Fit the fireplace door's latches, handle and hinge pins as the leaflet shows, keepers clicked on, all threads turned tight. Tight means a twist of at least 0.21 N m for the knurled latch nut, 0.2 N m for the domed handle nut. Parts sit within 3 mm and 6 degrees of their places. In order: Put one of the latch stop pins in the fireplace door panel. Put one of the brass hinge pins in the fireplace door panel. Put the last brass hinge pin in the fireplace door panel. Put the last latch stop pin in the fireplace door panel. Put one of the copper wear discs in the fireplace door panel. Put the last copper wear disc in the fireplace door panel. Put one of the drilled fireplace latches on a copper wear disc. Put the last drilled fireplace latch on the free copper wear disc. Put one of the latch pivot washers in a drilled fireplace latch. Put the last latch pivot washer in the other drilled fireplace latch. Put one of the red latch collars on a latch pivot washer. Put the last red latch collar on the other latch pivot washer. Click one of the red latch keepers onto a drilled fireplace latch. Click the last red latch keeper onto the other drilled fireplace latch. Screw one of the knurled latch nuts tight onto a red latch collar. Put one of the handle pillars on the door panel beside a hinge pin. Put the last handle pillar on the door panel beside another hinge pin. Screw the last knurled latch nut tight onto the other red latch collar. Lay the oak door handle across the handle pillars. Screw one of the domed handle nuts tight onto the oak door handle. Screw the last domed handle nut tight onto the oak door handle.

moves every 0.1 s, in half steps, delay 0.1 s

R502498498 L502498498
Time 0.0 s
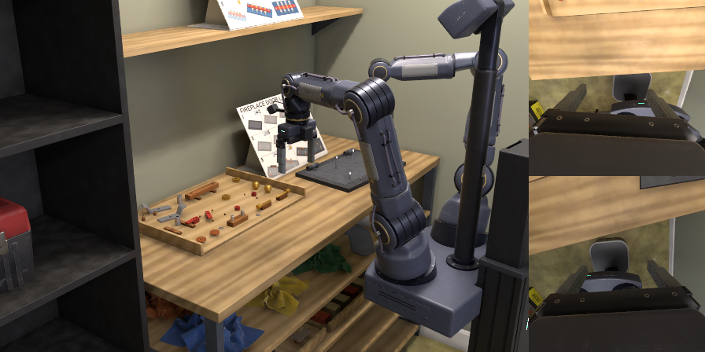C520 R586641708500600500571500571110e663576696 L522640654500600500571500571110e559576585

R502494498 L502494498
R502480498e500482500 L502480498e500482500
R502464498e500464500 L502464500e500464500
R502452498e500454500 L502450500e500454500
R502446498e500456500 L502446498e500456500
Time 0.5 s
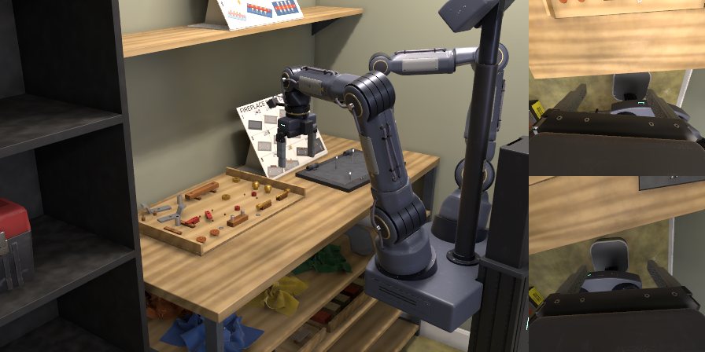C520 R586636708500600500571500571110e664572696 L522635654500600500571500571110e559573585

R500448500e500456500 L502448498e500456500
R502456498e498456500 L502456498e500456500
R502464498e498456502 L502464498e500456502
R502478498e500466502 L502478500e500466502
hold
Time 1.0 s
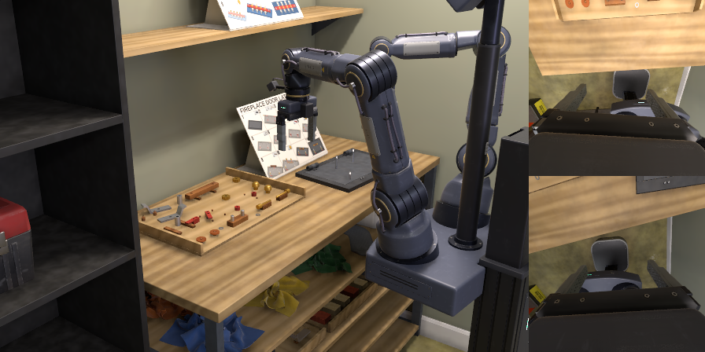C520 R586624708500600500571500571110e663561696 L522623654500600500571500571110e559561585

hold
hold
hold
hold
B500499502
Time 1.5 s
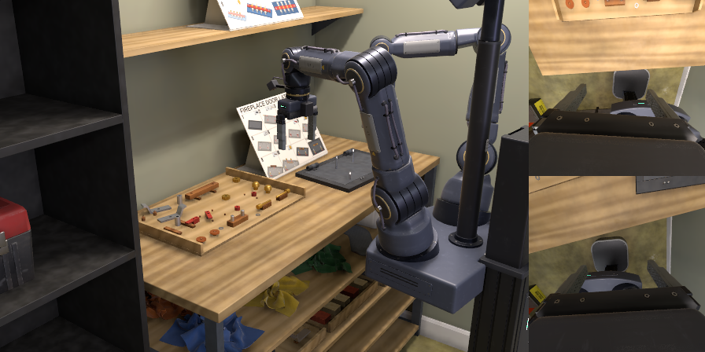C520 R586624708500600500571500571110e663559696 L522623654500600500571500571110e559559585

B499498508
L502498498 B499496515
B498494523
B497491531
B496489539
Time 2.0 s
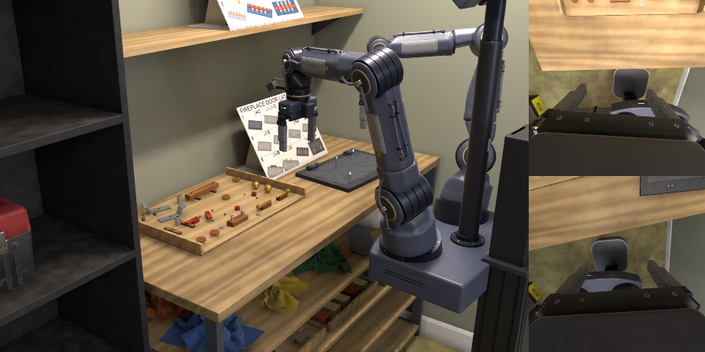C520 R584624707500600500567500574110e662559698 L522623650500600500567500574110e562559583

B496487546
B496486552
B496484559
B495482564
B494480571
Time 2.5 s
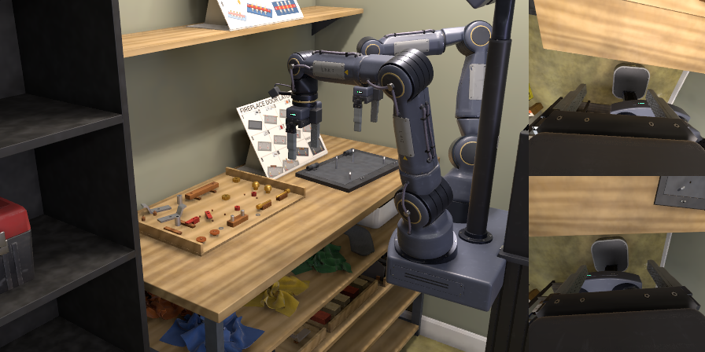C520 R577624702500600500554500584110e655559706 L525623635500600500554500584110e576559576

R504498500 B494479574
B494478578
B494477582
B494477584
B494477585
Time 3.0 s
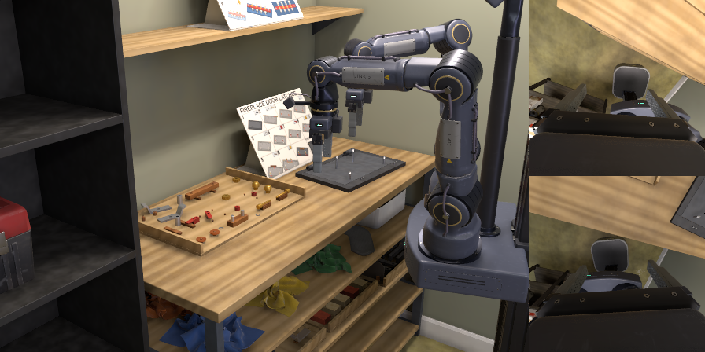C520 R566624690500600500526500597110e641559717 L538623611500600500526500597110e601559570

B494476586
B494476585
B493475588
B494476585
B494477584
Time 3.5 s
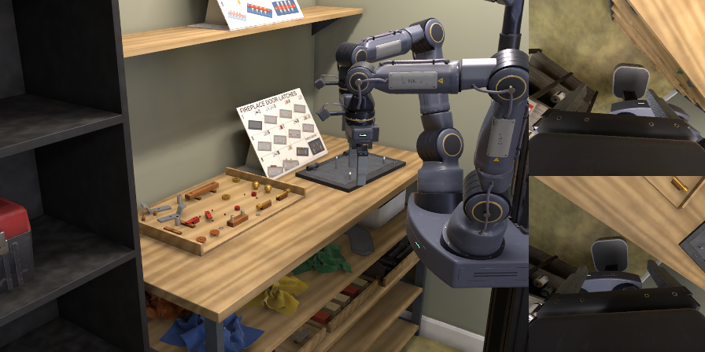C520 R560624674500600500495500600110e622559723 L557623590500600500495500600110e630559571

B494478580
B494479577
B495480572
B495481569
B495482564
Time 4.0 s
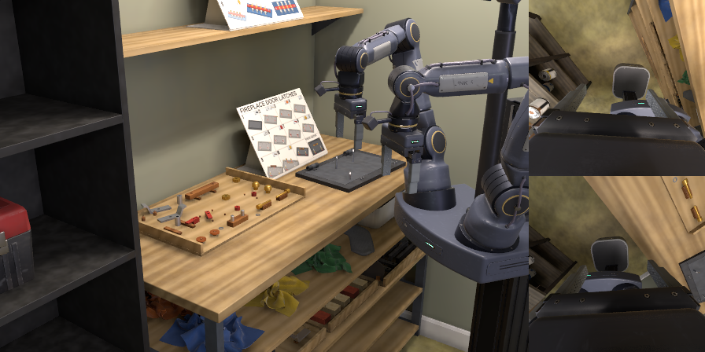C520 R558624659500600500467500594110e604559724 L579623578500600500467500594110e655559580

B495484555
B496486550
B496489543
B497490536
B498492528
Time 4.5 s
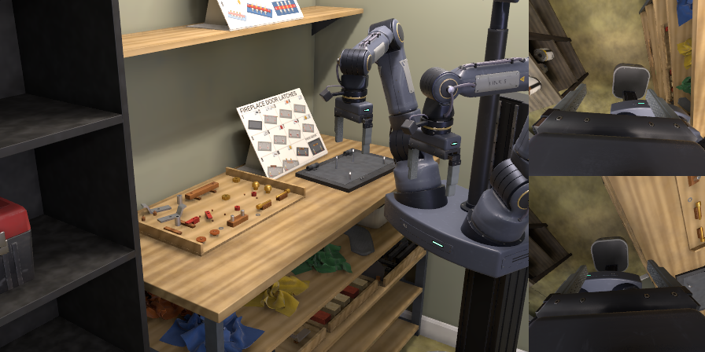C520 R560624650500600500450500586110e592559721 L595623573500600500450500587110e671559591

B498495520
B499497512
hold
hold
hold
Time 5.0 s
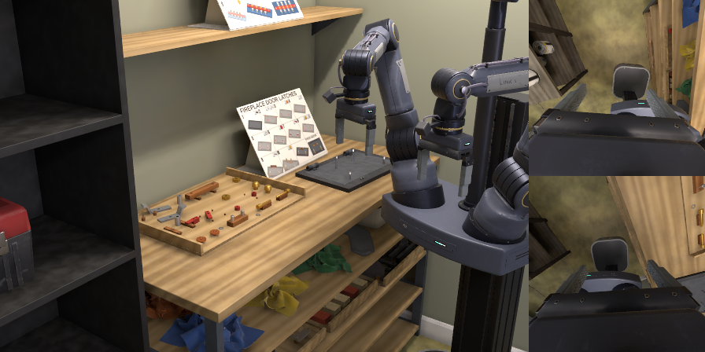C520 R560624647500600500445500584110e588559720 L600623573500600500445500584110e675559595

hold
R500500502500500500460
R491506505500500500460
R479516512500500500460
R458530520500498500500
R439542528500498500460
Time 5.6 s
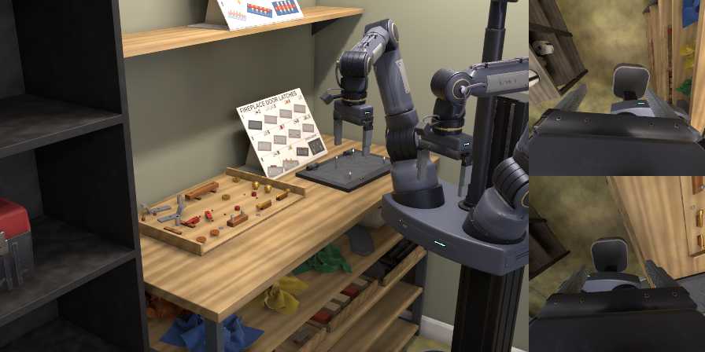C520 R559625647500600500445500584105e588559720 L600623573500600500446500584110e675559595

R427552533500498500460
R422558537500498502460
R416562538500498502460
R418558538500496500460
R418558538500496500468
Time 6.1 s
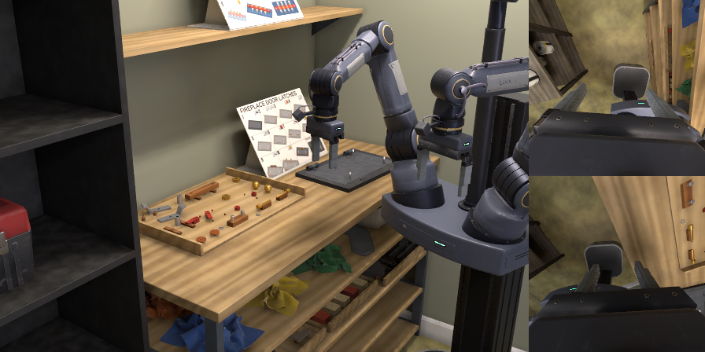C520 R539640656500600500444500583056e583560717 L600623573500600500446500584110e675559595

R418558536
R416558536500498502500
R414560538
R416560536500498502500
R416560536500498502500
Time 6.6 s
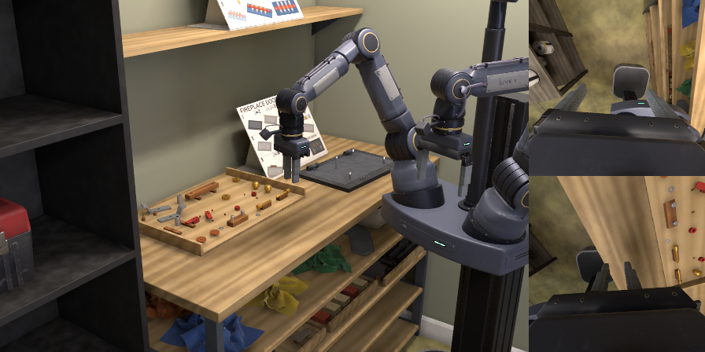C520 R516656666501600500441500581024e571565712 L600623573500600500446500584110e675559595

R418560536500496502500
R418558536
R416558536500498502500
R418558536500498500500
R418558536
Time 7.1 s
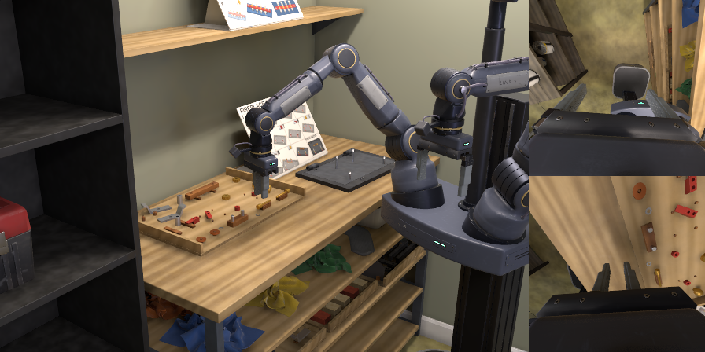C520 R494672675500600500440500580024e555576708 L600623573500600500446500584110e675559595

R423556533498498502500
R437546526
R452534522500498502500
R469518513
R485508507
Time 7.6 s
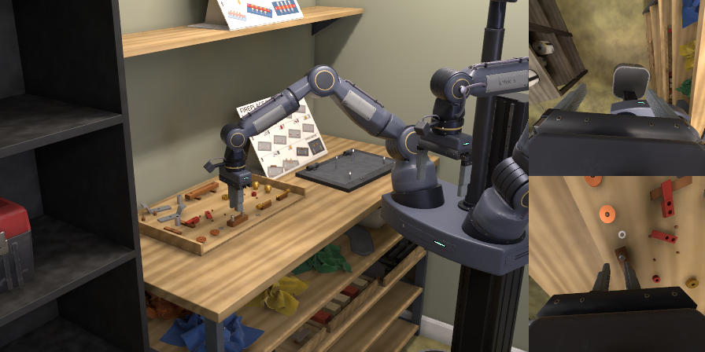C520 R476685683501600500438501579024e542591707 L600623573500600500446500584110e675559595

R496502502
hold
hold
R502498500
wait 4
R504496500
hold
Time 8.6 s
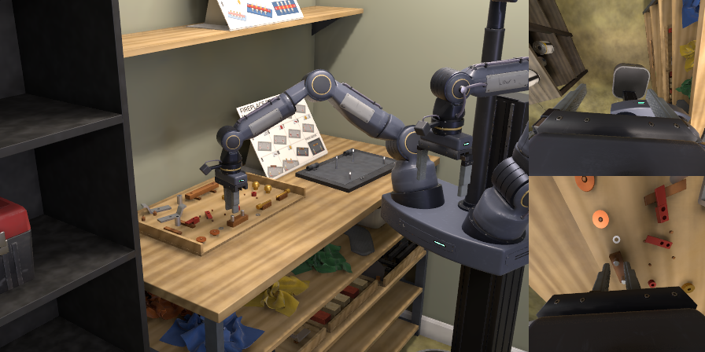C520 R473686684500600500438500578024e540593707 L600623573500600500446500584110e675559595

hold
hold
R502504500
R504512498500498500500
R504522498
R502526500
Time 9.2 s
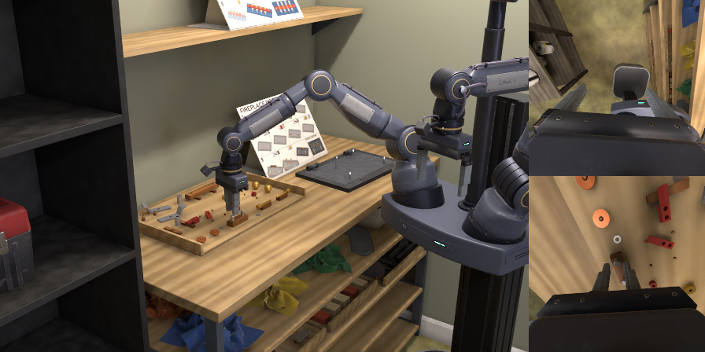C520 R474687684500600500438500578024e540593707 L600623573500600500446500584110e675559595

R502524502
R502520502
R502514500
R502506500
R502500500
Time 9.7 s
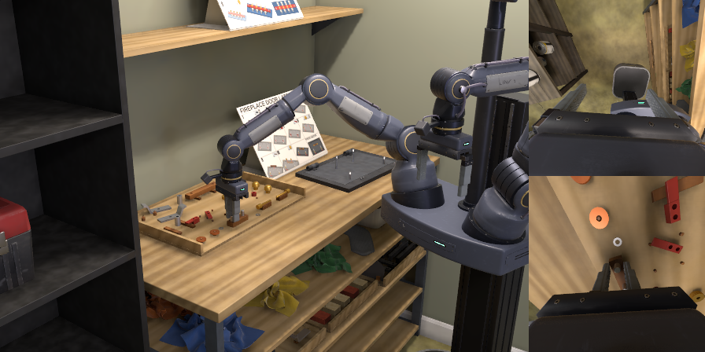C520 R474694684500600500437500578024e538596706 L600623573500600500446500584110e675559595

R502498500500500502476
hold
R502498500
hold
hold
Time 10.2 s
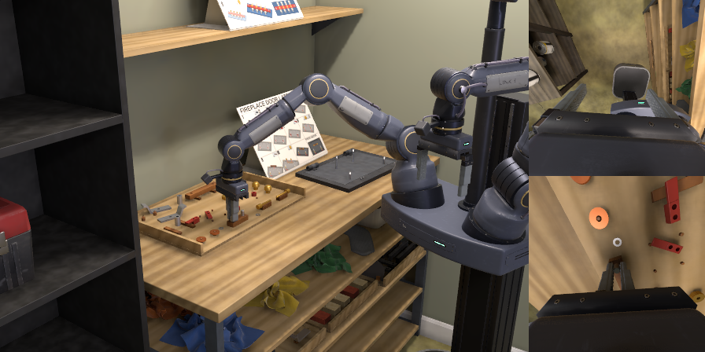C520 R474694684500600500437500578011e538596706 L600623573500600500446500584110e675559595

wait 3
R504490500
R504478502
R511460509
R522448520
R541448538
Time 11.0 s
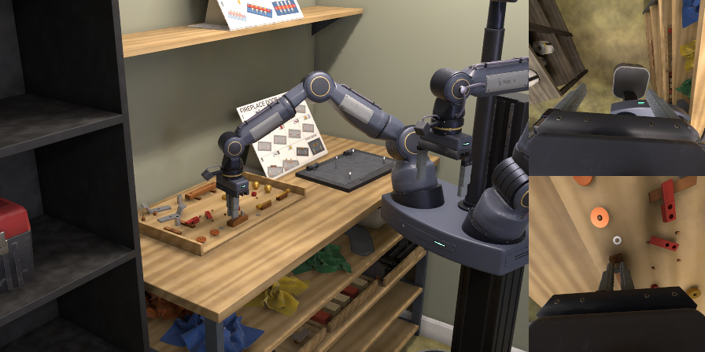C520 R475690684500600500437500578011e540593707 L600623573500600500446500584110e675559595

R557458556
R568472569
R575484577
R581492582
R583496582500500498500
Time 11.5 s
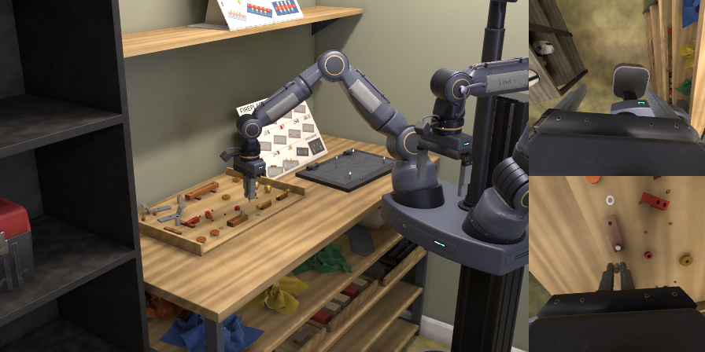C520 R489681699499600500437499578011e553579717 L600623573500600500446500584110e675559595

R583498582
R581498580
R579498580
R581498582
R581498580
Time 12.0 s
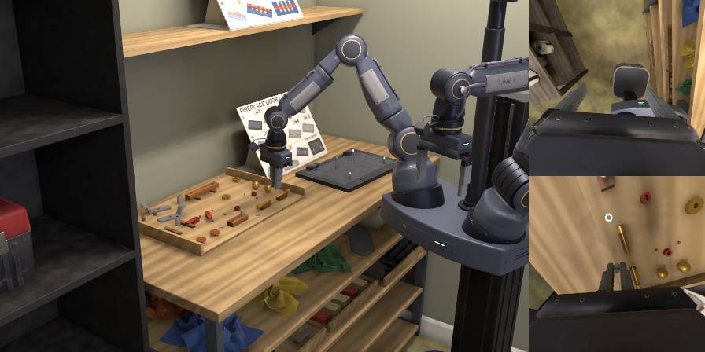C520 R510681721500600500437500578011e568569727 L600623573500600500446500584110e675559595

R583496580
R581496580
R581498582
R581500580
R583498582
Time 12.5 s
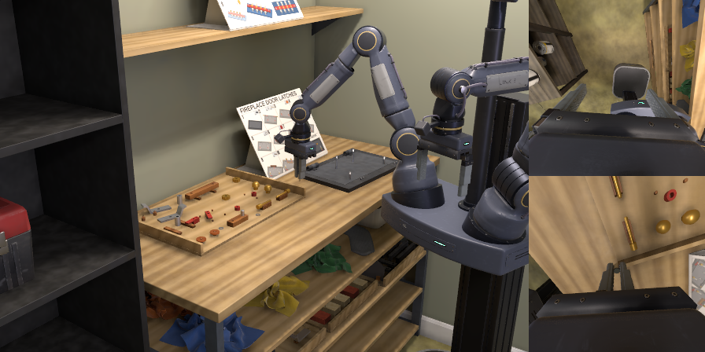C520 R531680741500600500437500578011e583564732 L600623573500600500446500584110e675559595

R583498582
R583498582
R579498580
R579498580
R581500582
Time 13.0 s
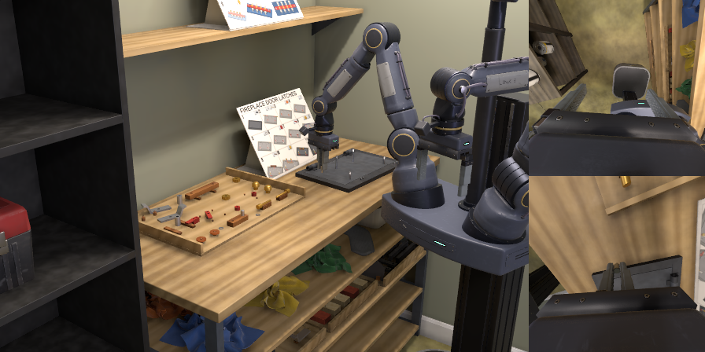C520 R552680763500600500437500578011e591561732 L600623573500600500446500584110e675559595

R579502580
R575510575
R570518569
R557524556
R542526540
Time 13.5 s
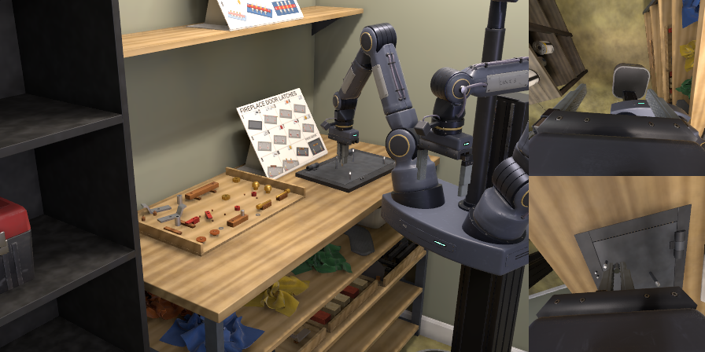C520 R572682783500600500437500578011e588564736 L600623573500600500446500584110e675559595

R526522525
R511514511
hold
hold
hold
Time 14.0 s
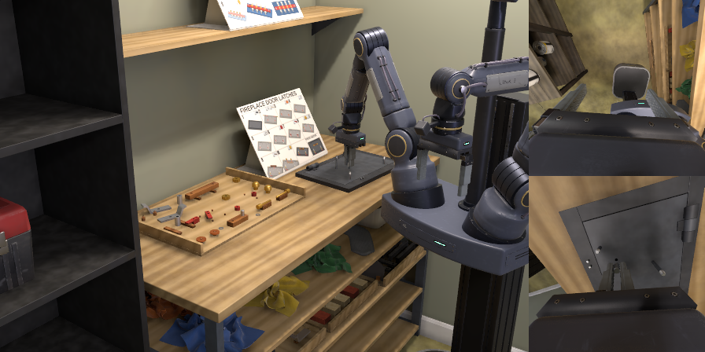C520 R578687789500600500437500578011e584567741 L600623573500600500446500584110e675559595

hold
hold
R500500498
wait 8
R504506500
R504514502
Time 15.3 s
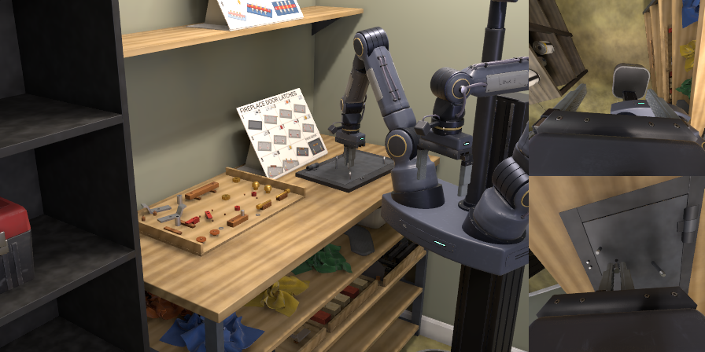C520 R578687789500600500437500578011e584567741 L600623573500600500446500584110e675559595

R506522503
R506526503
R504522500500502500500
R502516500
R502514500
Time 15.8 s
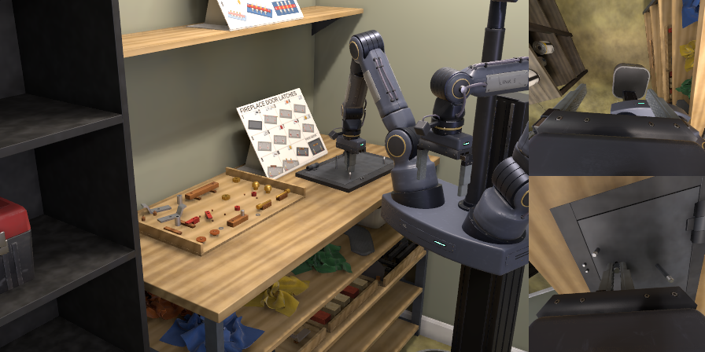C520 R578693789500600500438500578011e582570745 L600623573500600500446500584110e675559595

R502514500
R500510500
R500506500
hold
R502500500
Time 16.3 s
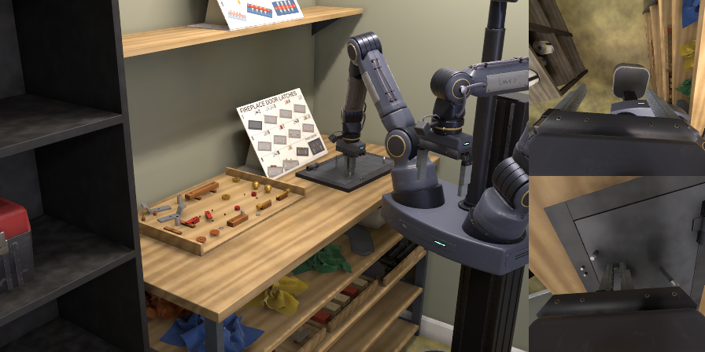C520 R578696789500600500438500578011e580572747 L600623573500600500446500584110e675559595

hold
hold
R502500500500500500510
R502500500500500500509
hold
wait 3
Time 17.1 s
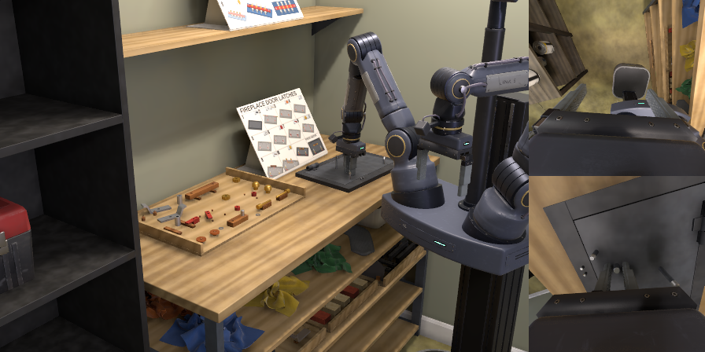C520 R578696789500600500438500578020e580572747 L600623573500600500446500584110e675559595

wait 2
R500490498
R500478498
R500462498
R497452494500500500508
R482452480500498500500
R465458465500496500500
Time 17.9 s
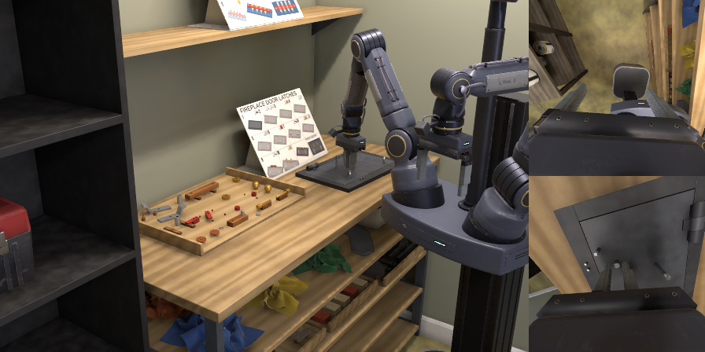C520 R578689789500600500438500578020e583568742 L600623573500600500446500584110e675559595

R445474447500494500500
R432488435500494500500
R424498428500494500500
R423500426498492502500
R421500424498492502500
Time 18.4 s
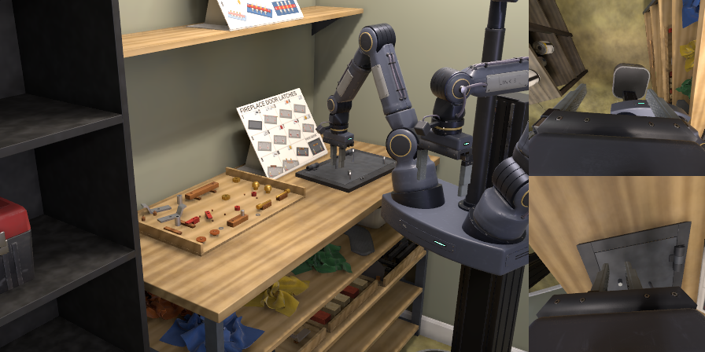C520 R563684775500600501434500575028e588563734 L600623573500600500446500584110e675559595

R425502427500494500500
R423502424500494500500
R423502426500492500500
R424502428500492500500
R425502427500494502500
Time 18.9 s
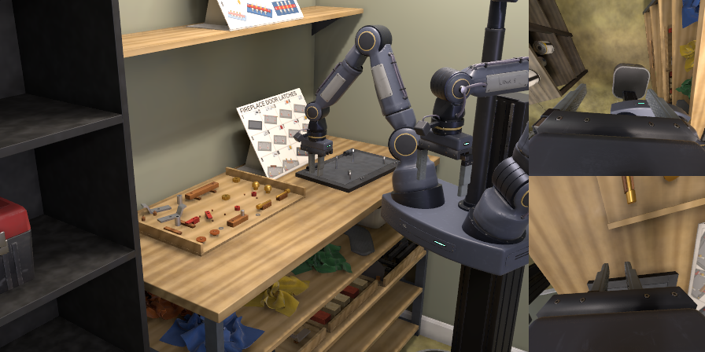C520 R542684756500600500429500571028e584564733 L600623573500600500446500584110e675559595

R423502426498494502500
R423502426498492502500e456518496
R421502424500492500500
R423502426500494500500
R425502427500492500500
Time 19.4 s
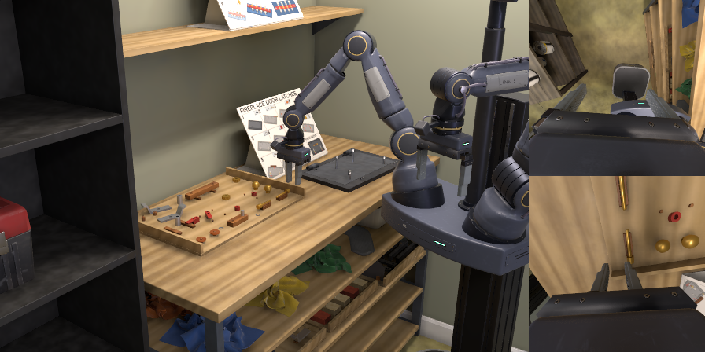C520 R521685736500600500425500566028e573568731 L600623573500600500446500584110e675559595

R425502427500492502500
R424500428500494502500
R428500431500494502500
R441500442500494500500
R458500458
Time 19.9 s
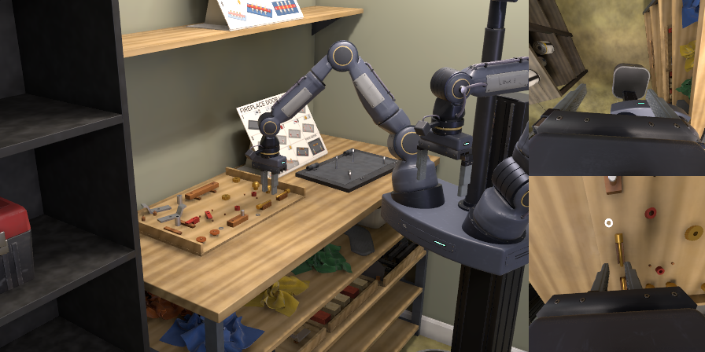C520 R501686717500600500421500561028e559575724 L600623573500600500446500584110e675559595

R472500473498498502500
R485500487
hold
hold
hold
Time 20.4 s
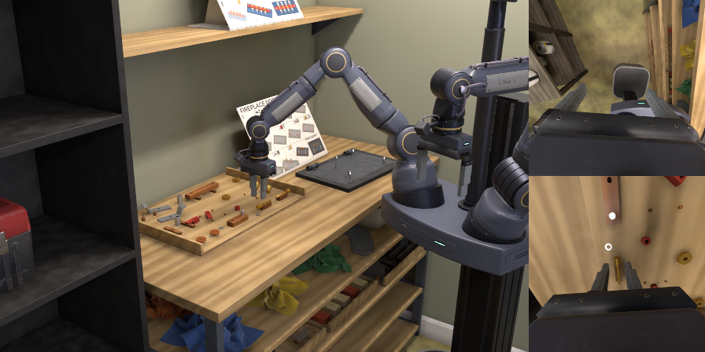C520 R494686711500600500420500560028e554578721 L600623573500600500446500584110e675559595

R502498500
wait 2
R502506500
R502516500
R502528500502500500500
R502534500
R502532500
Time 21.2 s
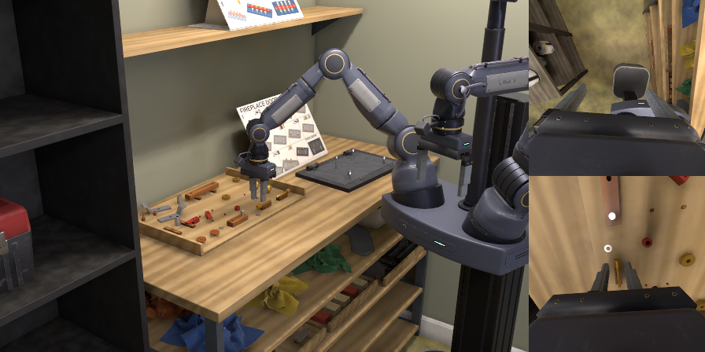C520 R494690711500600500420500560028e553580720 L600623573500600500446500584110e675559595

R502526502
R502516500
R502508500
R502502500
hold
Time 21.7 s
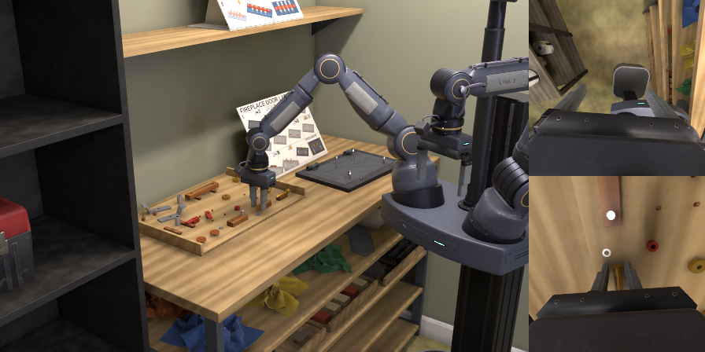C520 R494696711500600500420500560028e550583720 L600623573500600500446500584110e675559595

R502498500500500500472
hold
hold
hold
hold
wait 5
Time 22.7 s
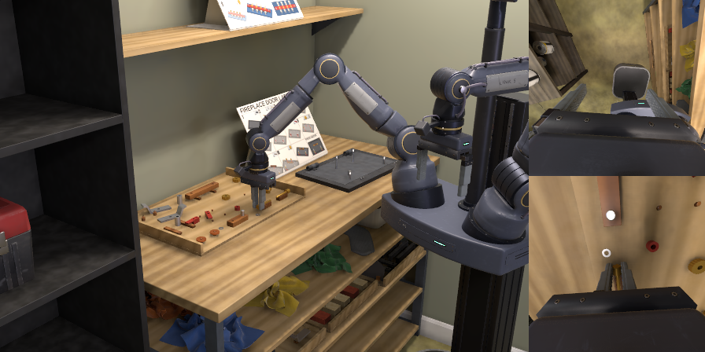C520 R494696711500600500420500560015e549583720 L600623573500600500446500584110e675559595

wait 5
R504498500
hold
hold
hold
R502488502
R504478504
R509464515
R515458530500502500500
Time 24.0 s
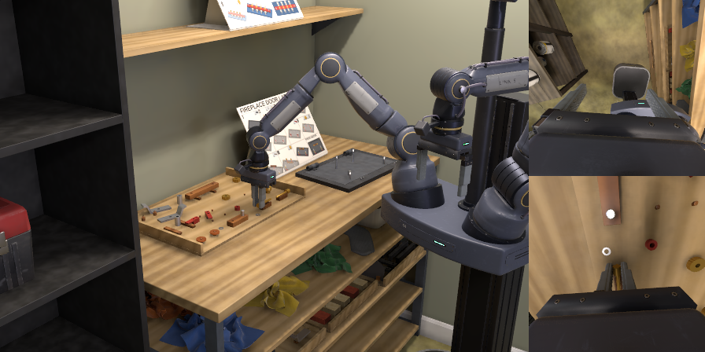C520 R494694711500600500420500560015e551582720 L600623573500600500446500584110e675559595

R525460555
R537468578500504500500
R543476593
R545482599500504500500
R546488605500504498500
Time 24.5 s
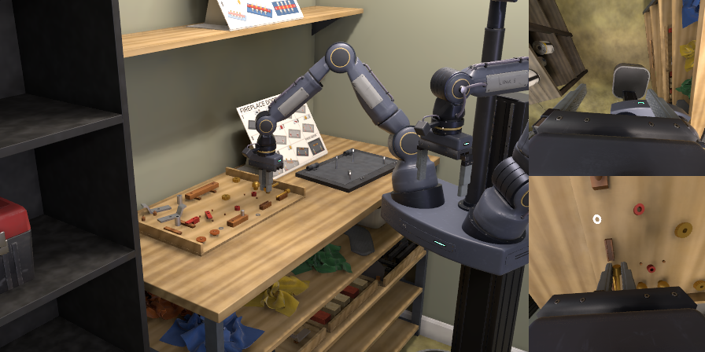C520 R501685727499600500421499561015e560575727 L600623573500600500446500584110e675559595

R548494605500504498500
R548498605500504500500
R548498603500504500500
R546498603500504500500
R546500605502504500500
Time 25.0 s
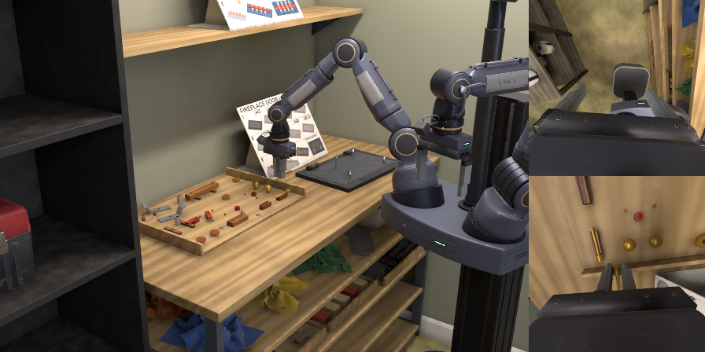C520 R513684754500600500423500564015e568573736 L600623573500600500446500584110e675559595

R546504603502504500500
R547510599500504500500
R542516588500504500500
R535518574
R523516548502502500500
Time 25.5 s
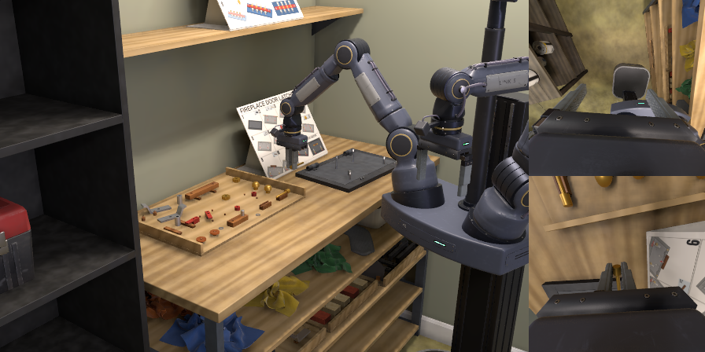C520 R524687780500600500426500567015e570576744 L600623573500600500446500584110e675559595

R513510527
R507504511
hold
hold
hold
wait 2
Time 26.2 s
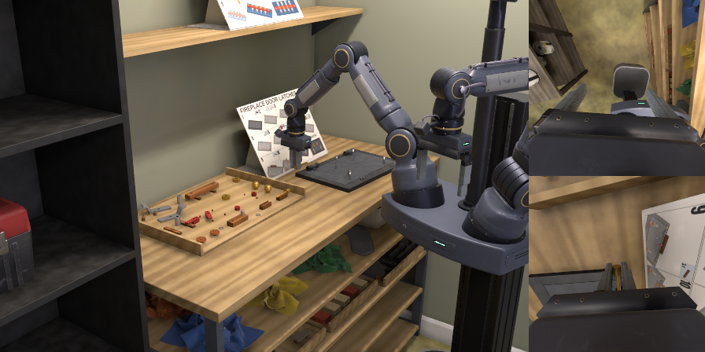C520 R527689787500600500426500568015e569578747 L600623573500600500446500584110e675559595

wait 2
R502504500
R502510500
R502518498498502502500
R502524498
R506524501
R506518503
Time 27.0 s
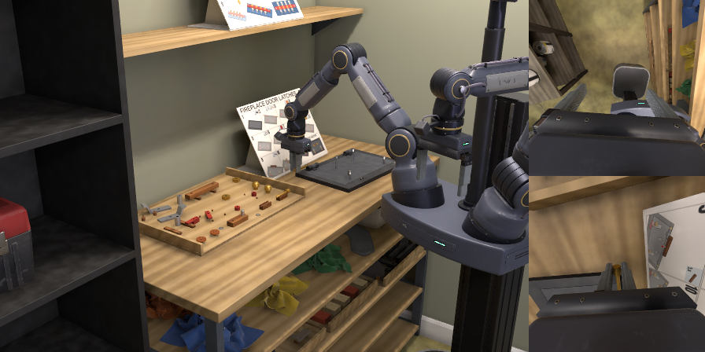C520 R527693787500600499427500568015e568580748 L600623573500600500446500584110e675559595

R508508505
R509500507
R509498507
hold
hold
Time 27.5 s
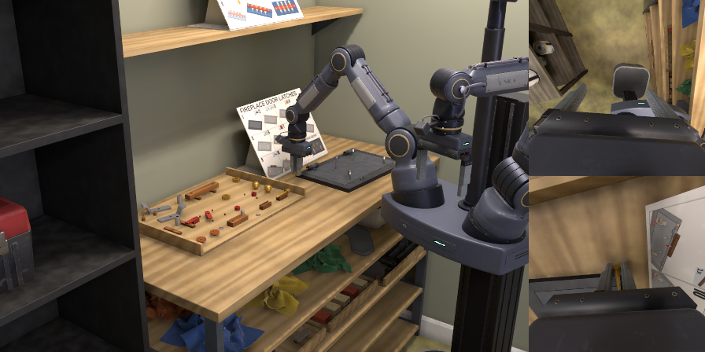C520 R528696788499600499427500568015e568581750 L600623573500600500445500584110e675559595

hold
R506498503
R504498500
R500498498
R499496494
hold
R502494498
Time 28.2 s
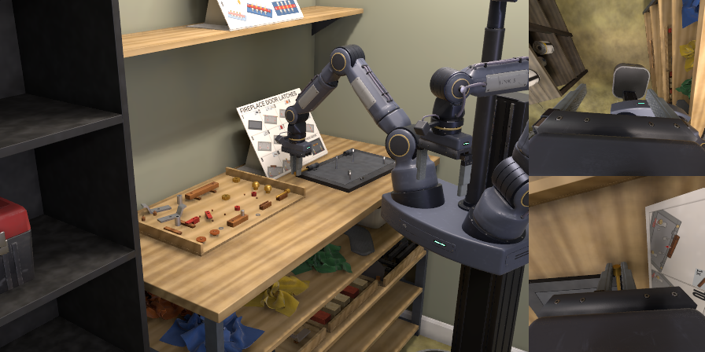C520 R528696788500600499427500568015e567581749 L600623573500600500446500584110e675559595

R506496505
R509496507
R509498507
hold
R504498502
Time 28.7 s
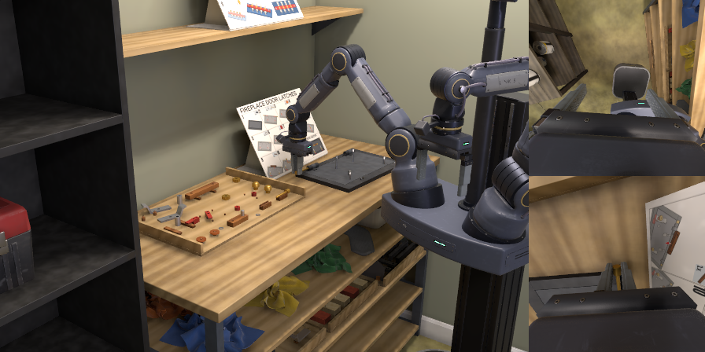C520 R529695789500600499427500568015e568581749 L600623573500600500446500584110e675559595

hold
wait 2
R508498505
R513498511
R522498520
R526498525
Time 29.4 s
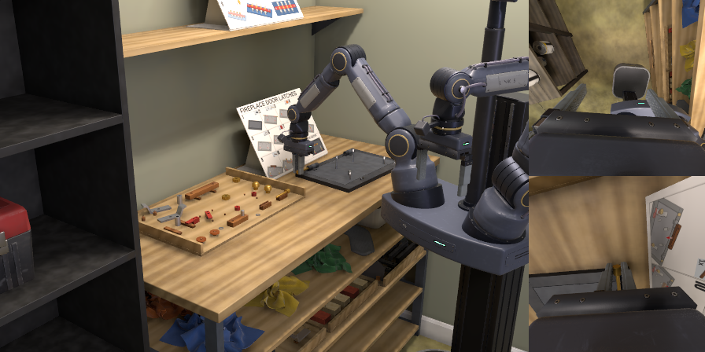C520 R530695791500600499427500568015e568581750 L600623573500600500446500584110e675559595

R529498529
R529500529
R524500524
R518500518
R511498509
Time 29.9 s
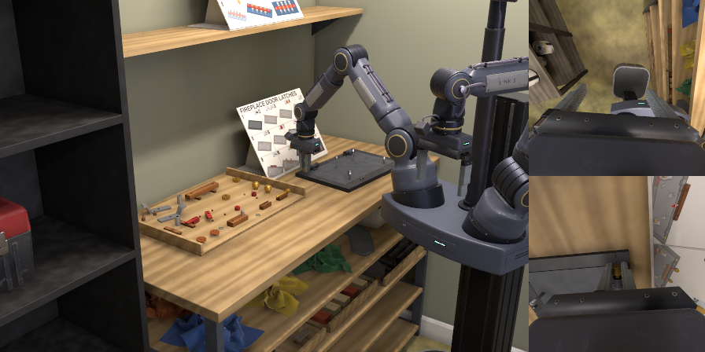C520 R537696798500600500427500568015e570582753 L600623573500600500446500584110e675559595

R508498505
hold
hold
R504500500500500500510
R504500500500500500509
hold
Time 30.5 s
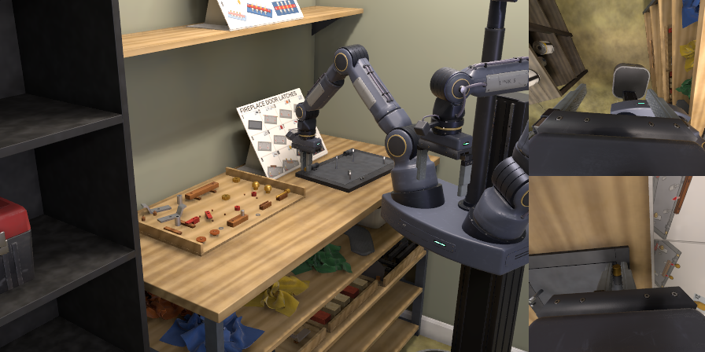C520 R538696799500600500427500568016e571582754 L600623573500600500446500584110e675559595

R502498500
hold
hold
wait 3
R502488498
R502478498500500500504
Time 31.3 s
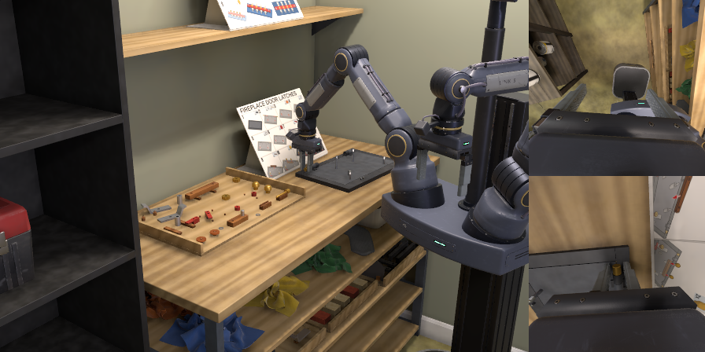C520 R538696799500600499427500568024e571582754 L600623573500600500446500584110e675559595

R500466496500504500500
R501460494500510500500
R497464488502520500500
R496476482502528498500
R494488477502534498500
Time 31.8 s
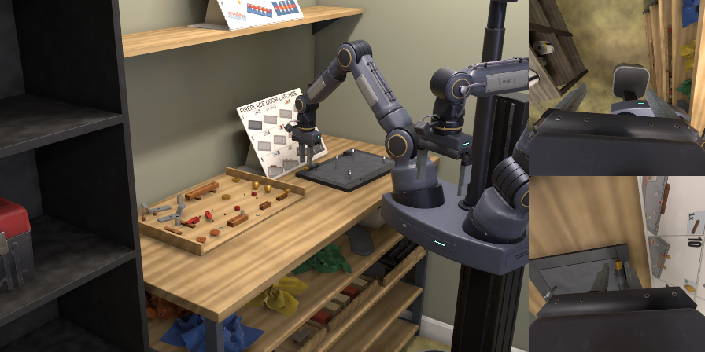C520 R537688797500600500434500575028e573578750 L600623573500600500446500584110e675559595

R494494475502538498500
R494496475502538498500
R492496475502538498500
R492498475502538500500
R495498473504540500500
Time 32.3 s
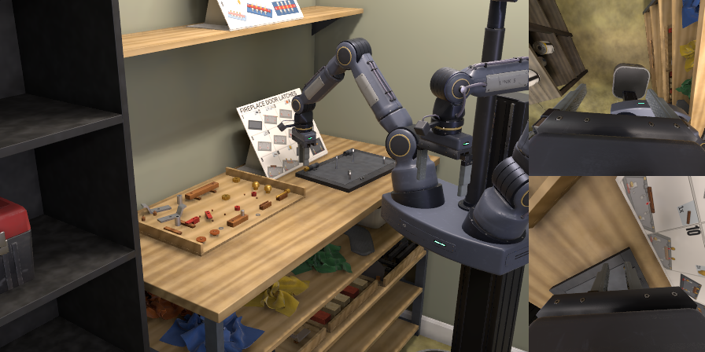C520 R535686791502600502463499593028e572576745 L600623573500600500446500584110e675559595

R495498473504540500500
R492496475504540500500
R494496475502538500500
R494496475502538500500
R494498475502538500500
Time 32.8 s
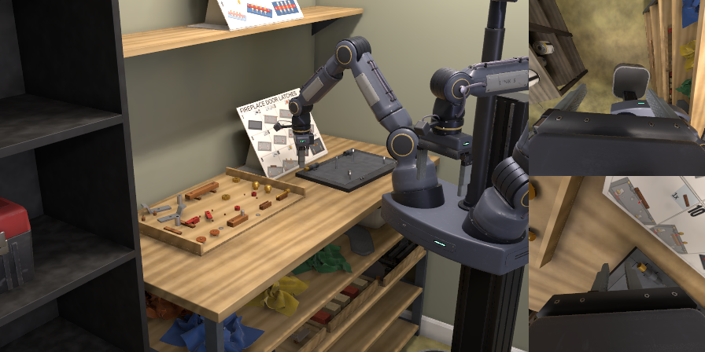C520 R533686784503600504498496600028e570574741 L600623573500600500446500584110e675559595

R492498475504540500500
R492498475504540500500
R492496475504538500500
R495496473504538500500
R495496473504538500500
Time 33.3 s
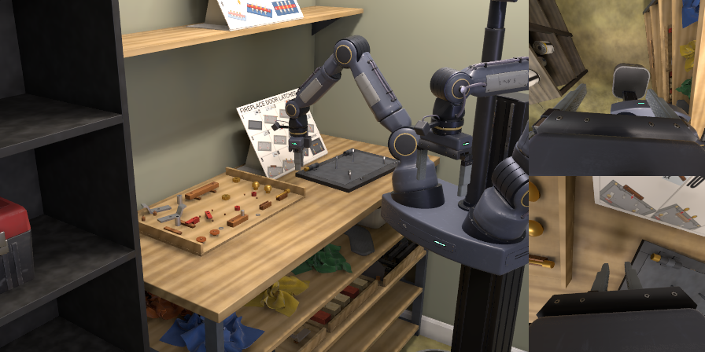C520 R530686778505600506533493594028e569573736 L600623573500600500446500584110e675559595

R494498475504540500500
R494498475504540500500
R494498475504540502500
R492496475504538502500
R494496475504538502500
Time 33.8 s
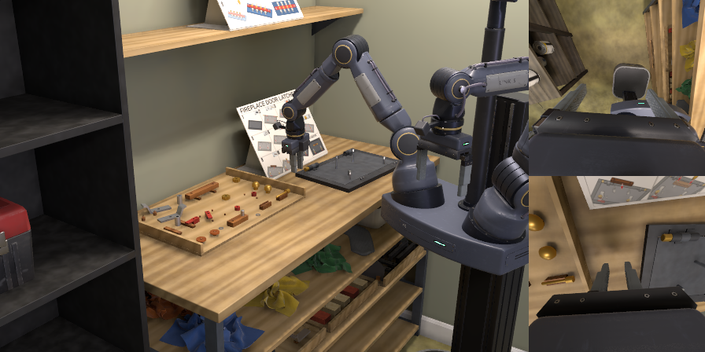C520 R528685771506599508565490576028e567572732 L600623573500600500446500584110e675559595

R494498475506538503500
R494498475506538503500
R494498475504538502500
R492496475504540502500
R492498475506540503500
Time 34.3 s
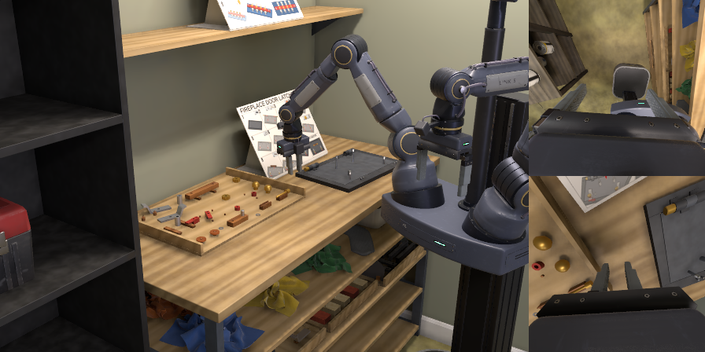C520 R526685764507599510587489548028e566571727 L600623573500600500446500584110e675559595

R494498475506538503500
R494498475506538503500
R492498475506538503500
R492500475506538503500
R494500475506538505500
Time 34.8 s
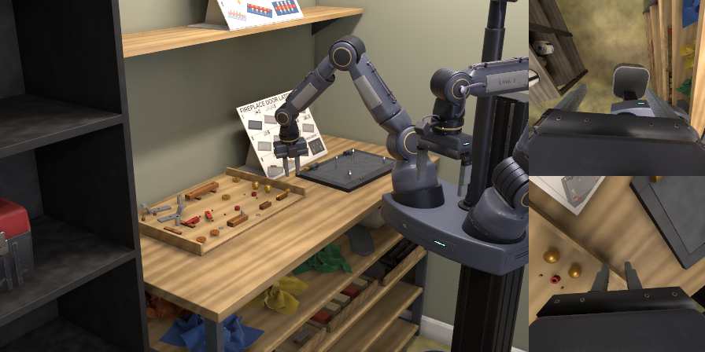C520 R523685758509599512598489515028e563571721 L600623573500600500446500584110e675559595

R494500475506538505500
R492500475506538505500
R492500475506538505500
R492500475506538505500
R494500475506538505500
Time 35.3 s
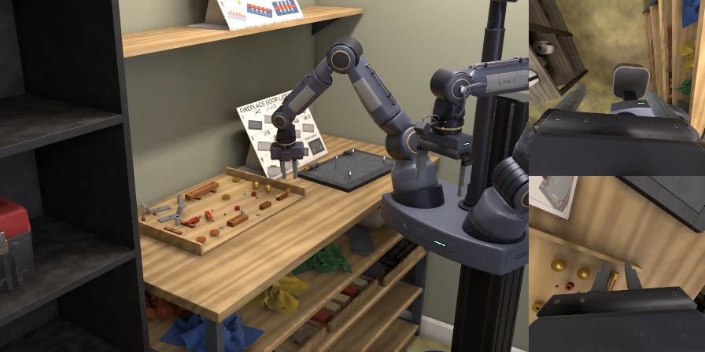C520 R521686751510598514598493479028e561571714 L600623573500600500446500584110e675559595

R494502475506538505500
R494500477506536503500
R494500477508536503500
R494500479506532505500
R498500484504524504500
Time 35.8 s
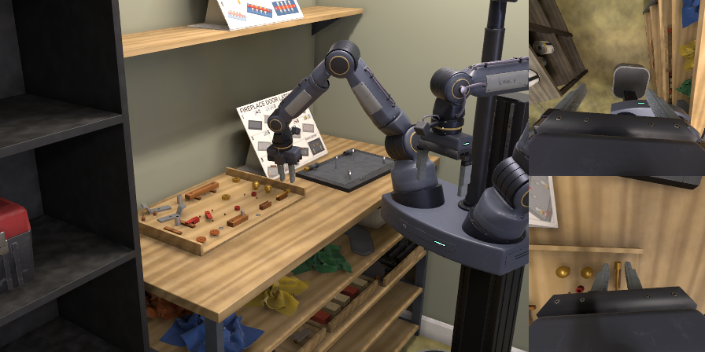C520 R519686745512598516585498448028e558573707 L600623573500600500446500584110e675559595

R499500492502514502500
R500500496502506500500
hold
hold
R502498500
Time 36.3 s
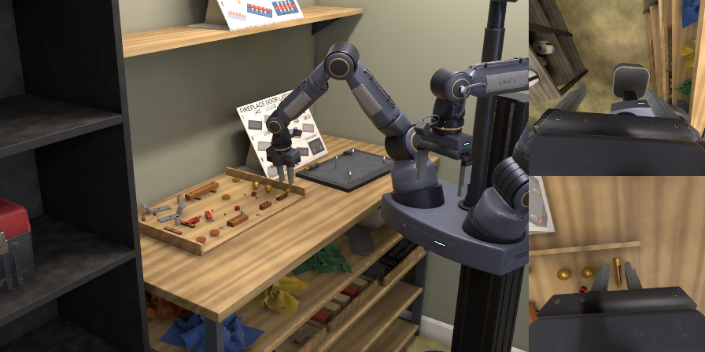C520 R518686743513598517580500440028e557574703 L600623573500600500446500584110e675559595

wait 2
R504506502
R504516502
R506528505
R507534507
R507534509500500502500
R505528507
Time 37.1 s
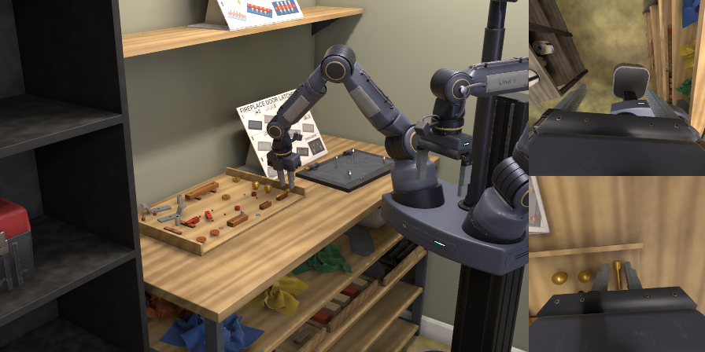C520 R519692744513598517580500440028e554576704 L600623573500600500446500584110e675559595

R504516504
R504508500
R504504500
hold
hold
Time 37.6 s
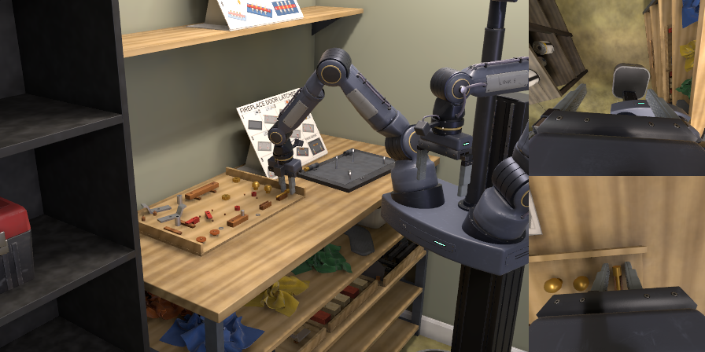C520 R519696745512598517580500440028e552579704 L600623573500600500446500584110e675559595

R502498500500500500472
hold
hold
hold
hold
hold
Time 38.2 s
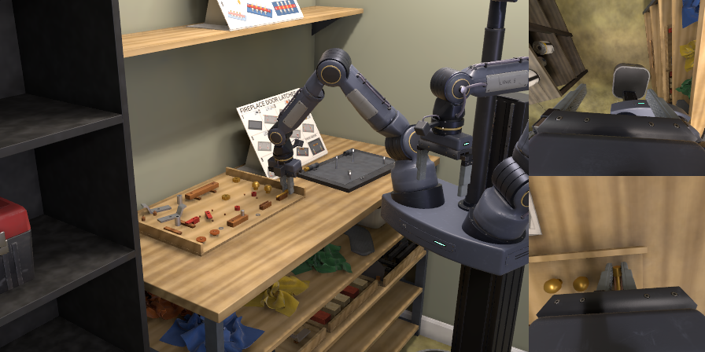C520 R519696745512598517580500440015e552579704 L600623573500600500446500584110e675559595

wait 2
R502488500
R502476500
R506460505
R511450513
R525450535
R539458554500502500500
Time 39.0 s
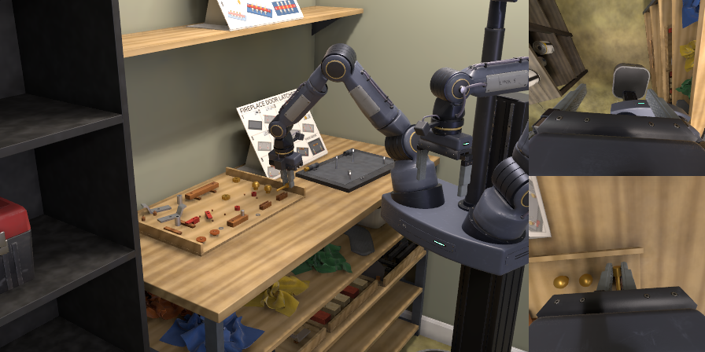C520 R520689746512598517580500440015e556575705 L600623573500600500446500584110e675559595

R551470575
R560476590500502500500
R565482595500502500500
R567482595500502500500
R565484595500502500500
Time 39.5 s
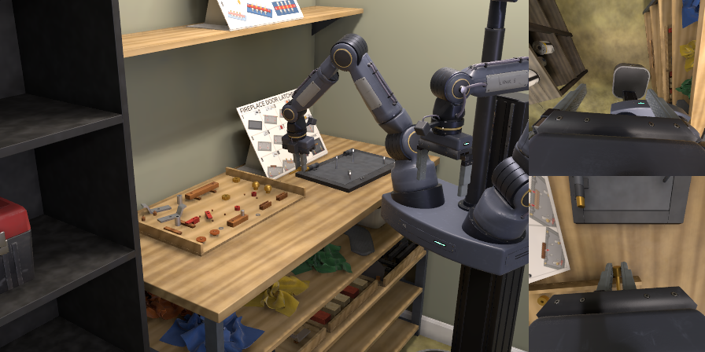C520 R533682766512598516579500439015e565569716 L600623573500600500446500584110e675559595

R565482597502504500500
R563484594
R565486593500502500500
R565488595500502500500
R567490597
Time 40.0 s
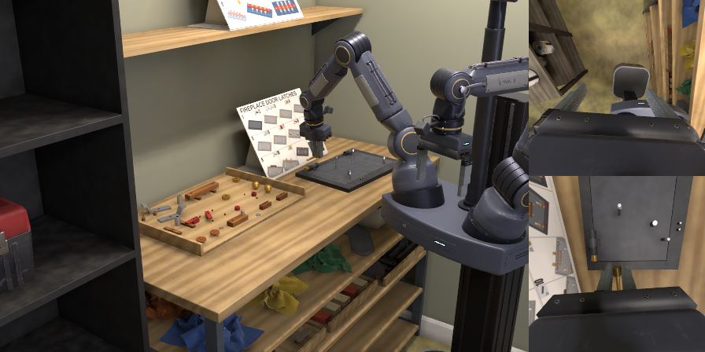C520 R550678790513598516578500437015e568570727 L600623573500600500446500584110e675559595

R567496597500502500500
R567498595
R567498599502502500500
R565498595502504500500
R567498595
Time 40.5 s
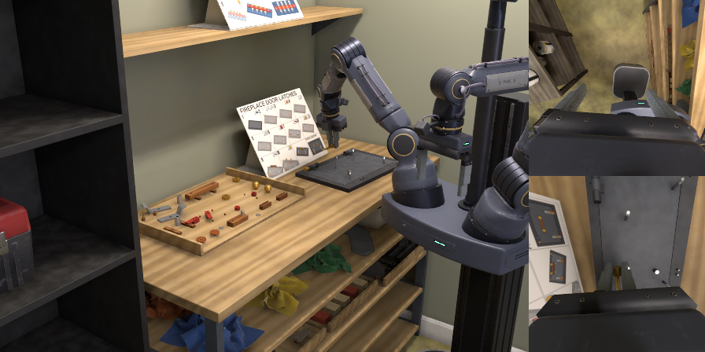C520 R567677816513598515577500436015e566577742 L600623573500600500446500584110e675559595

R565498595
R565500595500502500500
R565502595
R567508595502502500500
R565518593502502500500
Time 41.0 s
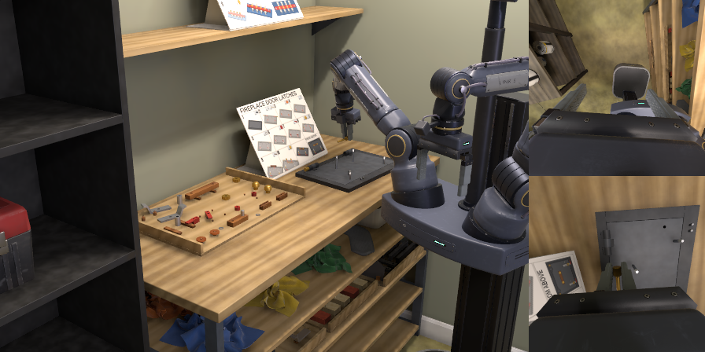C520 R582677839514598515575499434015e569590760 L600623573500600500446500584110e675559595

R564530588502502500500
R560538584502502500500
R553542575
R542538560502502502500
R526526539
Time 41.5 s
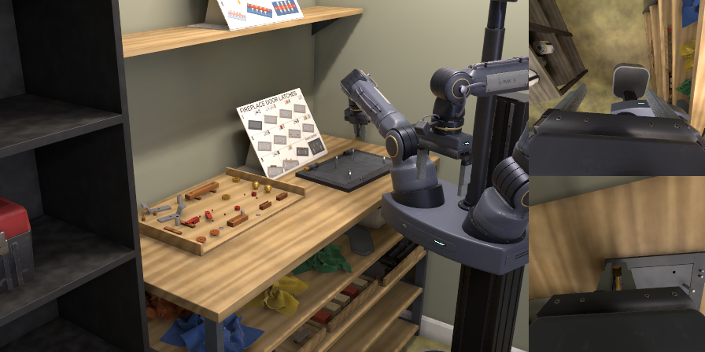C520 R600685864514598515574499433015e581611779 L600623573500600500446500584110e675559595

R514514519
R505506507
hold
hold
hold
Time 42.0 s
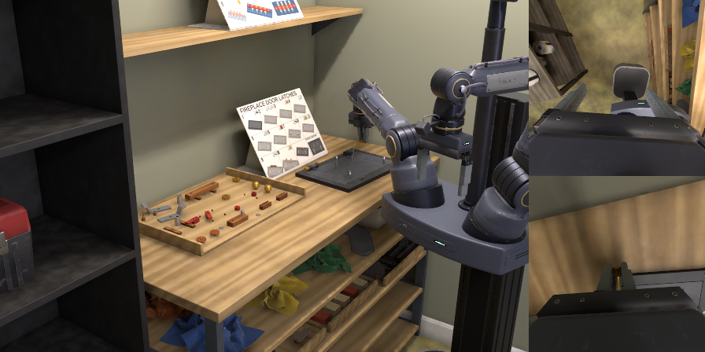C520 R604690870514598515573500432015e587618784 L600623573500600500446500584110e675559595

hold
hold
R498498498
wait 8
R500502498
R500508498
R500518498
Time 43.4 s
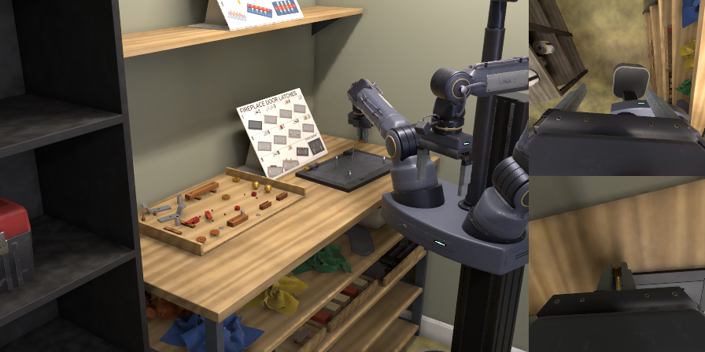C520 R603690869514598515574500432015e587618784 L600623573500600500446500584110e675559595

R502524498
R500520498500500498500
R498514496
R495508491
R495502489
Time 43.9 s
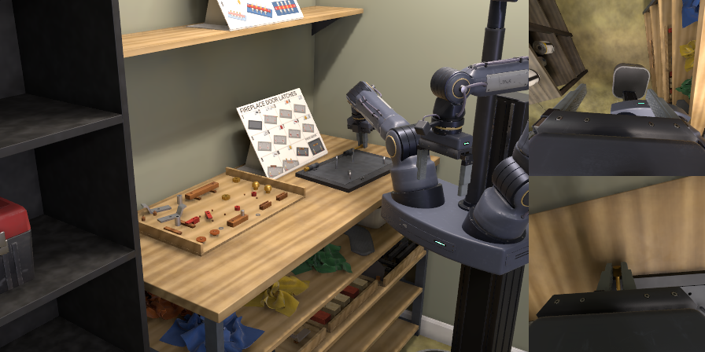C520 R603696869515598515574500432015e586621784 L600623573500600500446500584110e675559595

hold
R496498496
hold
hold
R500498498
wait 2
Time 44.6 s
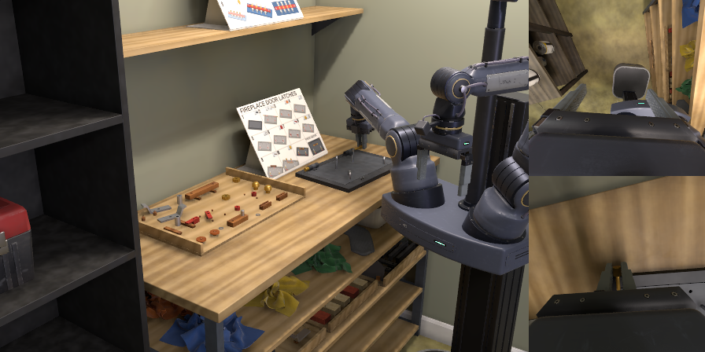C520 R602696868515598515574500432015e585620783 L600623573500600500446500584110e675559595

R497498494
R489498487
R482498478
R477498472
R473498467
R475498469
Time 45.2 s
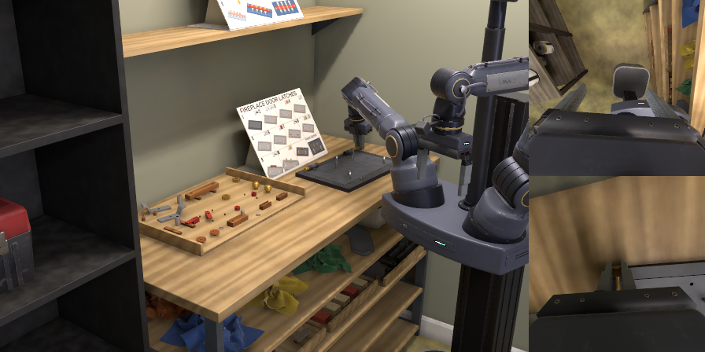C520 R598696864514598515574500432015e580616781 L600623573500600500446500584110e675559595

R478498474
R484498480
R491498487
R497498494
hold
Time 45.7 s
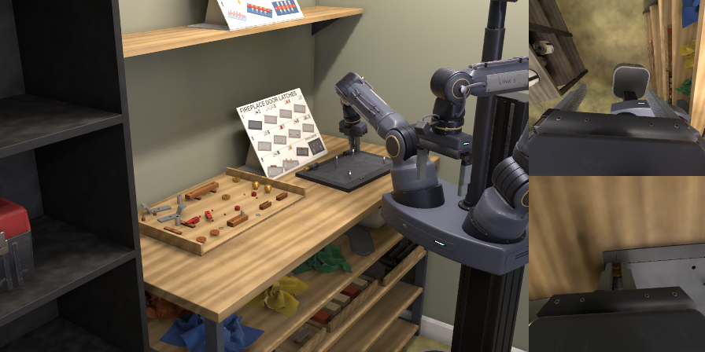C520 R593696858515598515574500432015e575611777 L600623573500600500446500584110e675559595

hold
R500498498500500500510
R500498498500500500509
hold
hold
hold
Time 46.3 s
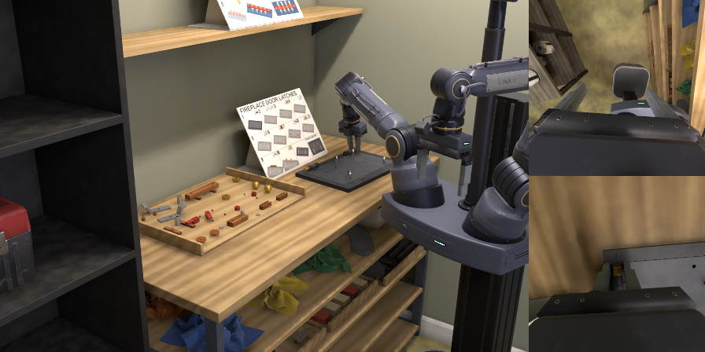C520 R593696858515598515574499432025e575611777 L600623573500600500446500584110e675559595

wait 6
R502500498
hold
R502498498
hold
hold
R502492498
R500484496
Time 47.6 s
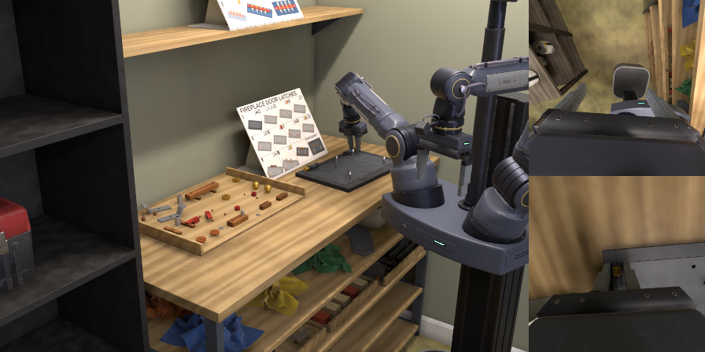C520 R593696858515598515574499432024e575611777 L600623573500600500446500584110e675559595

R497470492
R489458485500498502500
R479454468
R467458447498496502500
R451464425496496500500
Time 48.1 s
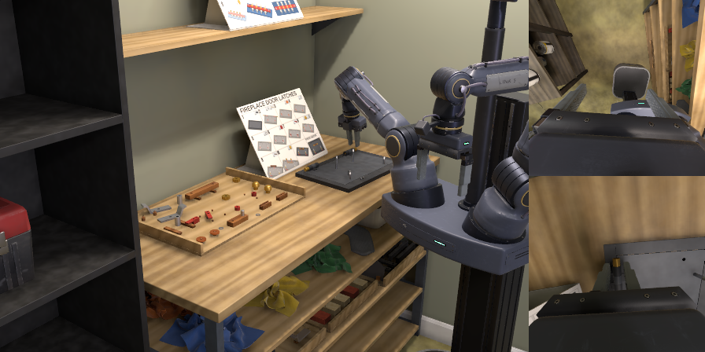C520 R591688855514598515574500433024e573604773 L600623573500600500446500584110e675559595

R442472412496494500500
R439476406496494502500
R437476404496494502500
R439478404496494502500
R439480404496494502500
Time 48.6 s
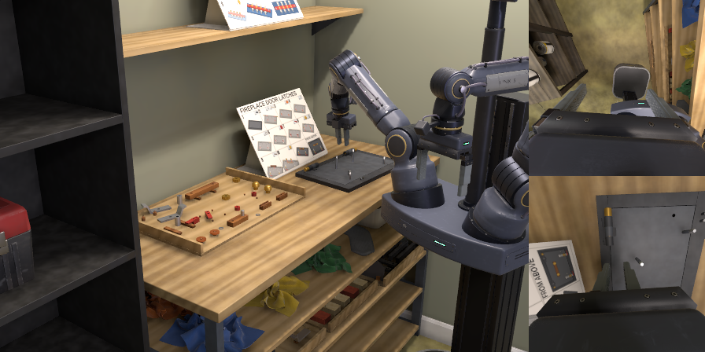C520 R576681833512598513577499437024e567587755 L600623573500600500446500584110e675559595

R437484404496494502500
R439490406496494502500
R439496404496494502500
R437500402496494502500
R439502406496494502500
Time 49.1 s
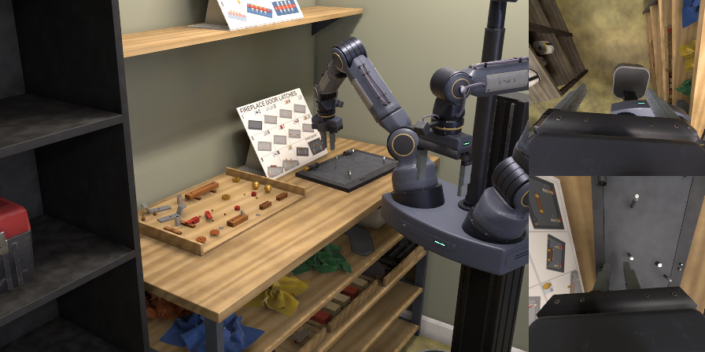C520 R558678808510599511581499441024e567575739 L600623573500600500446500584110e675559595

R437504404496494502500
R437506404496494502500
R437506402496494502500
R439504406496494504500
R439506406496494504500
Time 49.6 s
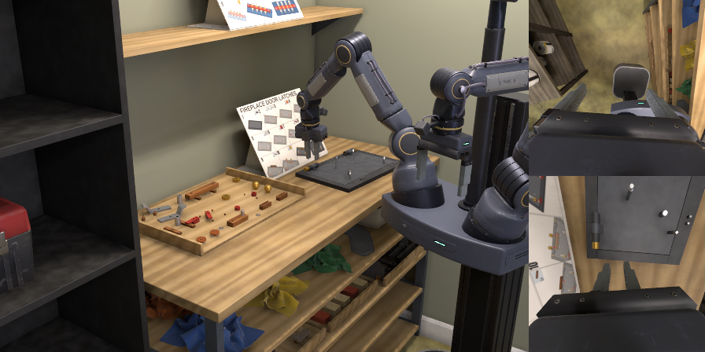C520 R541679783508599509584498446024e569569728 L600623573500600500446500584110e675559595

R437506402496494502500
R439506404496494502500
R437504404496494502500
R439506406498494504500
R439506406498494504500
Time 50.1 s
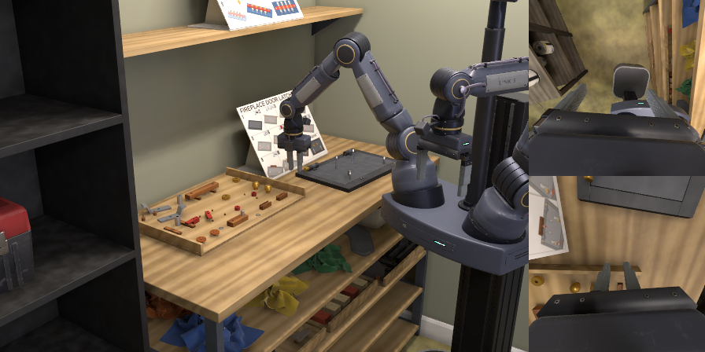C520 R524681757506600506587498451024e566569720 L600623573500600500446500584110e675559595

R439504406496494504500
R437504404496494502500
R437506404496494502500
R437506404498494504500
R439504406498494504500
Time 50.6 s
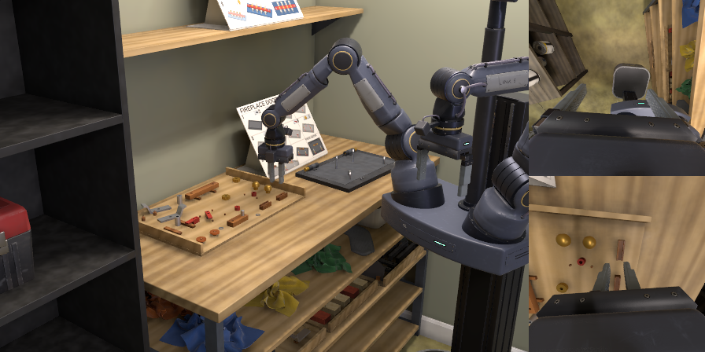C520 R507683732504600504590498456024e559572709 L600623573500600500446500584110e675559595

R441504406496492504500
R437506404
R438506408498494502500
R442506412498494504500
R453504425496494504500
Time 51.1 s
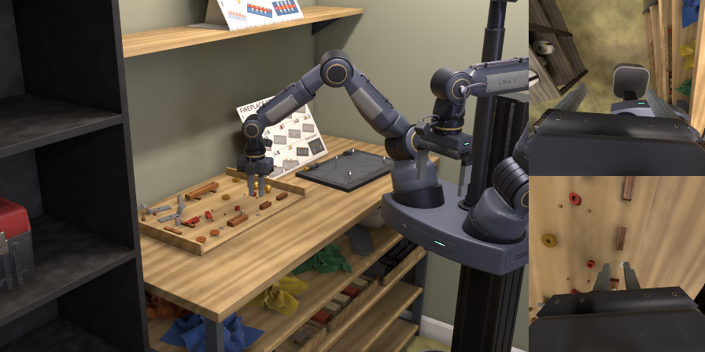C520 R490685707502600502592499461024e552579697 L600623573500600500446500584110e675559595

R464504440
R477502466498498502500
R488500481
hold
hold
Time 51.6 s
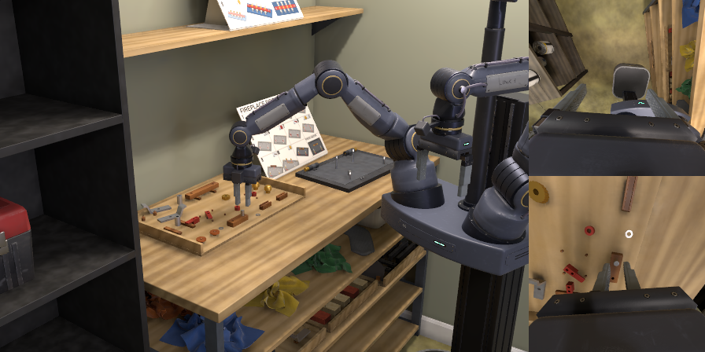C520 R481686694500600500593500464024e548585691 L600623573500600500446500584110e675559595

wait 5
R502498502
hold
hold
hold
R502506500
R502514502
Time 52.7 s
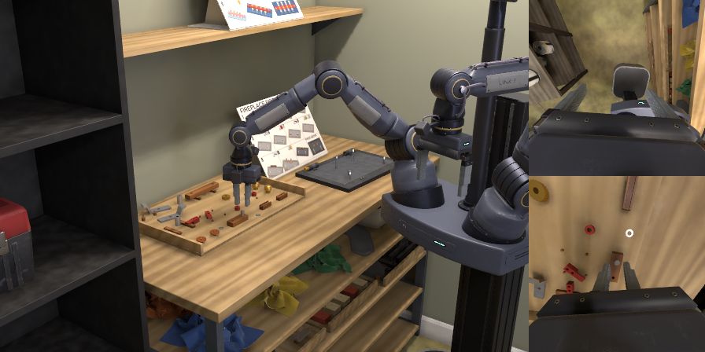C520 R481686694500600500593500464024e548585691 L600623573500600500446500584110e675559595

R502524502502500500500
R502528502
R502528500
R502520500
R502514500
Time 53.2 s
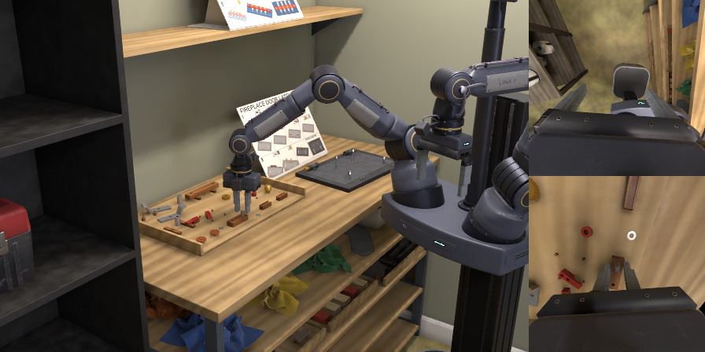C520 R481693694500600500593500464024e545588690 L600623573500600500446500584110e675559595

R502508500
hold
hold
R502498500500500500476
hold
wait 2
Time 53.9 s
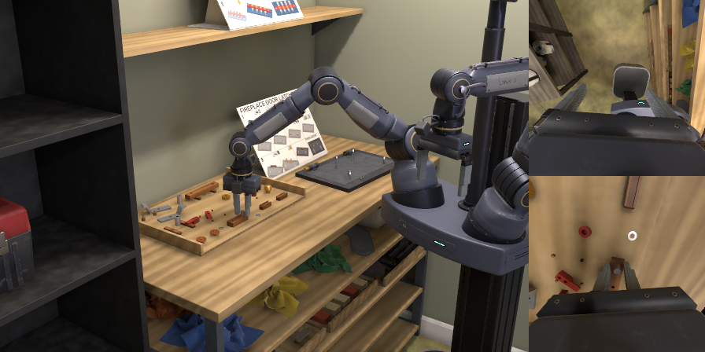C520 R481694694500600500593500464023e544589690 L600623573500600500446500584110e675559595

hold
hold
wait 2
R504488502
R504478502
R511466511
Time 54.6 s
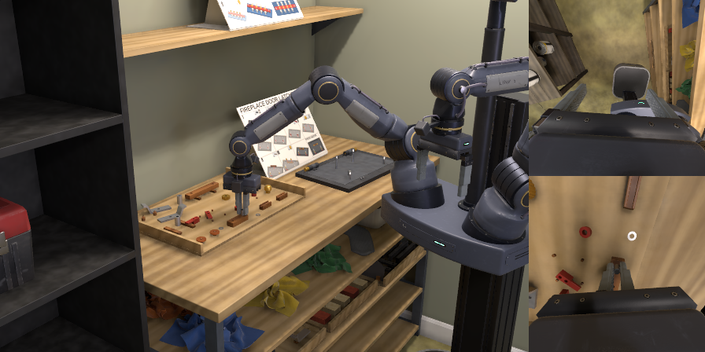C520 R481693694500600500593500464011e545589690 L600623573500600500446500584110e675559595

R524462524
R542466544
R556474562
R567482575
R573488579
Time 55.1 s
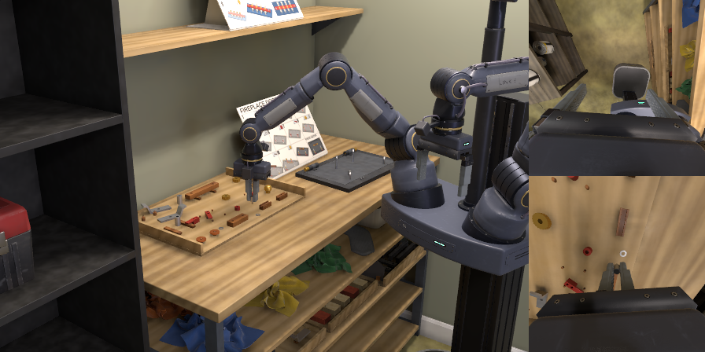C520 R491685705500600500593500464011e551580696 L600623573500600500446500584110e675559595

R576490586
R576492584
R575492581
R576490584
R576490584
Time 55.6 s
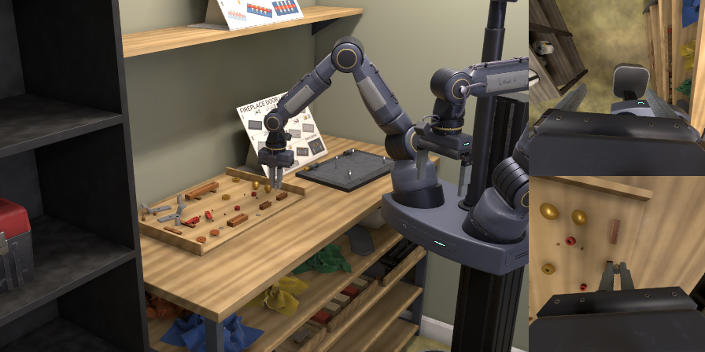C520 R510683726500600500593500464011e562570709 L600623573500600500446500584110e675559595

R578492586
R576494584
R575494581
R578496584
R579496582
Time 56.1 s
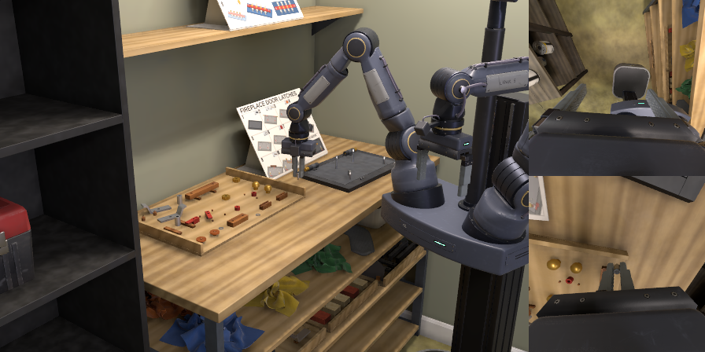C520 R530682748500600500593500464011e573565720 L600623573500600500446500584110e675559595

R579496580
R581496578
R583498578500500500500
R583498576
R583498578
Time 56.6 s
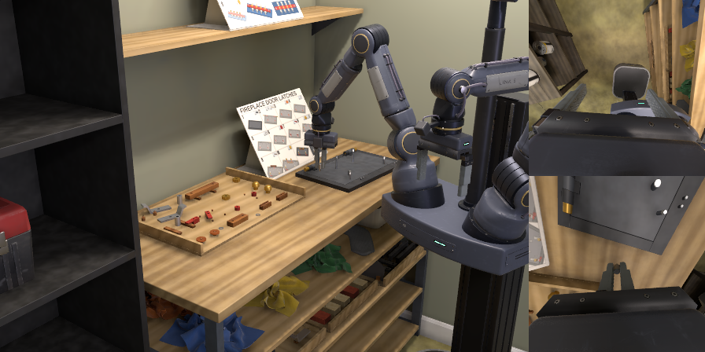C520 R551681769500600500593500464011e581563728 L600623573500600500446500584110e675559595

R583496578
R583496578
R581498576
R585498578
R583498576
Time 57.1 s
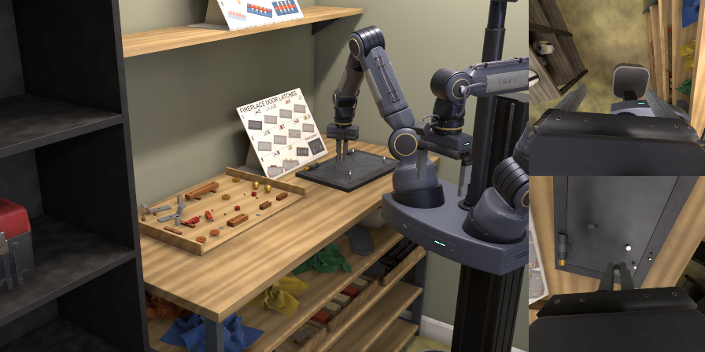C520 R572681789500600500593500464011e580566734 L600623573500600500446500584110e675559595

R581498576
R583498578
R581496576
R581496576
R583500576
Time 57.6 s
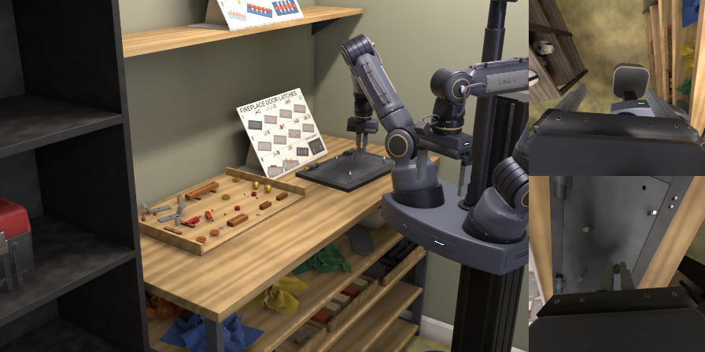C520 R594680809500600500593500464011e575575747 L600623573500600500446500584110e675559595

R581504574
R578510572
R570518565
R559526552
R541528536
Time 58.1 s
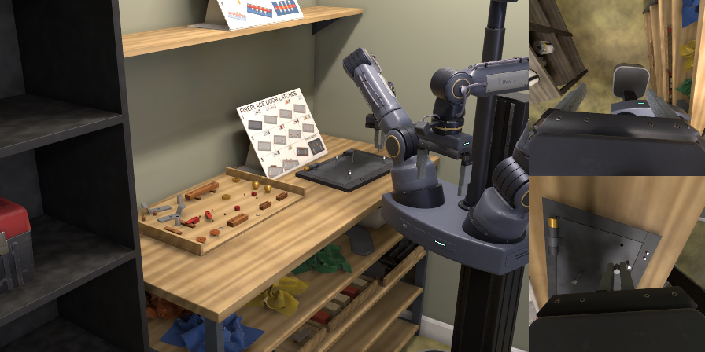C520 R613684828500600499593500464011e579588765 L600623573500600500446500584110e675559595

R524522522
R511512509
R506504503
hold
hold
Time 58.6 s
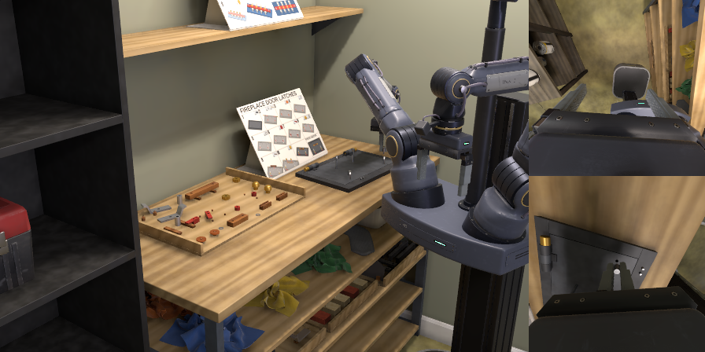C520 R618688832500600500593500464011e582595772 L600623573500600500446500584110e675559595

hold
hold
R500498498
R498498496
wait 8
R502506498
R500514496
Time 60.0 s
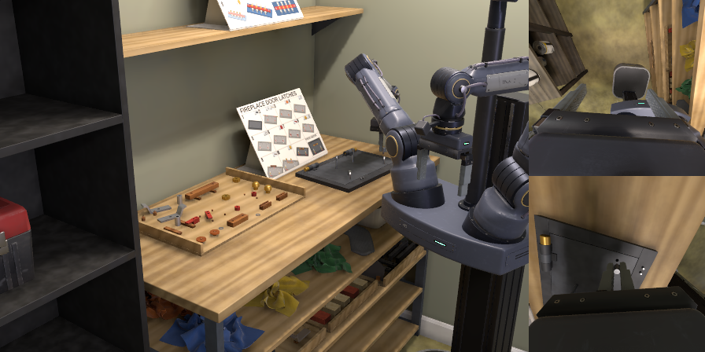C520 R618688832500600500593500464011e582594771 L600623573500600500446500584110e675559595

R500522496
R500524496
R500520498
R500516498
R500514498
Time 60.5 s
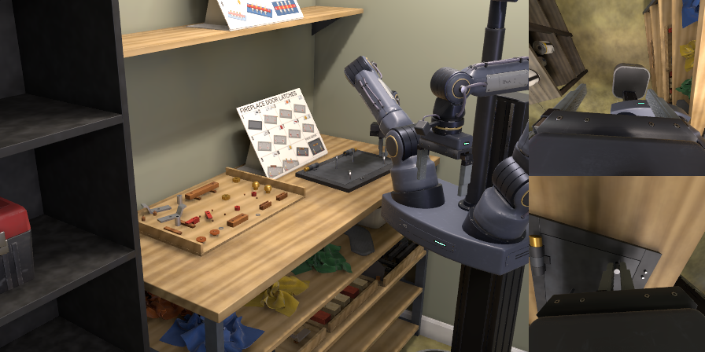C520 R618693831500600500593500464011e582597773 L600623573500600500446500584110e675559595

R502512498
R502508500
R502506500
hold
hold
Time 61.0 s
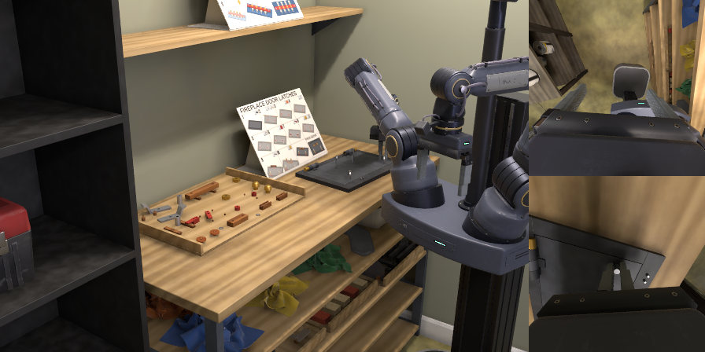C520 R618696832500600500593500464011e582599774 L600623573500600500446500584110e675559595

hold
R500498498500500500510
R500498498500500500509
hold
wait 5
R502490498
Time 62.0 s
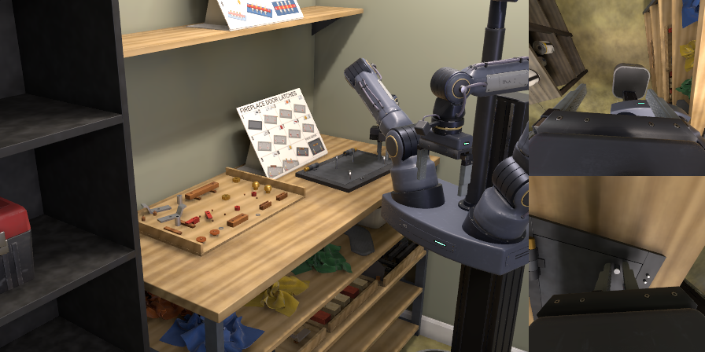C520 R618696831500600500593500464020e582599774 L600623573500600500446500584110e675559595

R502478498
R498460496
R493448491500500500522
R480448476500498500500
R466458459
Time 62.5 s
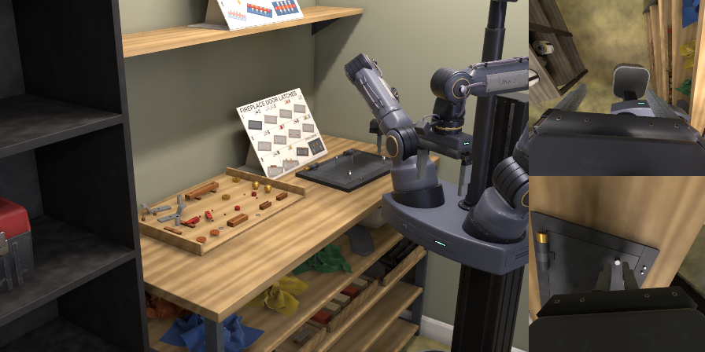C520 R616688830500600500593500464020e582594771 L600623573500600500446500584110e675559595

R445474441500498500500
R433486427500496500500
R425494419
R426498417498496500500
R424498416498496500500
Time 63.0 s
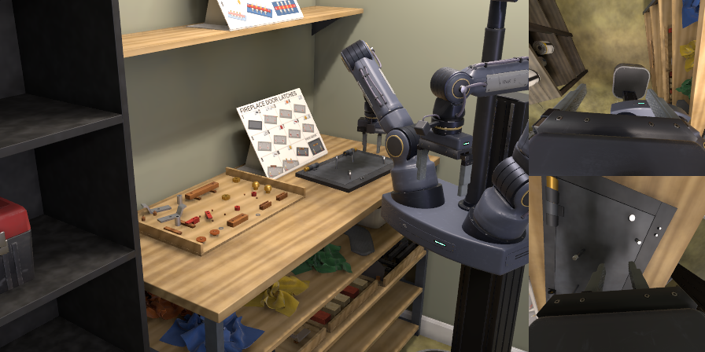C520 R600683813500600501594500466042e576580756 L600623573500600500446500584110e675559595

R424498416500496500500
R425498419500496500500
R424500416
R425500419498496500500
R425498419
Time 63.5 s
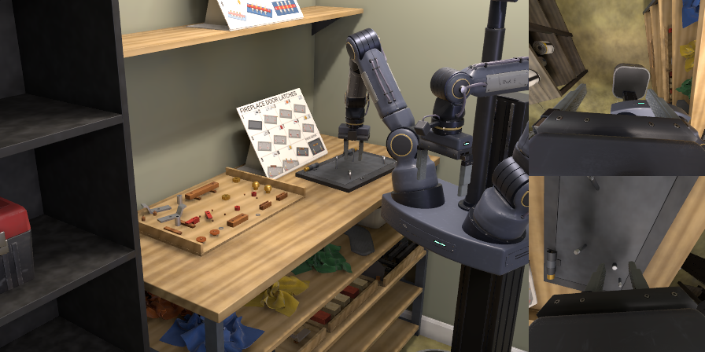C520 R580683792500600500595500470042e578569739 L600623573500600500446500584110e675559595

R425498419500496502500
R425500419500496502500
R425500419
R423500418500496500500
R425502419
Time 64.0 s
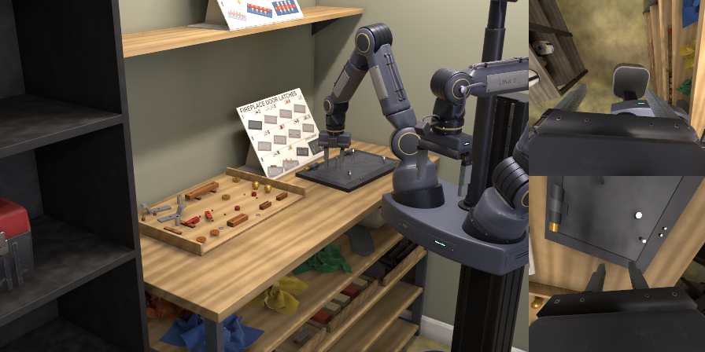C520 R559683770500600500596500473042e584563730 L600623573500600500446500584110e675559595

R423502418498496500500
R423500418
R423500418500496502500
R427500419e465508467
R427502419500496500500e460510460
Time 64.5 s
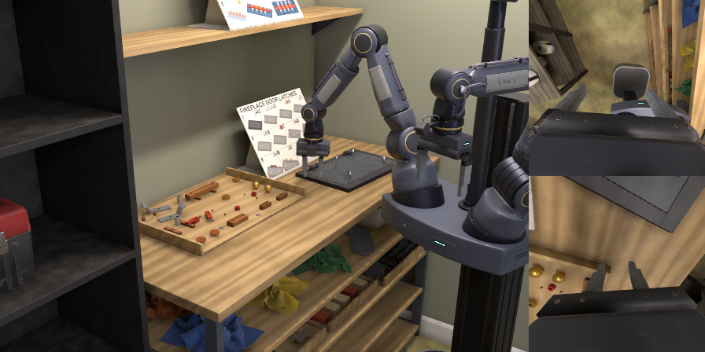C520 R539684749500600500597500477042e580563726 L600623573500600500446500584110e675559595

R425502419
R425502419498496502500
R423500418498496502500
R425500419
R425500419500496500500
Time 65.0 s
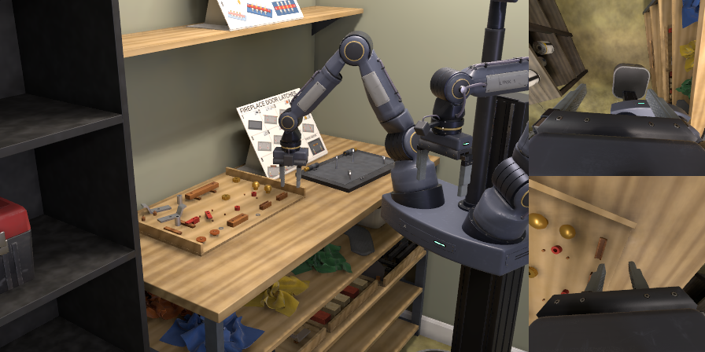C520 R518685728500600500598500480042e569566715 L600623573500600500446500584110e675559595

R427502419
R427502421500496502500
R425500419500496502500
R425500421500496502500
R425502419498496502500
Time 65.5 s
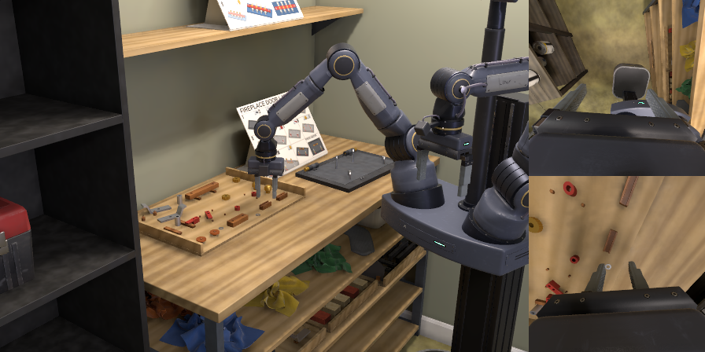C520 R498685706500600501598500483042e558574701 L600623573500600500446500584110e675559595

R423502418498496500500
R423500420500496500500
R423500418500496502500
R425502419500496502500
R429502423500496502500
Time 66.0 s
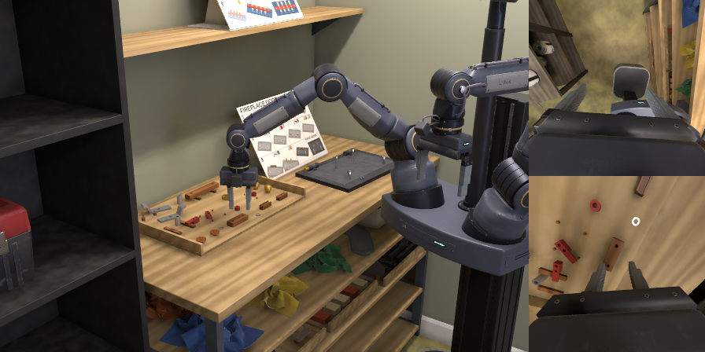C520 R478686685500600500599500486042e547587689 L600623573500600500446500584110e675559595

R431502425500496502500
R442500438
R454500451498498500500
R471498471
R487498487
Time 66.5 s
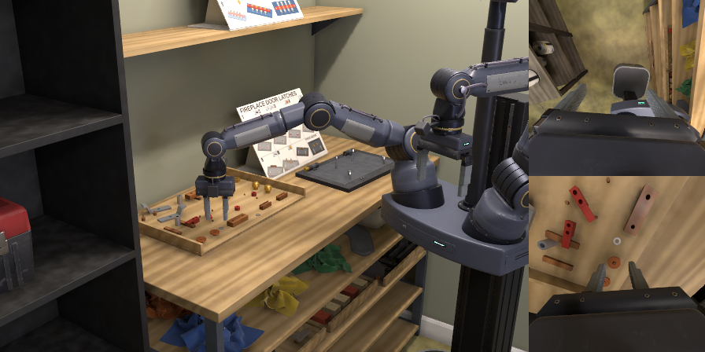C520 R462687668501600500599499489042e537606682 L600623573500600500446500584110e675559595

R496498496500500502500
R500498498
hold
hold
hold
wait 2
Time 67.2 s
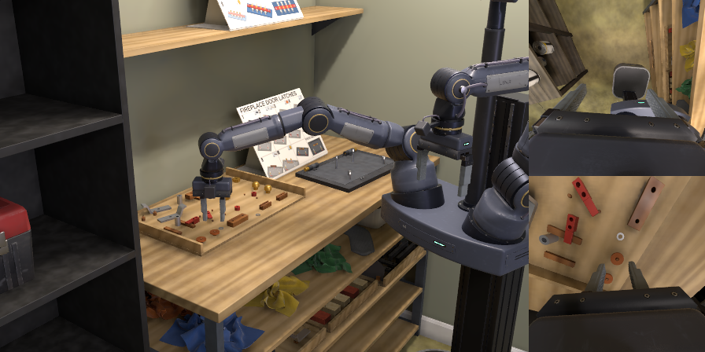C520 R461686667500600500599500489042e536610681 L600623573500600500446500584110e675559595

R504498502
hold
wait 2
R504506500
R504516500
R504528500
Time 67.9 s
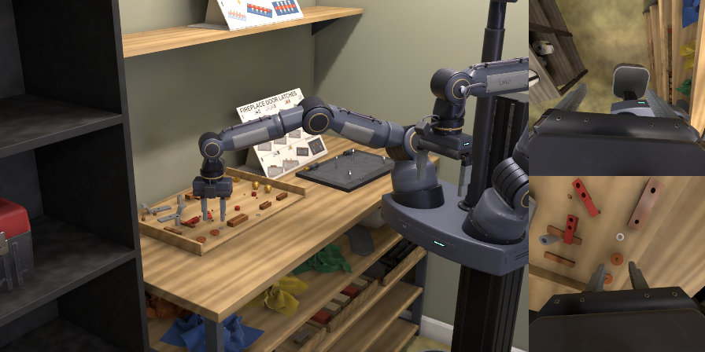C520 R461687667500600500599500489042e536609681 L600623573500600500446500584110e675559595

R502536502
R502536502
R502530500
R504518500
R504510500
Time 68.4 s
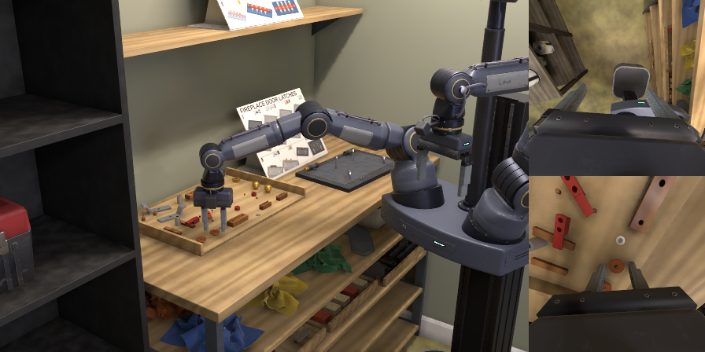C520 R461695667500600500599500489042e535613681 L600623573500600500446500584110e675559595

hold
hold
R502496500500498502460
R502498500500498502460
R502498500500500500460
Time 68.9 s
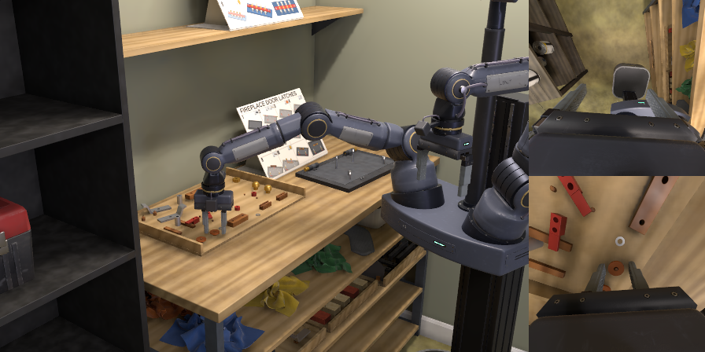C520 R461697667500600500599500489042e535613681 L600623573500600500446500584110e675559595

hold
R502498502500500500470
hold
hold
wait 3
R502488502
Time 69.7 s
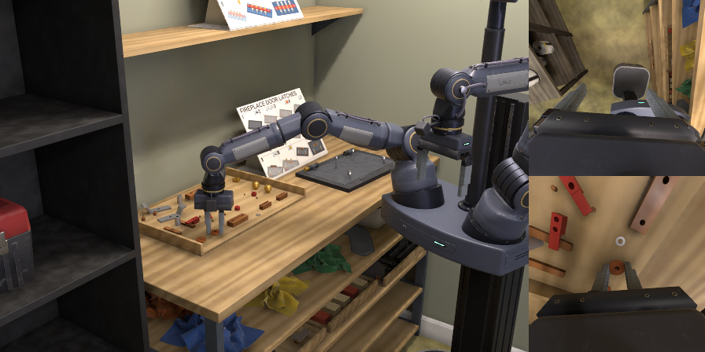C520 R461697667500600500599500490027e535613681 L600623573500600500446500584110e675559595

R504478504
R515468513
R530464527
R546468547
R560476566
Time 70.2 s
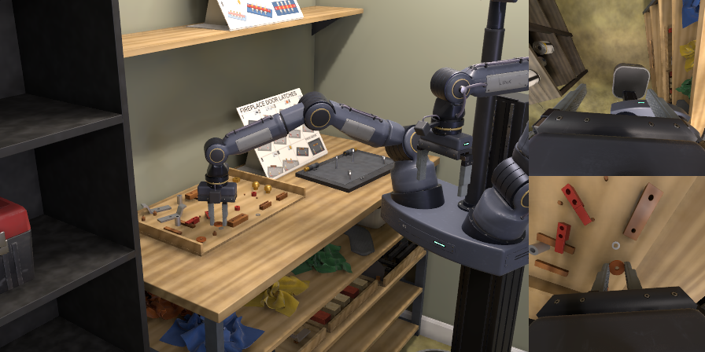C520 R465691671500600500599500490027e537606682 L600623573500600500446500584110e675559595

R571484577
R577490582
R577494582
R578494584
R576492584
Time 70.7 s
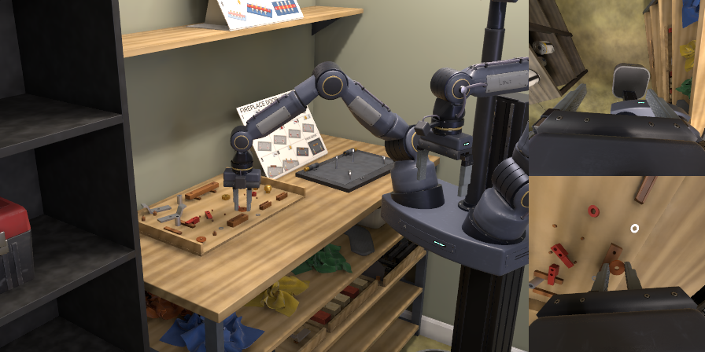C520 R484688691499600500599501490027e547586691 L600623573500600500446500584110e675559595

R577492582
R578494584
R578494584
R577494582
R576492584
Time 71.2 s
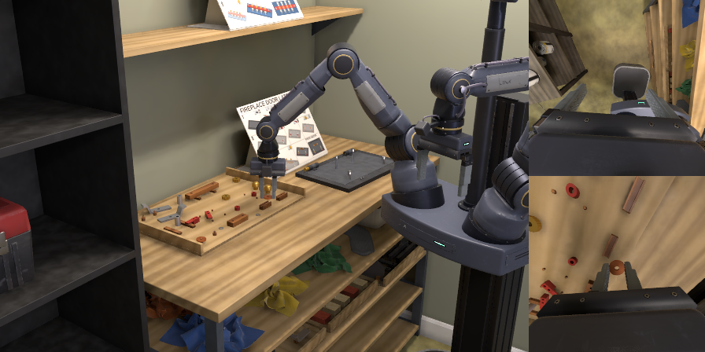C520 R503687713499600500599501490027e558574704 L600623573500600500446500584110e675559595

R576492584
R576494584
R578494584
R578494584
R577494582
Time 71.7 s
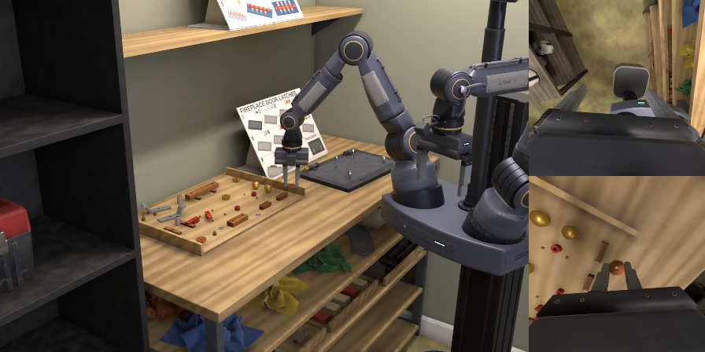C520 R523685734499600500599501490027e569567717 L600623573500600500446500584110e675559595

R576494584
R577494582
R577496582
R577496582
R576494584
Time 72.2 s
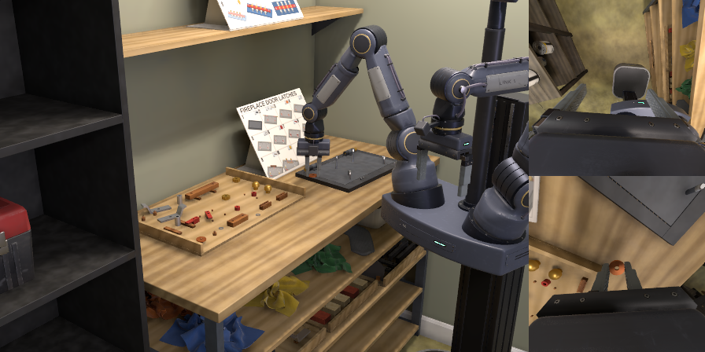C520 R543684756500600500599500490027e580563726 L600623573500600500446500584110e675559595

R581494582
R579496578
R581496578
R583496576
R585496576
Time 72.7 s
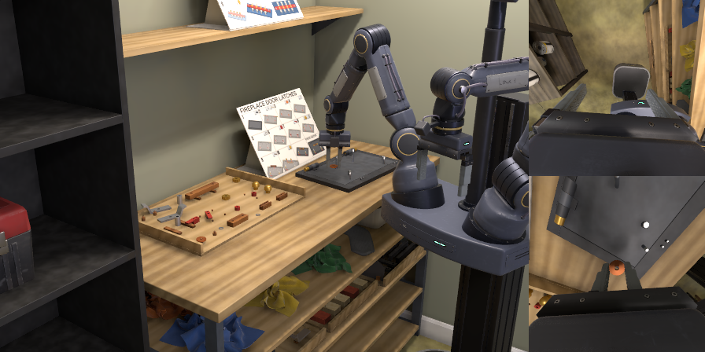C520 R564683777500600500599500490027e583564731 L600623573500600500446500584110e675559595

R585498574
R583500574
R583500574
R583500574
R584500572
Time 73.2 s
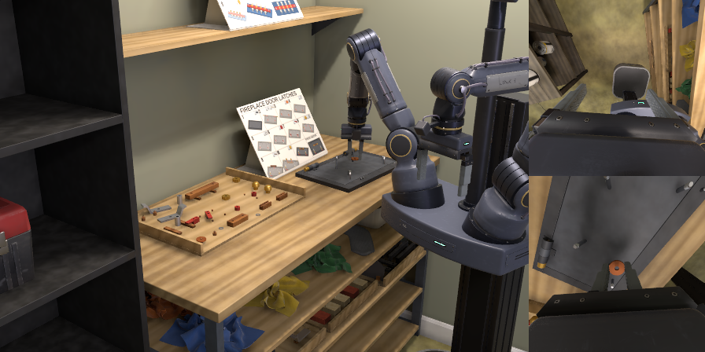C520 R586683796500600500599500490027e578569740 L600623573500600500446500584110e675559595

R585500572
R584500572
R582498572
R578498570
R565500556
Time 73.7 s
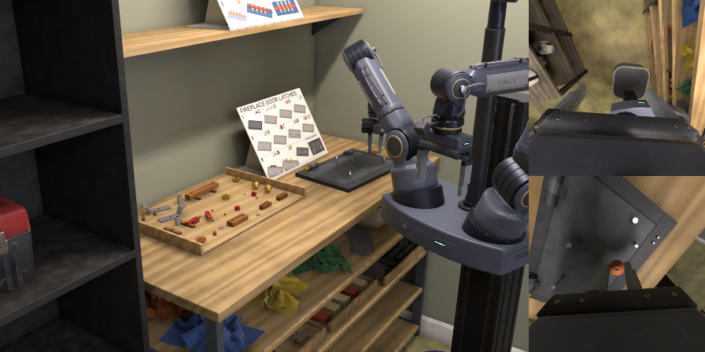C520 R607683816500600500599500490027e578580756 L600623573500600500446500584110e675559595

R550500543
R534498527
R519498514
hold
hold
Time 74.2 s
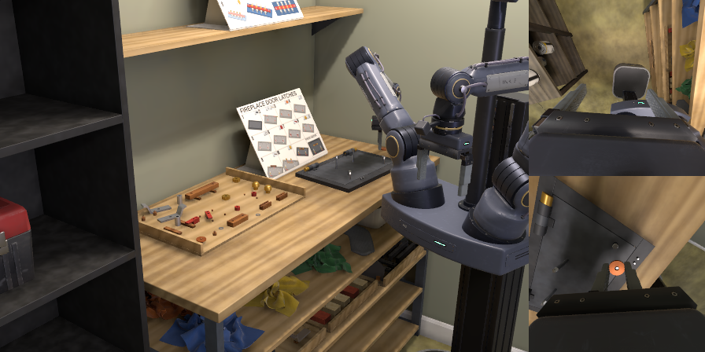C520 R617684824500600500599500490027e582587765 L600623573500600500446500584110e675559595

hold
hold
hold
R500498498
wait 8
R501506494
R499512488500502500500
R498520482
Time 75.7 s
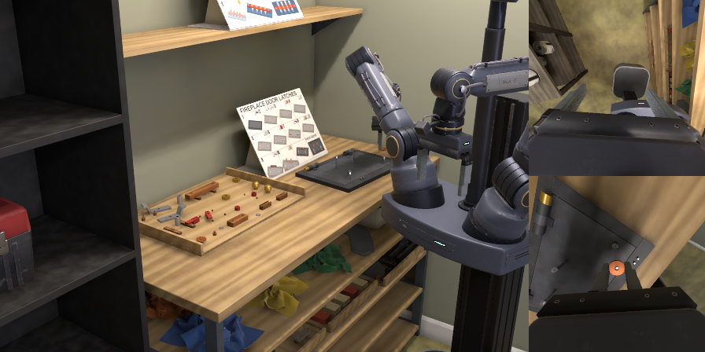C520 R617684823500600500599500490027e581587765 L600623573500600500446500584110e675559595

R498524480
R499524486
R501520492
R502522496
R502526498
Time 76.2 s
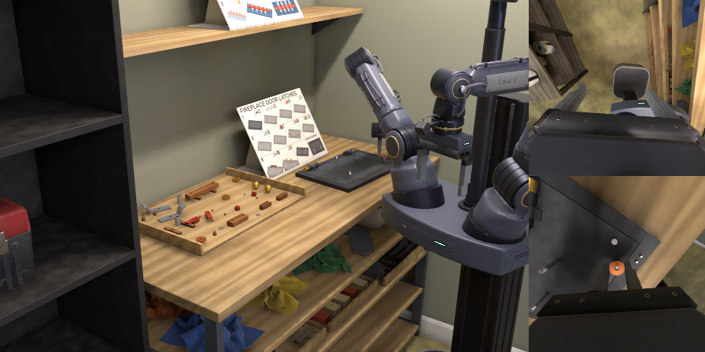C520 R616690820500600500599500489027e581588766 L600623573500600500446500584110e675559595

R500530500
R500528500
R502520498
R502508498
R500502498
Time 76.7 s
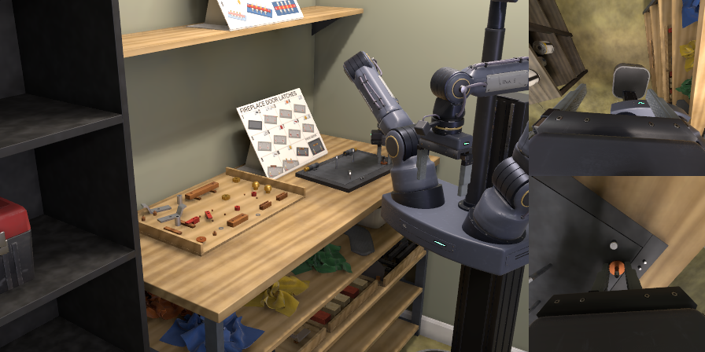C520 R616697820500600500599500489027e581592769 L600623573500600500446500584110e675559595

hold
hold
R500500498500500500510
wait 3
R500500500
hold
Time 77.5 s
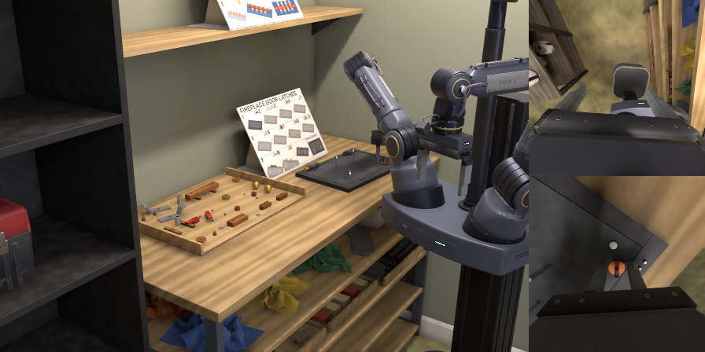C520 R616697820500600500599500489037e580592769 L600623573500600500446500584110e675559595

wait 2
R500490500
R500478500
R500460498
R495448491500500500505
R480448480
R463456466
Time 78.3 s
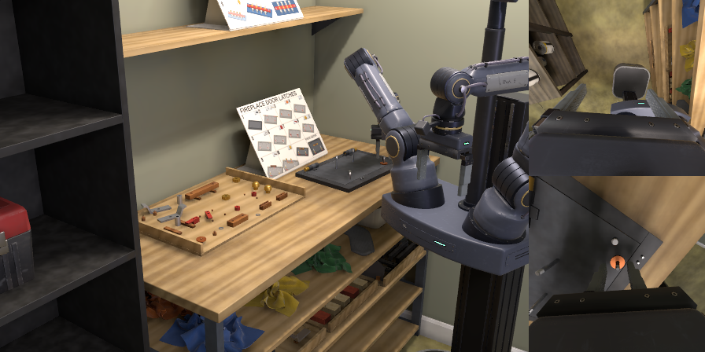C520 R616690820500600500599500489037e580588765 L600623573500600500446500584110e675559595

R442472450
R426486435
R416496428
R413496425
R415496428
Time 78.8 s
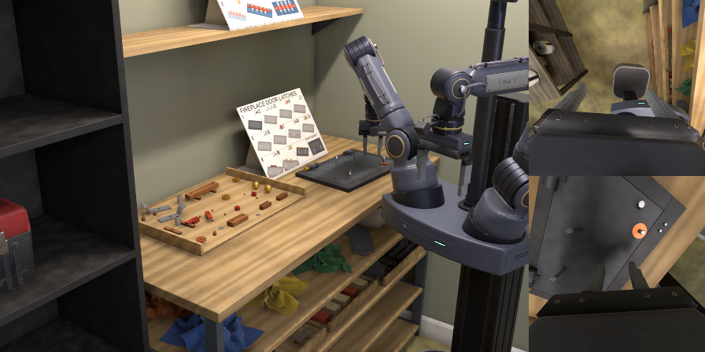C520 R599684806500600500599500489042e578575750 L600623573500600500446500584110e675559595

R415496426
R413498425
R416498428
R415500428
R415500428
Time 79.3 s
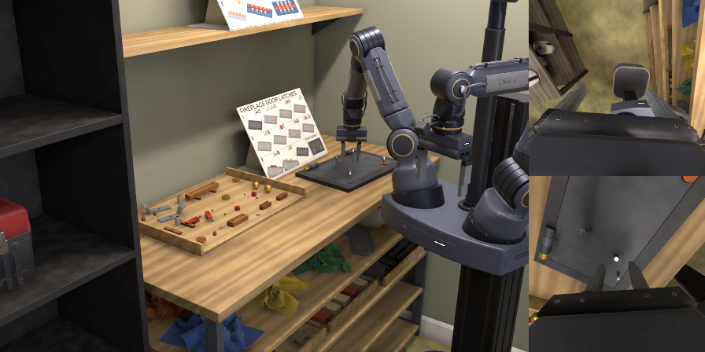C520 R576683787500600500599500489042e581566735 L600623573500600500446500584110e675559595

R415500428
R416500428
R415502426
R415502428
R414502430
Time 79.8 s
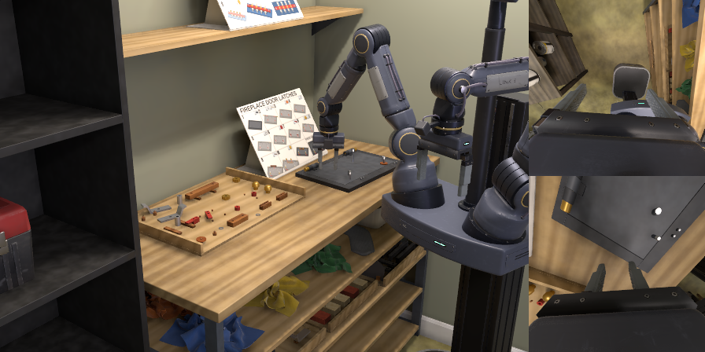C520 R553684768500600500599500489042e582563730 L600623573500600500446500584110e675559595

R415504428
R415504426
R415502426
R415502428
R415504428
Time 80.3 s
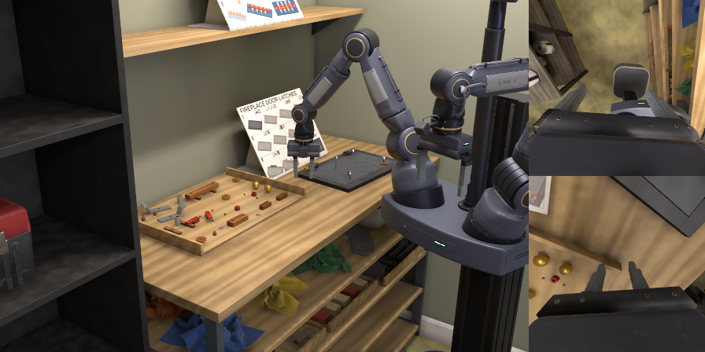C520 R530685749500600500599500489042e573566723 L600623573500600500446500584110e675559595

R422506434
R431504441
R448502455
R467502469
R487500487
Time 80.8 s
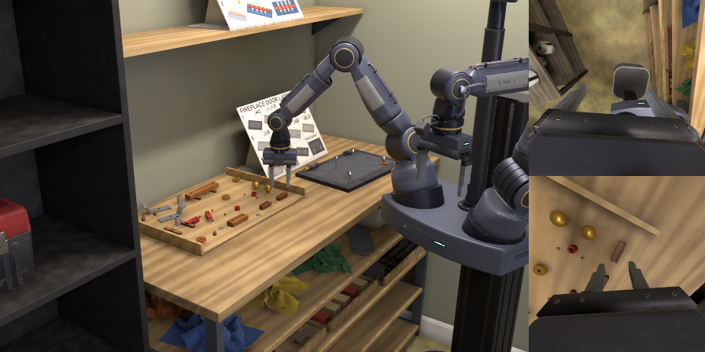C520 R511686733500600500599500489042e562571714 L600623573500600500446500584110e675559595

hold
R502498502
hold
hold
B505502500
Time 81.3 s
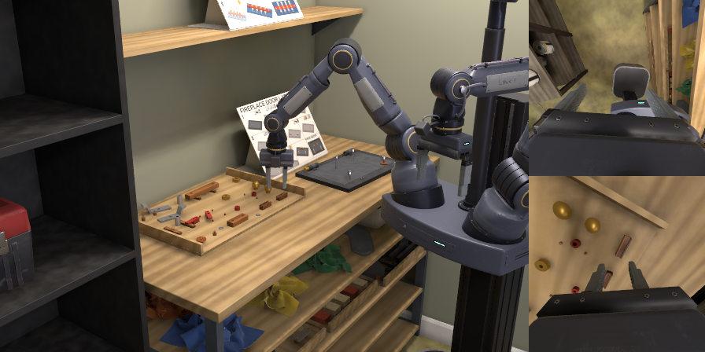C520 R509686731500600500599500489042e561572713 L600623573500600500446500584110e675559595

B514505500
B524509499
B533512499
B542515499
B551518499
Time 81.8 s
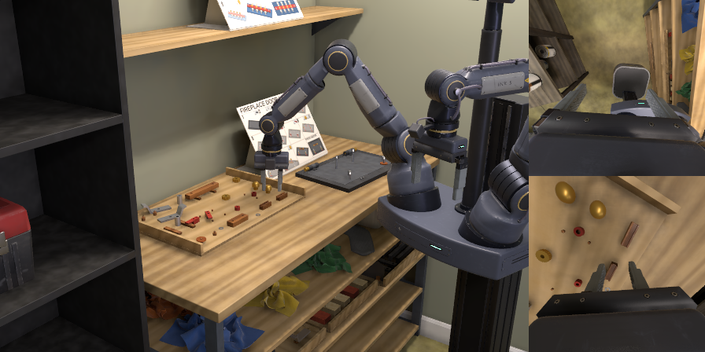C520 R503686724500600500599500489042e555572706 L594623566500600500446500584110e669559587

B557521498
B560522498
R502498498 B563523498
B566524498
B567525498
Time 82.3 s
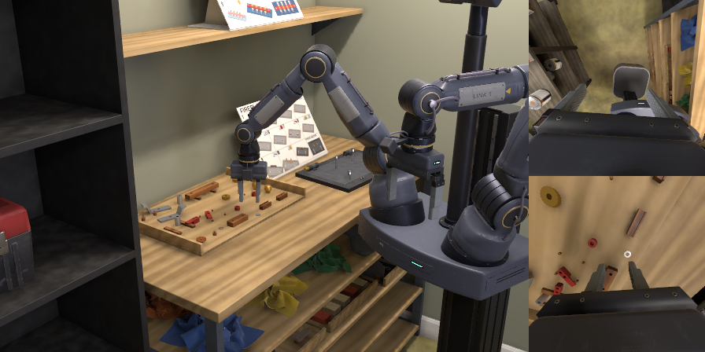C520 R485686700500600500599500488042e536572681 L574623541500600500446500584110e650559562

B564524499
B562523499
B557520498
B550518498
B542515499
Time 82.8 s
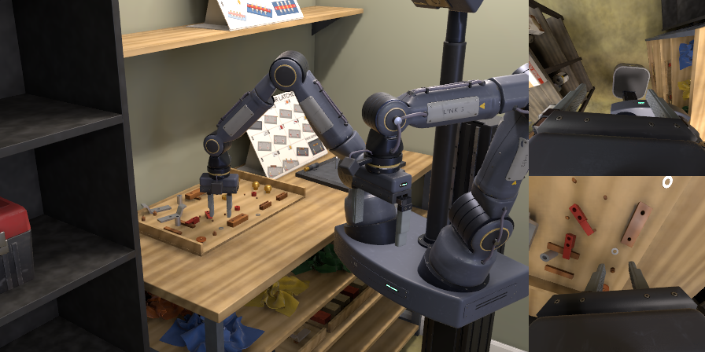C520 R463686672500600500599500487042e515572653 L552623512500600500447500585110e628559534

B534512499
B524509499
B514506500
hold
hold
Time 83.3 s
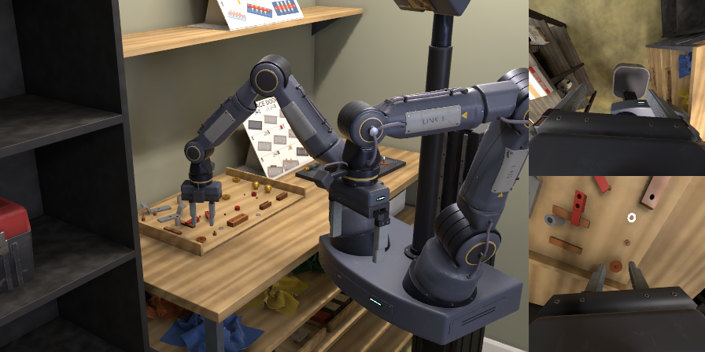C520 R453687659500600500599500487042e505572640 L541623499500600500447500585110e618559520

hold
hold
hold
hold
hold
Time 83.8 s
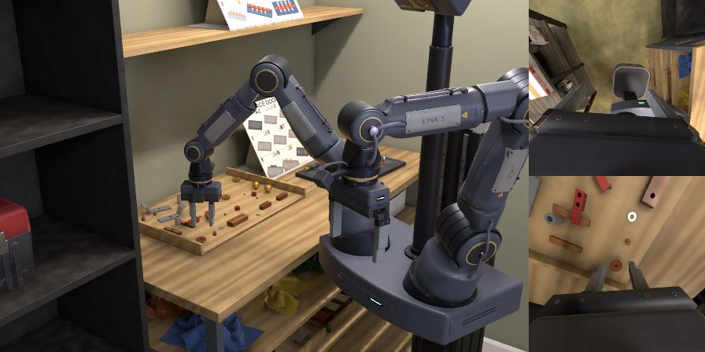C520 R453687659500600500599500487042e505572640 L542623499500600500447500585110e617559520

R501498494
R497498488
R494498479
R494498479500498500500
R496498484
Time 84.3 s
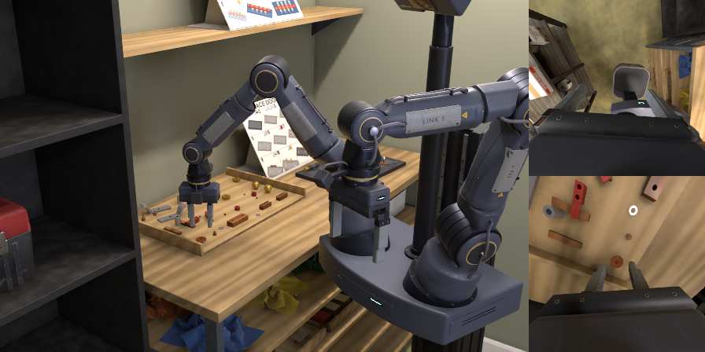C520 R452686656500600500599500487042e504572639 L542623499500600500447500585110e617559520

R499498490
R501498494
hold
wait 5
R504498502
hold
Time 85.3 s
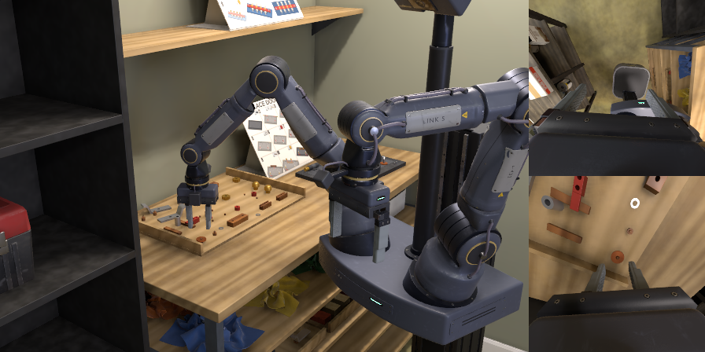C520 R451686654500600500599500488042e504572638 L542623499500600500447500585110e617559520

hold
hold
R504506502
R504516504
R506528505500498500500
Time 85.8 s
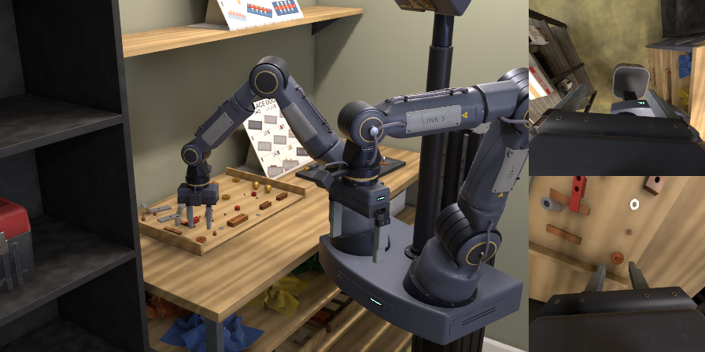C520 R452687655500600500599500488042e504572638 L542623499500600500447500585110e617559520

R506536503
R504536502
R502528502
R502518500
R504510500
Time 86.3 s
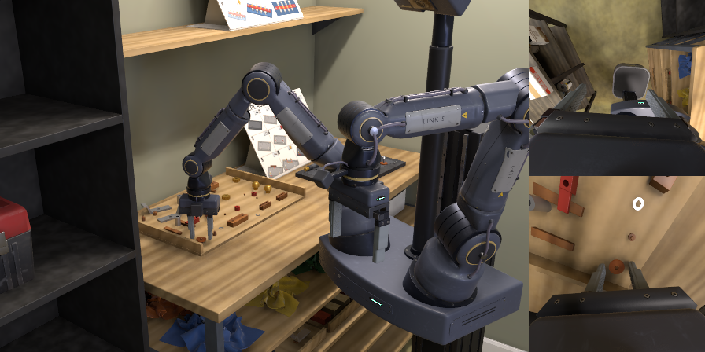C520 R452696655500600500599500489042e499576638 L542623499500600500447500585110e617559520

hold
R502500500
hold
R502498500500500500460
R502498500500500500460
R502498500500500500460
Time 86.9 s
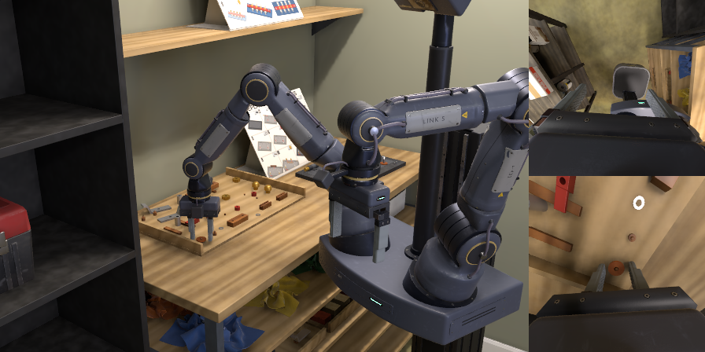C520 R452697655500600500599500489040e498577638 L542623499500600500447500585110e617559520

R502498500500500500467
hold
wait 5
R502490500
R504478502
R515468515
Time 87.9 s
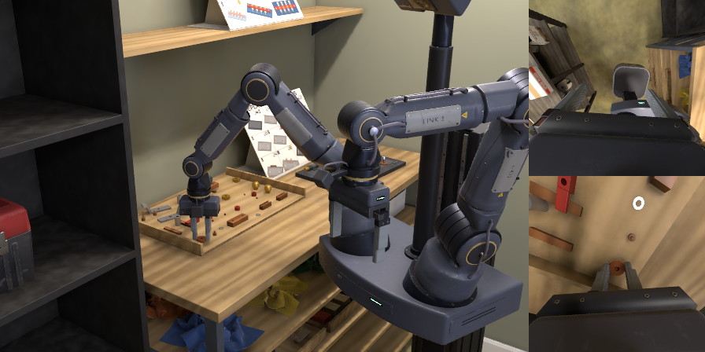C520 R452696655500600500599500489028e498577638 L542623499500600500447500585110e617559520

R527464531
R541472554
R555480574
R564488584
R570490589
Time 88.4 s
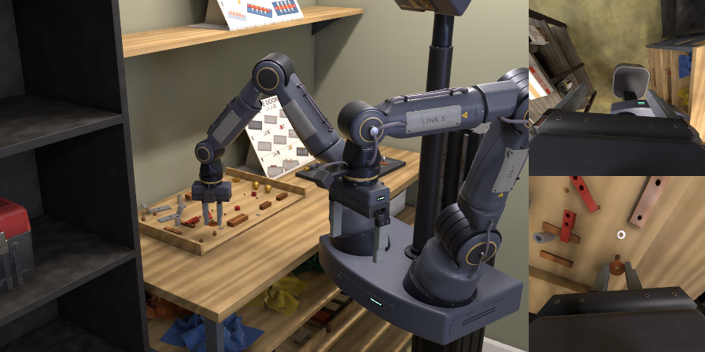C520 R462689668500600500599500489028e506571644 L542623499500600500447500585110e617559520

R572492591
R572494591
R571494593
R572494591
R570494591
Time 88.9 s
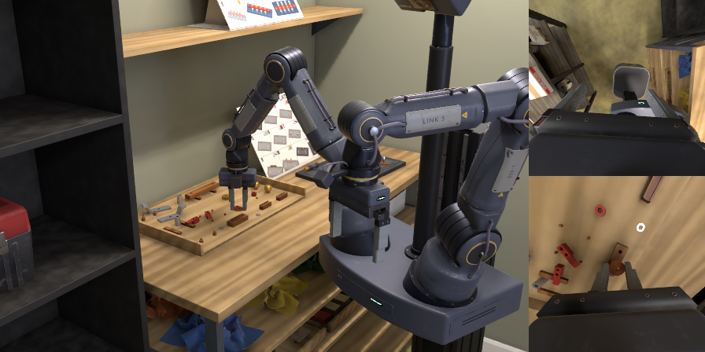C520 R480688692500600500599500489028e514569655 L542623499500600500447500585110e617559520

R572494591
R576494590
R578494584
R583494578
R587494577
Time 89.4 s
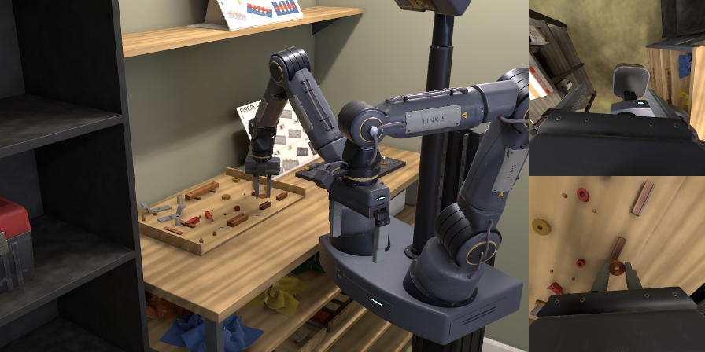C520 R499686715500600500599500489028e517571663 L542623500500600500447500585110e617559520

R589494575
R591494575
R587494573
R589494575
R587496573
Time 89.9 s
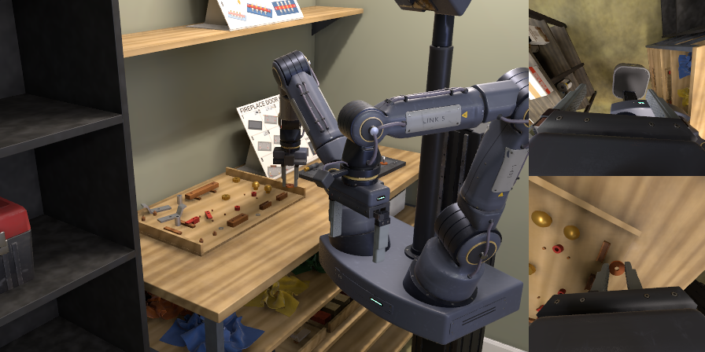C520 R522685734500600500599500489028e519575674 L542623500500600500447500585110e617559520

R589496573
R589496573
R589496573
R587496573
R589496575
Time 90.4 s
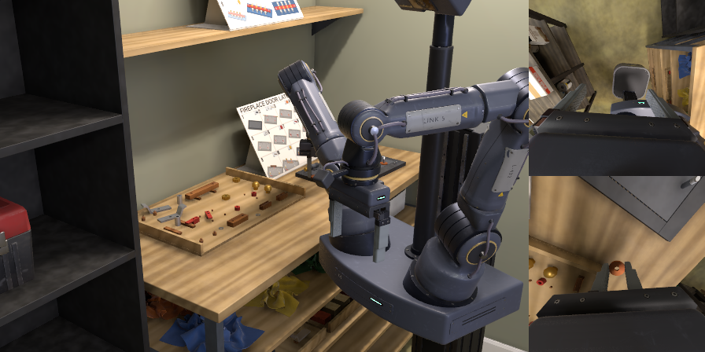C520 R546684754500600500599500489028e523585688 L542623500500600500447500585110e617559520

R587496573
R588494571
R586496568
R582496566
R569496557
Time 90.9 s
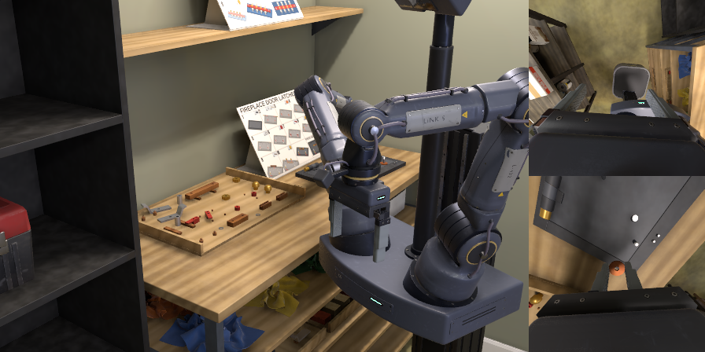C520 R568684773500600499599500489028e536599704 L542623500500600500447500585110e617559520

R554496543
R534498527
R519498514
hold
hold
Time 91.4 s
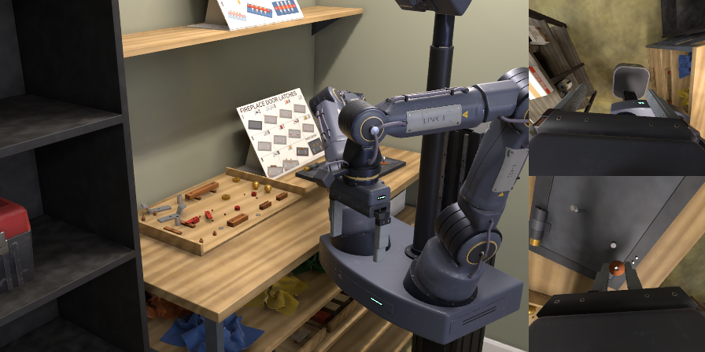C520 R579683781500600500599500489028e548610711 L542623500500600500447500585110e617559520

R500498498
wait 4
R498498496
hold
hold
hold
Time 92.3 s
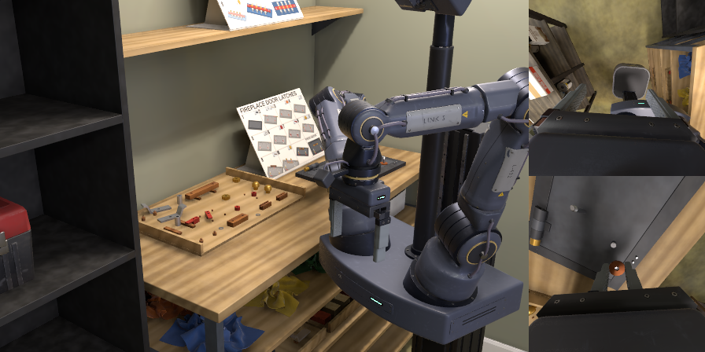C520 R578684781500600500599500489028e548609711 L542623500500600500447500585110e617559520

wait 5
R499504494
R497512490500498502500
R495520485
R497524486
R497522488
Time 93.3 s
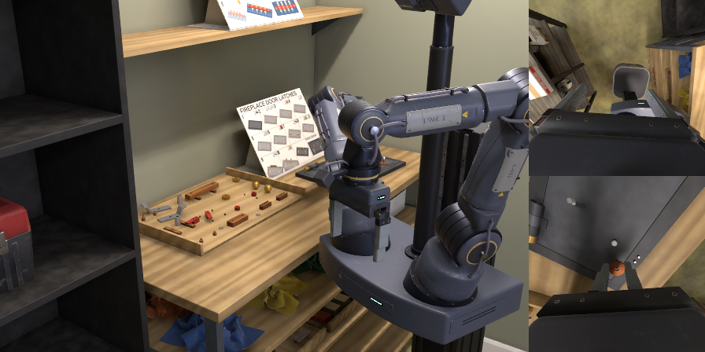C520 R578687779499600500599501490028e547609710 L542623500500600500447500585110e617559520

R499518494
R500520498
R500526498
R500528498
R500528498
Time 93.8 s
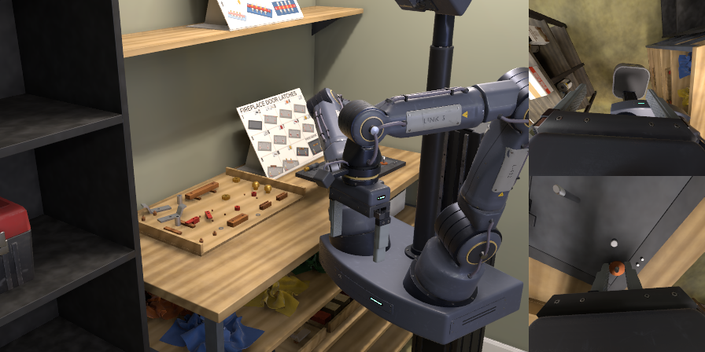C520 R577693778499600500599500490028e546610711 L542623500500600500447500585110e617559520

R502518498
R500508498
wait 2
R502498498
hold
R502498498502500500510
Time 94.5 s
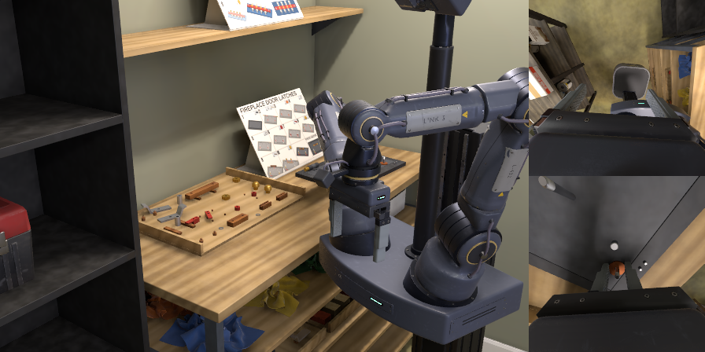C520 R577697778500600500599500490028e546613712 L542623500500600500447500585110e617559520

hold
hold
hold
hold
hold
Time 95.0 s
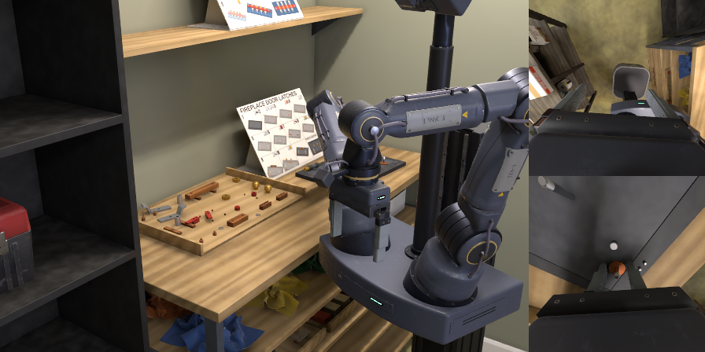C520 R577697778499600500599501490038e546612711 L542623500500600500447500585110e617559520

R500498498
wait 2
R500488498
R500476498
R498458496
R493448493
R473448485500504500500
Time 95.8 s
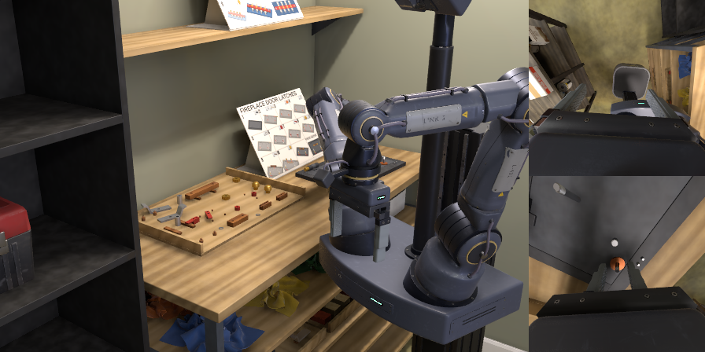C520 R577691778500600501599500490038e545610710 L542623500500600500447500585110e617559520

R452458473500508500500
R427472461498510500500
R410486451498512500500
R401496444500514500500
R401498444500516500500
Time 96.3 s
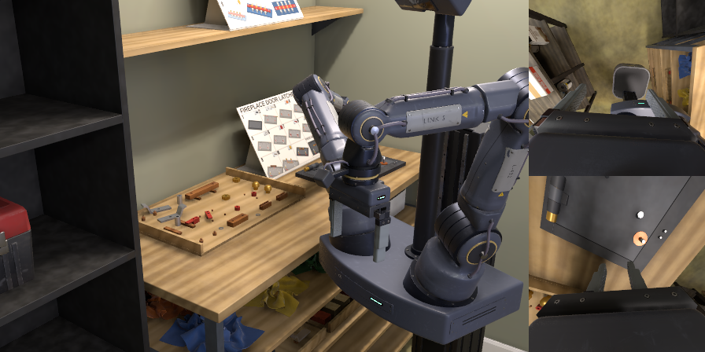C520 R560684769500600500598501482038e535598703 L542623500500600500447500585110e617559520

R399498444500516500500e440466450
R395498444500516500500
R399498444498516500500
R401498446498516500500
R399500446500516500500
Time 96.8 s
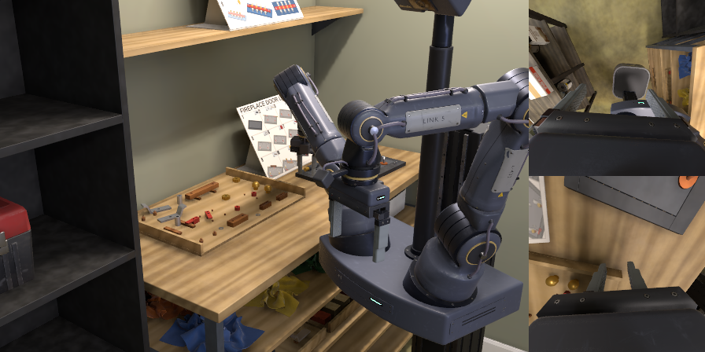C520 R533684755500600500594500467038e520588689 L542623500500600500447500585110e617559520

R401498446500514500500
R401498446500514502500
R397498444500516502500
R401500444500516500500
R399498446500514500500
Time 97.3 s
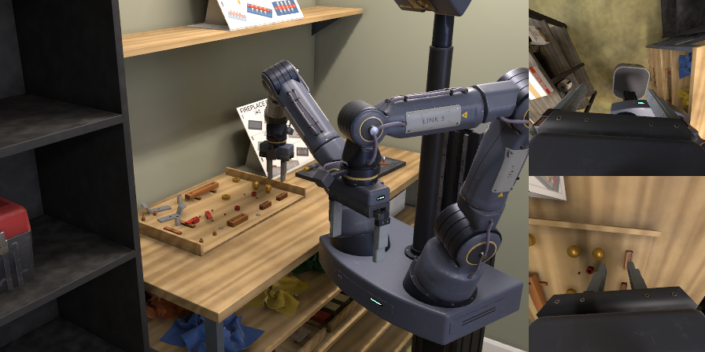C520 R506684741500600501589501454038e512583677 L542623500500600500447500585110e617559520

R400498448500514500500
R401498446498516500500
R401500446498516502500
R401500446500516502500
R399500444500516500500
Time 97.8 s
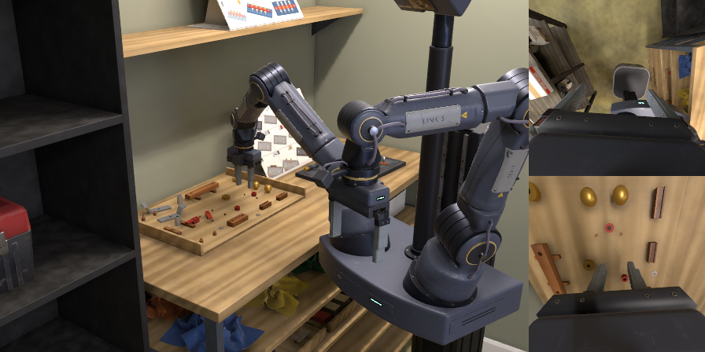C520 R479684728500600500582500442038e504582667 L542623500500600500447500585110e617559520

R401498446500514500500
R399498446500514502500
R401498446500516502500
R401498446500516500500
R399500446500516500500
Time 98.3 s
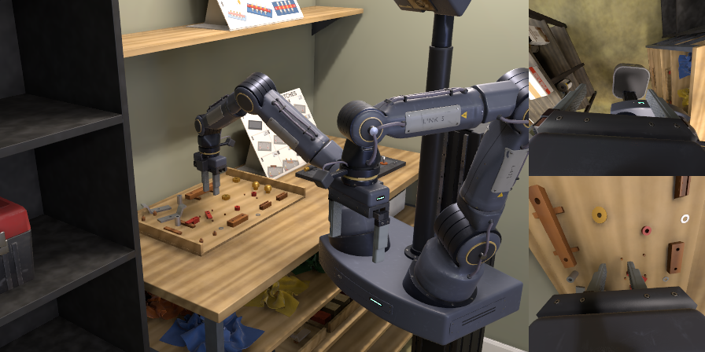C520 R452684714500600500573500431038e494588659 L542623500500600500447500585110e617559520

R404504449500514502500
R408506449500514502500
R422506456500512502500
R441504468500508500500
R464502480500506500500
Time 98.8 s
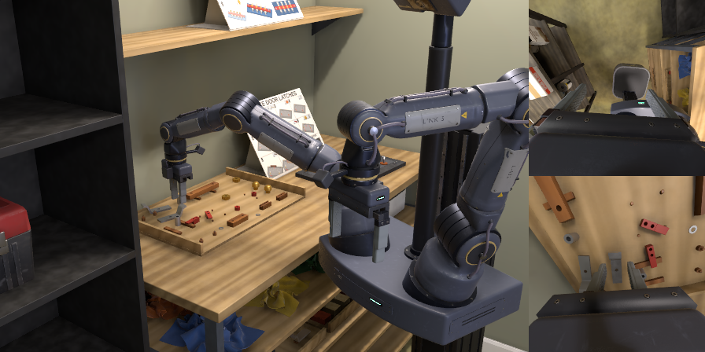C520 R428686701500600500564500423038e484599653 L541623499500600500447500585110e617559520

R483500488
R496498496
R500498498500500502500
hold
hold
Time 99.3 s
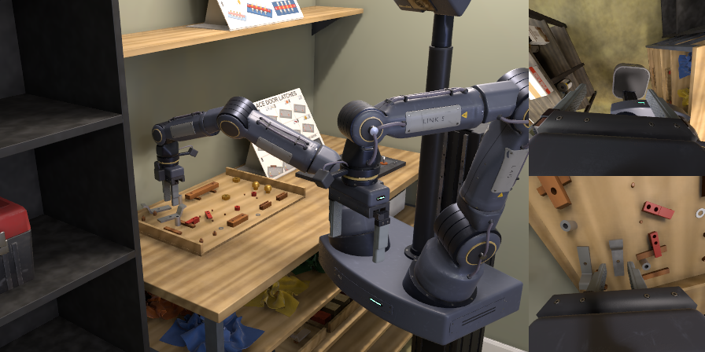C520 R424686699500600500562500422038e482603652 L542623500500600500447500585110e617559520

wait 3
R504496500
hold
R504496500
hold
hold
R504506500
R504518498
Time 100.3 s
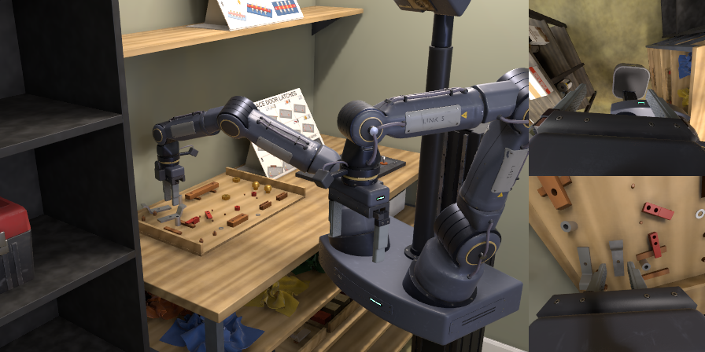C520 R424686699500600500562500422038e482602652 L542623500500600500447500585110e617559520

R504534496
R504544496
R504544498
R502534500
R502522500
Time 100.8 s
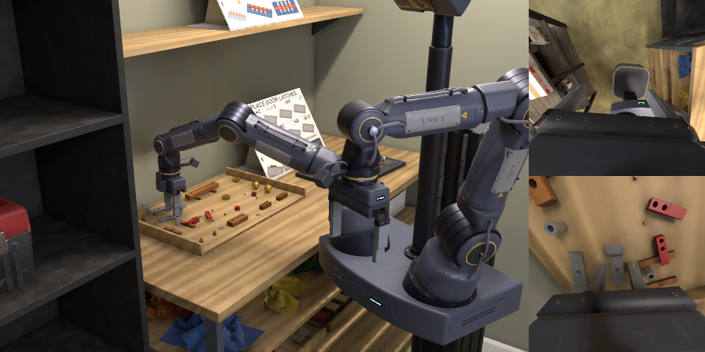C520 R425696699500600500562500422038e480606652 L541623500500600500447500585110e617559520

R502510500
hold
hold
R502498498500500500462
hold
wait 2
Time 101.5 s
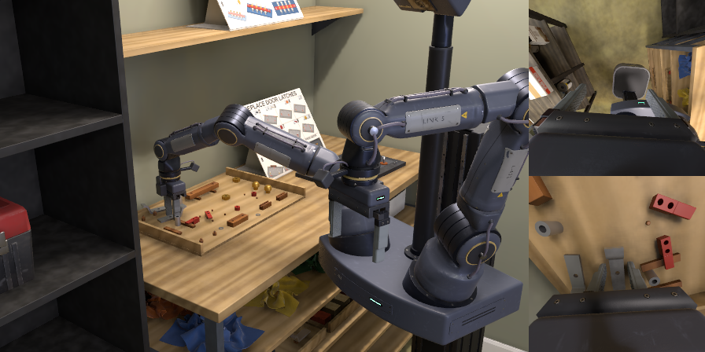C520 R424699699500600500562500422038e480608653 L542623500500600500447500585110e617559520

hold
hold
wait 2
R502488500
R504476500
R506458501500498500500
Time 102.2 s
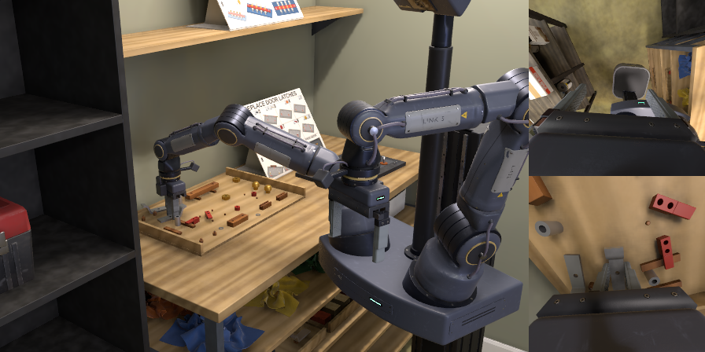C520 R425698699500600500562500422025e480608653 L541623500500600500447500585110e617559520

R510446503500496500500e509474493
R525444512500492500500
R546454522500486500500
R571470535500478500500
R588484545500472500500
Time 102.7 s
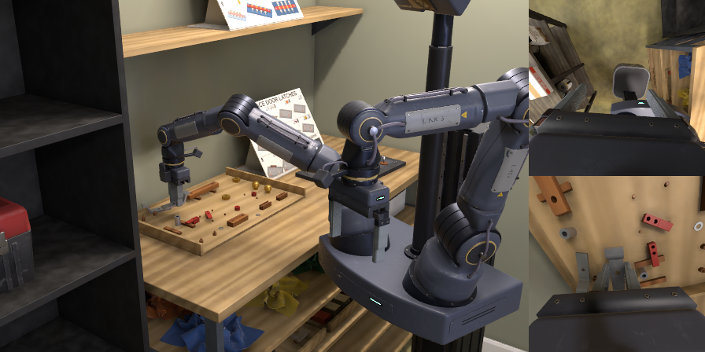C520 R429687702500600500567500425025e483600652 L541623499500600500447500585110e617559520

R600492552500468500500
R600496550500466500500
R600496550500466500500
R602496552500468500500
R604494552500468500500
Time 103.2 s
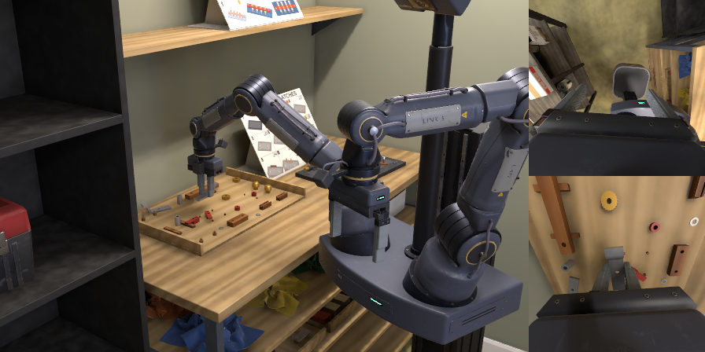C520 R453685714500600500585500447025e494588659 L542623500500600500447500585110e617559520

R600494552500468498500
R600494552500466498500
R600496550500466500500
R602496552500466500500
R600496552500468500500
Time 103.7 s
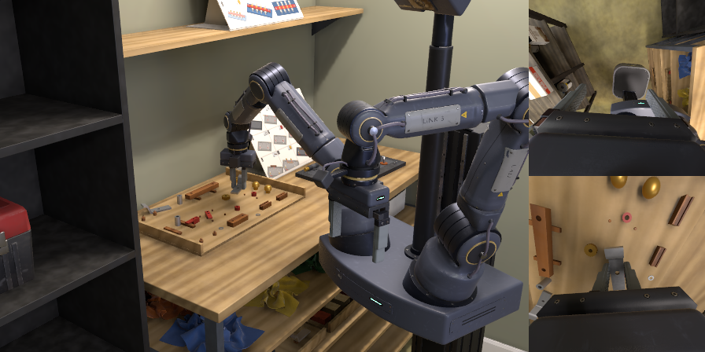C520 R480685728500600500597500475025e505582668 L541623500500600500447500585110e617559520

R600496550500468500500
R604494552500466500500
R604494552500466500500
R600496552500468500500
R600496552500466500500
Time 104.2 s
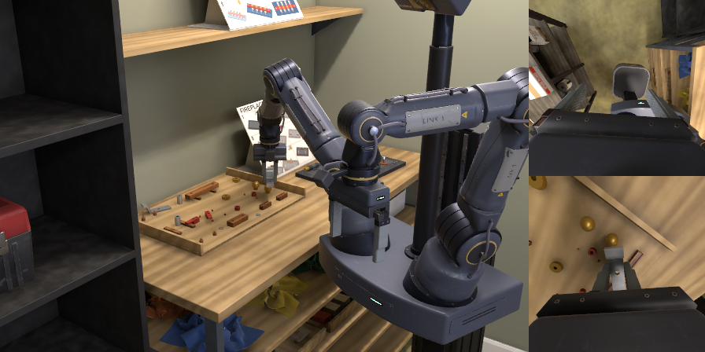C520 R503684740500600500600500502025e514581677 L542623500500600500447500585110e617559520

R602496552502466500500
R602496550502466500500
R602496550500466500500 L502500498
R600496552500466500500
R598496550500468500500
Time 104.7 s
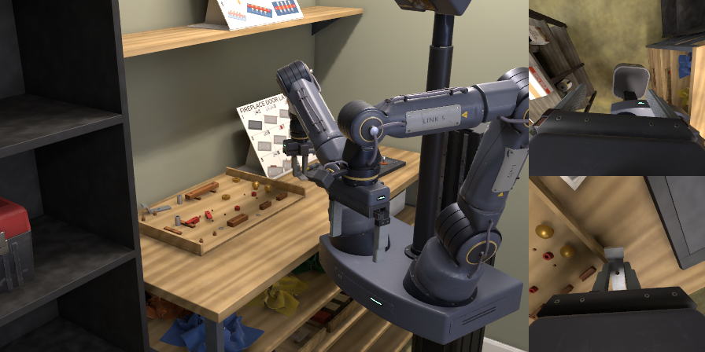C520 R532684755500600500594500535025e523585688 L542623500500600500447500585110e617559520

R600496550502468498500
R602496552502466500500
R598496550500468500500
R594496547500470500500
R577496539502474500500
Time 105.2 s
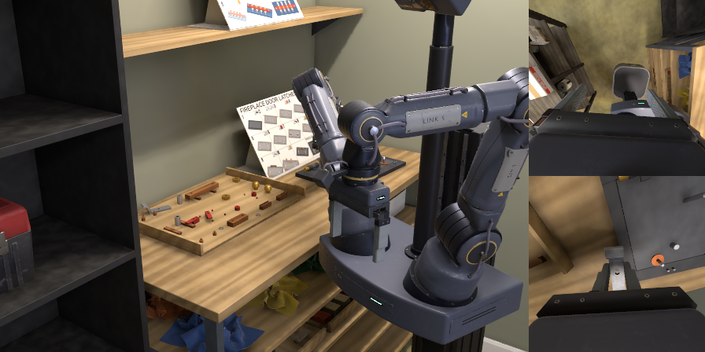C520 R558683768500600500579500561025e535594700 L542623500500600500447500585110e617559520

R559496530502480500500
R536496518502488500500
R521498508500494500500
R508498501
hold
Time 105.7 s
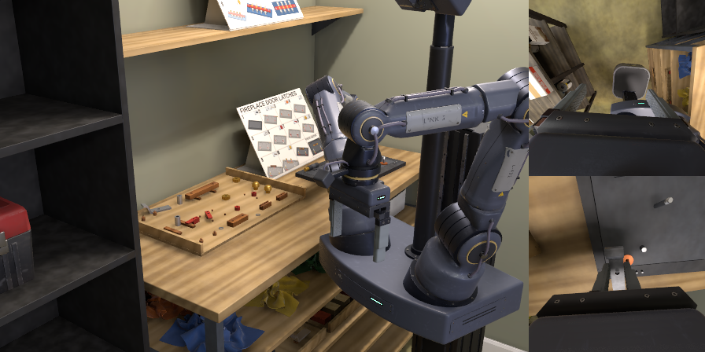C520 R571683776500600500569500573025e545600706 L542623500500600500447500585110e617559520

hold
hold
hold
R498498498500498500500
hold
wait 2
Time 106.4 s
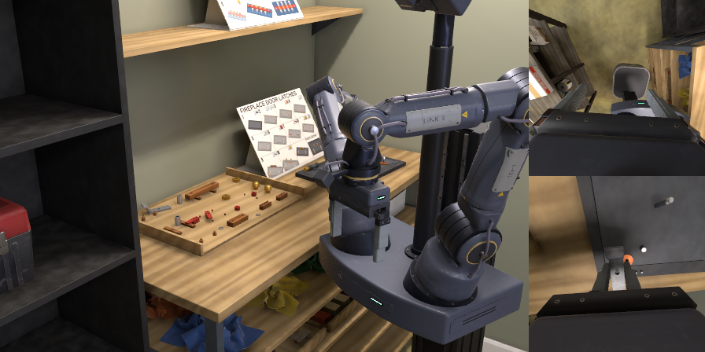C520 R571683776500600500568500573025e545600706 L542623500500600500447500585110e617559520

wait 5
R506502503
R511508507
R517516514
R521522516502500500500
R517520514
R511518507
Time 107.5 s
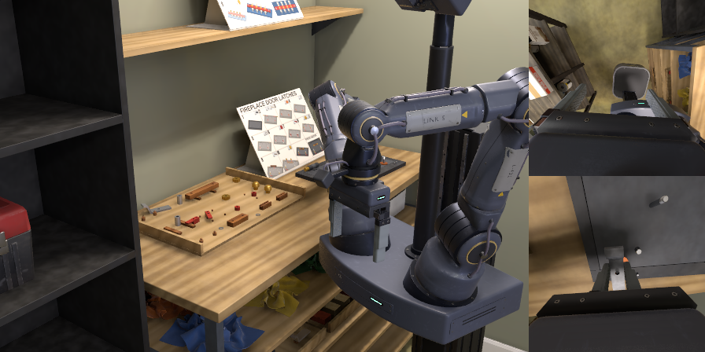C520 R574687778500600500568500573025e547604709 L542623500500600500447500585110e617559520

R504518502
R502522498
R500524498
R500526498
R500518498
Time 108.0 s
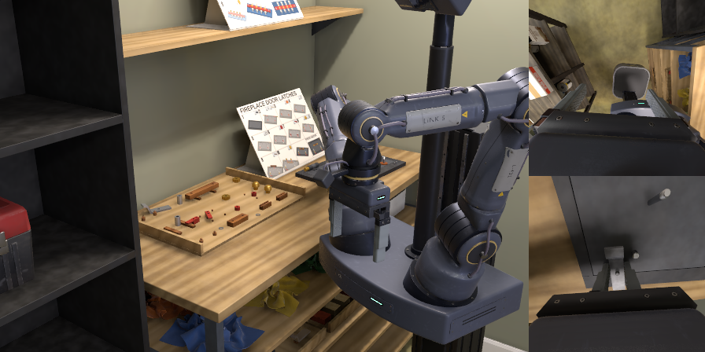C520 R576693779500600500568500573025e549608710 L542623500500600500447500585110e617559520

R500508498
hold
R500498498
hold
hold
R500498498500500500510
R500498498500500500508
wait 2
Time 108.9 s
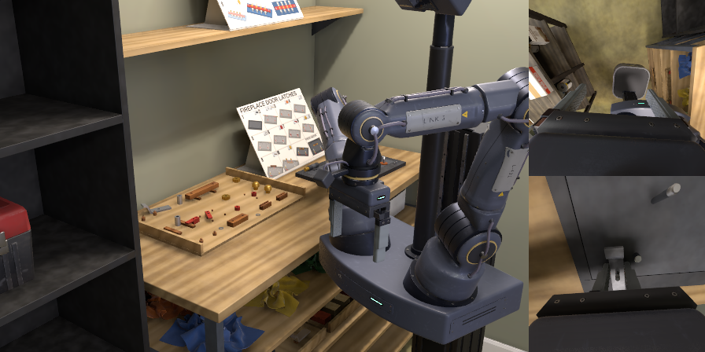C520 R575696779500600500568500573025e549610711 L542623500500600500447500585110e617559520

hold
hold
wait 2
R500490498
R500478498
R500458498500502500500
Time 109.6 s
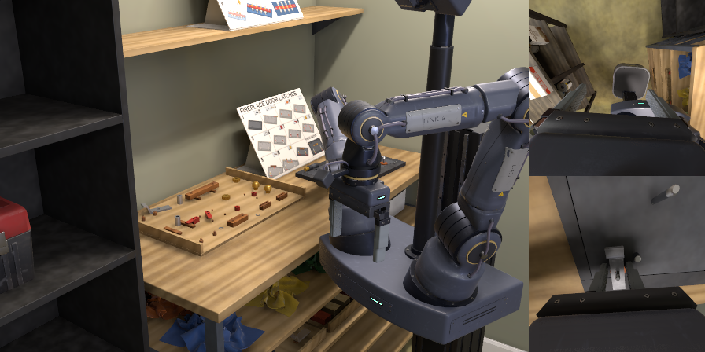C520 R575695779500600500568500573033e549610711 L542623500500600500447500585110e617559520

R496446496
R481444490500506502500
R460450482498512502500
R434468472498522504500e454466476
R415484464496528504500
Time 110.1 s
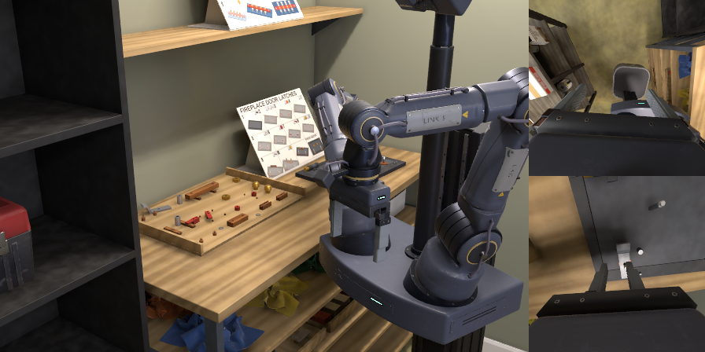C520 R569683777499600500573501569033e546602707 L542623500500600500447500585110e617559520

R402494456496532504500
R400496456496532504500
R396500456495534506500
R400500458493532505500
R396502456493532505500
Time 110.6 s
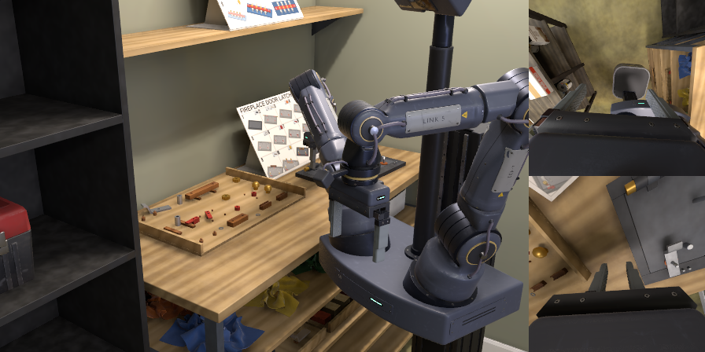C520 R543682767494600497589506544033e532594699 L542623500500600500447500585110e617559520

R400500456494532503500
R400500456494534503500
R400500456493534505500
R398502456493532505500
R398502458492532503500
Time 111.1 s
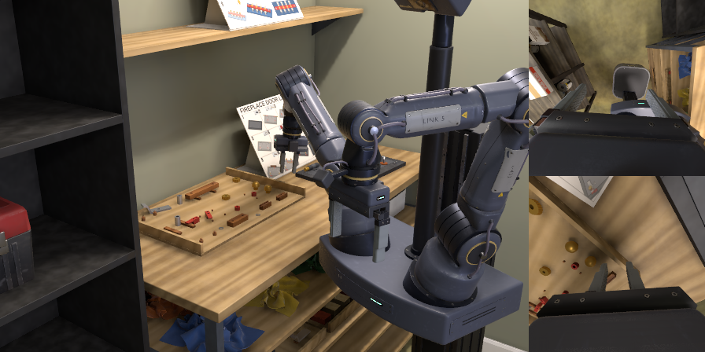C520 R516682756489599494598512515033e521589690 L542623500500600500447500585110e617559520

R398500458492532503500
R398500456492534503500
R402500456492532503500
R400502458492532503500
R400502458492532503500
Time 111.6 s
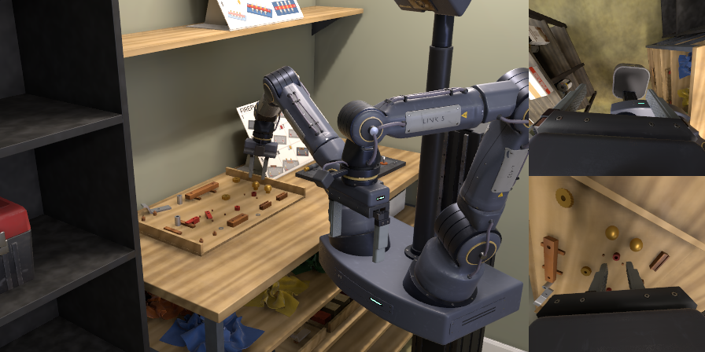C520 R489683745485598490598514485033e513588684 L542623500500600500447500585110e617559520

R400500458492532503500
R400500458490532503500
R400500458490534503500
R398502456490534501500
R398500456490532501500
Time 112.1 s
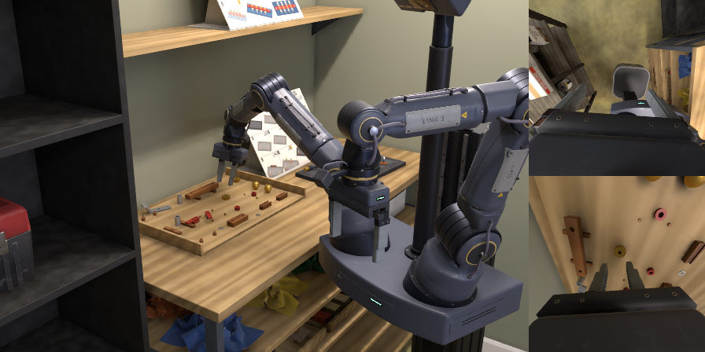C520 R462684734480597487589513455033e504591678 L541623500500600500447500585110e617559520

R400500456490532501500
R400500456490532503500
R400500458490532503500
R400502458488532501500
R402504458488530501500
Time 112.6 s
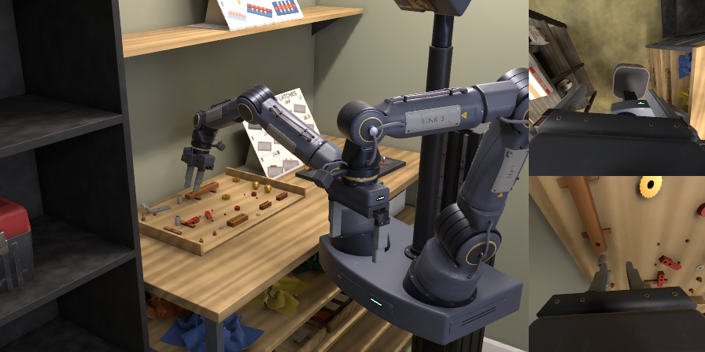C520 R434685723475596485572508431033e494599674 L541623500500600500447500585110e617559520

R407506461488530501500
R425506469490526501500
R442506474494518501500
R465504485496512502500
R483500490
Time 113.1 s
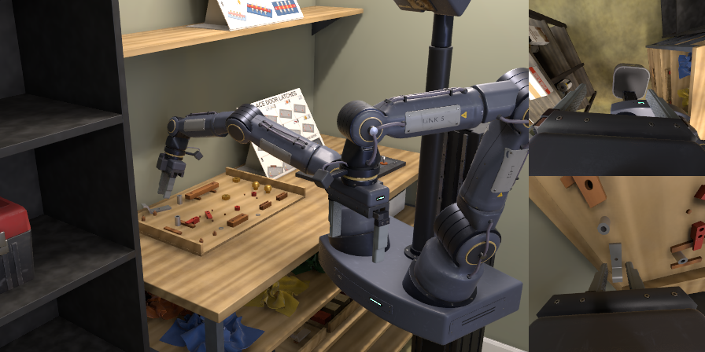C520 R414687715472594482555501417033e486613673 L541623500500600500447500585110e617559520

R496498498
hold
R502498500
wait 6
R502502498
R500508496
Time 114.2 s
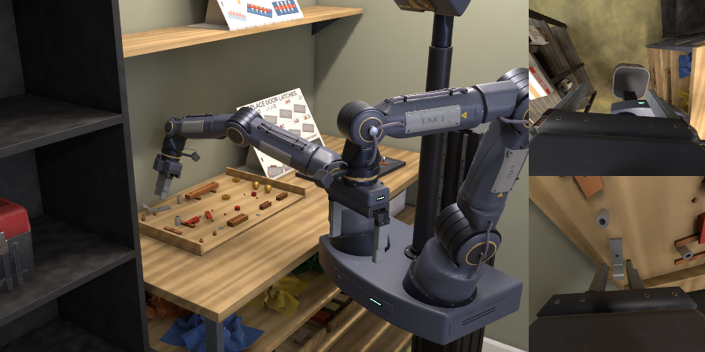C520 R412687714471594482554500416033e486615673 L541623500500600500447500585110e617559520

R497518494
R495526493
R495530493
R495528493
R495522493
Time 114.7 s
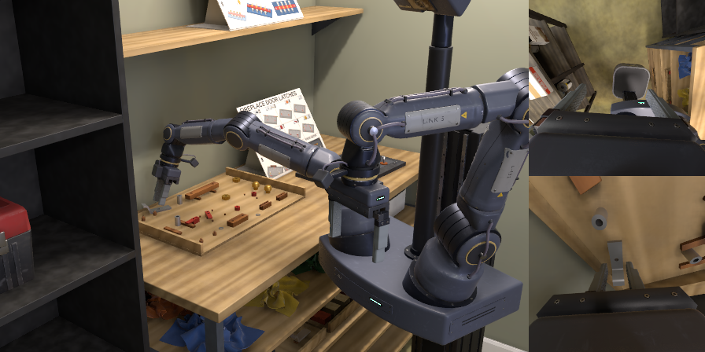C520 R411693713471594482554500416033e484619673 L541623500500600500447500585110e617559520

R496518496
R498510498
R500506498
hold
R502498500
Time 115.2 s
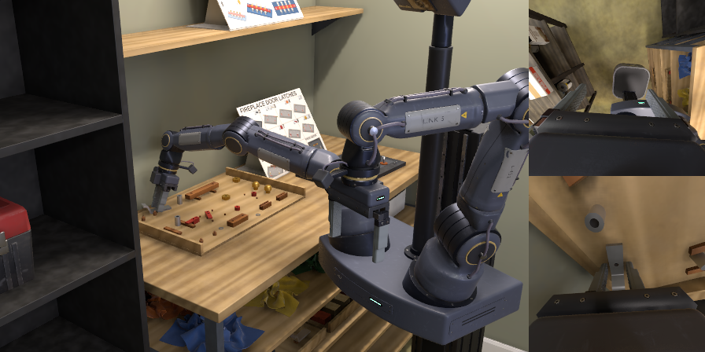C520 R409698712471594482554500416033e484622673 L541623500500600500447500585110e617559520

R502498500500500500467
hold
hold
hold
hold
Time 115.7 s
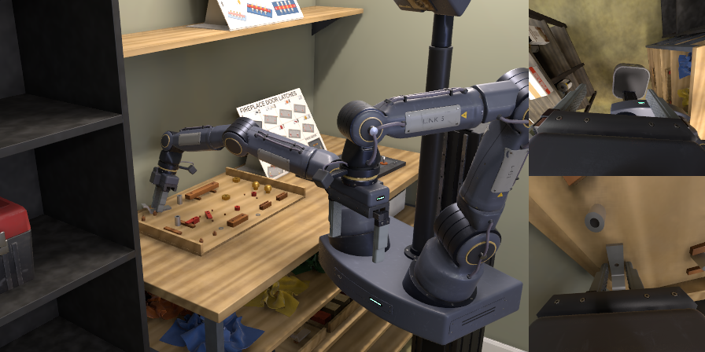C520 R409698712471594482554500416025e484623673 L541623500500600500447500585110e617559520

hold
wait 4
R506496501
hold
hold
hold
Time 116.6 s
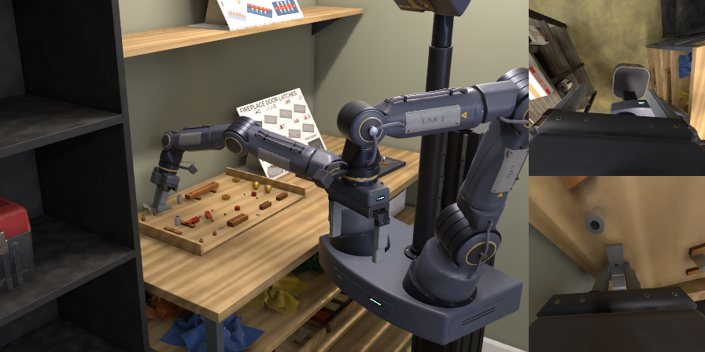C520 R409698712471594482554500416025e484622673 L541623500500600500447500585110e617559520

R502488498
R502478498
R504460498
R509450495500502500500
R519448486e504442474
R533456473500502500500e508426463
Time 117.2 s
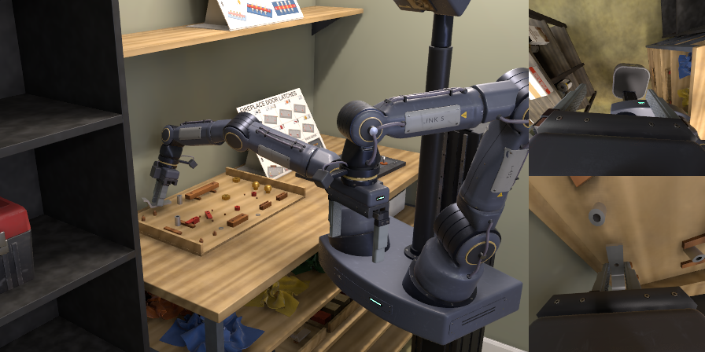C520 R410691712471594482553500416025e484617672 L541623500500600500447500585110e617559520

R548470462500506500500
R557486453500506500500
R550500459500504500500
R537506471
R521508486498502500500
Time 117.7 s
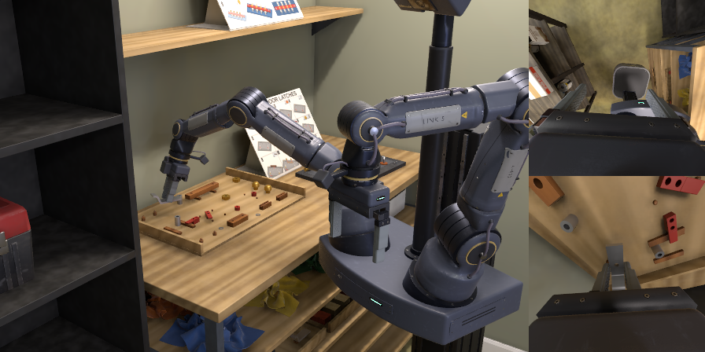C520 R421686703470594483550501414025e489597662 L542623499500600500447500585110e617559520

R509508495
hold
hold
hold
R504502500
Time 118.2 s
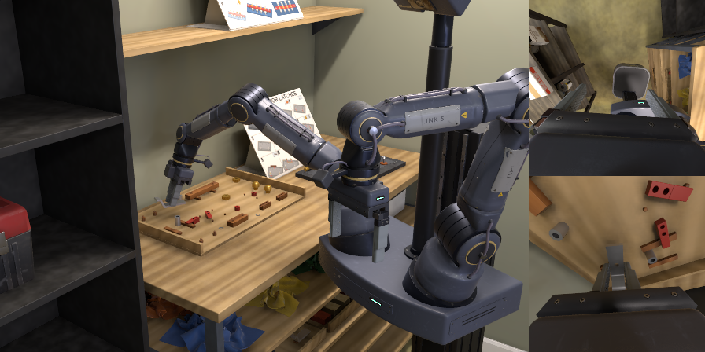C520 R423688701470594483549500413025e489596662 L541623500500600500447500585110e617559520

R504510500
R502522498
R502528498
R502530500
R504526500
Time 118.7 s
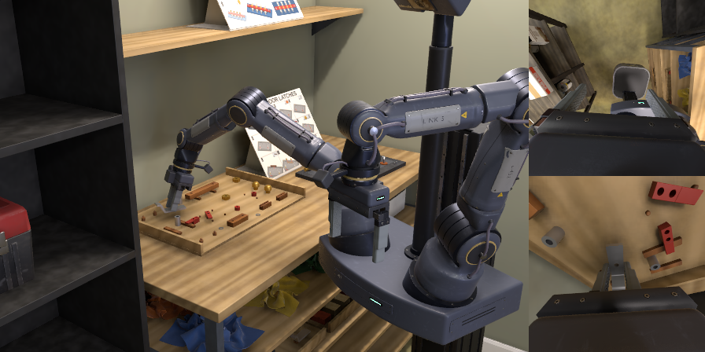C520 R423693701470594483549500413025e488598662 L541623500500600500447500585110e617559520

R502518500
R502512498
R502504498
R504502500
hold
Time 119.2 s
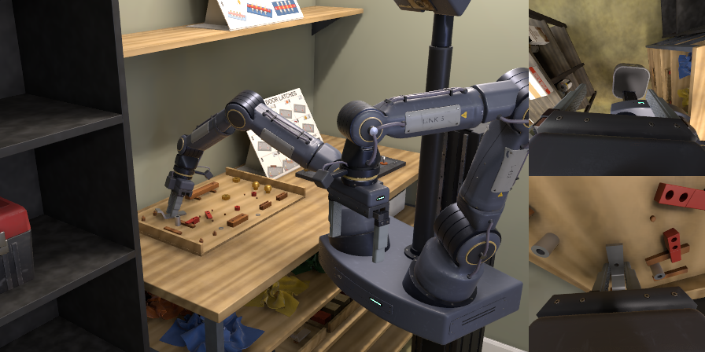C520 R423698701470594483549500413025e487601663 L541623500500600500447500585110e617559520

R502498500
hold
hold
hold
R502498498500500500510
R502498498500500500508
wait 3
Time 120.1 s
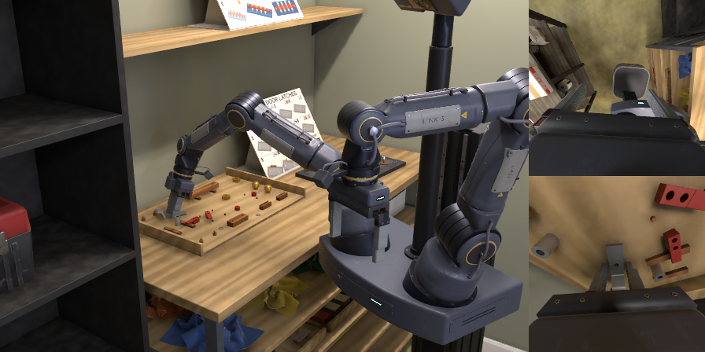C520 R423698701470594483549500413034e487601663 L541623500500600500447500585110e617559520

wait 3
R504490500
R508482503
R510472505
R512468505
R512472503
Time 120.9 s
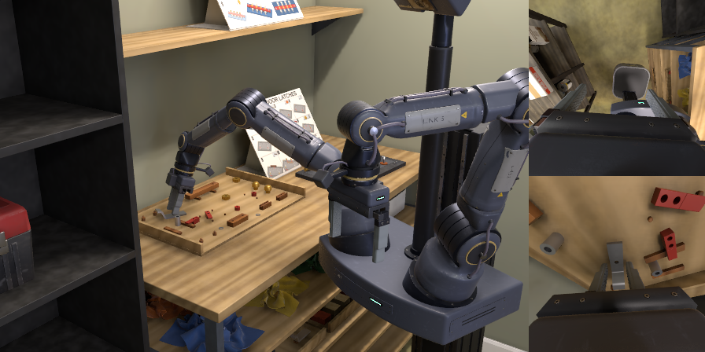C520 R424694702470594483549500413033e488599663 L541623500500600500447500585110e617559520

R510478503
hold
R504494500
hold
hold
R502494498502500498504
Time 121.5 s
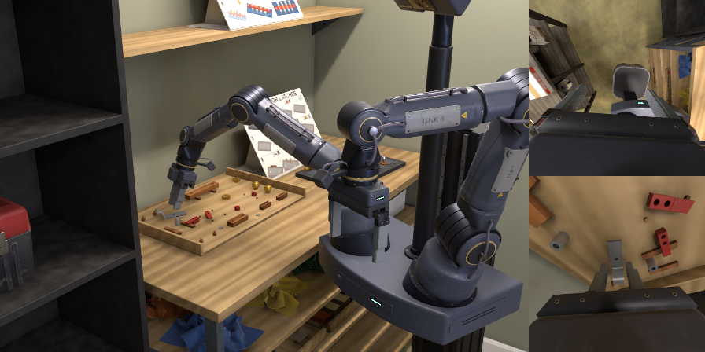C520 R425691702470594483549500413033e489596663 L541623500500600500447500585110e617559520

R500490498505500492500
R496486498507500487500
R496486496512500483500
R496484496514500477500
R496482496514500475500
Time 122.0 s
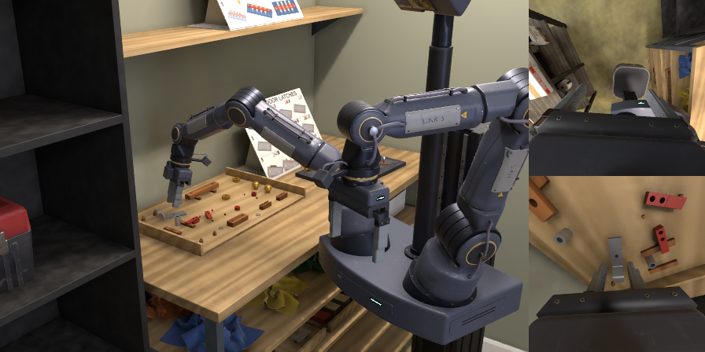C520 R424688702480597489549500413037e487597659 L541623500500600500447500585110e617559520

R494486495514500475500
R496490496512500479500
R498494496509500485500
R500496498505500490500
hold
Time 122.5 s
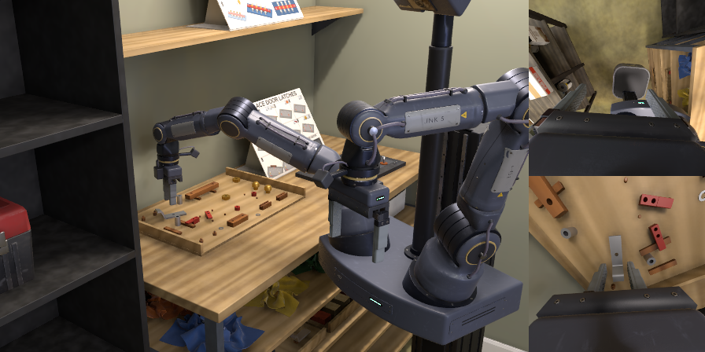C520 R423686701499600500549500413037e482603654 L541623500500600500447500585110e617559520

hold
R502496498502500500500
R502496498
R502498498500500500500
hold
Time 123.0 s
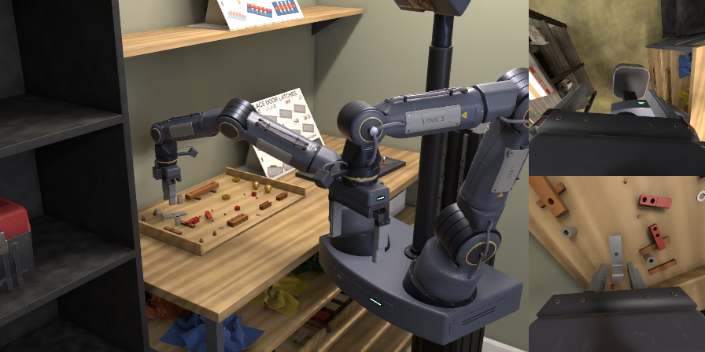C520 R423686701500600501549501413037e481604653 L541623499500600500447500585110e617559520

hold
hold
R502506500
R502516500
R502534500
R502544500
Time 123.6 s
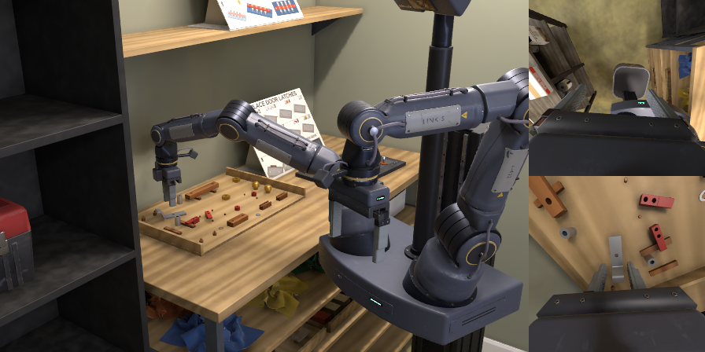C520 R423688701500600500549500413037e481606654 L541623499500600500447500585110e617559520

R504544500
R504536500
R504522500
R502512498
hold
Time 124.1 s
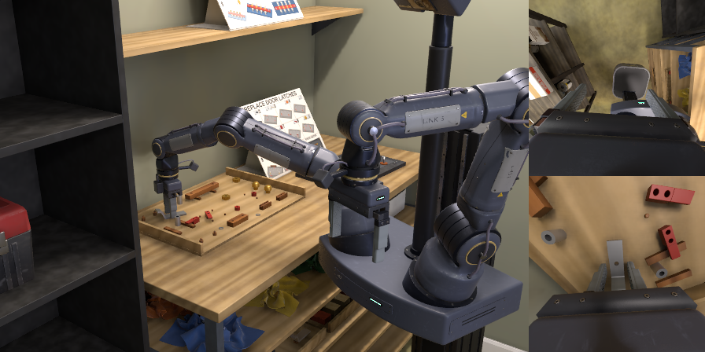C520 R423698701500600500549500413037e479611655 L541623500500600500447500585110e617559520

hold
R502498500500500500463
hold
hold
hold
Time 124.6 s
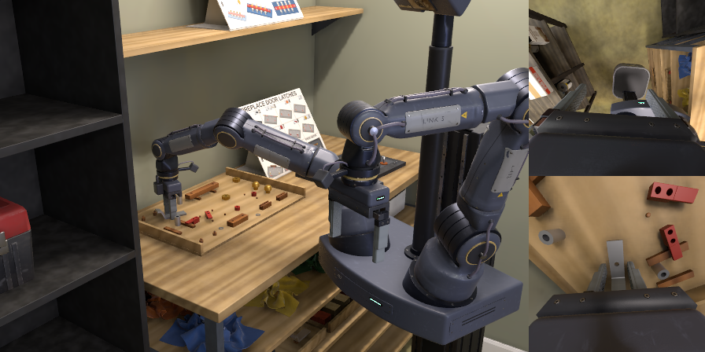C520 R423699701500600500549500413037e479611655 L541623499500600500447500585110e617559520

hold
hold
hold
hold
R502486500
R504476500
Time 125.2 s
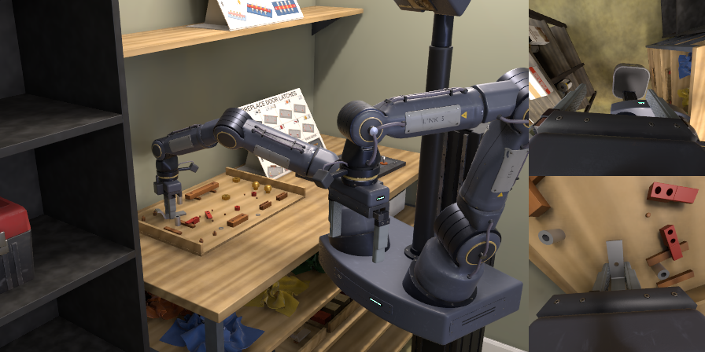C520 R423699701500600500549500413025e479611655 L541623500500600500447500585110e617559520

R512462503500502502500
R525454508500506500500
R546456520500510500500
R567468531500514500500
R589478541500520500500
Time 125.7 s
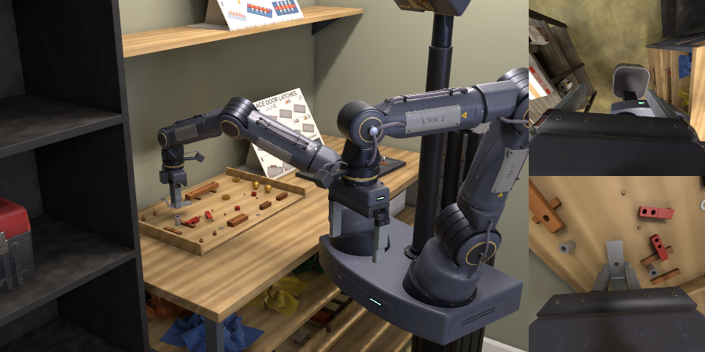C520 R429690704500600500545500411025e482604654 L541623499500600500447500585110e617559520

R600486546500522500500e527454507
R606492548500522500500
R606492548500522500500
R604492548500524498500
R604490548500524498500
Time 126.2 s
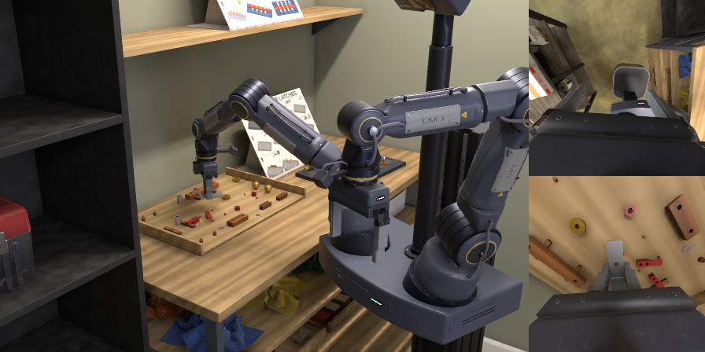C520 R455687716499600500526500404025e490591657 L541623500500600500447500585110e617559520

R606490548500524500500
R606490548500522500500
R602492546500522500500
R604492548500522500500
R606492548500524500500
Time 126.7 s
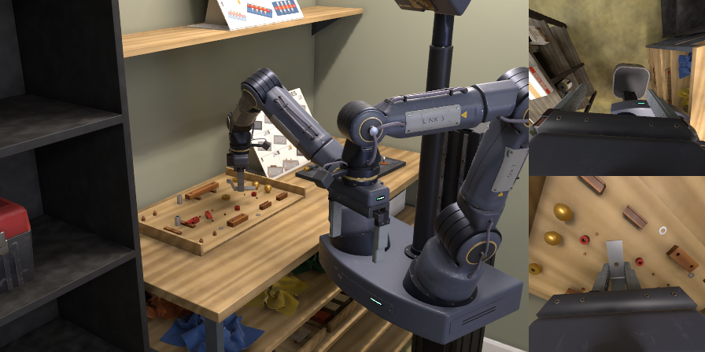C520 R481686728500600500506500400025e498585664 L541623500500600500447500585110e617559520

R606492548500524500500
R602492546500522500500
R606490548500522500500
R606490548500522500500
R604492548500524500500
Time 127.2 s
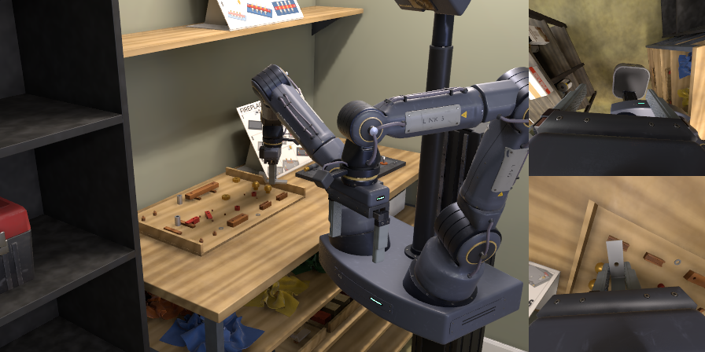C520 R508684741500600500485500401025e505585673 L541623500500600500447500585110e617559520

R604494548500524498500
R606492548502522498500
R604492548502522500500
R604492548500524500500
R604492548500522500500
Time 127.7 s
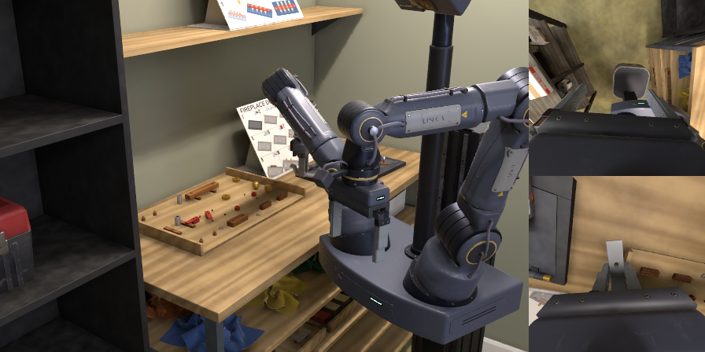C520 R533683752500600500466500406025e512590685 L542623500500600500447500585110e617559520

R602492548502522500500
R602492546502522500500
R606494546500524500500
R606496548500524500500
R604498548502522500500
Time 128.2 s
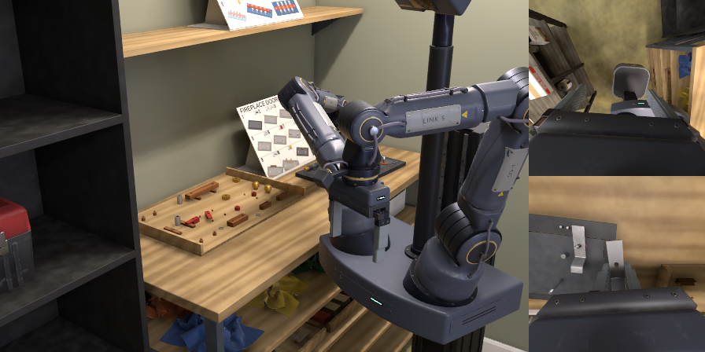C520 R562682766500600500446500416025e524599700 L542623500500600500447500585110e617559520

R596502543502520500500
R585504538502518500500
R562506528500514500500
R539504516500510500500
R520500506
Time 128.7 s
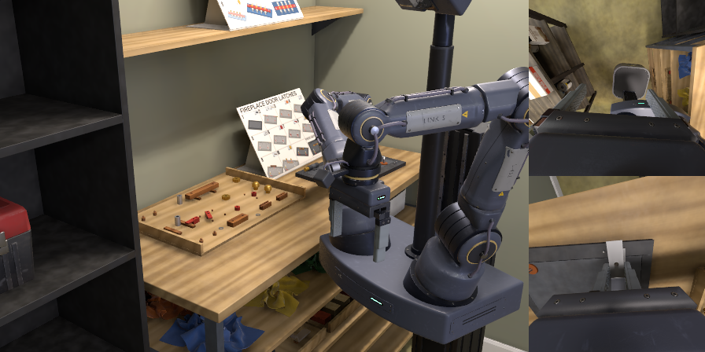C520 R582683776500600500434500425025e542611710 L542623500500600500447500585110e617559520

hold
hold
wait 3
R498498498
hold
hold
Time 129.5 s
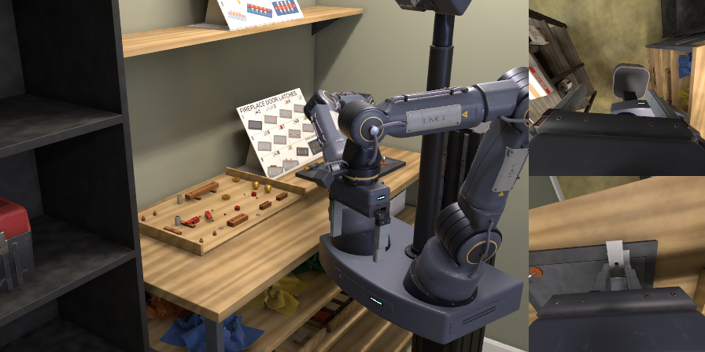C520 R584683777500600500432500427025e544612711 L542623500500600500447500585110e617559520

hold
B497499500
B487495500
B474490500
B460485500
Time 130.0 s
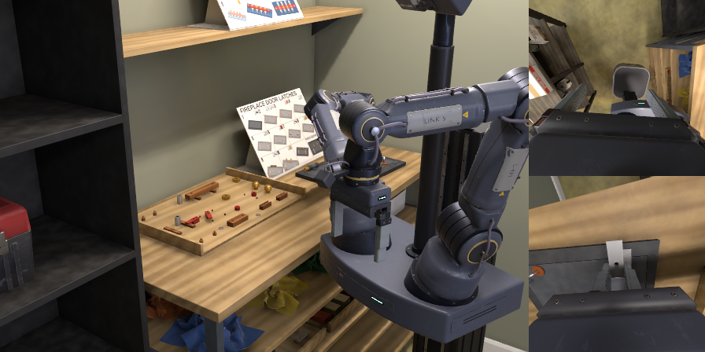C520 R586683779500600500432500427025e545612713 L543623502500600500447500585110e618559521

B450481500
B444479500
B443478500
B446479500
B451481500
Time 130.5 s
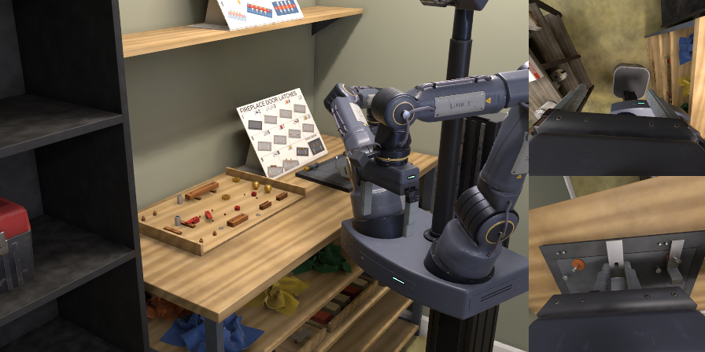C520 R604683803500600500432500427025e561612734 L561623526500600500447500585110e635559543

B462486500
B474490500
B488495500
hold
hold
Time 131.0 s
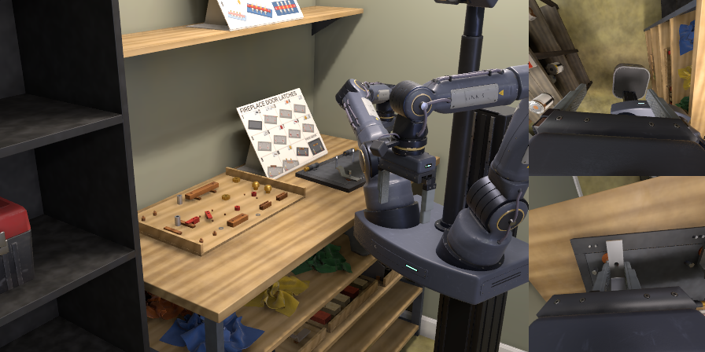C520 R613683815500600500432500426025e572612749 L571623538500600500447500585110e646559558

hold
hold
hold
hold
hold
hold
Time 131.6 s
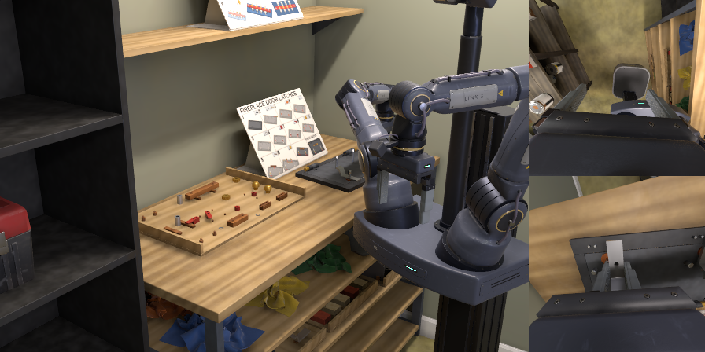C520 R613683815500600500432500427025e573612750 L571623538500600500447500585110e646559558

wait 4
R504502504
R505510513
R506518523
R507522527
R508520523
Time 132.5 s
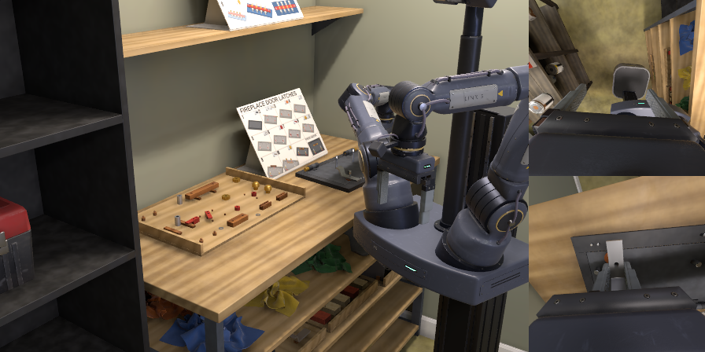C520 R614686819500600500432500427025e575615751 L571623538500600500447500585110e646559558

R505518513
R502518504
R500522500
R500526498
R500526498
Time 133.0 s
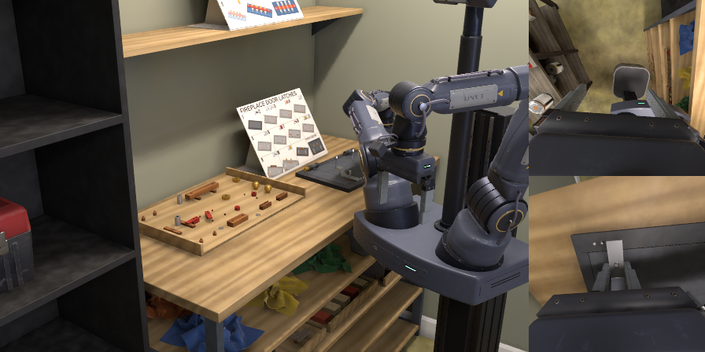C520 R615692821500600500432500427025e579621753 L571623538500600500447500585110e646559558

R500518498
R500508498
R500502498
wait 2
R500498498500500500510
R500498498500500500508
hold
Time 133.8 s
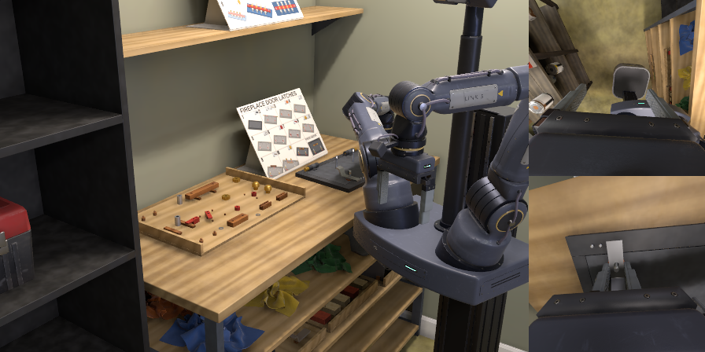C520 R615696821500600500432500427025e579623753 L571623538500600500447500585110e646559558

hold
hold
hold
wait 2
R500488498
R500476498
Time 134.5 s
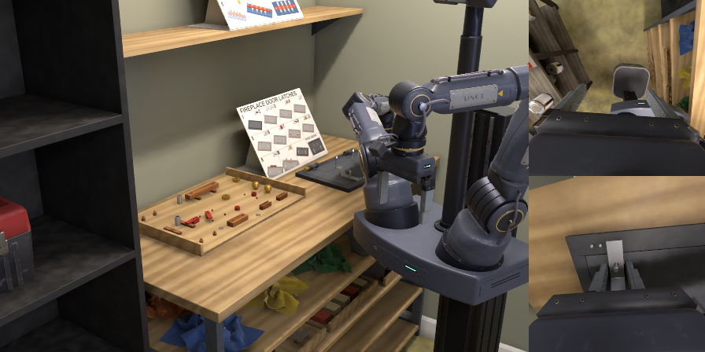C520 R615696821500600500432500427033e579623753 L571623538500600500447500585110e646559558

R500458496
R497446492500498500495
R482444480500492500500
R463454464500486500500
R443468446500480500500
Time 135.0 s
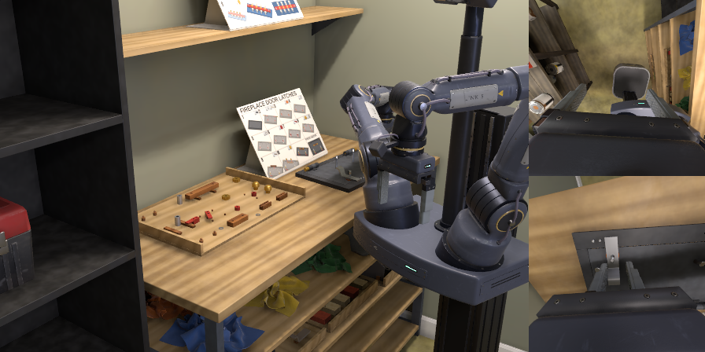C520 R612685819500600500435500424030e577617751 L571623538500600500447500585110e646559558

R430482429500474500500
R423492420500470500500e413434445
R419494418500470500500
R419496420498470500500
R417496418498468500500
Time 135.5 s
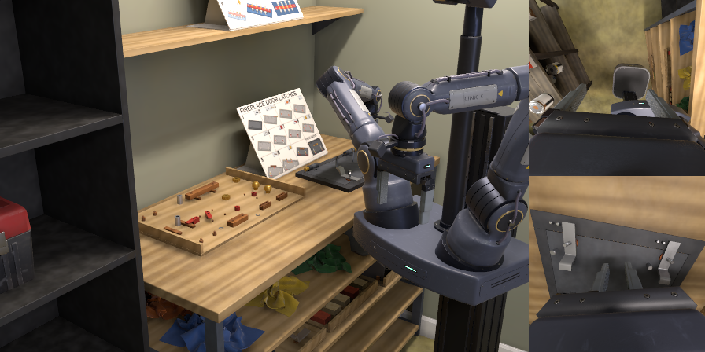C520 R593682800500600501455501411028e556599739 L570623538500600500447500585110e646559558

R419496418498468500500
R419496418500470500500
R419498420500470500500
R417500418498468500500
R419500420498468500500
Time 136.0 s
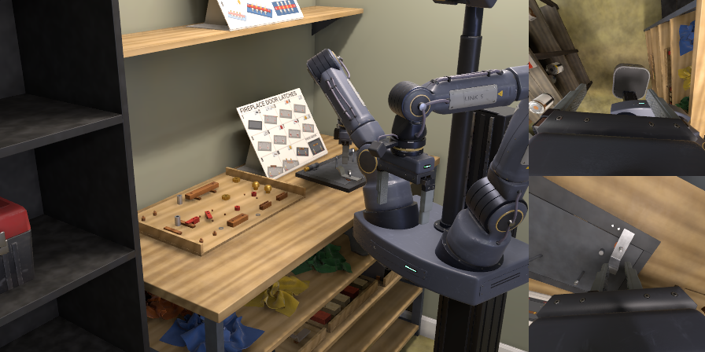C520 R573681781500600501480501402028e546582720 L570623538500600500447500585110e646559558

R417500420500468500500
R417502418500470500500
R419502418498470500500
R417502420498470500500
R419504420500470502500
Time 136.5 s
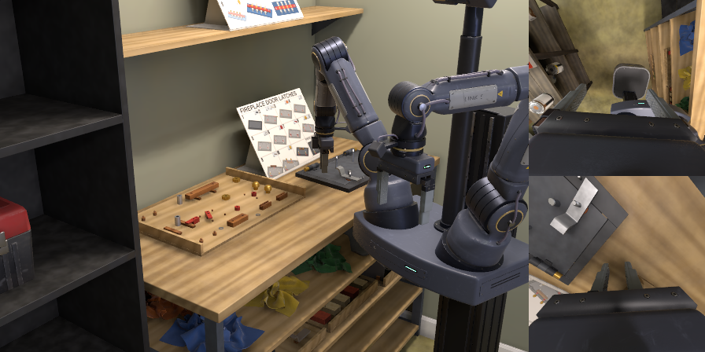C520 R549682758500600500511500401028e548570703 L570623538500600500447500585110e646559558

R417504418500468502500
R419502420500468500500
R419502420498470500500
R417504418498470500500
R417504418500468500500
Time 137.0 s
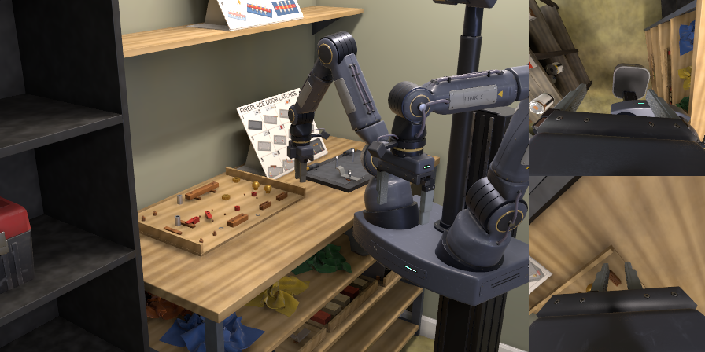C520 R527683737500600500538500408028e552565694 L570623538500600500447500585110e646559558

R419502420500468502500
R421502422498470502500
R421502422500470500500
R419504420500468500500
R421504420500470502500
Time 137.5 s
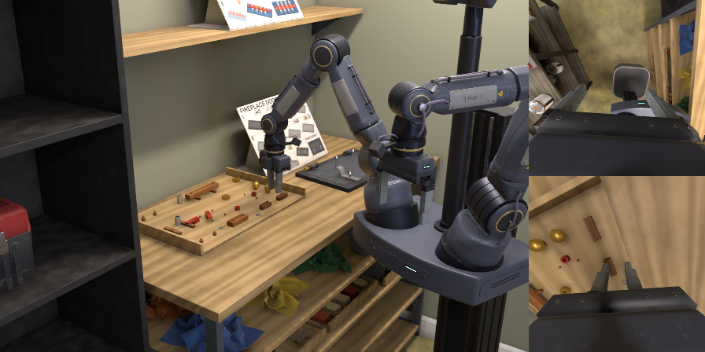C520 R505684716501600501563500422028e547565688 L570623538500600500447500585110e646559558

R421502420498470502500
R419502420498468500500
R419502422500468500500
R419502420500470502500
R421502420500470502500
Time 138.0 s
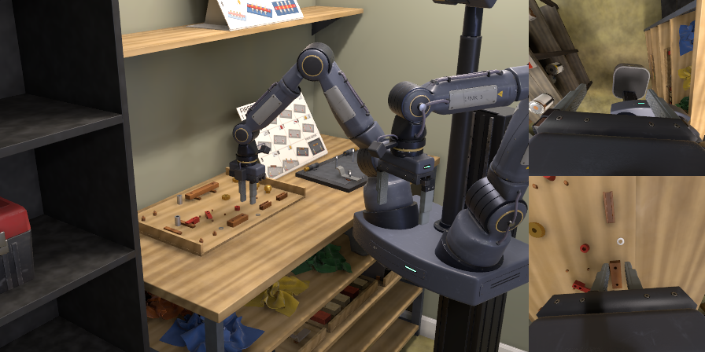C520 R483685696500600500582500443028e536570679 L570623538500600500447500585110e646559558

R427502427500472500500
R438502438500476500500
R450502451498480502500
R471500471500488502500
R485498485500494502500
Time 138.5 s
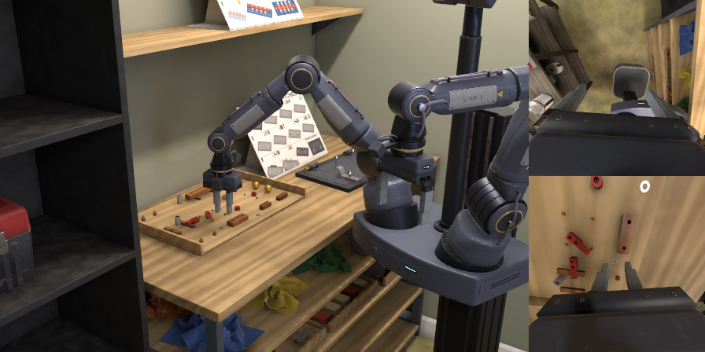C520 R466686679500600500593500462028e527577670 L570623538500600500447500585110e646559558

R496498496
hold
R502500502500500500500
R502498500
hold
hold
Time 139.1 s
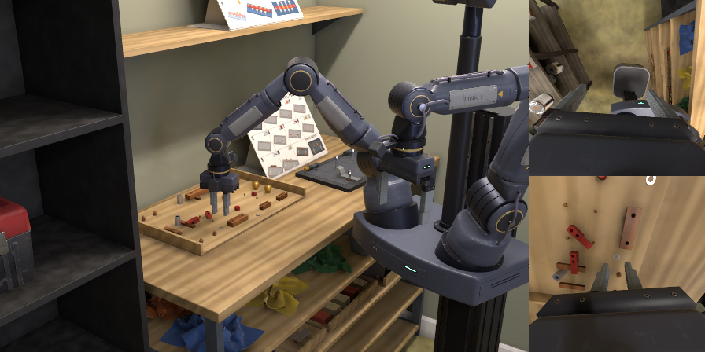C520 R465686678500600500593500464028e525578669 L570623538500600500447500585110e646559558

hold
R504498502
R504500504
hold
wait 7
R502508500
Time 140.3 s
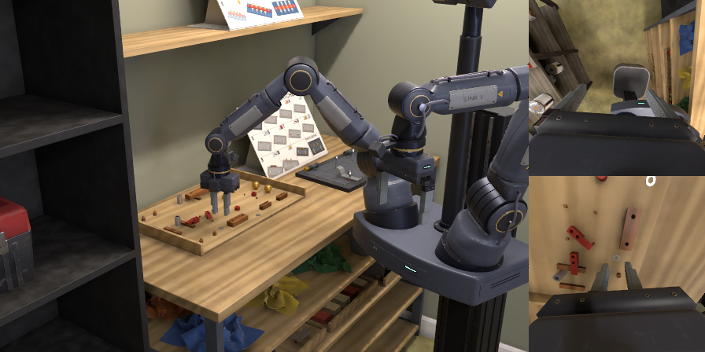C520 R465686678500600500593500464028e526578670 L570623538500600500447500585110e646559558

R502518500
R502534500
R500546500
R500546500
R502536500e481520506
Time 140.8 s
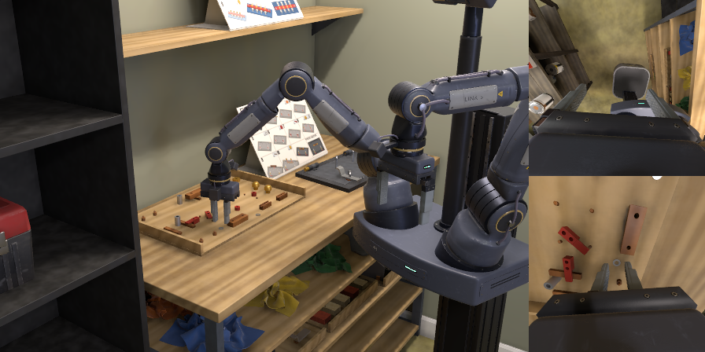C520 R465695678500600500593500464028e522581669 L570623538500600500447500585110e646559558

R502522500
R502512500
hold
R502502500500500500496
hold
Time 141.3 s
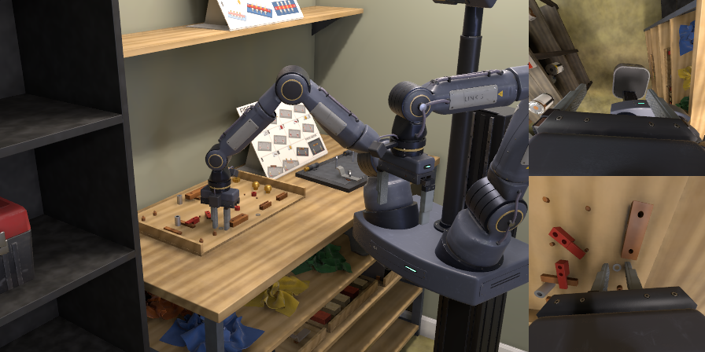C520 R465699678500600500593500464028e519584670 L570623538500600500447500585110e646559558

hold
hold
R504502500500500500496
hold
R502502500500500500496
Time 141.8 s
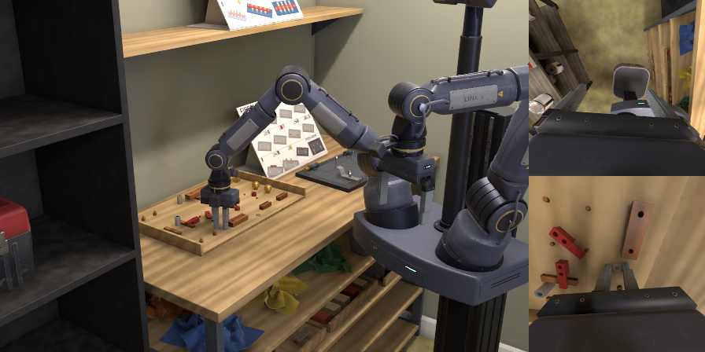C520 R465699678500600500593500464020e519584670 L570623538500600500447500585110e646559558

hold
R502502500500500500496
hold
hold
hold
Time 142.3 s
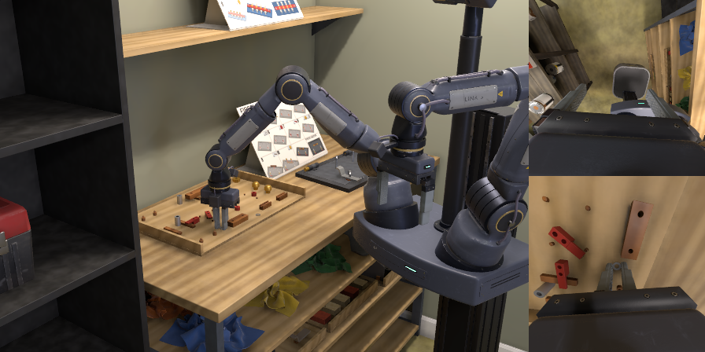C520 R465699678500600500593500464014e519584670 L570623538500600500447500585110e646559558

R502492500500500500496
R504480502
R509464507
R519456516
R537458532
R556468550
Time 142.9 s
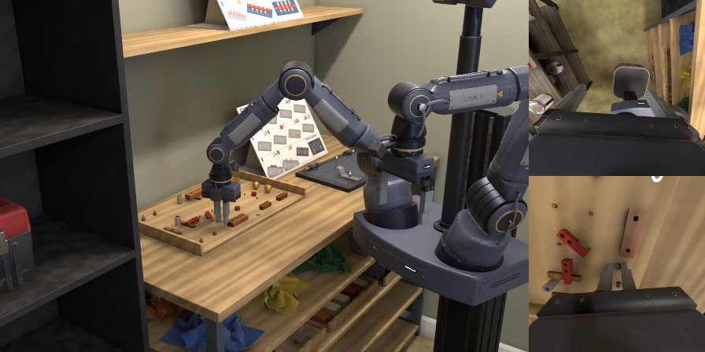C520 R467693680500600500593500464014e523580671 L570623538500600500447500585110e646559558

R572480563
R582488572
R587492577
R587494577
R585494574
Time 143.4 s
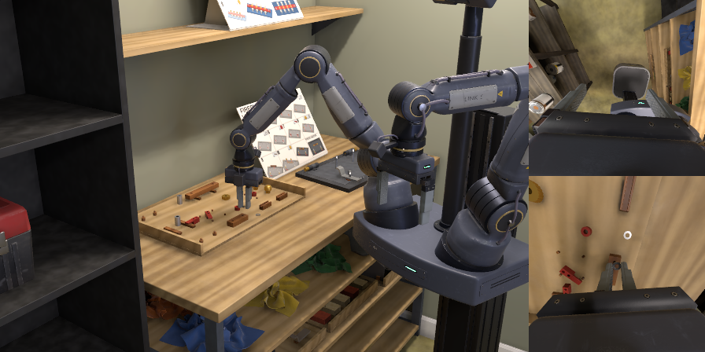C520 R485688696500600500593500464014e535571681 L570623538500600500447500585110e646559558

R587494577
R587492577
R587492577
R587492577
R587494577
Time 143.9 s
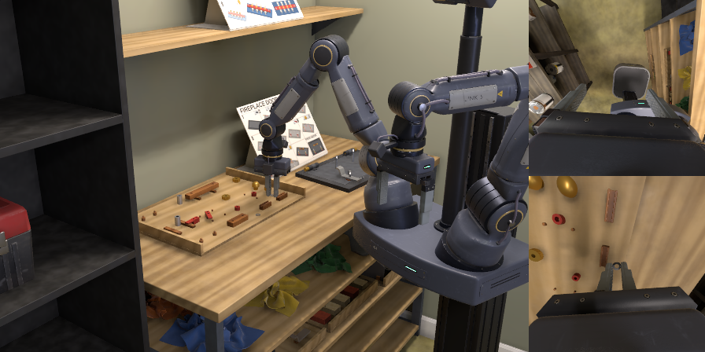C520 R507686716500600500593500464014e548565691 L570623538500600500447500585110e646559558

R587494577
R587494577
R587494577
R587494579
R587496579
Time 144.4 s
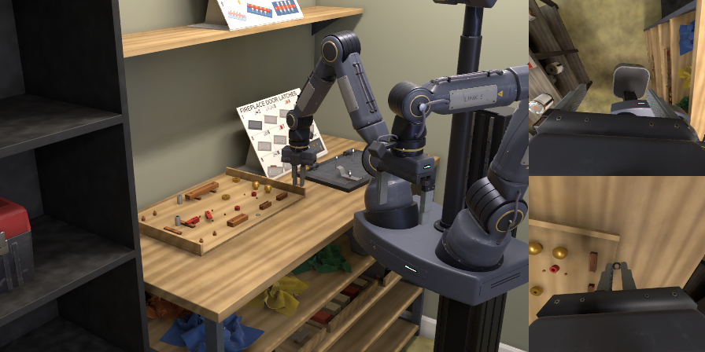C520 R530685736500600500593500464014e555564696 L570623538500600500447500585110e646559558

R587496577
R585496574
R587496579
R585498576
R585496576
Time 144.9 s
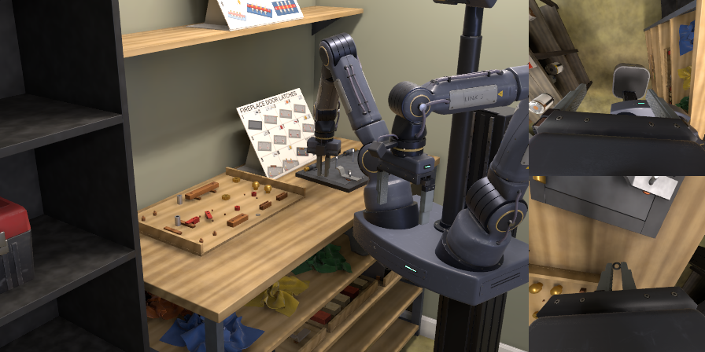C520 R552684756500600500593500464014e553568704 L570623538500600500447500585110e646559558

R583496574
R582496570
R571498559
R554498545
R533498529
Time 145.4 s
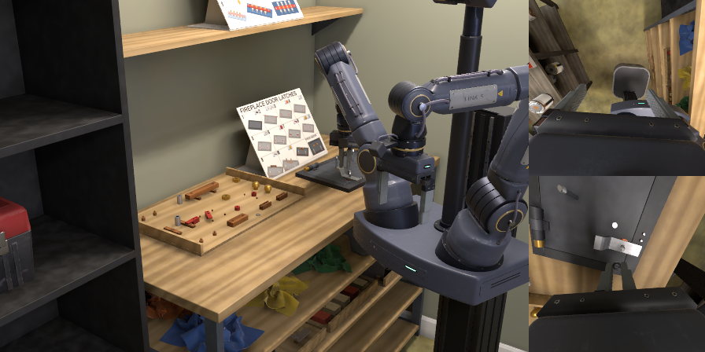C520 R573684774500600500593500464014e552576717 L570623538500600500447500585110e646559558

R517498514
R508498505
R502498500
hold
hold
hold
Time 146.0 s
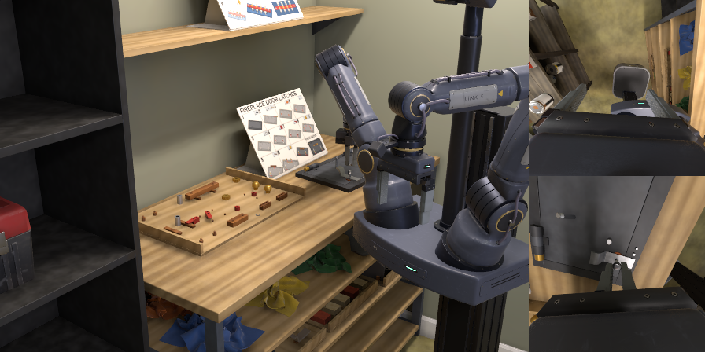C520 R578683779500600500593500464014e552579721 L570623538500600500447500585110e646559558

hold
hold
R500500496
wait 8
R500506498
R500514496
R501522494
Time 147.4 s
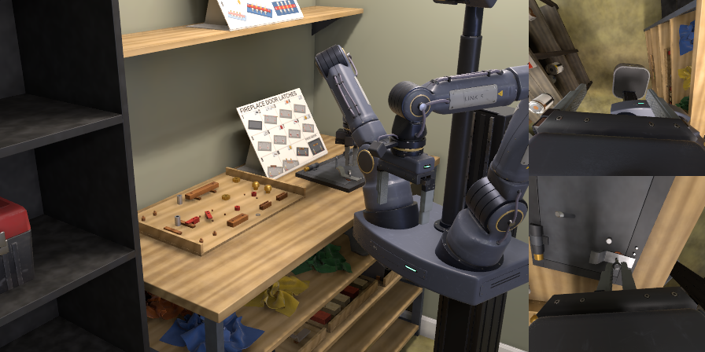C520 R577684778500600500593500464014e552579721 L570623538500600500447500585110e646559558

R501522494
R500516496
R500508498
R500506498
R500506498
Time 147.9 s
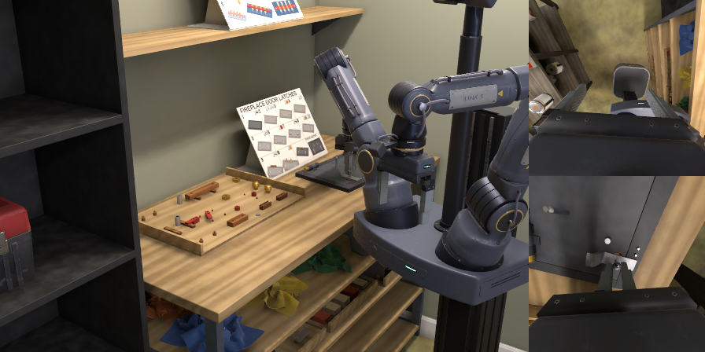C520 R577689777500600500593500464014e552581722 L570623538500600500447500585110e646559558

R500510500
R502514500
R502518498
R502520498
R502516500
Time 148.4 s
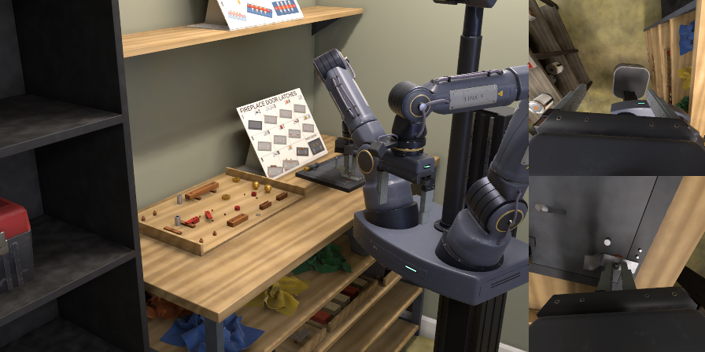C520 R577692777500600500593500464014e551583724 L570623538500600500447500585110e646559558

R502510500
hold
hold
R500500498500500500510
R500500498500500500509
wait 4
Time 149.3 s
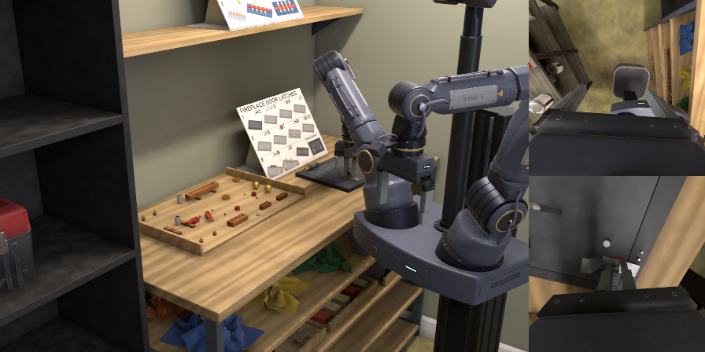C520 R577695777500600500593500464014e551584725 L570623538500600500447500585110e646559558

hold
hold
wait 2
R502492500
R502480498
R498462496
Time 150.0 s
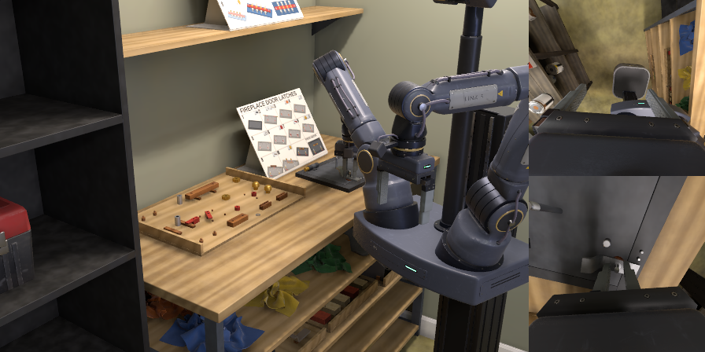C520 R577694777500600500593500464023e551584725 L570623538500600500447500585110e646559558

R489452489500500500505
R472456473
R454468457
R435482442
R424496430
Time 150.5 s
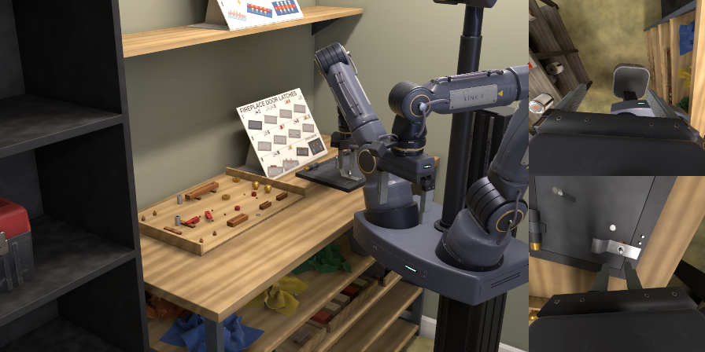C520 R571685772500600500593500464028e552575716 L571623538500600500447500585110e646559558

R419502424
R417502424
R417500424
R417500424
R417502424
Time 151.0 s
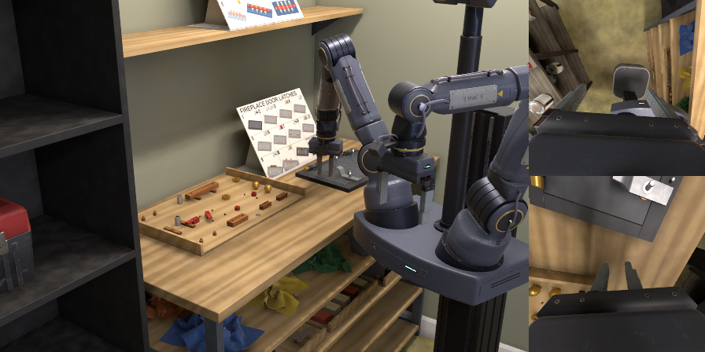C520 R550685753500600500593500464028e554567702 L570623538500600500447500585110e646559558

R417502424
R417502424
R417502424
R417502424
R417502424
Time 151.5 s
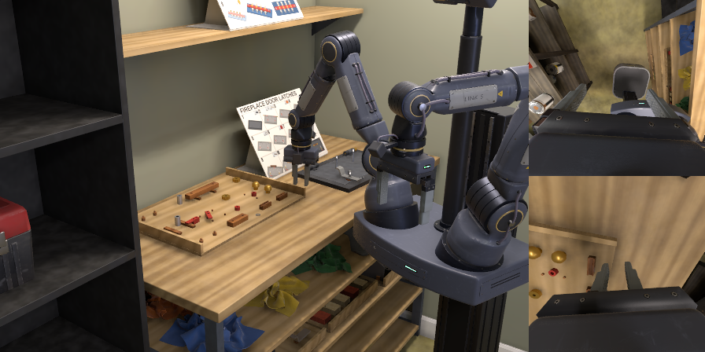C520 R527685733500600500593500464028e554564695 L570623538500600500447500585110e646559558

R417502424
R417502424
R420500428e466510479
R424500430e466512479
R435500442
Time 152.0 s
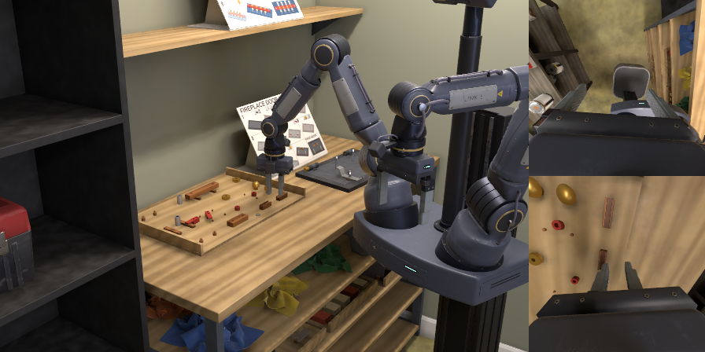C520 R505686714501600500593500464028e547566689 L570623538500600500447500585110e646559558

R448500453
R471500471
R487500487
R496498496
R500498498
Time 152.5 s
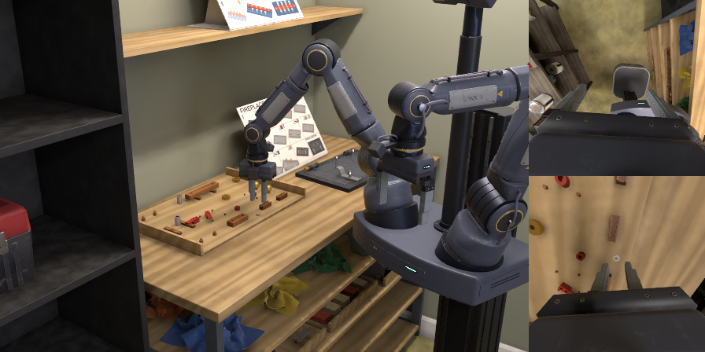C520 R494686703500600500593500464028e540568685 L570623538500600500447500585110e646559558

hold
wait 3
R504498502
hold
hold
hold
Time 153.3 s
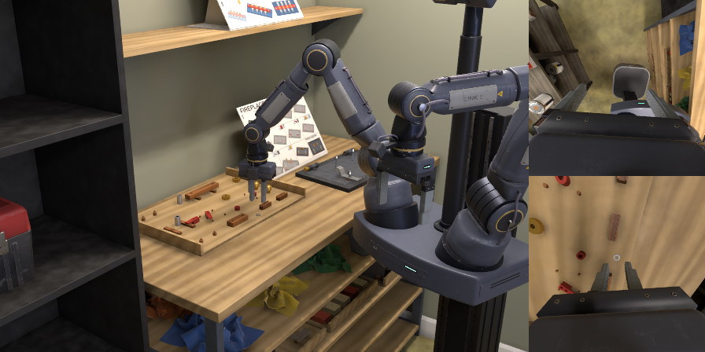C520 R493686703500600500593500464028e541568685 L570623538500600500447500585110e646559558

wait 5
R502508500
R502520500
R502536500
R502546500
R502546500
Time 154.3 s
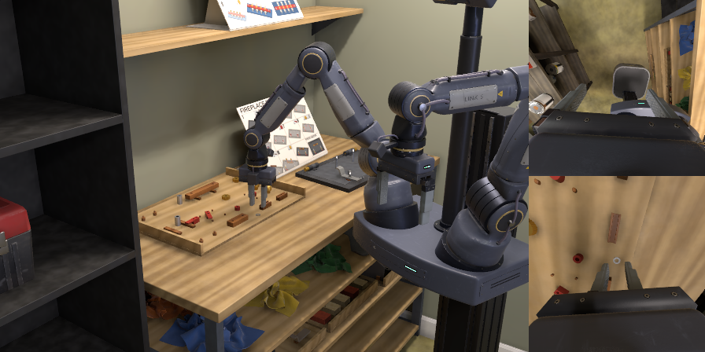C520 R493692703500600500593500464028e537570685 L570623538500600500447500585110e646559558

R502538500
R502524500
R502512500
R502504500
R502504500500500500496
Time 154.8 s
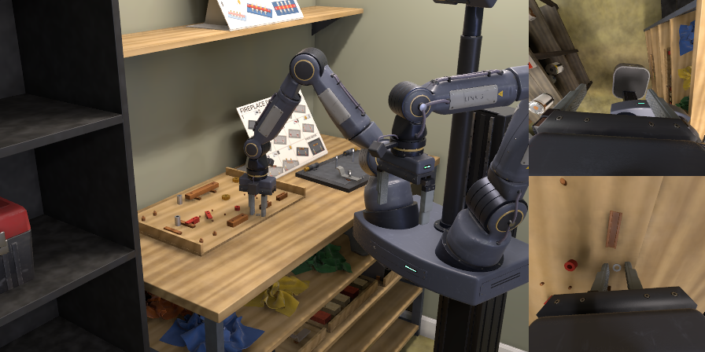C520 R493699703500600500593500464028e531574685 L571623538500600500447500585110e646559558

hold
hold
hold
R502504500500500500496
hold
R502504500500500500496
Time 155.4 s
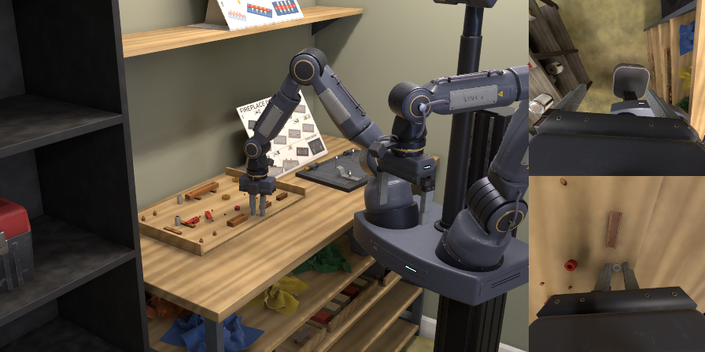C520 R493699703500600500593500464021e531574685 L570623538500600500447500585110e646559558

hold
R502504500500500500496
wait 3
R502504500500500500496
hold
hold
R504494502
R506484505
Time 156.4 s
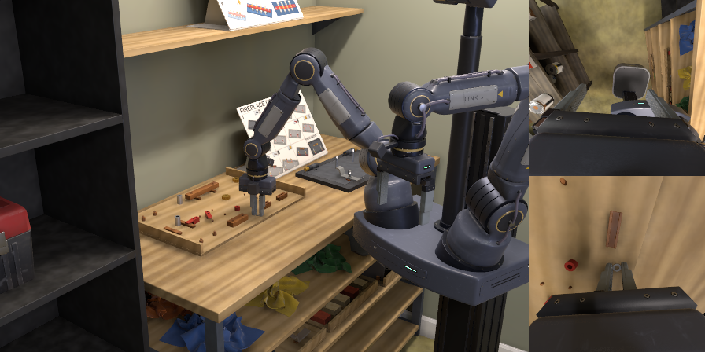C520 R493699703500600500593500464015e531574685 L570623538500600500447500585110e646559558

R510468517
R521456534
R535458558
R545466577
R552474587
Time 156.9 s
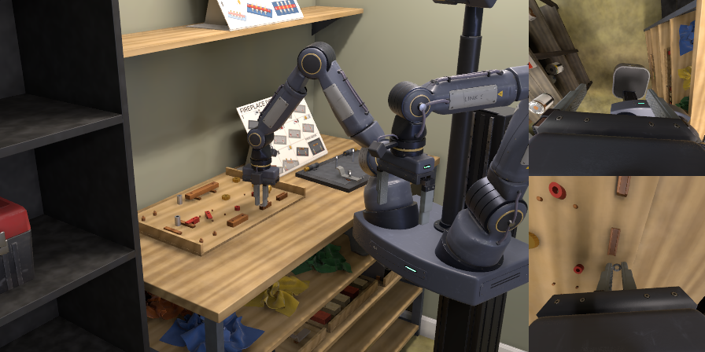C520 R497691710500600500593500464015e538570688 L570623538500600500447500585110e646559558

R556482590
R564486588
R570486583
R581486578
R583488574
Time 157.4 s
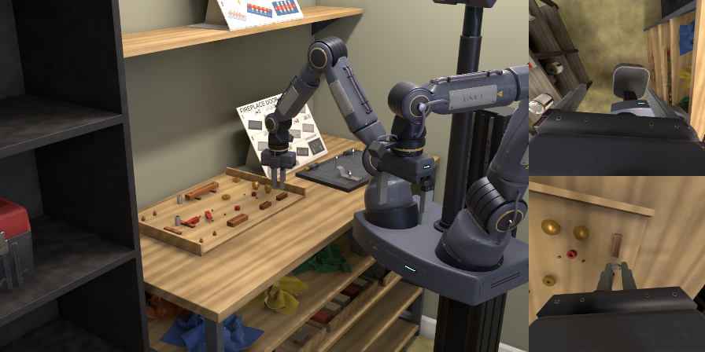C520 R512687733500600500593500464015e546568696 L570623538500600500447500585110e646559558

R585490572
R585490572
R587490573
R588492571
R584492570
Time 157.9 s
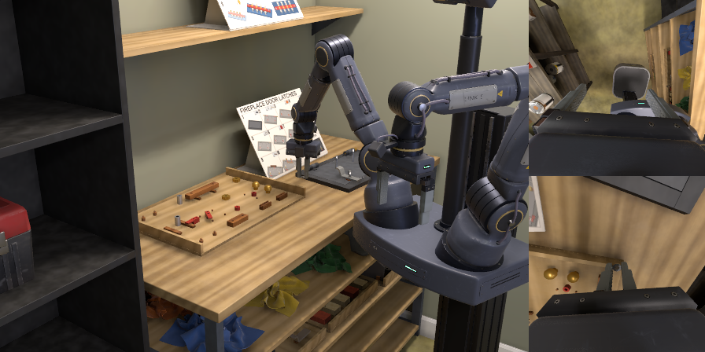C520 R534684752500600500593500464015e551568702 L570623538500600500447500585110e646559558

R586492570
R586492570
R588492571
R586492570
R584494570
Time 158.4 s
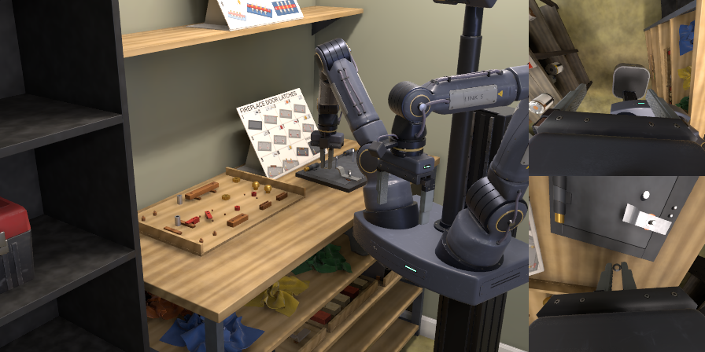C520 R556682770500600500593500464015e551573711 L570623538500600500447500585110e646559558

R584496570
R586498570
R587500573
R588502571
R586504570
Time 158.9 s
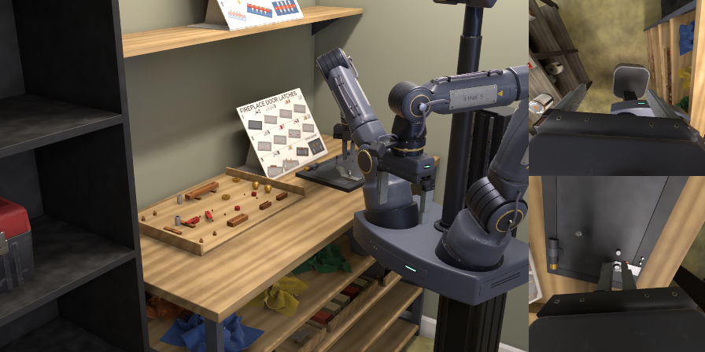C520 R579681789500600500593500464015e554583726 L570623538500600500447500585110e646559558

R586504570
R586504570
R584504568
R584504568
R580504566
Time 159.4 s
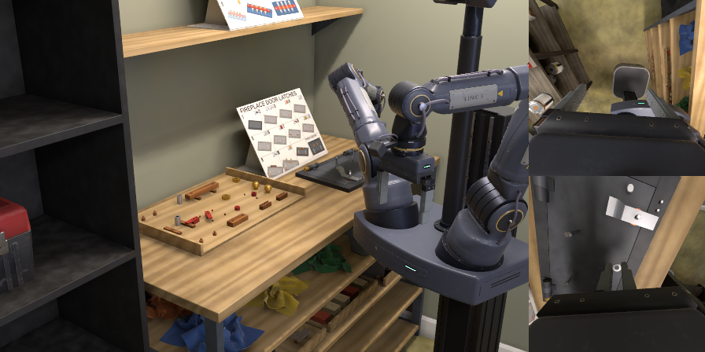C520 R601683807500600499593500464015e567598742 L571623538500600500447500585110e646559558

R567502555
R550500541
R532500525
R517500514
R506498505
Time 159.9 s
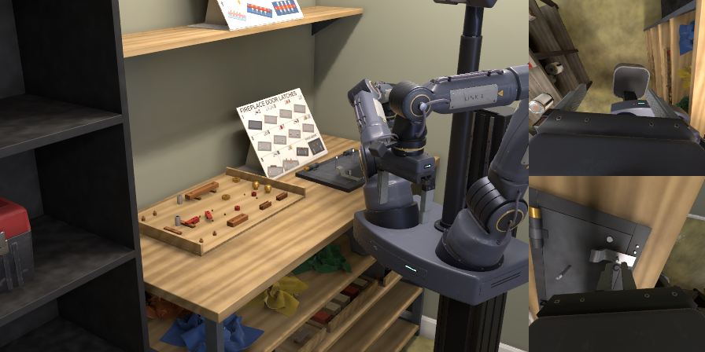C520 R616684820500600500593500464015e583613751 L571623538500600500447500585110e646559558

hold
hold
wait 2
R498498498
R496498496
hold
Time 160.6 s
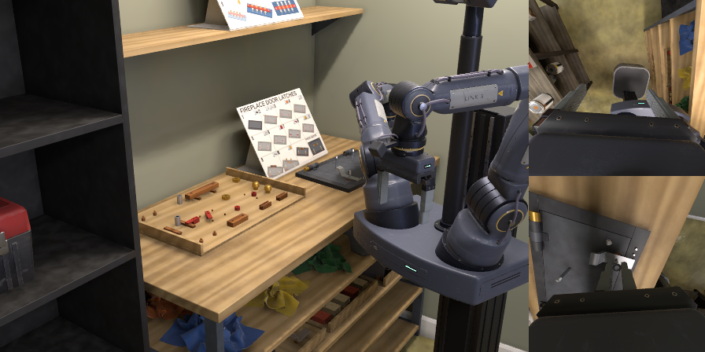C520 R617684821500600500593500464015e584614751 L571623538500600500447500585110e646559558

hold
hold
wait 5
R500506498
R500514496
R500520496
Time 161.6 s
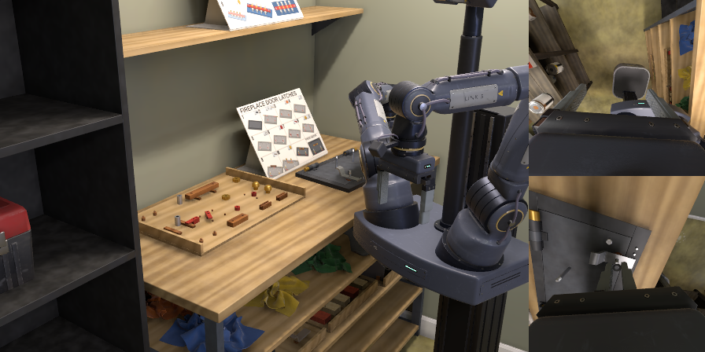C520 R617685821500600500593500464015e584613751 L571623538500600500447500585110e646559558

R500520496
R500516496
R500510496
R500504498
R500504498
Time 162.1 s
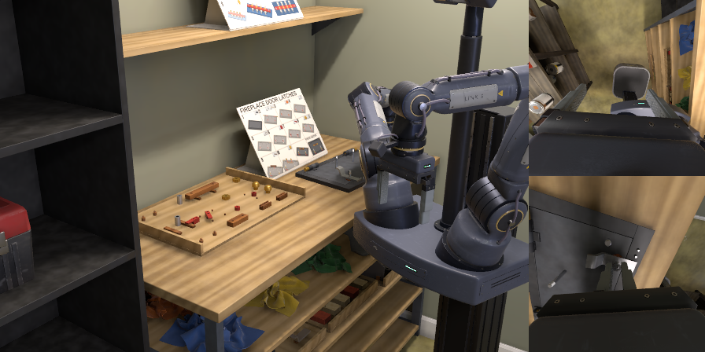C520 R617689820500600500593500464015e583615751 L571623538500600500447500585110e646559558

R500508498
R500514498
R500520498
R500522498
R500516498
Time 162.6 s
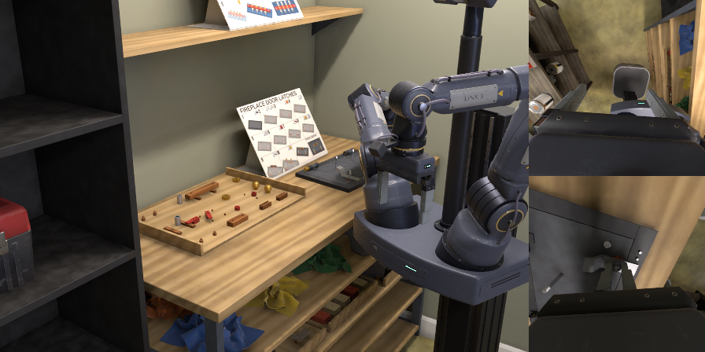C520 R617692820500600500593500464015e583616752 L571623538500600500447500585110e646559558

R500508500
hold
R500500498500500500506
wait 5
R500500498500500500510
R500500498500500500509
hold
hold
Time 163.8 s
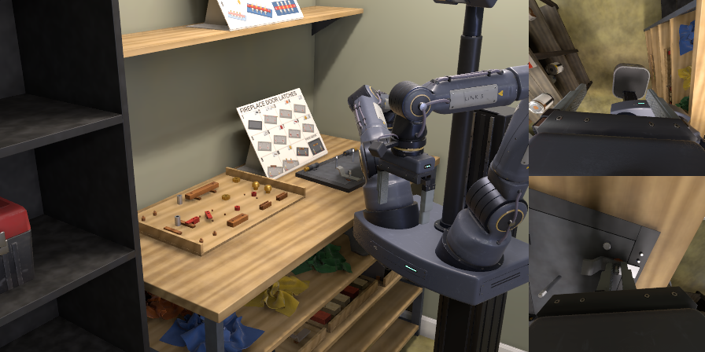C520 R616695820500600500593500464014e583617752 L571623538500600500447500585110e646559558

hold
hold
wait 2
R500490498
R500478498
R498460496
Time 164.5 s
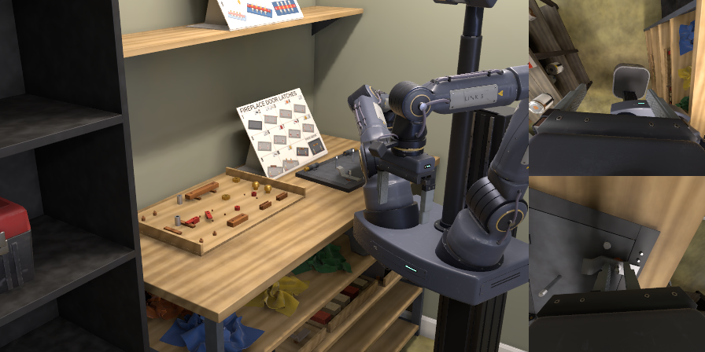C520 R616694820500600500593500464023e583617752 L571623538500600500447500585110e646559558

R493450491500500500507
R474450479
R455460464
R436474450
R424486438
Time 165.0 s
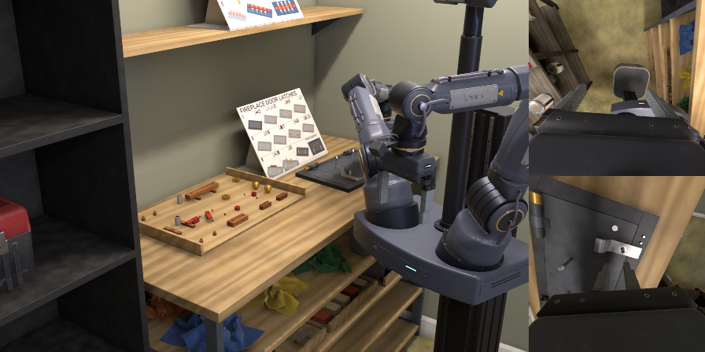C520 R610683815500600500593500464028e577607748 L571623538500600500447500585110e646559558

R412492431
R412494429
R416494432
R414494432
R414494434
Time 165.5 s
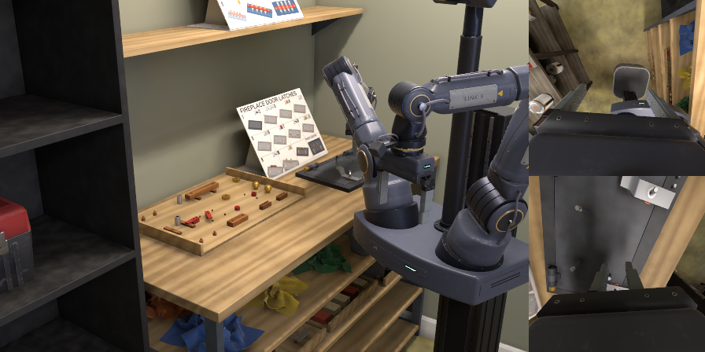C520 R587682798500600500593500464030e560590735 L570623538500600500447500585110e646559558

R412496431
R414498432
R414498432
R412500431
R414500432
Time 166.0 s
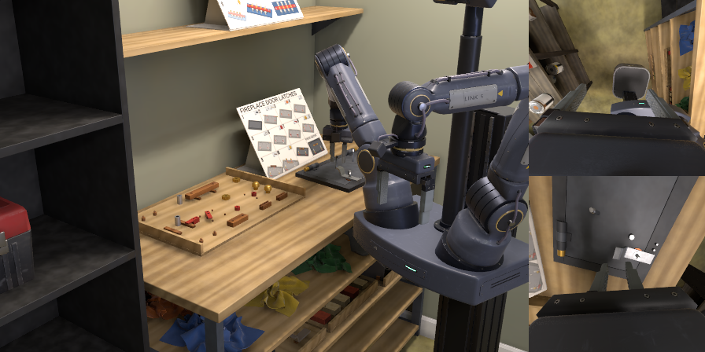C520 R564681781500600500593500464030e552578719 L570623538500600500447500585110e646559558

R412502431
R414504434
R414504432
R414504432
R416504434
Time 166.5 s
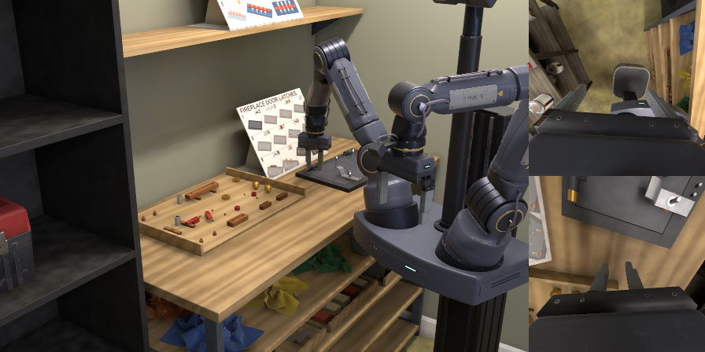C520 R543682765500600500593500464030e550571707 L570623538500600500447500585110e646559558

R416504434
R414504434
R414504434
R414504432
R414504432
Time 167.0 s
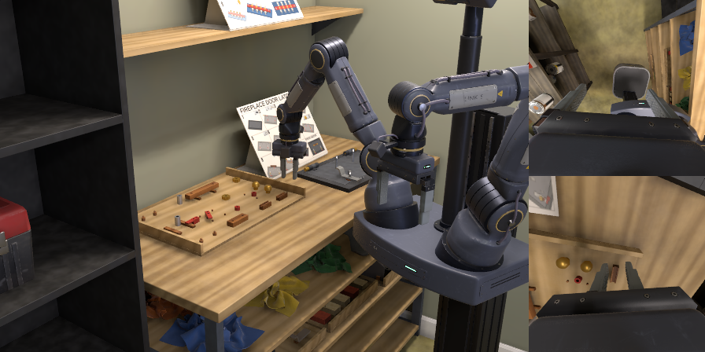C520 R518684746500600500593500464030e547569700 L570623538500600500447500585110e646559558

R414504432
R416504434
R414504434
R416504434
R418502436
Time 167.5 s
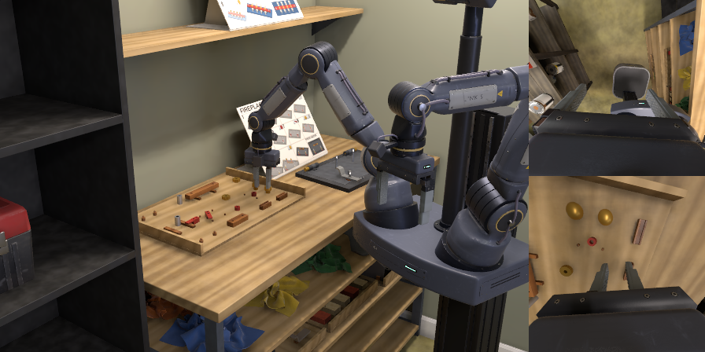C520 R494685728500600500593500464030e539571693 L570623538500600500447500585110e646559558

R424502438
R436502450
R451502461
R468500475
R485500487
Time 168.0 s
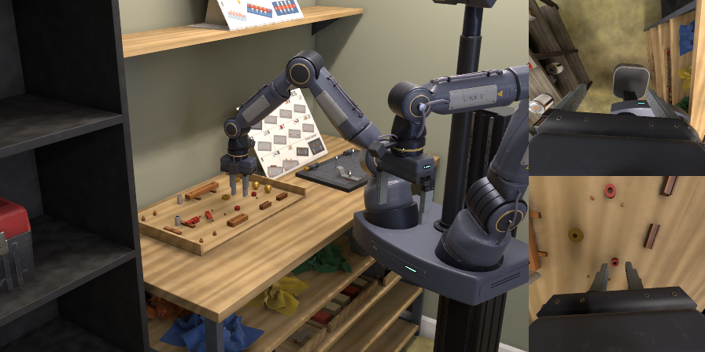C520 R477686715500600500593500464030e530576686 L570623538500600500447500585110e646559558

hold
R500498498
hold
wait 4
R506498503
hold
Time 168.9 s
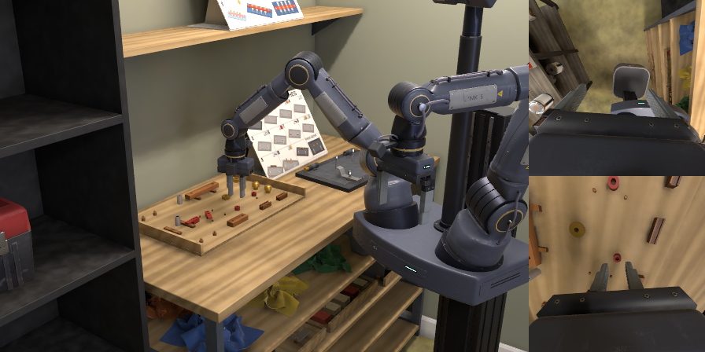C520 R476686714500600500593500464030e528577685 L570623538500600500447500585110e646559558

hold
hold
R502506500
R504518500
R504534500
R504542500
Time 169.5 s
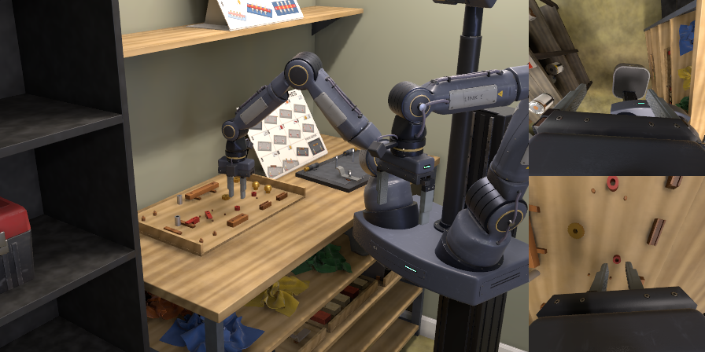C520 R476688714500600500593500464030e528578686 L570623538500600500447500585110e646559558

R504540500
R504532500
R502522500
R502512500
hold
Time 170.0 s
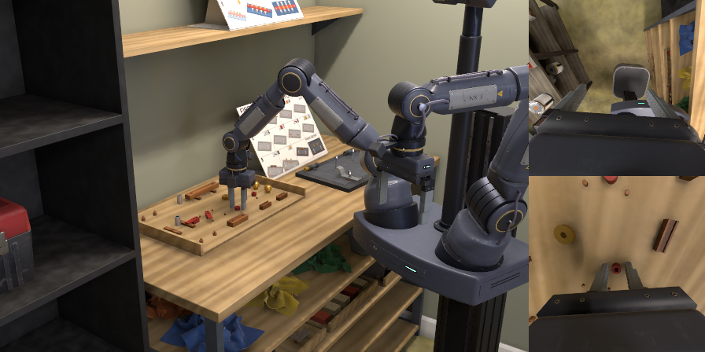C520 R476698714500600500593500464030e523583686 L570623538500600500447500585110e646559558

hold
R502498500502500500470
hold
hold
hold
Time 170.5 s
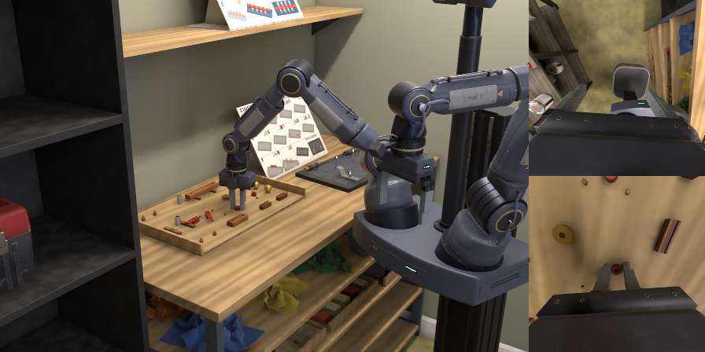C520 R476699714500600501593500464017e523583686 L570623538500600500447500585110e646559558

hold
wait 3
R504488500
R510478503
R523466512
R540462524
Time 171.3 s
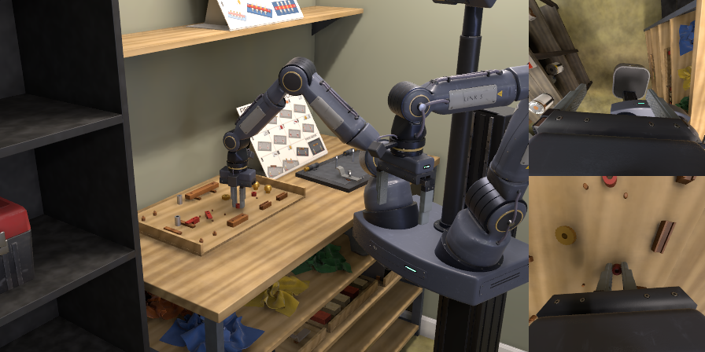C520 R477696715500600501593500464016e524582686 L570623538500600500447500585110e646559558

R562462540
R581466552
R593474559
R595480559
R597486561
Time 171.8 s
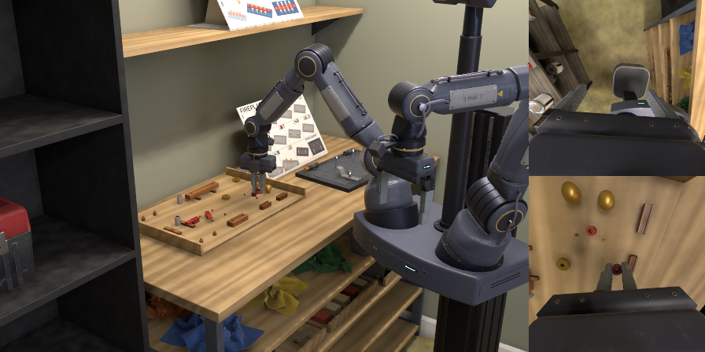C520 R496688727500600501593500464016e536573691 L570623538500600500447500585110e646559558

R597488561
R599488562
R599488562
R597492561
R599494562
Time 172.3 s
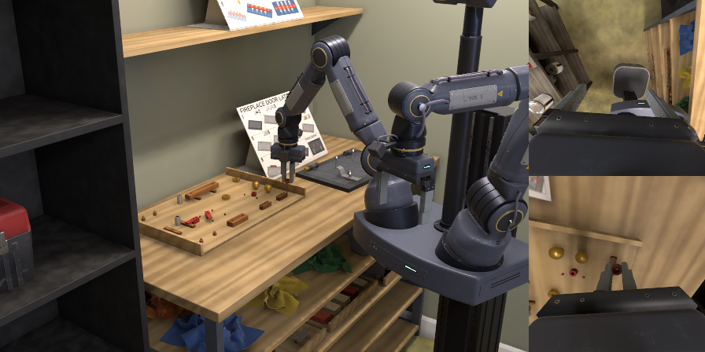C520 R521685743500600501593500464016e548568698 L570623538500600500447500585110e646559558

R597494561
R598494564
R598496564
R599496562500500500500
R599496562
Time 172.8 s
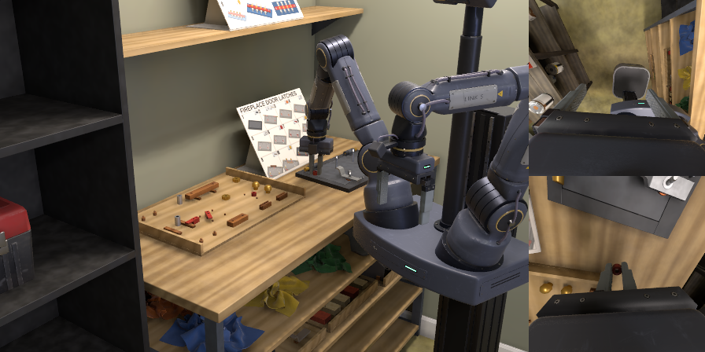C520 R546684759500600500593500464016e552568704 L570623538500600500447500585110e646559558

R599496562
R595496561
R591496559
R576498547
R563498538
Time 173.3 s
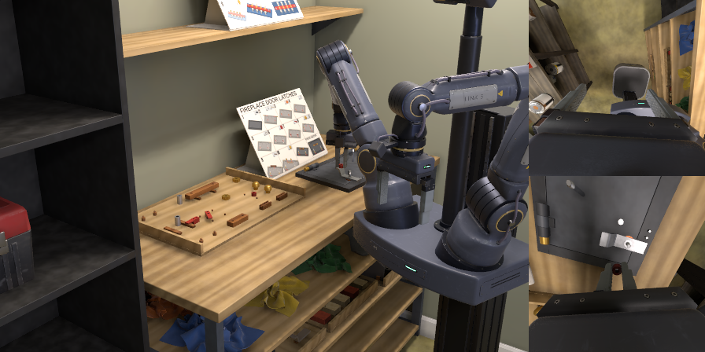C520 R571683775500600500593500464016e553574715 L570623538500600500447500585110e646559558

R538498522
R521498512
R508498505
hold
hold
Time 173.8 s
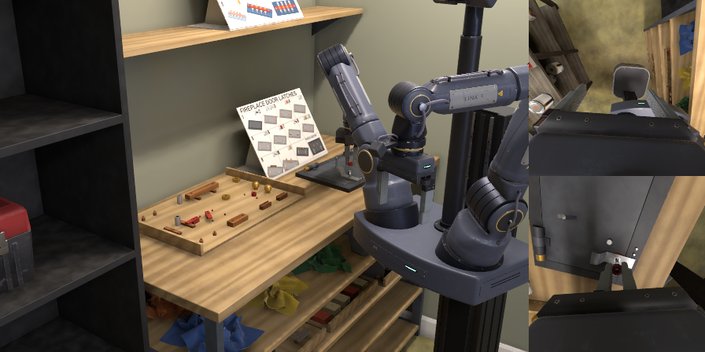C520 R578683779500600500593500464016e554578720 L570623538500600500447500585110e646559558

hold
hold
hold
R498500496
hold
hold
R502498500
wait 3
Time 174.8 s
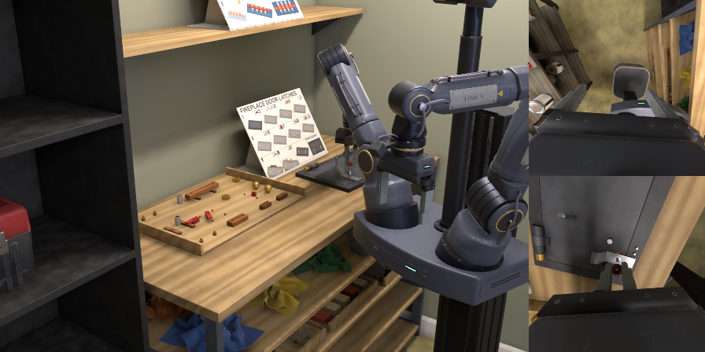C520 R577683779500600500593500464016e554578720 L570623538500600500447500585110e646559558

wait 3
R502506498
R502516498
R502524498
R502528496
R500524496
R500520498
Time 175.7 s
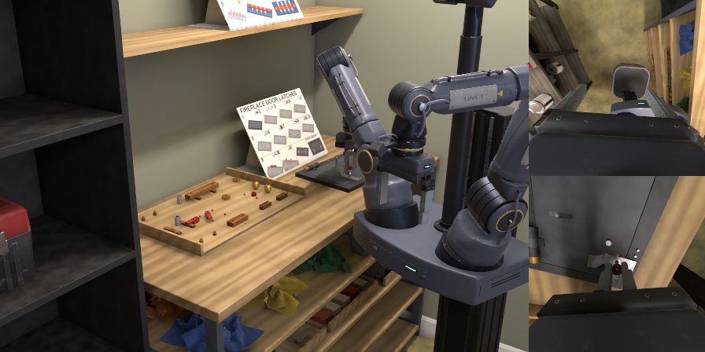C520 R578688778500600500593500464016e553580722 L570623538500600500447500585110e646559558

R502520500
R502520500
R502516500
R502510500
hold
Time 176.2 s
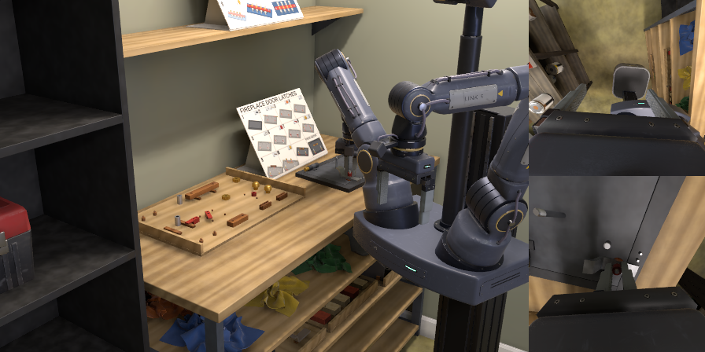C520 R578693778500600500593500464016e552583725 L570623538500600500447500585110e646559558

R500500498
hold
hold
R500500498498500500510
hold
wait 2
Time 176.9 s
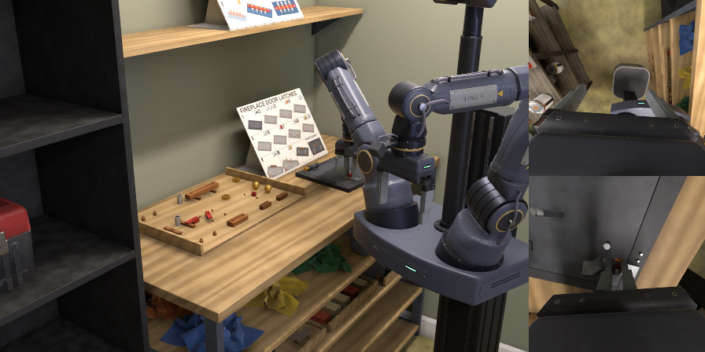C520 R578694778500600500593500464016e552583726 L570623538500600500447500585110e646559558

R502498500
hold
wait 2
R502490498
R500478498
R496462498
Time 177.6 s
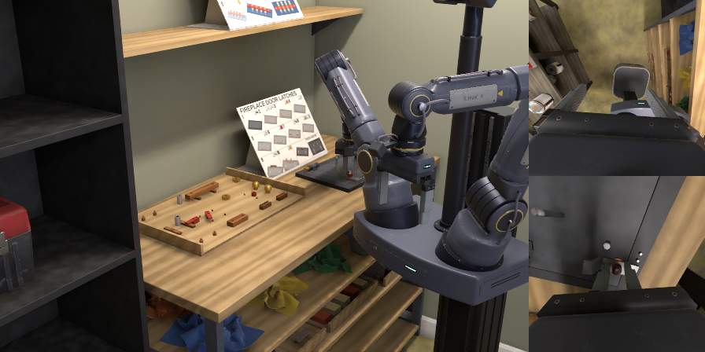C520 R578693778500600500593500464026e552583725 L570623538500600500447500585110e646559558

R488452495500500500504
R471454487
R448464477
R425480469
R411492463
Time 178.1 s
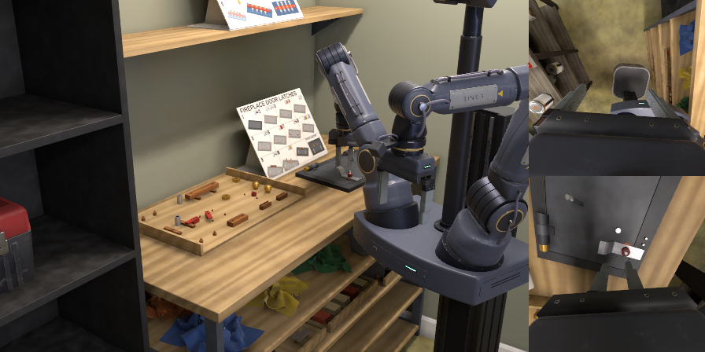C520 R569683775500600500593500464030e552576717 L571623538500600500447500585110e646559558

R403500461
R399502460
R400504458500500502500
R400504458
R401504460
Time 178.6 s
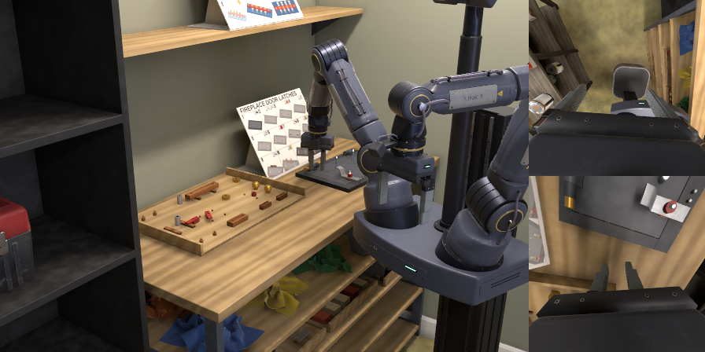C520 R543683765500600500593500464030e549572708 L570623538500600500447500585110e646559558

R399504460
R401504460
R403504461
R403504461
R401506460
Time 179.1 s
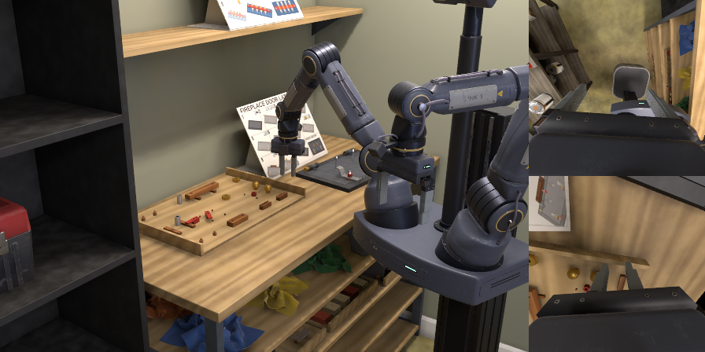C520 R516685755500600500593500464030e542573702 L570623538500600500447500585110e646559558

R405506461
R409504463
R425504469
R440504474
R465502485
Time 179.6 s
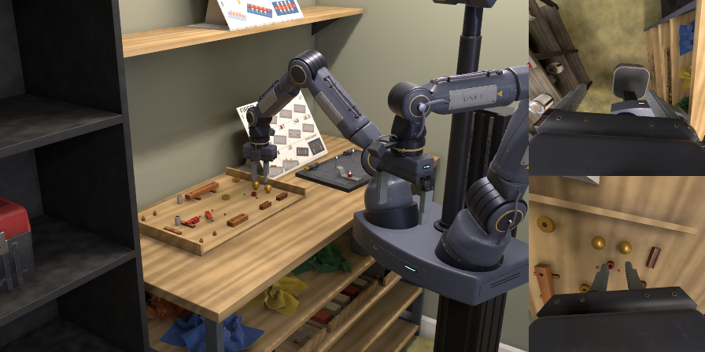C520 R493686746500600500593500464030e532578698 L570623538500600500447500585110e646559558

R485498493
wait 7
R504498500
hold
hold
hold
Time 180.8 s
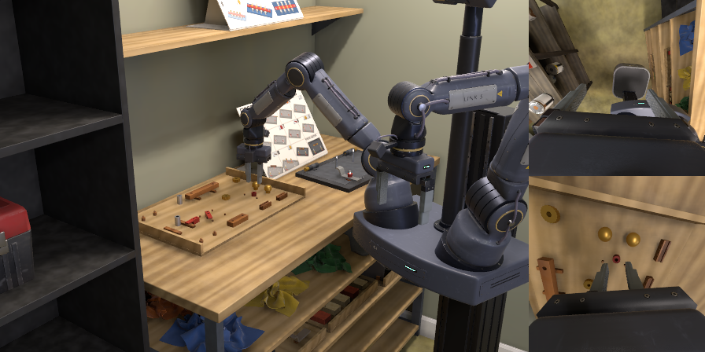C520 R489686744500600500593500464030e530580697 L570623538500600500447500585110e646559558

R502506500
R502518500502500500500
R502532500
R502542498
R502542498
R502534500
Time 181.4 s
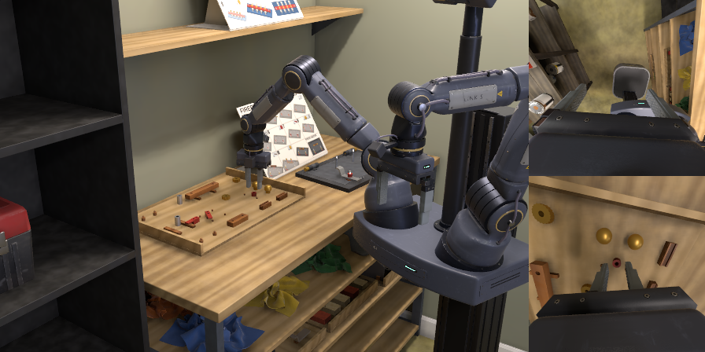C520 R489693744500600500593500464030e527583698 L570623538500600500447500585110e646559558

R502520500
R502510500
hold
hold
R504498498500500500470
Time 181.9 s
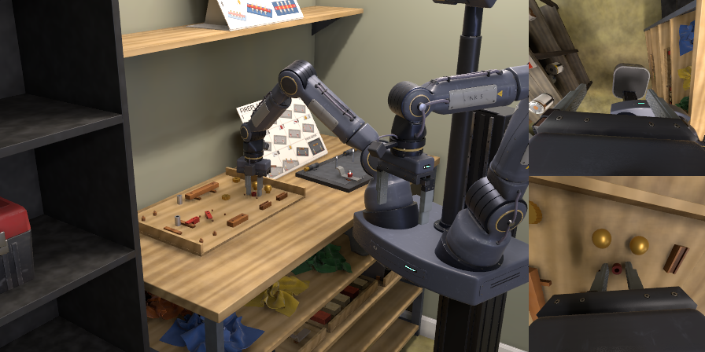C520 R489698744500600501593500464030e524586699 L570623538500600500447500585110e646559558

hold
R502498500
hold
hold
hold
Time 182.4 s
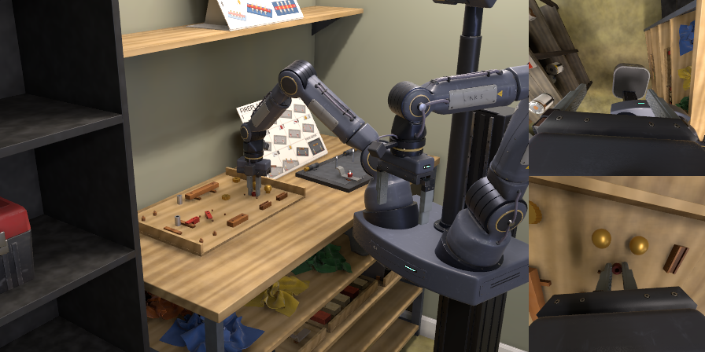C520 R489698744500600501593500464017e524586699 L570623538500600500447500585110e646559558

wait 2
R502488500
R506476501
R516460506
R529448515
R547446529
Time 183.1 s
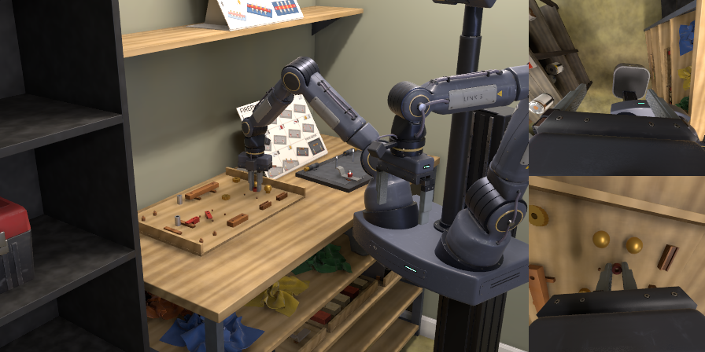C520 R491693745500600501593500464017e527583698 L570623538500600500447500585110e646559558

R568454541
R586468548
R591480553
R597488557
R597490557
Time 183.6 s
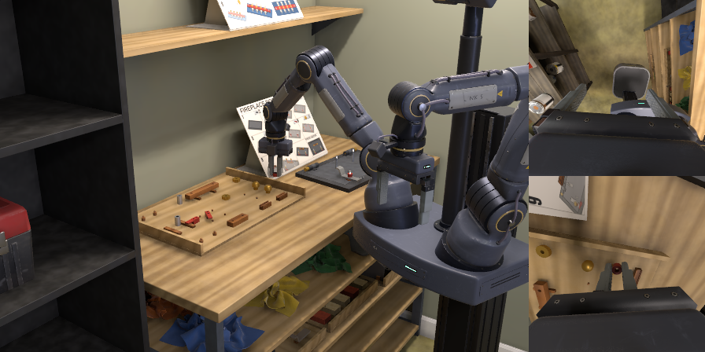C520 R511684757500600500593500464017e537576702 L570623538500600500447500585110e646559558

R599492560
R597492557
R599492558
R597492557
R599492558
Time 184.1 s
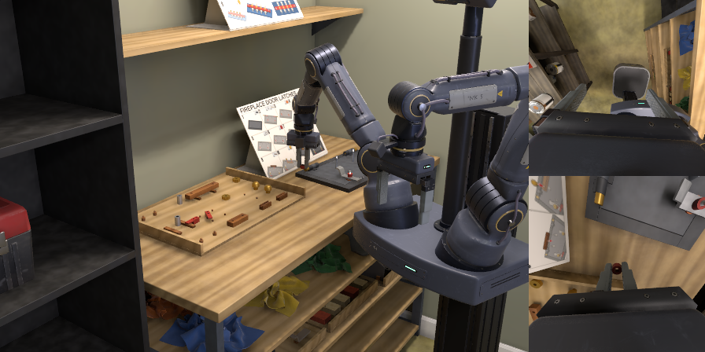C520 R536682772500600500593500464017e544576709 L570623538500600500447500585110e646559558

R599492560
R597492557
R597494557
R597496557
R597498557
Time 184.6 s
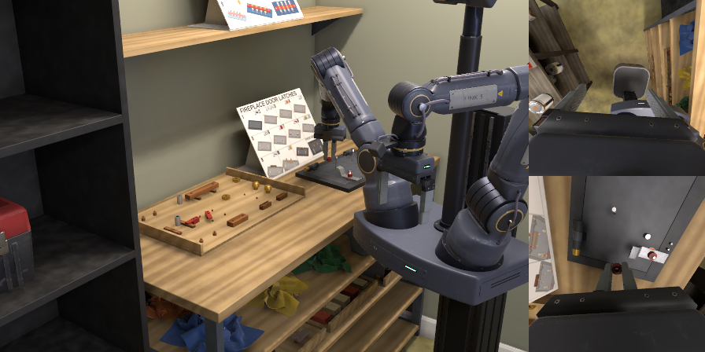C520 R561681787500600500593500464017e549580720 L570623538500600500447500585110e646559558

R599500558
R597500555
R599502558
R597502557
R595504555
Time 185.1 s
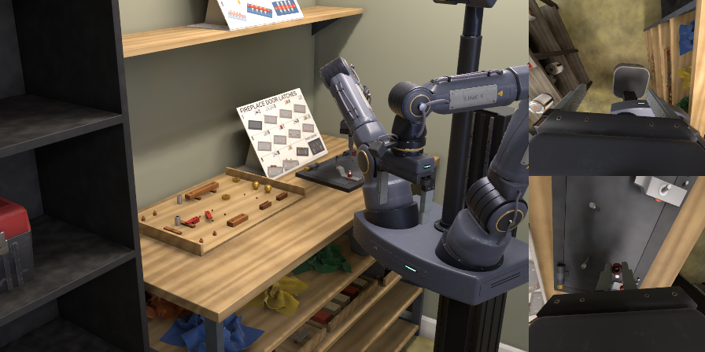C520 R587681803500600500593500464017e558591735 L570623538500600500447500585110e646559558

R595502555
R593504555
R587504553
R576504543
R559502534
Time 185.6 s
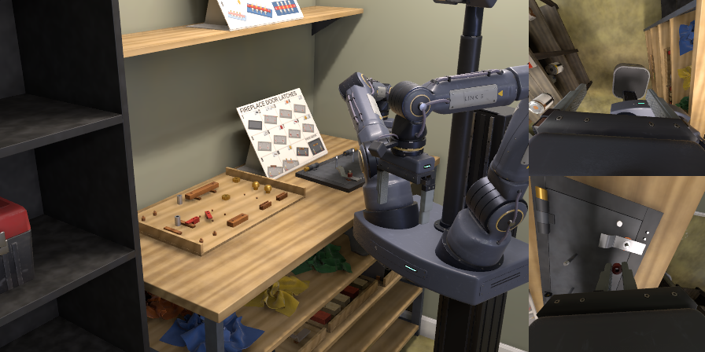C520 R610683817500600500593500464017e575606747 L571623538500600500447500585110e646559558

R538500520
R519498510
R506498503
hold
hold
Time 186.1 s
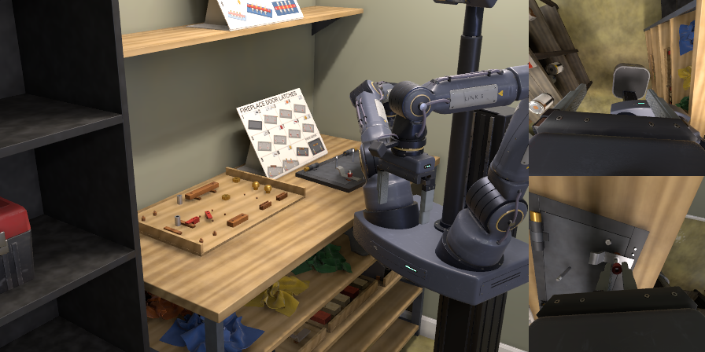C520 R617683821500600500593500464017e585613751 L571623538500600500447500585110e646559558

hold
hold
hold
hold
R498498498
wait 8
R500506496
R498514496
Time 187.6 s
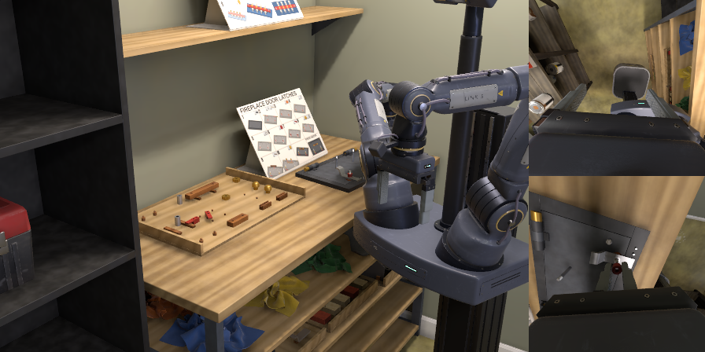C520 R617683821500600500593500464017e584613751 L571623538500600500447500585110e646559558

R496524496
R498526496
R500524496
R500518498
R500520498
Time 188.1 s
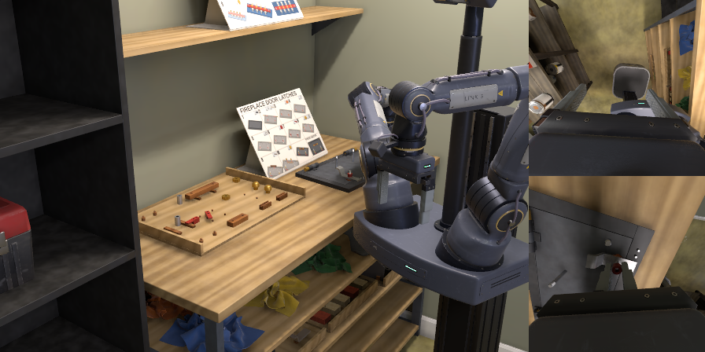C520 R617689820500600500593500464017e583614751 L571623538500600500447500585110e646559558

R500522498
R500518498
R500508498
R500502498500500500500
hold
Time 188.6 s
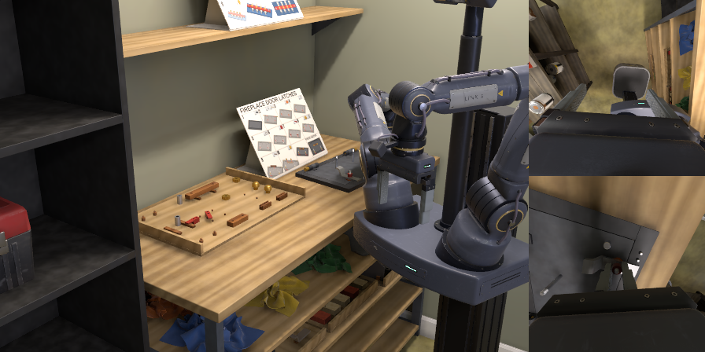C520 R616694820500600500593500464017e583616752 L571623538500600500447500585110e646559558

hold
R500498498500500500510
R500498498500500500509
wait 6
R500490500
R500478498
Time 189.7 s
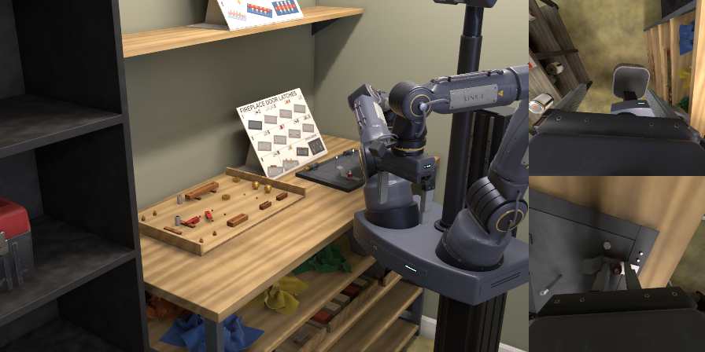C520 R616694820500600500593500464026e583617752 L571623538500600500447500585110e646559558

R497462494
R487452487500498500500
R468454475500496500500
R449466461500494500500
R431480445500492500500
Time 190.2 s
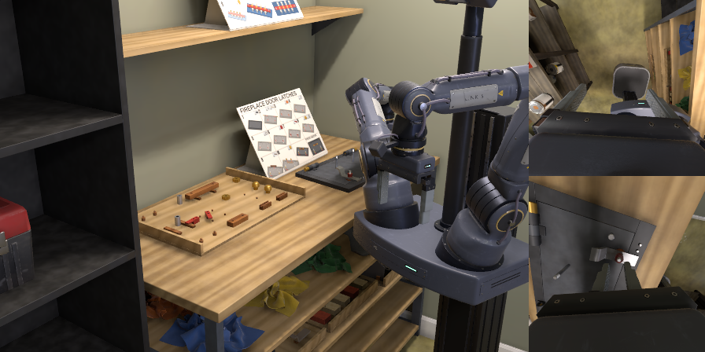C520 R615686819500600500594500465026e579609749 L571623538500600500447500585110e646559558

R416488436500490500500
R410492431498490500500
R410492431498490500500
R412494431500488500500
R412494431500488500500
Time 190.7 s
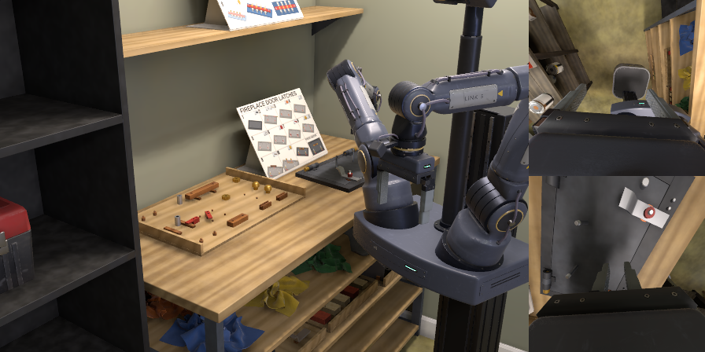C520 R592682802500600500596500473026e562592737 L570623538500600500447500585110e646559558

R410496431498490500500
R414496434498490500500
R414498434500490500500
R414498434500490500500
R412500431500488500500
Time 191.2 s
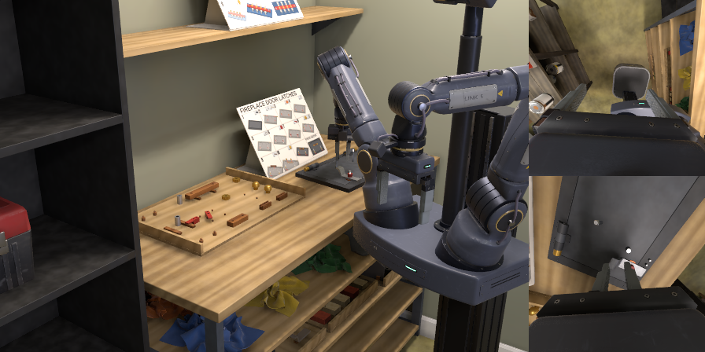C520 R569681785500600501598500483026e553579722 L570623538500600500447500585110e646559558

R412500431498488500500
R412502431498490502500
R412502433500490502500
R414502436500490500500
R412502433500488500500
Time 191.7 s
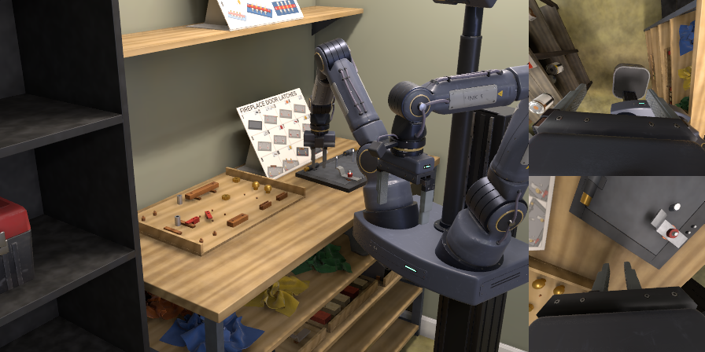C520 R545682768500600500600500492026e551571709 L570623538500600500447500585110e646559558

R412504431500488500500
R412504431500490500500
R414502436500490500500
R414502434498490502500
R412502431498488502500
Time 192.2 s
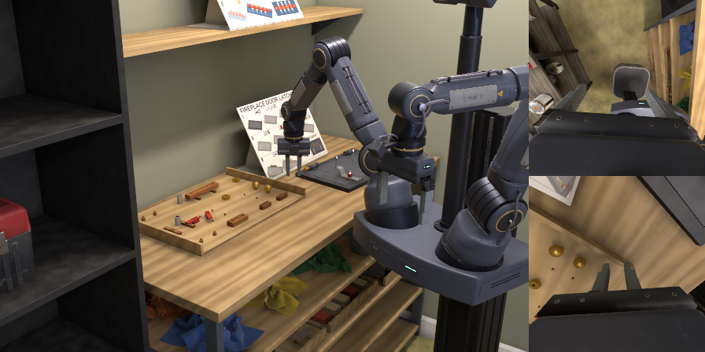C520 R522683750501600501600499502026e549569702 L570623538500600500447500585110e646559558

R414504434500490500500
R412504433500490500500
R414502436500490502500
R416502436500488502500
R414502434500488500500
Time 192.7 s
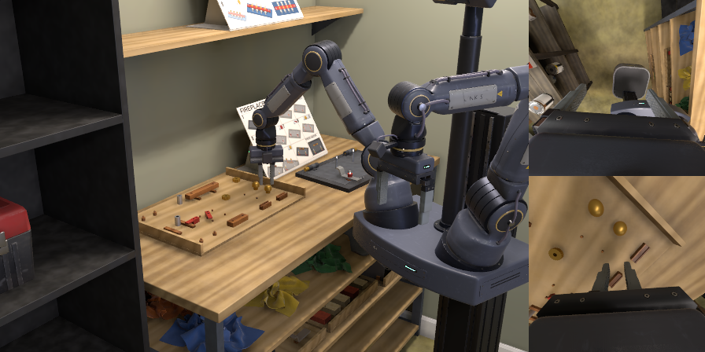C520 R498684733500600500599500512026e541571697 L570623538500600500447500585110e646559558

R412504433500490500500
R412504433500490502500
R414502432500488502500
R416500436500488500500
R416502436500490500500
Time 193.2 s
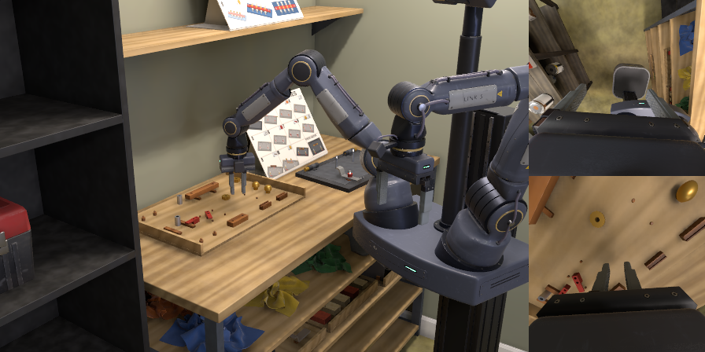C520 R474685716500600500598500522026e530577690 L570623538500600500447500585110e646559558

R418504438500490502500
R433502447500492502500
R451500461500494500500
R470498475
R483498486500498502500
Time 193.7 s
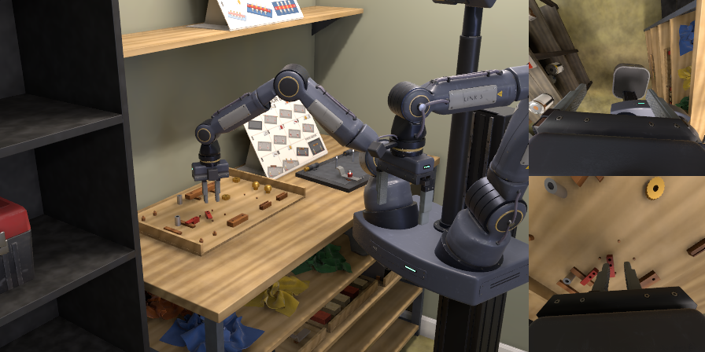C520 R455686701501600501596499529026e519586683 L570623538500600500447500585110e646559558

hold
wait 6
R504498500
hold
hold
hold
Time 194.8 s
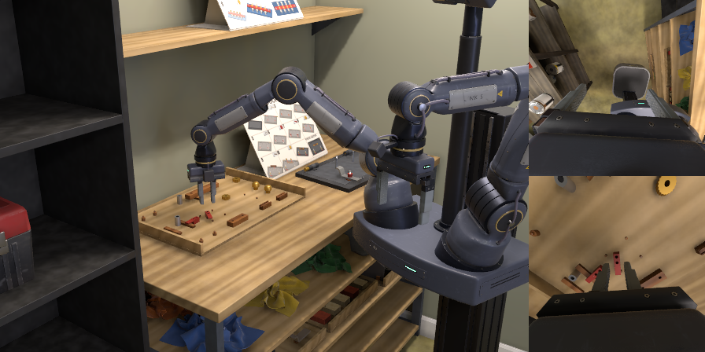C520 R453686700500600500595500530026e518587682 L570623538500600500447500585110e646559558

R504508500
R504518502
R502530500
R502536500498500500500
R504538500
R502532502
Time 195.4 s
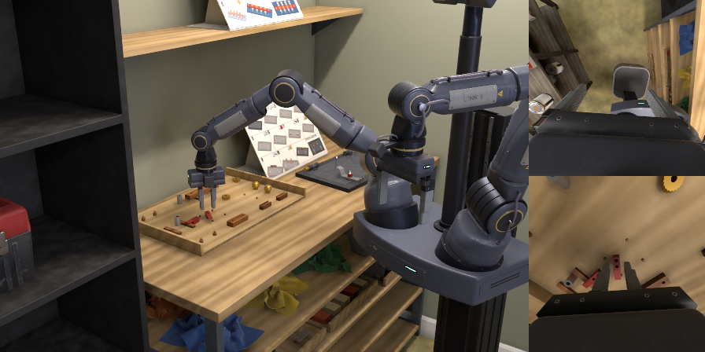C520 R453692700500600500595500530026e516590683 L570623538500600500447500585110e646559558

R502520500
R502508500
R502502500
hold
hold
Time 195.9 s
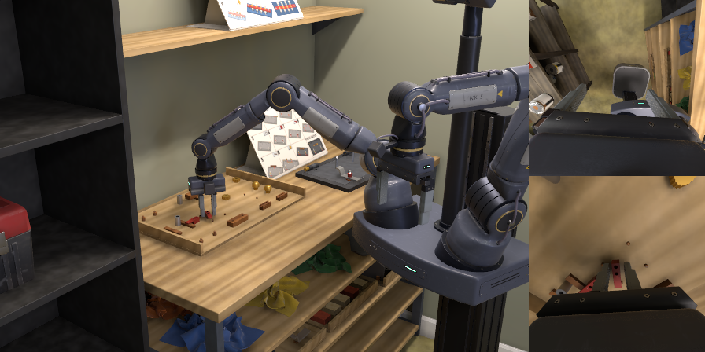C520 R453698700500600500595500530026e514593683 L570623538500600500447500585110e646559558

R502498500500500500474
hold
hold
hold
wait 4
R502488498
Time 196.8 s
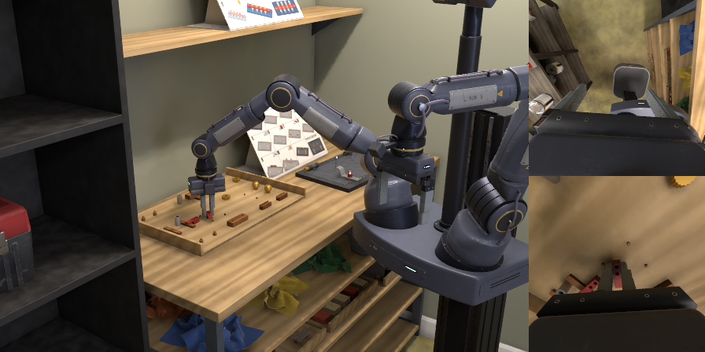C520 R453697700500600500595500530014e514593683 L570623538500600500447500585110e646559558

R504478500
R512464505500502500500
R523456512500504500500
R544458524500510500500
R565468538500514500500
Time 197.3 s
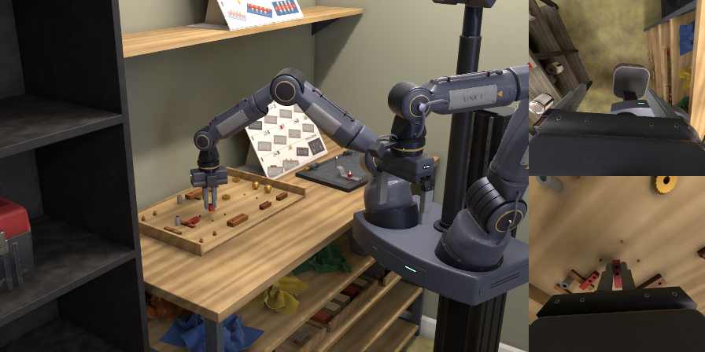C520 R455691701500600500596500529014e517589683 L570623538500600500447500585110e646559558

R582480548500518500500
R591488557500520500500
R595492557500522500500
R599492560500522500500
R595490557500522498500
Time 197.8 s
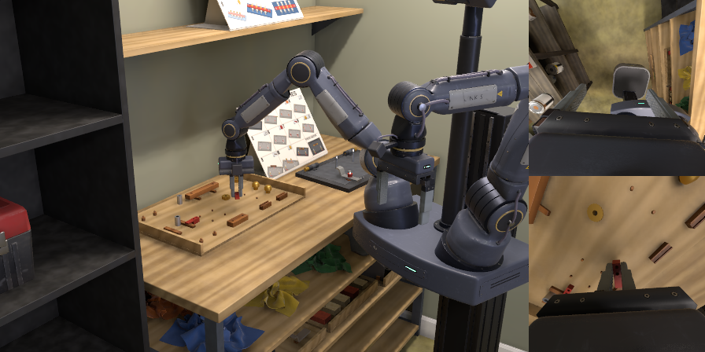C520 R478686715499600500599501511014e530577689 L570623538500600500447500585110e646559558

R599490560500522498500
R599492560500522500500
R597492557500520500500
R595492557500522500500
R595492557500522500500
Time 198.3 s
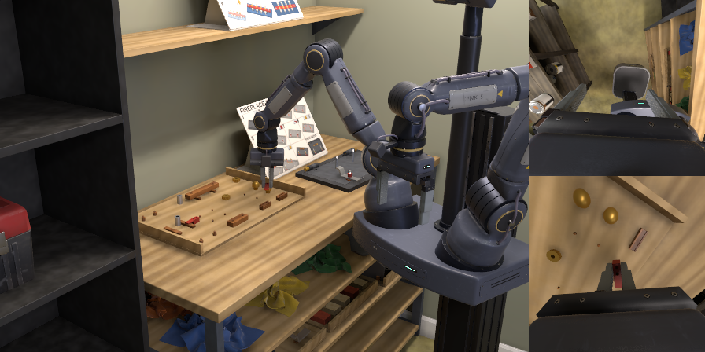C520 R503685731500600500600500491014e543569695 L570623538500600500447500585110e646559558

R597492557500520498500
R597492557500520498500
R597492559500522500500
R595492559502522500500
R597492557502522500500
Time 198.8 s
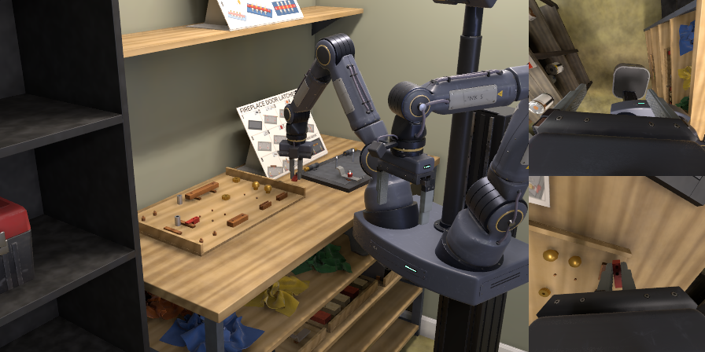C520 R528683746500600500596500472014e551566699 L570623538500600500447500585110e646559558

R597492557500522500500
R597492559500522500500
R595492559500520498500
R595492557500520498500
R597494557500522500500
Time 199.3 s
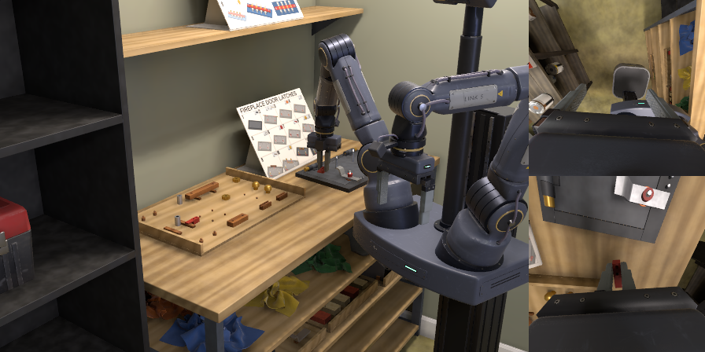C520 R553681761500600500589500454014e553568704 L570623538500600500447500585110e646559558

R599496560500522500500
R595500557500522500500
R591508555502520500500
R589516553502520500500
R570524543500516500500
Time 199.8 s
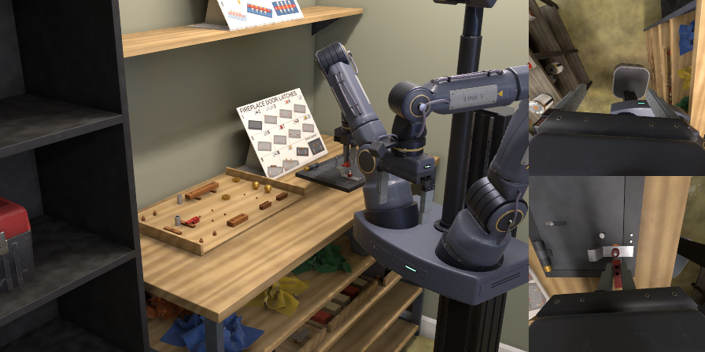C520 R578682776500600500578500438014e552576717 L570623538500600500447500585110e646559558

R553526531500512500500
R531522517
R514512505
R504504500
R502500498500502500500
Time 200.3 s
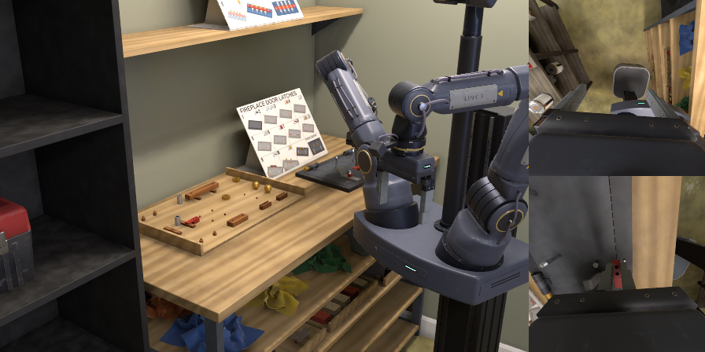C520 R587687782500600500574500432014e554584727 L571623538500600500447500585110e646559558

hold
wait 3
R500498498
R498498498
hold
hold
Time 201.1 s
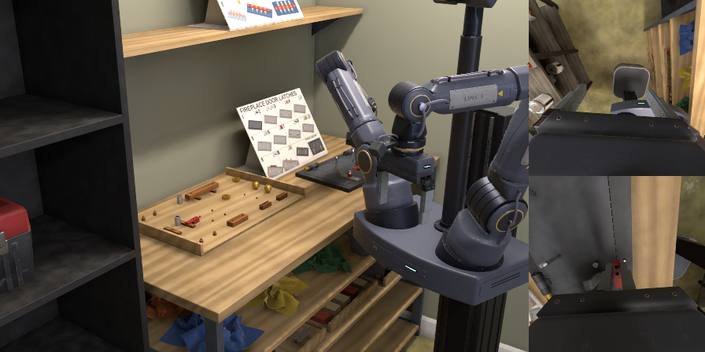C520 R587687782500600500573500432014e554584727 L570623538500600500447500585110e646559558

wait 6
R505506492
R507512487
R508520481
R510524479
R508522483
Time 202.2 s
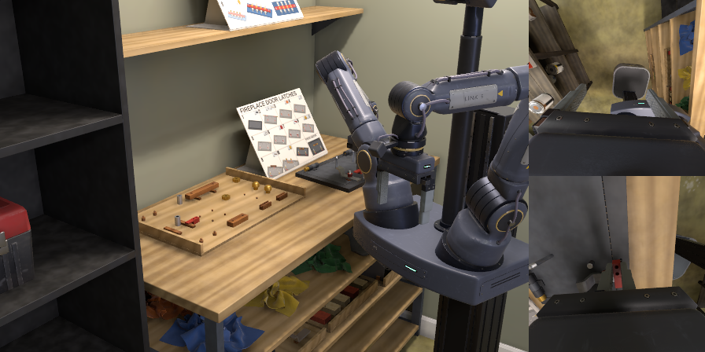C520 R588691779500600500573500432014e554585727 L570623538500600500447500585110e646559558

R505516490
R502516496
R502518498
R500518498
R500518498
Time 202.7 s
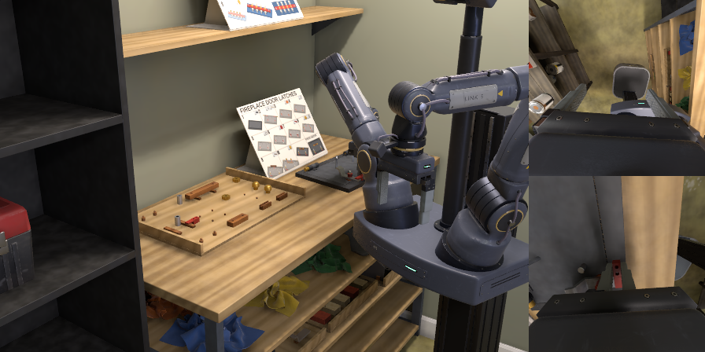C520 R589695778500600500573500432014e554587729 L570623538500600500447500585110e646559558

R500522498
R502524498
hold
hold
R500518498500498500500
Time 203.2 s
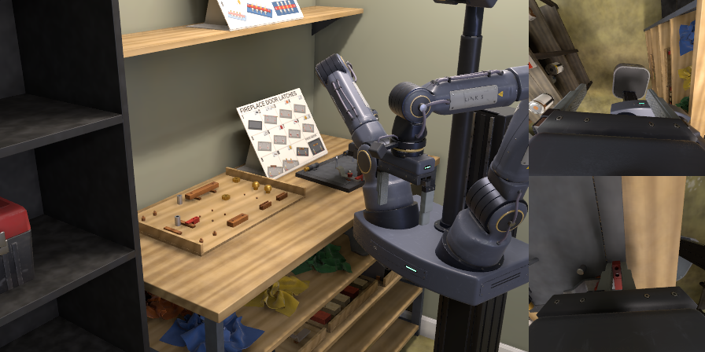C520 R589697778500600500573500432014e554587730 L571623538500600500447500585110e646559558

hold
hold
R500512498
R500506498
R500500498
R500496498
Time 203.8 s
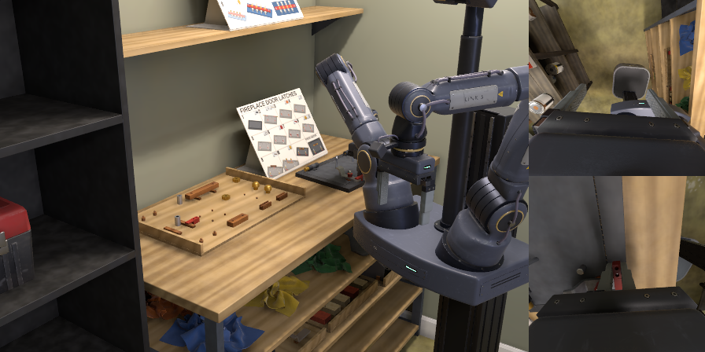C520 R589697778500600501573501432014e554587730 L571623538500600500447500585110e646559558

hold
R502494498
hold
hold
R500496498500500500510
R500496498500500500508
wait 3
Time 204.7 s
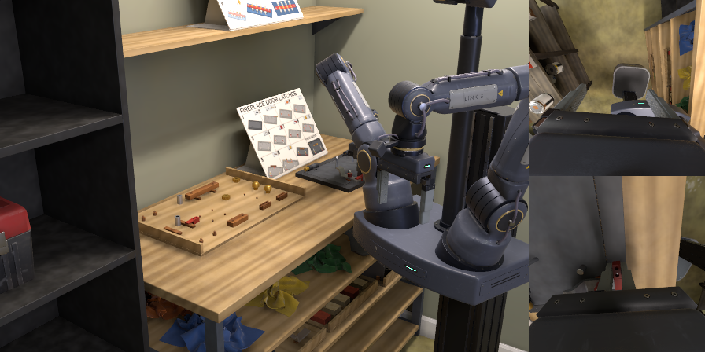C520 R589697778500600501573500432015e554587730 L571623538500600500447500585110e646559558

R502498498
hold
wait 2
R500490498
R500478498
R494462495
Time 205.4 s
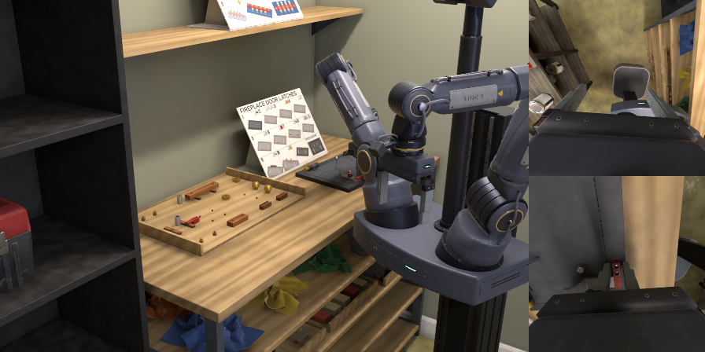C520 R589695777500600501573500432022e554586729 L570623538500600500447500585110e646559558

R485452489500500500504
R466452477
R445462465500498500500
R426476453
R413486445498496500500
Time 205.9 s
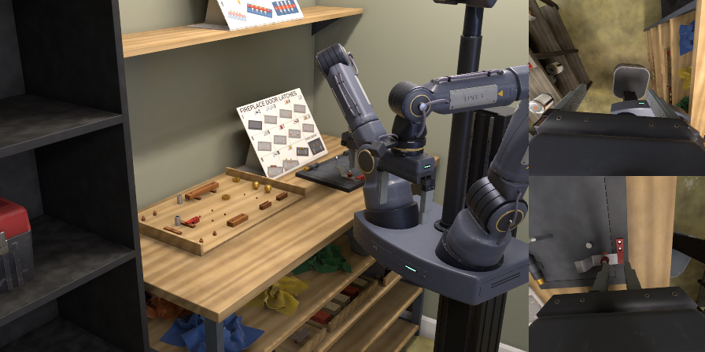C520 R580685772500600501574500433026e553578719 L571623538500600500447500585110e646559558

R405494441
R405498439
R407500441500498500500
R407502441500496502500
R407502441
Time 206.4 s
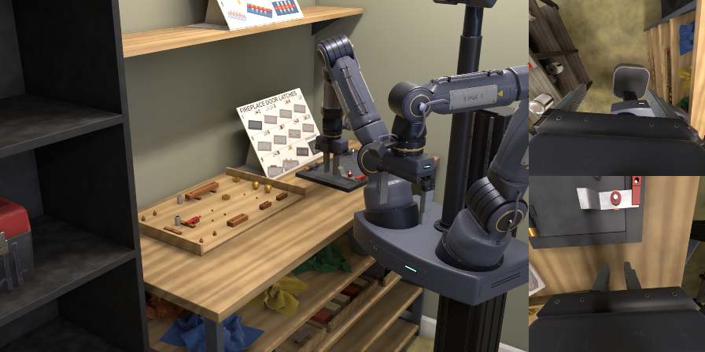C520 R555684757501600500575500434026e552568704 L570623538500600500447500585110e646559558

R407502443500498500500
R405500441500498500500
R405502441500496502500
R409502441
R405502441500498500500
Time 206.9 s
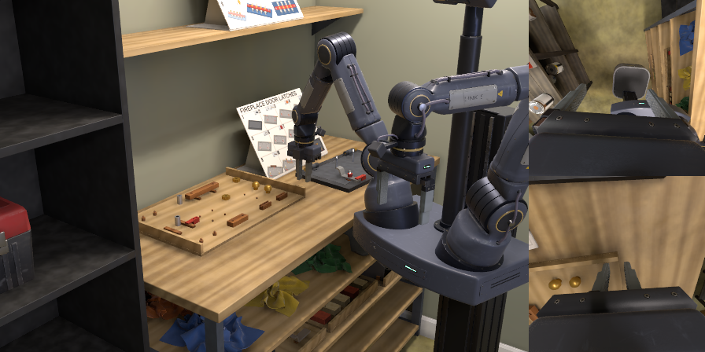C520 R530685742500600501577500437026e552565697 L570623538500600500447500585110e646559558

R405500441500498500500e475506484
R409500441
R409500443498498502500
R407502443500496502500
R407502441500496500500
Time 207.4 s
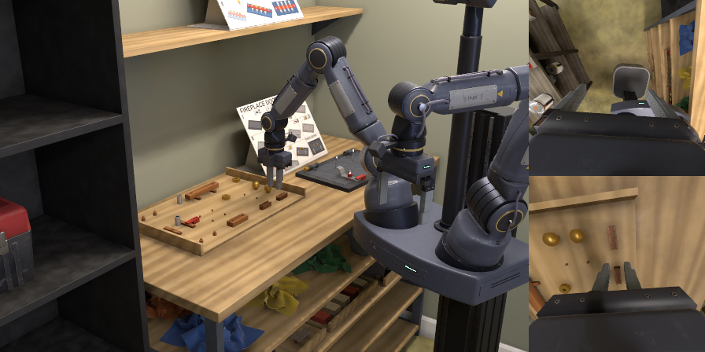C520 R505685726500600500578500438026e545567692 L570623538500600500447500585110e646559558

R407500443500496500500
R405500441
R409502443500498502500
R409502441500498502500
R407500441500496502500
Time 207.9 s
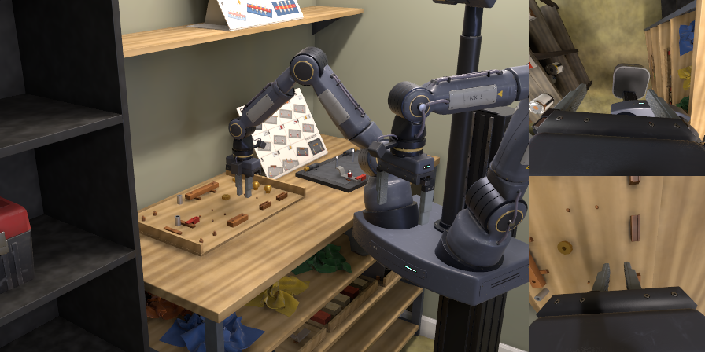C520 R480686711500600501580500440026e532574684 L570623538500600500447500585110e646559558

R405500441
R407500443
R409502443500498500500
R415500446500496502500
R430500455
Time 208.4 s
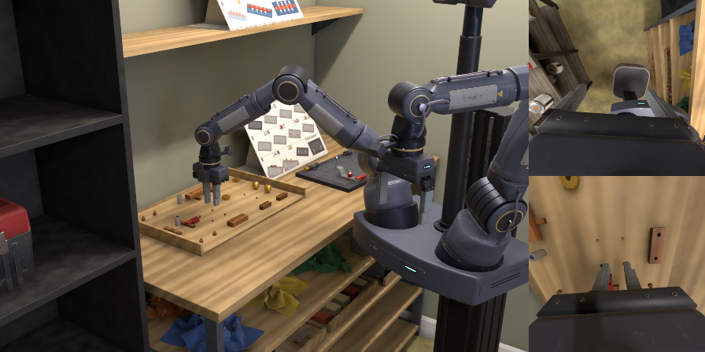C520 R455686696501600501582500442026e519585675 L570623538500600500447500585110e646559558

R445500465
R466500479
R483498488500498500500
hold
hold
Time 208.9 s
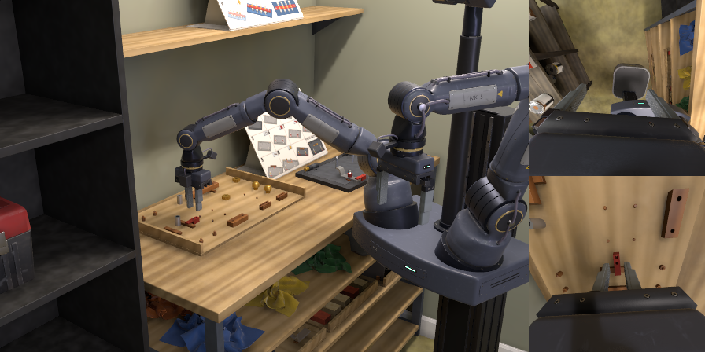C520 R444687689500600501582500443026e512594671 L570623538500600500447500585110e646559558

hold
R502498500
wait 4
R504498502
hold
hold
hold
R502506500496502500500
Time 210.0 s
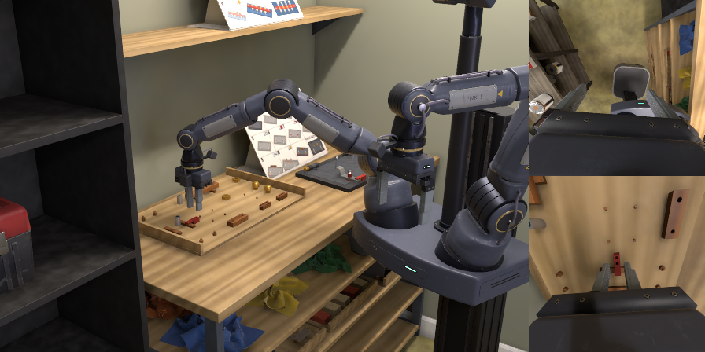C520 R444687689500600501583500444026e512594671 L570623538500600500447500585110e646559558

R502516500492502497500
R502530502490500495500
R502540500490500495500
R502538498
R504532498
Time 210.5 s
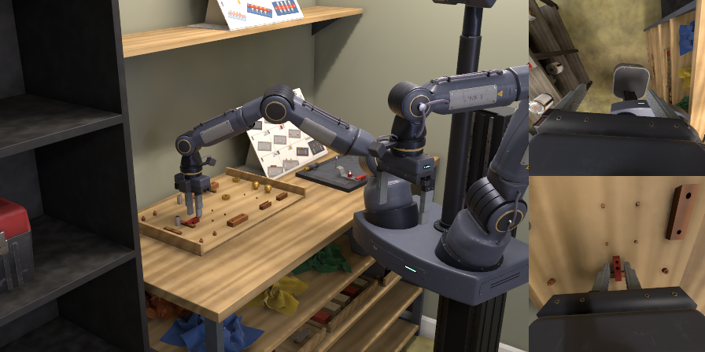C520 R444694689503600494582494443026e510599674 L570623538500600500447500585110e646559558

R502518498
R502510500
R502502500498500500500
hold
hold
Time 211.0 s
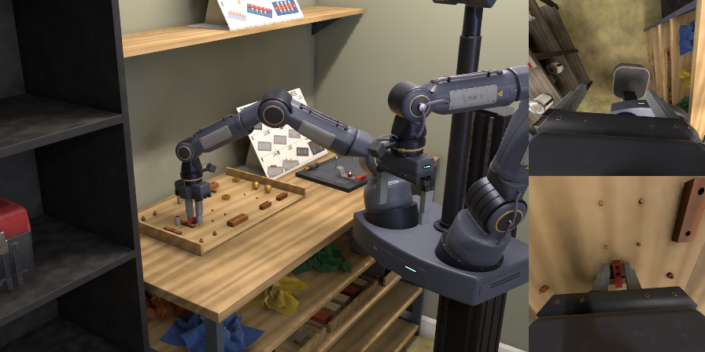C520 R444698689504600493582493443026e508602675 L570623538500600500447500585110e646559558

R502498498500500502474
hold
hold
hold
hold
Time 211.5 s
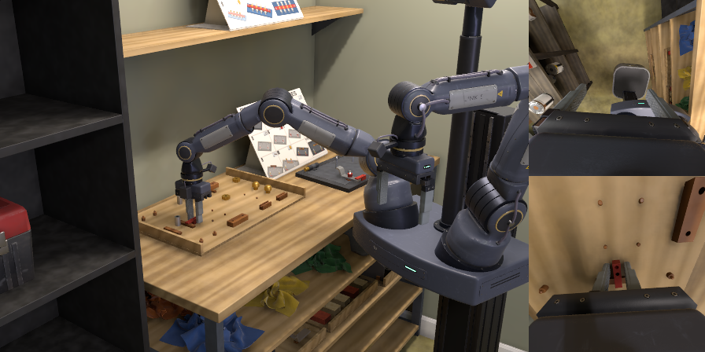C520 R444698689503600493582494443018e508602675 L570623538500600500447500585110e646559558

hold
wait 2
R502488500
R504476500
R506458503
R512448505
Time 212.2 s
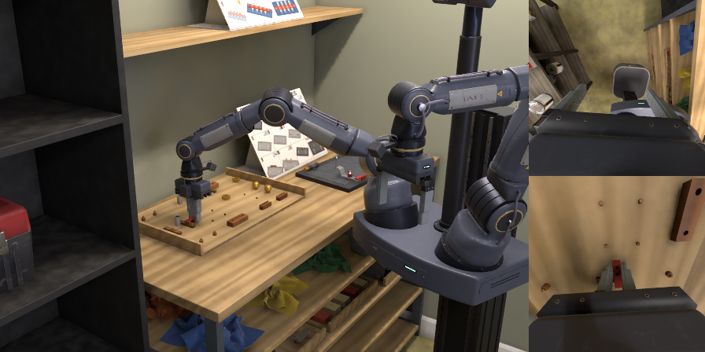C520 R444696689503600493582494443014e509600675 L570623538500600500447500585110e646559558

R527448517
R547456529502502500500
R570472547
R585484556
R594492563500502498500
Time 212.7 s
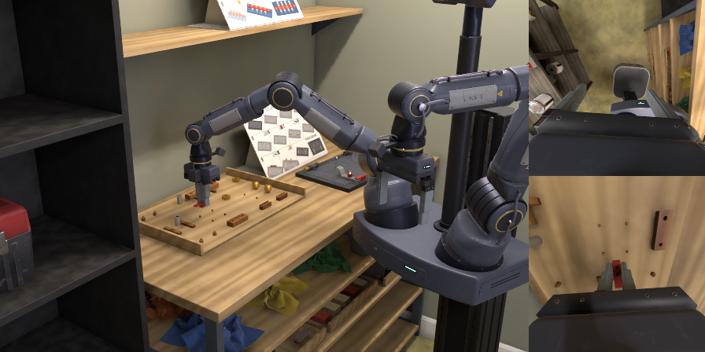C520 R453685695502600494582494442014e516589677 L570623538500600500447500585110e646559558

R594494563502504498500
R596494565502504500500
R594494563
R596494563502502500500
R597494561
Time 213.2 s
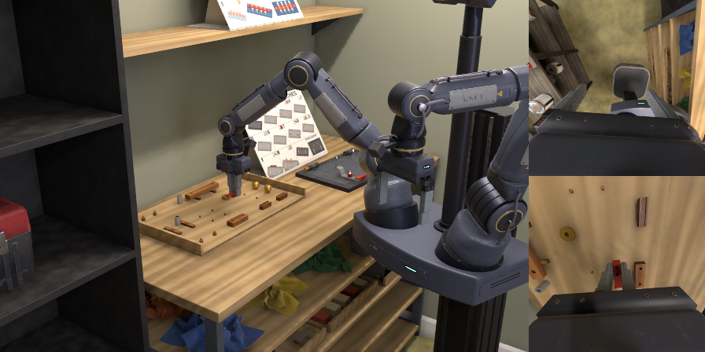C520 R477684712502600494580495440014e529576685 L570623538500600500447500585110e646559558

R596494563502504500500
R596494565
R596494563
R596494563502502500500
R596496563502504500500
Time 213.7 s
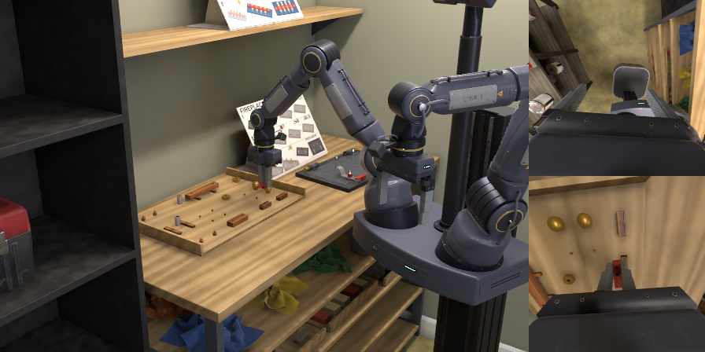C520 R502683728502600496579496439014e541569692 L570623538500600500447500585110e646559558

R596496563
R594494563502502500500
R596494565502502500500
R594496563502504500500
R598496564
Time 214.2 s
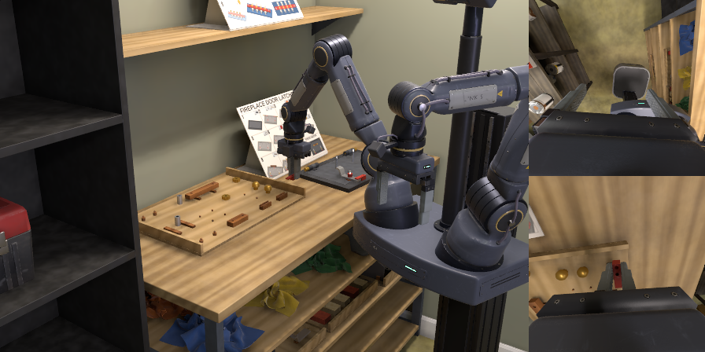C520 R526682745501600497577497437014e550567698 L570623538500600500447500585110e646559558

R598494564502502500500
R596494565502502500500
R596496565
R594496563502504500500
R596496563
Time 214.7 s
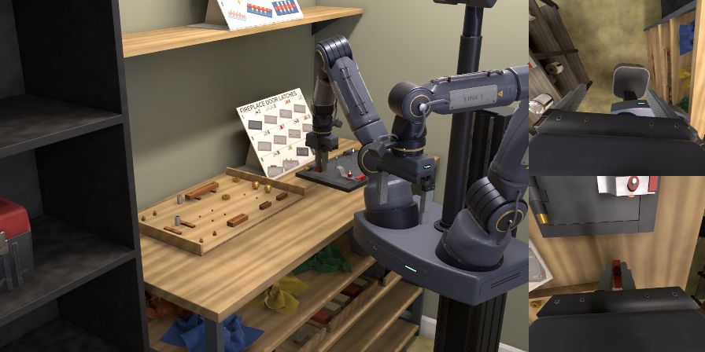C520 R551681761501600498576498435014e551569705 L570623538500600500447500585110e646559558

R594496563
R595496561502502500500
R595498561
R596500563
R594502563
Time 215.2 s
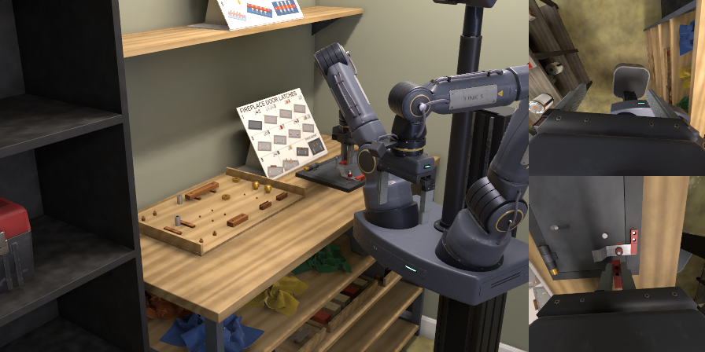C520 R576681778500600499574499433014e552578719 L570623538500600500447500585110e646559558

R596502563
R596502563502502500500
R596504563
R593504561
R593504561
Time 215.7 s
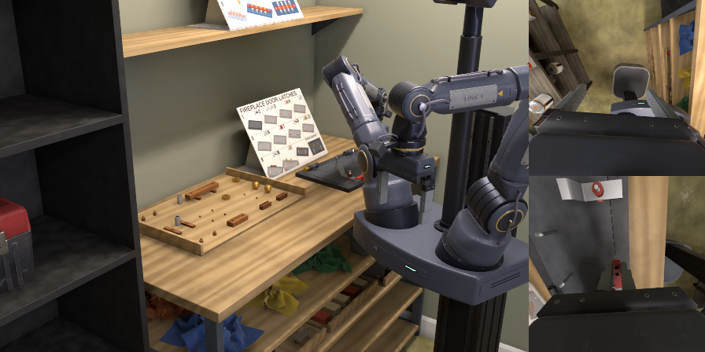C520 R599681793500600499574499433014e561591736 L570623538500600500447500585110e646559558

R595506561
R591512559502502500500
R585516554
R572520547
R555520535e550574523
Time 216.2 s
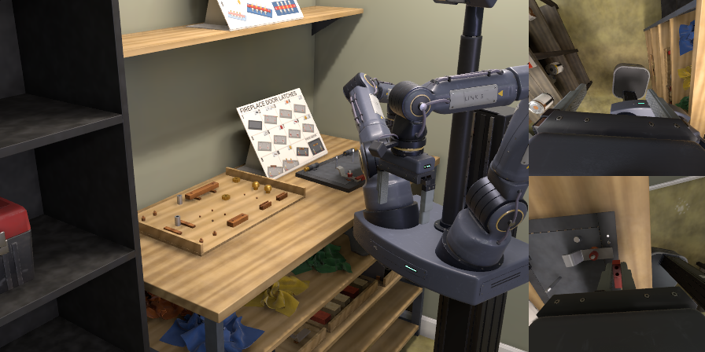C520 R625685811500600499573500432014e581608749 L571623538500600500447500585110e646559558

R530514521e518566518
R513510509e505544511
R504502502e500516504
hold
hold
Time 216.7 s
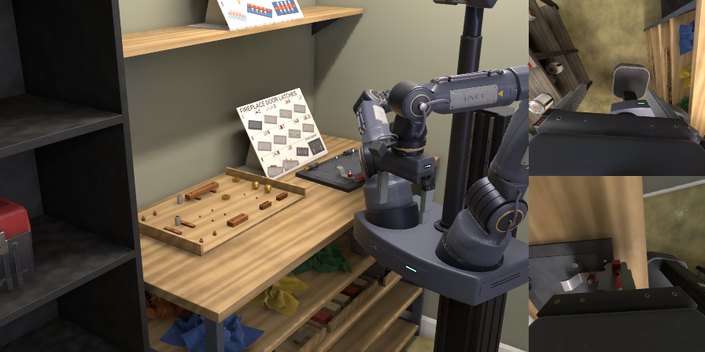C520 R633688816500600500573500432014e588621753 L571623538500600500447500585110e646559558

hold
hold
hold
R498498496
hold
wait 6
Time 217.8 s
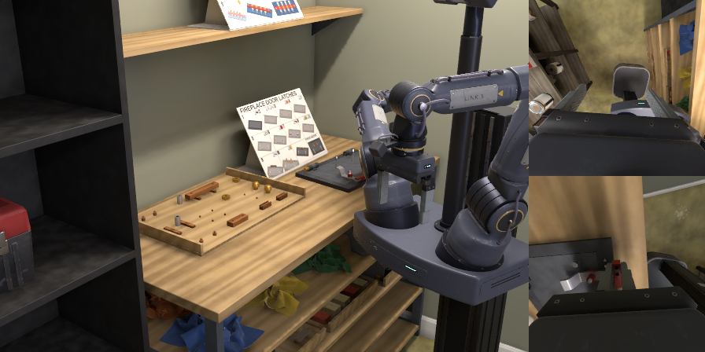C520 R633688816500600500573500432014e588621753 L571623538500600500447500585110e646559558

hold
R494502503
R487508509
R481518514
R478524516
R483522512
R489516505
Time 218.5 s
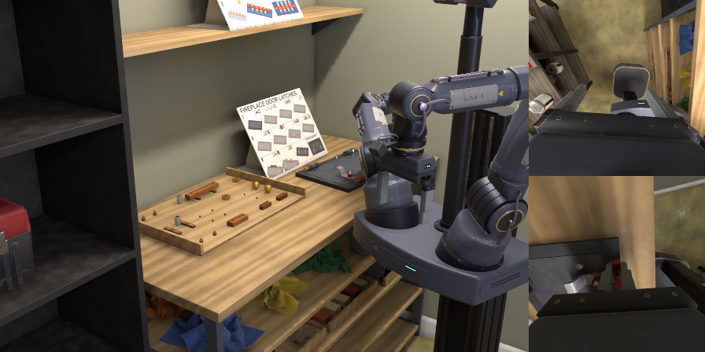C520 R629692819500600500573500432014e588624753 L571623538500600500447500585110e646559558

R496514502
R498516500
R498526500
R498534500
R498536500
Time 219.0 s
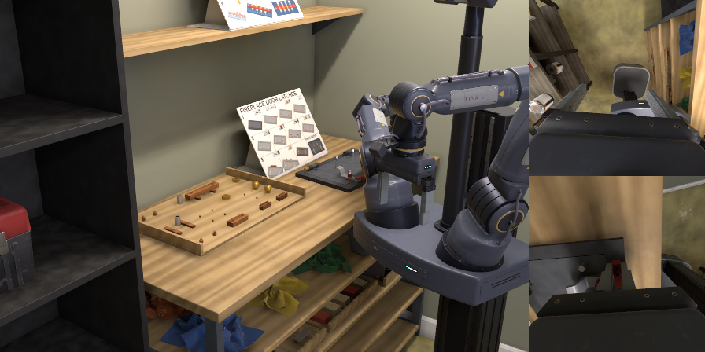C520 R628694820500600500573500432013e588626754 L571623538500600500447500585110e646559558

R498536498
hold
hold
R498520498
R498516498
R498508498
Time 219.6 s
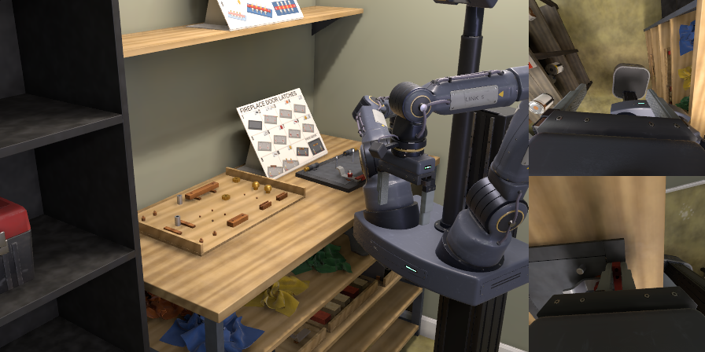C520 R628696820500600501573500432014e588627754 L571623538500600500447500585110e646559558

R498502498
R498496498
R498494498
R500492498
hold
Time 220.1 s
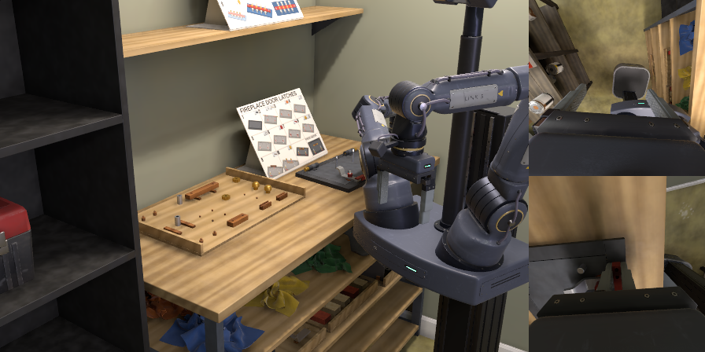C520 R628696820500600500573500432014e588626754 L571623538500600500447500585110e646559558

hold
hold
R500494498
R500490498
R500486498
R500488498
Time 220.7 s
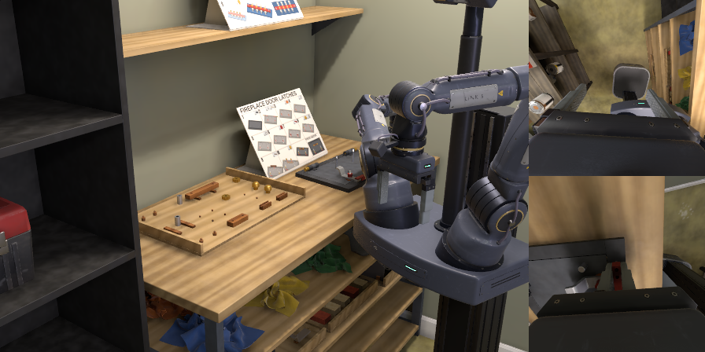C520 R628695820500600500573500432014e588626754 L571623538500600500447500585110e646559558

R500496498
R500506498
R500514498
R500518498
R500520498
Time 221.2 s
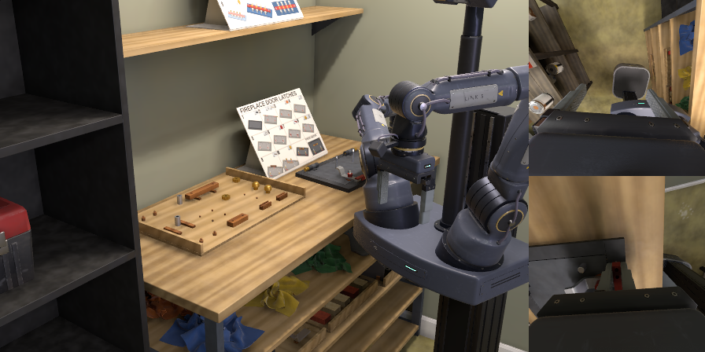C520 R628696820500600500573500432014e588626754 L571623538500600500447500585110e646559558

R500520498
R500524498
R502524500
hold
hold
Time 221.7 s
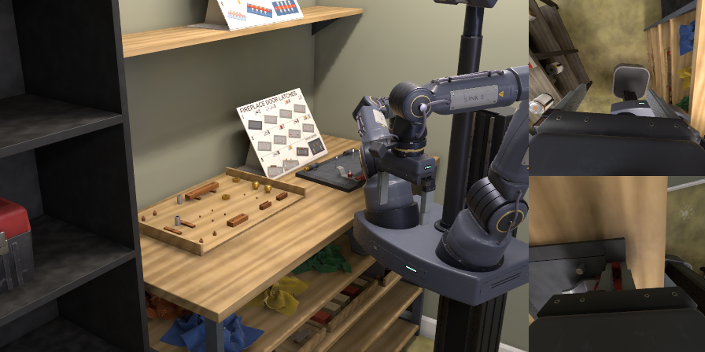C520 R628697820500600500573500432014e588627754 L571623537500600500447500585110e646559558

hold
R502520500
R502516500
R502510500
R502502500
R502498500
R502494500
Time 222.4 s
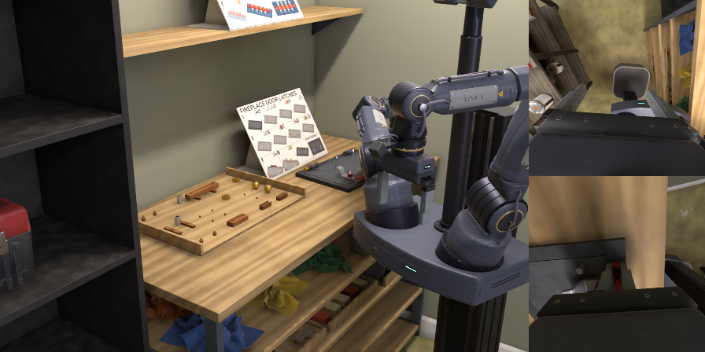C520 R628697820500600500573500432014e588627754 L571623538500600500447500585110e646559558

hold
R502494498
hold
hold
hold
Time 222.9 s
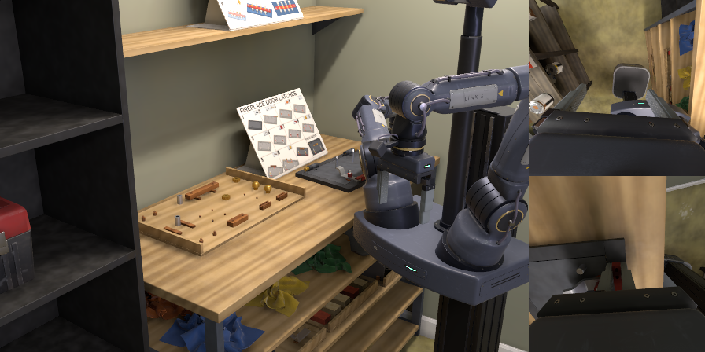C520 R628697820500600500573500432014e588626754 L571623538500600500447500585110e646559558

hold
hold
R500500498
hold
R500502498500500500510
R500502500500500500506
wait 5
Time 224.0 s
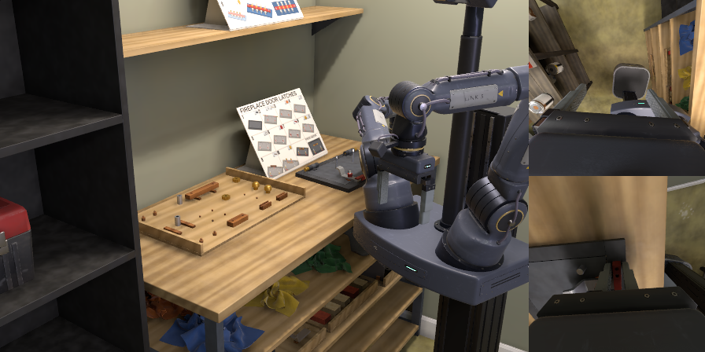C520 R628697820500600500573500432020e588627754 L571623538500600500447500585110e646559558

hold
R500492496
R500486498
R500480498
R500476498
R500476498
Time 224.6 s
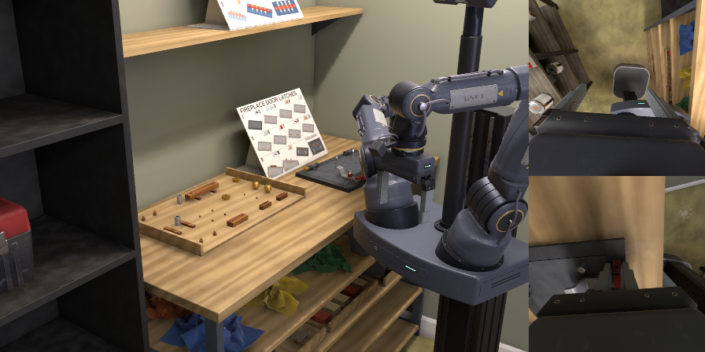C520 R628695820500600500573500432020e588625754 L571623538500600500447500585110e646559558

R500484498
R500492498
R500496498
R500498498502500500480
hold
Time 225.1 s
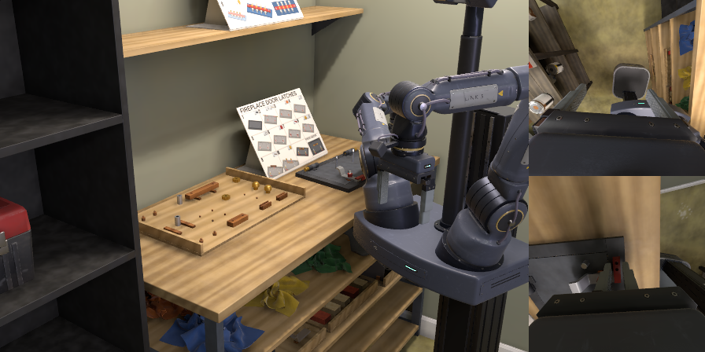C520 R628692820500600500573500432020e588624753 L571623538500600500447500585110e646559558

R500498498500500500500
hold
hold
hold
hold
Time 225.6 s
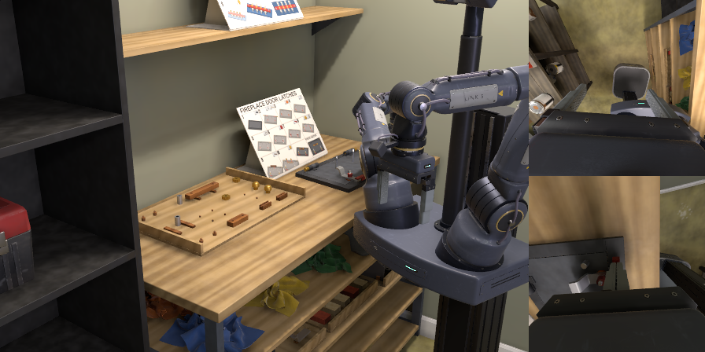C520 R628692820500600500573500432000e588623753 L571623538500600500447500585110e646559558

hold
R500502498
R500508498
R500514498
R500516498
R500522498
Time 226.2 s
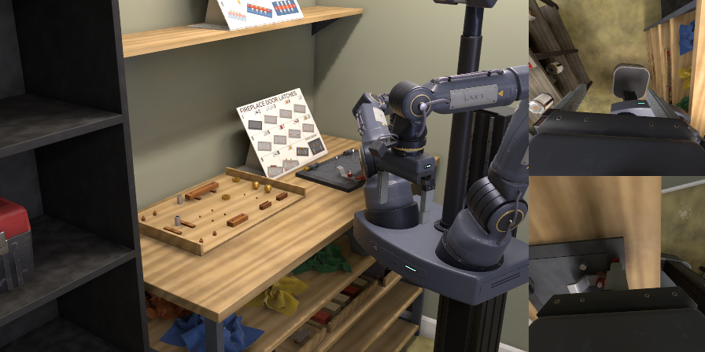C520 R628693820500600500573500432000e588624753 L571623538500600500447500585110e646559558

R500530498
R500534500
R500534500
R500532500
R500528500
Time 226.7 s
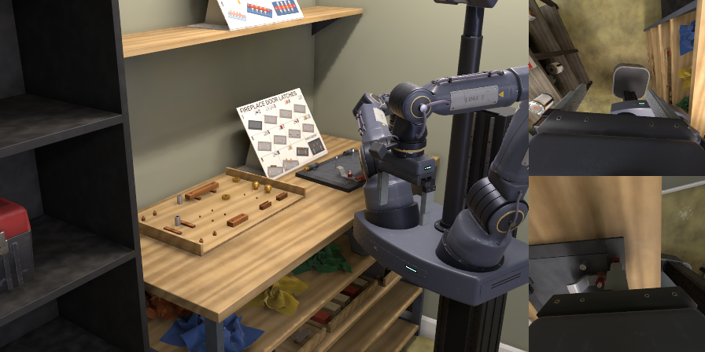C520 R628693820500600501573500432000e588625753 L571623537500600500447500585110e646559558

R500516500
R500504500
R500496498
R500490498500500500520
R500488498
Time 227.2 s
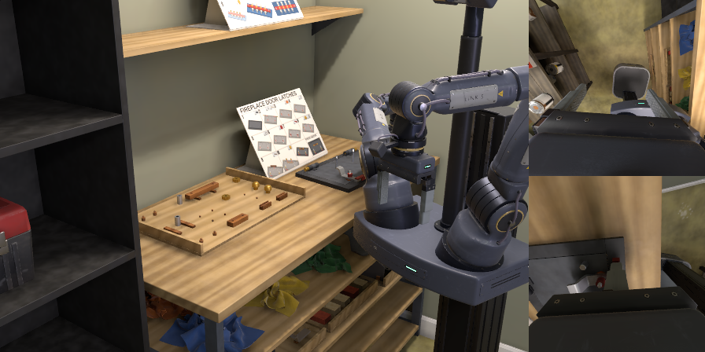C520 R628693820500600500573500432000e588624753 L571623538500600500447500585110e646559558

Re496504502
hold
hold
hold
hold
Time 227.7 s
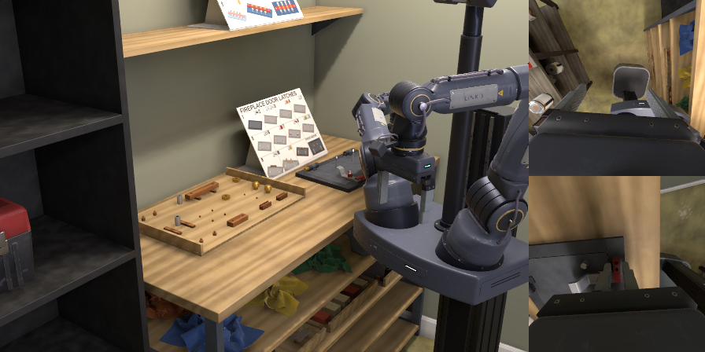C520 R628692820500600500573500432020e587624753 L571623538500600500447500585110e646559558

hold
R500504500
R500508500
R500514498
R500516498
R500516498
R500510498
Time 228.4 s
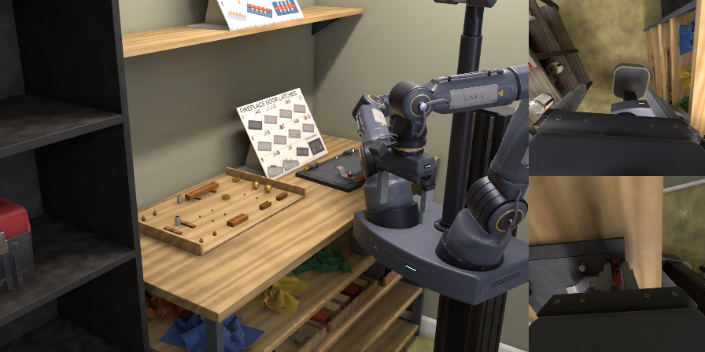C520 R628695820500600500573500432020e588626754 L571623538500600500447500585110e646559558

R500506498
hold
R500498498
R500498498502500500480
R500498498
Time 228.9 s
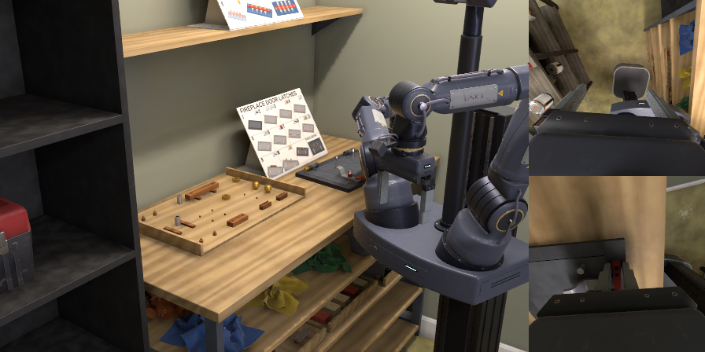C520 R628696820500600500573500432020e588627754 L571623538500600500447500585110e646559558

R500498498500500500500
hold
hold
hold
hold
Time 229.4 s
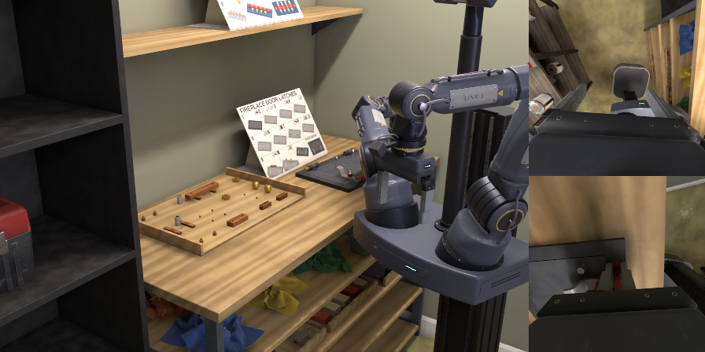C520 R628696820500600500573500432014e587626754 L571623538500600500447500585110e646559558

hold
hold
R500496498
R500494498
hold
hold
R502494498500500500510
R502494498500500500508
hold
R500494498
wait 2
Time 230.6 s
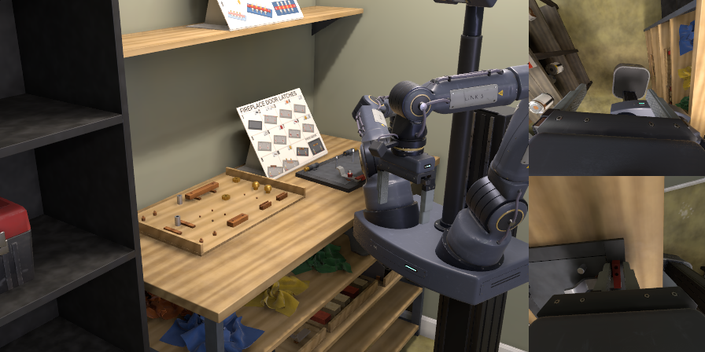C520 R628696820500600500573500431022e588626754 L571623538500600500447500585110e646559558

hold
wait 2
R500488498
R500476498
R496460496500498500500
R487450491500494500519
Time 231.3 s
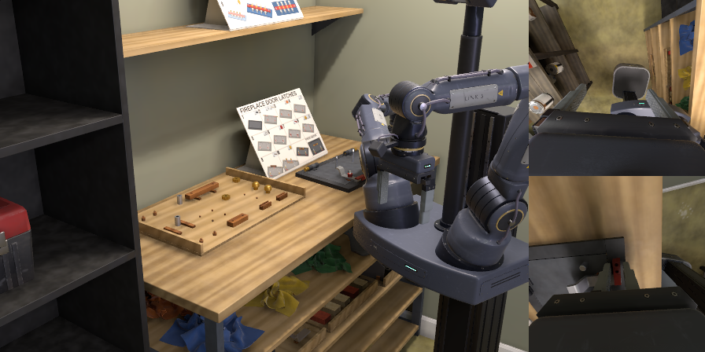C520 R628693820500600500573500432022e587625754 L571623538500600500447500585110e646559558

R468452481500486500500
R447460471500478500500
R424474459500472500500
R408486451500466500500
R399490446500460500500e402444456
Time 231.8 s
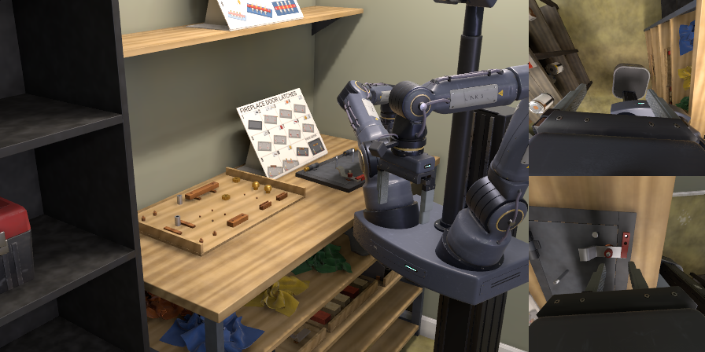C520 R617684814500600500582500443041e574613750 L571623538500600500447500585110e646559558

R403492445500460500500
R399492444500460500500
R403492447498462500500
R399494446498460500500
R399494446498460500500
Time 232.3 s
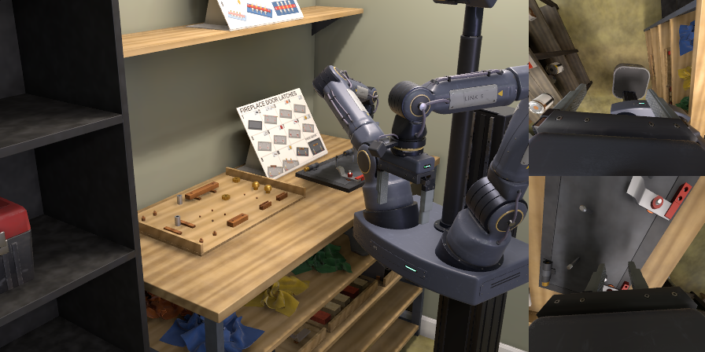C520 R588682799500600500598500479041e553598737 L570623538500600500447500585110e646559558

R399496444500460500500e454456437
R403496447500462500500
R401498446500462500500
R402498448500462500500
R403500447498460500500
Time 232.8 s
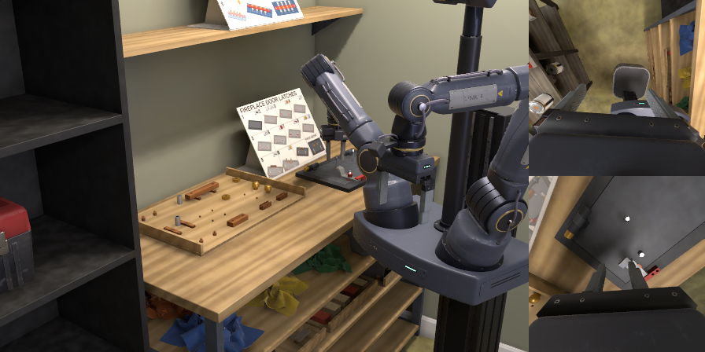C520 R561681785500600501599500515041e542586721 L570623538500600500447500585110e646559558

R401502446498460500500
R401504446500460500500
R400504448500462500500
R403504447500462500500
R402504448500462500500
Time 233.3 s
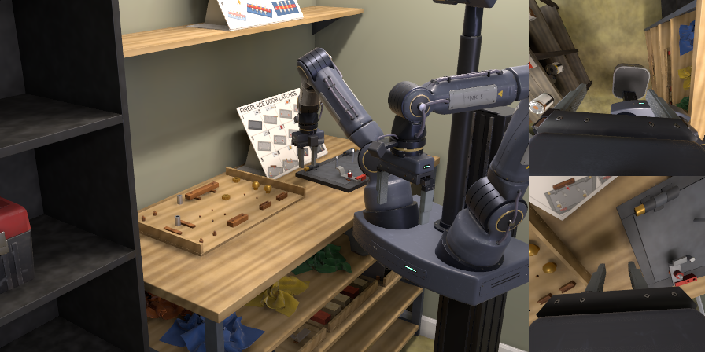C520 R535682772500600500587499549041e538579709 L570623538500600500447500585110e646559558

R402504448500460502500e479500468
R399504446498460502500e475504469
R403504447500462500500
R403504447500462500500
R402504448500462500500
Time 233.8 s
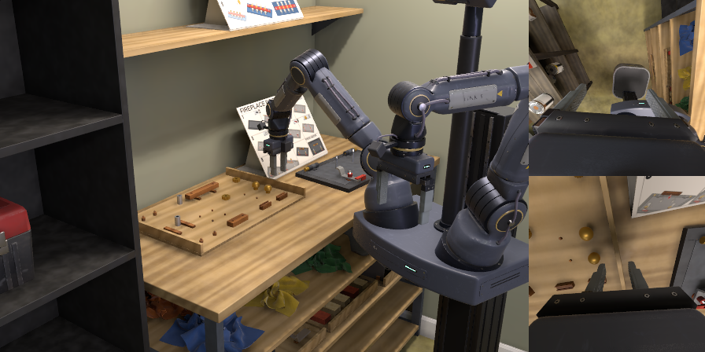C520 R508684758500600501564499576041e533579700 L570623538500600500447500585110e646559558

R401504446500460500500
R404506449500460500500
R402504448500460502500
R404504449500462502500
R410504451500464502500
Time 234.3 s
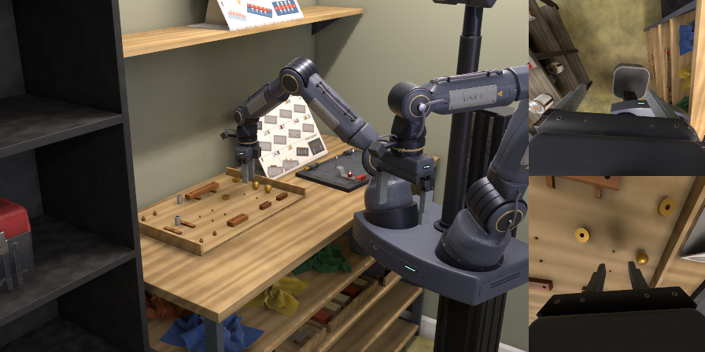C520 R482685745500600501533499594041e525583695 L570623538500600500447500585110e646559558

R426502459500470500500
R443502468500476500500
R464500480500486502500
R481500490500492502500
hold
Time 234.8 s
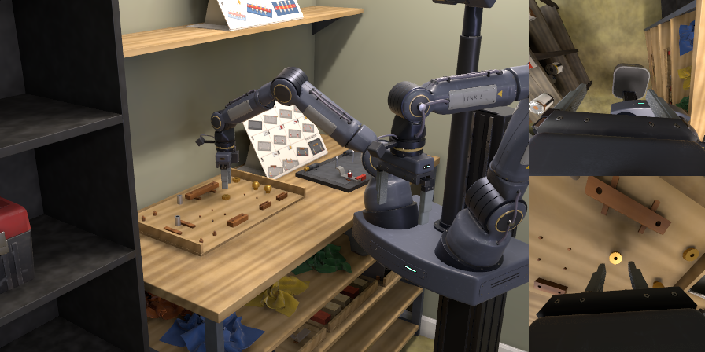C520 R465686736500600500512500599041e519590692 L570623538500600500447500585110e646559558

R502498498
hold
hold
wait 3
R506498503
hold
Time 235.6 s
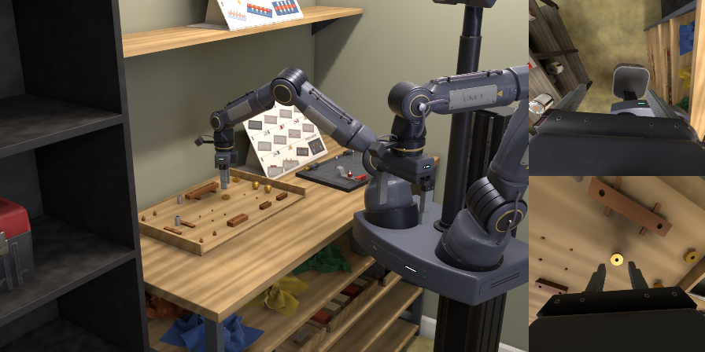C520 R465686736500600500511500599041e518590692 L570623538500600500447500585110e646559558

hold
hold
R502506500
R502516500
R504532500498500500500
R504540500e484524500
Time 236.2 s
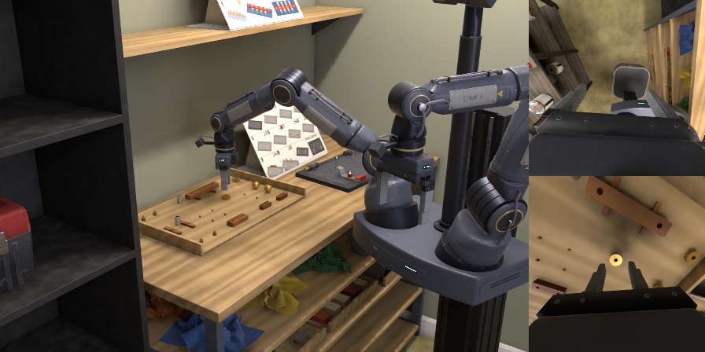C520 R465688736500600501511500599041e518591692 L570623538500600500447500585110e646559558

R502540498
R502532498
R504520500
R504510500
hold
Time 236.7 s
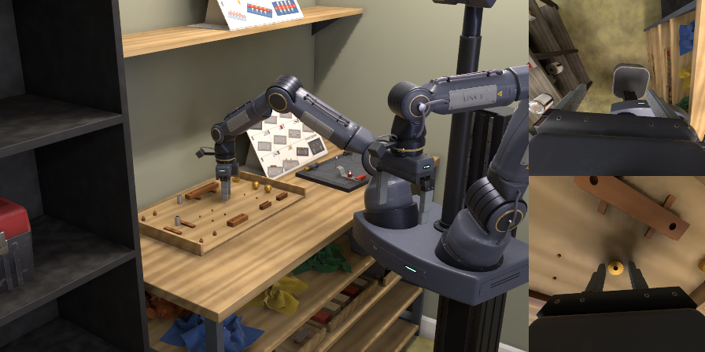C520 R465697736500600500511500599041e515596693 L570623538500600500447500585110e646559558

hold
R502498500500500500460
hold
hold
hold
hold
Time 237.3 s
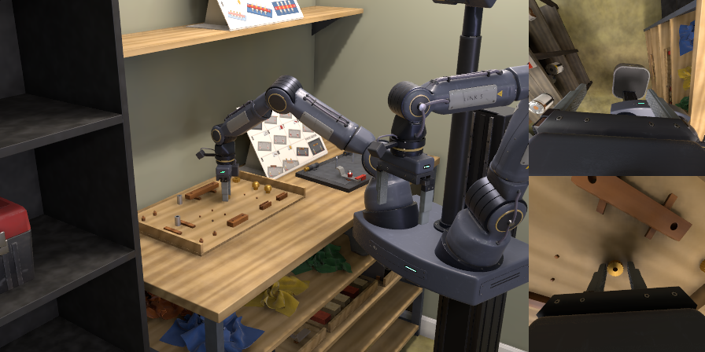C520 R466698736500600500511500599030e515597693 L570623538500600500447500585110e646559558

hold
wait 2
R512490503500496500500
R525478508500492500500
R547464517500484500500
R568456525500476500500
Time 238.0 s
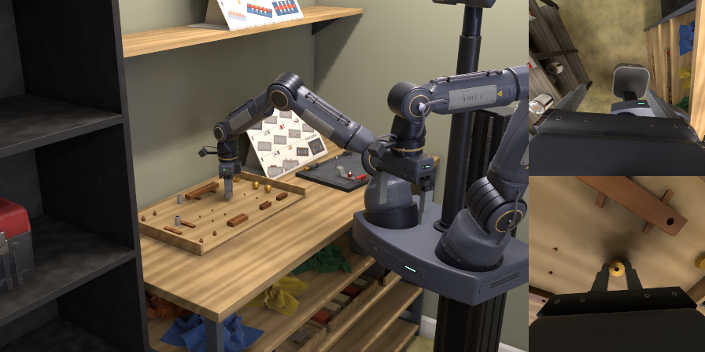C520 R469696738500600500507500600028e516594693 L570623538500600500447500585110e646559558

R585454532500470500500
R599456538500468500500
R607462540500466500500
R607472540500464500500
R607482540500462500500
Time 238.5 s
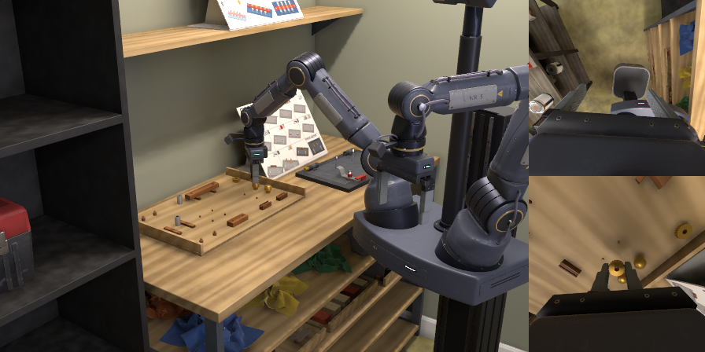C520 R492685747500600500479500598028e530580698 L570623538500600500447500585110e646559558

R610488543500462500500
R610492543500462500500
R611494541500462500500
R610494543502462498500
R612494543500462498500
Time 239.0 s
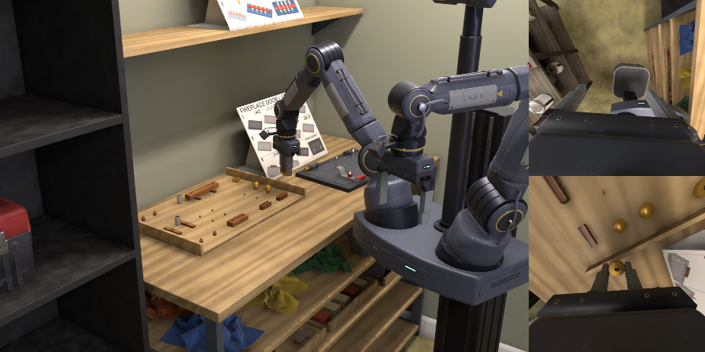C520 R521683758500600500447500585028e544573705 L570623538500600500447500585110e646559558

R610494543500462500500
R610494543500462500500
R609492541500462500500
R609494541500462500500
R605496540500462500500
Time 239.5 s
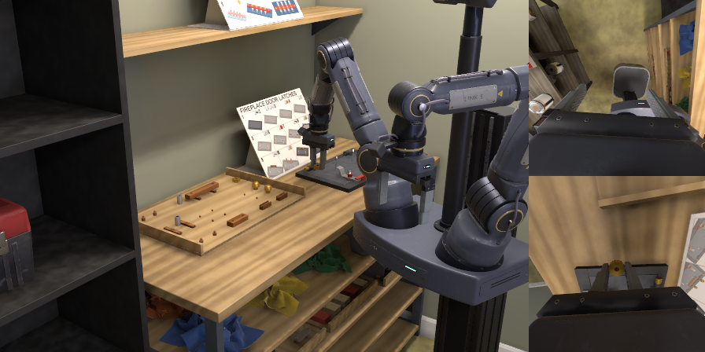C520 R549682769500600500421500562028e553571710 L570623538500600500447500585110e646559558

R601498540502464500500
R589500535502468500500
R568502525500476500500
R545502514500484498500
R521500508
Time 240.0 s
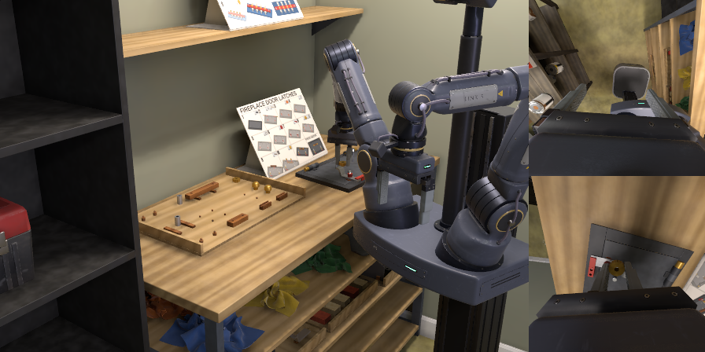C520 R571682777500600500408500538028e558574718 L571623538500600500447500585110e646559558

hold
R504500500500498500500
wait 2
R500498498
hold
R500498498
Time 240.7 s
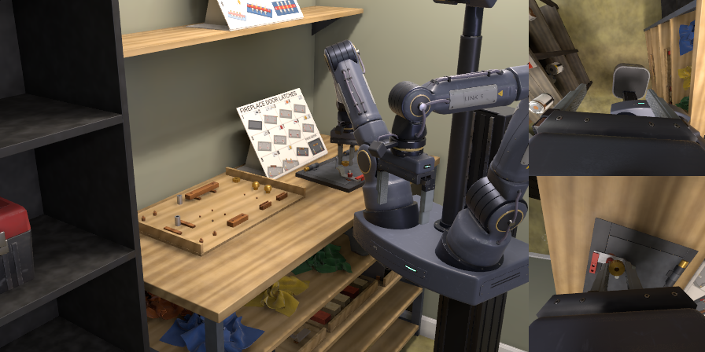C520 R573683778500600500407500536028e559575719 L570623538500600500447500585110e646559558

R500500496
hold
R500498498
hold
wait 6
R508504501
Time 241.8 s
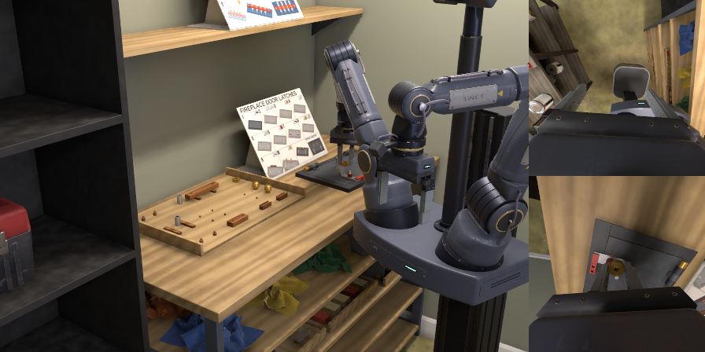C520 R573683777500600500407500536028e559574719 L570623538500600500447500585110e646559558

R514512501e515502511
R522520502e529504517
R526524502500502502500e532506519
R520522502e522506518
R508516501e511504511
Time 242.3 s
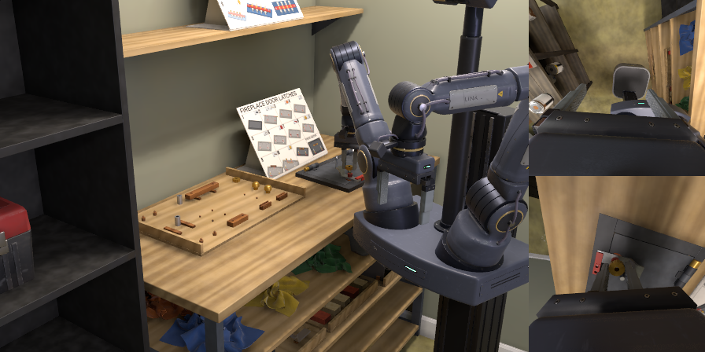C520 R577687778500600500407500537028e563576722 L571623538500600500447500585110e646559558

R502510498
R502506498
hold
hold
R502502498500522500500
R502502498500550500500
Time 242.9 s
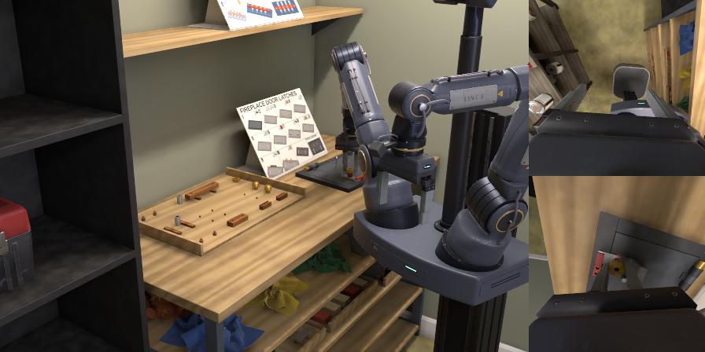C520 R577689778500600500407500538028e565576724 L571623538500600500447500585110e646559558

R502502498500578500500
R502502498500598500500
R502502498500606500500
R502502498500610500500
R502502498500608500500
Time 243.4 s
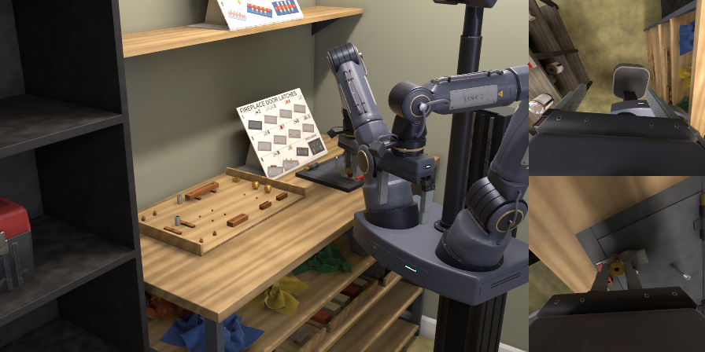C520 R578689778500600500460500592028e561577723 L570623538500600500447500585110e646559558

R502502498500610500500
R500502498500610500500
R500502498500608500500
R500502498500608500500
R500502498500610500500
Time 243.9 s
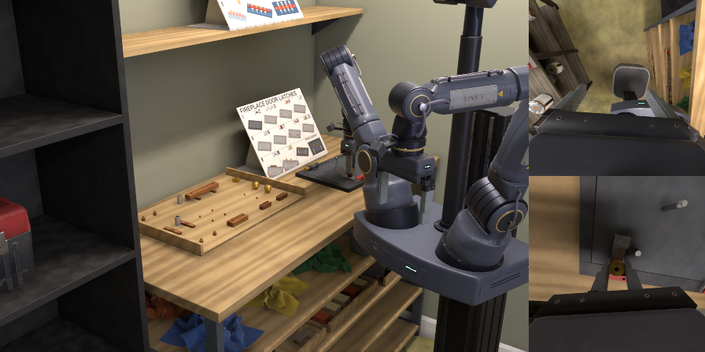C520 R578689778500600500554500584028e556579723 L571623538500600500447500585110e646559558

R500502498500608500500
R500502498500608502500
R500502498500608502500
R500502498500610500500
R500502498498610500500
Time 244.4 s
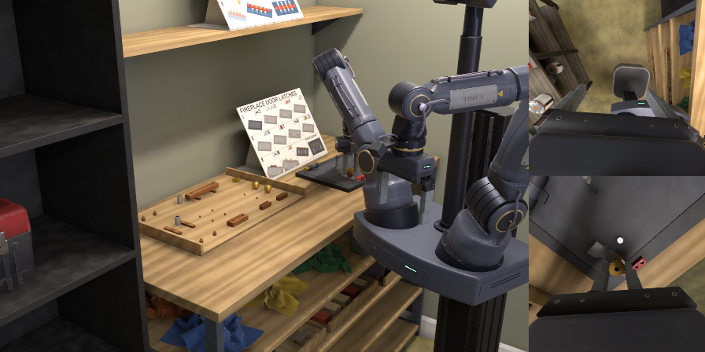C520 R577689778500600501600500504028e551582723 L570623538500600500447500585110e646559558

R500502500500610502500
R500502500500610500500
R500502500500610500500
R500502500500608500500e470526501
R500502500500608500500
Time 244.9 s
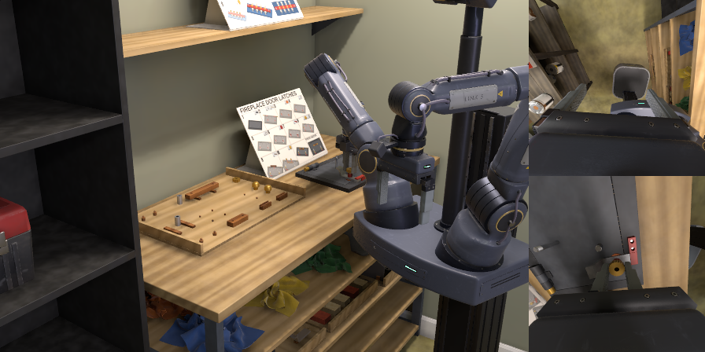C520 R577689778500600500566500425028e544586723 L570623538500600500447500585110e646559558

R500502500500610500500
R500502500500608502500
R502502500500608502500
R502502500500610500500
R502502500500608500500e472532501
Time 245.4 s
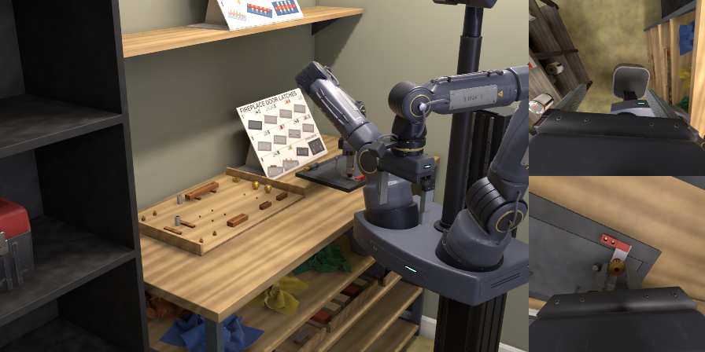C520 R577690778499600500474500403028e538592723 L570623538500600500447500585110e646559558

R502500500500606500500
R502500500500590500500
R502500500500568500500
R502500500500538500500
hold
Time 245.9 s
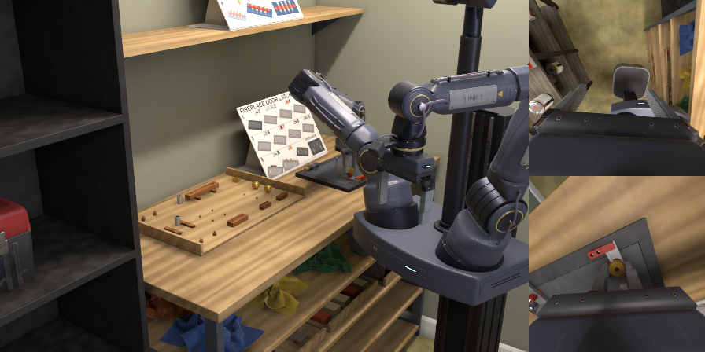C520 R577690778500600500410500457028e532598723 L570623538500600500447500585110e646559558

hold
hold
R500502498500500500510
R500502498500500500507
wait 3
R502498500
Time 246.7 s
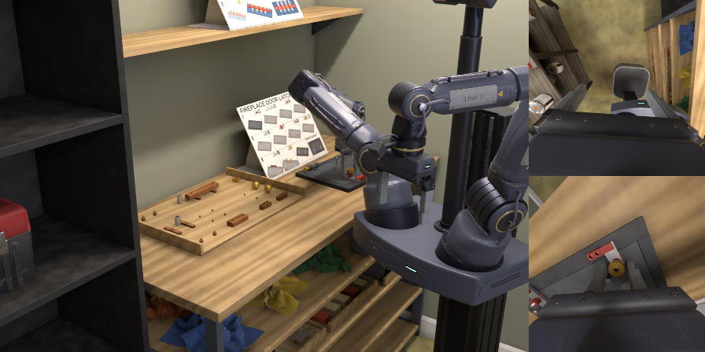C520 R577690778500600500409500459035e532599723 L570623538500600500447500585110e646559558

R502498500500486500500
R502498500500464500500
R502498498500434500500
R500498498500408502500e516480500
R502498498500394500500
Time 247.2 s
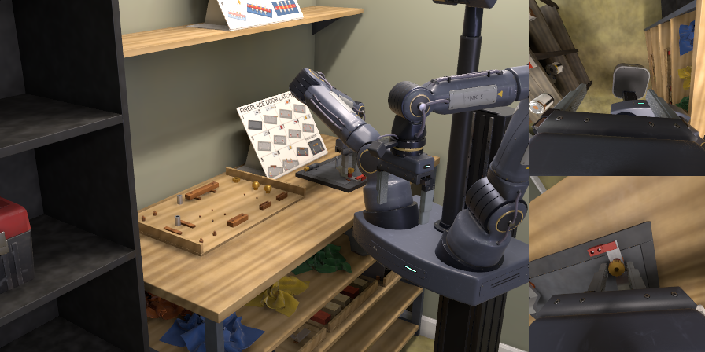C520 R577690778500600500422500437035e534597723 L570623538500600500447500585110e646559558

R502498498500388500500
R500498496500388500500
R500498496500388500500
R502498498500388500500
R502500498500390500500
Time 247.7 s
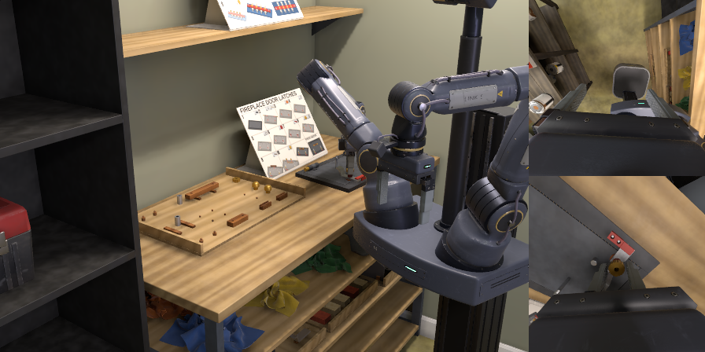C520 R577690778500600500511500401035e540590723 L570623538500600500447500585110e646559558

R502498498500388500500
R504498498500388500500
R504498498500386500500e522484502
R502498498500388500500
R502500498500386500500
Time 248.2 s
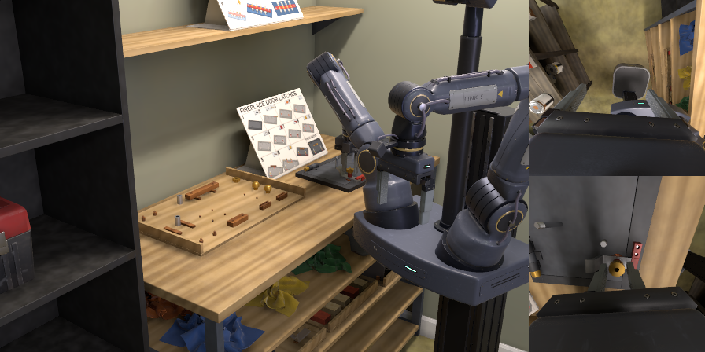C520 R577690778500600500590500456035e547584723 L570623538500600500447500585110e646559558

R504500498500386500500
R502498498500390500500
R502498500500388500500
R502498500500386500500
R502498500500386500500
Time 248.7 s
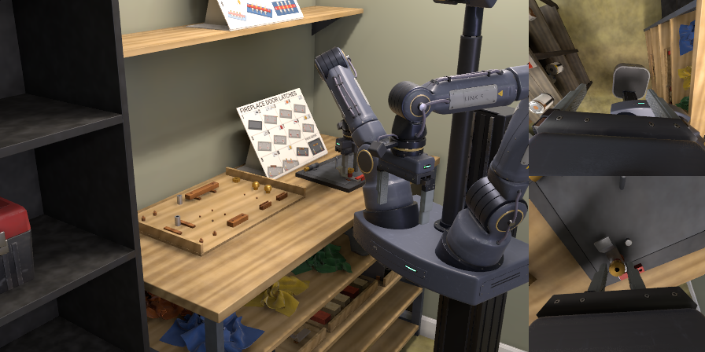C520 R577690778500600500585500553035e553581723 L570623538500600500447500585110e646559558

R502498500500388500500
R502498500500390500500
R502498500500386500500
R502500500502386502500
R500500500502388502500
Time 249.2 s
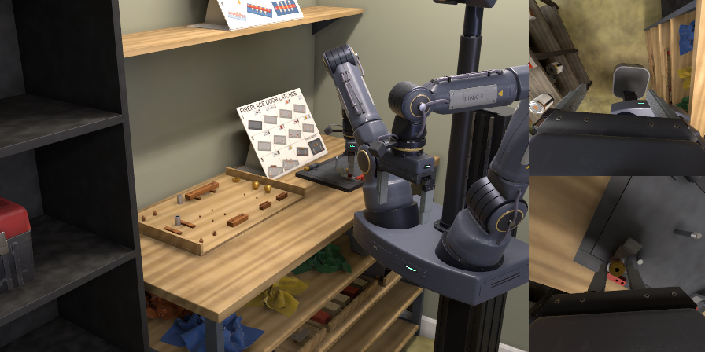C520 R578690778500600500499500600035e559578723 L570623538500600500447500585110e646559558

R500498500500388500500
R500498500500398500500
R502498500500418500500
R502498500500446500500
R500498500502474500500
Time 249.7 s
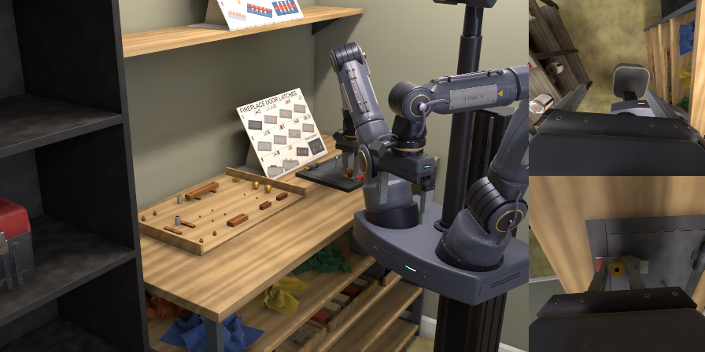C520 R578690778500600500420500560035e564577724 L570623538500600500447500585110e646559558

hold
R502500498500500500500
R502500500500502500465
hold
R500498500500500500500
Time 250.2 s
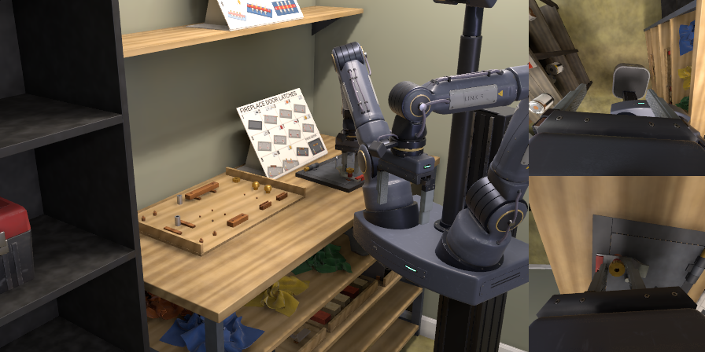C520 R578690778500600500413500550035e565576724 L570623538500600500447500585110e646559558

hold
hold
hold
R500498498500514500500
R502498498500538500500
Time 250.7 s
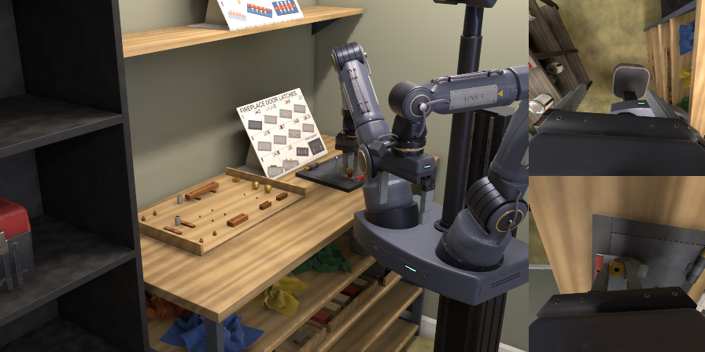C520 R577690778500600500413500550027e565577724 L571623538500600500447500585110e646559558

R502498498500566500500
R502498498500590500500
R502498498500606500500
R502498498500610500500
R500498498500614500500
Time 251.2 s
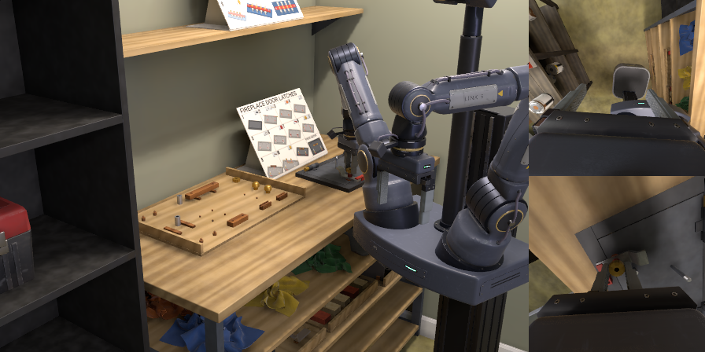C520 R578690778500600500460500591027e561577724 L570623538500600500447500585110e646559558

R500498498500612500500e472512499
R500498498500614500500
R500498498500614500500
R500498498500612502500
R500498498500614502500
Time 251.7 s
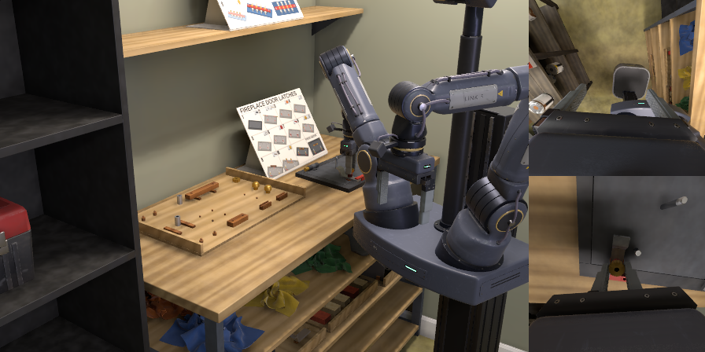C520 R578690778500600500557500582027e555580723 L570623538500600500447500585110e646559558

R500498498500612500500
R500498498500612500500
R500498498500612502500
R500498500500614502500
R500498500500614500500
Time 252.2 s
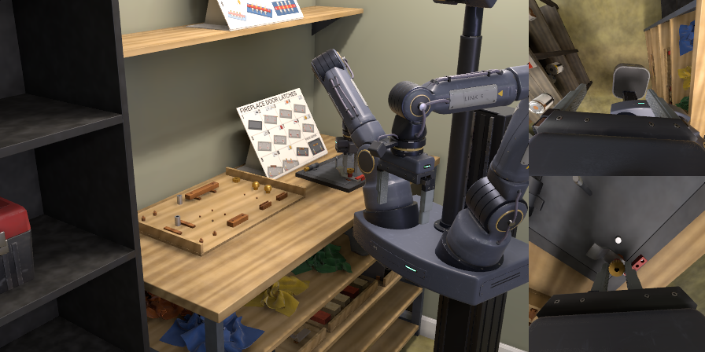C520 R577690777500600500600500495027e549583723 L570623538500600500447500585110e646559558

R500498500500612500500
R500498500500614502500
R500498500500612500500e470524501
R500498500500614500500
R500498500500610500500
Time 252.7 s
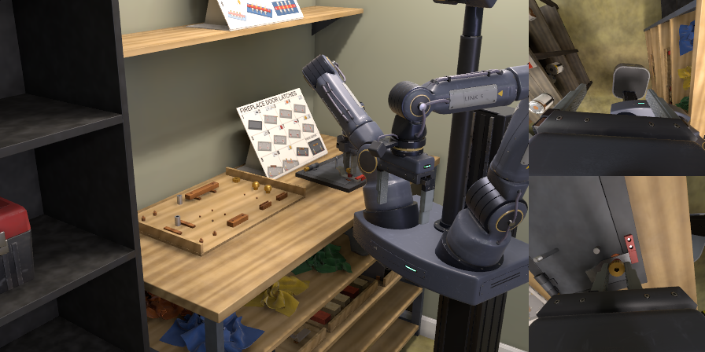C520 R577690778500600500547500412027e542588723 L570623538500600500447500585110e646559558

R502498500500612500500
R502498500500612500500
R502498500500614500500
R502498500500610500500e474532502
R502498500500602500500
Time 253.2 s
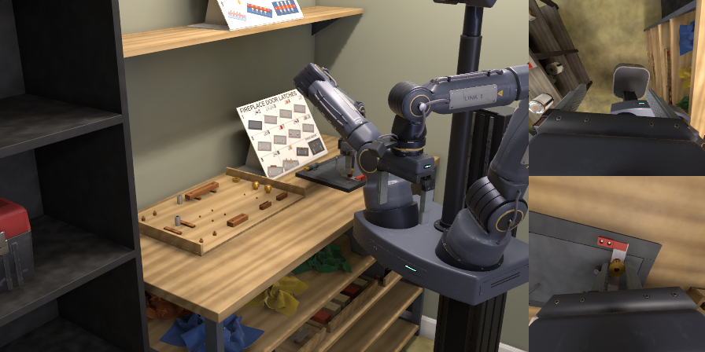C520 R577690778500600500450500413027e536594723 L570623538500600500447500585110e646559558

R502498500500582500500
R502498500500554500500
R502498498500526500500
hold
hold
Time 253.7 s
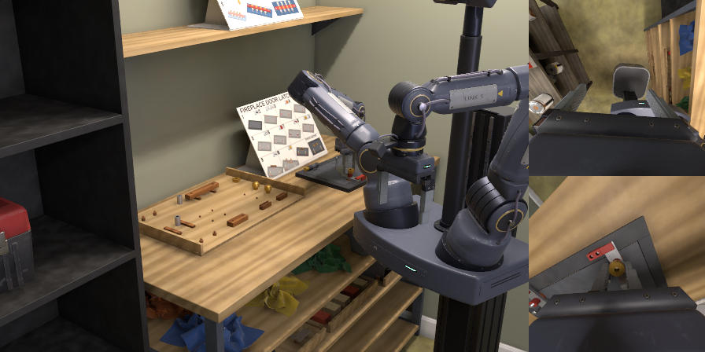C520 R577690778500600500409500459027e532599724 L570623538500600500447500585110e646559558

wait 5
R502498498500500500510
R502498498500500500507
hold
hold
R502498500500486500500
R502498500500462500500
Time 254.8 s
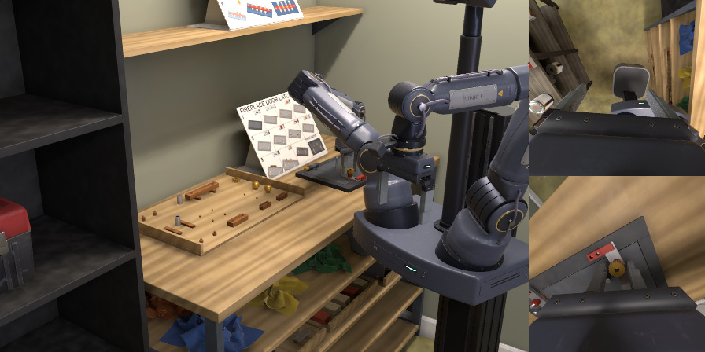C520 R577690778500600500409500459034e532599723 L570623538500600500447500585110e646559558

R502498500500434500500
R500498498500410502500
R500498498500394500500e518478498
R502498496500390500500
R500500496500390500500
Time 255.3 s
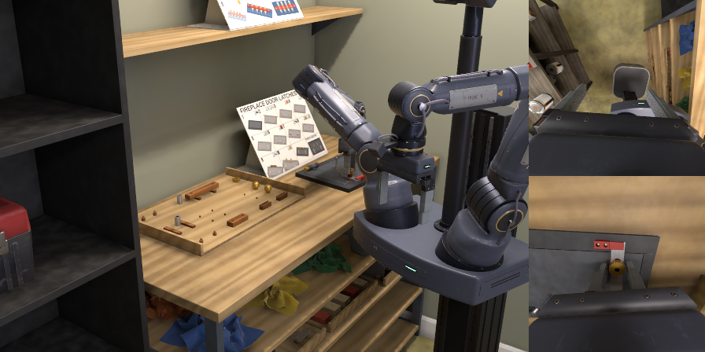C520 R577690778500600500452500412034e536594723 L570623538500600500447500585110e646559558

R502498498500388502500
R502498498500386500500
R502498498502388500500
R502498498500388500500
R504498498500388500500e522484502
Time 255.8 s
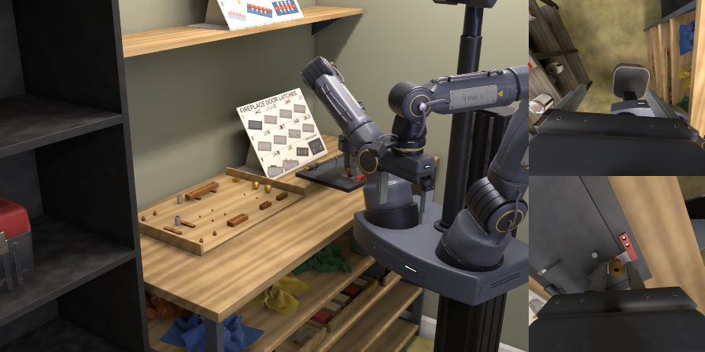C520 R577690778500600500549500413034e543588723 L570623538500600500447500585110e646559558

R502498498500388500500
R502500498500388500500
R504498498500388500500
R504498498500386500500
R502498498500390500500
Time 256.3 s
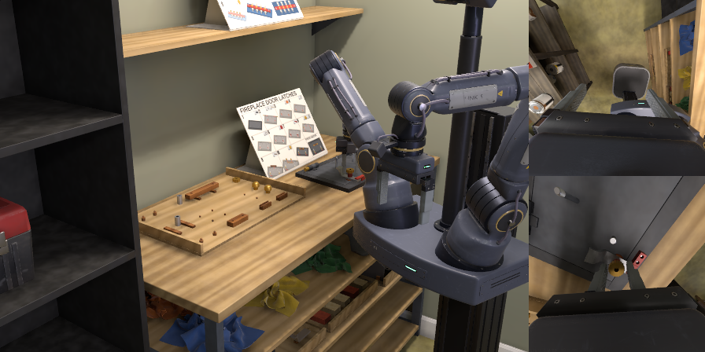C520 R577690778500600500600500497034e549583723 L570623538500600500447500585110e646559558

R502500500500390500500
R502500500500388500500
R502498500500386500500
R502498500500388500500
R502498500502388500500
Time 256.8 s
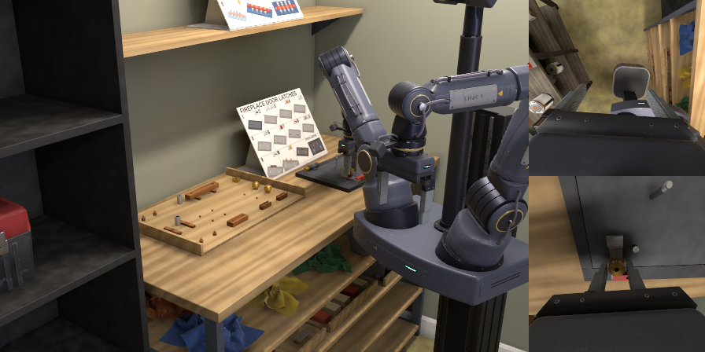C520 R578690778500600500556500583034e556580724 L570623538500600500447500585110e646559558

R502498500502388500500
R502498500500386500500
R500500500500388500500
R500500500500390500500
R500498500500398500500
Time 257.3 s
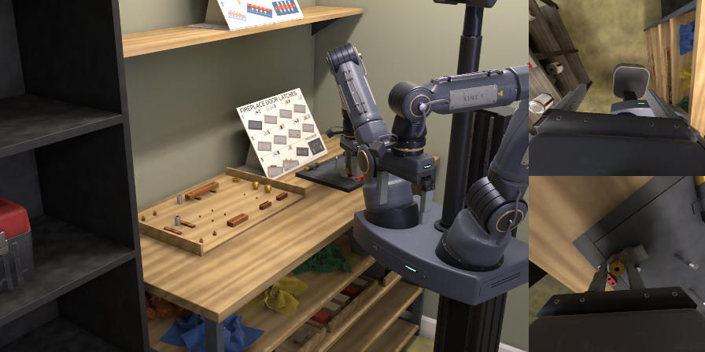C520 R578690778500600500460500591034e561578724 L570623538500600500447500585110e646559558

R500498500500418500500
R500498500500446500500
R502498500500476500500
hold
hold
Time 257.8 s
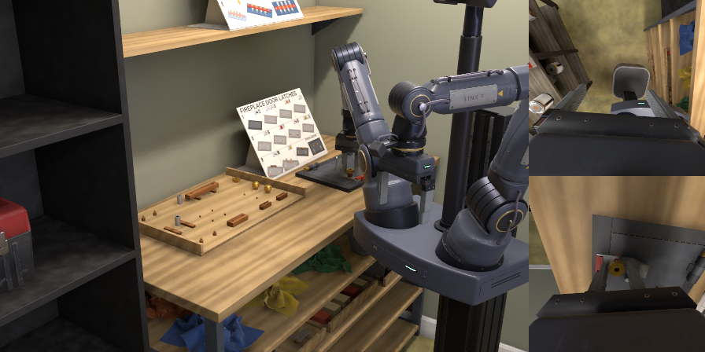C520 R578690778500600500413500550034e564577724 L571623538500600500447500585110e646559558

R500500498500500502465
hold
R502498498500500500500
R502498500
hold
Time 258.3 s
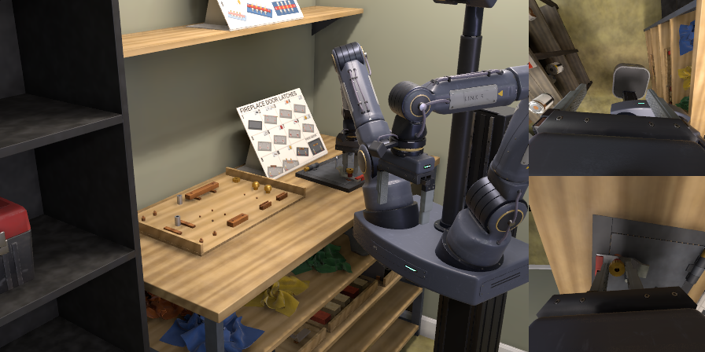C520 R577690778500600500413500550028e565577724 L571623538500600500447500585110e646559558

hold
R502498498500514500500
R502498498500538500500
R502498498500566500500
R504498498500590500500
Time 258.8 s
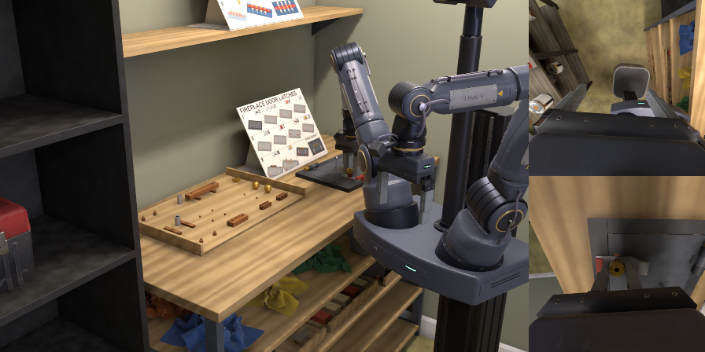C520 R578690778499600500424500565027e564577724 L570623538500600500447500585110e646559558

R504498498500604500500
R502498498500612500500e472510497
R502498498500612500500
R502498498500612500500
R502498498500612500500
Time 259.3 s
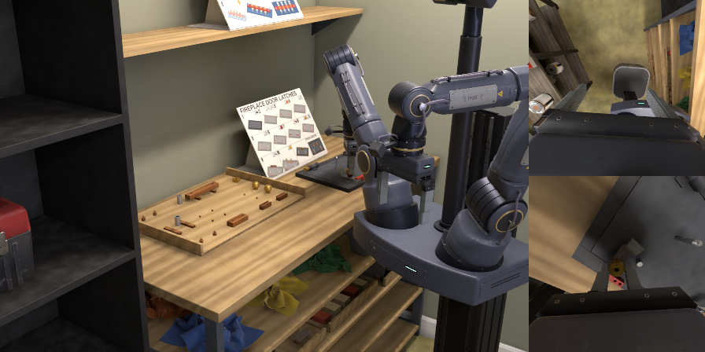C520 R578690778499600500510500600027e558579724 L570623538500600500447500585110e646559558

R502498498500612500500
R502498498500612500500
R502498498498612500500
R502498498498614500500
R502498498500612500500
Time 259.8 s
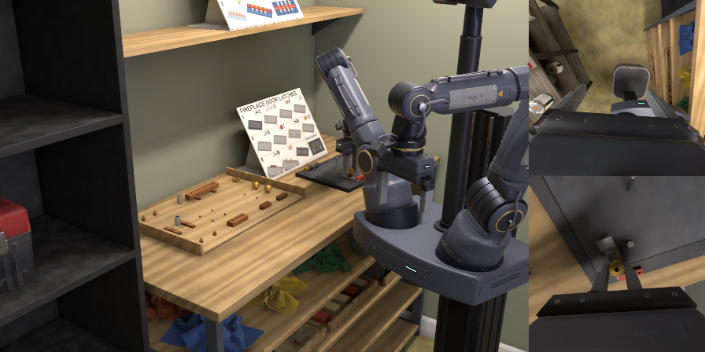C520 R577690778500600500590500544027e553581723 L570623538500600500447500585110e646559558

R500498498500612500500
R502498498500610500500
R502498500500614500500
R502498500500612500500
R502498500500612500500
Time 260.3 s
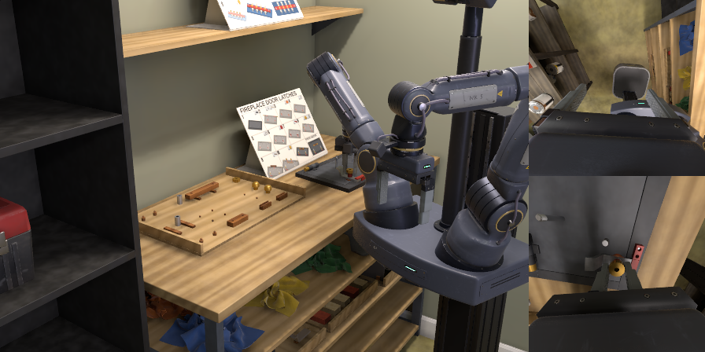C520 R577690778500600500585500447027e546585723 L570623538500600500447500585110e646559558

R502498500500612500500e470524501
R502498500500612500500
R502498500500614500500
R502498500500610500500
R502498500500612500500
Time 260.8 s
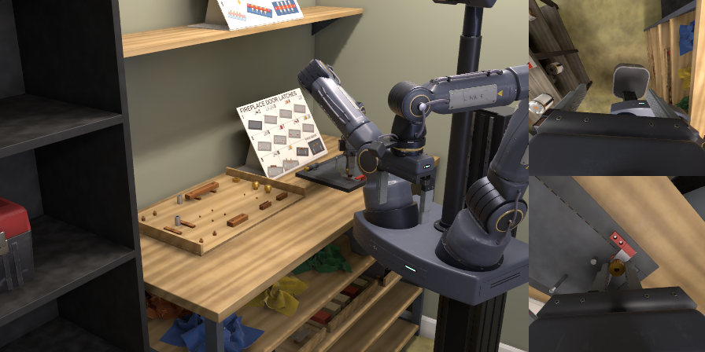C520 R577690778500600500509500400027e539591723 L570623538500600500447500585110e646559558

R502498500500612500500
R504498500500614500500e474532502
R504498500500600500500
R504498500500582500500
R502498500500556500500
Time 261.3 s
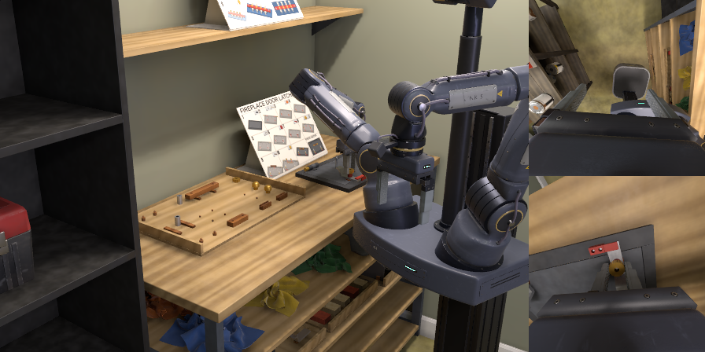C520 R577690778500600500417500444027e533598723 L570623538500600500447500585110e646559558

R502498500500524500500
R502498500500506500500
hold
hold
R502498500500500500510
R502498500500500500507
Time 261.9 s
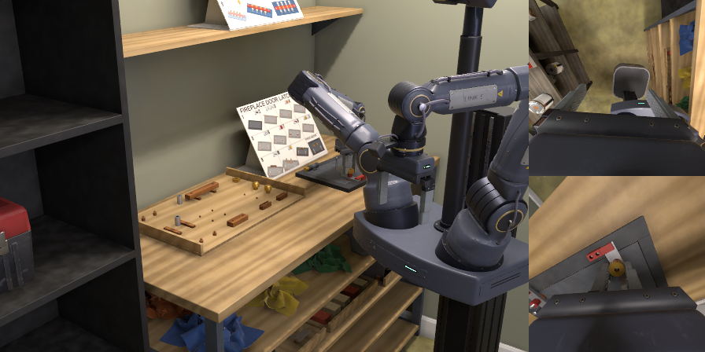C520 R577690778500600500409500459027e532599723 L570623538500600500447500585110e646559558

hold
hold
R502500498500486502500
R502500496500462502500
R502498496500434500500
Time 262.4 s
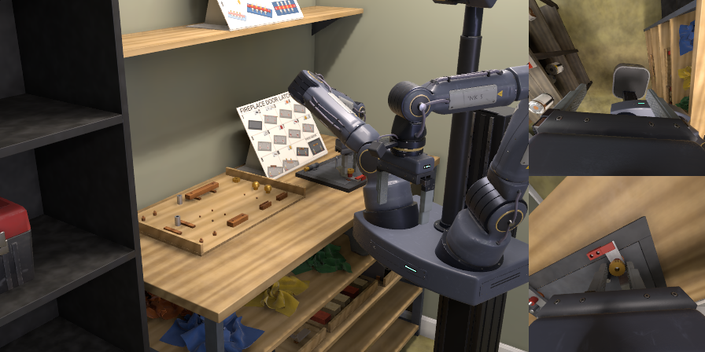C520 R577690778499600500412500453034e532599724 L570623538500600500447500585110e646559558

R500498498500408500500e512482497
R500498498500394500500
R500498498500390500500
R500498498500388500500
R502498498500386500500
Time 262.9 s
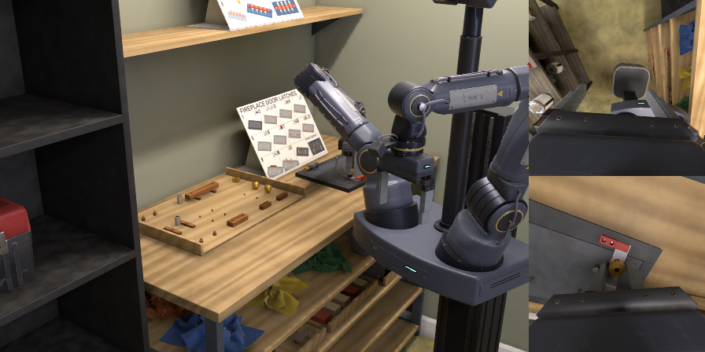C520 R577690778500600500469500405034e537593723 L570623538500600500447500585110e646559558

R502498498500388500500
R502498496500390500500
R502498496500388500500
R504498498500388500500e522482500
R502498498500386500500
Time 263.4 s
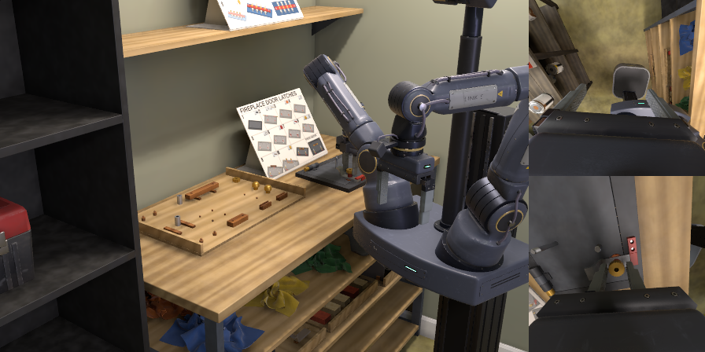C520 R577690778500600500573500431034e544587723 L570623538500600500447500585110e646559558

R502500498500388500500
R502498498500388500500
R504498498500388500500
R504498500500386502500
R504500500500388500500
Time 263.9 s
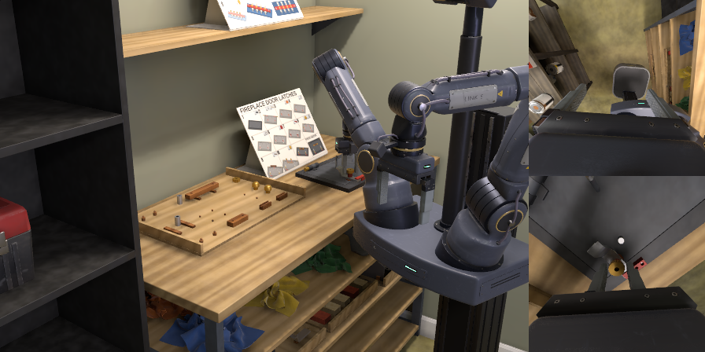C520 R578690777500600500597500526034e550582723 L570623538500600500447500585110e646559558

R502498500500388500500
R502498500500388500500
R502498500502388500500
R502500500502390500500
R500498500500388500500
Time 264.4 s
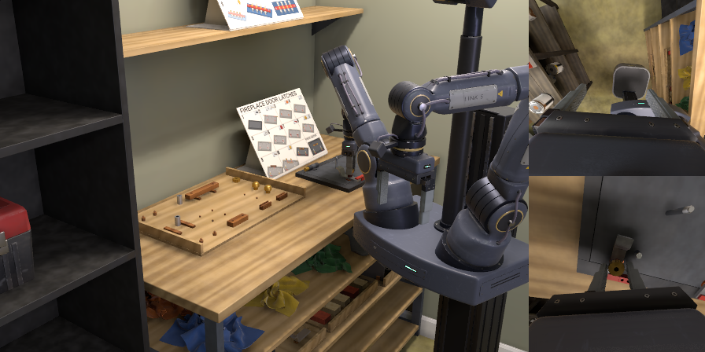C520 R578690778500600500529500596034e557579724 L570623538500600500447500585110e646559558

R500498500500386500500
R502498500500388500500
R502500500500388500500
R500498500500402500500
R500498500500418500500
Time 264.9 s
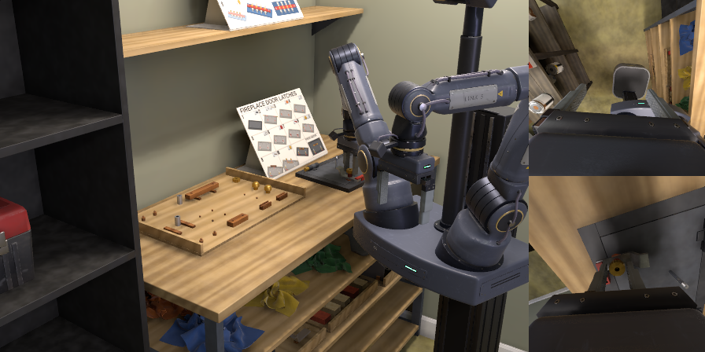C520 R578690778500600500434500575034e562577724 L571623538500600500447500585110e646559558

R500498500500446500500
R500498500500476500500
hold
hold
R502500498502500502466
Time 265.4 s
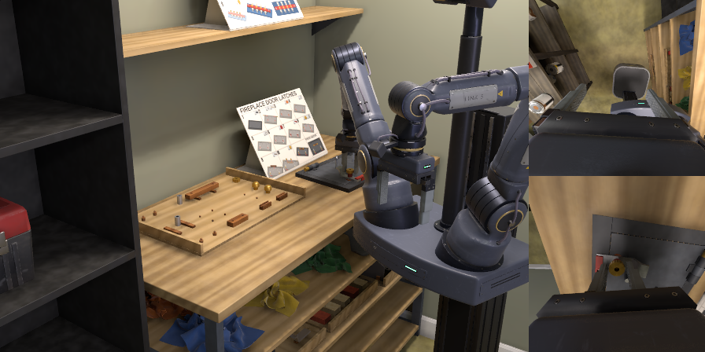C520 R578690778500600500413500550034e565577724 L570623538500600500447500585110e646559558

hold
R502498500500500500500
R500498500
hold
hold
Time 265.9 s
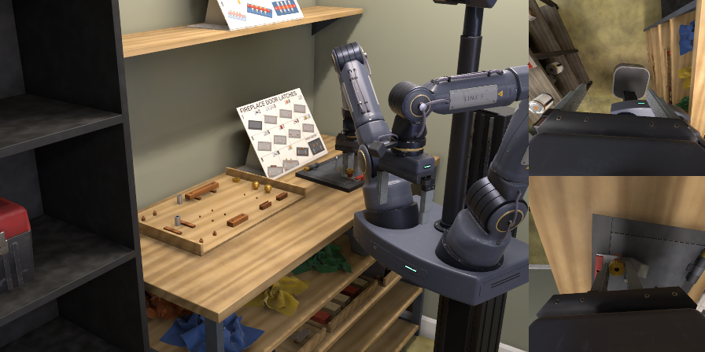C520 R578690778500600500413500550028e565577724 L570623538500600500447500585110e646559558

R502500498500514500500
R502500498500538500500
R502500498500566500500
R502500498500590500500
R502500498500606500500e474508500
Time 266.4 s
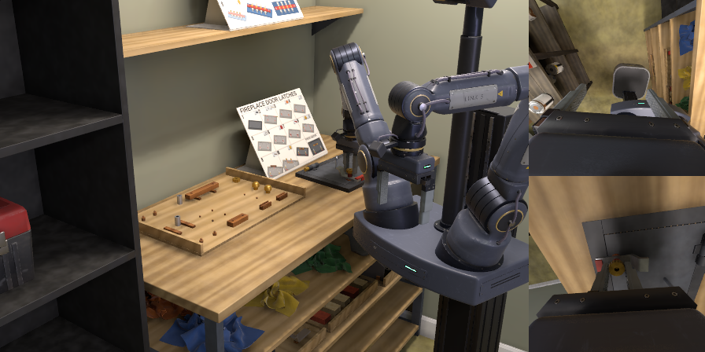C520 R578690778500600500436500576028e563577724 L570623538500600500447500585110e646559558

R502500498500610500500
R502500498500614500500
R502500498500614500500
R502500498500614500500
R500500498500614500500
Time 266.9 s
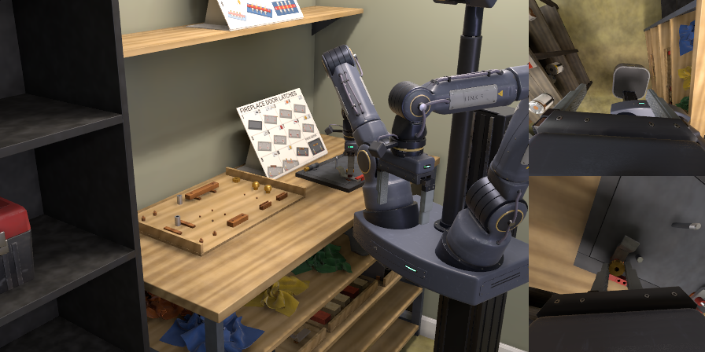C520 R578690778500600500530500595028e557579724 L570623538500600500447500585110e646559558

R500500498500612500500
R500500498500612502500
R500500498500612502500
R500500498498610500500
R500500500498614500500
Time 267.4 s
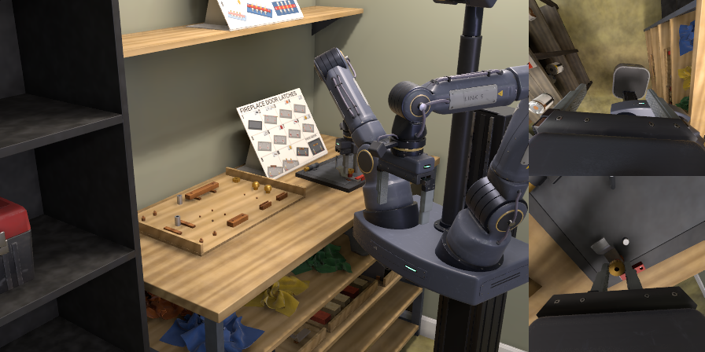C520 R577690777500600501597500525028e552581723 L570623538500600500447500585110e646559558

R500500500500612500500
R502500500500614500500e470520499
R502500500500612500500
R502500500500610500500
R502500500500614500500
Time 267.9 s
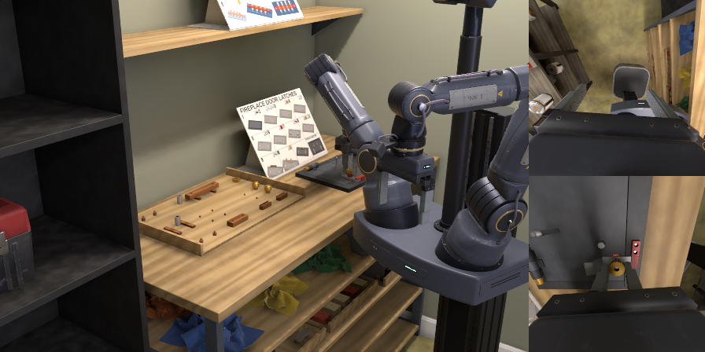C520 R577690778500600500572500431028e545586723 L570623538500600500447500585110e646559558

R502500500500614500500
R502500500500612500500
R504500500500612500500e472528501
R504500500500612500500
R504500500500614500500
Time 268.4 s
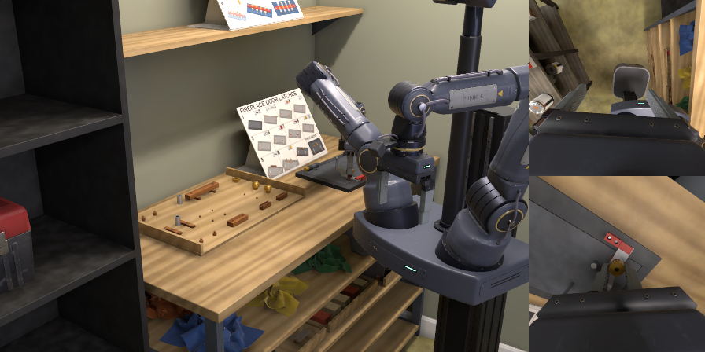C520 R577690778499600500478500402028e538592723 L570623538500600500447500585110e646559558

R504500500500610500500
R504500500500600500500
R504500498498584500500
R504500498498554500500e486520501
R504500498500524500500
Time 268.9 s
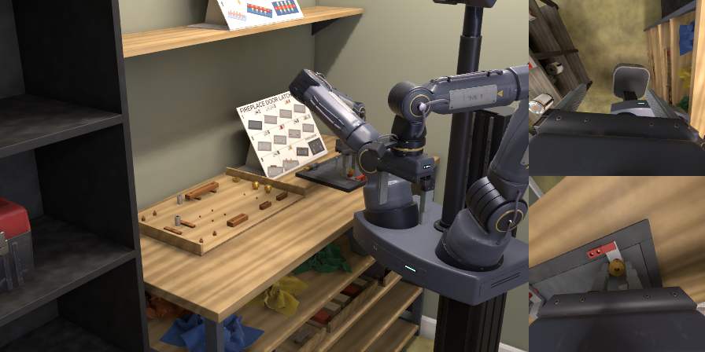C520 R577691778499600500411500454028e533598724 L570623538500600500447500585110e646559558

R502500498500506500500
hold
hold
R502500498500500500510
R502500498500500500507
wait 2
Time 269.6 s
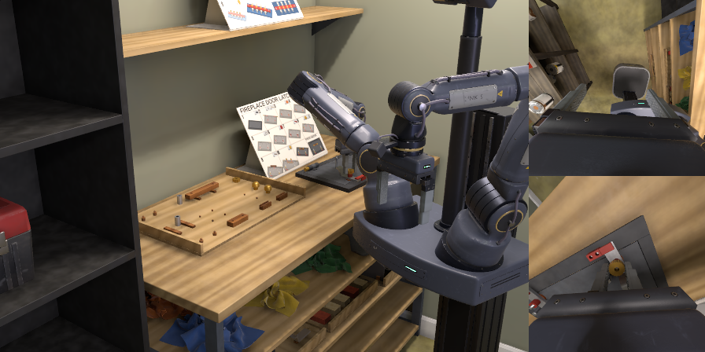C520 R577691778499600500409500459029e532600724 L570623538500600500447500585110e646559558

R502498500500486500500
R502498500500462500500
R502498498500434500500
R500498498500408500500
R500498498500394500500
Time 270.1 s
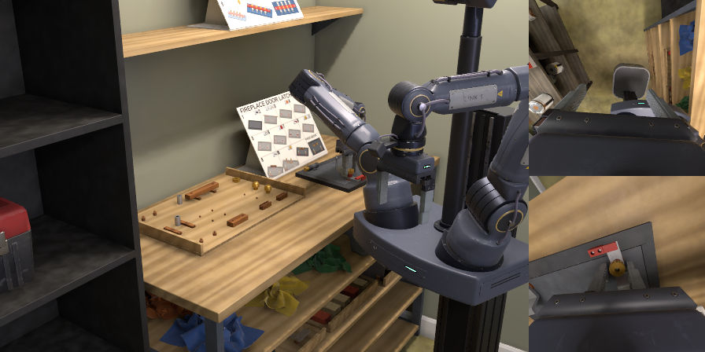C520 R577691778500600500422500437035e533598724 L570623538500600500447500585110e646559558

R500498498500390500500e518476498
R502498498500388500500
R502498498500388500500
R502498498502386500500
R502498496500388500500
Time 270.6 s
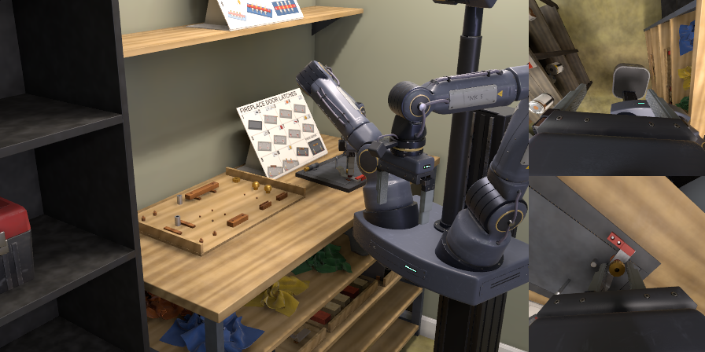C520 R577691778500600500510500401035e539591723 L570623538500600500447500585110e646559558

R502498496500388500500
R502498498500388500500
R502498498500390500500e522486502
R502500498500390500500
R502500498500388500500
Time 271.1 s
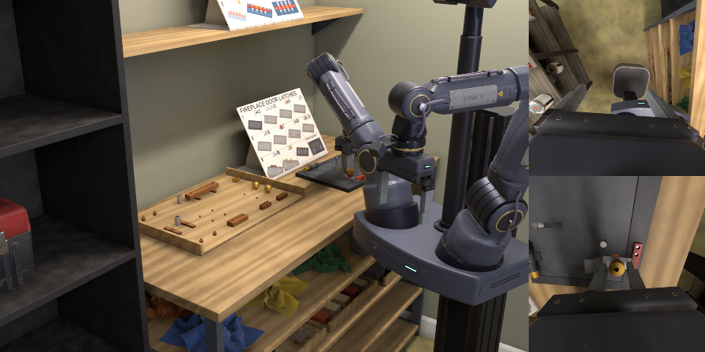C520 R577691777500600500590500456035e546585723 L570623538500600500447500585110e646559558

R504498498500388500500
R504498500500388500500
R504498500500388500500
R502500500500386500500
R502498500500388500500
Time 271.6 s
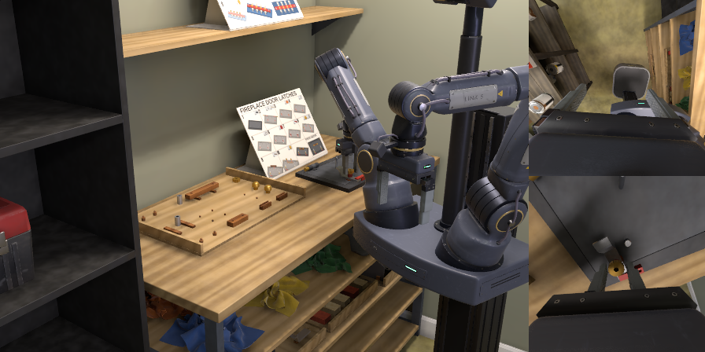C520 R578691778500600500584500554035e553581724 L570623538500600500447500585110e646559558

R502498500500390500500
R502498500500386500500
R500498500500386500500
R500498500502386500500
R500498500502386500500
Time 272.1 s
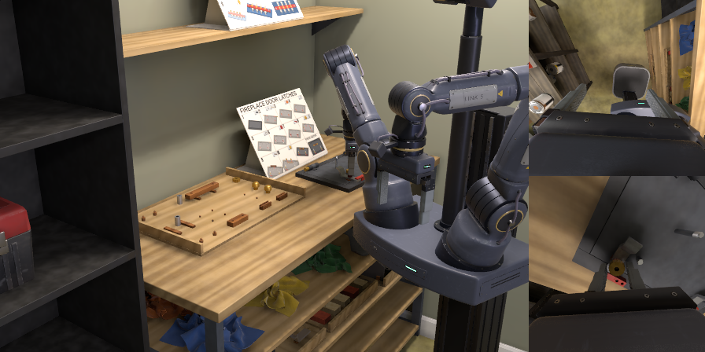C520 R578691778500600500499500600035e559579724 L570623538500600500447500585110e646559558

R502500500500388500500
R500500500500400500500
R500500500500418500500
R500498500500446500500
hold
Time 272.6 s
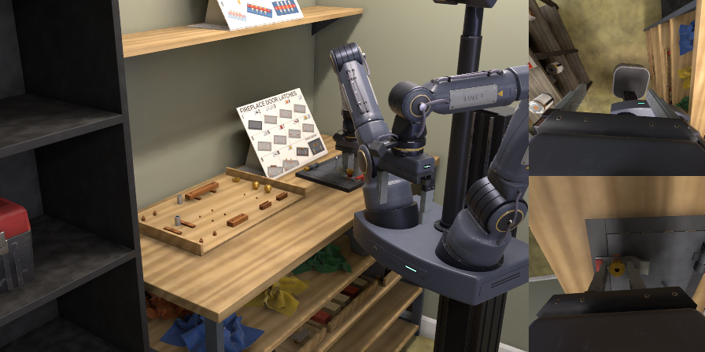C520 R578691778500600500419500559035e564577724 L571623538500600500447500585110e646559558

hold
R502498498500500500500
R502498498500500500465
hold
hold
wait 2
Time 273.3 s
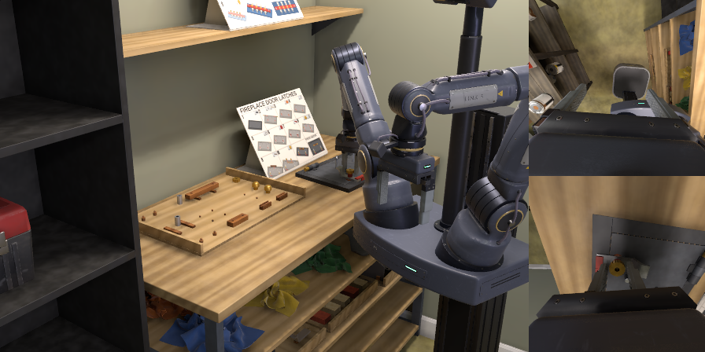C520 R578691778500600500413500550032e564577724 L570623538500600500447500585110e646559558

hold
hold
hold
R502500498500514500500
R502500498500538500500
R502500498500566500500
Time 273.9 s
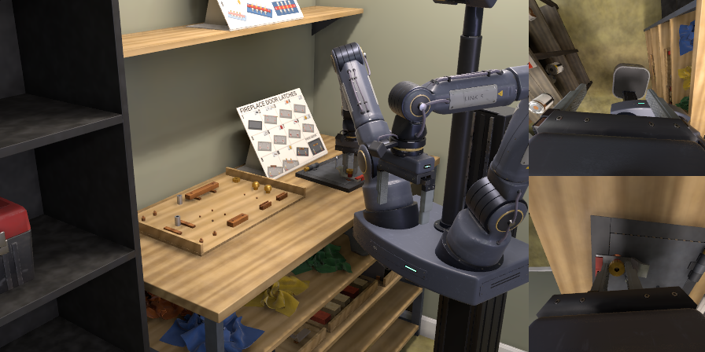C520 R578691778500600500417500556028e564577724 L570623538500600500447500585110e646559558

R502500498500592500500
R502500498500606500500
R502500498500610500500
R502500498500610500500e474510500
R502500498500612500500
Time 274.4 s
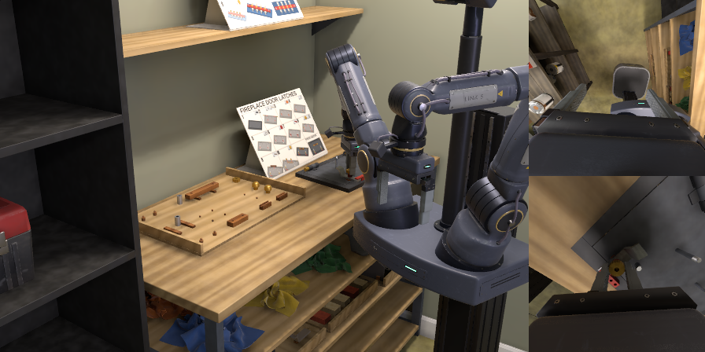C520 R578691778500600500489500599028e560578724 L570623538500600500447500585110e646559558

R502500498500612500500
R502500498500612500500
R502500498500614500500
R502500498500612500500
R502500498500612500500
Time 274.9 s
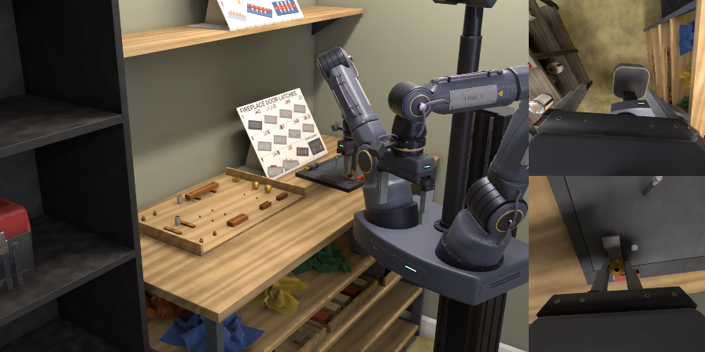C520 R578691778500600500579500561028e554581724 L570623538500600500447500585110e646559558

R500500498500614500500
R500498498500612500500
R502498498500610500500
R502498500500612500500e470522501
R502498500500612500500
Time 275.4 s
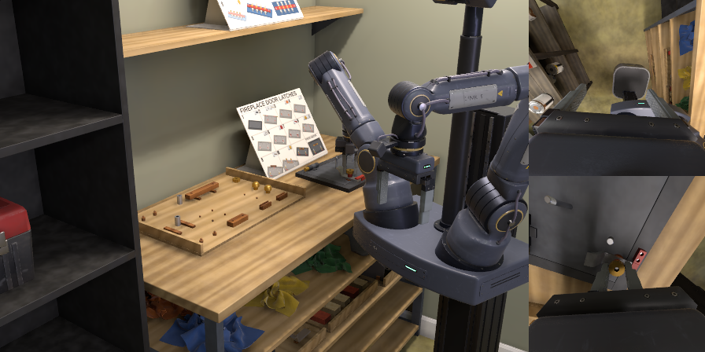C520 R577691778500600500593500464028e548584723 L570623538500600500447500585110e646559558

R502498500500612500500
R502498500500610500500
R502498500500612500500
R502498500500614500500
R502500500500612500500
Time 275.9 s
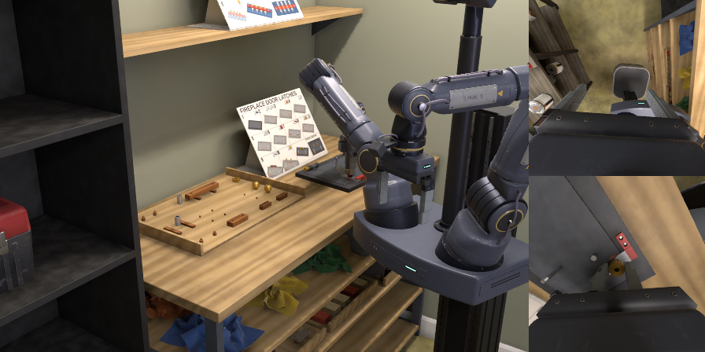C520 R577691778500600500518500402028e540590723 L570623538500600500447500585110e646559558

R502500500500612500500e474528502
R502500500500616500500
R500500502500614500500
R502500502500602500500
R502500500500584500500e482524500
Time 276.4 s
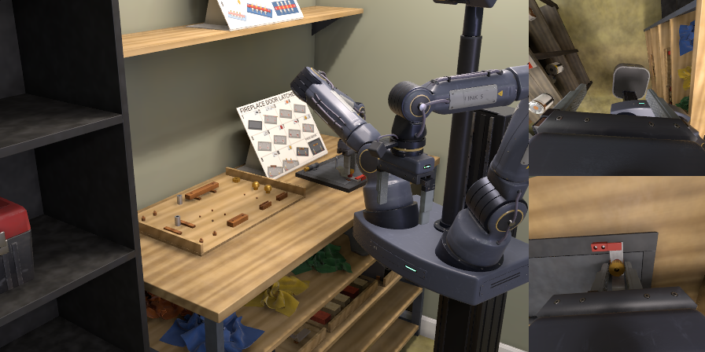C520 R577691778500600500427500431029e534596724 L570623538500600500447500585110e646559558

R504500500500556500500
hold
R502500498500506500500
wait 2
R502500500500502500510
R502500500500502500509
hold
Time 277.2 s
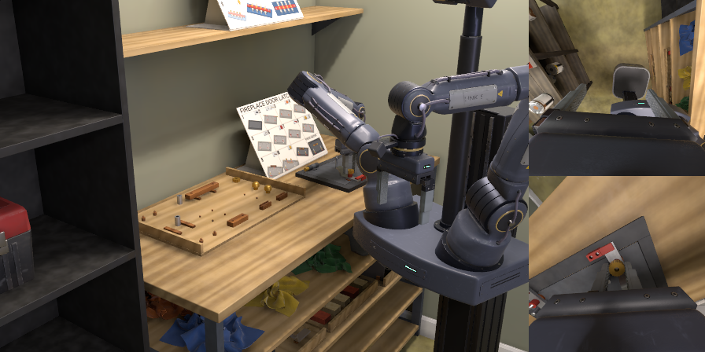C520 R577691778500600500409500459027e532600724 L570623538500600500447500585110e646559558

hold
hold
hold
R502498498
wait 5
R502488498
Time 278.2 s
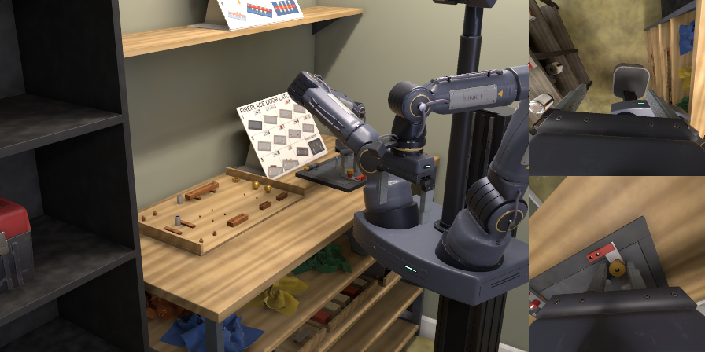C520 R577691778500600500409500459036e532600724 L570623538500600500447500585110e646559558

R500478498502498500494
R498466498502494500500
R496462496500490500500
R491466493500482500500
R485478491500472500500
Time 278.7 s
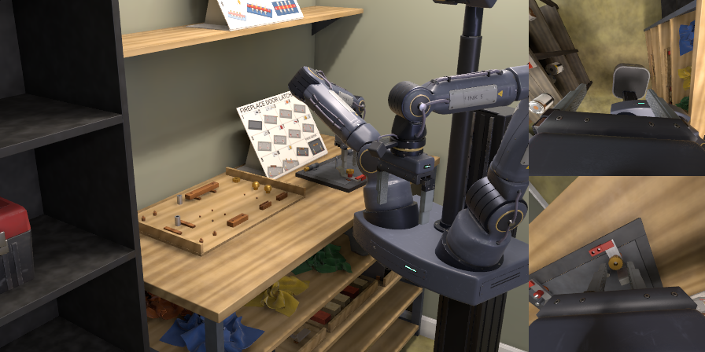C520 R576684778500600500411500454032e532596721 L570623538500600500447500585110e646559558

R483490488500466500500
R481496486500462500500
R479498484498462500500
R477498486500460500500e498486482
R479496486500462500500e498486482
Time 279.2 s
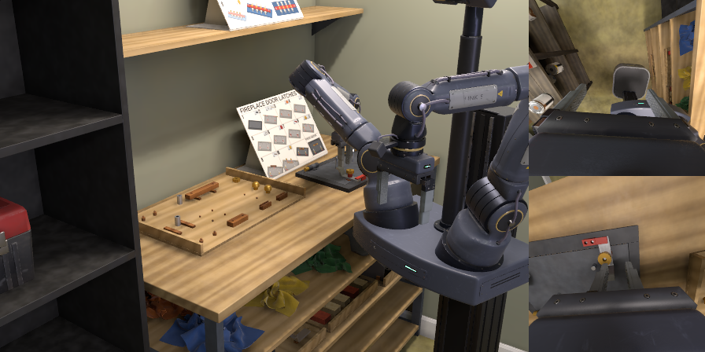C520 R571682775500600500430500428030e533590716 L570623538500600500447500585110e646559558

R479496486500460500500e500484482
R477498484500460500500
R472498481500462500500
R458498474500462500500
R443500464500462500500
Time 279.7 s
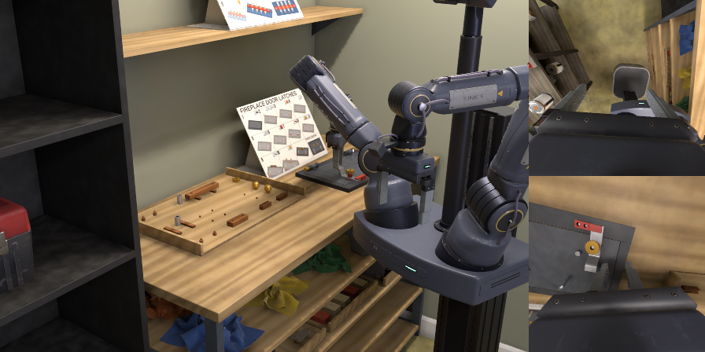C520 R564682770500600500460500408030e533585710 L570623538500600500447500585110e646559558

R424502455500460500500
R413502447500460500500
R407502443498460500500
R407502443498462500500
R407502445500462502500
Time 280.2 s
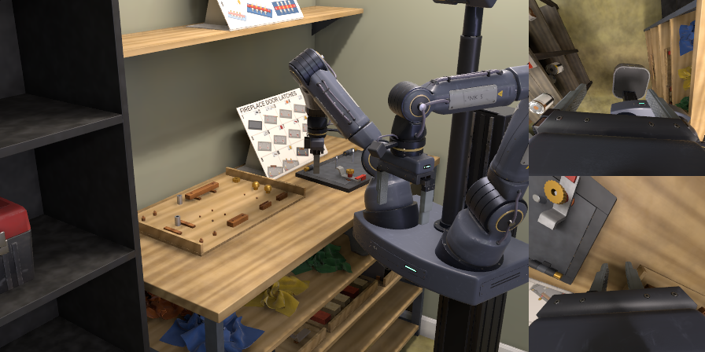C520 R542682758501600500496500400030e532578697 L570623538500600500447500585110e646559558

R407502443500462502500e491492449
R407502441500464500500
R407502441500466500500
R405500439500470502500
R407502439500474502500
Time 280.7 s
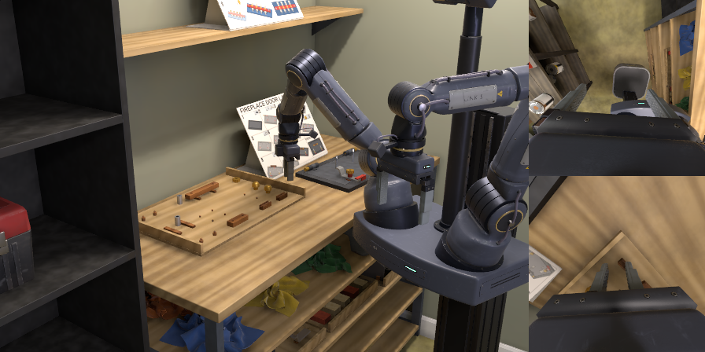C520 R517683743500600501528501404030e529576683 L570623538500600500447500585110e646559558

R410502437498478500500
R406502435498478500500
R406502435500480500500
R406502435500480502500
R408502435500478502500
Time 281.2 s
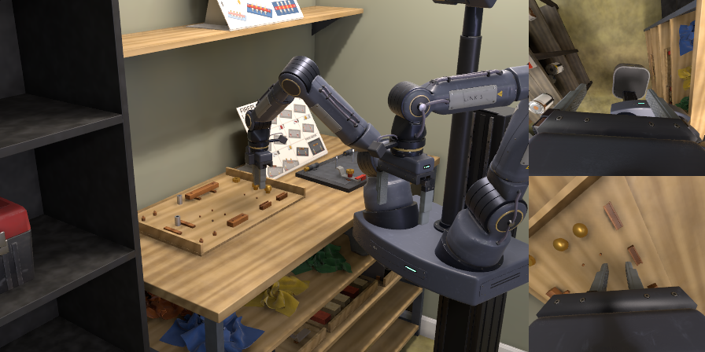C520 R492684726501600500547500412030e524579672 L570623538500600500447500585110e646559558

R408502435500478502500
R408502435500480500500
R408502437500480500500e471540467
R410502437500480502500e471542471
R408502435498478502500
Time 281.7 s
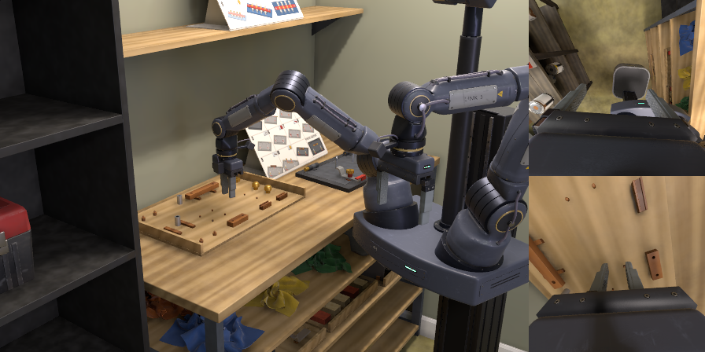C520 R467685709501600501563500422030e518587663 L570623538500600500447500585110e646559558

R408500437500478502500
R407502439500480500500
R410502437500482500500
R415504440500482502500
R427502449500484502500
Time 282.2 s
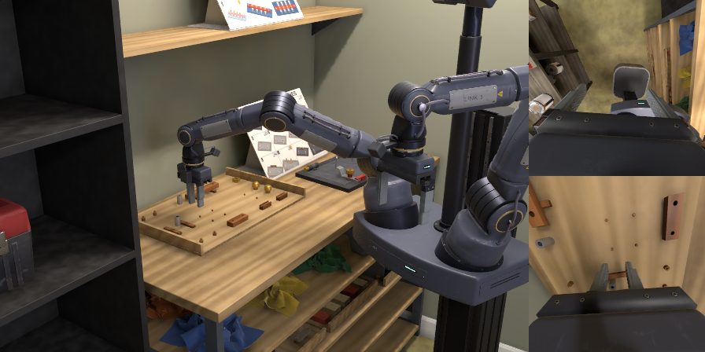C520 R442686693501600501576500435030e510601660 L570623538500600500447500585110e646559558

R445502463500490502500
R466502477498494502500
R483500488
R494498497
hold
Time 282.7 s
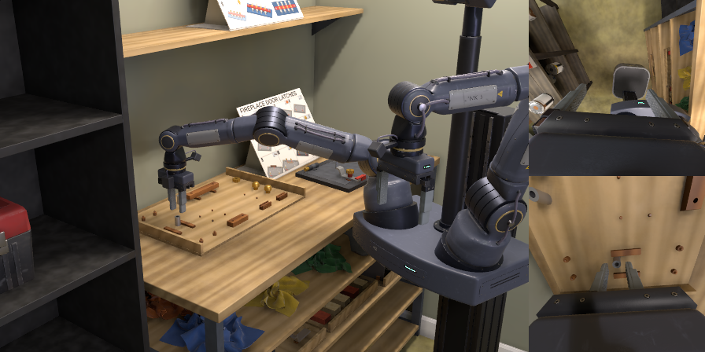C520 R431687685500600500581500441030e504612662 L570623538500600500447500585110e646559558

hold
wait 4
R504498502
hold
hold
hold
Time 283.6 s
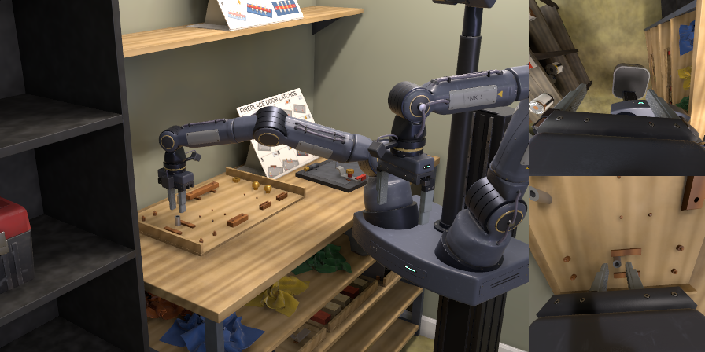C520 R431687685500600500581500441030e504612662 L570623538500600500447500585110e646559558

R502504500
R500514498
R500526498
R500534498
R502532500
R502524500502498500500
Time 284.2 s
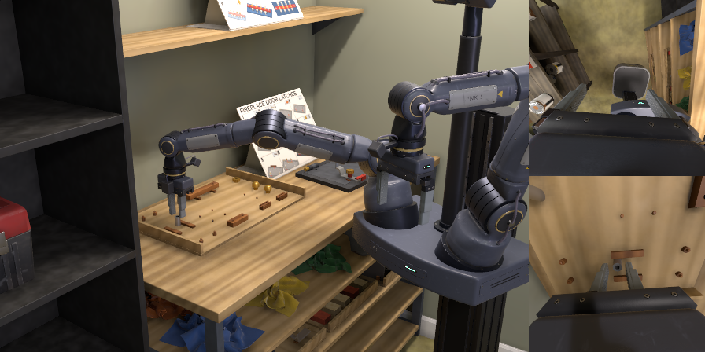C520 R431692685500600500581500441030e503615662 L570623538500600500447500585110e646559558

R502516500
R502508498
hold
hold
R502498500500500500470
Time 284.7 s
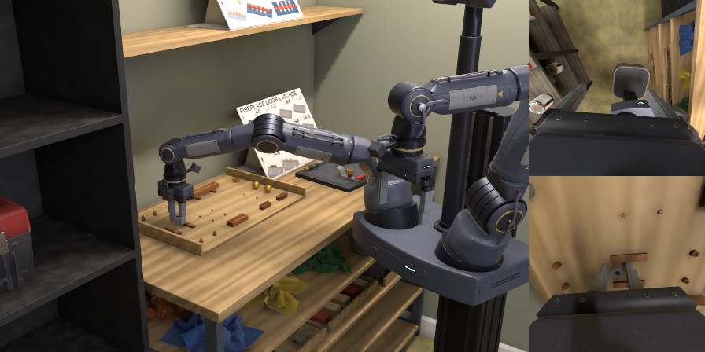C520 R431696685500600501581500441030e503617662 L570623538500600500447500585110e646559558

hold
hold
hold
hold
hold
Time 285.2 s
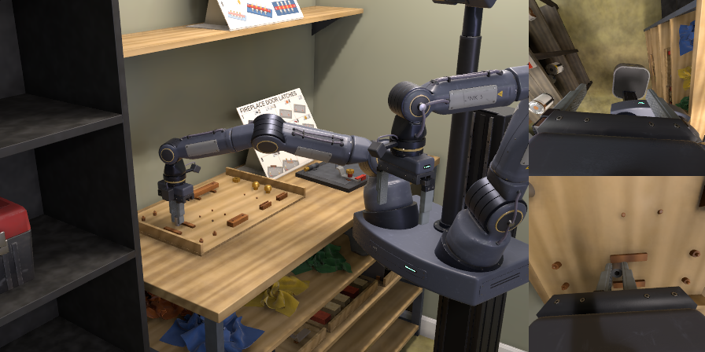C520 R430696685500600501581500441016e503617662 L570623538500600500447500585110e646559558

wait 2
R504488500
R506478503
R515466509
R528462523e515462491
R548464541e519448492
R565474556e522442498
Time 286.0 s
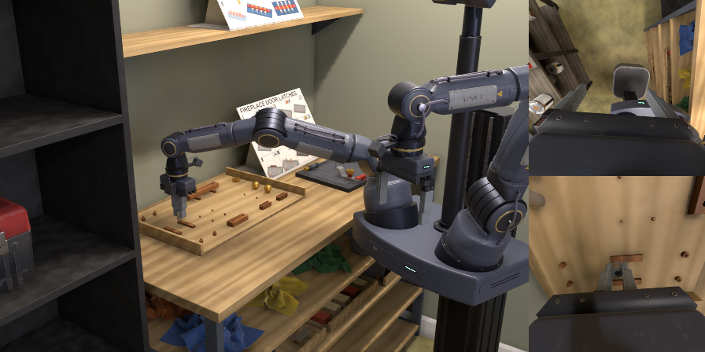C520 R433691687500600501581500441016e505611661 L570623538500600500447500585110e646559558

R576482568e526440506
R582488572e527444515
R584490572e526450521
R585488574e526454525
R585490572e523460528
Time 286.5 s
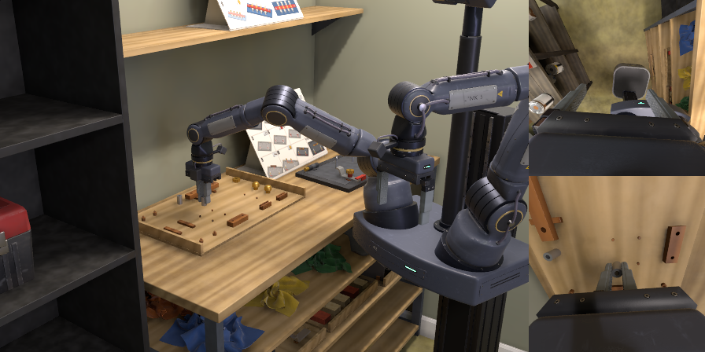C520 R452687704500600500581500441016e512596664 L570623538500600500447500585110e646559558

R584490572e523464532
R583490574e523466534
R585488576e522468538
R583488574e522472540
R585490574e524476542
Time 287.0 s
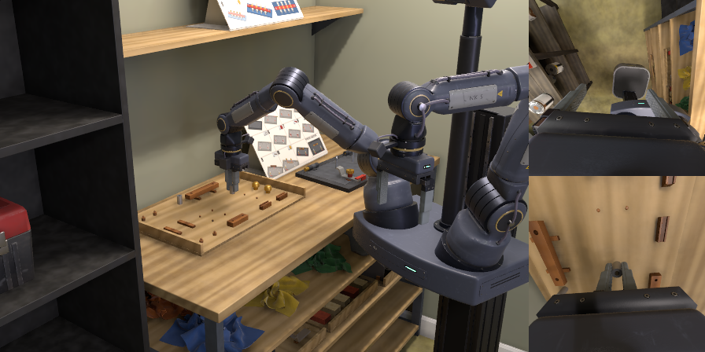C520 R474684724500600500581500441016e518586672 L570623538500600500447500585110e646559558

R585490574e524480544
R584490572e522484544
R584488572e522486544
R585490574500502500500e522490548
R585490574e520494548
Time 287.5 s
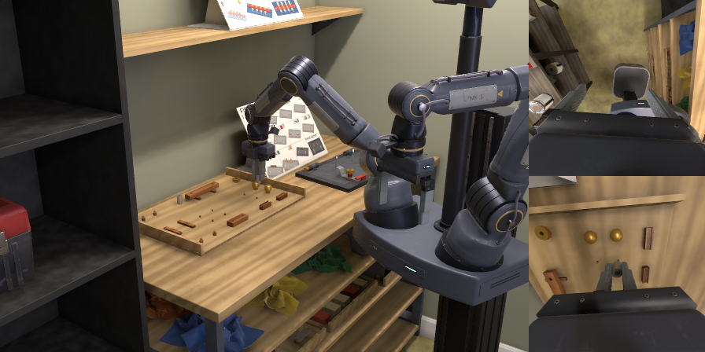C520 R496682743500600500581500441016e525580684 L570623538500600500447500585110e646559558

R585490574500500500500e518498548
R584490572
R583490574
R583490574
R585488574
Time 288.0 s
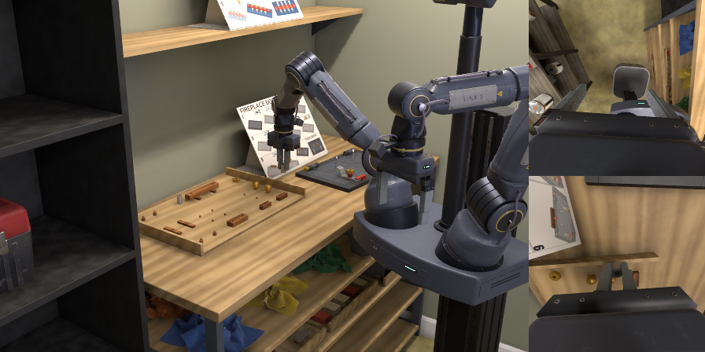C520 R517680762500600500581500441016e530580697 L570623538500600500447500585110e646559558

R585488574
R584490572
R585490572
R585490574
R583490574
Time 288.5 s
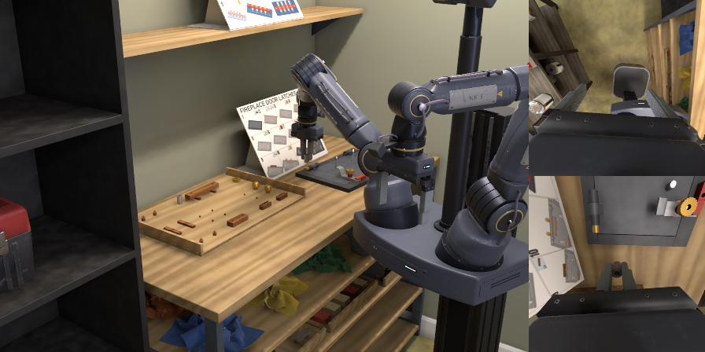C520 R539678782500600500581500441016e534585712 L570623538500600500447500585110e646559558

R583490574
R582490570e526542563
R580492566
R565492556
R552492543
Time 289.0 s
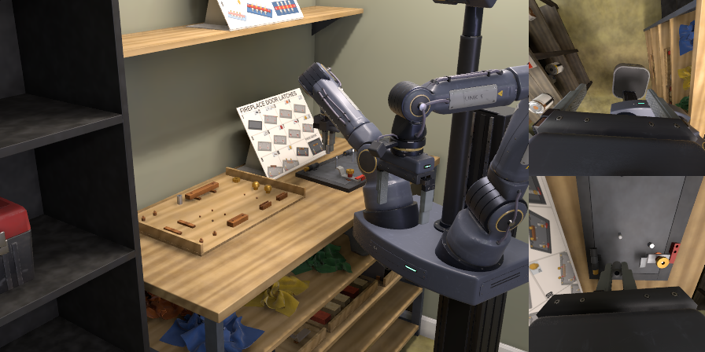C520 R561676801500600500581500441016e541595728 L570623538500600500447500585110e646559558

R534494527
R519498514
R506498505
hold
hold
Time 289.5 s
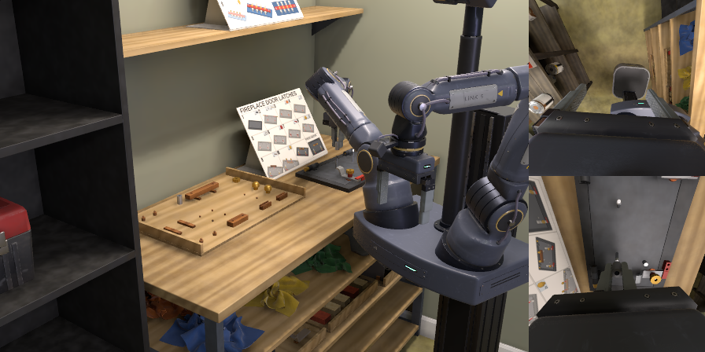C520 R568675808500600500581500441016e547599735 L570623538500600500447500585110e646559558

hold
hold
hold
R500498496
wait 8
R502506498
R502514498
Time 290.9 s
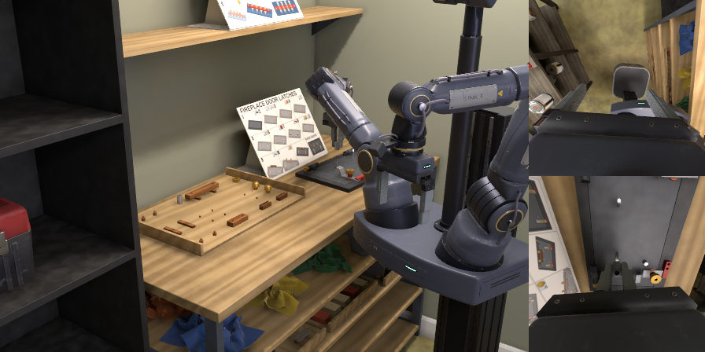C520 R568675807500600500581500441016e546599734 L570623538500600500447500585110e646559558

R500524496
R500526496
R500524498
R502520498
R502522498
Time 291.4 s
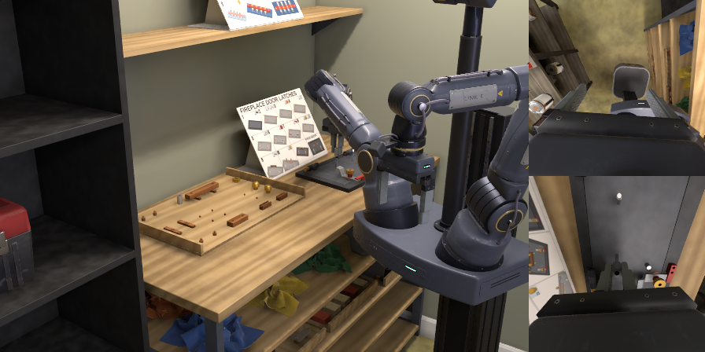C520 R568682807500600500581500441016e546601735 L570623538500600500447500585110e646559558

R502530498
R502536498
R502538498
R500534498
R502530498
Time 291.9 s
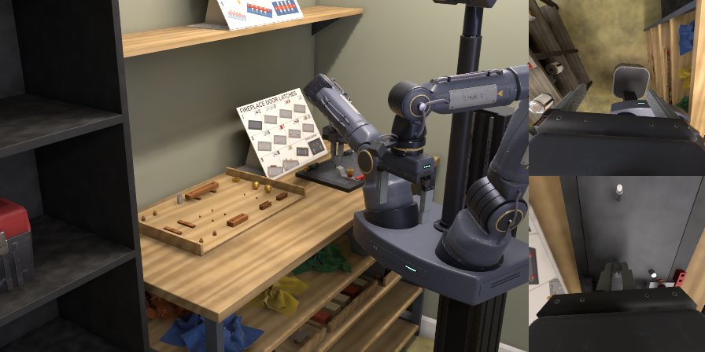C520 R568691807500600500581500441016e545604737 L570623538500600500447500585110e646559558

R502518498
R500508498
R500502498
hold
hold
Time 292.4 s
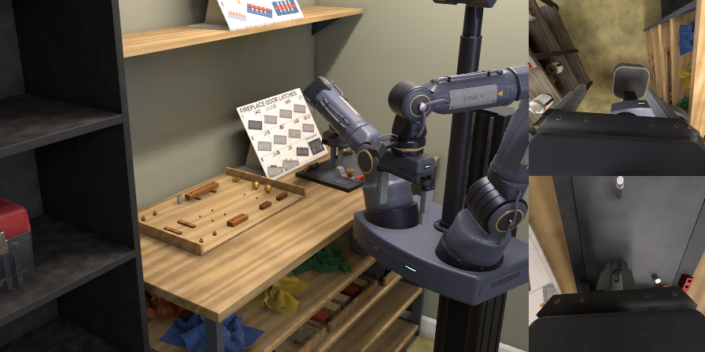C520 R568694807500600500581500441016e545607738 L570623538500600500447500585110e646559558

hold
R502498498500500500510
hold
hold
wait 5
R500490500
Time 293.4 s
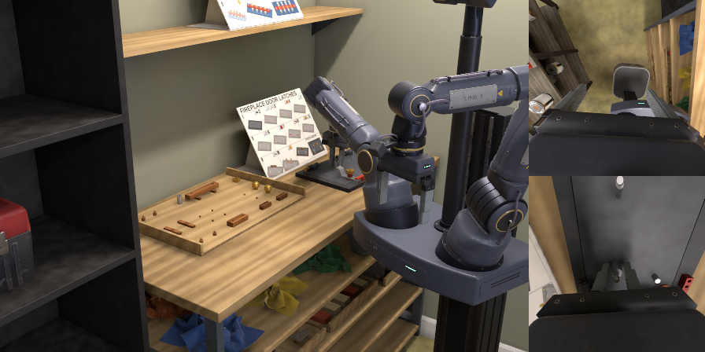C520 R568694807500600500581500441026e545607738 L570623538500600500447500585110e646559558

R500480498
R502462498
R502450498
R502440500
R502444498e501482490
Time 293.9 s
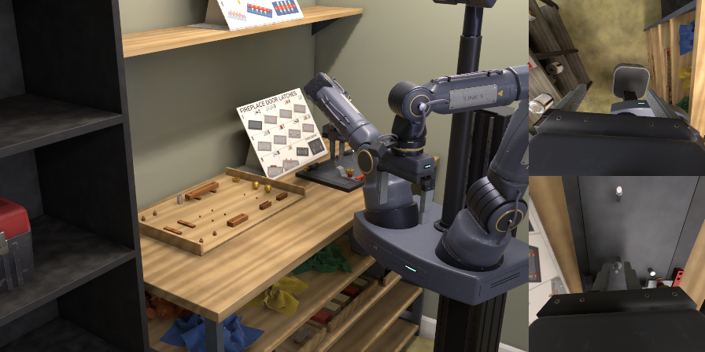C520 R568686807500600500581500441026e545603736 L570623538500600500447500585110e646559558

R502458498
R500472498
R500484500
hold
hold
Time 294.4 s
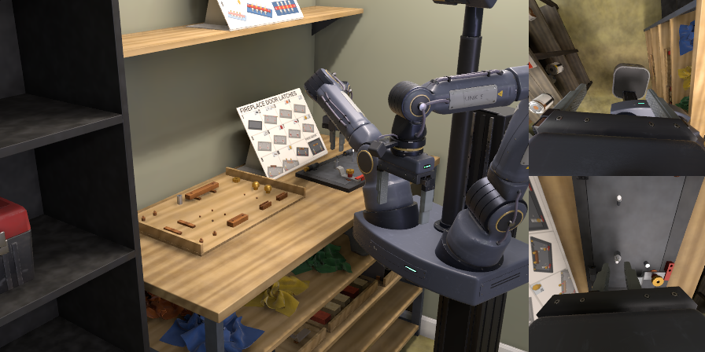C520 R568678807500600501581500441026e546600734 L570623538500600500447500585110e646559558

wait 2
B503501500
R502498498 B514505500
B528511500
R497494492500500500500 B541517500
B550521500
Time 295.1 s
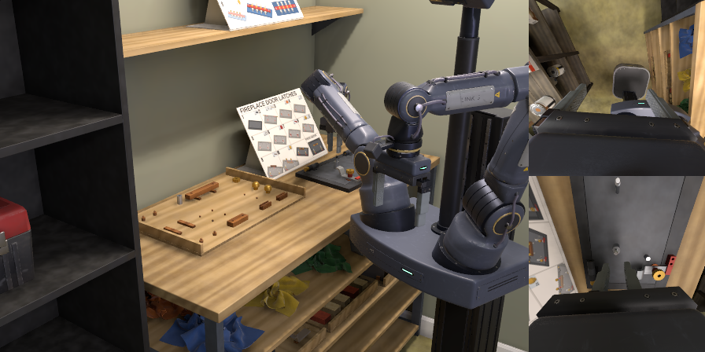C520 R563679801500600500581500441026e542600730 L566622532500600500447500585110e642559554

B554522500
B552521500
B545518500
B535513500
B521508500
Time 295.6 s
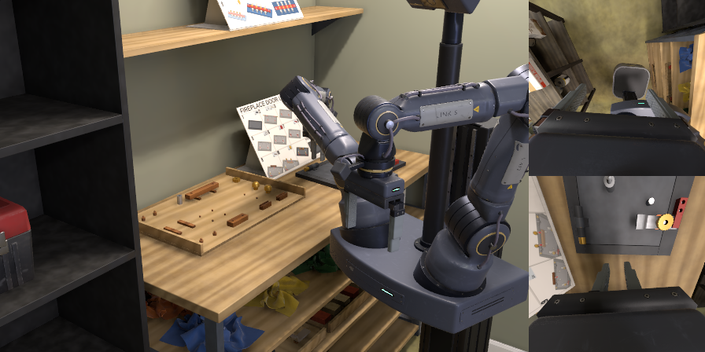C520 R546678777500600500581500441026e526600707 L549623508500600500447500585110e626559531

hold
hold
hold
hold
hold
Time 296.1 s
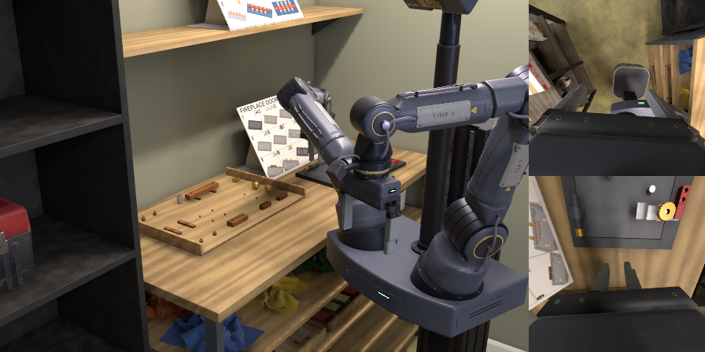C520 R545678775500600500581500441026e523600703 L548622506500600500447500585110e623559526

hold
hold
R491500491500498500504
R475500484502494500500
R449502471502490500500
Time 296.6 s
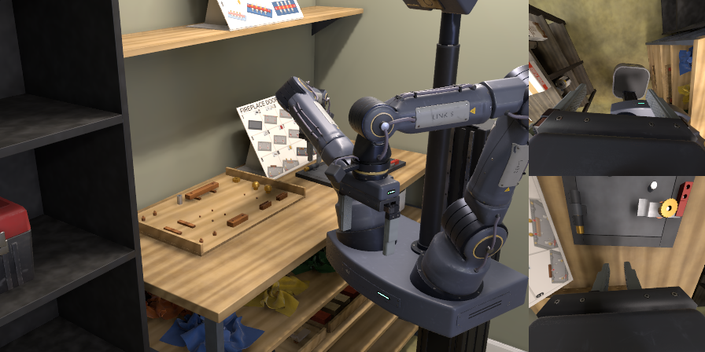C520 R543678774500600500581500442026e522600702 L547623506500600500447500585110e623559526

R427502463502486500500
R408504455504482500500
R402504454504480500500
R400504454504480500500
R396506454504480500500
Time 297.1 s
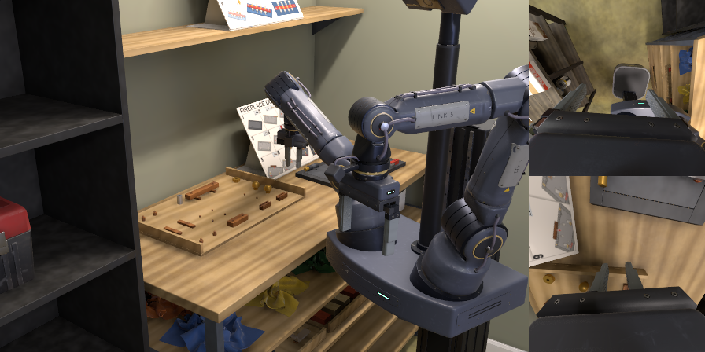C520 R522680764500600503589502455030e514593691 L547623506500600500447500585110e623559526

R396506454504480500500e464492452
R398506456504480500500
R400506454504480500500
R398506454504480500500
R400506456504480498500
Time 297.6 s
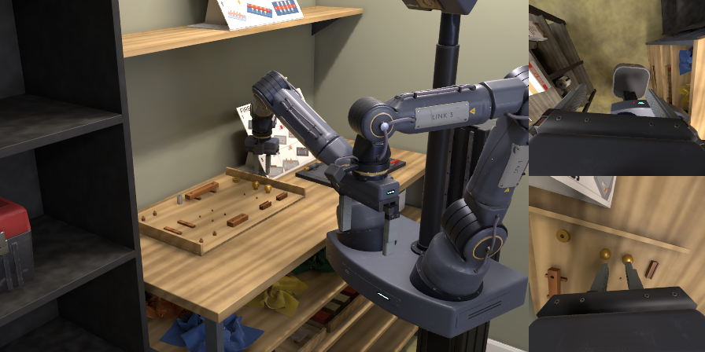C520 R494682753499600507596503472030e505591679 L547623506500600500447500585110e623559526

R398506454504480498500
R398504454504480500500
R398504454504480500500
R396506454504480500500
R398506456504480498500e465534471
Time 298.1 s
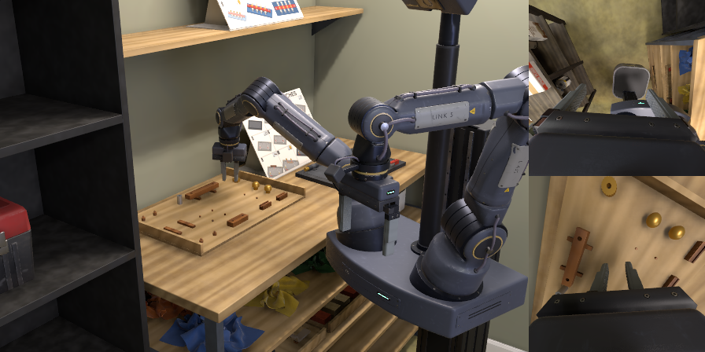C520 R466684741499599510599502490030e498593670 L547623506500600500447500585110e623559526

R396506456504480498500e464538472
R400504456504480498500e468540479
R402504456504480500500e469544483
R407506459504482500500
R419504464504484500500
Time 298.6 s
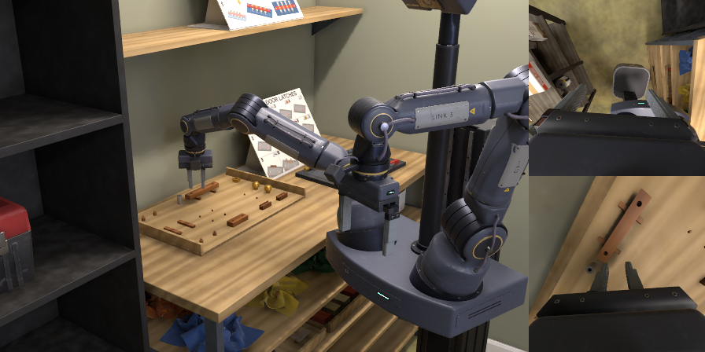C520 R439686730498599514600501508030e489603664 L547623506500600500447500585110e623559526

R436502472502488500500
R462500482502492500500
R485500493
R496498498
hold
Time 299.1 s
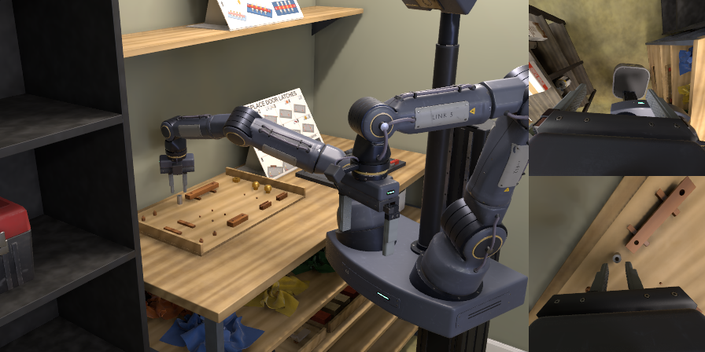C520 R426687725498599516599500516030e485612664 L547623506500600500447500585110e623559526

R502498498
hold
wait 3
R504504504
R503512508
R503526510
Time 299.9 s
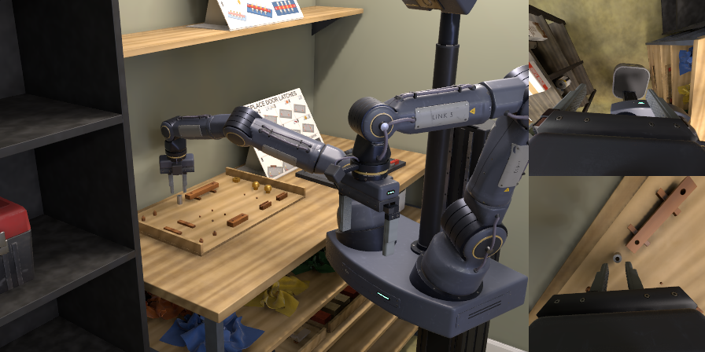C520 R426687724497599516599500516030e485613664 L547623506500600500447500585110e623559526

R501532510
R501532508
R501526506
R502514502
R502508500
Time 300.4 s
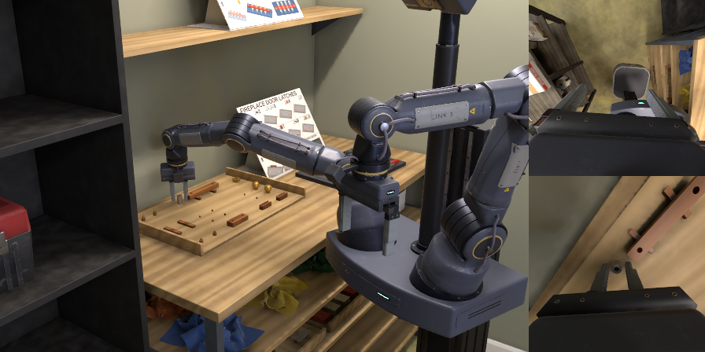C520 R426695727498599515599500516030e484618667 L547623506500600500447500585110e623559526

hold
hold
hold
R504496500500500500470
hold
hold
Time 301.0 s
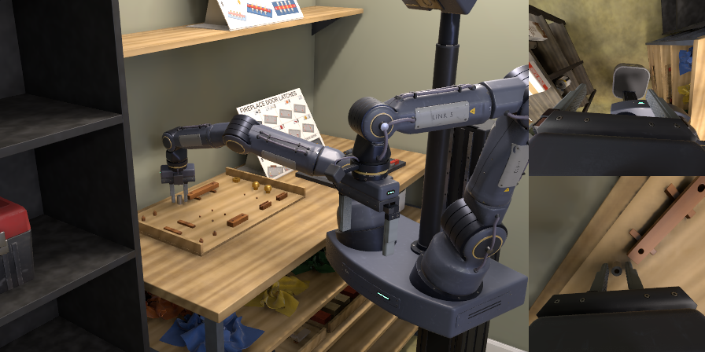C520 R426696727498599515599500516030e484619667 L547623506500600500447500585110e623559526

R502498500
hold
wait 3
R502488500
R502476500
R506460501
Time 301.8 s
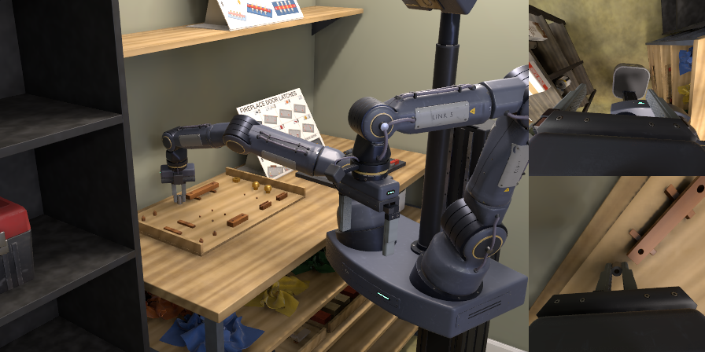C520 R426696728498599515599500516017e484619667 L547623506500600500447500585110e623559526

R514450503
R533448513
R552458523
R575470535
R592482543
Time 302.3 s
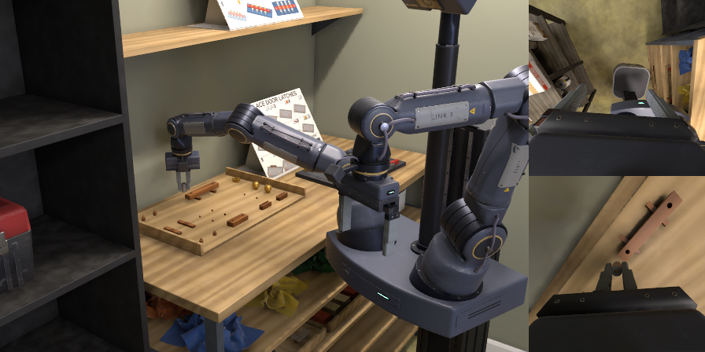C520 R432685730497599516599500516017e487609667 L547623506500600500447500585110e623559526

R600488548
R602490548e527460513
R602490548
R602490548
R604490550
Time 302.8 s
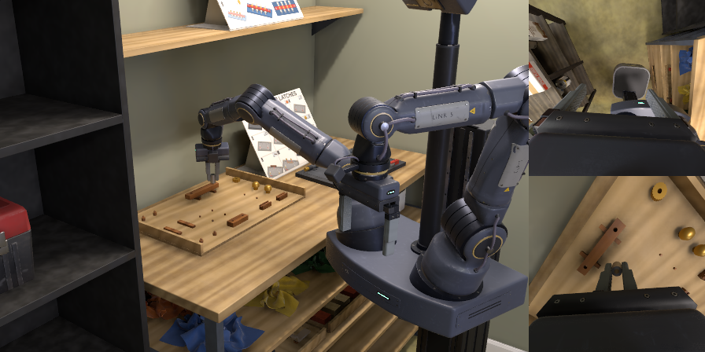C520 R457682742497599515599500516017e495597669 L547623506500600500447500585110e623559526

R602490548
R602490548
R600490548
R602492548
R602490548
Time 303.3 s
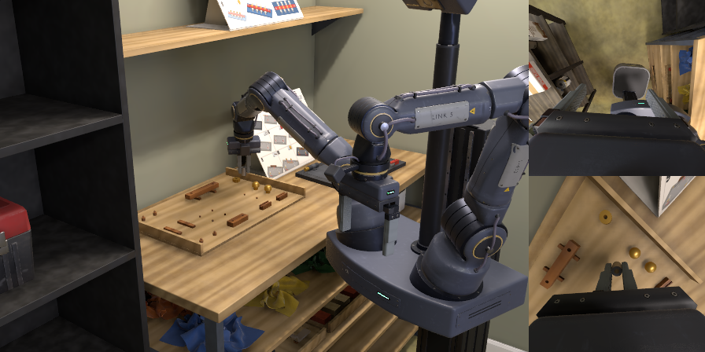C520 R483680755498599515599500516017e504590677 L547623506500600500447500585110e623559526

R602490548e527500533
R604490550
R602492548
R600490548
R600490548
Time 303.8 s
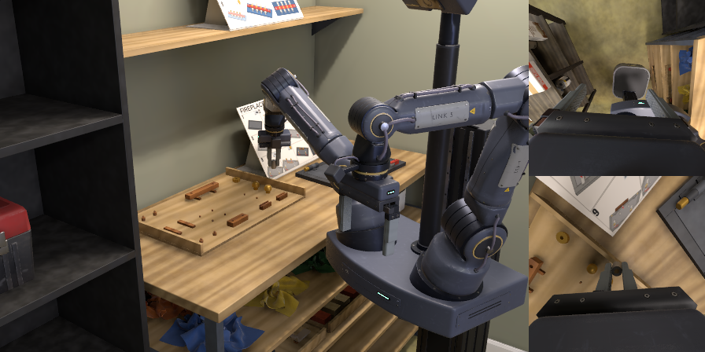C520 R509679768498599515599500516017e512590687 L547623506500600500447500585110e623559526

R602492548
R600492548
R602490548
R600490548
R602490548
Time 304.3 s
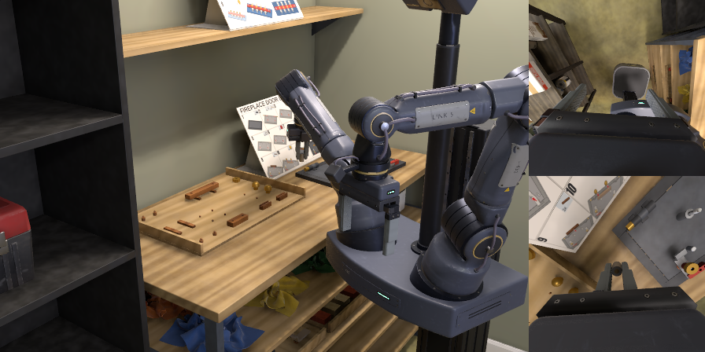C520 R535677781497599515599500516017e523594699 L547623506500600500447500585110e623559526

R594492543
R581492538
R562494528
R540496518
R519496508
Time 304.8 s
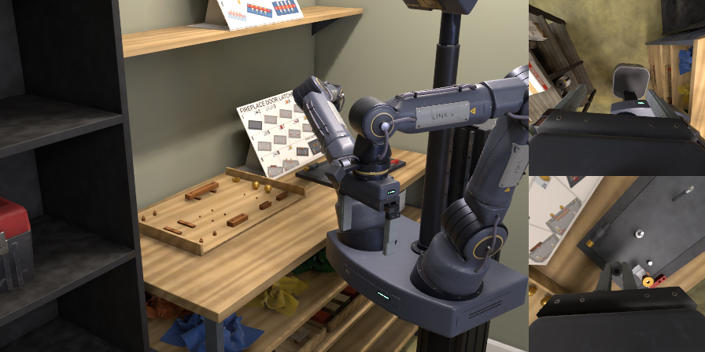C520 R557675792497599515599500516017e536601709 L547623506500600500447500585110e623559526

hold
hold
hold
hold
B499500500
B493497500
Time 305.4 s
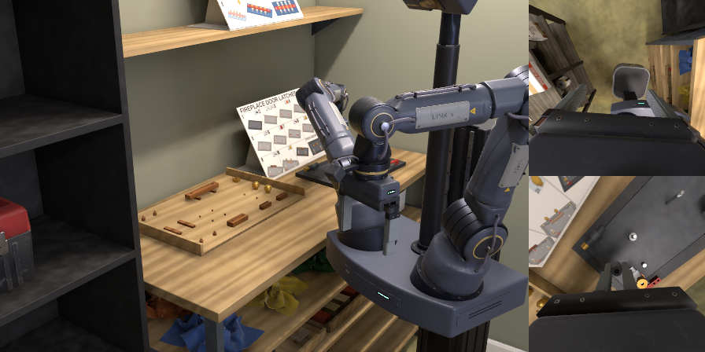C520 R560675793498599515599500516017e538602711 L547623506500600500447500585110e623559526

R502498498 B480492500
B466486500
B454482500
B447479500
B444477500
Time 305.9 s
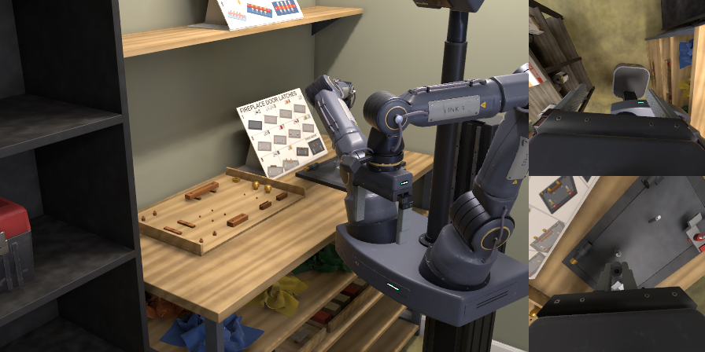C520 R570675806498599516599500516017e546602721 L557623519500600500447500585110e631559537

B447478500
B453481500
B463485500
B476490500
hold
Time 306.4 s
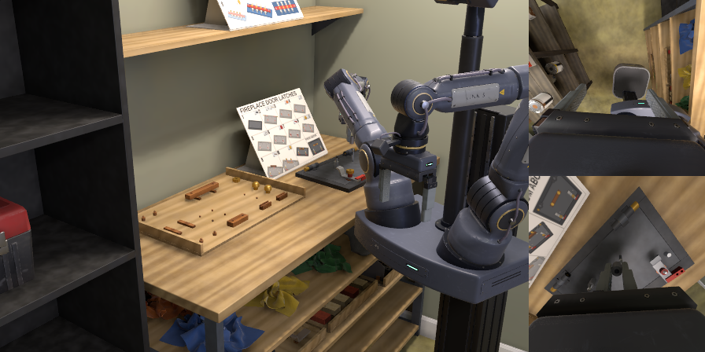C520 R585675828497599515599500516017e562602744 L573622541500600500447500585110e647559560

hold
hold
hold
hold
hold
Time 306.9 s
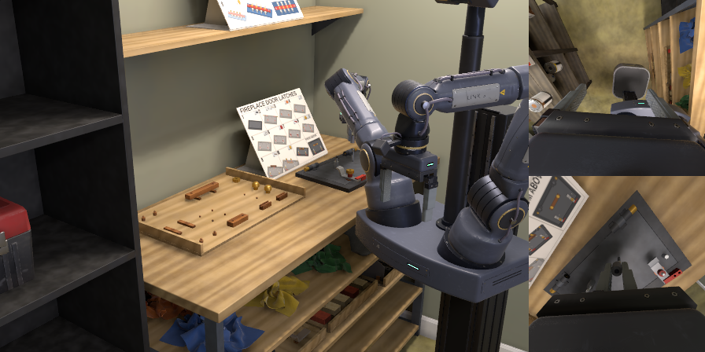C520 R585675828498599515599500516017e563602746 L573623541500600500447500585110e648559562

hold
hold
hold
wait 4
R502506496
R505514494
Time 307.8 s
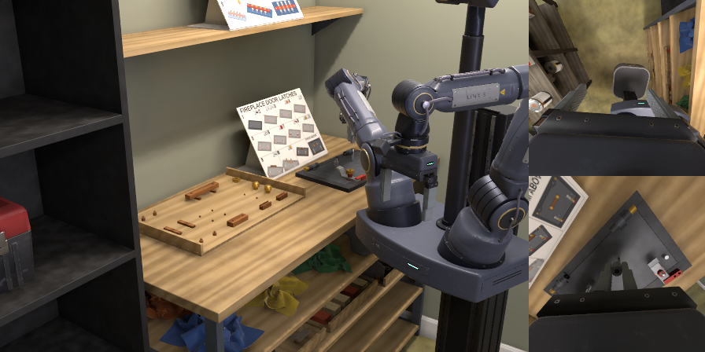C520 R585675828498599515599500516017e563602746 L573623542500600500447500585110e648559562

R507524493
R507526493
R505524494
R502518498
R502524498
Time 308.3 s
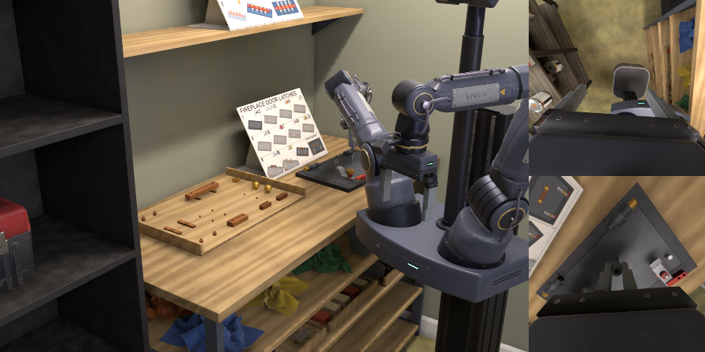C520 R586681827498599515599500516017e563603747 L573623542500600500447500585110e648559562

R502532498
R500536498
R500536498
R500536498
R502530498
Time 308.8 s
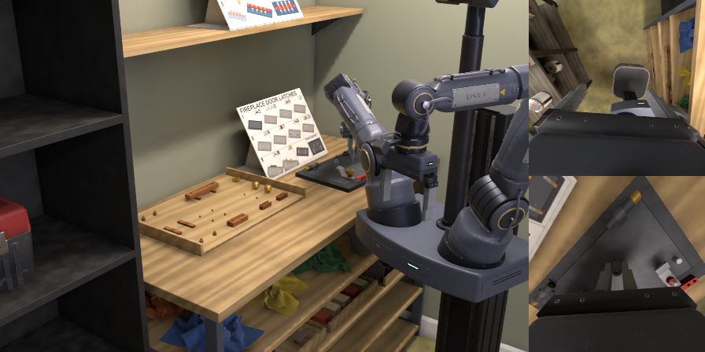C520 R586690827498599515599500516017e563607748 L573623542500600500447500585110e648559562

R502520498
R502508498
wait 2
R500498498500500500510
R500498498500500500508
hold
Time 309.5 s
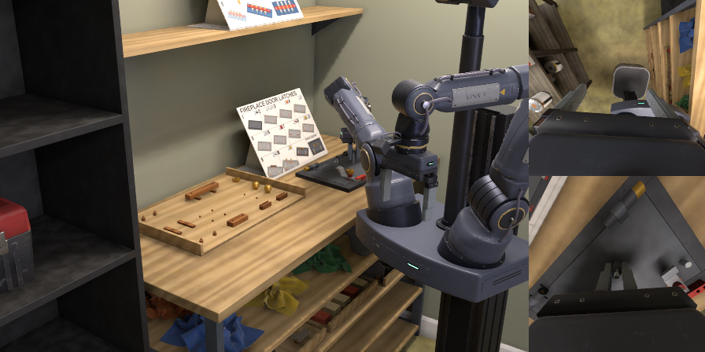C520 R586695827498599515599500516017e563609749 L573623542500600500447500585110e648559562

hold
hold
hold
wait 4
R502492498
R502484496
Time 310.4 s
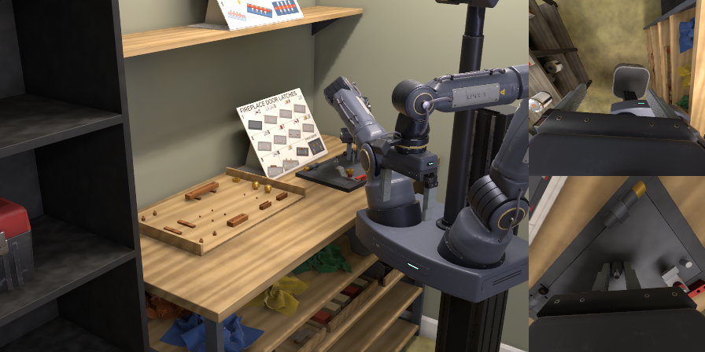C520 R586695827498599515599500516025e563610749 L573623542500600500447500585110e648559562

R502468496
R501454494
R495442493500498500500
R485440489500494500511
R466450477498486498500
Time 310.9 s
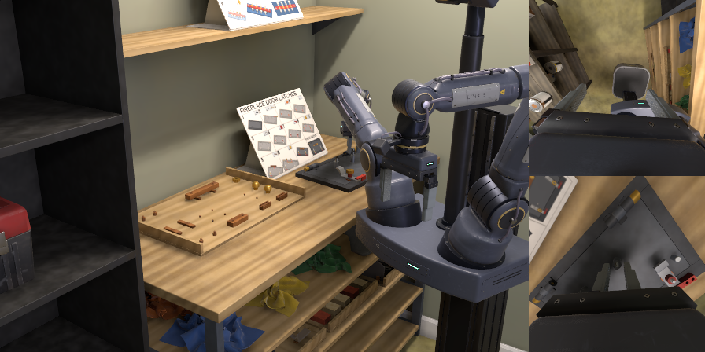C520 R586686826498599515599500516025e562604747 L573623542500600500447500585110e648559562

R445464463498478496500
R423480448498470496500
R411490441496466496500
R407496439497464494500e454466451
R407498441497464494500e456470452
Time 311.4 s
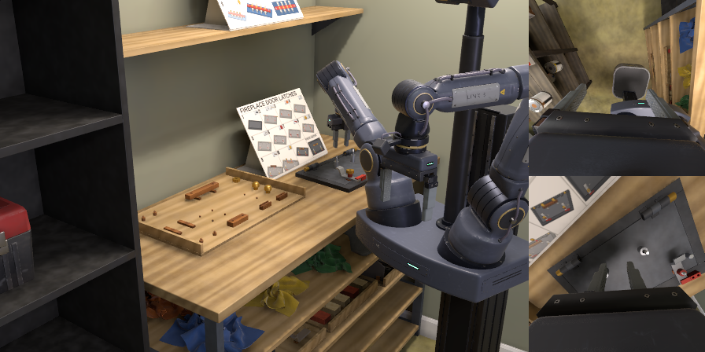C520 R570678816497599513593497537036e554593737 L573623541500600500447500585110e648559562

R407502439496462496500
R405504439496462496500
R405506439496462496500
R407508439496464496500
R404510437496462496500
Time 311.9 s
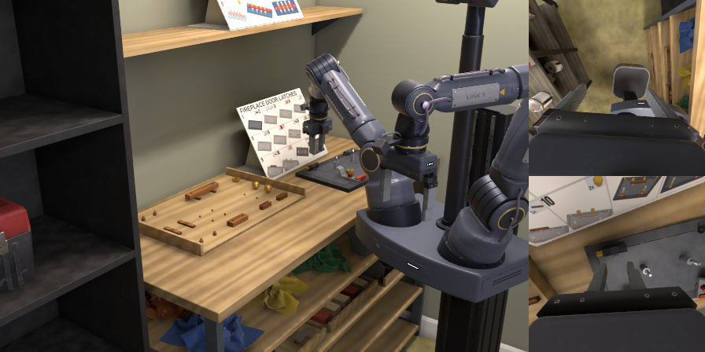C520 R545679801499599510575494566036e545586725 L573623541500600500447500585110e648559562

R409508439496464498500
R405508441496462498500
R405508439496462498500
R407508439496464498500
R407508439496462498500
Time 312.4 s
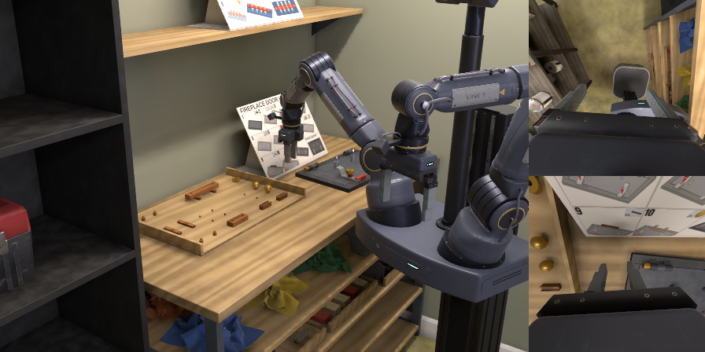C520 R520681785499600507548495587036e540583717 L573623541500600500447500585110e648559562

R405510439496462498500
R407508443496462498500
R408508455496464498500
R410508471496464500500
R414508498496464500500
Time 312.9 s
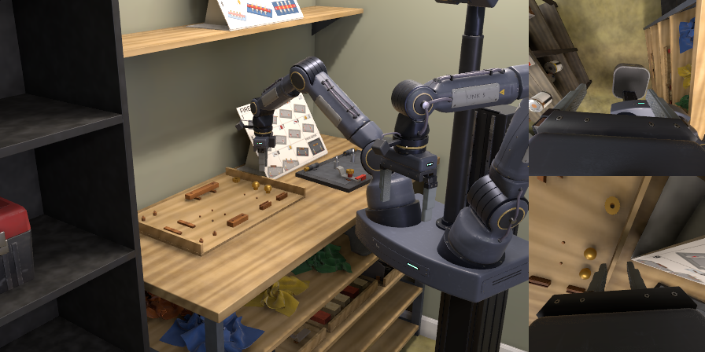C520 R495684771500600503516497599036e532587712 L573623541500600500447500585110e648559562

R418508522496464500500
R432506534498470500500
R447504533498478502500
R467500525500486502500
R485500515500492502500
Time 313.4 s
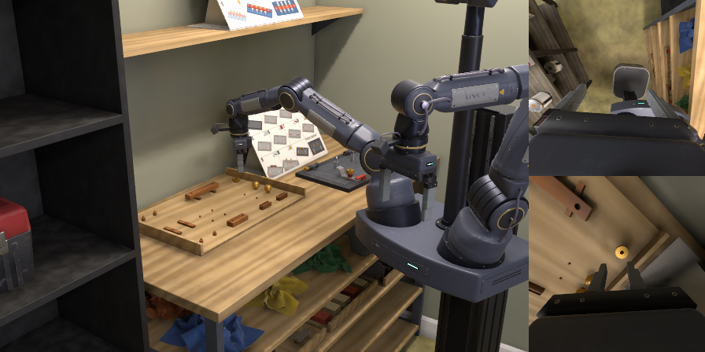C520 R475686775501600500488500599036e524604719 L573623541500600500447500585110e648559562

hold
hold
hold
hold
hold
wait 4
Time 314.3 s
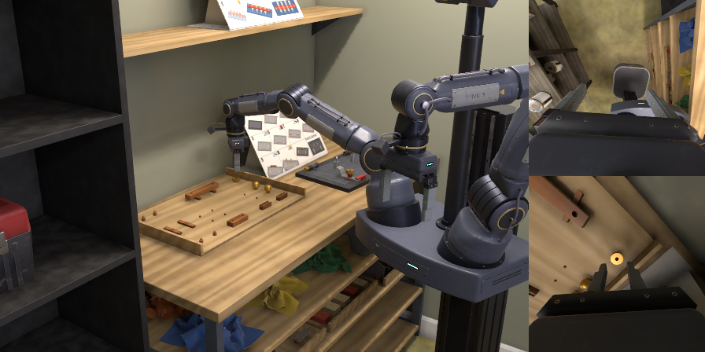C520 R472687777500600500484500599036e524608721 L573623541500600500447500585110e648559562

R502506502
R502516502
R500532500
R500542498500502500500
R500542498
R502530500
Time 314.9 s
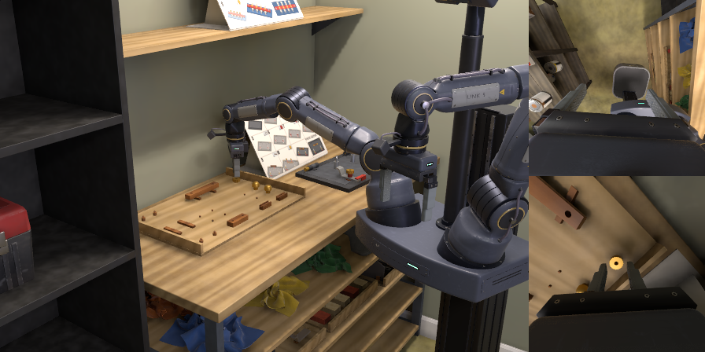C520 R472693777500600500485500599036e523612722 L573623541500600500447500585110e648559562

R502520500
R502510498
R502504498
hold
R502498500500500500464
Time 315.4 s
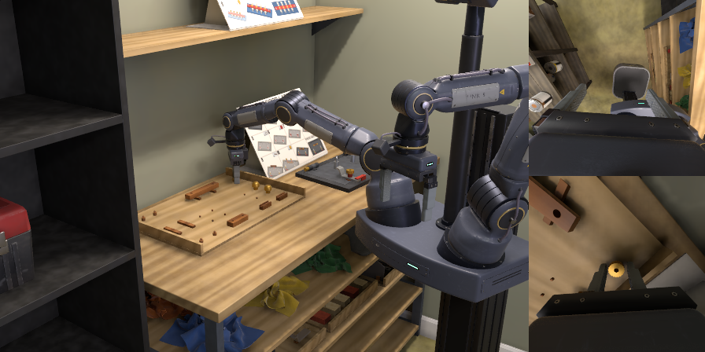C520 R472698777500600500485500599036e522614722 L573623541500600500447500585110e648559562

hold
hold
hold
hold
hold
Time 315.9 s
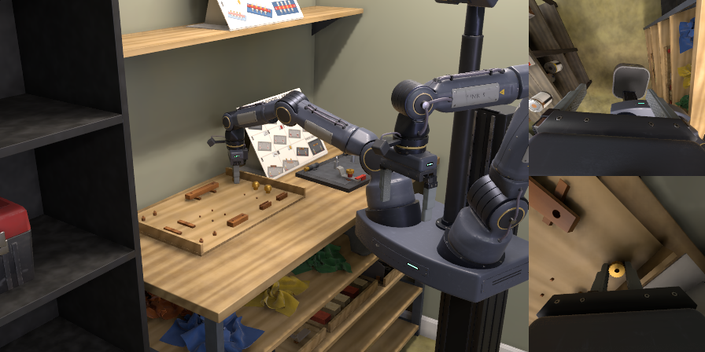C520 R472698777500600500485500599028e522615722 L573623541500600500447500585110e648559562

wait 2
R504488498
R504476498
R504456498e501480488
R509444495500498500500
R526442482500496500500
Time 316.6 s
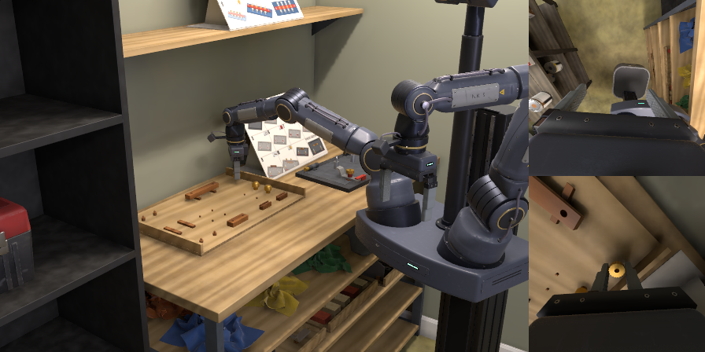C520 R472693777500600500485500599028e522612721 L573623541500600500447500585110e648559562

R547452470500496500500
R570466460500494500500
R586478460500490500500
R598486479500490500500
R602488504498490500500
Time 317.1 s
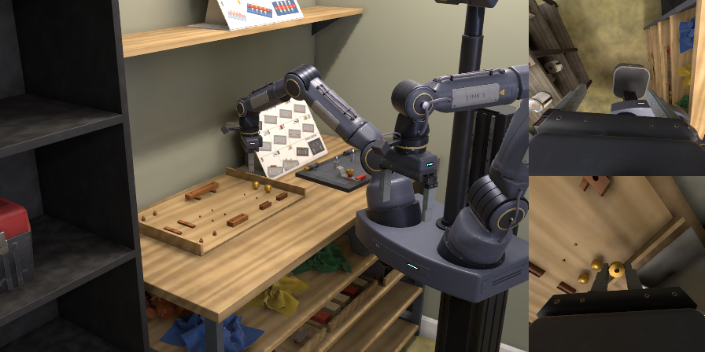C520 R488684769499600500479499598028e529592714 L573623541500600500447500585110e648559562

R606490526498490498500
R607490538500490498500
R606488542500490500500
R608486544500490500500
R608488544500490500500
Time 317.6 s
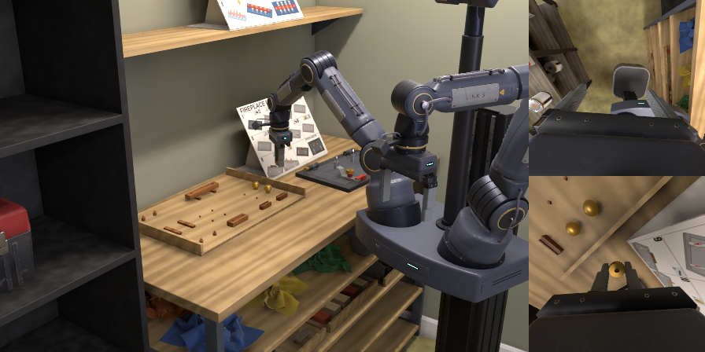C520 R515681777500600500470500595028e541582716 L573623541500600500447500585110e648559562

R606490544500490500500
R608488544500490500500
R606488544500490500500
R606488544502490500500
R606488544502490500500
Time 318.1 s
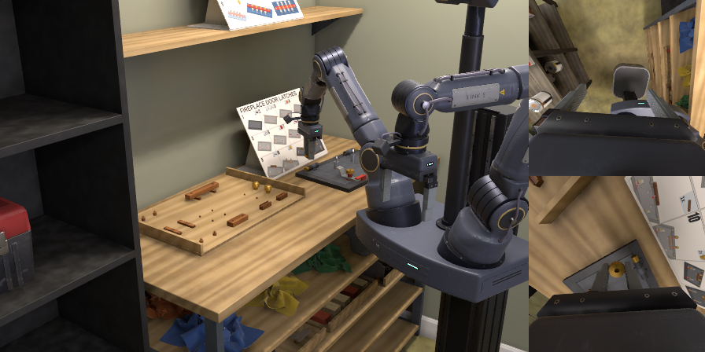C520 R542679789500600500461500592028e551580722 L573623541500600500447500585110e648559562

R608490543500490498500
R604492542500490498500
R606494544500490500500
R606498544500490500500
R608504544500490500500
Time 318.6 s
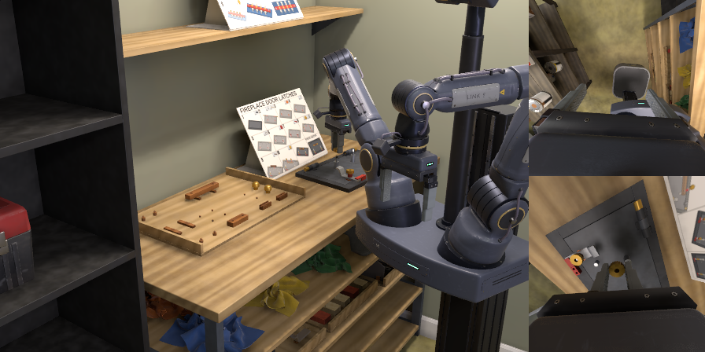C520 R570677800500600500453500588028e559583730 L573623541500600500447500585110e648559562

R604508542502490500500
R606510542502490500500e542542548
R604512542500490500500
R600514542500490500500
R599514540502492500500
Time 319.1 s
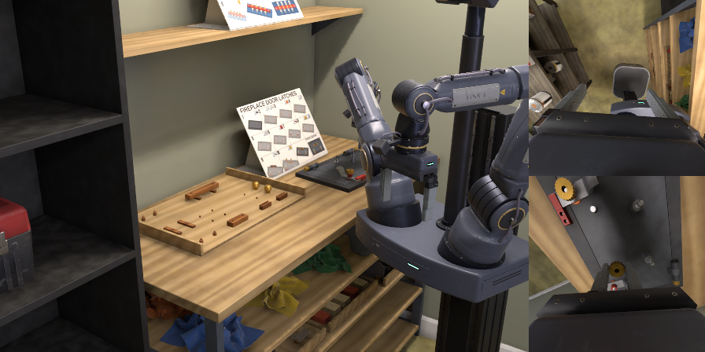C520 R597680812500600499445500583028e570593742 L573623541500600500447500585110e648559562

R583512534502492500500
R566508526
R539504516502496500500
R520500506
R508498501
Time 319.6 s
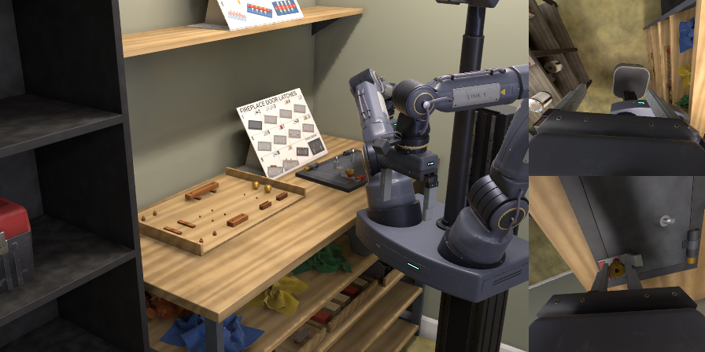C520 R614683819499600500440499580028e583603750 L573623542500600500447500585110e648559562

hold
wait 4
R498498498
hold
R498498498
hold
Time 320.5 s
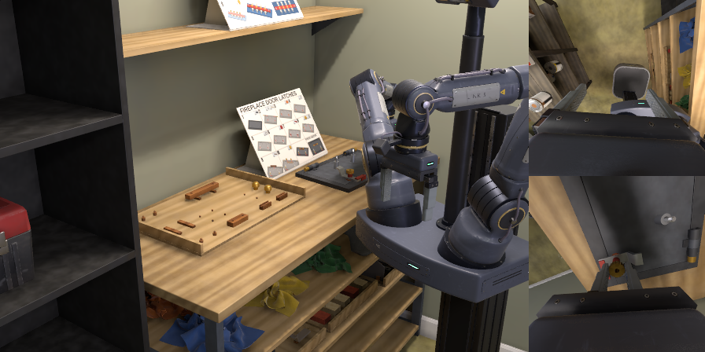C520 R615683819500600500440499580028e584603750 L573623542500600500447500585110e648559562

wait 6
R504506498498500500500
R506514501
R508522501
R508526501
R506522501
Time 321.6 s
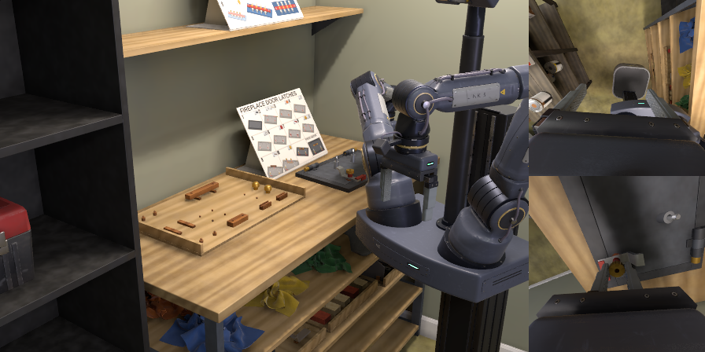C520 R616686820500600499440500580028e585606751 L573623542500600500447500585110e648559562

R502514500
R500508498
R500506498
hold
hold
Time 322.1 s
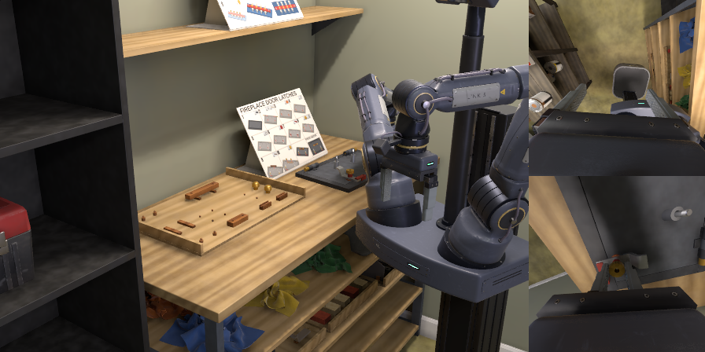C520 R616690820500600500440500580028e585608752 L573623541500600500447500585110e648559562

hold
R500502498500524500500
R500502498500552500500
R500502498500578500500
R500502498500598500500
R500502498500608500500
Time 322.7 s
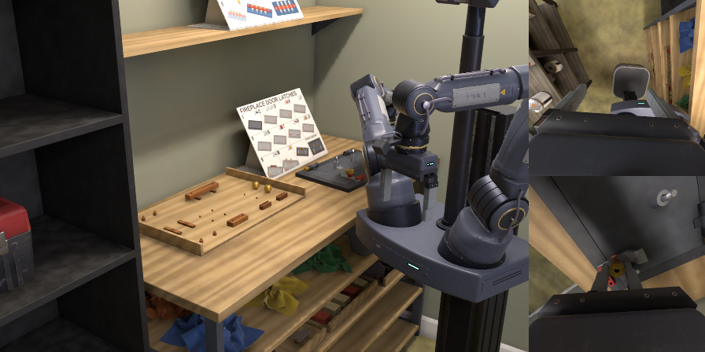C520 R616690820500600500470500595028e584608752 L573623541500600500447500585110e648559562

R500502496500610500500
R500502496500612500500e484512504
R500502496498612500500
R500502496498610500500
R500502496500610500500
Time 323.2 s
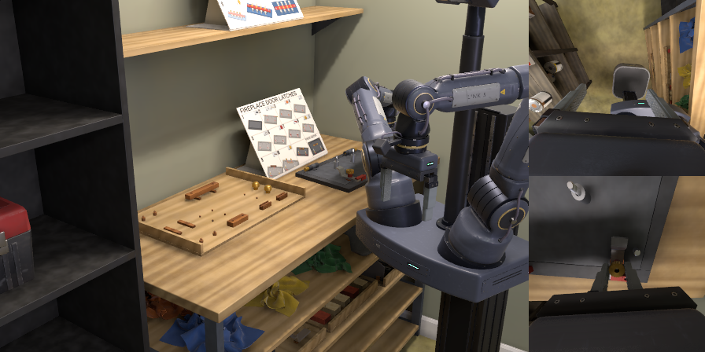C520 R616690820500600500562500578028e581611753 L573623542500600500447500585110e648559562

R500502496500610500500
R500502496498610500500
R500502496498610500500
R500502496500612500500
R500502496500612500500e487516505
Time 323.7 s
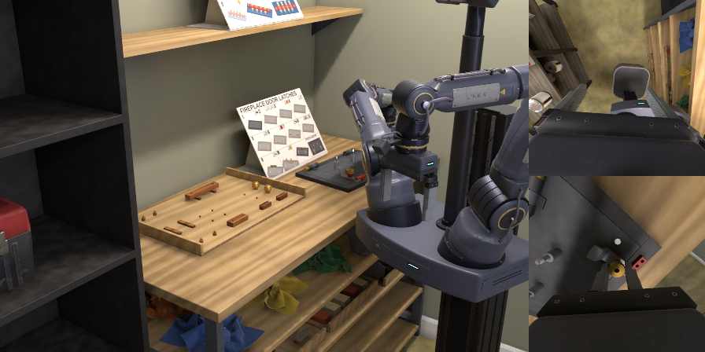C520 R616690820500600500600500492028e579613754 L573623542500600500447500585110e648559562

R500502496500610500500
R500502496500610500500
R500502496500612500500
R500502496500610500500
R500502496500610500500
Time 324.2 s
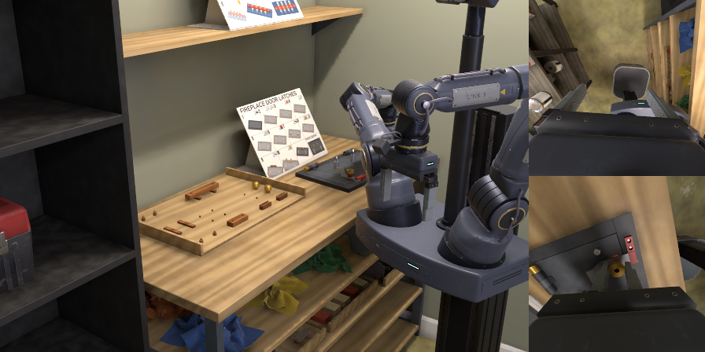C520 R616690820500600500547500412028e577616754 L573623542500600500447500585110e648559562

R498502496500612500500
R498502498500608500500
R498502498500610500500e492516503
R500502498500610500500
R500502498500612500500
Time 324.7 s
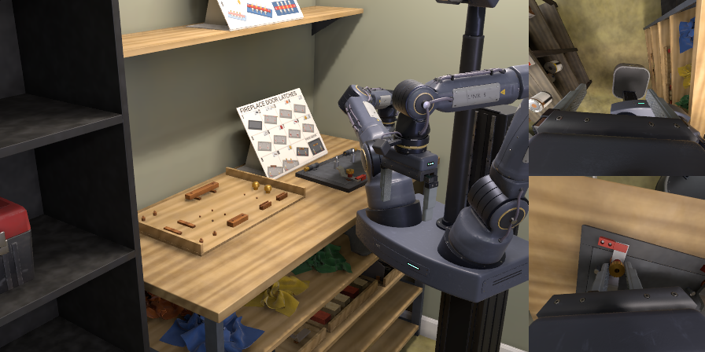C520 R616690820500600500453500412028e575618755 L573623541500600500447500585110e648559562

R500502498500606500500
R500502498500592500500
R500502498500570500500
R500502498500540500500
R500502498500516500500
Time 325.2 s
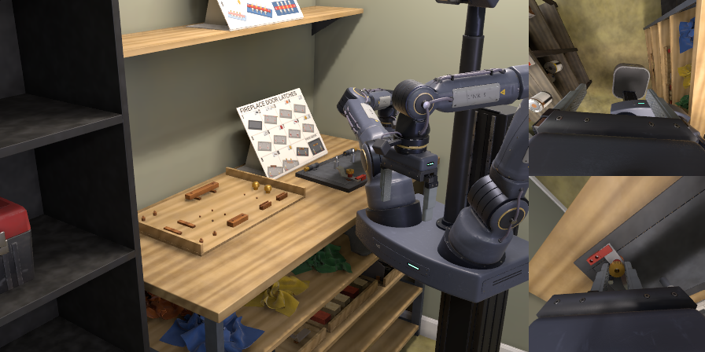C520 R616690820500600500403500477028e575620755 L573623541500600500447500585110e648559562

hold
hold
R500502498500500500510
R500502498500500500507
hold
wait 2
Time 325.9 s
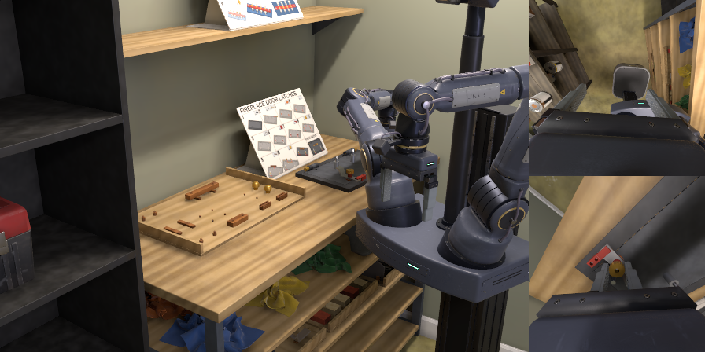C520 R616690820500600500401500484033e575620755 L573623541500600500447500585110e648559562

hold
R500498498500488500500
R500498498500466500500
R500496498500438500500e498500500
R502496498500414500500
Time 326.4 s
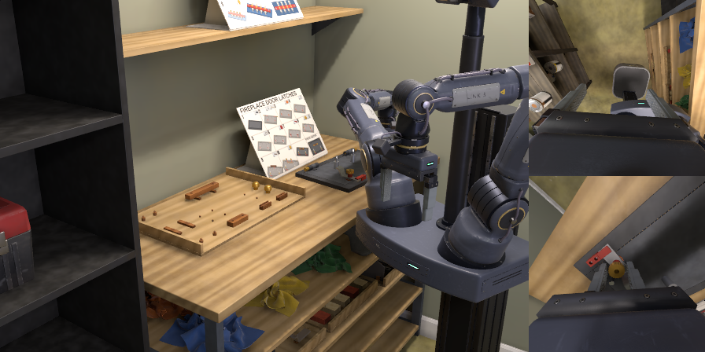C520 R616690820500600499403500477035e575620755 L573623542500600500447500585110e648559562

R500498498500400500500
R500498498500394502500
R502498498500394502500
R502498498500394500500
R500498498502396500500e500492498
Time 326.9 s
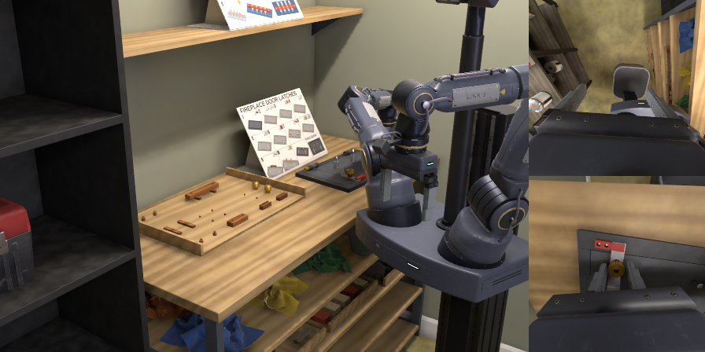C520 R616690820500600499459499409035e576618755 L573623542500600500447500585110e648559562

R500498500500396502500
R500498498500394500500
R502498498500394500500
R500498498500394500500
R500498498500394500500
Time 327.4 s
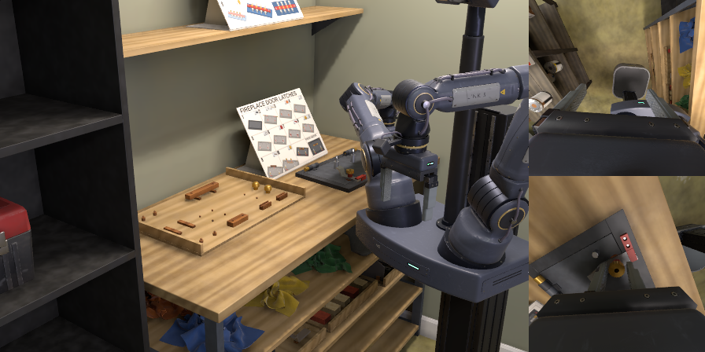C520 R616690820500600500551500414035e577616754 L573623542500600500447500585110e648559562

R500498498500396500500e502494498
R500498498500394500500
R500498498500394500500
R500498498500396502500
R502498498500396500500
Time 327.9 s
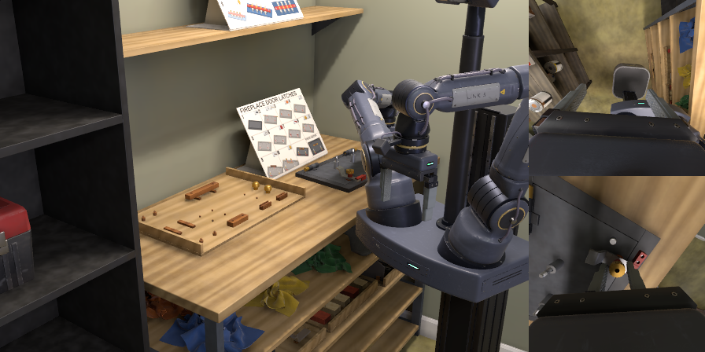C520 R616690820500600500600500492035e579613754 L573623542500600500447500585110e648559562

R502498498500396500500
R500498498500394500500
R500498498500392500500e504496498
R500498498500394500500
R500498498500394500500
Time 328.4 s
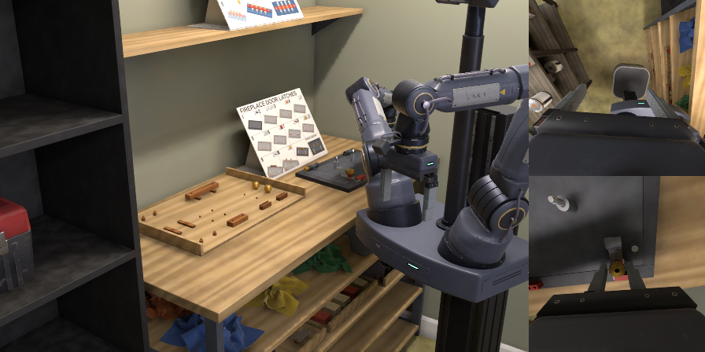C520 R616690820500600500564500577035e581611753 L573623542500600500447500585110e648559562

R500498498500394500500
R500498498500394500500
R500498498500394500500
R500498498500396502500
R500498498500406502500
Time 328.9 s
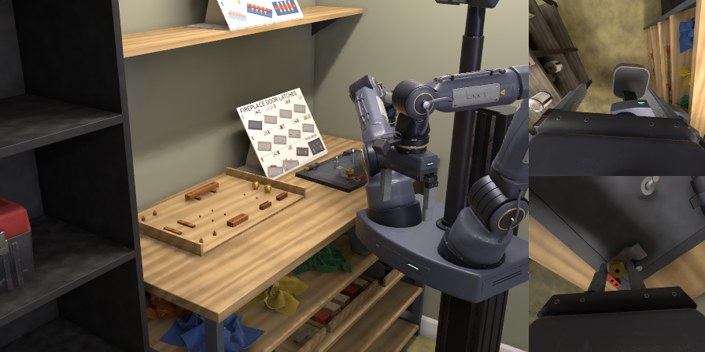C520 R616690820500600500482501598035e584609752 L573623542500600500447500585110e648560562

R502498498500424500500
R500498498502450500500
R500498498502476500500
R502498498500494500500
hold
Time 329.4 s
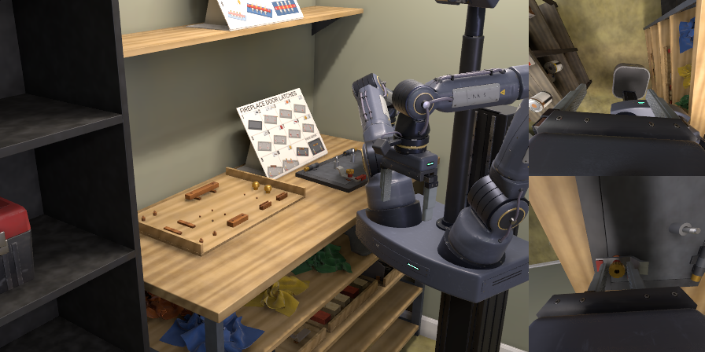C520 R616690820500600500424500565035e586607752 L573623542500600500447500585110e648560562

R500500498500500500465
R500498498
hold
hold
hold
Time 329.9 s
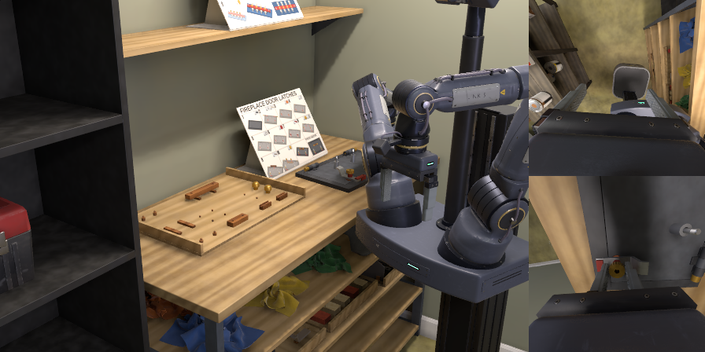C520 R616690820500600500424500565028e586607752 L573623542500600500447500585110e648560562

hold
R502498498500514500500
R500498498500536500500
R500498498500562500500e487508505
R500498498500586500500
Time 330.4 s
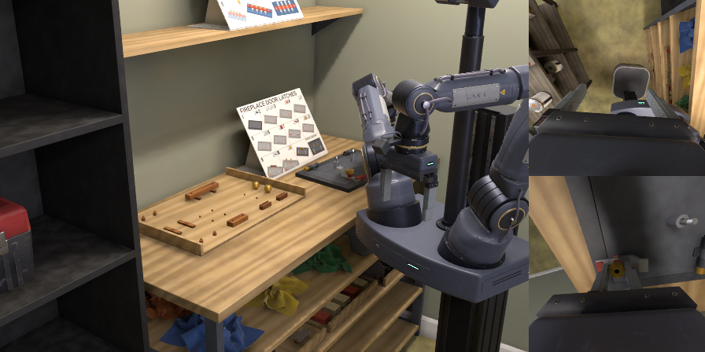C520 R616690820500600500436500577028e586607752 L573623542500600500447500585110e648560562

R502498498500600500500
R502498498500606500500
R502498498500604498500
R502498496500606498500
R502498496500606500500
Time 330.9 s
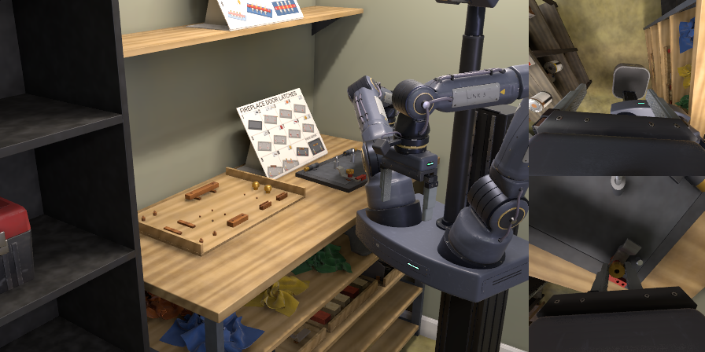C520 R616690820500600500522500598028e583610753 L573623542500600500447500585110e648559562

R502498496500606500500
R502498496500606500500
R502498496498606500500e488516503
R500498496498606500500
R500498496500608500500
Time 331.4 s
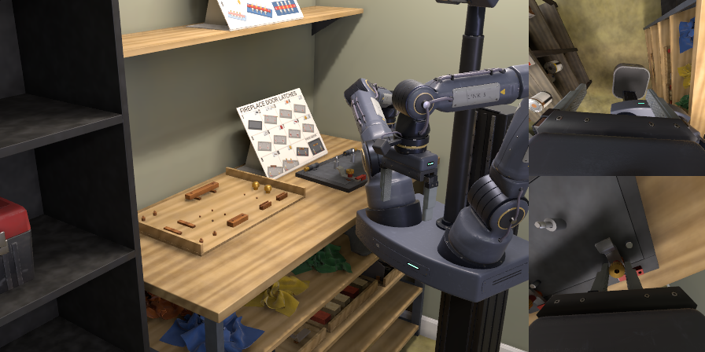C520 R616690820500600500592500539028e580612754 L573623542500600500447500585110e648559562

R500498496500608500500
R500498496498608500500
R500498496498606500500
R500498496500604500500
R500498496500606500500
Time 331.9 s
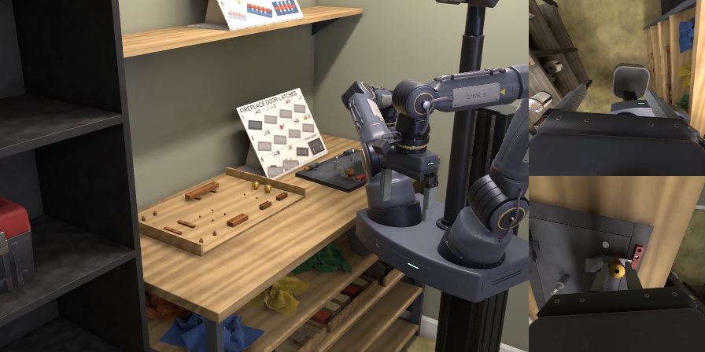C520 R616690820500600500585500447028e578614754 L573623542500600500447500585110e648559562

R498498496500608500500e488514503
R498498496500608500500
R498498496500608500500
R498498496498606500500
R498498496498604500500
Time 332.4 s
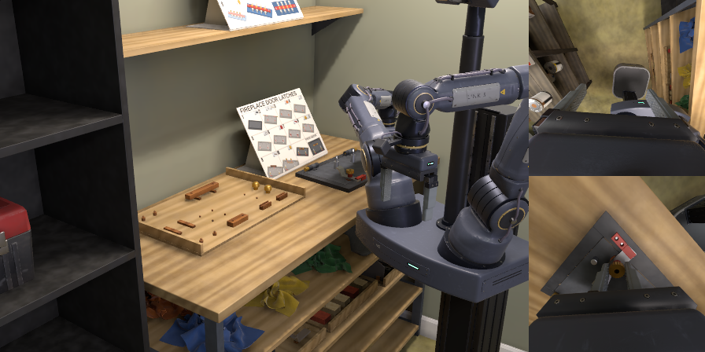C520 R617690820500600500504500400028e576617755 L573623542500600500447500585110e648559562

R498498498500606500500
R498498498500606500500
R498498498500606500500
R498498498500608500500e492514503
R498498498500596500500
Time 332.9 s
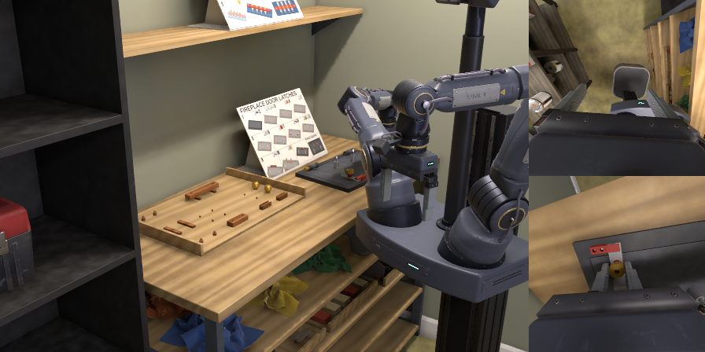C520 R616690820500600500421500439028e575619755 L573623542500600500447500585110e648559562

R500498498500578500500
R500498498500550500500
R500498498500524500500
hold
hold
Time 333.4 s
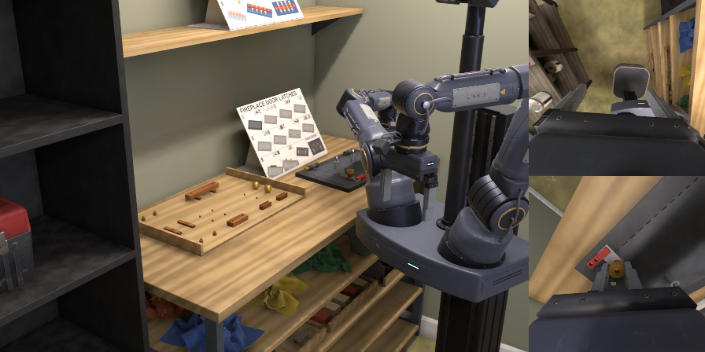C520 R616691820500600500401500484028e574621755 L573623542500600500447500585110e648559562

R500498498500500500510
R500498498500500500507
hold
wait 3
R500498498500496500500
R500498498500476500500
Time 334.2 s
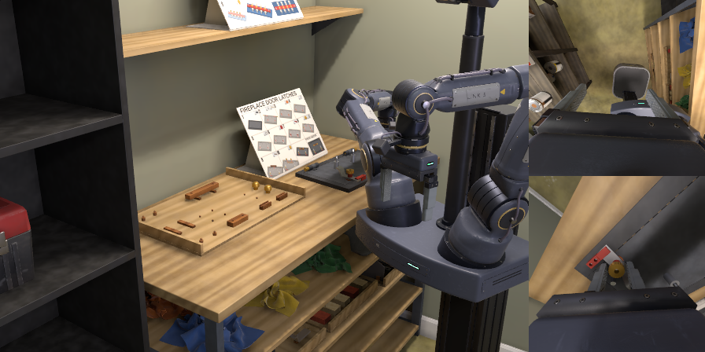C520 R616690820500600500401500484035e574621755 L573623542500600500447500585110e648559562

R502498498500452500500
R502498498500424500500
R500498500500406500500
R500498500500396500500e502496498
R500498498500394502500
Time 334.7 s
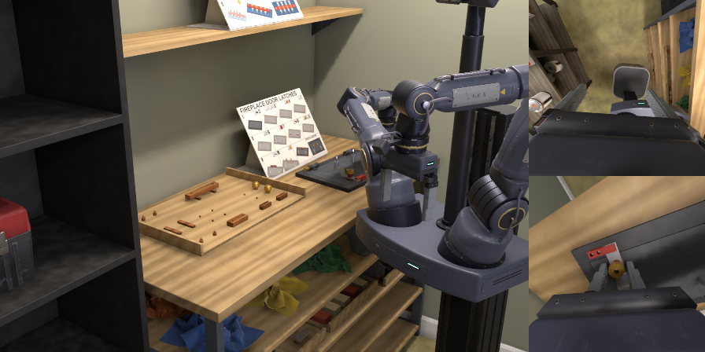C520 R616690820500600499421500439035e575619755 L573623542500600500447500585110e648559562

R502498496500396502500
R502498498500394500500
R500498498500394500500
R498498500500394500500
R500498498500394500500e502494498
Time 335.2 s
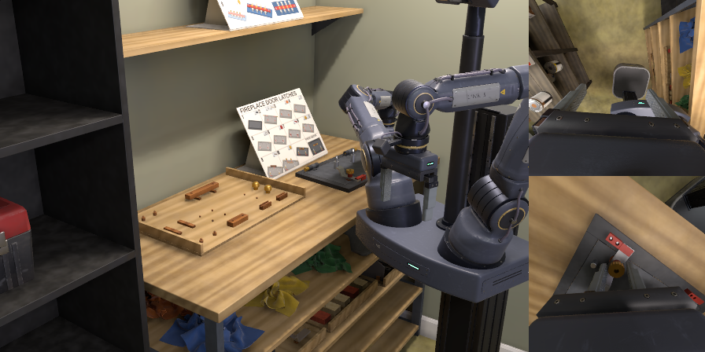C520 R616691820500600499506499400035e576617755 L573623542500600500447500585110e648559562

R502498498500396502500
R500498498500394502500
R502498498500396500500
R500498498500394500500
R500498498500394500500
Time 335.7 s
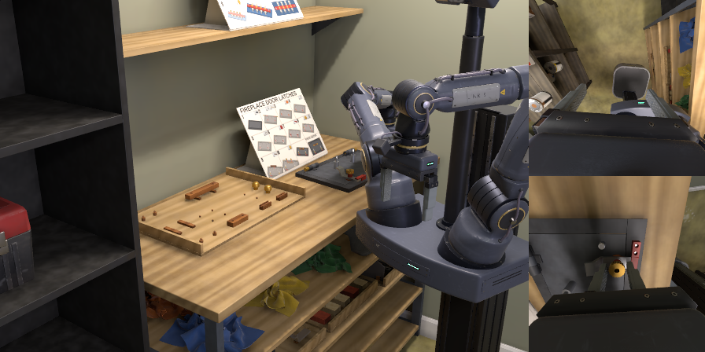C520 R616691820500600499585500447035e578615754 L573623542500600500447500585110e648560562

R500498498500392500500e504494500
R500498498500396500500
R500498498500394502500
R502498498500394502500
R502498498500394500500
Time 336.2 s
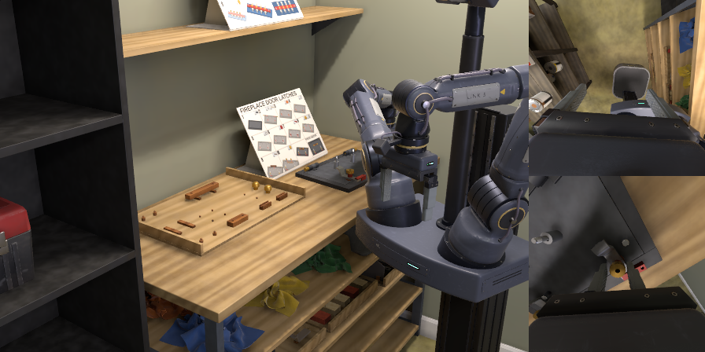C520 R616691820500600499592500539035e580613754 L573623542500600500447500585110e648559562

R500498498502396500500
R500498498500396500500
R500498498500394500500e504496498
R500498498500394500500
R500498498500394500500
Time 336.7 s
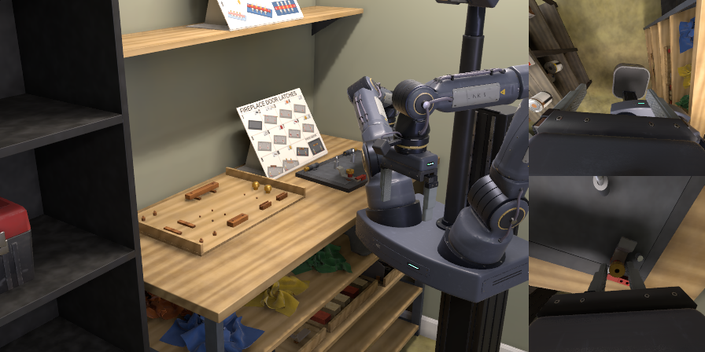C520 R616691820500600499521501598035e583610753 L573623542500600500447500585110e648559562

R500498498500396500500
R500498498500396502500
R500498498500412502500
R502498498502436500500
R500498498502464500500
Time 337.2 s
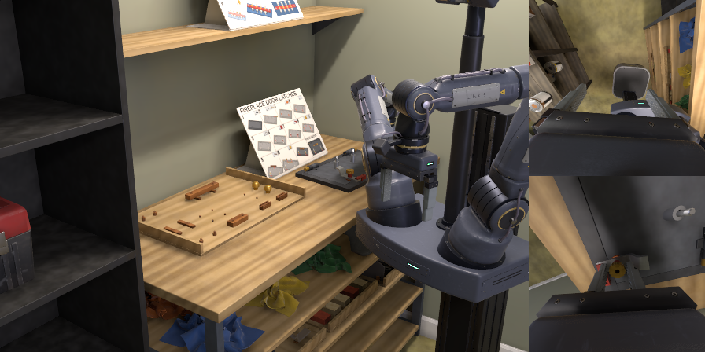C520 R616691820500600499436501577035e585608752 L573623542500600500447500585110e648559562

hold
R500498498
R500498498500500500465
hold
hold
hold
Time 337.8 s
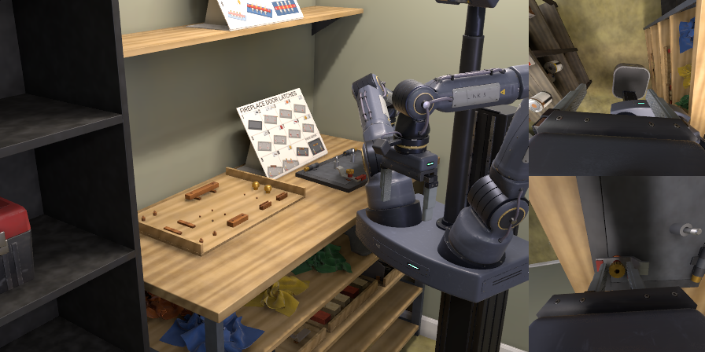C520 R616690820500600500424500565035e586607752 L573623542500600500447500585110e648559562

hold
hold
R502498498500504500500
R502498498500524500500
R502498498500548500500
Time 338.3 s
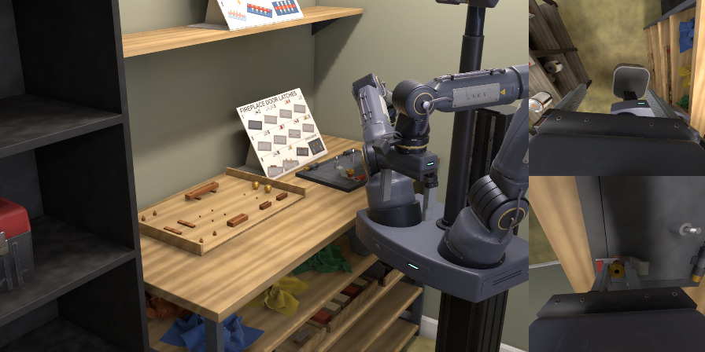C520 R616690820500600500426500567027e586608752 L573623542500600500447500585110e648559562

R502498498500576500500
R502498498500594500500
R502498498500604500500
R502498498500608500500e484514504
R502498498500606500500
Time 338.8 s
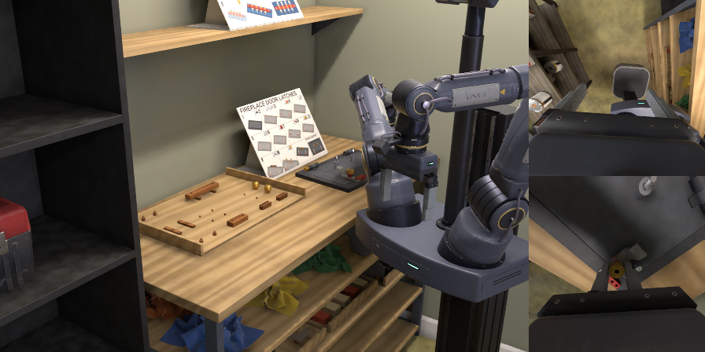C520 R616691820500600500493500600027e584609753 L573623542500600500447500585110e648559562

R502498496500608500500
R502498496500606500500
R502498496498606500500
R502498496498606500500
R502498496498606500500
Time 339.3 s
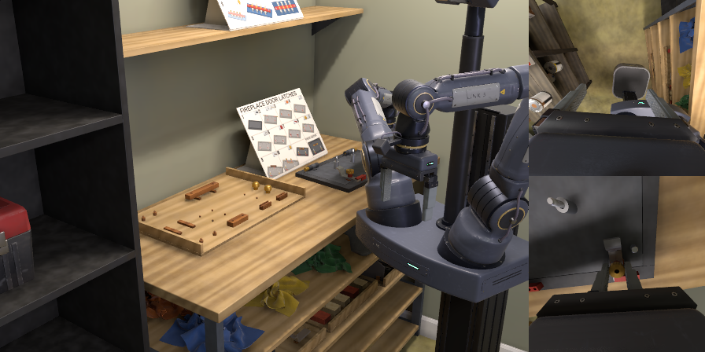C520 R616691820500600500578500562027e581612753 L573623542500600500447500585110e648559562

R500498496498604500500
R500498496498606500500
R500498496498606500500
R500498496498606500500e488514501
R500498496500606500500
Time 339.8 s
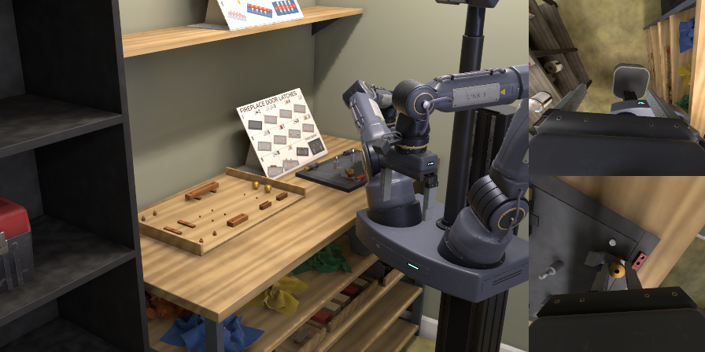C520 R616691820500600500596500472027e579614754 L573623542500600500447500585110e648559562

R500498496500606500500
R498498496500608500500
R498498496500606500500
R498498496498604500500
R498498496498606500500
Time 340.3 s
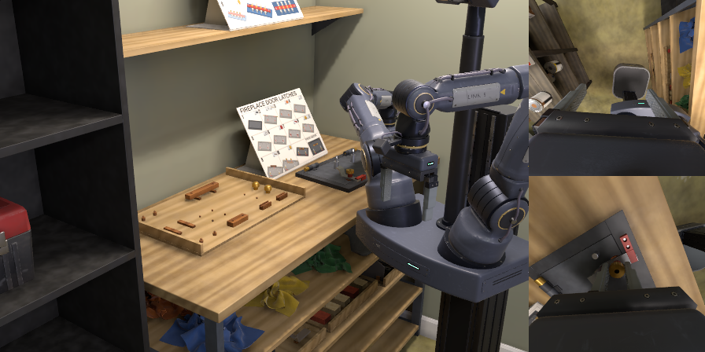C520 R617691820500600500541500409027e577616754 L573623542500600500447500585110e648559562

R498498496500606500500e490514503
R498498498500606500500
R498498498500604500500
R498498498500606500500
R498498498500606500500
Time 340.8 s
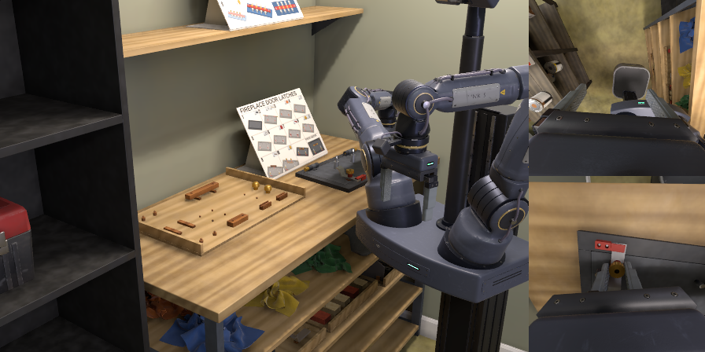C520 R617691820500600500442500419027e575619755 L573623542500600500447500585110e648560562

R498498498500604500500
R498498498500586500500
R500498498500564500500
R500498498500538500500
hold
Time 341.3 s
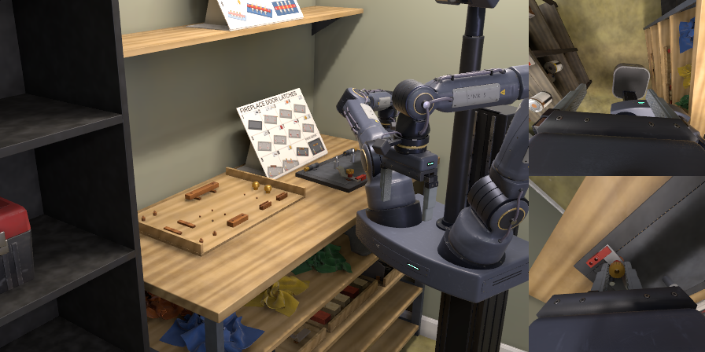C520 R616691820500600500402500482027e574620755 L573623542500600500447500585110e648560562

hold
hold
R500498498500500500510
R500498498500500500507
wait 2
R500498498500488500500e500506504
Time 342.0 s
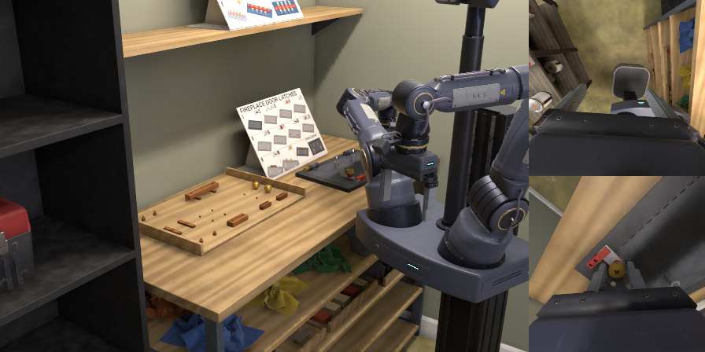C520 R616691820500600500401500484037e574620755 L573623542500600500447500585110e648560562

R500498498500464500500
R500498500500438500500
R502498498500414500500
R502498498500400500500
R502498498500394500500
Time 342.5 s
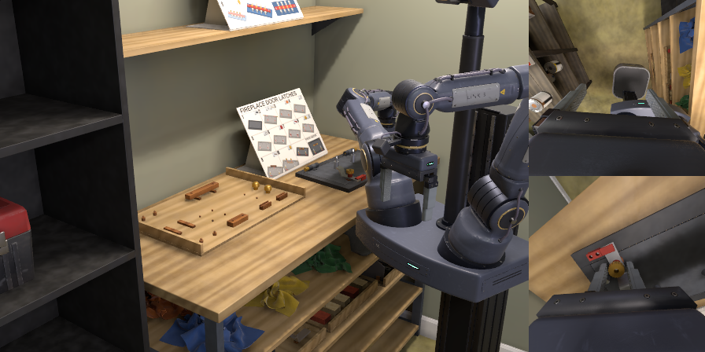C520 R616691820500600500416500446034e574620755 L573623542500600500447500585110e648559562

R500498498500392500500e504494500
R500498498500396500500
R500498498500394502500
R502496498500396500500
R502498498500394500500
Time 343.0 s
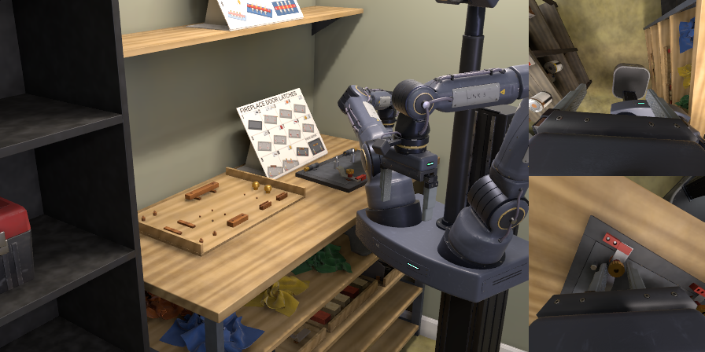C520 R616691820500600500495500400034e576617755 L573623542500600500447500585110e648559562

R498498498500394500500e502496500
R500498498500396500500
R500498498500396500500
R502498498500392500500
R502498498500392500500
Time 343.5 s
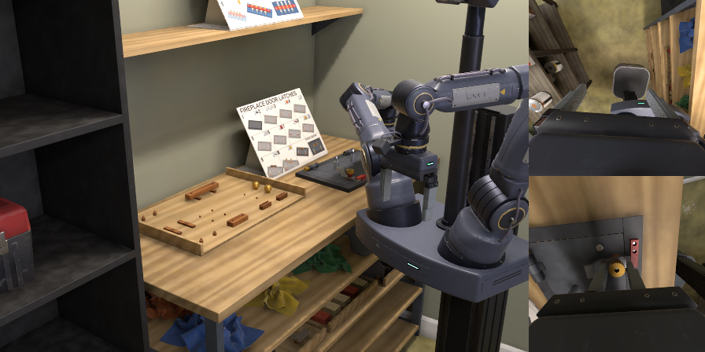C520 R616691820500600500579500439034e577615754 L573623542500600500447500585110e648559562

R500498498500394500500
R500498498500396500500
R500498498500396500500e506498503
R500498498500396500500
R498498498500394500500
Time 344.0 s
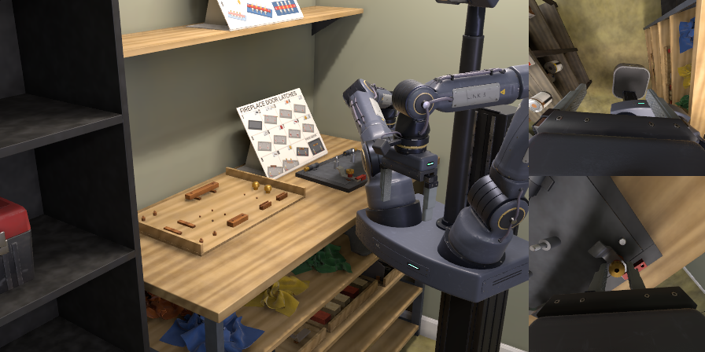C520 R616691820500600500595500530034e579613754 L573623542500600500447500585110e648559562

R502498498500394500500
R502498498500394500500
R500498498500396500500
R500498498500396500500
R500498498500396500500
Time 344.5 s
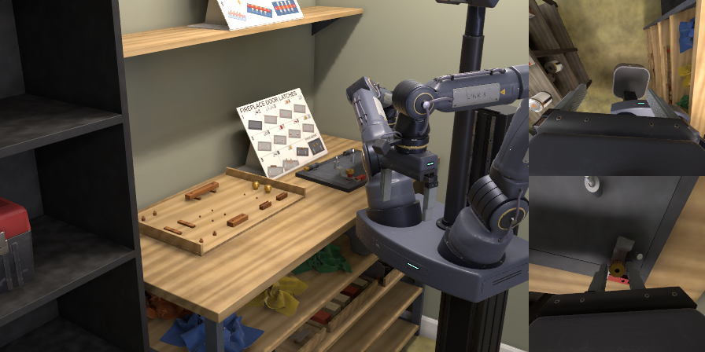C520 R616691820500600500530500595034e582610753 L573623542500600500447500585110e648559562

R502498498500396500500
R500498498500394500500
R500498498500402500500e506496499
R500498498500424500500
R500498498500448500500
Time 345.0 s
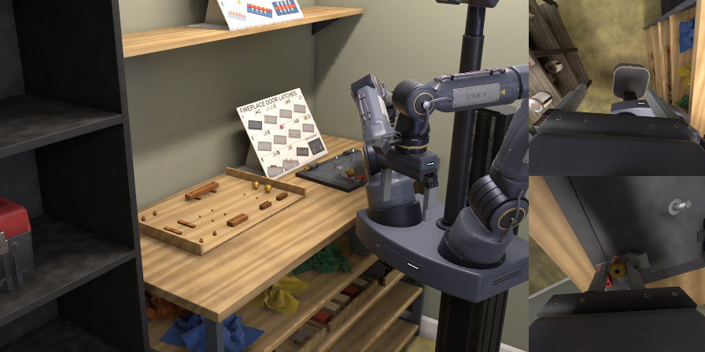C520 R616691820500600500442501581034e585608752 L573623542500600500447500585110e648559562

hold
R502498498500494500500
hold
R500498498500500502466
hold
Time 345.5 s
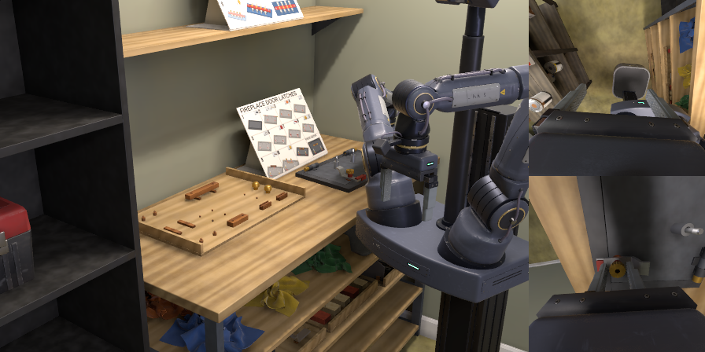C520 R616691820501600499424501565034e585608752 L573623542500600500447500585110e648560562

hold
hold
hold
hold
R502498498500512498500
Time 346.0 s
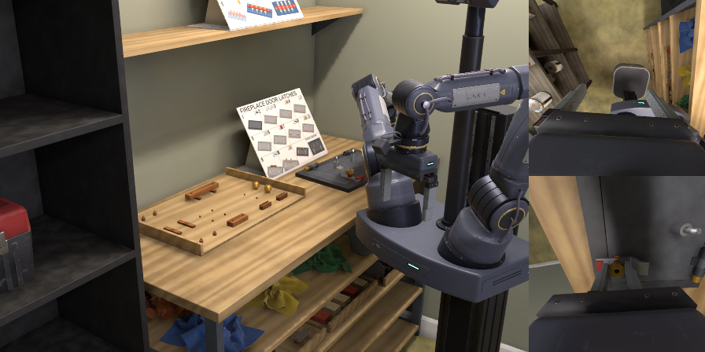C520 R616691820500600499424500565028e586608752 L573623542500600500447500585110e648560562

R500498498500536498500
R500498498500564500500
R500498498500586500500
R502498498500598500500
R502498498500604500500
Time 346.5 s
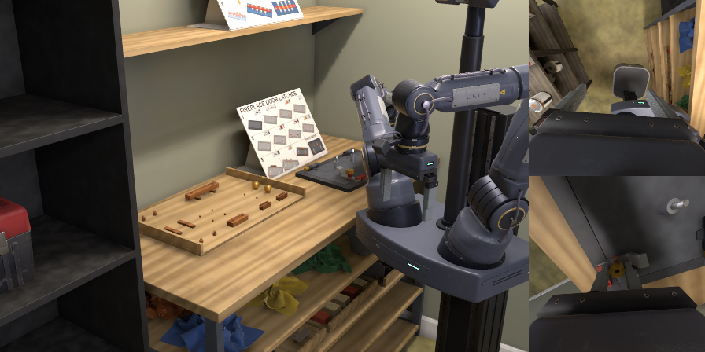C520 R616691820500600500457500591028e584609752 L573623542500600500447500585110e648560562

R502498498500606498500
R502498496500606498500
R502498496500606500500e484514504
R502498496500608500500
R502498496500606500500
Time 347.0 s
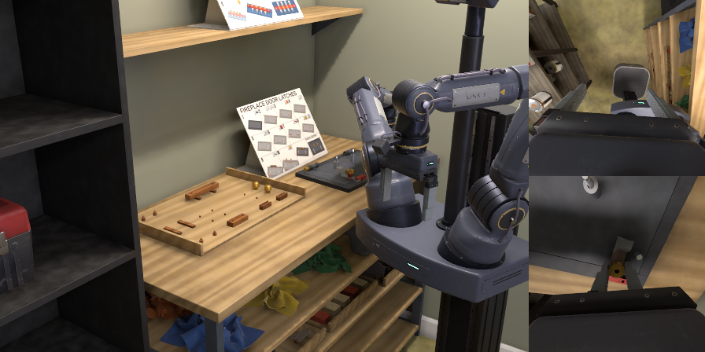C520 R616691820500600500548500588028e581611753 L573623542500600500447500585110e648560562

R500498496498606500500
R500498496498606500500
R500498496498604500500
R500498496500606500500
R500498496500604500500
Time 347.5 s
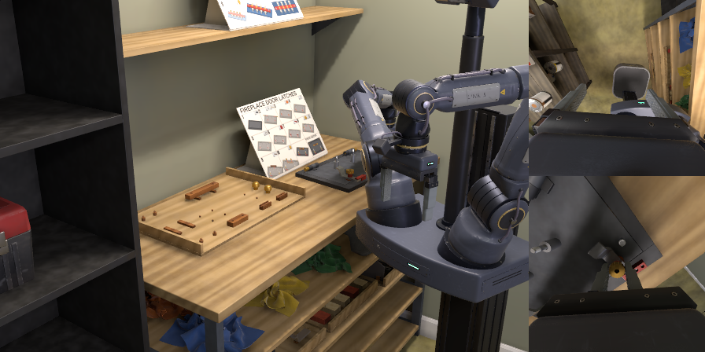C520 R616691820500600500600500510028e579614754 L573623542500600500447500585110e648560562

R500498496500608500500
R500500496500608500500
R500498496498608500500
R498498496498608500500e488516503
R498498496500606500500
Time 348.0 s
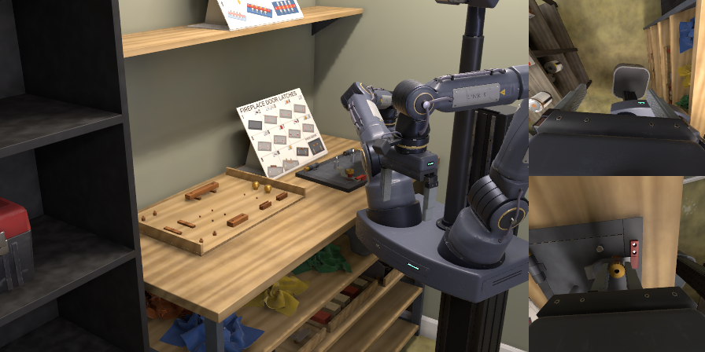C520 R617691820500600500565500424028e578616754 L573623542500600500447500585110e648560562

R498498496500606500500
R498498496500604500500
R498498496500606500500
R498498498500604500500
R498500498500606500500
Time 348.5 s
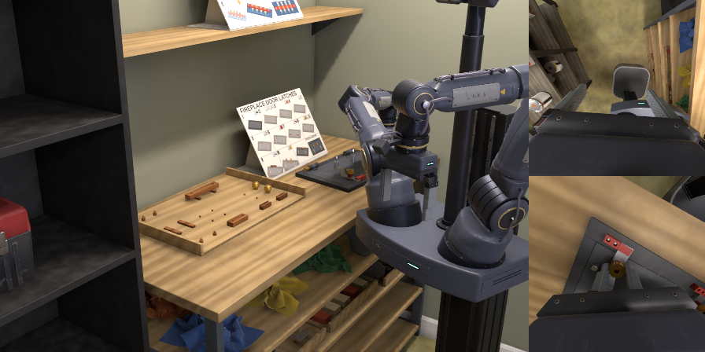C520 R617691820500600500476500403028e576618755 L573623542500600500447500585110e648559562

R498498498500606500500e494514503
R498498498500604500500
R498498498500596500500
R500498498500576500500
R500498498500552500500
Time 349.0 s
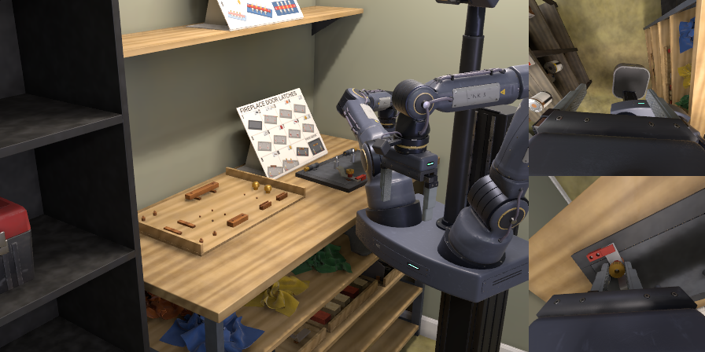C520 R616691820500600500408500462028e574620755 L573623542500600500447500585110e648559562

R500498498500524500500
hold
hold
R500498498500500500510
R500498498500500500507
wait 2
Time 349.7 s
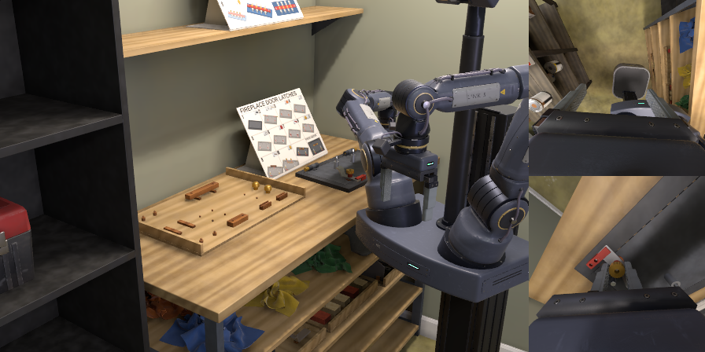C520 R616691820500600500401500484028e574621755 L573623542500600500447500585110e648559562

R500498498500496500500
R502498498500476500500
R502498498500452500500
R502498498500426500500
R500498500500406500500e502498500
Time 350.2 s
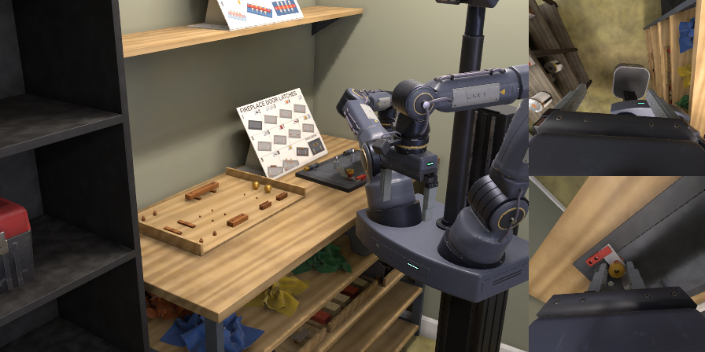C520 R616691820500600500405500467035e574620755 L573623542500600500447500585110e648559562

R500498498500398500500
R500500498500394500500
R500498498500394502500
R500498498500394502500
R502498498500396500500
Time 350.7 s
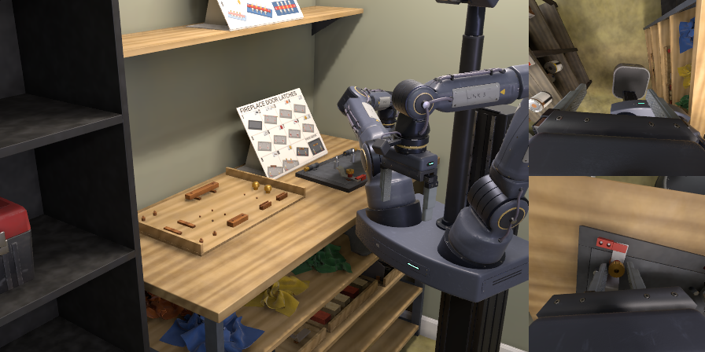C520 R616691820500600500468500405035e575618755 L573623542500600500447500585110e648559562

R500498498500394500500e502496498
R500498498500394500500
R500498498500396500500
R500498498500396500500
R500498498500392502500
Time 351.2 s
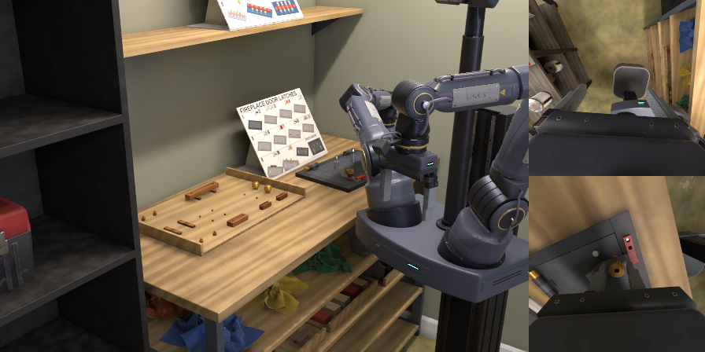C520 R616691820500600500558500419035e577616754 L573623542500600500447500585110e648560562

R502498498500394502500
R502498498500396500500
R500498498500396500500e500494496
R500498498500394500500
R500498498500392500500
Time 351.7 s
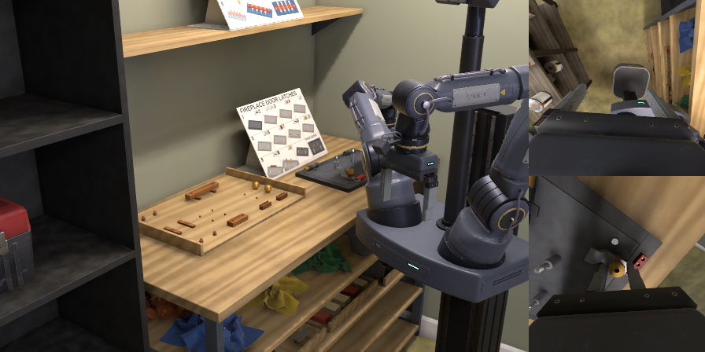C520 R616691820500600500600500501035e579614754 L573623542500600500447500585110e648559562

R500498498500392500500
R500498498500396500500
R500498498500394500500
R502496498500394500500
R502498498500394502500e508494497
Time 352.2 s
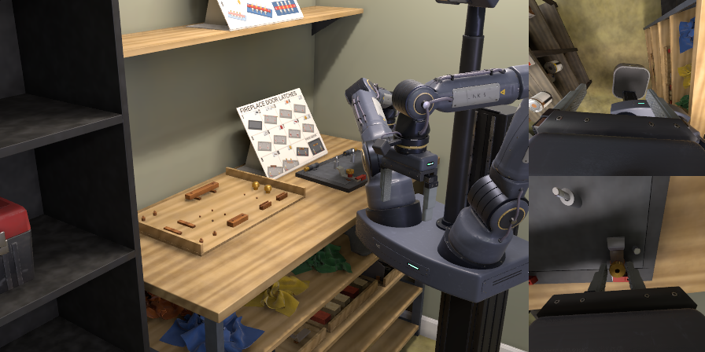C520 R616691820500600499556500583035e581611753 L573623542500600500447500585110e648559562

R500498498500394502500
R500500498500394500500
R500498498502394500500
R500498498500398500500
R500498498500414500500
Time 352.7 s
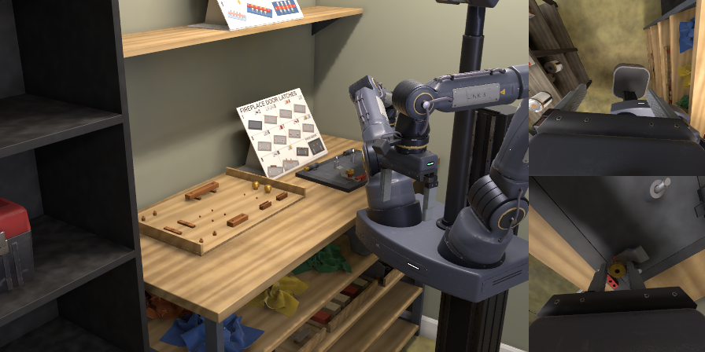C520 R616691820500600500464500593035e584609753 L573623542500600500447500585110e648559562

R502498498500434500500
R502496498500464500500
hold
hold
R500500500502500500465
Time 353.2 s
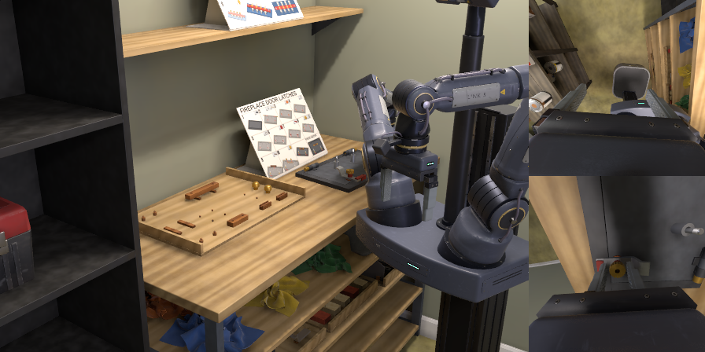C520 R616691820500600499424501565035e586608752 L573623542500600500447500585110e648559562

hold
R498498498
hold
hold
hold
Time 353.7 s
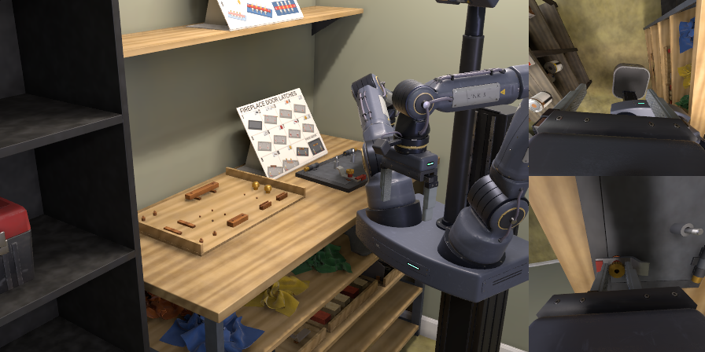C520 R616691820501600500424500565028e585608752 L573623542500600500447500585110e648559562

R500498498500504502500
R500498498500524502500
R500498498500548500500
R500498498500576500500e486510503
R500498498500594500500
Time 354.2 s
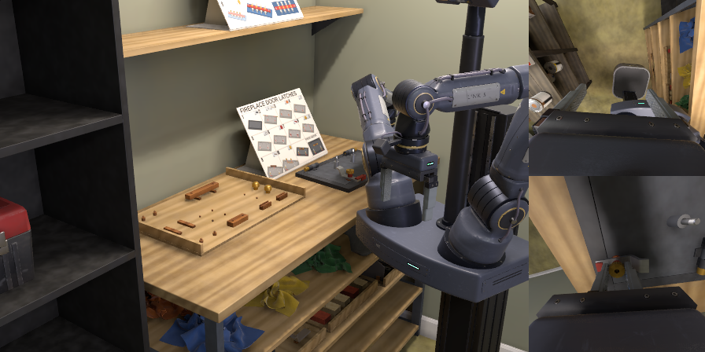C520 R616691820500600500436500577028e585608752 L573623542500600500447500585110e648559562

R500498498500604500500
R502498498500606500500
R502498496500604500500
R502498496500604500500
R500498496498608500500
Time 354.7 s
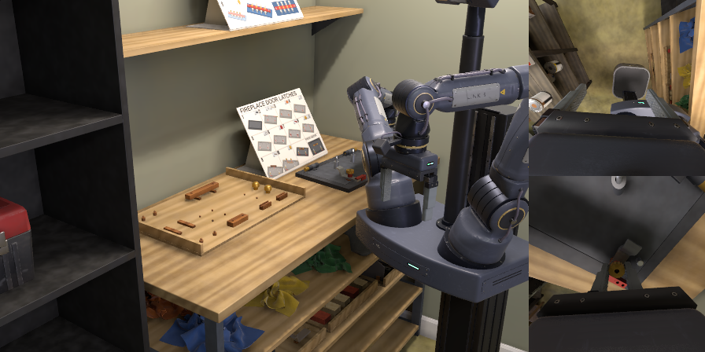C520 R616691820500600500521500598028e582610753 L573623542500600500447500585110e648559562

R500498496498608500500
R500498496500604500500
R500498496500606500500e485514505
R500498496498604500500
R500498496498604500500
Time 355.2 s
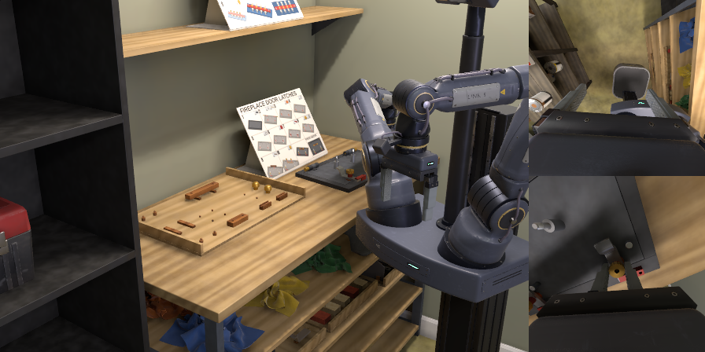C520 R616691820500600500589500546028e579613754 L573623542500600500447500585110e648559562

R500498496500606500500
R500498496500606500500
R500498496500606500500
R500498496498606500500
R500498496498604500500
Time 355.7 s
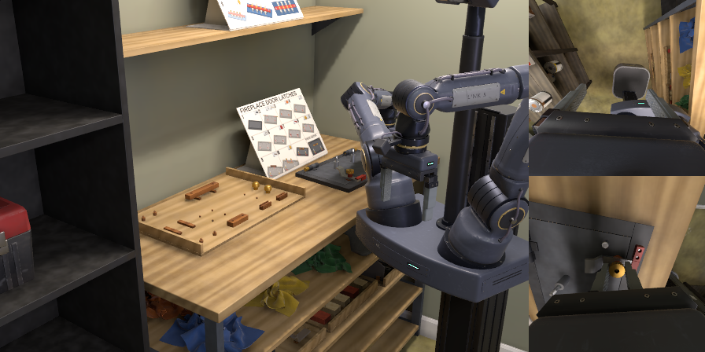C520 R616691820500600500584500446028e578615754 L573623542500600500447500585110e648559562

R500498496500606500500
R498498496500606500500e488514503
R498498496500608500500
R498498496500606500500
R500498498500606500500
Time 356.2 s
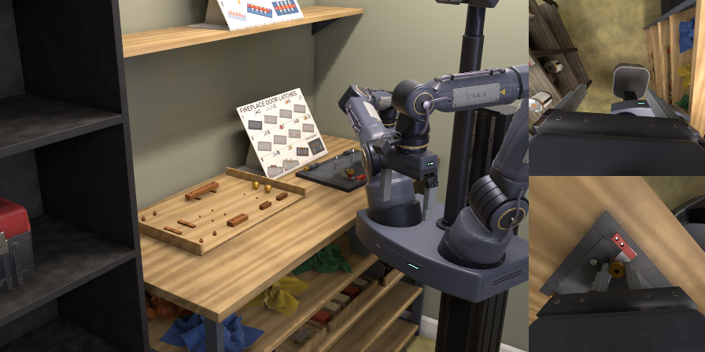C520 R616691820500600500504500400028e576618755 L573623542500600500447500585110e648559562

R502498496500608500500
R502498496500606500500
R502498496498606500500
R500498496498604500500
R500498498500590500500e494512501
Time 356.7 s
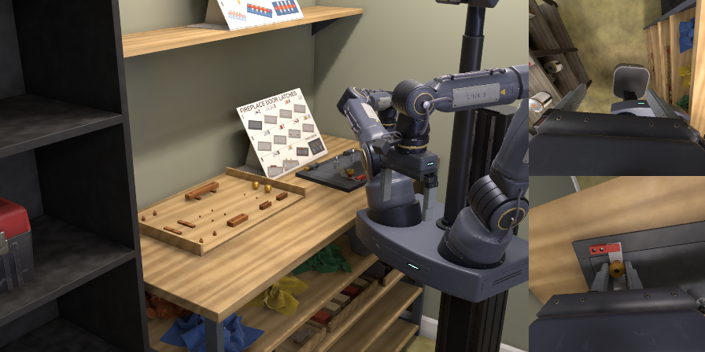C520 R616691820500600500422500438028e575620755 L573623541500600500447500585110e648559562

R500498498500568500500
R500498498500538500500
hold
hold
R500498498500502500510
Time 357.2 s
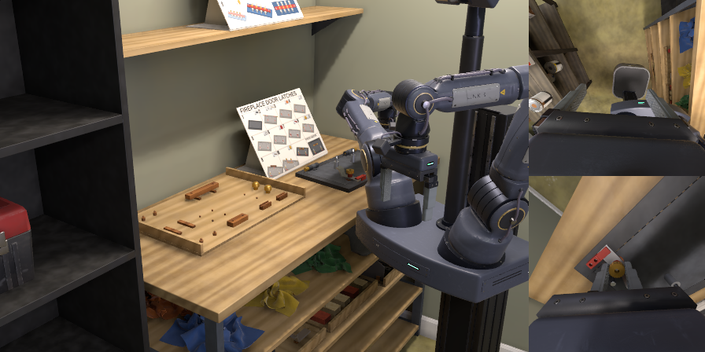C520 R616691820500600500401500484028e574621755 L573623542500600500447500585110e648560562

R500498498500502500508
hold
hold
hold
hold
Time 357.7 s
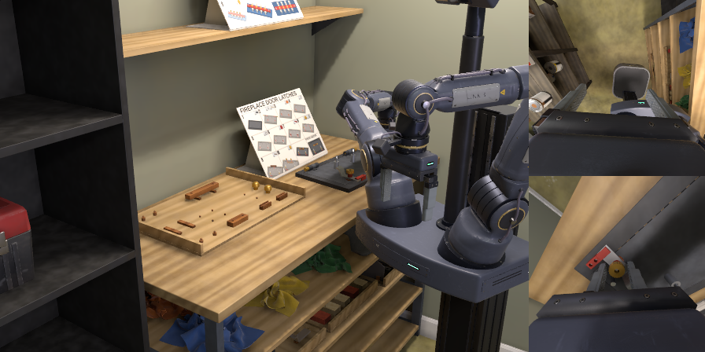C520 R616691820500600499401500484038e574621755 L573623542500600500447500585110e648560562

hold
hold
R500498498500482500500
R500498498500462500500
R500498498500440500500
R502498498500428500500
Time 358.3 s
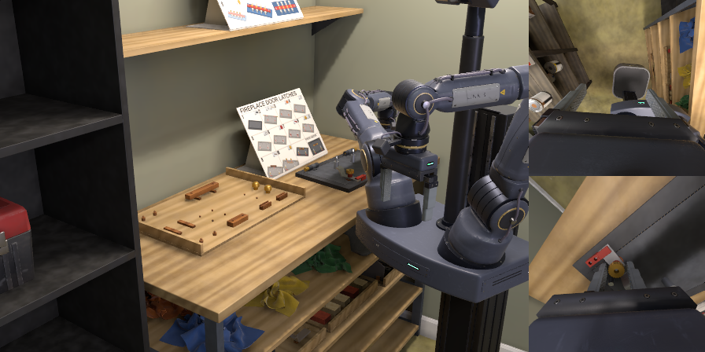C520 R616691820500600499404500471036e574621755 L573623542500600500447500585110e648560562

R502498498500422500500
R502498498500424500500
R500498498500434502500
R500500498500452502500e500502500
R500498498500474500500
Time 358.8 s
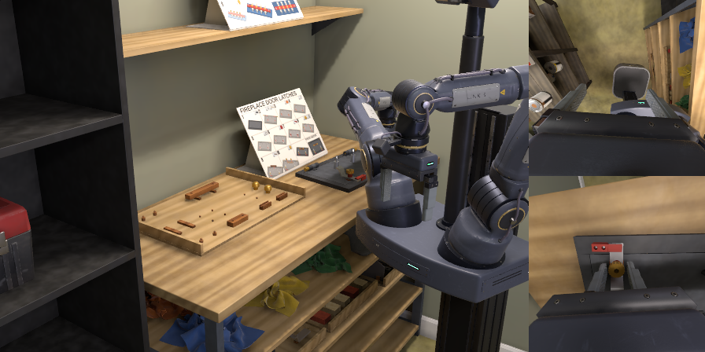C520 R616691820500600499441500419036e575619755 L573623542500600500447500585110e648560562

hold
hold
R500498498502500500464
hold
hold
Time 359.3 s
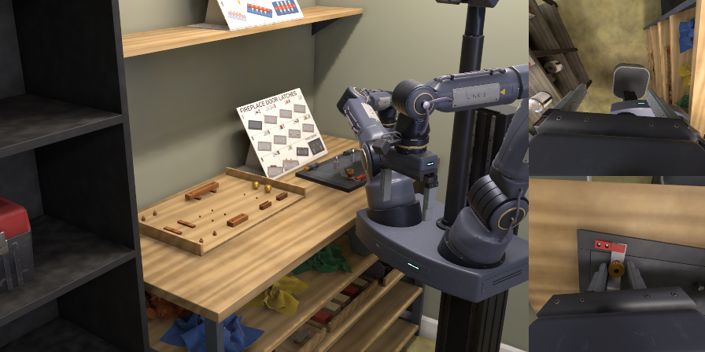C520 R616691820500600500451500413034e575619755 L573623542500600500447500585110e648559562

hold
R500500498498504502500
R500500498498518502500
R500500498500538500500
R500500498500560500500
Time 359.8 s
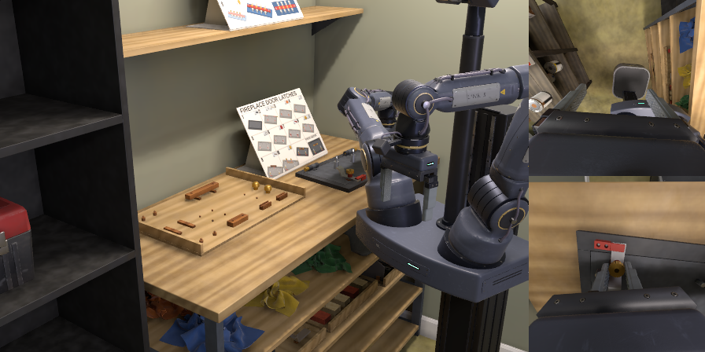C520 R616691820500600499445500416028e575620755 L573623541500600500447500585110e648559562

R500498496500574500500
R500498496500580500500
R500498496500578500500
R500498498500566500500
R500498498500552500500
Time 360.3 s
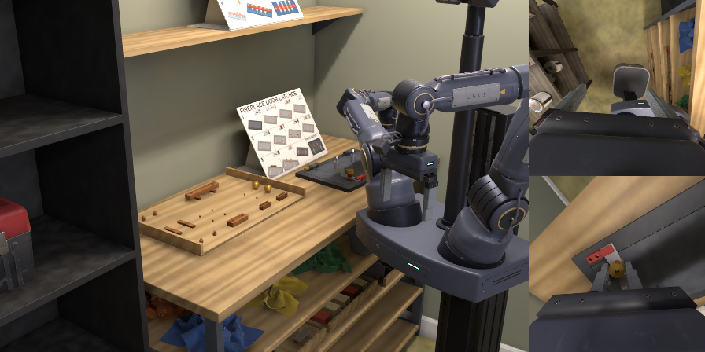C520 R616691820500600500408500461028e574620755 L573623542500600500447500585110e648559562

R500498498500528500500
hold
R500498498500502500500
hold
R500498498500500500510
R500498498500500500508
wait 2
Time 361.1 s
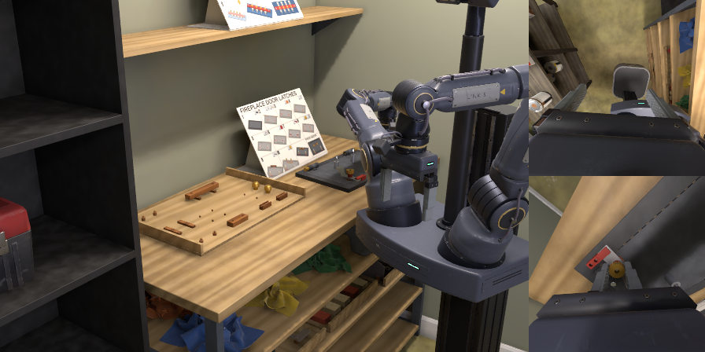C520 R616691820500600500401500484028e574621755 L573623542500600500447500585110e648559562

hold
hold
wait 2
R500488498
R498478498
R491464493e486486495
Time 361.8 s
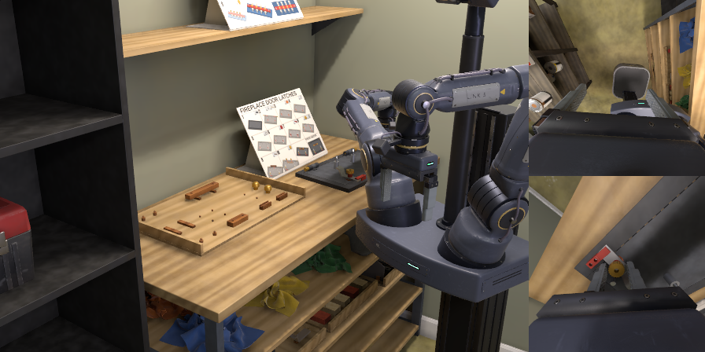C520 R616690820500600500401500484036e574620755 L573623542500600500447500585110e648559562

R477458488
R452460477500498500500
R429468467
R411478459500496500500
R402482454500496500500
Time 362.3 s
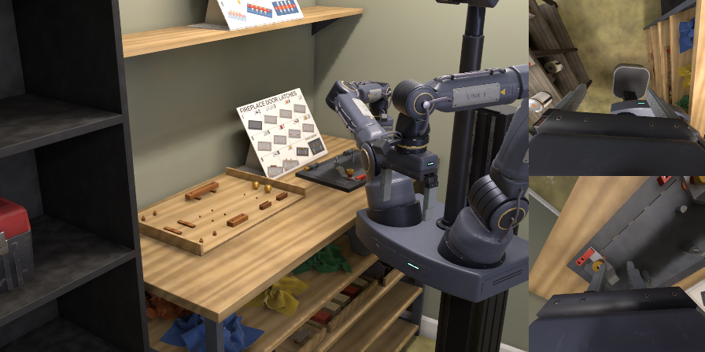C520 R605681815500600500401500483036e564613751 L573623542500600500447500585110e648559562

R398486454500496500500
R398486452500496500500e427464445
R396488452500492500500
R400492454500490500500
R402494454498486502500
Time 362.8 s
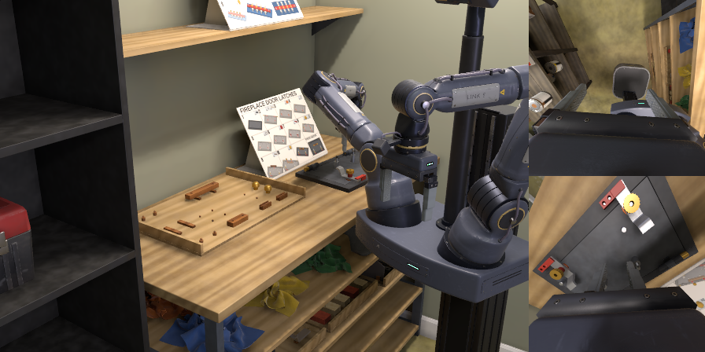C520 R577678803500600501403500477036e544602737 L573623542500600500447500585110e648559562

R408498457498482502500
R415500462500476502500
R419502464502470500500
R425502467502466502500
R431504467500464502500
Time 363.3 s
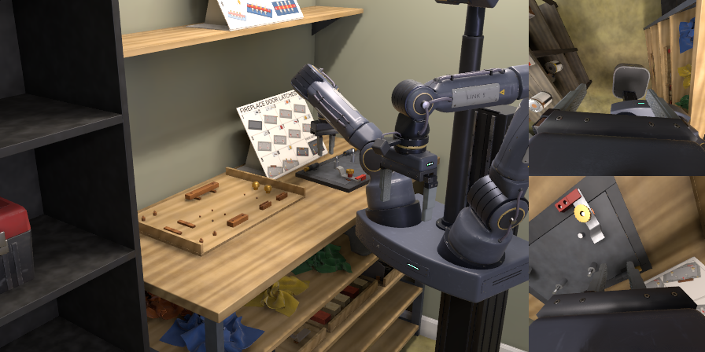C520 R554678793499600501410500457036e534594723 L573623541500600500447500585110e648559562

R431504469500462502500e481488464
R431504469502462500500e481490464
R431504467502462500500e485490466
R431504467502462502500e489488469
R433504469502462502500
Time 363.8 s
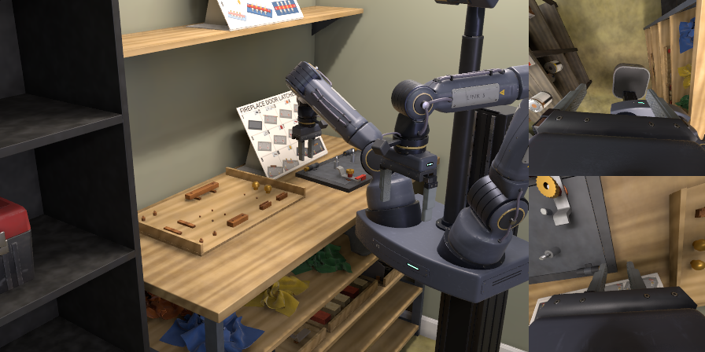C520 R535680785498600502429500429036e530590713 L573623541500600500447500585110e648560562

R433504469502462502500
R431502469502460500500
R431502469502462500500
R433504469502462502500
R435504470502462502500
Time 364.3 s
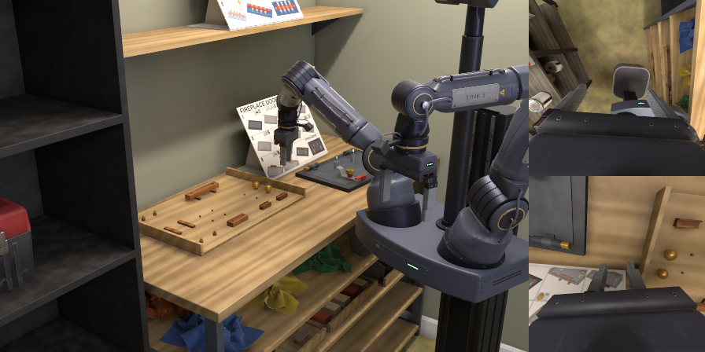C520 R516681777497600503458501409036e527588706 L573623541500600500447500585110e648559562

R433504469502462500500
R431504469504462500500
R431504467504462500500
R433502469502462500500
R435502470502464500500
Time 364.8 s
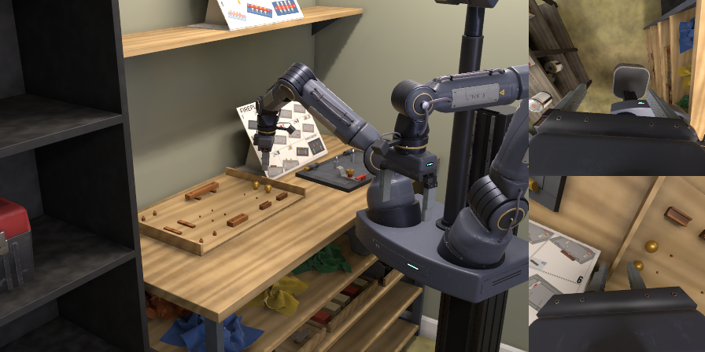C520 R497683769496600504492504400036e524589701 L573623541500600500447500585110e648559562

R435504470502464502500
R433504469504462502500
R431504469504460500500
R433502469504462500500
R433502469502462500500
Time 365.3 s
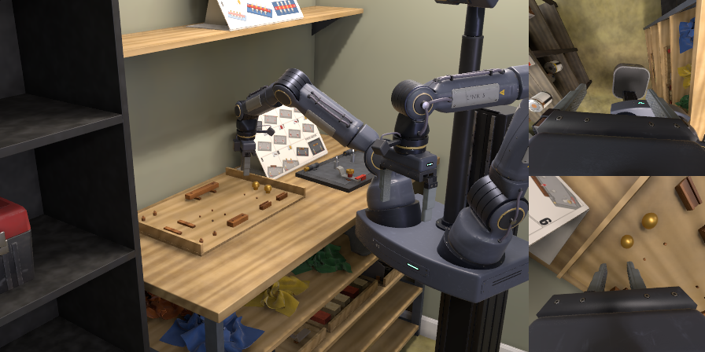C520 R479684761494600505527506404036e520593698 L573623541500600500447500585110e648559562

R431502469504462500500
R433504469504462500500
R433504467504462500500
R433504469504462500500
R435502470504464500500
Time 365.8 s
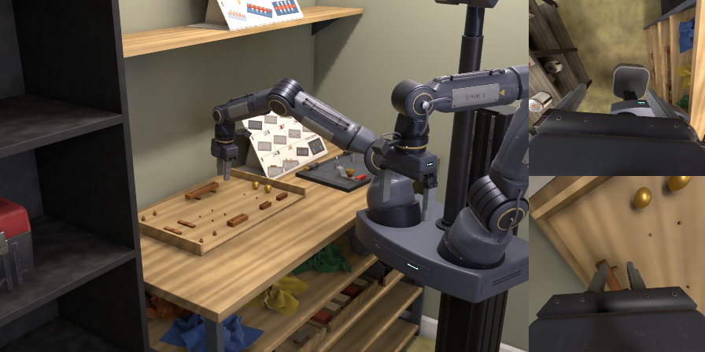C520 R460685753493600506558509419036e515599696 L573623541500600500447500585110e648559562

R434502472502464500500
R446502475502470500500
R458502480502476500500
R471500485502484500500
R485498493502490502500
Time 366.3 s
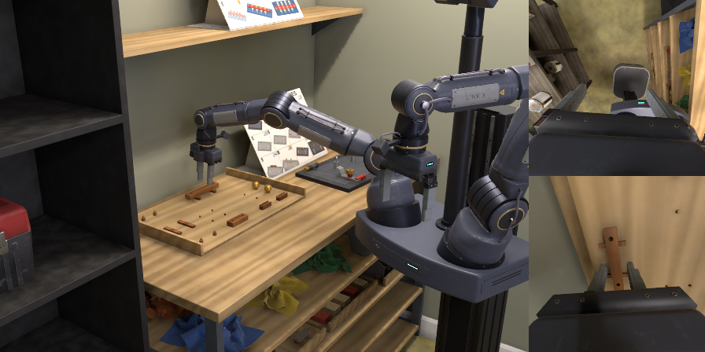C520 R445687747492600506578510438036e511609697 L573623541500600500447500585110e648559562

hold
hold
R502498500500500500500
hold
hold
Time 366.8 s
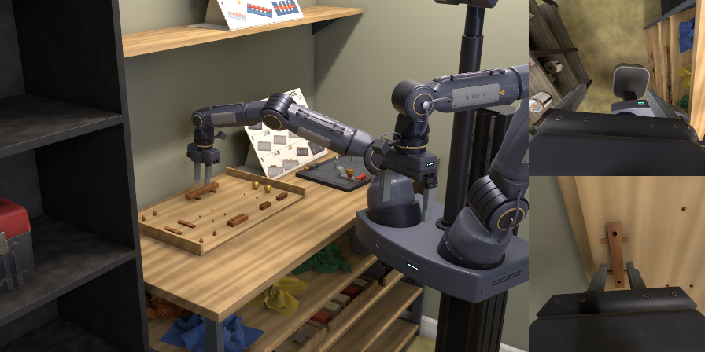C520 R444687746492599506580511441036e511611697 L573623541500600500447500585110e648559562

hold
hold
hold
R504496500
R506496501
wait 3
R502504500
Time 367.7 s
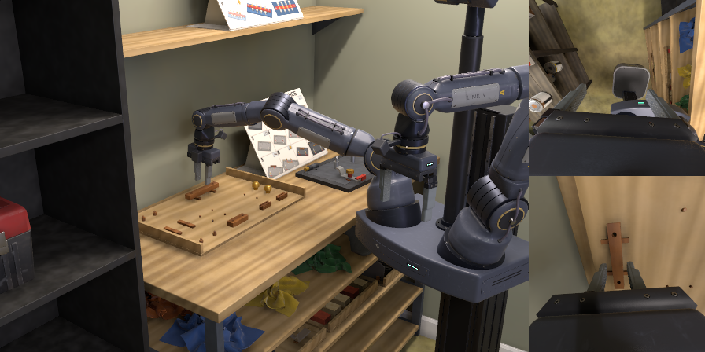C520 R444687747492599506580511441036e511610697 L573623541500600500447500585110e648559562

R502514500
R504526502
R504532502
R502532502
R500526500
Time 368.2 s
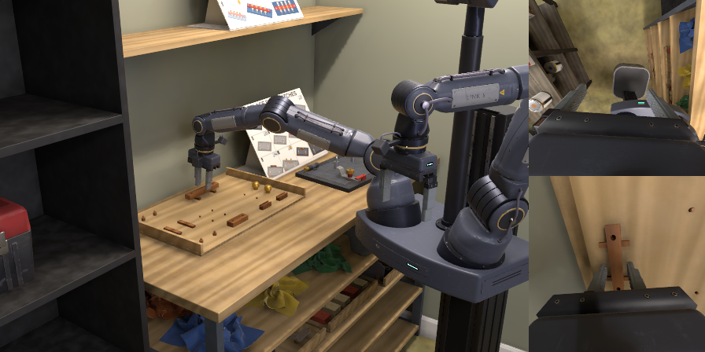C520 R444693747492599506580510441036e510613698 L573623541500600500447500585110e648559562

R500516500
R502508498
hold
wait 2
R502496500500500500464
hold
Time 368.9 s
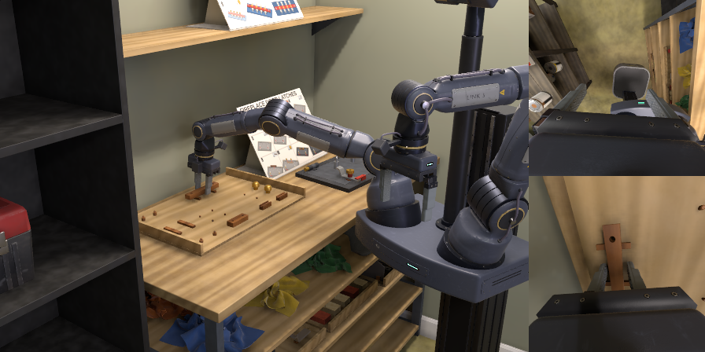C520 R444696747492599506580511441036e509616698 L573623541500600500447500585110e648559562

hold
hold
hold
hold
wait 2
R504490500
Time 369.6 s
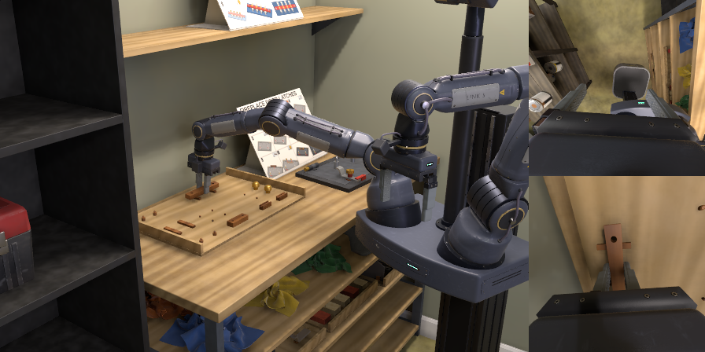C520 R444696747492599506580510441023e509616699 L573623541500600500447500585110e648559562

R508480501e501490490
R524468504
R545460510500502500500
R571460519
R588464522498502498500
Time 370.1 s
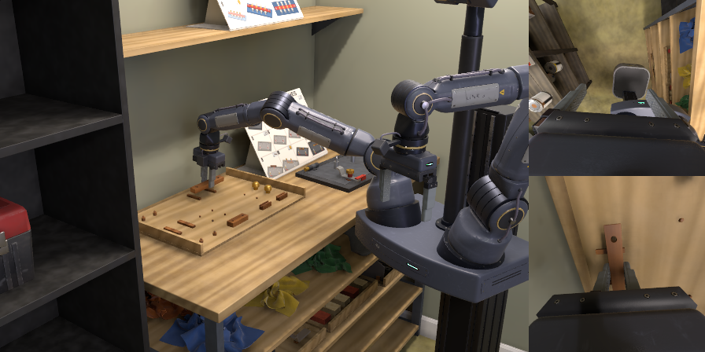C520 R450690749491599506579511440023e511609696 L573623541500600500447500585110e648559562

R602470526
R608474528498502498500
R608480530498502498500
R605484536498502498500
R602488546498504496500
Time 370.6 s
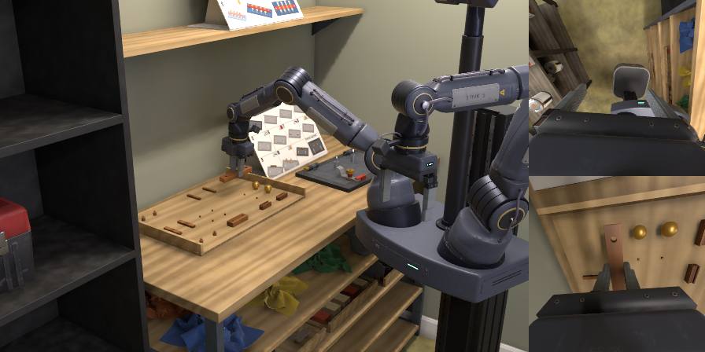C520 R476684756493600505579509439023e521591697 L573623541500600500447500585110e648559562

R599488554
R593488557498502498500
R593488561498502498500
R594490565498502498500
R594490565498502498500
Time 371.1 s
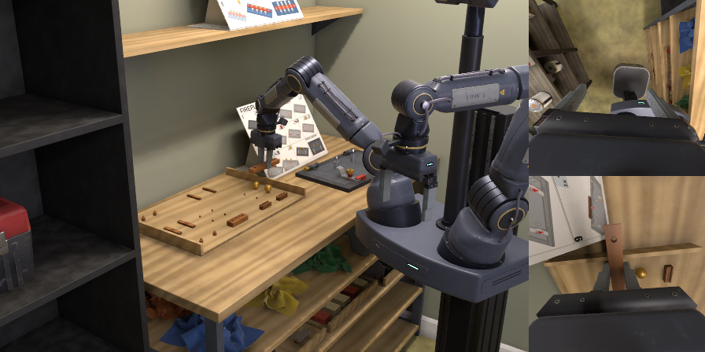C520 R501681771495600504577506437023e530585705 L573623541500600500447500585110e648559562

R594488565
R591488561500502498500
R592488563500504498500
R590490563498504498500e516518542
R592490563e518522546
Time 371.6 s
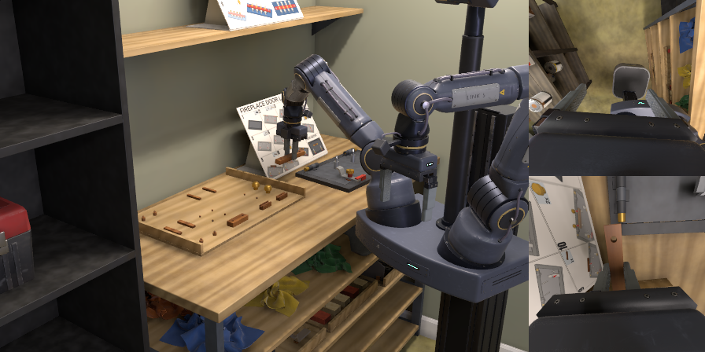C520 R525679788497600503576504435023e536585715 L573623541500600500447500585110e648559562

R594490563498502498500e522524548
R594490563e527526553
R592492563500502498500e529530555
R590494563
R590496563500502498500
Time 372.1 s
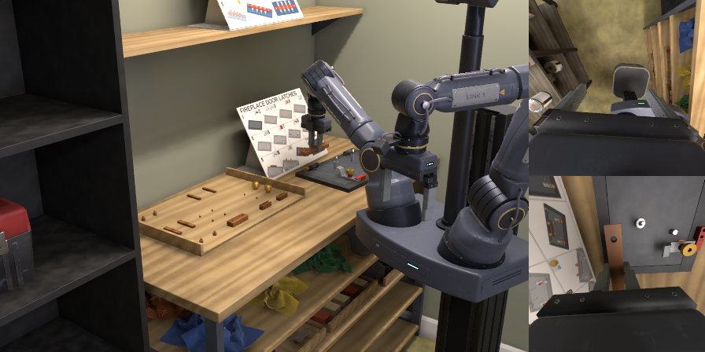C520 R549677804499600501575502434023e543592729 L573623541500600500447500585110e648559562

R590498563498504498500
R585500556
R572500547500502500500
R555498535
R534498521
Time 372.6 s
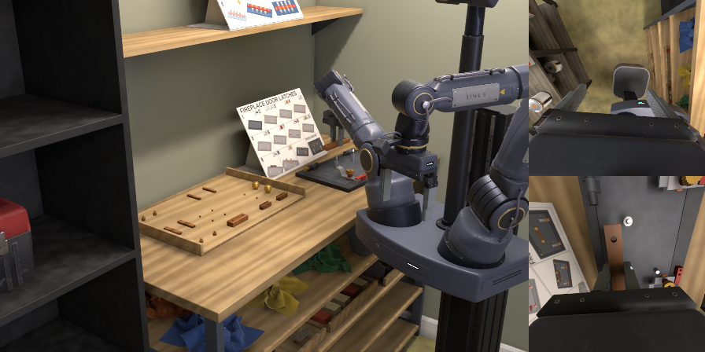C520 R570677819500600500573500432023e554603743 L573623542500600500447500585110e648559562

R519498512
hold
R502498500
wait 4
R500498498
hold
hold
hold
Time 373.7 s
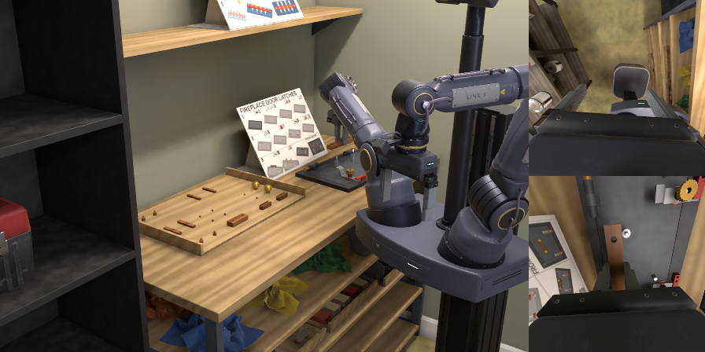C520 R573677822500600500573500432023e558605746 L573623541500600500447500585110e648559562

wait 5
R505504492
R511510487
R518516482
R520522478
R516522481498500500500
R509516489
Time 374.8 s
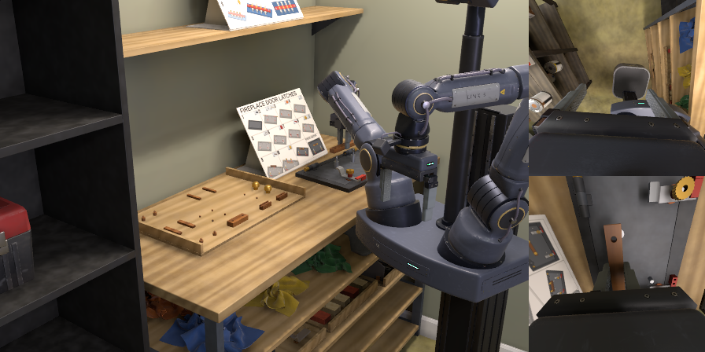C520 R576681818500600500573501432023e557604745 L573623541500600500447500585110e648559562

R507516495
R504520498
R502524498
R500524498
R500516498
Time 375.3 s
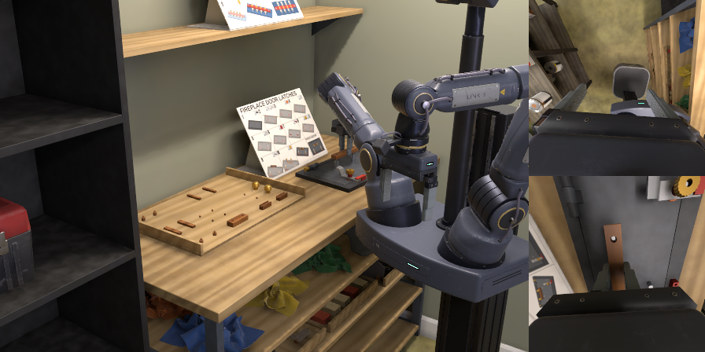C520 R577686817500600499573500432023e557606745 L573623542500600500447500585110e648559562

R500508498
hold
hold
hold
R500500498500500500510
R500500498500500500508
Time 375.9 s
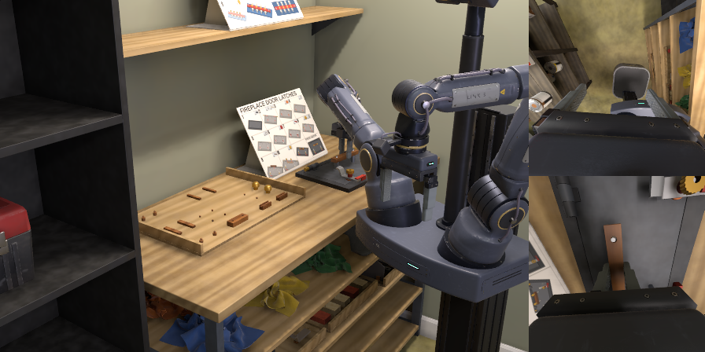C520 R577689817500600499573500432023e557607746 L573623542500600500447500585110e648559562

hold
R502498498
hold
hold
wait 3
R500488498
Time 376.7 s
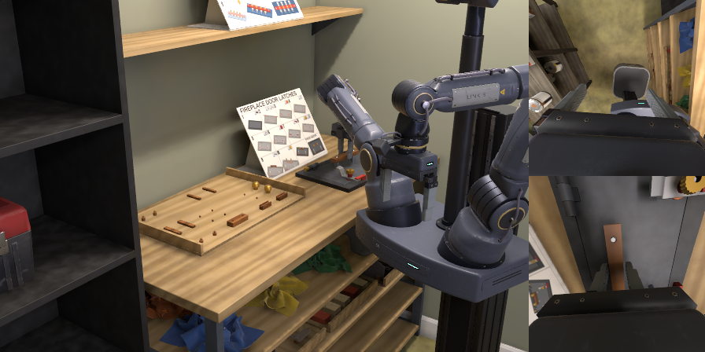C520 R577689817500600499573500432031e557607746 L573623542500600500447500585110e648559562

R500476498
R497462494
R491454489500496500508
R478458478500486500500
R463466464500478500500
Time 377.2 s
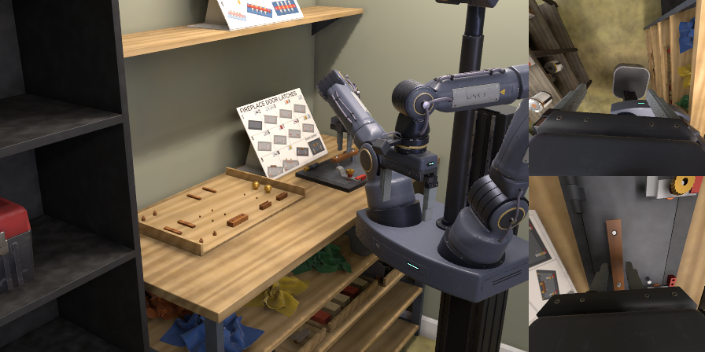C520 R576681816500600500575500434031e556603744 L573623541500600500447500585110e648559562

R446478451500470500500e464456454
R437488442500464500500e461456448
R434498437500464500500
R434502437500464500500
R434504437500464500500
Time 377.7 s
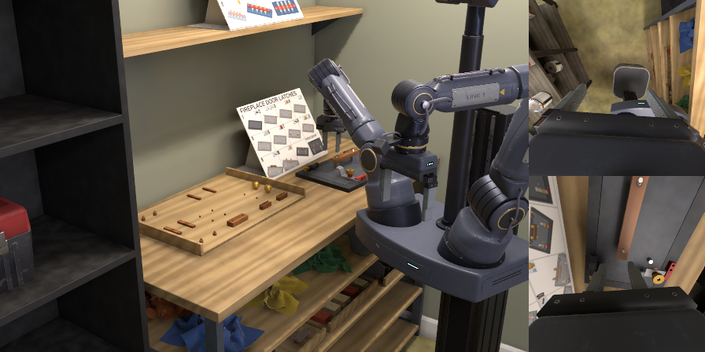C520 R560678802500600500591500458039e548591732 L573623541500600500447500585110e648559562

R436506438500462500500
R432508435498462500500
R434508437498464500500
R432508437500462500500
R434508437500462500500
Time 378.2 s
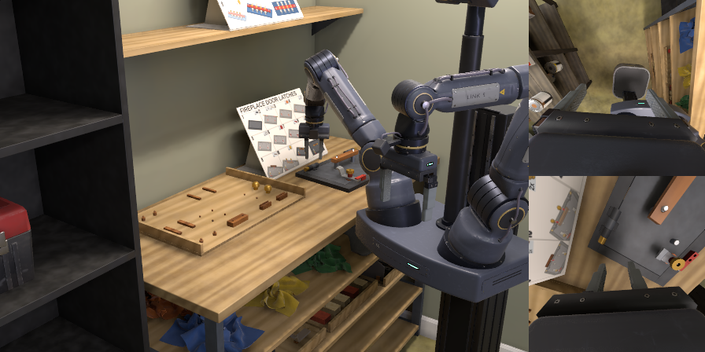C520 R542680786500600500600500491039e544582720 L573623541500600500447500585110e648559562

R434510437500462500500
R433510439500464502500
R433508439500464502500
R434508437500462500500
R434508437500462500500
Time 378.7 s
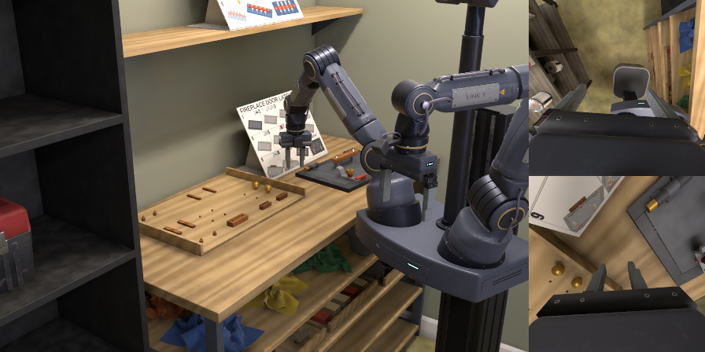C520 R524683770500600500597500525039e543577711 L573623541500600500447500585110e648559562

R434510437498462500500
R433510439498464500500
R439508444500468500500
R448506451500470500500
R462504460500476500500
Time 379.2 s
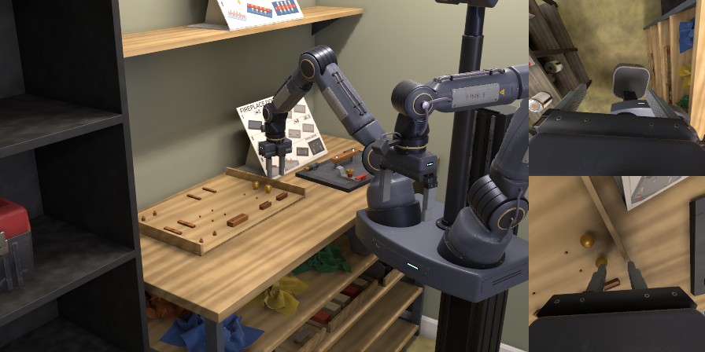C520 R507686755500600500584500555039e540576706 L573623541500600500447500585110e648559562

R476502478500486502500
R487500487500492502500
hold
R500498498
hold
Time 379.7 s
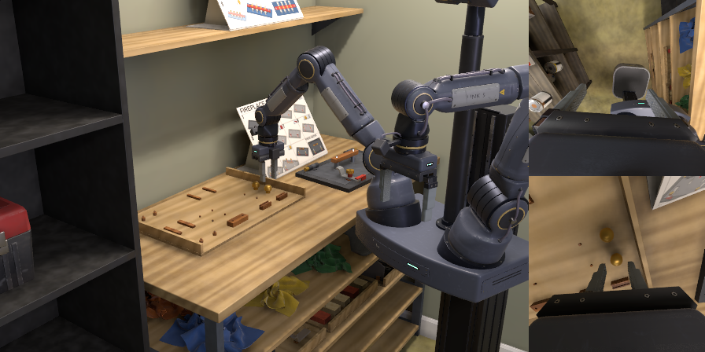C520 R502686750500600500578500563039e538576704 L573623541500600500447500585110e648559562

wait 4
R504498500
hold
R504498500
hold
hold
R502506500
R502516500
R502528500
R502536500
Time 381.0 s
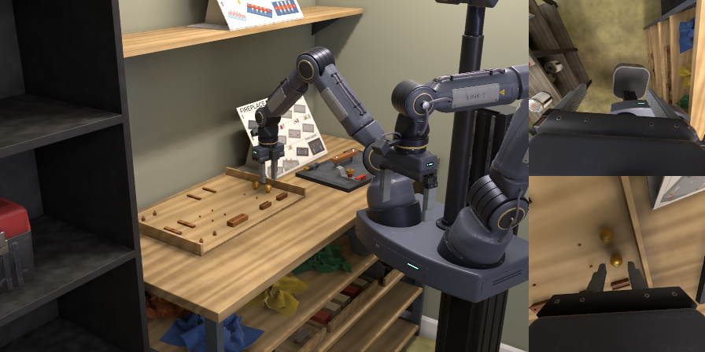C520 R502688751500600500578500563039e538577704 L573623541500600500447500585110e648559562

R502532500
R502526498
R502516500
R504510500
hold
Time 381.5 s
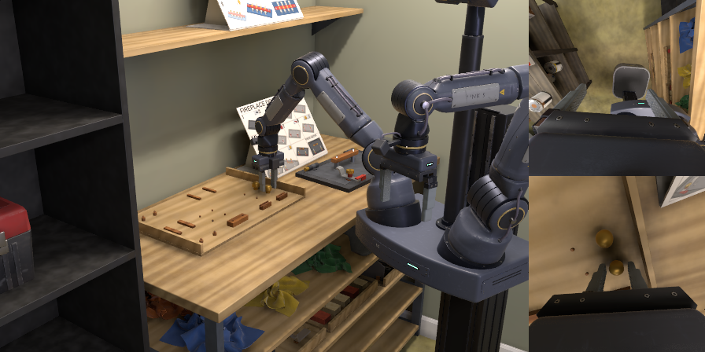C520 R502696751500600500578500563039e534581706 L573623541500600500447500585110e648559562

R502498498
R502496498500500500461
R502498500
hold
hold
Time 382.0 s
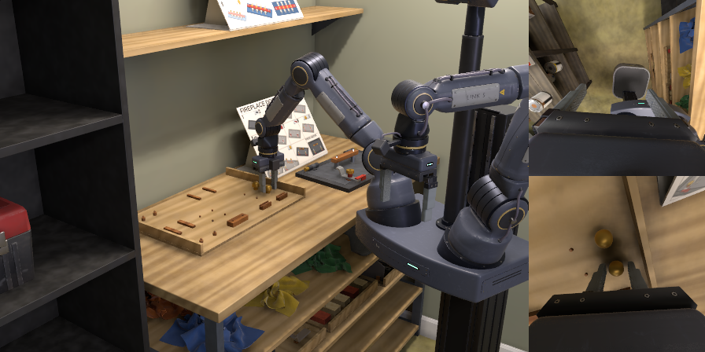C520 R502696751500600500578500563039e534582706 L573623541500600500447500585110e648559562

hold
hold
hold
hold
R502488498
R504476500
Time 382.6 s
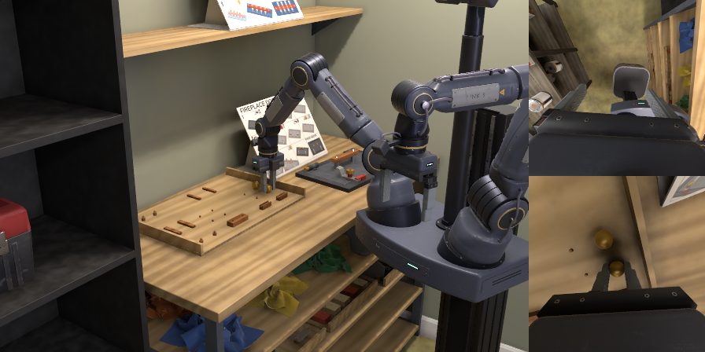C520 R502697751500600500578500563026e534582706 L573623541500600500447500585110e648559562

R506460503500498500500
R508450505500496500500
R515450511500488500500
R524458518500480500500
R536472528500470500500
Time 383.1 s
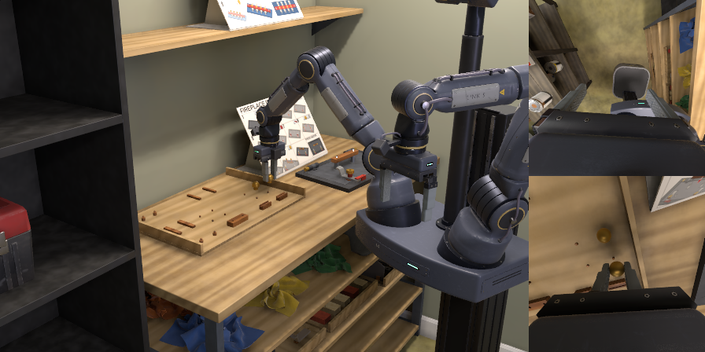C520 R503687752500600500575500566026e539577705 L573623541500600500447500585110e648559562

R541484532500464500500
R545490534500462500500
R545492536500462500500
R545492536500462500500
R545492536500462500500
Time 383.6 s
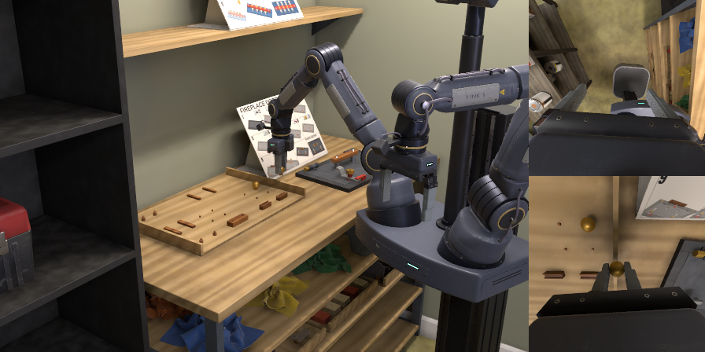C520 R514683761500600500548500588026e545574709 L573623541500600500447500585110e648559562

R545492536500462500500
R545492536500462500500
R547492537500462500500
R545492534500462502500
R545492534502462502500
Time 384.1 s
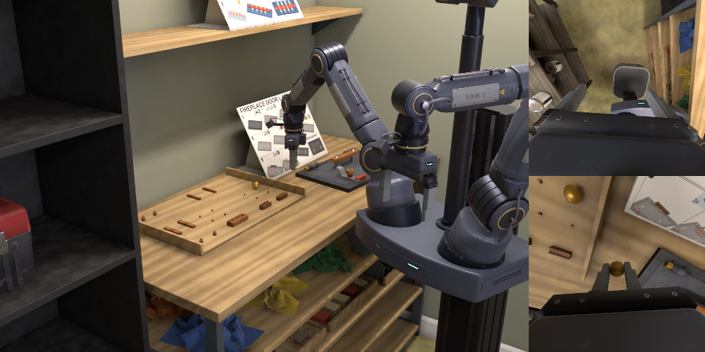C520 R526681771500600500516500599026e549575713 L573623541500600500447500585110e648559562

R545492536502460500500
R547492539500460500500
R545492536500460500500
R545492534500462500500
R545492534500462500500
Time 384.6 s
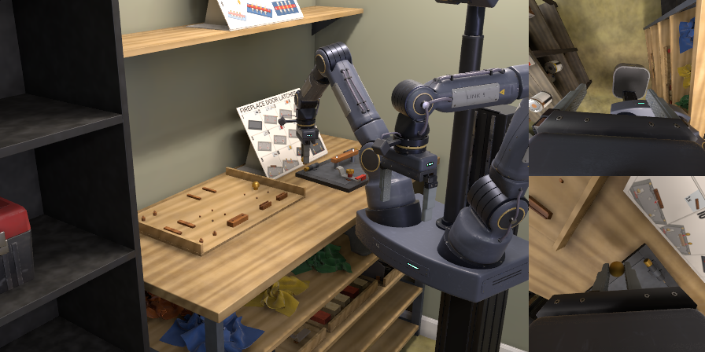C520 R537680780500600500480500598026e553576718 L573623541500600500447500585110e648559562

R545492536500462500500
R547492537502460500500
R545492536502460500500
R545492536500462500500
R545492536500462500500
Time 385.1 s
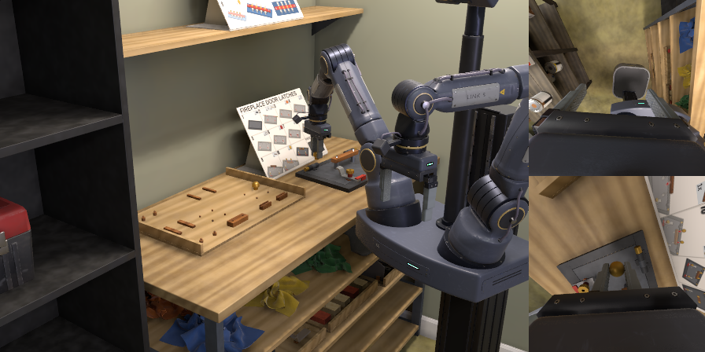C520 R548678790500600500447500585026e556578723 L573623541500600500447500585110e648559562

R545492536500462500500
R545492534500460500500
R545492534500460500500
R545492534500462500500
R543492534502464500500
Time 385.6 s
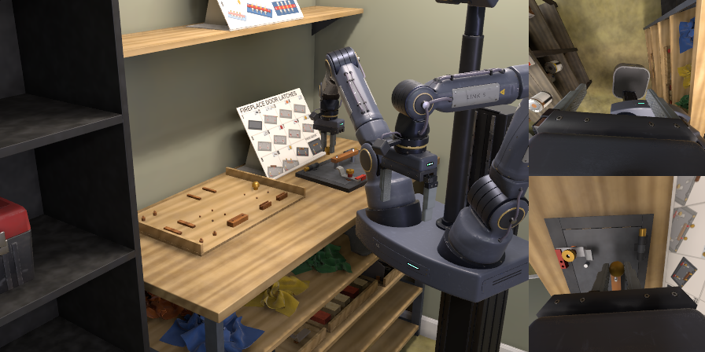C520 R560677799500600500421500561026e561581730 L573623541500600500447500585110e648559562

R537494530502468500500
R532494525500472500500
R523494516500480500500
R515496509500488500500
hold
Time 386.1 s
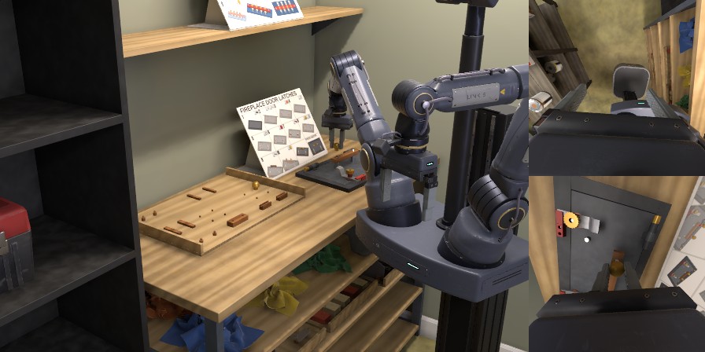C520 R567676806500600500408500540026e565585735 L573623542500600500447500585110e648559562

hold
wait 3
R500498496
hold
hold
hold
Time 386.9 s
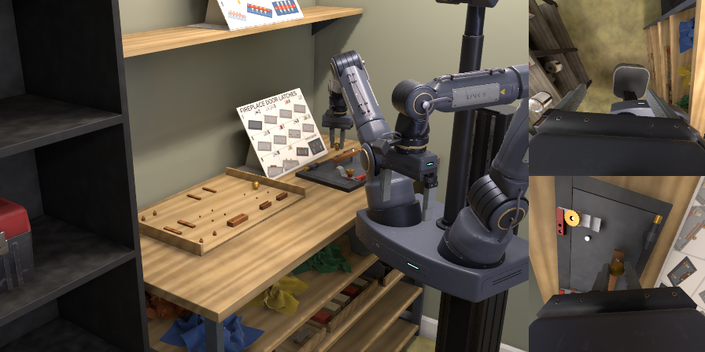C520 R568676806500600500408500539026e565585735 L573623541500600500447500585110e648559562

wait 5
R502504500
R504512502502500500500
R504518504
R504520504502500500500
R502516502
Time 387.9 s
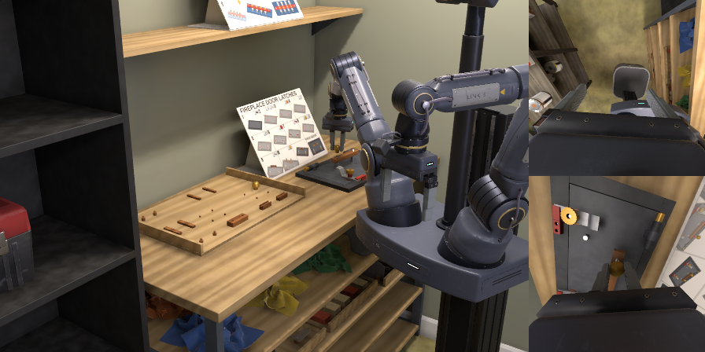C520 R568679807500600501408500539026e565586736 L573623541500600500447500585110e648559562

R502510500
R500506500
hold
R500500498
hold
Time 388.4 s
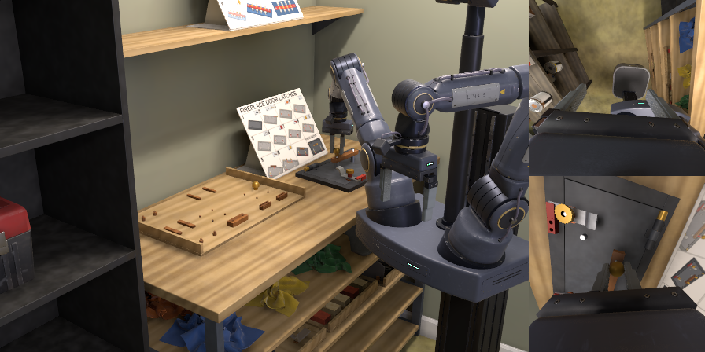C520 R568682807500600501408500539026e565587737 L573623542500600500447500585110e648559562

hold
R502498498500524500500
R502498498500552500500
R502498498500582502500
R504498498500602502500
R502498496500610500500
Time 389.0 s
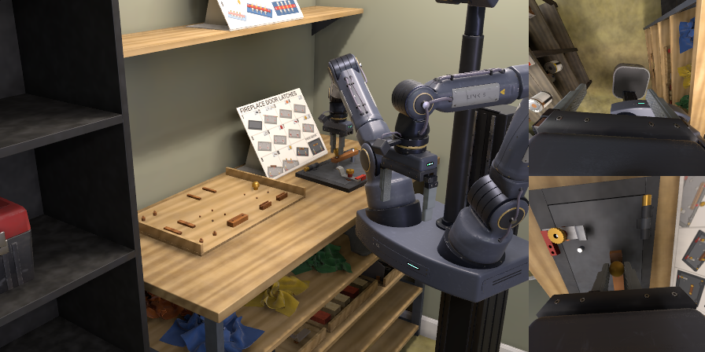C520 R568682807500600501433499574026e563588737 L573623541500600500447500585110e648559562

R502498496500612500500
R502498498502612500500
R502498498502616502500e474510496
R502498496500614502500
R502498496500614502500
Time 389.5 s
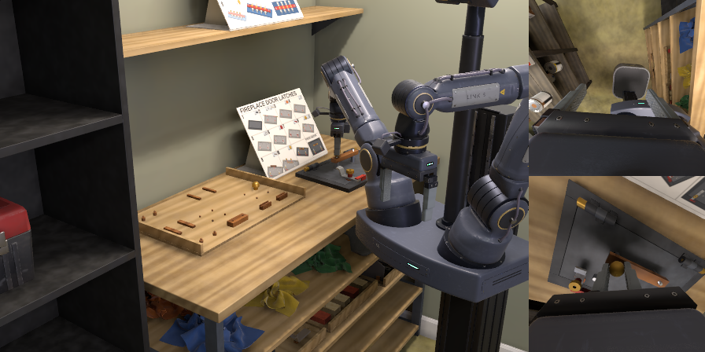C520 R568682807500600502529499596026e558590736 L573623541500600500447500585110e648559562

R502498496500612500500
R502498496500614500500
R500498496500612502500
R500498496500614502500
R500498498500614502500
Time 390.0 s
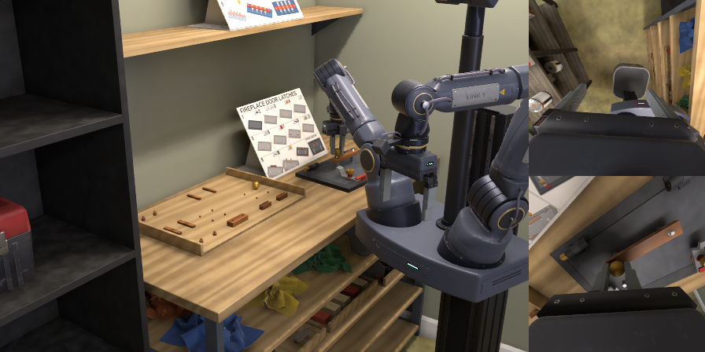C520 R568682807500600502597499525026e553592735 L573623542500600500447500585110e648559562

R500498498500612502500
R500498500500614502500
R500500500500612502500
R500500500502614500500e476520500
R500498500502612500500
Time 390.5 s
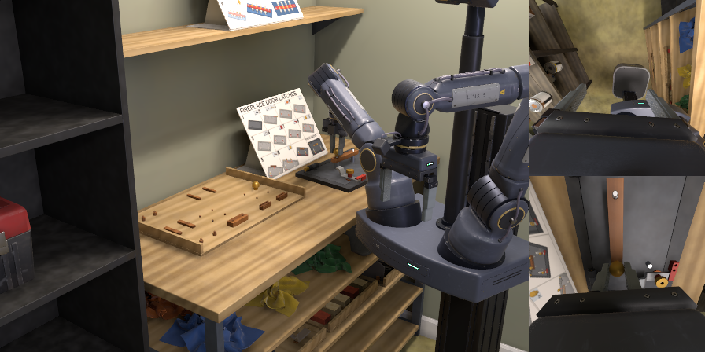C520 R568682807500600501572501430026e548596735 L573623541500600500447500585110e648559562

R500498500500614500500
R502498500500614502500
R502498500502612502500
R502498500502612500500
R502498500500616500500e480524500
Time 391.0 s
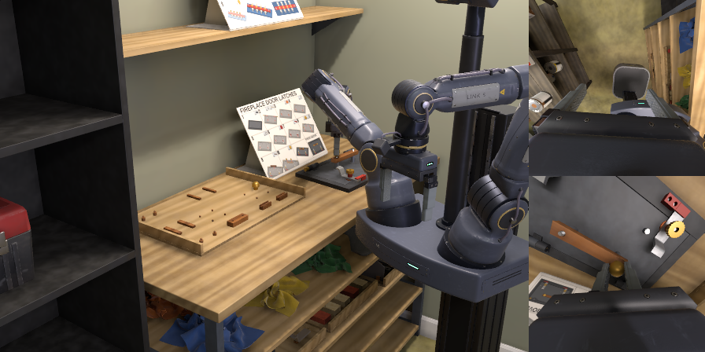C520 R567682807500600501477501403026e544600735 L573623541500600500447500585110e648559562

R502498500500608502500
R502500500502590500500
R502498500500570500500
R502498498500540500500
hold
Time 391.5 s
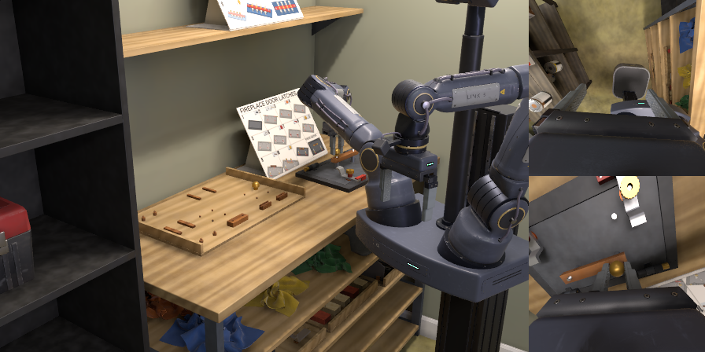C520 R568682807500600501413501450026e540605736 L573623541500600500447500585110e648559562

hold
R502498498500500500510
R502498498500500500507
hold
hold
R502498498500496500500
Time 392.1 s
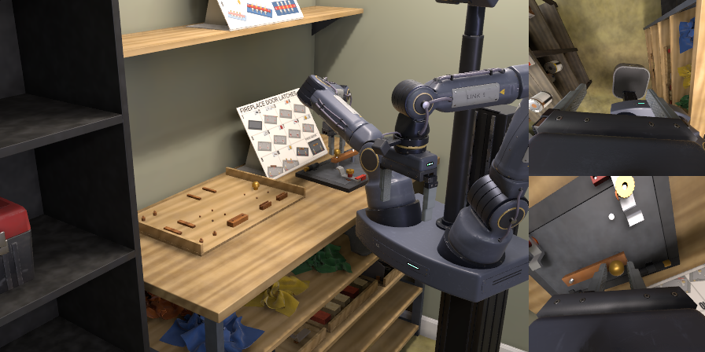C520 R568682807501600501412501452036e540605736 L573623541500600500447500585110e648559562

R502498498500476500500
R502498498500448500500
R502498498500420500500
R500500498500400500500e510488499
R500498498500390498500
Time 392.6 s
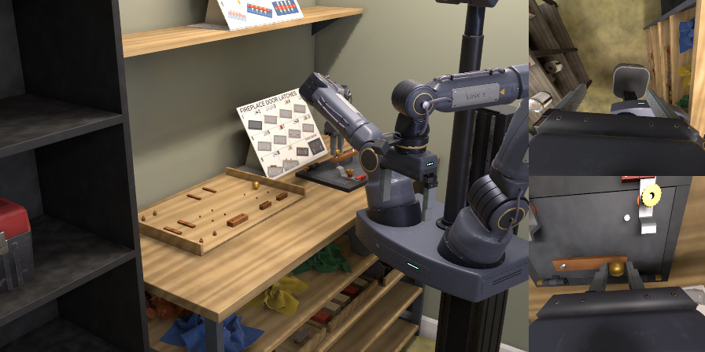C520 R568682807500600501441501419033e541603736 L573623541500600500447500585110e648559562

R500498496500388498500
R502498496500388500500
R502498498500388500500
R502498496498386498500
R502498496500386498500e512486499
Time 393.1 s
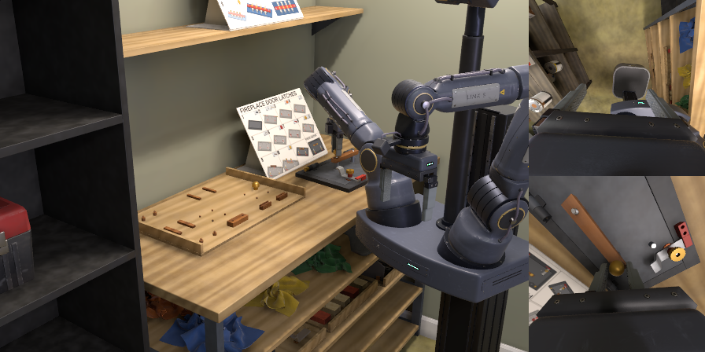C520 R567682807500600501538501407033e545599735 L573623541500600500447500585110e648559562

R502498498500388498500
R504498498500386498500
R504496498500386498500
R504498496498386500500
R504498498498388500500
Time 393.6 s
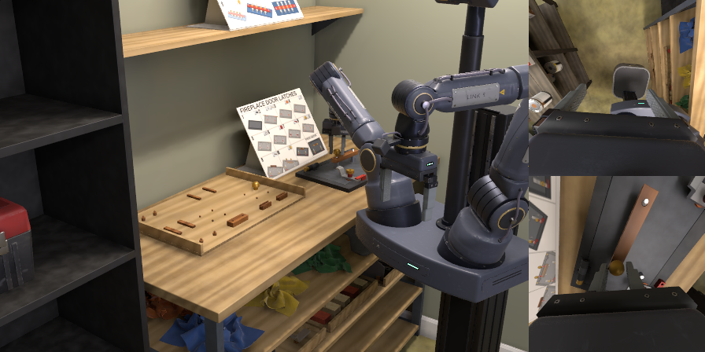C520 R568682807500600501599500484033e550594735 L573623541500600500447500585110e648559562

R502498500500388498500
R502498500500388498500
R502498498500388498500
R502498500500388500500
R502498500500388500500
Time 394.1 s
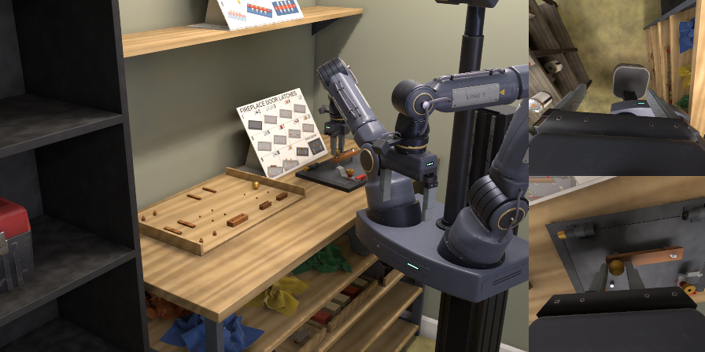C520 R568682807500600501564499577033e555591736 L573623541500600500447500585110e648559562

R504498500500390498500
R502498500500386498500e512494501
R500498500500386498500
R500498500500388500500
R502498500500388500500
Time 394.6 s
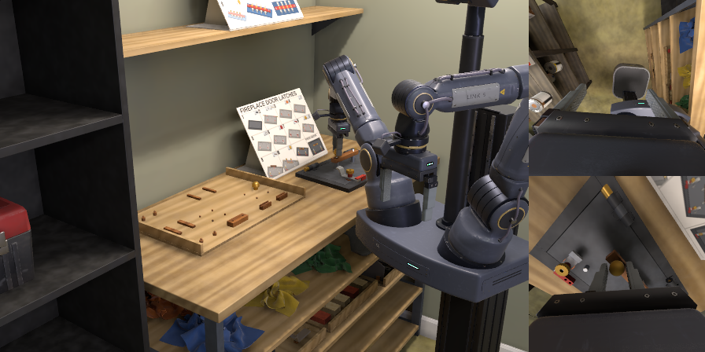C520 R568682807501600501470499595033e560589736 L573623541500600500447500585110e648559562

R502498500500390498500
R500498500500410498500
R500498498500430500500
R502498498500462500500
hold
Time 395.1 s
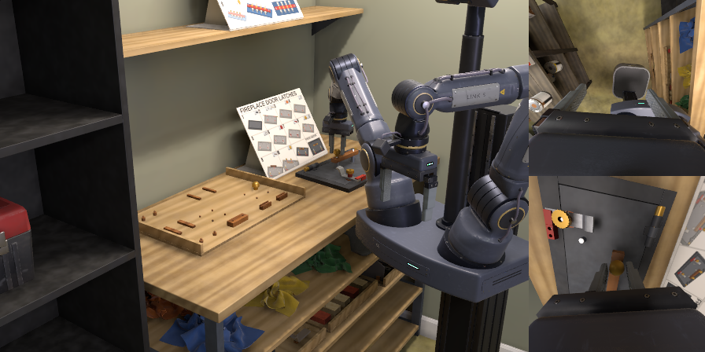C520 R568682807500600501410500543033e564588737 L573623541500600500447500585110e648559562

R500498500500498500500
R500498498500500500467
hold
hold
hold
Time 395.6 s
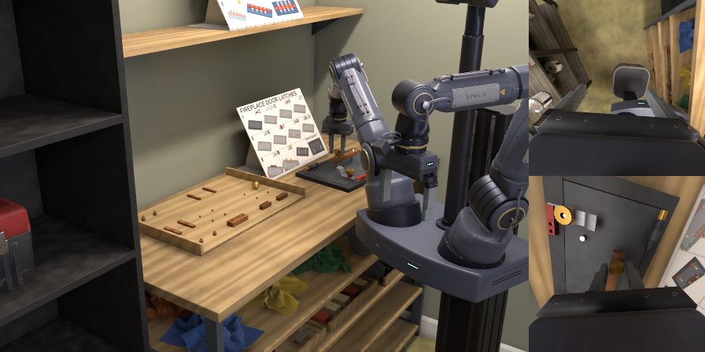C520 R568682807501600501409500541033e565588737 L573623541500600500447500585110e648559562

hold
hold
R502498500500504500500
R502498498500524502500
R502498498500552502500
R502500498500580502500
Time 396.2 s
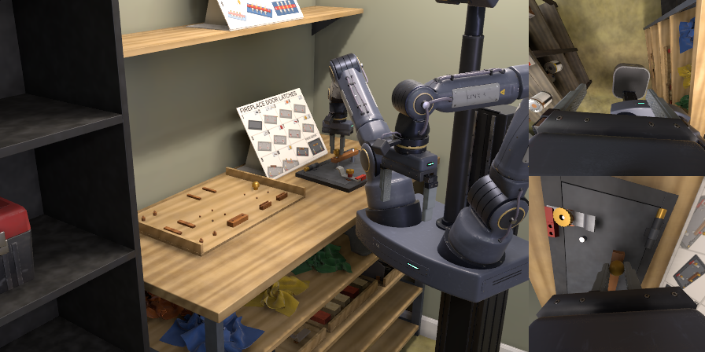C520 R568682807500600501412500547026e564588737 L573623541500600500447500585110e648559562

R502500498502602502500
R502500498502610502500
R502500498502612502500
R502500496500612502500
R502500496500614502500
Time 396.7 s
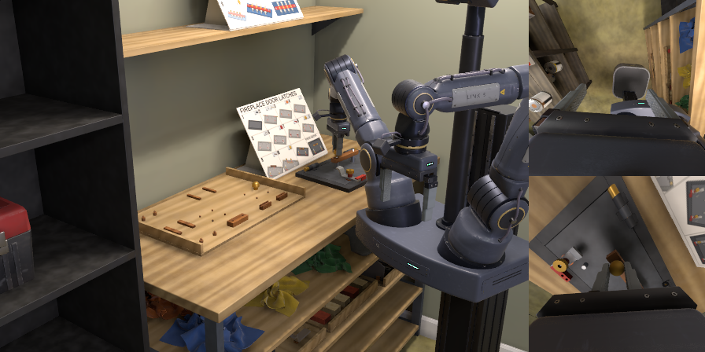C520 R568682807500600501479499598026e560589737 L573623541500600500447500585110e648559562

R502500496500612500500
R502500496500612500500
R502500496502610502500e474512496
R500500496502614502500
R500500496500614502500
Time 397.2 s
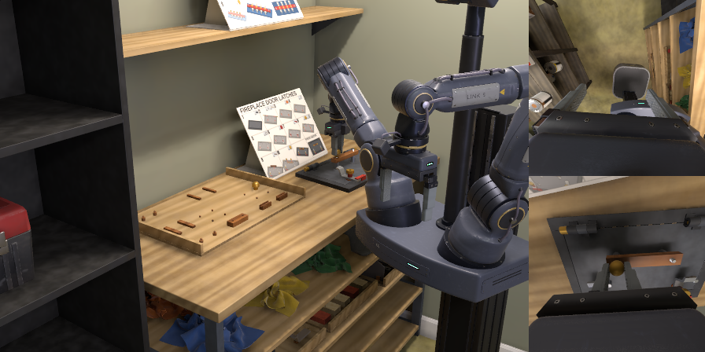C520 R568682807500600501573499568026e555591736 L573623542500600500447500585110e648559562

R500498496500612502500
R500498498500614502500
R500498498500614502500
R500498498500614502500
R500498498500612502500
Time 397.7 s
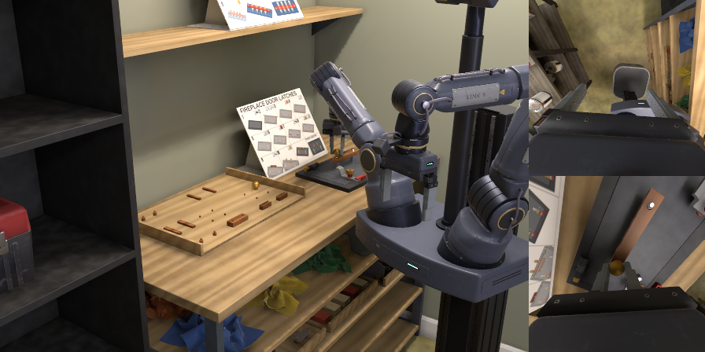C520 R568682807501600501596500473026e549595735 L573623541500600500447500585110e648559562

R500500498502614504500
R500500498502614504500
R500498500502612502500
R500498500500612502500e480522500
R500498500500612502500
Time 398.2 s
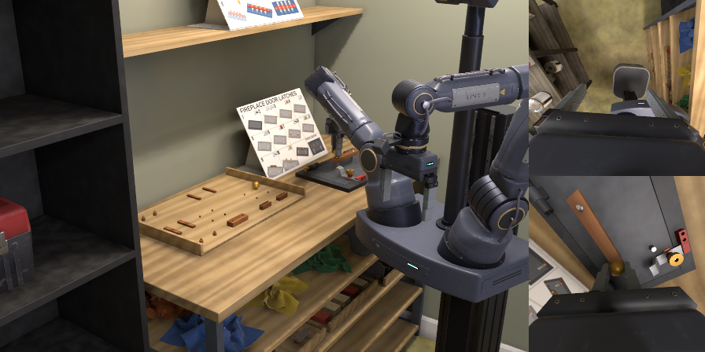C520 R568682807501600501527501404026e545599735 L573623541500600500447500585110e648559562

R500498500502612502500
R502498500502612502500
R502498500502610502500
R502498500502594500500
R502498500500570500500
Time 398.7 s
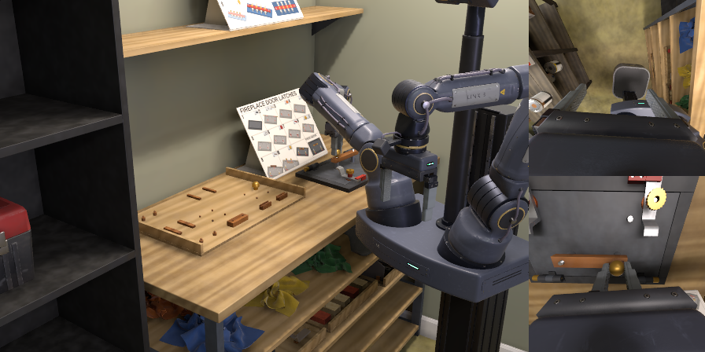C520 R568682807500600501432501426026e541604736 L573623541500600500447500585110e648559562

R502498500500538500500
R502498500502514500500
hold
hold
R500498498500500500510
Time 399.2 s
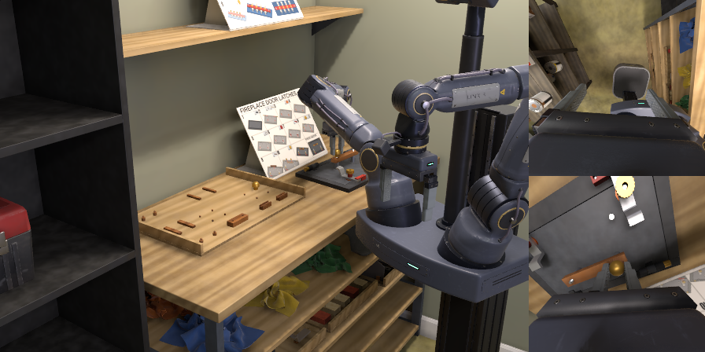C520 R568682807501600501412501452026e540605736 L573623541500600500447500585110e648559562

R500498498500500500507
hold
hold
hold
hold
R504498500500496500500e498506502
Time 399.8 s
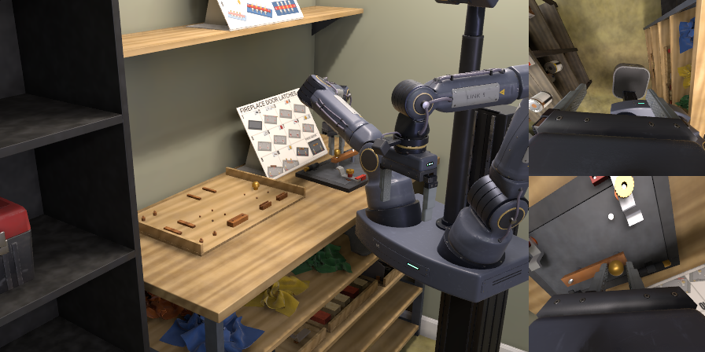C520 R567682807501600501412501452033e540605736 L573623541500600500447500585110e648559562

R502498498500474500500e500500500
R500500498500448500500
R500498498500420500500
R502498498500400500500
R502498496500390500500e510484499
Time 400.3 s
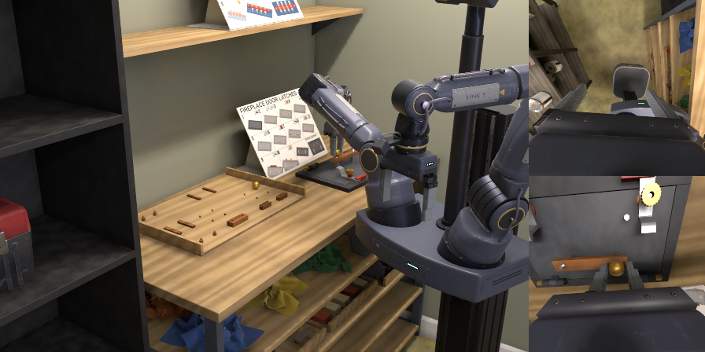C520 R567682807500600501441501419033e541604736 L573623541500600500447500585110e648559562

R502498496500388498500
R502498496500388498500
R502498498500386500500
R502498498500386500500
R502498496500388498500
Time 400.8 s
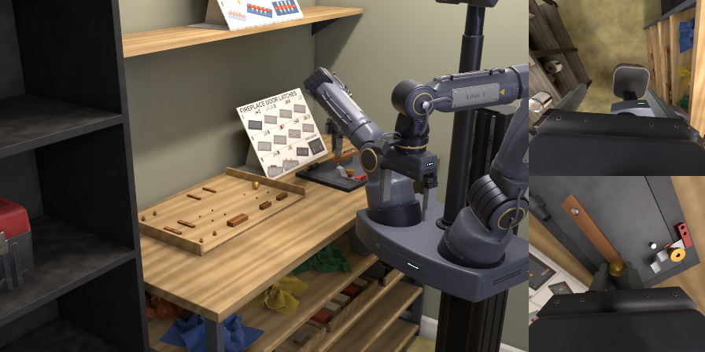C520 R567682807500600501538501407033e545599735 L573623541500600500447500585110e648559562

R502498496500388498500
R502498498498388498500
R504498498498388498500e516490502
R504498498500388500500
R504498498500386500500
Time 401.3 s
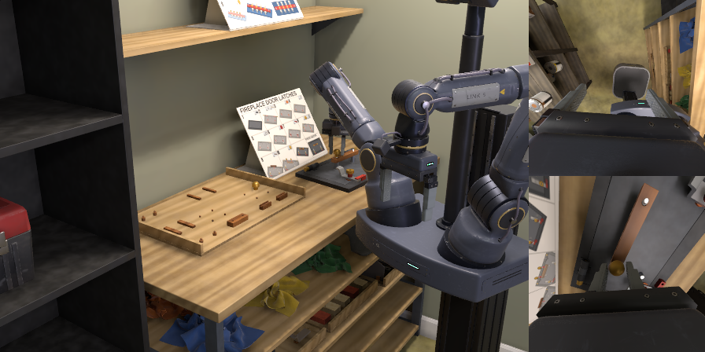C520 R568682807501600501599500484033e550595736 L573623541500600500447500585110e648559562

R502496498500386498500
R502498498500388498500
R504498498500388498500
R504498500500388500500
R502498500500388500500
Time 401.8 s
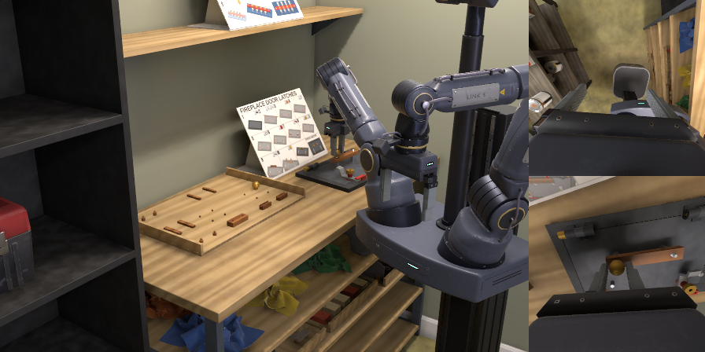C520 R568682807500600501565499576033e555591736 L573623541500600500447500585110e648559562

R502498500500386498500
R502498500500386498500e512496501
R500498500500388498500
R500498500500388498500
R500498502500386500500
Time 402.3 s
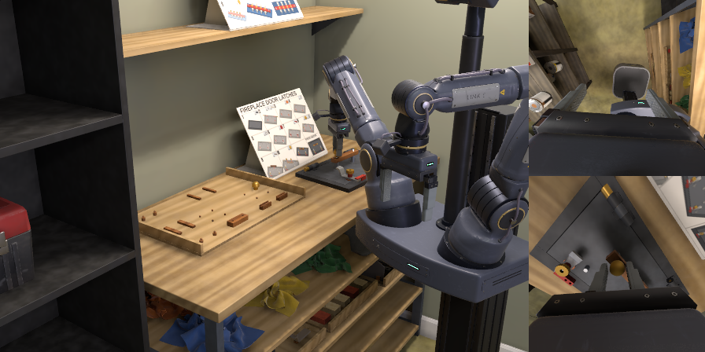C520 R568682807500600501469499595033e559589736 L573623541500600500447500585110e648559562

R502498500500390500500
R502498500500406500500
R500498498500432498500
R500498498500462498500
hold
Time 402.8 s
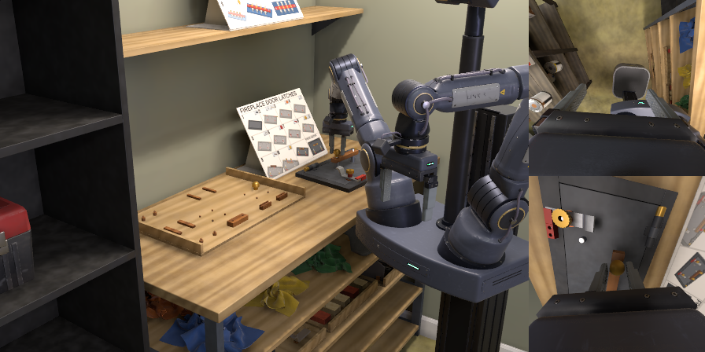C520 R568682807501600501410500543033e564588737 L573623541500600500447500585110e648559562

hold
R502498500500500502467
hold
R502500498
hold
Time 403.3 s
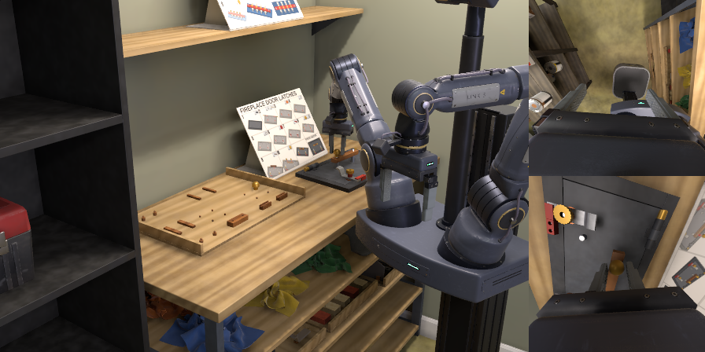C520 R568682808500600501409500541027e565588737 L573623541500600500447500585110e648559562

hold
hold
R500500498500506500500
R502500498500526500500
R502500496500552500500
R502500496500580500500
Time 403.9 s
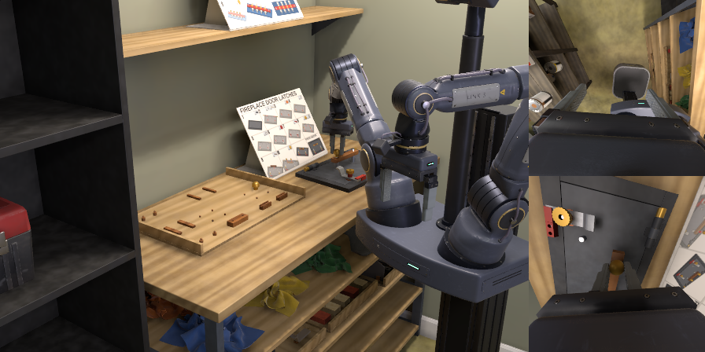C520 R568682808500600501410500544026e564588737 L573623541500600500447500585110e648559562

R502500496500600500500
R502500496500610502500
R500500496500614502500
R500500496502614502500
R500500496502614502500
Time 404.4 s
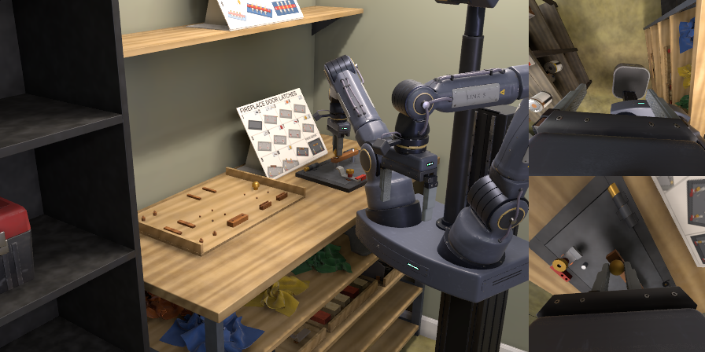C520 R568682807500600501480499598026e560589737 L573623541500600500447500585110e648559562

R500500496500612502500
R500500498500612502500
R500500498500614502500
R500500498500614502500e474514498
R500500498502612502500
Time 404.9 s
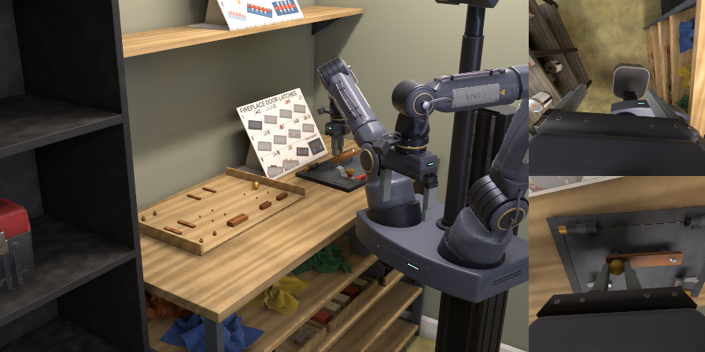C520 R568682807500600501573499568026e555591736 L573623541500600500447500585110e648559562

R500500498502614502500
R500500500500612502500
R500500500500614502500
R500500500500614502500
R500500500502612502500
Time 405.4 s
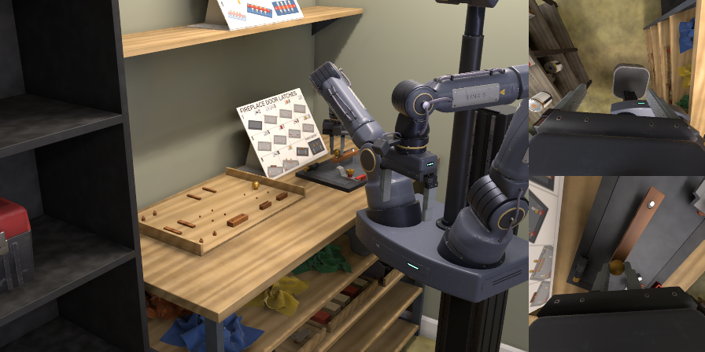C520 R568682807501600501596500473026e549595735 L573623541500600500447500585110e648559562

R500500500502612502500
R502500500502612502500
R502500500502614502500e480522500
R502500500502614502500
R502500500502612502500
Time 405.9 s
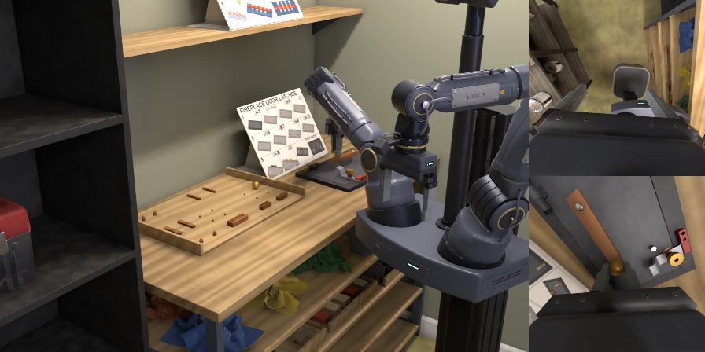C520 R567682807501600501527500404026e545599735 L573623542500600500447500585110e648559562

R502500500502614502500
R504500500502614502500
R504500500502610500500
R504500498500594500500
R502500498500570500500e488516501
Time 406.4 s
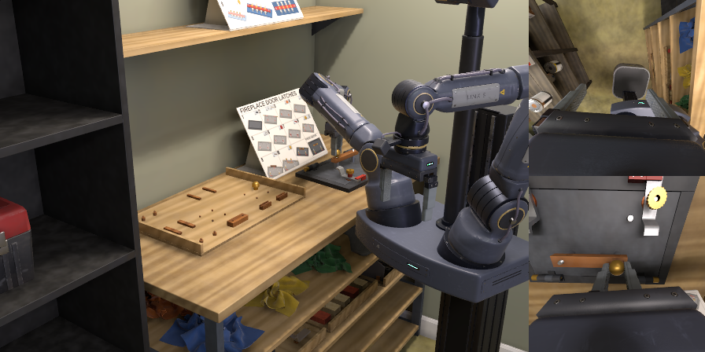C520 R567682807500600501433501426026e541604736 L573623541500600500447500585110e648559562

R502500498500540500500
hold
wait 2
R502500498500498500510
R502500498500500500507
hold
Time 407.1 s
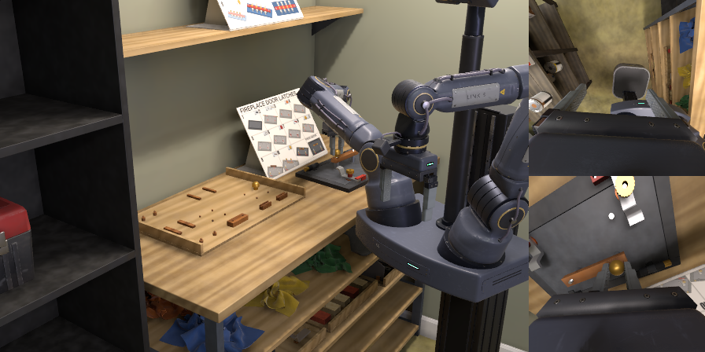C520 R568682808500600501412501452026e540606736 L573623541500600500447500585110e648559562

hold
hold
hold
R502496498500486500500
R502496498500462500500
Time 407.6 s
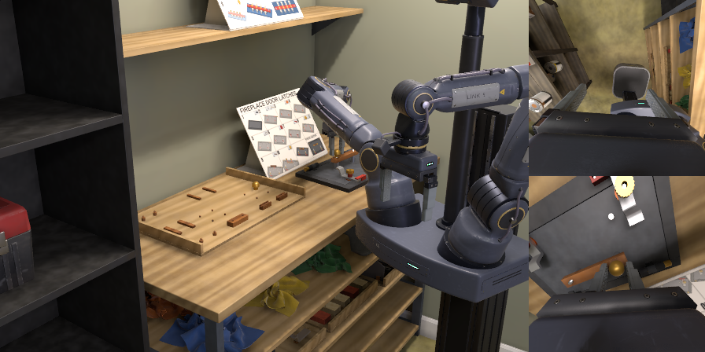C520 R568683807500600501412501452033e540606736 L573623541500600500447500585110e648559562

R500498498500434500500
R500498498500408500500
R500498496500392500500
R502498496500388498500e510484497
R502498498500388498500
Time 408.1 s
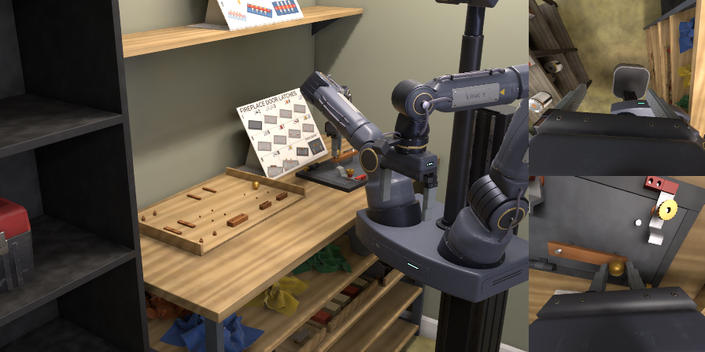C520 R567682807500600501467501406033e542602736 L573623541500600500447500585110e648559562

R502498498500384500500
R502496498500388500500
R502498496500386498500
R502498496500388498500e512486499
R502498496500386500500
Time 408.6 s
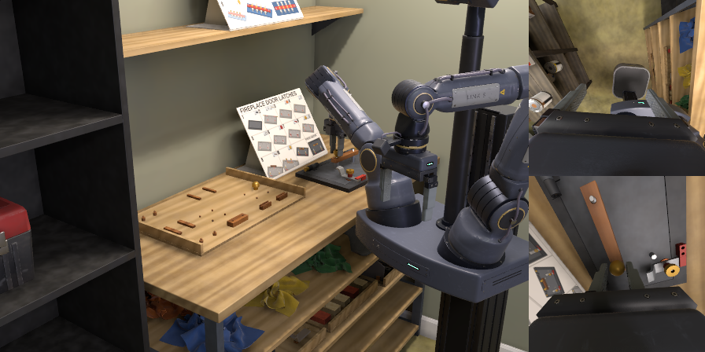C520 R567682807501600501564501423033e546598735 L573623541500600500447500585110e648559562

R504498498500388500500
R504498498500386498500
R504498498498388498500
R502498498500388498500
R504498500500388498500
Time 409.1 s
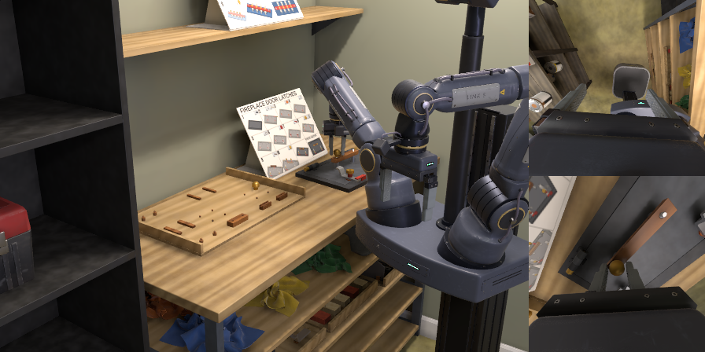C520 R568682807500600501599500515033e551594736 L573623541500600500447500585110e648559562

R502498498500388498500
R504498500500386498500
R502498500500386500500
R502498500498386500500e514496503
R502498500500388498500
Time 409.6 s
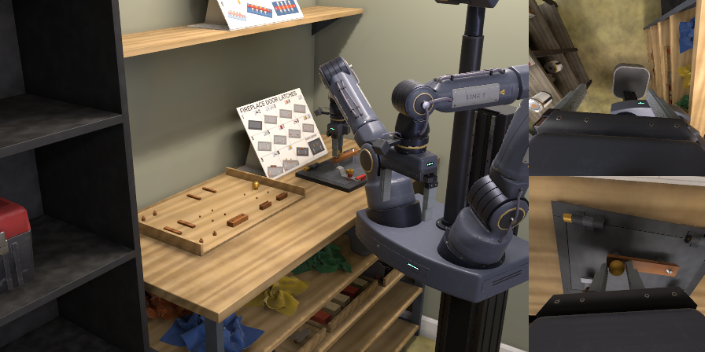C520 R568682807500600501539499592033e557591736 L573623541500600500447500585110e648559562

R502500500500386498500
R500498500500390500500
R502498500500388500500
R502496500500386498500
R500498500500396498500
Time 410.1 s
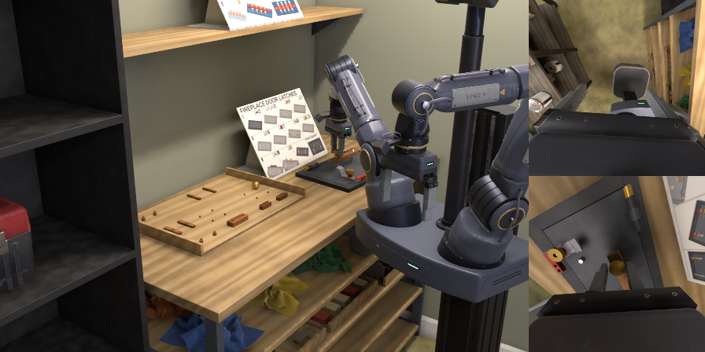C520 R568683807500600501442499582033e561589737 L573623541500600500447500585110e648559562

R500498500500416500500
R500498498500446500500
R500498498500474500500
hold
hold
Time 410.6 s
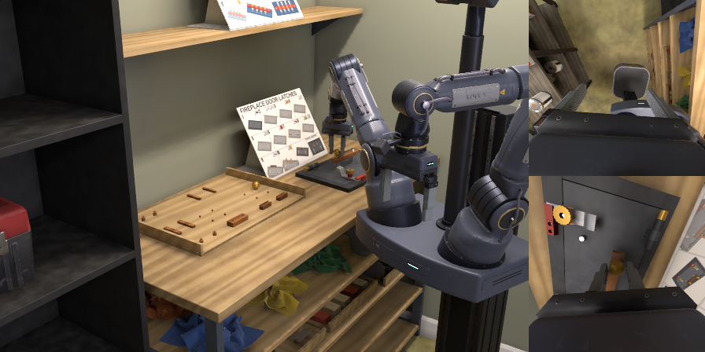C520 R568682807500600501408500540033e564588737 L573623541500600500447500585110e648559562

R502498498500502500467
hold
hold
hold
hold
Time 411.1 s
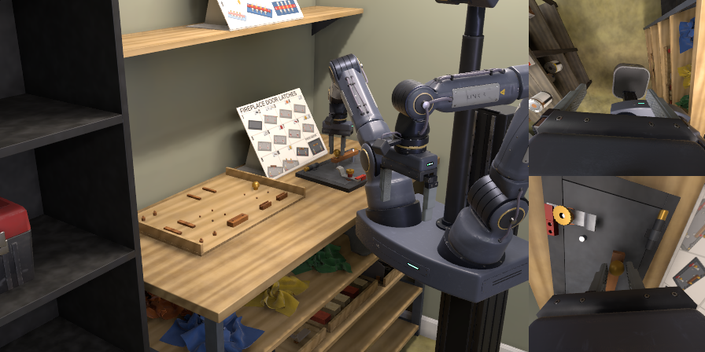C520 R568682807500600501409500541031e564588737 L573623541500600500447500585110e648559562

hold
hold
hold
R502498498502514500500
R502498498502538500500
R502498498500566502500
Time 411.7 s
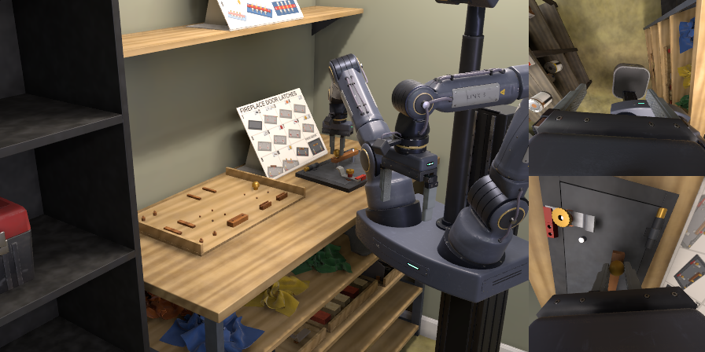C520 R568682807501600501412500547026e564588737 L573623542500600500447500585110e648559562

R502498498500592502500
R502498498502606502500
R502498498502612502500
R502498496502612502500
R502498496502612502500
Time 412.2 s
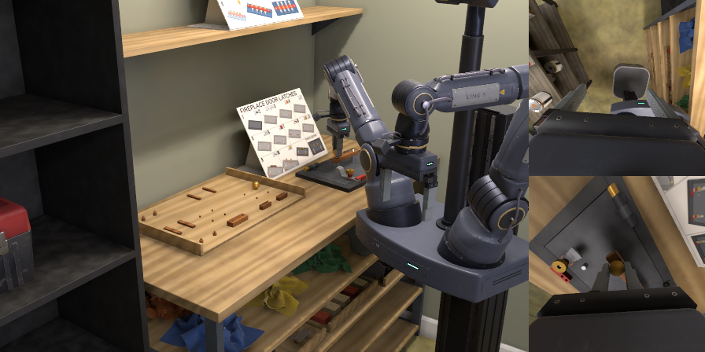C520 R568682807500600501480499598026e560589737 L573623542500600500447500585110e648559562

R502498496500612502500
R502498496500614502500
R502498496500614500500
R500498496500614500500e474514498
R500498496500612502500
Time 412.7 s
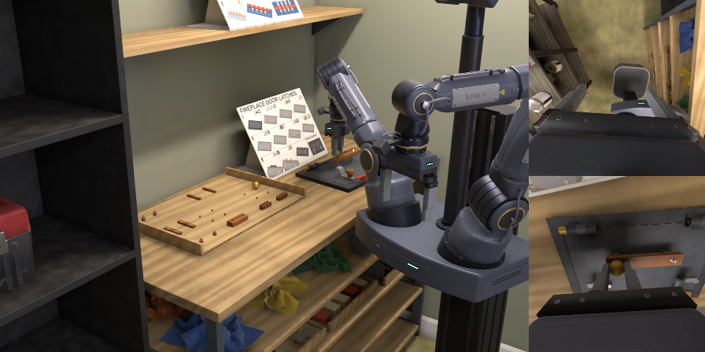C520 R568683807500600501574499568026e555591736 L573623541500600500447500585110e648559562

R500498498500610502500
R500498498500612502500
R500498498502614502500
R500498498502616502500
R500498498500614502500
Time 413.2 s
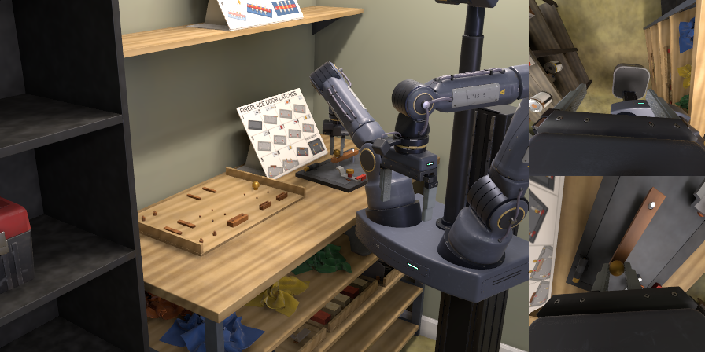C520 R568683807501600501596500473026e550595736 L573623541500600500447500585110e648559562

R500498498500612502500e478520500
R500498498502612502500
R500498500502612502500
R500498500502612502500
R500498500502612502500
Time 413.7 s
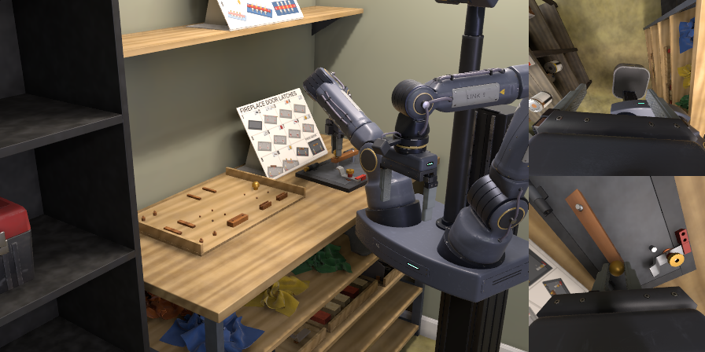C520 R568683807501600501527500404026e545599735 L573623541500600500447500585110e648559562

R502498500502612502500
R502498500502612502500
R502498500502612502500e484522500
R502498500502604502500
R502498500502584500500
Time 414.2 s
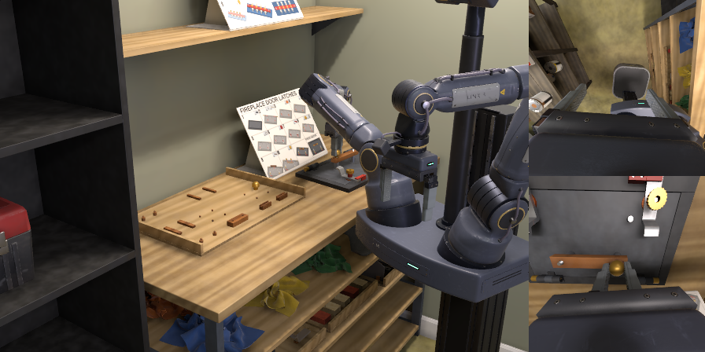C520 R568683807500600501432501427026e541604736 L573623541500600500447500585110e648559562

R502498500502554500500
R502498498502526500500
hold
R502498498500500500500
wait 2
R502498498500500500510
R500498498500500500507
hold
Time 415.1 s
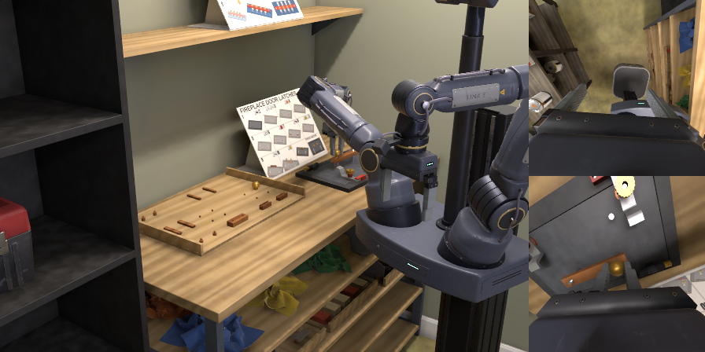C520 R568683807500600501412501452026e540606736 L573623541500600500447500585110e648559562

hold
hold
R502498500
R502498500500486500500
R502498498500462500500
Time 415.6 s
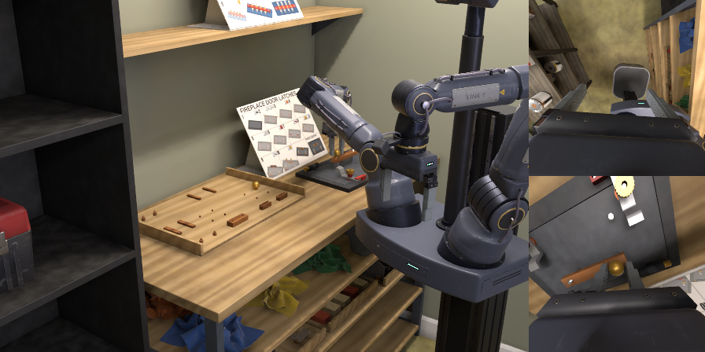C520 R568683807500600501412501452033e540606736 L573623541500600500447500585110e648559562

R502498498500434500500
R502498498500408498500
R500498496500394498500e508486499
R500498496500388498500
R502498496500386500500
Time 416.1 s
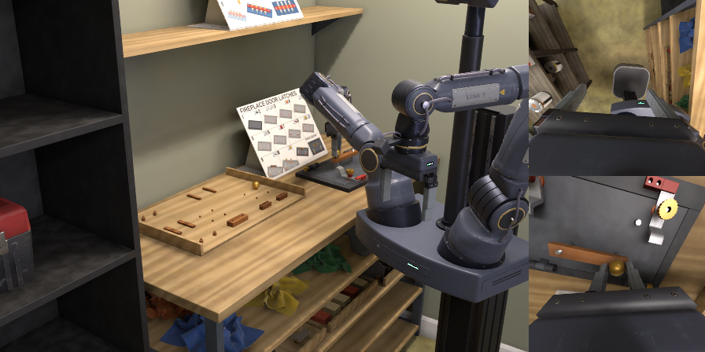C520 R567683807500600501468501405033e542603736 L573623541500600500447500585110e648559562

R502498496500388500500
R502498498500386498500
R502498498500388498500
R504498498498386498500e514488501
R504498496498386498500
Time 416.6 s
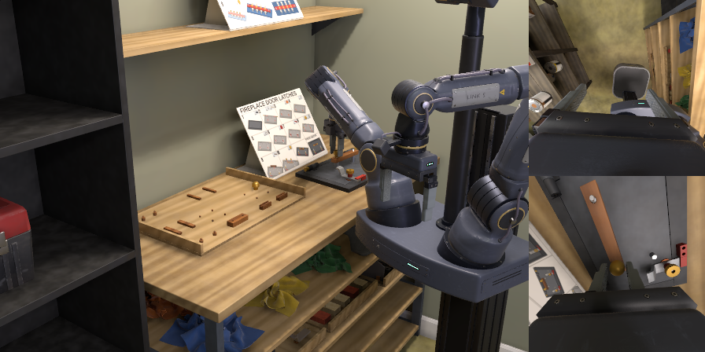C520 R567683807500600502564501423033e546598735 L573623541500600500447500585110e648559562

R502500496500388500500
R504498498500386500500
R504496498500388498500
R502498498500388498500
R502498498500386498500
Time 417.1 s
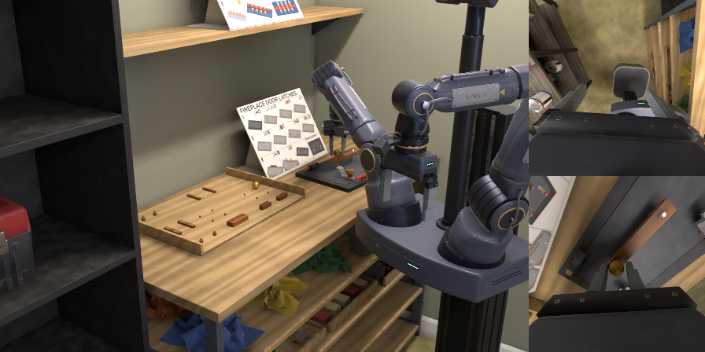C520 R568683807500600501599499515033e551594736 L573623541500600500447500585110e648559562

R504498500500388498500
R504498500500386500500e516494504
R502498500498388500500
R500498500500386498500
R502498500500386498500
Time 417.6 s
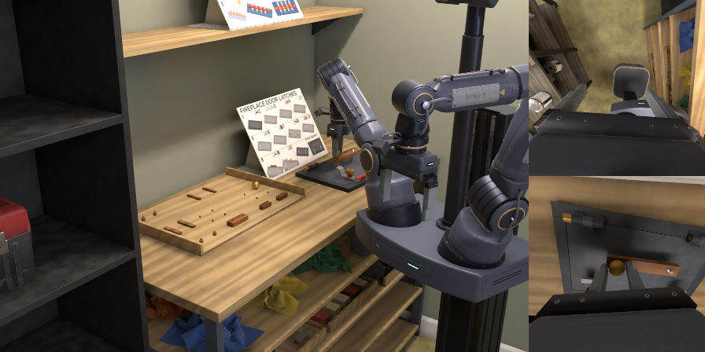C520 R568683807500600501539499592033e556591736 L573623541500600500447500585110e648559562

R502498498500386498500
R502498500500388500500
R500498500500386500500
R500498500500388498500
R500498500500398498500
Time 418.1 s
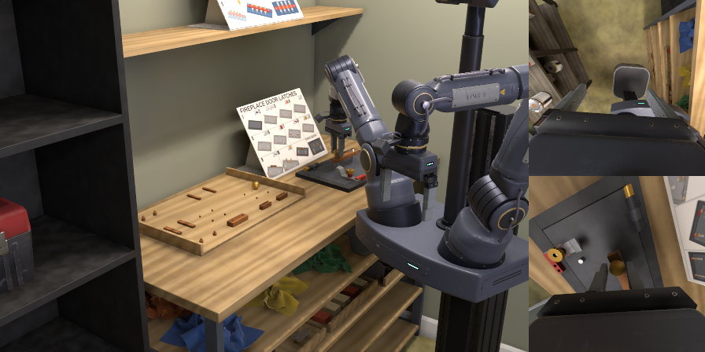C520 R568683807500600501441499581033e561589737 L573623541500600500447500585110e648559562

R502498500500420500500
R502498500500446500500
R500498500500476500500
R500498498
hold
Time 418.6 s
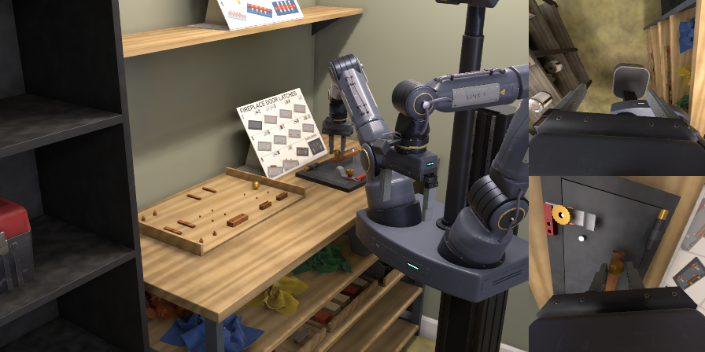C520 R568683808500600501409500541033e564588737 L573623541500600500447500585110e648559562

R502498498500500500467
hold
hold
hold
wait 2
R502498498502514500500
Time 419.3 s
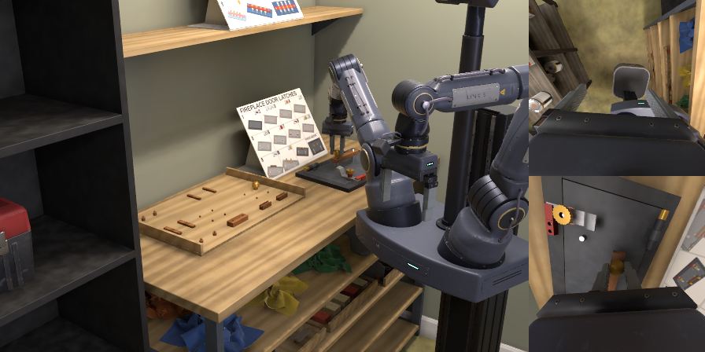C520 R568683807501600501409500541026e564588737 L573623541500600500447500585110e648559562

R502498498502538502500
R502498498500566502500
R502498498500592502500
R502498496500608502500
R502498496502614502500
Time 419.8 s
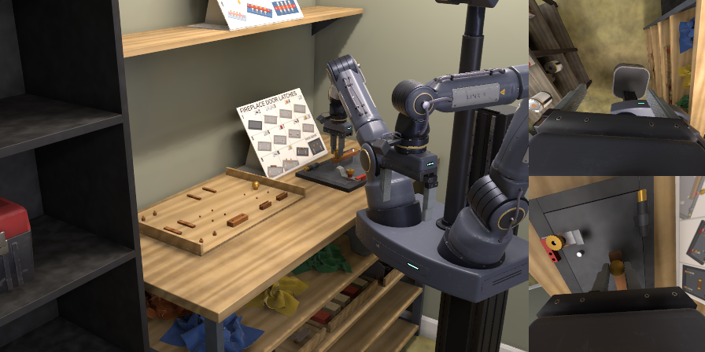C520 R568683807501600501442500582026e562589737 L573623541500600500447500585110e648559562

R502498496502614502500
R502498496502612502500
R500498496500612502500
R500498496500612502500e474512498
R500498498500610502500
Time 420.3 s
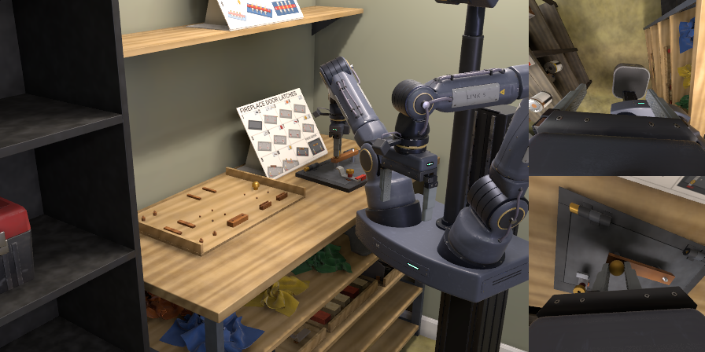C520 R568683807500600501541499591026e557590736 L573623541500600500447500585110e648559562

R500498498500612500500
R500498498500614500500
R500498498502614502500
R500498498502614502500
R500498498500612502500
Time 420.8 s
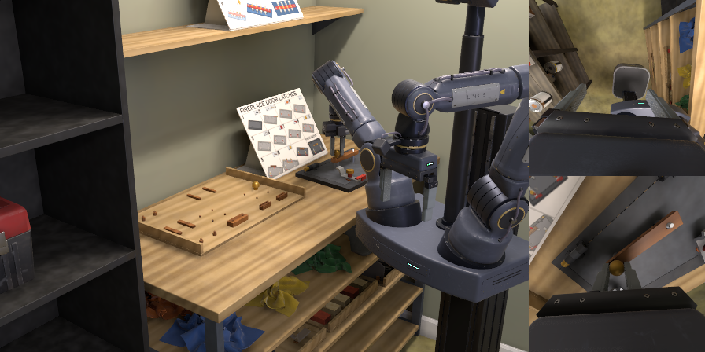C520 R568683807500600501599499514026e552594736 L573623541500600500447500585110e648559562

R500498498500614502500
R500498498500614502500
R500498500502614502500
R500498500502612502500e480520500
R500498500502610502500
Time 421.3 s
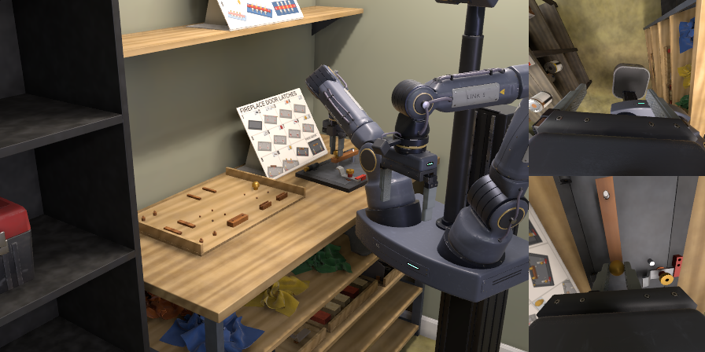C520 R568683807501600501563500422026e547597736 L573623542500600500447500585110e648559562

R500498500502612502500
R502498500502612502500
R502498500502614502500
R502498500502614502500
R502498500502612500500e482522498
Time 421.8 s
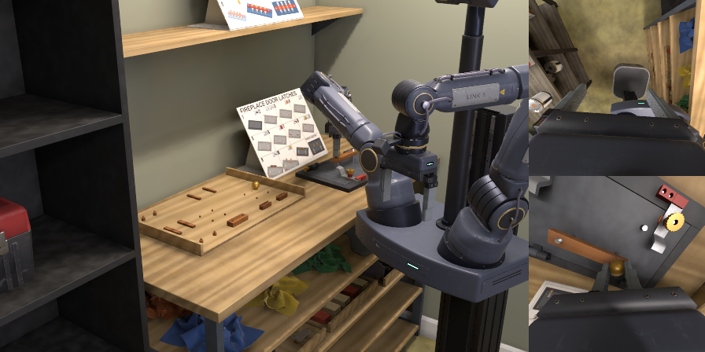C520 R567683807500600500467500406026e543602736 L573623541500600500447500585110e648559562

R502498500502604500500
R502498500502582500500
R502498498502554500500
R502498498502524500500
hold
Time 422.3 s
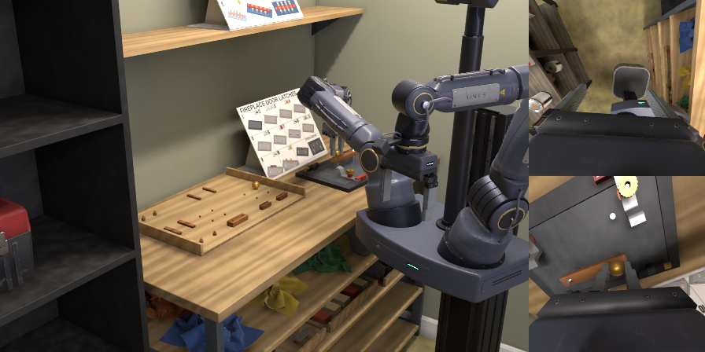C520 R568683807500600501413501451026e540606736 L573623542500600500447500585110e648560562

hold
R502498498500506500500
R502498498500512500500
R502498498500514500500
R502498498500514500500
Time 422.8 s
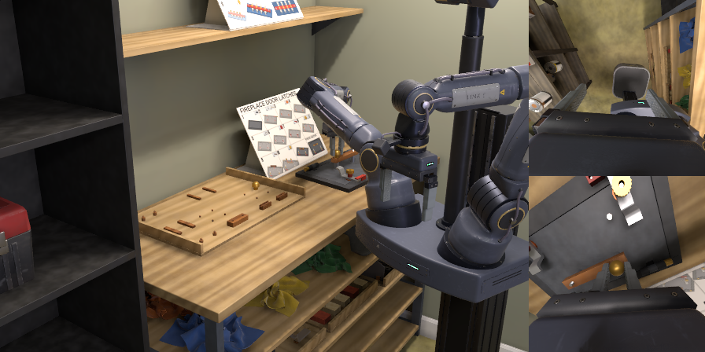C520 R568683807500600501410501457026e540606736 L573623541500600500447500585110e648560562

hold
R502498498500504500500
hold
hold
R502498498500506500500
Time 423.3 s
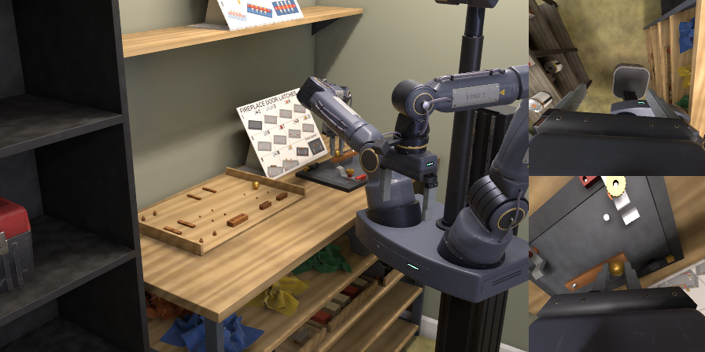C520 R568683807500600501407501462026e540607736 L573623541500600500447500585110e648560562

R502498498500512500500
R502498498500514500500
R502498498500514500500
R502498498500510500500
hold
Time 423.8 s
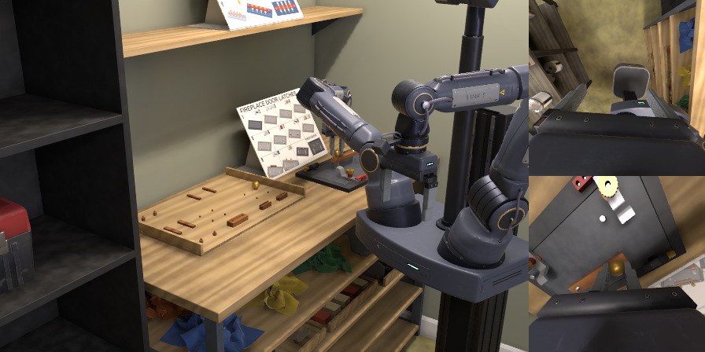C520 R568683807500600501404501472026e539607736 L573623541500600500447500585110e648560562

hold
R502498498500500500510
R502498498500500500507
hold
hold
R500498500500496500500
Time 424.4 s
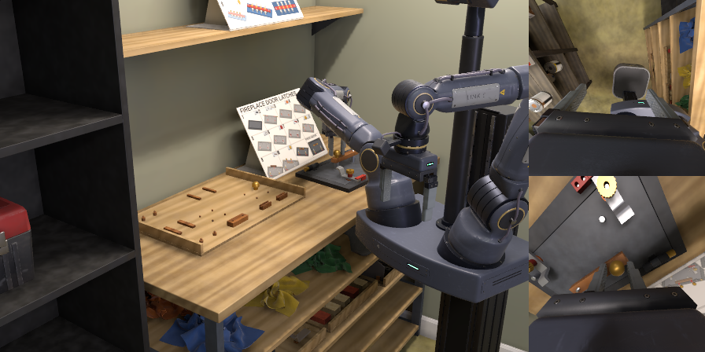C520 R568683807500600501404501472033e539607736 L573623541500600500447500585110e648560562

R500498500500476500500
R500498498500452500500
R502496496500426500500e504490498
R500498498500406500500
R500498498500396500500
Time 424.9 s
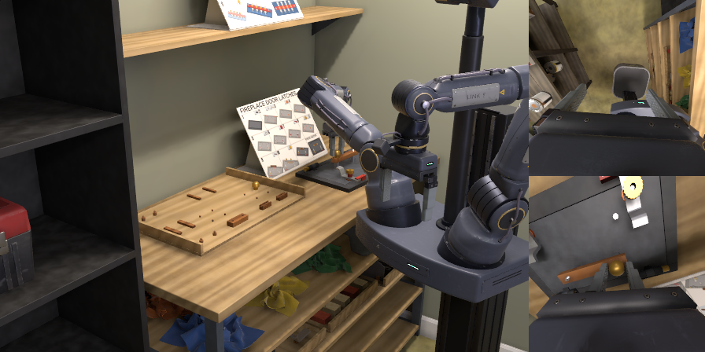C520 R568683807500600501422501437033e540606736 L573623541500600500447500585110e648559562

R500498498500394500500
R502498496500394498500
R502498496500394498500
R502498496500396500500e510486499
R502496498500398500500
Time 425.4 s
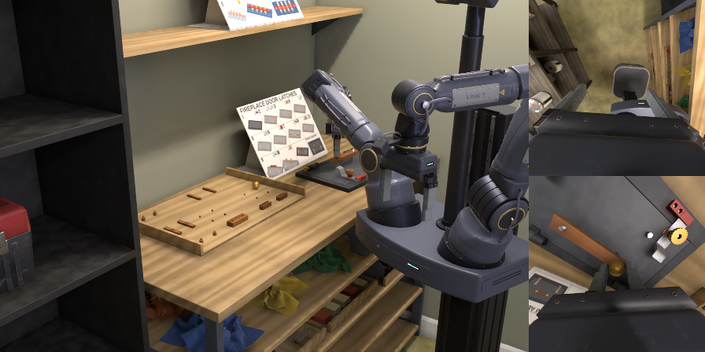C520 R567683807501600501507501400033e544601736 L573623541500600500447500585110e648559562

R502498498500396498500
R502498498500396498500
R502498496500396500500
R502498496498396500500
R504498498500394498500
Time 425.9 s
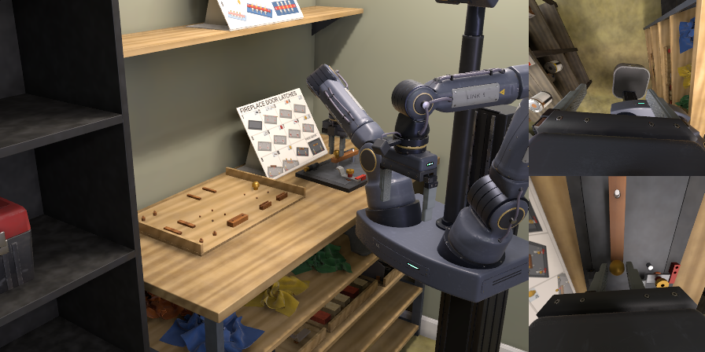C520 R568683807500600501585501447033e547597735 L573623541500600500447500585110e648559562

R502498498500396498500
R504498498500398498500
R502498498500394500500e514492501
R504498500500394500500
R502498498498396498500
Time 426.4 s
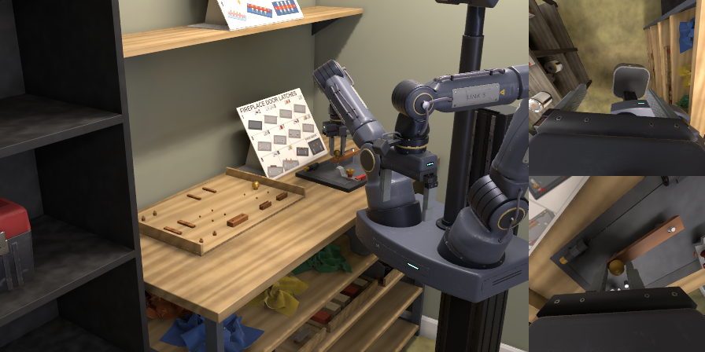C520 R568683807500600501592500539033e552593736 L573623541500600500447500585110e648559562

R504498500500396498500
R502498500500396500500
R504498500500412500500
R502498500500438498500
R500498498500464498500
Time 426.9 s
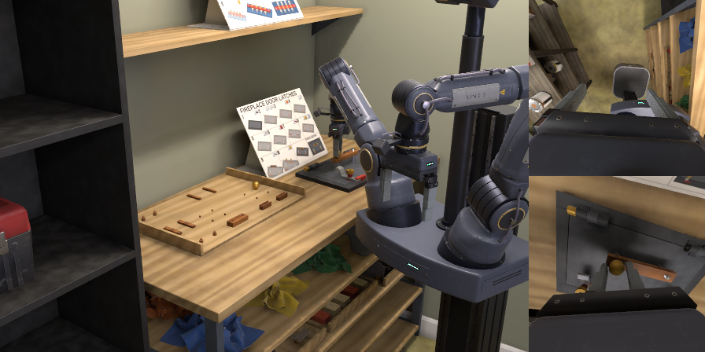C520 R568683807500600501531499595033e557591736 L573623541500600500447500585110e648559562

R500498498500488500500
hold
R502498498500500500467
hold
hold
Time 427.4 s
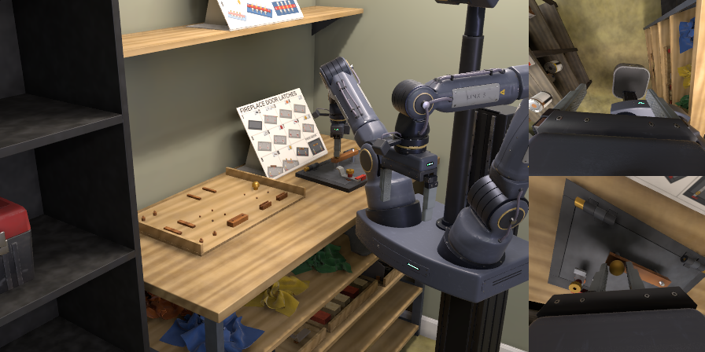C520 R568683807501600501520499598033e557591736 L573623541500600500447500585110e648559562

hold
R502500498500506502500
R502500498500526502500
R502500498500550500500
R500500498500576500500
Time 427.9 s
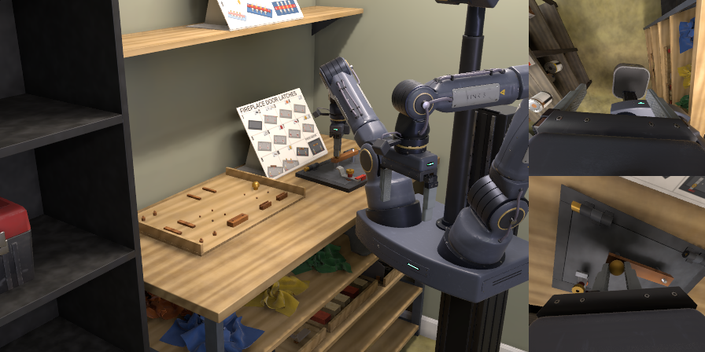C520 R568683807500600501533499594026e557591736 L573623541500600500447500585110e648559562

R500500498500596500500
R500498498500608502500
R500498498502610502500
R500498498502608502500
R500498498500610502500e476516498
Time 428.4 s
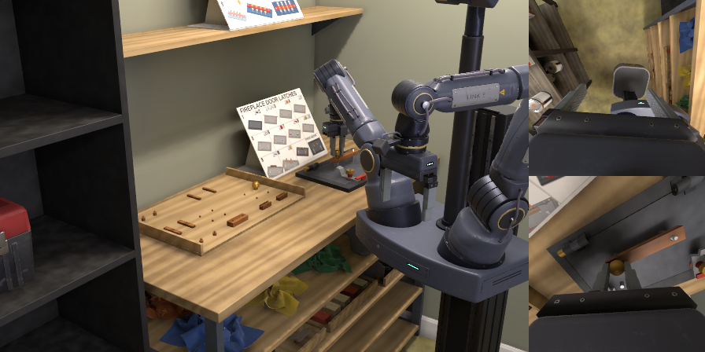C520 R568683807500600501594499534026e553593736 L573623542500600500447500585110e648559562

R500498498500610502500
R500498498500608502500
R500498498502608502500
R500498500502610502500
R500498500502608502500
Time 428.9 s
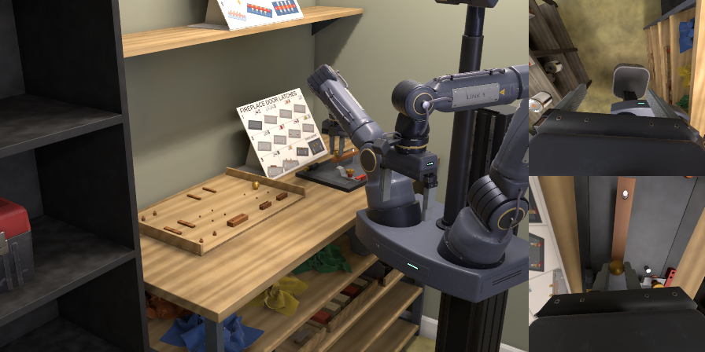C520 R568683807501600501580500440026e547597735 L573623542500600500447500585110e648559562

R500498500502610502500
R500498500502610502500
R502498500502610502500e482520500
R502498500502608502500
R502498500502608502500
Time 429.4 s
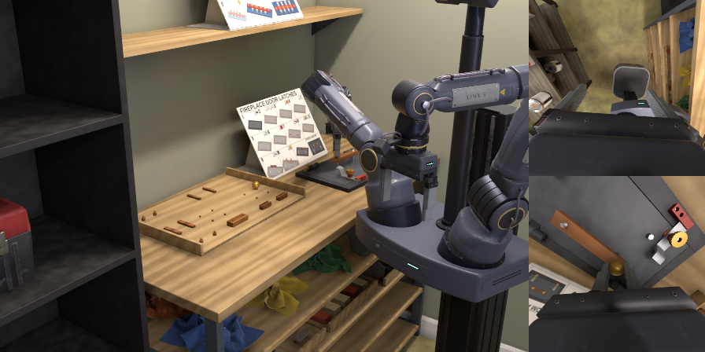C520 R567683807501600500493500400026e543601736 L573623542500600500447500585110e648559562

R502498500502610502500
R502498500502608502500
R502498500502590500500
R502498498502568500500
R502498498500538500500
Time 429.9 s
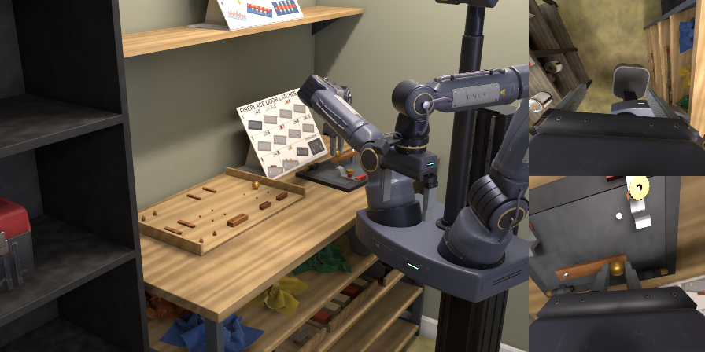C520 R568683807500600501418501442027e541605736 L573623541500600500447500585110e648559562

R502498498500516500500
hold
hold
R502498498500502500510
R502498498500502500509e496506500
hold
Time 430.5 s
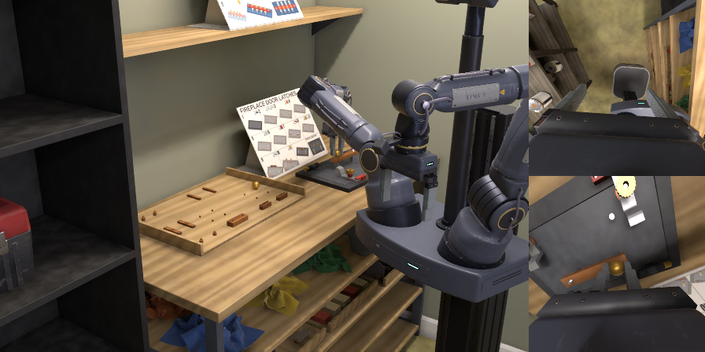C520 R568683807500600501413501452026e540606736 L573623541500600500447500585110e648559562

hold
hold
hold
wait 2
R502488500
R500478498
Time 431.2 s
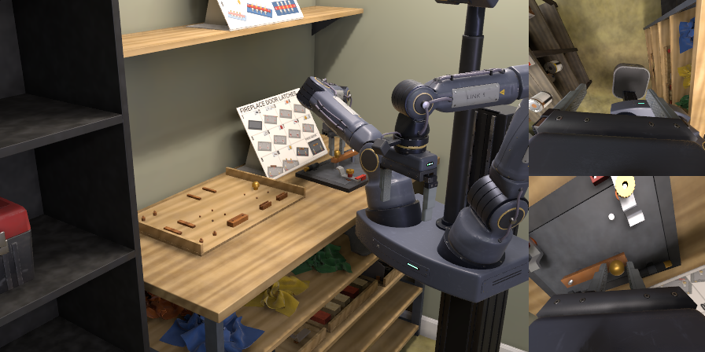C520 R568683807500600501412501452035e540606736 L573623541500600500447500585110e648559562

R496462496500496500500
R489456489500492500504
R474458481500486500500
R458472472500478500500
R445486463500468500500
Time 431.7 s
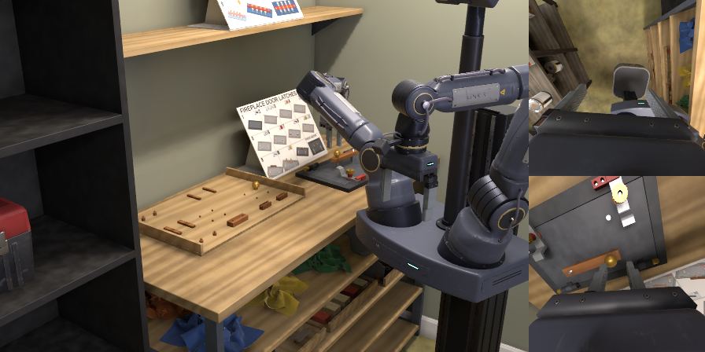C520 R564674805500600501416501446035e539601732 L573623541500600500447500585110e648559562

R438498456500464500500
R434506456500462500500e472480455
R432512455500462500500e472484455
R434512456498462500500e476484458
R434512456498462500500
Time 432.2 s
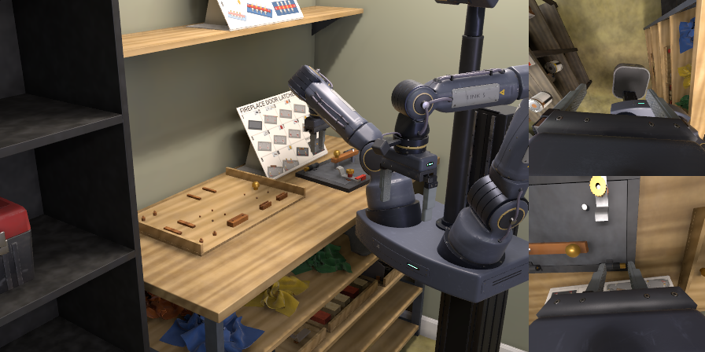C520 R546675794500600501438501421039e532594721 L573623541500600500447500585110e648559562

R434512456500462500500
R432514453500462500500
R434512456500462500500
R434512456498462500500
R434512456498462500500
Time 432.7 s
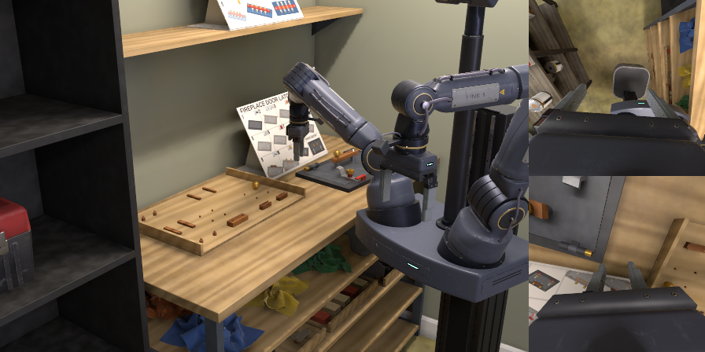C520 R528679782500600501469501405039e528590710 L573623541500600500447500585110e648559562

R432514453500462502500
R432514453500462502500
R432512455500460500500
R434512456500462500500
R434512456500462500500e484508474
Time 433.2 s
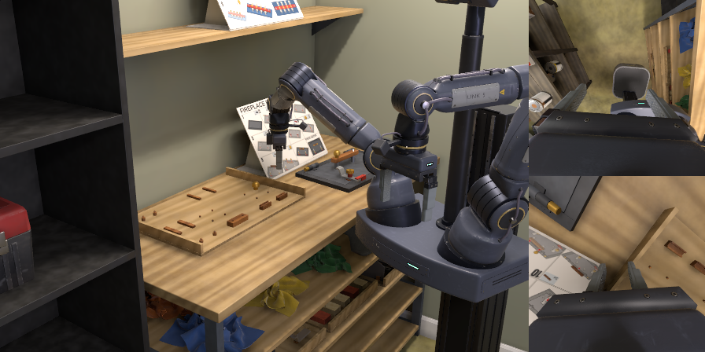C520 R510682771500600501505501400039e525589703 L573623541500600500447500585110e648559562

R436512458498462500500e482512476
R438512458498464500500
R449508465500470502500
R460508472500476502500
R476504482500486500500
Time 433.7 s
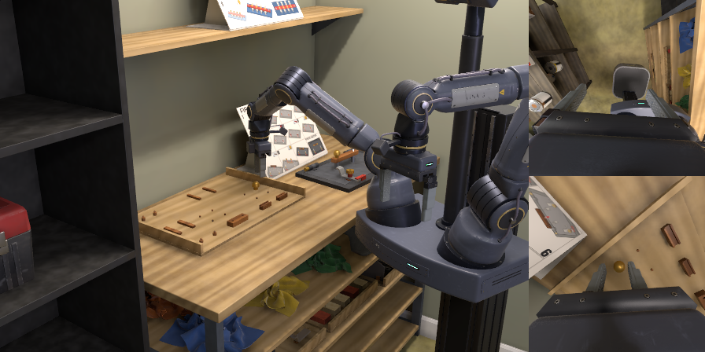C520 R494686760500600500535500406039e521591697 L573623541500600500447500585110e648559562

R487502489500492500500
hold
R500498498
R502498500
hold
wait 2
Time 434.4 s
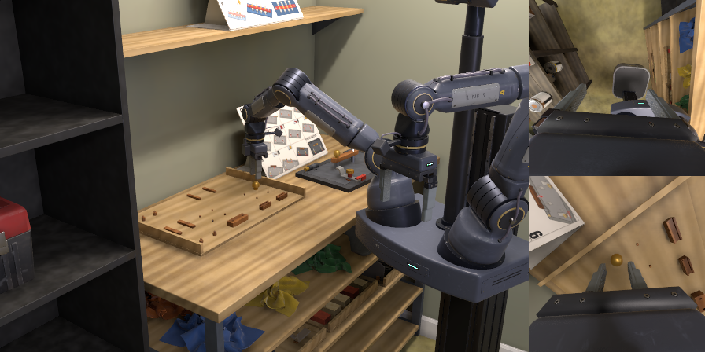C520 R490687759500600500540500408039e520592696 L573623541500600500447500585110e648559562

hold
R504496500
hold
R504498500
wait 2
R502506500
R502514500
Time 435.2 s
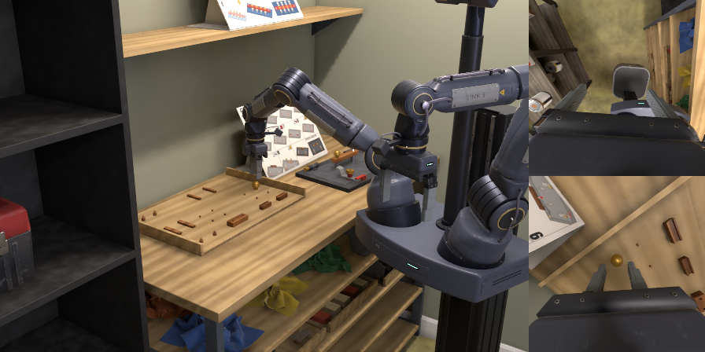C520 R491687759500600500540500408039e520592696 L573623541500600500447500585110e648559562

R502526500
R502534500
R504532500
R504526500
R502518498
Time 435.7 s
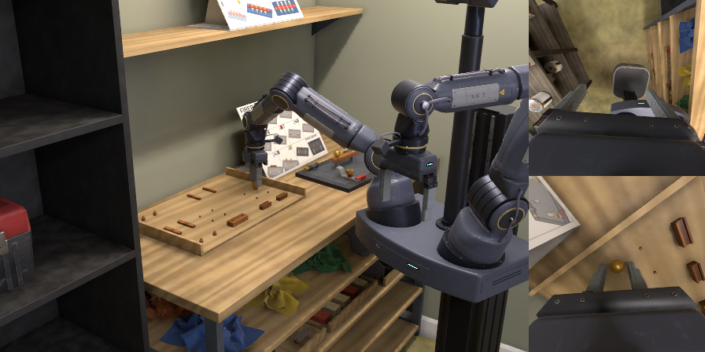C520 R491694759500600500540500408039e518595697 L573623541500600500447500585110e648559562

R502508498
R502502500
hold
hold
R502496500500498500461
hold
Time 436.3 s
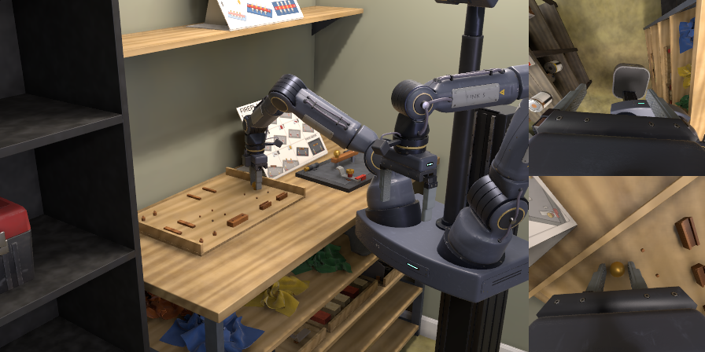C520 R491697759500600500540500408039e517597698 L573623541500600500447500585110e648559562

hold
hold
hold
hold
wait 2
R504490498
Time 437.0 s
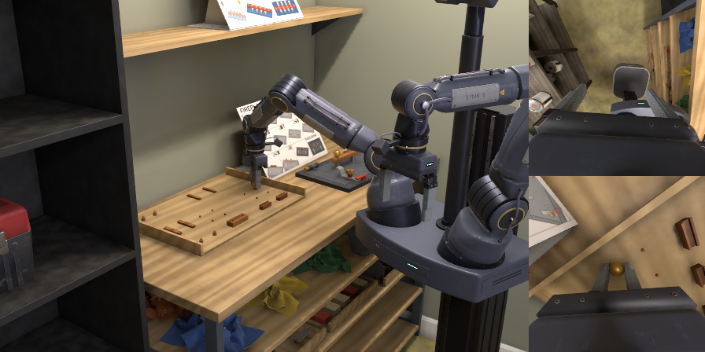C520 R491696759500600500541500409026e517597698 L573623541500600500447500585110e648559562

R506478501
R511458507500496502500
R523448514500492502500
R544446528500482500500
R560452542500474500500
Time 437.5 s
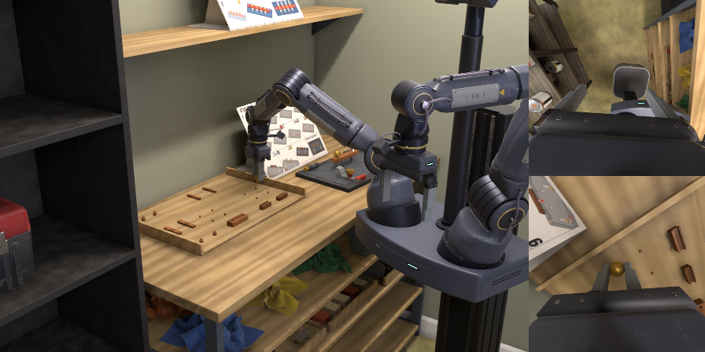C520 R494688761499600500545500411026e520592698 L573623541500600500447500585110e648559562

R575462553500468500500
R585470560500464500500
R588476563500464500500
R589476561500464500500
R587476561500464500500e528498539
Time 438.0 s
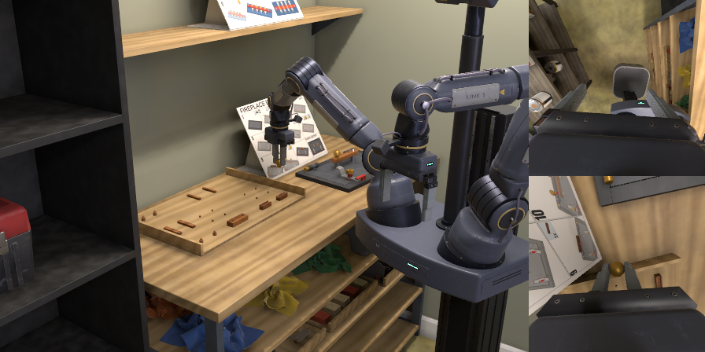C520 R514680776500600500569500428026e530586707 L573623541500600500447500585110e648559562

R588476563500462500500
R588478563500462500500
R590476563502462500500
R587476561502464500500
R588476563500462498500
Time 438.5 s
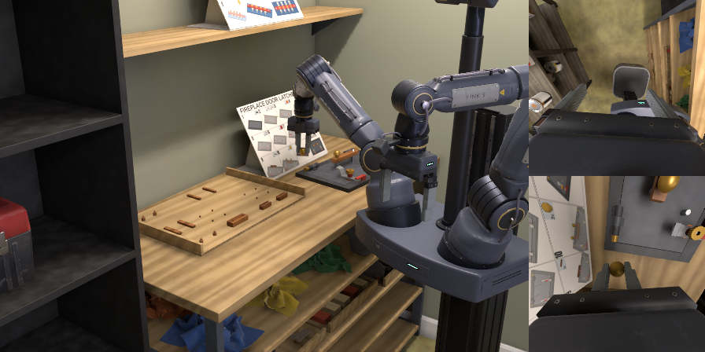C520 R537674792500600500590500455026e538586718 L573623541500600500447500585110e648559562

R587480561500462500500
R587480561500462500500
R589482561500464500500
R589488561500464500500
R589498561502462500500
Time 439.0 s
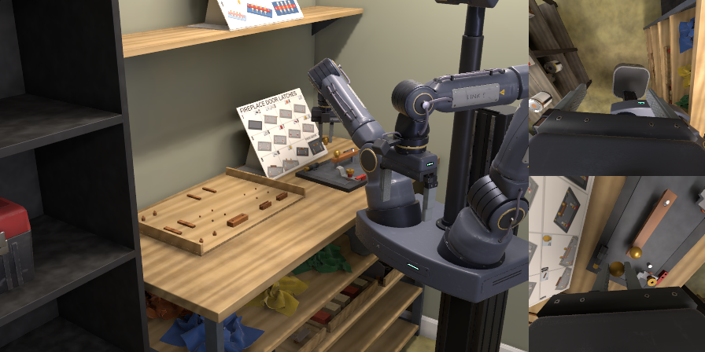C520 R559670808500600499599500488026e548591732 L573623541500600500447500585110e648559562

R585506560502464500500
R585512560502464500500
R581520556500466500500
R566520544500472500500
R551518535502478500500
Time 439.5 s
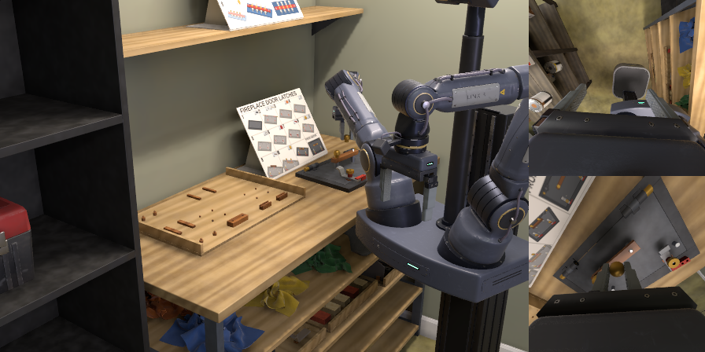C520 R581673824500600499598500520026e563603747 L573623542500600500447500585110e648559562

R532508521502486500500
R517504510
R506500503500498500500
hold
hold
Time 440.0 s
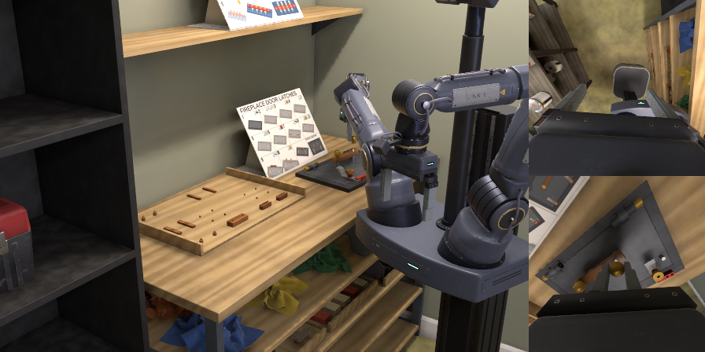C520 R587675828500600500596500529026e571610752 L573623541500600500447500585110e648559562

hold
hold
hold
R498498496
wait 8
R500504498
R502512498
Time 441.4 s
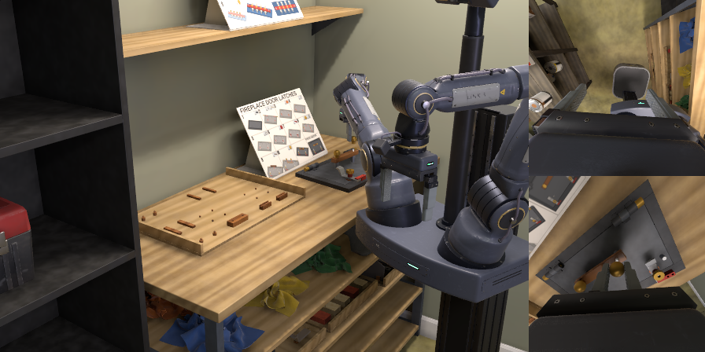C520 R586675828500600500596500529026e571610751 L573623542500600500447500585110e648559562

R502520496
R502522496
R500518496
R500514498
R500506498
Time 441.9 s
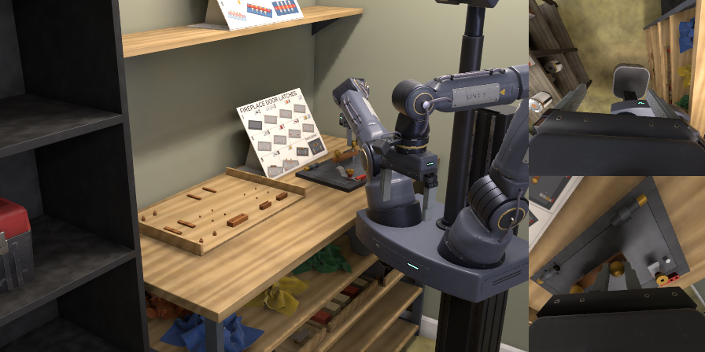C520 R586681828500600500596500529026e570611752 L573623542500600500447500585110e648559562

R502504498
hold
hold
R500500498502522500500
R500500498502548500500
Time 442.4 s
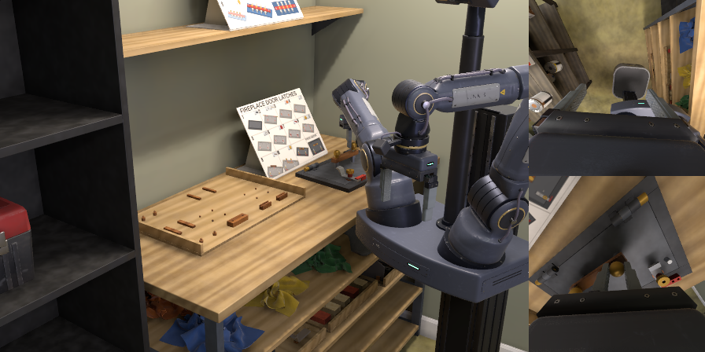C520 R586682827500600500596500527026e570612752 L573623541500600500447500585110e648559562

R502500498500574500500e490510501
R502500498500594500500
R502500498500604500500
R502500498500604500500
R502500498500606500500
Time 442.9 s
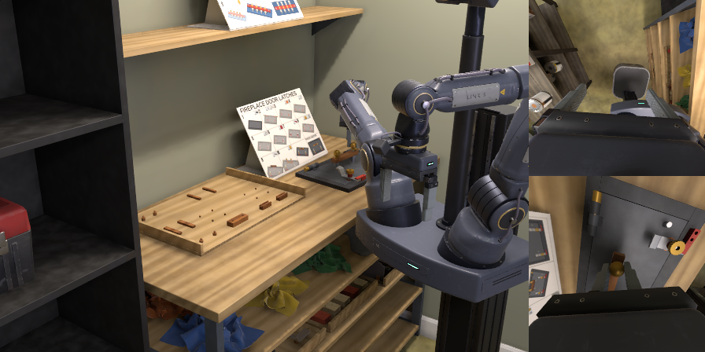C520 R587682827500600500588500453026e568613752 L573623541500600500447500585110e648559562

R500500498500604500500
R500500498500604500500
R500500498500606502500
R500500498500604500500
R500500498500604500500
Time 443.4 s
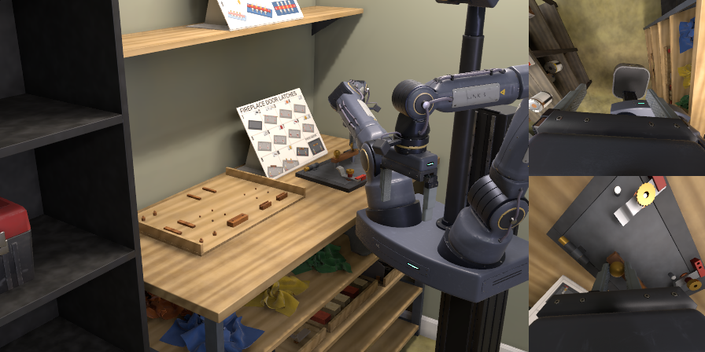C520 R587682827500600500513500401026e567614752 L573623541500600500447500585110e648559562

R500500498500604500500e492510501
R500500498500606500500
R500500498500604500500
R500500498500602500500
R500500498500588500500
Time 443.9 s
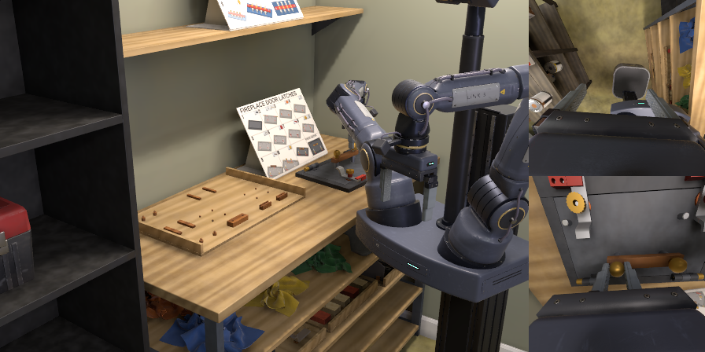C520 R587682827500600500428500431026e565616752 L573623541500600500447500585110e648559562

R500500498500566500500
R500500498500536500500
hold
hold
hold
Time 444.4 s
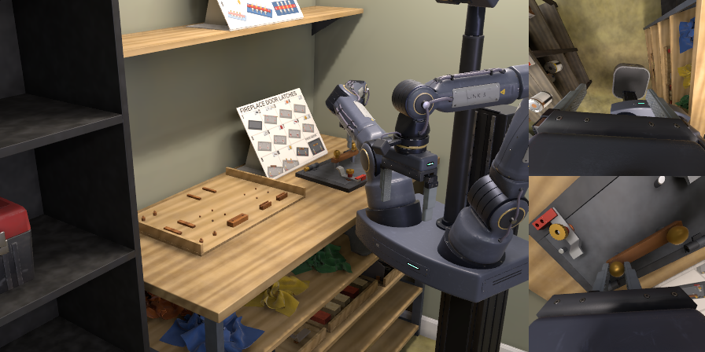C520 R587682827500600500406500465026e565617752 L573623542500600500447500585110e648559562

R500500498500500500510
R500500498500500500507
hold
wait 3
R502496498502486500500
R502496498502464500500
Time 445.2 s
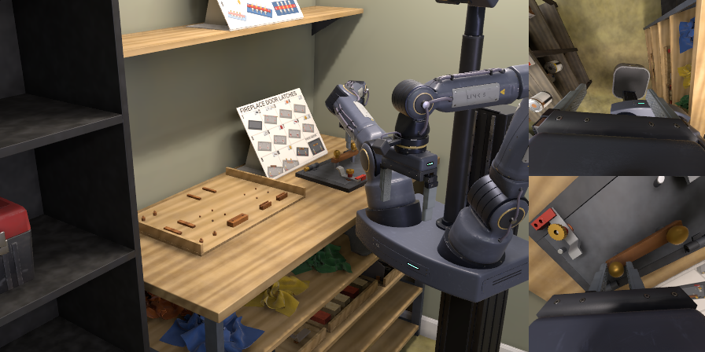C520 R586682827500600500406500465033e565617752 L573623542500600500447500585110e648559562

R502498498500436500500e502500500
R504498498500410500500
R502498500500398500500
R500498500500392500500
R502498498500392500500
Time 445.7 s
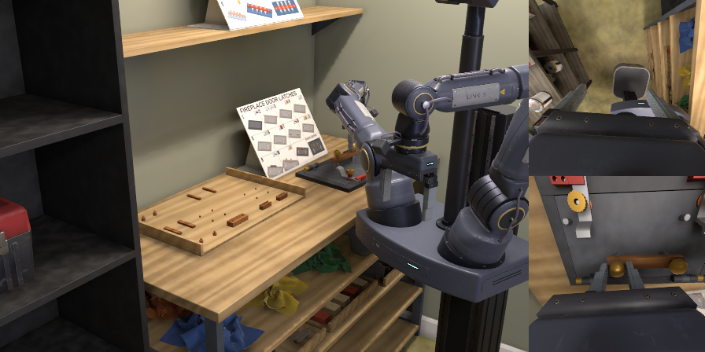C520 R587682827500600500444500417033e565615752 L573623542500600500447500585110e648559562

R502498498500392500500e504498500
R502498498500392500500
R500498500500392500500
R500496500500390500500
R500498498500390500500
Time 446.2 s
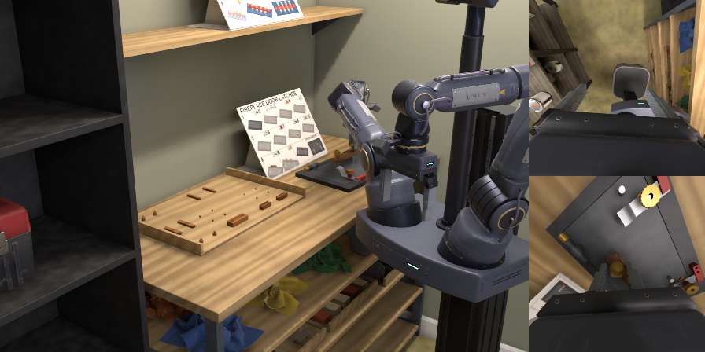C520 R587682827500600500537500407033e567614752 L573623542500600500447500585110e648559562

R500498498500390500500
R502498498500392500500
R500498498500394500500e502498500
R500498498500392500500
R498498498500392500500
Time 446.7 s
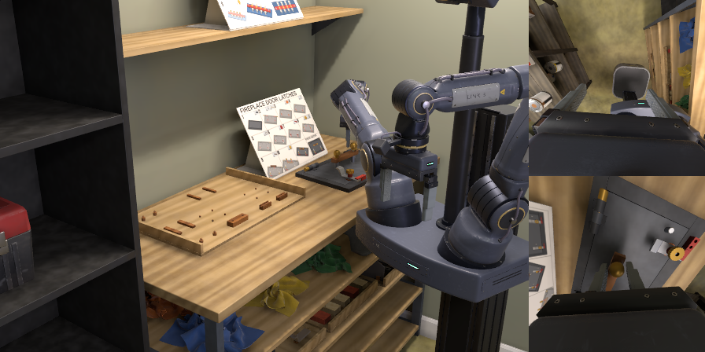C520 R587682828500600500598500480033e569613752 L573623542500600500447500585110e648559562

R502498498502390500500
R500498498500392500500
R500498498500390500500
R500498498500390500500
R502498496500392500500
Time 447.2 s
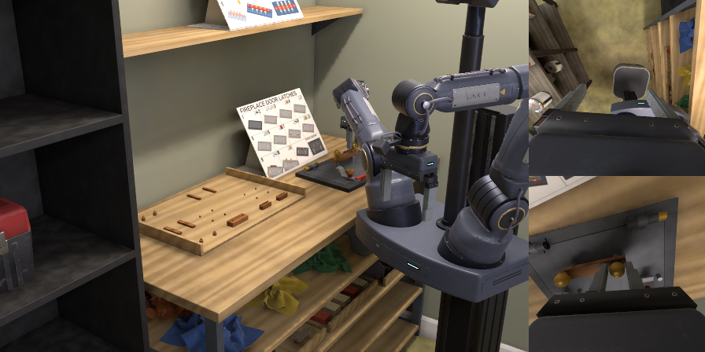C520 R586682828500600500571500570033e571611752 L573623542500600500447500585110e648559562

R500496496500392500500e500496498
R500498498502392500500
R500498498502402500500
R502498498500422500500
R502498498500450500500
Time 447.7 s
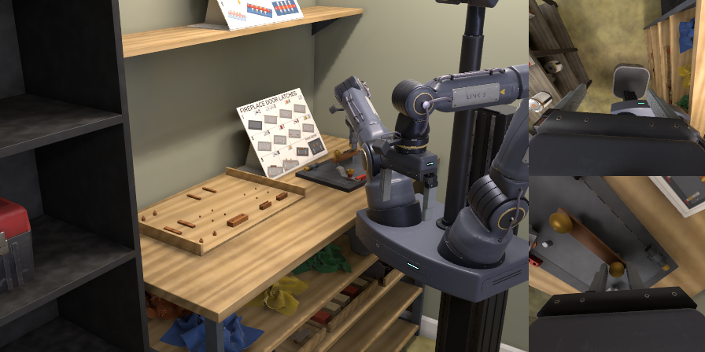C520 R586682827500600500483500599033e572609751 L573623542500600500447500585110e648559562

R502498498500476500500
hold
hold
R500498498500500500467
hold
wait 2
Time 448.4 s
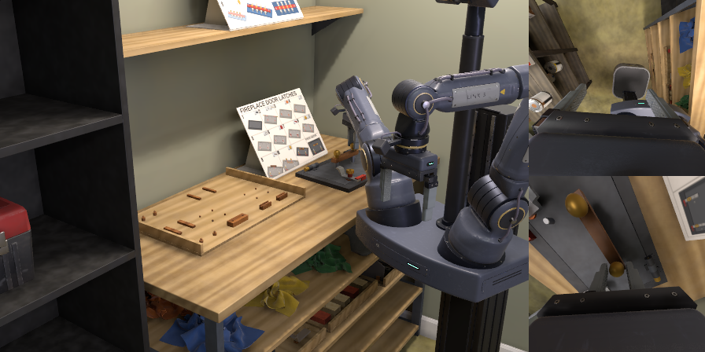C520 R586682827500600500461500592033e572609752 L573623542500600500447500585110e648559562

hold
hold
R502498500502514500500
R502498500502536500500
R502498500500564500500
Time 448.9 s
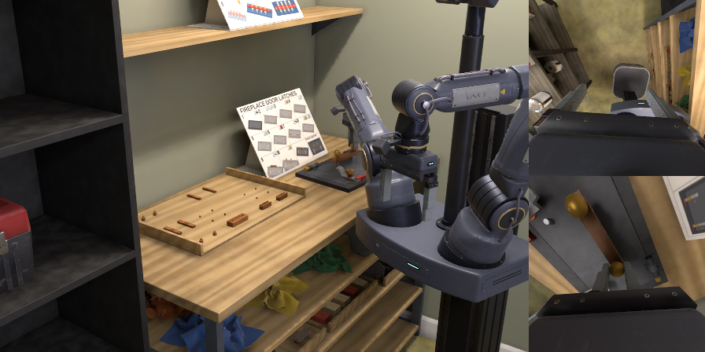C520 R586682827500600500464500593026e572609751 L573623541500600500447500585110e648559562

R502498500500588500500
R502498500500602500500
R502498500500606500500
R502498500500608500500
R502498498500608500500
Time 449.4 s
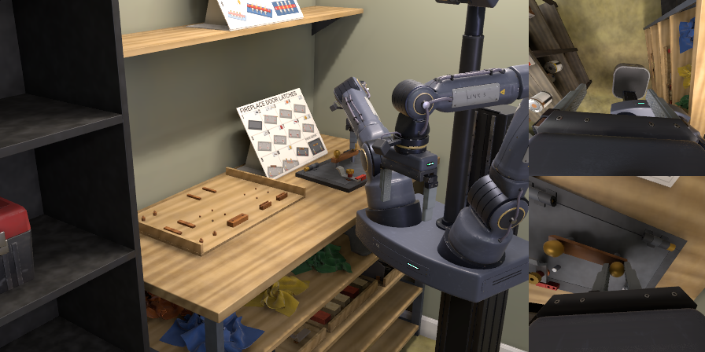C520 R586682827500600500540500592026e571610752 L573623541500600500447500585110e648559562

R502498498500610500500
R502498498500608500500
R502498498500606500500e488512501
R502498498500608500500
R502498498500608500500
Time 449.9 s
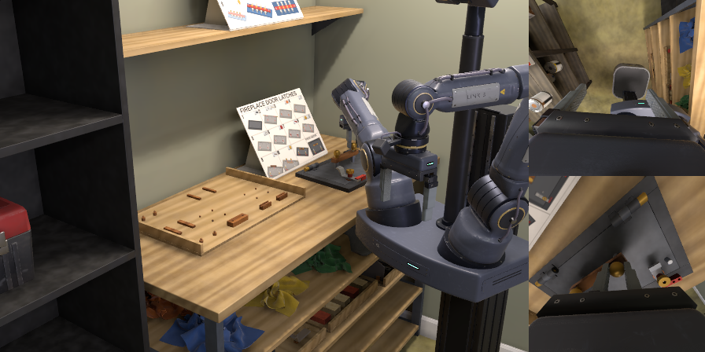C520 R586682827500600500598500518026e569612752 L573623542500600500447500585110e648559562

R502498498500608500500
R502498498500610500500
R502498498500610500500
R500498498500608500500
R500498498500610500500
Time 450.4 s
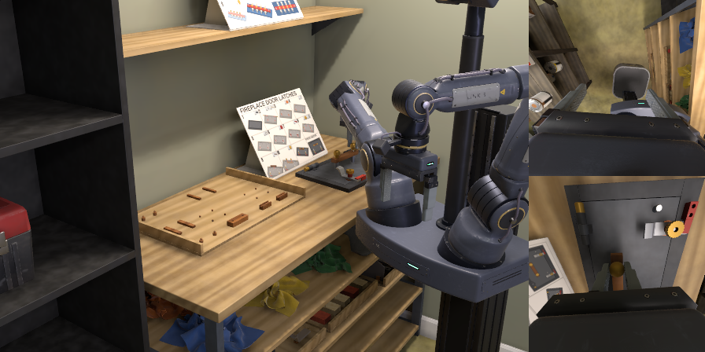C520 R587682827500600500570500428026e568614752 L573623541500600500447500585110e648559562

R500498498500608502500
R500498498500606500500
R500498498500608500500e492510501
R500498498500608500500
R500498498500608500500
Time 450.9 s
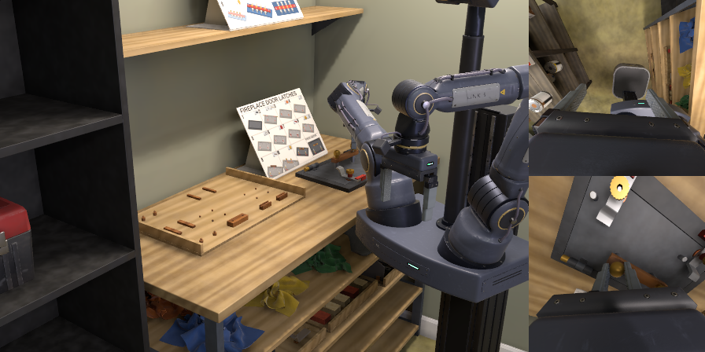C520 R587682827500600500479500402026e566615752 L573623542500600500447500585110e648559562

R500498498500610500500
R500498498500598500500
R500498498500578500500
R500498498500552500500
R500498500500524500500
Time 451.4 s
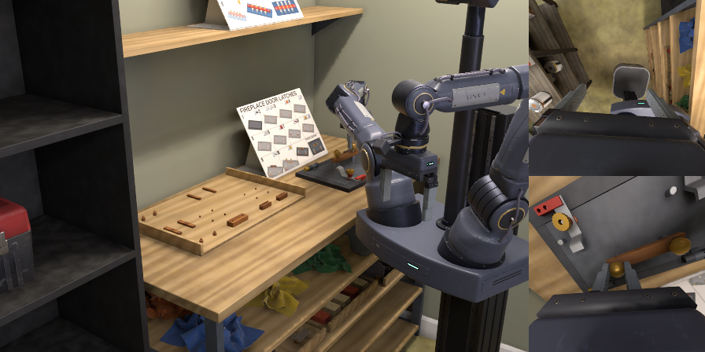C520 R587682827500600500411500455026e565617752 L573623542500600500447500585110e648559562

hold
hold
R500498500502500500510
R500498500502498500507
hold
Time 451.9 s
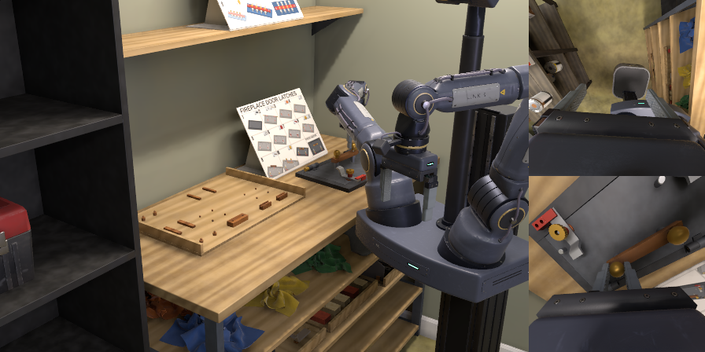C520 R587682827500600500406500465026e565617752 L573623541500600500447500585110e648559562

hold
hold
R502498498500500500500
R502498496500496500500
R502498496500476500500
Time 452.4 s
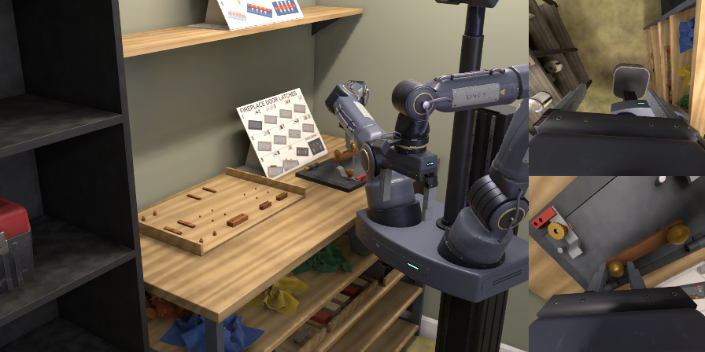C520 R586682827500600500407500464036e565617752 L573623542500600500447500585110e648559562

R502498498500450500500e500504502
R502498498500424500500
R502500498500404500500
R502498500500394500500
R502498500500392500500
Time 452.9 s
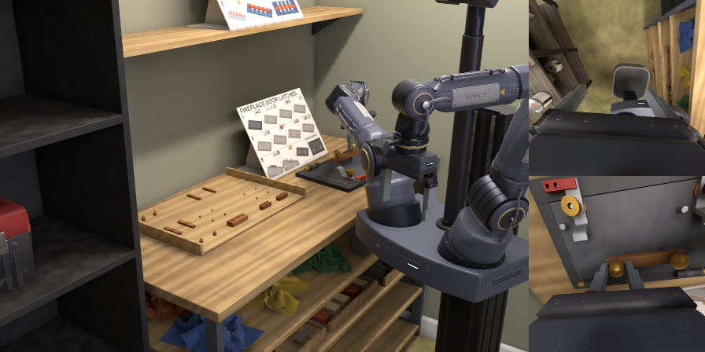C520 R587683827500600500436500423033e565616752 L573623542500600500447500585110e648559562

R500498498500390500500
R500498498500392500500
R502496498500390500500
R502496500500392500500e504500500
R500498500500394500500
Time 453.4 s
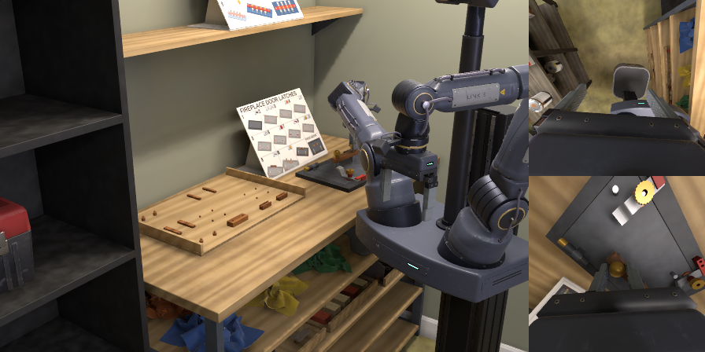C520 R587683827500600500529500404033e567614752 L573623542500600500447500585110e648559562

R500500498500392500500
R502498498500392500500
R500496498500392500500
R500496498500392500500
R500498498500392500500
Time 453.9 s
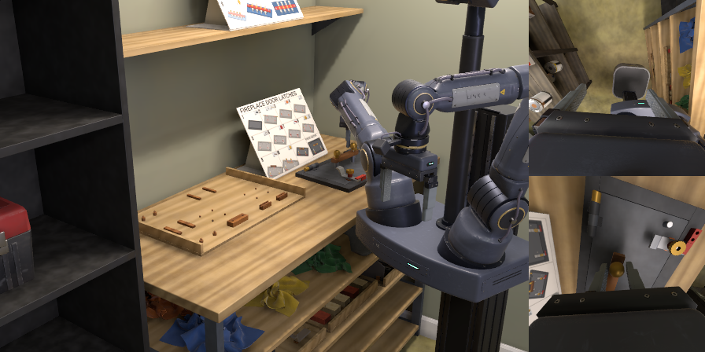C520 R587682827500600500596500471033e568613752 L573623542500600500447500585110e648559562

R500500498500394500500
R500498498500390500500
R500498498500392500500e504498500
R500498498500394500500
R500498498500392500500
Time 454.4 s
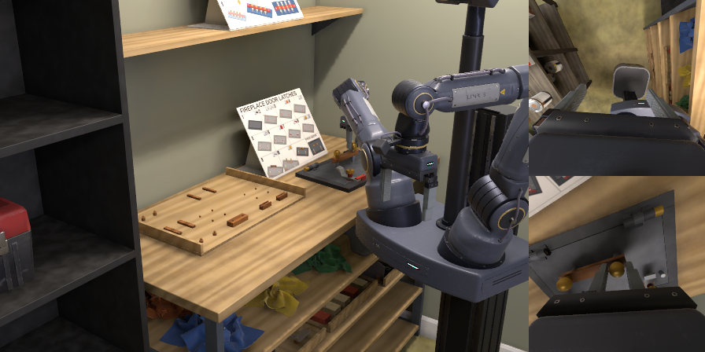C520 R586682827500600500578500563033e570612752 L573623542500600500447500585110e648559562

R502496498502392500500
R502498496502392500500
R500498496500394500500
R500498498500410500500
R502498498500434500500
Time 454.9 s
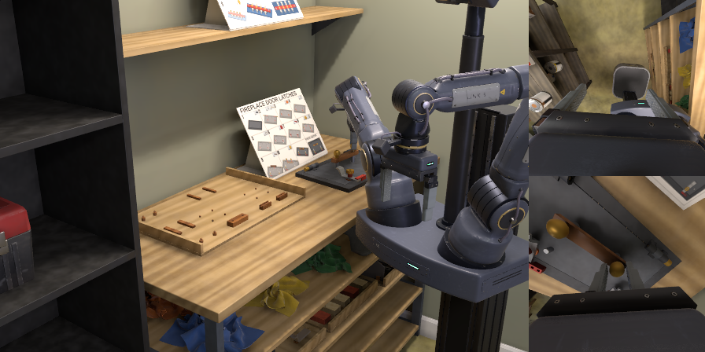C520 R586682827500600500491500600033e572609752 L573623541500600500447500585110e648559562

R502498498500464500500
R500498498500486500500
hold
R500498498502500500467
hold
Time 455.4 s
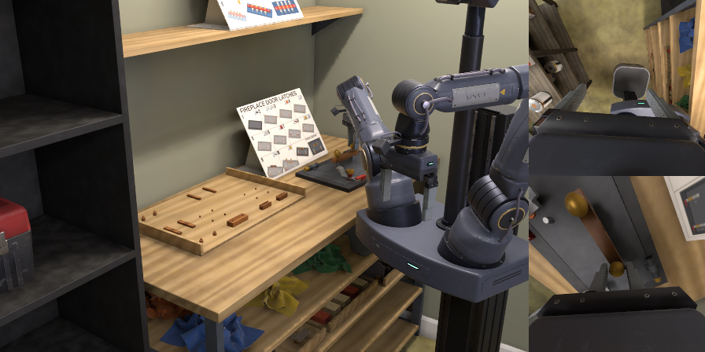C520 R586682827500600500460500592033e573609752 L573623542500600500447500585110e648559562

hold
hold
hold
hold
R500498498500504500500
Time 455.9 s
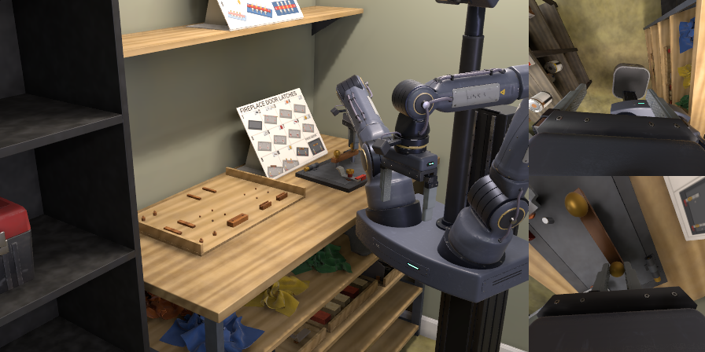C520 R586682827500600500461499592026e573609751 L573623542500600500447500585110e648559562

R500498498500524500500
R500498498500550500500
R500498500500578500500e490512503
R500498500500598500500
R500498500500606500500
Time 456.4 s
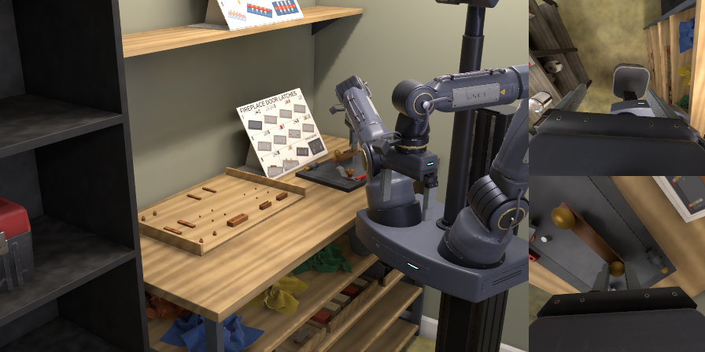C520 R586682827500600500492500600026e572609751 L573623542500600500447500585110e648559562

R500498500500606502500
R502498500500608502500
R502498500500610500500
R502498500500608500500
R502498498500608502500
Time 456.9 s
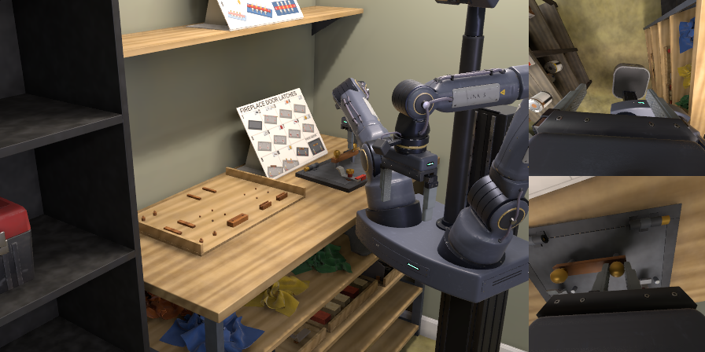C520 R586683827500600500578500562026e570611752 L573623541500600500447500585110e648560562

R502498498500610502500
R502498498500608500500
R502498498500610500500e490512503
R502498498500606502500
R502498498500608502500
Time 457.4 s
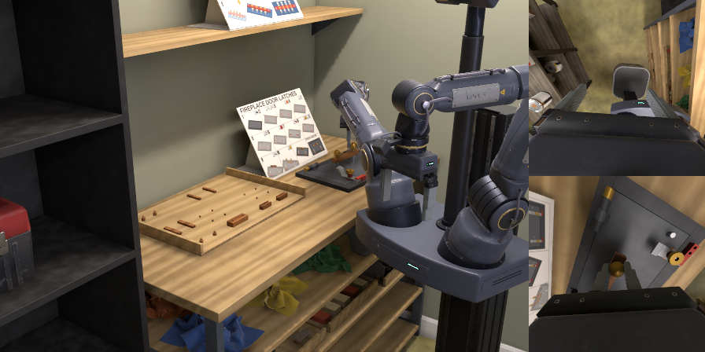C520 R587683827500600500595500470026e568613752 L573623542500600500447500585110e648559562

R502498498500608500500
R502498498500608500500
R500498498500606500500
R500498498500610500500
R500498498500610500500
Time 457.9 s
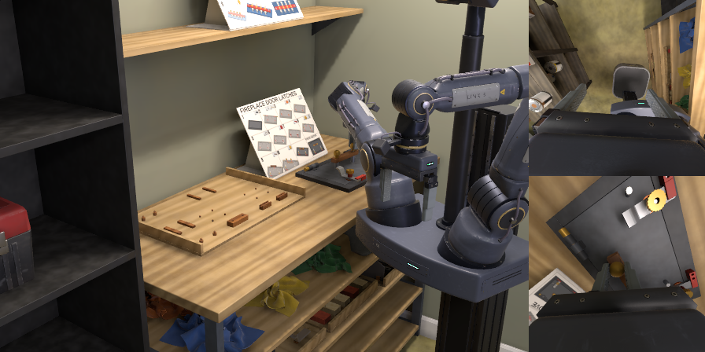C520 R587683827500600500528500404026e567615752 L573623542500600500447500585110e648559562

R500498498500608500500
R500498498500608500500e490512499
R500498498500608500500
R500498498500606500500
R500498498500588500500
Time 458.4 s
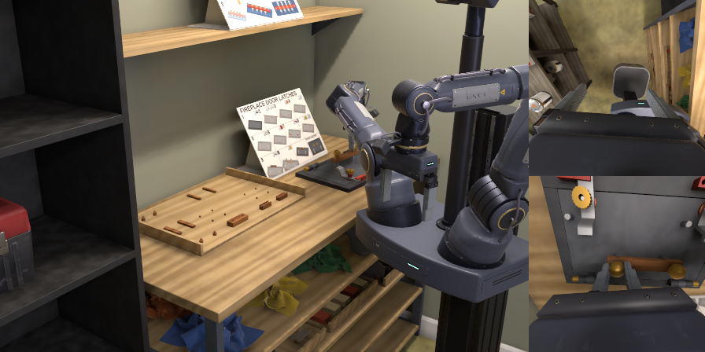C520 R587683827500600500435500424026e565617752 L573623542500600500447500585110e648559562

R500498498500566500500
R500498498500538500500
hold
hold
hold
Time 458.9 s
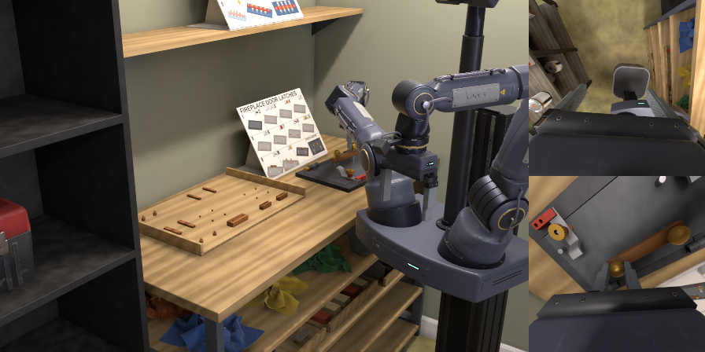C520 R587683827500600500406500465026e564617752 L573623542500600500447500585110e648559562

R500498498500500500510
R500498498500500500507
hold
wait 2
R502498498
R504498498500486500500
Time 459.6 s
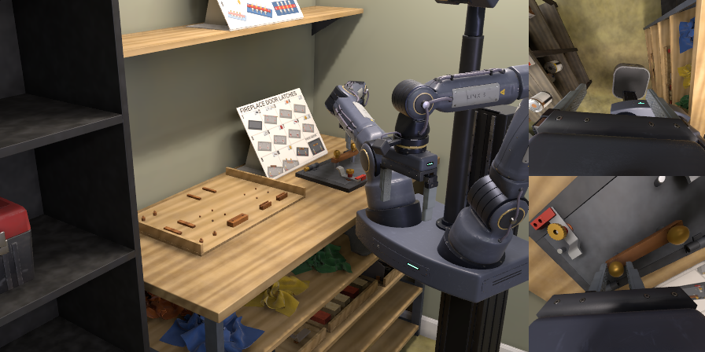C520 R586683827500600500406500465033e564617752 L573623542500600500447500585110e648559562

R502498498500464500500
R502498498502436500500
R502496498502412500500
R502496498500398500500
R502498498498394500500e506502503
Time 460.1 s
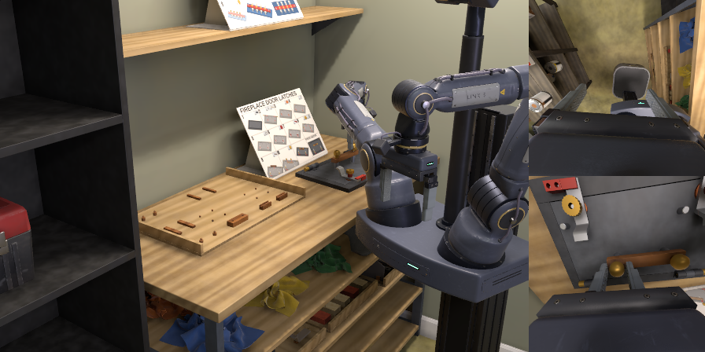C520 R587682827500600501437501423033e565616752 L573623541500600500447500585110e648559562

R500500500500394500500
R500500500500392500500
R500498498500392500500
R502496498500390500500
R502498498500390500500
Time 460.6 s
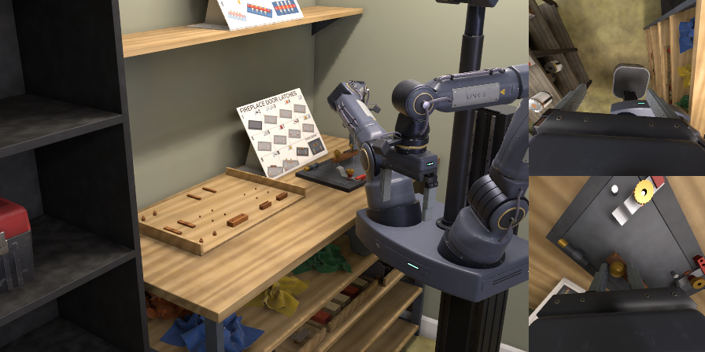C520 R587683827500600500528500404033e566615752 L573623542500600500447500585110e648559562

R502498500500390500500
R500498498500394500500
R500496498500394500500e502498500
R500498498500394500500
R500500498500392500500
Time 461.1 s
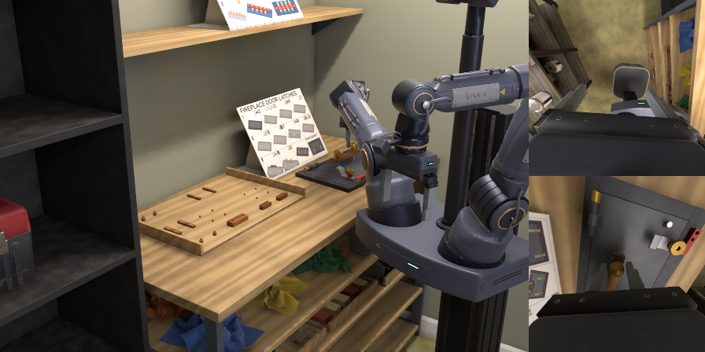C520 R587682827500600500595500470033e568613752 L573623542500600500447500585110e648559562

R500498498500390500500
R500496498500390500500
R500498498500390500500
R500498498502394500500
R500498498502392500500
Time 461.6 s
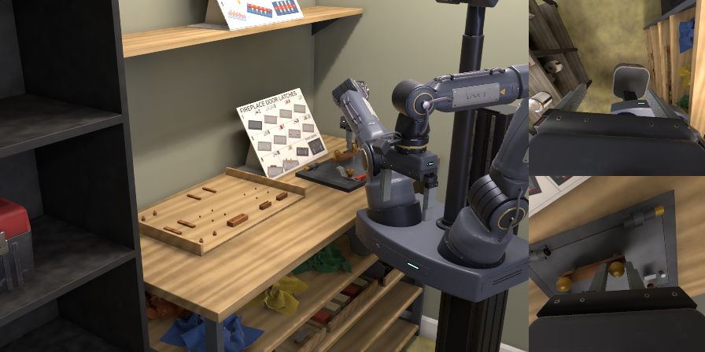C520 R586683827500600500578500563033e570612752 L573623542500600500447500585110e648559562

R500496498500392500500
R502498498500392500500e504500498
R500498496500392500500
R500498496500402500500
R500498498500420500500
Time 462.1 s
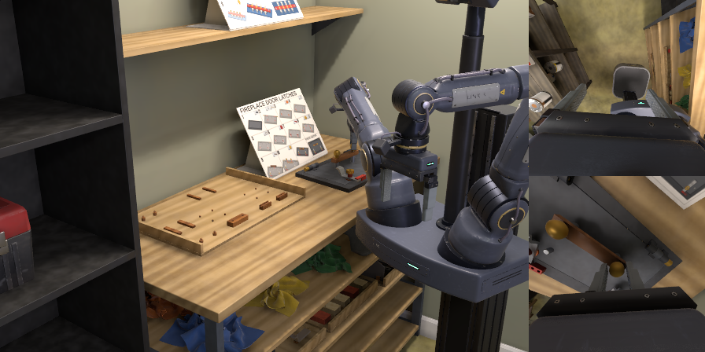C520 R586683827500600500491500600033e571610752 L573623542500600500447500585110e648559562

R502498498502448500500
R502498498502476500500
hold
hold
R502498498500500500467
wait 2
R500498498
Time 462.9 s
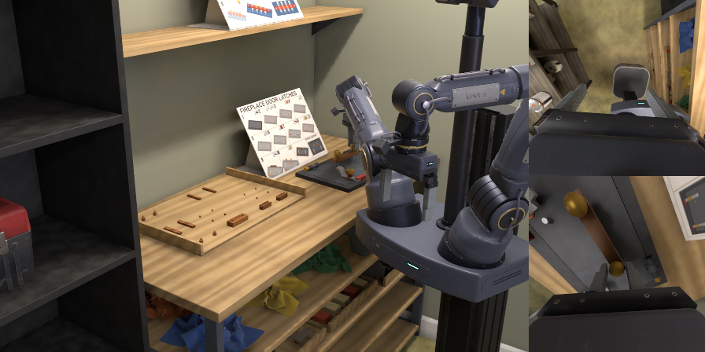C520 R586683827500600500461499592033e572609751 L573623542500600500447500585110e648559562

hold
hold
hold
hold
R500498498500514500500
R500498498500536500500
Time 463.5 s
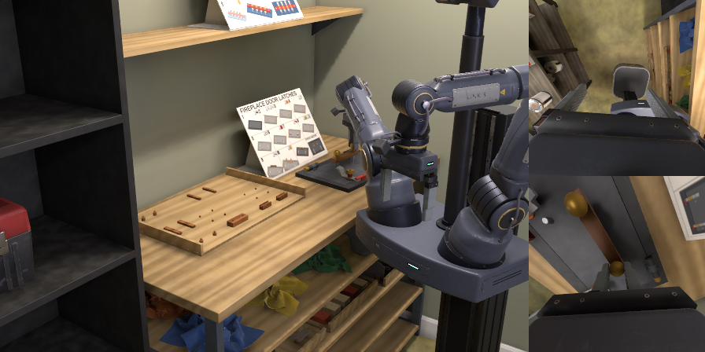C520 R586683827500600500461500592026e572609751 L573623542500600500447500585110e648559562

R500498498500562500500
R500498500500588500500
R500498500500602500500
R500498500500610500500
R500498500500608500500
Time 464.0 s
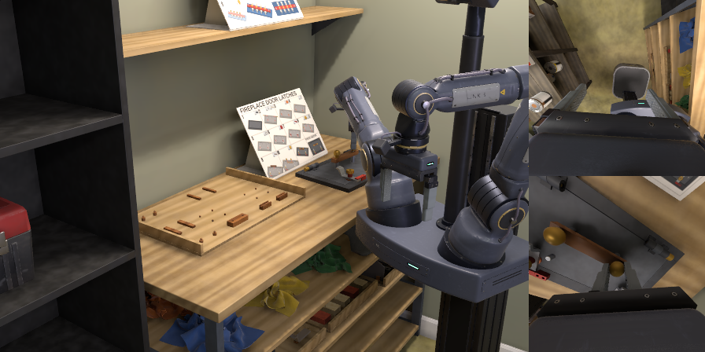C520 R586683827500600500522500598026e571610752 L573623541500600500447500585110e648559562

R500498500500608500500
R500498500500606502500
R500498500500606502500
R502498500500608502500e492512501
R502498500500610502500
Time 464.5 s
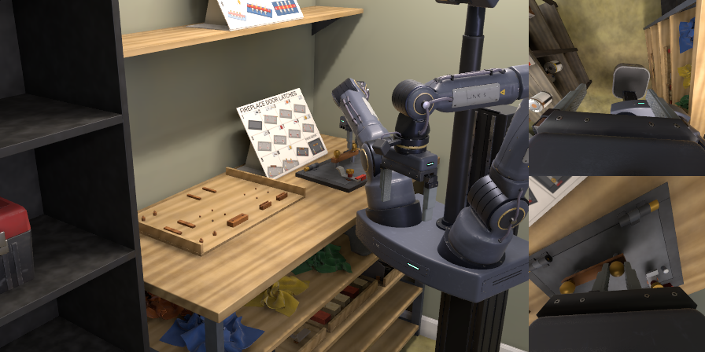C520 R586683827500600500593500538026e570612752 L573623541500600500447500585110e648559562

R502498500500608500500
R502498500500608500500
R502498500500608500500
R502498498500608500500
R502498498500606500500
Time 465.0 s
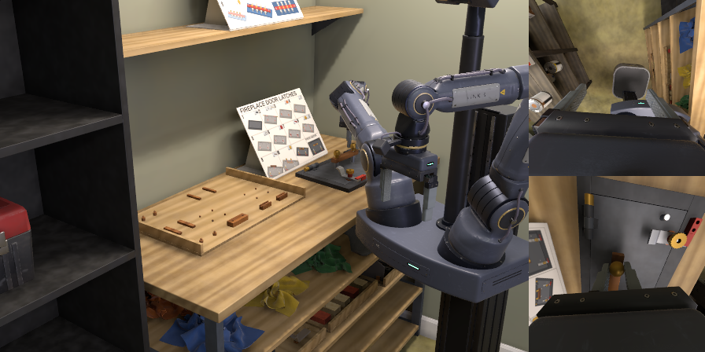C520 R587683827500600500582500442026e568614752 L573623541500600500447500585110e648559562

R502498498500610500500
R502498498500608500500
R502498498500610500500e492510501
R502498498500608500500
R502498498500608500500
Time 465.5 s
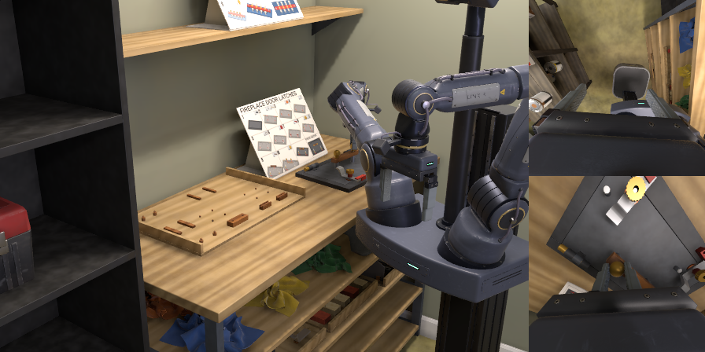C520 R587683827500600500498500400026e566615752 L573623542500600500447500585110e648559562

R502498498500608500500
R500498498500608500500
R500498498500600500500
R500498498500580500500
R500498498500552500500
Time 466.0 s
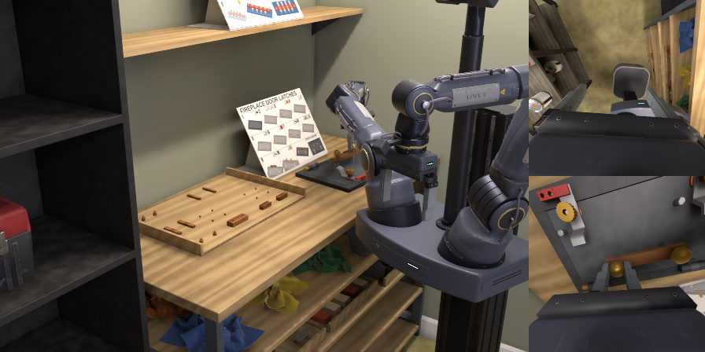C520 R587683827500600500417500444026e565617752 L573623542500600500447500585110e648559562

R500498498500524500500
hold
hold
R502498498500500500510
R502498498500500500507
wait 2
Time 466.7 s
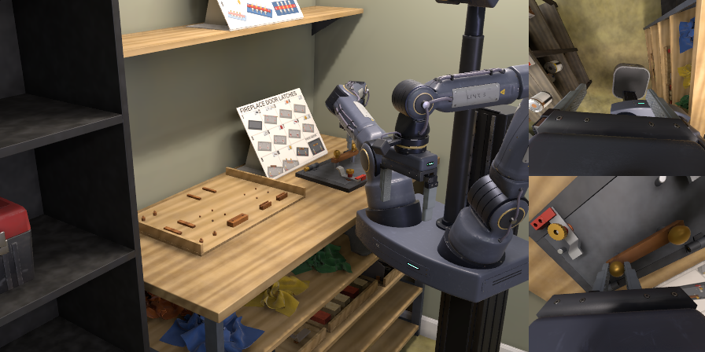C520 R587683827500600500406500465026e565617752 L573623542500600500447500585110e648559562

hold
hold
R500498498500496500500
R500498498500476500500e496506500
R502498498500450500500
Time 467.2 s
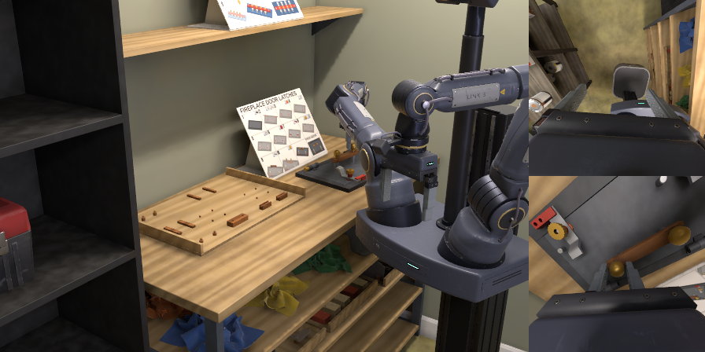C520 R586683827500600500407500462033e565617752 L573623542500600500447500585110e648559562

R502498498500422500500
R502498498502404500500
R500498498500394500500
R500498498500392500500
R502498500500392500500
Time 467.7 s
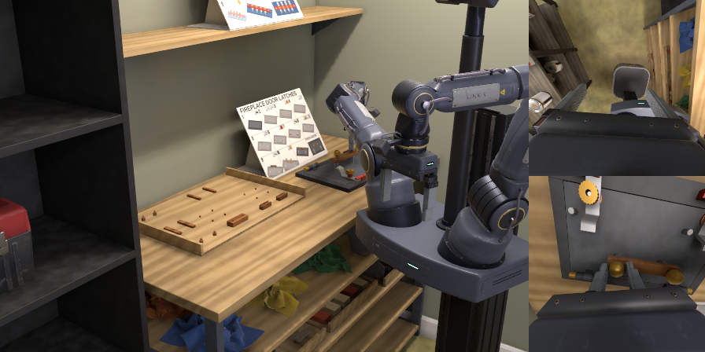C520 R587683827500600500461500408033e565616752 L573623541500600500447500585110e648559562

R502498500500392500500
R502498498500390500500
R502498498500392500500e502498500
R500496498500390500500
R498498500500390500500
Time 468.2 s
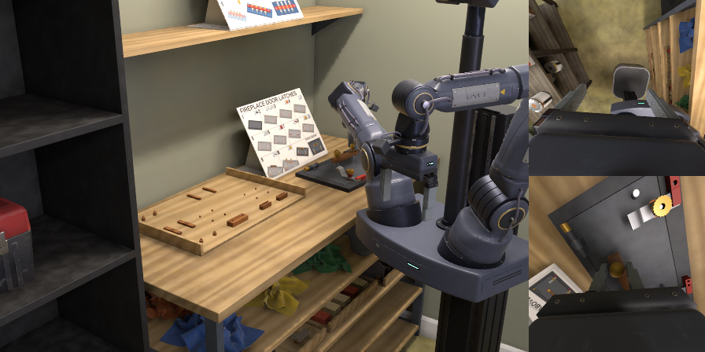C520 R587683827500600500555500416033e567614752 L573623542500600500447500585110e648559562

R500498500500390500500
R500498498500392500500
R500496498500392500500
R500498498500390500500
R502498498500394500500
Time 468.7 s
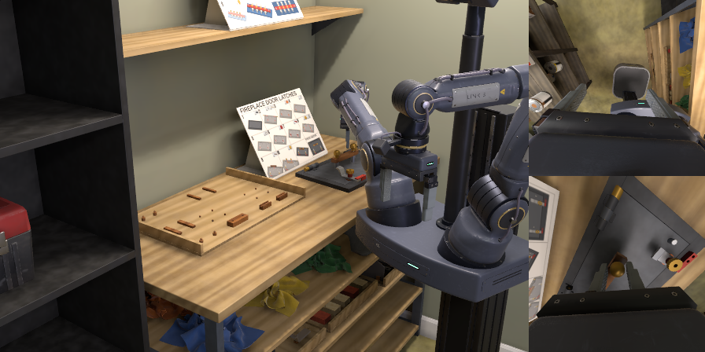C520 R586683828500600500600500499033e569613752 L573623542500600500447500585110e648559562

R500498498500392500500e502498498
R500498498500390500500
R500500496500392500500
R502498496502392500500
R502496496502392500500
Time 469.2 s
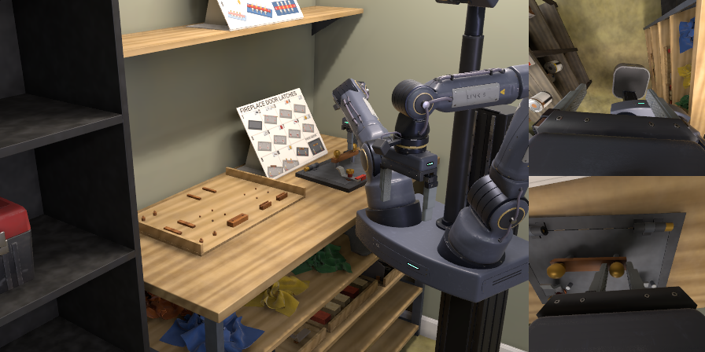C520 R586683827500600500556500583033e570612752 L573623542500600500447500585110e648559562

R500496498500392500500
R500498498500398500500
R500500498500412500500
R502498498502432500500
R500498498500462500500
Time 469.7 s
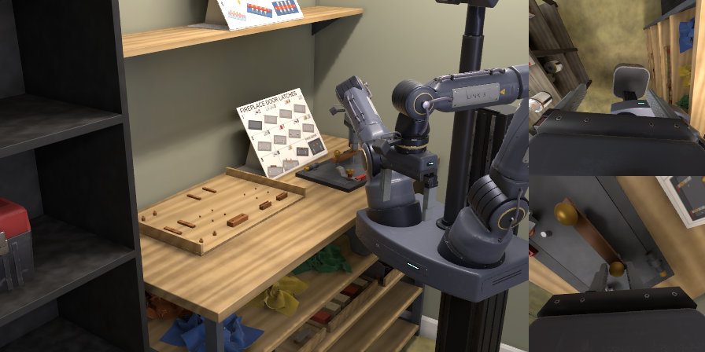C520 R586683827500600500471500596033e572609752 L573623542500600500447500585110e648559562

R502498498500486500500
R500498498
R500498498500500500467
hold
hold
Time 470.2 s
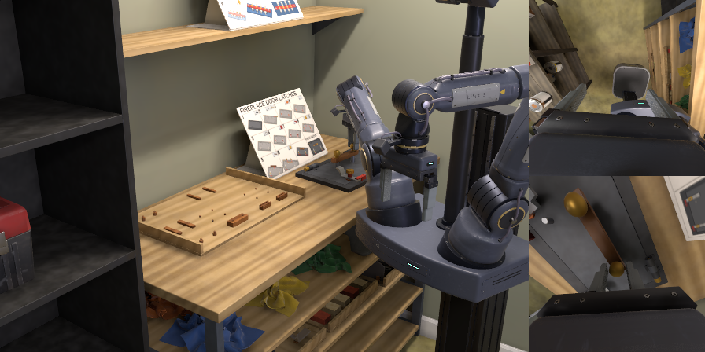C520 R586683827500600500460500592033e573609752 L573623542500600500447500585110e648559562

hold
hold
hold
R500498498502504500500
R500498500502524500500
R500498500500550500500
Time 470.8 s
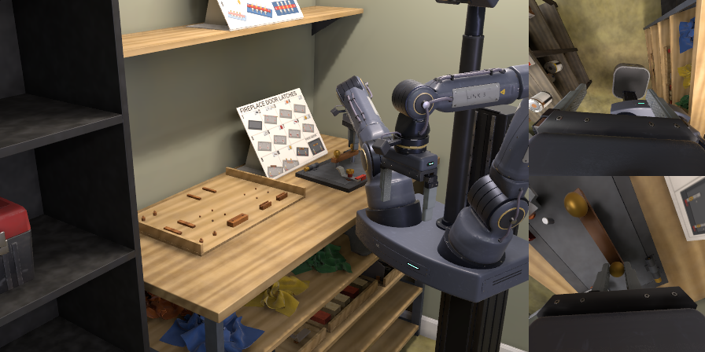C520 R586683827500600500461500592026e573609751 L573623542500600500447500585110e648559562

R500498500500578500500e490510501
R500498500500598500500
R502498500500606500500
R502498500500608500500
R502498500500608500500
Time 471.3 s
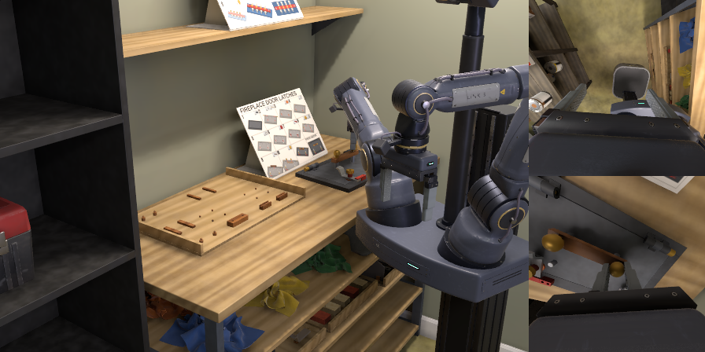C520 R586683827500600500531500595026e571611752 L573623541500600500447500585110e648559562

R502498500500608500500
R502498498500608500500
R502498498500610500500
R502498498500608500500e490510501
R502498498500608500500
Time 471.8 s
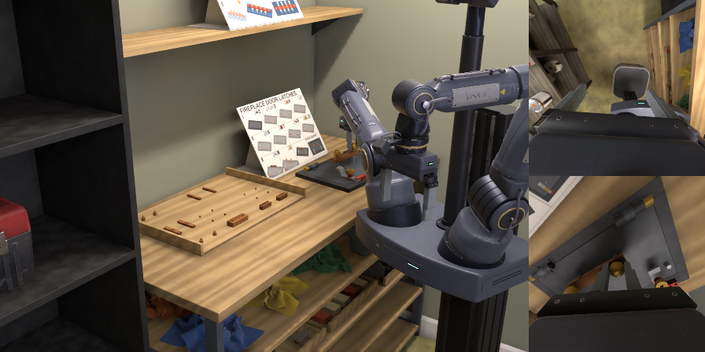C520 R586683827500600500596500527026e569612752 L573623542500600500447500585110e648559562

R502498498500606500500
R502498498500610500500
R502498498500608500500
R502498498500608500500
R500498498500608500500
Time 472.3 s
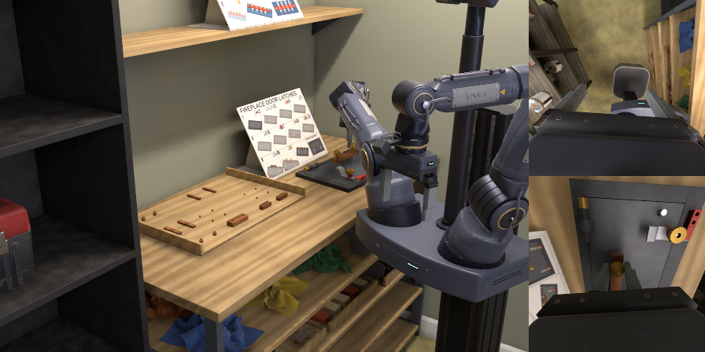C520 R587683827500600500576500435026e568614752 L573623542500600500447500585110e648559562

R500498498500606500500
R500498498500606500500e490510499
R500498498500610500500
R500498498500610500500
R500498498500608500500
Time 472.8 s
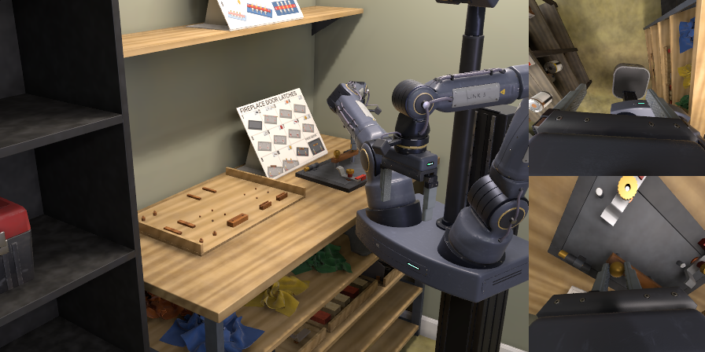C520 R587683827500600500488500401026e566616752 L573623542500600500447500585110e648559562

R500498498500608500500
R500498498500604500500
R500498498500588500500
R500498498500568500500
R500498498500538500500
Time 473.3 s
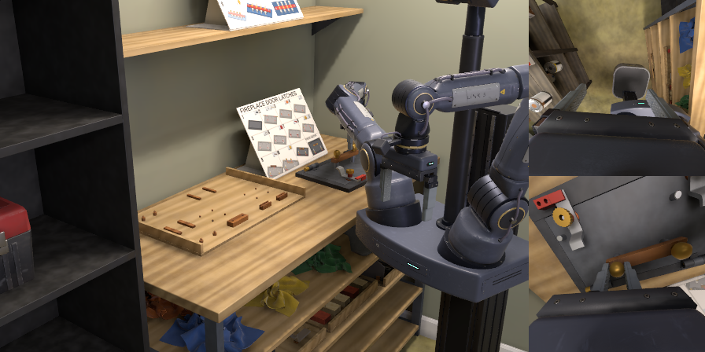C520 R587683827500600500414500450026e565617752 L573623542500600500447500585110e648559562

hold
hold
hold
R500498498500500500510
R500498498500500500507
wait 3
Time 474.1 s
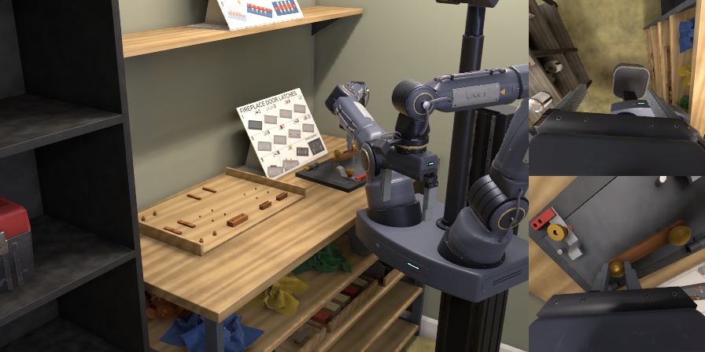C520 R587683827500600500406500465026e565617752 L573623542500600500447500585110e648559562

hold
R502498498500486500500
R504498498500464500500e500504500
R504496498500436500500
R502498498500412500500
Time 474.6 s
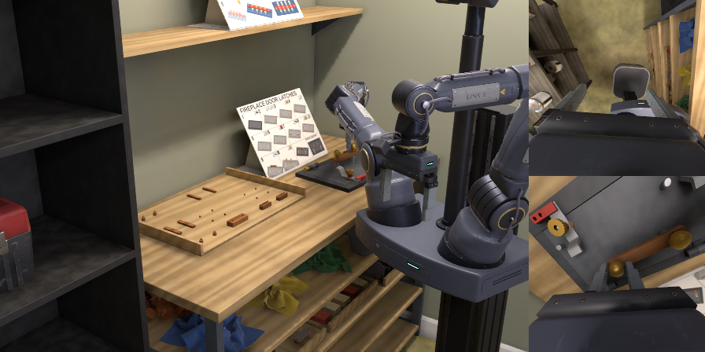C520 R587683827500600500411500454033e565617752 L573623542500600500447500585110e648559562

R500498500502398500500
R502498500502392500500
R502498498500392500500
R502498498500390500500
R500498500500394500500e504500500
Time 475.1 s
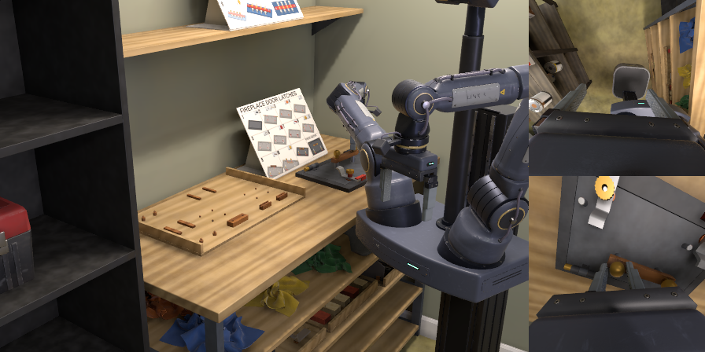C520 R587683827500600500481500402033e566615752 L573623541500600500447500585110e648559562

R500498500500394500500
R500498498500392500500
R502498498500392500500
R500498498500392500500
R500498500500390500500
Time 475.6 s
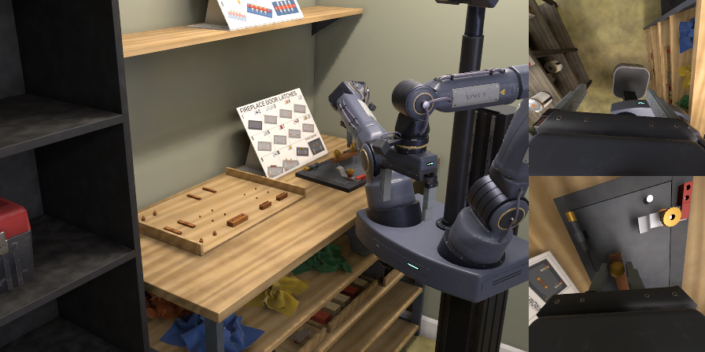C520 R587683827500600500570500428033e567614752 L573623542500600500447500585110e648559562

R500496498500392500500
R500496498500392500500e500498498
R500498498502392500500
R500500498500394500500
R502498498500390500500
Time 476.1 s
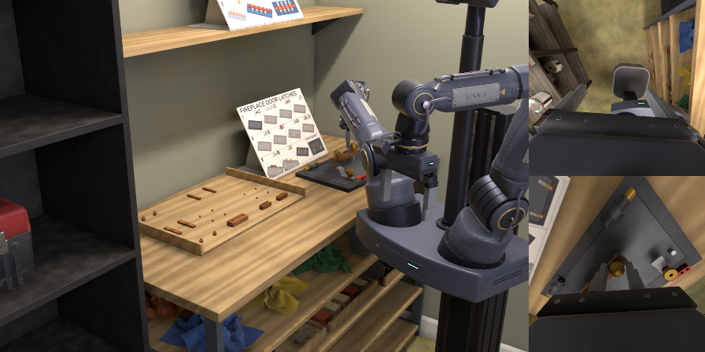C520 R586683828500600500598500519033e569613752 L573623542500600500447500585110e648559562

R500498498500390500500
R500498496502394500500
R500498496502394500500
R500498496500390500500
R502498498500392498500
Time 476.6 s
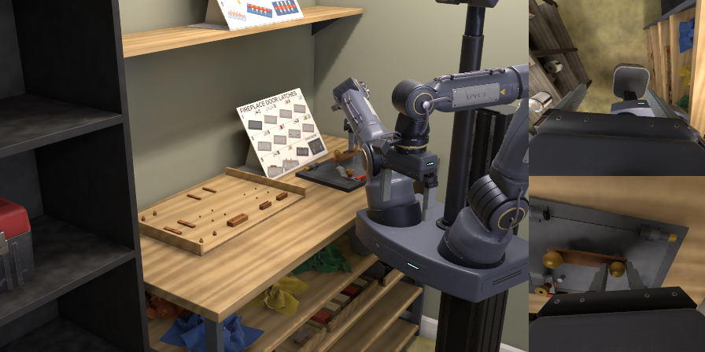C520 R586683827499600500538500592033e571611752 L573623542500600500447500585110e648559562

R502498498500404500500
R500496498502422500500
R500498498502448500500
R500498498500476500500
hold
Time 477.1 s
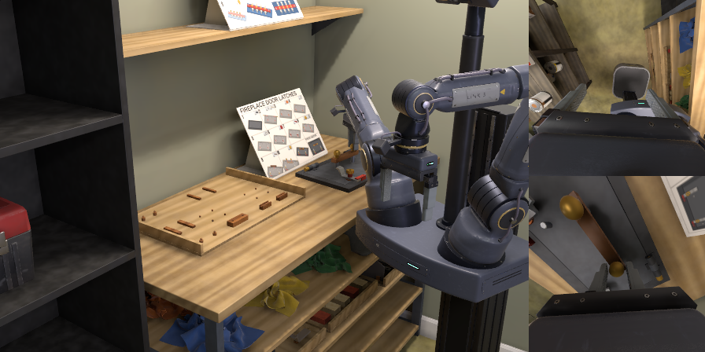C520 R586683827500600501463499593033e572609751 L573623542500600500447500585110e648559562

hold
R500498498500502500467
hold
hold
hold
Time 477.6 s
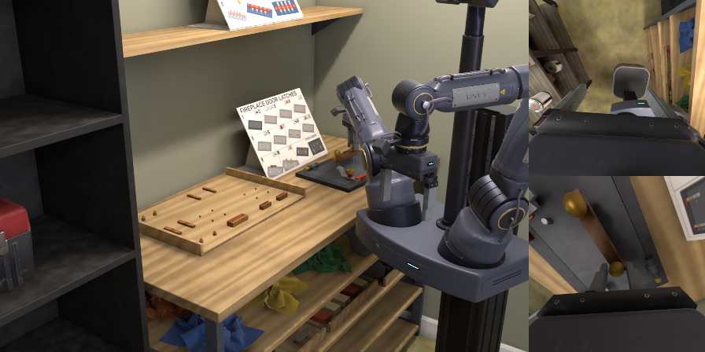C520 R586683827500600500461500592033e573609752 L573623542500600500447500585110e648559562

hold
hold
R500498498502512500500
R500498500502534500500
R500498500500564500500e490510501
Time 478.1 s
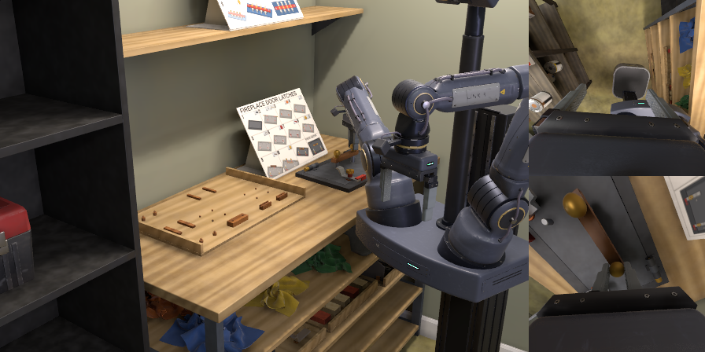C520 R586683827500600500464500593026e573609751 L573623542500600500447500585110e648559562

R500498500500588500500
R502498500500604500500
R502498500500610500500
R502498500500608500500
R502498500500608500500
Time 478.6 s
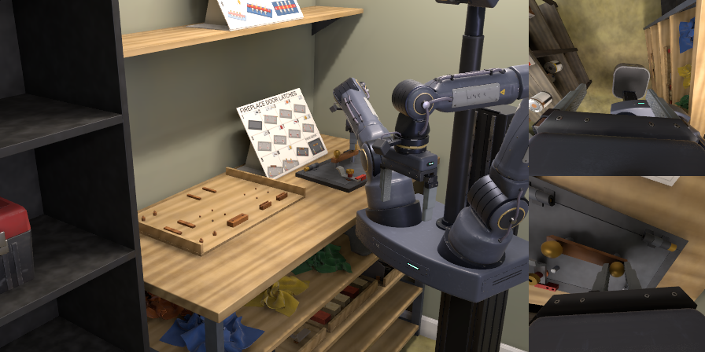C520 R586683827500600500540500592026e570611752 L573623541500600500447500585110e648559562

R502498498500610500500
R502498498500608500500
R502498498500608500500
R502498498500606500500
R502498498500608500500e490512501
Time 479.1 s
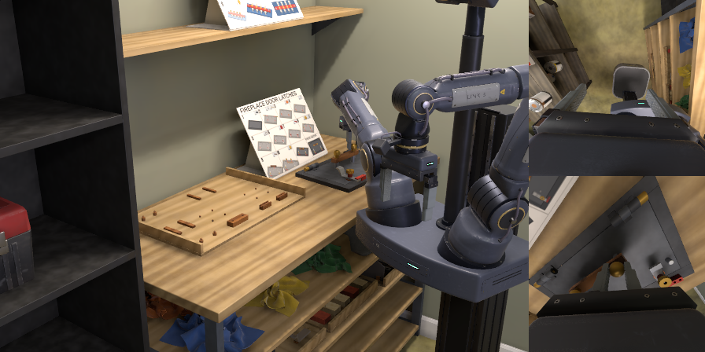C520 R586683827500600500598500518026e569613752 L573623542500600500447500585110e648559562

R502498498500610500500
R502498498500610500500
R502498498500610500500
R500498498500608500500
R500498498500608500500
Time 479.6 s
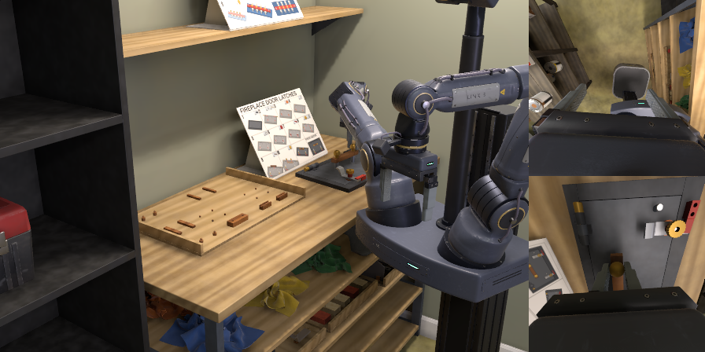C520 R587683827500600500576500435026e567615752 L573623542500600500447500585110e648559562

R500498498500608500500
R500498498500608500500
R500498498500608500500e490508497
R502498498502610500500
R500498498500612500500
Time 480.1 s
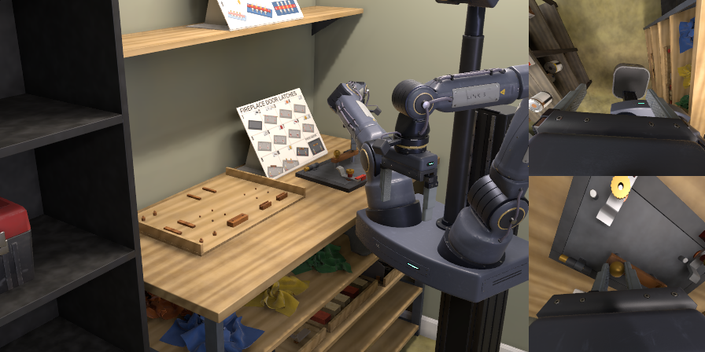C520 R587683827500600500480500402027e566616752 L573623542500600500447500585110e648559562

R502498498500612500500
R500498498500598500500
R502498496500584500500
R500498498500554500500
R502498498500526500500
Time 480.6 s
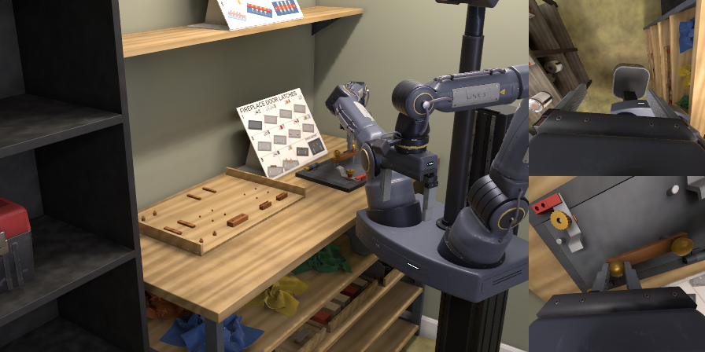C520 R587683827500600500411500454026e565617752 L573623542500600500447500585110e648559562

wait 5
R502498496
hold
hold
R502498496500500500510
R502498496500500500509
hold
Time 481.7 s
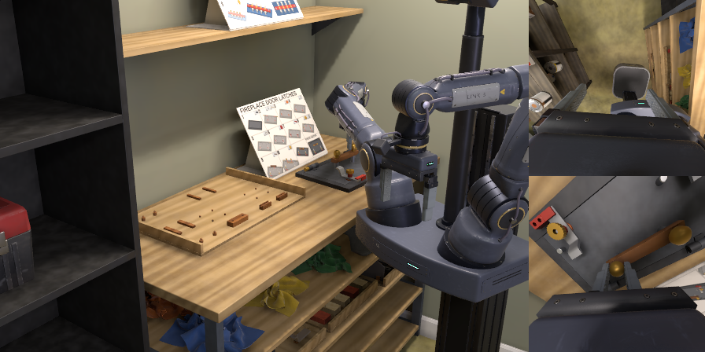C520 R587683827500600500407500464026e564617752 L573623542500600500447500585110e648559562

R502498498
hold
hold
hold
hold
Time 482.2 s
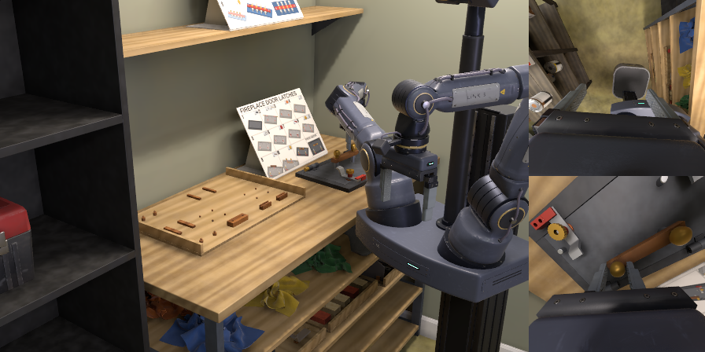C520 R587683827500600500407500464035e565617752 L573623542500600500447500585110e648559562

R502498498500476500500
R500498498500450500500e498502500
R502496498500424500500
R500498498500404500500
R502498500500394500500
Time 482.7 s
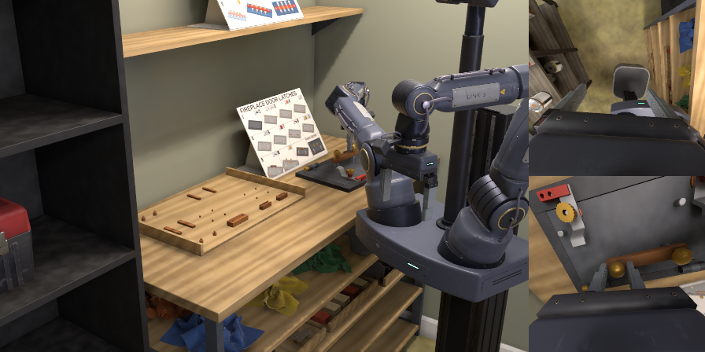C520 R587683827500600500429500430035e565617752 L573623542500600500447500585110e648559562

R502498498500398500500
R502498498500412500500
R500498498500432500500
R502498500500464500500
hold
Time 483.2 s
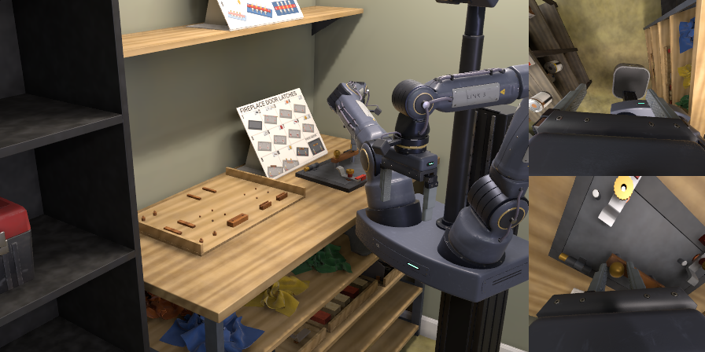C520 R587683827500600500497500400035e566615752 L573623542500600500447500585110e648559562

R502498498
R500498496500500500465
hold
hold
hold
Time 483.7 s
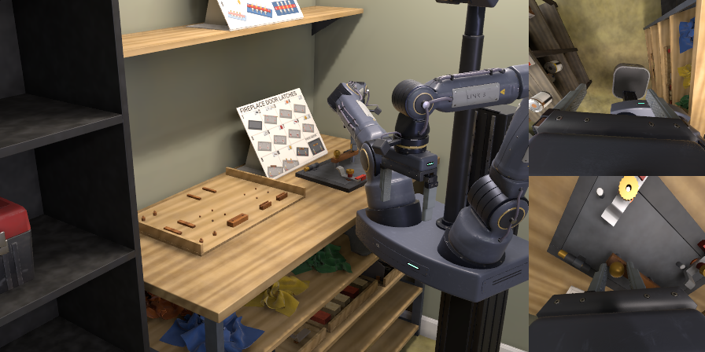C520 R587683827500600500499500400032e566615752 L573623542500600500447500585110e648559562

hold
hold
R502498498502504500500
R502498498502524500500
R502498498500550500500
R500498498500578502500e494512501
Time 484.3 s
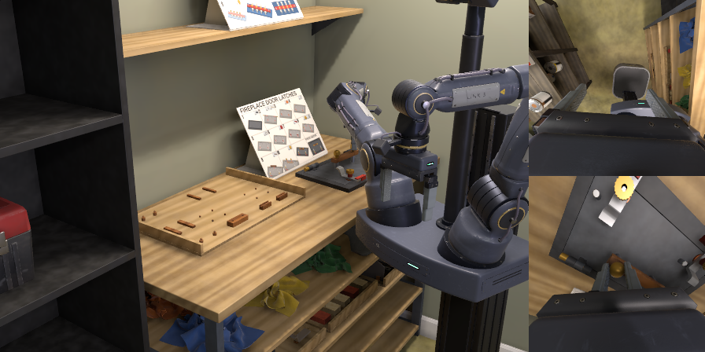C520 R587683827500600500489500401027e566615752 L573623541500600500447500585110e648559562

R500498498500598502500
R500498498500608500500
R500498500500606500500
R500498500500588500500
R502498498500568500500
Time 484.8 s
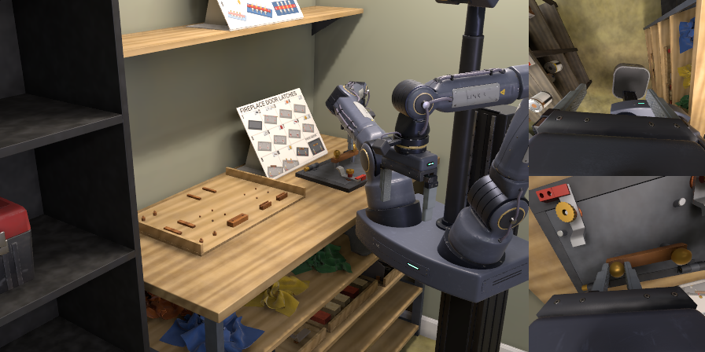C520 R587683827499600500418499443027e565617752 L573623541500600500447500585110e648559562

R502498498500540500500
hold
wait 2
R502498498500502500510
R502498498500502500509
hold
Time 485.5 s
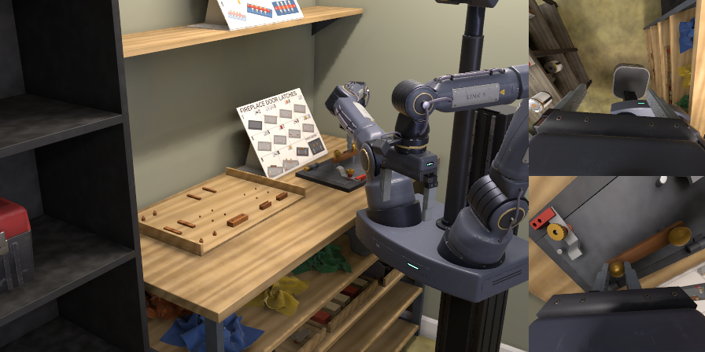C520 R587683827500600500407499464026e565617752 L573623542500600500447500585110e648559562

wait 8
R500498498
hold
hold
R500490498
R500480498
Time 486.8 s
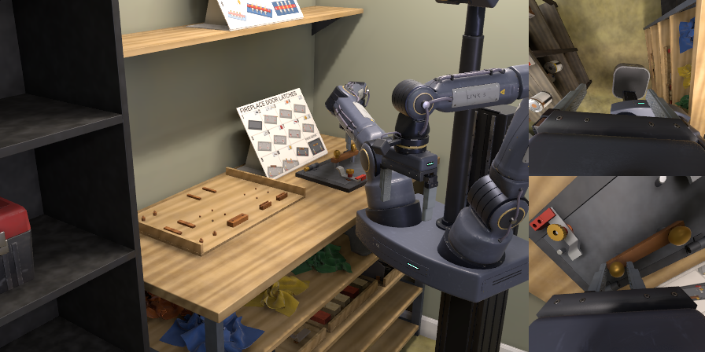C520 R587683827500600500406500465035e565618752 L573623542500600500447500585110e648559562

R502466496
R503454492500500500540
R501442486500500500540
R500434480500500500540
R501430472500500500540
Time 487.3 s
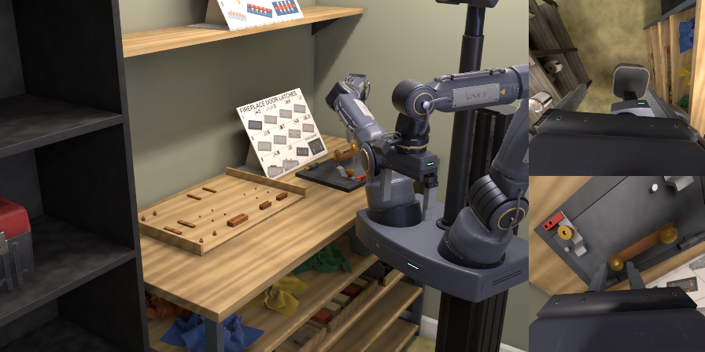C520 R587674826500600500406500465035e564613751 L573623542500600500447500585110e648559562

R501430468500500500540e482458476
R501434468500500500531e482462476
R500440474
R502454478
R501472486
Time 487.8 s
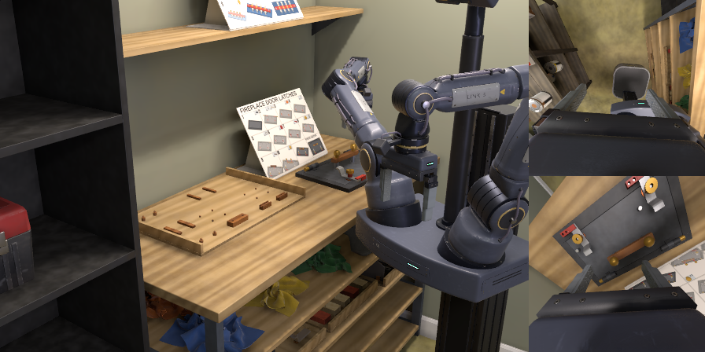C520 R587657819500600500406500465090e561601745 L573623541500600500447500585110e648559562

R501486492
hold
hold
hold
hold
R501502494500494500460
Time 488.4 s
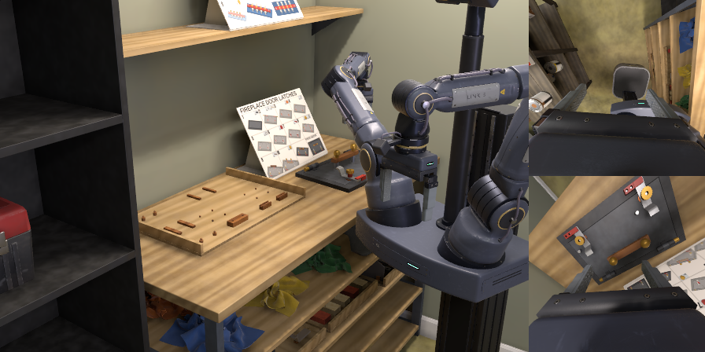C520 R586653817500600500406500465090e560599743 L573623542500600500447500585110e648559562

R499504490500488500460
R498510482500480500460
R496514474500474500500
R495518467500468500500
R493520465500464500461
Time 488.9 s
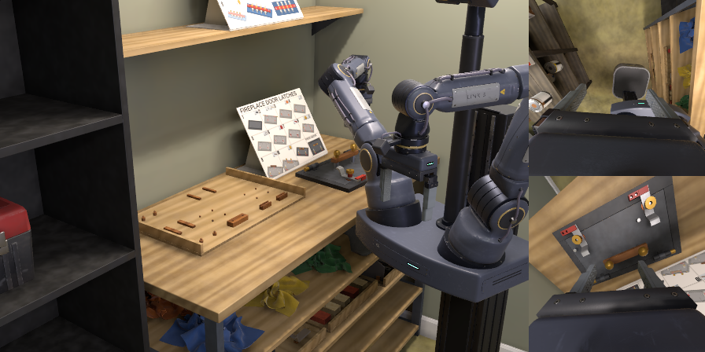C520 R586656813500600500413500450069e557597741 L573623542500600500447500585110e648559562

R493522465500462500500
R493522465500462500500
R493520465500462500500
R493520465500462500500
R493520465500462500500
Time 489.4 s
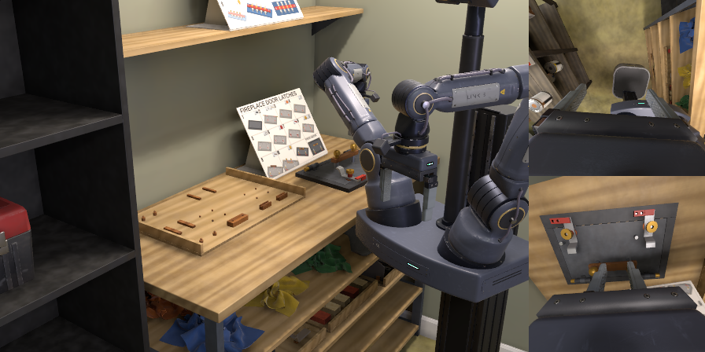C520 R584662804500600500435500424037e553591734 L573623541500600500447500585110e648559562

R493522463500462500500
R493522463500462500500
R495520465500464500500
R495520467500464500500
R495522467500462500500
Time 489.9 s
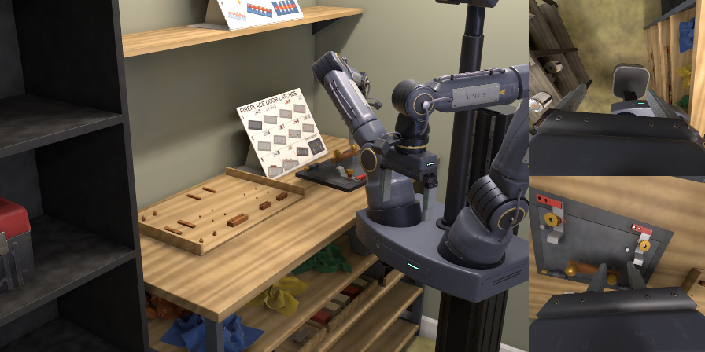C520 R581668795500600500465500406037e551585728 L573623541500600500447500585110e648559562

R493522465500462500500
R493520465500464500500
R493520465500464500500
R493522465500462500500
R493522465500462500500
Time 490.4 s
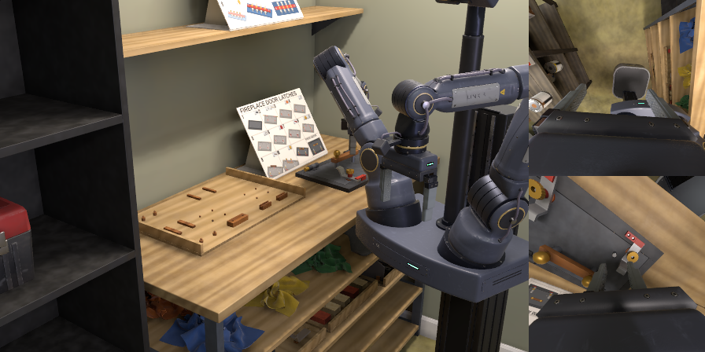C520 R579674786500600500499500400037e551580723 L573623541500600500447500585110e648559562

R495520467500464500500
R495518469500468500500
R495516473500472500500
R496512480500478500500
R499508488500486500500
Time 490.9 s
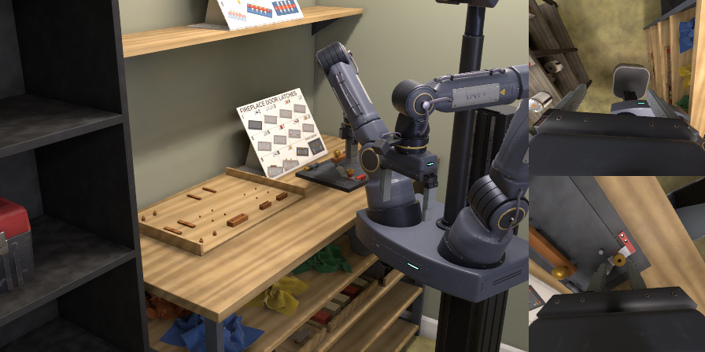C520 R577680779500600500528500404037e553577720 L573623541500600500447500585110e648559562

R501504494
hold
hold
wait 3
R504498500
hold
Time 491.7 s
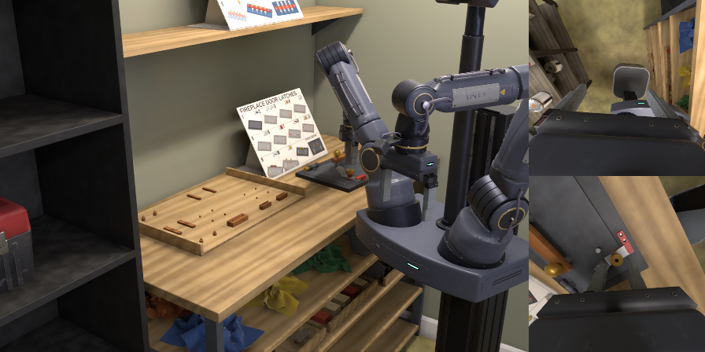C520 R577681778500600500532500405037e553576719 L573623541500600500447500585110e648559562

R502500500
hold
hold
R502498500
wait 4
R500504498
R500512498
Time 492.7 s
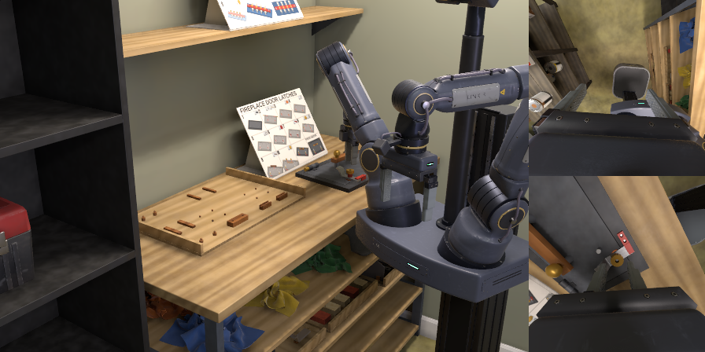C520 R577681778500600500532500405037e553576719 L573623541500600500447500585110e648559562

R502522498
R502528498
R500532500
R500532500
R502526498
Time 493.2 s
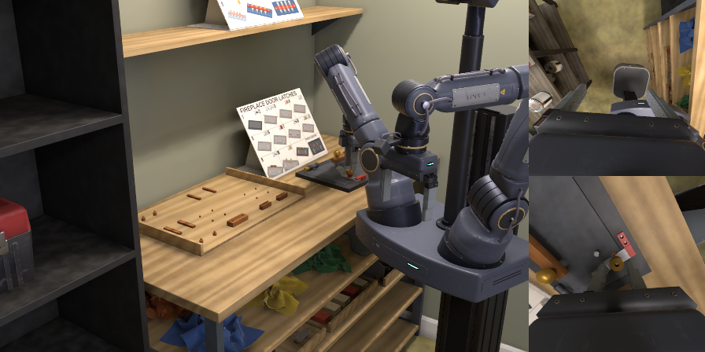C520 R577686778500600500532500405037e552579722 L573623541500600500447500585110e648559562

R502516498
hold
R502500500
R502498500500500500463
hold
hold
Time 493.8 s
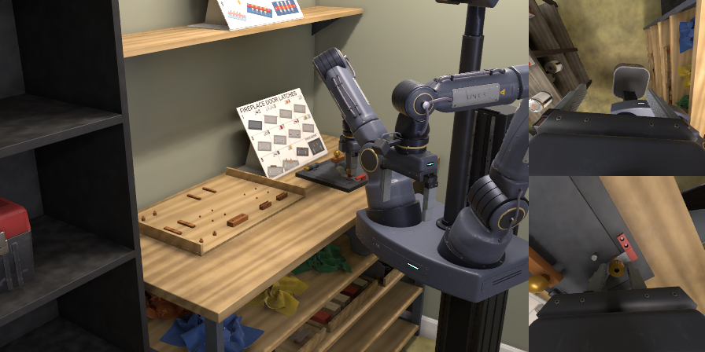C520 R577691778500600500532500405037e551581724 L573623541500600500447500585110e648559562

hold
hold
hold
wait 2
R500500500500522500500
R500500500500550500500
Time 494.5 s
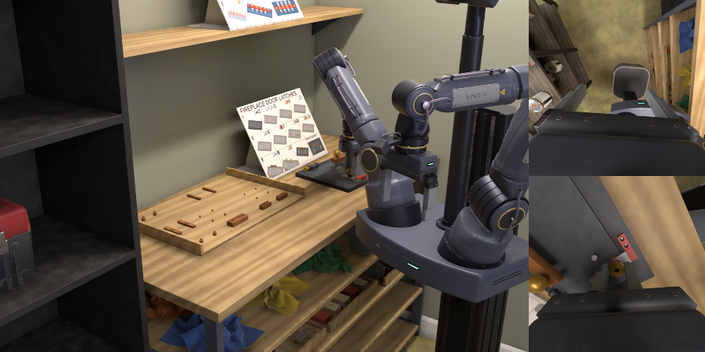C520 R577691778500600500532500405028e551581724 L573623541500600500447500585110e648559562

R500500498500578500500
R502500500500596500500
R502500500500606500500
R502498500500606500500
R502500500500590500500
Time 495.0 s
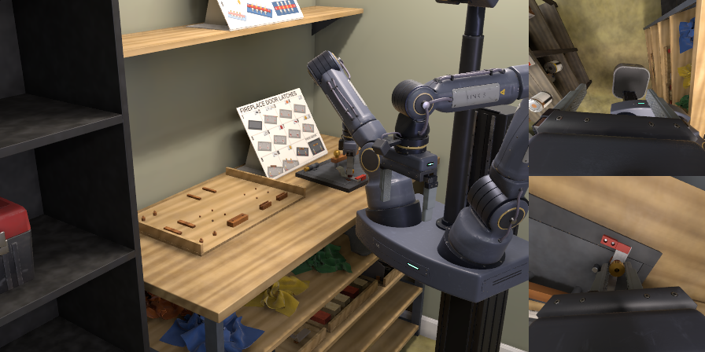C520 R577691778500600500465500406029e546585724 L573623541500600500447500585110e648559562

R502500500500568500500e478518498
R502500500500540500500
R502500500500516500500
hold
hold
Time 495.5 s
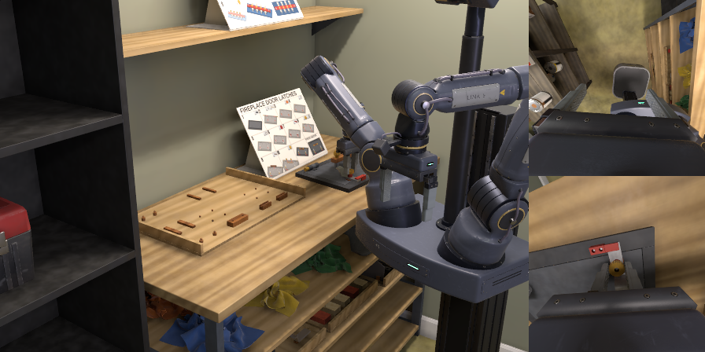C520 R577691778500600500424500435028e542588724 L573623541500600500447500585110e648560562

R502500498500502500510
R502500498500502500509
hold
hold
R502498500
hold
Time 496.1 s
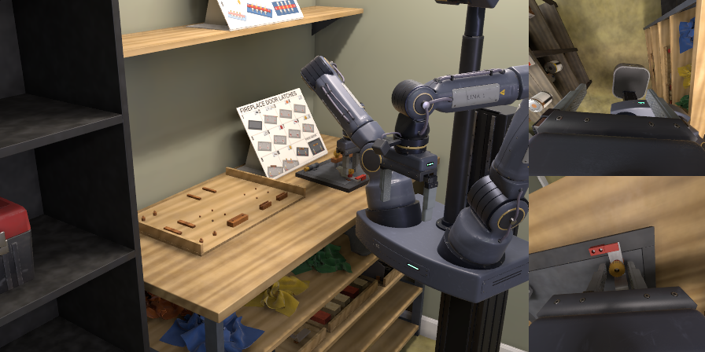C520 R577691778500600500423500436038e542588724 L573623541500600500447500585110e648560562

hold
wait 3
R502492498
R502482498
R500468496
R501454494500500500540
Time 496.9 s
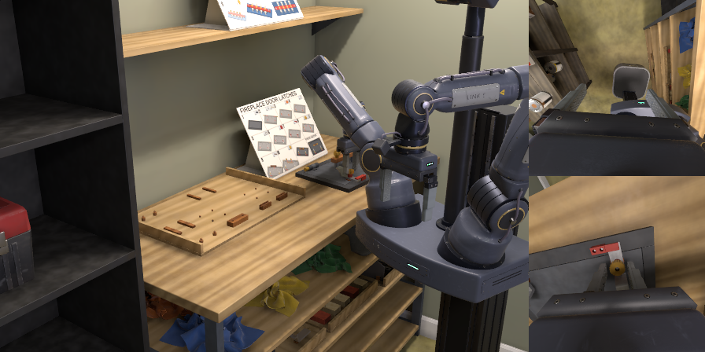C520 R578689778500600500423500436037e542587723 L573623541500600500447500585110e648560562

R503442486500500500540
R504436480500498500540
R505432472500500500540
R503430470500500500540
R503432470500500500536
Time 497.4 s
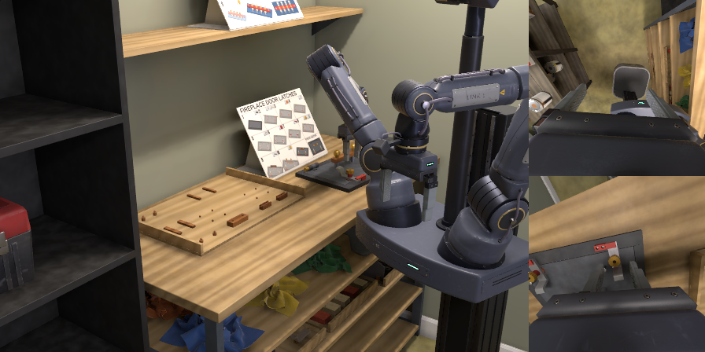C520 R578674774500600500424500435053e546577714 L573623541500600500447500585110e648560562

R504442474
R504456480
R503472486
hold
hold
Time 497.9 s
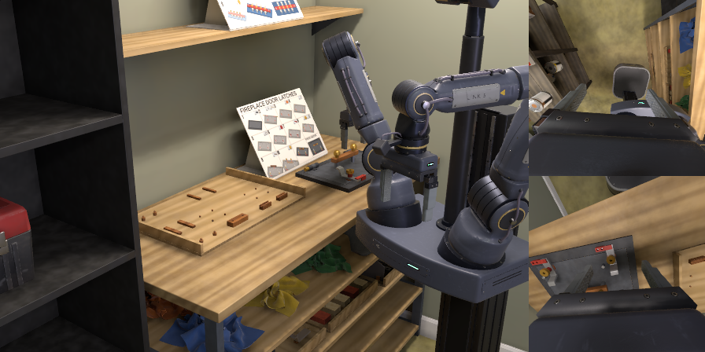C520 R578661768500600500424500435089e556566703 L573623541500600500447500585110e648560562

hold
hold
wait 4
R502498498
hold
hold
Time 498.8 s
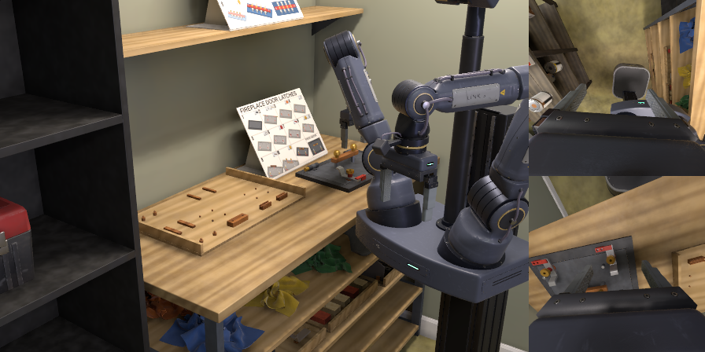C520 R578661768500600500424500435089e557566702 L573623541500600500447500585110e648560562

hold
hold
hold
hold
hold
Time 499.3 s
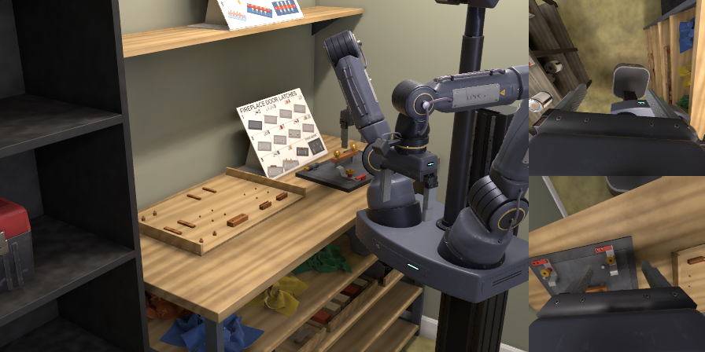C520 R578661768500600500424500435089e557565702 L573623541500600500447500585110e648560562

hold
hold
hold
hold
hold
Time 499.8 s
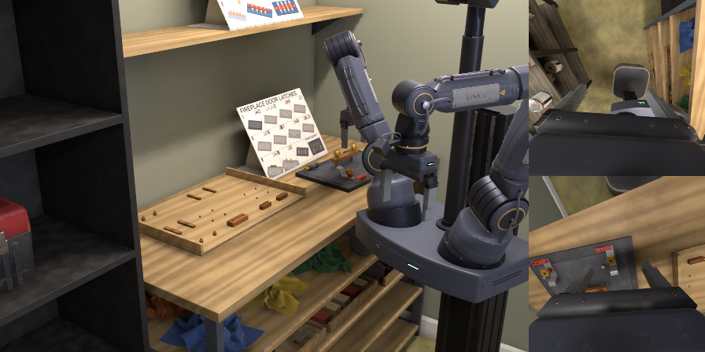C520 R578661768500600500424500435089e557565702 L573623541500600500447500585110e648560562

done
